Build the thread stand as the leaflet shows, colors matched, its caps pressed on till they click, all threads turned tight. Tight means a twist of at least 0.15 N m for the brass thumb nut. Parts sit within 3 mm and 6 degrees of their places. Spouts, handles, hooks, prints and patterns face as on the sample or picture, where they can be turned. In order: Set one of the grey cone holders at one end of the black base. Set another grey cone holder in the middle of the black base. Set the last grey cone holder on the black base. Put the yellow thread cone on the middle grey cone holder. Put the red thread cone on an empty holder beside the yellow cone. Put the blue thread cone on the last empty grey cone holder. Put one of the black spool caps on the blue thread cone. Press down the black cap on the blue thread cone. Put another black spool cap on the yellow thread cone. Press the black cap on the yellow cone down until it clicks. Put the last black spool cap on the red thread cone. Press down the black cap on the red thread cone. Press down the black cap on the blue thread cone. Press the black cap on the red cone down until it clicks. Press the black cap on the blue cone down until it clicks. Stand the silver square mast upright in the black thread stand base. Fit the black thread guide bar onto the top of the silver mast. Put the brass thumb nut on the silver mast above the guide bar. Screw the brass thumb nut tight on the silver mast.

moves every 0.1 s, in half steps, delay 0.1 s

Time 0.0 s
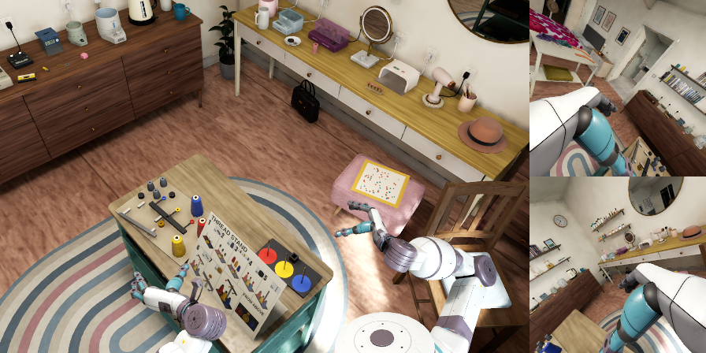C549 R589814475423549540545497589119t521486652i530630654m506630655e713851445 L437792406484543589597491522119t521513652i530370654m506370654e429830279

hold
R500496500 L500496500
R500488500e484510505 L500488498e500488498
R502476498e474514506 L502476498e502476496
R502466498e472508504 L502466498e503462494
R502458498e474494502 L502458498e503452490
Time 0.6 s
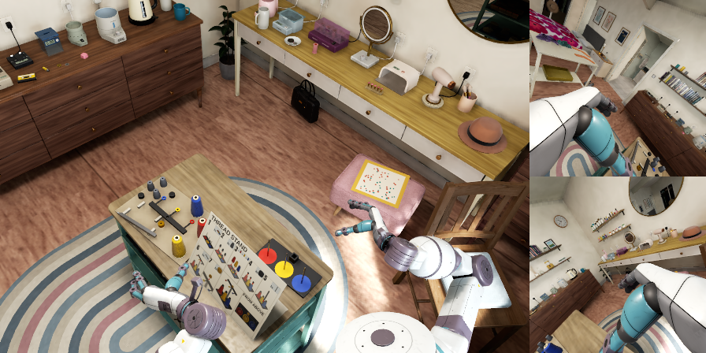C549 R589811475423549540545497589119t521486652i530630654m506630655e711852446 L437790406484543589597491522119t521513652i530370654m506370654e429827279

R500450500e472486502 L500450498500500500500e505440488
R500442500e468480505 L500440498e505430488
R500440500e466476507 L500440500e507426487
R500446500e474474504 L500446500500500500500e505434488
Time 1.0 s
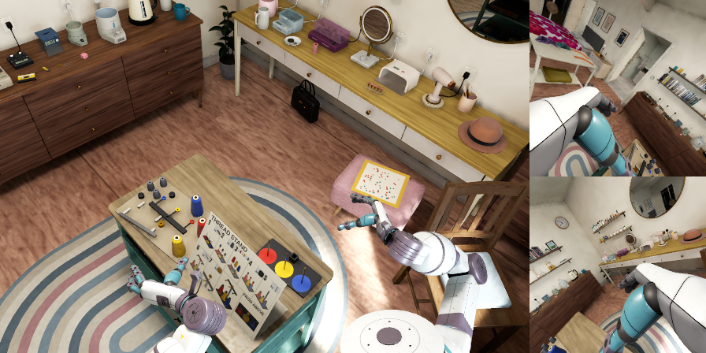C549 R589801475423549540545497589119t521486652i530630654m506630655e705849447 L437779405484542589597491522119t521513652i530370654m506370654e430815277

R500454500e480474500 L500452500e505442490
R500456500e486474497 L500456500e505446490
R498454500e486470497 L500454500e505444492
R498452500e486470497 L500452500e505442490
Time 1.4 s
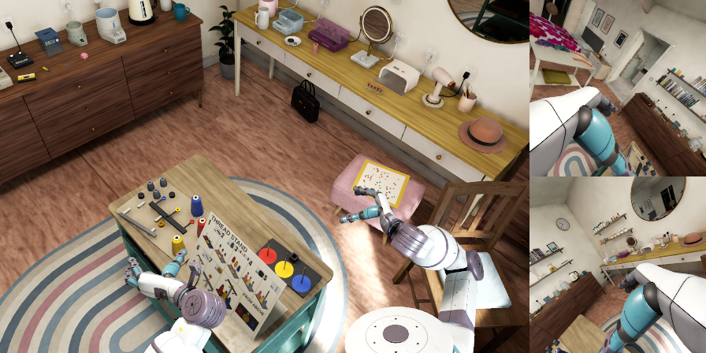C549 R589791475423549540545497589119t521486652i530630654m506630655e700844447 L437769405484542589597491522119t521513652i530370654m506370654e431802275

R500450500e482470500 L500448500e505438490
R500450500e482470500 L500448500e505438490
R500450500e484468499 L500450500e505440490
R500452500e486468497 L500454500e505442490
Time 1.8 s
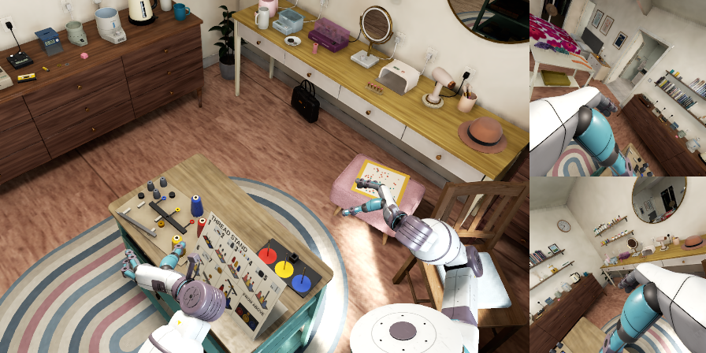C549 R589780475423549540545497590119t521486652i530630654m506630655e697837447 L437759405484542589597491521119t521513652i530370654m506370654e432790273

R500450500e484468497 L500450500e505440490
R500450500e482470498 L500450500e507438487
R500452500e484470495 L500450498e507438487
R500452500e484470495 L500452498e507438487
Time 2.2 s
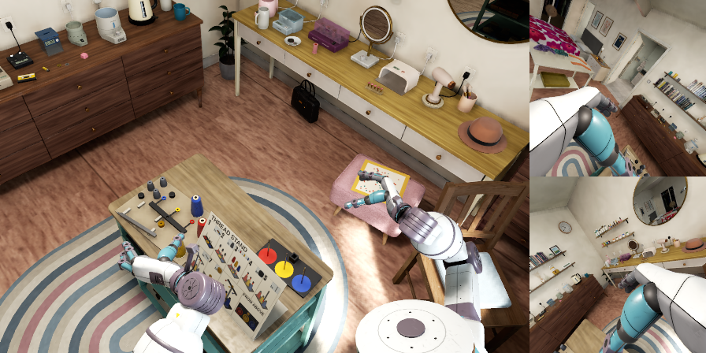C549 R589770475423549540544497590119t521486652i530630654m506630655e693831447 L437749405484542589597491521119t521513652i530370654m506370654e433777271

R500454500e481472494 L500454500e507436487
R500454500e479474492 L500454500e507434487
R500460502e481478488 L500458500e507436487
R500468502e484484481 L498468502e505444488
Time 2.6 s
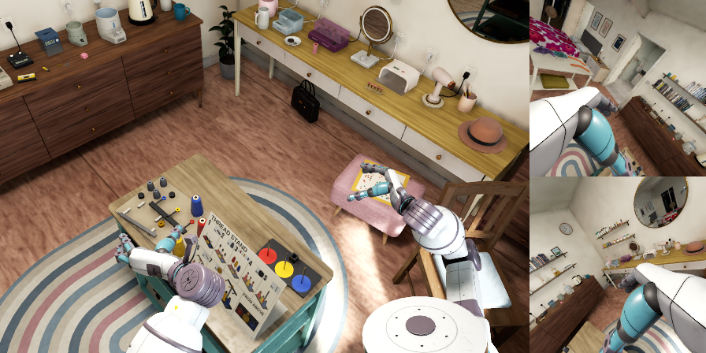C549 R589761475423549540544497590119t521486652i530630654m506630655e689825445 L437739405484542589597491521119t521513652i530370654m506370654e434764268

R500482502e482496483 L498482504e503458492
R498494502e475510492 Le504474496
R498504504e478516498 L498502502
hold
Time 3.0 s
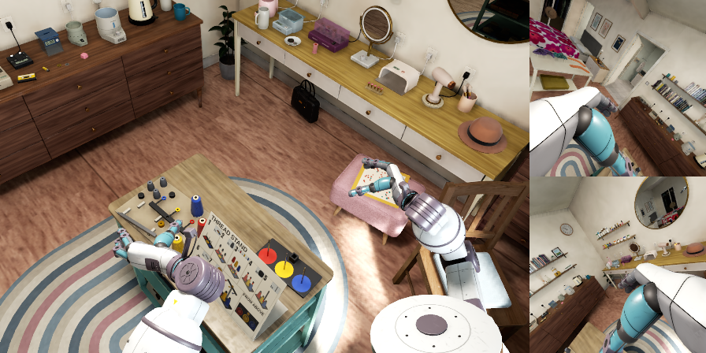C549 R589756475423549540544497590119t521486652i530630654m506630655e686824442 L437735406484542589597491522119t521513652i530370654m506370654e435755266

L500496500500500500500
R500496498
hold
L500502498498500500500
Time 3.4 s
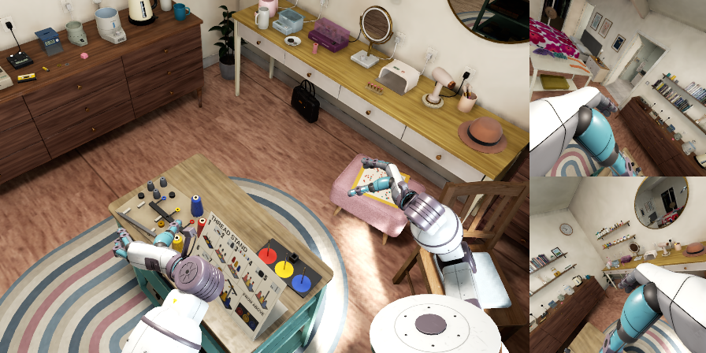C549 R589757475423549540545497589119t521486652i530630654m506630655e684825442 L437735406484542589597491521119t521513652i530370654m506370654e435755266

L496520496494500499500
L491542493488502499500
L485570485478502498500
L480588482472502496500
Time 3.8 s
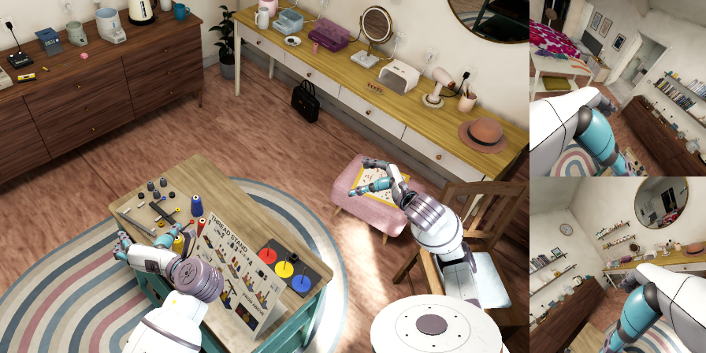C549 R589757475423549540545497589119t521486652i530630654m506630655e684825442 L436739405485546587597491522119t521513652i530370654m506370654e435759266

L480598480468502497500
L480602480468504497500
L480602480468504499500e496602524
L478604482466504499500
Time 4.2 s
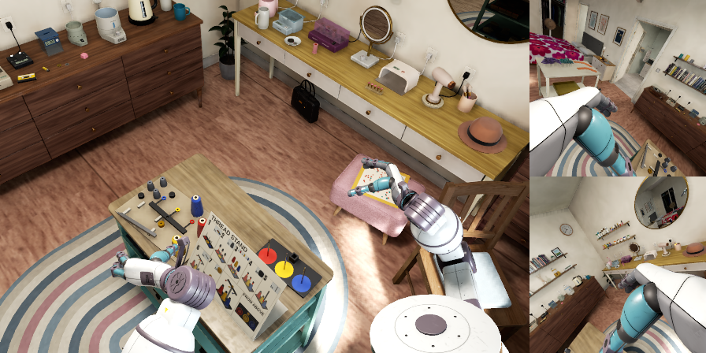C549 R589757475423549540545497589119t521486652i530630654m506630655e684825442 L433759401488564576598494521119t521514652i530370654m506370654e432779272

L480602480466502499500
L480604480466502497500
L480604480468502497500
L478602482468502497500
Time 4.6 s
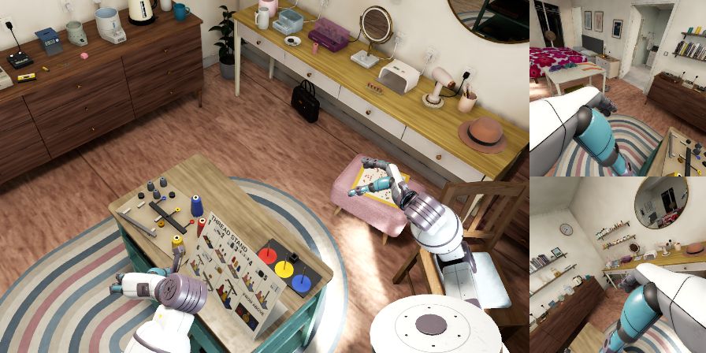C549 R589757475423549540545497589119t521486652i530630654m506630655e684825442 L429781396491579560598497520119t521514652i530370654m506370654e433794274

L480596482470502497500
L482588483472502498500e505506488
L487572485476502498500e500484482
L491552489482502500500e498466482
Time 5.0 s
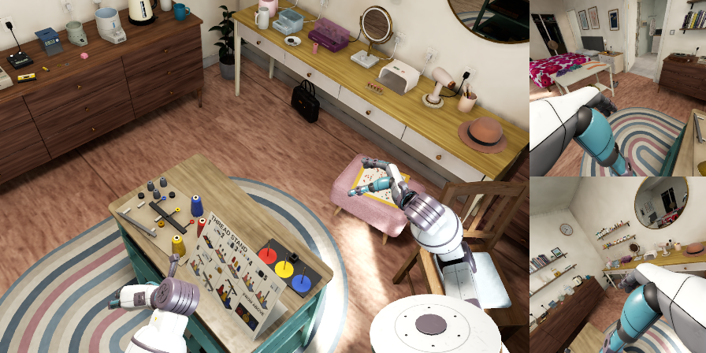C549 R589757475423549540545497589119t521486652i530630654m506630655e684825442 L425801392494590542598498518119t521514652i530370654m506370654e434801272

L495528494e499474488
L498510498496500500500e500488496
Le500496500
hold
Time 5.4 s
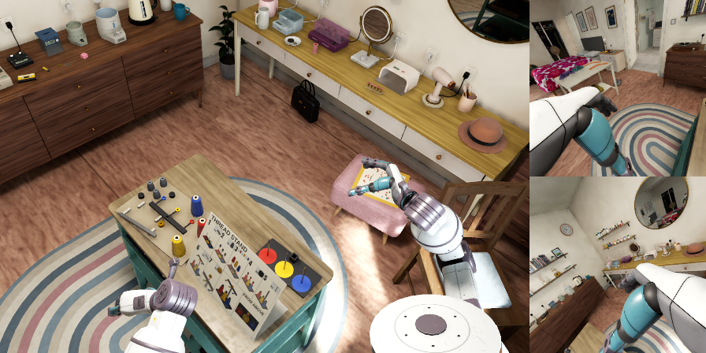C549 R589756475423549540545497589119t521486652i530630654m506630655e684825442 L423809390494594534598500518119t521514652i530370654m506370654e434797269

L500502500
hold
hold
hold
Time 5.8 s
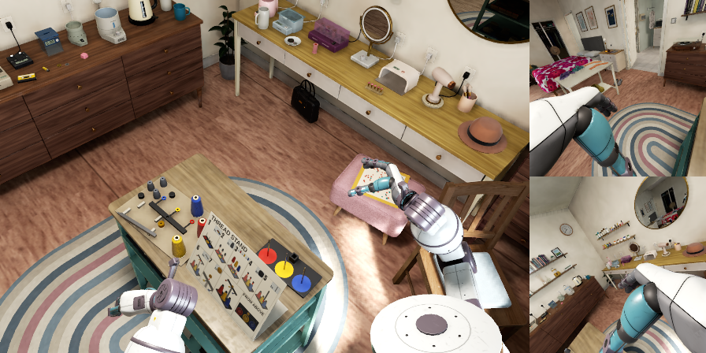C549 R589757475423549540545497589119t521486652i530630654m506630655e684825442 L423809390494594534598500518119t521514652i530370654m506370654e434796269

hold
B500501499
B500502499
B499503498
B499505498
B499506497
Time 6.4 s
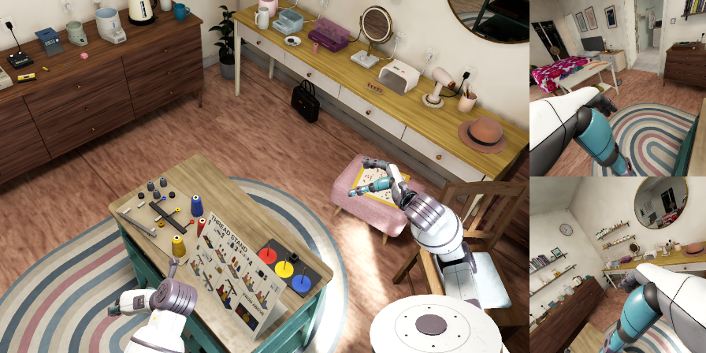C549 R589757475423549540545497589119t521486652i530630654m506630655e684825442 L423809390494594534598500517119t521514652i530370654m506370654e433796270

B499507496
B498508496
B498509495
B498510495
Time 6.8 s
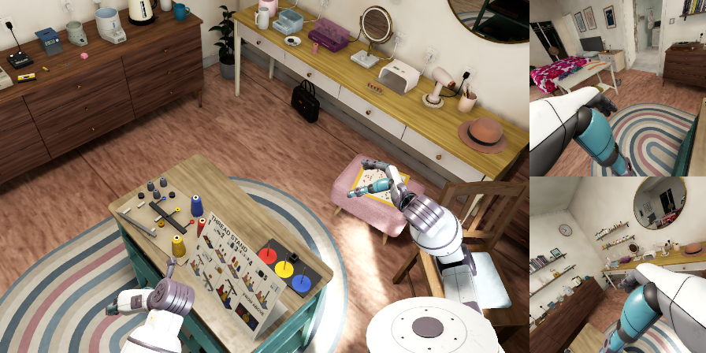C549 R588757474423549541546497589119t521486652i530630654m506630655e683825439 L421809391494594534599500516119t521514652i530370654m506370654e431796270

B498511494
B498513493
B497514492
B497515492
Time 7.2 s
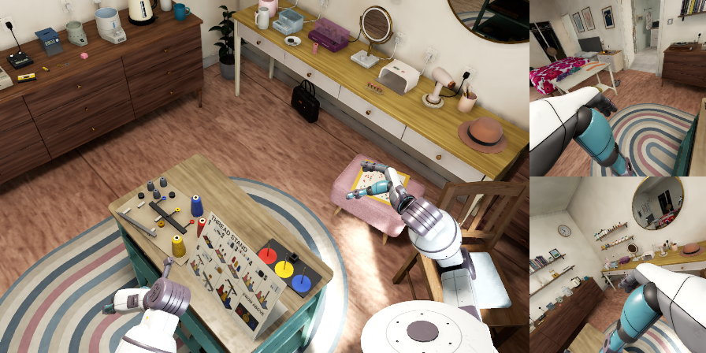C549 R587757472424549542547497588119t521486652i530630654m506630655e681825436 L419809391495594534599500515119t521514652i530370654m506370654e426796270

B497516492
B497517491
B497518490
B496519489
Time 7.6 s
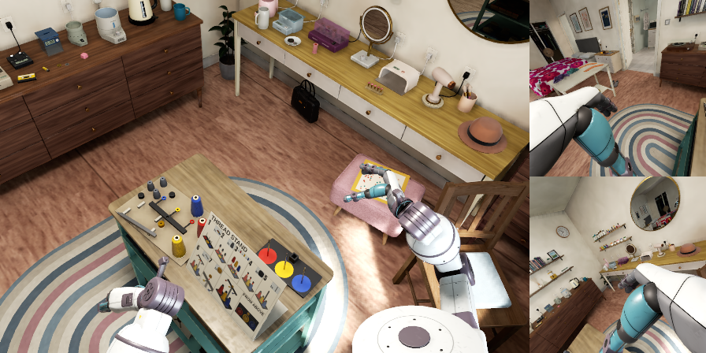C549 R586756469425549544549497587119t521486652i530630654m506630655e679825431 L416809392496594534599500512119t521514652i530370654m506370654e420796271

B496520489
B496521488
B496522488
B496523487
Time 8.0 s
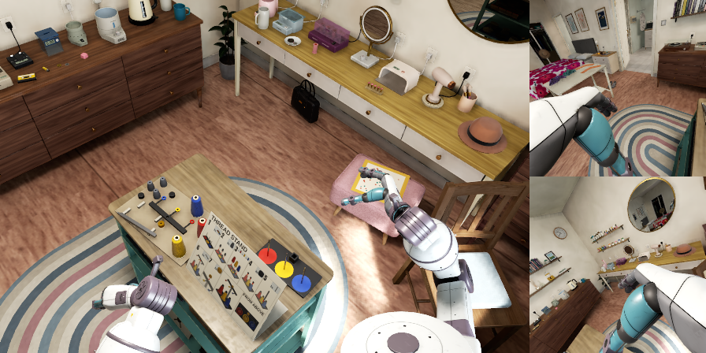C549 R584756465426549547552497585119t521486652i530630654m506630655e676825424 L411809394497594534600500509119t521514652i530370654m506370654e412796273

B495524487
B495526487
B495527486
B495527485
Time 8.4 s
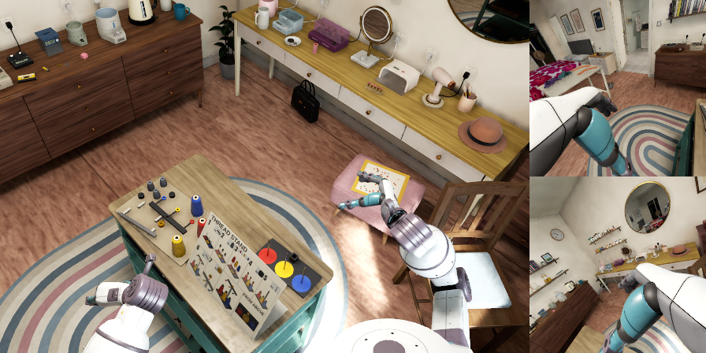C549 R581757461428549549555497583119t521486652i530630654m506630655e671825416 L406809396498594534600500506119t521514652i530370654m506370654e402796275

B495528484
B495529485
B495530484
B494531484
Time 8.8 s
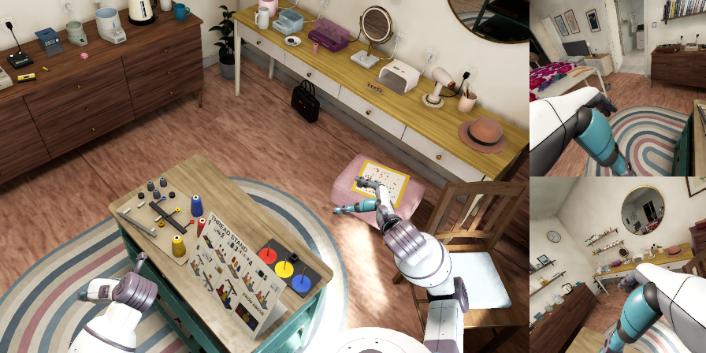C549 R578757456430549552559497581119t521486652i530630654m506630655e666825407 L400809398500594534600500501119t521514652i530370654m506370654e391796278

B494532483
B494532482
B494533481
B494534481
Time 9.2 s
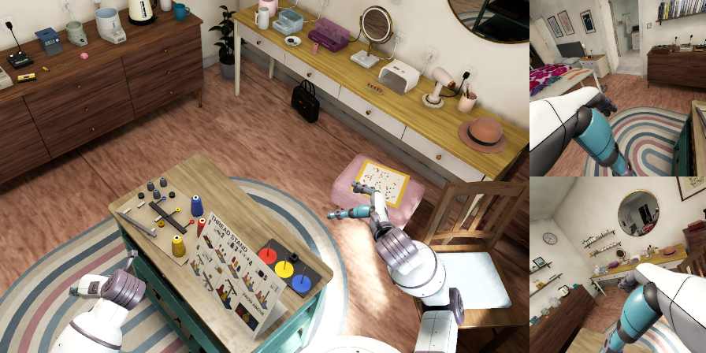C549 R573756450433549556562497578119t521486652i530630654m506630655e660825398 L393809401501594535600500497119t521514652i530370654m506370654e379796282

B494535482
B494536481
B493536480
B493537480
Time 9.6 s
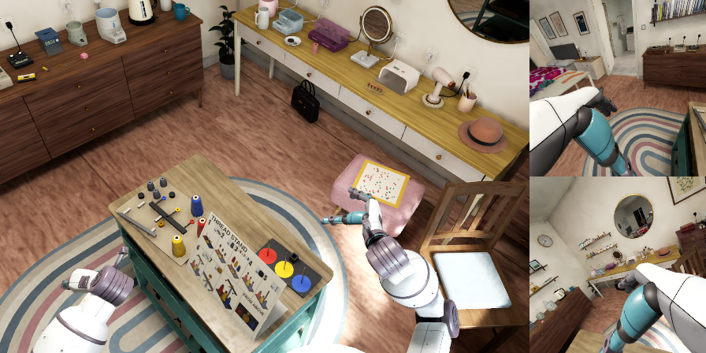C549 R569756445436549559566497575119t521486652i530630654m506630655e652825388 L386809405503594534600500491119t521514652i530370654m506370654e365796287

B493538480
B494539480
B493539479
B493539478
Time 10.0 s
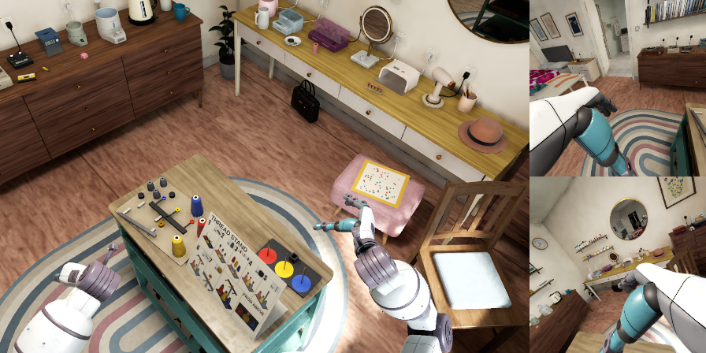C549 R563756439439549563571497571119t521486652i530630654m506630655e643825377 L379809410505594534599500486119t521514652i530370654m506370654e351796293

B493540478
B493540478
B493541478
B493542477
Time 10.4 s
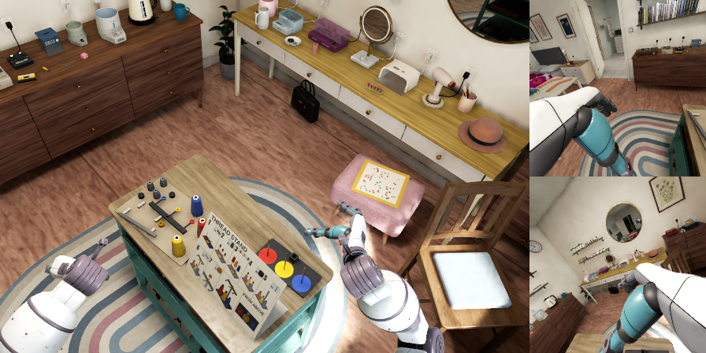C549 R557756433443549566575497566119t521486652i530630654m506630655e633825367 L371809415507594534598500480119t521514652i530370654m506370654e336796300

B492542477
B492542477
B492543477
B493544477
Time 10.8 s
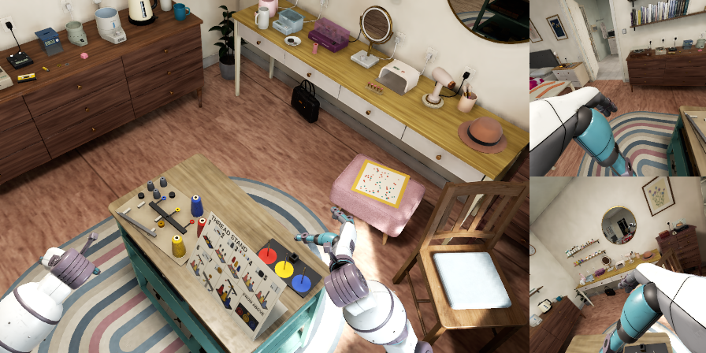C549 R550757427448549570579497561119t521486652i530630654m506630655e622825356 L364809422509594533596500473119t521514652i530370654m506370654e322796309

B493544477
B492544477
B492544476
B492544476
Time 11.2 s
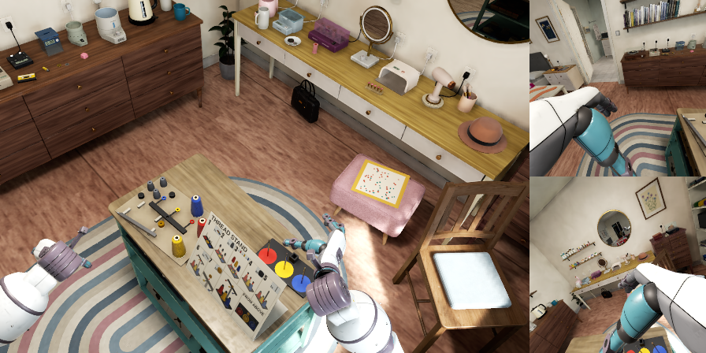C549 R542757422452549573583497556119t521486652i530630654m506630655e609825346 L356809429511594532594500467119t521514652i530370654m506370654e306796318

B492544476
B492544476
B493545475
B493545475
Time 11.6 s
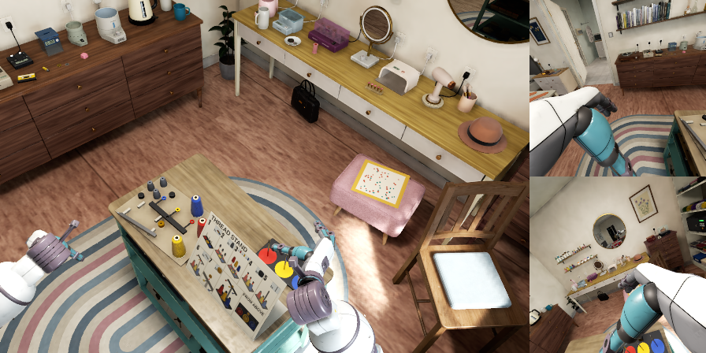C549 R535756416457549576586497550119t521486652i530630654m506630655e596825336 L349809436514594532592500461119t521514652i530370654m506370654e292796329

B492545476
B492545476
B492545476
B492545475
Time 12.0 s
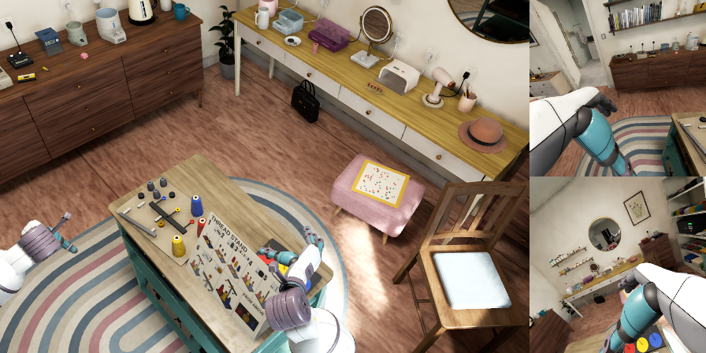C549 R526757412463549579590497544119t521486652i530630654m506630655e582825328 L343809444516594531589500455119t521514652i530370654m506370654e278796342

B492545475
B492546475
B492545476
B492545476
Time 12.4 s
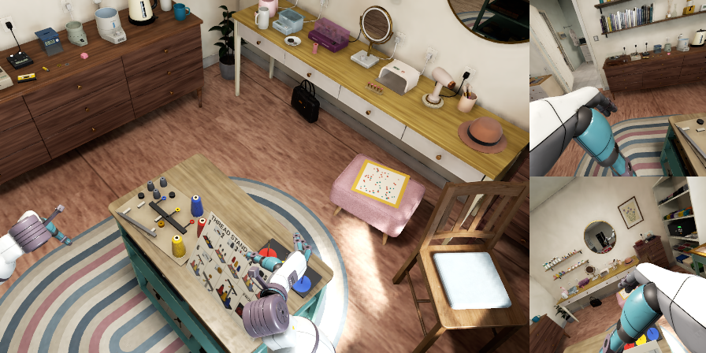C549 R518756408468549581592497538119t521486652i530630654m506630655e567825320 L337809453518594529586500448119t521514652i530370654m506370654e265796355

B492545476
B492545476
B492544476
B492544476
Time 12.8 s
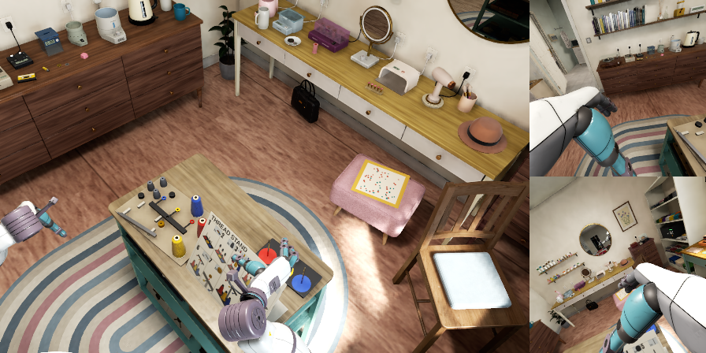C549 R509756404474549583595497532119t521486652i530630654m506630655e552825314 L331809462520594528582500443119t521514652i530370654m506370654e253796369

B493544476
B493543477
B493543477
B492543477
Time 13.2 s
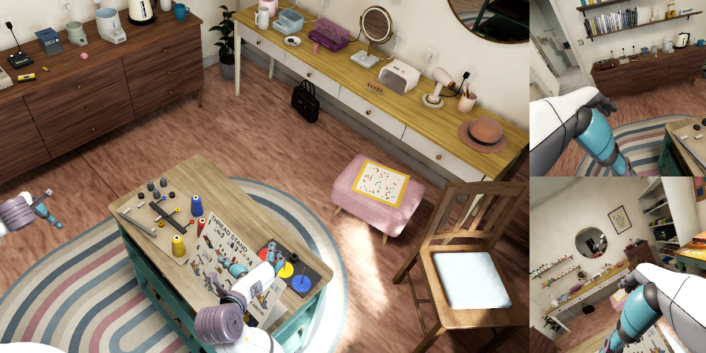C549 R500756402480549585597497525119t521486652i530630654m506630655e537825308 L326809471522594527578500437119t521514652i530370654m506370654e243796384

B492543477
B492542477
B493541478
B493541478
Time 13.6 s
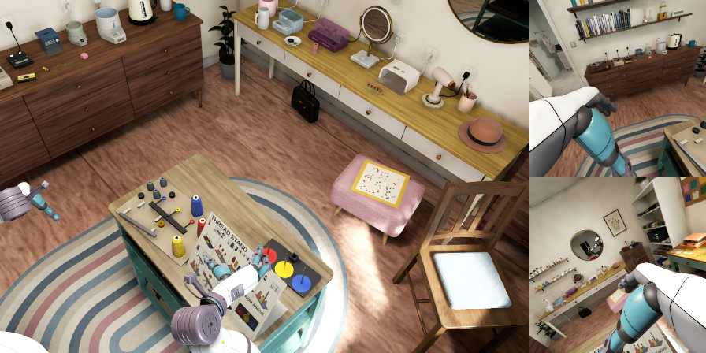C549 R491756400485549586598497519119t521486652i530630654m506630655e522825304 L322809480523594525574500432119t521514652i530370654m506370654e233796398

B493540478
B493540478
B493539479
B493539479
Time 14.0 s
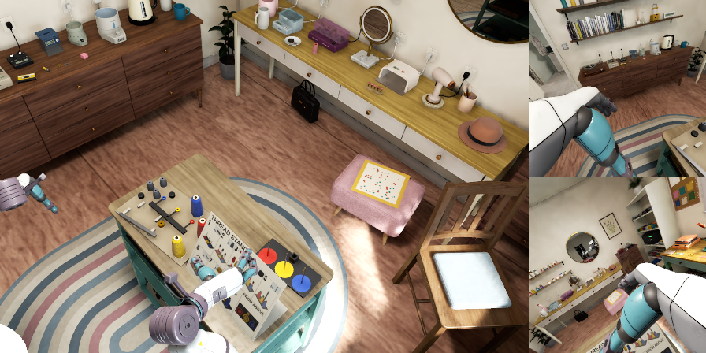C549 R482757398490549587599497513119t521486652i530630654m506630655e508825301 L319809489525594524569500428119t521514652i530370654m506370654e225796413

B493538479
B493538480
B493537480
B494536481
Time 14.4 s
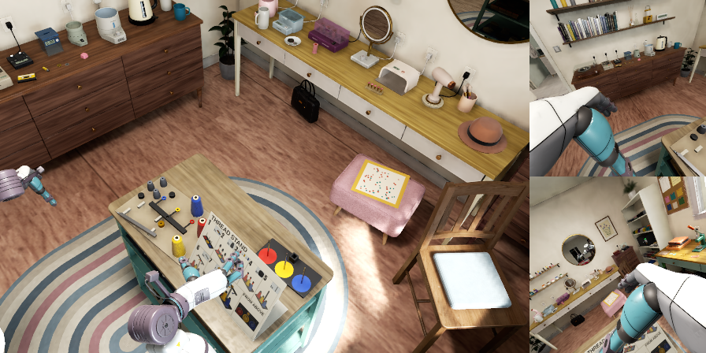C549 R474756397496549587600497507119t521486652i530630654m506630655e494825298 L317809497526594522565500424119t521514652i530370654m506370654e218796427

B494535481
B494535481
B494534481
B494533482
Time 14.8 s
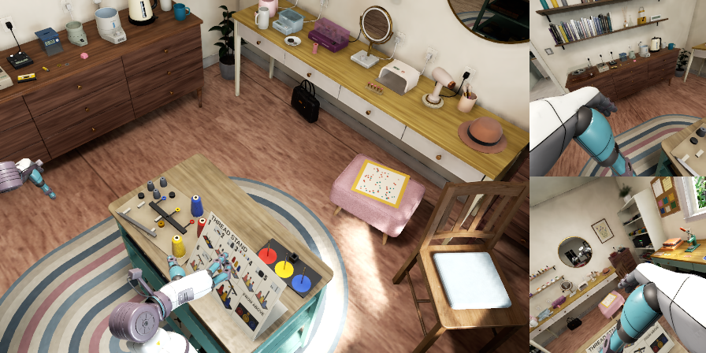C549 R466757397500549587600497501119t521486652i530630654m506630655e481825297 L315809505527594521561500421119t521514652i530370654m506370654e213796441

B494532483
B494532483
B494531483
B495530484
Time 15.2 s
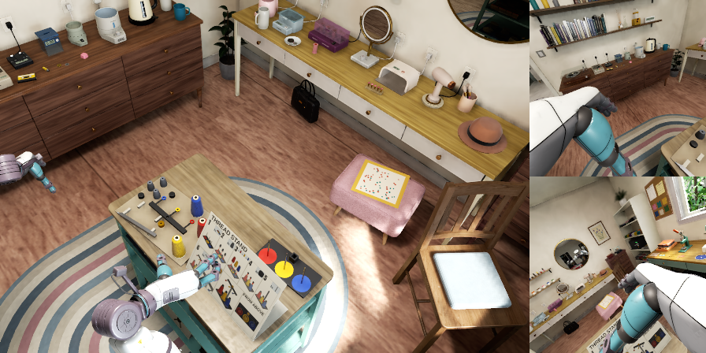C549 R459756397505549587600497496119t521486652i530630654m506630655e469825297 L313809513528594519557500418119t521514652i530370654m506370654e208796453

B495528485
B495528485
B495527485
B495526486
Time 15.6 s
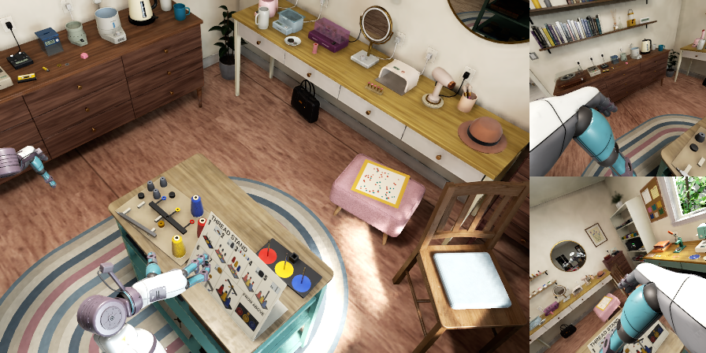C549 R453757398508549587600497492119t521486652i530630654m506630655e458825297 L312809520529594518553500415119t521514652i530370654m506370654e205796465

B495525487
B495524487
B496523487
B496522488
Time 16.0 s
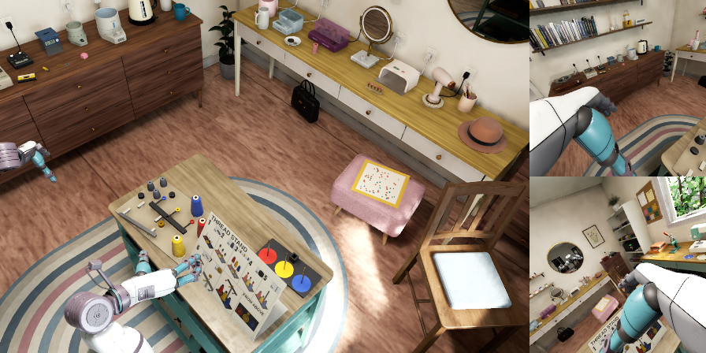C549 R448756398512549586599497488119t521486652i530630654m506630655e449825297 L311809525530594517550500413119t521514652i530370654m506370654e202796475

B496521489
B496520489
B497519490
B497518490
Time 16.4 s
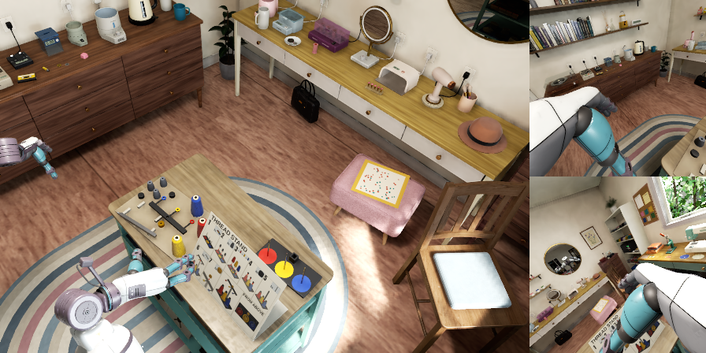C549 R443757399515549586599497485119t521486652i530630654m506630655e441825298 L311809530531594516547500412119t521514652i530370654m506370654e200796483

B497517491
B497516491
B497514492
B497513493
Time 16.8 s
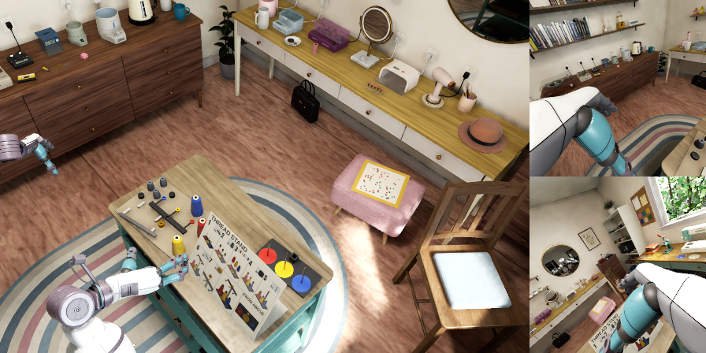C549 R440757399517549586598497482119t521486652i530630654m506630655e435825299 L311809535531594515544500410119t521514652i530370654m506370654e199796490

B498512494
B498511494
B498510494
B498509495
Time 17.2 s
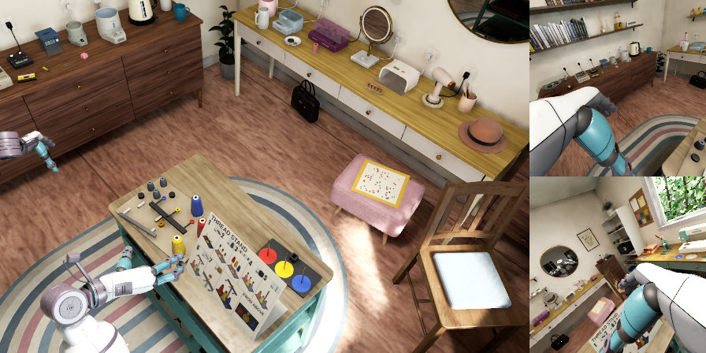C549 R437756400519549585598497480119t521486652i530630654m506630655e430825299 L311809537531594515543500410119t521514652i530370654m506370654e198796495

B499508496
B499507497
B499505497
B499504498
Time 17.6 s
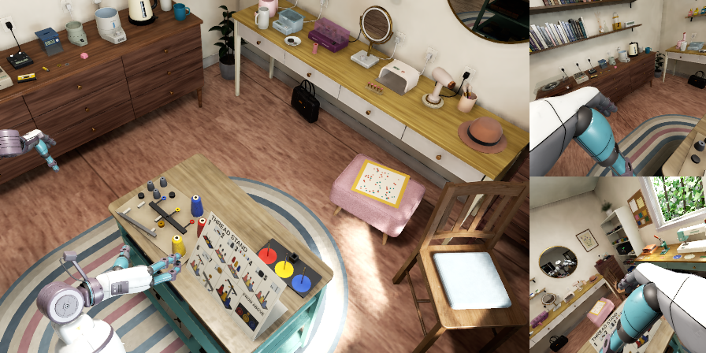C549 R435756400520549585598497479119t521486652i530630654m506630655e427825300 L311809539531594514542500409119t521514652i530370654m506370654e197796499

B499503498
hold
hold
hold
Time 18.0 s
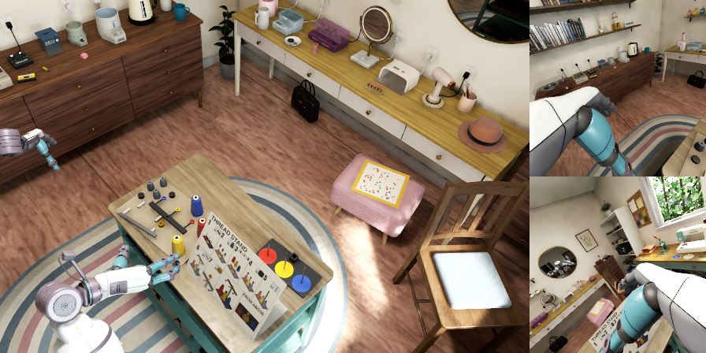C549 R435756400520549585598497479119t521486652i530630654m506630655e426825300 L311809540532594514541500409119t521514652i530370654m506370654e197796500

hold
hold
B500501500
B501503500
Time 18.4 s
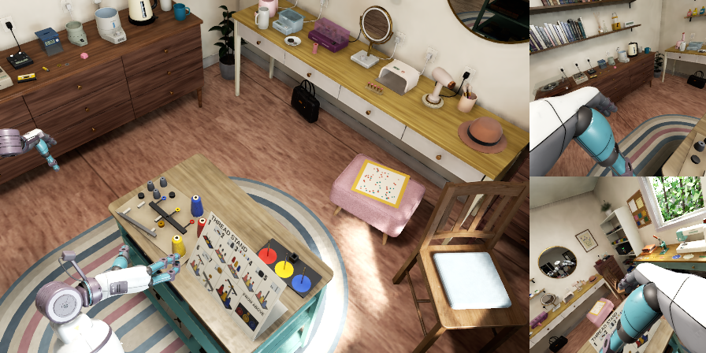C549 R435757400520549585598497479119t521486652i530630654m506630655e426825300 L311809540532594514541500409119t521514652i530370654m506370654e197796500

B502505499
B503507499
B503508499
B504510499
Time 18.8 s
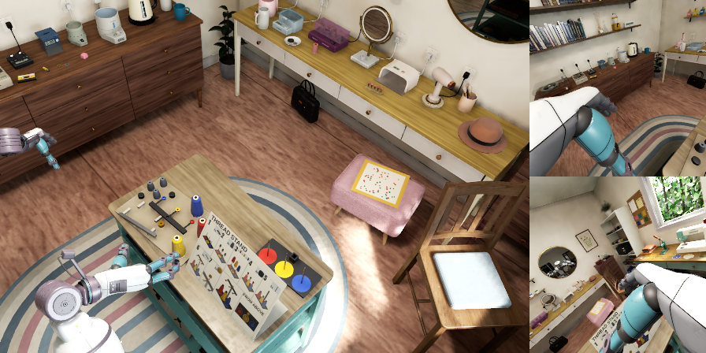C549 R434756401520549585598497479119t521486652i530630654m506630655e426825301 L311809541532594514541500409119t521514652i530370654m506370654e197796502

B505512498
B506514498
B506515498
B507517498
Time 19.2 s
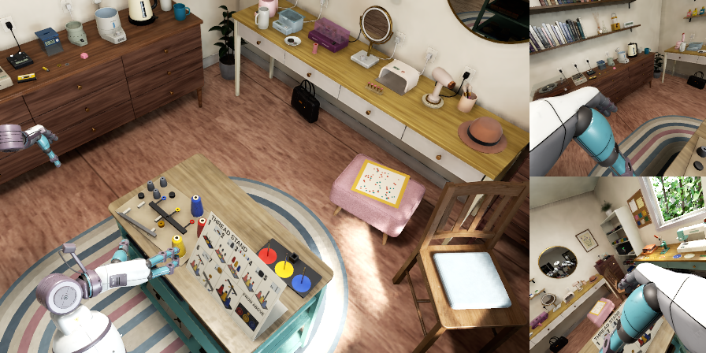C549 R434756405521549585598497478119t521486652i530630654m506630655e424825305 L311809546532594514541500409119t521514652i530370654m506370654e197796507

B508519497
B509521497
B509523497
B510524497
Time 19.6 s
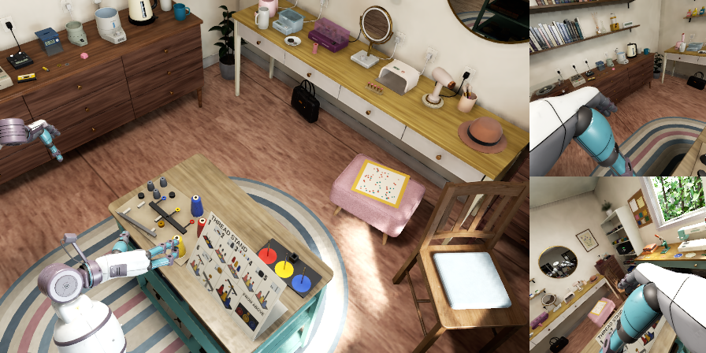C549 R433756412521549585597497477119t521486652i530630654m506630655e422825312 L311809554532594514540500408119t521514652i530370654m506370654e196796516

B510526496
B511527496
B511528496
B512530496
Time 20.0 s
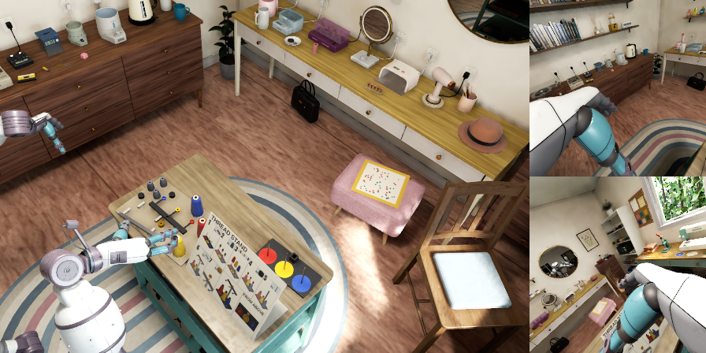C549 R431756422522549584597497476119t521486652i530630654m506630655e420825322 L311809564532594513539500408119t521514652i530370654m506370654e196796527

B513531496
B514533495
B514534495
B514535495
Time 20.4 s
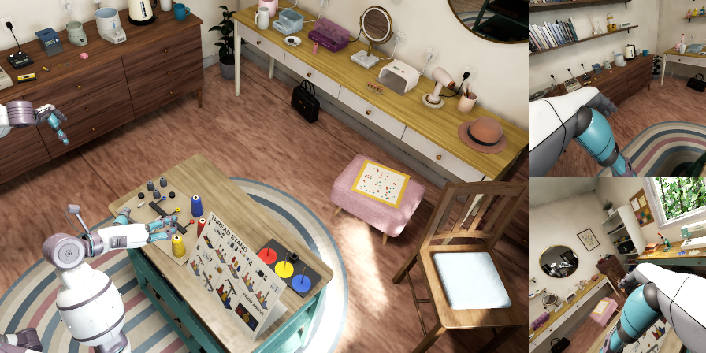C549 R429756433523549584597497475119t521486652i530630654m506630655e417825333 L311809577532594513538500407119t521514652i530370654m506370654e195796541

B515536495
B515537495
B516538495
B516539495
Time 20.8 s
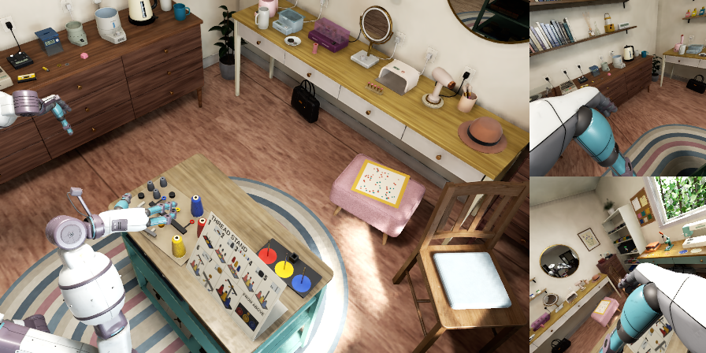C549 R427756446524549584596497474119t521486652i530630654m506630655e413825346 L311809592532594513537500407119t521514652i530370654m506370654e195796558

B517540494
B517541494
B517542494
B517542494
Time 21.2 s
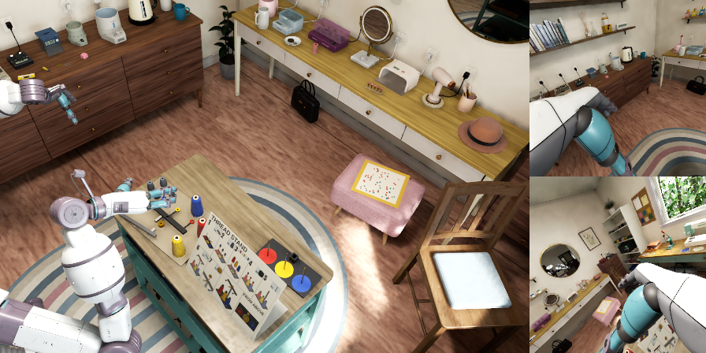C549 R425756461526549583596497472119t521486652i530630654m506630655e410825361 L311809608532594512535500406119t521514652i530370654m506370654e195796576

B517542494
B517543494
B518544494
B518544494
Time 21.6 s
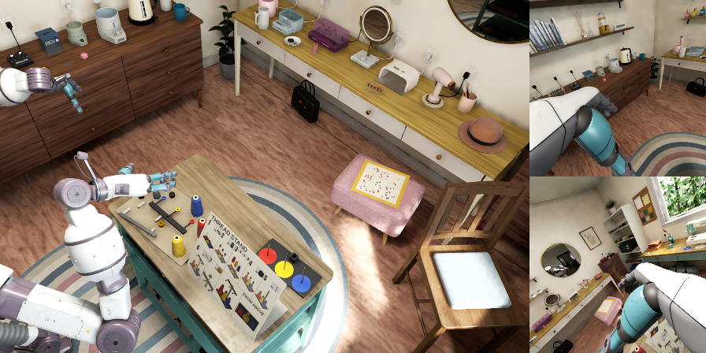C549 R423756476527549583596497471119t521486652i530630654m506630655e406825377 L312809626533594511534500406119t521514652i530370654m506370654e195796595

B518544494
B518544494
B518544494
B518544494
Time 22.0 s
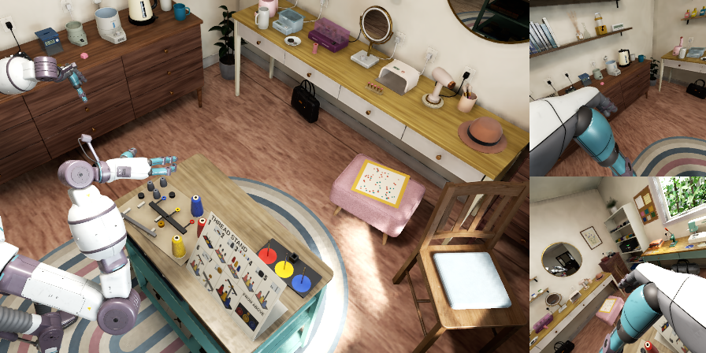C549 R422757493528549582595497469119t521486652i530630654m506630655e403825394 L313809644533594511532500405119t521514652i530370654m506370654e195796616

B518544494
B518544494
B518543494
B518543494
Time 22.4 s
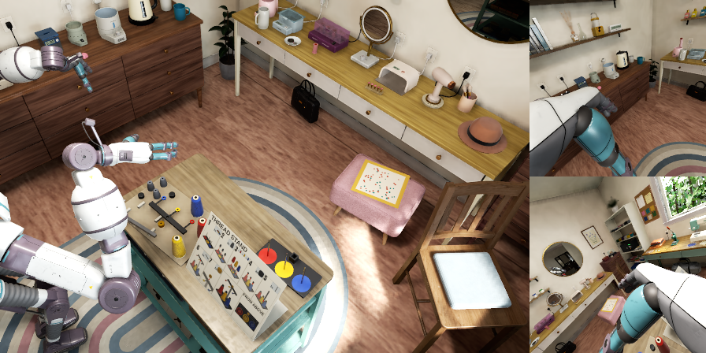C549 R420756509530549582595497468119t521486652i530630654m506630655e400825410 L314809662533594510530500405119t521514652i530370654m506370654e196796636

B518543494
B517543494
B517542494
B517541494
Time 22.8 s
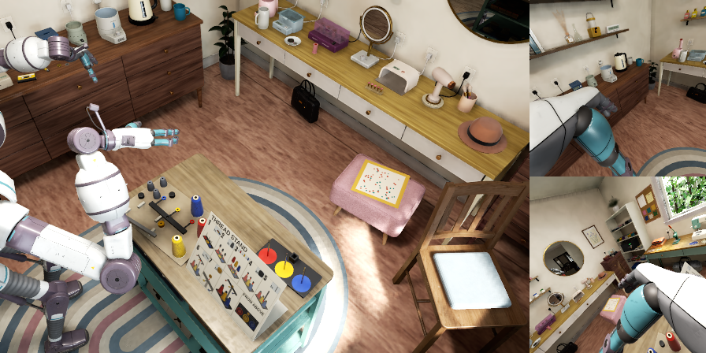C549 R419757525531549582594497466119t521486652i530630654m506630655e397825427 L316809680533594510529500404119t521514652i530370654m506370654e197796656

B517540494
B516539495
B516539495
B516538495
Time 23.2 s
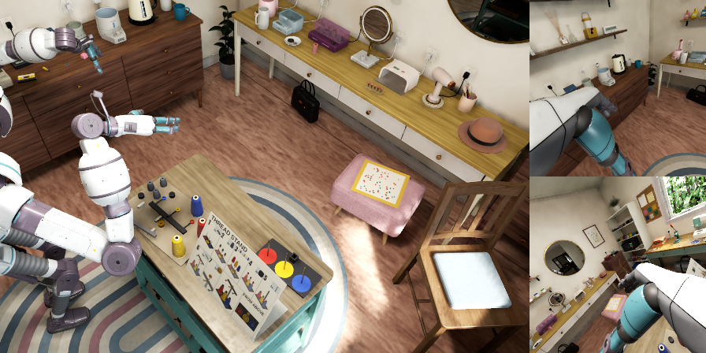C549 R419757540532549581593497464119t521486652i530630654m506630655e395825442 L317809697533594509527500404119t521514652i530370654m506370654e199796674

B515537495
B514536495
B514535495
B514533495
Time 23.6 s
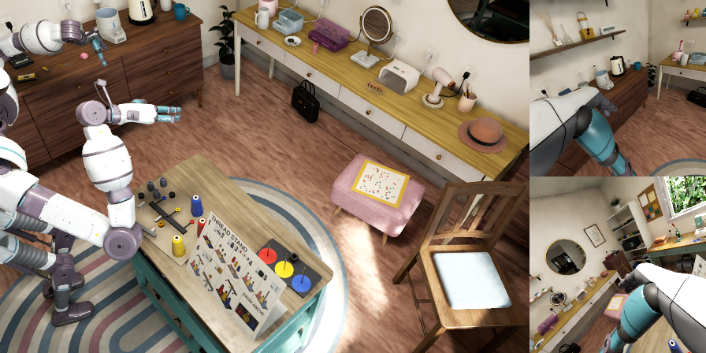C549 R418757554534549580593497463119t521486652i530630654m506630655e393825456 L319809712533594509526500403119t521514652i530370654m506370654e200796691

B513532496
B512530496
B512529496
B512528496
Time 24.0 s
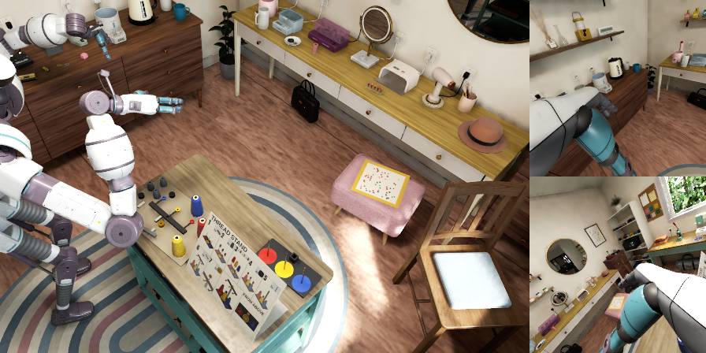C549 R418757566535549580592497462119t521486652i530630654m506630655e392825469 L321809725533594508525500403119t521514652i530370654m506370654e201796706

B511527496
B510525496
B509523497
B509522497
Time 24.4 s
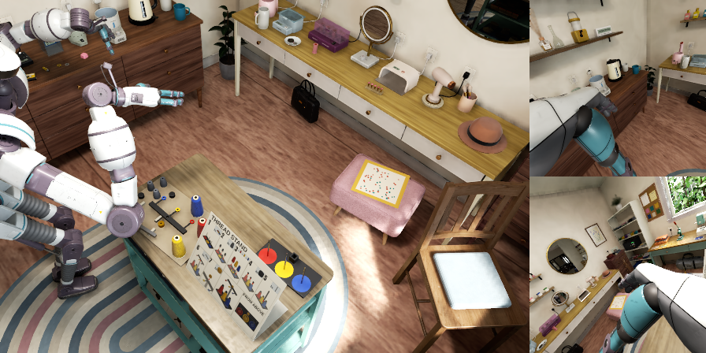C549 R418757576535549580592497461119t521486652i530630654m506630655e390825479 L323809736534594508523500403119t521514652i530370654m506370654e203796718

B508520497
B508518497
B507516498
B506515498
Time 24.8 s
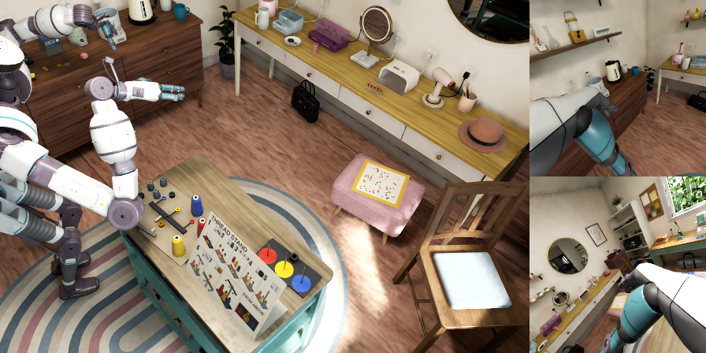C549 R418756584536549579592497460119t521486652i530630654m506630655e390825487 L324809745534594508523500403119t521514652i530370654m506370654e204796728

B505513498
B504511498
B504510499
B503508499
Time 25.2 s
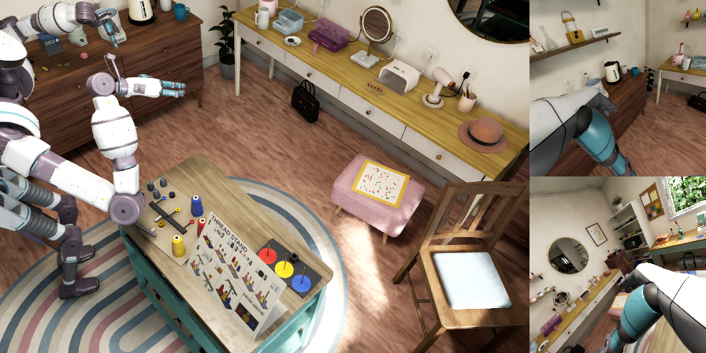C549 R418756589537549579591497460119t521486652i530630654m506630655e389825492 L325809750534594507522500402119t521514652i530370654m506370654e205796734

B503506499
hold
B501502500
hold
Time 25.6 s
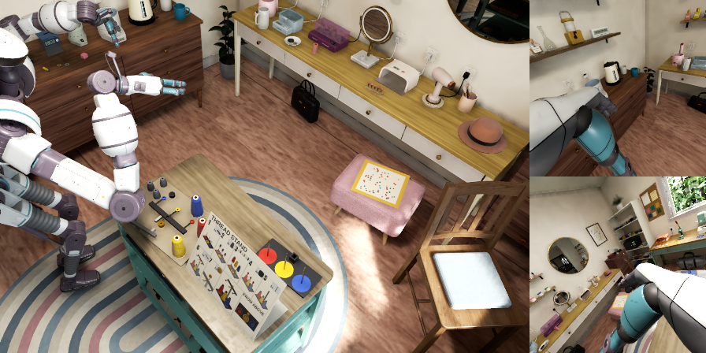C549 R418757591537549579591497459119t521486652i530630654m506630655e389825494 L325809753534594507522500402119t521514652i530370654m506370654e206796737

B502503498
B504505496
B507507494
B509509493
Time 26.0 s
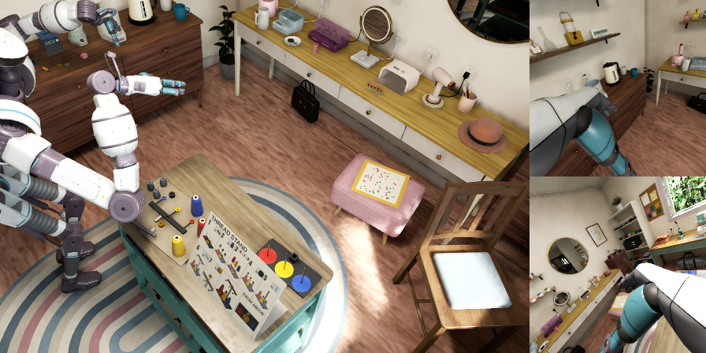C549 R418756591537549579591497459119t521486652i530630654m506630655e389825495 L326808753534594507521500402119t521514652i530370654m506370654e207796738

B512512491
B513515489
B515517487
B517518486
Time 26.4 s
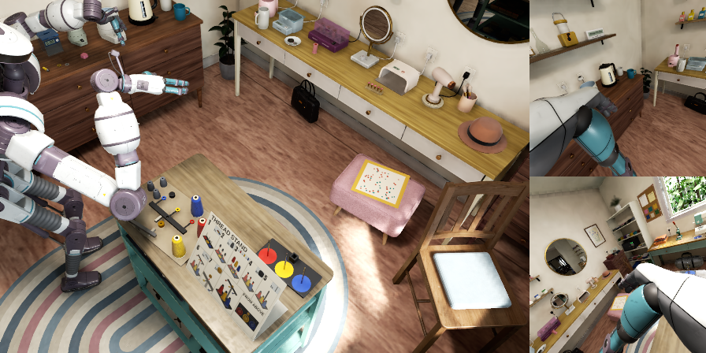C549 R421756593539549578590497457119t521486652i530630654m506630655e389825497 L333809757534594507519500402119t521514652i530370654m506370654e213796745

B520520484
B522522482
B524525480
B525527479
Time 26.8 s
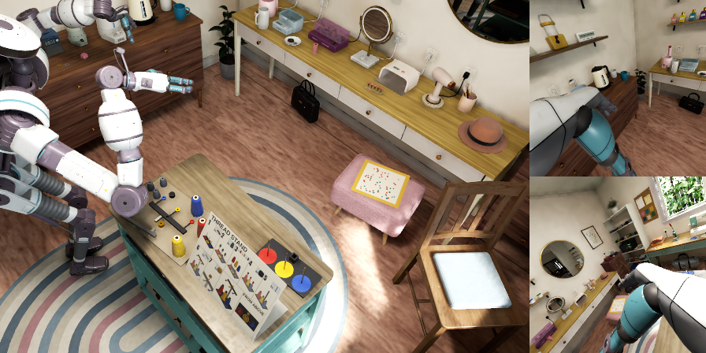C549 R426756595543549576588497453119t521486652i530630654m506630655e390825501 L345809764534594505515500401119t521514652i530370654m506370654e225796757

B527528478
B528530477
B530532476
B532533474
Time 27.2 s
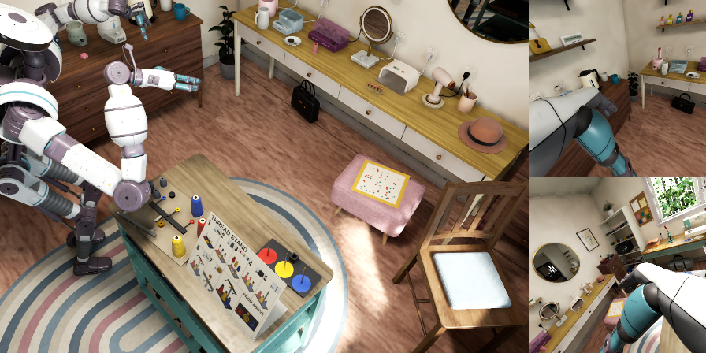C549 R433756599547549573585497448119t521486652i530630654m506630655e392825507 L363809772534594503509500400119t521514652i530370654m506370654e242796772

B534534473
B535535472
B536537471
B537538469
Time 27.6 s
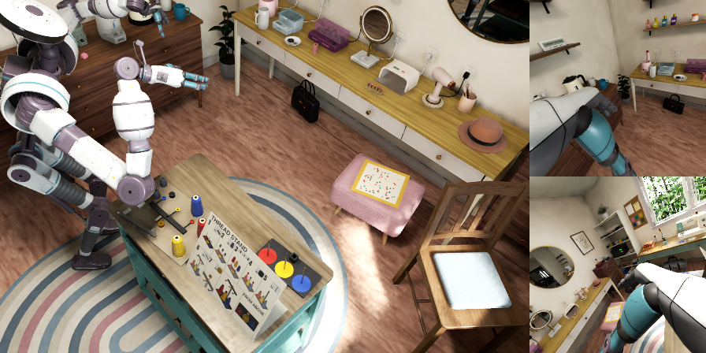C549 R442756603552549570581497441119t521486652i530630654m506630655e394825515 L385809781534594500501500400119t521514652i530370654m506370654e265796790

B538539469
B538540468
B539541468
B540541467
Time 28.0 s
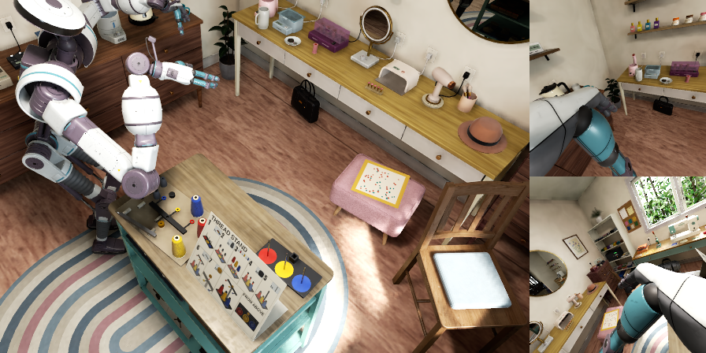C549 R453756606558549565576497435119t521486652i530630654m506630655e397825522 L411809788534594497492500400119t521514652i530370654m506370654e292796808

B541542467
B541542467
B542542466
B542542466
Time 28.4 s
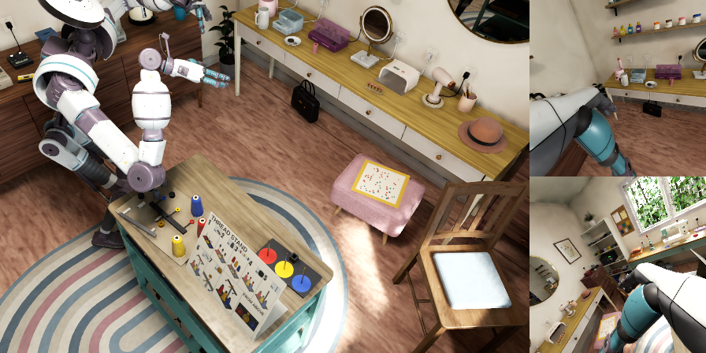C549 R464756609564549559569497428119t521486652i530630654m506630655e401825531 L440809794534594494483500401119t521514652i530370654m506370654e323796825

B542543466
B541543467
B541542467
B541541467
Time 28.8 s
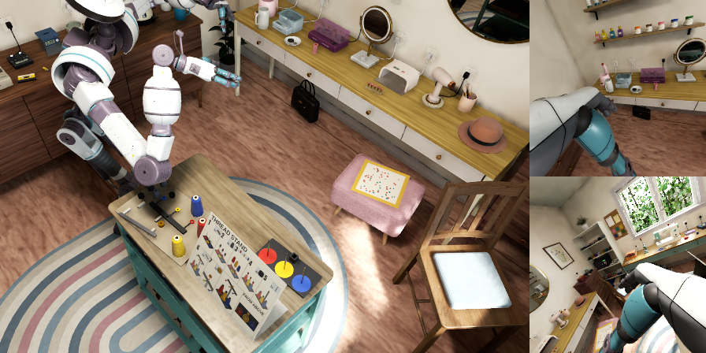C549 R476756611569549553562497421119t521486652i530630654m506630655e406825539 L470809797533594491474500403119t521514652i530370654m506370654e357796839

B540541467
B540541467
B539540468
B538539469
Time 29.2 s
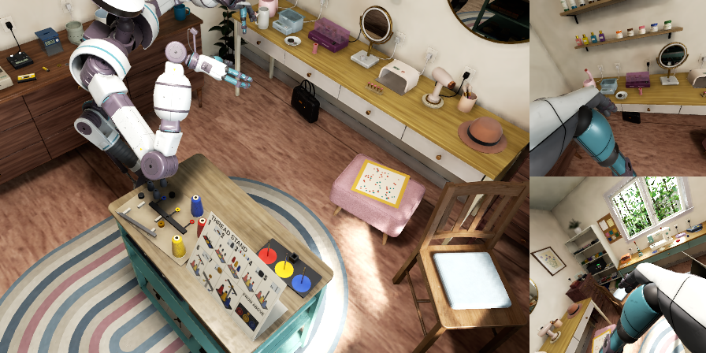C549 R488757611574549546554497416119t521486652i530630654m506630655e411825546 L499809797532594488465500406119t521514652i530370654m506370654e390796849

B537538470
B536537471
B535536472
B533534473
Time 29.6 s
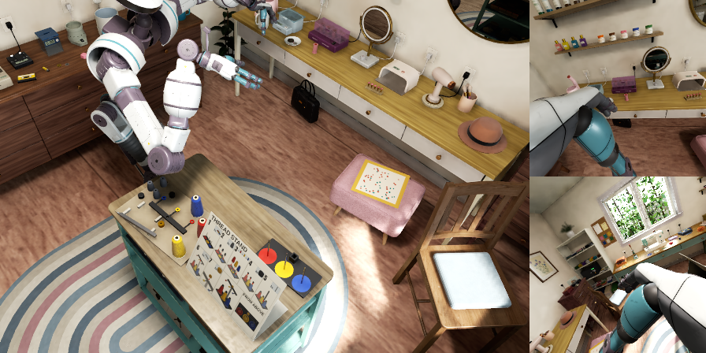C549 R499756610578549540547497412119t521486652i530630654m506630655e417825552 L526809795531594485457500410119t521514652i530370654m506370654e422796856

B532533474
B530532475
B529530476
B527528477
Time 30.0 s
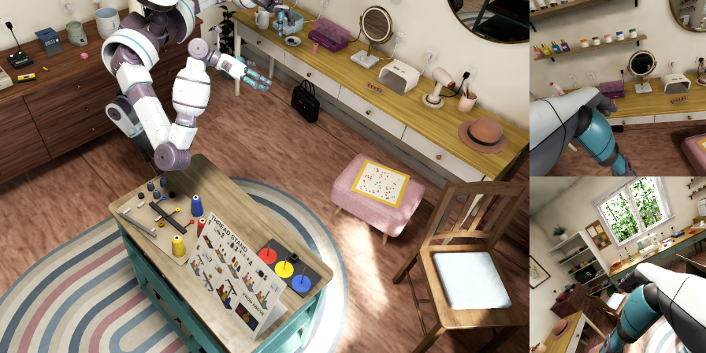C549 R509757609580549534540497408119t521486652i530630654m506630655e422825557 L549809791530594483451500413119t521514652i530370654m506370654e450796860

B525526479
B523525481
B522523483
B520521484
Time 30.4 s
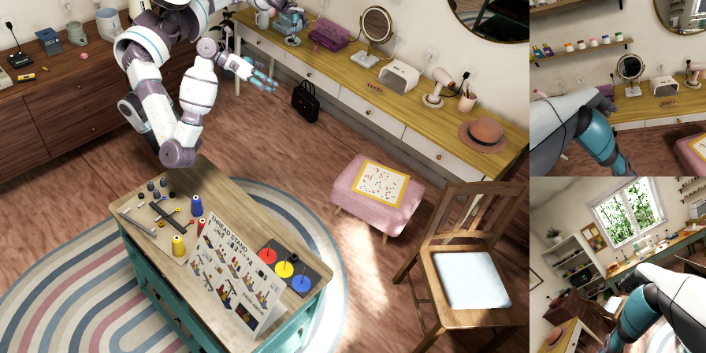C549 R516757607582549529535497406119t521486652i530630654m506630655e427825561 L568809786529594481445500416119t521514652i530370654m506370654e473796861

B518519485
B515516487
B513514489
B511512491
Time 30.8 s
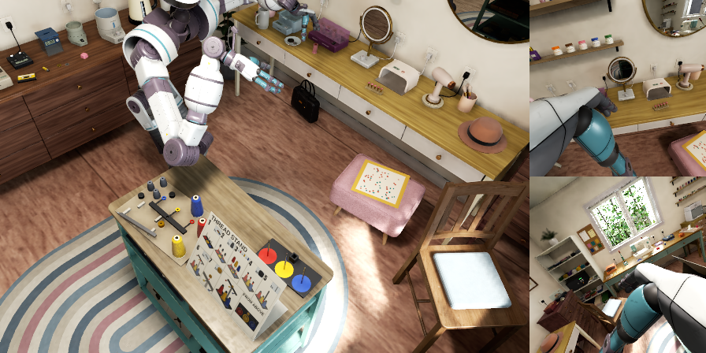C549 R522757606583549525531497405119t521486652i530630654m506630655e430825563 L581809783528594480442500419119t521514652i530370654m506370654e489796862

B509510492
B507507494
B505505496
hold
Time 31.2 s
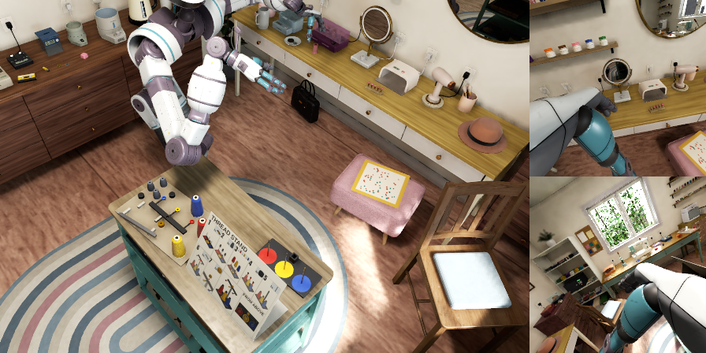C549 R524757605584549523528497404119t521486652i530630654m506630655e432825564 L588809781527594479440500420119t521514652i530370654m506370654e497796861

B501502499
B502502497
B504505492
B506508488
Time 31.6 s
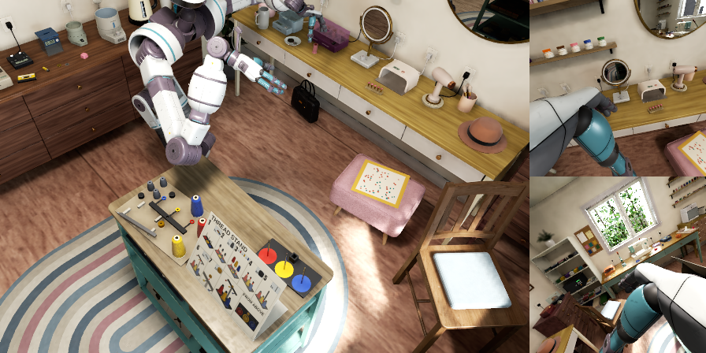C549 R524756605584549523528497404119t521486652i530630654m506630655e432825565 L589809780528594479439500420119t521514652i530370654m506370654e499796861

B509511484
B511513481
B513515477
B514518473
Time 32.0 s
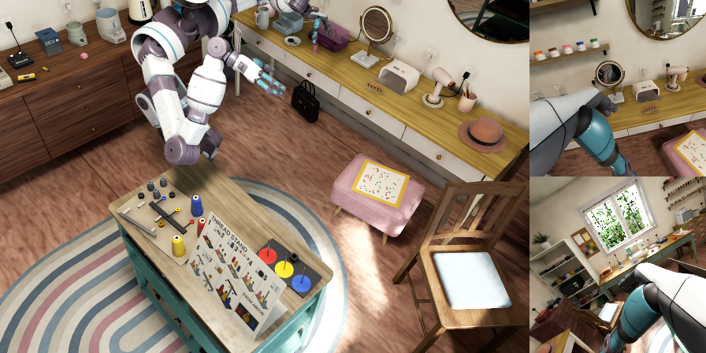C549 R524756602585549519524497403119t521486652i530630654m506630655e430825565 L596809774527594478436500423119t521514652i530370654m506370654e510796859

B516520469
B519522466
B521524463
B523526460
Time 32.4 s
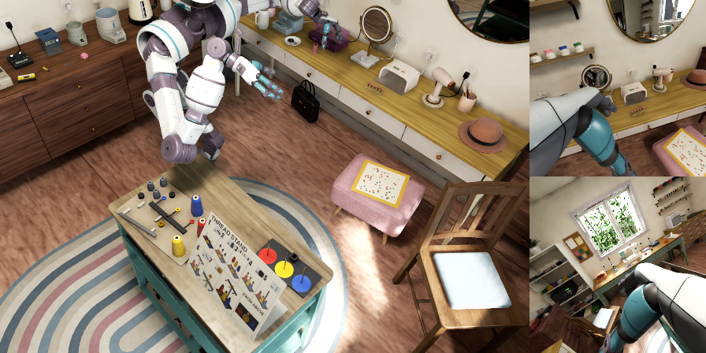C549 R523756596586549512516497401119t521486652i530630654m506630655e427825567 L609809761525594476430500429119t521514652i530370654m506370654e530796853

B524528457
B526530454
B527532451
B529534448
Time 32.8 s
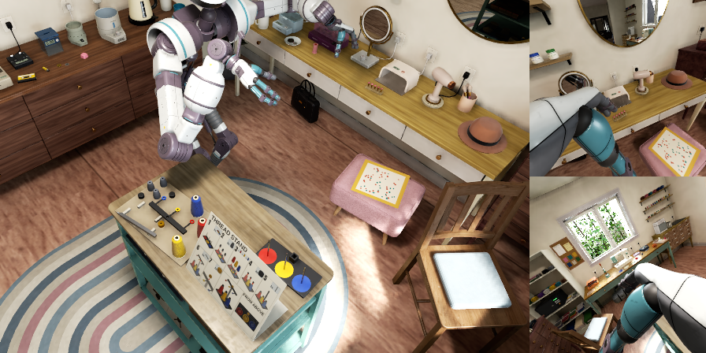C549 R522756587587549502504497400119t521486652i530630654m506630655e422825570 L626809741522594473422500437119t521514652i530370654m506370654e559796842

B530535446
B531536444
B532537442
B534538440
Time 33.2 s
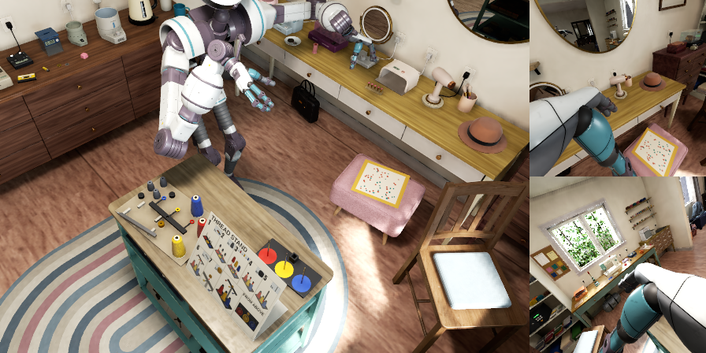C549 R518756577586549489489497401119t521486652i530630654m506630655e417825575 L644809714517594470414500450119t521514652i530370654m506370654e593796823

B535539439
B535540438
B536540437
B536541436
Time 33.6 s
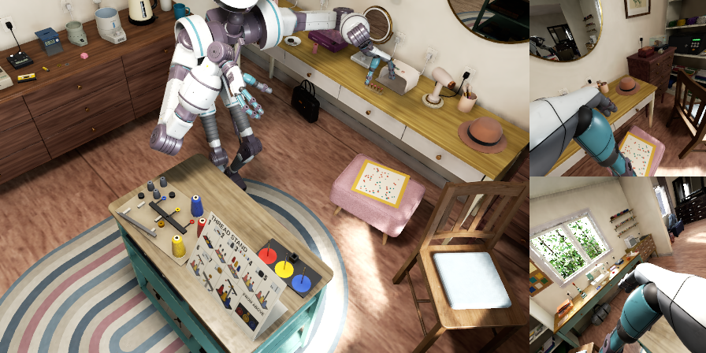C549 R511756566583549474472497404119t521486652i530630654m506630655e412825581 L659809679512594468406500465119t521514652i530370654m506370654e628796796

B537541436
B537541436
B537541435
B536541435
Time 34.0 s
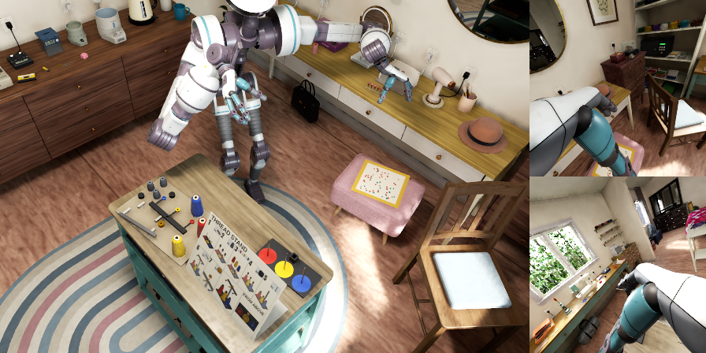C549 R503756556577549459455497411119t521486652i530630654m506630655e407825589 L669809640506594466402500483119t521514652i530370654m506370654e658796761

B536541436
B536541437
B535540438
B534539439
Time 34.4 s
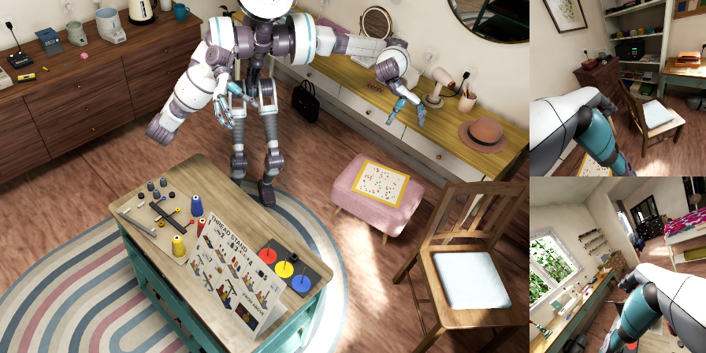C549 R492756547569549446440497420119t521486652i530630654m506630655e405825597 L671809601500594466400500501119t521514652i530370654m506370654e682796721

B534538441
B533537442
B531536444
B530535446
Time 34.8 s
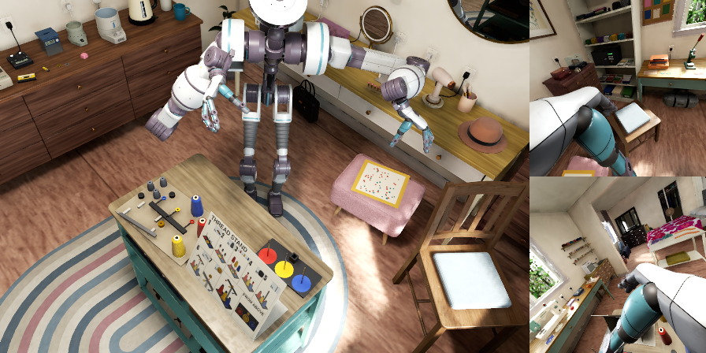C549 R482756541559549435427497431119t521486652i530630654m506630655e403825605 L667809563494594466402500518119t521514652i530370654m506370654e698796680

B529533449
B528531451
B526530454
B524528456
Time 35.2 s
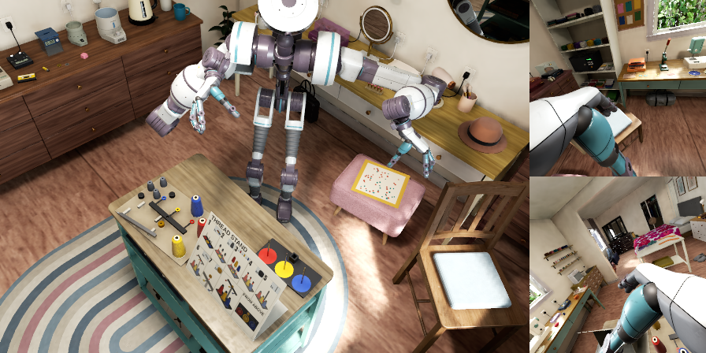C549 R471756537549549428418497443119t521486652i530630654m506630655e403825612 L658809532489594468405500532119t521514652i530370654m506370654e706796643

B522526460
B520524463
B518522466
B516520469
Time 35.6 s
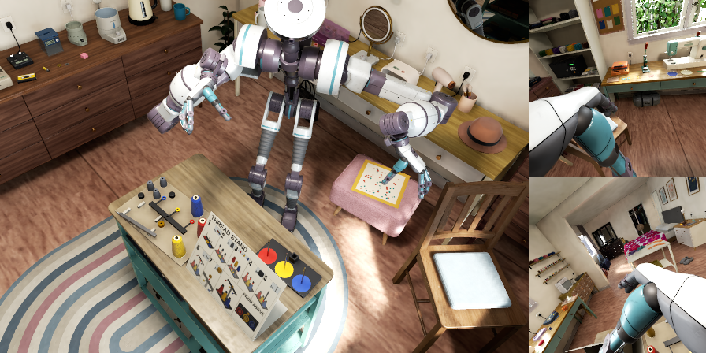C549 R463757535540549422412497453119t521486652i530630654m506630655e404825617 L647809509485594469409500543119t521514652i530370654m506370654e708796613

B515518473
B513516477
B511513481
B508510485
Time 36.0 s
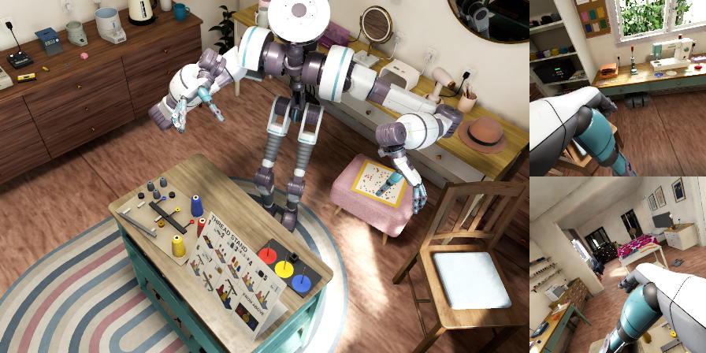C549 R457757534534549420408497460119t521486652i530630654m506630655e405825621 L639809493483594470413500550119t521514652i530370654m506370654e708796593

B506507489
B504505493
B502503496
hold
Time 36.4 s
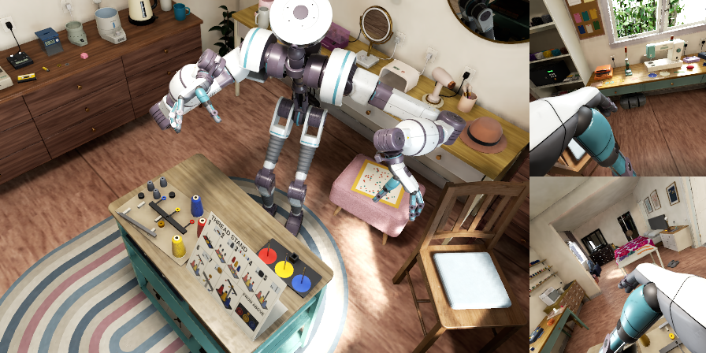C549 R454757534531549418407497463119t521486652i530630654m506630655e405825622 L635809487482594471415500553119t521514652i530370654m506370654e707796584

hold
hold
hold
hold
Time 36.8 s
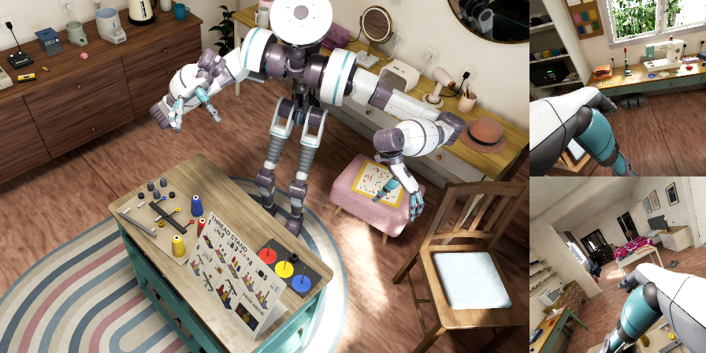C549 R454756534531549418407497463119t521486652i530630654m506630655e406825623 L635809487482594471415500553119t521514652i530370654m506370654e707796583

hold
R488516505504498504500t500502501i500498501m500497500e479492536
R477534510507498505500t500506501i500494501m500494500e460486572
R463550517511496507500t500509501i500491501m500491500e460496590
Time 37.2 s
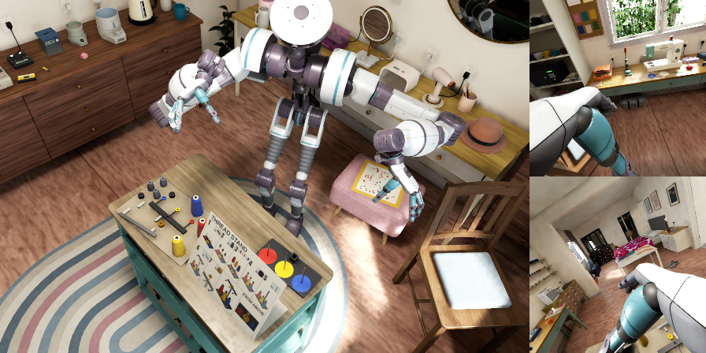C549 R453759534530551419407496463119t521488652i530628654m506629654e404824624 L635809486482594471415500553119t521514652i530370654m506370654e707796583

R458558520511496509500t500510501i500490500m500490500e471512587
R457562518513496511500t500510500i500490500m500489500e479518584
R459566516513496511500t500510500i500490500m500489500e483516582
R459564516513496509500t500511500i500490500m500489500e485512582
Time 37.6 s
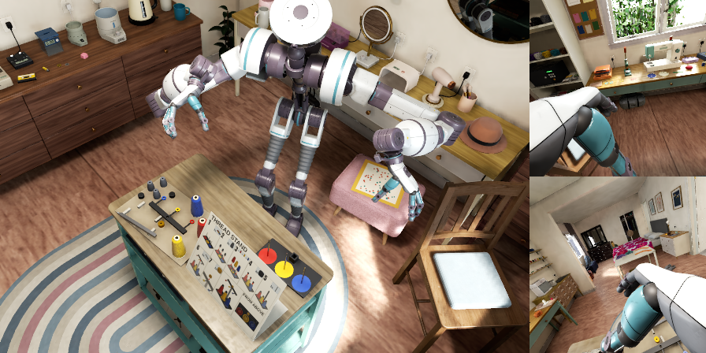C549 R445771538529559425409493460094t522501653i530614655m506616654e398825642 L634809487481594471415500553119t521514652i530370654m506370654e707797583

R457564518513496509500t500511500i500490500m500489500
R457560518513496511500t500511500i500490500m500489500
R457562518513496511500t500510500i500489500m500489500
R459564516513496511500t500509500i500489500m500489500
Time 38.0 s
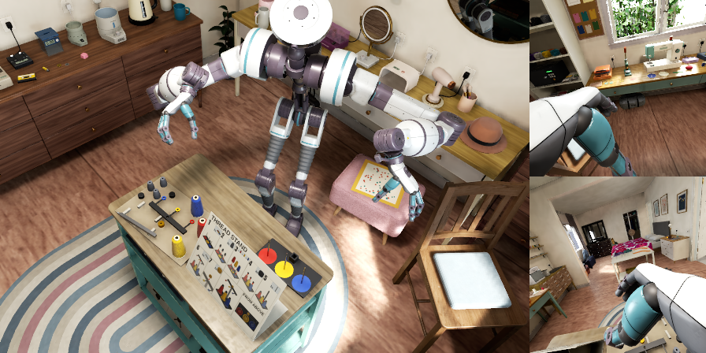C549 R436784542527567431410491456067t522514653i530601655m506601655e395827658 L634809487481594471415500553119t521514652i530370654m506370654e707797583

R459564516513496509500t500509500i500489500m500489500
R459564518513496509500t500509500i500495500m500495500e504510564
R459564518513496509500t500508500i500495500m500495500
R459564518513496511500t500502499i500496499
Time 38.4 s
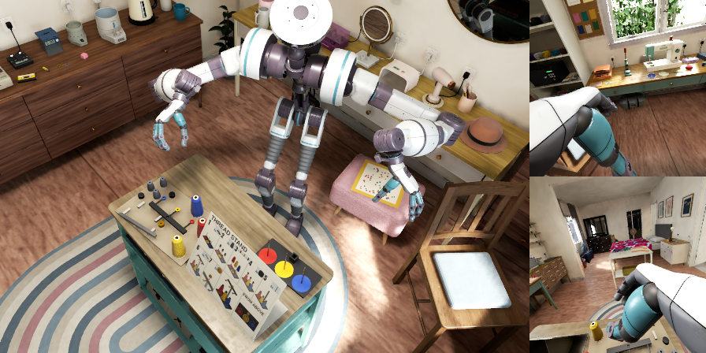C549 R428797546524575438413489453045t522525653i530590655m506590655e394828673 L634809487481594471415500553119t521514652i530370654m506370654e707797583

R457564516513496511500t501513497i500487497m500493498
R457564518513498511500t500501500i500499500m500499500
R459564518513498511500t500506500i500497500m500498500
R459564516513496511500t499496501i500506501m500502501
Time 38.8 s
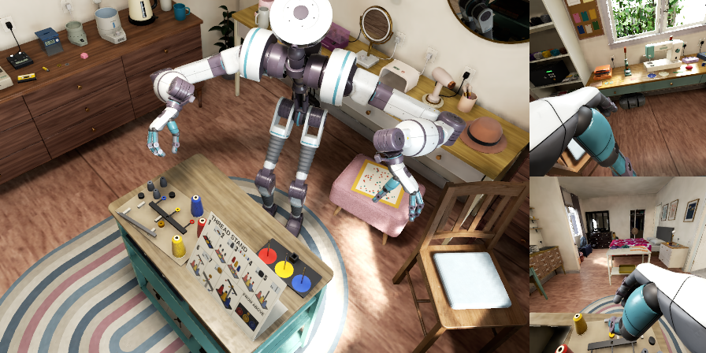C549 R419810549520582446415487449032t522532652i530583654m506586654e394827685 L634809487481594471415500553119t521514652i530370654m506370654e707797583

R459566516513496509500
R459568516513496509500e500480548
R459574518513496511500
R459584518513496511500
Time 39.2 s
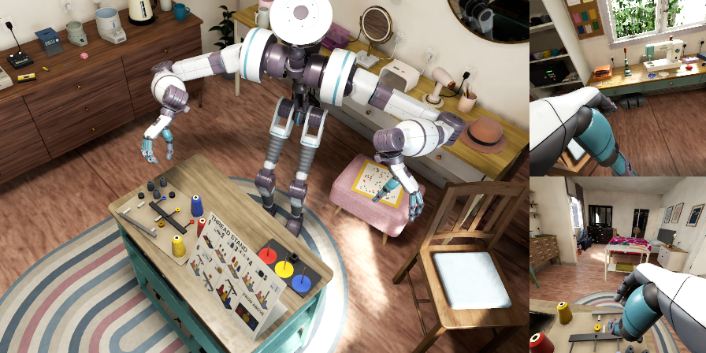C549 R411824553516587454417486445037t521530653i530587654m506587654e395825695 L634809487481594471415500553119t521514652i530370654m506370654e707797583

R461594517513496509500
R463600513511498509500
R467604513511498509500e510508527
R473610510509498507500
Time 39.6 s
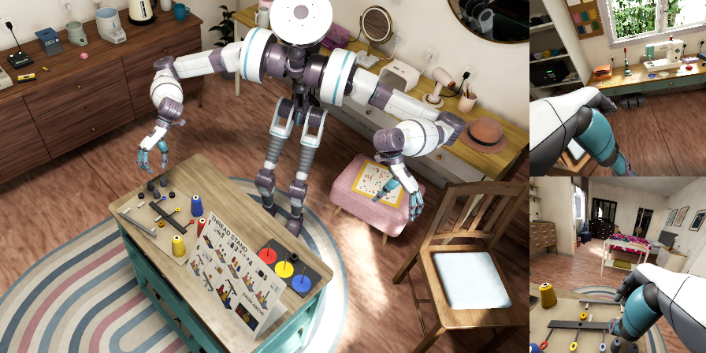C549 R403844556511592462420485442038t521529653i530588654m506587654e396824703 L634809487482594471415500553119t521514652i530370654m506370654e707797583

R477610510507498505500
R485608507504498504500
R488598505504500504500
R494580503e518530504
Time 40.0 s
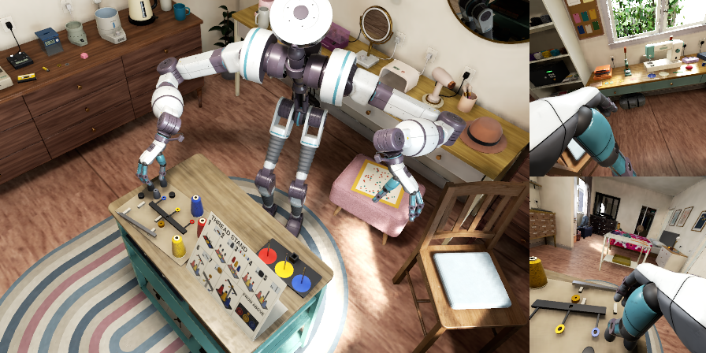C549 R399866558508594466421485440038t521529653i530588654m506587654e400829708 L634809487482594471415500553119t521514652i530370654m506370654e707797583

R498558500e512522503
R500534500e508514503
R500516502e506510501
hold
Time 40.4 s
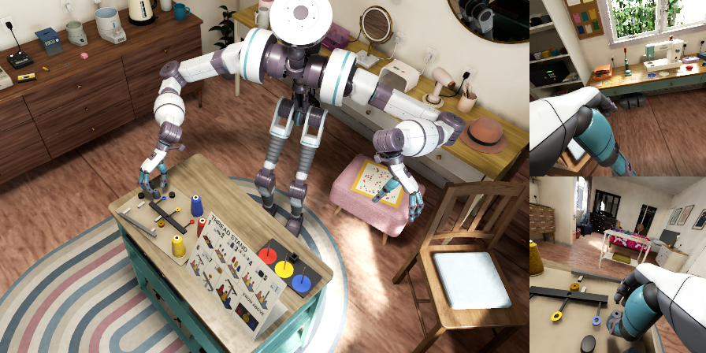C549 R398876559508594467421485440038t521529653i530588654m506587654e403834708 L634809487482594471415500553119t521514652i530370654m506370654e707797583

hold
hold
R493496489500498500500t500501500m500498500
R488494481i500501500m500499500
R488496483t500506500i500497500m500498500
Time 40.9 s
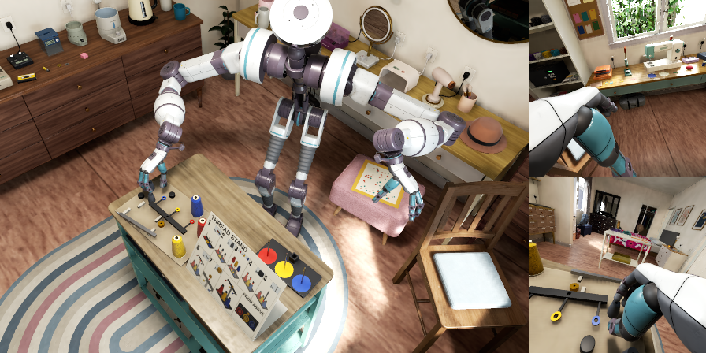C549 R397876558508594467421485440037t521529653i530588654m506587654e403834708 L634809487482594471415500553119t521514652i530370654m506370654e707796583

R493502493t500501500i500500501m500499500
R498502498
Ri500499500
hold
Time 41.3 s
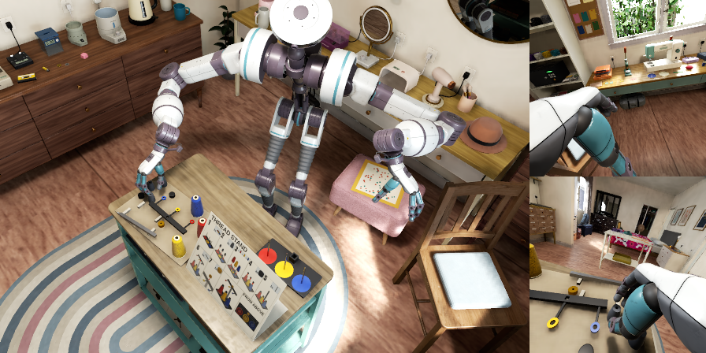C549 R396876556508594467422485440034t521532653i530587655m506585654e403835706 L634809487482594471415500553119t521514652i530370654m506370654e707796583

hold
hold
R498498496500506500500
R495498492500512500500
R493498489500518500500
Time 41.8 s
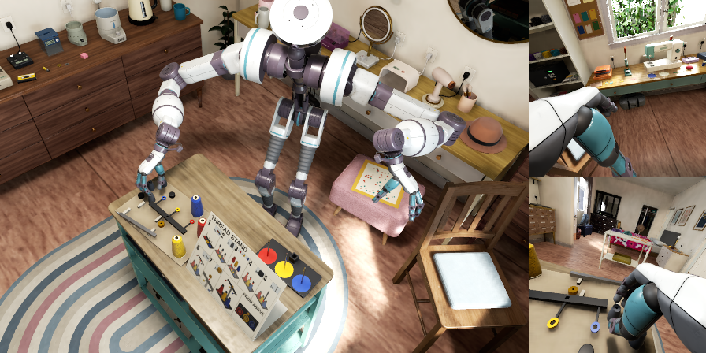C549 R396876556507594467421485441034t521531653i530586655m506585654e403836705 L634809487482594471415500553119t521514652i530370654m506370654e707796583

R491498487500520500500
R491498487500518502500
R493502491502514502500
R497504494502508500500
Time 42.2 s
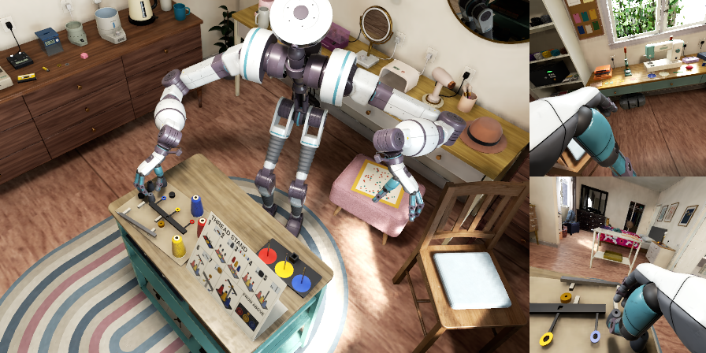C549 R394875553503594466414485451034t521531653i530586655m506585654e406842700 L634809487482594471415500553119t521514652i530370654m506370654e707796583

R498504498500504500500
hold
hold
hold
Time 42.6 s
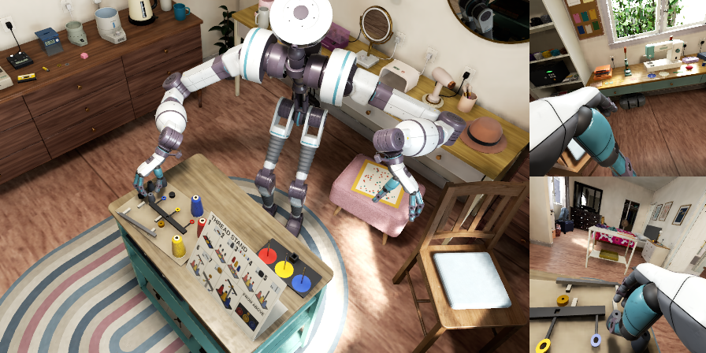C549 R393876553502594466412485454034t521531653i530586655m506585654e407845698 L634809487482594471415500553119t521514652i530370654m506370654e707796583

R500518498
R500536498t500501500i500498500m500498500
R500546500i500499500m500499500
R498538500500502500500t501507499i500496499m500498499
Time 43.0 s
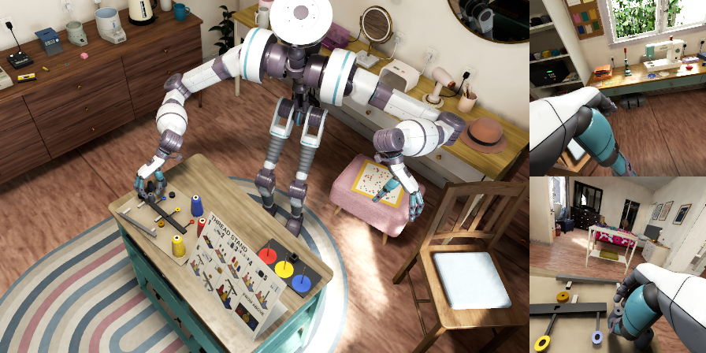C549 R393880552502594466412485454033t521531653i530585655m506584654e408846698 L634809487482594471415500553119t521514652i530370654m506370654e707796583

R500524500t500499500i501500500m499500500e504506502
Rt500504499i500496499m500498499
Rt500498501i500501501m500500501
Rt500501500i500499500m501500500
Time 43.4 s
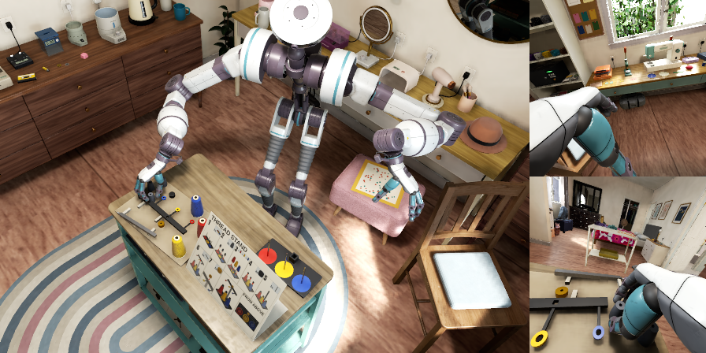C549 R393884552501594466412485455028t522534652i530582654m506583654e409848698 L634809487482594471415500553119t521514652i530370654m506370654e707797583

Rt500507499i500497499m500498500
Rt500501500i500498500m500497500
Rt500502501i500497501m500496501
Rt500496501i500503501m500496500
Rt500501500i500499500m500500499
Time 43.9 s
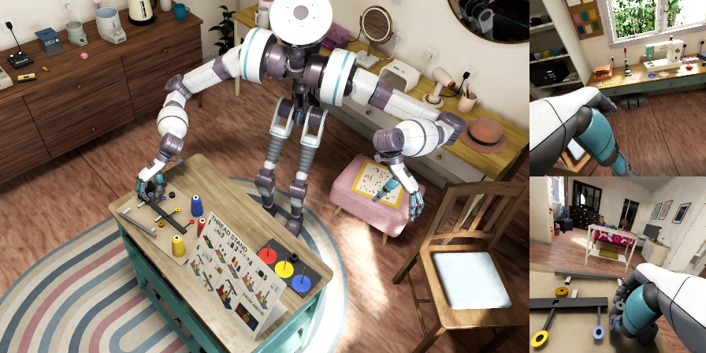C549 R393884552501594466412485455024t522536653i530580655m506581655e409848698 L634809487482594471415500553119t521514652i530370654m506370654e707796583

Rt500508498i500496499m500499499
Rt501516496i500490497m500497499
Rt501515496i500491497m500495498
Rt501515496i499490497m500492498
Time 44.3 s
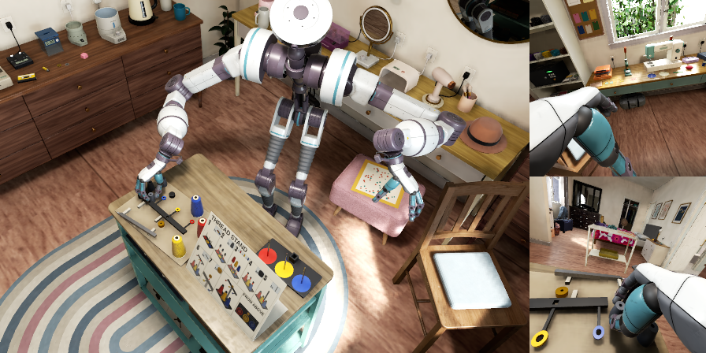C549 R393884552501594466412485455020t522539653i530579654m506580654e409848698 L634809487482594471415500553119t521514652i530370654m506370654e707797583

hold
hold
hold
R500476500
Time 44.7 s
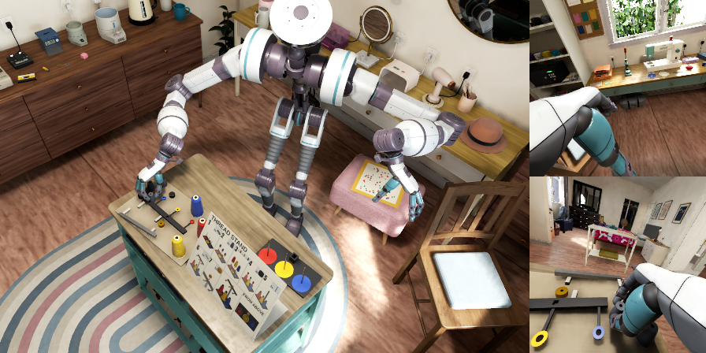C549 R393884552501594466412485455019t521539653i529578654m506579654e409848698 L634809487482594471415500553119t521514652i530370654m506370654e707796583

R504448498
R511414493
R525400490500498500500e476474474
R543394482500496500500e479480462
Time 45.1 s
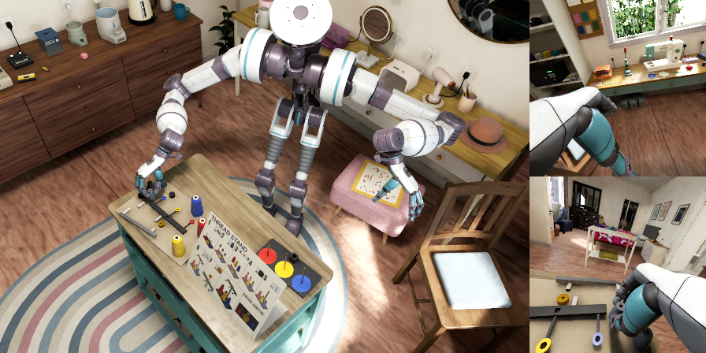C549 R394875552501594466412485455019t521539653i529578654m505579654e407846697 L634809487482594471415500553119t521514652i530370654m506370654e707796583

R562406474e485494447
R581426467500496500500
R595444462500494500500
R605464459502492498500
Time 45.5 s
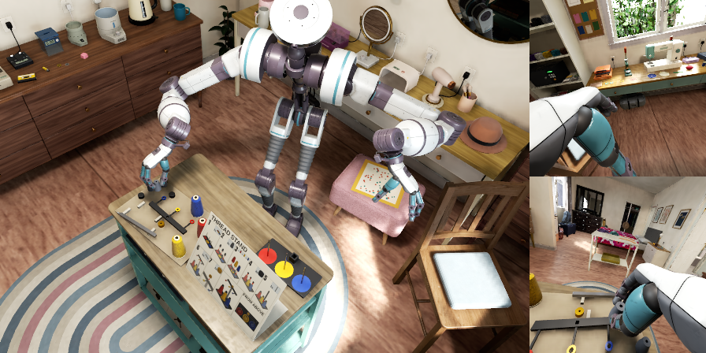C549 R405856547502594466413485453019t521539653i529578654m505579654e404844687 L634809487482594471415500553119t521514652i530370654m506370654e707796583

R609478456502492498500
R609490456500494500500e530538411
R611494456500494500500e535536413
R611496456500494498500e540534412
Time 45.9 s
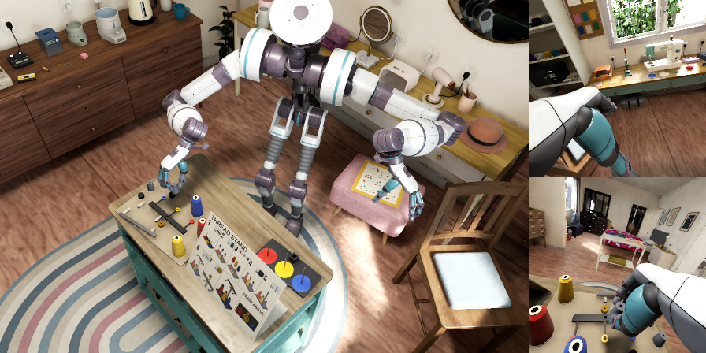C549 R427851539503594467415485449019t521539653i529578654m505579654e409852669 L634809487482594471415500553119t521514652i530370654m506370654e707796583

R610496454500494498500e546534410
R610498452500492500500e550532409
R610498450500492500500e552528407
R608496448500492498500e556522407
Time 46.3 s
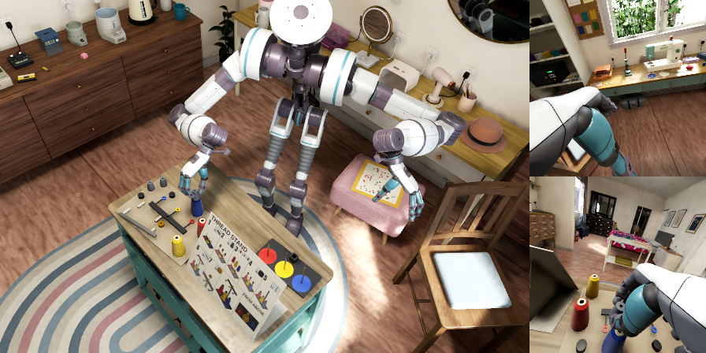C549 R449850530505594467417485446019t521539653i529578654m505579654e419859651 L634809487482594471415500553119t521514652i530370654m506370654e707796583

R606496447500494498500e558518409
R604496445500494498500e560512410
R603496443500494500500e563508412
R603498441500492500500e565504414
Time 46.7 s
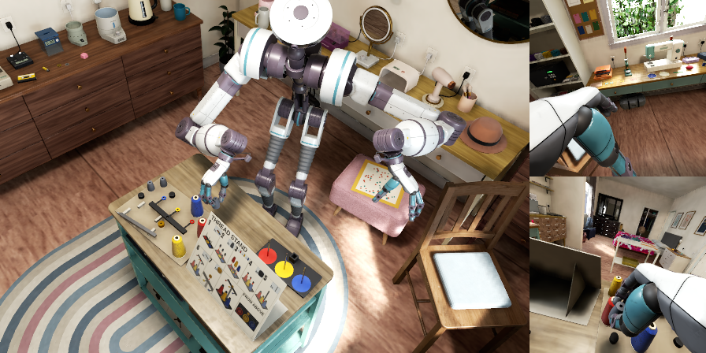C549 R471850519507594467420486442019t521539653i529578654m505579654e430863632 L634809487482594471415500553119t521514652i530370654m506370654e707796583

R603496437500492500500e567500418
R599498435500494498500e569498420
R599494433500494498500e569492422
R597498433500492498500e570490428
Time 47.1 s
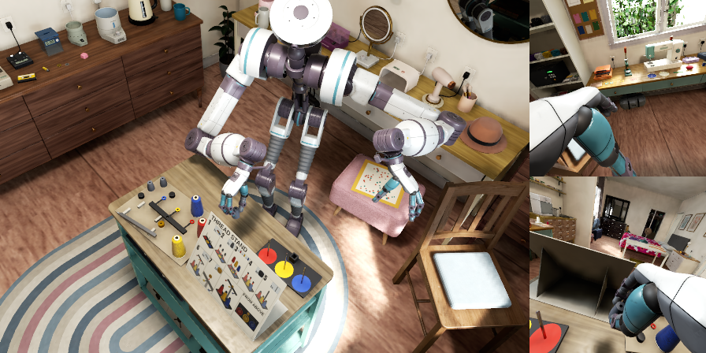C549 R492849507509594468423486438019t521539653i529578654m505579654e444863615 L634809487482594471415500553119t521514652i530370654m506370654e707796583

R596494429498492500500e570484430
R592496428498494500500e570482432
R592496426498494498500e570478434
R590496424498494498500e571476438
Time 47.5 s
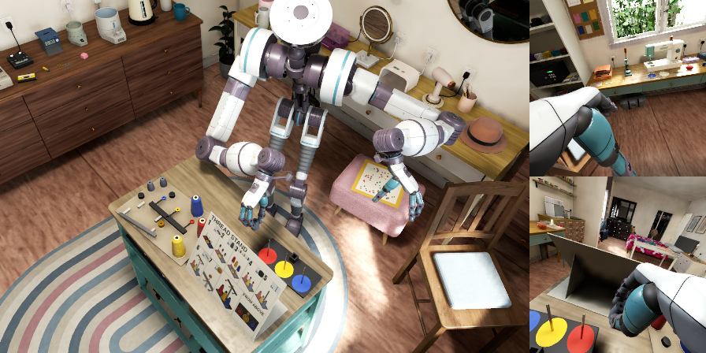C549 R511848493510594468426486435019t521539653i529578654m505579654e458860600 L634809487482594471415500553119t521514652i530370654m506370654e707796583

R590498422500494498500e571472440
R590498422500492498500e573468443
R590496422498492498500i500492498m501493497e557452439
R590496422498492500500e532426431
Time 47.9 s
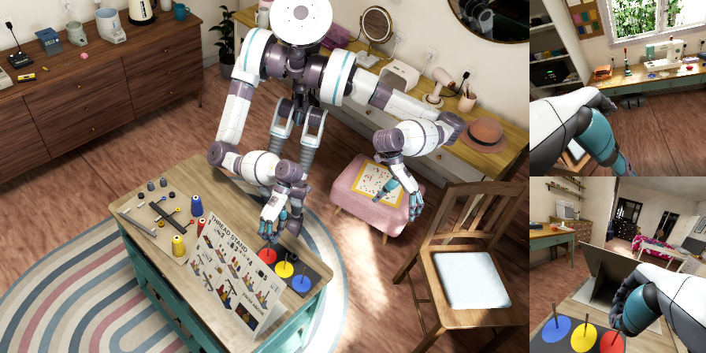C549 R530848477512594469428487432019t521539653i529578654m505579654e473854587 L634809487482594471415500553119t521514652i530370654m506370654e707796583

R588498422498494500500e517404424
R584498424498494498500e516392426
R576502429498494498500e520396436
R561504442e522414452
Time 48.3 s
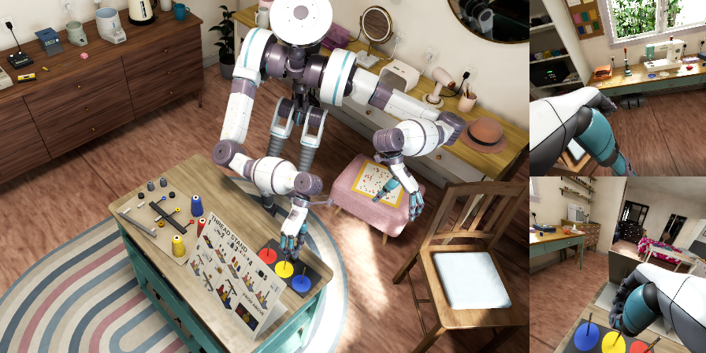C549 R548848461513594470431486429019t521539653i530577654m506578654e479836573 L634809487482594471415500553119t521514652i530370654m506370654e707796583

R545508460500496498500e519438466
R524508478e506462481
R509504489e495478490
R500502498e492490497
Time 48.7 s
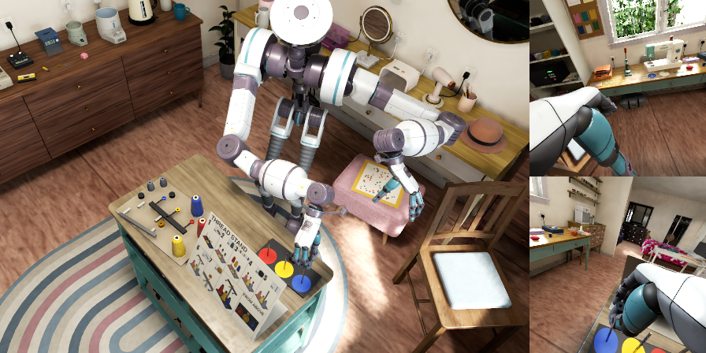C549 R558849452513594470433486427019t521539653i530577654m506578654e484822565 L635809487482594471415500553119t521514652i530370654m506370654e707796583

Re494496501
hold
hold
hold
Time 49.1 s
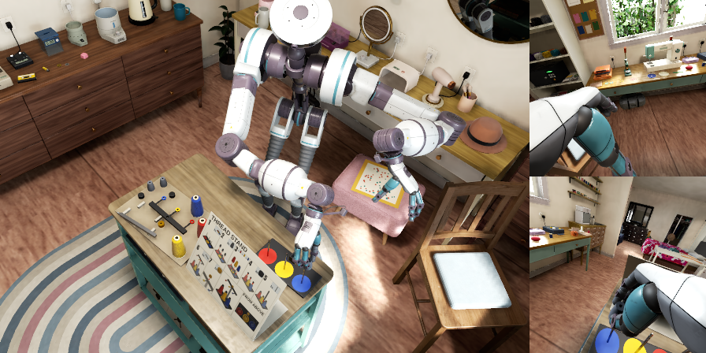C549 R558849452514594469433486427019t521539653i530577654m506578654e483820564 L634809487482594471415500553119t521514652i530370654m506370654e707796583

hold
hold
R494502499502500502500e496490496
R490508499506500503500e493480493
R490514499506500503500e493478493
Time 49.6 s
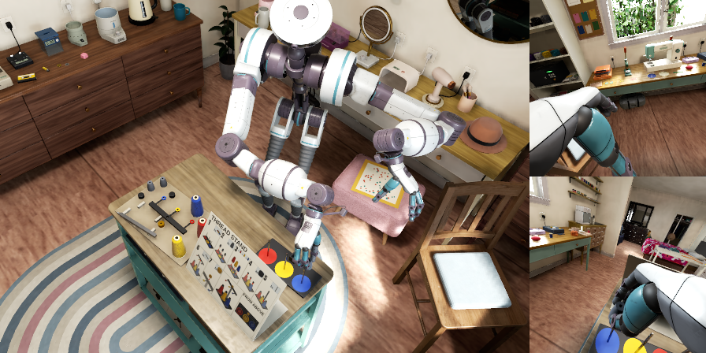C549 R557849452514594470433487427019t521539653i530577654m506578654e483820564 L634809487482594471415500553119t521514652i530370654m506370654e707796583

R494522499e493484495
R498530500500500502500e492484497
R500540500e492480495
R502558500e491476493
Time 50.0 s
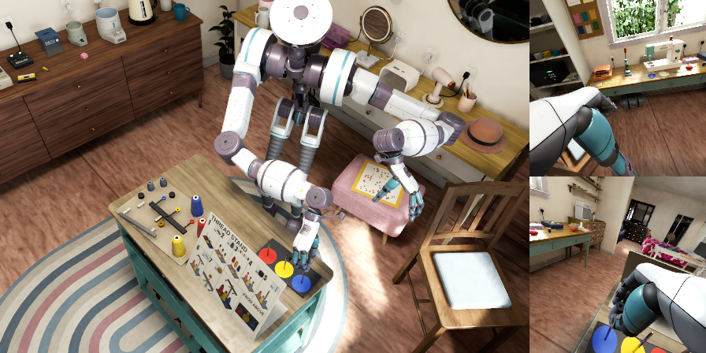C549 R556854452512595473433487427019t521539653i530577654m506578654e481816563 L634809487482594471415500553119t521514652i530370654m506370654e707796583

R500582500e498498498
R498594500e505524508
R500592500e511538513
R500576500
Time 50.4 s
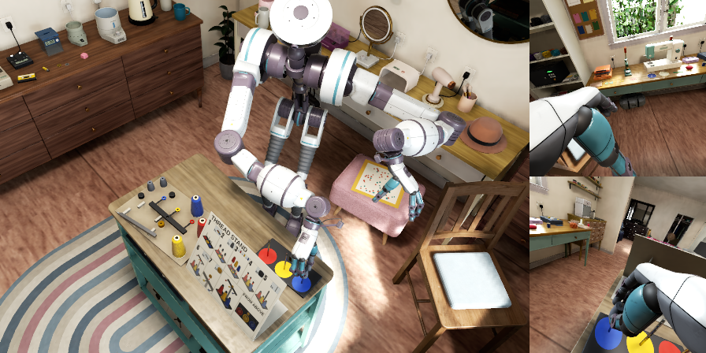C549 R556869452511595472433487427019t521539653i530577654m506578654e481816563 L634809487482594471415500553119t521514652i530370654m506370654e707796583

R500560500
R500540500
R500528500
R500514500
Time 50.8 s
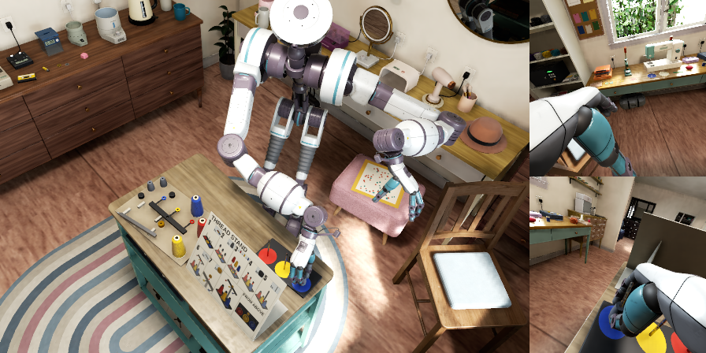C549 R556882452512595473433487427019t521539653i530577654m506578654e483822565 L634809487482594471415500553119t521514652i530370654m506370654e707796583

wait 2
Rt501511497i500495499m500494498
Rt500504499i500498499m500498499
Rt500499500i500501500m500501500
hold
Rt500499500i500501500m500501500
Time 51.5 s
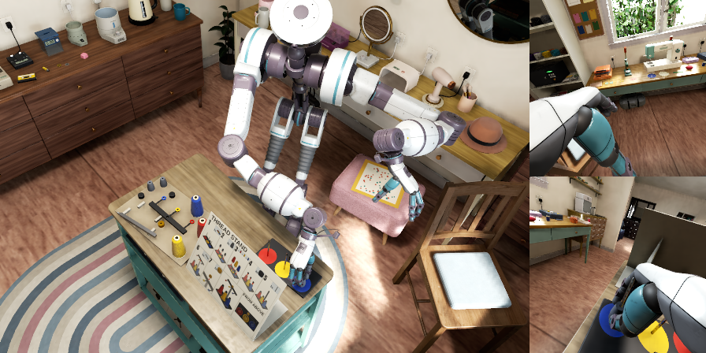C549 R556883452512595472433487427022t522537653i530579654m506580654e484823565 L634809487482594471415500553119t521514652i530370654m506370654e707796583

Rt500499500i500501500m500501500
Rt500497500i500503500m500503500
Rt500494500i500506500m500506500
Ri500505500m500504500
hold
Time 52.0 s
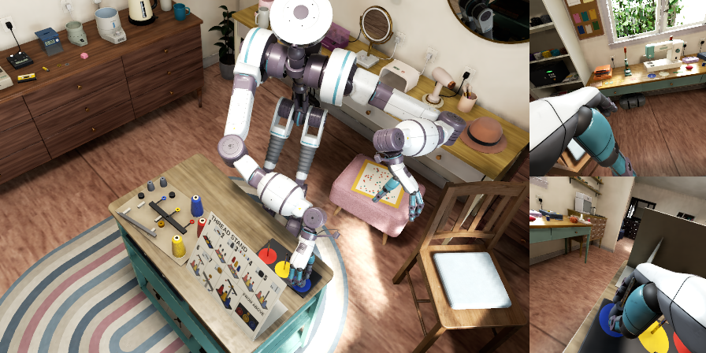C549 R556884452512595472433487427028t521534653i530582654m506583654e484823565 L634809487482594471415500553119t521514652i530370654m506370654e707796583

hold
hold
R502496500t500499500i500501500m500501500
R500474502
R498446504e483472491
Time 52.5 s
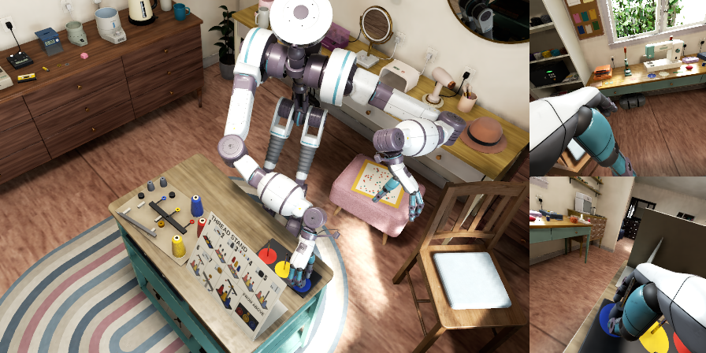C549 R556883452512595472433487427035t521530653i530586654m506586654e484823565 L634809487482594471415500553119t521514652i530370654m506370654e707796583

R489416511500498502500e465458489
R480398522502494502500e451452492
R465398537502492504500e430454500
R454406552503488506500e415456509
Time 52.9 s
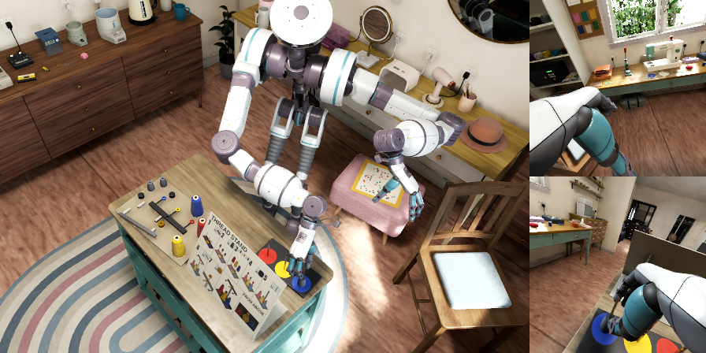C549 R554866455511596473435486425036t521530653i530586654m506586654e477816564 L635809487481594471415500553119t521514652i530370654m506370654e707797583

R440432570503484508500e397470521
R431448578503482510500e389476534
R421474587503480512500e387482544
R421488589503480512500e388486552
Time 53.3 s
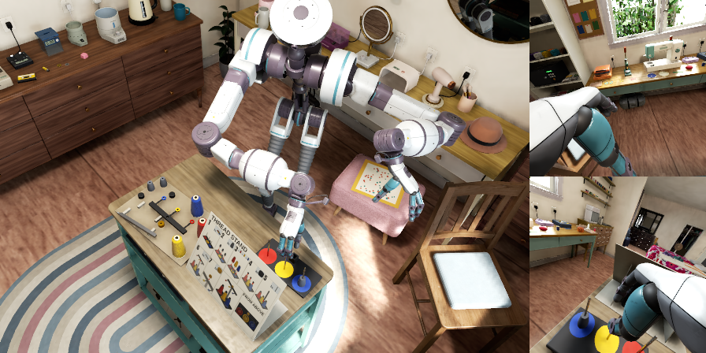C549 R541853469509596474445483418036t521530653i530586654m506586654e458809568 L634809487481594471415500553119t521514652i530370654m506370654e707797583

R420500591505480512500e391490560
R422506591505480510500e395490565
R421504589505480510500e398484569
R420508591503478512500e400484575
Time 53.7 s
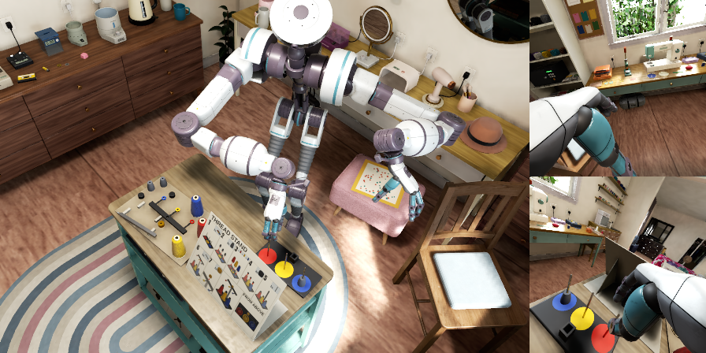C549 R526852488505597477458481411036t521530653i530586654m506586654e436807579 L634809487481594471415500553119t521514652i530370654m506370654e707797583

R418506590503478512500e403484581
R415506588505480512500e405480589
R413506586505480512500e410476594
R413506586505480512500e412474600
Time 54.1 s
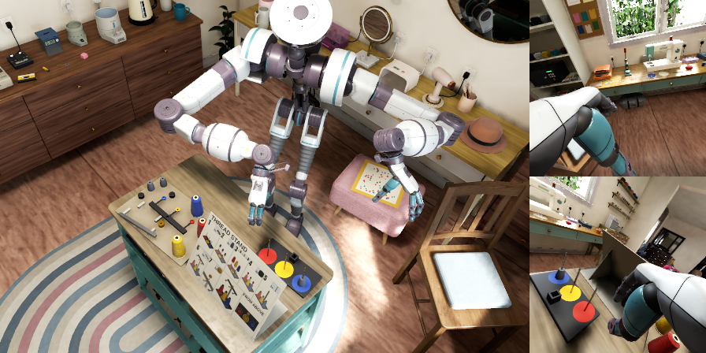C549 R509853506500598478473479406036t521530653i530586654m506586654e417804595 L634809487481594471415500553119t521514652i530370654m506370654e707797583

R411508584505480510500e415474608
R411508580503480510500e422472615
R408506578503478512500e428470623
R406504576503478512500e435468628
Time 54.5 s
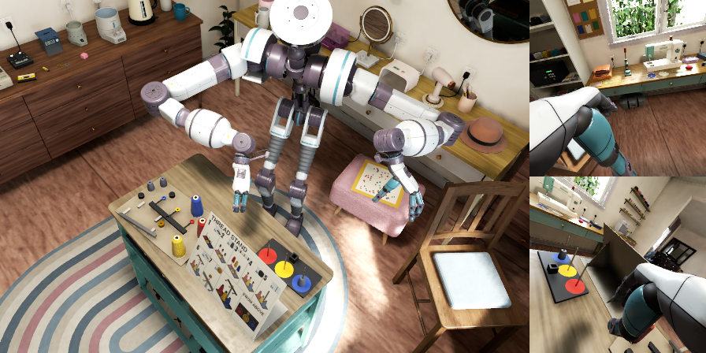C549 R491854522496598479488479403036t521530653i530586654m506586654e400799616 L634809487481594471415500553119t521514652i530370654m506370654e707797583

R404508575505480512500e441468632
R402506573503480510500e452464637
R402504571503480510500
R400504569503480510500
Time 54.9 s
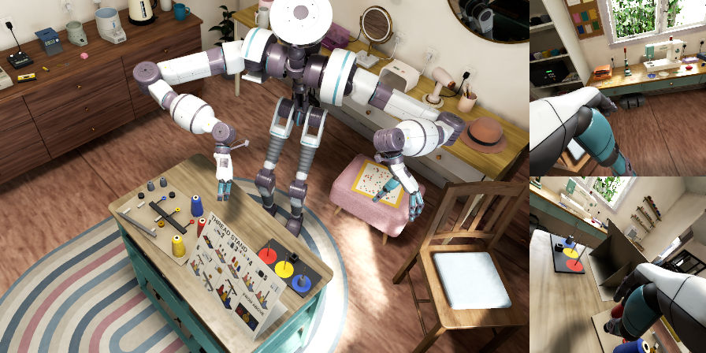C549 R472855537491598480504480402036t521530653i530586654m506586654e388792643 L634809487481594471415500553119t521514652i530370654m506370654e707797583

R399506565505480512500
R399506563503480512500
R399506561503480510500e495464631
R395506559503480510500
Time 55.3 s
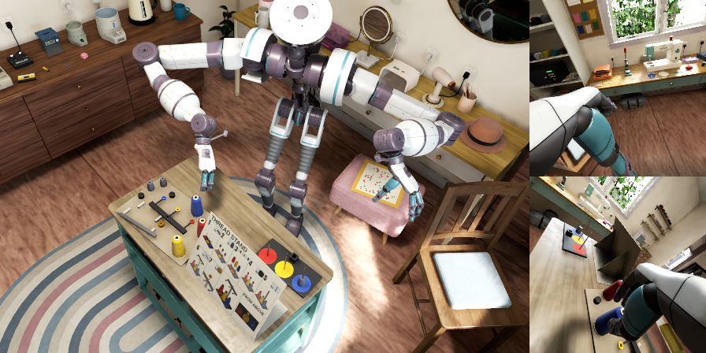C549 R452856551486597480520483403036t521530653i530586654m506586654e383786671 L634809487481594471415500553119t521514652i530370654m506370654e707797583

R395504557503480510500
R395506559503480510500
R397508559503480512500
R397514559503480512500
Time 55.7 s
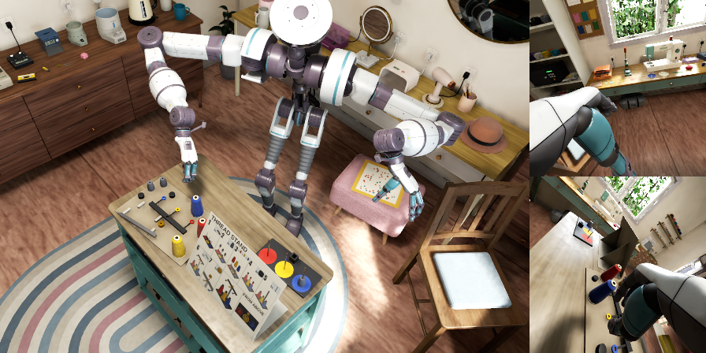C549 R431857563482596479534486407036t521530653i530586654m506586654e384781696 L634809487481594471415500553119t521514652i530370654m506370654e707797583

R399526557503480512500
R404540555503482510500
R418558547503484508500
R437570536503488506500
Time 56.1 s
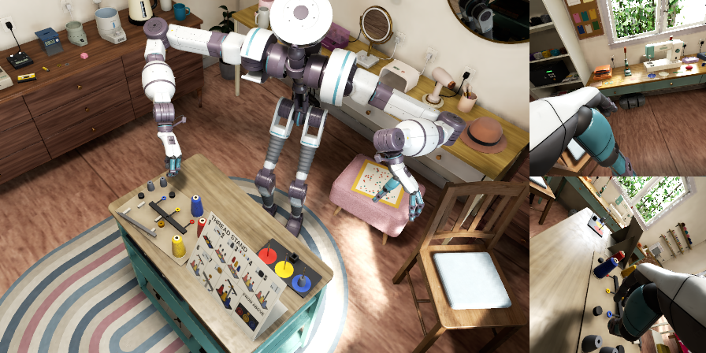C549 R411863574479595477547489412036t521530653i530586654m506586654e389779713 L634809487481594471415500553119t521514652i530370654m506370654e707797583

R460570522503492506500
R481558510
R496536502
R500516500
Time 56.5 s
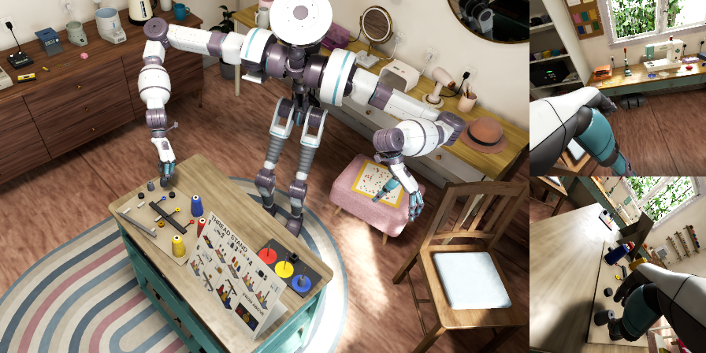C549 R403876578477595477551492415036t521530653i530586654m506586654e389780714 L634809487482594471415500553119t521514652i530370654m506370654e707797583

R500504500
hold
hold
hold
R500518502
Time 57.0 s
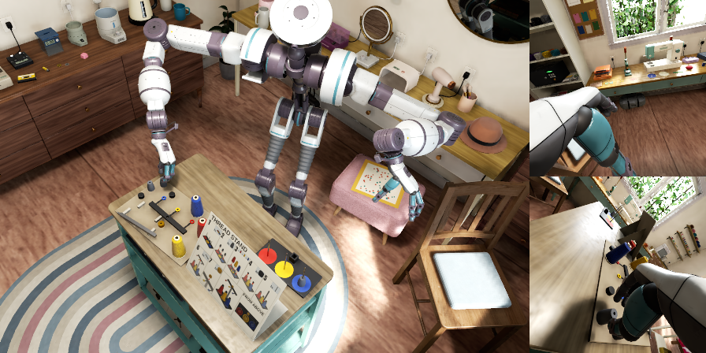C549 R403877578477595477551492415036t521530653i530586654m506586654e389780713 L634809487482594471415500553119t521514652i530370654m506370654e707796583

R498536502500498500500t500501500m500498500
R498546502m500499500
R498538500t501507499i500496499m500498499
R500524500t500501500i500498500m500499500
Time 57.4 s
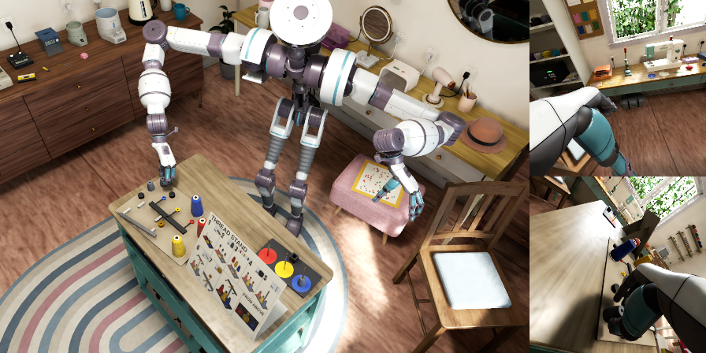C549 R403884578477595477552492415034t521531653i530586654m506585654e388781711 L634809487482594471415500553119t521514652i530370654m506370654e707796583

R500508500t500504500i500498500m500498500
Rt499498501i500502501m500500501
Rt500501500i500500501
Rt500506499i500495499m500497499
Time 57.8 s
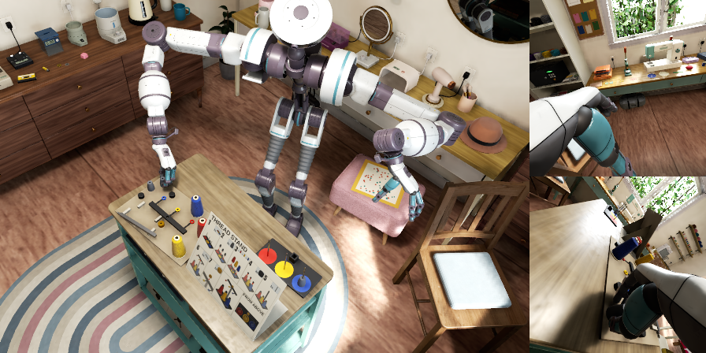C549 R403886578477595477552492415030t521533653i530584654m506584655e388782710 L634809487482594471415500553119t521514652i530370654m506370654e707796583

Rt500502500i500497500m500497500
Rt500503501i500495500m500495500
Rt500502501m500496501
Rt499500500i500495500m500499500
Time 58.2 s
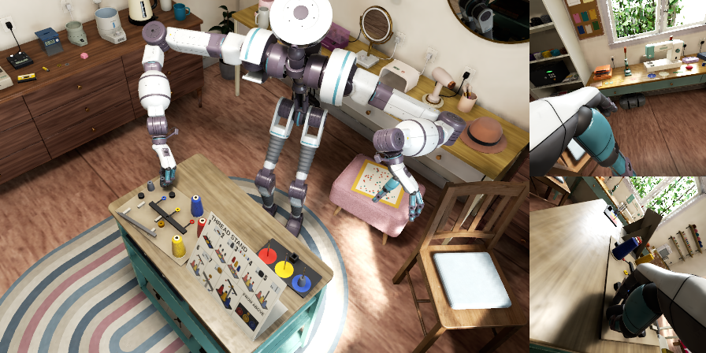C549 R403885578477595477552492415023t522537653i530580655m506580655e388782710 L634809487482594471415500553119t521514652i530370654m506370654e707796583

Rt500498500i500495500
Ri500497500m500501499
Rt501509498i500497499m500496499
Rt502516496i500495498m500494498
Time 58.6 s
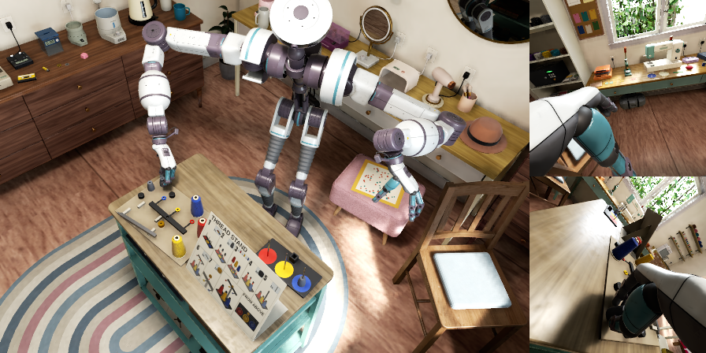C549 R403885578477595477552492415023t521535654i530576655m506580654e388782710 L634809487482594471415500553119t521514652i530370654m506370654e707797583

Rt501511498i500498499m500496500
Rt501510498i500495498m500496499
Rt500511497i499494498m500495498
Rt500512497i499493498m501494498
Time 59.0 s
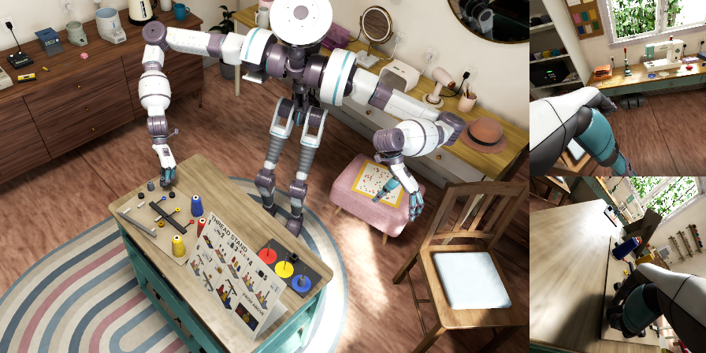C549 R403885579477595477552492415019t522539653i530576654m505579655e388782710 L634809487482594471415500553119t521514652i530370654m506370654e707796583

hold
hold
R506480495i500494498
R517456490
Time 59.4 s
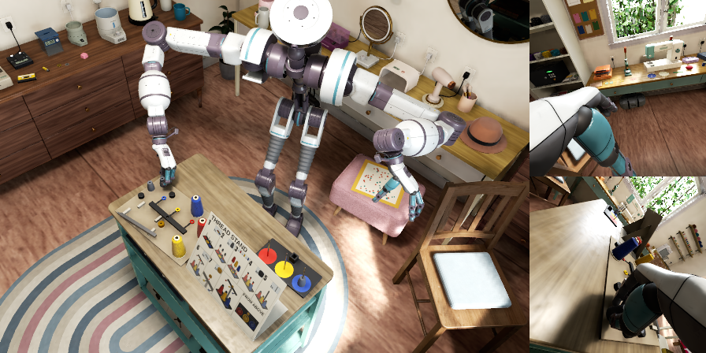C549 R403885579477595477552492415018t522539653i530576654m506579655e388782710 L634809487482594471415500553119t521514652i530370654m506370654e707796583

R542438478500496500500t500513497i500493498m500493498
R567438466500494500500t500512497i500494499m500494498
R586446454500492500500i500494498
R596458449500490500500e483502443
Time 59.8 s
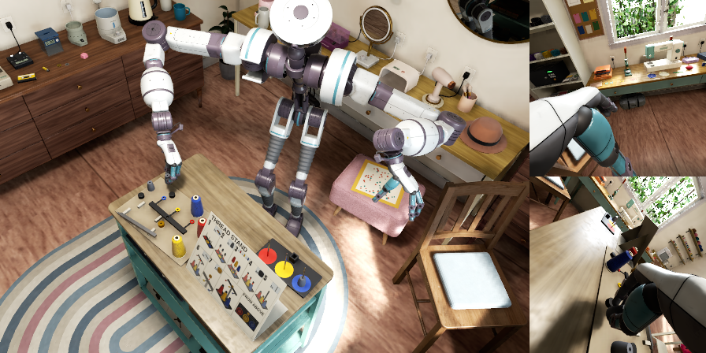C549 R413874573477594476554492416018t522539653i530575655m506579655e388781710 L635809487482594471415500553119t521514652i530370654m506370654e707796583

R600468447500490500500e482500431
R604472445500490500500
R608476444500490500500
R604482447500490500500
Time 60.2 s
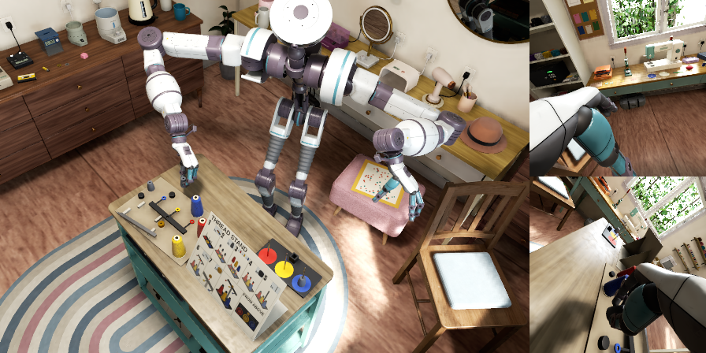C549 R433867563479595475560492420018t522539653i530575654m506579655e385781696 L634809487482594471415500553119t521514652i530370654m506370654e707796583

R604480445498490498500
R599480443500490498500e495508396
R597480441500490500500e498504390
R599478439500490500500e504506385
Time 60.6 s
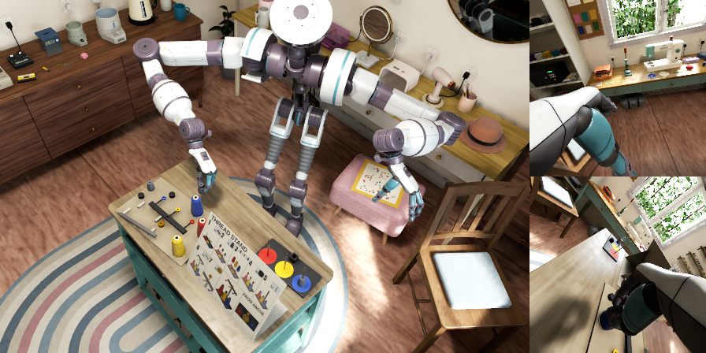C549 R453863552481595474565492424018t522539653i530575654m506579655e383784677 L634809487482594471415500553119t521514652i530370654m506370654e707796583

R597480437498490500500e510510387
R595478433498490498500e518508384
R592480432498490500500i499495499m501493497e522504384
R592478430500490500500
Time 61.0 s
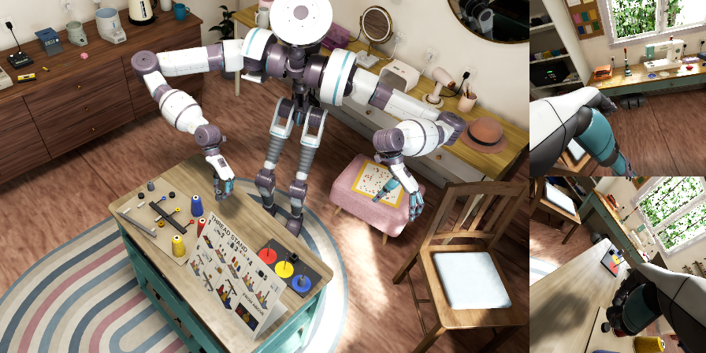C549 R473859538483595473570492429018t522539653i530575654m506579655e385785653 L634809487482594471415500553119t521514652i530370654m506370654e707796583

R590478428500490500500
R588478426500490498500
R586480424498490498500t499513496i500494498e545494392
R584480422498490500500t499514496m500493497
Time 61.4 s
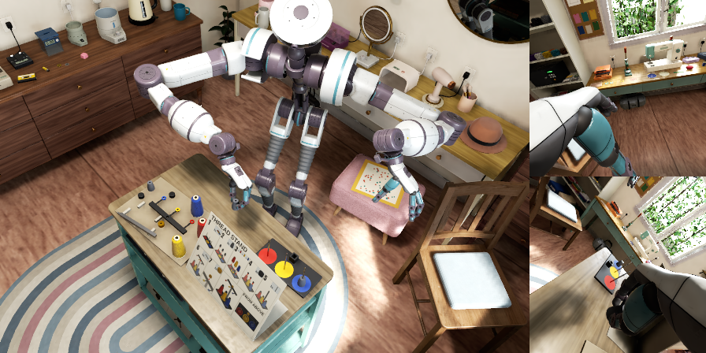C549 R491855524484595472575493434018t522539653i530575654m506579655e392786629 L634809487482594471415500553119t521514652i530370654m506370654e707796583

R581480421500490500500t499515496i500493498
R581478419500490500500t500516495m500492497
R579480417498490500500t500517494i499492497e562486406
R577480415498490500500t500517495m501491497
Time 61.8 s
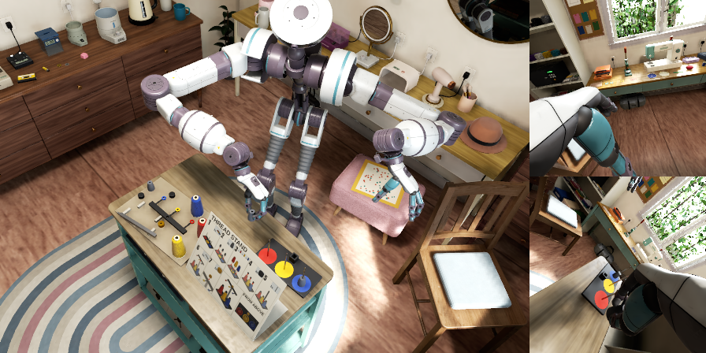C549 R507851507486595471579493439017t522539653i530575654m505579655e403784608 L634809487482594471415500553119t521514652i530370654m506370654e707796583

R575480413498490500500
R573480413500490498500
R573484413500490498500e578488423
R573486411498490500500e580488427
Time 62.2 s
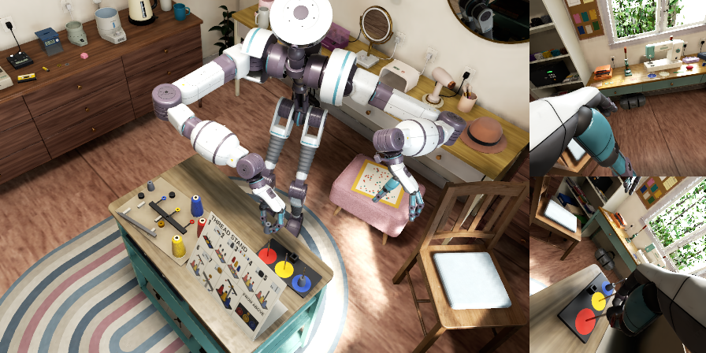C549 R523847489488595470583493445017t522539653i530575654m506579655e417781590 L634809487482594471415500553119t521514652i530370654m506370654e707796583

R573494415498490500500e580496433
R566504424498492500500
R549514441498494500500
R531522461498496500500
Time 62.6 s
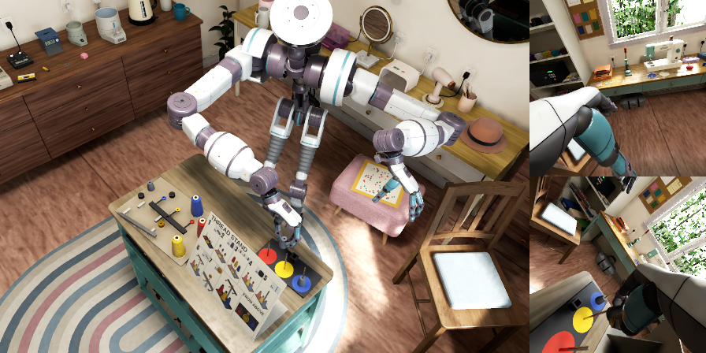C549 R537847473490595470587493450017t522539653i530575654m506579655e434780576 L635809487482594471415500553119t521514652i530370654m506370654e707796583

R512520481
R503510494
R500504500
hold
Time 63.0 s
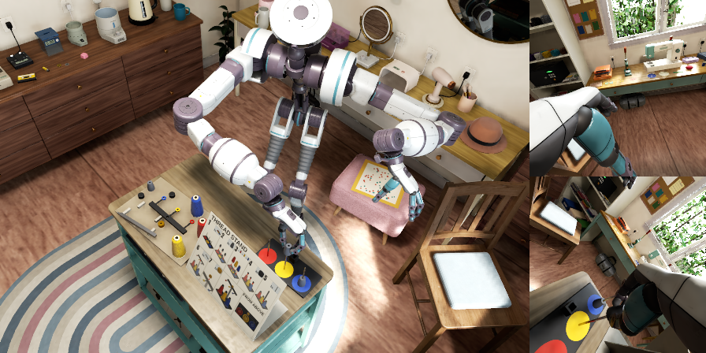C549 R540850469490595469587493452017t522539653i530575654m506579655e439783572 L634809487482594471415500553119t521514652i530370654m506370654e707796583

hold
hold
R496510500502500500500
R494520503
R496528502502500500500t499517495i500493498m501491496
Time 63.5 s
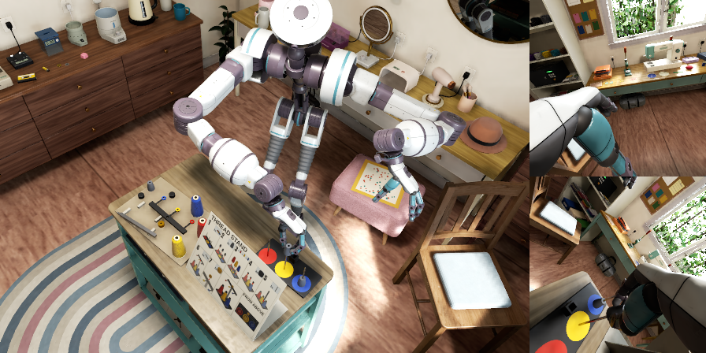C549 R539851469490595469587493452017t522539653i530575654m506579655e439784572 L635809487482594471415500553119t521514652i530370654m506370654e707796583

R498534500e504512498
R500556500e508524497
R500578500e510540499
R500596500e512554501
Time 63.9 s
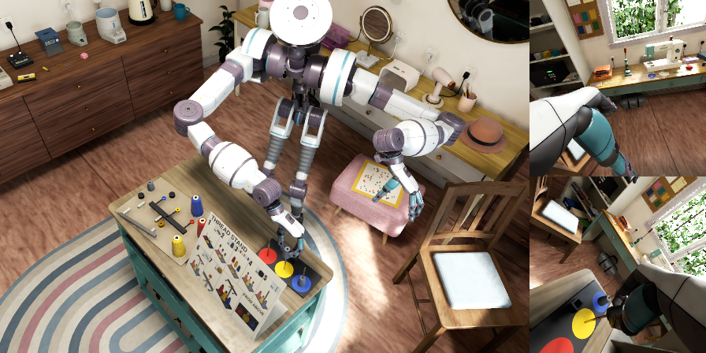C549 R539858469490595470587494452017t522539653i530575654m506579654e440787572 L634809487482594471415500553119t521514652i530370654m506370654e707797583

R500598500500500500500e514556501
R500588500e514550501
R500568500e512538501
R500546500
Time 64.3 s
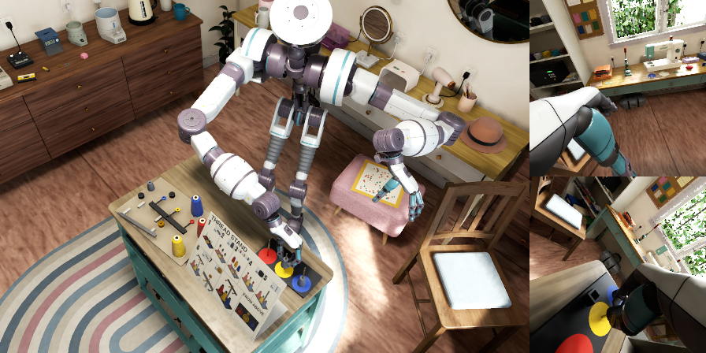C549 R539877470490595471587494452017t522539653i530575654m506579654e443798573 L634809487482594471415500553119t521514652i530370654m506370654e707796583

R500530500
R500518500
hold
hold
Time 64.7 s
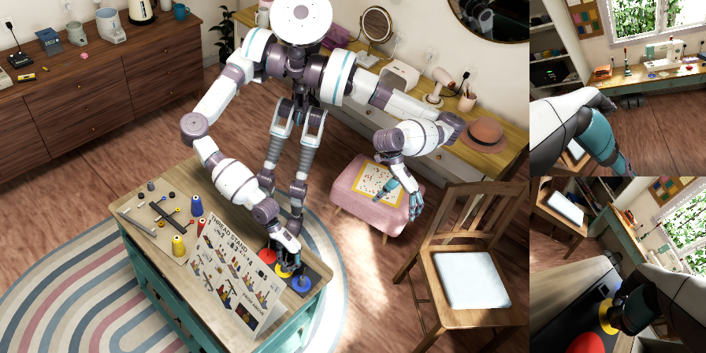C549 R539884469490595470587494452017t522539653i530575654m506579654e444802573 L634809487482594471415500553119t521514652i530370654m506370654e707796583

hold
Rt499508498i500497499m500495498
Rt501500500i500500501m500499500
Rt500499500i500501500m500501500
hold
Rt500499500i500501500m500501500
R498502500i500502500m500501500
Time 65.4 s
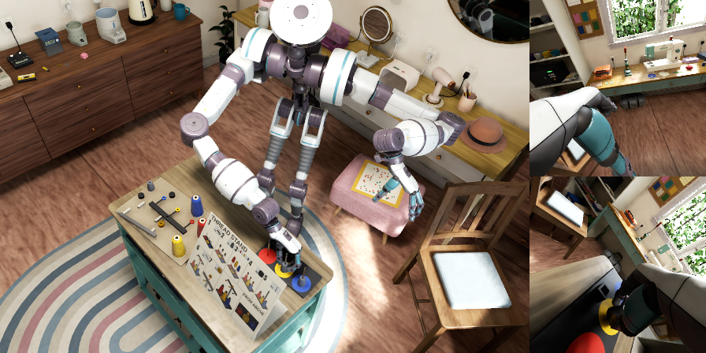C549 R539884469490595470587494452021t521537653i530576654m506580655e444802573 L634809487482594471415500553119t521514652i530370654m506370654e707796583

Rt500495500i500506500m500505500
Rt500491500i500511500m500509500
Rt500493500m500507500
Rt500497500i500504500m500502500
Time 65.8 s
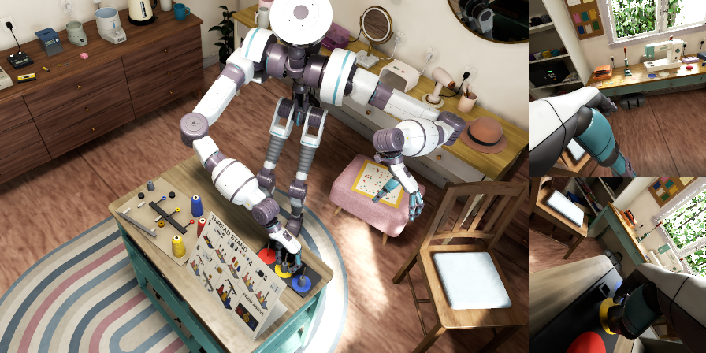C549 R539885470490595470587494452035t521531653i530584654m506587655e444802573 L634809487482594471415500553119t521514652i530370654m506370654e707796583

Rm500498500
hold
hold
hold
R500484500
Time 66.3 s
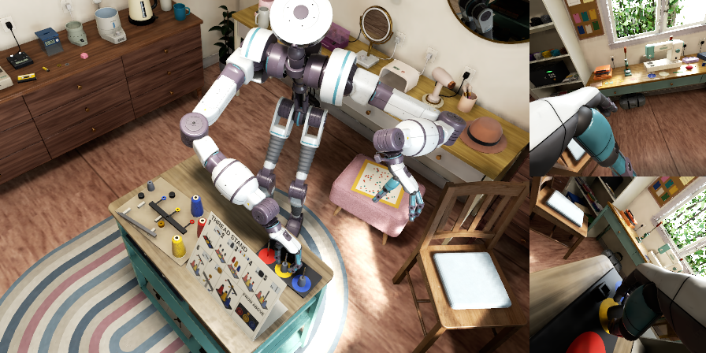C549 R539884470490595470587494452037t521529653i530586654m506587655e444802573 L634809487482594471415500553119t521514652i530370654m506370654e707796583

R500458500
R500426500e488456497
R502402502e486442497
R500386502e482434500
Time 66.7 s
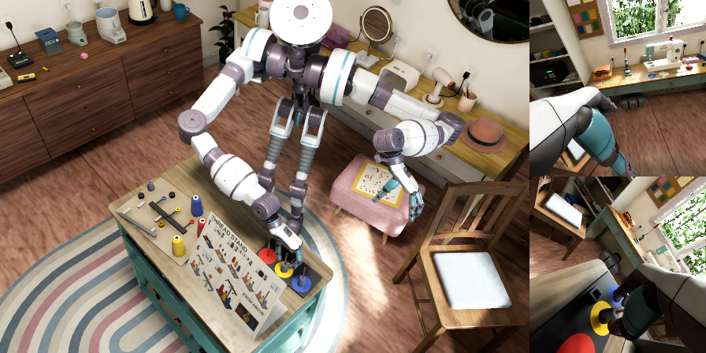C549 R539874470490595470587494451037t521529653i530586654m506587655e442798573 L634809487482594471415500553119t521514652i530370654m506370654e707796583

R496382504e480432502
R485386511e473434508
R470388521e462436519
R451402532e447446535
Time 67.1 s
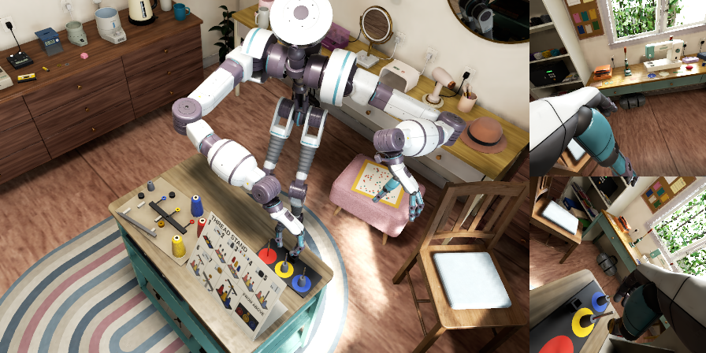C549 R537851471490595470587494451037t521529653i530586654m506587655e438785573 L635809487482594471415500553119t521514652i530370654m506370654e707797583

R430422544e432458550
R413450558e421472563
R403480565e412488576
R399500565e417500580
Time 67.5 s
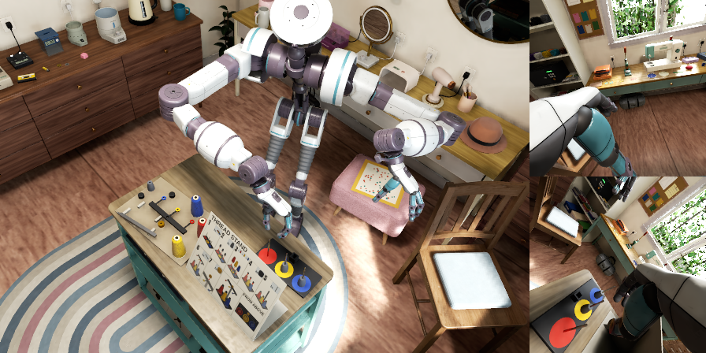C549 R523837481490595470587494451037t521529653i530586654m506587655e425775583 L635809487481594471415500553119t521514652i530370654m506370654e707797583

R399514565500500500500e419508585
R399520565e423510589
R401526567e430514590
R401524567e436512592
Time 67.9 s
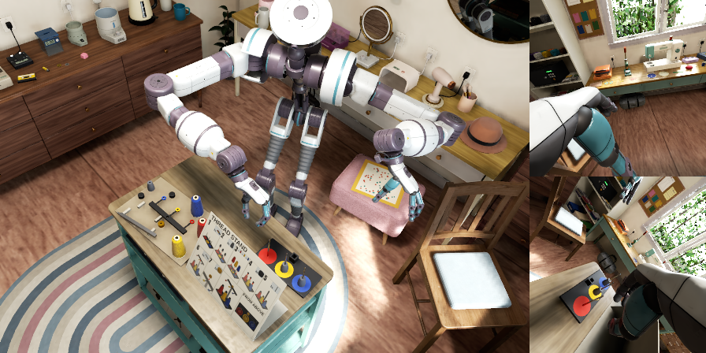C549 R503839494490595469587493452037t521529653i530586654m506587655e408776600 L634809487481594471415500553119t521514652i530370654m506370654e707797583

R401524567e440510596
R399526567e444512599
R399524565e449512603
R399522565e455510602
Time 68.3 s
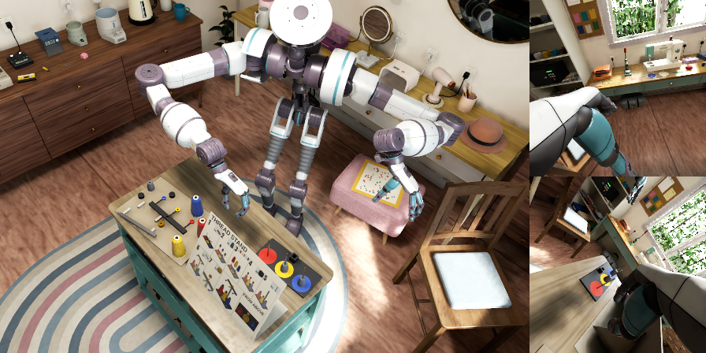C549 R483843508491595469587493452037t521529653i530586654m506587655e396779619 L634809487481594471415500553119t521514652i530370654m506370654e707797583

R401524567e461510602
R401524567500500500500e465510605
R403522565e471508603
R401522565e477508600
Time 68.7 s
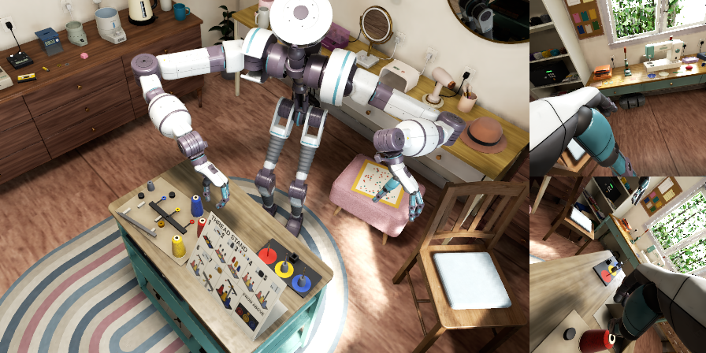C549 R463848521491594468587492452037t521529653i530586654m506587655e387781640 L634809487481594471415500553119t521514652i530370654m506370654e707797583

R403522565e482508598
R401522567e487506600
R401524567e490504597
R401524567e494502593
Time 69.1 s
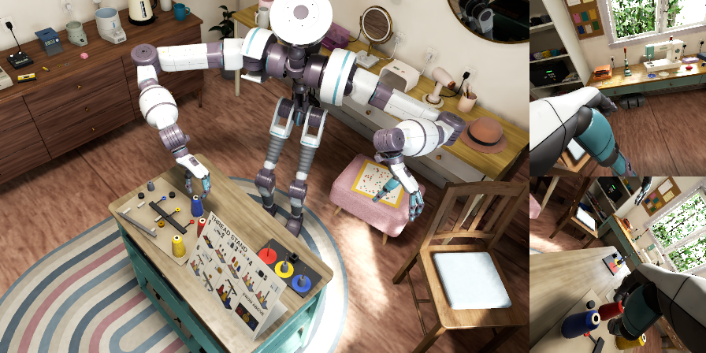C549 R444852535491594468587492452037t521529653i530586654m506587655e383782661 L634809487481594471415500553119t521514652i530370654m506370654e707797583

R403522565
R401520565
R401522565500500500500
R401524565
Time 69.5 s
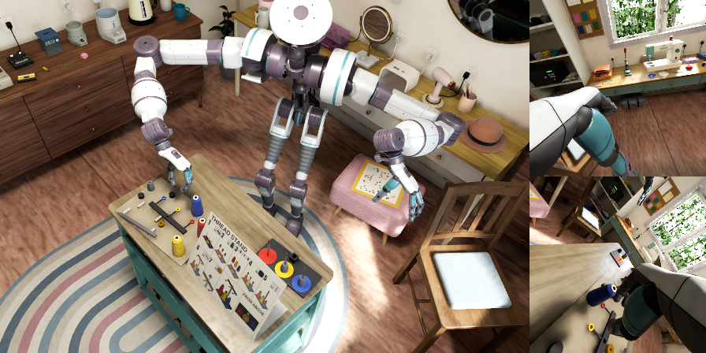C549 R424857548491594468587492452037t521529653i530586654m506587655e383783680 L634809487481594471415500553119t521514652i530370654m506370654e707797583

R403524565
R405528565
R405534565
R411544560
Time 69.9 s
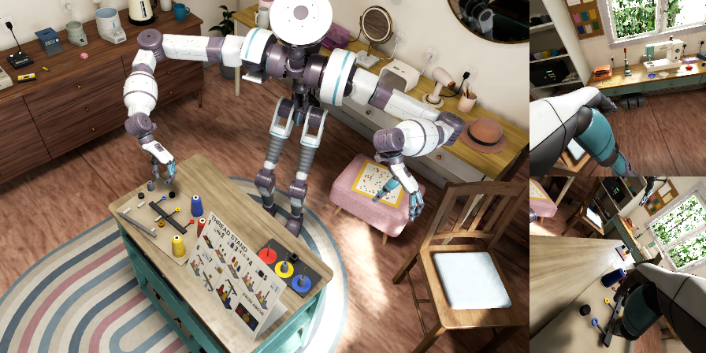C549 R404862561491594468587491452037t521529653i530586654m506587655e384783694 L634809487481594471415500553119t521514652i530370654m506370654e707797583

R420554553
R439558541e503500514
R462558525500500500500
R483542510
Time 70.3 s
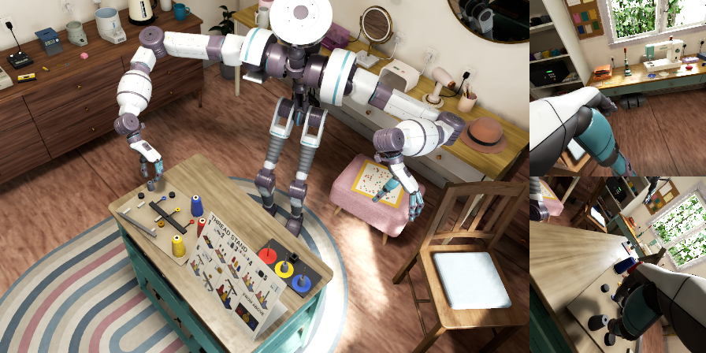C549 R390872571492594468587491452037t521529653i530586654m506586655e386783700 L634809487482594471415500553119t521514652i530370654m506370654e707797583

R494526505
R498508502
hold
hold
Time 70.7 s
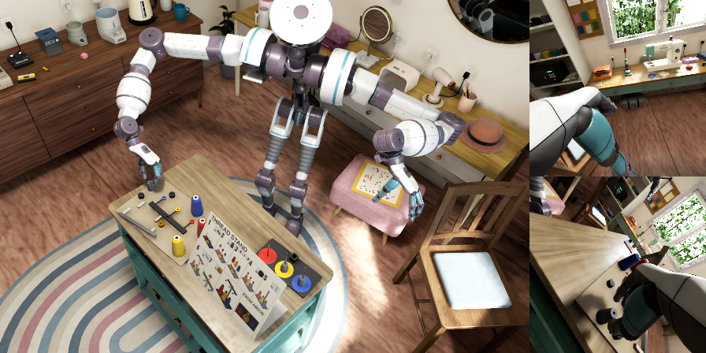C549 R388877572492594468587491452037t521529653i530586654m506586655e385784700 L634809487482594471415500553119t521514652i530370654m506370654e707796583

hold
R500500498
hold
hold
R500518500
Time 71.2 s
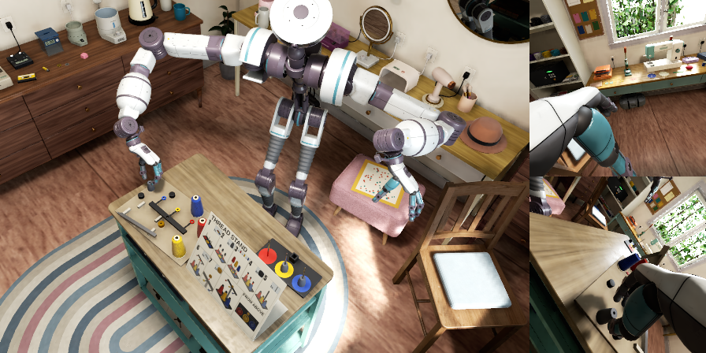C549 R388877572491594468587491452037t521529653i530586654m506587655e385784700 L634809487482594471415500553119t521514652i530370654m506370654e707796583

R500536500t500502500m500498500
R502544500m500499499
R502538500t501508498i499496499m500497499
R502522500t500501500i500498500m500499500
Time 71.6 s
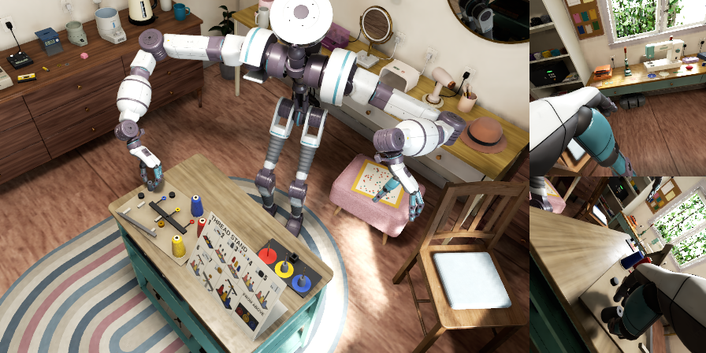C549 R388882572491594468587491452035t521531653i530586654m506585655e385786698 L634809487482594471415500553119t521514652i530370654m506370654e707796583

Rt500504499i500499500m500499500
Rt500508498i500496499m500497499
Rt500500501i500499500m500498500
Rt500500501i500498501m500496501
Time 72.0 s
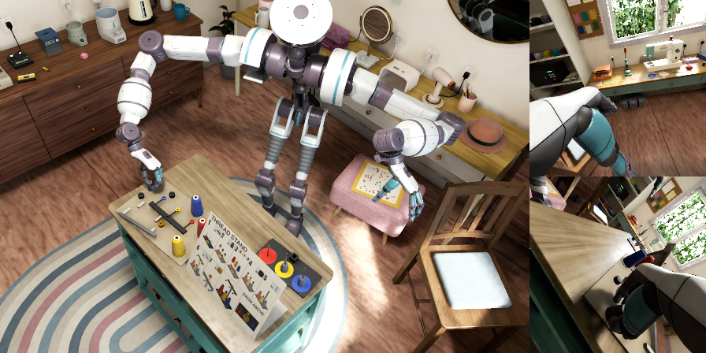C549 R388885572491594468587491452027t522536652i530583654m506583654e385786697 L634809487482594471415500553119t521514652i530370654m506370654e707796583

Rt499500501i500499501
Rt500504500i500497500m500495500
Rt500501500i500495500m500499500
Rt500499500
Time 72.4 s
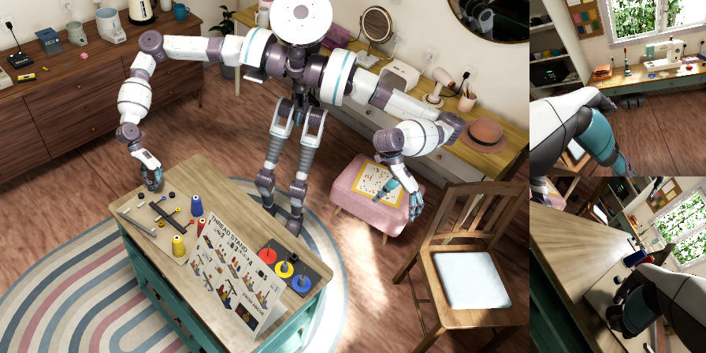C549 R388885572491594468587491452023t521537653i530581654m506580655e385786697 L634809487482594471415500553119t521514652i530370654m506370654e707796583

R500502500i500496500
Rt500505499i500499499m500497499
Rt501513497i500495498m500495498
Rt502515496i500495498
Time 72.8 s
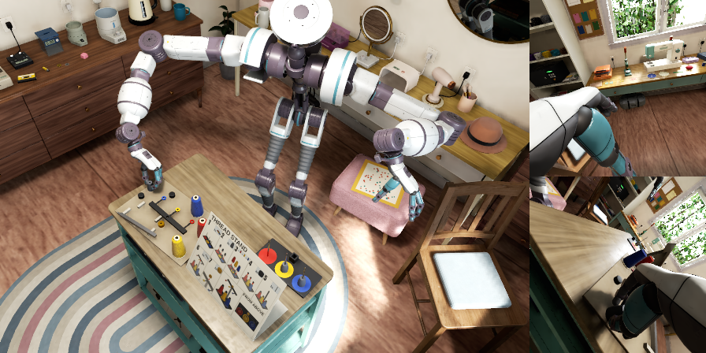C549 R388885572491594468587491452022t521536653i530577654m506579655e385786697 L634809487482594471415500553119t521514652i530370654m506370654e707796583

Rt501513497
R500500500i499494498m500495498
hold
Rm501494498
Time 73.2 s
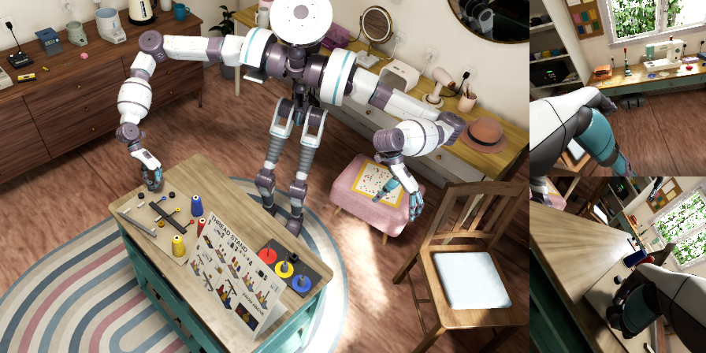C549 R388885572491594468587491452019t522539653i530577654m505579655e385787697 L634809487482594471415500553119t521514652i530370654m506370654e707796583

hold
Rt501513496i500493498
R500488500
R502466498
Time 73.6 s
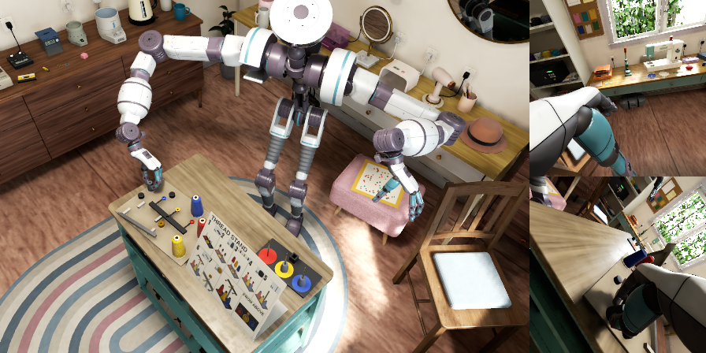C549 R388885572491594468587491452019t522539653i529577654m506579655e385786697 L634809487482594471415500553119t521514652i530370654m506370654e707796583

R511436491t501514496
R527412484i500492498m500493498
R546406470e498478502
R563414458
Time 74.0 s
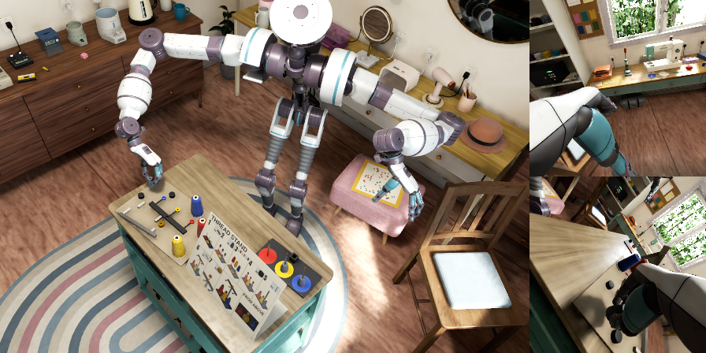C549 R391874571491594468587491452018t522539653i530577654m506579655e385784700 L634809487482594471415500553119t521514652i530370654m506370654e707796583

R580430447t501516495i500492497
R589444440m501493497
R595466439t501517495i499491497m501492497
R599476435
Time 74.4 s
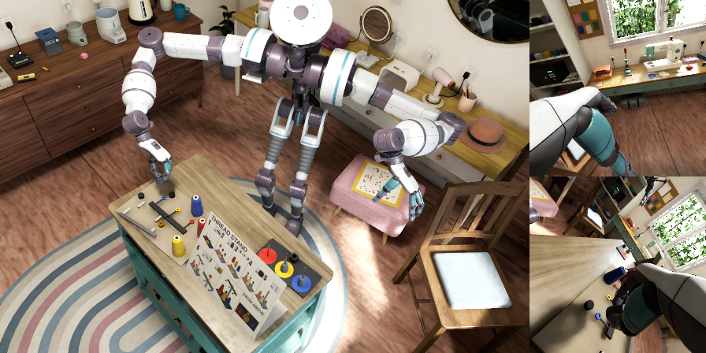C549 R405860561491594468587492452018t522539653i530576654m506579655e384782695 L635809487482594471415500553119t521514652i530370654m506370654e707796583

R599484435e492502430
R599486435e493498424
R599484435
R601488437
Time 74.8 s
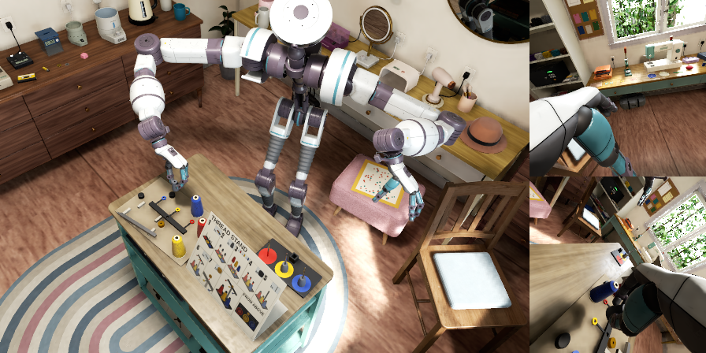C549 R425856548491594468587492452018t522539653i530576654m506579655e383783681 L634809487482594471415500553119t521514652i530370654m506370654e707796583

R599486437
R599486437e506498405
R599486437e509492401
R601486435498500502500e513492398
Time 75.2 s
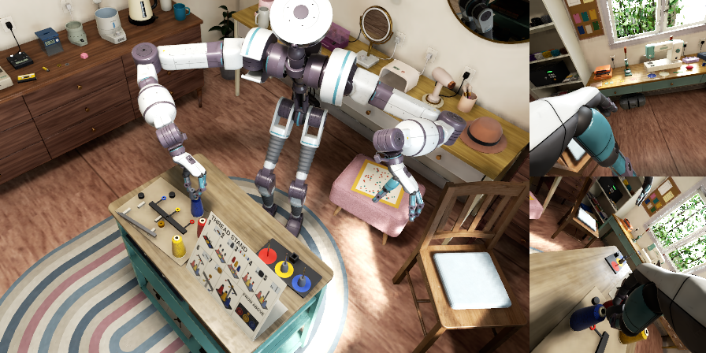C549 R445853535491594468587492452018t522539653i530576654m506579655e383783664 L634809487482594471415500553119t521514652i530370654m506370654e707796583

R601486435e519496398
R601484435e525496395
R599486437e529496397
R599488437e533500399
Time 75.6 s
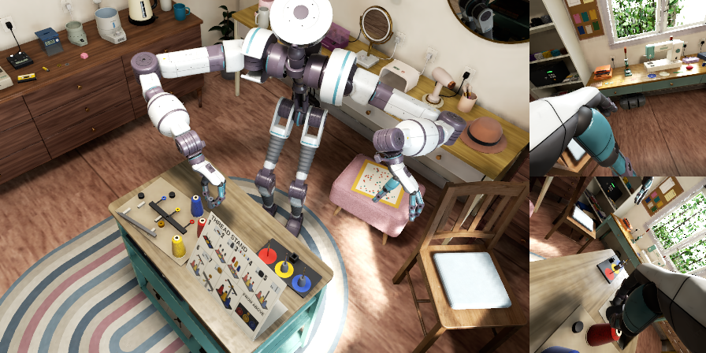C549 R465850522490594468587493452018t522539653i530576654m506579655e387782642 L634809487482594471415500553119t521514652i530370654m506370654e707796583

R599486437e539496398
R599486437e545496398
R599486437e550496401
R599486437e556498403
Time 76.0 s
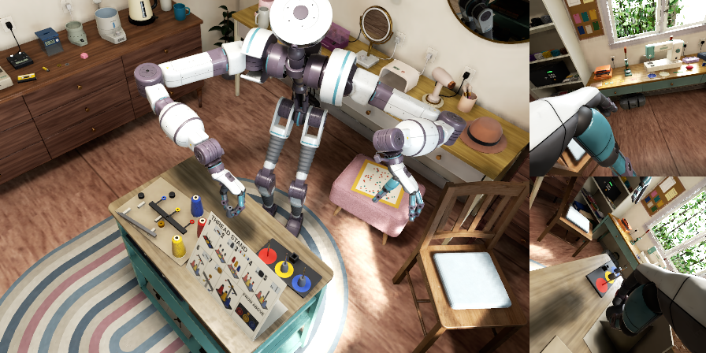C549 R485848509490594468587493452018t522539653i530576654m506579655e395781621 L634809487482594471415500553119t521514652i530370654m506370654e707796583

R599486437e560498404
R599492437500500500500e564502406
R597498437e569504412
R593502440e569504420
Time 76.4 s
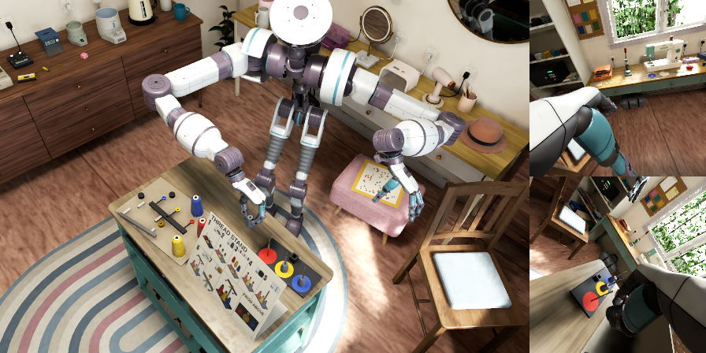C549 R505845496490594469587493452018t522539653i530576654m506579655e407781602 L634809487482594471415500553119t521514652i530370654m506370654e707796583

R578514451e559510437
R555528467
R528526481
R509516493
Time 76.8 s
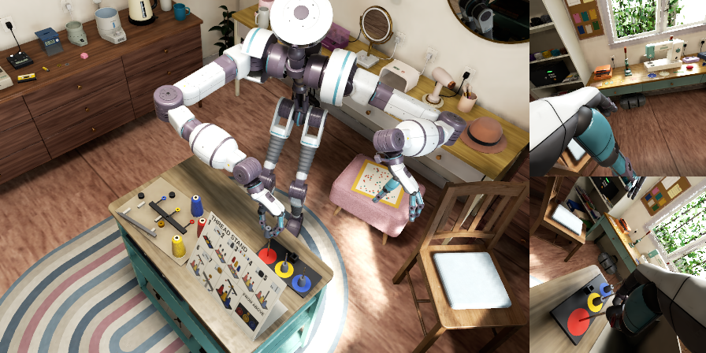C549 R521848486490594469587494452018t522539653i530576654m506579655e419782588 L635809487482594471415500553119t521514652i530370654m506370654e707796583

R500506498
hold
R500502500
hold
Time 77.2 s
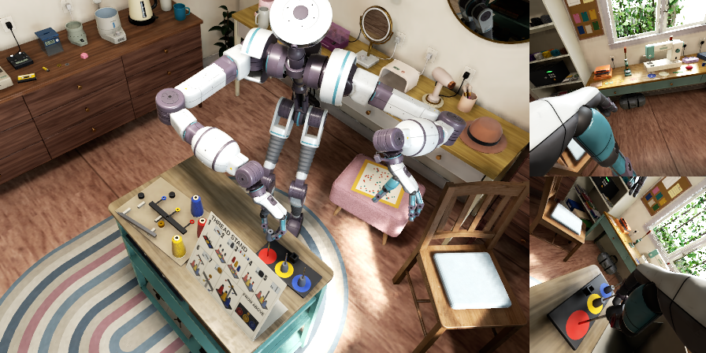C549 R522850485490594468587493452018t522539653i530576654m506579655e421784587 L634809487482594471415500553119t521514652i530370654m506370654e707796583

hold
hold
hold
R498510500
R498522500502500500500
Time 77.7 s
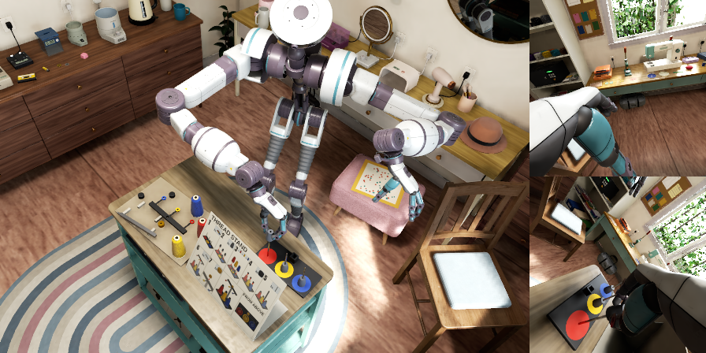C549 R523850485490594468587493452018t522539653i530576654m506579655e421784587 L634809487482594471415500553119t521514652i530370654m506370654e707796583

R498532500
R500536500
R500556500e504524500
R500576500t500517495i500492498m500491497
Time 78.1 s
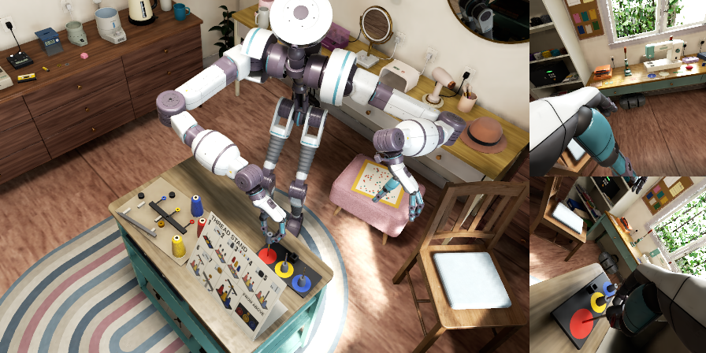C549 R522856485490595469587493452018t522539653i530576654m506579655e421787587 L634809487482594471415500553119t521514652i530370654m506370654e707796583

R500594500
R500600500
R500586500e510548501
R500566500e510534501
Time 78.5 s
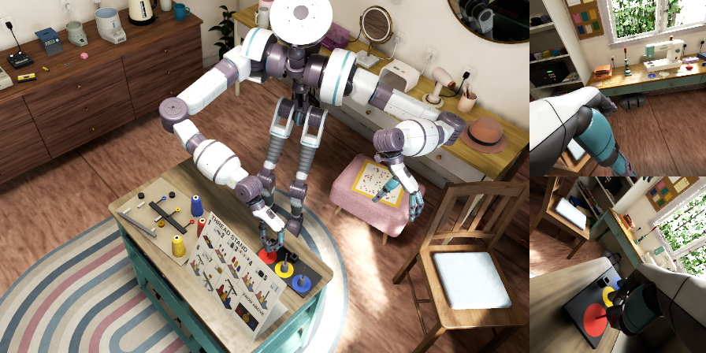C549 R522873485490595469587494452018t522539653i530576654m505579655e423797586 L634809487482594471415500553119t521514652i530370654m506370654e707796583

R500544500e506522501
R500532502
R500518500
hold
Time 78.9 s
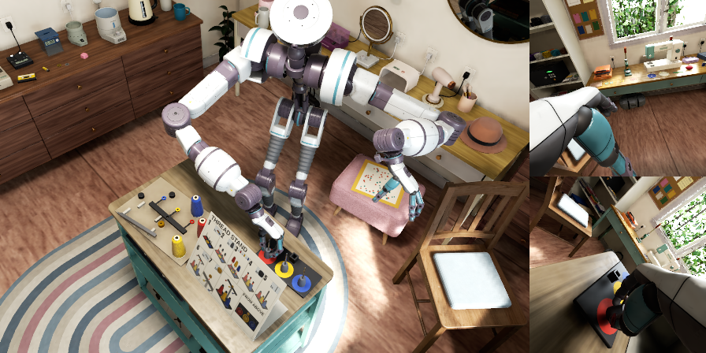C549 R522884485490595469587493452018t522539653i530576654m505579655e425802587 L634809487482594471415500553119t521514652i530370654m506370654e707796583

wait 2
Rt500508498i500496499m500496498
Rt501500500i500499500m500499500
Rt500499500i500501500m500501500
hold
Rt500500499i500501500m500501500
Rt500499500i500502500m500501500
Rt500495500i500506500m500506500
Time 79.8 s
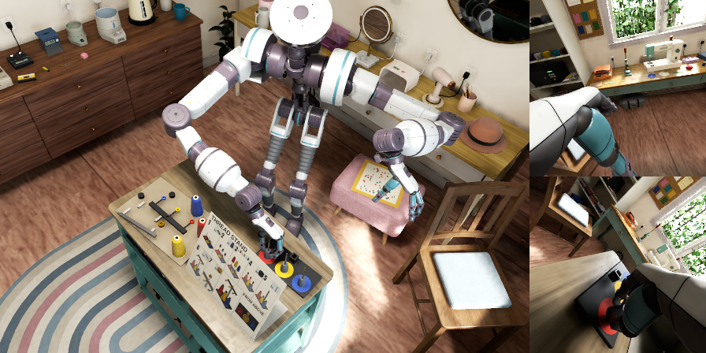C549 R522884485490594469587493452022t521537653i530577654m505580655e425803587 L634809487482594471415500553119t521514652i530370654m506370654e707796583

Rt500492500i500510500m501508499
Ri500507500m501506499
Rt500497500m500502499
Rm500499500
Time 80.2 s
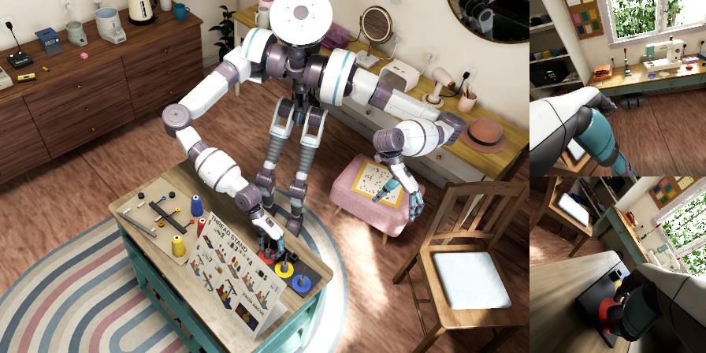C549 R522885485490594469587493452037t521529653i530586654m506588654e425803587 L634809487482594471415500553119t521514652i530370654m506370654e707796583

hold
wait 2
R500486500
R500464502
R500434500
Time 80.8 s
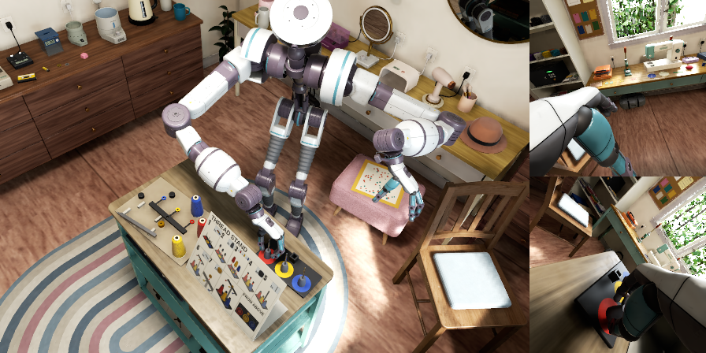C549 R522883485490594469587493452037t521530653i530586654m506586654e425803587 L634809487482594471415500553119t521514652i530370654m506370654e707796583

R500410500e486446499
R500392500t500496500i500504500m500505500e486434499
R498386502t500492500i500508500m500508500e486432501
R492386505502502498500t500491500i500509500m500509500e484436505
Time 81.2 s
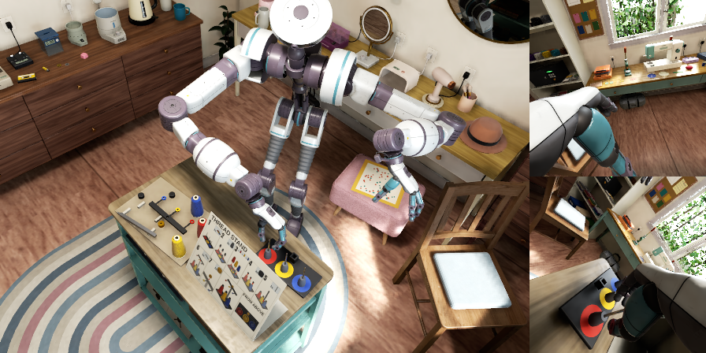C549 R522864485490594468587493452041t521528653i530589654m506589654e422793587 L634809487482594471415500553119t521514652i530370654m506370654e707796583

R484390505502504498500e479440512
R475392510500508496500e472446523
R461396515499512494500e463452535
R442410523499518492500e452460550
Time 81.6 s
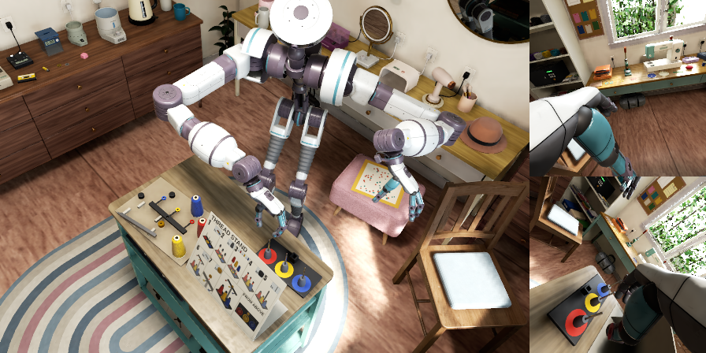C549 R519842486491594469585491448055t521520653i530596654m506596654e418781589 L635809487482594471415500553119t521514652i530370654m506370654e707797583

R422430531499524490500e440474568
R407454536497528488500e435492580
R397468537497532486500e434504590
R391480534497534484500e440510592
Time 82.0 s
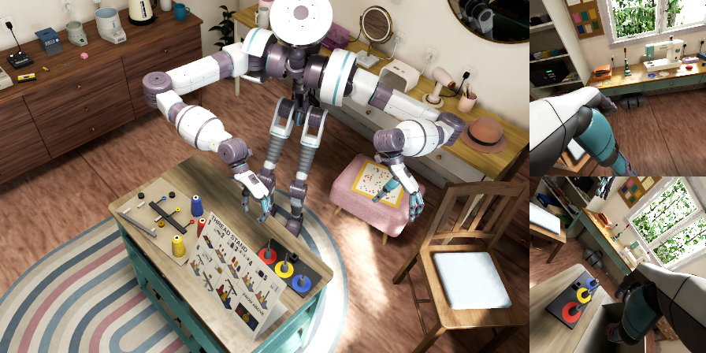C549 R503829493492595468574484435056t521520653i530596654m506596654e407776602 L635809487481594471415500553119t521514652i530370654m506370654e707797583

R388486526497534484500e446512591
R389486518497534484500
R388484510497534486500
R388484502499534486500
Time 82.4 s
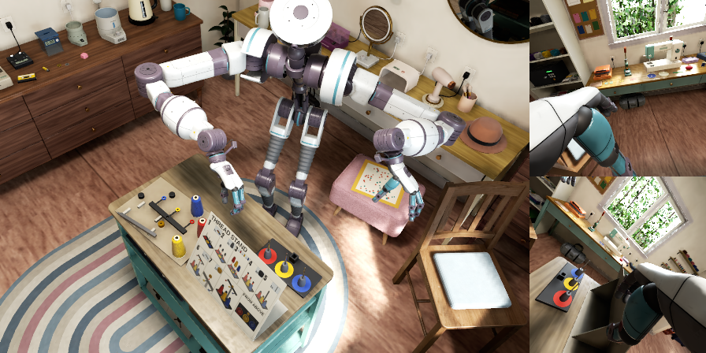C549 R481825498496594468554475420056t521520653i530596654m506596654e395778620 L634809487481594471415500553119t521514652i530370654m506370654e707797583

R387482492497534486500e475506560
R390484484497536484500e482504548
R391484475497534484500e487504535
R393494469497534486500e490510527
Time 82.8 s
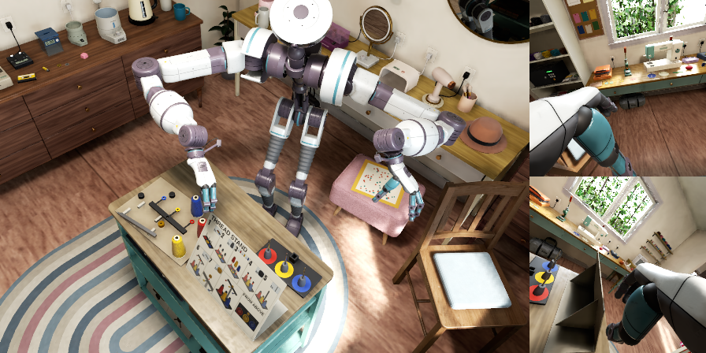C549 R458822496498594467530469410056t521520653i530596654m506596654e390780633 L634809487482594471415500553119t521514652i530370654m506370654e707797583

R395508465497532488500e495516516
R407532466497530488500e499524508
R423566473497524490500
R446594481497518494500
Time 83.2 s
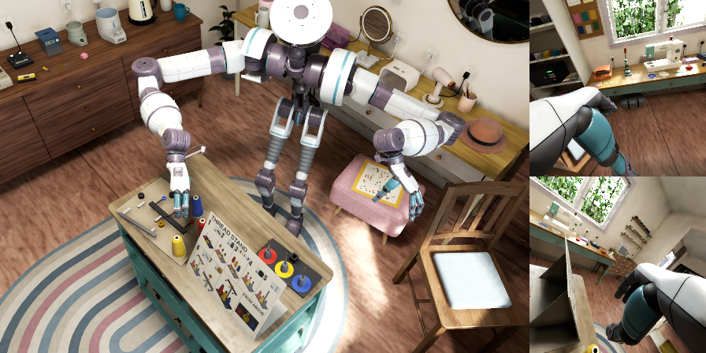C549 R438825489500594465507466406056t521520653i530596654m506596654e389783637 L634809487482594471415500553119t521514652i530370654m506370654e707796583

R467606487498510496500
R483610491498506498500e508552497
R494606497e508548497
R498590498e508542497
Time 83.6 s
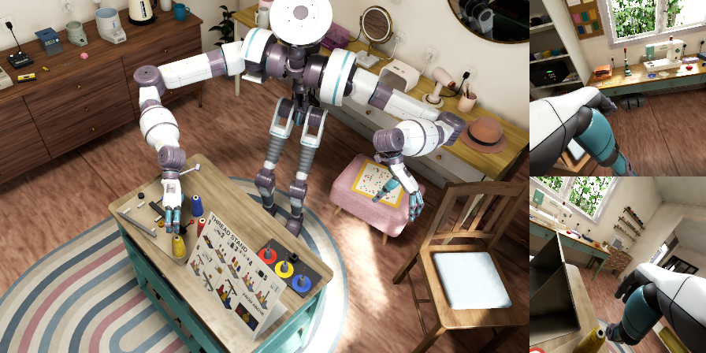C549 R431846487500594465500465406056t521520653i530596654m506596654e390793637 L634809487482594471415500553119t521514652i530370654m506370654e707796583

R502572502
R502544500
R500524500
R500508500
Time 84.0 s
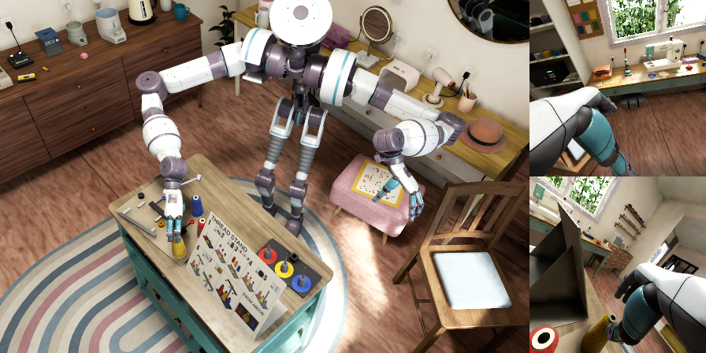C549 R431858487500593464500464407056t521520653i530596654m506596654e391800637 L634809487482594471415500553119t521514652i530370654m506370654e707797583

hold
hold
hold
R500516500
R502534500
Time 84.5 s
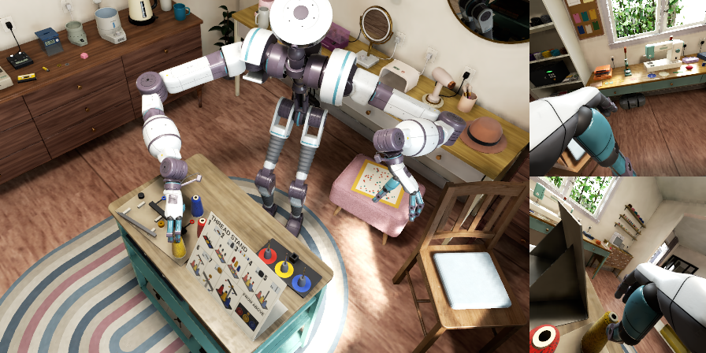C549 R432859487500593464500464407056t521520653i530596654m506596654e391801637 L634809487482594471415500553119t521514652i530370654m506370654e707796583

R502548500
R500546500t500502500i500499500m500499500
R498542500m500499500
R500534500t501508500i500496500m500498500
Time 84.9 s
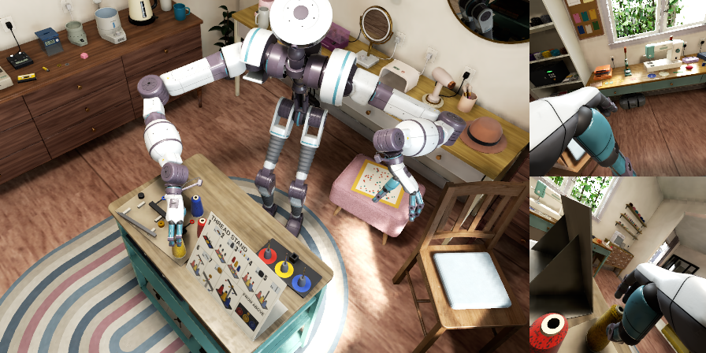C549 R432867487500593464500464407055t521520653i530596654m506596654e392805636 L634809487482594471415500553119t521514652i530370654m506370654e707797583

R502520500t500501500i500498500m500498500
Rt500504500i500497500
R500500500t500497500i500500501
Rt499500500i500499500m500499500
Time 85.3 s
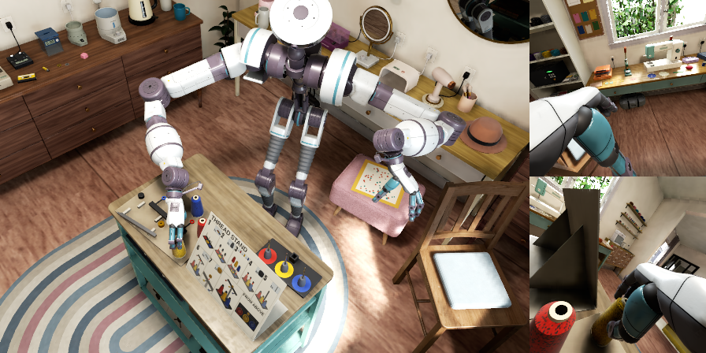C549 R432871487500593464500464407048t522525653i530593654m506594654e393808636 L634809487482594471415500553119t521514652i530370654m506370654e707797583

Rt500503500i500496500m500495500
Ri500494500
Rt500504500m500496500
Rt500503500i500495500m500501500
Rt500498500i500494500m500501500
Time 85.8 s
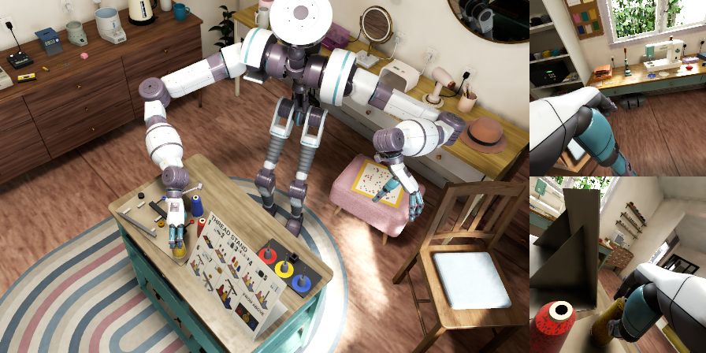C549 R432871487500593464500464407041t522527653i530587655m506590654e393808636 L634809487482594471415500553119t521514652i530370654m506370654e707797583

Rt499500500i500499500m500499500
Rt500507499i500496499m500497500
Rt501515497i499493498m500495499
Rt502518496i499490497m500494498
hold
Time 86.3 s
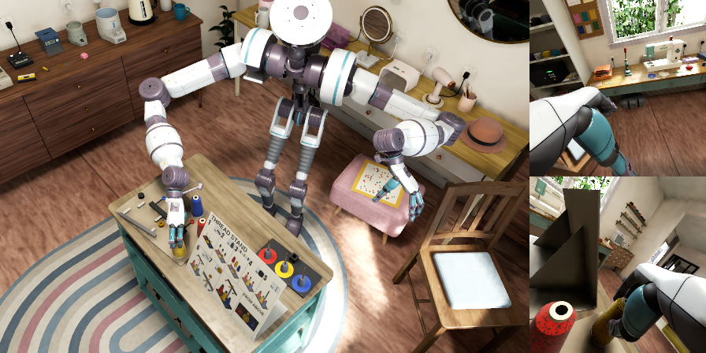C549 R432871487500593464500464407039t521528653i530585655m506589654e393808636 L634809487482594471415500553119t521514652i530370654m506370654e707797583

Rt501517497i500489498m500494499
Ri500489498
hold
Rt501517496
hold
R500488500e498488498
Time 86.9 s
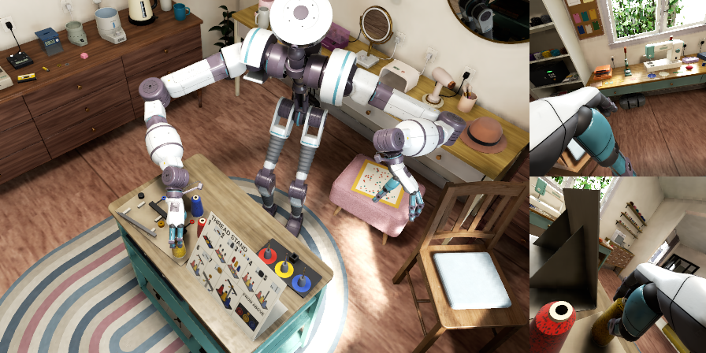C549 R432871487500593464500464407037t522529653i530585655m505588654e393808636 L634809487482594471415500553119t521514652i530370654m506370654e707797583

R500464500e494474501
R500428498e490460501
R500402500e486450503
R498384500e486442503
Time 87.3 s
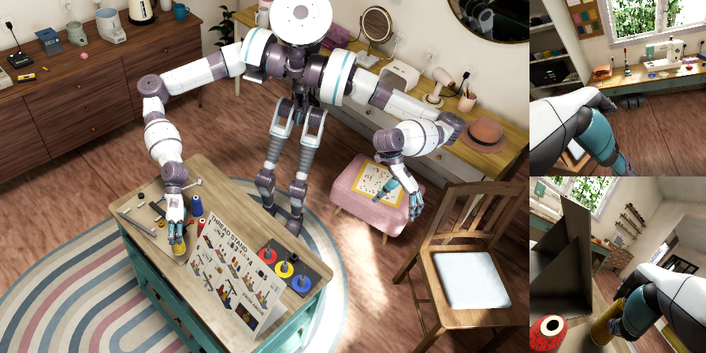C549 R432862487500593464500464407037t522529653i530585655m505588654e392804636 L634809487482594471415500553119t521514652i530370654m506370654e707796583

R500378500e488438501
R502376500e490438501
R504380500e492442499
R510380497e495446494
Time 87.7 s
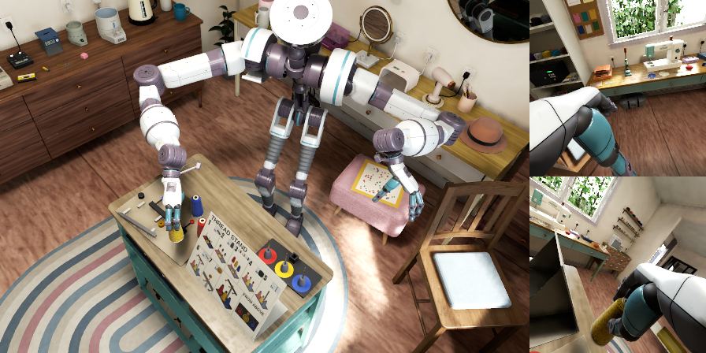C549 R432838487500593464500464407037t522529653i530585655m505588654e389792637 L634809487482594471415500553119t521514652i530370654m506370654e707796583

R524382496e501450486
R543388492e506454475
R561398491e513458461
R581418487e518466450
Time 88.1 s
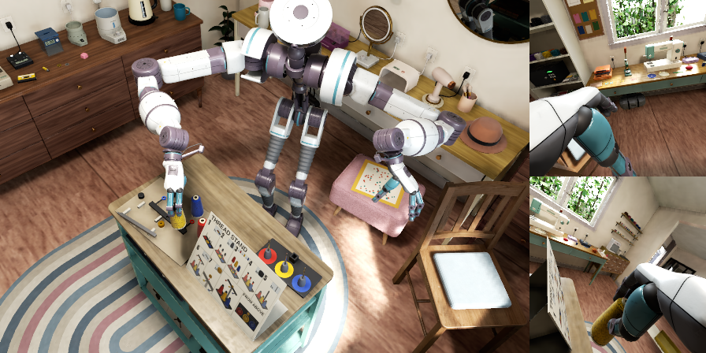C549 R438815486500593464500464407037t522529653i530585655m505588654e389782634 L634809487482594471415500553119t521514652i530370654m506370654e707796583

R599434483e523474442
R609454480e530480431
R613470480e534486429
R617480480e540490424
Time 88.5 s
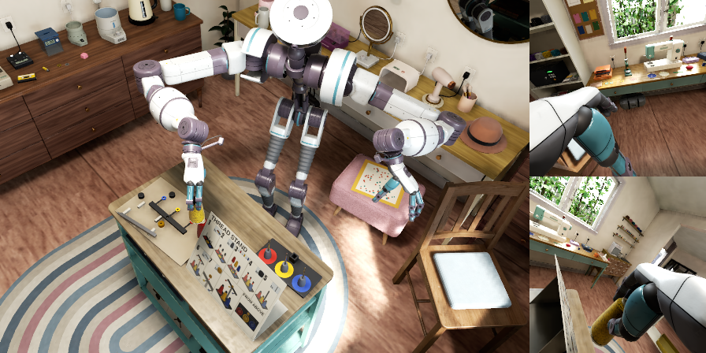C549 R458803482500593464500464407037t522529653i530585655m505588654e394776623 L634809487482594471415500553119t521514652i530370654m506370654e707796583

R619486480e544492424
R621490481e549492421
R621490481e553492421
R619490482e559492421
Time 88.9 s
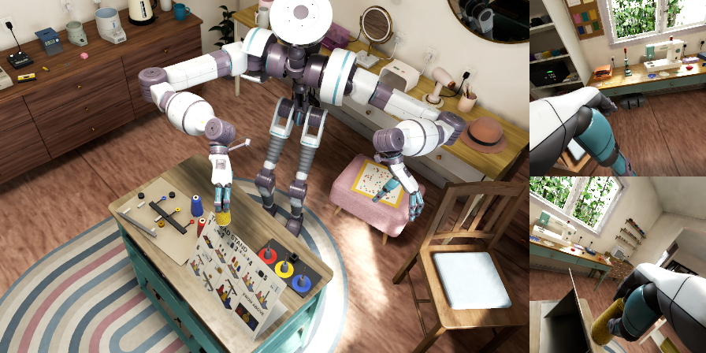C549 R482800478500593464500464407037t522529653i530585655m505588654e402774608 L634809487482594471415500553119t521514652i530370654m506370654e707796583

R619490480e561490422
R619488480e569488422
R619494482e574490423
R619496482e574492429
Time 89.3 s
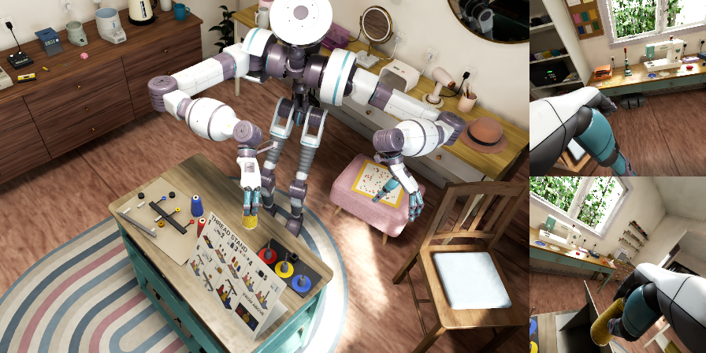C549 R506798474499594465500465406037t522529653i530585655m505588654e415772592 L634809487482594471415500553119t521514652i530370654m506370654e707796583

R619510482e578500431
R613532482e577514437
R601554483e572526446
R581580485e559542459
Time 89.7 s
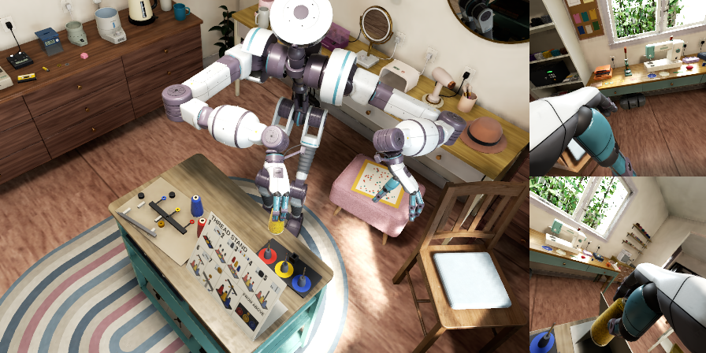C549 R529801470499594465500465406037t522529653i530585655m505588654e431772578 L635809487482594471415500553119t521514652i530370654m506370654e707796583

R559598489e544554472
R538608495e529562483
R520610498e516564495
R506596499e506558501
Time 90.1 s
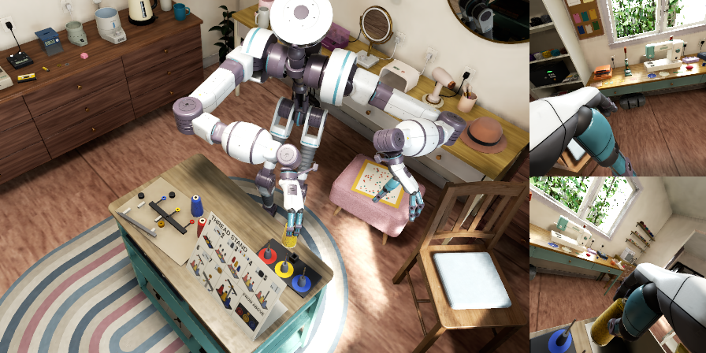C549 R540822468499593465500465407037t522529653i530585655m505588654e440782572 L635809487482594471415500553119t521514652i530370654m506370654e707796583

R502574500e502544504
R500552500e502530502
R500526500
hold
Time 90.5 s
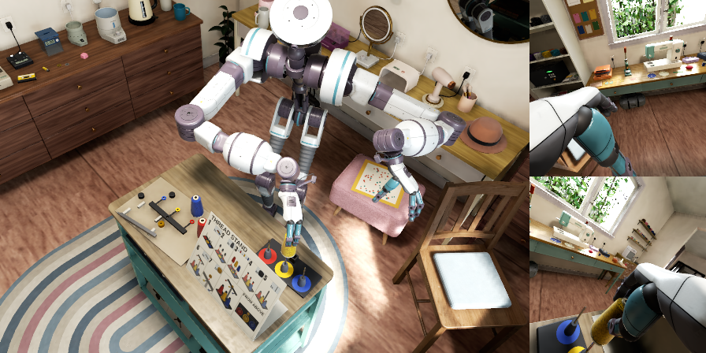C549 R541835468499593464500464407037t522529653i530585655m505588654e441791572 L634809487482594471415500553119t521514652i530370654m506370654e707796583

hold
R500500500
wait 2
R498506498504500502500
R496514498506500501500
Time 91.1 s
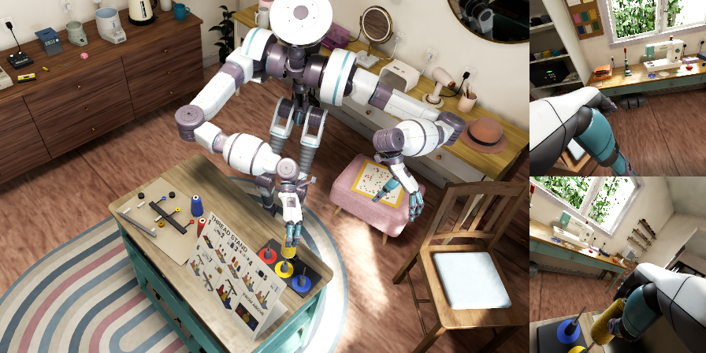C549 R541836468499593464500464407037t522529653i530585655m505588654e441792572 L634809487482594471415500553119t521514652i530370654m506370654e707796583

R496522498
R498526500
R500530500
R500534500e504514500
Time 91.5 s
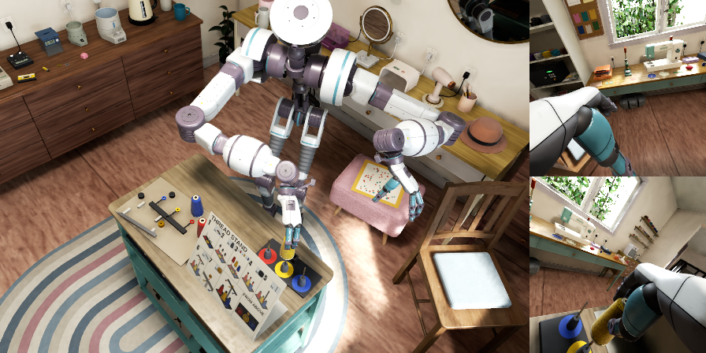C549 R540840468499594467500467406037t522529653i530585655m505588654e442794572 L634809487482594471415500553119t521514652i530370654m506370654e707796583

R502556502e506524501
R502576500e507540505
R500592500e509552507
R498592500e511552507
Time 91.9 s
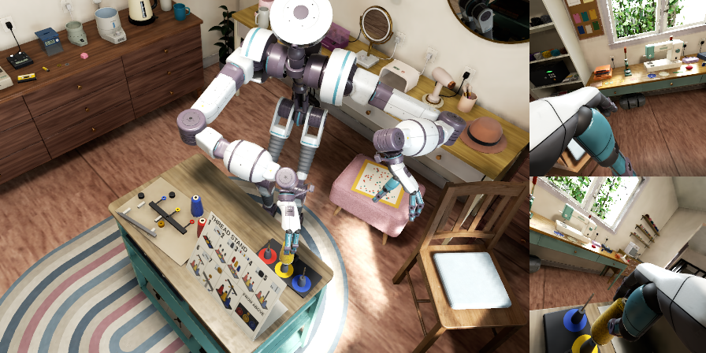C549 R540851468499594467500467406037t522529653i530585655m505588654e443799573 L634809487482594471415500553119t521514652i530370654m506370654e707796583

R500578500e509544507
R500560500e508534505
R500540500
R500528502
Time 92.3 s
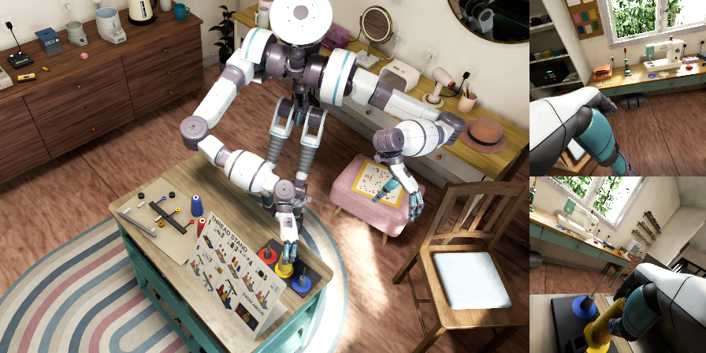C549 R540867468499594467500467406037t522529653i530585655m505588654e445808574 L634809487482594471415500553119t521514652i530370654m506370654e707796583

R498514500
hold
hold
R500504500t500517496m501494498
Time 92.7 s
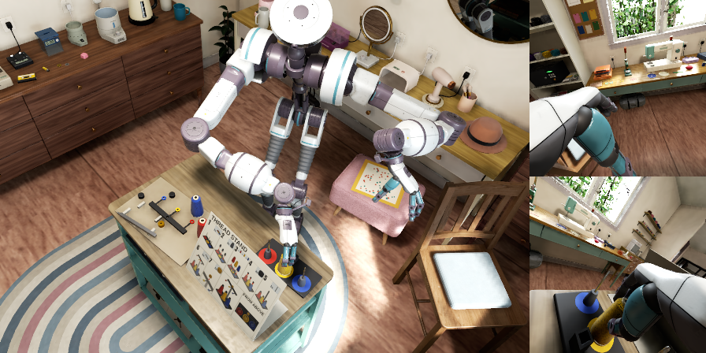C549 R540870468499594467500467406037t522529653i530585655m505588654e445810575 L634809487482594471415500553119t521514652i530370654m506370654e707796583

hold
Rt500508498i500495499m500497499
Rt501500500i500499500m499500500
Rt501500500i500501500
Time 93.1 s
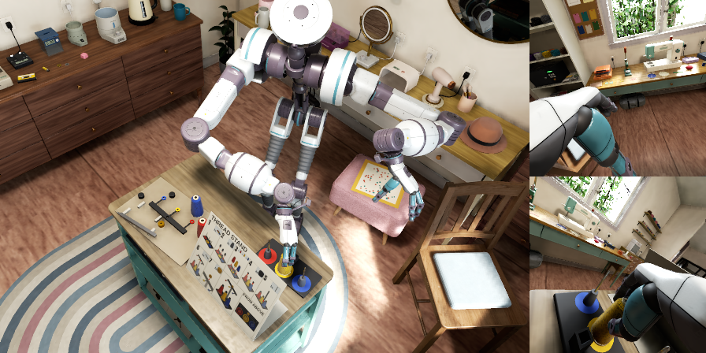C549 R540870468499594467500467406038t521529653i530585655m506589654e445810575 L634809487482594471415500553119t521514652i530370654m506370654e707796583

Rt501500500m500501500
Rt500499500i500501500
R500502500i500501500m500501500
Rt500495500i500505500m500505500
Rt500490500i500511500m500509500
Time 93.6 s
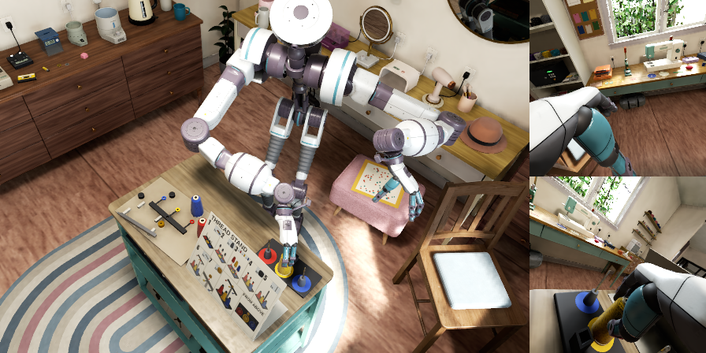C549 R540871468499594467500467406042t521527653i530588655m505591654e445811575 L634809487482594471415500553119t521514652i530370654m506370654e707796583

Rt500492500i500508500m501507500
Rt500496500m501502500
Rm500498500
Rt500501500m500498500
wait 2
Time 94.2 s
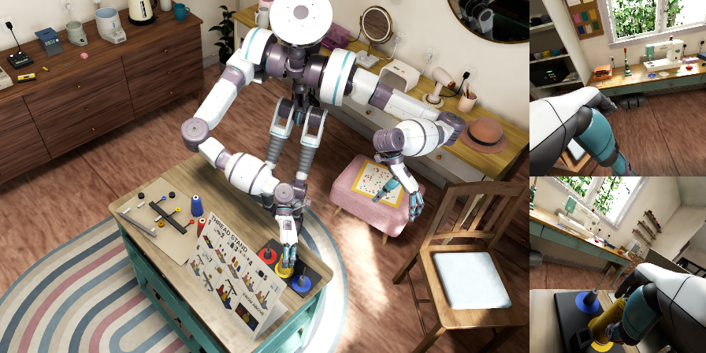C549 R540871468499594467500467406057t521520653i530596655m506597655e445811575 L634809487482594471415500553119t521514652i530370654m506370654e707796583

R498486500
R496462502
R485434507500502500500e480460500
R469414515e464446505
R452406522500502500500e447442517
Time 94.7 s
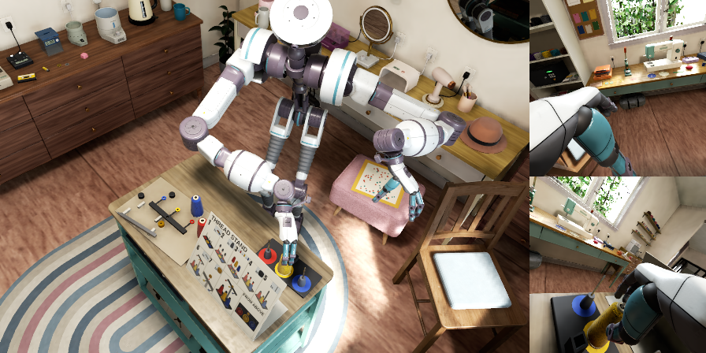C549 R539864469499594467500467406056t521520653i530596655m506597655e443807575 L634809487482594471415500553119t521514652i530370654m506370654e707796583

R435414532500504500500e436448530
R423422537500504500500e431452538
R415430540500506500500e428456546
R409440542502506500500e426462555
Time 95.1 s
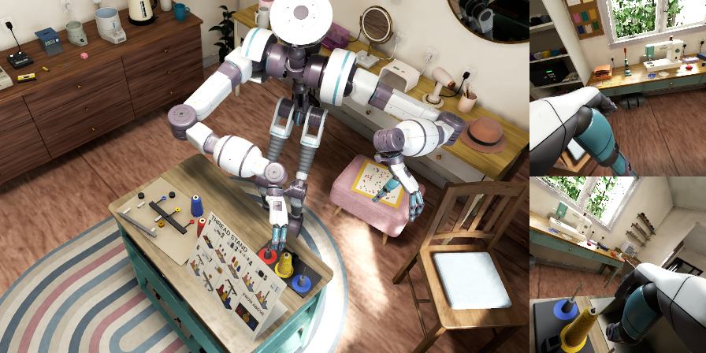C549 R527846475498594466497466406056t521520653i530596655m506597655e431796580 L634809487481594471415500553119t521514652i530370654m506370654e707797583

R407444542502506500500e427464561
R403448543500506500500e428466567
R404452545500506500500e432468568
R404450545e436466572
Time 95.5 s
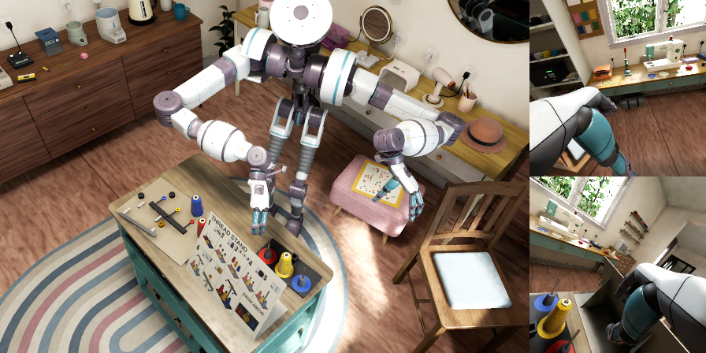C549 R508835483497594466494466406056t521520653i530596655m506597655e416789592 L634809487481594471415500553119t521514652i530370654m506370654e707797583

R406450544502504500500e438466576
R406450544502506500500e443468577
R403452543500506500500e447470579
R403456543500506500500e449474583
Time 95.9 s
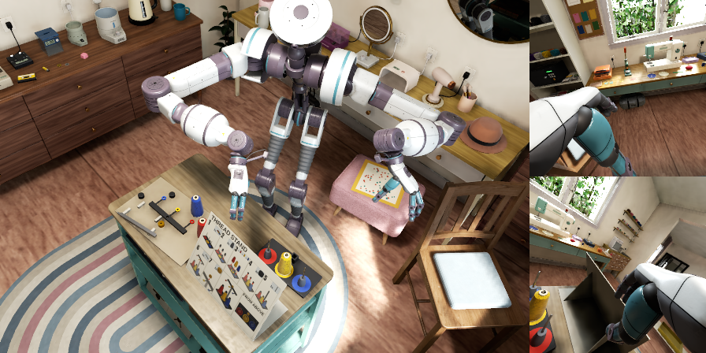C549 R489824492496594466490466407056t521520653i530596655m506596655e403783607 L634809487481594471415500553119t521514652i530370654m506370654e707797583

R402462545500506500500e452478589
R400480547500506500500e458488590
R402512547502506500500e460502592
R417550539502506500500e471520577
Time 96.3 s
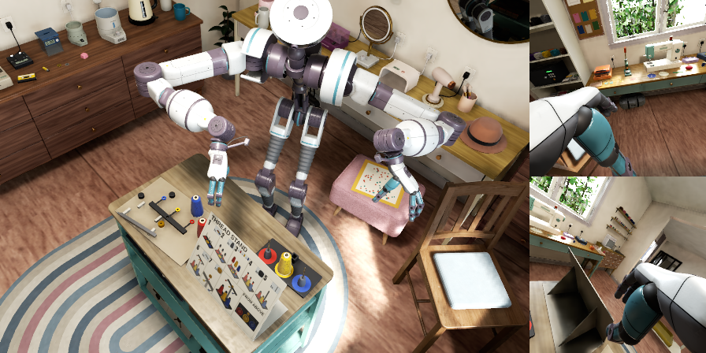C549 R469817501494594466486465407056t521520653i530596655m506597655e393779625 L634809487481594471415500553119t521514652i530370654m506370654e707797583

R438582528e481538560
R463602515500502500500e491546537
R482614506e499550516
R496614502e504552504
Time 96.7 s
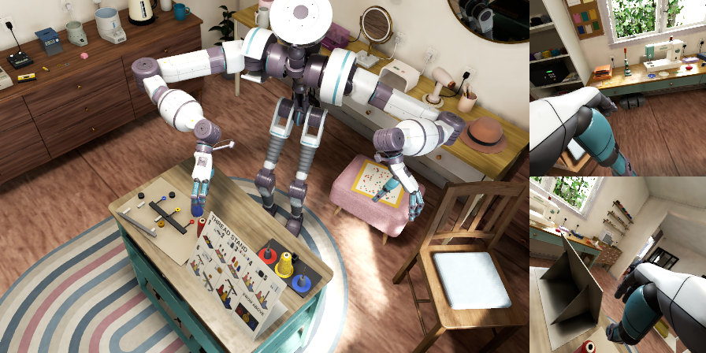C549 R456831508494594466484466407056t521520653i530596655m506597655e388785638 L634809487482594471415500553119t521514652i530370654m506370654e707797583

R500608500e506552501
R500594500e508544497
R500574500
R502546500
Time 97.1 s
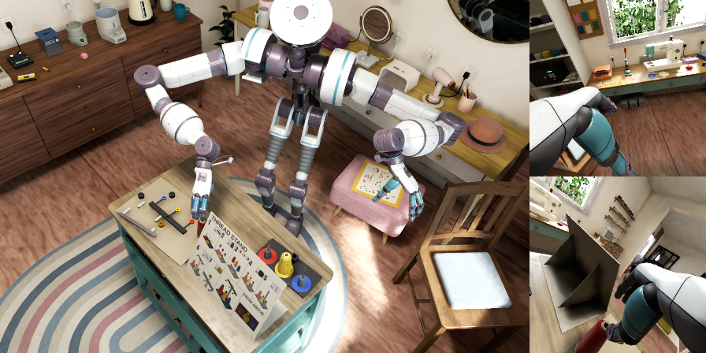C549 R455853508494594467483466407056t521520653i530596655m506596655e389795639 L634809487482594471415500553119t521514652i530370654m506370654e707796583

R500524500
hold
hold
R500500500
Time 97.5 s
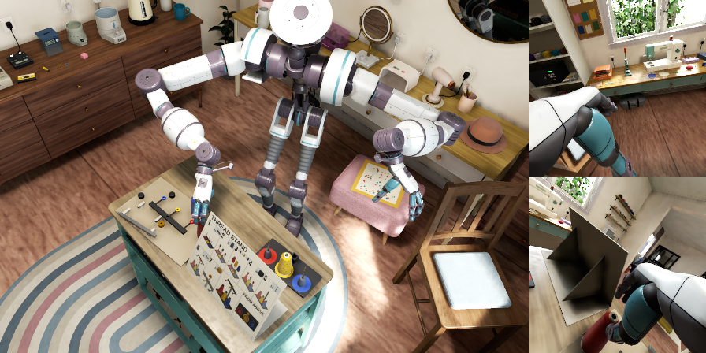C549 R455859508494594466484466407056t521520653i530596655m506596655e390798639 L634809487482594471415500553119t521514652i530370654m506370654e707796583

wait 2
R500516500
R500532500
R500548502
R500546500t500501500i500497500m500498500e506520497
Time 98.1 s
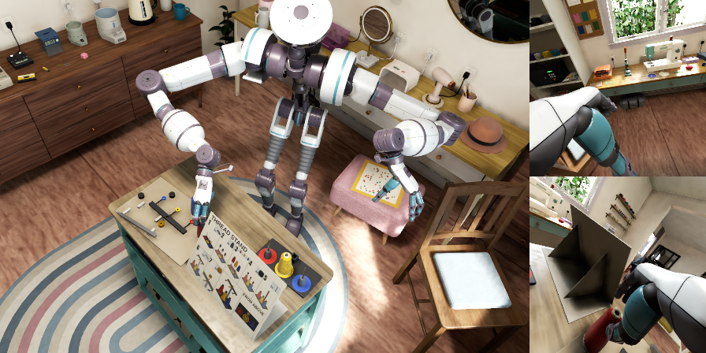C549 R455863508494594467484466407056t521520653i530596655m506596655e390800639 L635809487482594471415500553119t521514652i530370654m506370654e707796583

R500544500t500502500i500498500m500499500e506518495
R500534500t501508499i500494499m500497499e506514495
R502522502t500500501i500499500m500499500
Rt500505500i500496500m500497500
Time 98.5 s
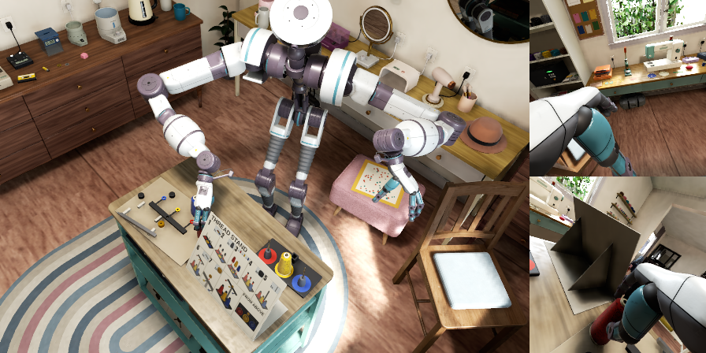C549 R455871508494594467483466407049t522524653i530592654m506594654e391804638 L634809487482594471415500553119t521514652i530370654m506370654e707796583

Rt499498500i500502500m500500501
R500500500t500501500i500498500m500499500
Rt500503500i500496500m500496500
Rm500495500
Rt500504500i500495500m500495500
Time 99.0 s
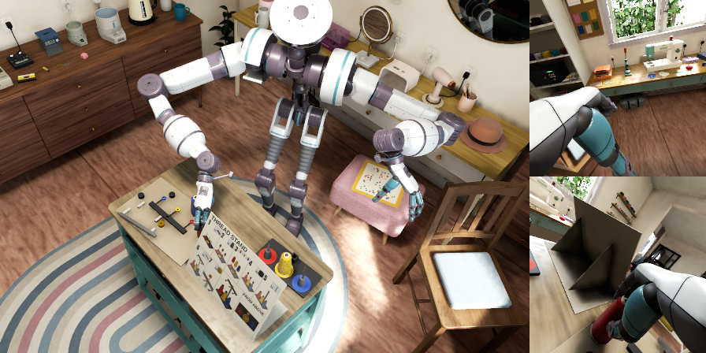C549 R455872508494594466484466407044t522526653i530589655m506591654e391804638 L634809487482594471415500553119t521514652i530370654m506370654e707796583

Rt500499500i500499500m500495500
Rt500503499i500498499m500499499
Rt501510498i500494499m500498499
Rt501518497i499490498m500497499
Rt501518497i499490498m500495499
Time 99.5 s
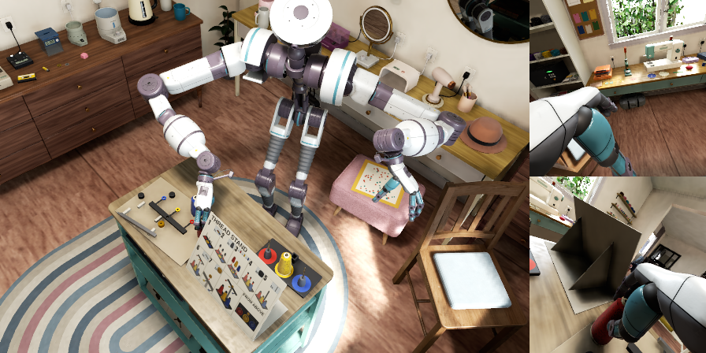C549 R455872508494594467484466407040t522527653i530587654m506588654e391804638 L634809487482594471415500553119t521514652i530370654m506370654e707796583

Ri499489498m500494499
Rt502517496i500488497m500493498
hold
hold
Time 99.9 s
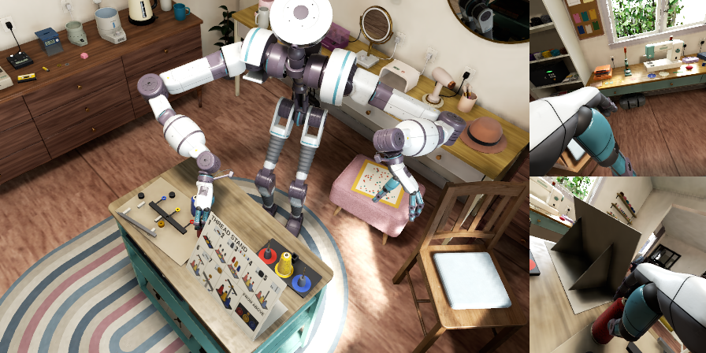C549 R455871508494594467484466407038t521529653i530586654m506588654e391804638 L634809487482594471415500553119t521514652i530370654m506370654e707796583

R502478504
R509454509
R528432524
R548432544e494474503
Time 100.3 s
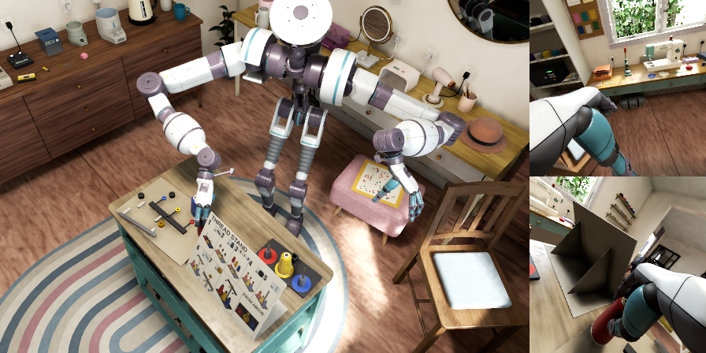C549 R457866509494594466483466407038t521528653i530585654m506587654e391803639 L634809487482594471415500553119t521514652i530370654m506370654e707796583

R567440558e496480498
R580456561e505492486
R594464542e514504459
R602462515e528504427
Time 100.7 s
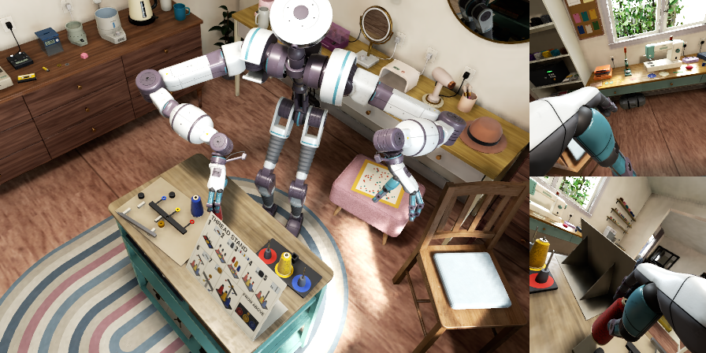C549 R471855521494594466483466408038t521528653i530585654m506587654e390799639 L634809487482594471415500553119t521514652i530370654m506370654e707796583

R603460483e540502402
R599456459e549498391
R591456444e556494389
R587456436e561490390
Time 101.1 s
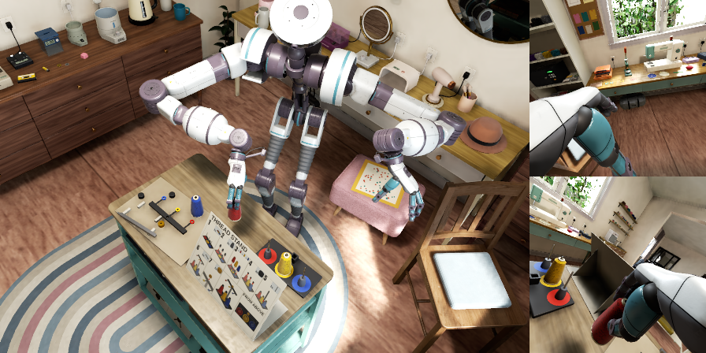C549 R490846516494594466484466407038t521528653i530585654m506587654e397800622 L634809487482594471415500553119t521514652i530370654m506370654e707796583

R580456429e563486398
R578458425e568484404
R575460421e569484412
R573466421e571486415
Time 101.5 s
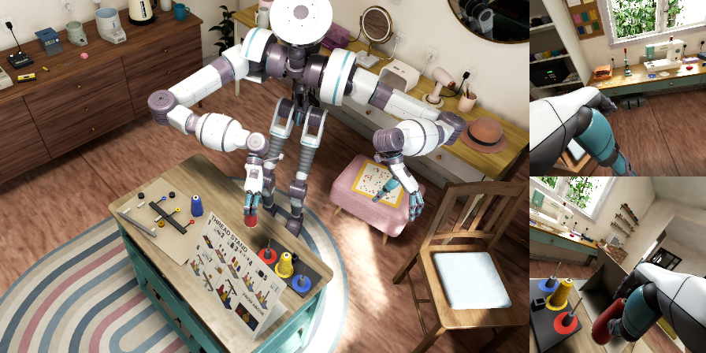C549 R507838502493594467484466407038t521528653i530585654m506587654e410797601 L634809487482594471415500553119t521514652i530370654m506370654e707796583

R569472422e572488423
R566482428e568492434
R551498445e554500453
R533516465e536510473
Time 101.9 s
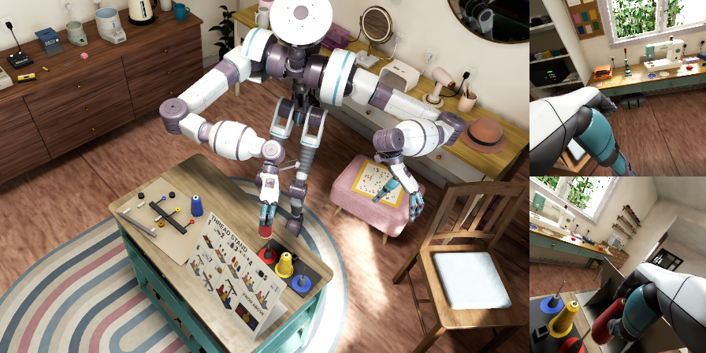C549 R521833486493594467484466407038t521528653i530585654m506587654e425795585 L635809487482594471415500553119t521514652i530370654m506370654e707796583

R515520483
hold
R498502500
hold
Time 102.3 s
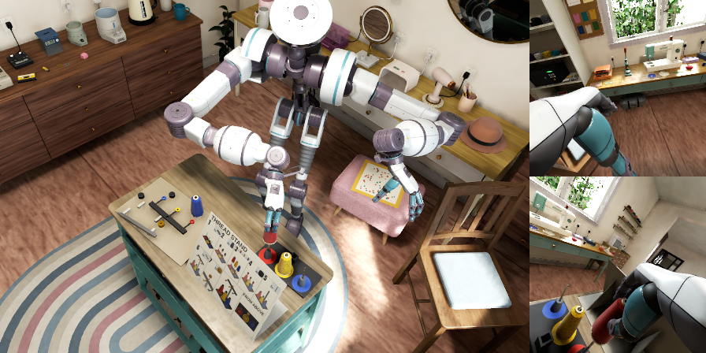C549 R524836483493594467484466407038t521528653i530585654m506587654e430796581 L634809487482594471415500553119t521514652i530370654m506370654e707796583

R500502500
hold
hold
hold
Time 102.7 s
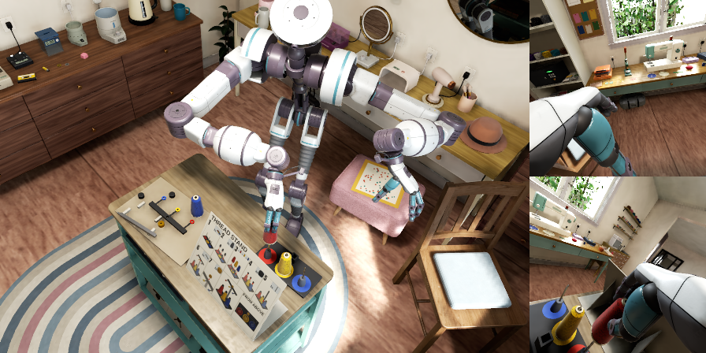C549 R524836483493594466484466407038t521528653i530585654m506587654e429796581 L635809487482594471415500553119t521514652i530370654m506370654e707796583

R500502500504500500500
R498508500508500499500
R500516500
R500524500
R500530500
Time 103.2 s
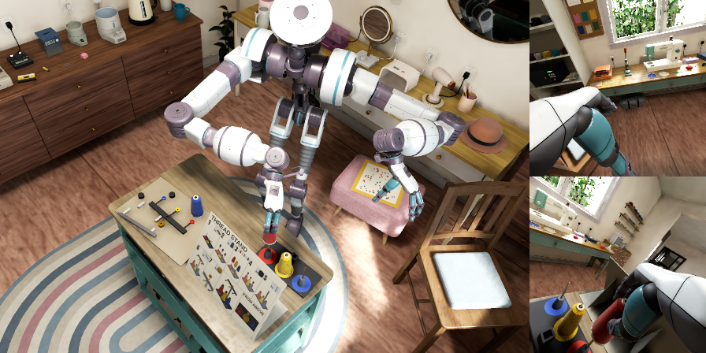C549 R523838483494595470483469406038t521528653i530585654m506587654e430797581 L634809487482594471415500553119t521514652i530370654m506370654e707796583

R500536500e502516502
R500554500e502524504
R500574500e505536506
R500592500e507548509
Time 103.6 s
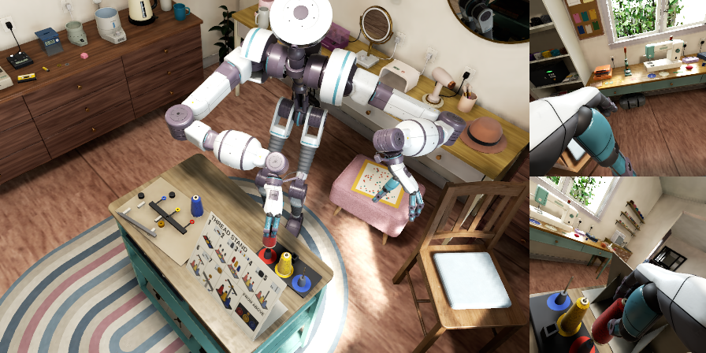C549 R523845483494595470484469406038t521528653i530585654m506587654e430801581 L634809487482594471415500553119t521514652i530370654m506370654e707796583

R500596500e509552511
R500582500e509544509
R500564502e507534507
R500542502
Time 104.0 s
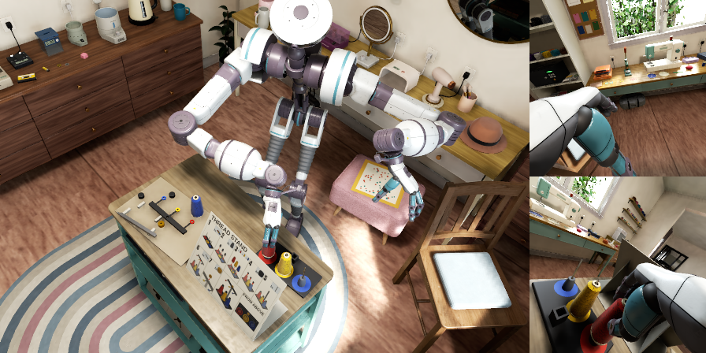C549 R523864483494595470484469406038t521528653i530585654m506587654e432810583 L634809487482594471415500553119t521514652i530370654m506370654e707796583

R500528500
R500516500
hold
hold
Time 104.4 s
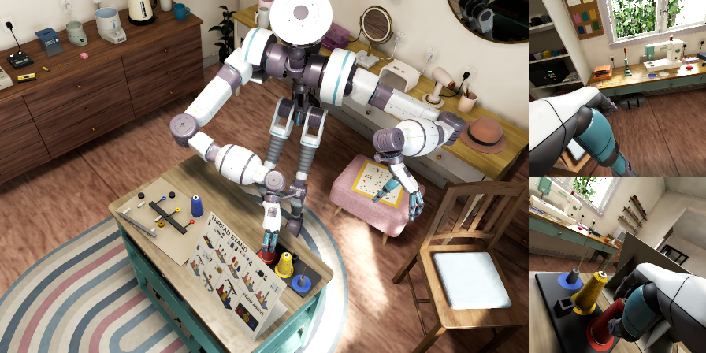C549 R523870483494595470484469406037t521528653i530585654m506587654e433814584 L634809487482594471415500553119t521514652i530370654m506370654e707796583

hold
Rt501509498i500495499m500497499
Rt500499500i500499500m500499500
Ri500501500m500501500
hold
Rt501500500i500501500m500501500
Rt500499500i500501500m500501500
Rt500495500i500505500m500505500
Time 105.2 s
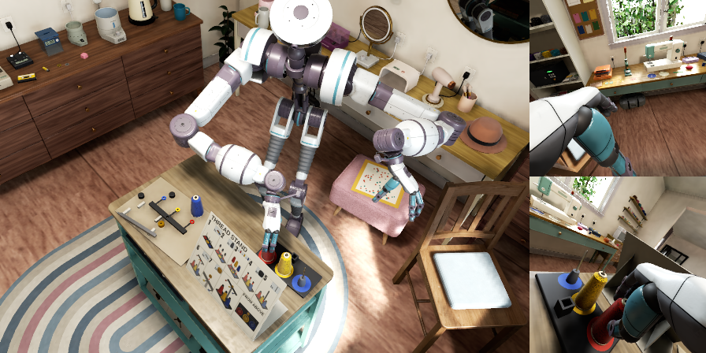C549 R523870483494595470484469406041t521526653i530587654m505589654e433814584 L634809487482594471415500553119t521514652i530370654m506370654e707796583

Rt500492500i500510500m500509500
Rt500494500i500508500m500506500
Rt500497500i500504500
hold
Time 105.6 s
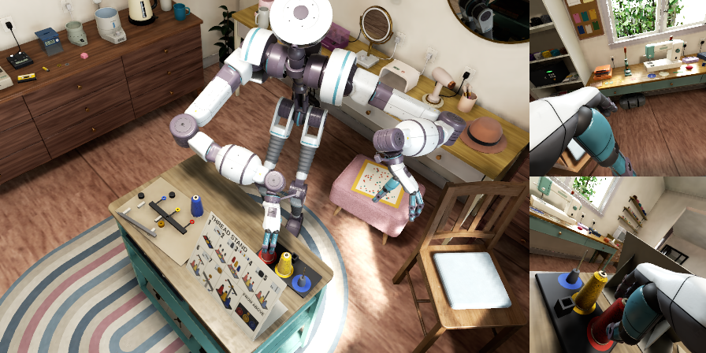C549 R523870483494595470484469406056t521520653i530596654m505596654e433814584 L634809487482594471415500553119t521514652i530370654m506370654e707796583

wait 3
R498488500t500502500i500499500m500499500
R498464502
R491438513e480464502
R481422530502498500500e463452513
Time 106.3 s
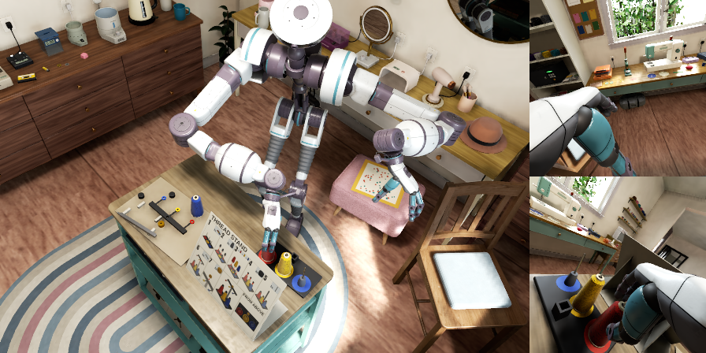C549 R523866483494595469484469406055t521521653i530596654m505596654e432813584 L634809487482594471415500553119t521514652i530370654m506370654e707796583

R464426551500494500500e443454533
R448446573500490500500e425466557
R437472586500490500500e414480576
R432490590500490498500e415486588
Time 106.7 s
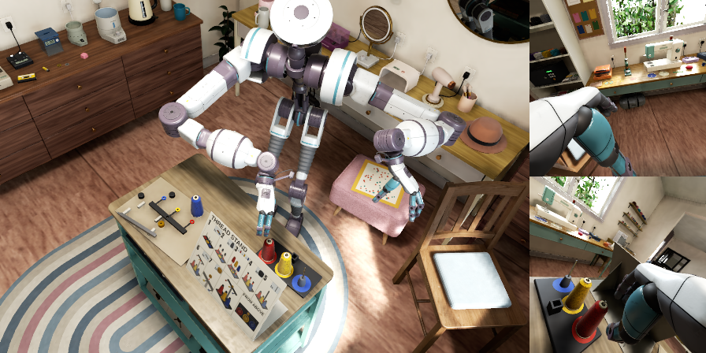C549 R515853495495595469488469406054t521521653i530596654m505595654e422805590 L635809487481594471415500553119t521514652i530370654m506370654e707797583

R429500588500488500500e418488598
R425506585502488500500e421488605
R421506579502488500500e424484613
R414510576502488500500e426482623
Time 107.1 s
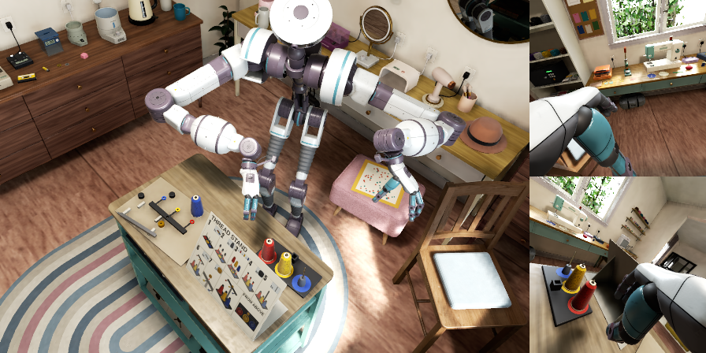C549 R501852512498595468495468405054t521521653i530596654m505595654e405802609 L634809487481594471415500553119t521514652i530370654m506370654e707797583

R408508568500488500500e433476628
R403508563500488500500e439472634
R398506555500488500500e449468633
R398504547500488498500e459466630
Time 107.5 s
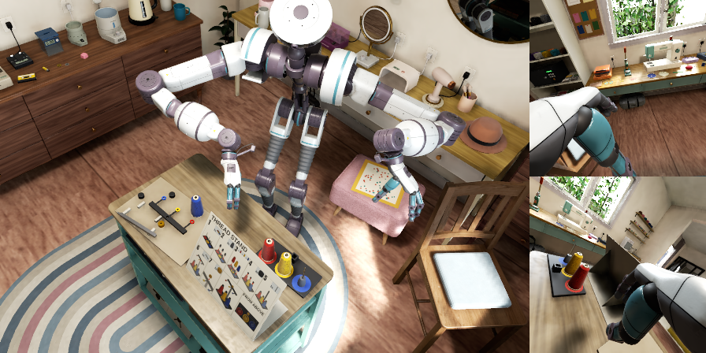C549 R483854526500595468503468405054t521521653i530596654m505595654e391798634 L634809487481594471415500553119t521514652i530370654m506370654e707797583

R395506541500490498500e467468627
R393506536500490500500e476464617
R392508530500490500500
R400510525500490500500
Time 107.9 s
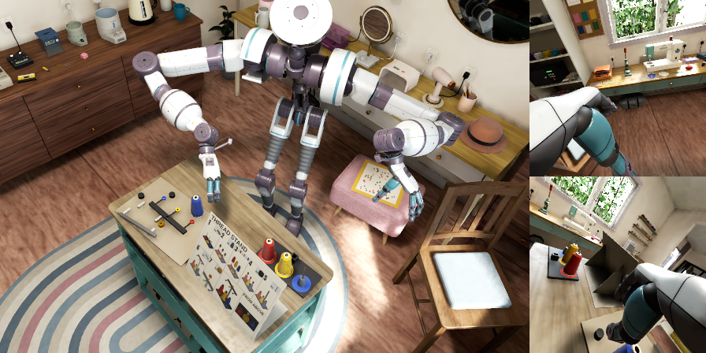C549 R462854534503594467510467406054t521521653i530596654m505595654e384791660 L634809487481594471415500553119t521514652i530370654m506370654e707797583

R418516521502492500500
R439518515500494500500
R463518509500496500500
R482514506
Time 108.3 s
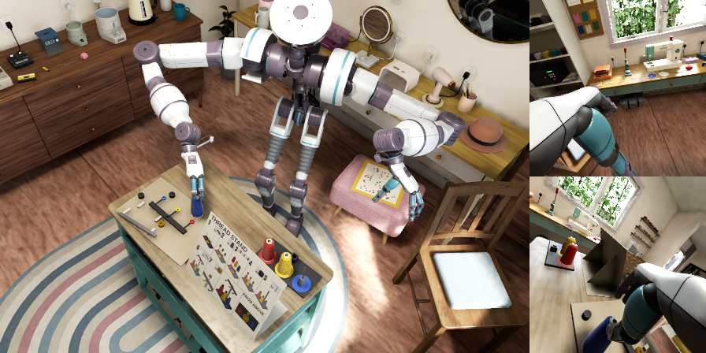C549 R447858538505594467515467407054t521521653i530596654m505595654e383787675 L634809487482594471415500553119t521514652i530370654m506370654e707797583

R496506500
hold
hold
hold
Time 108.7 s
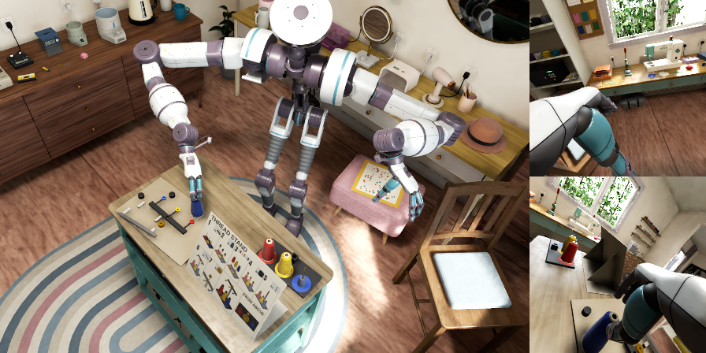C549 R446859538505594467516467407054t521521653i530596654m505595654e383787676 L634809487482594471415500553119t521514652i530370654m506370654e707796583

R500516500
R500532500
R500546500
R500546500500500498500t500501500i500499500m500499500e501514492
R500544500
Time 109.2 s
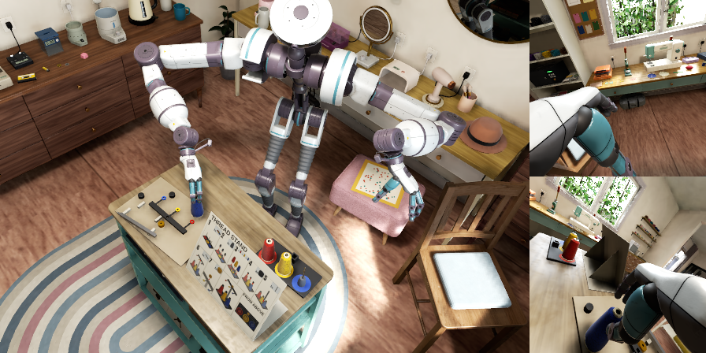C549 R445864538505594467516467407054t521521653i530596654m505595654e383789676 L634809487482594471415500553119t521514652i530370654m506370654e707796583

R500534500t501507500i499496500m500498500
R500522500t500501500i500498500
Rt500505500i500496500m500498500
Rt500498500i500501500m500499500
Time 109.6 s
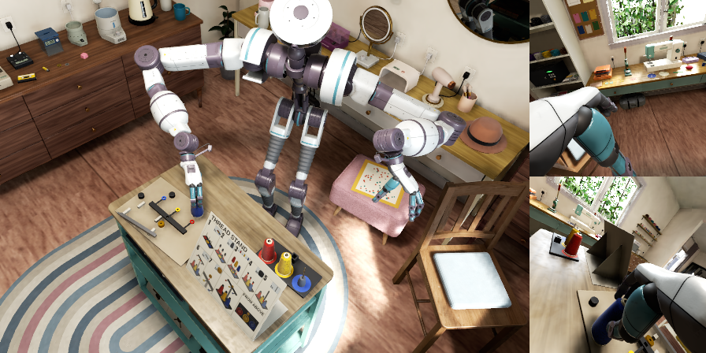C549 R445871539506594468516467407048t522525653i530593654m505594654e383792674 L634809487482594471415500553119t521514652i530370654m506370654e707796583

Rt499500500i500499500
Rt500503500i500496500m500496500
hold
Rt500504500i500496500m500496500
Rt500504500i500496500m500499500
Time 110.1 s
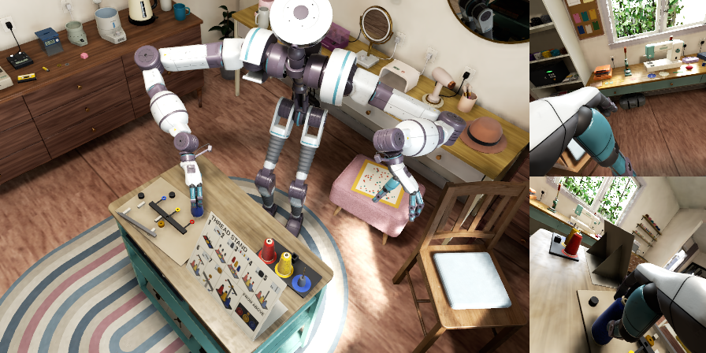C549 R445871538506594467515467407042t521527653i530589654m505590654e383792674 L634809487482594471415500553119t521514652i530370654m506370654e707796583

Rt500499500i500496500m500501500
Rt500503500i500499500m500499500
Rt501510498i500495499m500496499
Rt501518496i500491498m500494499
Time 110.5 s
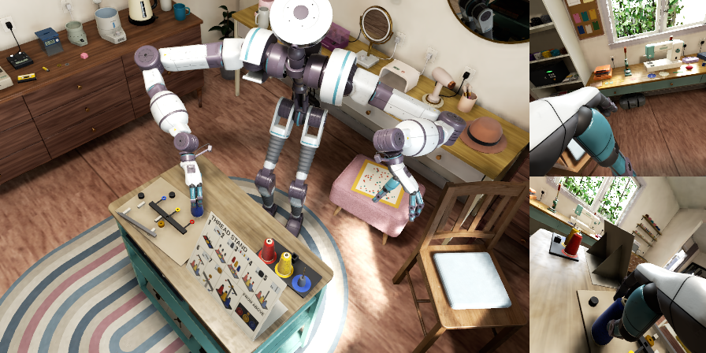C549 R445871538506594467515467407041t521527653i530587655m505590654e383792674 L634809487482594471415500553119t521514652i530370654m506370654e707796583

Rt501512497i500493498m500496499
Rt501512498i499492498m501495499
hold
hold
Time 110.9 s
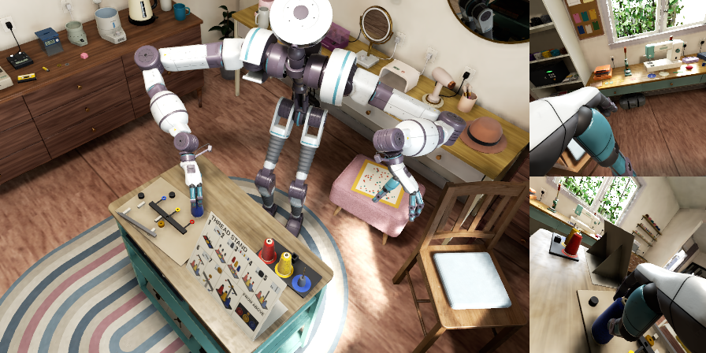C549 R445871538506594467515467407038t522529653i530586654m505589654e383792674 L634809487482594471415500553119t521514652i530370654m506370654e707796583

R502478500
R504454496
R515424487t501514497
R528410479t501515497i500492499m500495499
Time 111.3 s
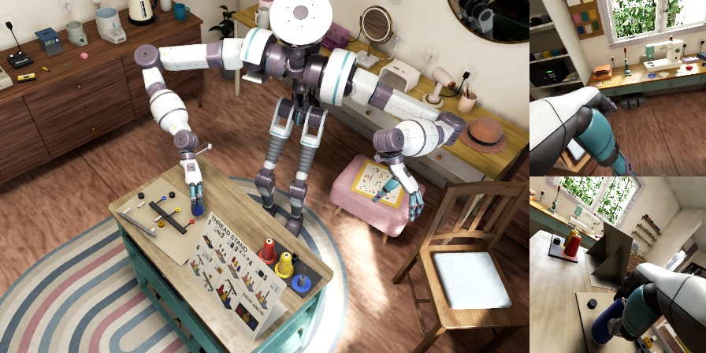C549 R446867538506594467515467407037t522529653i530586654m506588654e383790675 L634809487482594471415500553119t521514652i530370654m506370654e707796583

R547408464t501517496i500490498m500494499e498468454
R562420452t501518496
R575438443
R583452439m500494498
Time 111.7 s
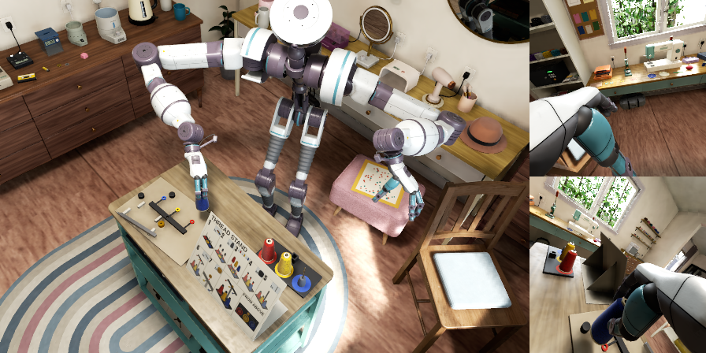C549 R454850532506594467515467407037t522529653i530585654m506588655e383785667 L634809487482594471415500553119t521514652i530370654m506370654e707796583

R589468434e518502388
R588476432e524504385
R590482432e530504385
R590484432e536508386
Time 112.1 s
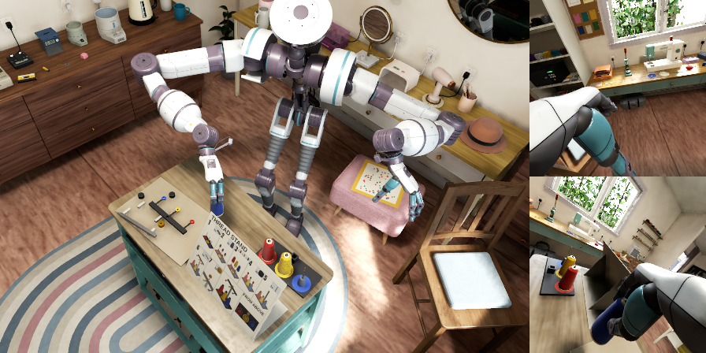C549 R471842519506594468516467407037t522529653i530585654m505588654e386785645 L634809487482594471415500553119t521514652i530370654m506370654e707796583

R590482432e542506388
R590486432e547506392
R591486434e553504395
R591484434e557502399
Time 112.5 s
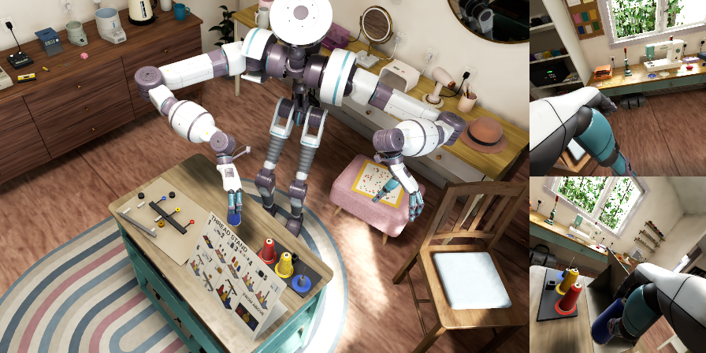C549 R489839505506595468516467407037t522529653i530585654m505587654e395786622 L634809487482594471415500553119t521514652i530370654m506370654e707796583

R590484432e562502402
R590486432e566502404
R590484432e570498410
R589484434e573498415
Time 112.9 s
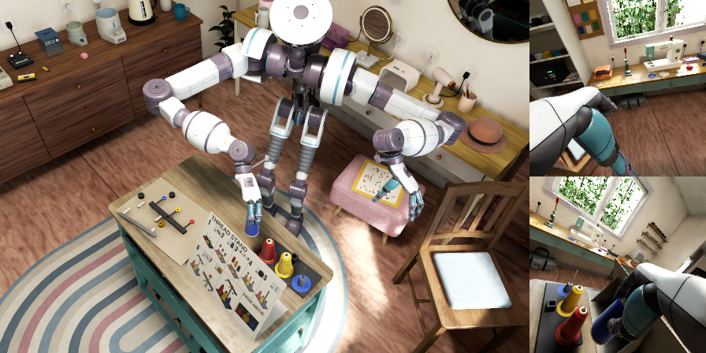C549 R507837491506595468516467407037t522529653i530585654m505587654e407786602 L634809487482594471415500553119t521514652i530370654m506370654e707796583

R591482434e577496419
R591486434e580498423
R590484432e584496426
R588486432e586496430
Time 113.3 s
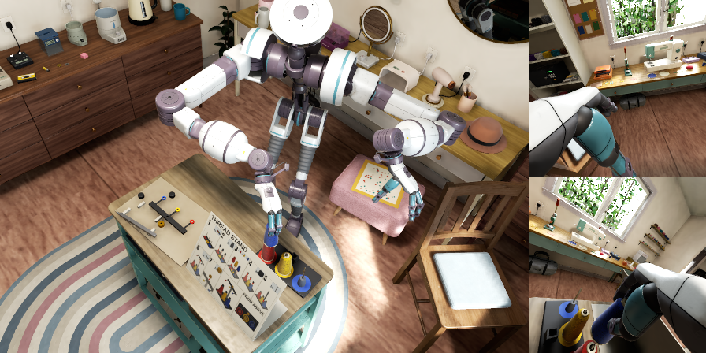C549 R526834477506595468516468407037t522529653i530585654m505587654e423785585 L634809487482594471415500553119t521514652i530370654m506370654e707796583

R588490432e589496436
R589494434e593498440
R585498436e590502448
R577508443e586510454
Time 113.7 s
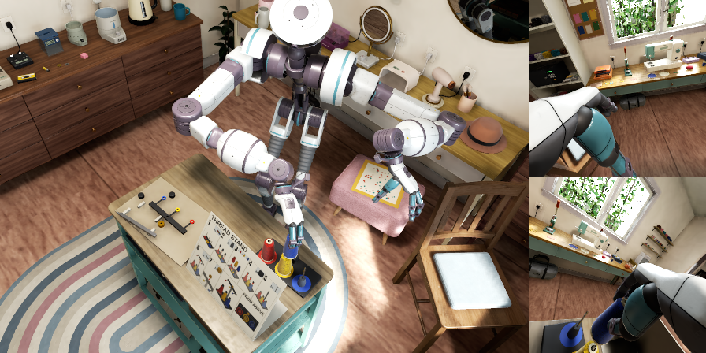C549 R544831463505595468516468407037t522529653i530585654m505587654e442783571 L634809487482594471415500553119t521514652i530370654m506370654e707796583

R556518455e565514468
R536524471498500500500
R515522487
R504512496
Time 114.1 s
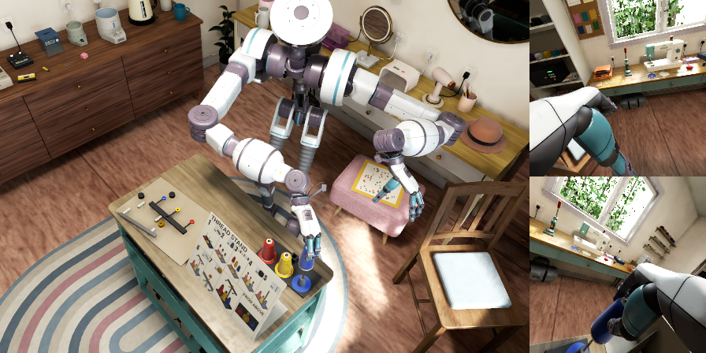C549 R556834454505595468516468407037t522529653i530585654m505587654e456785564 L635809487482594471415500553119t521514652i530370654m506370654e707796583

hold
hold
hold
hold
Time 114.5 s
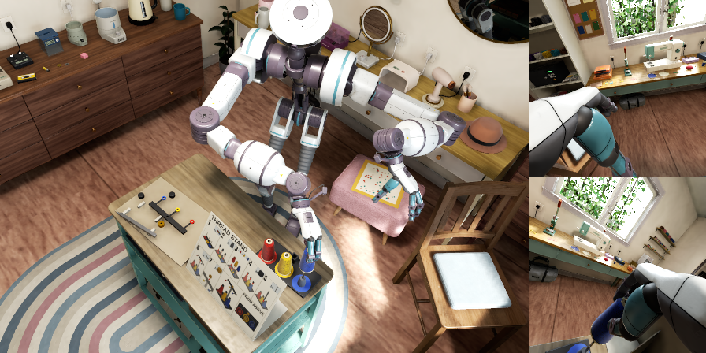C549 R557836453505594467516467407037t522529653i530585654m505587654e457787564 L634809487482594471415500553119t521514652i530370654m506370654e707796583

R498506498502500502500
R496512498506500501500
R496520498506500501500
R498524498
R500530500
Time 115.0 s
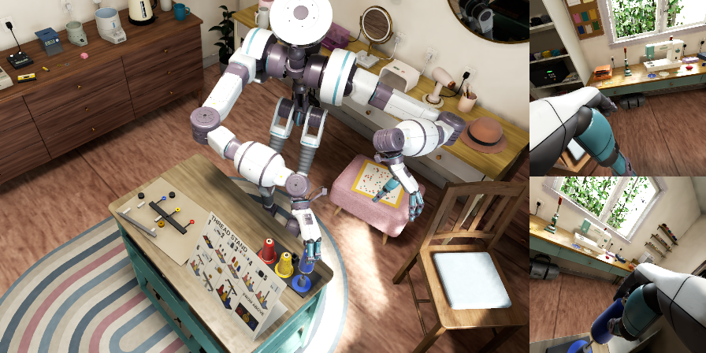C549 R556838453504595470516470406037t522529653i530585654m505587654e457787564 L634809487482594471415500553119t521514652i530370654m506370654e707796583

R500536500
R500556500e504528502
R500576500e506538503
R500590500e510550505
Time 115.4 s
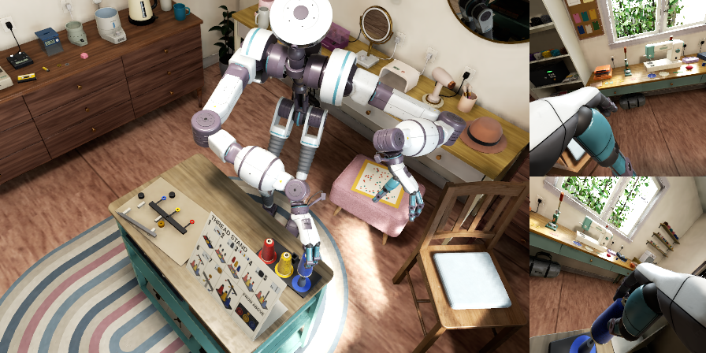C549 R556846453504595470516470406037t522529653i530585654m505587654e458792564 L634809487482594471415500553119t521514652i530370654m506370654e707796583

R500594502e511556507
R500580502e510548505
R500562500e508538505
R500540500e508526503
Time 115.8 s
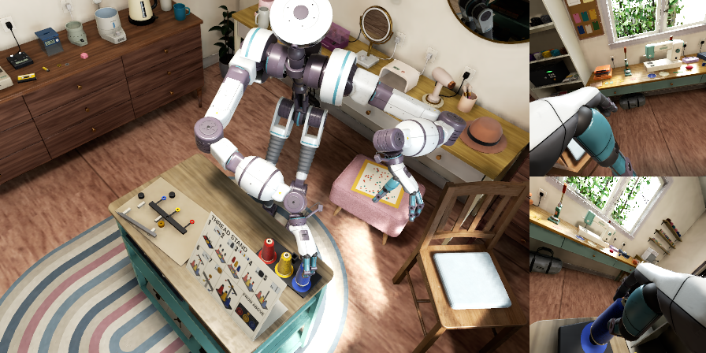C549 R556864453504595471516470406037t522529653i530585654m505587654e460802565 L634809487482594471415500553119t521514652i530370654m506370654e707796583

R500528500e506518503
R500516500e502510502
hold
hold
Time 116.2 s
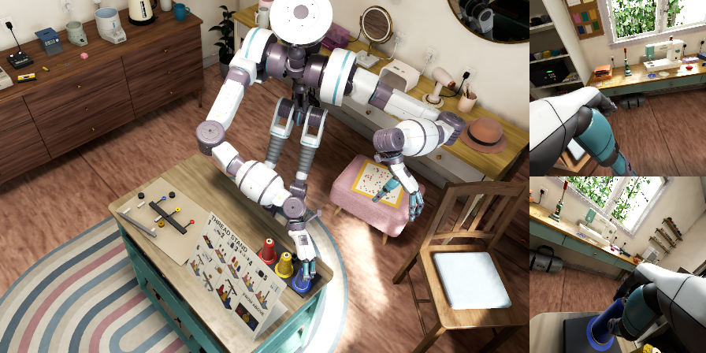C549 R556870453504595470516470406037t522529653i530585654m505587654e461805566 L634809487482594471415500553119t521514652i530370654m506370654e707796583

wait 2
Rt500509498i500495499m500497499
Rt500499500i500499500m500499500
Ri500501500m500501500
hold
Rt500499500i500501500m500501500
Ri500501500m500501500
Rt500495500i500505500m500505500
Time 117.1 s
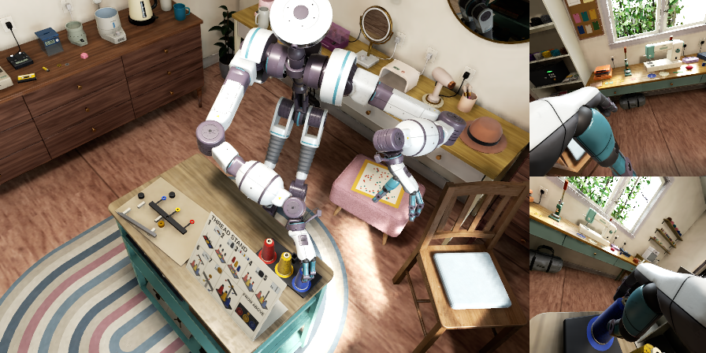C549 R556870453504595470516470406041t521527653i530587654m505590654e461806566 L634809487482594471415500553119t521514652i530370654m506370654e707796583

Rt500491500i500509500m500509500
Rt500494500i500507500m501506500
Rm501501500
hold
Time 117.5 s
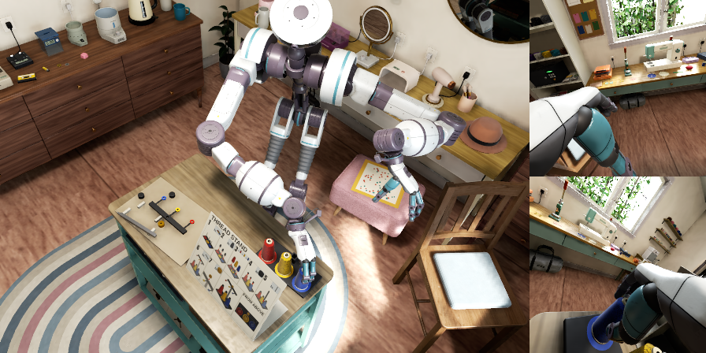C549 R556870453504595470516470406056t521520653i530595655m506597654e461806566 L634809487482594471415500553119t521514652i530370654m506370654e707796583

hold
Rt500501500
hold
R500486502t500505500i500497500m500497500
R498462504t500505500i500493500m500493500
R491432513t500505500i500494500m500495500e476458500
R478414528502500502500t500504500i500495500m500495500e458442504
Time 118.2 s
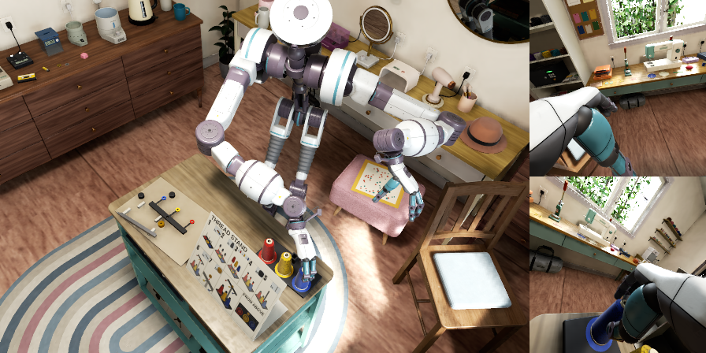C549 R556867453504595470516470406048t521524653i530592655m506592654e460804565 L634809487482594471415500553119t521514652i530370654m506370654e707796583

R464416549506500501500t500504500i500495500m500495500e439442515
R448438571508500501500t500504500e424456529
R437464584508500499500t500501500i500499500m499500500e413468540
R432490590510500501500t500507498i500496499m500498499e412480548
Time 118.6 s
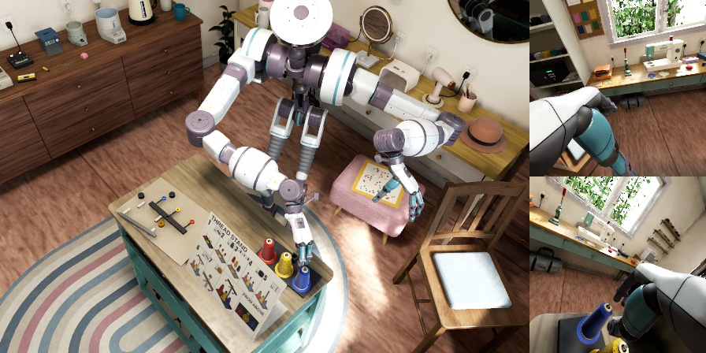C549 R550852462503596472516472405037t521529653i530586655m506586654e449794568 L635809487481594471415500553119t521514652i530370654m506370654e707797583

R432508592510500501500t500500499i499500500m499500500e416492552
R432516592510500501500t500505500i500497500m500498500e421496555
R432524594510500501500t501508499i500495499m500497500e423500559
R432526592510500501500t501513498i500492498m501496499e425500561
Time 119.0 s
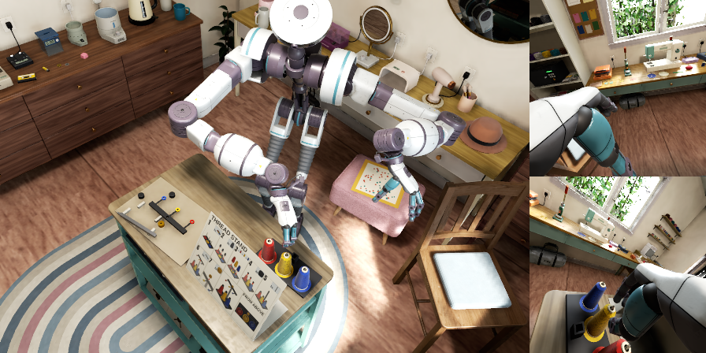C549 R536851481503597477516477404033t521532652i530584654m505585654e432792579 L634809487481594471415500553119t521514652i530370654m506370654e707797583

R432524592510500501500t500496501i500503501m500501501e429498562
R430528590512500501500m500503501e432500566
R427524589512500503500e432496572
R423526585512500503500i500502500e434496576
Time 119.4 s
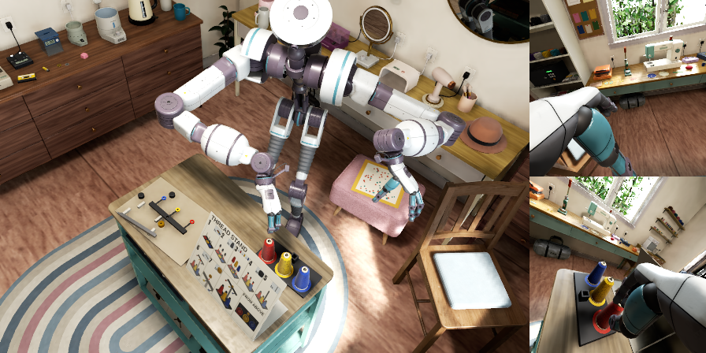C549 R522856500503598483516483403029t522534653i530583655m506584655e417792591 L634809487481594471415500553119t521514652i530370654m506370654e707797583

R419528581510500501500e435494582
R414528578510500501500e435492586
R410526570510500501500e440490590
R403526563510500501500e446488591
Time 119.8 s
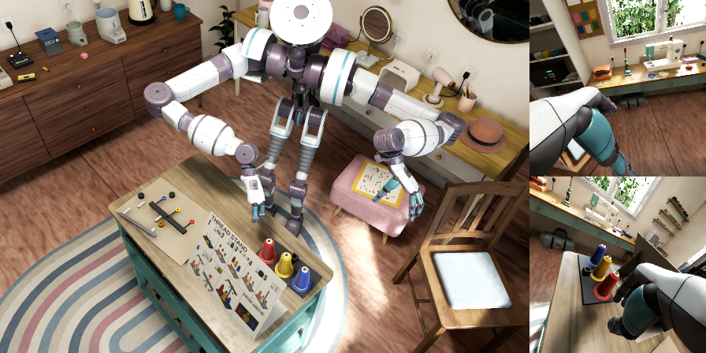C549 R507861516502599489517489402034t522531653i530585655m506585655e404791608 L634809487481594471415500553119t521514652i530370654m506370654e707797583

R398524547510500501500e450484591
R392526532510500501500e457482584
R388522508510500501500e468480569
R387526490508500501500e477482554
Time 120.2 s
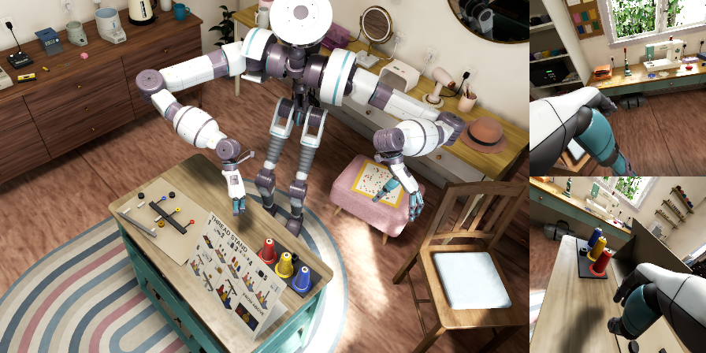C549 R486866527501600495517495402034t522531653i530585655m506585655e393789626 L634809487481594471415500553119t521514652i530370654m506370654e707797583

R398534479506500501500e485492537
R414552479506500501500e492504523
R438560485e499512508
R465558491
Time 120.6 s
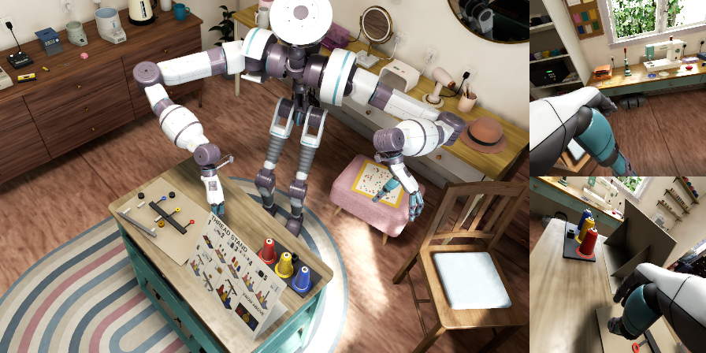C549 R466873524500600500517500401034t522531653i530585655m506585655e390787635 L634809487482594471415500553119t521514652i530370654m506370654e707797583

R486542495
R496524500
R500510500
hold
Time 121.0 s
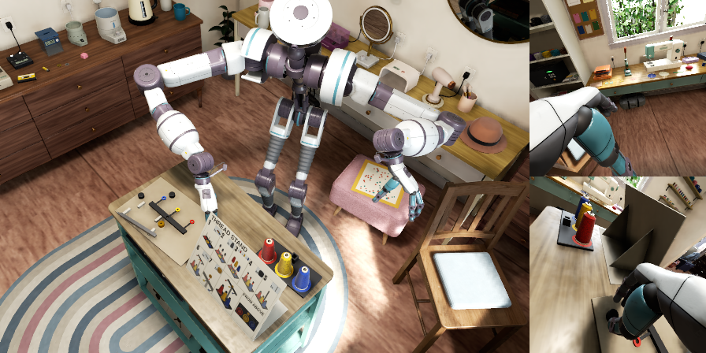C549 R461882523500600501517501401034t522531653i530585655m506585655e390790635 L634809487482594471415500553119t521514652i530370654m506370654e707796583

hold
hold
R500514500
R500526502t500503500i500498500m500498500
R500534502i500499500m500499500
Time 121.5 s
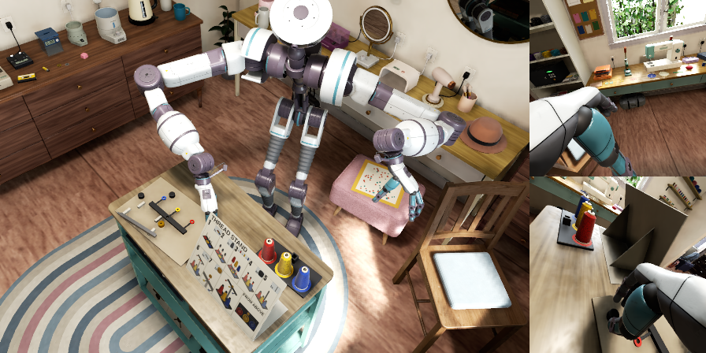C549 R461883523500600500517500401034t522531653i530585655m506585655e390791635 L634809487482594471415500553119t521514652i530370654m506370654e707796583

R500528500t500508498i500495499m500497499
R500516500t500501500i500498500m500497500
R500506500t500505499i500497499m500498499
Rt500498500i500501500m500499500
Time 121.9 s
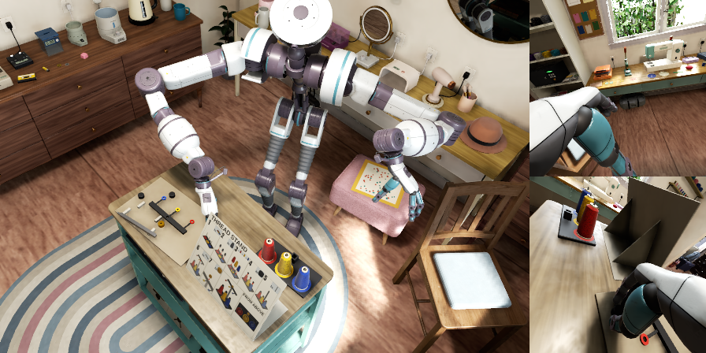C549 R461888523500600501517501401025t522536653i530581654m506583654e391794634 L634809487482594471415500553119t521514652i530370654m506370654e707796583

Rt500501500i500499500m500499500
Rt500506499i500496500m500497500
Rt501513497i500491498m500496499
Rt501514496i500491497m500495498
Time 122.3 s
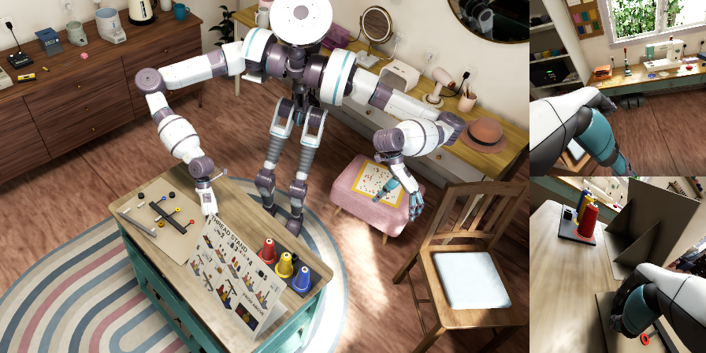C549 R461888523500600500517500401023t522537653i530580654m506581654e391794634 L634809487482594471415500553119t521514652i530370654m506370654e707796583

Ri500492498m500494498
Rt500507498i500496499m500495498
hold
Rm501495499
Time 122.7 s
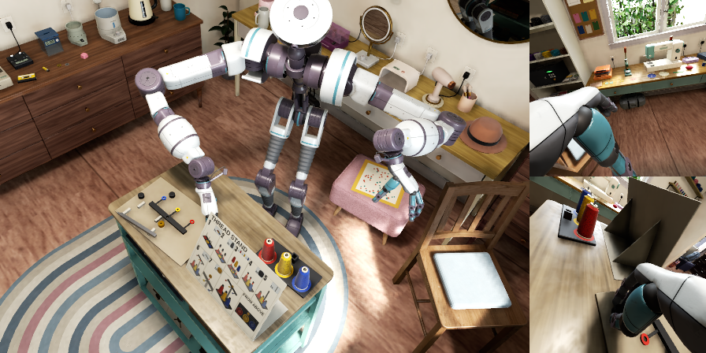C549 R461888523500600500517500401018t522540652i530577654m505580654e391794634 L634809487482594471415500553119t521514652i530370654m506370654e707796583

Rm501496499
hold
R502488500
R506468501
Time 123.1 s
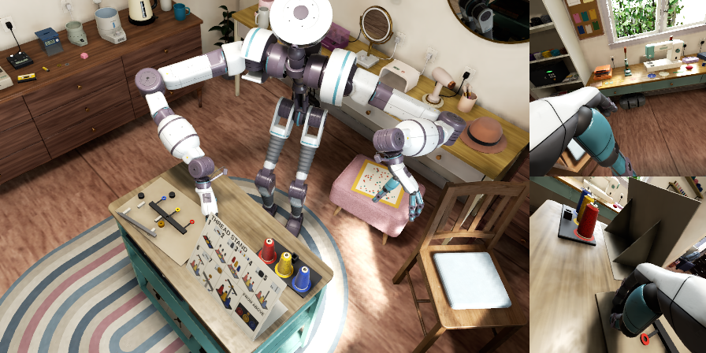C549 R461888523500600500517500401019t522540652i530577654m506580654e391794634 L634809487482594471415500553119t521514652i530370654m506370654e707796583

R522444504e498472496
R549432512e501468488
R576434515t500508498i499495499m500495498
R594450520i499496499
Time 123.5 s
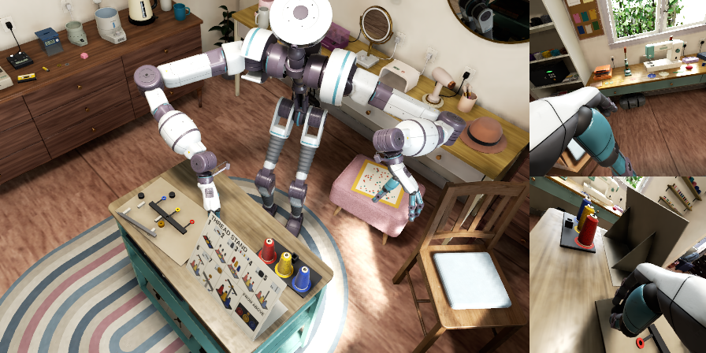C549 R465879524500600500517500401019t522540652i530577654m506580654e390790634 L634809487482594471415500553119t521514652i530370654m506370654e707796583

R604466515t500509498i499495499
R607472503t500511497i500494498m500495498e530502431
R605472483t500513497i500492498m500494498e539498416
R601468465e548494407
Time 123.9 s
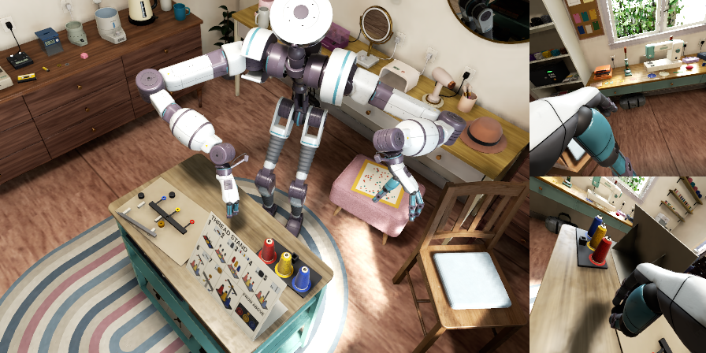C549 R485871527500600500517500401019t522540652i530577654m506580654e394790624 L634809487482594471415500553119t521514652i530370654m506370654e707796583

R596468451e554496405
R591468440t501511497i500494498e558492407
R584468432t500508498i500496499m501495499e564492408
R580466425e567488414
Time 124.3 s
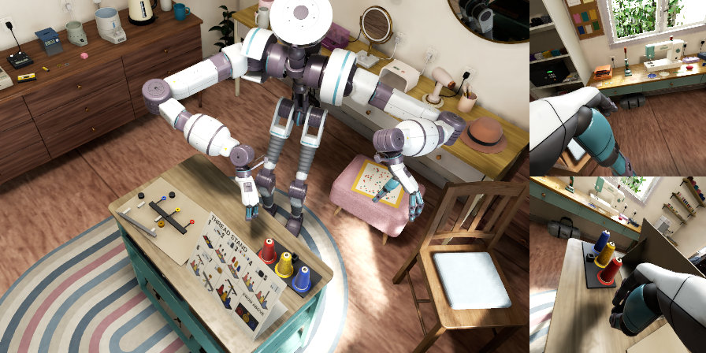C549 R505865518500600501517501401018t522540653i530577654m505580654e405789605 L635809487482594471415500553119t521514652i530370654m506370654e707796583

R574468423e569488420
R571468419e570486426
R569468416t500510497i499494498m500494498e572486429
R567470414t501512497i499493498e574488433
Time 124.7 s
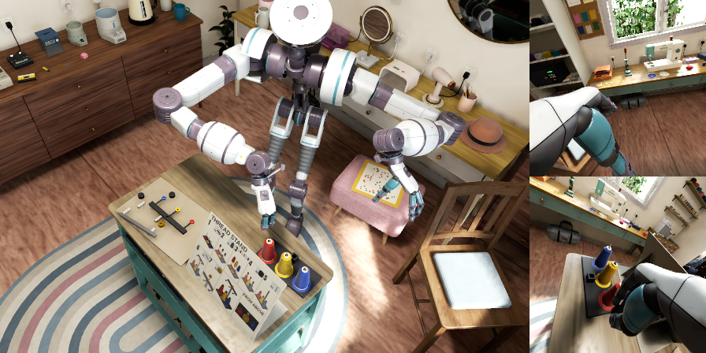C549 R520858502499600501517501401019t522540653i530577654m506580655e419786589 L634809487482594471415500553119t521514652i530370654m506370654e707796583

R565470414t501514496i499492498m500493498e577488437
R565468412e577488441
R565470412t501514496i500492498m501492498e579488445
R563470412m501492497e586490446
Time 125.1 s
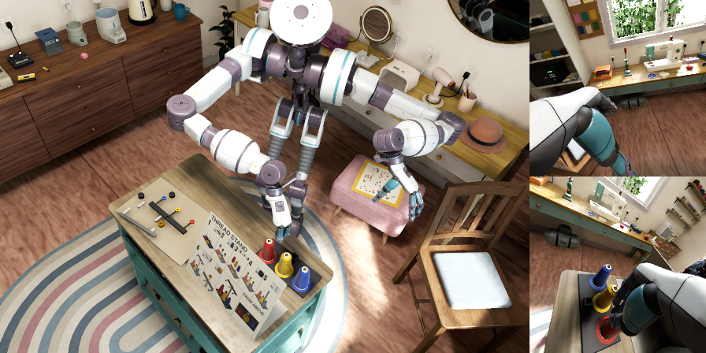C549 R534852485499600501517501401018t522540653i529576654m505580655e435783575 L634809487482594471415500553119t521514652i530370654m506370654e707796583

R563474412e590490450
R564480410e594496454
R563494412e597504457
R557510419e593512464
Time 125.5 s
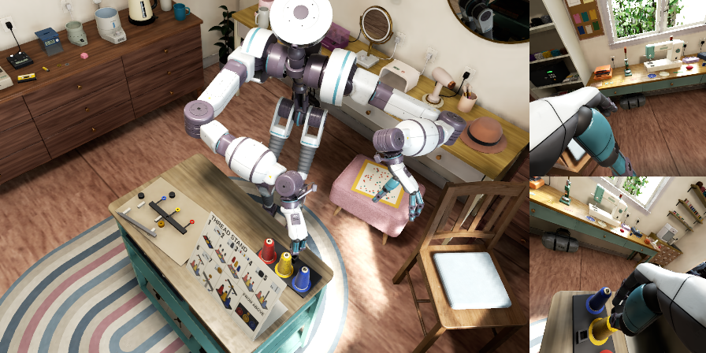C549 R547846467499600501517501401018t522540653i530576654m506579655e453781565 L634809487482594471415500553119t521514652i530370654m506370654e707796583

R545526438
R527536460
R510534481e524542496
R499524494e506542501
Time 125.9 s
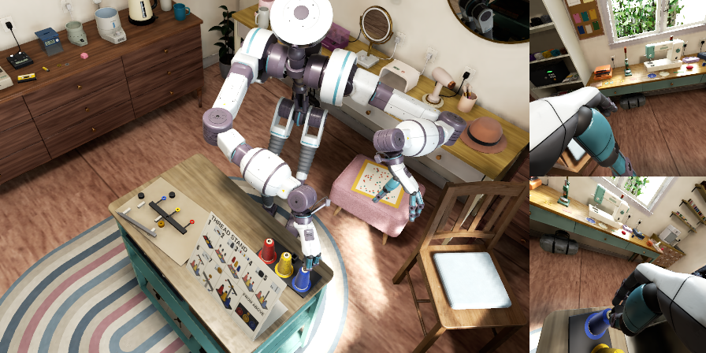C549 R556850454499600501517501401018t522540653i530576654m506579655e470784559 L635809487482594471415500553119t521514652i530370654m506370654e707796583

Rt500513496i499493498m500493497e498530504
Rt500510498i500496499m500494498
R500500500
Rt500510497
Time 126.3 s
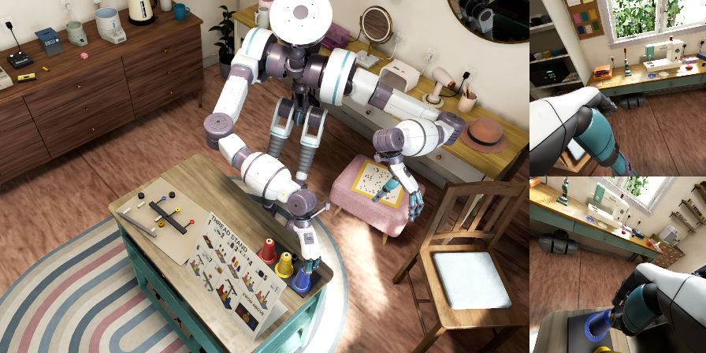C549 R556853453499600500517500401018t522539653i530576654m505579655e470790560 L634809487482594471415500553119t521514652i530370654m506370654e707796583

hold
hold
hold
R498506498
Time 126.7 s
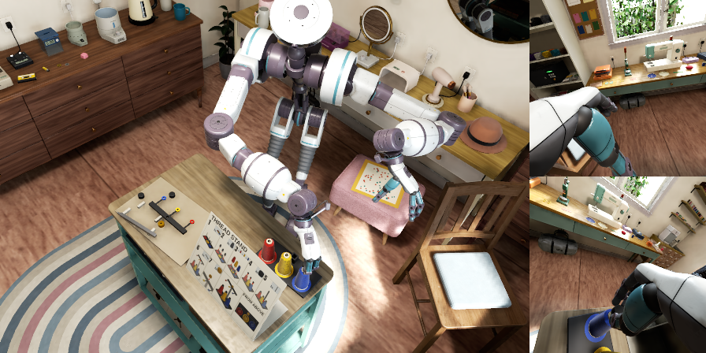C549 R557853453499600500517500401018t522539653i530576654m505579655e470790560 L634809487482594471415500553119t521514652i530370654m506370654e707796583

R498514496
R498520498
R500520500
R500518500
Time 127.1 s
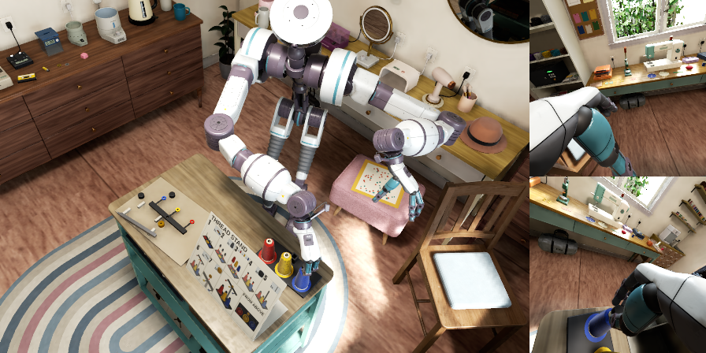C549 R556855452499600500517500401018t522539653i530576654m505579655e471792560 L634809487482594471415500553119t521514652i530370654m506370654e707796583

R500516500
hold
hold
Rt499511497i499495498
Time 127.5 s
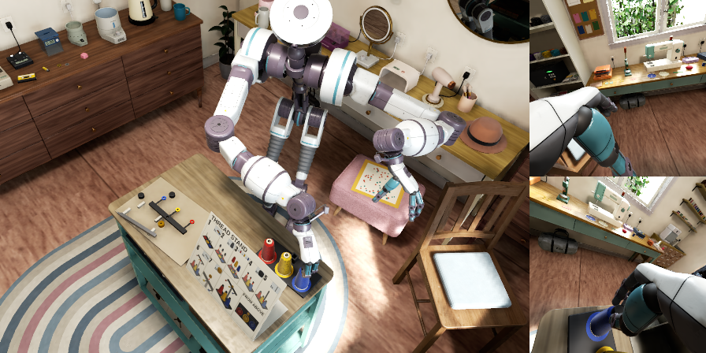C549 R556858452499600500517500401018t522539653i530576654m505579655e471793560 L634809487482594471415500553119t521514652i530370654m506370654e707796583

hold
hold
Rt500505499i500497500m501497499
Rt501500500i501500500m500499500
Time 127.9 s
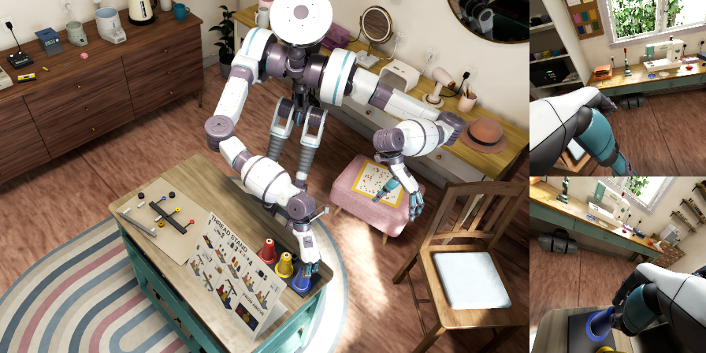C549 R556858452499600500517500401018t522539653i530576654m505579655e471793560 L634809487482594471415500553119t521514652i530370654m506370654e707796583

Rm500501500
Rt500499500i500501500
Ri500501500m500501500
Rt500499500i500502500m500501500
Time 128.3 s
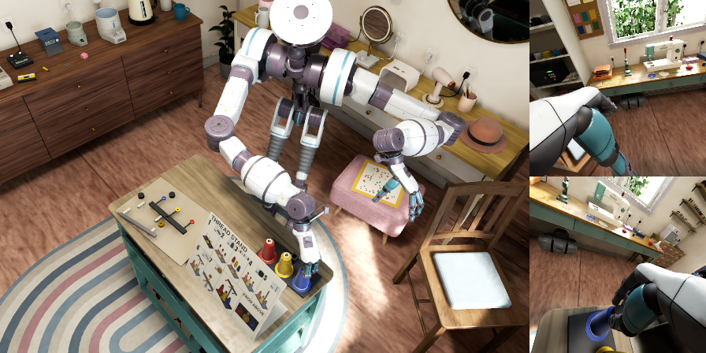C549 R556858452499600500517500401021t522537653i530578654m505581655e471793560 L634809487482594471415500553119t521514652i530370654m506370654e707796583

Rt500495500i500506500m500505500
Rt499493500i500507500m500507499
Rt499495500m500504499
hold
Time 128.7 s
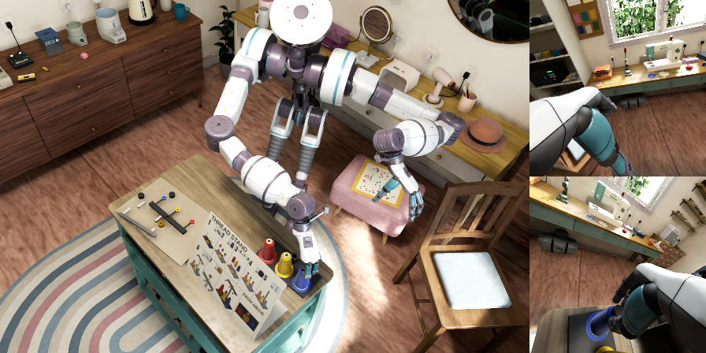C549 R556858452499600500517500401033t522532653i530584654m505586654e471793560 L634809487482594471415500553119t521514652i530370654m506370654e707796583

Ri499501500m501499500
hold
R500496500
R500488500
R499482494
R499478484
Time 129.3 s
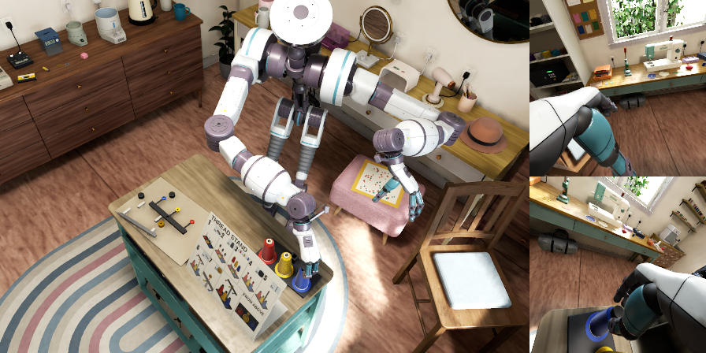C549 R556857452499600500517500401034t521531653i529585654m506586654e471793560 L634809487482594471415500553119t521514652i530370654m506370654e707796583

R500482472
R501488462
R503500466
R502506482500500500500
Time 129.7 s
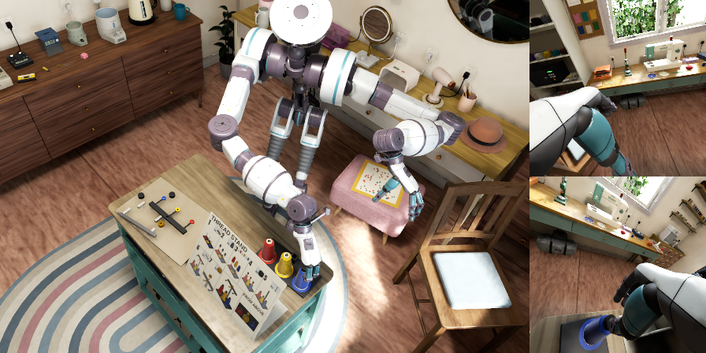C549 R556854446499600500517500401034t521531653i529585654m506586654e475792559 L634809487482594471415500553119t521514652i530370654m506370654e707796583

R502514496e506500497
R500518500
R498524500
R498532500
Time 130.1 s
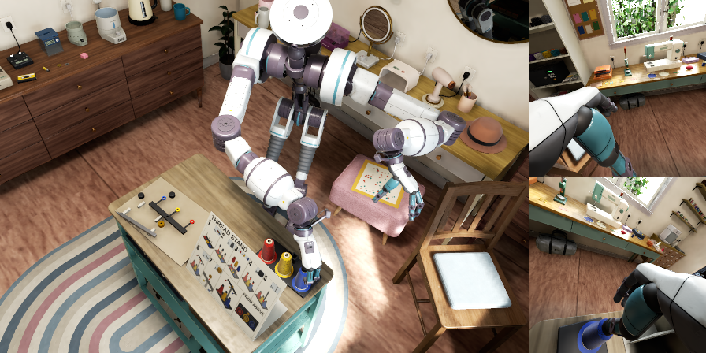C549 R556855445500600500517500401034t521531653i529585654m506586654e478791558 L634809487482594471415500553119t521514652i530370654m506370654e707796583

R498536498
Rt500499501
Rt501498501
hold
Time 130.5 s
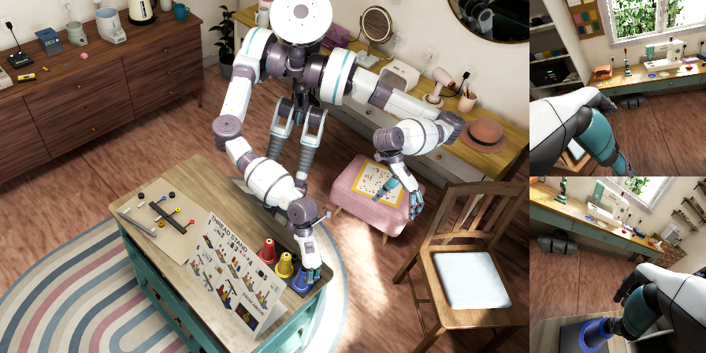C549 R557855446500600501517502401033t521532652i529585654m506586654e479792558 L634809488482594471415500553119t521514652i530370654m506370654e707796583

hold
R496516496
R496500496t501497501
R492480503t501496502
R483464516
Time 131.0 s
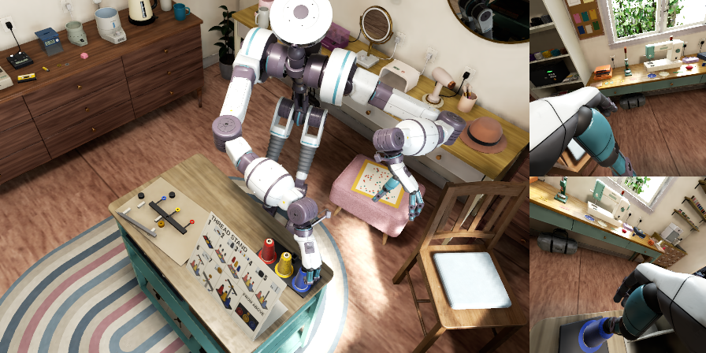C549 R556855445499600502517502401033t521532653i529585654m506586654e478792558 L635809487482594471415500553119t521514652i530370654m506370654e707797583

R464452543498496498500t500499500e425472517
R444458567t500502499e396474529
R427476583500494500500e381486541
R423498587500494500500e384500548
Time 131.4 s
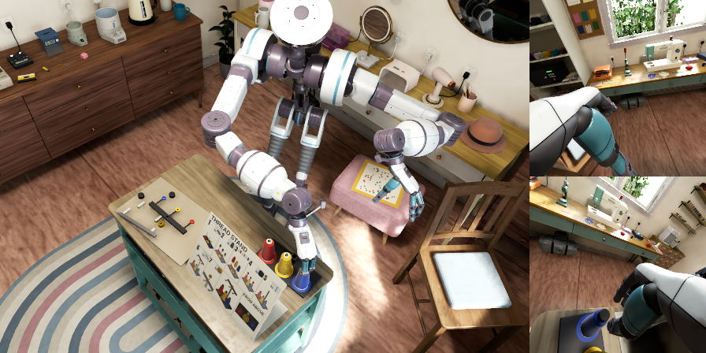C549 R550847452500600500518500402036t522530654i529585654m506586654e465787561 L635809487481594471415500553119t521514652i530370654m506370654e707797583

R423512587502494500500e388504554
R427518587502494500500e397508557
R427522589502492500500e401510561
R425520589e405508565
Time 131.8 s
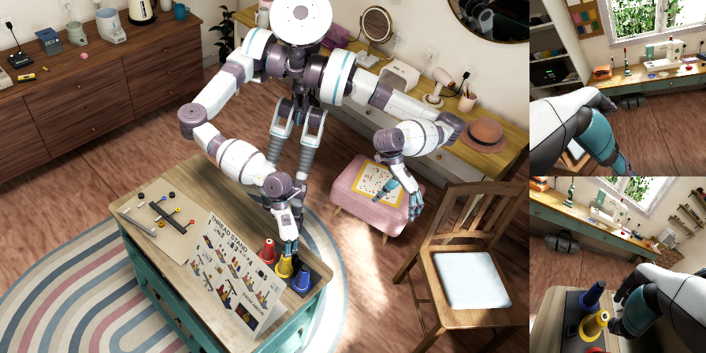C549 R535848470500600499522499403034t522531653i529585654m506586654e442788571 L634809487481594471415500553119t521514652i530370654m506370654e707797583

R423522587504494500500e410508568
R423522585504494500500e414508572
R421522583504492500500e416506578
R419522581502494500500e421506581
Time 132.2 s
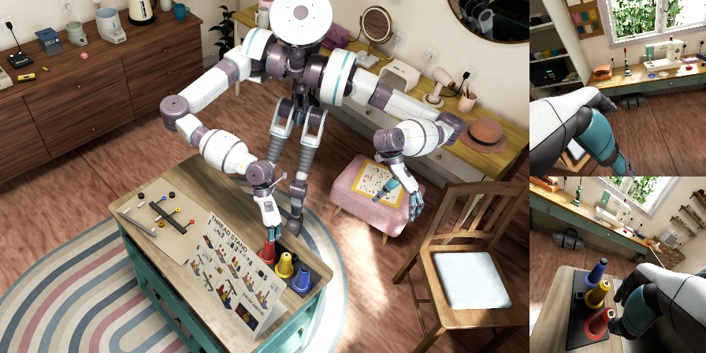C549 R520852488500600499527499404034t522531653i529585654m506586654e423790585 L634809487481594471415500553119t521514652i530370654m506370654e707797583

R417520580502494500500e425504585
R417522580502494500500e429506588
R414522578502494500500e434504592
R412524574502494502500e436500596
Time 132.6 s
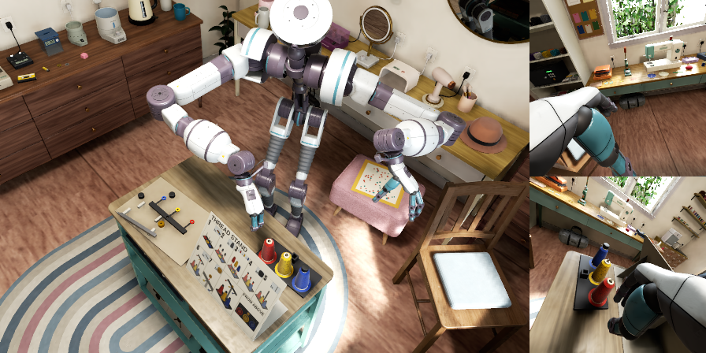C549 R504856504500600499531499405034t522531653i529585654m506586654e407791602 L634809487481594471415500553119t521514652i530370654m506370654e707797583

R410522570502494502500e440494598
R410522570502492500500e447494601
R408520568502494500500e451494603
R407520566502494500500e457492604
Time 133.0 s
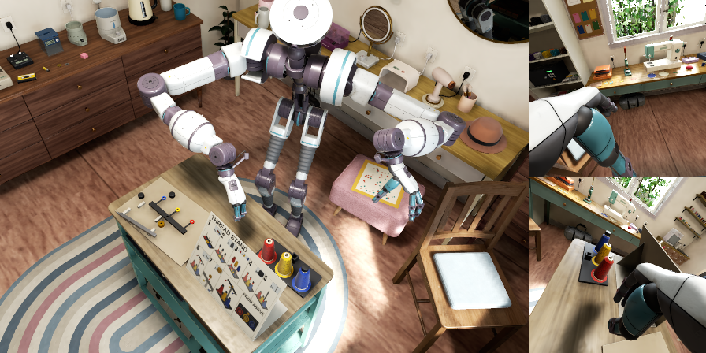C549 R486860519500600499535500406034t522531653i529585654m506586654e395791622 L634809487481594471415500553119t521514652i530370654m506370654e707797583

R405522565502494500500e463494604
R405520561502494500500e469488601
R403524559502494500500e474488597
R403520557502494500500
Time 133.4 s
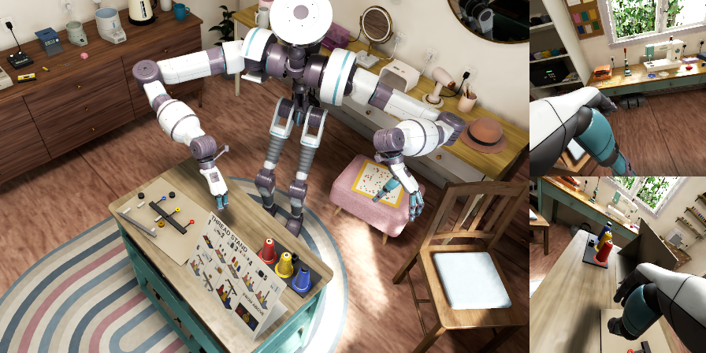C549 R467864532500600500539500408034t522531653i529585654m506586654e387789644 L634809487481594471415500553119t521514652i530370654m506370654e707797583

R401520557502494500500
R400520555502494500500
R400520553502494500500
R400522553500494500500e497488577
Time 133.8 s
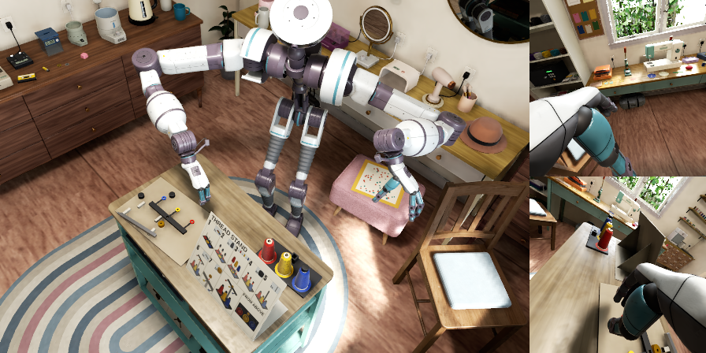C549 R448868543500600500543500410034t522531653i529585654m506586654e383787663 L634809487481594471415500553119t521514652i530370654m506370654e707797583

R402524553500494500500
R402528551500494500500
R410534548502494500500
R419538543
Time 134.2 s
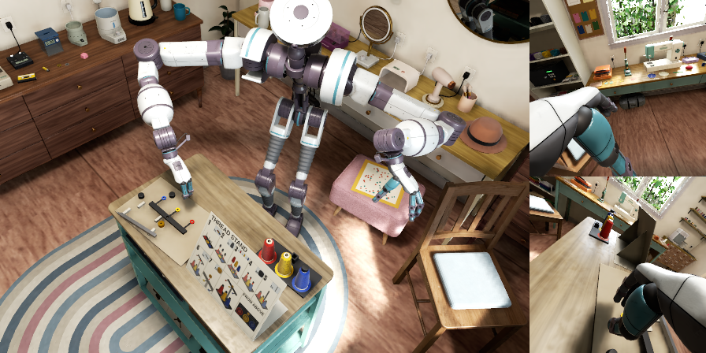C549 R428873554501600500547499412034t522531653i529585654m506586654e383786679 L634809487481594471415500553119t521514652i530370654m506370654e707797583

R441540531502496502500
R462538519
R483526510
R494514503500500500500
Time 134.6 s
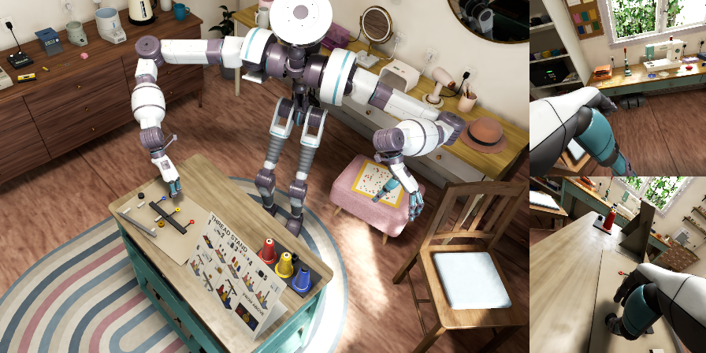C549 R415880561500600500549500413034t522531653i529585654m506586654e383787685 L634809487482594471415500553119t521514652i530370654m506370654e707796583

hold
hold
hold
R500514500
R500528502t500501500i500499500m500499500
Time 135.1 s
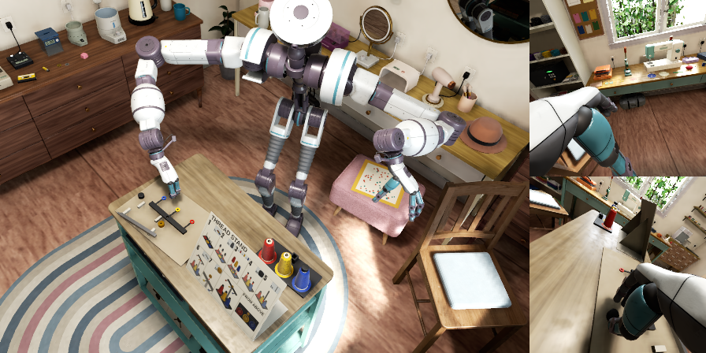C549 R414882561500600500549500413034t522531653i529585654m506586654e383787686 L634809487482594471415500553119t521514652i530370654m506370654e707796583

R500534502t500502500m499500500e499502488
R500528500t500507499i500496500m500498500
R500516498t500501500i500499500
Rt500505499i500497500
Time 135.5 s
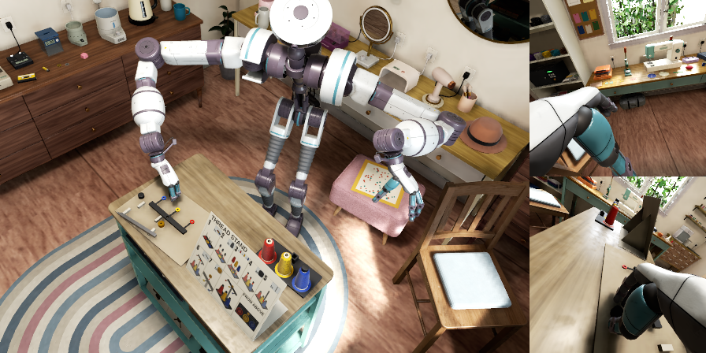C549 R414888561500600500549500413031t522533653i529584654m506585654e383788684 L634809487482594471415500553119t521514652i530370654m506370654e707796583

Rt499498500i500501500
Rt500499500i500499500m500499500
Rt500502500i500496500m500496500
Rm500496500
Rt500503500i500496500m500496500
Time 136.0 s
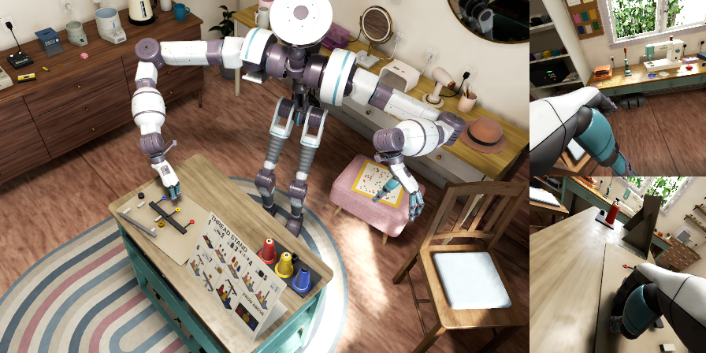C549 R414888561500600500549500413027t522535653i529581654m506582654e383788683 L634809487482594471415500553119t521514652i530370654m506370654e707796583

Rt500498500i500496500m499500500
Ri500496500m500501500
Ri500495500
Rt500502500i500499500m500499500
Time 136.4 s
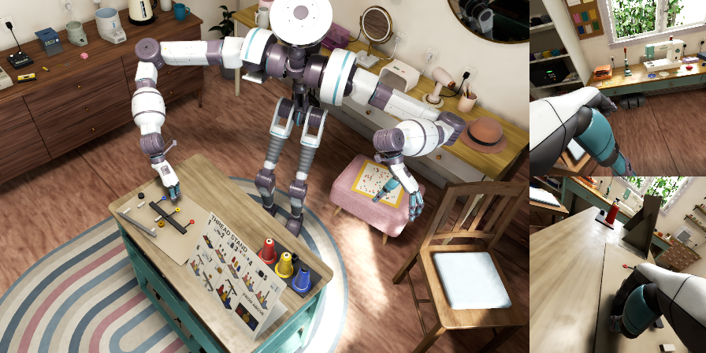C549 R414888561500600500549500413023t522535653i529576655m506580654e383788683 L634809487482594471415500553119t521514652i530370654m506370654e707796583

Rt500507499i500498499m500497499
Rt501508498i500498498
Rt501507499i500496499m500497500
Rt501507499i500494499m500497500
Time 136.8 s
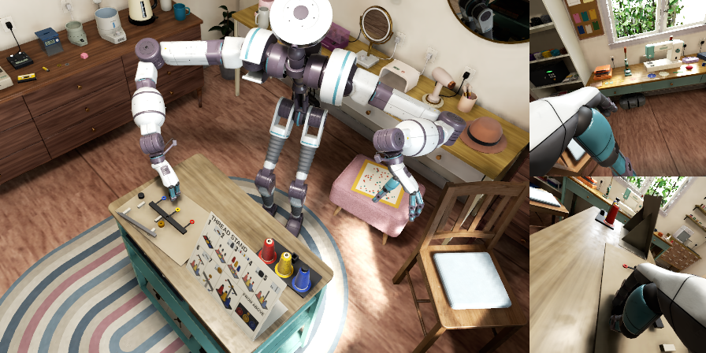C549 R414888561500600500549500413020t521537653i529575654m506579654e383788683 L634809487482594471415500553119t521514652i530370654m506370654e707796583

Rt501508498i500493498m500496499
Rt501509498
Rt501511498i500493498m500495499
hold
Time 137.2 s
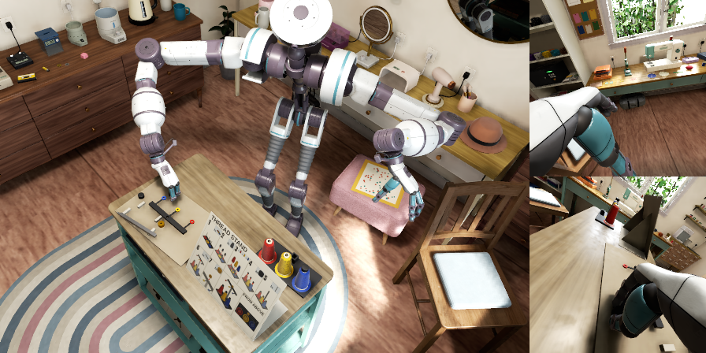C549 R414888561500600500549500413019t522537653i530574654m506578654e383788683 L634809487482594471415500553119t521514652i530370654m506370654e707796583

R508492497
R521476492
R544460480
R573454467
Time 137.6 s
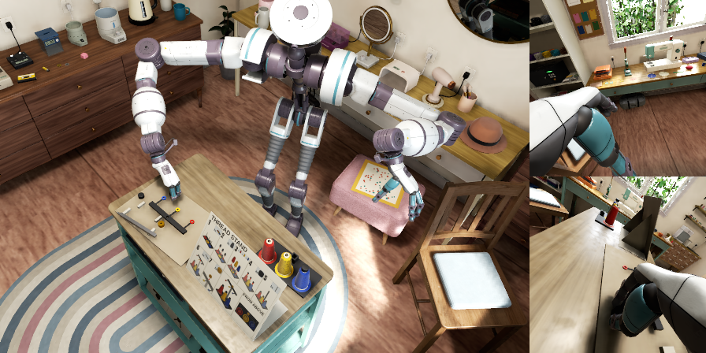C549 R416887561500600500549500413018t522537653i530574654m505578655e383788683 L634809487482594471415500553119t521514652i530370654m506370654e707796583

R595458458
R602464453
R604468453t501512496i499492497m501495497e500500432
R606470453t501514496i499491497e502498426
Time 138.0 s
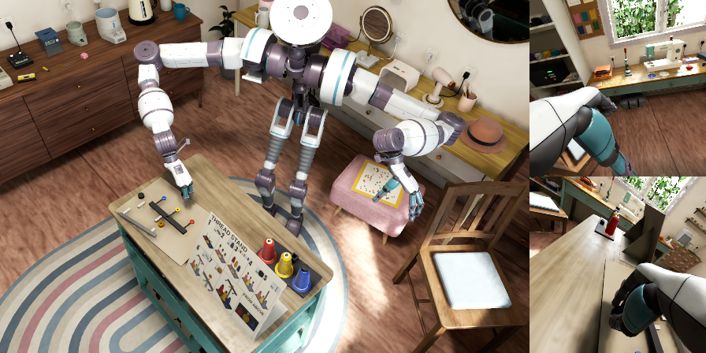C549 R433878553500600501549501413018t522537653i530574654m505578655e383788675 L635809487482594471415500553119t521514652i530370654m506370654e707796583

R606472453t501512497i500492498e505502419
R606474451t501514496i500492497e509508415
R604474447t501512497i500493498e514508408
R601472443t500511497i499494498m500496499e518508404
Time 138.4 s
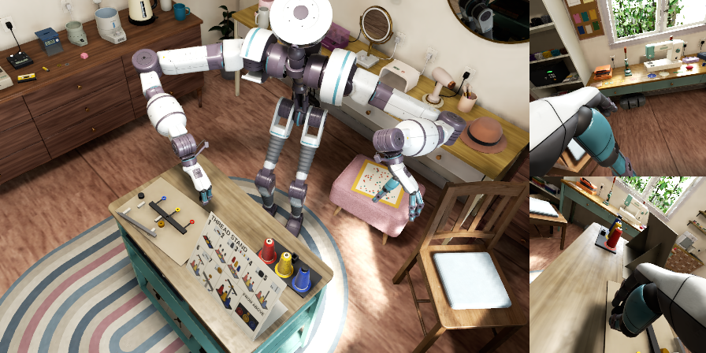C549 R454872543500600501549501413018t522537653i530574654m506578654e384788659 L634809487482594471415500553119t521514652i530370654m506370654e707796583

R599472441e523508402
R597474439e529506397
R597470435498500500500
R595474433
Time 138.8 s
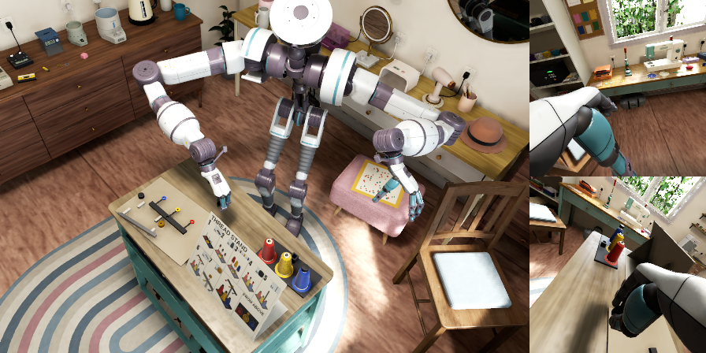C549 R474867531500600501550501413018t521537653i529574654m506578655e389790638 L634809487482594471415500553119t521514652i530370654m506370654e707796583

R594472432e545502398
R590474428e551496397
R590472426t501511497i500493498m500495498e555494399
R588472424i500494498e560498402
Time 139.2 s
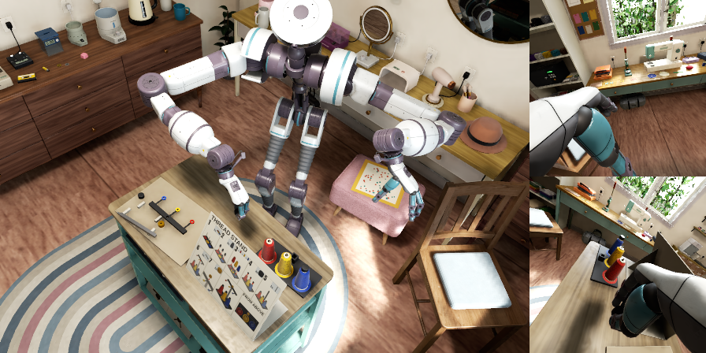C549 R493861517500600501550501413018t521537653i529574654m506578655e398790617 L634809487482594471415500553119t521514652i530370654m506370654e707796583

R586472422t502512497i500493498e564496406
R581472421t502514496i500491497m501494498e568492410
R579474417t502515496i500490497e573492413
R577472415e575492419
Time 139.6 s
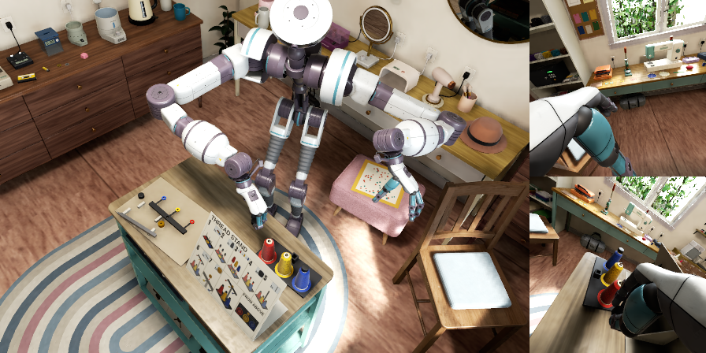C549 R510856502500600501550501413018t522538653i530574654m506578654e411789598 L634809487482594471415500553119t521514652i530370654m506370654e707796583

R577474413t501515496e580492423
R577478413i499491497e584492424
R575484415e586496430
R571492417e585500438
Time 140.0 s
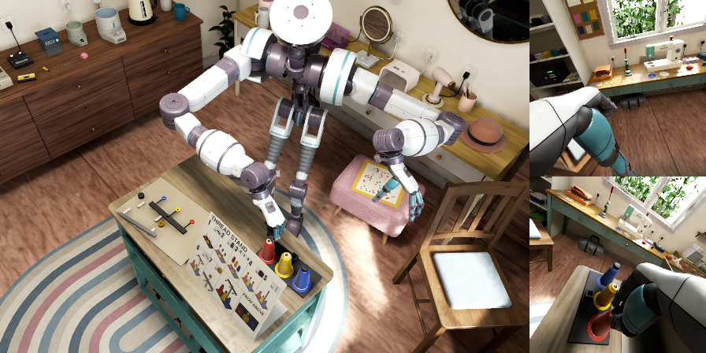C549 R526851484500600501550501413018t522538653i530573654m506578654e427787581 L634809487482594471415500553119t521514652i530370654m506370654e707796583

R560502430e576504451
R544518450e559512465
R523522470
R509516487
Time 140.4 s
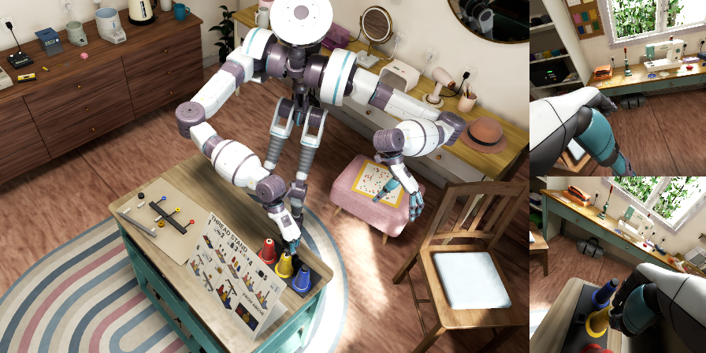C549 R539851470499600501550501413018t522538653i530573654m506578654e443787570 L635809487482594471415500553119t521514652i530370654m506370654e707796583

R500508498t501513497i500493498
Rt501510497i500494498m500495498
hold
hold
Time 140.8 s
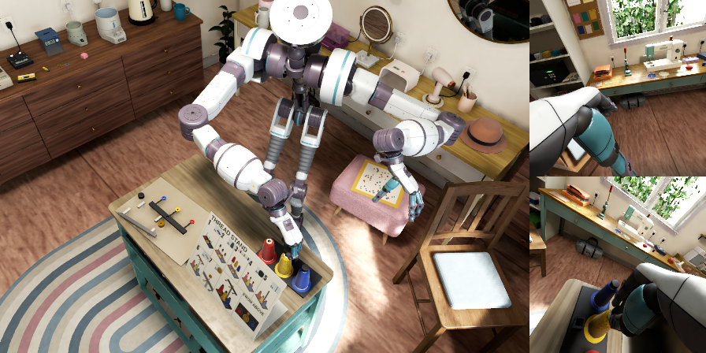C549 R540853468499600500550500413018t522538653i530574655m506578654e445789570 L634809487482594471415500553119t521514652i530370654m506370654e707796583

hold
hold
hold
R498508498
R500514496
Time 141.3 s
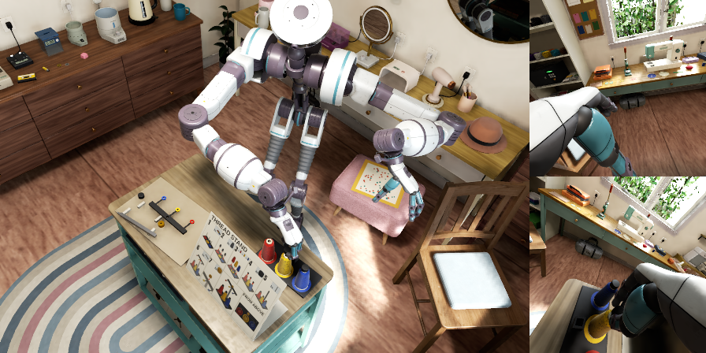C549 R540853468499600500550500413018t522537653i530574654m506578654e445789570 L634809487482594471415500553119t521514652i530370654m506370654e707796583

R500520498502500500500
R500518498
R500520500
R500518500
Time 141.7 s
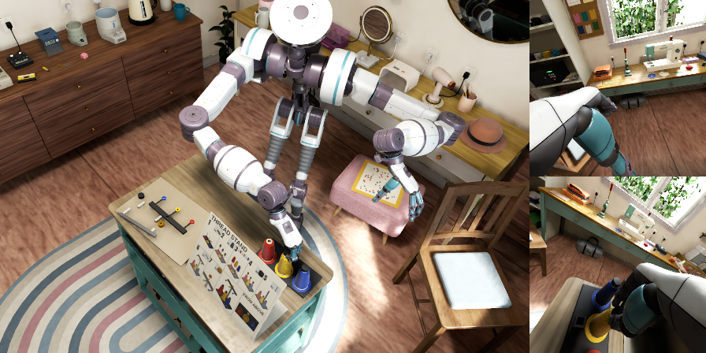C549 R540857468500600501550501413018t522537653i530574654m506578654e446791570 L634809487482594471415500553119t521514652i530370654m506370654e707796583

hold
hold
hold
hold
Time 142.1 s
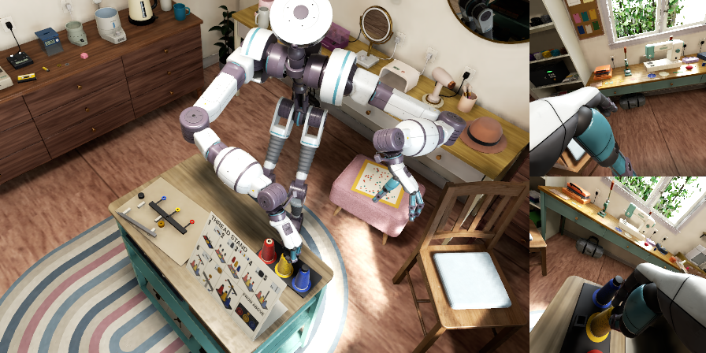C549 R540859468500600501550501413018t522537653i530573654m506578654e446792570 L634809487482594471415500553119t521514652i530370654m506370654e707796583

Rt500506499i500497499m500498499
Rt499500500i500499500m500499500
Rt500499500i500501500m500501500
hold
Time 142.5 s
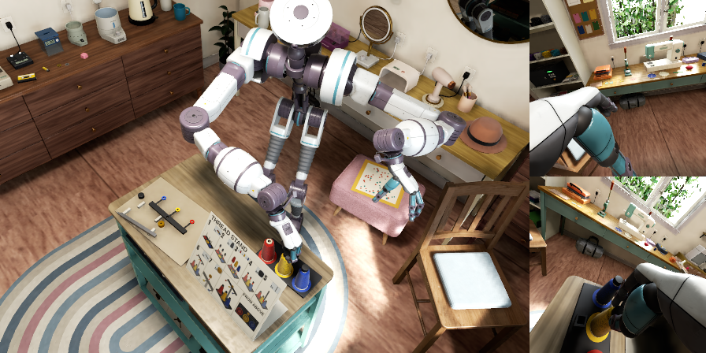C549 R540859468500600501550501413021t522536653i530574655m506579654e446792570 L634809487482594471415500553119t521514652i530370654m506370654e707796583

Rt500499500i500501500m500501500
Ri500501500m500502500
Rt500496500i500504500m500505500
Ri500505500m500504500
Rt500498500m500502500
Ri500505500
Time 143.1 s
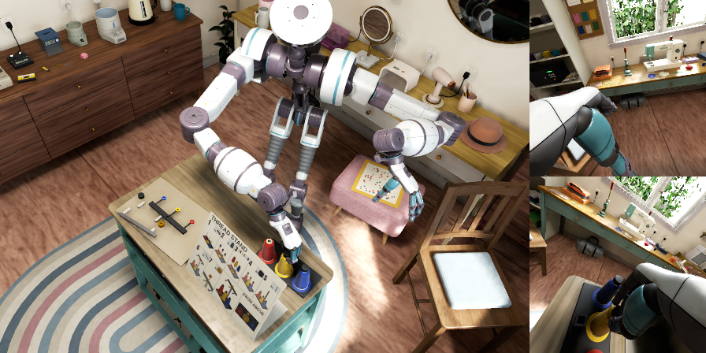C549 R540859468500600501550501413028t521532653i530578655m506583654e446792570 L634809487482594471415500553119t521514652i530370654m506370654e707796583

Rt500501500
R500498500
R500494500
R500488500
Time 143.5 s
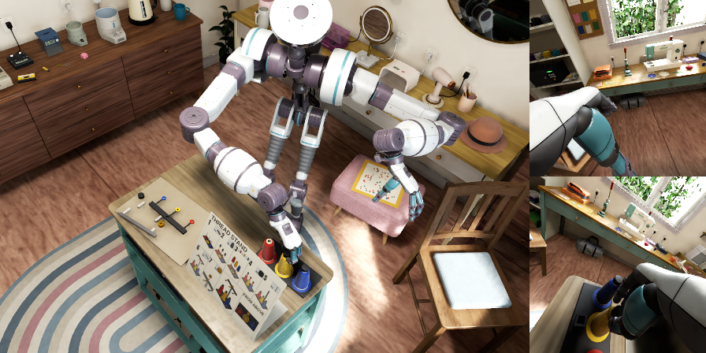C549 R540859468500600501550501413031t521532653i530583655m506584654e446792570 L634809487482594471415500553119t521514652i530370654m506370654e707796583

R502482496
R505478488
R508480477
R511486467e529488483
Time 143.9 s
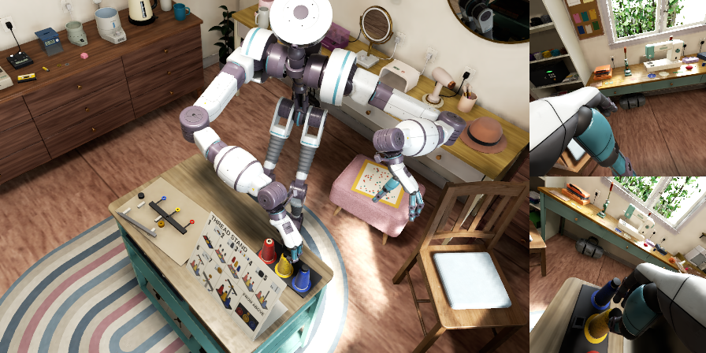C549 R540856467500600501550501413030t522533653i530583655m506583654e446791569 L634809487482594471415500553119t521514652i530370654m506370654e707796583

R511496469
R509504483
R502514496
R498520500
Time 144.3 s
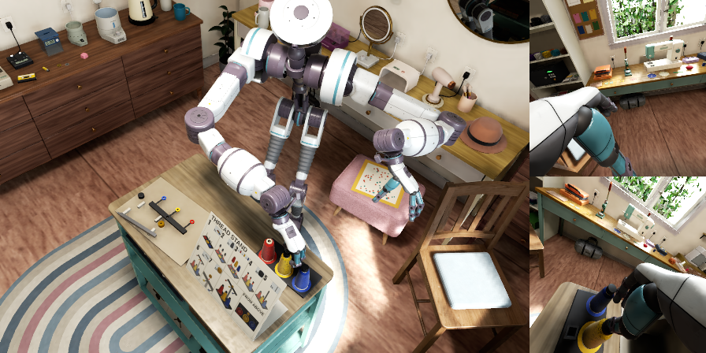C549 R542854461499600501550501413030t522533653i530583655m506583654e451790566 L635809487482594471415500553119t521514652i530370654m506370654e707796583

R498524500
R498532500
R500534498t499499501
hold
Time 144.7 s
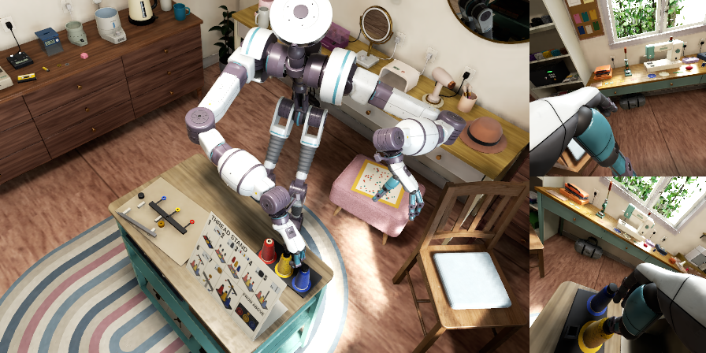C549 R542855462499600501550501413030t522533653i530583655m506583654e452791566 L634808487482594471415500553119t521514652i530370654m506370654e707796583

Rt499498501
R498534498
hold
R496530498
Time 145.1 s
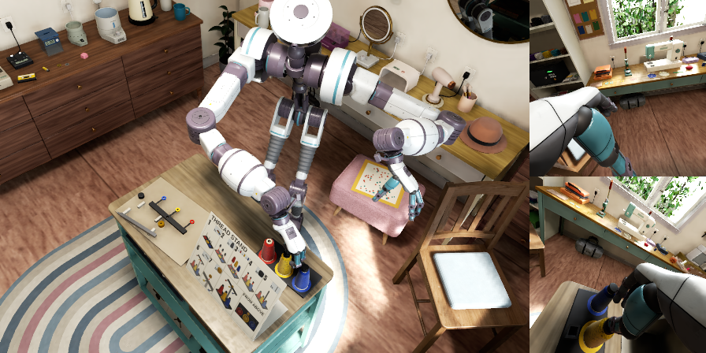C549 R542855462499600502550502413029t521534653i530583655m506583654e453791566 L634809487482594471415500553119t521514652i530370654m506370654e707796583

R496516498t500497501
R496500500t500495501i500502500m500502500
R493484511496502498500e475486510
R485468529496506498500t499494501e459474518
R471464563498510498500t500499500e435474532
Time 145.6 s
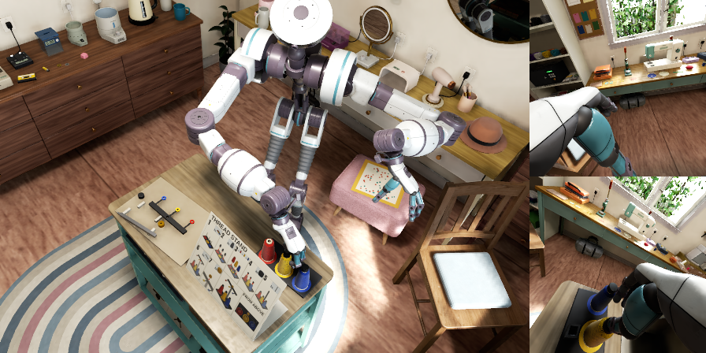C549 R542855462499600502549502413034t521531653i530585655m506585654e451790567 L635809486482594471415500553119t521514652i530370654m506370654e707797583

R460478592498514498500t500501500e416482548
R451500607500518500500
R447510605500518500500
R441520602502518500500
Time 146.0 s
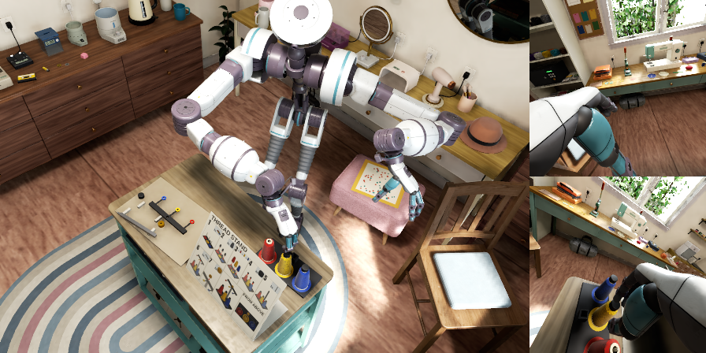C549 R534850478500600499541500409035t521530654i530585655m506585654e435786575 L634808487481594471415500553119t521514652i530370654m506370654e707797583

R432520596504520500500e421506565
R423518589504522500500e424502569
R415520584502522500500e426504575
R408522576502520502500e431510578
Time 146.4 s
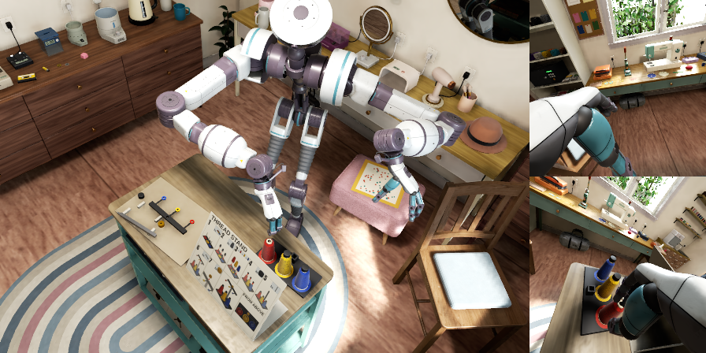C549 R521853498501600500528500404035t521530654i530585655m506585654e419788588 L634809487481594471415500553119t521514652i530370654m506370654e707797583

R404522571502520502500e433510582
R399522563502522502500e437508584
R397522557502522500500e441506587
R394522551502522500500e446504589
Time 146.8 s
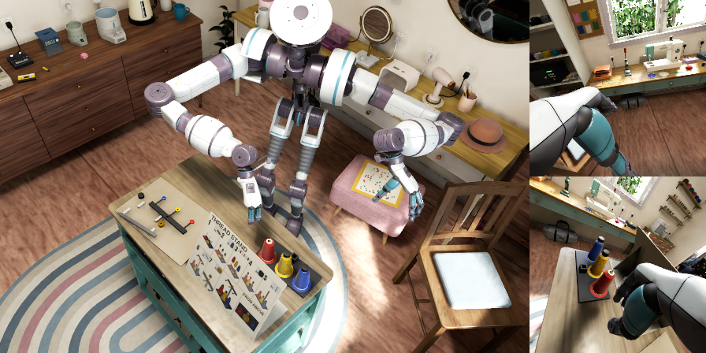C549 R502857512500600500513500401035t521530654i530585655m506585654e405790605 L634809487481594471415500553119t521514652i530370654m506370654e707797583

R394522549502522500500e450506591
R392520546502522502500e456502588
R389518542502522502500e460498588
R389520540502522502500e463496588
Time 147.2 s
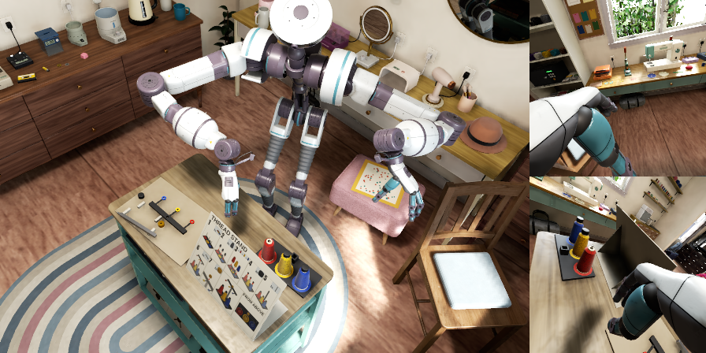C549 R481861523501600500498500400035t521530654i530585655m506585654e394791624 L634809487481594471415500553119t521514652i530370654m506370654e707797583

R389522538502522500500e468500589
R389520538500520500500e473496587
R389520538500520500500e477494586
R389518538500522502500e481494582
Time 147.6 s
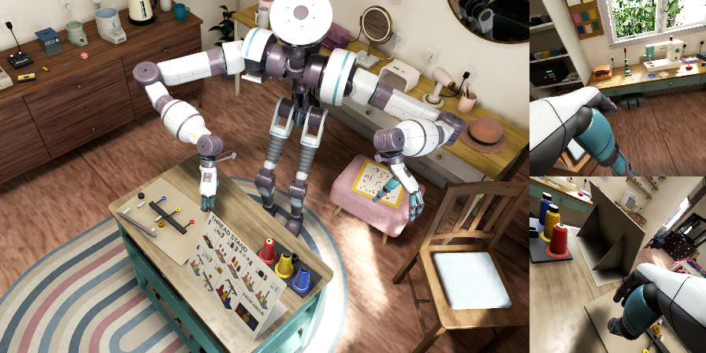C549 R459865530501600500483501401035t521530654i530585655m506585654e388790642 L634809487481594471415500553119t521514652i530370654m506370654e707797583

R389518538500522502500e485494580
R391522540502522502500e487494575
R389520538500522500500e490494573
R391518538500522500500e492494571
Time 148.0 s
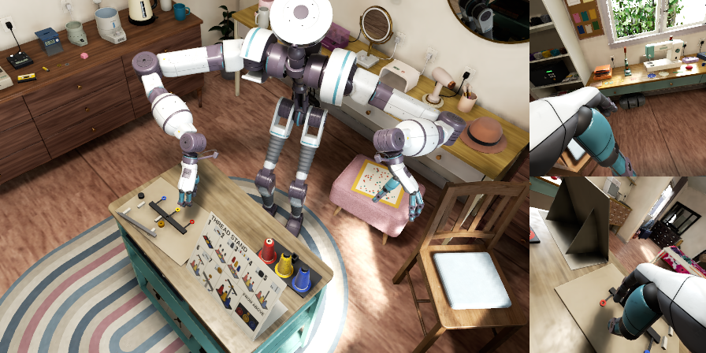C549 R436869538500600501468501405035t521530654i530585655m506585654e384789659 L634809487481594471415500553119t521514652i530370654m506370654e707797583

R389518538500522500500e496494567
R389518538500520502500e497494562
R389518538500520502500e499492556
R391524540502522502500e500496550
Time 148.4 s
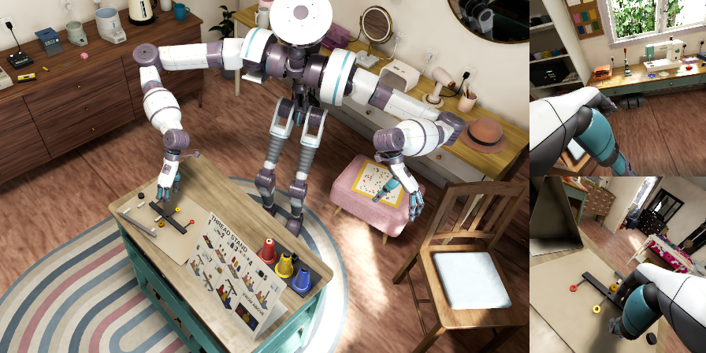C549 R414872546501600500454501411035t521530654i530585655m506585654e383788673 L634809487481594471415500553119t521514652i530370654m506370654e707796583

R391520538500522500500e502494546
R397524537500520500500
R405526534500518502500
R424526527500514502500
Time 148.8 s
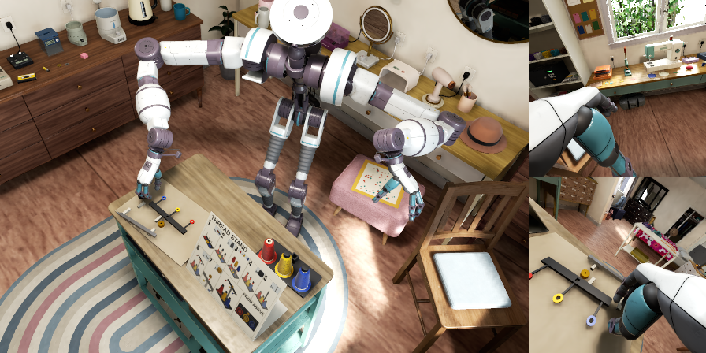C549 R392877554501600501442501419035t521530654i530585655m506585654e383787682 L634809487482594471415500553119t521514652i530370654m506370654e707796583

R445524519500510502500
R473518508500506500500
R490510503
hold
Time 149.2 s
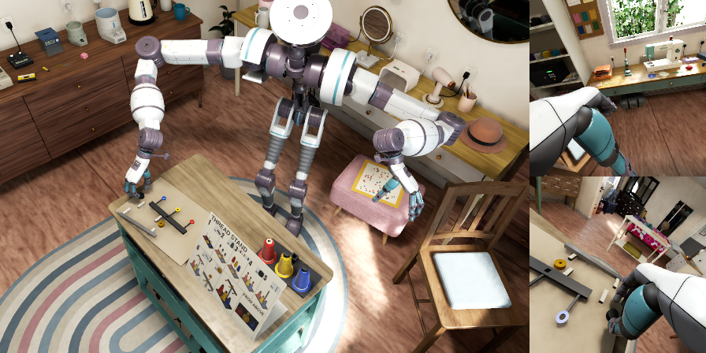C549 R380881558501600501436501423035t521530654i530585655m506585654e383787686 L634809487482594471415500553119t521514652i530370654m506370654e707796583

hold
hold
R500516500
R500530500t500503500i500498500m500498500
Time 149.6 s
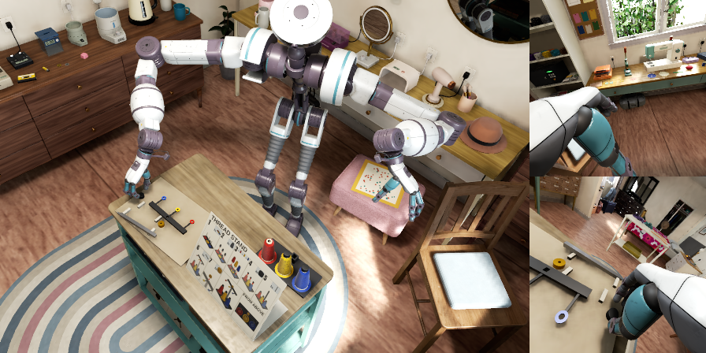C549 R380882558501600501435501424035t521530654i530585655m506585654e383787685 L634809487482594471415500553119t521514652i530370654m506370654e707796583

R500536500500500502500t500503499i500499500m500499500
R500528500498500502500t501508498i500495499m500498499
R502518500t500501500i500499500m501500500
Rt500505499i500497499m500498499
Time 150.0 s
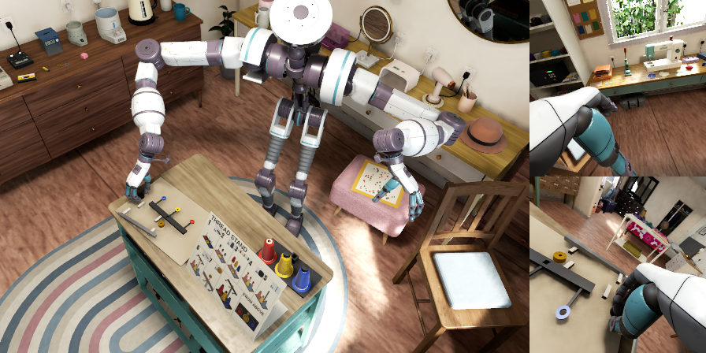C549 R380889558500600500435500424027t522536652i530582654m506584654e384789684 L634809487482594471415500553119t521514652i530370654m506370654e707796583

Rt500509498i500494499m500497499
R500500500t501510497m500496499
Rt501509498i499494499
hold
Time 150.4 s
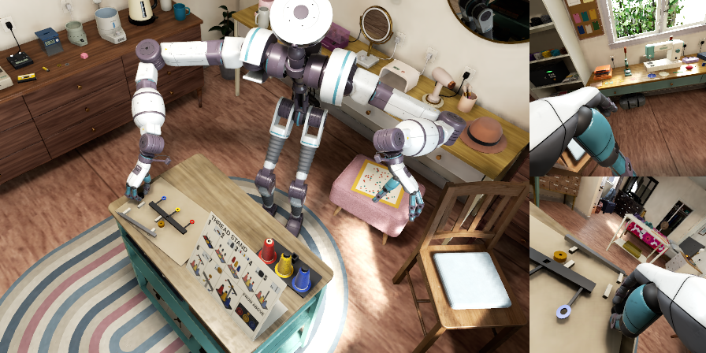C549 R380889558500600500435500424020t522540651i530580654m506582653e384790684 L634809487482594471415500553119t521514652i530370654m506370654e707796583

Rt501509498i499493498m500496499
Ri500492498
Rt501510498m500495499
Rt501511497i500492498
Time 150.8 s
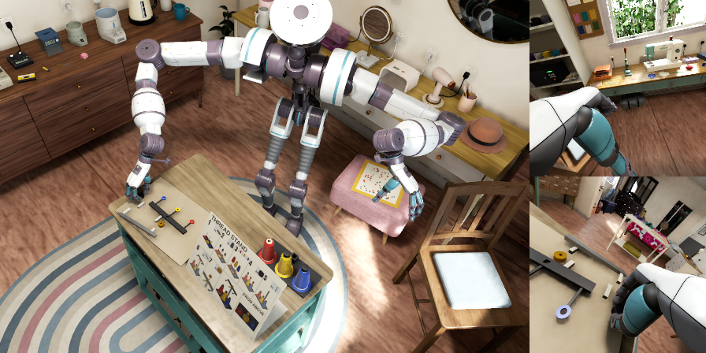C549 R380889558500600500435500424019t522540652i530579654m506581653e384790684 L634809487482594471415500553119t521514652i530370654m506370654e707796583

Rt501512497
R502488500t501513497i500492498m500495499
R506464497e498484504
R522438494i500491498
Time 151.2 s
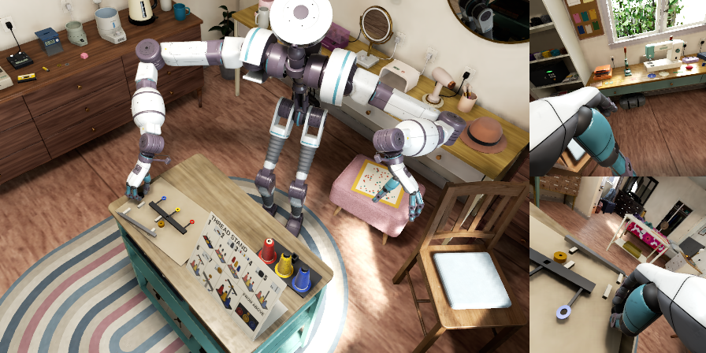C549 R380887558500600500435500424019t522540652i530578654m505581654e384790684 L634809487482594471415500553119t521514652i530370654m506370654e707796583

R543418488t501513496i499490497m501494498
R571418482500498500500
R590428474
R604448471502496500500e496494458
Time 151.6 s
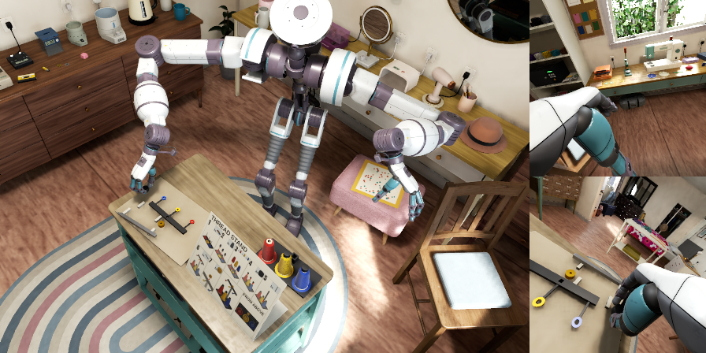C549 R390872555500600500436499423019t521540653i530578654m506580654e383786685 L634809487482594471415500553119t521514652i530370654m506370654e707796583

R608460468502496500500e497496446
R611472466502496500500e498502436
R613476466500496500500e500508432
R615480466500496498500e503510421
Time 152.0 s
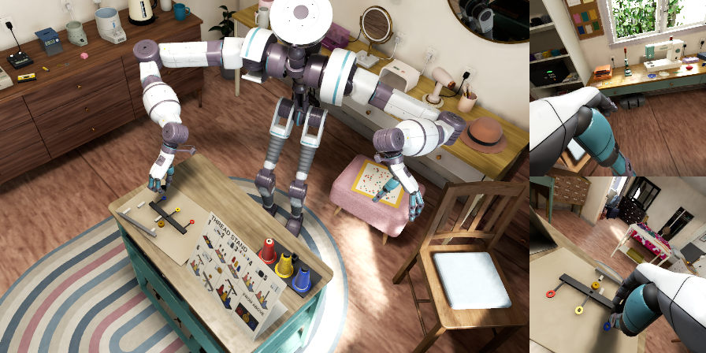C549 R412864549499600500438500422019t521540653i530578654m506580654e383785675 L634809487482594471415500553119t521514652i530370654m506370654e707796583

R615480464500496498500e508510411
R613480460502496500500e510508405
R611478456502496500500e515508398
R610478454502496500500e521508394
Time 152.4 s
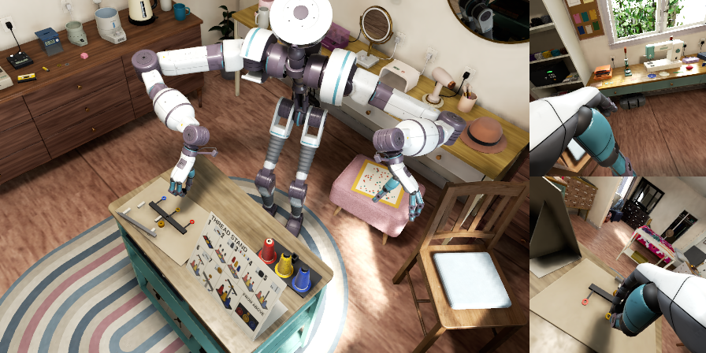C549 R435860541499600500440500420019t521540653i530578654m506580654e384787658 L634809487482594471415500553119t521514652i530370654m506370654e707796583

R608478450500496500500e527506391
R608478446500496500500e532504389
R606480447500496498500e540502388
R605478443500496498500e545502390
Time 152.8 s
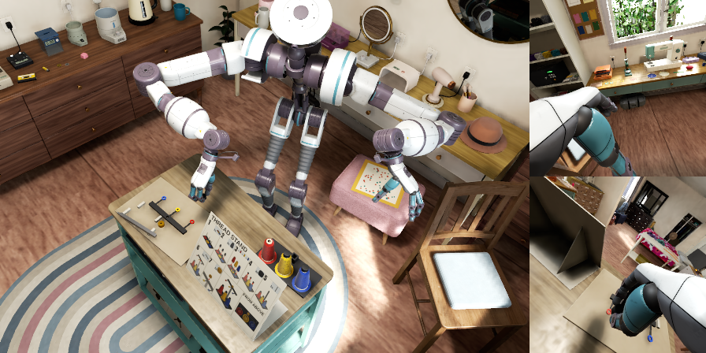C549 R457856531499600501442500419019t521540653i530578654m506580654e389789636 L634809487482594471415500553119t521514652i530370654m506370654e707796583

R603478441500496500500e551502391
R601478437500496500500e559502390
R601478435500496500500e561498396
R599480433500496500500e568498400
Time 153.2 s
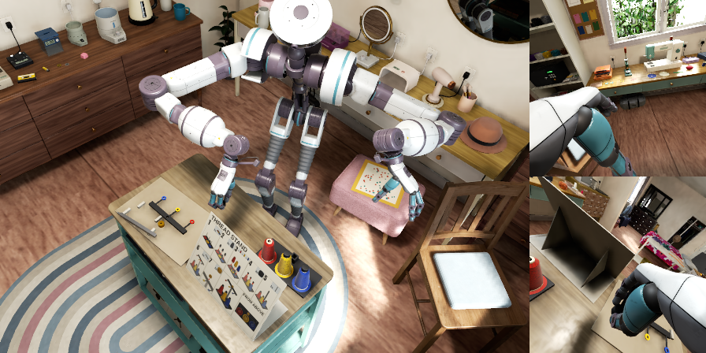C549 R477851519500600501444500417019t521540653i530578654m506580654e400789614 L634809487482594471415500553119t521514652i530370654m506370654e707796583

R596478429498496500500e570494406
R594480428498496500500e574494409
R592482428500496500500e577496415
R594482426500496500500e581494419
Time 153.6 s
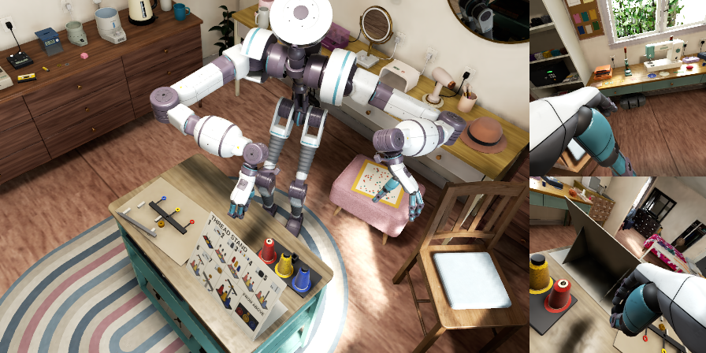C549 R497847505499600501446500416019t521540653i530578654m506580654e414788594 L634809487482594471415500553119t521514652i530370654m506370654e707796583

R594488424498496498500e586496424
R590500426498496498500e586502432
R582514431e583510441
R566532446498496500500t502514496i500491498m500493498e568518456
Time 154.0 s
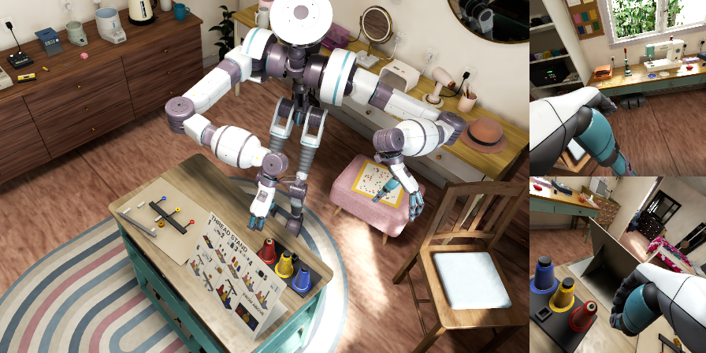C549 R515845489500600501449501414019t521540653i530578654m506580654e431787578 L635809487482594471415500553119t521514652i530370654m506370654e707796583

R541546466
R519538482
R503524494
R500510500
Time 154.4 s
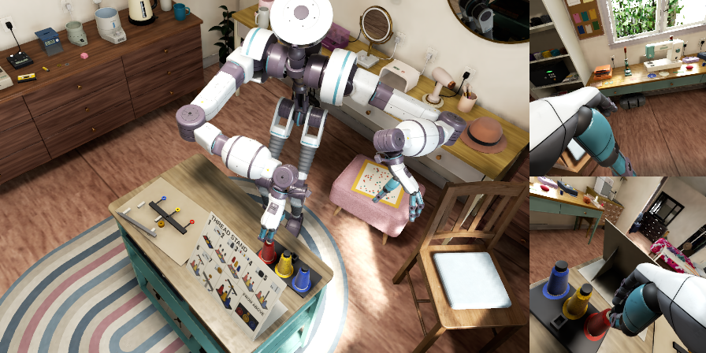C549 R523853483499600501450500414018t522540653i530577654m506580654e442791572 L635809487482594471415500553119t521514652i530370654m506370654e707796583

hold
hold
hold
hold
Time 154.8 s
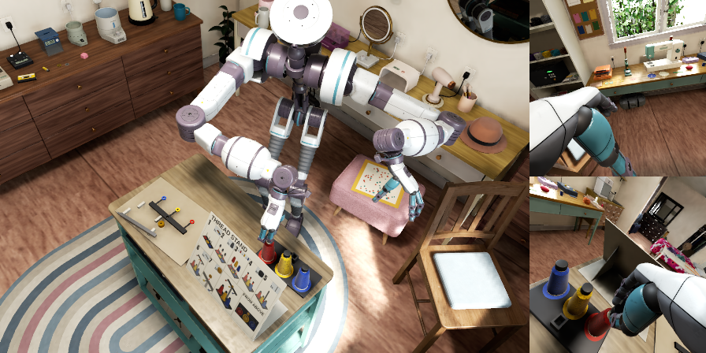C549 R523854483500600500450500413018t522540653i530577654m506580654e442792572 L634809487482594471415500553119t521514652i530370654m506370654e707796583

hold
R498510498
R498520496502500500500
R498528498
R498524498
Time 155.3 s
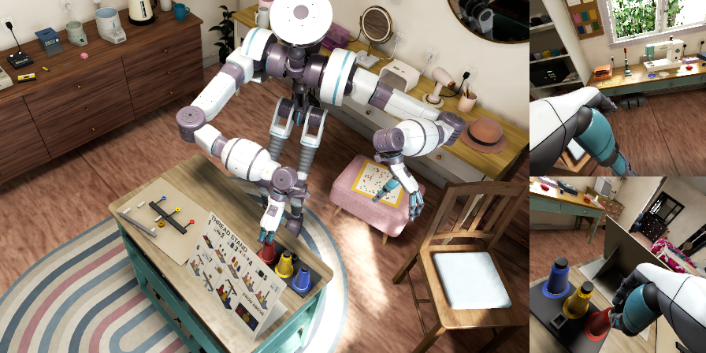C549 R523856482500600501450501413018t522540653i530577654m506580654e442793572 L634809487482594471415500553119t521514652i530370654m506370654e707796583

R498516500
hold
hold
R500502500t501507498i500496499m500497499
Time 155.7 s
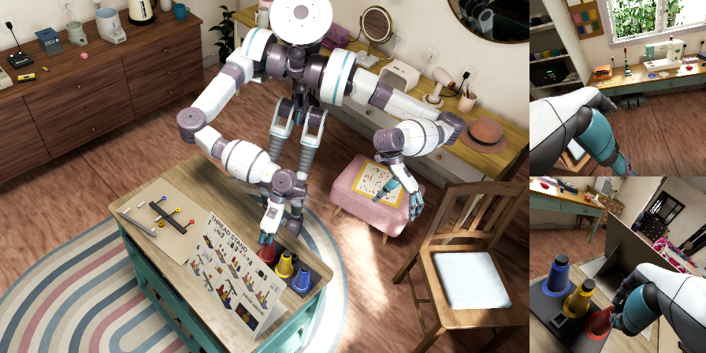C549 R523859482500600501450501413018t522540653i530577654m506579654e443795572 L635809487482594471415500553119t521514652i530370654m506370654e707796583

Rt499500500i500499500m500499500
Rt500499500i500501500m500501500
hold
Rt500500499i500501500m500502500
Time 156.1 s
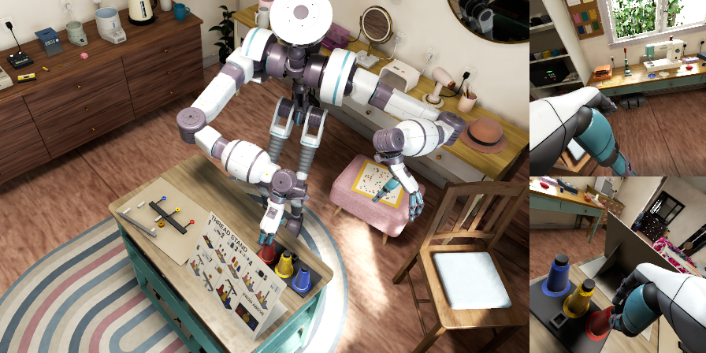C549 R523859482500600501450501413022t522537653i531578655m505580654e443795572 L634809487482594471415500553119t521514652i530370654m506370654e707796583

Ri500501500
R500500500t500495500i500506500m500505500
Rt500492501i499508500m500505500
Ri499506500
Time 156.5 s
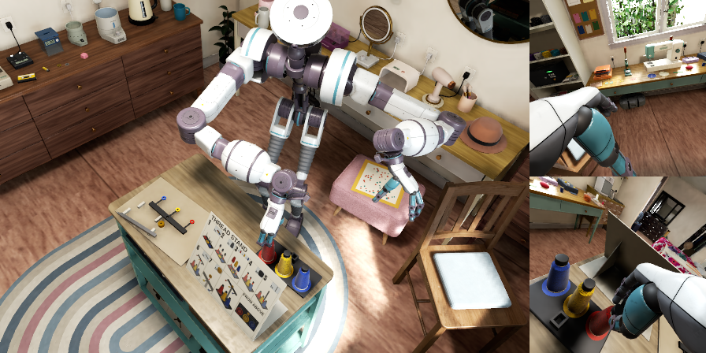C549 R523859482500600501450501413028t522535653i531582655m505584654e443795572 L634809487482594471415500553119t521514652i530370654m506370654e707796583

Rt500497500i499502500m500501500
hold
R500498500i500499500
R500494500
R500488500e498486498
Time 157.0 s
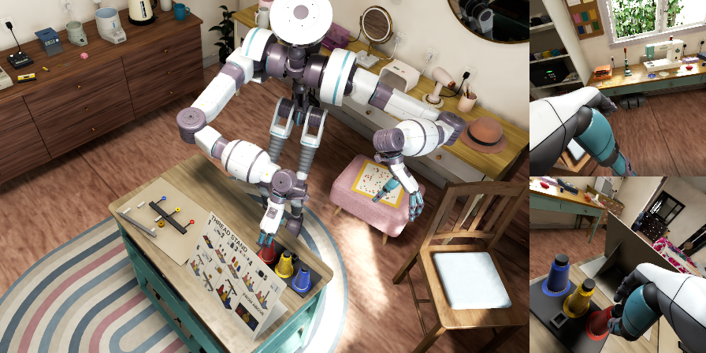C549 R523859482500600501450501413035t522531653i530586655m505586654e443795572 L634809487482594471415500553119t521514652i530370654m506370654e707796583

R496482496
R491478489
R482480477
R475486468
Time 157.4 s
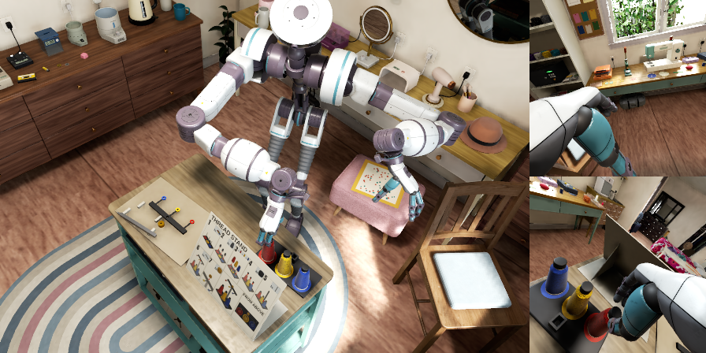C549 R522855481500600501450501413035t522531653i530585655m505586654e442793572 L634809487482594471415500553119t521514652i530370654m506370654e707796583

R477496472
R489506485
R498516496
R500522500
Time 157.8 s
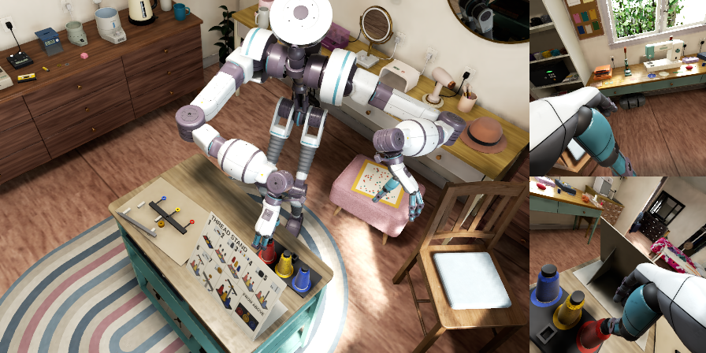C549 R518854476500600501450501414035t522531653i530585655m505586654e442792572 L634809487482594471415500553119t521514652i530370654m506370654e707796583

R500524500e502506500
R500532500t500500501
R498532498
Rt500499501
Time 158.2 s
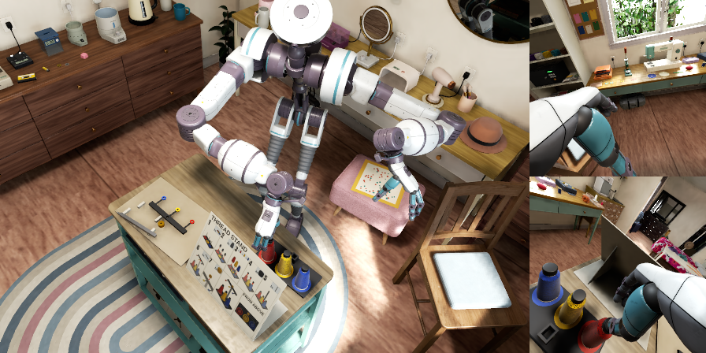C549 R518855477500600501450501413035t521531652i530585655m505586654e442793572 L635808487482594470415500553119t521514652i530370654m506370654e707796583

hold
Rt500498501
hold
Rt500498502
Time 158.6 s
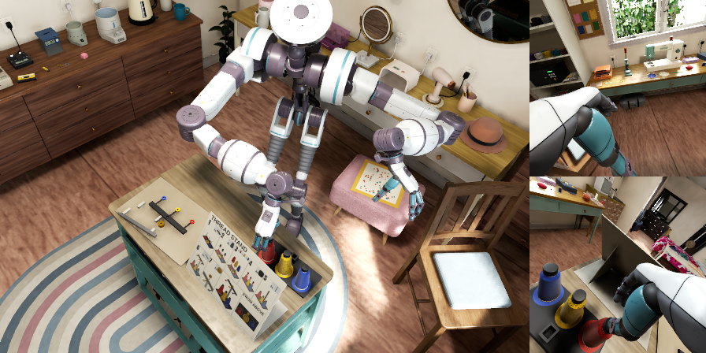C549 R519855477501600502450503413034t521531653i530585655m505586654e442793572 L635809487482594471415500553119t521514652i530370654m506370654e707796583

R496516500
R498502498
R505490492t500497501
R519480484496498502500
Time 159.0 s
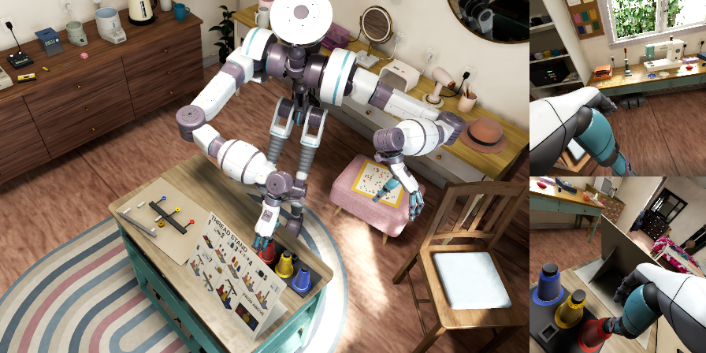C549 R518855476501600502450503414034t522531654i530585655m505586654e442793572 L635809487482594471415500553119t521514652i530370654m506370654e707797583

R541470466496494502500e540478474
R560470449498492502500t500501499e563478464
R575484435500490502500e581486461
R578498429498488500500e589498462
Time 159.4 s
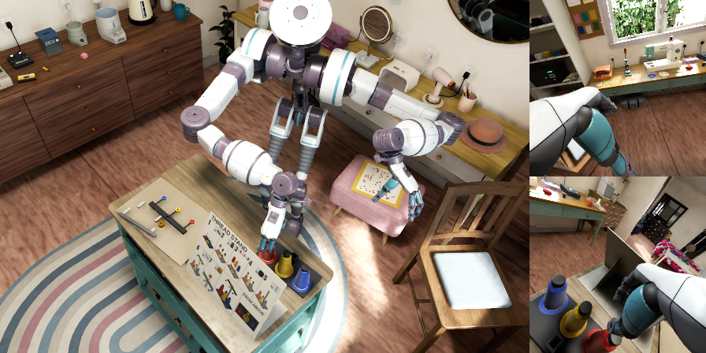C549 R525850470500600501453501412036t521529654i530585655m505586654e450790567 L634809487482594471415500553119t521514652i530370654m506370654e707796583

R578508429498488500500e591502466
R576512431498488500500e594506470
R571512438498490500500e590506474
R563510444498492498500e582506479
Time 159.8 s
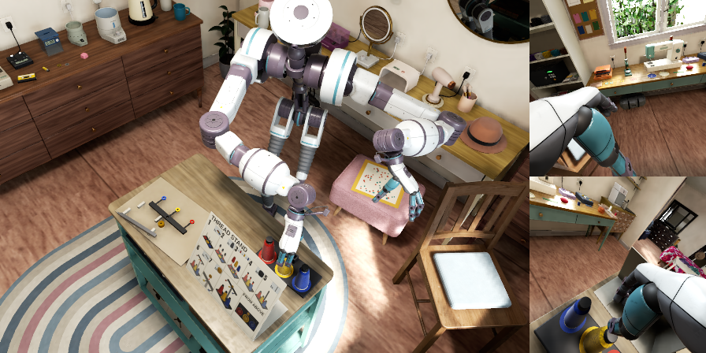C549 R541851456499600502460501408035t522530653i530585655m505586654e469789560 L634809487482594471415500553119t521514652i530370654m506370654e707796583

R550510455496494498500e567506486
R535510467496494498500e549504490
R518506480e528504496
R505506492
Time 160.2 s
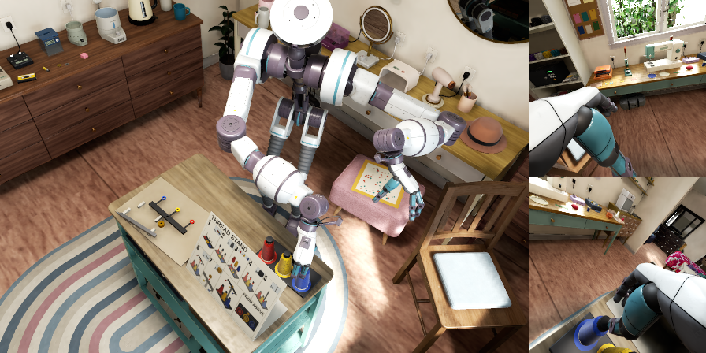C549 R552852446499600501465500406035t522530653i530585655m505586654e483790557 L635809487482594471415500553119t521514652i530370654m506370654e707796583

hold
R500502500500500500500
hold
hold
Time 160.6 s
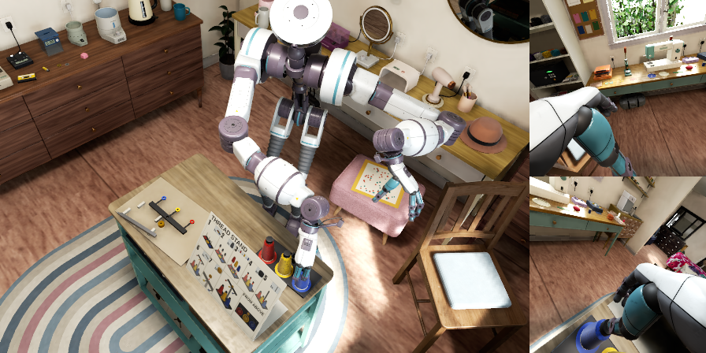C549 R552853445500600500465500406035t522530653i530585655m505586654e485791557 L634809487482594471415500553119t521514652i530370654m506370654e707796583

hold
hold
R500506502
R500510502
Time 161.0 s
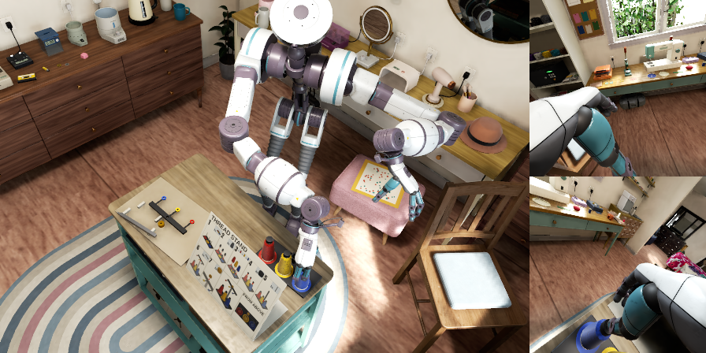C549 R552853445500600500465500406035t522530653i530585655m505586654e485791556 L634809487482594471415500553119t521514652i530370654m506370654e707796583

R500516502
R500520500
R500524500
R500530500
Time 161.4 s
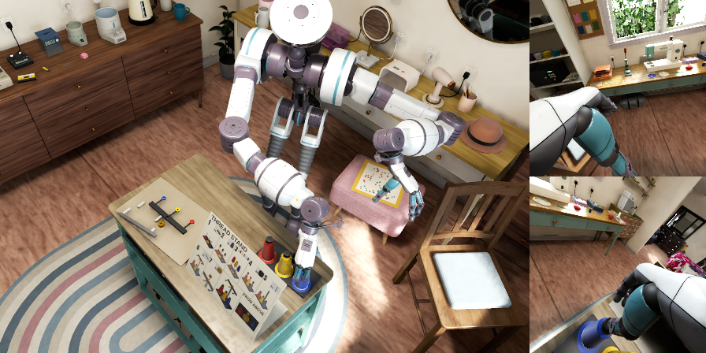C549 R553855445500600500465500406035t521530653i530585655m505586654e485792557 L634809487482594471415500553119t521514652i530370654m506370654e707796583

R498536498
R498542496
R496542496
Rt501498501
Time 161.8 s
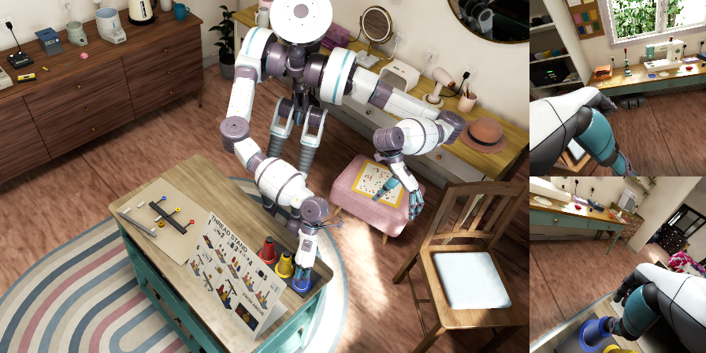C549 R553855446501600502465502406034t521532652i530585655m505586654e486793557 L634808488482594470415500553119t521514652i530370654m506370654e707796583

hold
Rt501497501
Rt501496502
R495530494
R495512494
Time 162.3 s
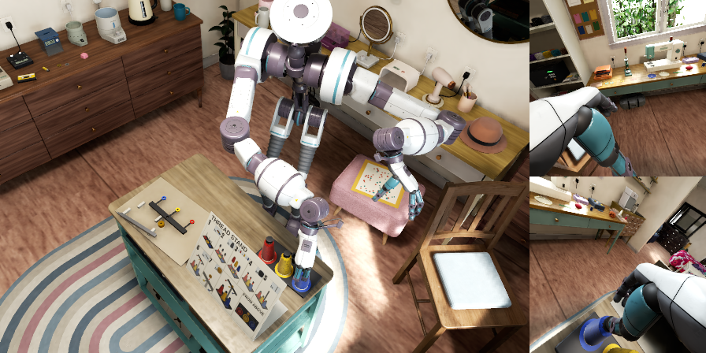C549 R553855446501600502466503406033t521532652i530585655m505586654e486793557 L634809488482594471415500553119t521514652i530370654m506370654e707796583

R490494501t501495502e480488502
R481478512e460480503
R461470534e429480512
R435472560t499501499e398488523
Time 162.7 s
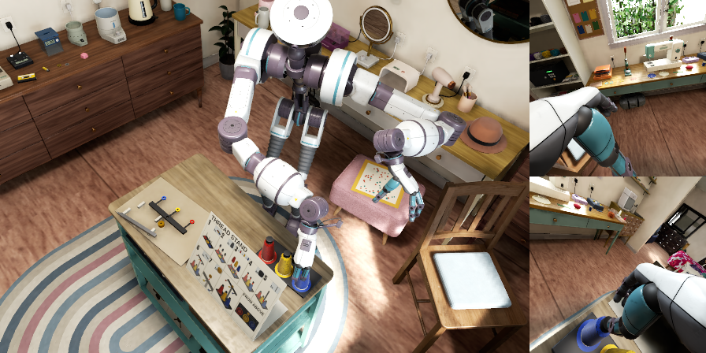C549 R551853446500600502465501406037t522528654i530585655m505586654e483791557 L635809486482594471415500553119t521514652i530370654m506370654e707796583

R416480576t499502499e377492535
R409498582e375500541
R411512580e384504546
R416512574e394504549
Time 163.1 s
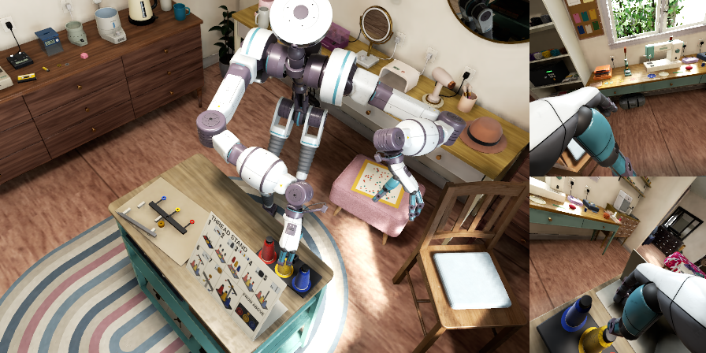C549 R537850460500600499465499406036t521530654i530585655m505586654e460790563 L634809487481594471415500553119t521514652i530370654m506370654e707797583

R428512567e414504546
R442512553e433506538
R463508535
R481508516
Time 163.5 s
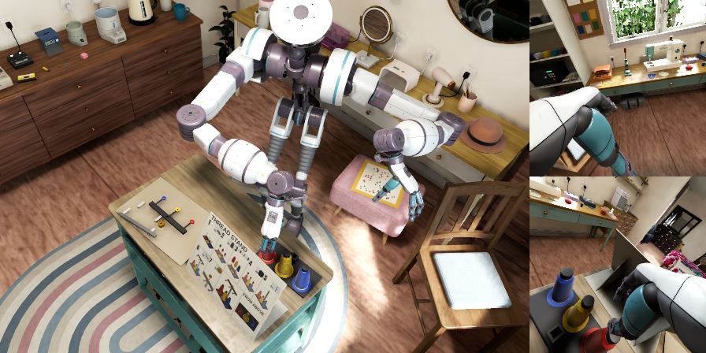C549 R522852474500600499465499406036t521530654i530585655m505586654e442791572 L634809487481594471415500553119t521514652i530370654m506370654e707797583

R494504505
R500502500
hold
hold
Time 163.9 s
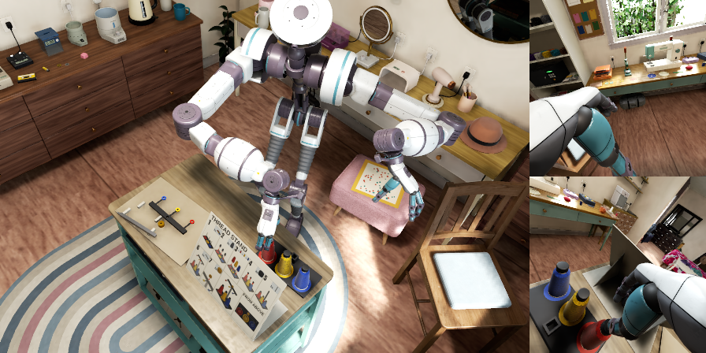C549 R520853476500600500465500406036t521530654i530585655m505586654e439791574 L635809487482594471415500553119t521514652i530370654m506370654e707796583

R498504500
R498510500
R498516500
R498518500
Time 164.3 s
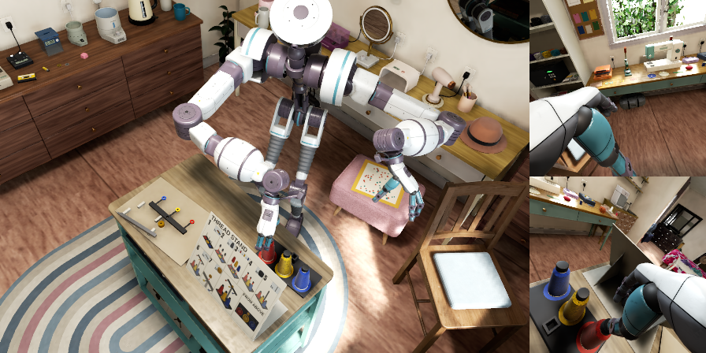C549 R519854476500600501465501406036t521530654i530585655m505586654e439792574 L634809487482594471415500553119t521514652i530370654m506370654e707796583

R498518500
R498524500t500501500
R498530498
R496534496t500501500
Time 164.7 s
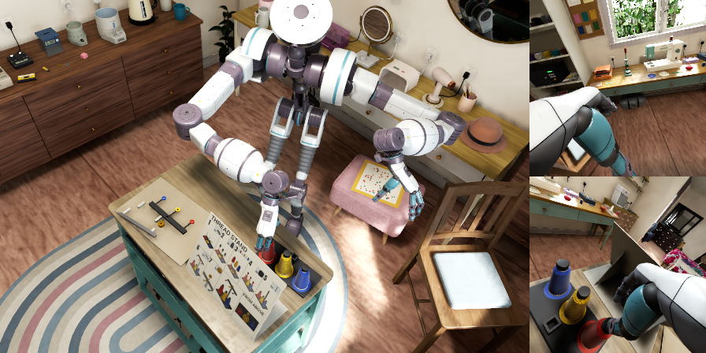C549 R519855476500600501465501406036t522530653i530585655m505586654e439793574 L635809487482594471415500553119t521514652i530370654m506370654e707796583

R494540497
R494544497
hold
R494544497
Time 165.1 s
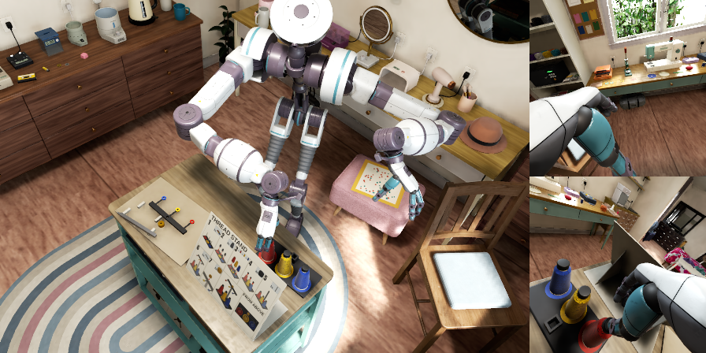C549 R519855476501600502465502406036t521530653i530585655m505586654e439794574 L635809488482594470415500553119t521514652i530370654m506370654e707796583

hold
Rt500502500
hold
Rt500502501
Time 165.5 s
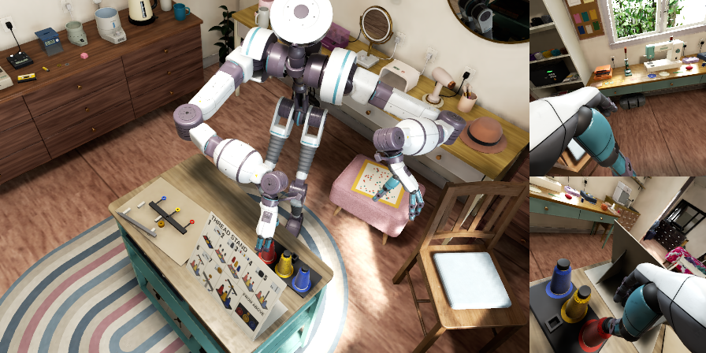C549 R519856476502600503466504406036t521530653i530585655m505586654e439794574 L635809488482594470415500553119t521514652i530370654m506370654e707796583

hold
R493544495
R493544493e502510500
hold
Rt501503500
Rt501504500
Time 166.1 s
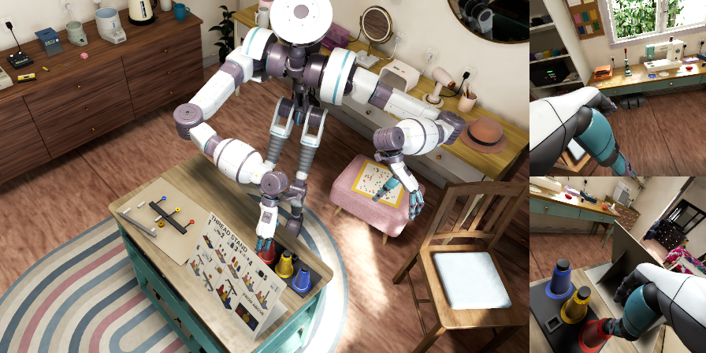C549 R519855476502600503465504406037t521528653i530585655m505586654e439793573 L635808488482594470415500553119t521514652i530370654m506370654e707796583

hold
Rt501505500
hold
R494546497
R493550495t502506500
R493552495
R494556497t502507500
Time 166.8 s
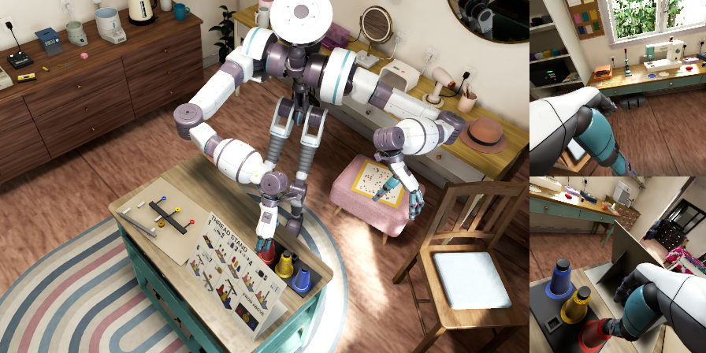C549 R519856476502600503466504406037t521528653i530585655m505586654e439793573 L635808488482594470415500553119t521514652i530370654m506370654e707796583

hold
Rt502507500
R493556495t502507500
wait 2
R496530498t502508500
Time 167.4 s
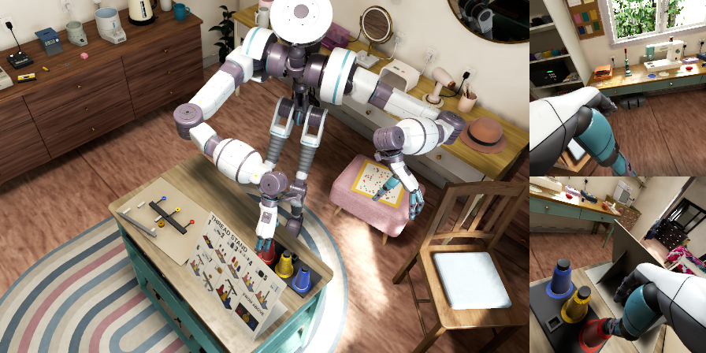C549 R519856476503600504466504406036t521529653i530585655m505586654e439793574 L635808488482594470415500553119t521514652i530370654m506370654e707796583

R500506498
R503492490
R512482477t502506499e517482488
R535470461t500499499e544476472
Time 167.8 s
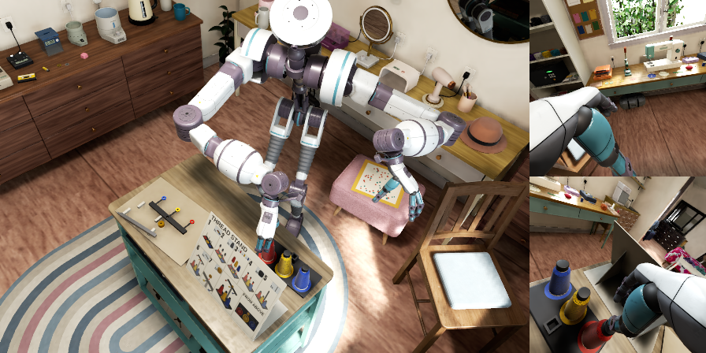C549 R519855475501600503465503406030t522536654i530585655m505586654e439793573 L634809486482594471415500553119t521514652i530370654m506370654e707797583

R560466449t499495500e569478460
R575484439t499494500e586490454
R578500433t499496500e594498456
R578512431e599504461
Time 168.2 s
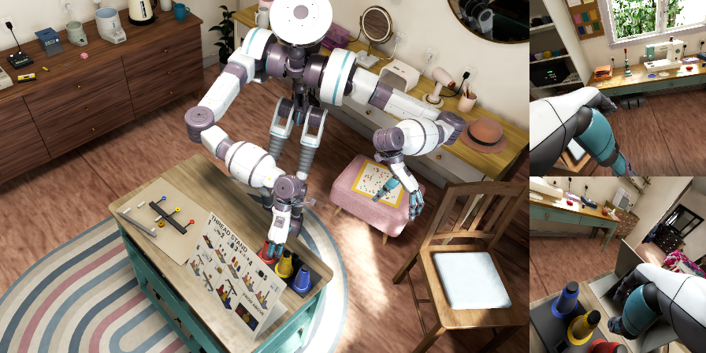C549 R531849464500600501465501406034t522531653i530585655m505586654e452789566 L635808487482594471415500553119t521514652i530370654m506370654e707796583

R576512433e603506465
R569512440e598506471
R562514448e590508478
R549512460
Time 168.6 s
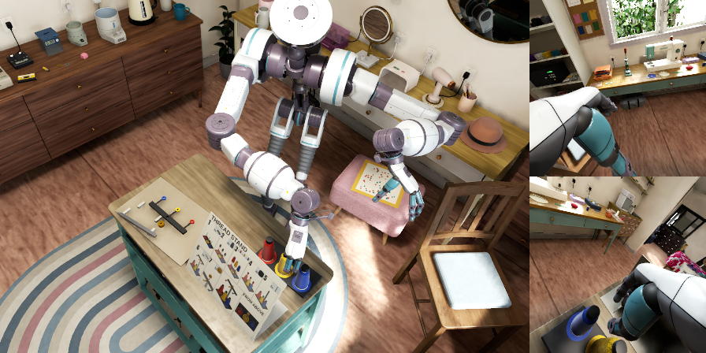C549 R546851451500600501465501406035t522530653i530585655m505586654e472789559 L634809487482594471415500553119t521514652i530370654m506370654e707796583

R535510469
R519510482
R507508491
hold
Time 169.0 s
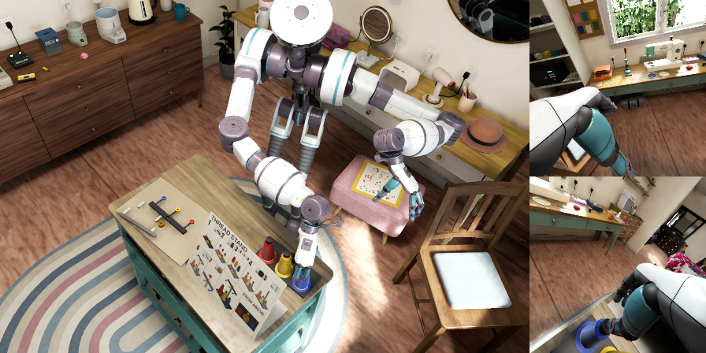C549 R552853445499600501465501406035t522530653i530585655m505586654e485791556 L635809487482594471415500553119t521514652i530370654m506370654e707796583

hold
hold
hold
hold
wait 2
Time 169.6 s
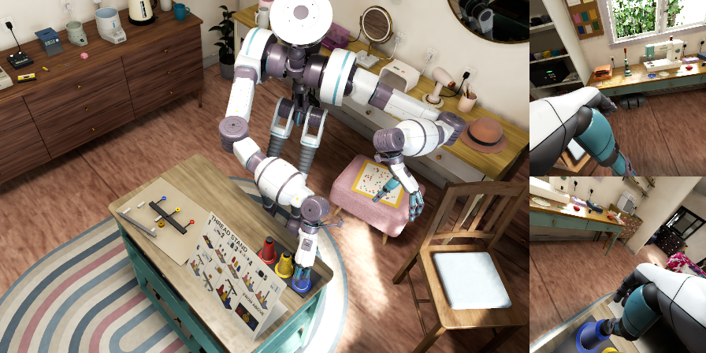C549 R552853445500600500465500406035t522530653i530585655m505586654e485791556 L634809487482594471415500553119t521514652i530370654m506370654e707796583

R500504500
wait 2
R500500500
hold
R500502500
R500508500
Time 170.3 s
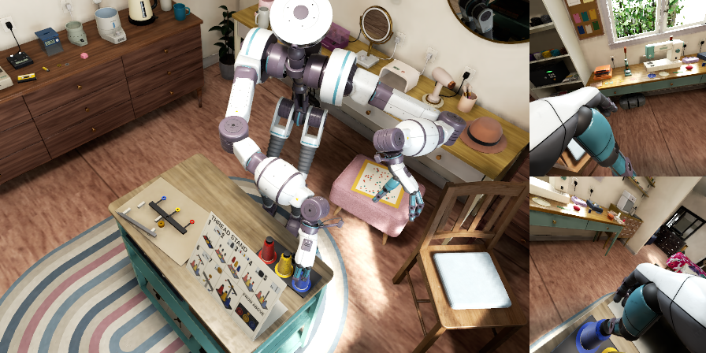C549 R552853445500600500465500406035t522530653i530585655m505586654e485791556 L634809487482594471415500553119t521514652i530370654m506370654e707796583

R500514500
R500516500
R498516498
R498522498
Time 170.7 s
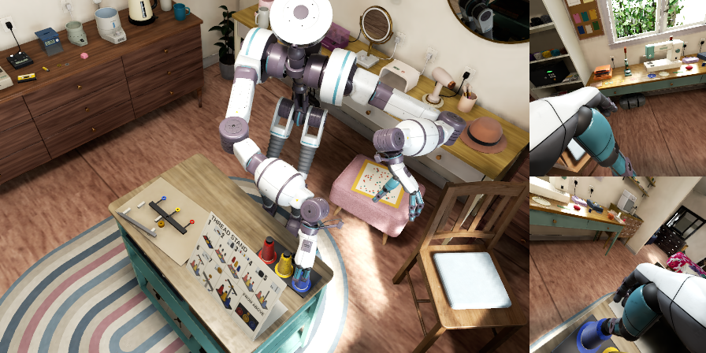C549 R552855445500600500465500406035t521530653i530585655m505586654e485792557 L634809487482594471415500553119t521514652i530370654m506370654e707796583

R496528496
R496534496
R495538494t499500501
R495544494
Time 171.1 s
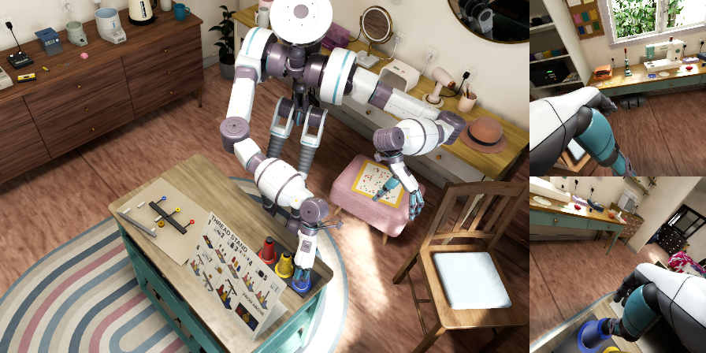C549 R552855445501600501465501406035t522530652i530585655m505586654e486793557 L635808488482594470415500553119t521514652i530370654m506370654e707796583

R493546495
R493546495
hold
hold
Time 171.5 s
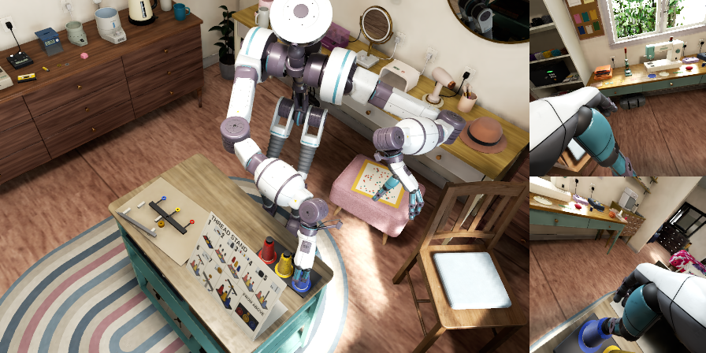C549 R552855445502600502466503406035t521531653i530585655m505586654e487793557 L635808488482594470415500553119t521514652i530370654m506370654e707796583

R498524496t500499502e492500501
R500500500e488490501
R500480500e488480499
R500462500494500505500
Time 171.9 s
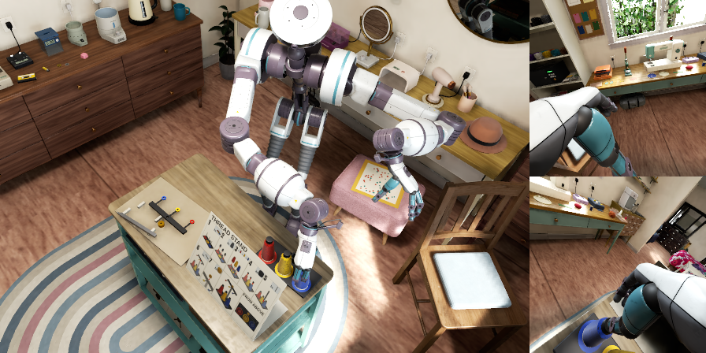C549 R552855445501600502465503406034t522531654i530585655m505586654e486792556 L634809487482594471415500553119t521514652i530370654m506370654e707797583

R500464502t500499499
Rt500500499
hold
hold
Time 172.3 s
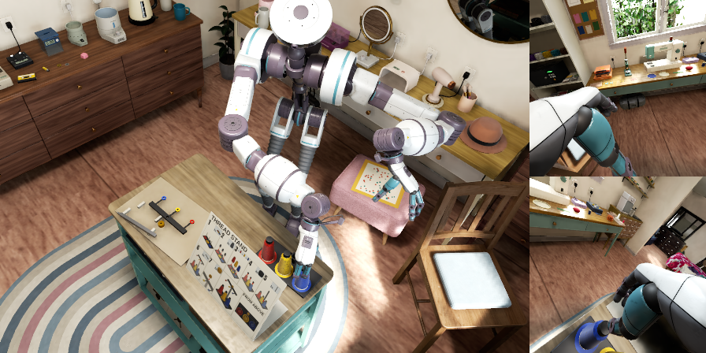C549 R552849445500600500465500406035t521530654i530585655m505586654e485789556 L634808487482594471415500553119t521514652i530370654m506370654e707796583

hold
hold
hold
R500498502
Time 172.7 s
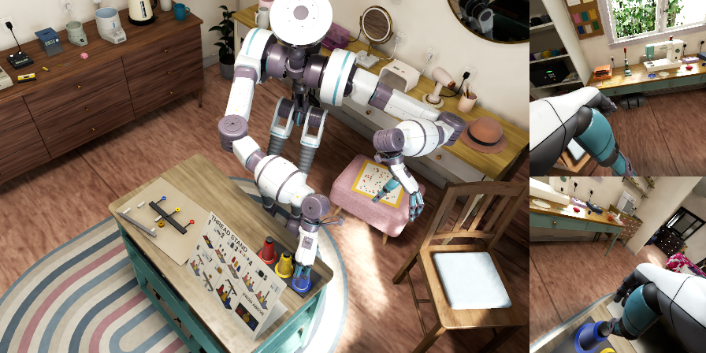C549 R552850445499600500465500406035t521530654i530585655m505586654e485789556 L634809487482594471415500553119t521514652i530370654m506370654e707796583

hold
hold
hold
R500476500
R500448502t500503500i500498500m500498500
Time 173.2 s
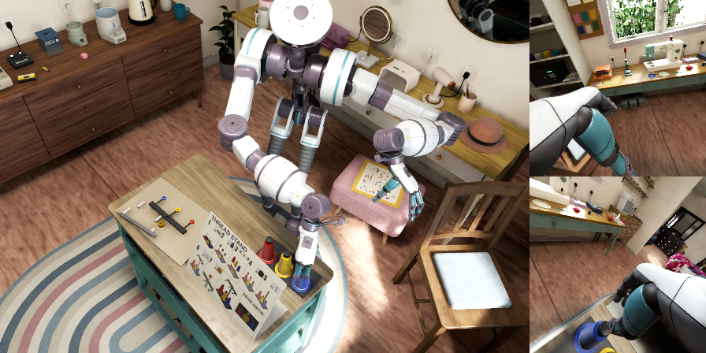C549 R552849445499600500465500406035t521530654i530585655m505586654e484789556 L634809487482594471415500553119t521514652i530370654m506370654e707796583

R498414502t500503499i500499500m500499500e492452499
R492400505t500508498i500495499m500498499e488444499
R479386508t500501500i500499500m501500500e476438502
R463392515500502498500t500505499i500496499m500498499e459446508
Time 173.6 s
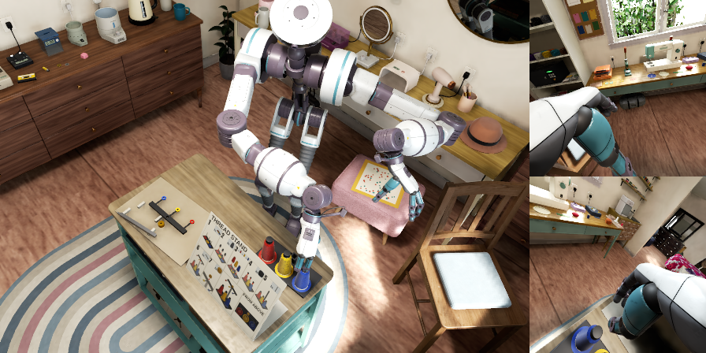C549 R552834445499600500465500406030t522534653i530583654m505584654e483781556 L634809487482594471415500553119t521514652i530370654m506370654e707796583

R440406525t501509498i500494498m500497499e433454516
R421424535500504496500t500498500i500501500m500500501e412466524
R401452541500504496500m500500501e396482531
R393472543498504496500t499493502e389494538
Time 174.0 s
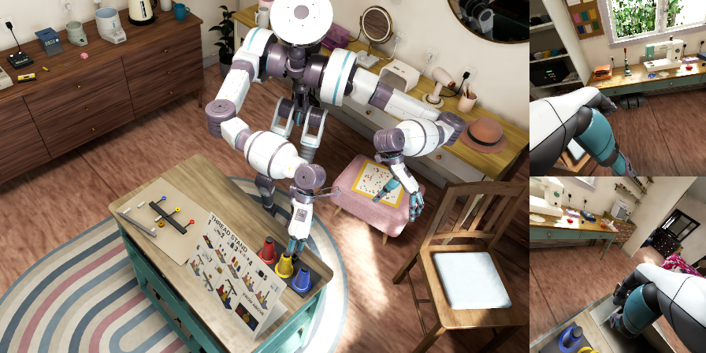C549 R541815450501600499464499407020t522540651i530578653m506582654e470771559 L635809487481594471415500553119t521514652i530370654m506370654e707797583

R390494546498504496500e387506544
R388506548500504496500e390514550
R388512546500504496500e394516555
R388514546500504496500e401518559
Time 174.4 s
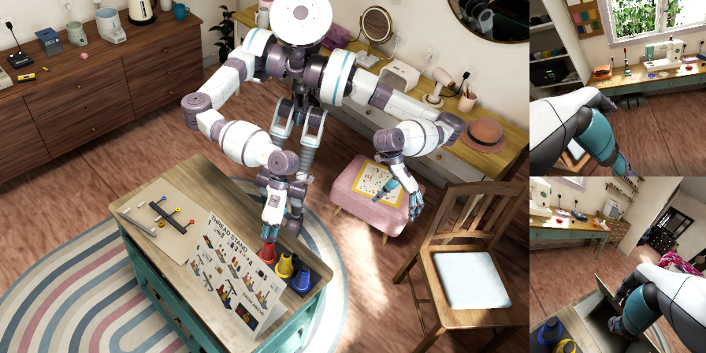C549 R520812459503600496461498408029t521533653i530583654m506583654e448772568 L634809487481594471415500553119t521514652i530370654m506370654e707797583

R390516548500506496500e405518563
R390514548500506496500e409516566
R390514548500504498500e414516570
R388512548500504498500e416516576
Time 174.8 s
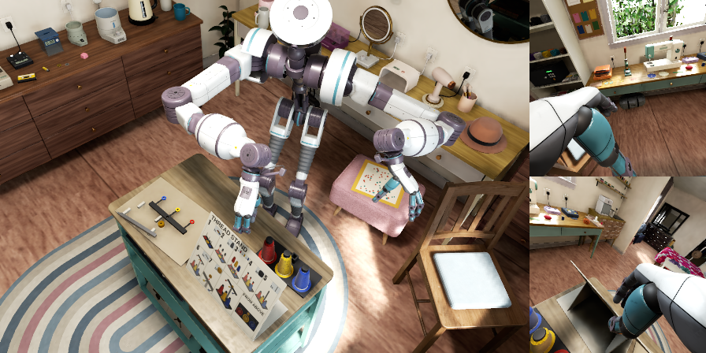C549 R498814469506600495458498409029t521533653i530583654m506583654e428775580 L634809487481594471415500553119t521514652i530370654m506370654e707797583

R390514548498504496500e421516579
R390514546498504496500e427514581
R390514546498504496500e433514582
R390514548500504496500e437514584
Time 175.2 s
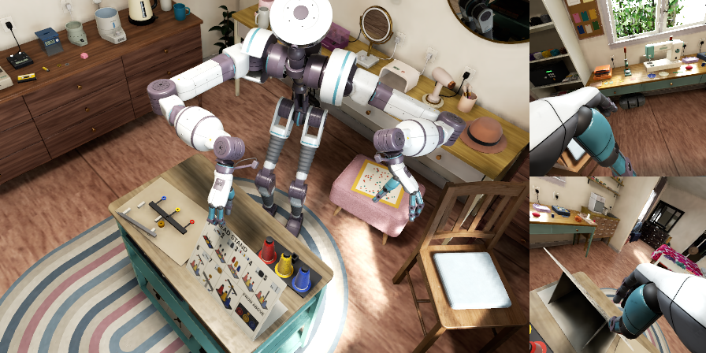C549 R476817479508599493456497410029t521533653i530583654m506583654e411778596 L634809487481594471415500553119t521514652i530370654m506370654e707797583

R390514548500506496500e441512585
R390512548498506496500e445510587
R390512548498504496500e450510589
R392514548498504496500e455510586
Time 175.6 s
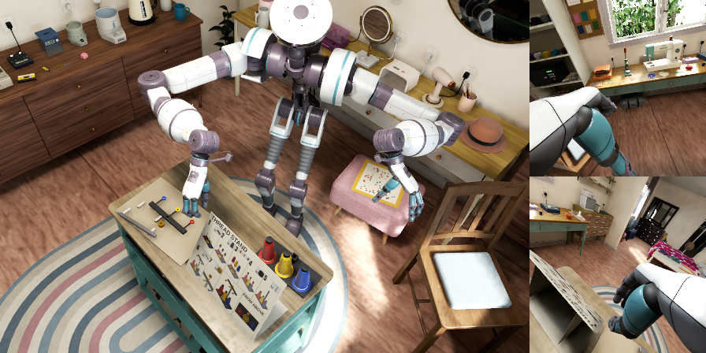C549 R453819488510599491452497412029t521533653i530583654m506583654e399781614 L634809487481594471415500553119t521514652i530370654m506370654e707797583

R390512548498504496500e460508588
R390512548498504496500e465506585
R390512548500504496500e469506585
R392514548498504496500e473504583
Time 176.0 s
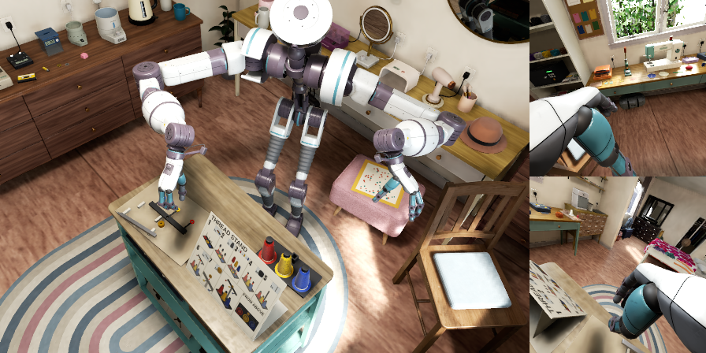C549 R431822498513599489450497414029t521533653i530583654m506583654e390783632 L634809487481594471415500553119t521514652i530370654m506370654e707797583

R390512548498506498500e477504580
R390514548498506498500e481504578
R390514546498504496500e484502574
R392522548498504496500e488506569
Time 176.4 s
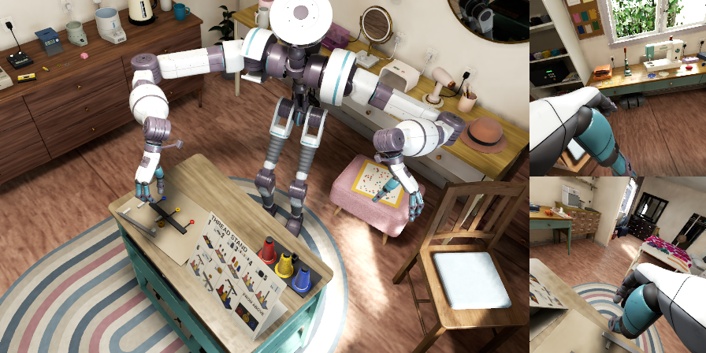C549 R409824507514598487447496415029t521533653i530583654m506583654e386783648 L634809487481594471415500553119t521514652i530370654m506370654e707797583

R394532545498504496500e490504567
R401544543498504496500
R411568540498504496500
R425582533498504498500
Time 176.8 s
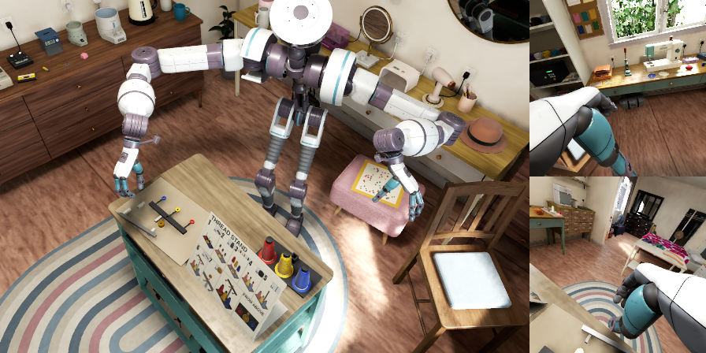C549 R388830517517597485445497417029t521533653i530583654m506583654e383784661 L634809487481594471415500553119t521514652i530370654m506370654e707797583

R442598525
R457608518500502500500
R477616510e502524504
R488618505498502500500
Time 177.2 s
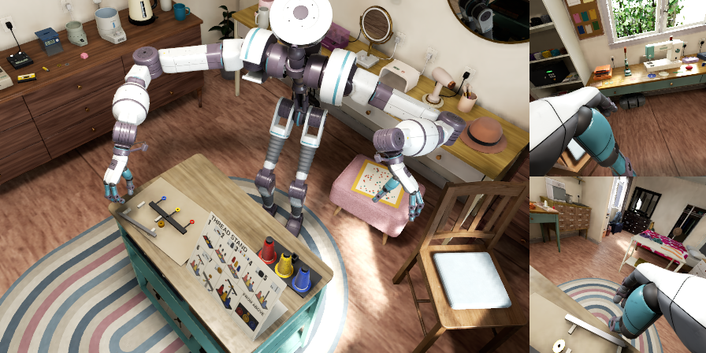C549 R376849522518597484443497418029t521533653i530583654m506583654e383790667 L634809487482594471415500553119t521514652i530370654m506370654e707797583

R498612502
R500606502
R502586500500500500500
R500564500
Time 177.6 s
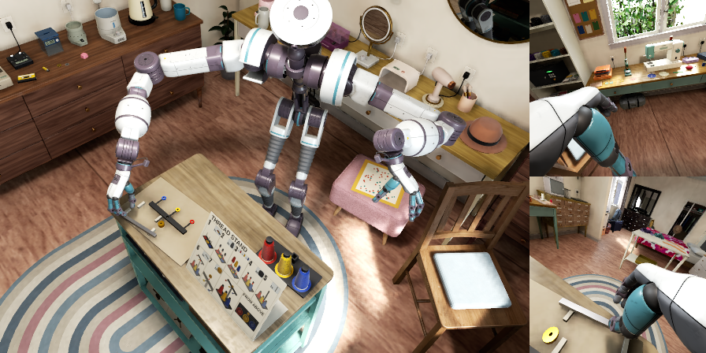C549 R374872523518597483443497418029t521533653i530583654m506583654e384796666 L634809487482594471415500553119t521514652i530370654m506370654e707797583

R500536500
R500516502
R500502500
hold
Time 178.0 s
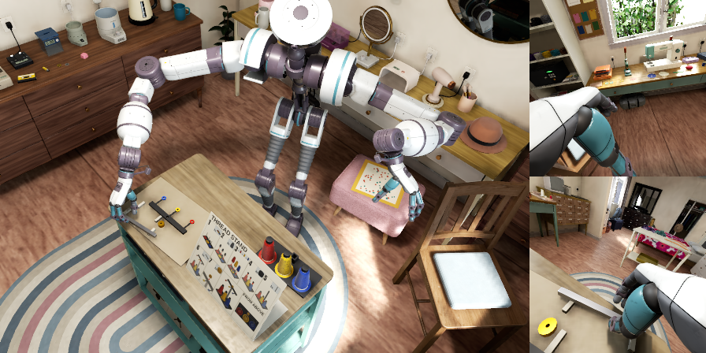C549 R374881523518597484443497418029t521533653i530583654m506583654e385800664 L634809487482594471415500553119t521514652i530370654m506370654e707796583

hold
hold
R502512500502502502500
R502524500502504504500t500503500m500498500
R502532500t500502500i500501500m501500500e503506490
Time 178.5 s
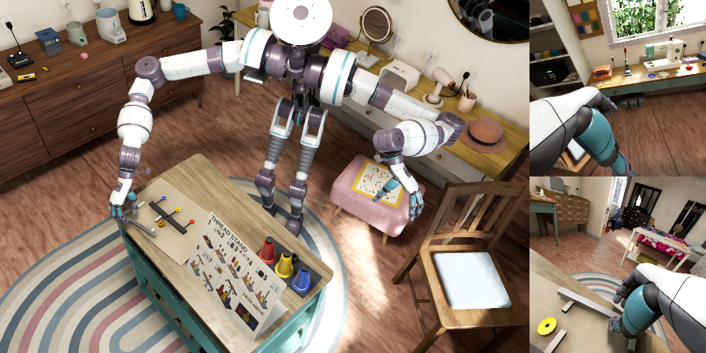C549 R374881523517597484442497418029t521533653i530583654m506583654e385800664 L634809487482594471415500553119t521514652i530370654m506370654e707796583

R500528500t501508498i500497499m500498499
R500516500t500501500i500500501m500499500
R502510502i500497500m500498500
Rt500505499
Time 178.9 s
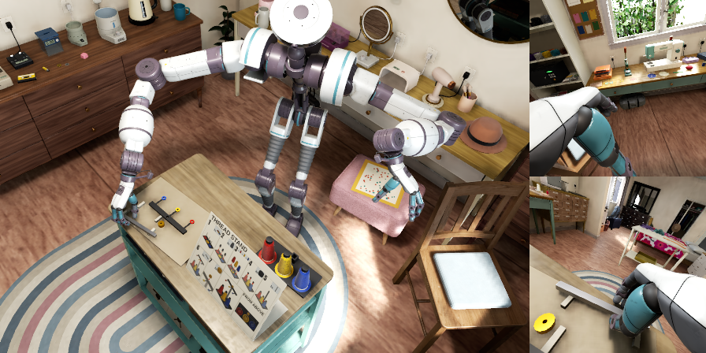C549 R374887523516597484441497419023t522538653i530582654m506581654e386801663 L634809487482594471415500553119t521514652i530370654m506370654e707796583

Rt499500500i500499500
Rt500503500i500497500m500497500
Rt500502501m500496501
Ri500496500m500496500
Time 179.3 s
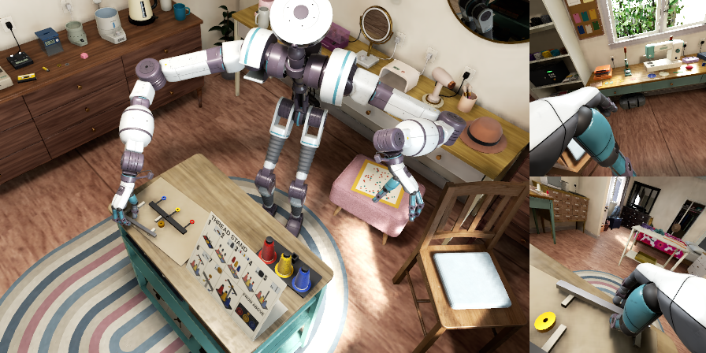C549 R374887523516597484441496419021t521539653i530580654m506579654e386801663 L634809487482594471415500553119t521514652i530370654m506370654e707796583

Rt500504500i500496500m500495500
Rt500505500i500496501m500499500
Rt500505500i500495500
Rt500501499i500499499m500498499
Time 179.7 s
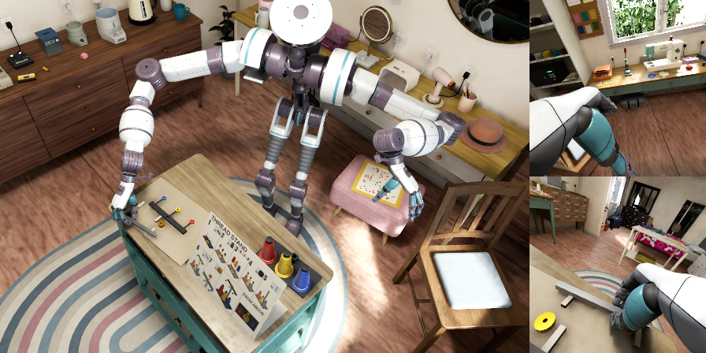C549 R374887523516597484441496419012t522543653i530575655m506576655e386801663 L634809487482594471415500553119t521514652i530370654m506370654e707796583

Rt501511496i500493497m500494498
Rt502522491i500486494m500490496
Rt503528489i500482493m500489495
hold
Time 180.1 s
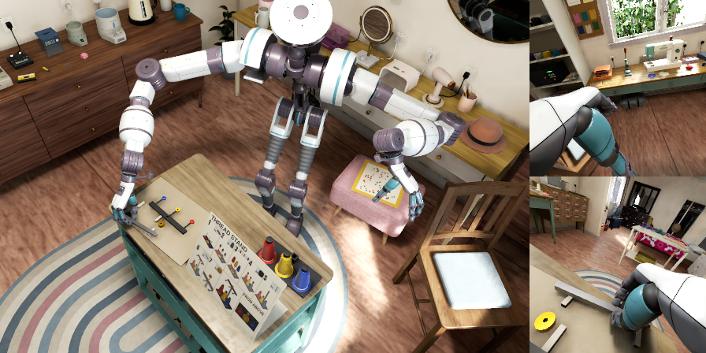C549 R374887523516597484441497419009t522545653i530574654m506575655e386801663 L634809487482594471415500553119t521514652i530370654m506370654e707796583

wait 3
R500498500
hold
hold
R508478499500498502500
R520454502502496504500
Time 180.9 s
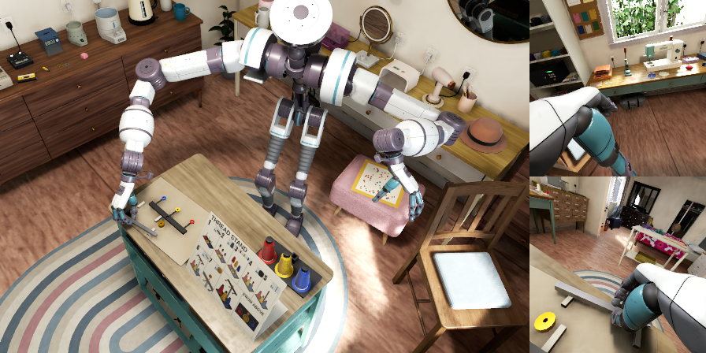C549 R374887523516597484441497419008t522546653i531573654m506575654e386801663 L634809487482594471415500553119t521514652i530370654m506370654e707796583

R549434506503490512500
R579434511506484518500
R604440513506480524500
R612452514508478525500e496482500
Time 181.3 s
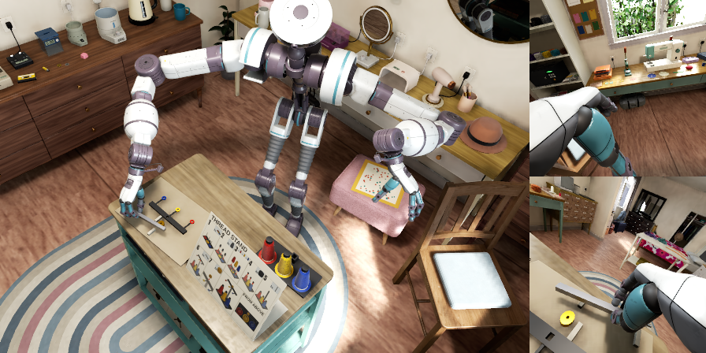C549 R385875525508599488449493414008t522545653i531573654m505574654e385798666 L634809487482594471415500553119t521514652i530370654m506370654e707796583

R618466516508476525500e497486492
R620472516508476525500e500494482
R622474515508476525500e502500476
R620476516508476527500e505502461
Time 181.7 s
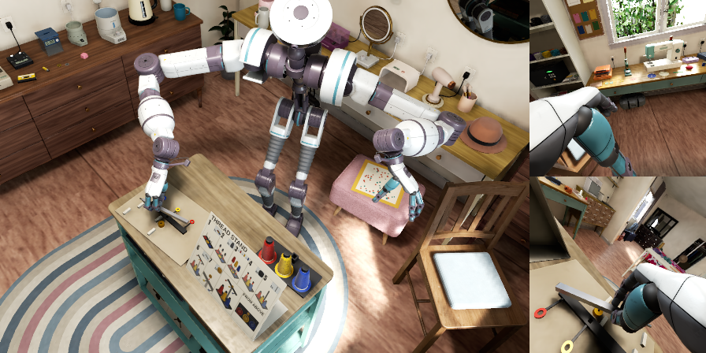C549 R408868528491599492465490407008t522545653i531573654m505574654e384796665 L634809487482594471415500553119t521514652i530370654m506370654e707796583

R620478516508476527500e506504453
R622478513508476527500e509506443
R621478509508476527500e512508433
R623476505506476528500e517510420
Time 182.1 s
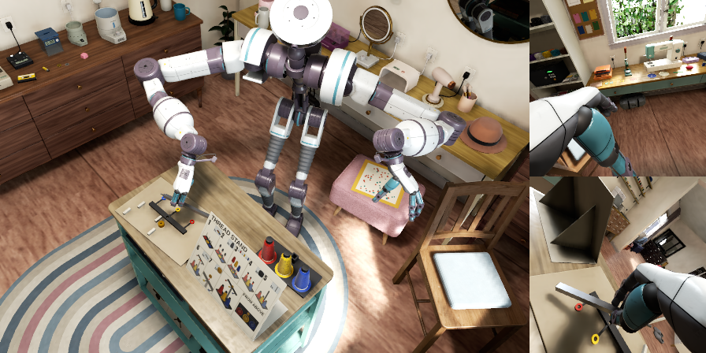C549 R432863531472596494483489402008t522545653i531573654m505574654e386797656 L634809487482594471415500553119t521514652i530370654m506370654e707796583

R625480501504476528500e524512410
R622478495504476528500e529510399
R622476489502476528500e539508390
R621480485500476528500e546510386
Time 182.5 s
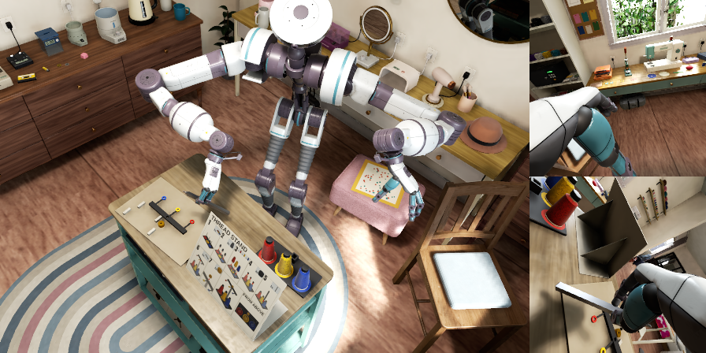C549 R455858531455589490502490400008t522545653i531573654m505574654e390799639 L634809487482594471415500553119t521514652i530370654m506370654e707796583

R619478480498476528500e556506383
R616478474496476528500e562504382
R616478468496476528500e570500383
R613480462494476529500e574496387
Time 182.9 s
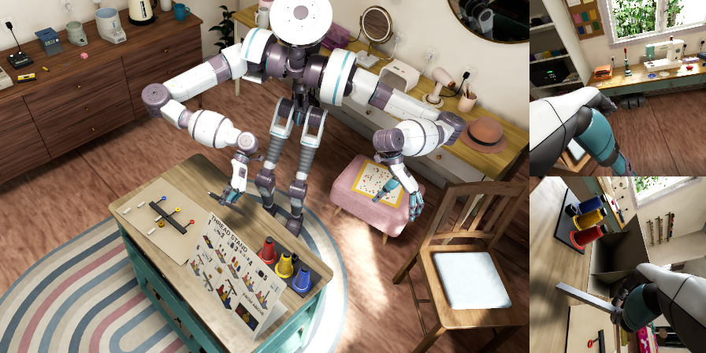C549 R478854526440578480520491403008t522545653i531573654m505574654e401800615 L634809487482594471415500553119t521514652i530370654m506370654e707796583

R609478456492476527500e579490395
R606482455492476527500e580488403
R604478449490476527500e581486411
R601480443488476525500e583482416
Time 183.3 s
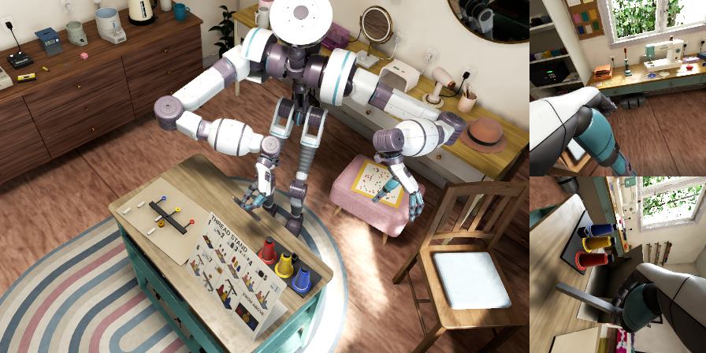C549 R500849516431563466538492408008t522545653i531573654m505574654e416799594 L634809487482594471415500553119t521514652i530370654m506370654e707796583

R597482439488476525500e580480427
R595478437486476525500e578474433
R595480437486474523500e577474441
R595484437488474523500e579474445
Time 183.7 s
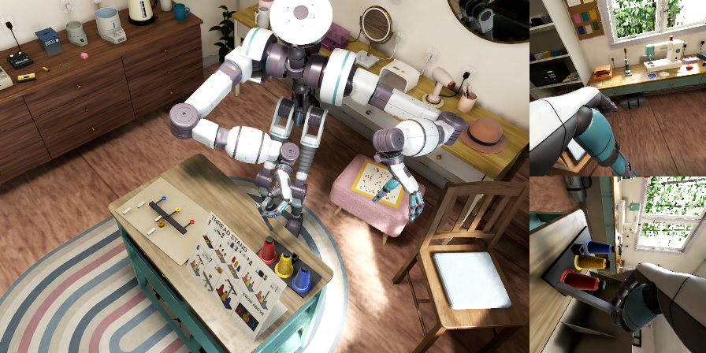C549 R519844503427546449554493416008t522545653i531573654m505574654e434795578 L634809487482594471415500553119t521514652i530370654m506370654e707796583

R593484436488474523500e578476451
R593488436486476523500e578478455
R589496438486476523500e575482461
R581504443488478521500e569486468
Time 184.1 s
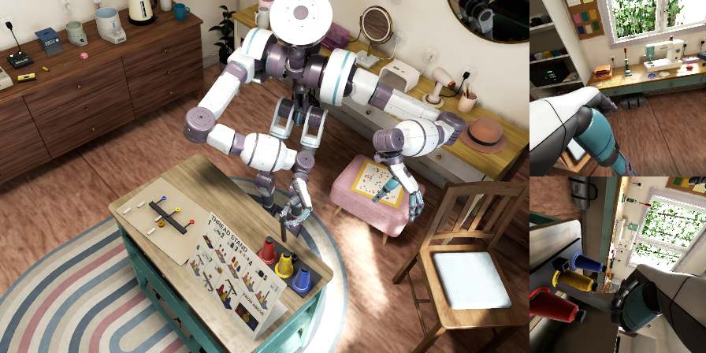C549 R538841489431529434568496427008t522545653i531573654m505574654e450790567 L634809487482594471415500553119t521514652i530370654m506370654e707796583

R560516457491482517500
R542524470495486510500
R519522486
R506512495
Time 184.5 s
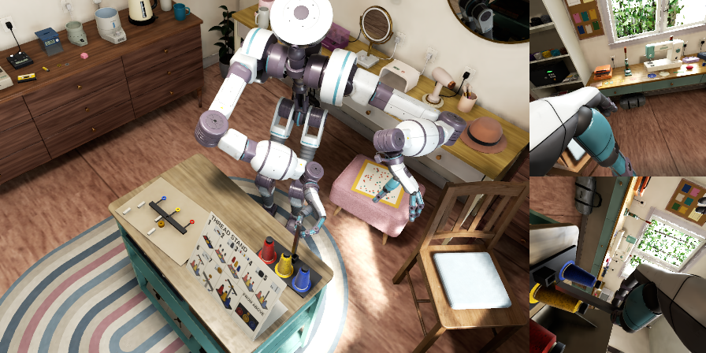C549 R550844481436517425576500435008t522545653i531573654m505574654e462789562 L635809487482594471415500553119t521514652i530370654m506370654e707796583

hold
hold
hold
hold
R498504502498496500500
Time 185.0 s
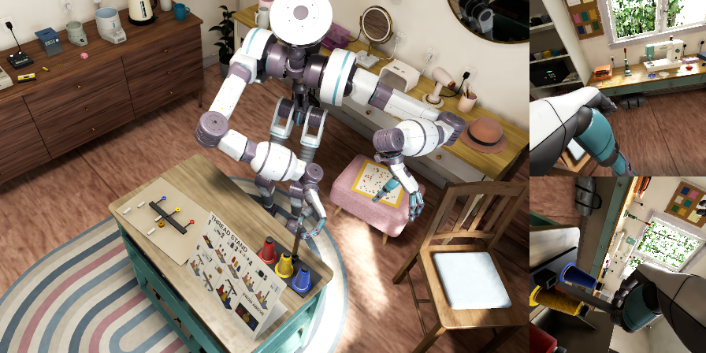C549 R550845481436518425576500435008t522545653i531573654m505574654e463790562 L634809487482594471415500553119t521514652i530370654m506370654e707796583

R498508504496494500500
R498514504496496500500
R500514502
R500516500498500500500
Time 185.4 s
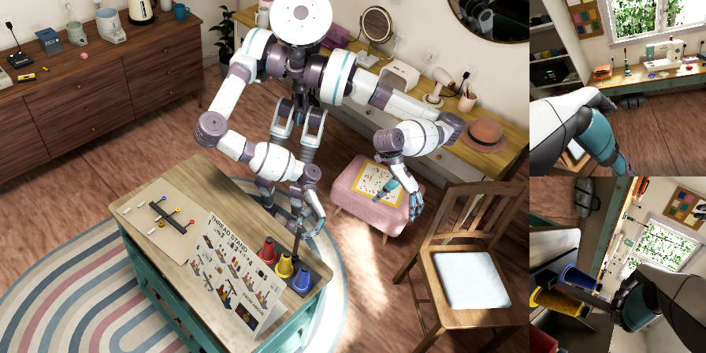C549 R550846481438516423578499437008t522545653i531573654m505574654e461791562 L634809487482594471415500553119t521514652i530370654m506370654e707796583

R500516500e504506500
R500518500e506506499
R500518500e506506499
R500524500
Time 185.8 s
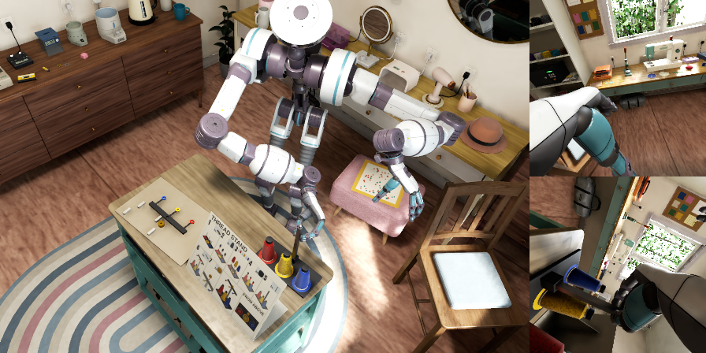C549 R550849481438515423578498437008t522545653i531573654m505574654e462793562 L634809487482594471415500553119t521514652i530370654m506370654e707796583

R500528500
R500526500
R500520500
R500510500
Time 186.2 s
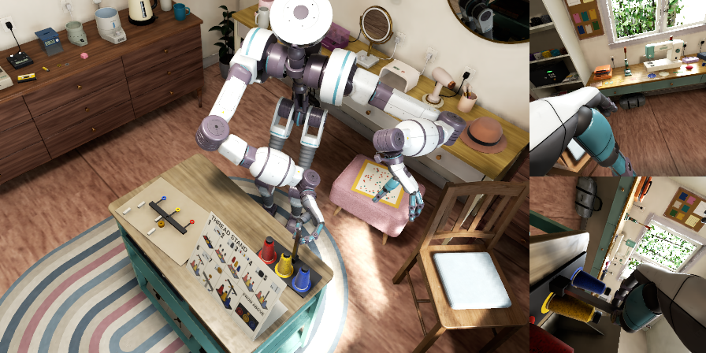C549 R550855481438516423578499437008t522545653i531573654m505574654e463796563 L634809487482594471415500553119t521514652i530370654m506370654e707796583

hold
hold
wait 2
Rt502514495i499491497m501495498
Rt501500500i500499500m500499500
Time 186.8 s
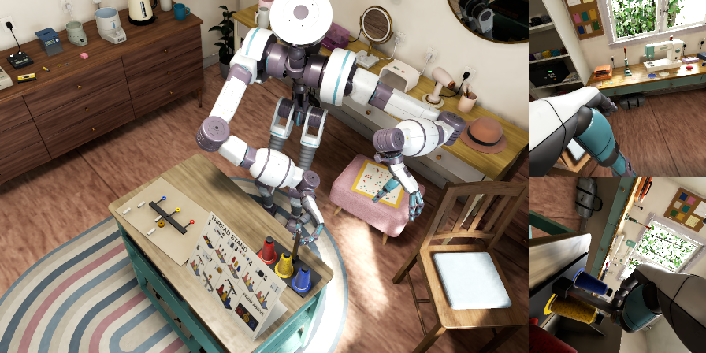C549 R550856481438515423578498437008t522545653i531573654m506575654e463797563 L634809487482594471415500553119t521514652i530370654m506370654e707796583

Rt500499500i500501500m500501500
hold
Rt500500499i500501500m500501500
Ri500501500m500501500
Rt500495500i500505500m500505500
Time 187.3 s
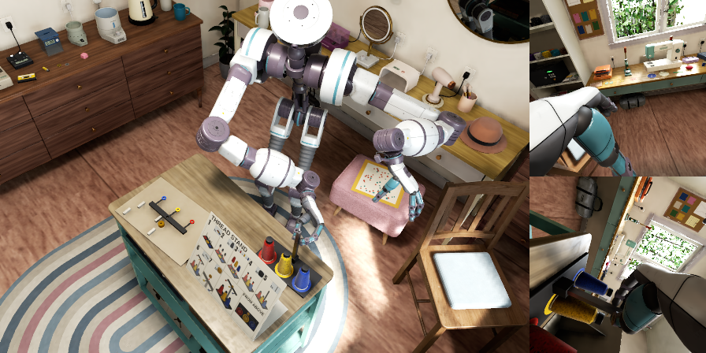C549 R550856481438516423578498437013t521543653i531575654m506576655e463797563 L634809487482594471415500553119t521514652i530370654m506370654e707796583

Rt500490501i500510500m500507500
Ri500508500
Ri499503500m500502500
Rt500498500i499499500
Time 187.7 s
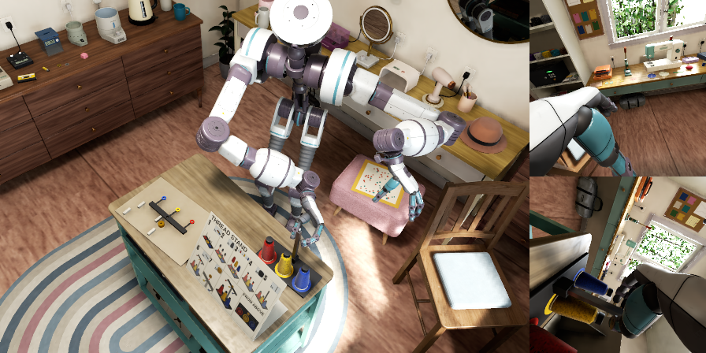C549 R550856481438516423578498437029t521534653i531584654m506583655e463797563 L634809487482594471415500553119t521514652i530370654m506370654e707796583

hold
hold
hold
hold
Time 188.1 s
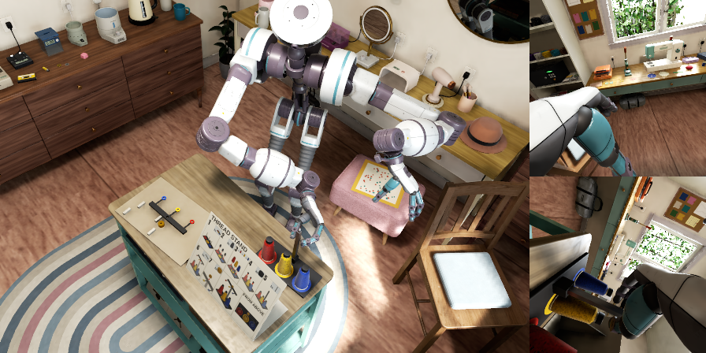C549 R550856481438516423578498437029t521533653i530583654m506583655e463797563 L634809487482594471415500553119t521514652i530370654m506370654e707796583

hold
R505496512t500499500i500501500m500502500
R517488533502498500500e502492498
R509486557508492497500t500499500e478482504
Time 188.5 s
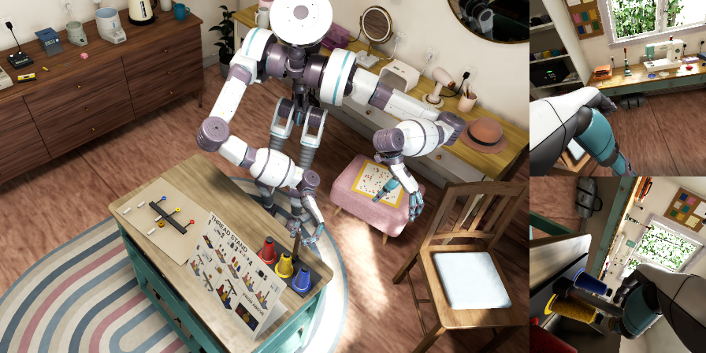C549 R551856482438516423578499438030t521533653i530583654m506584655e463797563 L634809487482594471415500553119t521514652i530370654m506370654e707796583

R484490574518484494500e435468520
R446502575526476494500e393460541
R421506563528472494500e369448558
R406512550529472491500e362444572
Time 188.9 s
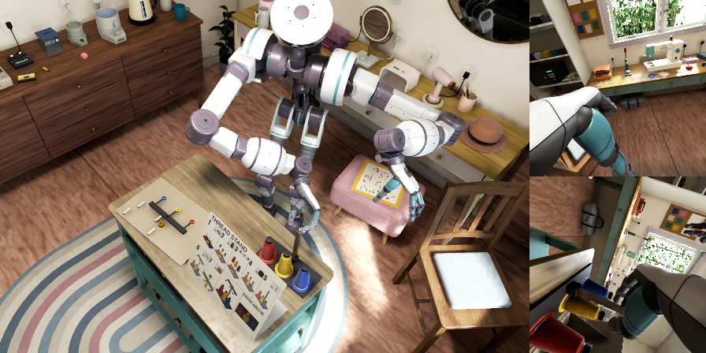C549 R547855496449527418585503448032t521532653i530584654m506585655e452792566 L635809487481594471415500553119t521514652i530370654m506370654e707797583

R404514545529472491500e367440582
R405512542529472491500e373436591
R405514542531472491500e384434596
R403514541532472493500e400424595
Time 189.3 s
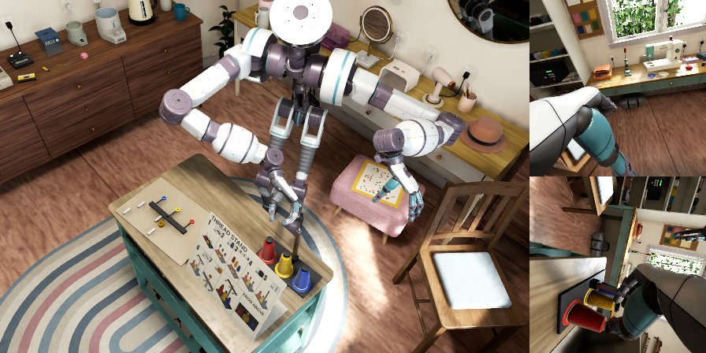C549 R529858506467546417594507467032t521532653i530584654m506585655e426780582 L634809487481594471415500553119t521514652i530370654m506370654e707797583

R401514537532470495500
R399514535532470497500
R398514531534472497500
R400514527534472499500
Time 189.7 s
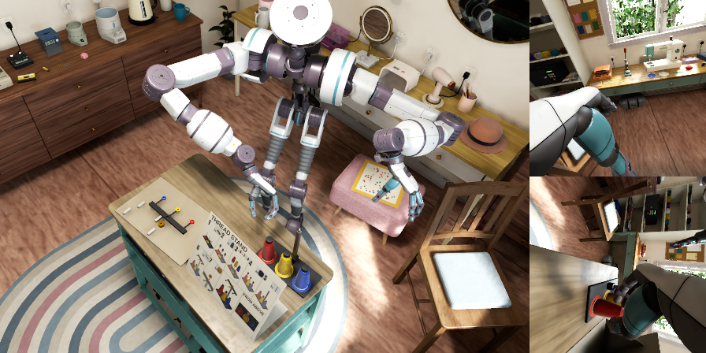C549 R510862514485563424599509488032t521532653i530584654m506585655e409766600 L634809487481594471415500553119t521514652i530370654m506370654e707797583

R400516523534472499500
R407512518530476501500
R427510512524482502500
R444506507518486502500e527444492
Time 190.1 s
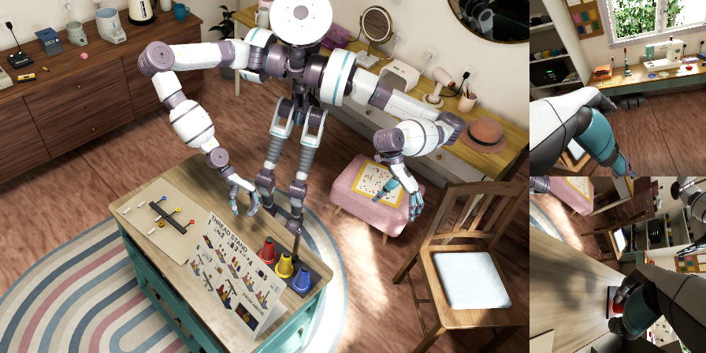C549 R492865519498577437599508508032t521532653i530584654m506585655e408744607 L634809487482594471415500553119t521514652i530370654m506370654e707797583

R450508504516486503500e510476499
R446508505516486505500e499492506
R426514508521482506500e495502507
R408514508527476508500e491512507
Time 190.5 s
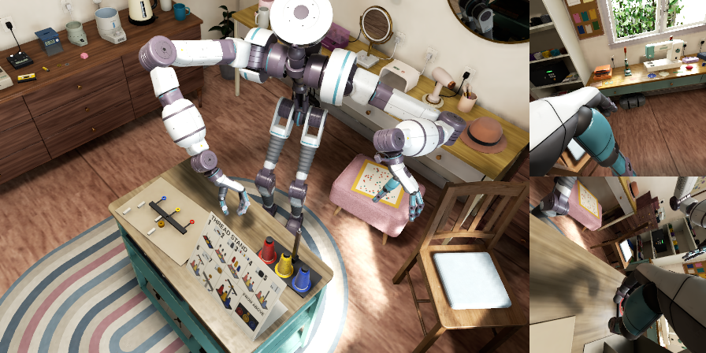C549 R482866521503584446598508519032t521532653i530584654m506585655e410738608 L635809487482594471415500553119t521514652i530370654m506370654e707796583

R396514505529472510500e486526505
R396518503531472511500e484546499
R396514499529472513500e485554493
R398520499529472515500e491566487 Le500502500
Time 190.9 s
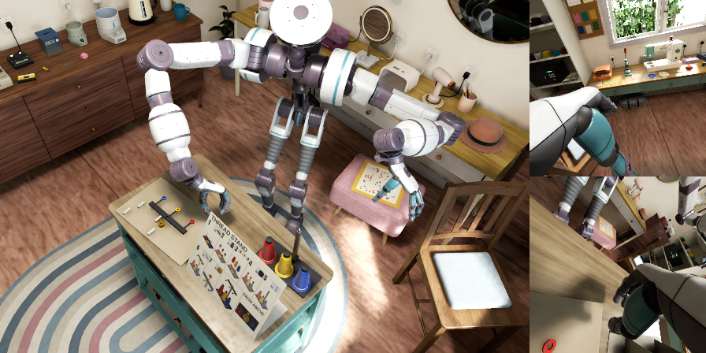C549 R462869523507593464592509539032t521532653i530584654m506585655e407744610 L634809487482594471415500553119t521514652i530370654m506370654e707796583

R397518495527472516500e496570478
R399516493525472516500e500574476
R399522495527472516500e506582471
R401522493525472516500e513582465
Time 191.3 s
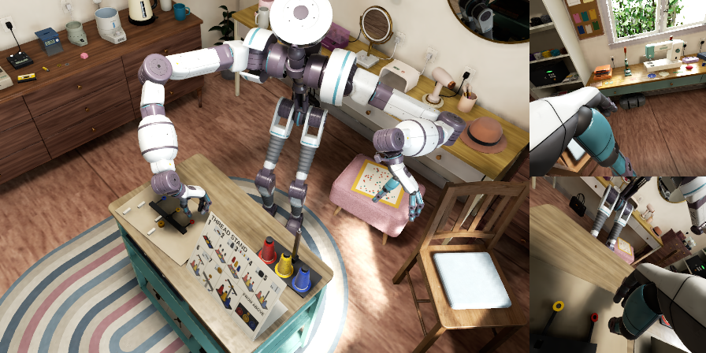C549 R441873524503598483581508558032t521532653i530584654m506585655e405758607 L634809487482594471415500553119t521514652i530370654m506370654e707797583

R405526492525474516500e522578458
R415528493523476516500e532560453
R433528496519480512500
R454524498513484509500
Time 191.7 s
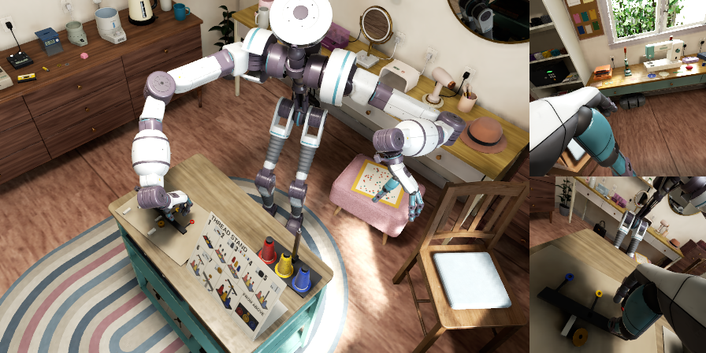C549 R422878523495600500569504573032t521532653i530584654m506585655e409773599 L634809487482594471415500553119t521514652i530370654m506370654e707797583

R476518498507492505500
R492512499
hold
R500502500
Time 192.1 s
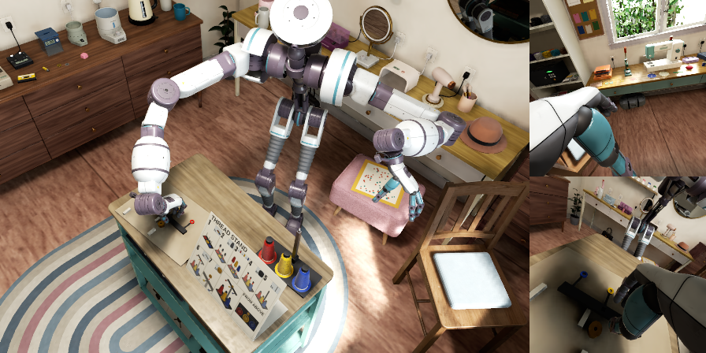C549 R417881523492600504565502576032t521532653i530584654m506585655e413777595 L634809487482594471415500553119t521514652i530370654m506370654e707797583

hold
R500500500
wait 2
R500514500
R500528500500498500500t500502500i500499500m500498500
R502536502i500501500m500499500
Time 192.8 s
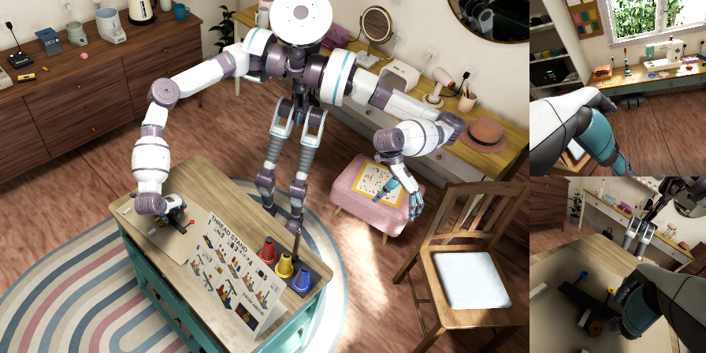C549 R417882523492600503565503576032t521532653i530584654m506585655e413777594 L634809487482594471415500553119t521514652i530370654m506370654e707797583

R502530500t501507498i500497499m500498499
R500518500500500502500t500501500i500498500m500498500
Rt500504500i500498500m500498500
Rt501508498i500496499m500497499
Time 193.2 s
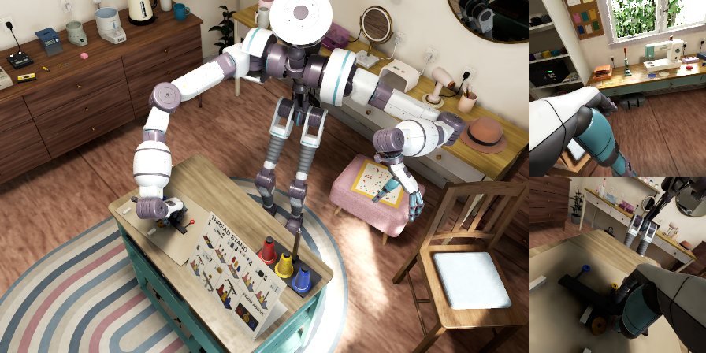C549 R417888523492600504564503577025t522537652i530582654m506582654e414781593 L634809487482594471415500553119t521514652i530370654m506370654e707797583

Rt501510498i500494499m500496499
Rt500499501i500500501m500498500
Rt499497501i500502501m500501501
Rt500504499i500498499m500499500
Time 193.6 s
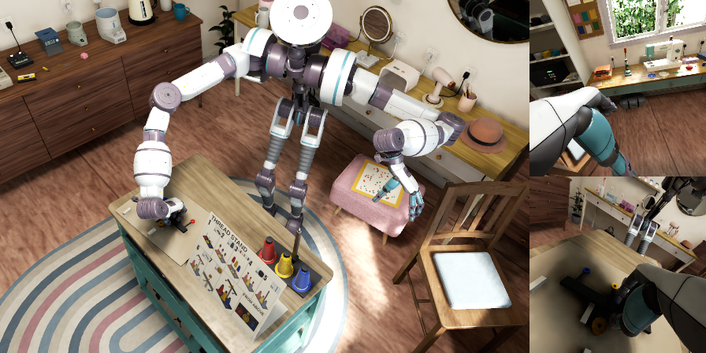C549 R418888523491600504564503577020t522540652i530580654m506580654e414781593 L634809487482594471415500553119t521514652i530370654m506370654e707797583

Rt501514496i500491497m500495498
Rt501515496i500490497m500494498
Rt501508498i500495499
Rt500502500i500499500m501498500
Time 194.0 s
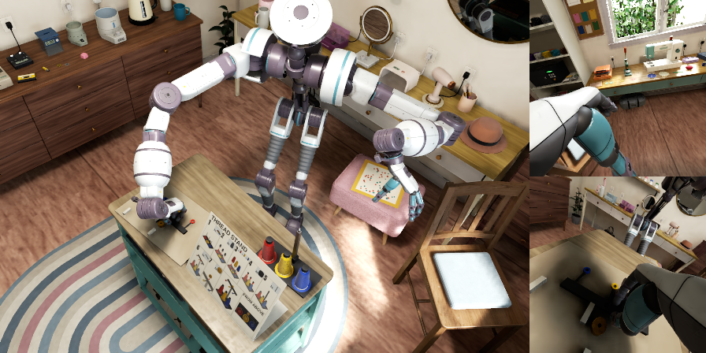C549 R417888523491600504564503577014t522544652i530577653m505578654e414781593 L634809487482594471415500553119t521514652i530370654m506370654e707797583

Rt500499500i500501500m501499500
hold
Rt500501500i500499500
hold
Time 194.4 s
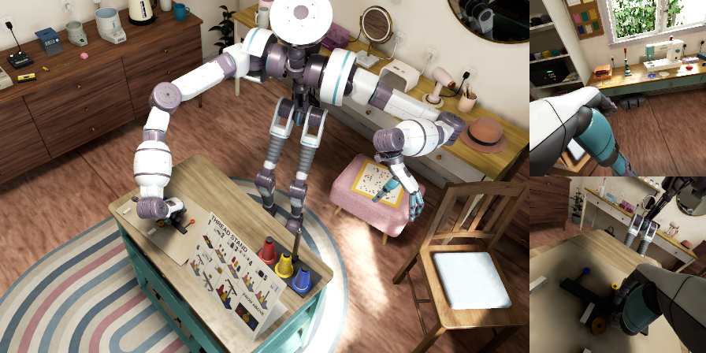C549 R418887523491600503564503577015t522543652i530578653m506578654e414781593 L635809487482594471415500553119t521514652i530370654m506370654e707797583

hold
R500498500
Rm500498500
R500498500
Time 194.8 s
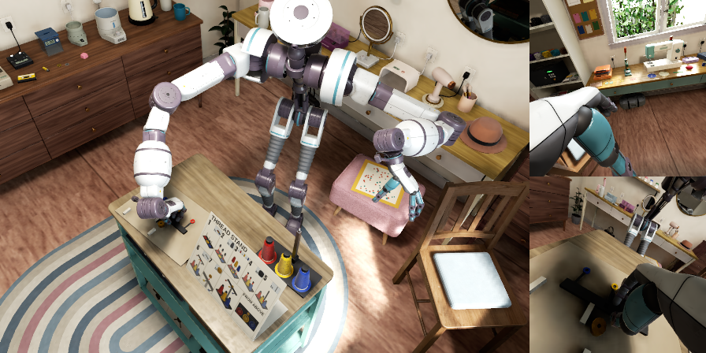C549 R418887524491600503564503577015t522543652i530577654m506578654e414781593 L634809487482594471415500553119t521514652i530370654m506370654e707797583

Ri500499500
hold
Rm500498499
Rt500502500i500499500
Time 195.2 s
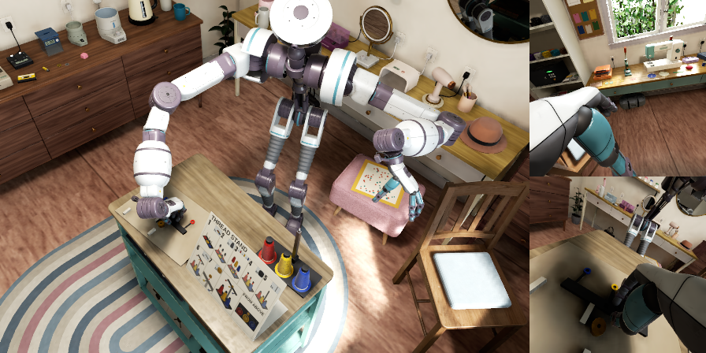C549 R418887524491600504564503577014t522543652i530577654m506577654e414780593 L634809487482594471415500553119t521514652i530370654m506370654e707797583

hold
hold
Rt500502499i500499500
Rm500498500
hold
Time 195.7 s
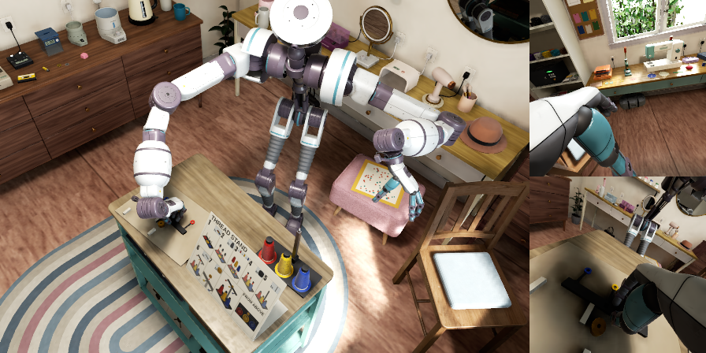C549 R418887524491600504564503577012t522544652i530576654m506577654e414780593 L634809487482594471415500553119t521514652i530370654m506370654e707797583

hold
R506500497
R514500495
R519500492i500499500
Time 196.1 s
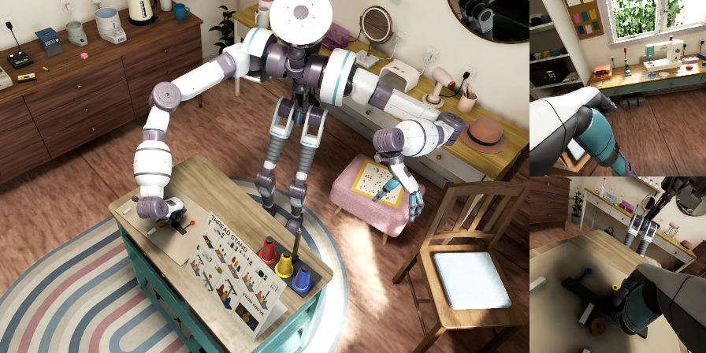C549 R418887523491600504564503577011t522544652i530576654m506576654e414780593 L634809487482594471415500553119t521514652i530370654m506370654e707797583

R521502492
hold
R506500499
R500494500t499499501i500501500m500501500
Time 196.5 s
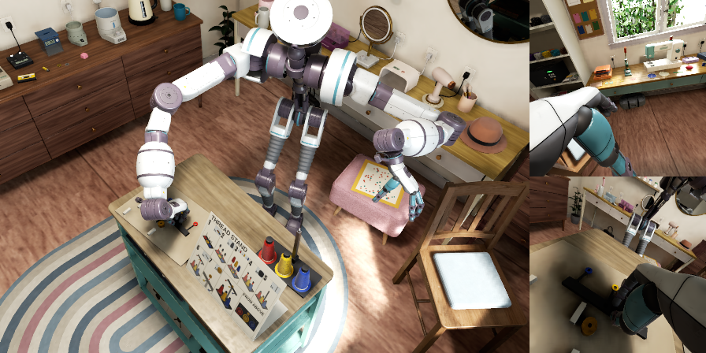C549 R422887522491600504564503577010t523545652i530575654m506575654e415780592 L635809487482594471415500553119t521514652i530370654m506370654e707797583

R500484500500500496500t499496501i500502500m500502500
R498470504501506486500t499490501i500507500m500507500
R497460508500512478500t499487501i500509501m500509500
R495472508500510482500
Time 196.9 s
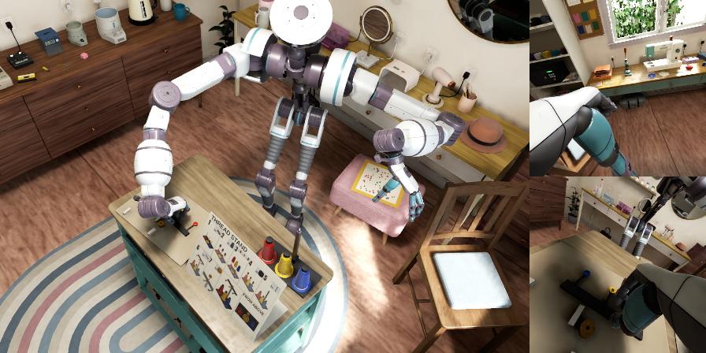C549 R422883523497600504566499575021t521538653i530579654m506580654e414780593 L635809487482594471415500553119t521514652i530370654m506370654e707797583

R496488504t500495500
hold
hold
hold
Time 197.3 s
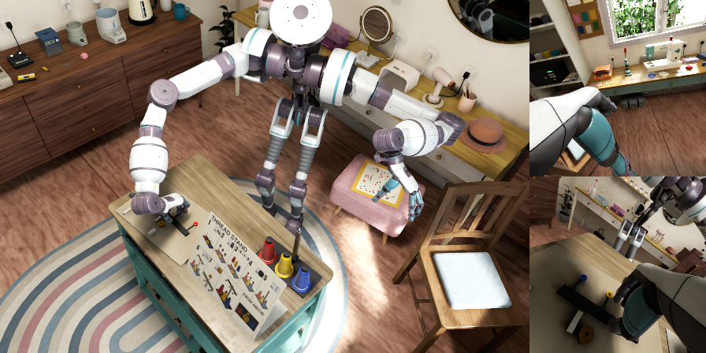C549 R422880523503600504568495573033t521531653i530585655m506585654e411780596 L634809487482594471415500553119t521514652i530370654m506370654e707797583

hold
hold
R500502502
hold
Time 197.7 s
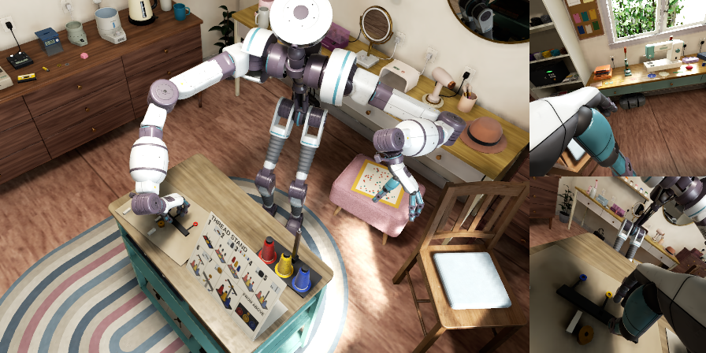C549 R422880523503600504568495573033t521531653i530585655m506585654e411780596 L634809487482594471415500553119t521514652i530370654m506370654e707797583

R500502500
hold
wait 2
Rt500498501i500503501
Rt500489502i498514502m500491495
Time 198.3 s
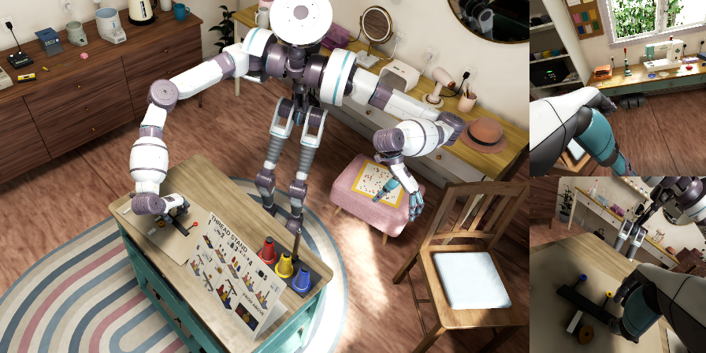C549 R422880523503600504568495573033t521531653i530585655m506585654e411780596 L634809487482594471415500553119t521514652i530370654m506370654e707797583

Rt500474503i495529502m501474473
Rt500463499i493536498m502472454
Rt501468496i494529495m501484453
Rt501480496m501495472
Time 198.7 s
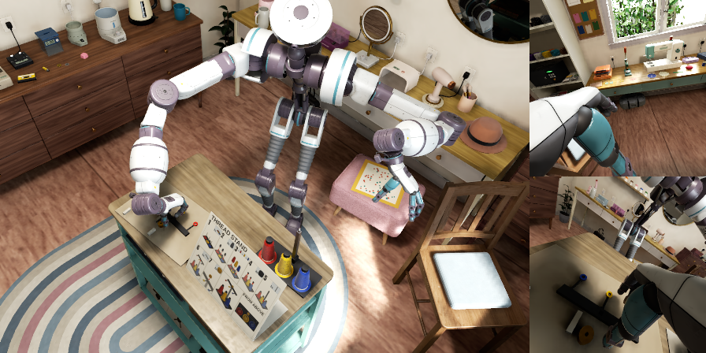C549 R422880523503600504568495573067t521500655i524619656m507556616e411780596 L634809487482594471415500553119t521514652i530370654m506370654e707797583

Rm501497489
Rm500499493
Ri500501500
Rt500506501i500491502
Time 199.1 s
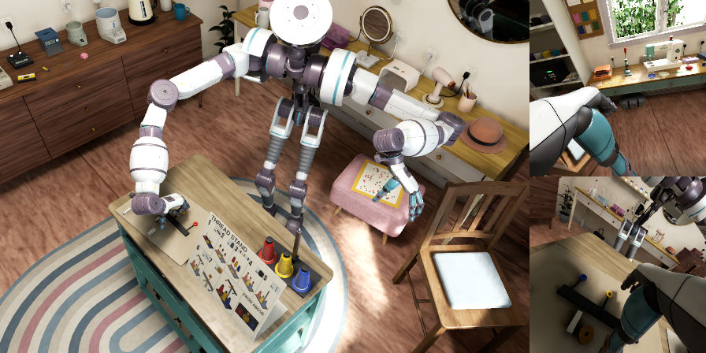C549 R422880523503600504568495573085t522486652i522629652m508554595e411780596 L634809487482594471415500553119t521514652i530370654m506370654e707797583

Rt500510501i500487502
R500502500500502500500t500512501i500485501
Rt500511500i500488500
Rt499510500i499490500
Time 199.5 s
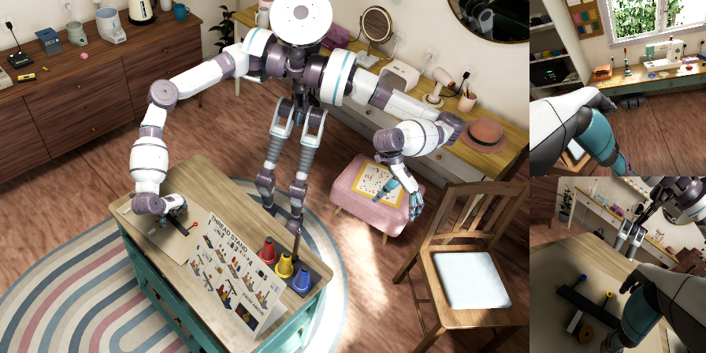C549 R422881523503600504569495572066t522498653i522614654m508555594e411780596 L634809487482594471415500553119t521514652i530370654m506370654e707797583

R500502500t499510500i499490497
Rt500510500i501490492
R500502500t500510495i502490487
R500502500498502500500t502511487i503491484
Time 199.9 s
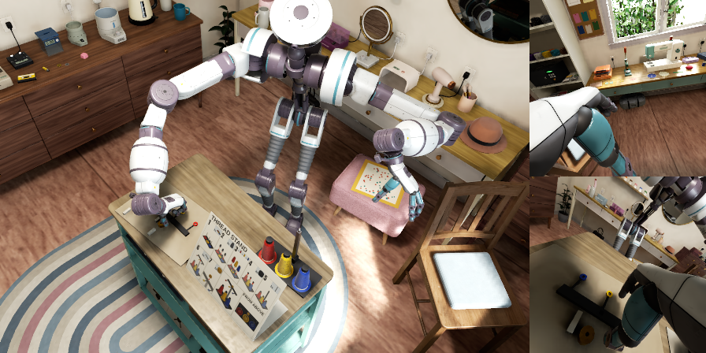C549 R422881523503600504569495572047t521510653i522599649m508555594e411780596 L634809487482594471415500553119t521514652i530370654m506370654e707797583

Rt502510484i502491489
R498502500t502507487i501495495
Rt501506492i501497499
R500502498i500496500
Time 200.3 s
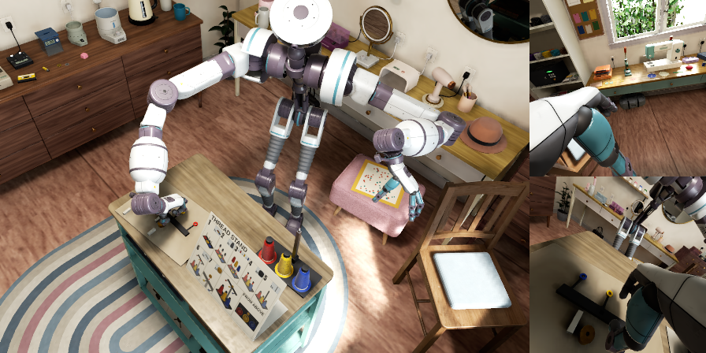C549 R421881523503600503570496572029t524523636i525590635m508555594e411780597 L634809487482594471415500553119t521514652i530370654m506370654e707797583

R500502500500502500500t500503498
R500504500i500498500
Rt500502500
R500504500t500502500
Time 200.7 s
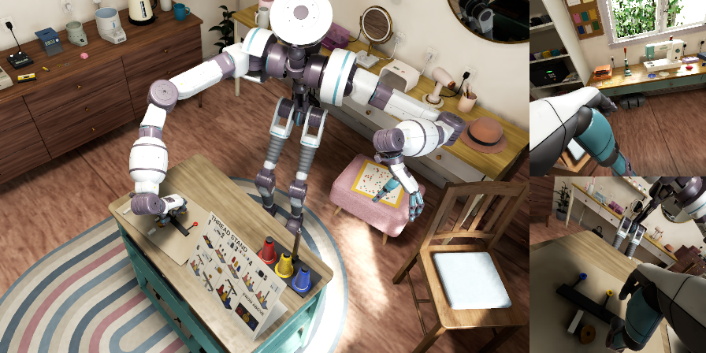C549 R422882523503600503570496571024t524527634i525586635m508555593e411781597 L634809487482594471415500553119t521514652i530370654m506370654e707797583

Rt500503499i500497499m500500499
R500504500t500501500i500500499
R500504498t500502500
R500506500500502502500i500501500
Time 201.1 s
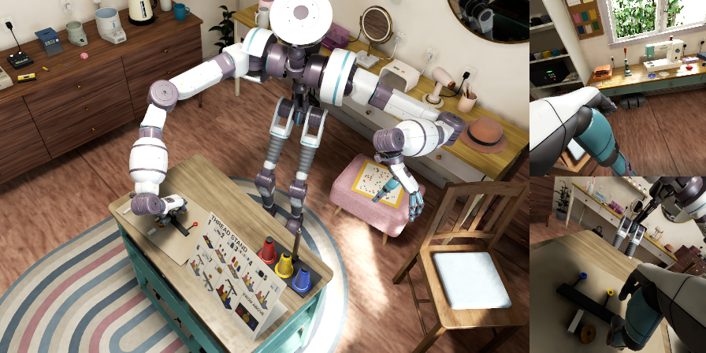C549 R421882523503600503570496571021t524529633i525585635m508555593e411781597 L634809487482594471415500553119t521514652i530370654m506370654e707797583

R500508500
R500508500
R500512500e505502493
R500514500
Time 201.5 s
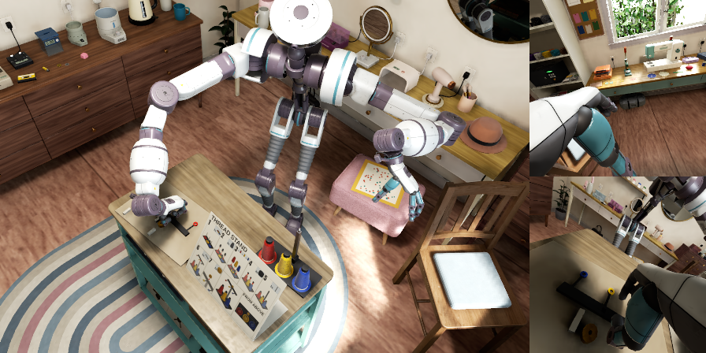C549 R421884523502600503571496570020t524530633i525586635m508555593e411782596 L634809487482594471415500553119t521514652i530370654m506370654e707797583

R500514500
R500510500
R500504500
hold
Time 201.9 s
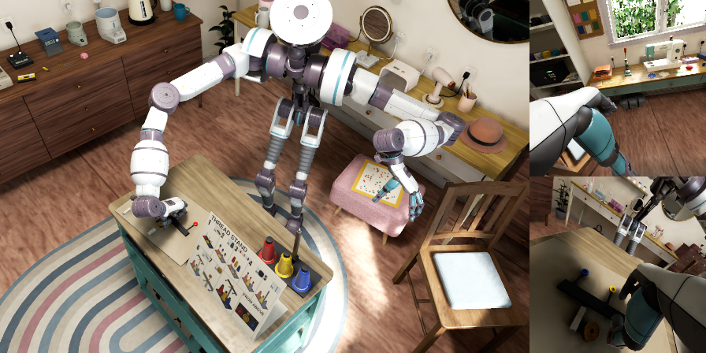C549 R421886523502600503571496570020t524530633i525586635m508555593e412783595 L634809487482594471415500553119t521514652i530370654m506370654e707797583

hold
R498514500
R498530500t500502500i500499501
R500538500t500502499i500499500
R500532500500500498500t501506498i501495498m500500498
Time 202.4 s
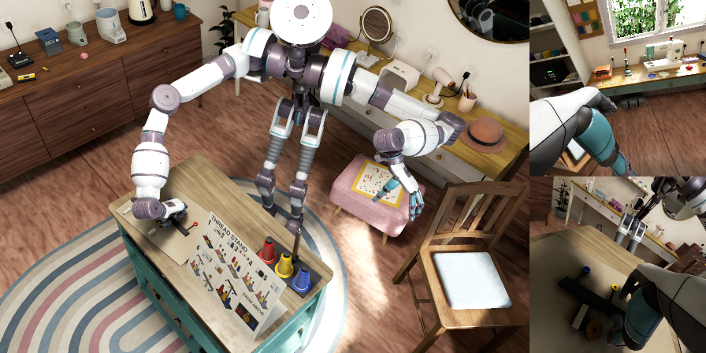C549 R421890523502600503571496570019t524531633i525586635m508555593e413785595 L635809487482594471415500553119t521514652i530370654m506370654e707797583

R500518500t500500499i500499500m501500500
R500506500t500503499i500496499m500500499
Rt500506498i501493498m500500496
Rt501510497i502490496
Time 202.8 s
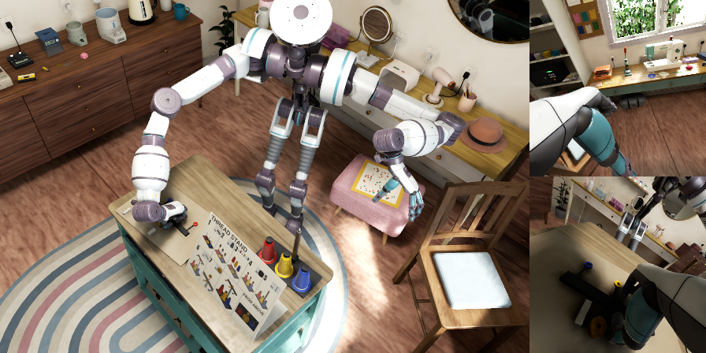C549 R421893523503600503571496570013t525534632i526582634m508555591e414788594 L634809487482594471415500553119t521514652i530370654m506370654e707797583

Rt501514496i502487495m500500496
Rt501513496i502489496m500500496
Rt501514495i502488496
Rt501514494i502487495m500500496
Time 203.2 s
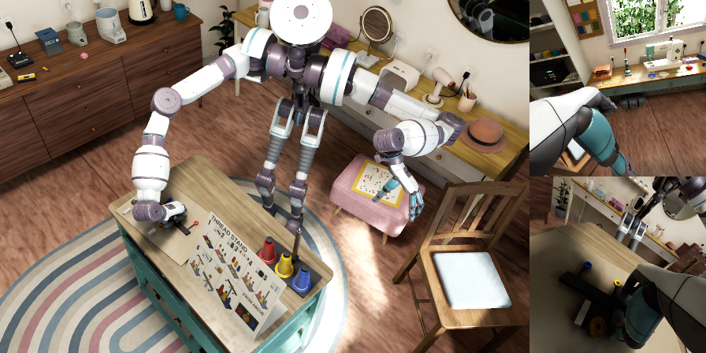C549 R421893523503600503571496570006t525540632i527577633m508555585e414788594 L634809487482594471415500553119t521514652i530370654m506370654e707797583

Rt501515493i502485494m500500496
hold
Rm500500497
hold
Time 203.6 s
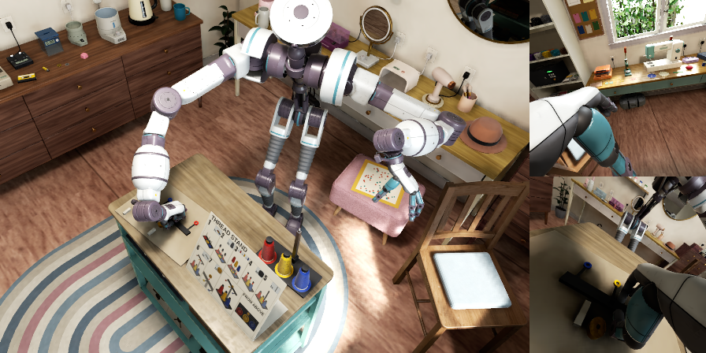C549 R421893523503600503571496570006t524540633i526577634m508555581e414787594 L634809487482594471415500553119t521514652i530370654m506370654e707797583

Ri503485493m500501498
R500498500
R500490500
R500482500
R500476500
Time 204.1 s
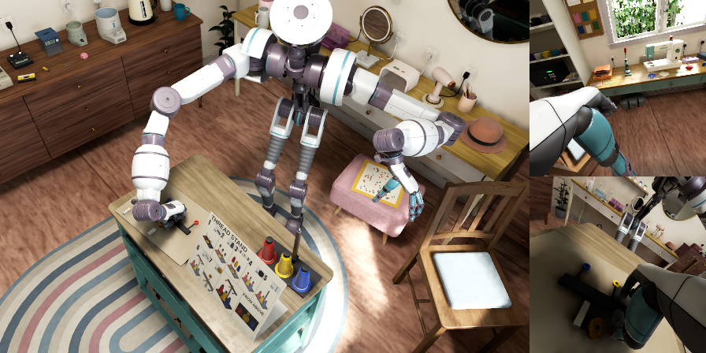C549 R421892523503600503571496570006t524540633i527577635m508556579e414787594 L634809487482594471415500553119t521514652i530370654m506370654e707797583

R500474500
R500474500
R500484500
hold
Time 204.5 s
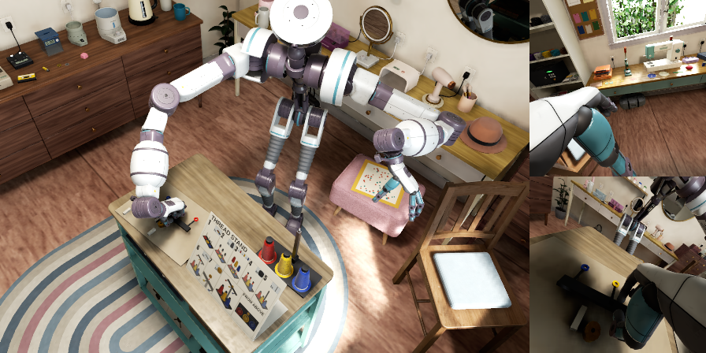C549 R421887523503600503571496570006t524540633i527577635m508556579e412784596 L634809487482594471415500553119t521514652i530370654m506370654e707797583

hold
hold
hold
R504476500500498500500
R512452503500492500500
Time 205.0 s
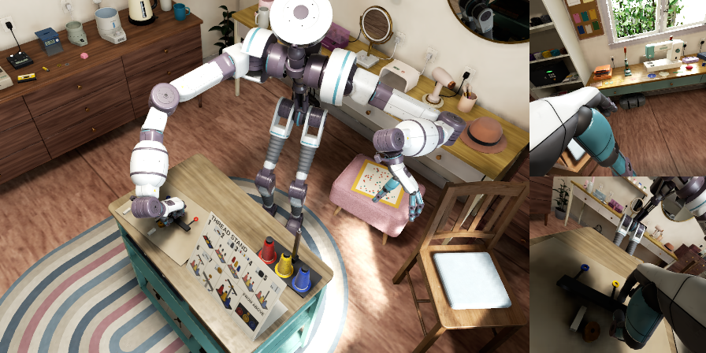C549 R421887523503600503571496570006t524540633i527577635m508556579e412784596 L634809487482594471415500553119t521514652i530370654m506370654e707797583

R533432505500480502500e496444502
R553432511502468502500e504442496
R565440512502462500500e511444489
R569454514502460500500t503516492e513458487
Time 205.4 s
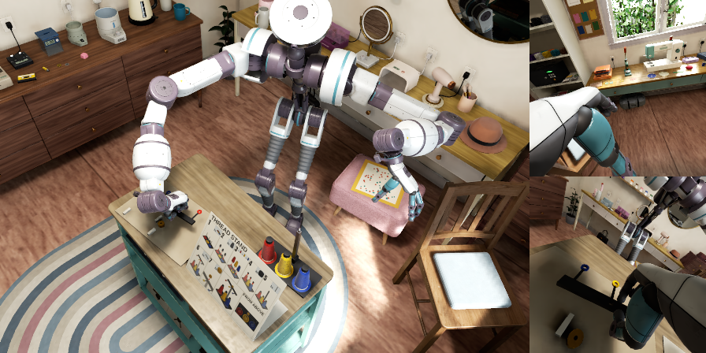C549 R427876524502600503562496579006t524540633i527577635m508556579e411774596 L634809487482594471415500553119t521514652i530370654m506370654e707797583

R569466514502458500500
R567474514502458500500
R565474512502458500500
R567476514502458500500
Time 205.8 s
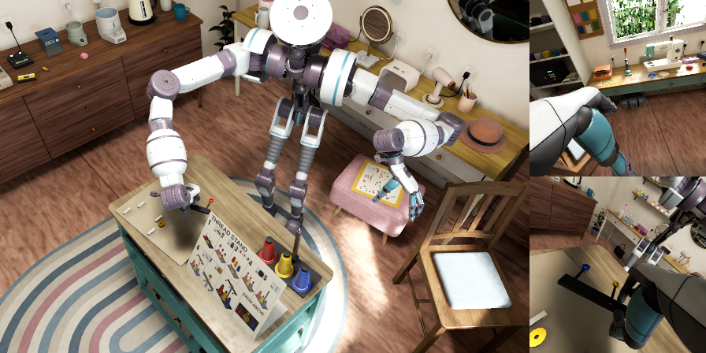C549 R441868527501600504537496593006t524540633i527577635m508556579e414767594 L634809487482594471415500553119t521514652i530370654m506370654e707797583

R569476514502458500500
R570476516502460500500
R569476514500460500500e530466477
R567476514500460500500e532470475
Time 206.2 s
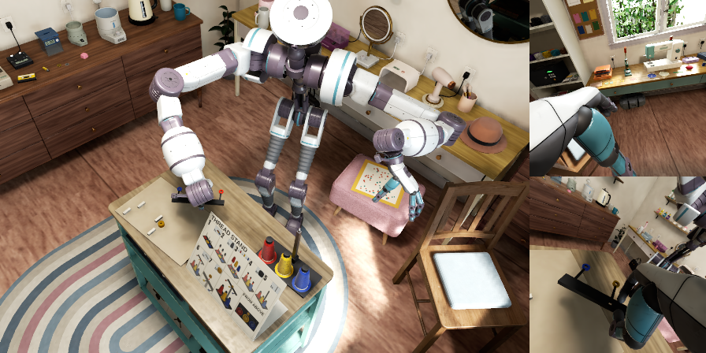C549 R454863530499600505508495600006t524540633i527577635m508556579e419762590 L634809487482594471415500553119t521514652i530370654m506370654e707797583

R567476512500458502500e536472473
R567478514502460500500e532480475
R567476510502460500500e536474475
R563476509502460500500
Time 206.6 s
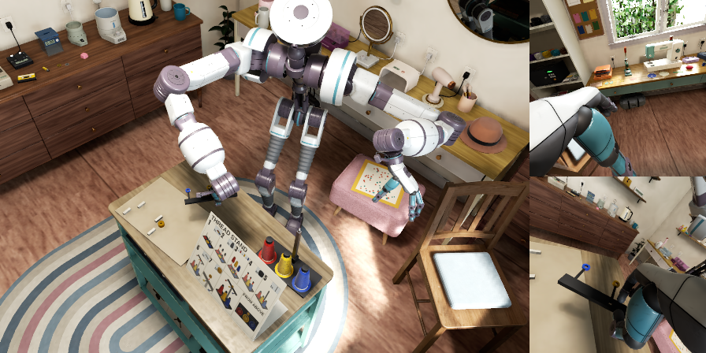C549 R468858533498600504479495598006t524540633i527577635m508556579e425756585 L634809487482594471415500553119t521514652i530370654m506370654e707796583

R564474502500458500500
R564476498500458500500
R562478497500460500500
R560476493500460502500
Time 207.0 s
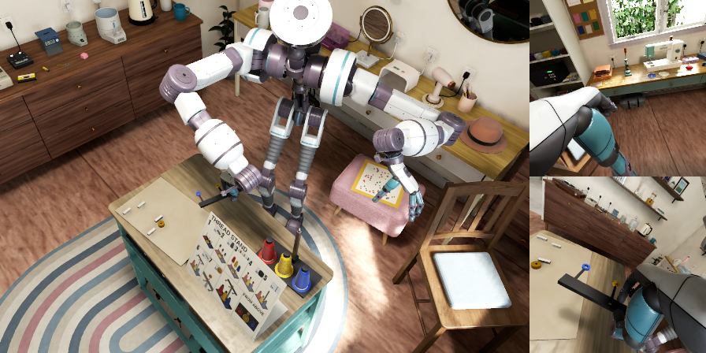C549 R481853534497600504452495588006t525540633i527577635m508556579e433751580 L634809487482594471415500553119t521514652i530370654m506370654e707797583

R559476487500460502500
R559476483500458500500e554476473
R556478479500458500500
R554476477500460500500
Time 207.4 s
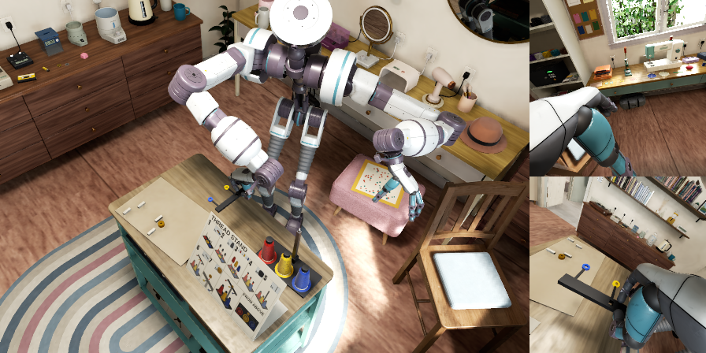C549 R493849531495600503429494570006t525540633i527577635m508556579e443747574 L634809487482594471415500553119t521514652i530370654m506370654e707797583

R554478473500460500500
R553476467498460500500
R551476463498458500500
R549476462498458500500
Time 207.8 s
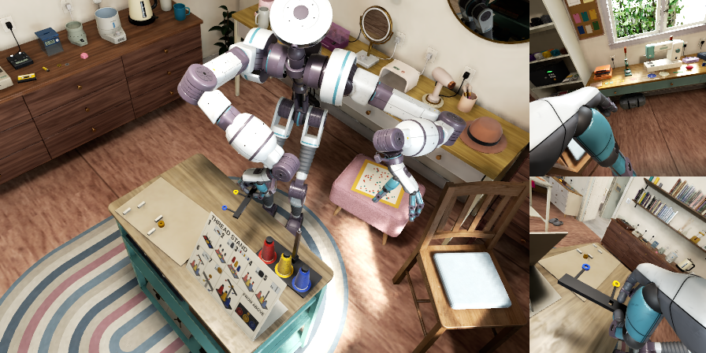C549 R504844525494600502412494547006t525540633i527577635m508556579e452743570 L634809487482594471415500553119t521514652i530370654m506370654e707796583

R548476458498458500500
R548476454498460500500e541478490
R546476452498460500500e541476492
R546476450498458500500
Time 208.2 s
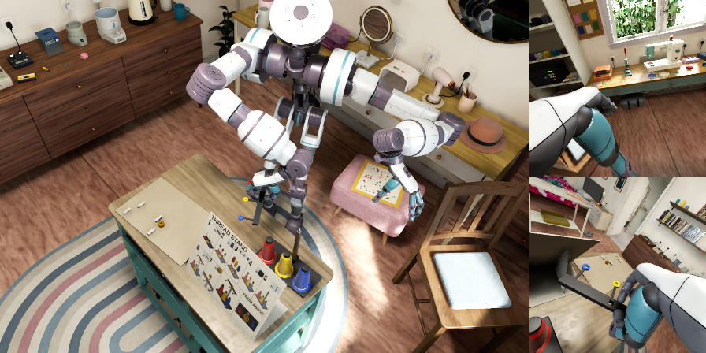C549 R513839517494600500402494520006t525540633i527577635m508556579e461740568 L634809487482594471415500553119t521514652i530370654m506370654e707796583

R546476450498458500500
R546474448498458500500
R544476450498460500500
R546478450498460498500
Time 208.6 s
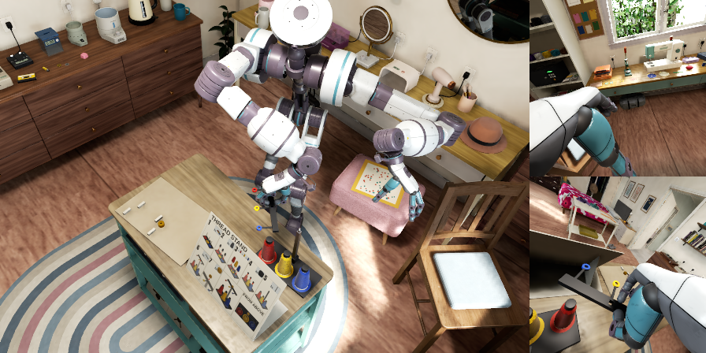C549 R523834506494600498401493491006t525540633i527577635m508556579e468736566 L634809487482594471415500553119t521514652i530370654m506370654e707797583

R546476448496458498500e505512493
R546476448496458498500e493526493
R544480450498458498500e493532491
R542484450498460498500e493534489
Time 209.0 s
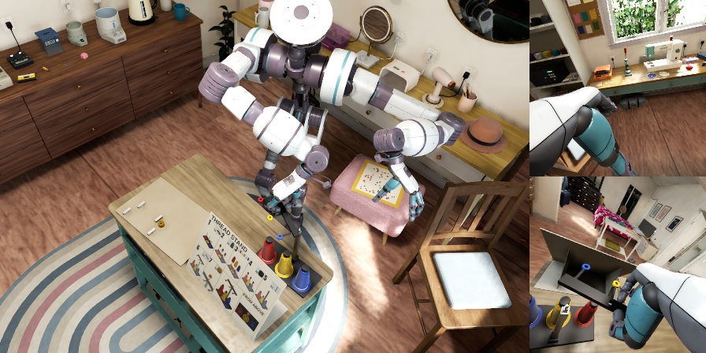C549 R532829496494600496407493463006t525540633i527577635m508556579e471738565 L635809487482594471415500553119t521514652i530370654m506370654e707796583

R542488450498460500500e493542489 Le500496500
R540498454498464500500e493548489
R531514465498472498500e493542491
R522522474496480498500e493546491
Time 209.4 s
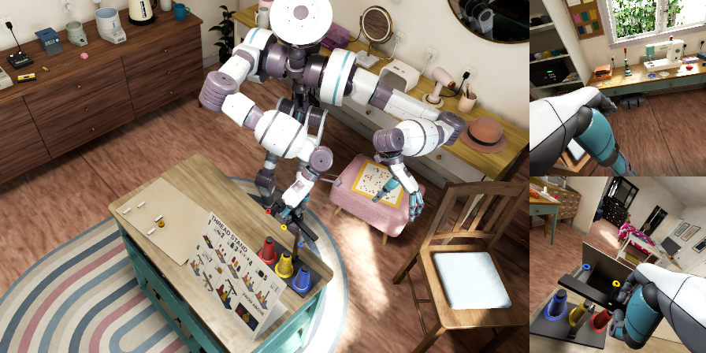C549 R541827486495600495421493439006t525540633i527577635m508556579e471746563 L634809487482594471415500553119t521514652i530370654m506370654e707796583

R511524487498488498500e487546493
R503512494e488532497
Re492518499
hold
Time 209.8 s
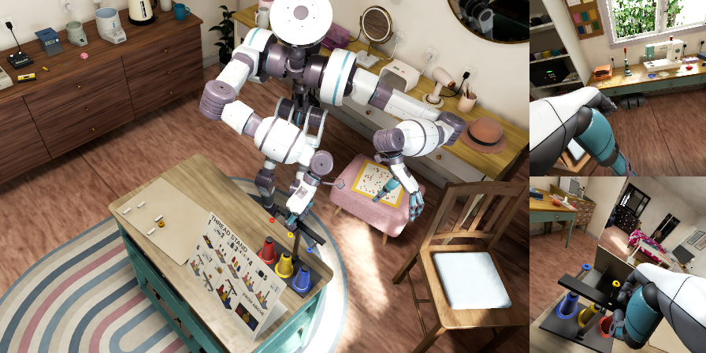C549 R544831482496600494427493431006t525540633i527577635m508556579e469753561 L634809487482594471415500553119t521514652i530370654m506370654e707796583

hold
hold
R498506498498498498500
R496510498498496498500
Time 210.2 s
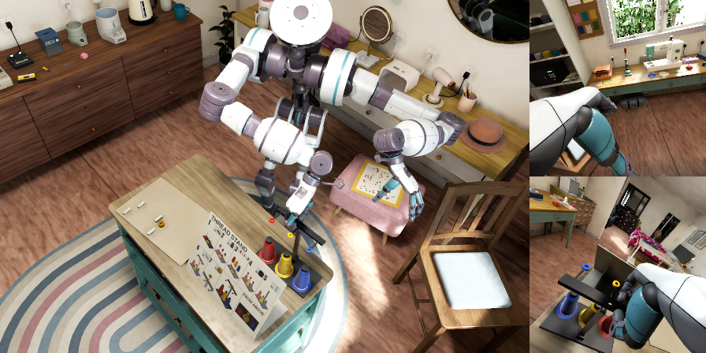C549 R544831482497600494427493432006t525540633i527577635m508556579e469755561 L635809487482594471415500553119t521514652i530370654m506370654e707796583

R496516498
R498516498500498500500
R500518500
R500516500
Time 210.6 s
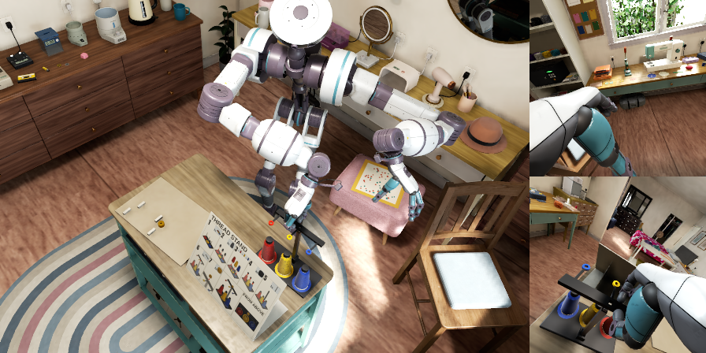C549 R543834482497600493429493430006t525540633i527577635m508556579e468756561 L634809487482594471415500553119t521514652i530370654m506370654e707796583

R500518500
R500518500
R500516500
R500514500
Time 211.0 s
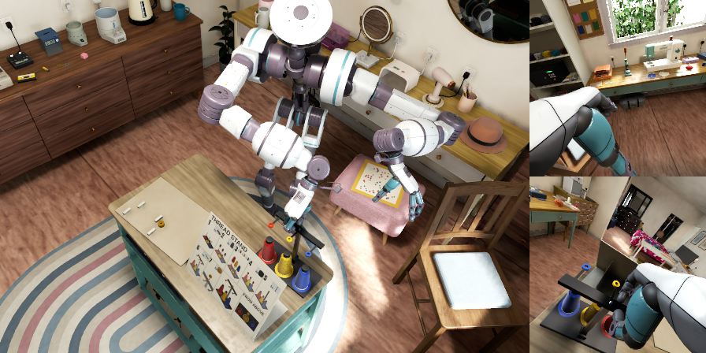C549 R543838482497600493429493430006t525540633i527577635m508556579e468758561 L634809487482594471415500553119t521514652i530370654m506370654e707796583

hold
hold
hold
Rt502508497i501492497
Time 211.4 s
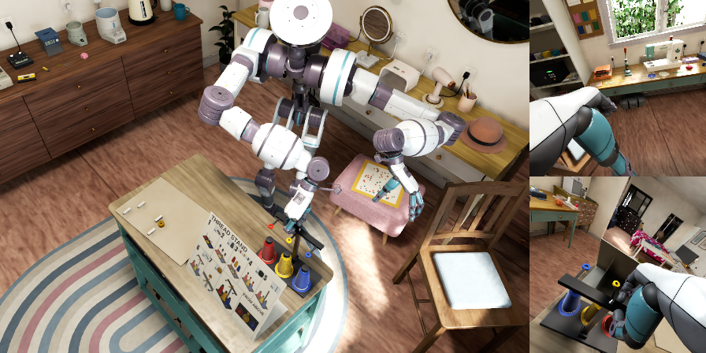C549 R543839482497600493429493430006t525540633i527577635m508556579e468759561 L634809487482594471415500553119t521514652i530370654m506370654e707796583

Rt500500499i500499500
Rt500499500i500501500
hold
Rt500499500i500502500
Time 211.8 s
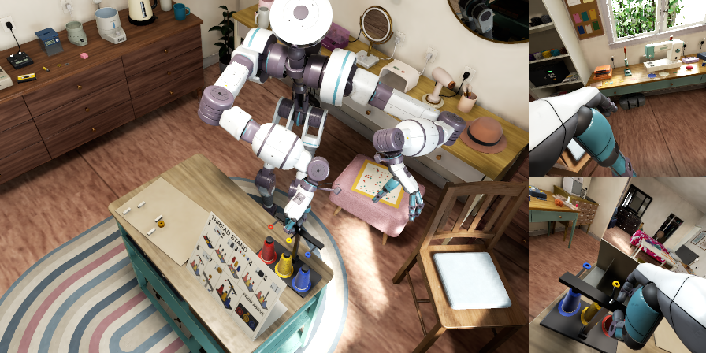C549 R543839482497600493429493430008t525539633i527578635m508556579e468759561 L634809487482594471415500553119t521514652i530370654m506370654e707796583

Rt500498500
Rt500494500i499505500m500500501
Rt500492500i499507500m500499506
Rt500494501i499506500m500498509
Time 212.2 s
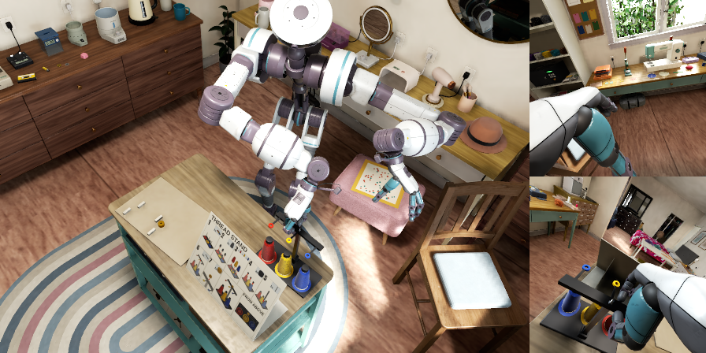C549 R543839482497600493429493430013t525535633i526581635m508556579e468759561 L634809487482594471415500553119t521514652i530370654m506370654e707796583

Rt500497500m500498509
Rm500500507
Rm500501505
hold
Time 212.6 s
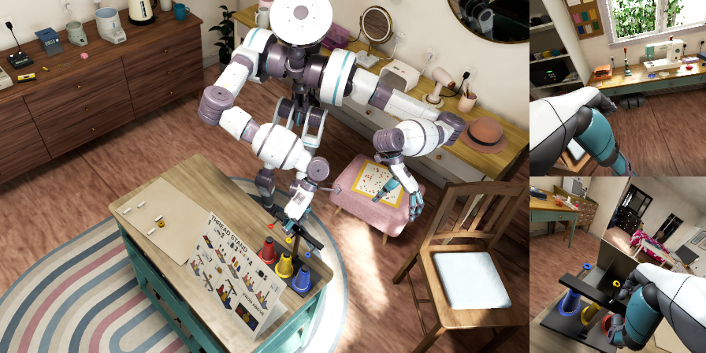C549 R543839482497600493429493430019t525531633i526586635m508554590e468759561 L634809487482594471415500553119t521514652i530370654m506370654e707796583

hold
Rm500500501
hold
R498488502500502500500
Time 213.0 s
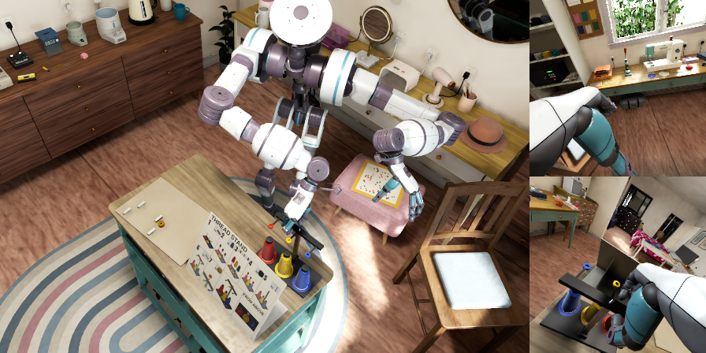C549 R543839482497600493429493430019t525531633i526586635m508555593e468759561 L634809487482594471415500553119t521514652i530370654m506370654e707796583

R493464507500506500500
R481450516500516500500
R468454529502528500500
R459472540502538500500
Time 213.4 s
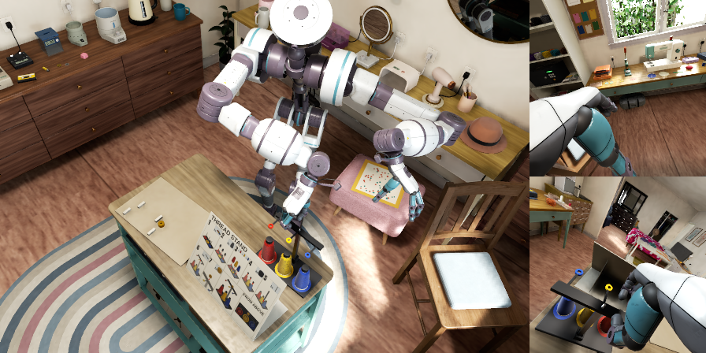C549 R541832484497600493424493436019t525531633i526586635m508554593e467756562 L635809487482594471415500553119t521514652i530370654m506370654e707796583

R455488542502542500500
R455502542502542500500e490492505
R455512540502542500500e497468508
R455514542502542500500e507448509
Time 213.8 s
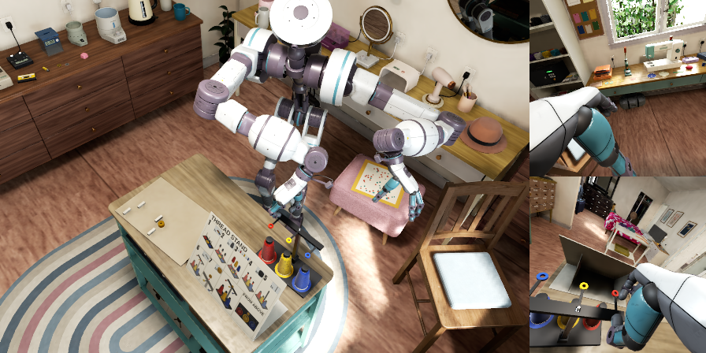C549 R532830493496600494409494459019t525531633i526586635m508554593e464754563 L634809487482594471415500553119t521514652i530370654m506370654e707797583

R456514544502542500500e503456510
R456514544502542500500e501462510
R453514540502544500500e497474508
R453516540502544500500e493478509
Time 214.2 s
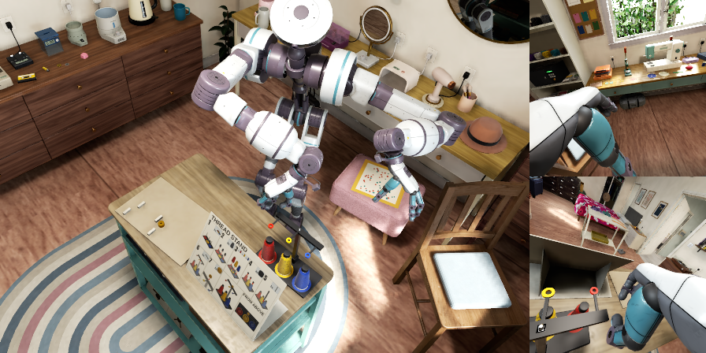C549 R523833501496600495401495487019t525531633i526586635m508554593e463745565 L635809487482594471415500553119t521514652i530370654m506370654e707796583

R454518542504542500500e493476507
R454514542502542500500e485484511
R454514542502542500500e477502508
R463514533502534500500
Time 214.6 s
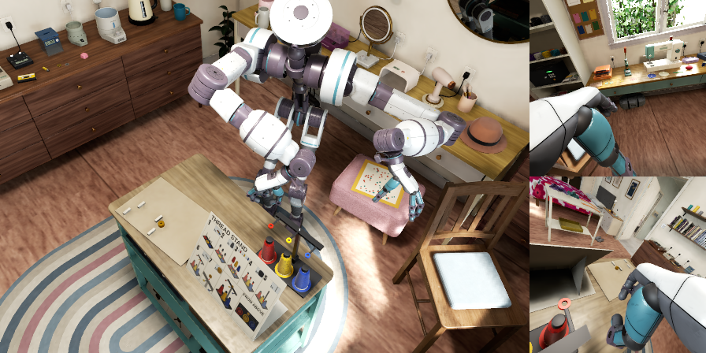C549 R514835510495600496402496517019t525531633i526586635m508554593e461741567 L635809487482594471415500553119t521514652i530370654m506370654e707796583

R479506516
R494504505502506502500
hold
hold
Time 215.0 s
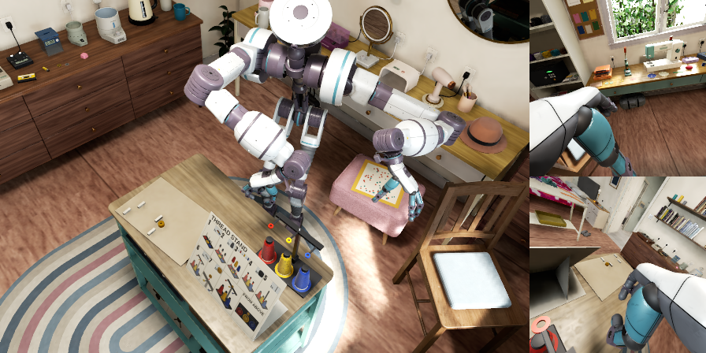C549 R510837513494600498404495528019t525531633i526586635m508554593e458742568 L634809487482594471415500553119t521514652i530370654m506370654e707796583

hold
hold
Rt500499502i499502503m500500501
Rt500492510i499511512m499501514
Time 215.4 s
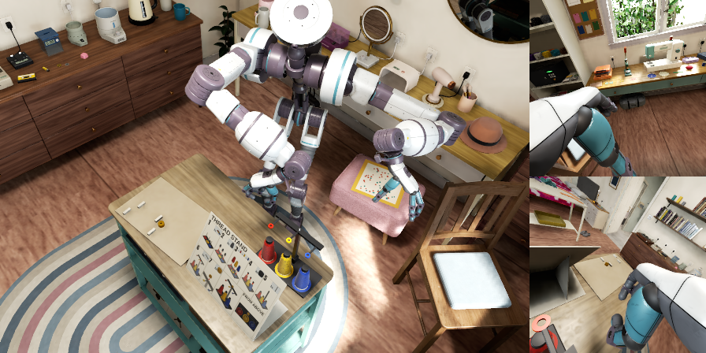C549 R510837513494600498404495528019t525531633i526586635m508554593e458742568 L634809487482594471415500553119t521514652i530370654m506370654e707796583

Rt500477519i501527519m498513538
R500500500t501465517i504536514m499548555
Rt499467508i508529505m501571544
Rt497480501i507514500m502552521
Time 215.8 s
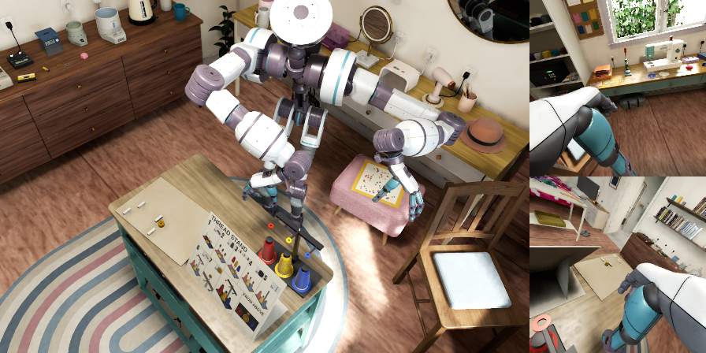C549 R510837513494600498404495528080t525501653i527621655m506583645e458742568 L635809487482594471415500553119t521514652i530370654m506370654e707796583

Ri505505499m502529502
Rt498496499m501512499
hold
hold
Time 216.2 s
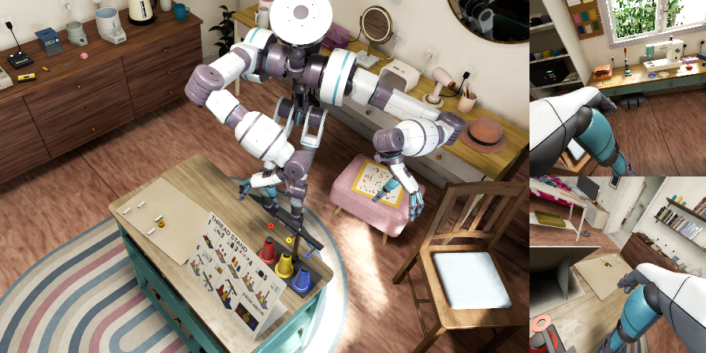C549 R510837513494600498404495528119t522487652i534630654m509628654e458742568 L634809487482594471415500553119t521514652i530370654m506370654e707796583

R488504505500508498500t500507501i500497501m500493500
R477510510500518498500t500511501i500493501m500489500
R461518513500528500500t500513501i500490501m500487501
R451520516500536500500t500511500i500490500m500489500
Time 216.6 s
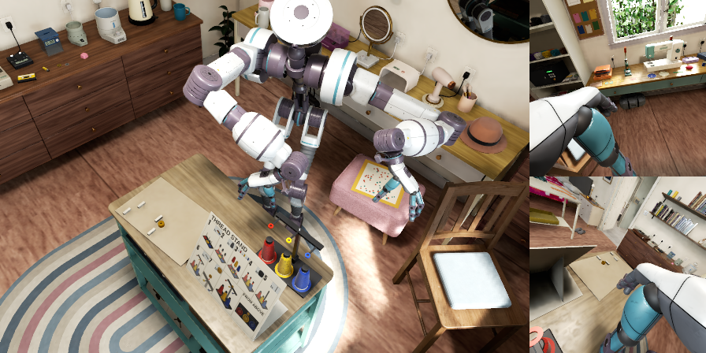C549 R507838515495600498407496536107t522495653i534624655m509621654e456743569 L635809487482594471415500553119t521514652i530370654m506370654e707796583

R446522521502540500500t500511500i500490499m500489500
R446520521502540498500t499511500i500490500m500489500
R448522521500540498500t500511500i500490500m500489500
R446522521500540500500t500511500i500490500m500489500e461514517
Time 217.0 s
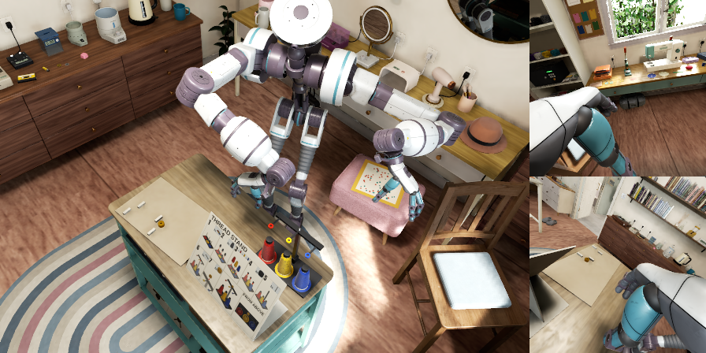C549 R497842519495600500420496560079t521509653i534611655m509607654e449747571 L634809487482594471415500553119t521514652i530370654m506370654e707796583

R446522521500540500500t500510500i500489500m500489500e469502517
R446520521502540500500t500510500i500489500m500489500e475486518
R448520521500540500500t500509500i500489500m500489500e472490521
R448520521500540500500t500509500i500489500m500495500e464502523
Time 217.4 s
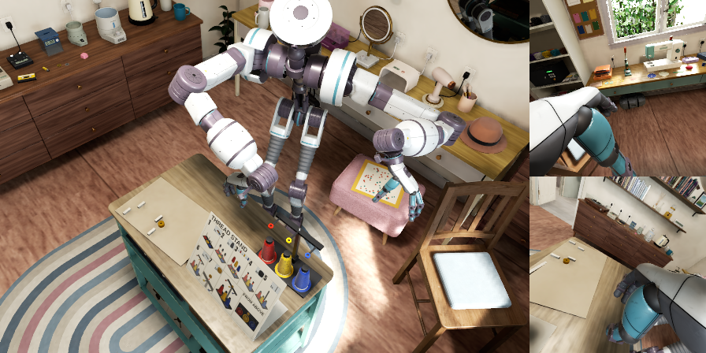C549 R486847523495600501440496580053t521522653i533597655m509592654e441748575 L634809487482594471415500553119t521514652i530370654m506370654e707797583

R445520519500540498500t500508500i500494500m500495500e456514526
R443524519502540498500t500502500i500495500
R443522515500540498500t500503500i500496500
R445522515500540500500t500505499i500496499m500497499
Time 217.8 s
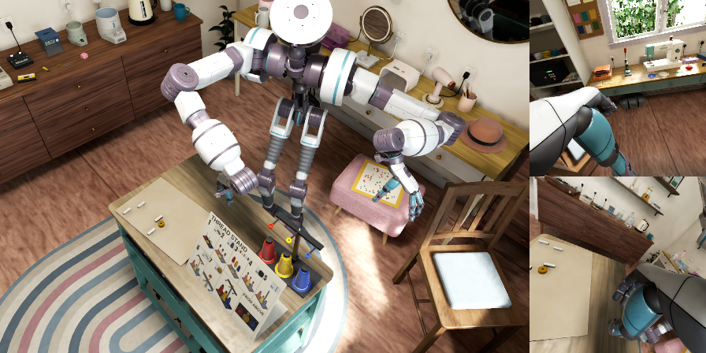C549 R475851527496600502465497593038t521529653i533588655m509586654e433750580 L634809487482594471415500553119t521514652i530370654m506370654e707796583

R447520513500540500500t500501500i500499500m500499500
R447522511500542500500t500503500i500498500m500498500
R444522507500542498500t500499500i500500501m500501500e455534532
R444520505500540498500t500499500
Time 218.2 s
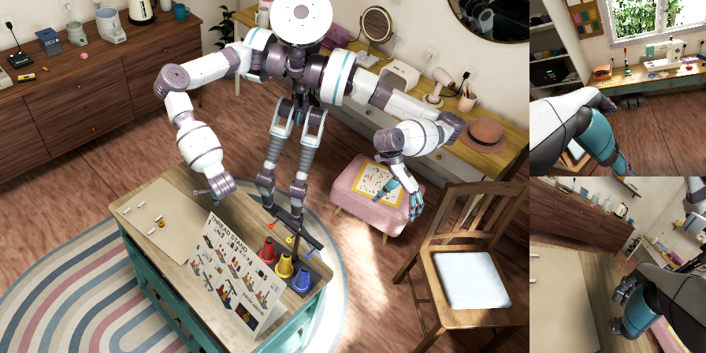C549 R464856530497600503493497600032t521532653i533585655m509584654e425755586 L635809487481594471415500553119t521514652i530370654m506370654e707796583

R444522503500540498500
R444520501498540500500
R446522499500540500500
R446522499500540500500
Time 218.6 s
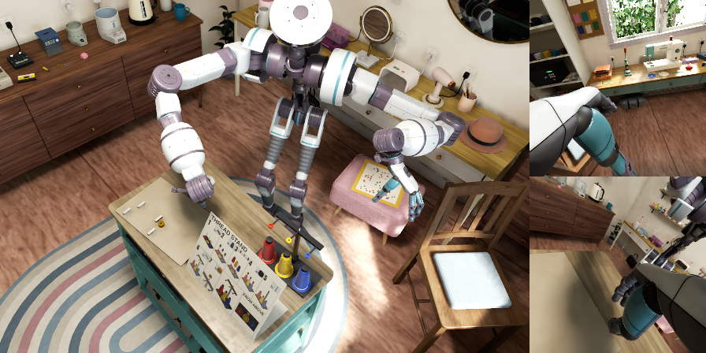C549 R453860530498600503521498598034t521531653i533585655m509585654e416760592 L634809487482594471415500553119t521514652i530370654m506370654e707796583

R445522495500540500500
R443520493498540500500
R443520491498540500500
R445522489498540500500e482516520
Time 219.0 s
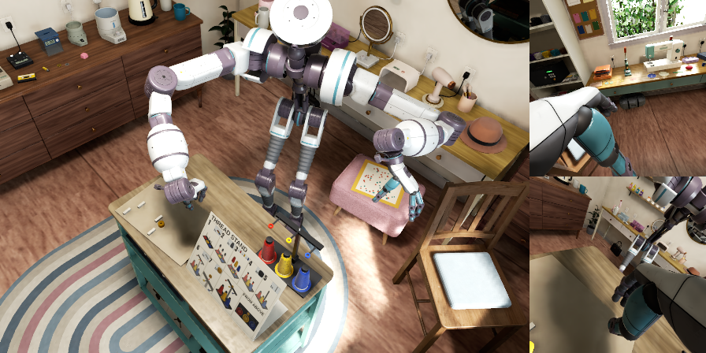C549 R442864529499600503548498588034t521531653i533585655m509585654e411765597 L634809487482594471415500553119t521514652i530370654m506370654e707796583

R445522487498540500500
R446522485498540500500
R444522485498540500500
R444522485498540500500
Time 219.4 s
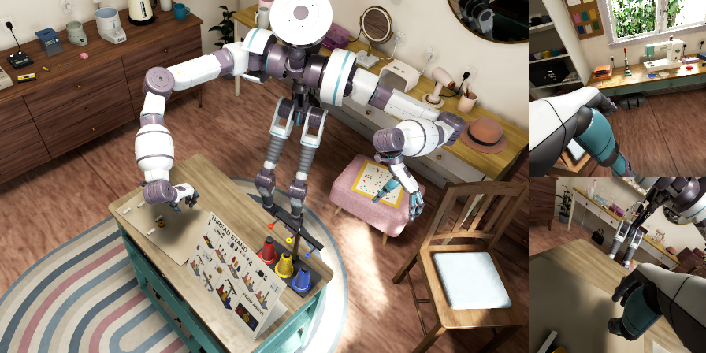C549 R431869526500600503571498571034t521531653i533585655m509585654e408769601 L635809487482594471415500553119t521514652i530370654m506370654e707797583

R445520487498540500500
R445522487498540500500
R443524487498540500500
R444524485498540500500
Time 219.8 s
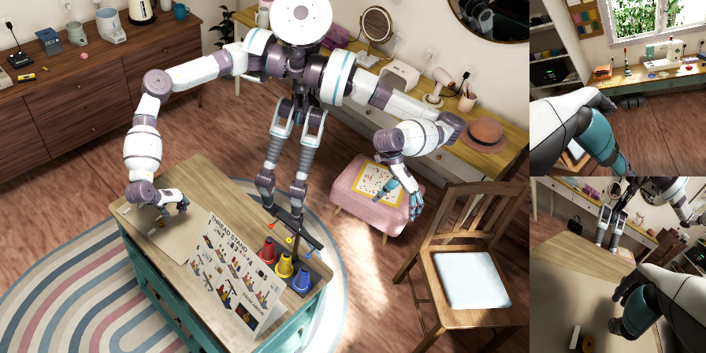C549 R419873523500600502588499548034t521531653i533585655m509585654e405774604 L634809487482594471415500553119t521514652i530370654m506370654e707797583

R447526487498538500500
R451528488498534502500
R461528491498528502500
R473526492498522500500
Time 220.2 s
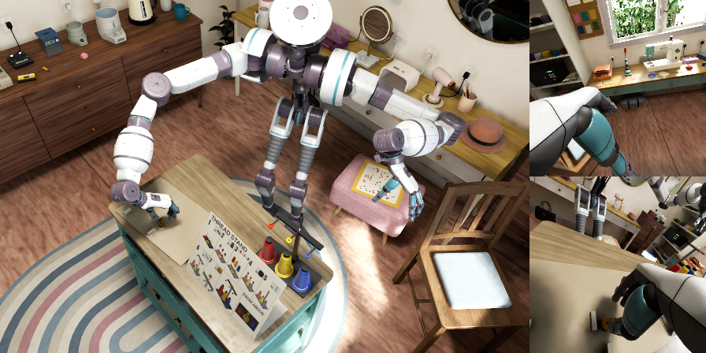C549 R409878521500600502597500524034t521531653i533585655m509585654e403780607 L634809487482594471415500553119t521514652i530370654m506370654e707797583

R486518495498512500500
R494512499
hold
hold
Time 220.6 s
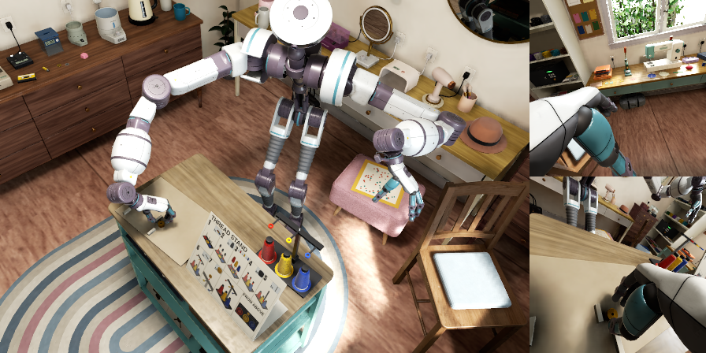C549 R406882520500600501599500517034t521531653i533585655m509585654e403783608 L634809487482594471415500553119t521514652i530370654m506370654e707796583

R500500500
Re502494496
hold
hold
hold
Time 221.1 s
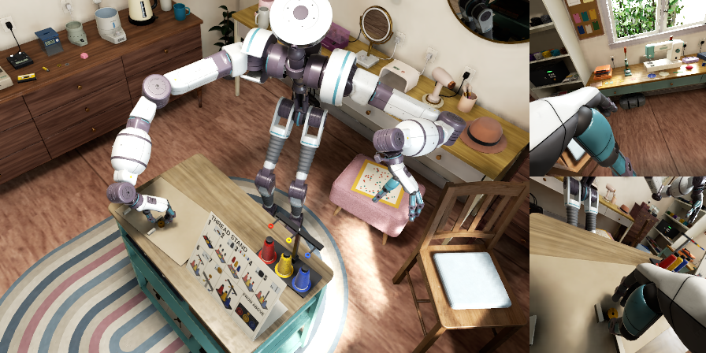C549 R406882520500600501599500517034t521531653i533585655m509585654e403782607 L634809487482594471415500553119t521514652i530370654m506370654e707796583

R502514500
R504528500t500501500i500497499m500499500
R504536500i500498499m500501500
R500528498t500505499i500496499m500499500
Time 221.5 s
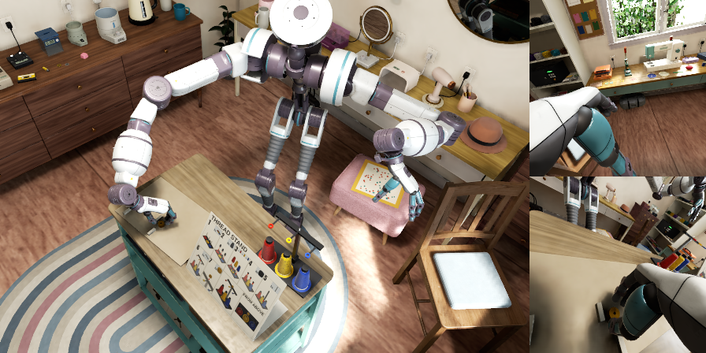C549 R407885520500600501599500517033t521531653i533584655m509585654e404784607 L634809487482594471415500553119t521514652i530370654m506370654e707796583

R500516498t500501500i500499500
R500506500i500501500m501500500
R500500500t500506499i500498500m500498500
Rt501511498i500496499m500496499
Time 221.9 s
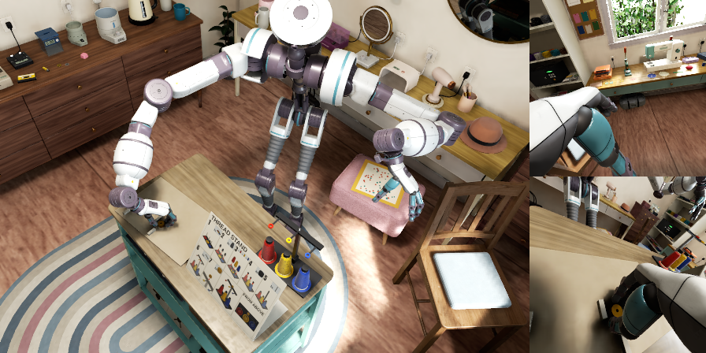C549 R407888520500600501599500517030t521533653i533583654m509585654e404786606 L634809487482594471415500553119t521514652i530370654m506370654e707796583

Rt501514496i499493498m500494498
Rt501512497i499494499m500494498
Rt501507498m500496499
Rt501506499
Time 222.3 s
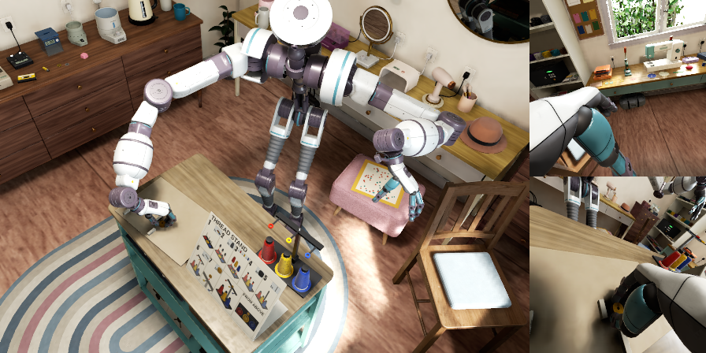C549 R407888520500600501599500517018t522541651i533580654m509581653e404786606 L634809487482594471415500553119t521514652i530370654m506370654e707796583

Rt501505499m500497500
hold
Rt501507499
Rm500497499
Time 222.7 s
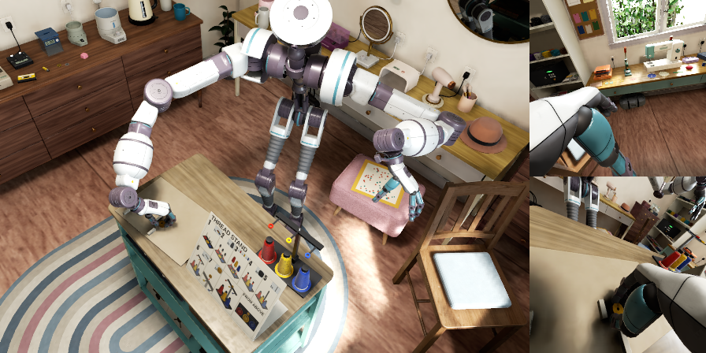C549 R407888520500600501599500517019t522540652i533579654m509580654e404786606 L634809487482594471415500553119t521514652i530370654m506370654e707796583

R500496500
R500478500500502498500
R504456502498504498500t501508498i500494499m500496499
R521440508495512492500
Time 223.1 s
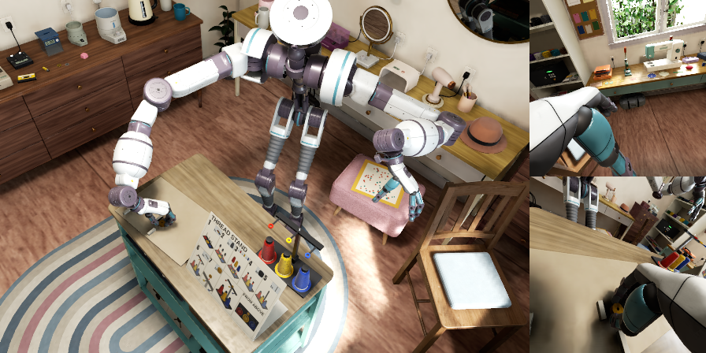C549 R407886520500600501599499516019t522540652i533579654m509580654e404785606 L634809487482594471415500553119t521514652i530370654m506370654e707797583

R544438516491522485500t501509498
R556450523488528477500t501511497i499494498m499495498
R561466527488530475500t501513496i499493498m499494498e456488588
R562478525488532475500
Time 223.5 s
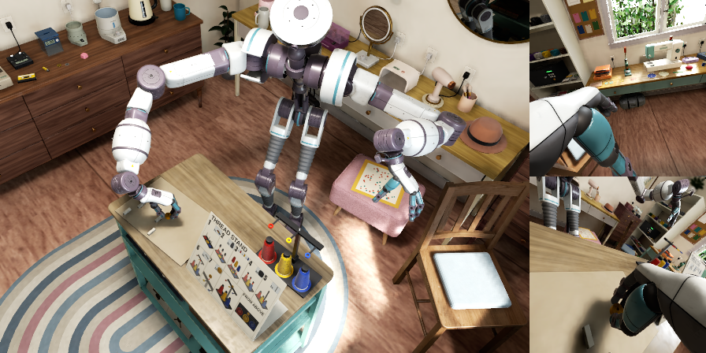C549 R416875523510599493599490502018t521541652i534578654m509579654e396779618 L635809487481594471415500553119t521514652i530370654m506370654e707797583

R562482525488532475500t502514496i498492498m500494498
R563484527486532475500
R563482527486532475500
R565480526486532475500
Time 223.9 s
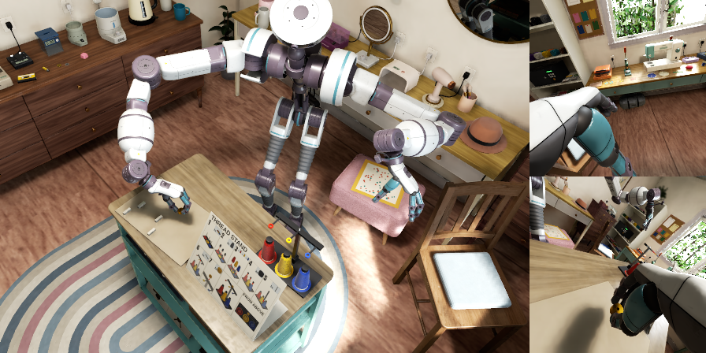C549 R429871527522596481595474481017t521541652i533578655m509579654e389779635 L634809487481594471415500553119t521514652i530370654m506370654e707797583

R565482526486532473500
R565484526486532473500
R564484524486532475500
R567484526486530475500
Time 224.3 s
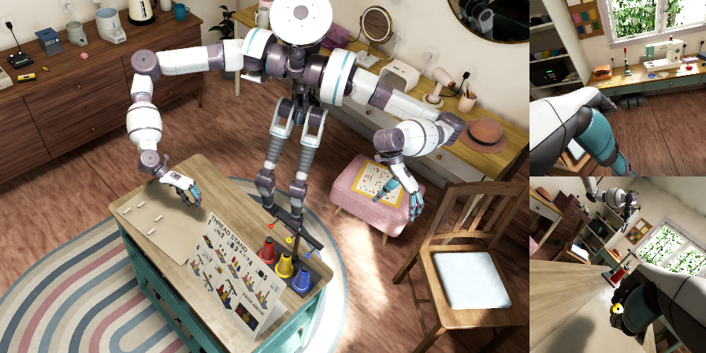C549 R443867531532589467583457464017t521541652i533578655m509579654e385784652 L634809487481594471415500553119t521514652i530370654m506370654e707797583

R567484526486532475500
R569484526486532475500
R570482522486532477500e503552562
R562484515488526481500e506548546
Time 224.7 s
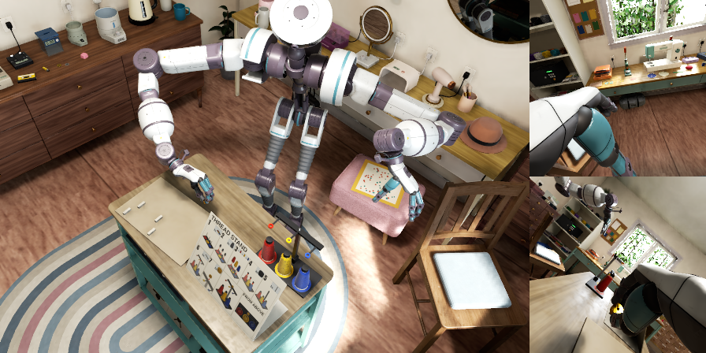C549 R456863535536580452565441452017t521541652i533578655m509579654e384791667 L634809487481594471415500553119t521514652i530370654m506370654e707797583

R553484507493520487500e508546527
R546486502495516490500e510550523
R546486502497514490500
R554478499497514490500
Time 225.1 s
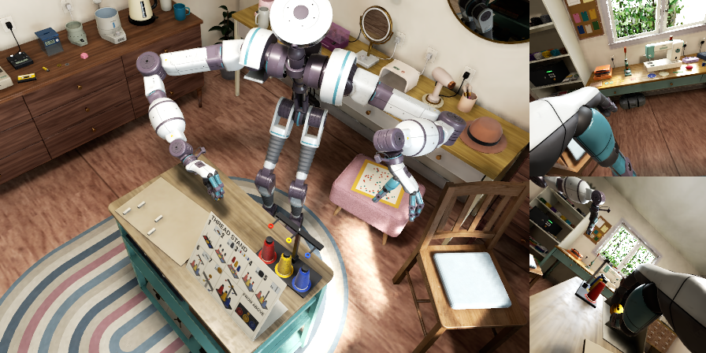C549 R467859536536574443553434447017t521541652i533578655m509579654e385800674 L634809487482594471415500553119t521514652i530370654m506370654e707796583

R571468490497516492500
R589458480501518494500
R598450467506516497500
R599446457510512501500e525558418
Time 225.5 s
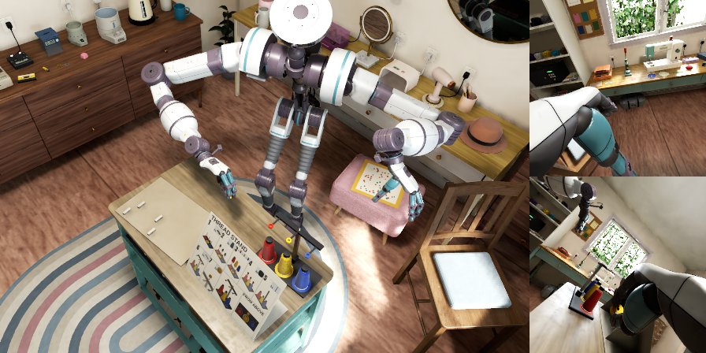C549 R482853533533573440543432441017t521541652i533578655m509579654e389814674 L634809487482594471415500553119t521514652i530370654m506370654e707796583

R598442445512506505500e524538387
R593444440517500509500e525518367
R591440434519496510500e529498353
R588442432521492514500e534474342
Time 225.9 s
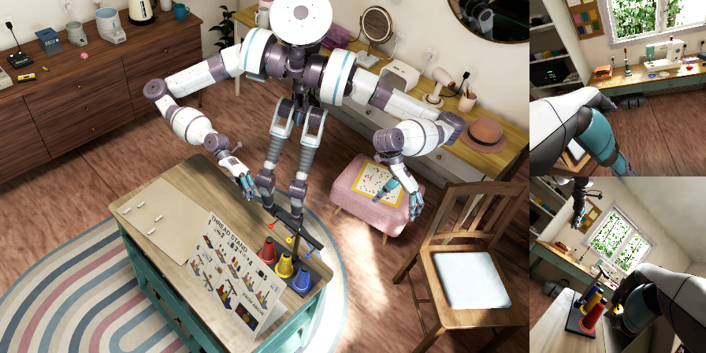C549 R501842522527580447544441433017t521541652i533578655m509579654e393822653 L634809487482594471415500553119t521514652i530370654m506370654e707796583

R584440426523490516500
R582440423526488518500
R579440421526486518500
R580442423526486518500
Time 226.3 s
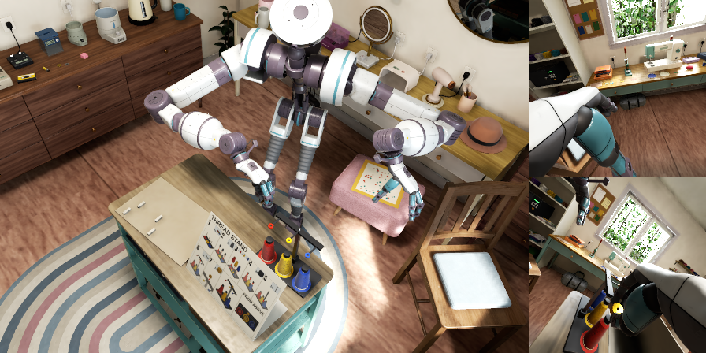C549 R517831508521591464555458428017t521541652i533578655m509579654e402813621 L634809487482594471415500553119t521514652i530370654m506370654e707796583

R580444423526486518500
R582444423526486518500e595408365
R583446420526486520500
R581458421526486520500
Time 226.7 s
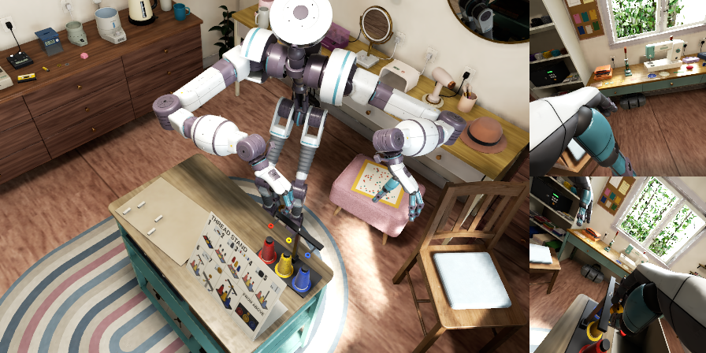C549 R533820493511598483567480428017t521541652i533578655m509579654e418795592 L634809487482594471415500553119t521514652i530370654m506370654e707796583

R578490427526488518500
R565520438519490514500e602460427
R539542462511494507500e561482461
R513542483502498504500
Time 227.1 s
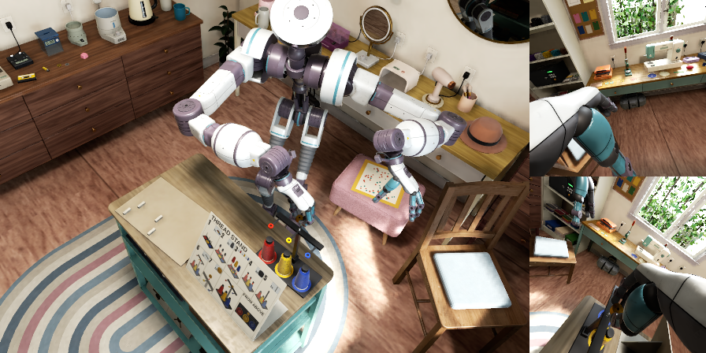C549 R547820480500600500574500433017t521541652i533578655m509579654e441783571 L635809486482594471415500553119t521514652i530370654m506370654e707796583

R496532498
R496514502t502513496i499491497
Rt502508498i499493498m500497500
hold
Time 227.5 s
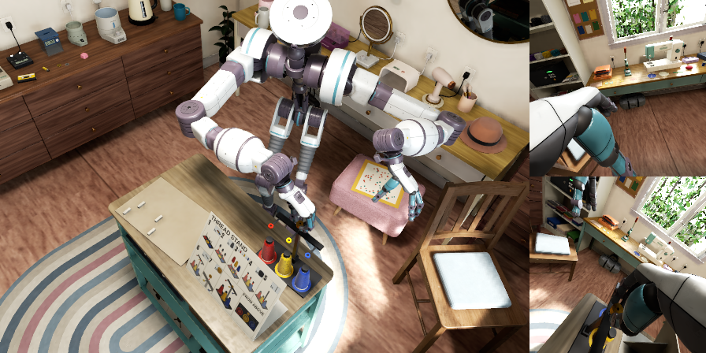C549 R547825479500600501574501433017t521541652i534578654m509579654e444784570 L634809487482594471415500553119t521514652i530370654m506370654e707796583

Rm500497499
hold
hold
hold
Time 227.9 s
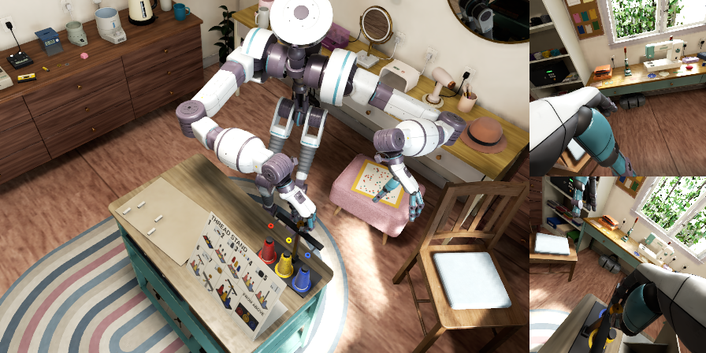C549 R548825479500600500574501433018t522540653i534578654m509579654e444784570 L635809487482594471415500553119t521514652i530370654m506370654e707796583

R500500500
R500502500
R502508498
R502512498
R502514500
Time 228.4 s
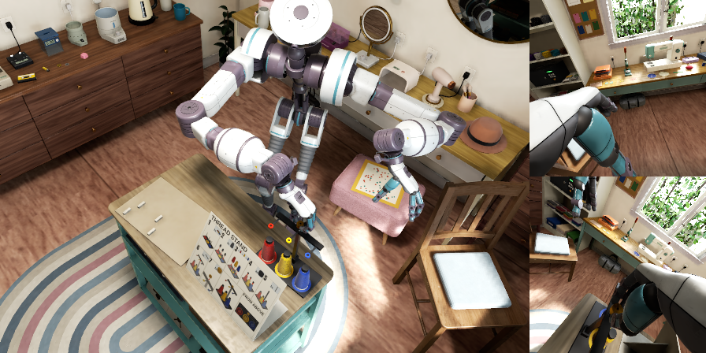C549 R548826479500600500574500433018t522540653i534578654m509579654e444784570 L634809487482594471415500553119t521514652i530370654m506370654e707796583

R500512500
R500514500
R498514500
R500514500
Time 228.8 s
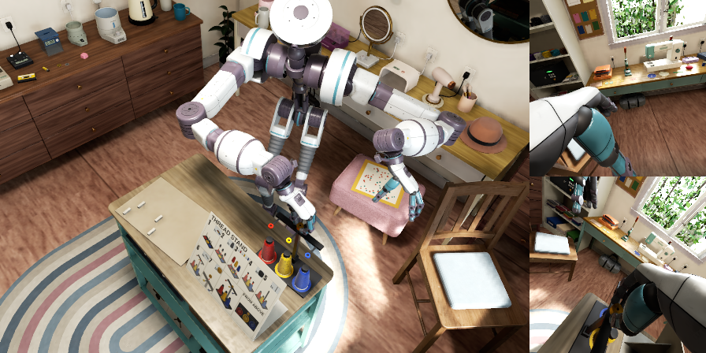C549 R548828479500600500574500433018t522540653i534578654m509579654e444786570 L634809487482594471415500553119t521514652i530370654m506370654e707796583

R500510500t501511497
R500506500t501512497i499492498m500496499
Rt501514496i499491497m500495498
hold
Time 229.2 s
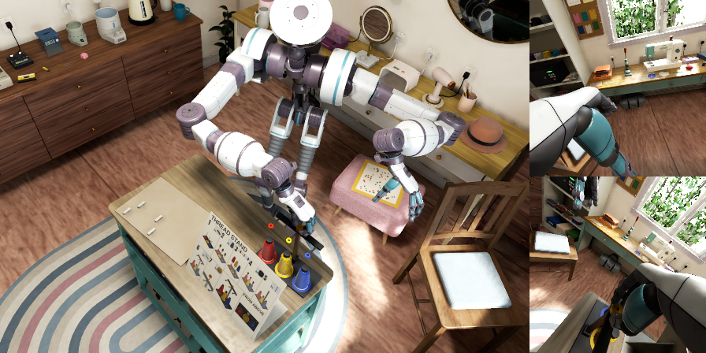C549 R548831478500600500574501433017t522541653i534578655m509579654e444787570 L634809487482594471415500553119t521514652i530370654m506370654e707796583

Rt502514496i498490497m500494498
hold
R500504500
R500508500500502500500
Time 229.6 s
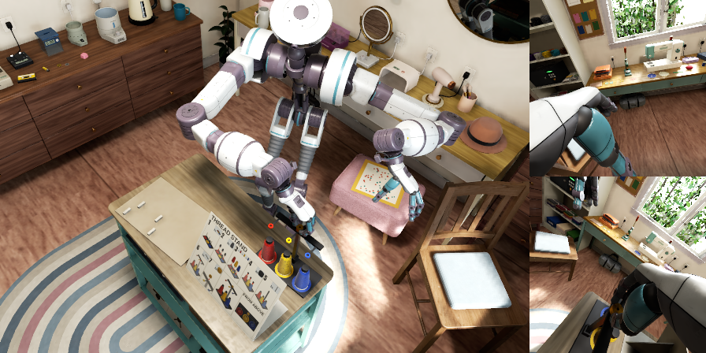C549 R548831479500600500574501433017t521541653i534577654m509579654e444787570 L634809487482594471415500553119t521514652i530370654m506370654e707796583

R500508502500522500500e496508502
R500504502500552500500e496498502
R500504502500572500500
R502502502500582500500
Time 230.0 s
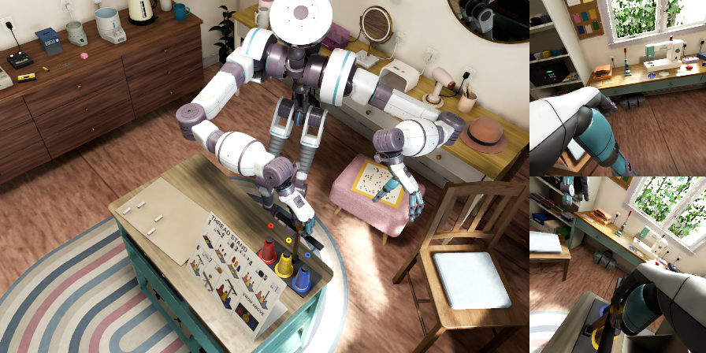C549 R548832479500600501562501422017t521541653i534577654m509579654e444788570 L634809487482594471415500553119t521514652i530370654m506370654e707796583

R502504502500588500500
R504504500500594502500e548482474
R504504500500602502500
R504502500500608504500e589486458
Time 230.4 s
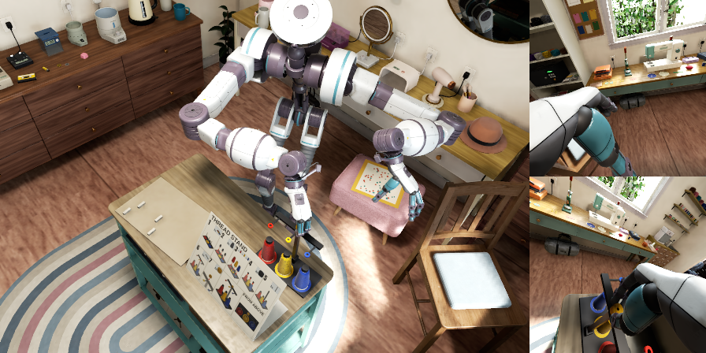C549 R548832479501600501508501400017t521541653i534577654m509578654e449785568 L634809487482594471415500553119t521514652i530370654m506370654e707796583

R504504500500610504500
R506504499500612504500e611474460
R508504499500612504500e619434463
R506504499502612504500e624416469
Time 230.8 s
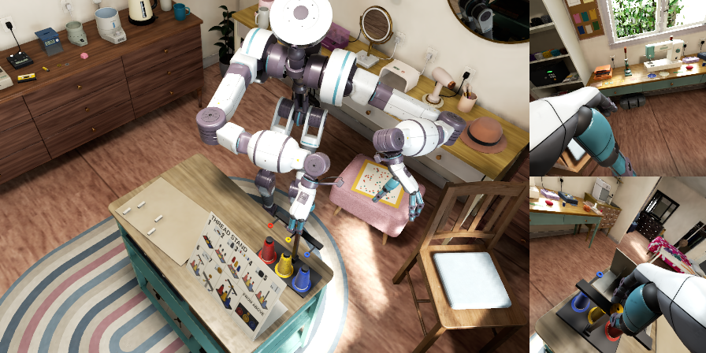C549 R549831479501600500437501422017t521541653i534577654m509578654e467783560 L634809487482594471415500553119t521514652i530370654m506370654e707796583

R502502498502612504500e622446477
R502504498502612504500e621452487
R502506496502610502500t503515495e626438493
R502502496502592502500t502508498i499495499m500497499e610440500
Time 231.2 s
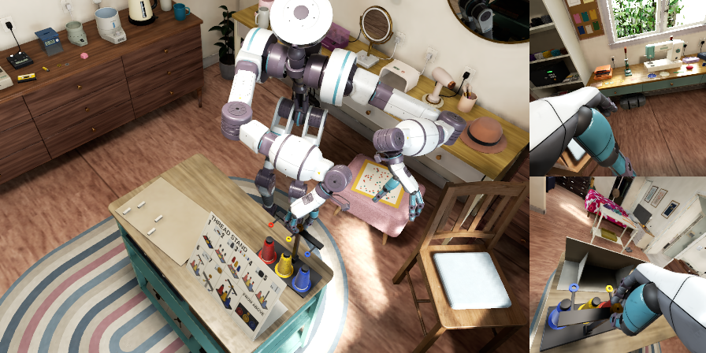C549 R549831479500600500401500488017t521541653i534577654m509578654e490771555 L635809487482594471415500553119t521514652i530370654m506370654e707796583

R502502498502552502500t500501500i500499500m500499500
R500502500t500499500i500501500m500501500
R498502500500502500500
Rt500499500i500501500m500501500
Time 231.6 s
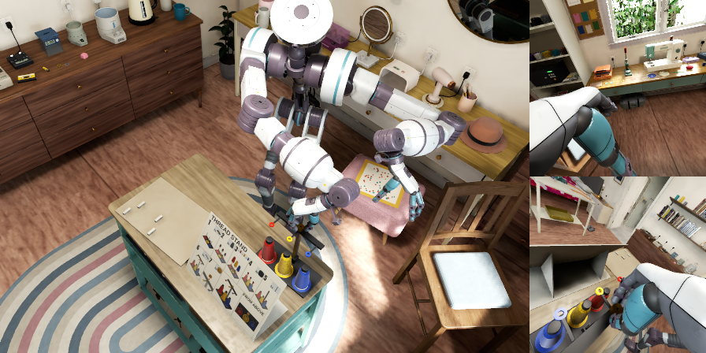C549 R549831478500600500405499530019t521539653i534578655m509579654e504763555 L635809487482594471415500553119t521514652i530370654m506370654e707796583

Ri500501500m500502500
Rt500496500i500504500m500505500
Ri500505500m500505500
Rm500503500
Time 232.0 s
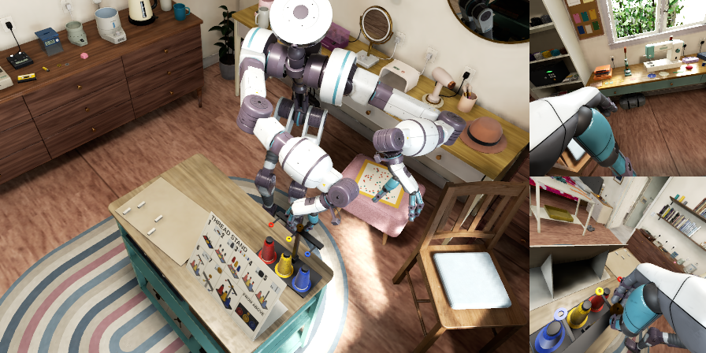C549 R549831478500600500405500530023t521537653i534580654m509582654e504763555 L634809487482594471415500553119t521514652i530370654m506370654e707796583

Rt500498500i500501500m500500501
Rm500498500
Rt501498500
Rm500499500
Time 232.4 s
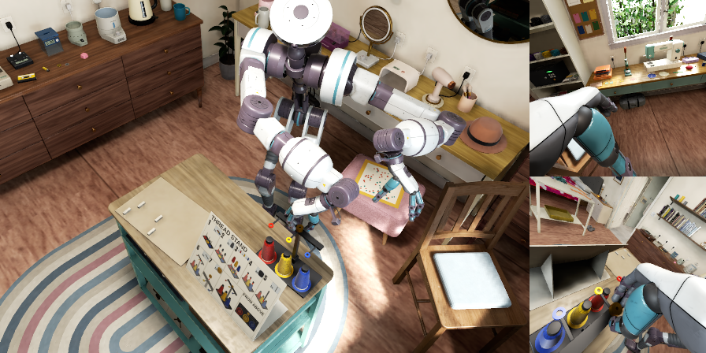C549 R549831478500600500405500530029t521534653i534583655m509584654e504763555 L634809487482594471415500553119t521514652i530370654m506370654e707796583

hold
hold
R498502500500458500500e458500500
R498500500500414500500e416500501
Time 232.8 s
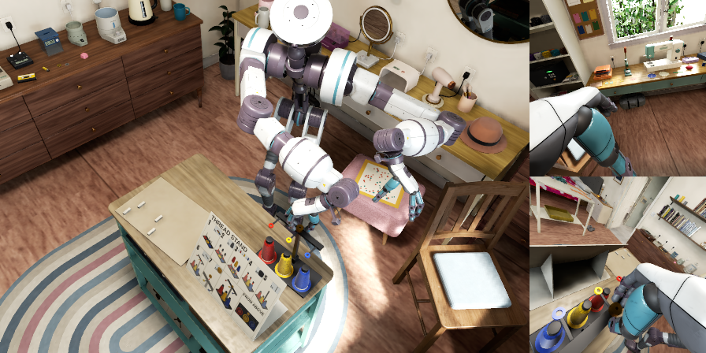C549 R549831478500600500404500529030t522533653i534583654m509583654e504763555 L635809487482594471415500553119t521514652i530370654m506370654e707796583

R498498502500390500500e386504508
R496494502498390498500e383502512
R496498502500390498500e375518519
R498500502500388498500e372532525
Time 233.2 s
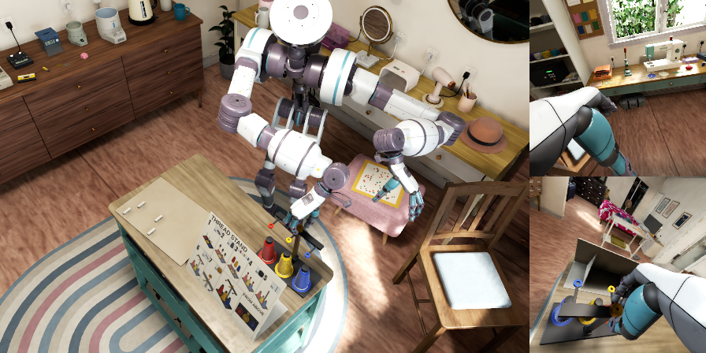C549 R549831478499600500410499457030t522533653i534583654m509583654e485763556 L634809487481594471415500553119t521514652i530370654m506370654e707797583

R498500502500388498500e374540531
R498498500498388498500
R496500500500390498500
R496498500500390498500e403518541
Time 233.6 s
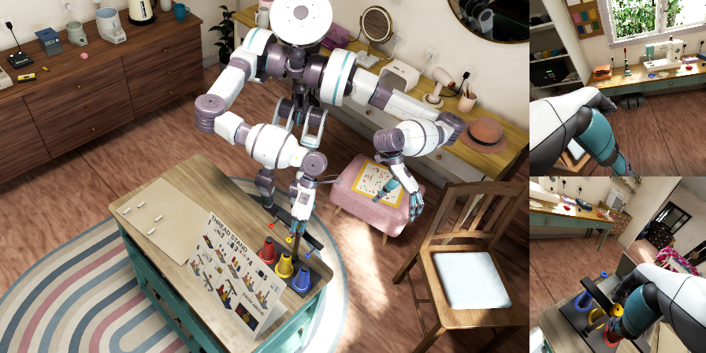C549 R549831478498600501466500406030t522533653i534583654m509583654e462769562 L634809487481594471415500553119t521514652i530370654m506370654e707797583

R498500500500398496500
R498498500500408496500
R498500500500416496500e456524522
R500500498500420496500
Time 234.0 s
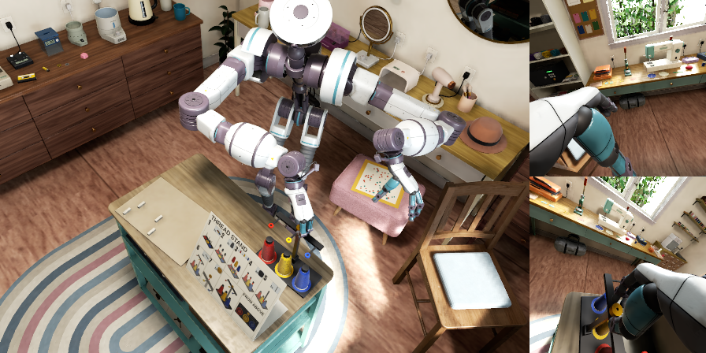C549 R548831479498600500533501406030t522533653i534583654m509583654e447773568 L634809487482594471415500553119t521514652i530370654m506370654e707796583

R500500498500424496500
R500500498502426498500
R500498498502426498500
R500500498502426498500
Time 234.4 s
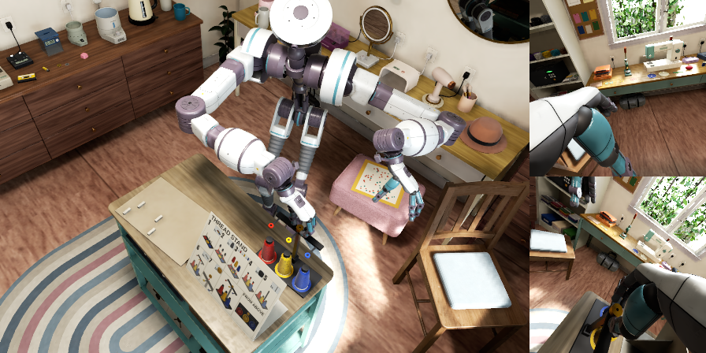C549 R548831479499600500576501435030t522533653i534583654m509583654e444779570 L634809487482594471415500553119t521514652i530370654m506370654e707796583

R500502498502422498500t500502500i500497500m500497500
R502500498502416500500t500504500i500495500m500495500
R502500498500416500500e584550469
R504500500500444500500t500503500i500495500m500495500
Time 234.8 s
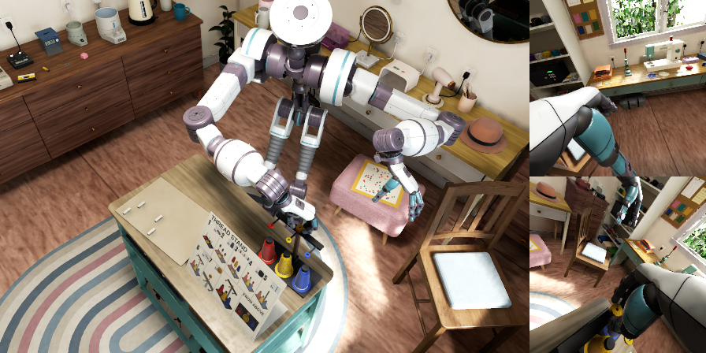C549 R548831478499600500599501485024t522535653i534580655m509579655e452788566 L634809487482594471415500553119t521514652i530370654m506370654e707796583

R502504502502476500500t500503500i500495500m500495500
Rt500499500i499500500m501500500
R498502502502506502500t500506499i499498499m500498499
R498500500500536502500t501512496i499496498m500496497e465490513
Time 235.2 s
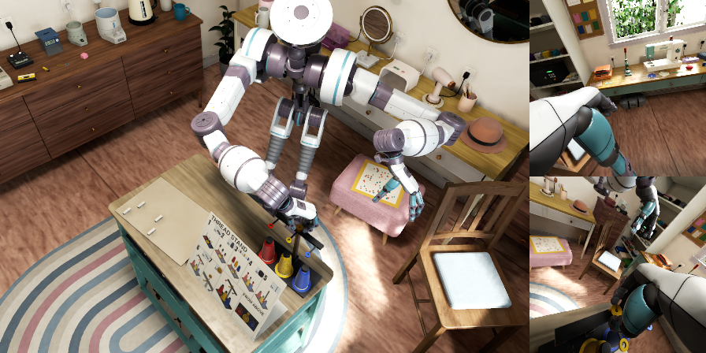C549 R548831478500600500600500502022t522535653i534577655m509577655e460792563 L634809487482594471415500553119t521514652i530370654m506370654e707796583

R500500498500566500500t501516496i499493498m499493497e434482526
R498500502500582498500
R498498504500580498500i499493498m500492497
R500498502498578500500t502514496
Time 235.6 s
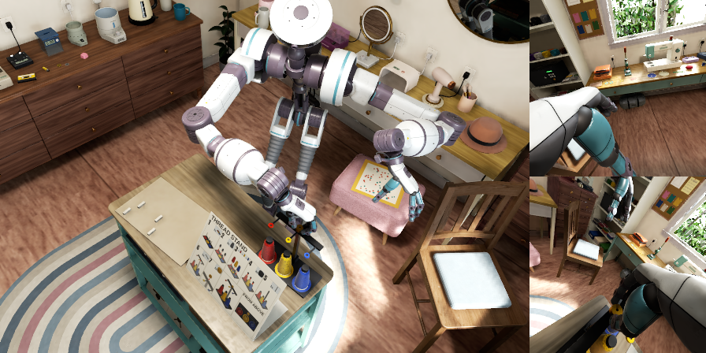C549 R548831478499600501591501460018t521538653i533576654m508577654e450789567 L634809487482594471415500553119t521514652i530370654m506370654e707797583

R502500500498578500500
R502498502498578498500e483476508
R502498502498578498500
R500498502498582500500
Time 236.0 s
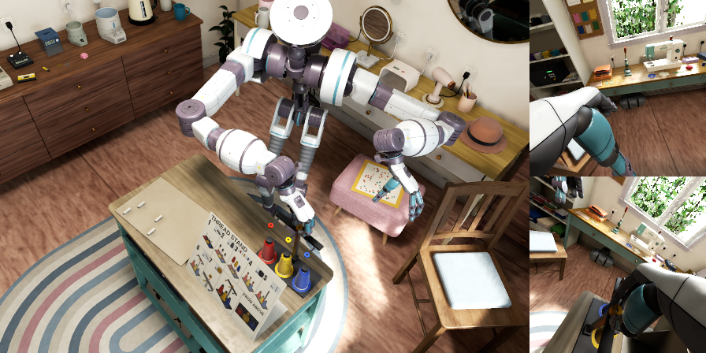C549 R548831479500600501558501419018t521538653i534576654m509577654e444783570 L635809487482594471415500553119t521514652i530370654m506370654e707796583

R500498500498586500500
R504498500498592500500e544478476
R504498500500600500500
R504498500500606502500e585480460
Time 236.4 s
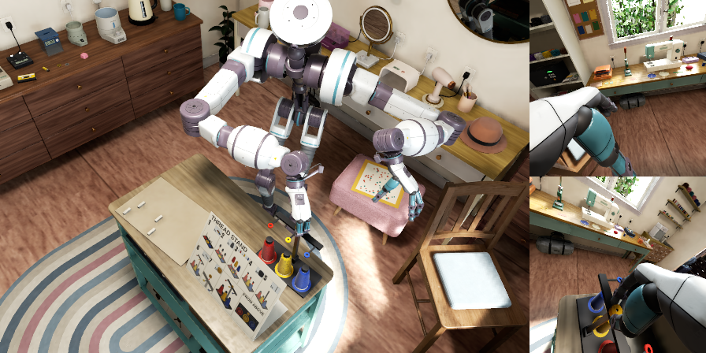C549 R548831478501600500501500400018t521538653i534576654m509577654e448780567 L634809487482594471415500553119t521514652i530370654m506370654e707796583

R504498500500610502500
R504498502500610504500e613476460
R504498502500612504500e621462463
R504498500500612504500e624460469
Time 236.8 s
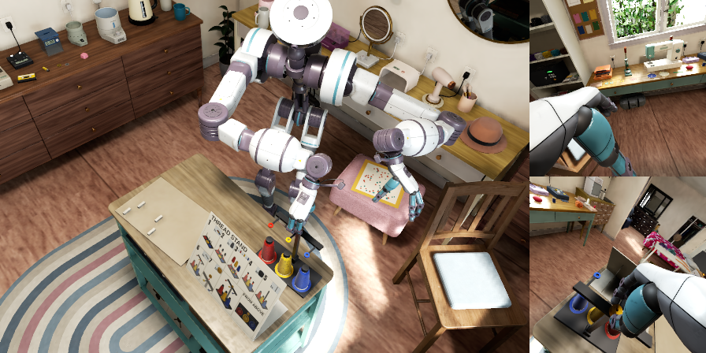C549 R548831478501600500432501427018t521538653i534576654m509577654e466778560 L634809487482594471415500553119t521514652i530370654m506370654e707796583

R504500500502612504500e626470475
R504498500502610504500e625456483
R504500500502610504500e628434493
R502498500500594502500t502509498i499496499m499495498e612438496
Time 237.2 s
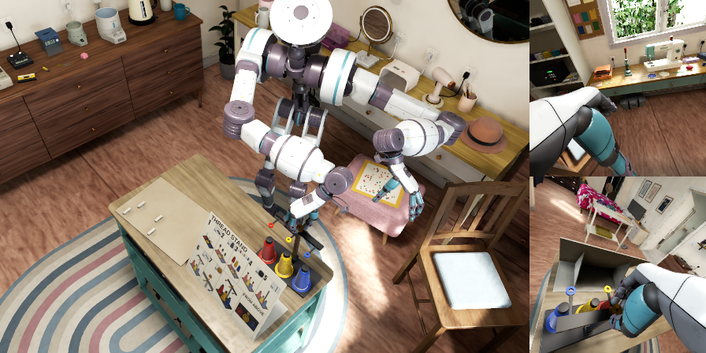C549 R549831478501600500400501495018t521538653i534576654m509577654e489770555 L634809487482594471415500553119t521514652i530370654m506370654e707796583

R502496500500556502500t500501500i500499500m500499500
R500498500t500499500i500501500m500501500
hold
Rt500500499i500501500m500501500
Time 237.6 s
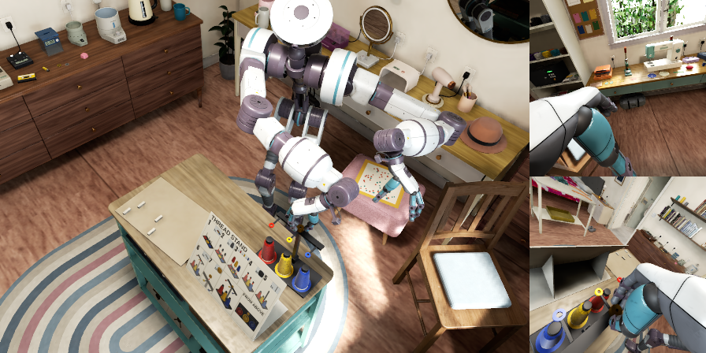C549 R549831478500600500404500529021t521536653i534577654m509578654e503763555 L635809487482594471415500553119t521514652i530370654m506370654e707796583

Rt500499500i500501500m500501500
Rt500497500i500504500m500503500
Rm500504500
Ri500504500
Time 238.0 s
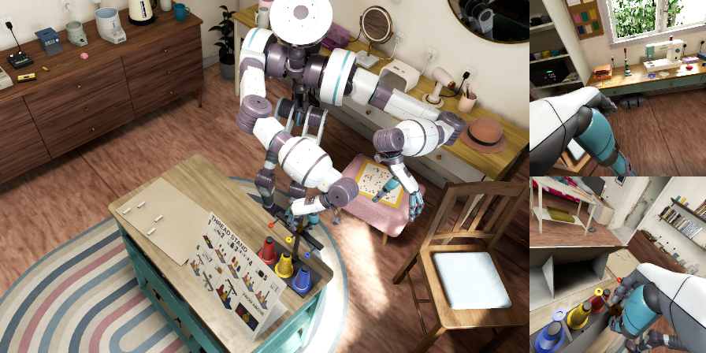C549 R549831478499600500404500529026t521534653i534580654m509580654e503763555 L635809487482594471415500553119t521514652i530370654m506370654e707796583

hold
Rm500501500
hold
hold
R500500500500458500500e460492501
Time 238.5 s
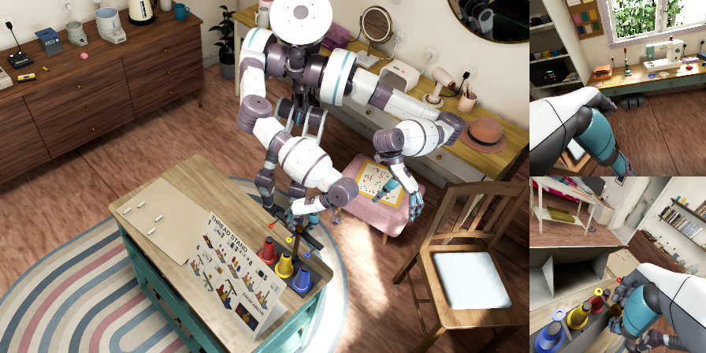C549 R549830478499600500404500529030t521533653i534583654m509583655e504763555 L634809487482594471415500553119t521514652i530370654m506370654e707796583

R498500500500416500500e416496503
R496498502500392500500e390496508
R496498502500390498500e383508512
R498500502500388498500e373526519
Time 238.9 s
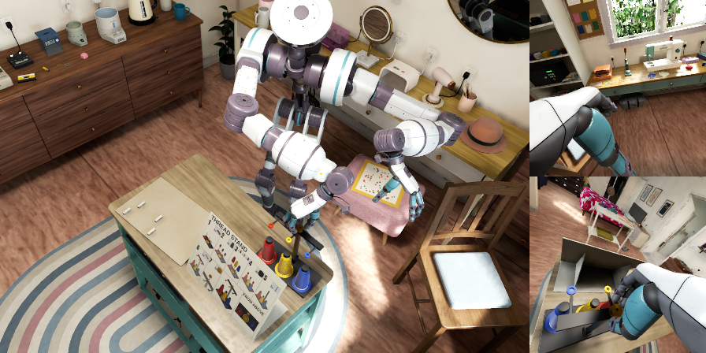C549 R548831478499600501404499474030t521533653i534583654m509583655e491762556 L635809487481594471415500553119t521514652i530370654m506370654e707797583

R498502502498390498500
R498500500498390498500
R498496500500390498500
R496498502500388498500e391510540
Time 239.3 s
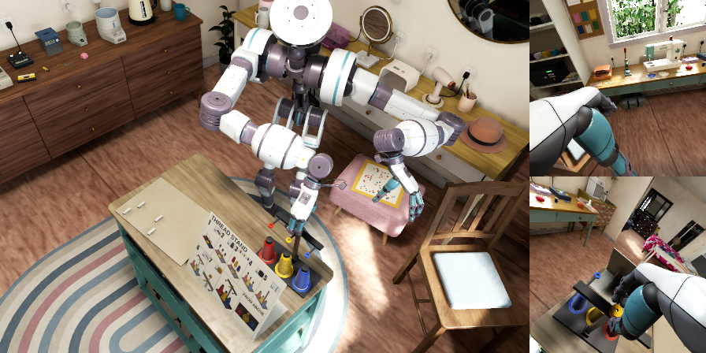C549 R548831478498600500449500414030t521533653i534583654m509583655e468765560 L634809487481594471415500553119t521514652i530370654m506370654e707797583

R496502502500390496500
R496500500500398496500e417520537
R498502498500408496500
R500498496500416496500
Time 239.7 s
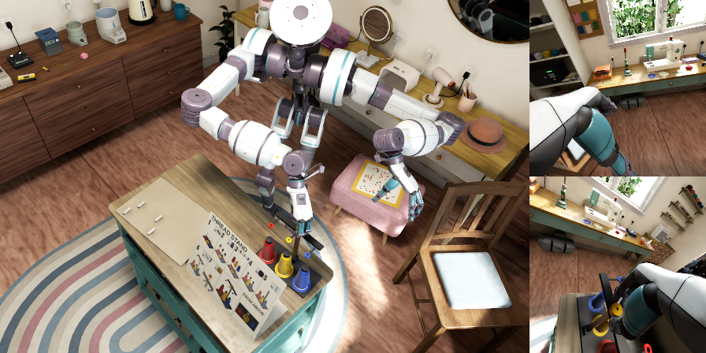C549 R548831479498600501519501402030t521533653i534583654m509583655e449768567 L634809487481594471415500553119t521514652i530370654m506370654e707797583

R500502498500422496500e473532512
R498500498500426498500
R498500498500426498500
R500500498502426498500
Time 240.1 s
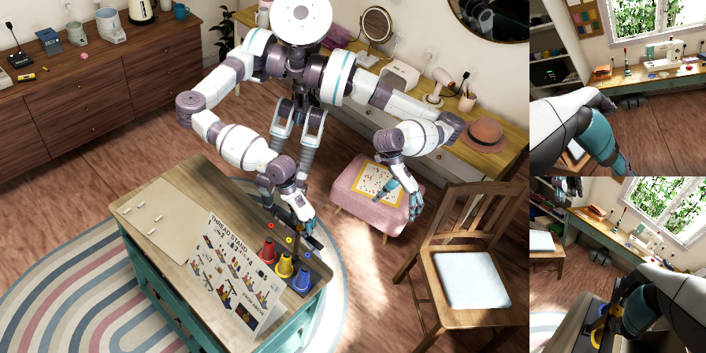C549 R548831479498600500567501426030t521533653i534583654m509583655e443773570 L634809487482594471415500553119t521514652i530370654m506370654e707796583

R500502498502426498500
R502500498502424498500t500502501i500497500m500497500e546570480
R502502500502416500500t500504501i500496500m500495500
R502502500502416500500i500495500m500495500e582552469
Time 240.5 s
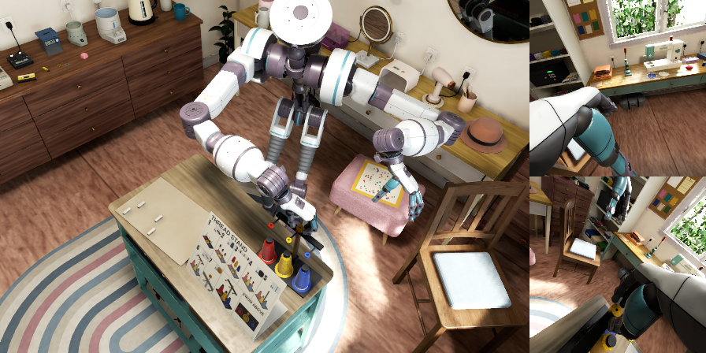C549 R548831478500600499595500470028t521534653i534581654m509582655e448784568 L634809487482594471415500553119t521514652i530370654m506370654e707796583

R502502500502444500500t500505500i500495500m500495500
Rt500506500i500495500m500495500
R498500500502496502500t500502500i499500500m500499500
R498500500500504502500t501508498i499497499m500498499
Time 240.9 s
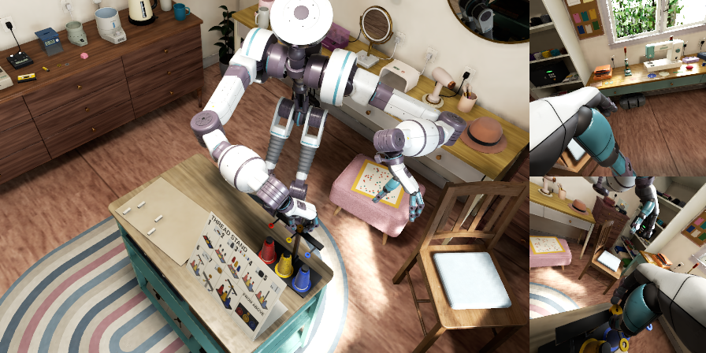C549 R549831478500600500600500502020t521537654i534577655m509577655e459791563 L635809487482594471415500553119t521514652i530370654m506370654e707796583

R498502500500534500500t501514495i499494498m499495497
R500502500500566500500t502518494i499492497m499492496
R498500502500582500500t502516495e428480530
R498498502498582500500t502517495i498491497m500492497
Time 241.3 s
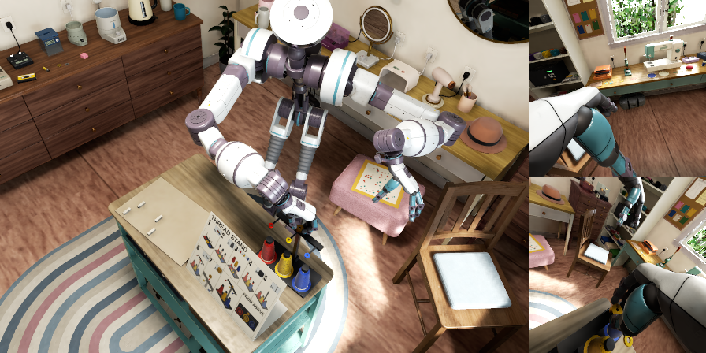C549 R548831478499600501596501473018t521539653i534578654m509576654e454791566 L635809487482594471415500553119t521514652i530370654m506370654e707796583

R500498502498578498500
R502498502498578498500e469476515
R500498502500578498500
R500498502498578500500
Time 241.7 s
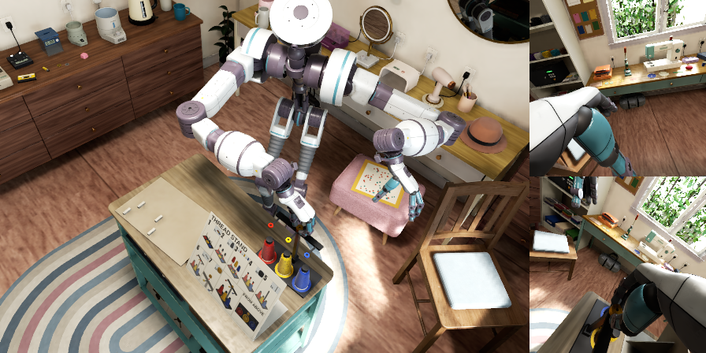C549 R548831478499600501568501427018t521539653i534578654m509576654e444785570 L634809487482594471415500553119t521514652i530370654m506370654e707796583

R500498500498582500500
R502498500498586500500
R502496500500592500500e544478476
R504498502500600502500
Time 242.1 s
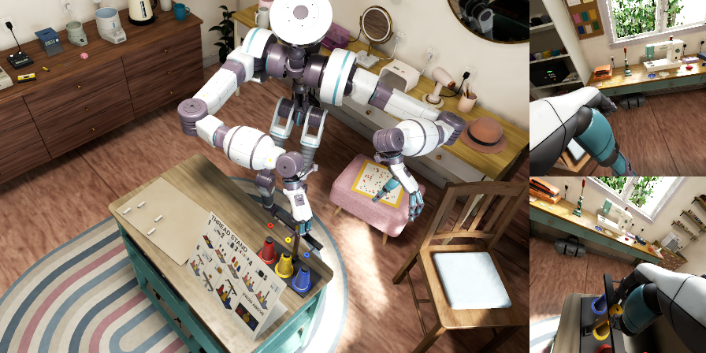C549 R548831479500600501518500402018t521539653i534578654m509576654e446781569 L634809487482594471415500553119t521514652i530370654m506370654e707796583

R504498500500606502500e585480460
R504498500500610502500
R504498500500612504500e613476460
R504498500500612504500e621468463
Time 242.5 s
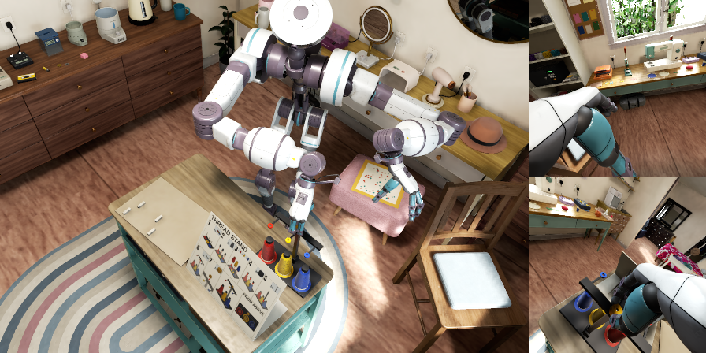C549 R548831478502600501447501415018t521539653i533578654m509576654e460778562 L634809487482594471415500553119t521514652i530370654m506370654e707796583

R504496500500610504500t501517496i499491498e622462469
R504498500502610504500e622468477
R502498500502610504500e625456483
R502500500502610504500e630436491
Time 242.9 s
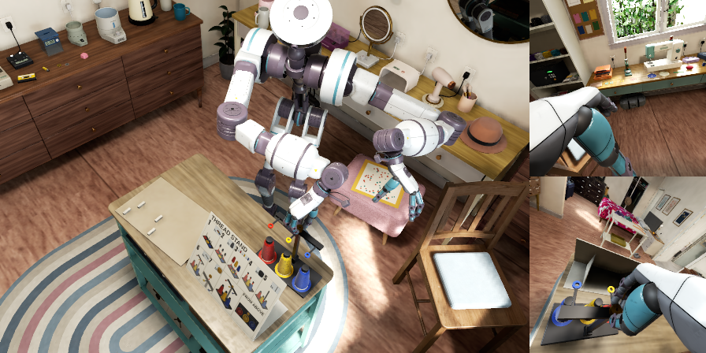C549 R548831478501600500403501476018t521539654i534577655m509576654e483773556 L634809487482594471415500553119t521514652i530370654m506370654e707796583

R502500500502594504500t500510497i499495498m500495498e612438500
R502498500500556502500t500502500i500499500m500499500
R502498500t500499500i500501500m500501500
hold
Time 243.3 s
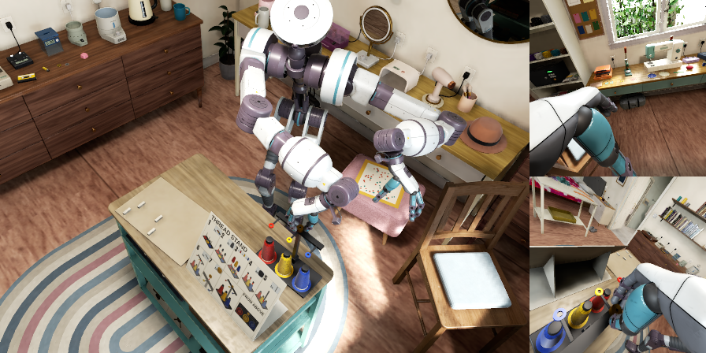C549 R549831478500600500404500529020t521537654i534578655m509577655e503763555 L635809487482594471415500553119t521514652i530370654m506370654e707796583

Rt500500499i500501500m500501500
Rt500499500i500501500
Rt500496500i500504500m500504500
Rt501494500i499506500m500506500
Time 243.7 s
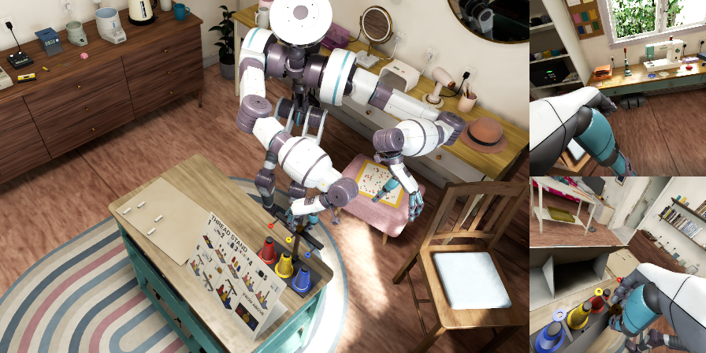C549 R549831478500600500404500529023t521536654i534580655m509578655e503763555 L634809487482594471415500553119t521514652i530370654m506370654e707796583

Rt501497500i499504500m500505500
Ri500501500m500502500
hold
hold
R500500500500458500500e460494501
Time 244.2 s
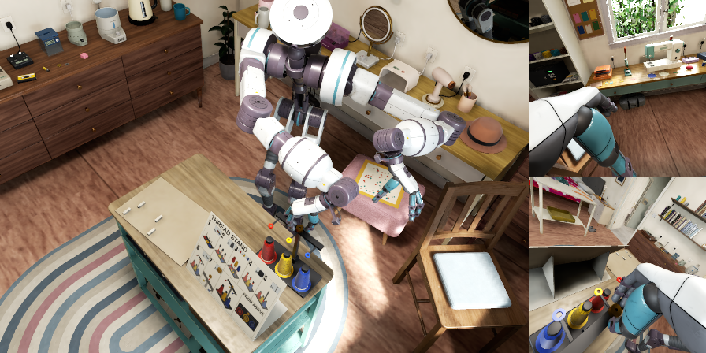C549 R549831478500600500404500528031t522532654i534584655m509584655e504763555 L634809487482594471415500553119t521514652i530370654m506370654e707796583

R498500500500416500500e416496503
R496498502500392500500e390496508
R494500505500390498500e381508512
R498498502500390498500e375526519
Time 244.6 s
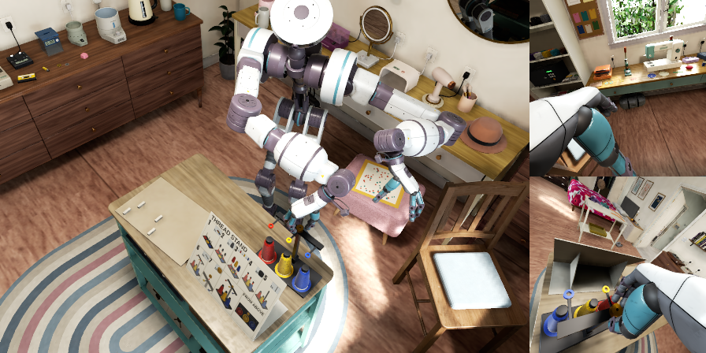C549 R549831478499600501401499483031t522532654i534584655m509584655e491762556 L635809487481594471415500553119t521514652i530370654m506370654e707797583

R498500502498390498500
R498502500498390498500
R498498500498388498500
R498500502500388498500e391510540
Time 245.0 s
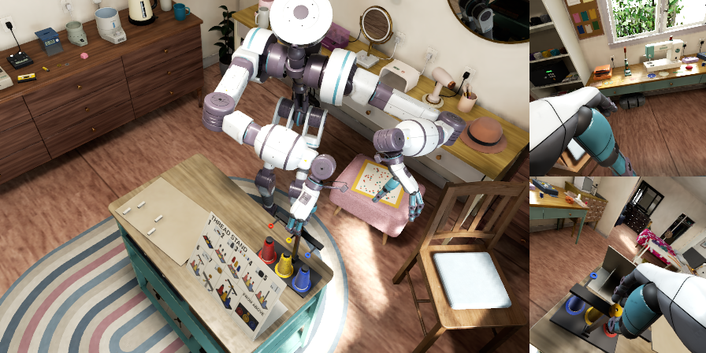C549 R548831478499600500441500419031t522532654i534584655m509584655e467765560 L634809487481594471415500553119t521514652i530370654m506370654e707797583

R496500502500390498500
R496500500500400496500e421520535
R498500498500408496500
R498498498500416496500
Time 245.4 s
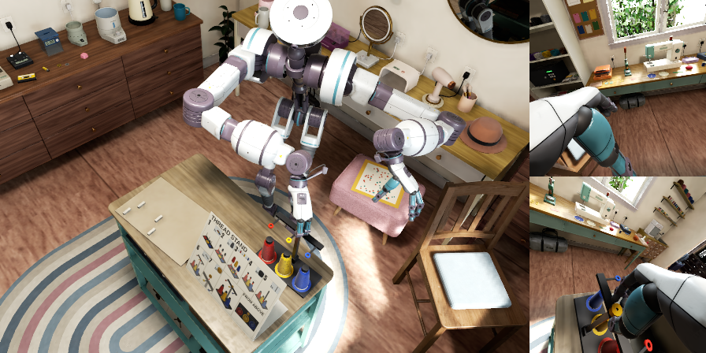C549 R548831479498600500511501401031t522532654i534584655m509584655e449767567 L634809487481594471415500553119t521514652i530370654m506370654e707797583

R500500498500422498500
R498502498502426498500
R500500498502426498500e500540500
R498502498502426498500
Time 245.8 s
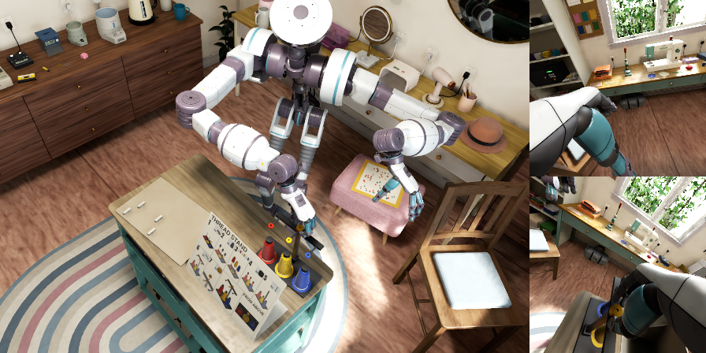C549 R548831479498600500562501422031t522532654i534584655m509584655e444773570 L634809487482594471415500553119t521514652i530370654m506370654e707796583

R500500498502426498500
R500502498502424498500t500505500i500496500m500496500e544574480
R502500498502416498500t500507500i500494500m500495500
R502504498502416500500i500494500m500495500e582554469
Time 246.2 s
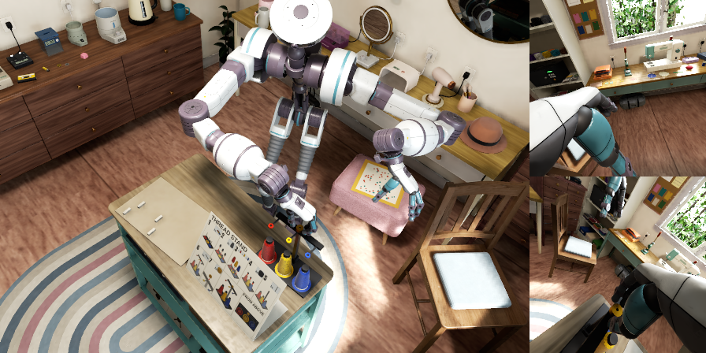C549 R548831478499600499593501463029t522533654i534583655m509583655e448784568 L634809487482594471415500553119t521514652i530370654m506370654e707796583

R502500498502444500500t500506500i500494500m500495500
Rt499501500i499498500m500499500
R498500502500496502500t500507498i499497499m500497499
R498502502500504502500t501514496i499494498m499495498
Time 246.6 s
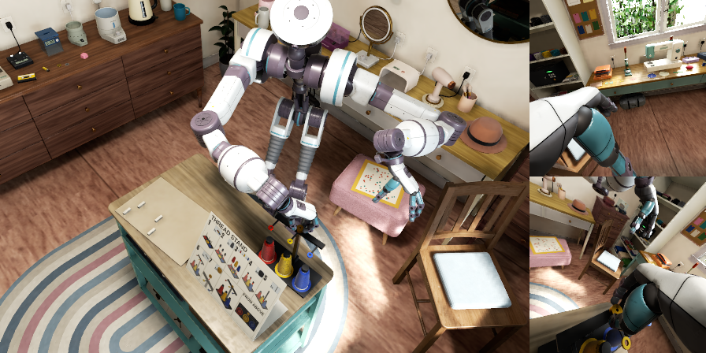C549 R548831478500600500600500502020t522538654i534577655m509578655e459791563 L635809486482594471415500553119t521514652i530370654m506370654e707796583

R498500500500534500500t501518494i499492497m499493497
R500500500500566500500
R498500502500582500500t501517495i498491497m500491497e428478530
R498498504500582500500
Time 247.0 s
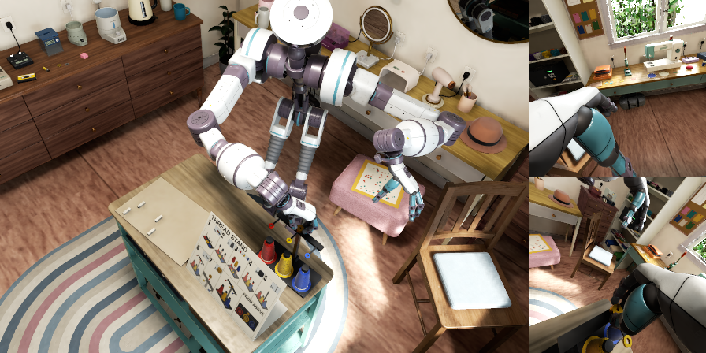C549 R548831478499600500598501480017t522540653i534577655m508578654e454791566 L635809486482594471415500553119t521514652i530370654m506370654e707796583

R500498502500578498500
R502498502498578498500e469476515
R502498500498578500500
R500498500498578500500
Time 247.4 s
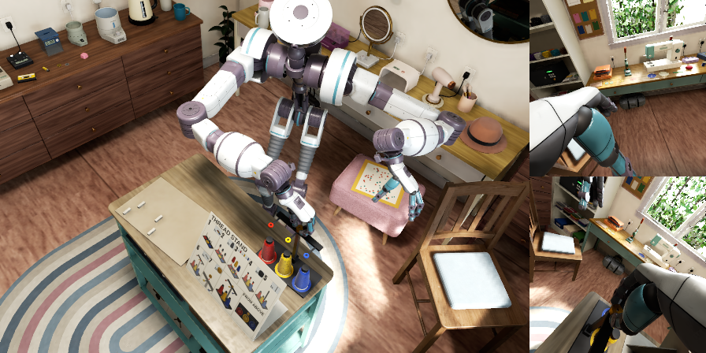C549 R548831478499600501573501432017t522540653i534577654m509577655e444785570 L634809487482594471415500553119t521514652i530370654m506370654e707796583

R500498500498582500500
R502498502498586500500
R504498502500592500500e544480476
R504498500500600500500
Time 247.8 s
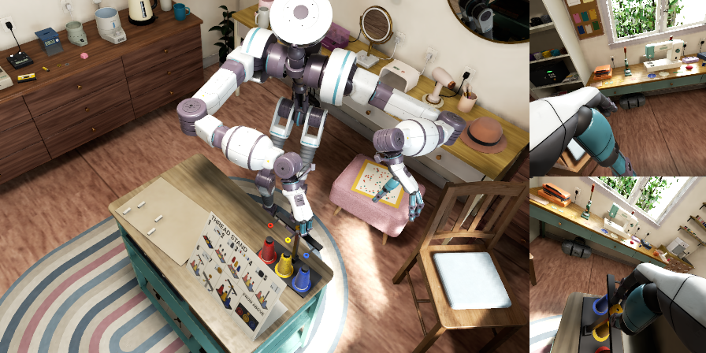C549 R548831479500600501525501403017t522540653i534577654m509577655e446781569 L634809487482594471415500553119t521514652i530370654m506370654e707796583

R502498500500608502500e585482460
R502498500500610504500
R504498500500610504500e611476460
R504498500500610504500e619468463
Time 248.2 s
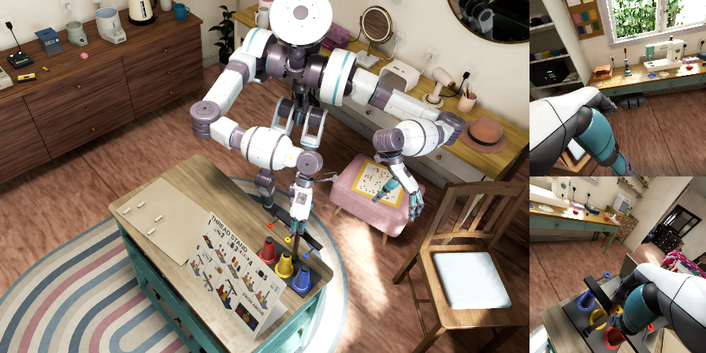C549 R548831478501600501455501411017t522540653i534577654m509577655e460778562 L634809487482594471415500553119t521514652i530370654m506370654e707796583

R504498500500612504500e620462471
R504498500500612504500e624468477
R504498500502610504500e625456483
R502500500502610504500e628438491
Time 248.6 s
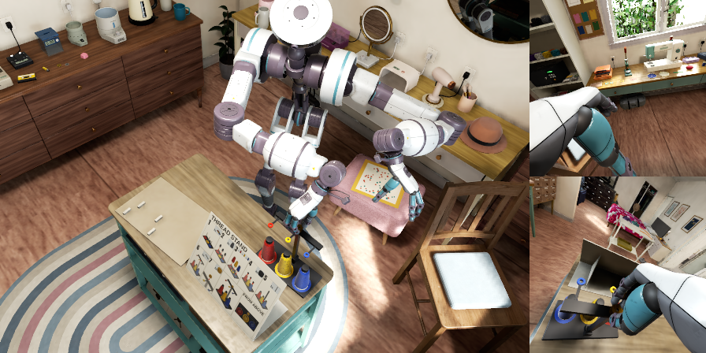C549 R548831478501600500406501467017t522540653i534577654m509577655e483773556 L634809487482594471415500553119t521514652i530370654m506370654e707796583

R502498500502596502500t501510497i499495499m500495498e612438498
R502496500500556502500t500502500i500499500m500499500
Rt500499500i500501500m500501500
hold
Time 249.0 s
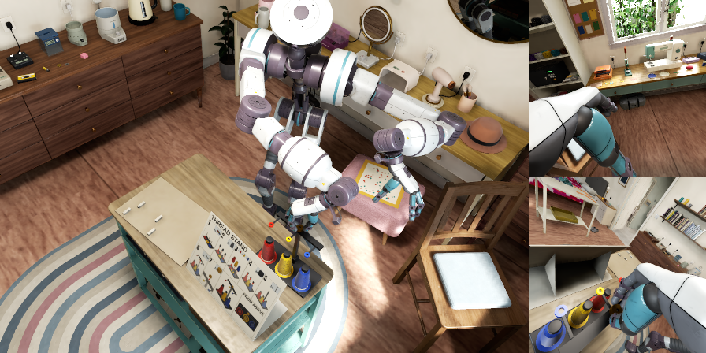C549 R549831478500600500404500528018t522539653i534577655m509578655e503763555 L635809487482594471415500553119t521514652i530370654m506370654e707796583

R498498500500500500500t500500499i500501500m500501500
Rt500499500i500501500m500501500
Rt500496500i500504500m500504500
Rt500494500i499507499m500506499
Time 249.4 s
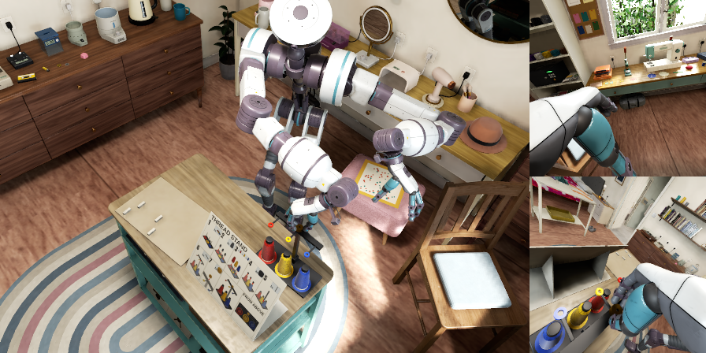C549 R548831478500600500404500529021t521537653i534579655m509579655e503763555 L634809487482594471415500553119t521514652i530370654m506370654e707796583

Rt500496500i500505500
Ri500502500m500501500
Ri500499500
hold
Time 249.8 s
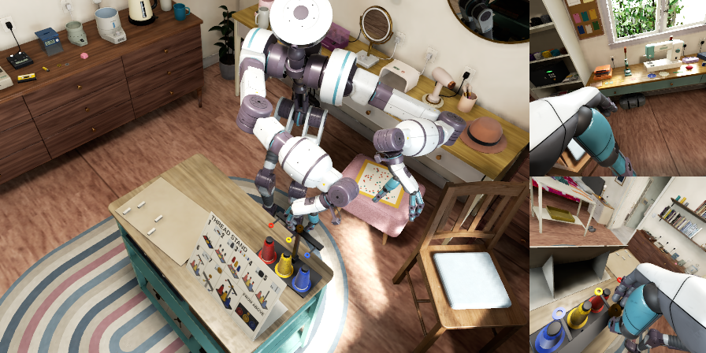C549 R549831478500600500404500529032t521532653i534584655m509584654e504763555 L634809487482594471415500553119t521514652i530370654m506370654e707796583

Ri500499500
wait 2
R498500500500458500500e460492501
R498502500500416500500e412498506
R498500502500392500500e388496510
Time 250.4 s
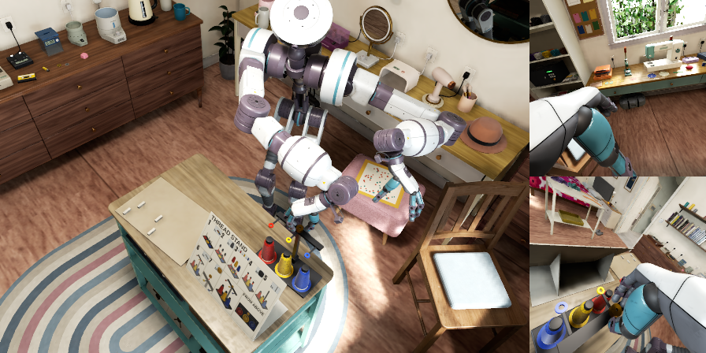C549 R549831478499600500401499511031t521532653i534583655m509584655e501762555 L635809486481594471415500553119t521514652i530370654m506370654e707796583

R496500504500390498500e381510512
R498496502498388498500e377526517
R498500502498388498500
R498500500498390498500
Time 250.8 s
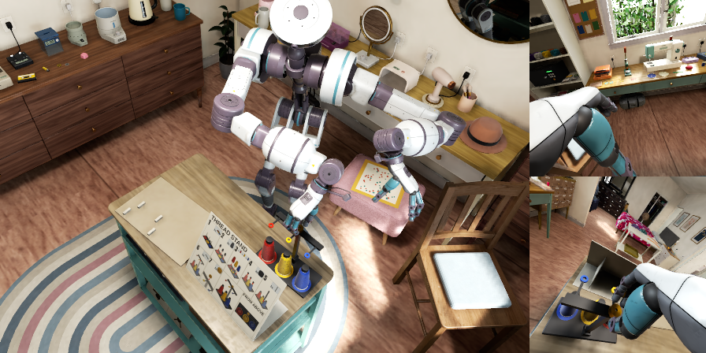C549 R548831478499600501421499439031t521532653i534583655m509584655e479764557 L634809487481594471415500553119t521514652i530370654m506370654e707797583

R498498500500390498500
R498500502500390498500e393508539
R496500500500390498500
R496500500500398496500e421518535
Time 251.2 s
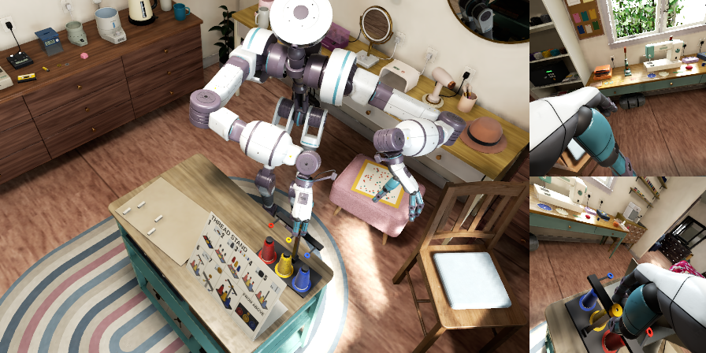C549 R548831479498600501485500401031t521532653i534583655m509584655e457766564 L634809487481594471415500553119t521514652i530370654m506370654e707797583

R498502500500408496500
R500500498500416496500
R500500498502422496500
R500500498502424498500
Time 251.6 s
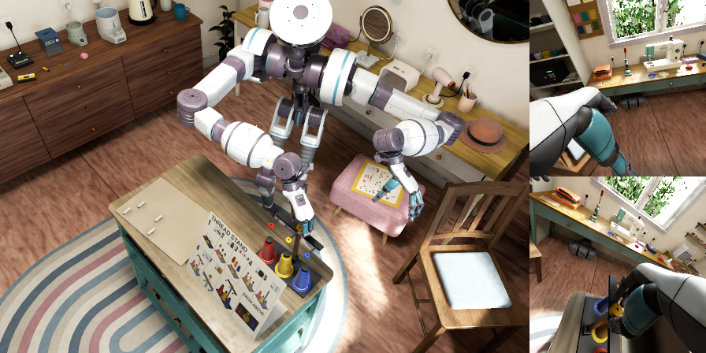C549 R548831479498600500546501411031t521532653i534583655m509584655e445770569 L634809487482594471415500553119t521514652i530370654m506370654e707796583

R500500498500426498500
R500500498500426498500e511544493
R498500498502428498500
R500500498502424498500t500504500i500497500m500497500e544566480
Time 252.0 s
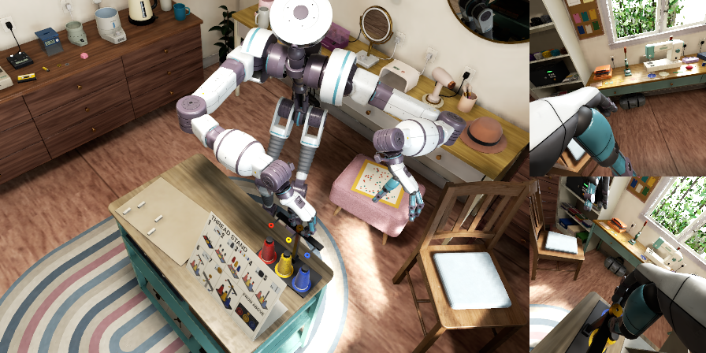C549 R548831478499600499584501446031t521532653i534583655m509584655e444778569 L634809487482594471415500553119t521514652i530370654m506370654e707796583

R502500498502416498500t500506500i500495500m500495500e568570472
R502502500502416500500m500495500e582556469
R502502500502444500500t500505500i500495500m500495500
Rt500500499i500495500m500498500
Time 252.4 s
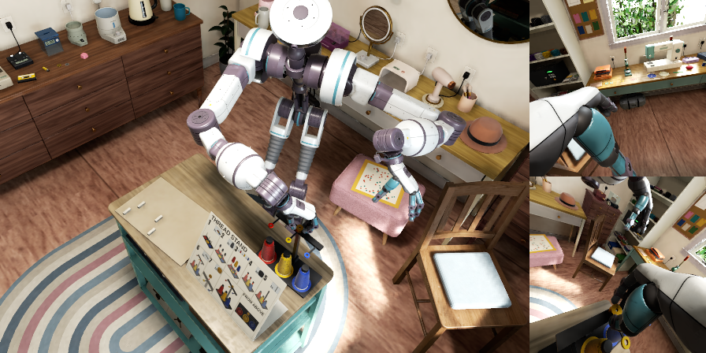C549 R548831478500600499600500498021t521537654i534579655m509579655e456790565 L634809487482594471415500553119t521514652i530370654m506370654e707796583

R500500500502496502500t500501500i500499500
R498500502502506502500t500508498i499498499m500497499
R498500500500534502500t501515496i499496498m500495497
R498502500500566502500t502518495i499493498m500492497
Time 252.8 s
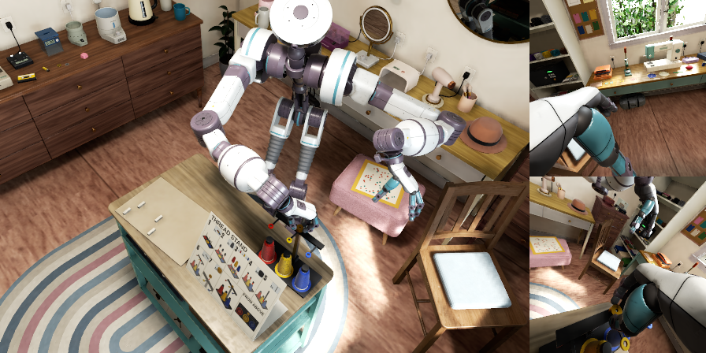C549 R548831478500600500600500499019t521538653i534577655m509578655e459791563 L634809487482594471415500553119t521514652i530370654m506370654e707796583

R500500502500582500500i499493498e428480530
R500498502498582498500
R500500502498578498500
R500500502498576498500m499492497e469476515
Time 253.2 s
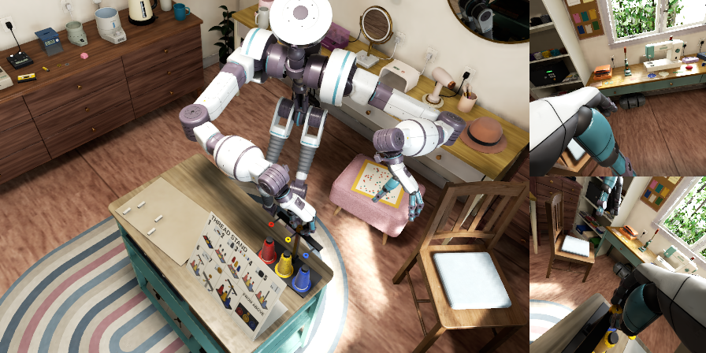C549 R548831478499600500585501448017t521540653i534577654m509577655e448787568 L634809487482594471415500553119t521514652i530370654m506370654e707797583

R500498500500578498500
R500498500500580500500
R500498502498582500500
R502498502498584500500
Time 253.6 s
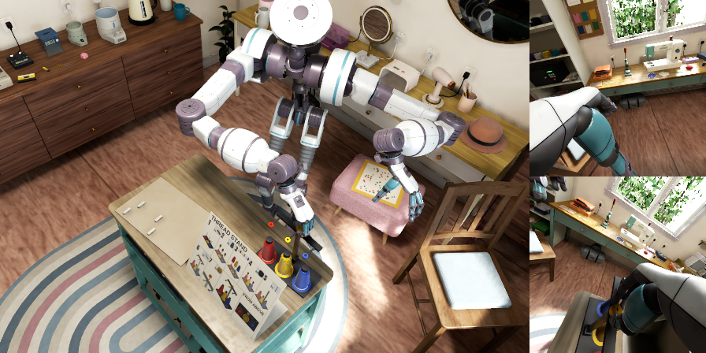C549 R548831478500600501546501411017t521540653i534577654m508577654e444782570 L634809487482594471415500553119t521514652i530370654m506370654e707796583

R502498502498590500500
R504498500500600502500e567480466
R504498500500608502500
R504498500500610504500e603486459
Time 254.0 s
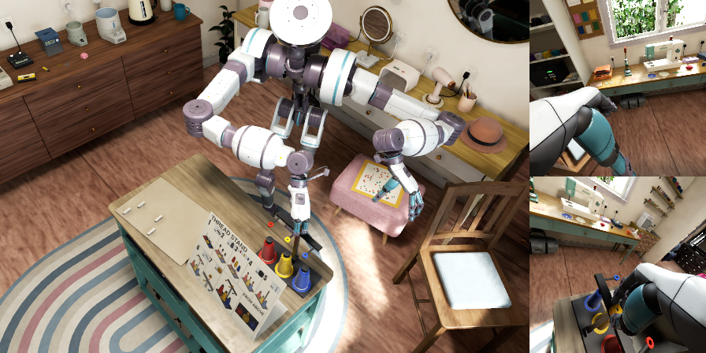C549 R548831479501600501482501402017t521540653i534577654m508577654e451779566 L634809487482594471415500553119t521514652i530370654m506370654e707796583

R504498500500610504500e613476460
R504498500500612504500e621468463
R504500500500612504500e622466469
R504498500502610504500e624466475
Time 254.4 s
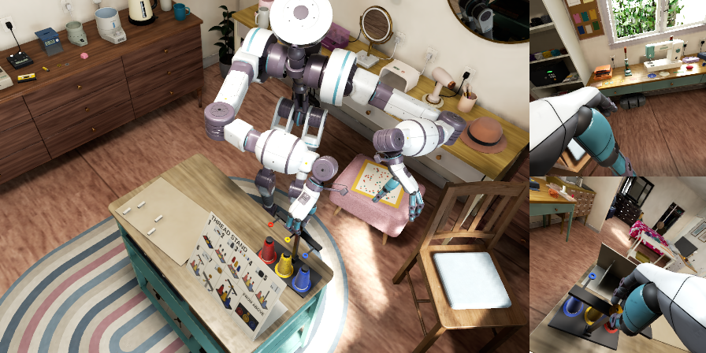C549 R548831478501600500419501442017t521540653i534577654m508577654e471776558 L634809487482594471415500553119t521514652i530370654m506370654e707796583

R502500500502610504500e623456483
R502500500502610504500e626438493
R502498500502594504500t502509498i499495499m500495499e616438498
R502498500500556502500t500502500i500499500m500499500
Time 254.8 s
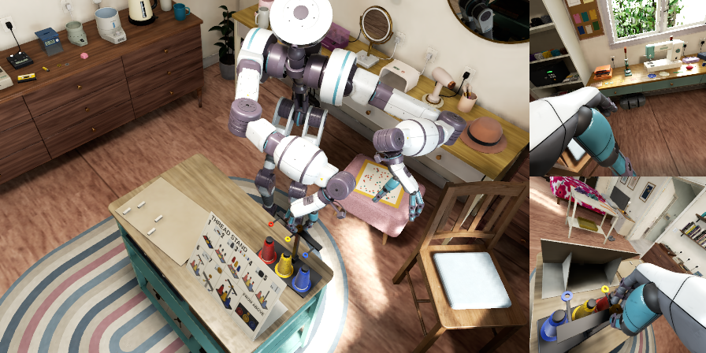C549 R548831478500600500401500513017t521540653i534577654m508577654e495767555 L634809487482594471415500553119t521514652i530370654m506370654e707796583

Rt500499500i500501500m500501500
hold
Rt500500499i500501500m500501500
Rt500499500i500501500m500501500
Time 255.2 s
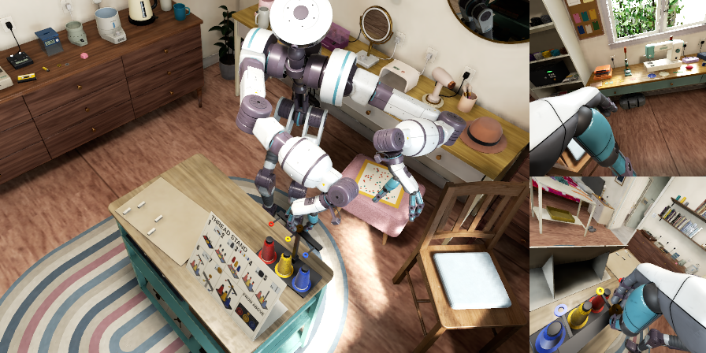C549 R548831478500600500404500529021t521538653i534578655m508579655e503763555 L634809487482594471415500553119t521514652i530370654m506370654e707796583

Rt500496500i500505500m500504500
Rt500495500i500506499m500506499
Ri500504500m500504500
Ri500501500
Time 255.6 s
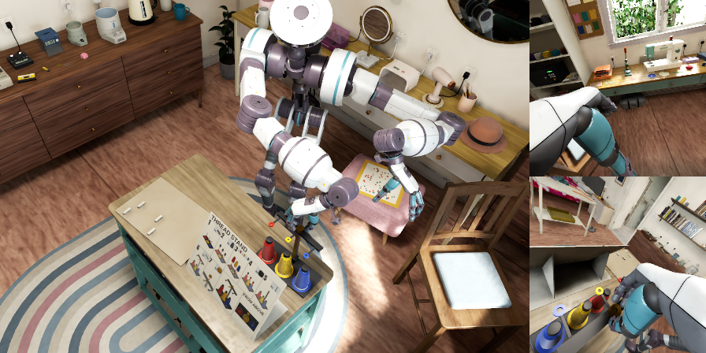C549 R549831478499600500404500528029t521534653i534583654m508583654e503763555 L635809487482594471415500553119t521514652i530370654m506370654e707796583

Rt501500500m500499500
hold
hold
R500500500500458500500e462492501
R500500500500416500500e418498503
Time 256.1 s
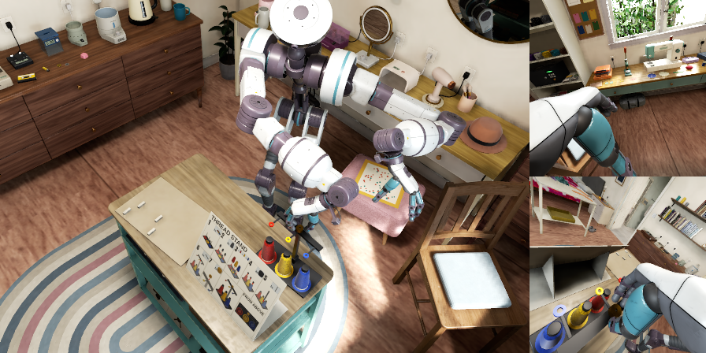C549 R549831478500600500404500527030t521533653i534584654m508583654e503763555 L635809487482594471415500553119t521514652i530370654m506370654e707796583

R496498502500392500500e386496510
R494500505500390498500e381508512
R496496502500390498500e375524519
R498500500500390498500
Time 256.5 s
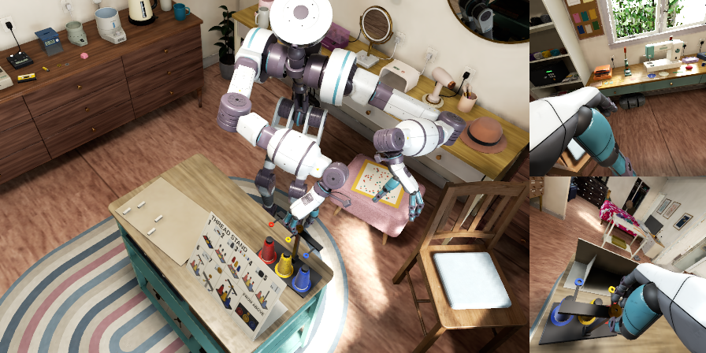C549 R548831478499600501410500456030t521533653i534584654m508583654e485763556 L634809487481594471415500553119t521514652i530370654m506370654e707797583

R498502500498390498500
R498498500498388498500
R498500502500388498500e391508540
R496500500500390498500
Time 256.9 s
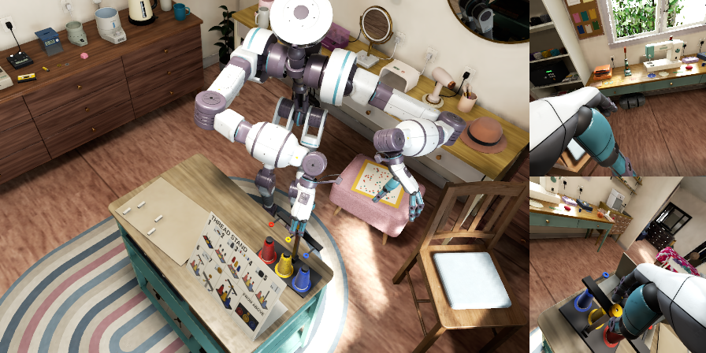C549 R548831479498600501467500406030t521533653i534584654m508583654e462766562 L635809487481594471415500553119t521514652i530370654m506370654e707797583

R496500498500400496500e421520535
R498500498500410496500
R498500498500416496500
R500502500500420496500e473532512
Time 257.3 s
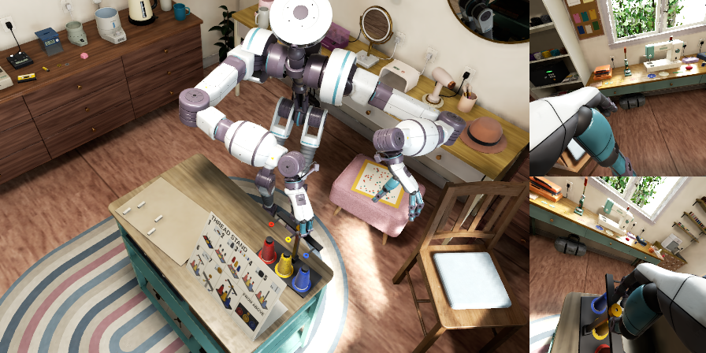C549 R548831479498600500533501406030t521533653i534584654m508583654e447768568 L634809487482594471415500553119t521514652i530370654m506370654e707796583

R498500498502424496500
R500498498502426498500
R498502498502428498500
R500502498500426498500
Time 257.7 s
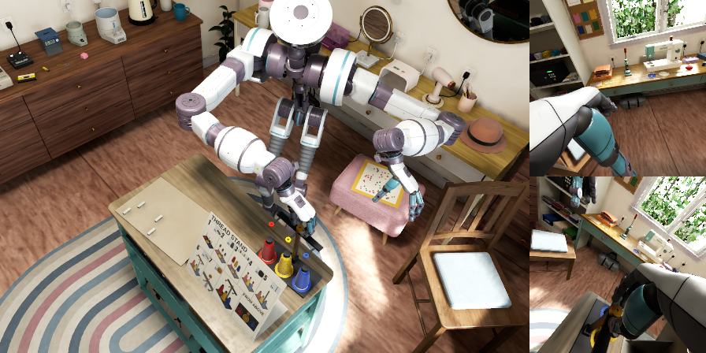C549 R548831479499600500576501435030t521533653i534584654m508583654e444775570 L634809487482594471415500553119t521514652i530370654m506370654e707796583

R500502496500424498500t500502500i500497500m501497500e544570480
R502502498502416500500t500504500i500496500m501495500
R502502498502418500500t500504500i500495500e583552467
R502500500502444500500t500504500i500495500m500495500
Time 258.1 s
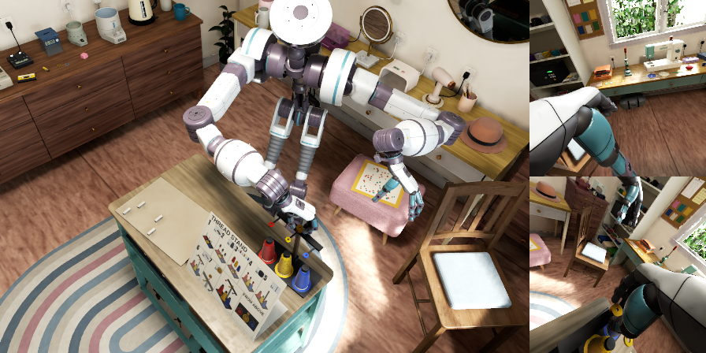C549 R548831478500600499599500485024t522535653i534580654m509580654e452788566 L634809487482594471415500553119t521514652i530370654m506370654e707796583

Rt500504500i500495500m499500500
R498500500502496502500t499500500i499500500m499500500
R498500500500506502500t500506498i499498499m500497499
R498502500500534502500t501512497i499495498m500494498
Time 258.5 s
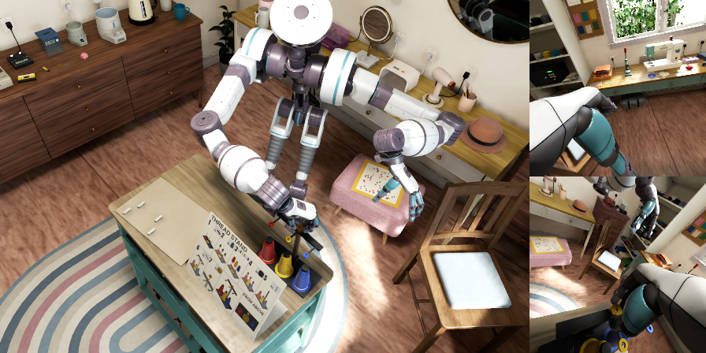C549 R548831478500600500600500502022t521536653i534578655m509578655e459791563 L634809487482594471415500553119t521514652i530370654m506370654e707796583

R500502500500568500500t502516496i499492498m500492497
R498500502500584500500t502515496i499493498e428480530
R498498504500582498500t502515496i499492498m499492497
R500500502498578498500
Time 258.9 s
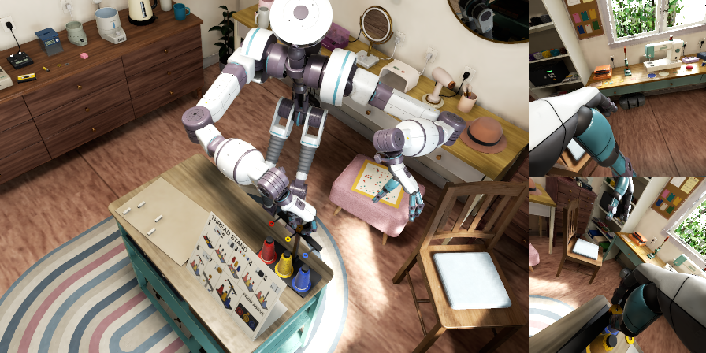C549 R548831478499600501591502459019t521538653i534577654m509577654e450789567 L634809487482594471415500553119t521514652i530370654m506370654e707796583

R502500502498578498500e471494515
R500500500498580500500e489514507
R500500500498582500500
R500498500498586500500
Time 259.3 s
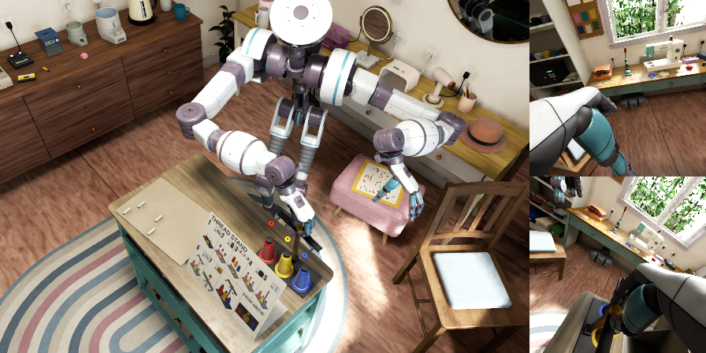C549 R548832478499600501557501418018t520538653i534576654m508577654e444787570 L635809487482594471415500553119t521514652i530370654m506370654e707796583

R502498500498590500500
R502498500500596500500
R502498500500602500500t506514496m500492497e569484466
R502498500498578502500
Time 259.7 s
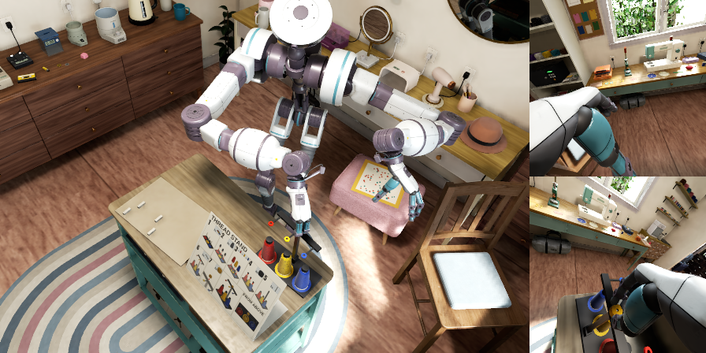C549 R548832479501600501497501400016t517539652i534575654m508577654e449786567 L634809487482594471415500553119t521514652i530370654m506370654e707796583

R502498500498540504500t509514496
R498498500
hold
hold
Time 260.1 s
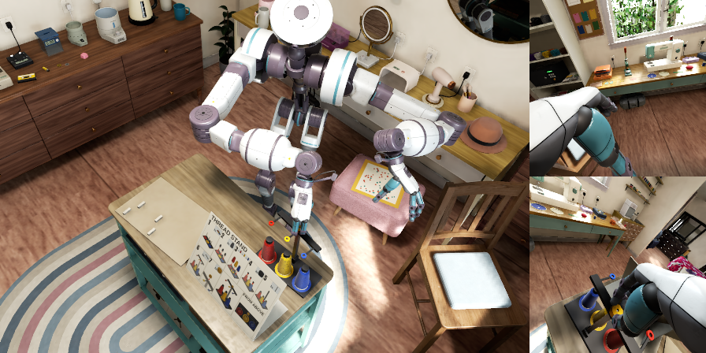C549 R548831478500600501472500404016t517540652i534575654m509578654e457784563 L635809487482594471415500553119t521514652i530370654m506370654e707796583

Rt511514496m500491496
R500498500498504500500
R500500502498522500500
R500500502500542500500
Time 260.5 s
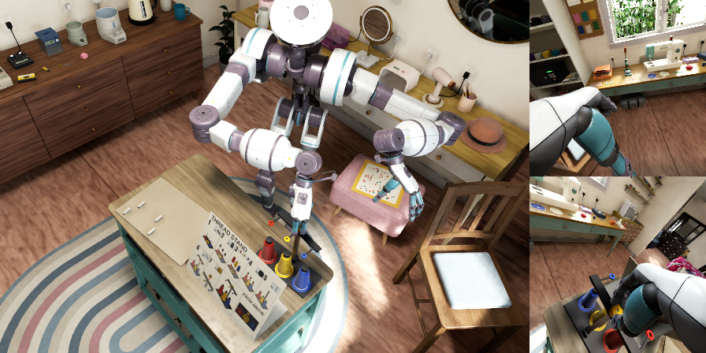C549 R548831478499600500470500404016t517540652i534575654m509577654e457784563 L635809487482594471415500553119t521514652i530370654m506370654e707796583

R504500502502556500500t512514496
R504500502500554500500e555500481
R504500502500536502500
Rt513513497m499489496
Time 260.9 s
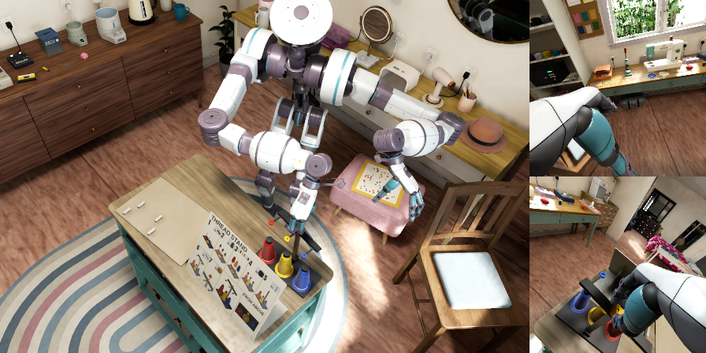C549 R549831478500600500440500420016t517541652i535574654m509579655e466785560 L635809487482594471415500553119t521514652i530370654m506370654e707796583

hold
hold
hold
Rt508509498i498497499m499492497
Rt502502500i500499500m500498500
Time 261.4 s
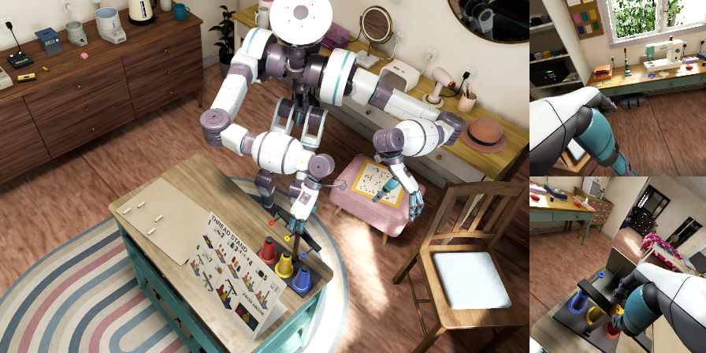C549 R549831479499600500438500421016t517541652i535574654m509579655e468785560 L634809487482594471415500553119t521514652i530370654m506370654e707796583

Rt500499500i500501500m500501500
hold
R498502500t502499500i500502500
Rt502499500i500502500m500500499
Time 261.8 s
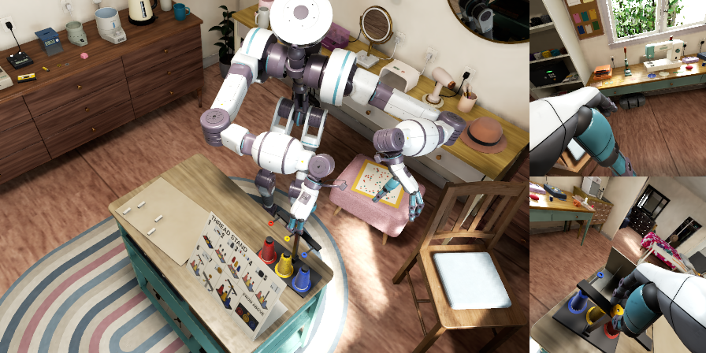C549 R549831479499600500438500422019t516539652i535575654m509581655e468785560 L634809487482594471415500553119t521514652i530370654m506370654e707796583

Rt502496500i500505500m500503500
Rt502496500i500506500m500505500
Ri500505500m500504500
Rt501498500i500503500m500500499
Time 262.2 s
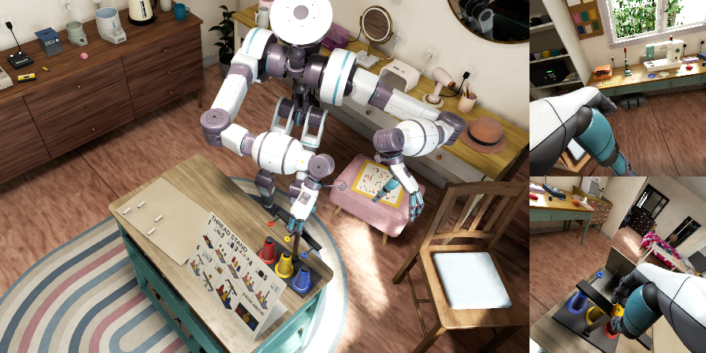C549 R549832479499600500438500422026t518536652i535579654m509584655e468785560 L634809487482594471415500553119t521514652i530370654m506370654e707796583

Rt502499501i499502501m500498500
Rt502499501
Rt502499501
hold
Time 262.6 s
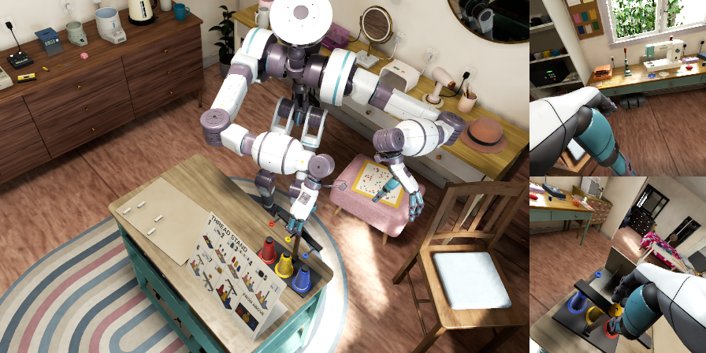C549 R549831479499600500438500422030t519534653i534583655m509584655e468785560 L634809487482594471415500553119t521514652i530370654m506370654e707796583

Rt501502500i500497500m500497500
R500500500500498500500t501505500i500494500m500494500
R502502502500496500500t501505500i500494500
Rt501504500i500494500m500494500
Rt500499500i500498500m500494500
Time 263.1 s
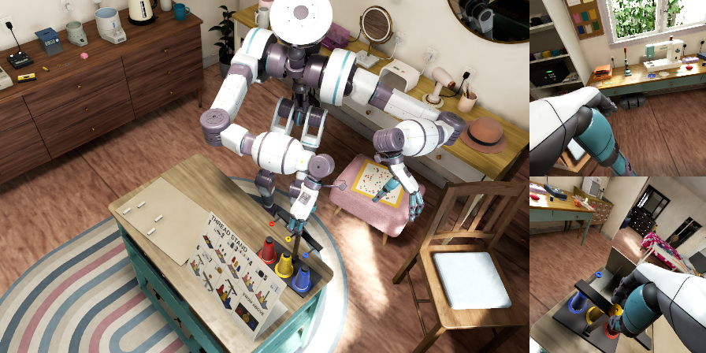C549 R549832479499600500439500421022t521536653i534579655m509578655e468785560 L634809487482594471415500553119t521514652i530370654m506370654e707796583

Rt500503499i499497499m500498499
Rt502518495i498491497m499494496
Rt503530490i498486495m499489494
R500500500500508500500e506488497
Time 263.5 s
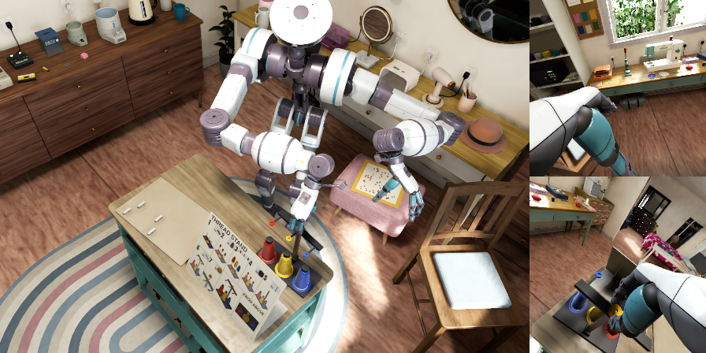C549 R549832479499600500439500421019t521537653i534576655m509576654e468785560 L634809487482594471415500553119t521514652i530370654m506370654e707796583

R500500500500536500500i498486495e531456489
R502500500500554500500e553440483
R506500499500540500500t505527491i497486495m499488495
R504500500t508531489i497485495m499484493
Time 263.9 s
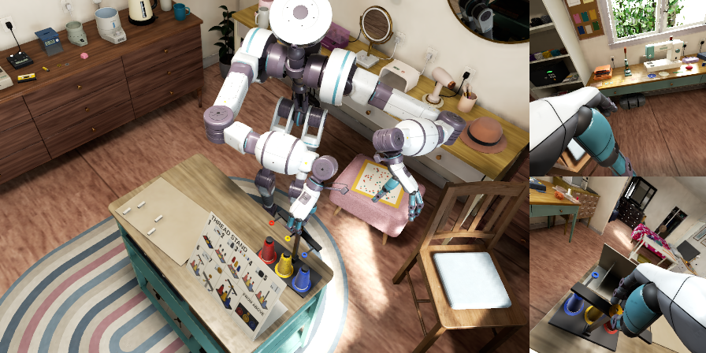C549 R549832479500600500424500435017t518539652i534576654m509577654e473778558 L634809487482594471415500553119t521514652i530370654m506370654e707796583

R498500500500504500500t510534487i497483494m498482492
Rt511536485i497482493m498481491
hold
R504500500500522500500t511536485e526472494
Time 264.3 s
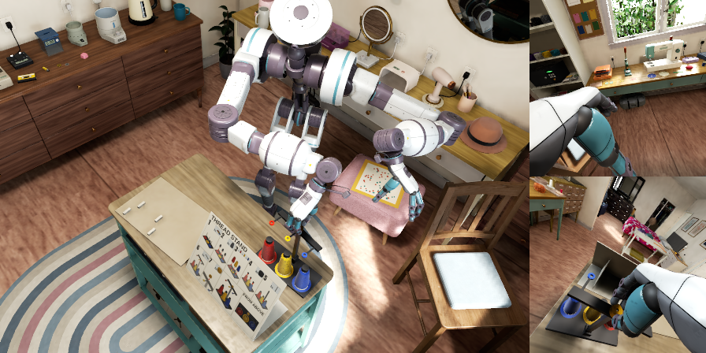C549 R549832479500600500420500440016t517540652i535575654m508576654e475777557 L634809487482594471415500553119t521514652i530370654m506370654e707796583

R504500500500556500500t511535486m500483492e563466486
R504500498500558502500e565472488
R502500500502534502500
R498500500t515534486i495482493m499481491
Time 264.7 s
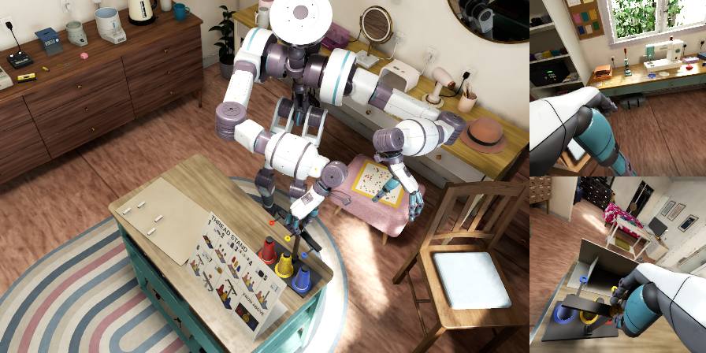C549 R549832478500600500407500464014t515541652i536574654m508577654e483772556 L635809487482594471415500553119t521514652i530370654m506370654e707796583

hold
hold
R500500500500536500500t517534486e536494497
R500498500500566500500e566476494
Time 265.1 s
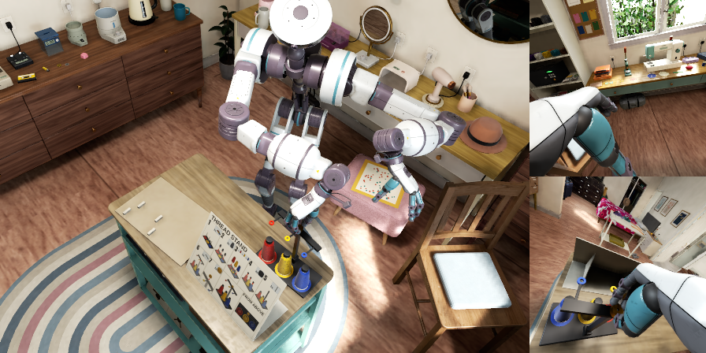C549 R549832478499600500405500468013t514541651i535573654m507576654e485772556 L634809487482594471415500553119t521514652i530370654m506370654e707796583

R502498500500556500500t519534486
Re526486498
Rt523534486m500479491
hold
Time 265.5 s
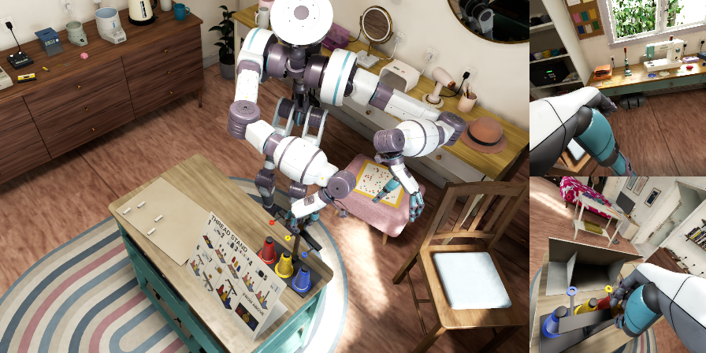C549 R549831478500600500400500498012t512542651i535571654m508577654e494769555 L635809486482594471415500553119t521514652i530370654m506370654e707796583

hold
Rt524535485m499479490
R500500500500500500500
R500500500500490500500
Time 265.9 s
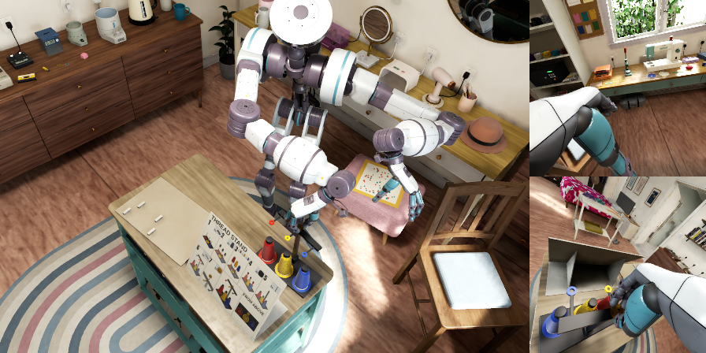C549 R549831478500600500400500498012t513542651i535571654m509578655e494768555 L634809487482594471415500553119t521514652i530370654m506370654e707796583

R500500500500480500500
R500500500498474500500t523535485i495483493
R500500498498476500500
R500500500500486500500t521535485i494481492
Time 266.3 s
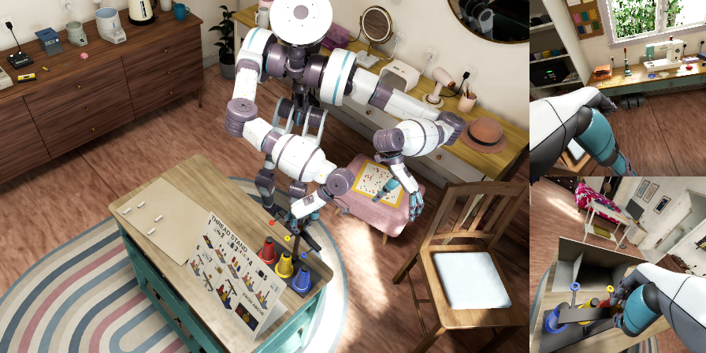C549 R549831478500600500401500485013t517542652i535573654m509577654e491767555 L634809487482594471415500553119t521514652i530370654m506370654e707796583

R500500500500496500500
hold
hold
hold
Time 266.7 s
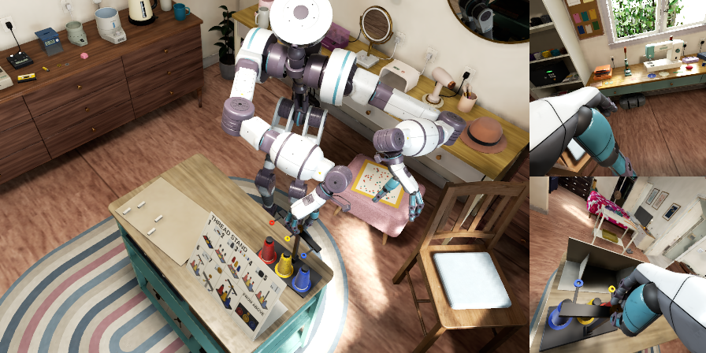C549 R549831478500600500403500477014t521541652i534575655m508577654e488767556 L634809487482594471415500553119t521514652i530370654m506370654e707796583

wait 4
R500502500
Rt512526490i497484494m500485493
Rt504509498i499495498m500495498
Rt500499500i500501500m500501500
hold
Ri499501500
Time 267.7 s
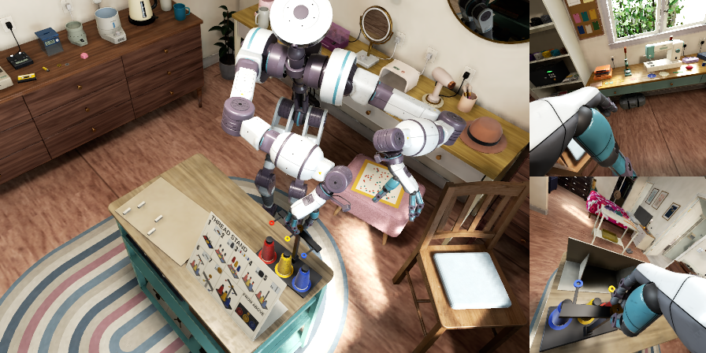C549 R549831478500600500403500478017t520540652i535576655m508578655e488767556 L634809487482594471415500553119t521514652i530370654m506370654e707796583

Rt502500500i499501500m500500499
Rt502497500i499503500m500502500
Rt502493500i499508500m500507500
R500500500t501489500i499512499m501511500
Rt500492501
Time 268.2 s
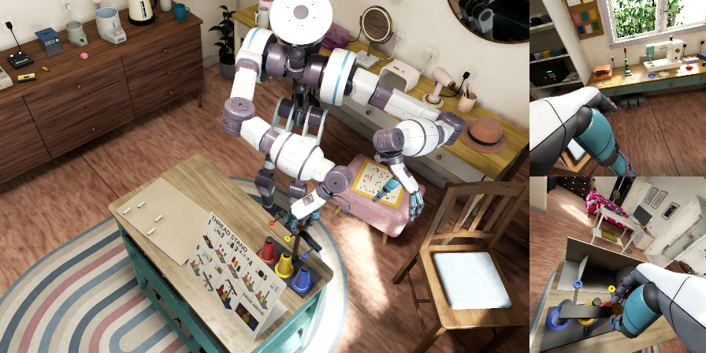C549 R549832478500600500402500478024t522536652i534580655m508581655e489767555 L634809487482594471415500553119t521514652i530370654m506370654e707796583

Ri500504500m501503500
Rm500499500
Ri501498500m500498500
Rt500501500
Ri500499500
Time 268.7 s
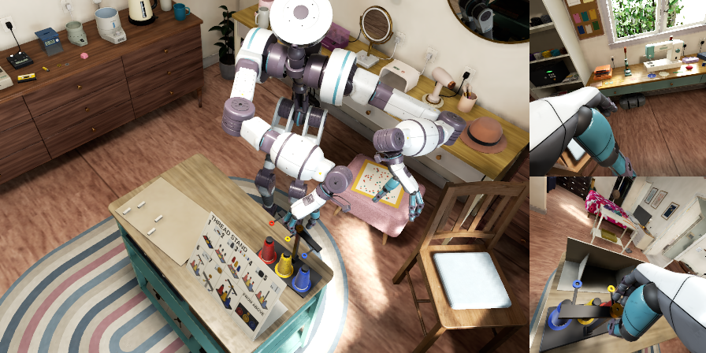C549 R549831478500600500402500478039t521528653i534587654m509588654e489767555 L634809487482594471415500553119t521514652i530370654m506370654e707796583

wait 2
R500500500500472500500
R500500502500446500500e445478511
R496500504500432500500e425488515
R494498505500430500500t500502500i500499500m500499500e421510515
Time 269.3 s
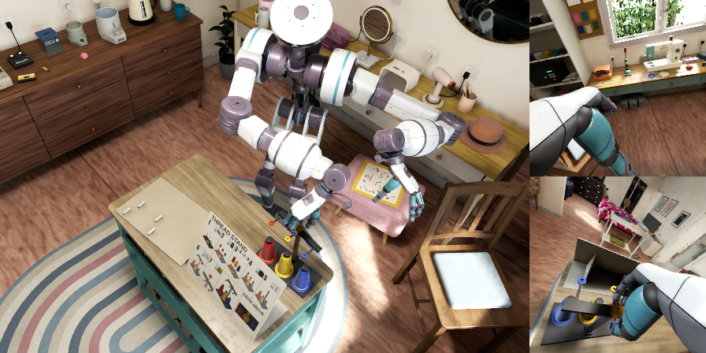C549 R549832478499600500408500461038t522529653i533587654m509588654e484765556 L635809487481594471415500553119t521514652i530370654m506370654e707796583

R496500502500430498500t500505500i500496500m500495500e417524517
R498500502500434498500t500505500i500496500
R498502502500456498500t500505500i500496500m500495500
Rt500504500i500496500m500495500
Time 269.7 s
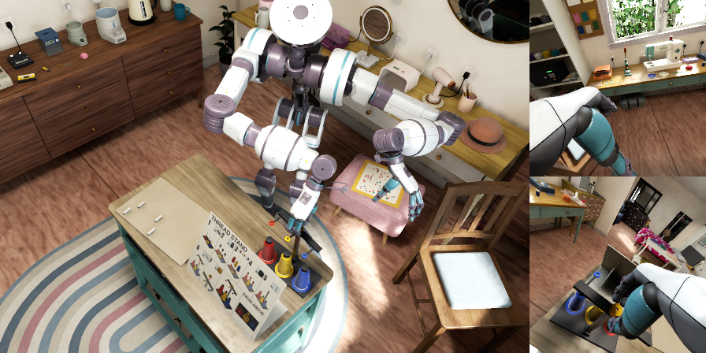C549 R549832479499600501436500423031t522533653i533584654m509584654e469767559 L634809487481594471415500553119t521514652i530370654m506370654e707796583

R502500500t500504500i500496500m500495500
Rt500504500i500495500m500495500
Rt499505500i500495500m500495500
R500500500500504500500t499500500i500501500m500495500
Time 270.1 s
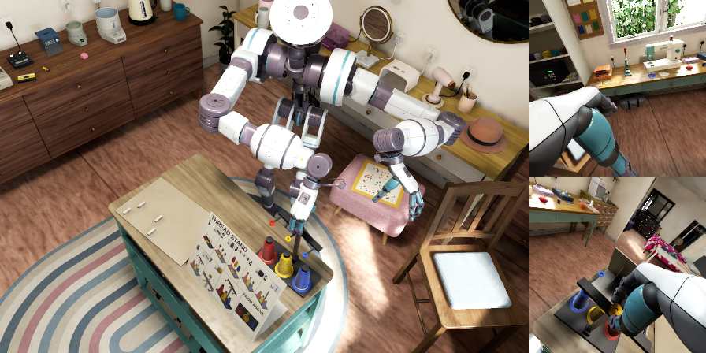C549 R549832479500600501442500418022t522537654i534580655m509578654e466767560 L635809487482594471415500553119t521514652i530370654m506370654e707796583

R500500500500530500500t500502500i500499500m501500500e529524489
R500500500500554500500t502516495i499492497m500495497
R502502500500546500500t503529490i498486496m499489494
Rt506539483i497481493m498482491
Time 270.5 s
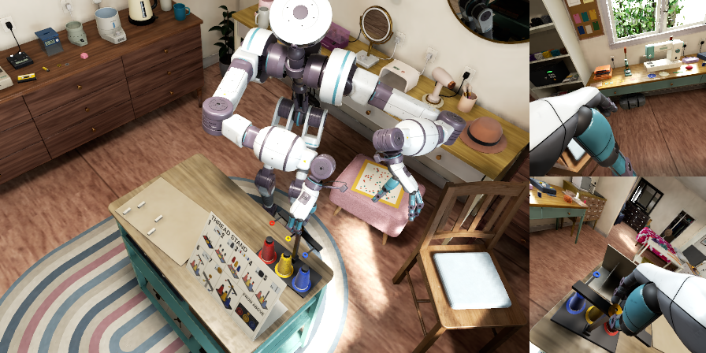C549 R548832479500600500428501430019t521538654i534578655m509576655e471771559 L634809487482594471415500553119t521514652i530370654m506370654e707796583

Rt507537484
R498498502500502502500t508536485i497481493
Rt509535485
hold
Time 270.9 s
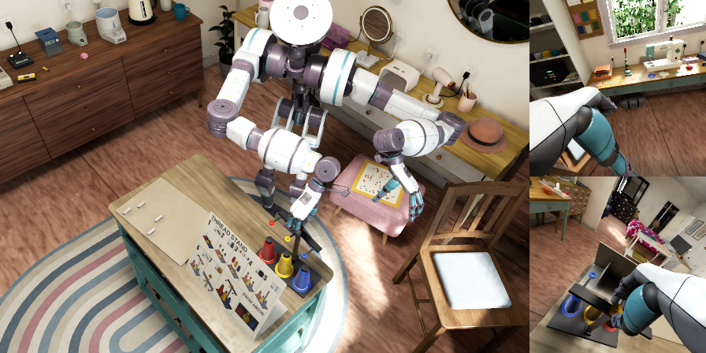C549 R549832479500600500422500437015t518541652i534578654m508576654e474772558 L634809487482594471415500553119t521514652i530370654m506370654e707796583

R502498498500516500500
R502500498500548500500
R502500500500562500500
R504500500500542500500
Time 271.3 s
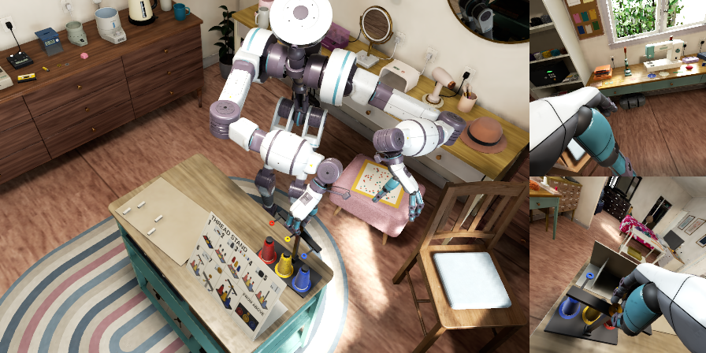C549 R549832479500600500414500448014t517542652i535577654m508575654e478773557 L634809487482594471415500553119t521514652i530370654m506370654e707796583

Rt514534486i496481493m500483492
hold
Rt517534486m500482492
hold
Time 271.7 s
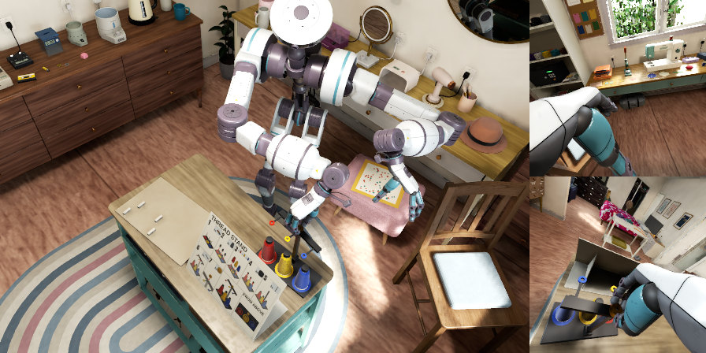C549 R549832478499600500407499464013t514542652i535576654m508575654e483775556 L634809487482594471415500553119t521514652i530370654m506370654e707796583

hold
Rt517535485
R502498498
hold
Rt518535485i495481493
hold
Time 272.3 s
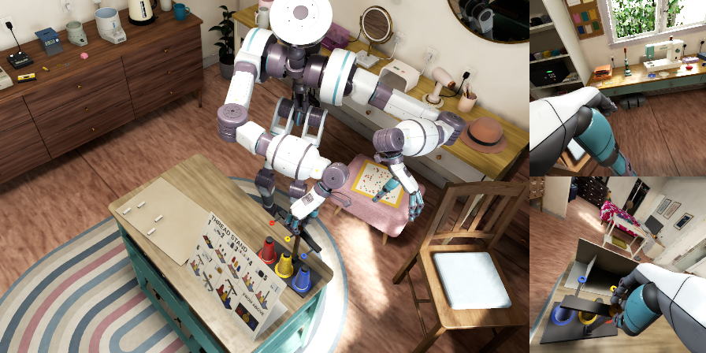C549 R549832478499600500407499464014t516542652i535577654m509576654e484775556 L634809487482594471415500553119t521514652i530370654m506370654e707796583

Rt519535485m499481491
R502498500500504500500e506492499
R502500500500522500500e528478496
R504498498500542498500t520536484i495480492m498481491e546480494
R504498498500538498500
R502500498500522500500
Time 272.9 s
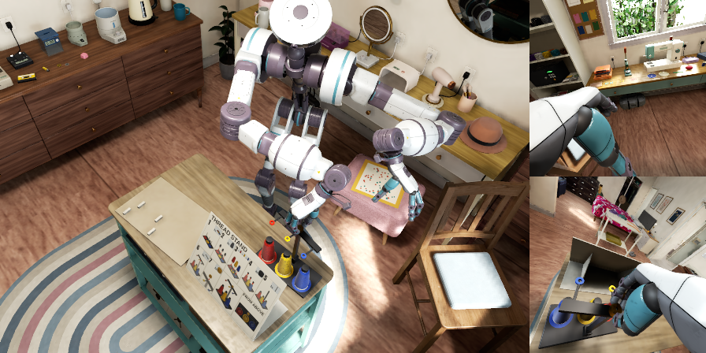C549 R549832478499600500403499476014t516542652i535576654m509576654e488772555 L634809487482594471415500553119t521514652i530370654m506370654e707796583

R500500500500508500500
Rt523536484m499480490
hold
R500498500500512500500e510494499
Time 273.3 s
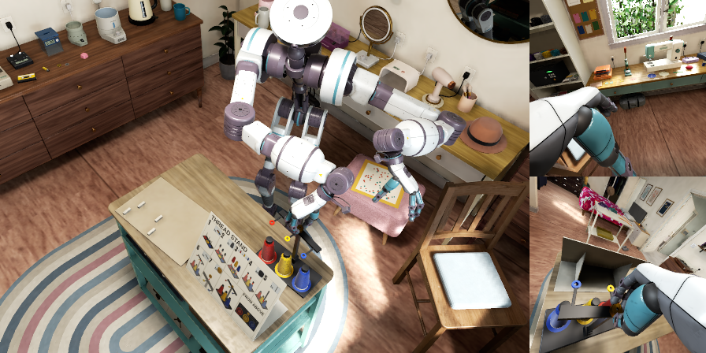C549 R549832478499600500401499483014t516542652i535576654m508576654e490772555 L634809487482594471415500553119t521514652i530370654m506370654e707796583

R500498500500528500500e530480497
R502498500500534500500e536474499
R502498500
R500498502500510500500
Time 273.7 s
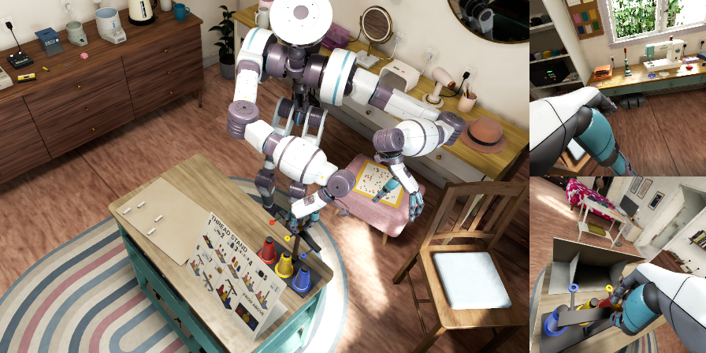C549 R549831478499600500400499496014t521542653i535575654m507576654e494769555 L634809487482594471415500553119t521514652i530370654m506370654e707796583

R500498502
hold
hold
R500498502500494500500
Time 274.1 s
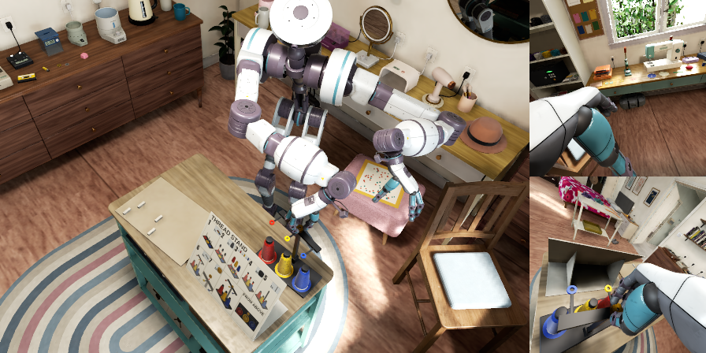C549 R549831478499600500400499499014t522542653i535575654m507577654e495768555 L634809487482594471415500553119t521514652i530370654m506370654e707796583

R500498502500482500500
R500498502500476500500
R500500502500476500500
R500500500500484500500t514535484i495480492
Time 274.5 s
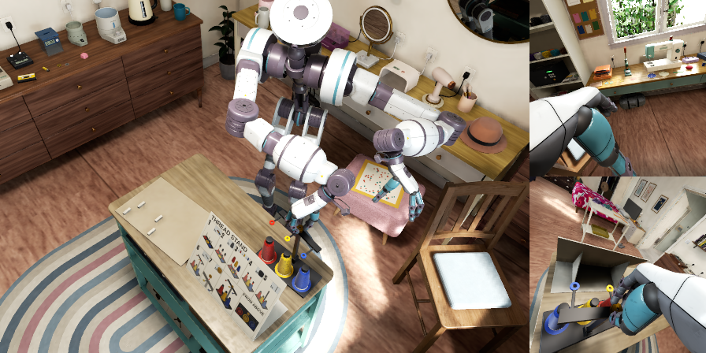C549 R549832478499600500401499487014t524542653i535576654m507576654e492767555 L634809487482594471415500553119t521514652i530370654m506370654e707796583

hold
hold
R502498500500492498500e492492501
R502498500500482498500t511535485m501482491e480488504
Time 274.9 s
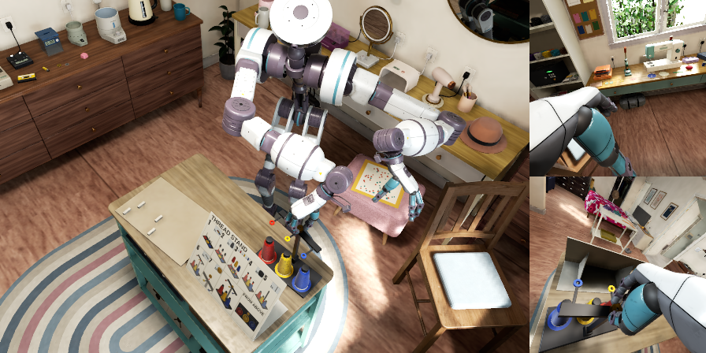C549 R549832478499600500402499479014t525542653i534577654m507575654e489767555 L634809487482594471415500553119t521514652i530370654m506370654e707796583

R500498502500478500500
R500498502500480500500
R502498500498488500500t507534485
Rt504526490i497483494m499487494
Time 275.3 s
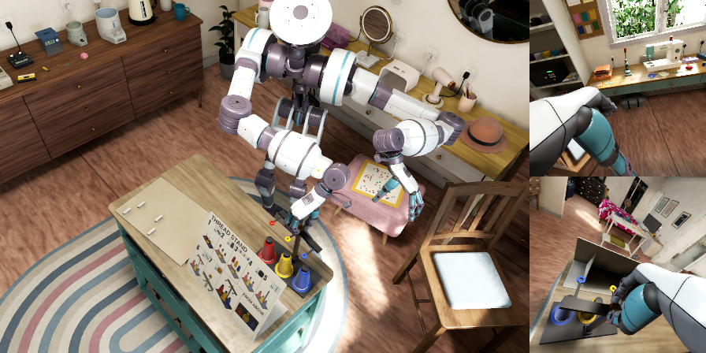C549 R549832479499600501406499465014t529542653i534578654m508574654e485765556 L634809487482594471415500553119t521514652i530370654m506370654e707796583

Rt501509497i499494498m500496498
R502498500500502498500t499500500i499500500m500501500
Rt500499500i500501500
Rm500501500
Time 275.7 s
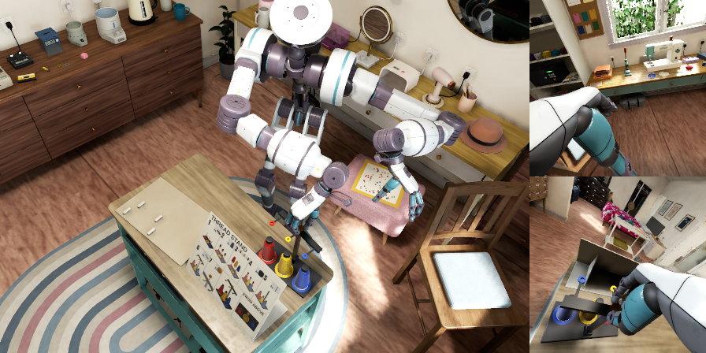C549 R549832478499600500407499463016t528540653i534579655m508575654e484764556 L635809487482594471415500553119t521514652i530370654m506370654e707796583

R500500500t501500500i500501500
Rt501498500i499502500m500503500
Rt498492500i499506500m501508500
Rt496489500i499511499m501513500
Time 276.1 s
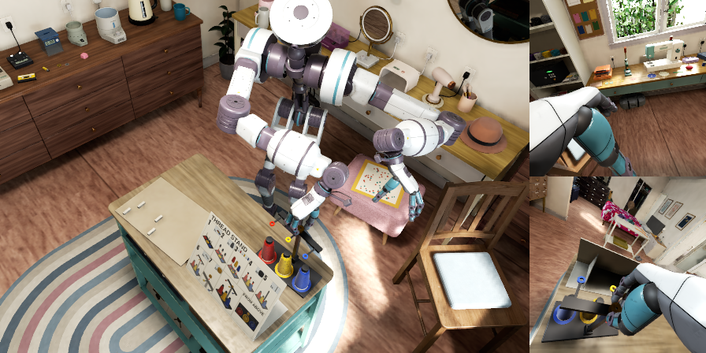C549 R549831478500600500407500463021t529538653i534582655m508577654e484765556 L634809487482594471415500553119t521514652i530370654m506370654e707796583

Rt495492500m501511500
Rt495496500i500503500m501504500
Ri500498500
Ri500496500
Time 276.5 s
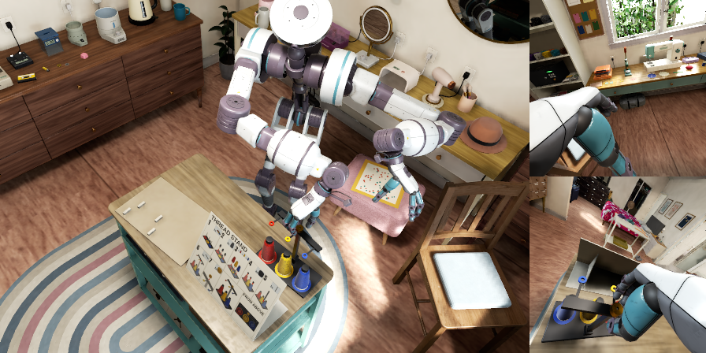C549 R549831478500600500407500463040t523529653i533591654m509588654e484765556 L634809487482594471415500553119t521514652i530370654m506370654e707796583

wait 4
R498500500
hold
hold
hold
R498500500
R496500500t499501500m500499500
Rt499504500i500497500m500496500
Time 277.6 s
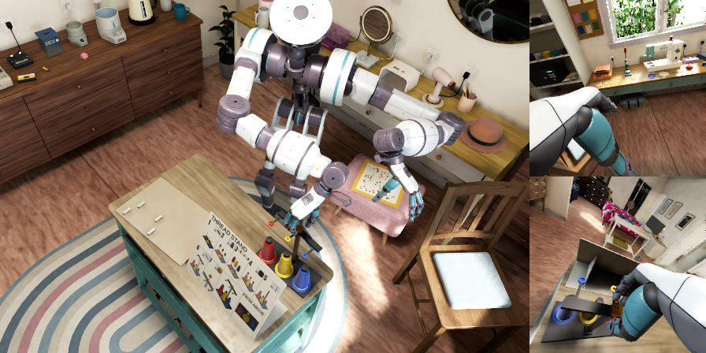C549 R549831478500600500407500463039t522528653i533587654m509588654e484765556 L634809487482594471415500553119t521514652i530370654m506370654e707796583

Rt500504500
Rt500504500i500497500m500496500
Rt500504500i500497500m500496500
Rt500504500i500497500m500496500
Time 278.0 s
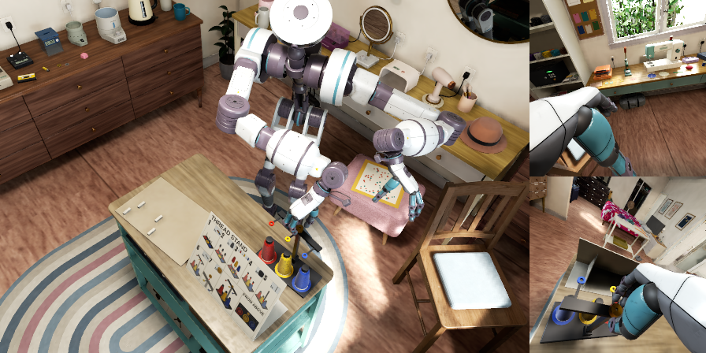C549 R549831478500600500407500463031t521532653i533584654m509584654e484765556 L634809487482594471415500553119t521514652i530370654m506370654e707796583

Rt500504500i500497500m500496500
Rt500504500i500497500m500496500
Rt500504500i500497500m500496500
Rt500499500i500497500m499500500
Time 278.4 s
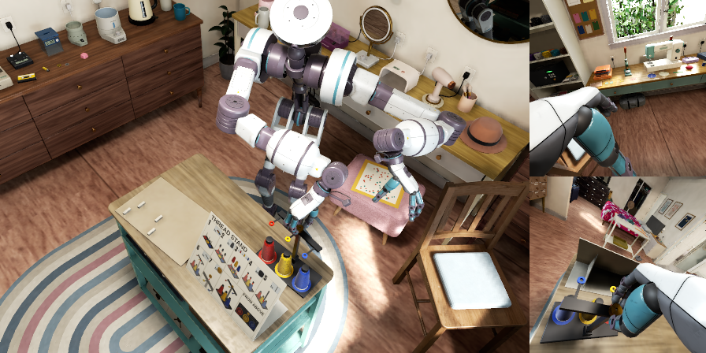C549 R549831478500600500407500463022t522537653i533580654m509579654e484765556 L634809487482594471415500553119t521514652i530370654m506370654e707796583

Ri500496501
Rt500503499i500501500m500498499
Rt501509498i500500499m500496499
Ri500500499
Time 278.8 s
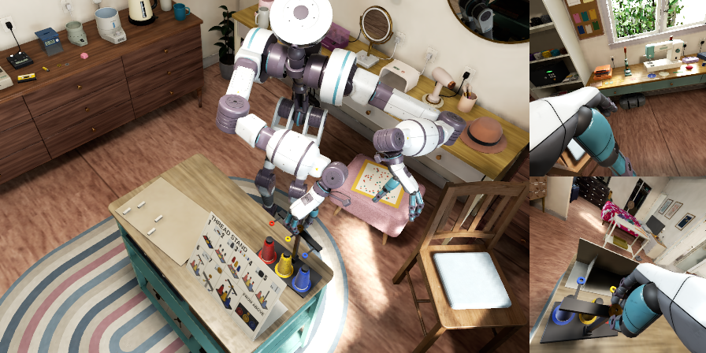C549 R549831478500600500407500463022t522537653i534579655m509578654e484765556 L634809487482594471415500553119t521514652i530370654m506370654e707796583

Rt500506499
Rt500506499i499497500m500496499
Rt500507498i499496499
hold
Rt500508498m500495498
hold
R500498500500496500500t500509498
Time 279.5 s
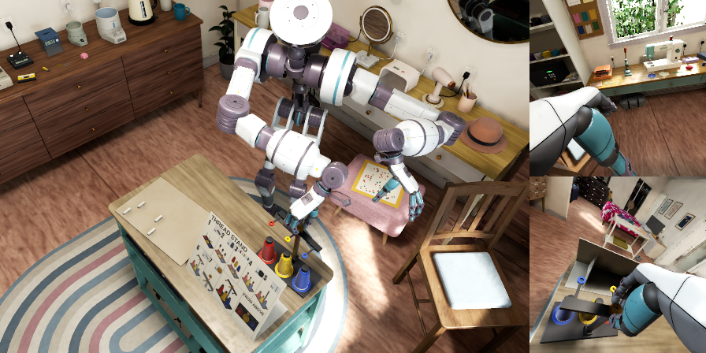C549 R549832478500600500407500463019t522539653i533579654m509578654e484765556 L634809487482594471415500553119t521514652i530370654m506370654e707796583

R500498500500488500500
R500498500500482500500i500496499
R498500502500480500500
R498498502500484500500t501510498m500495498
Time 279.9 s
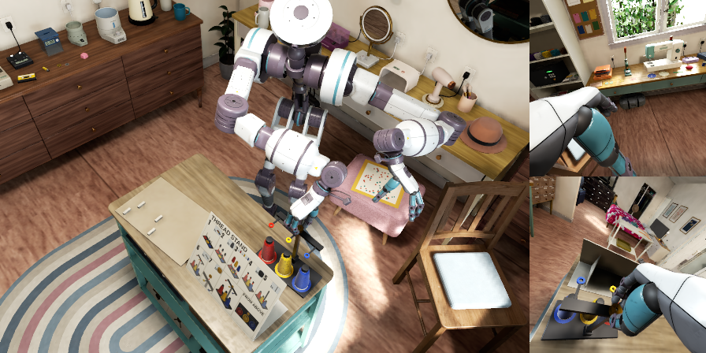C549 R549831478500600500410500457019t521539653i533579654m509577654e482764557 L635809487482594471415500553119t521514652i530370654m506370654e707796583

Re490506501
R502500500500496500500t500505499i500498500m500497499
Rt499500500i500499500m499500500
Rt499499500i500501500m500501500
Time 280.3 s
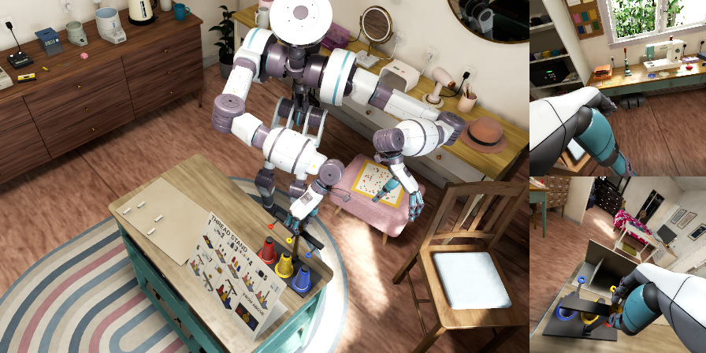C549 R549832479500600500413500450019t522539653i534579654m509578654e479765557 L634809487482594471415500553119t521514652i530370654m506370654e707796583

hold
Rt500499500i500501500m500501500
Ri500501500m500501500
Rt500494500i500505500m500506500
Rt499491500i500508500m500510500
Rm500507500
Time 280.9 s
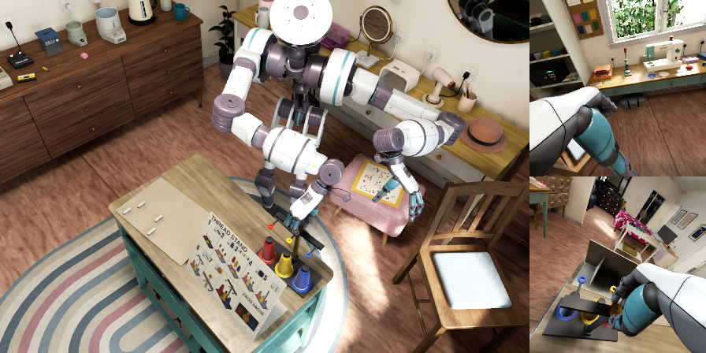C549 R549831479499600500414500450025t522536654i534582655m509581654e479765557 L634809487482594471415500553119t521514652i530370654m506370654e707796583

Rt500496500i500503500
Ri500499500
hold
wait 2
R500478500
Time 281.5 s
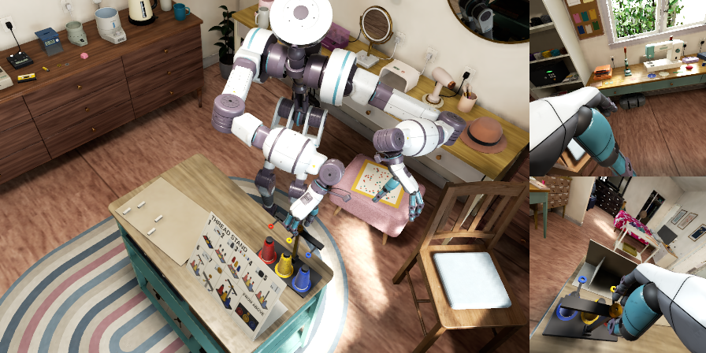C549 R549831479499600500414500450039t521528654i534587655m509588655e479765557 L634809487482594471415500553119t521514652i530370654m506370654e707796583

R498456502
R495436514498494502500
R493434531496484502500e467456513
R490446547494474505500e446454521
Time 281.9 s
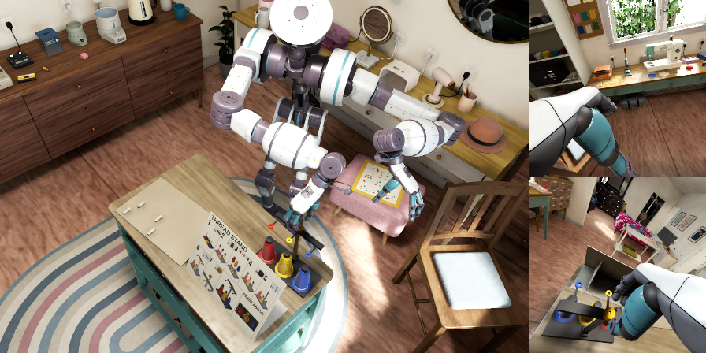C549 R548823480499600499415498447039t521528654i534587655m509588654e478761558 L635809487482594471415500553119t521514652i530370654m506370654e707796583

R487466559495468507500e438462524
R486488566495464507500e430474526
R486490566493464507500
R486492566493464507500
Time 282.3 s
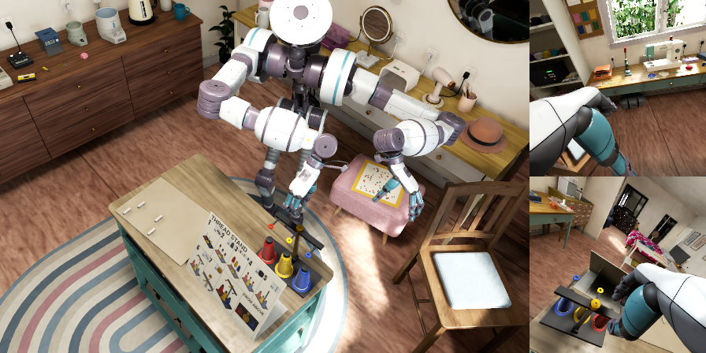C549 R546816492495600494429492430039t521528654i534587655m509588654e466753562 L634809487481594471415500553119t521514652i530370654m506370654e707797583

R486492566495466507500
R485494562495468507500
R487494555495470507500e450480528
R488496545496476504500e460480526
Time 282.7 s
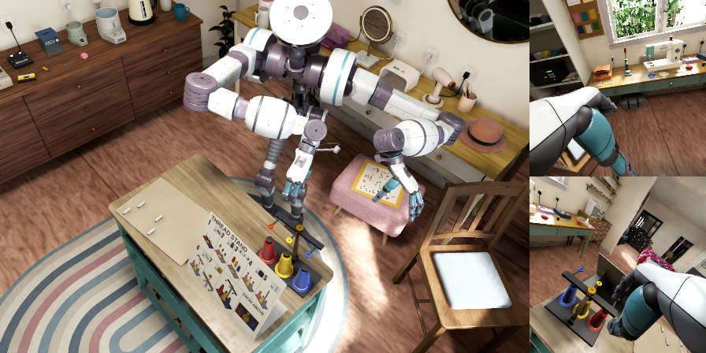C549 R543815505493599487448485416039t521528654i534587655m509588654e453750568 L634809487481594471415500553119t521514652i530370654m506370654e707797583

R493496533498484502500e472486519
R498500518500490502500e483496510
R499500506
hold
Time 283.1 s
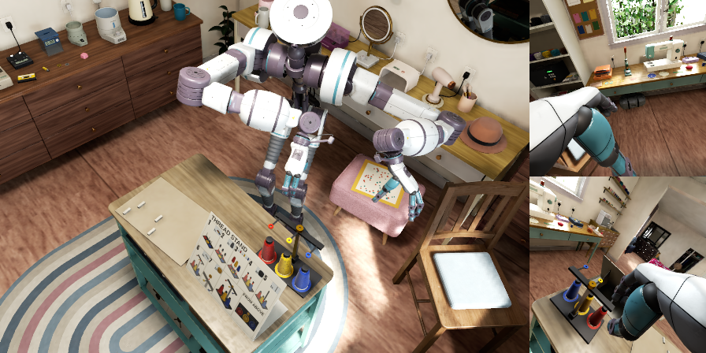C549 R541814510492598484459482411039t521528654i534587655m509588654e447747572 L634809487482594471415500553119t521514652i530370654m506370654e707796583

hold
hold
hold
hold
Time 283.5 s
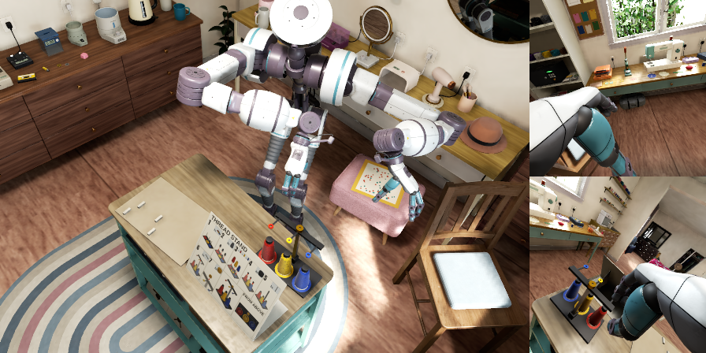C549 R541814510492598485458483411039t521528654i534587655m509588655e447747572 L634809487482594471415500553119t521514652i530370654m506370654e707796583

hold
hold
hold
hold
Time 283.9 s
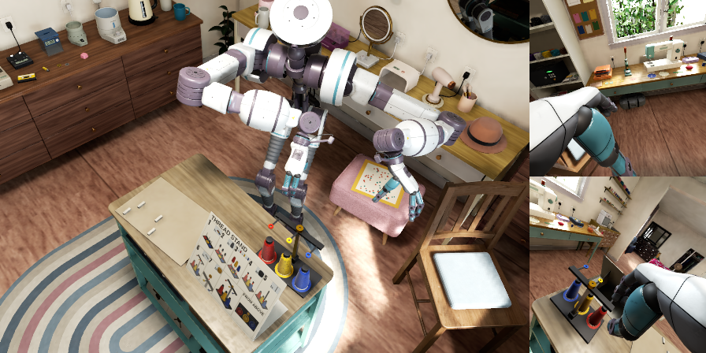C549 R541814510492598485458483411039t521528654i534587655m509588654e447747572 L634809487482594471415500553119t521514652i530370654m506370654e707796583

done
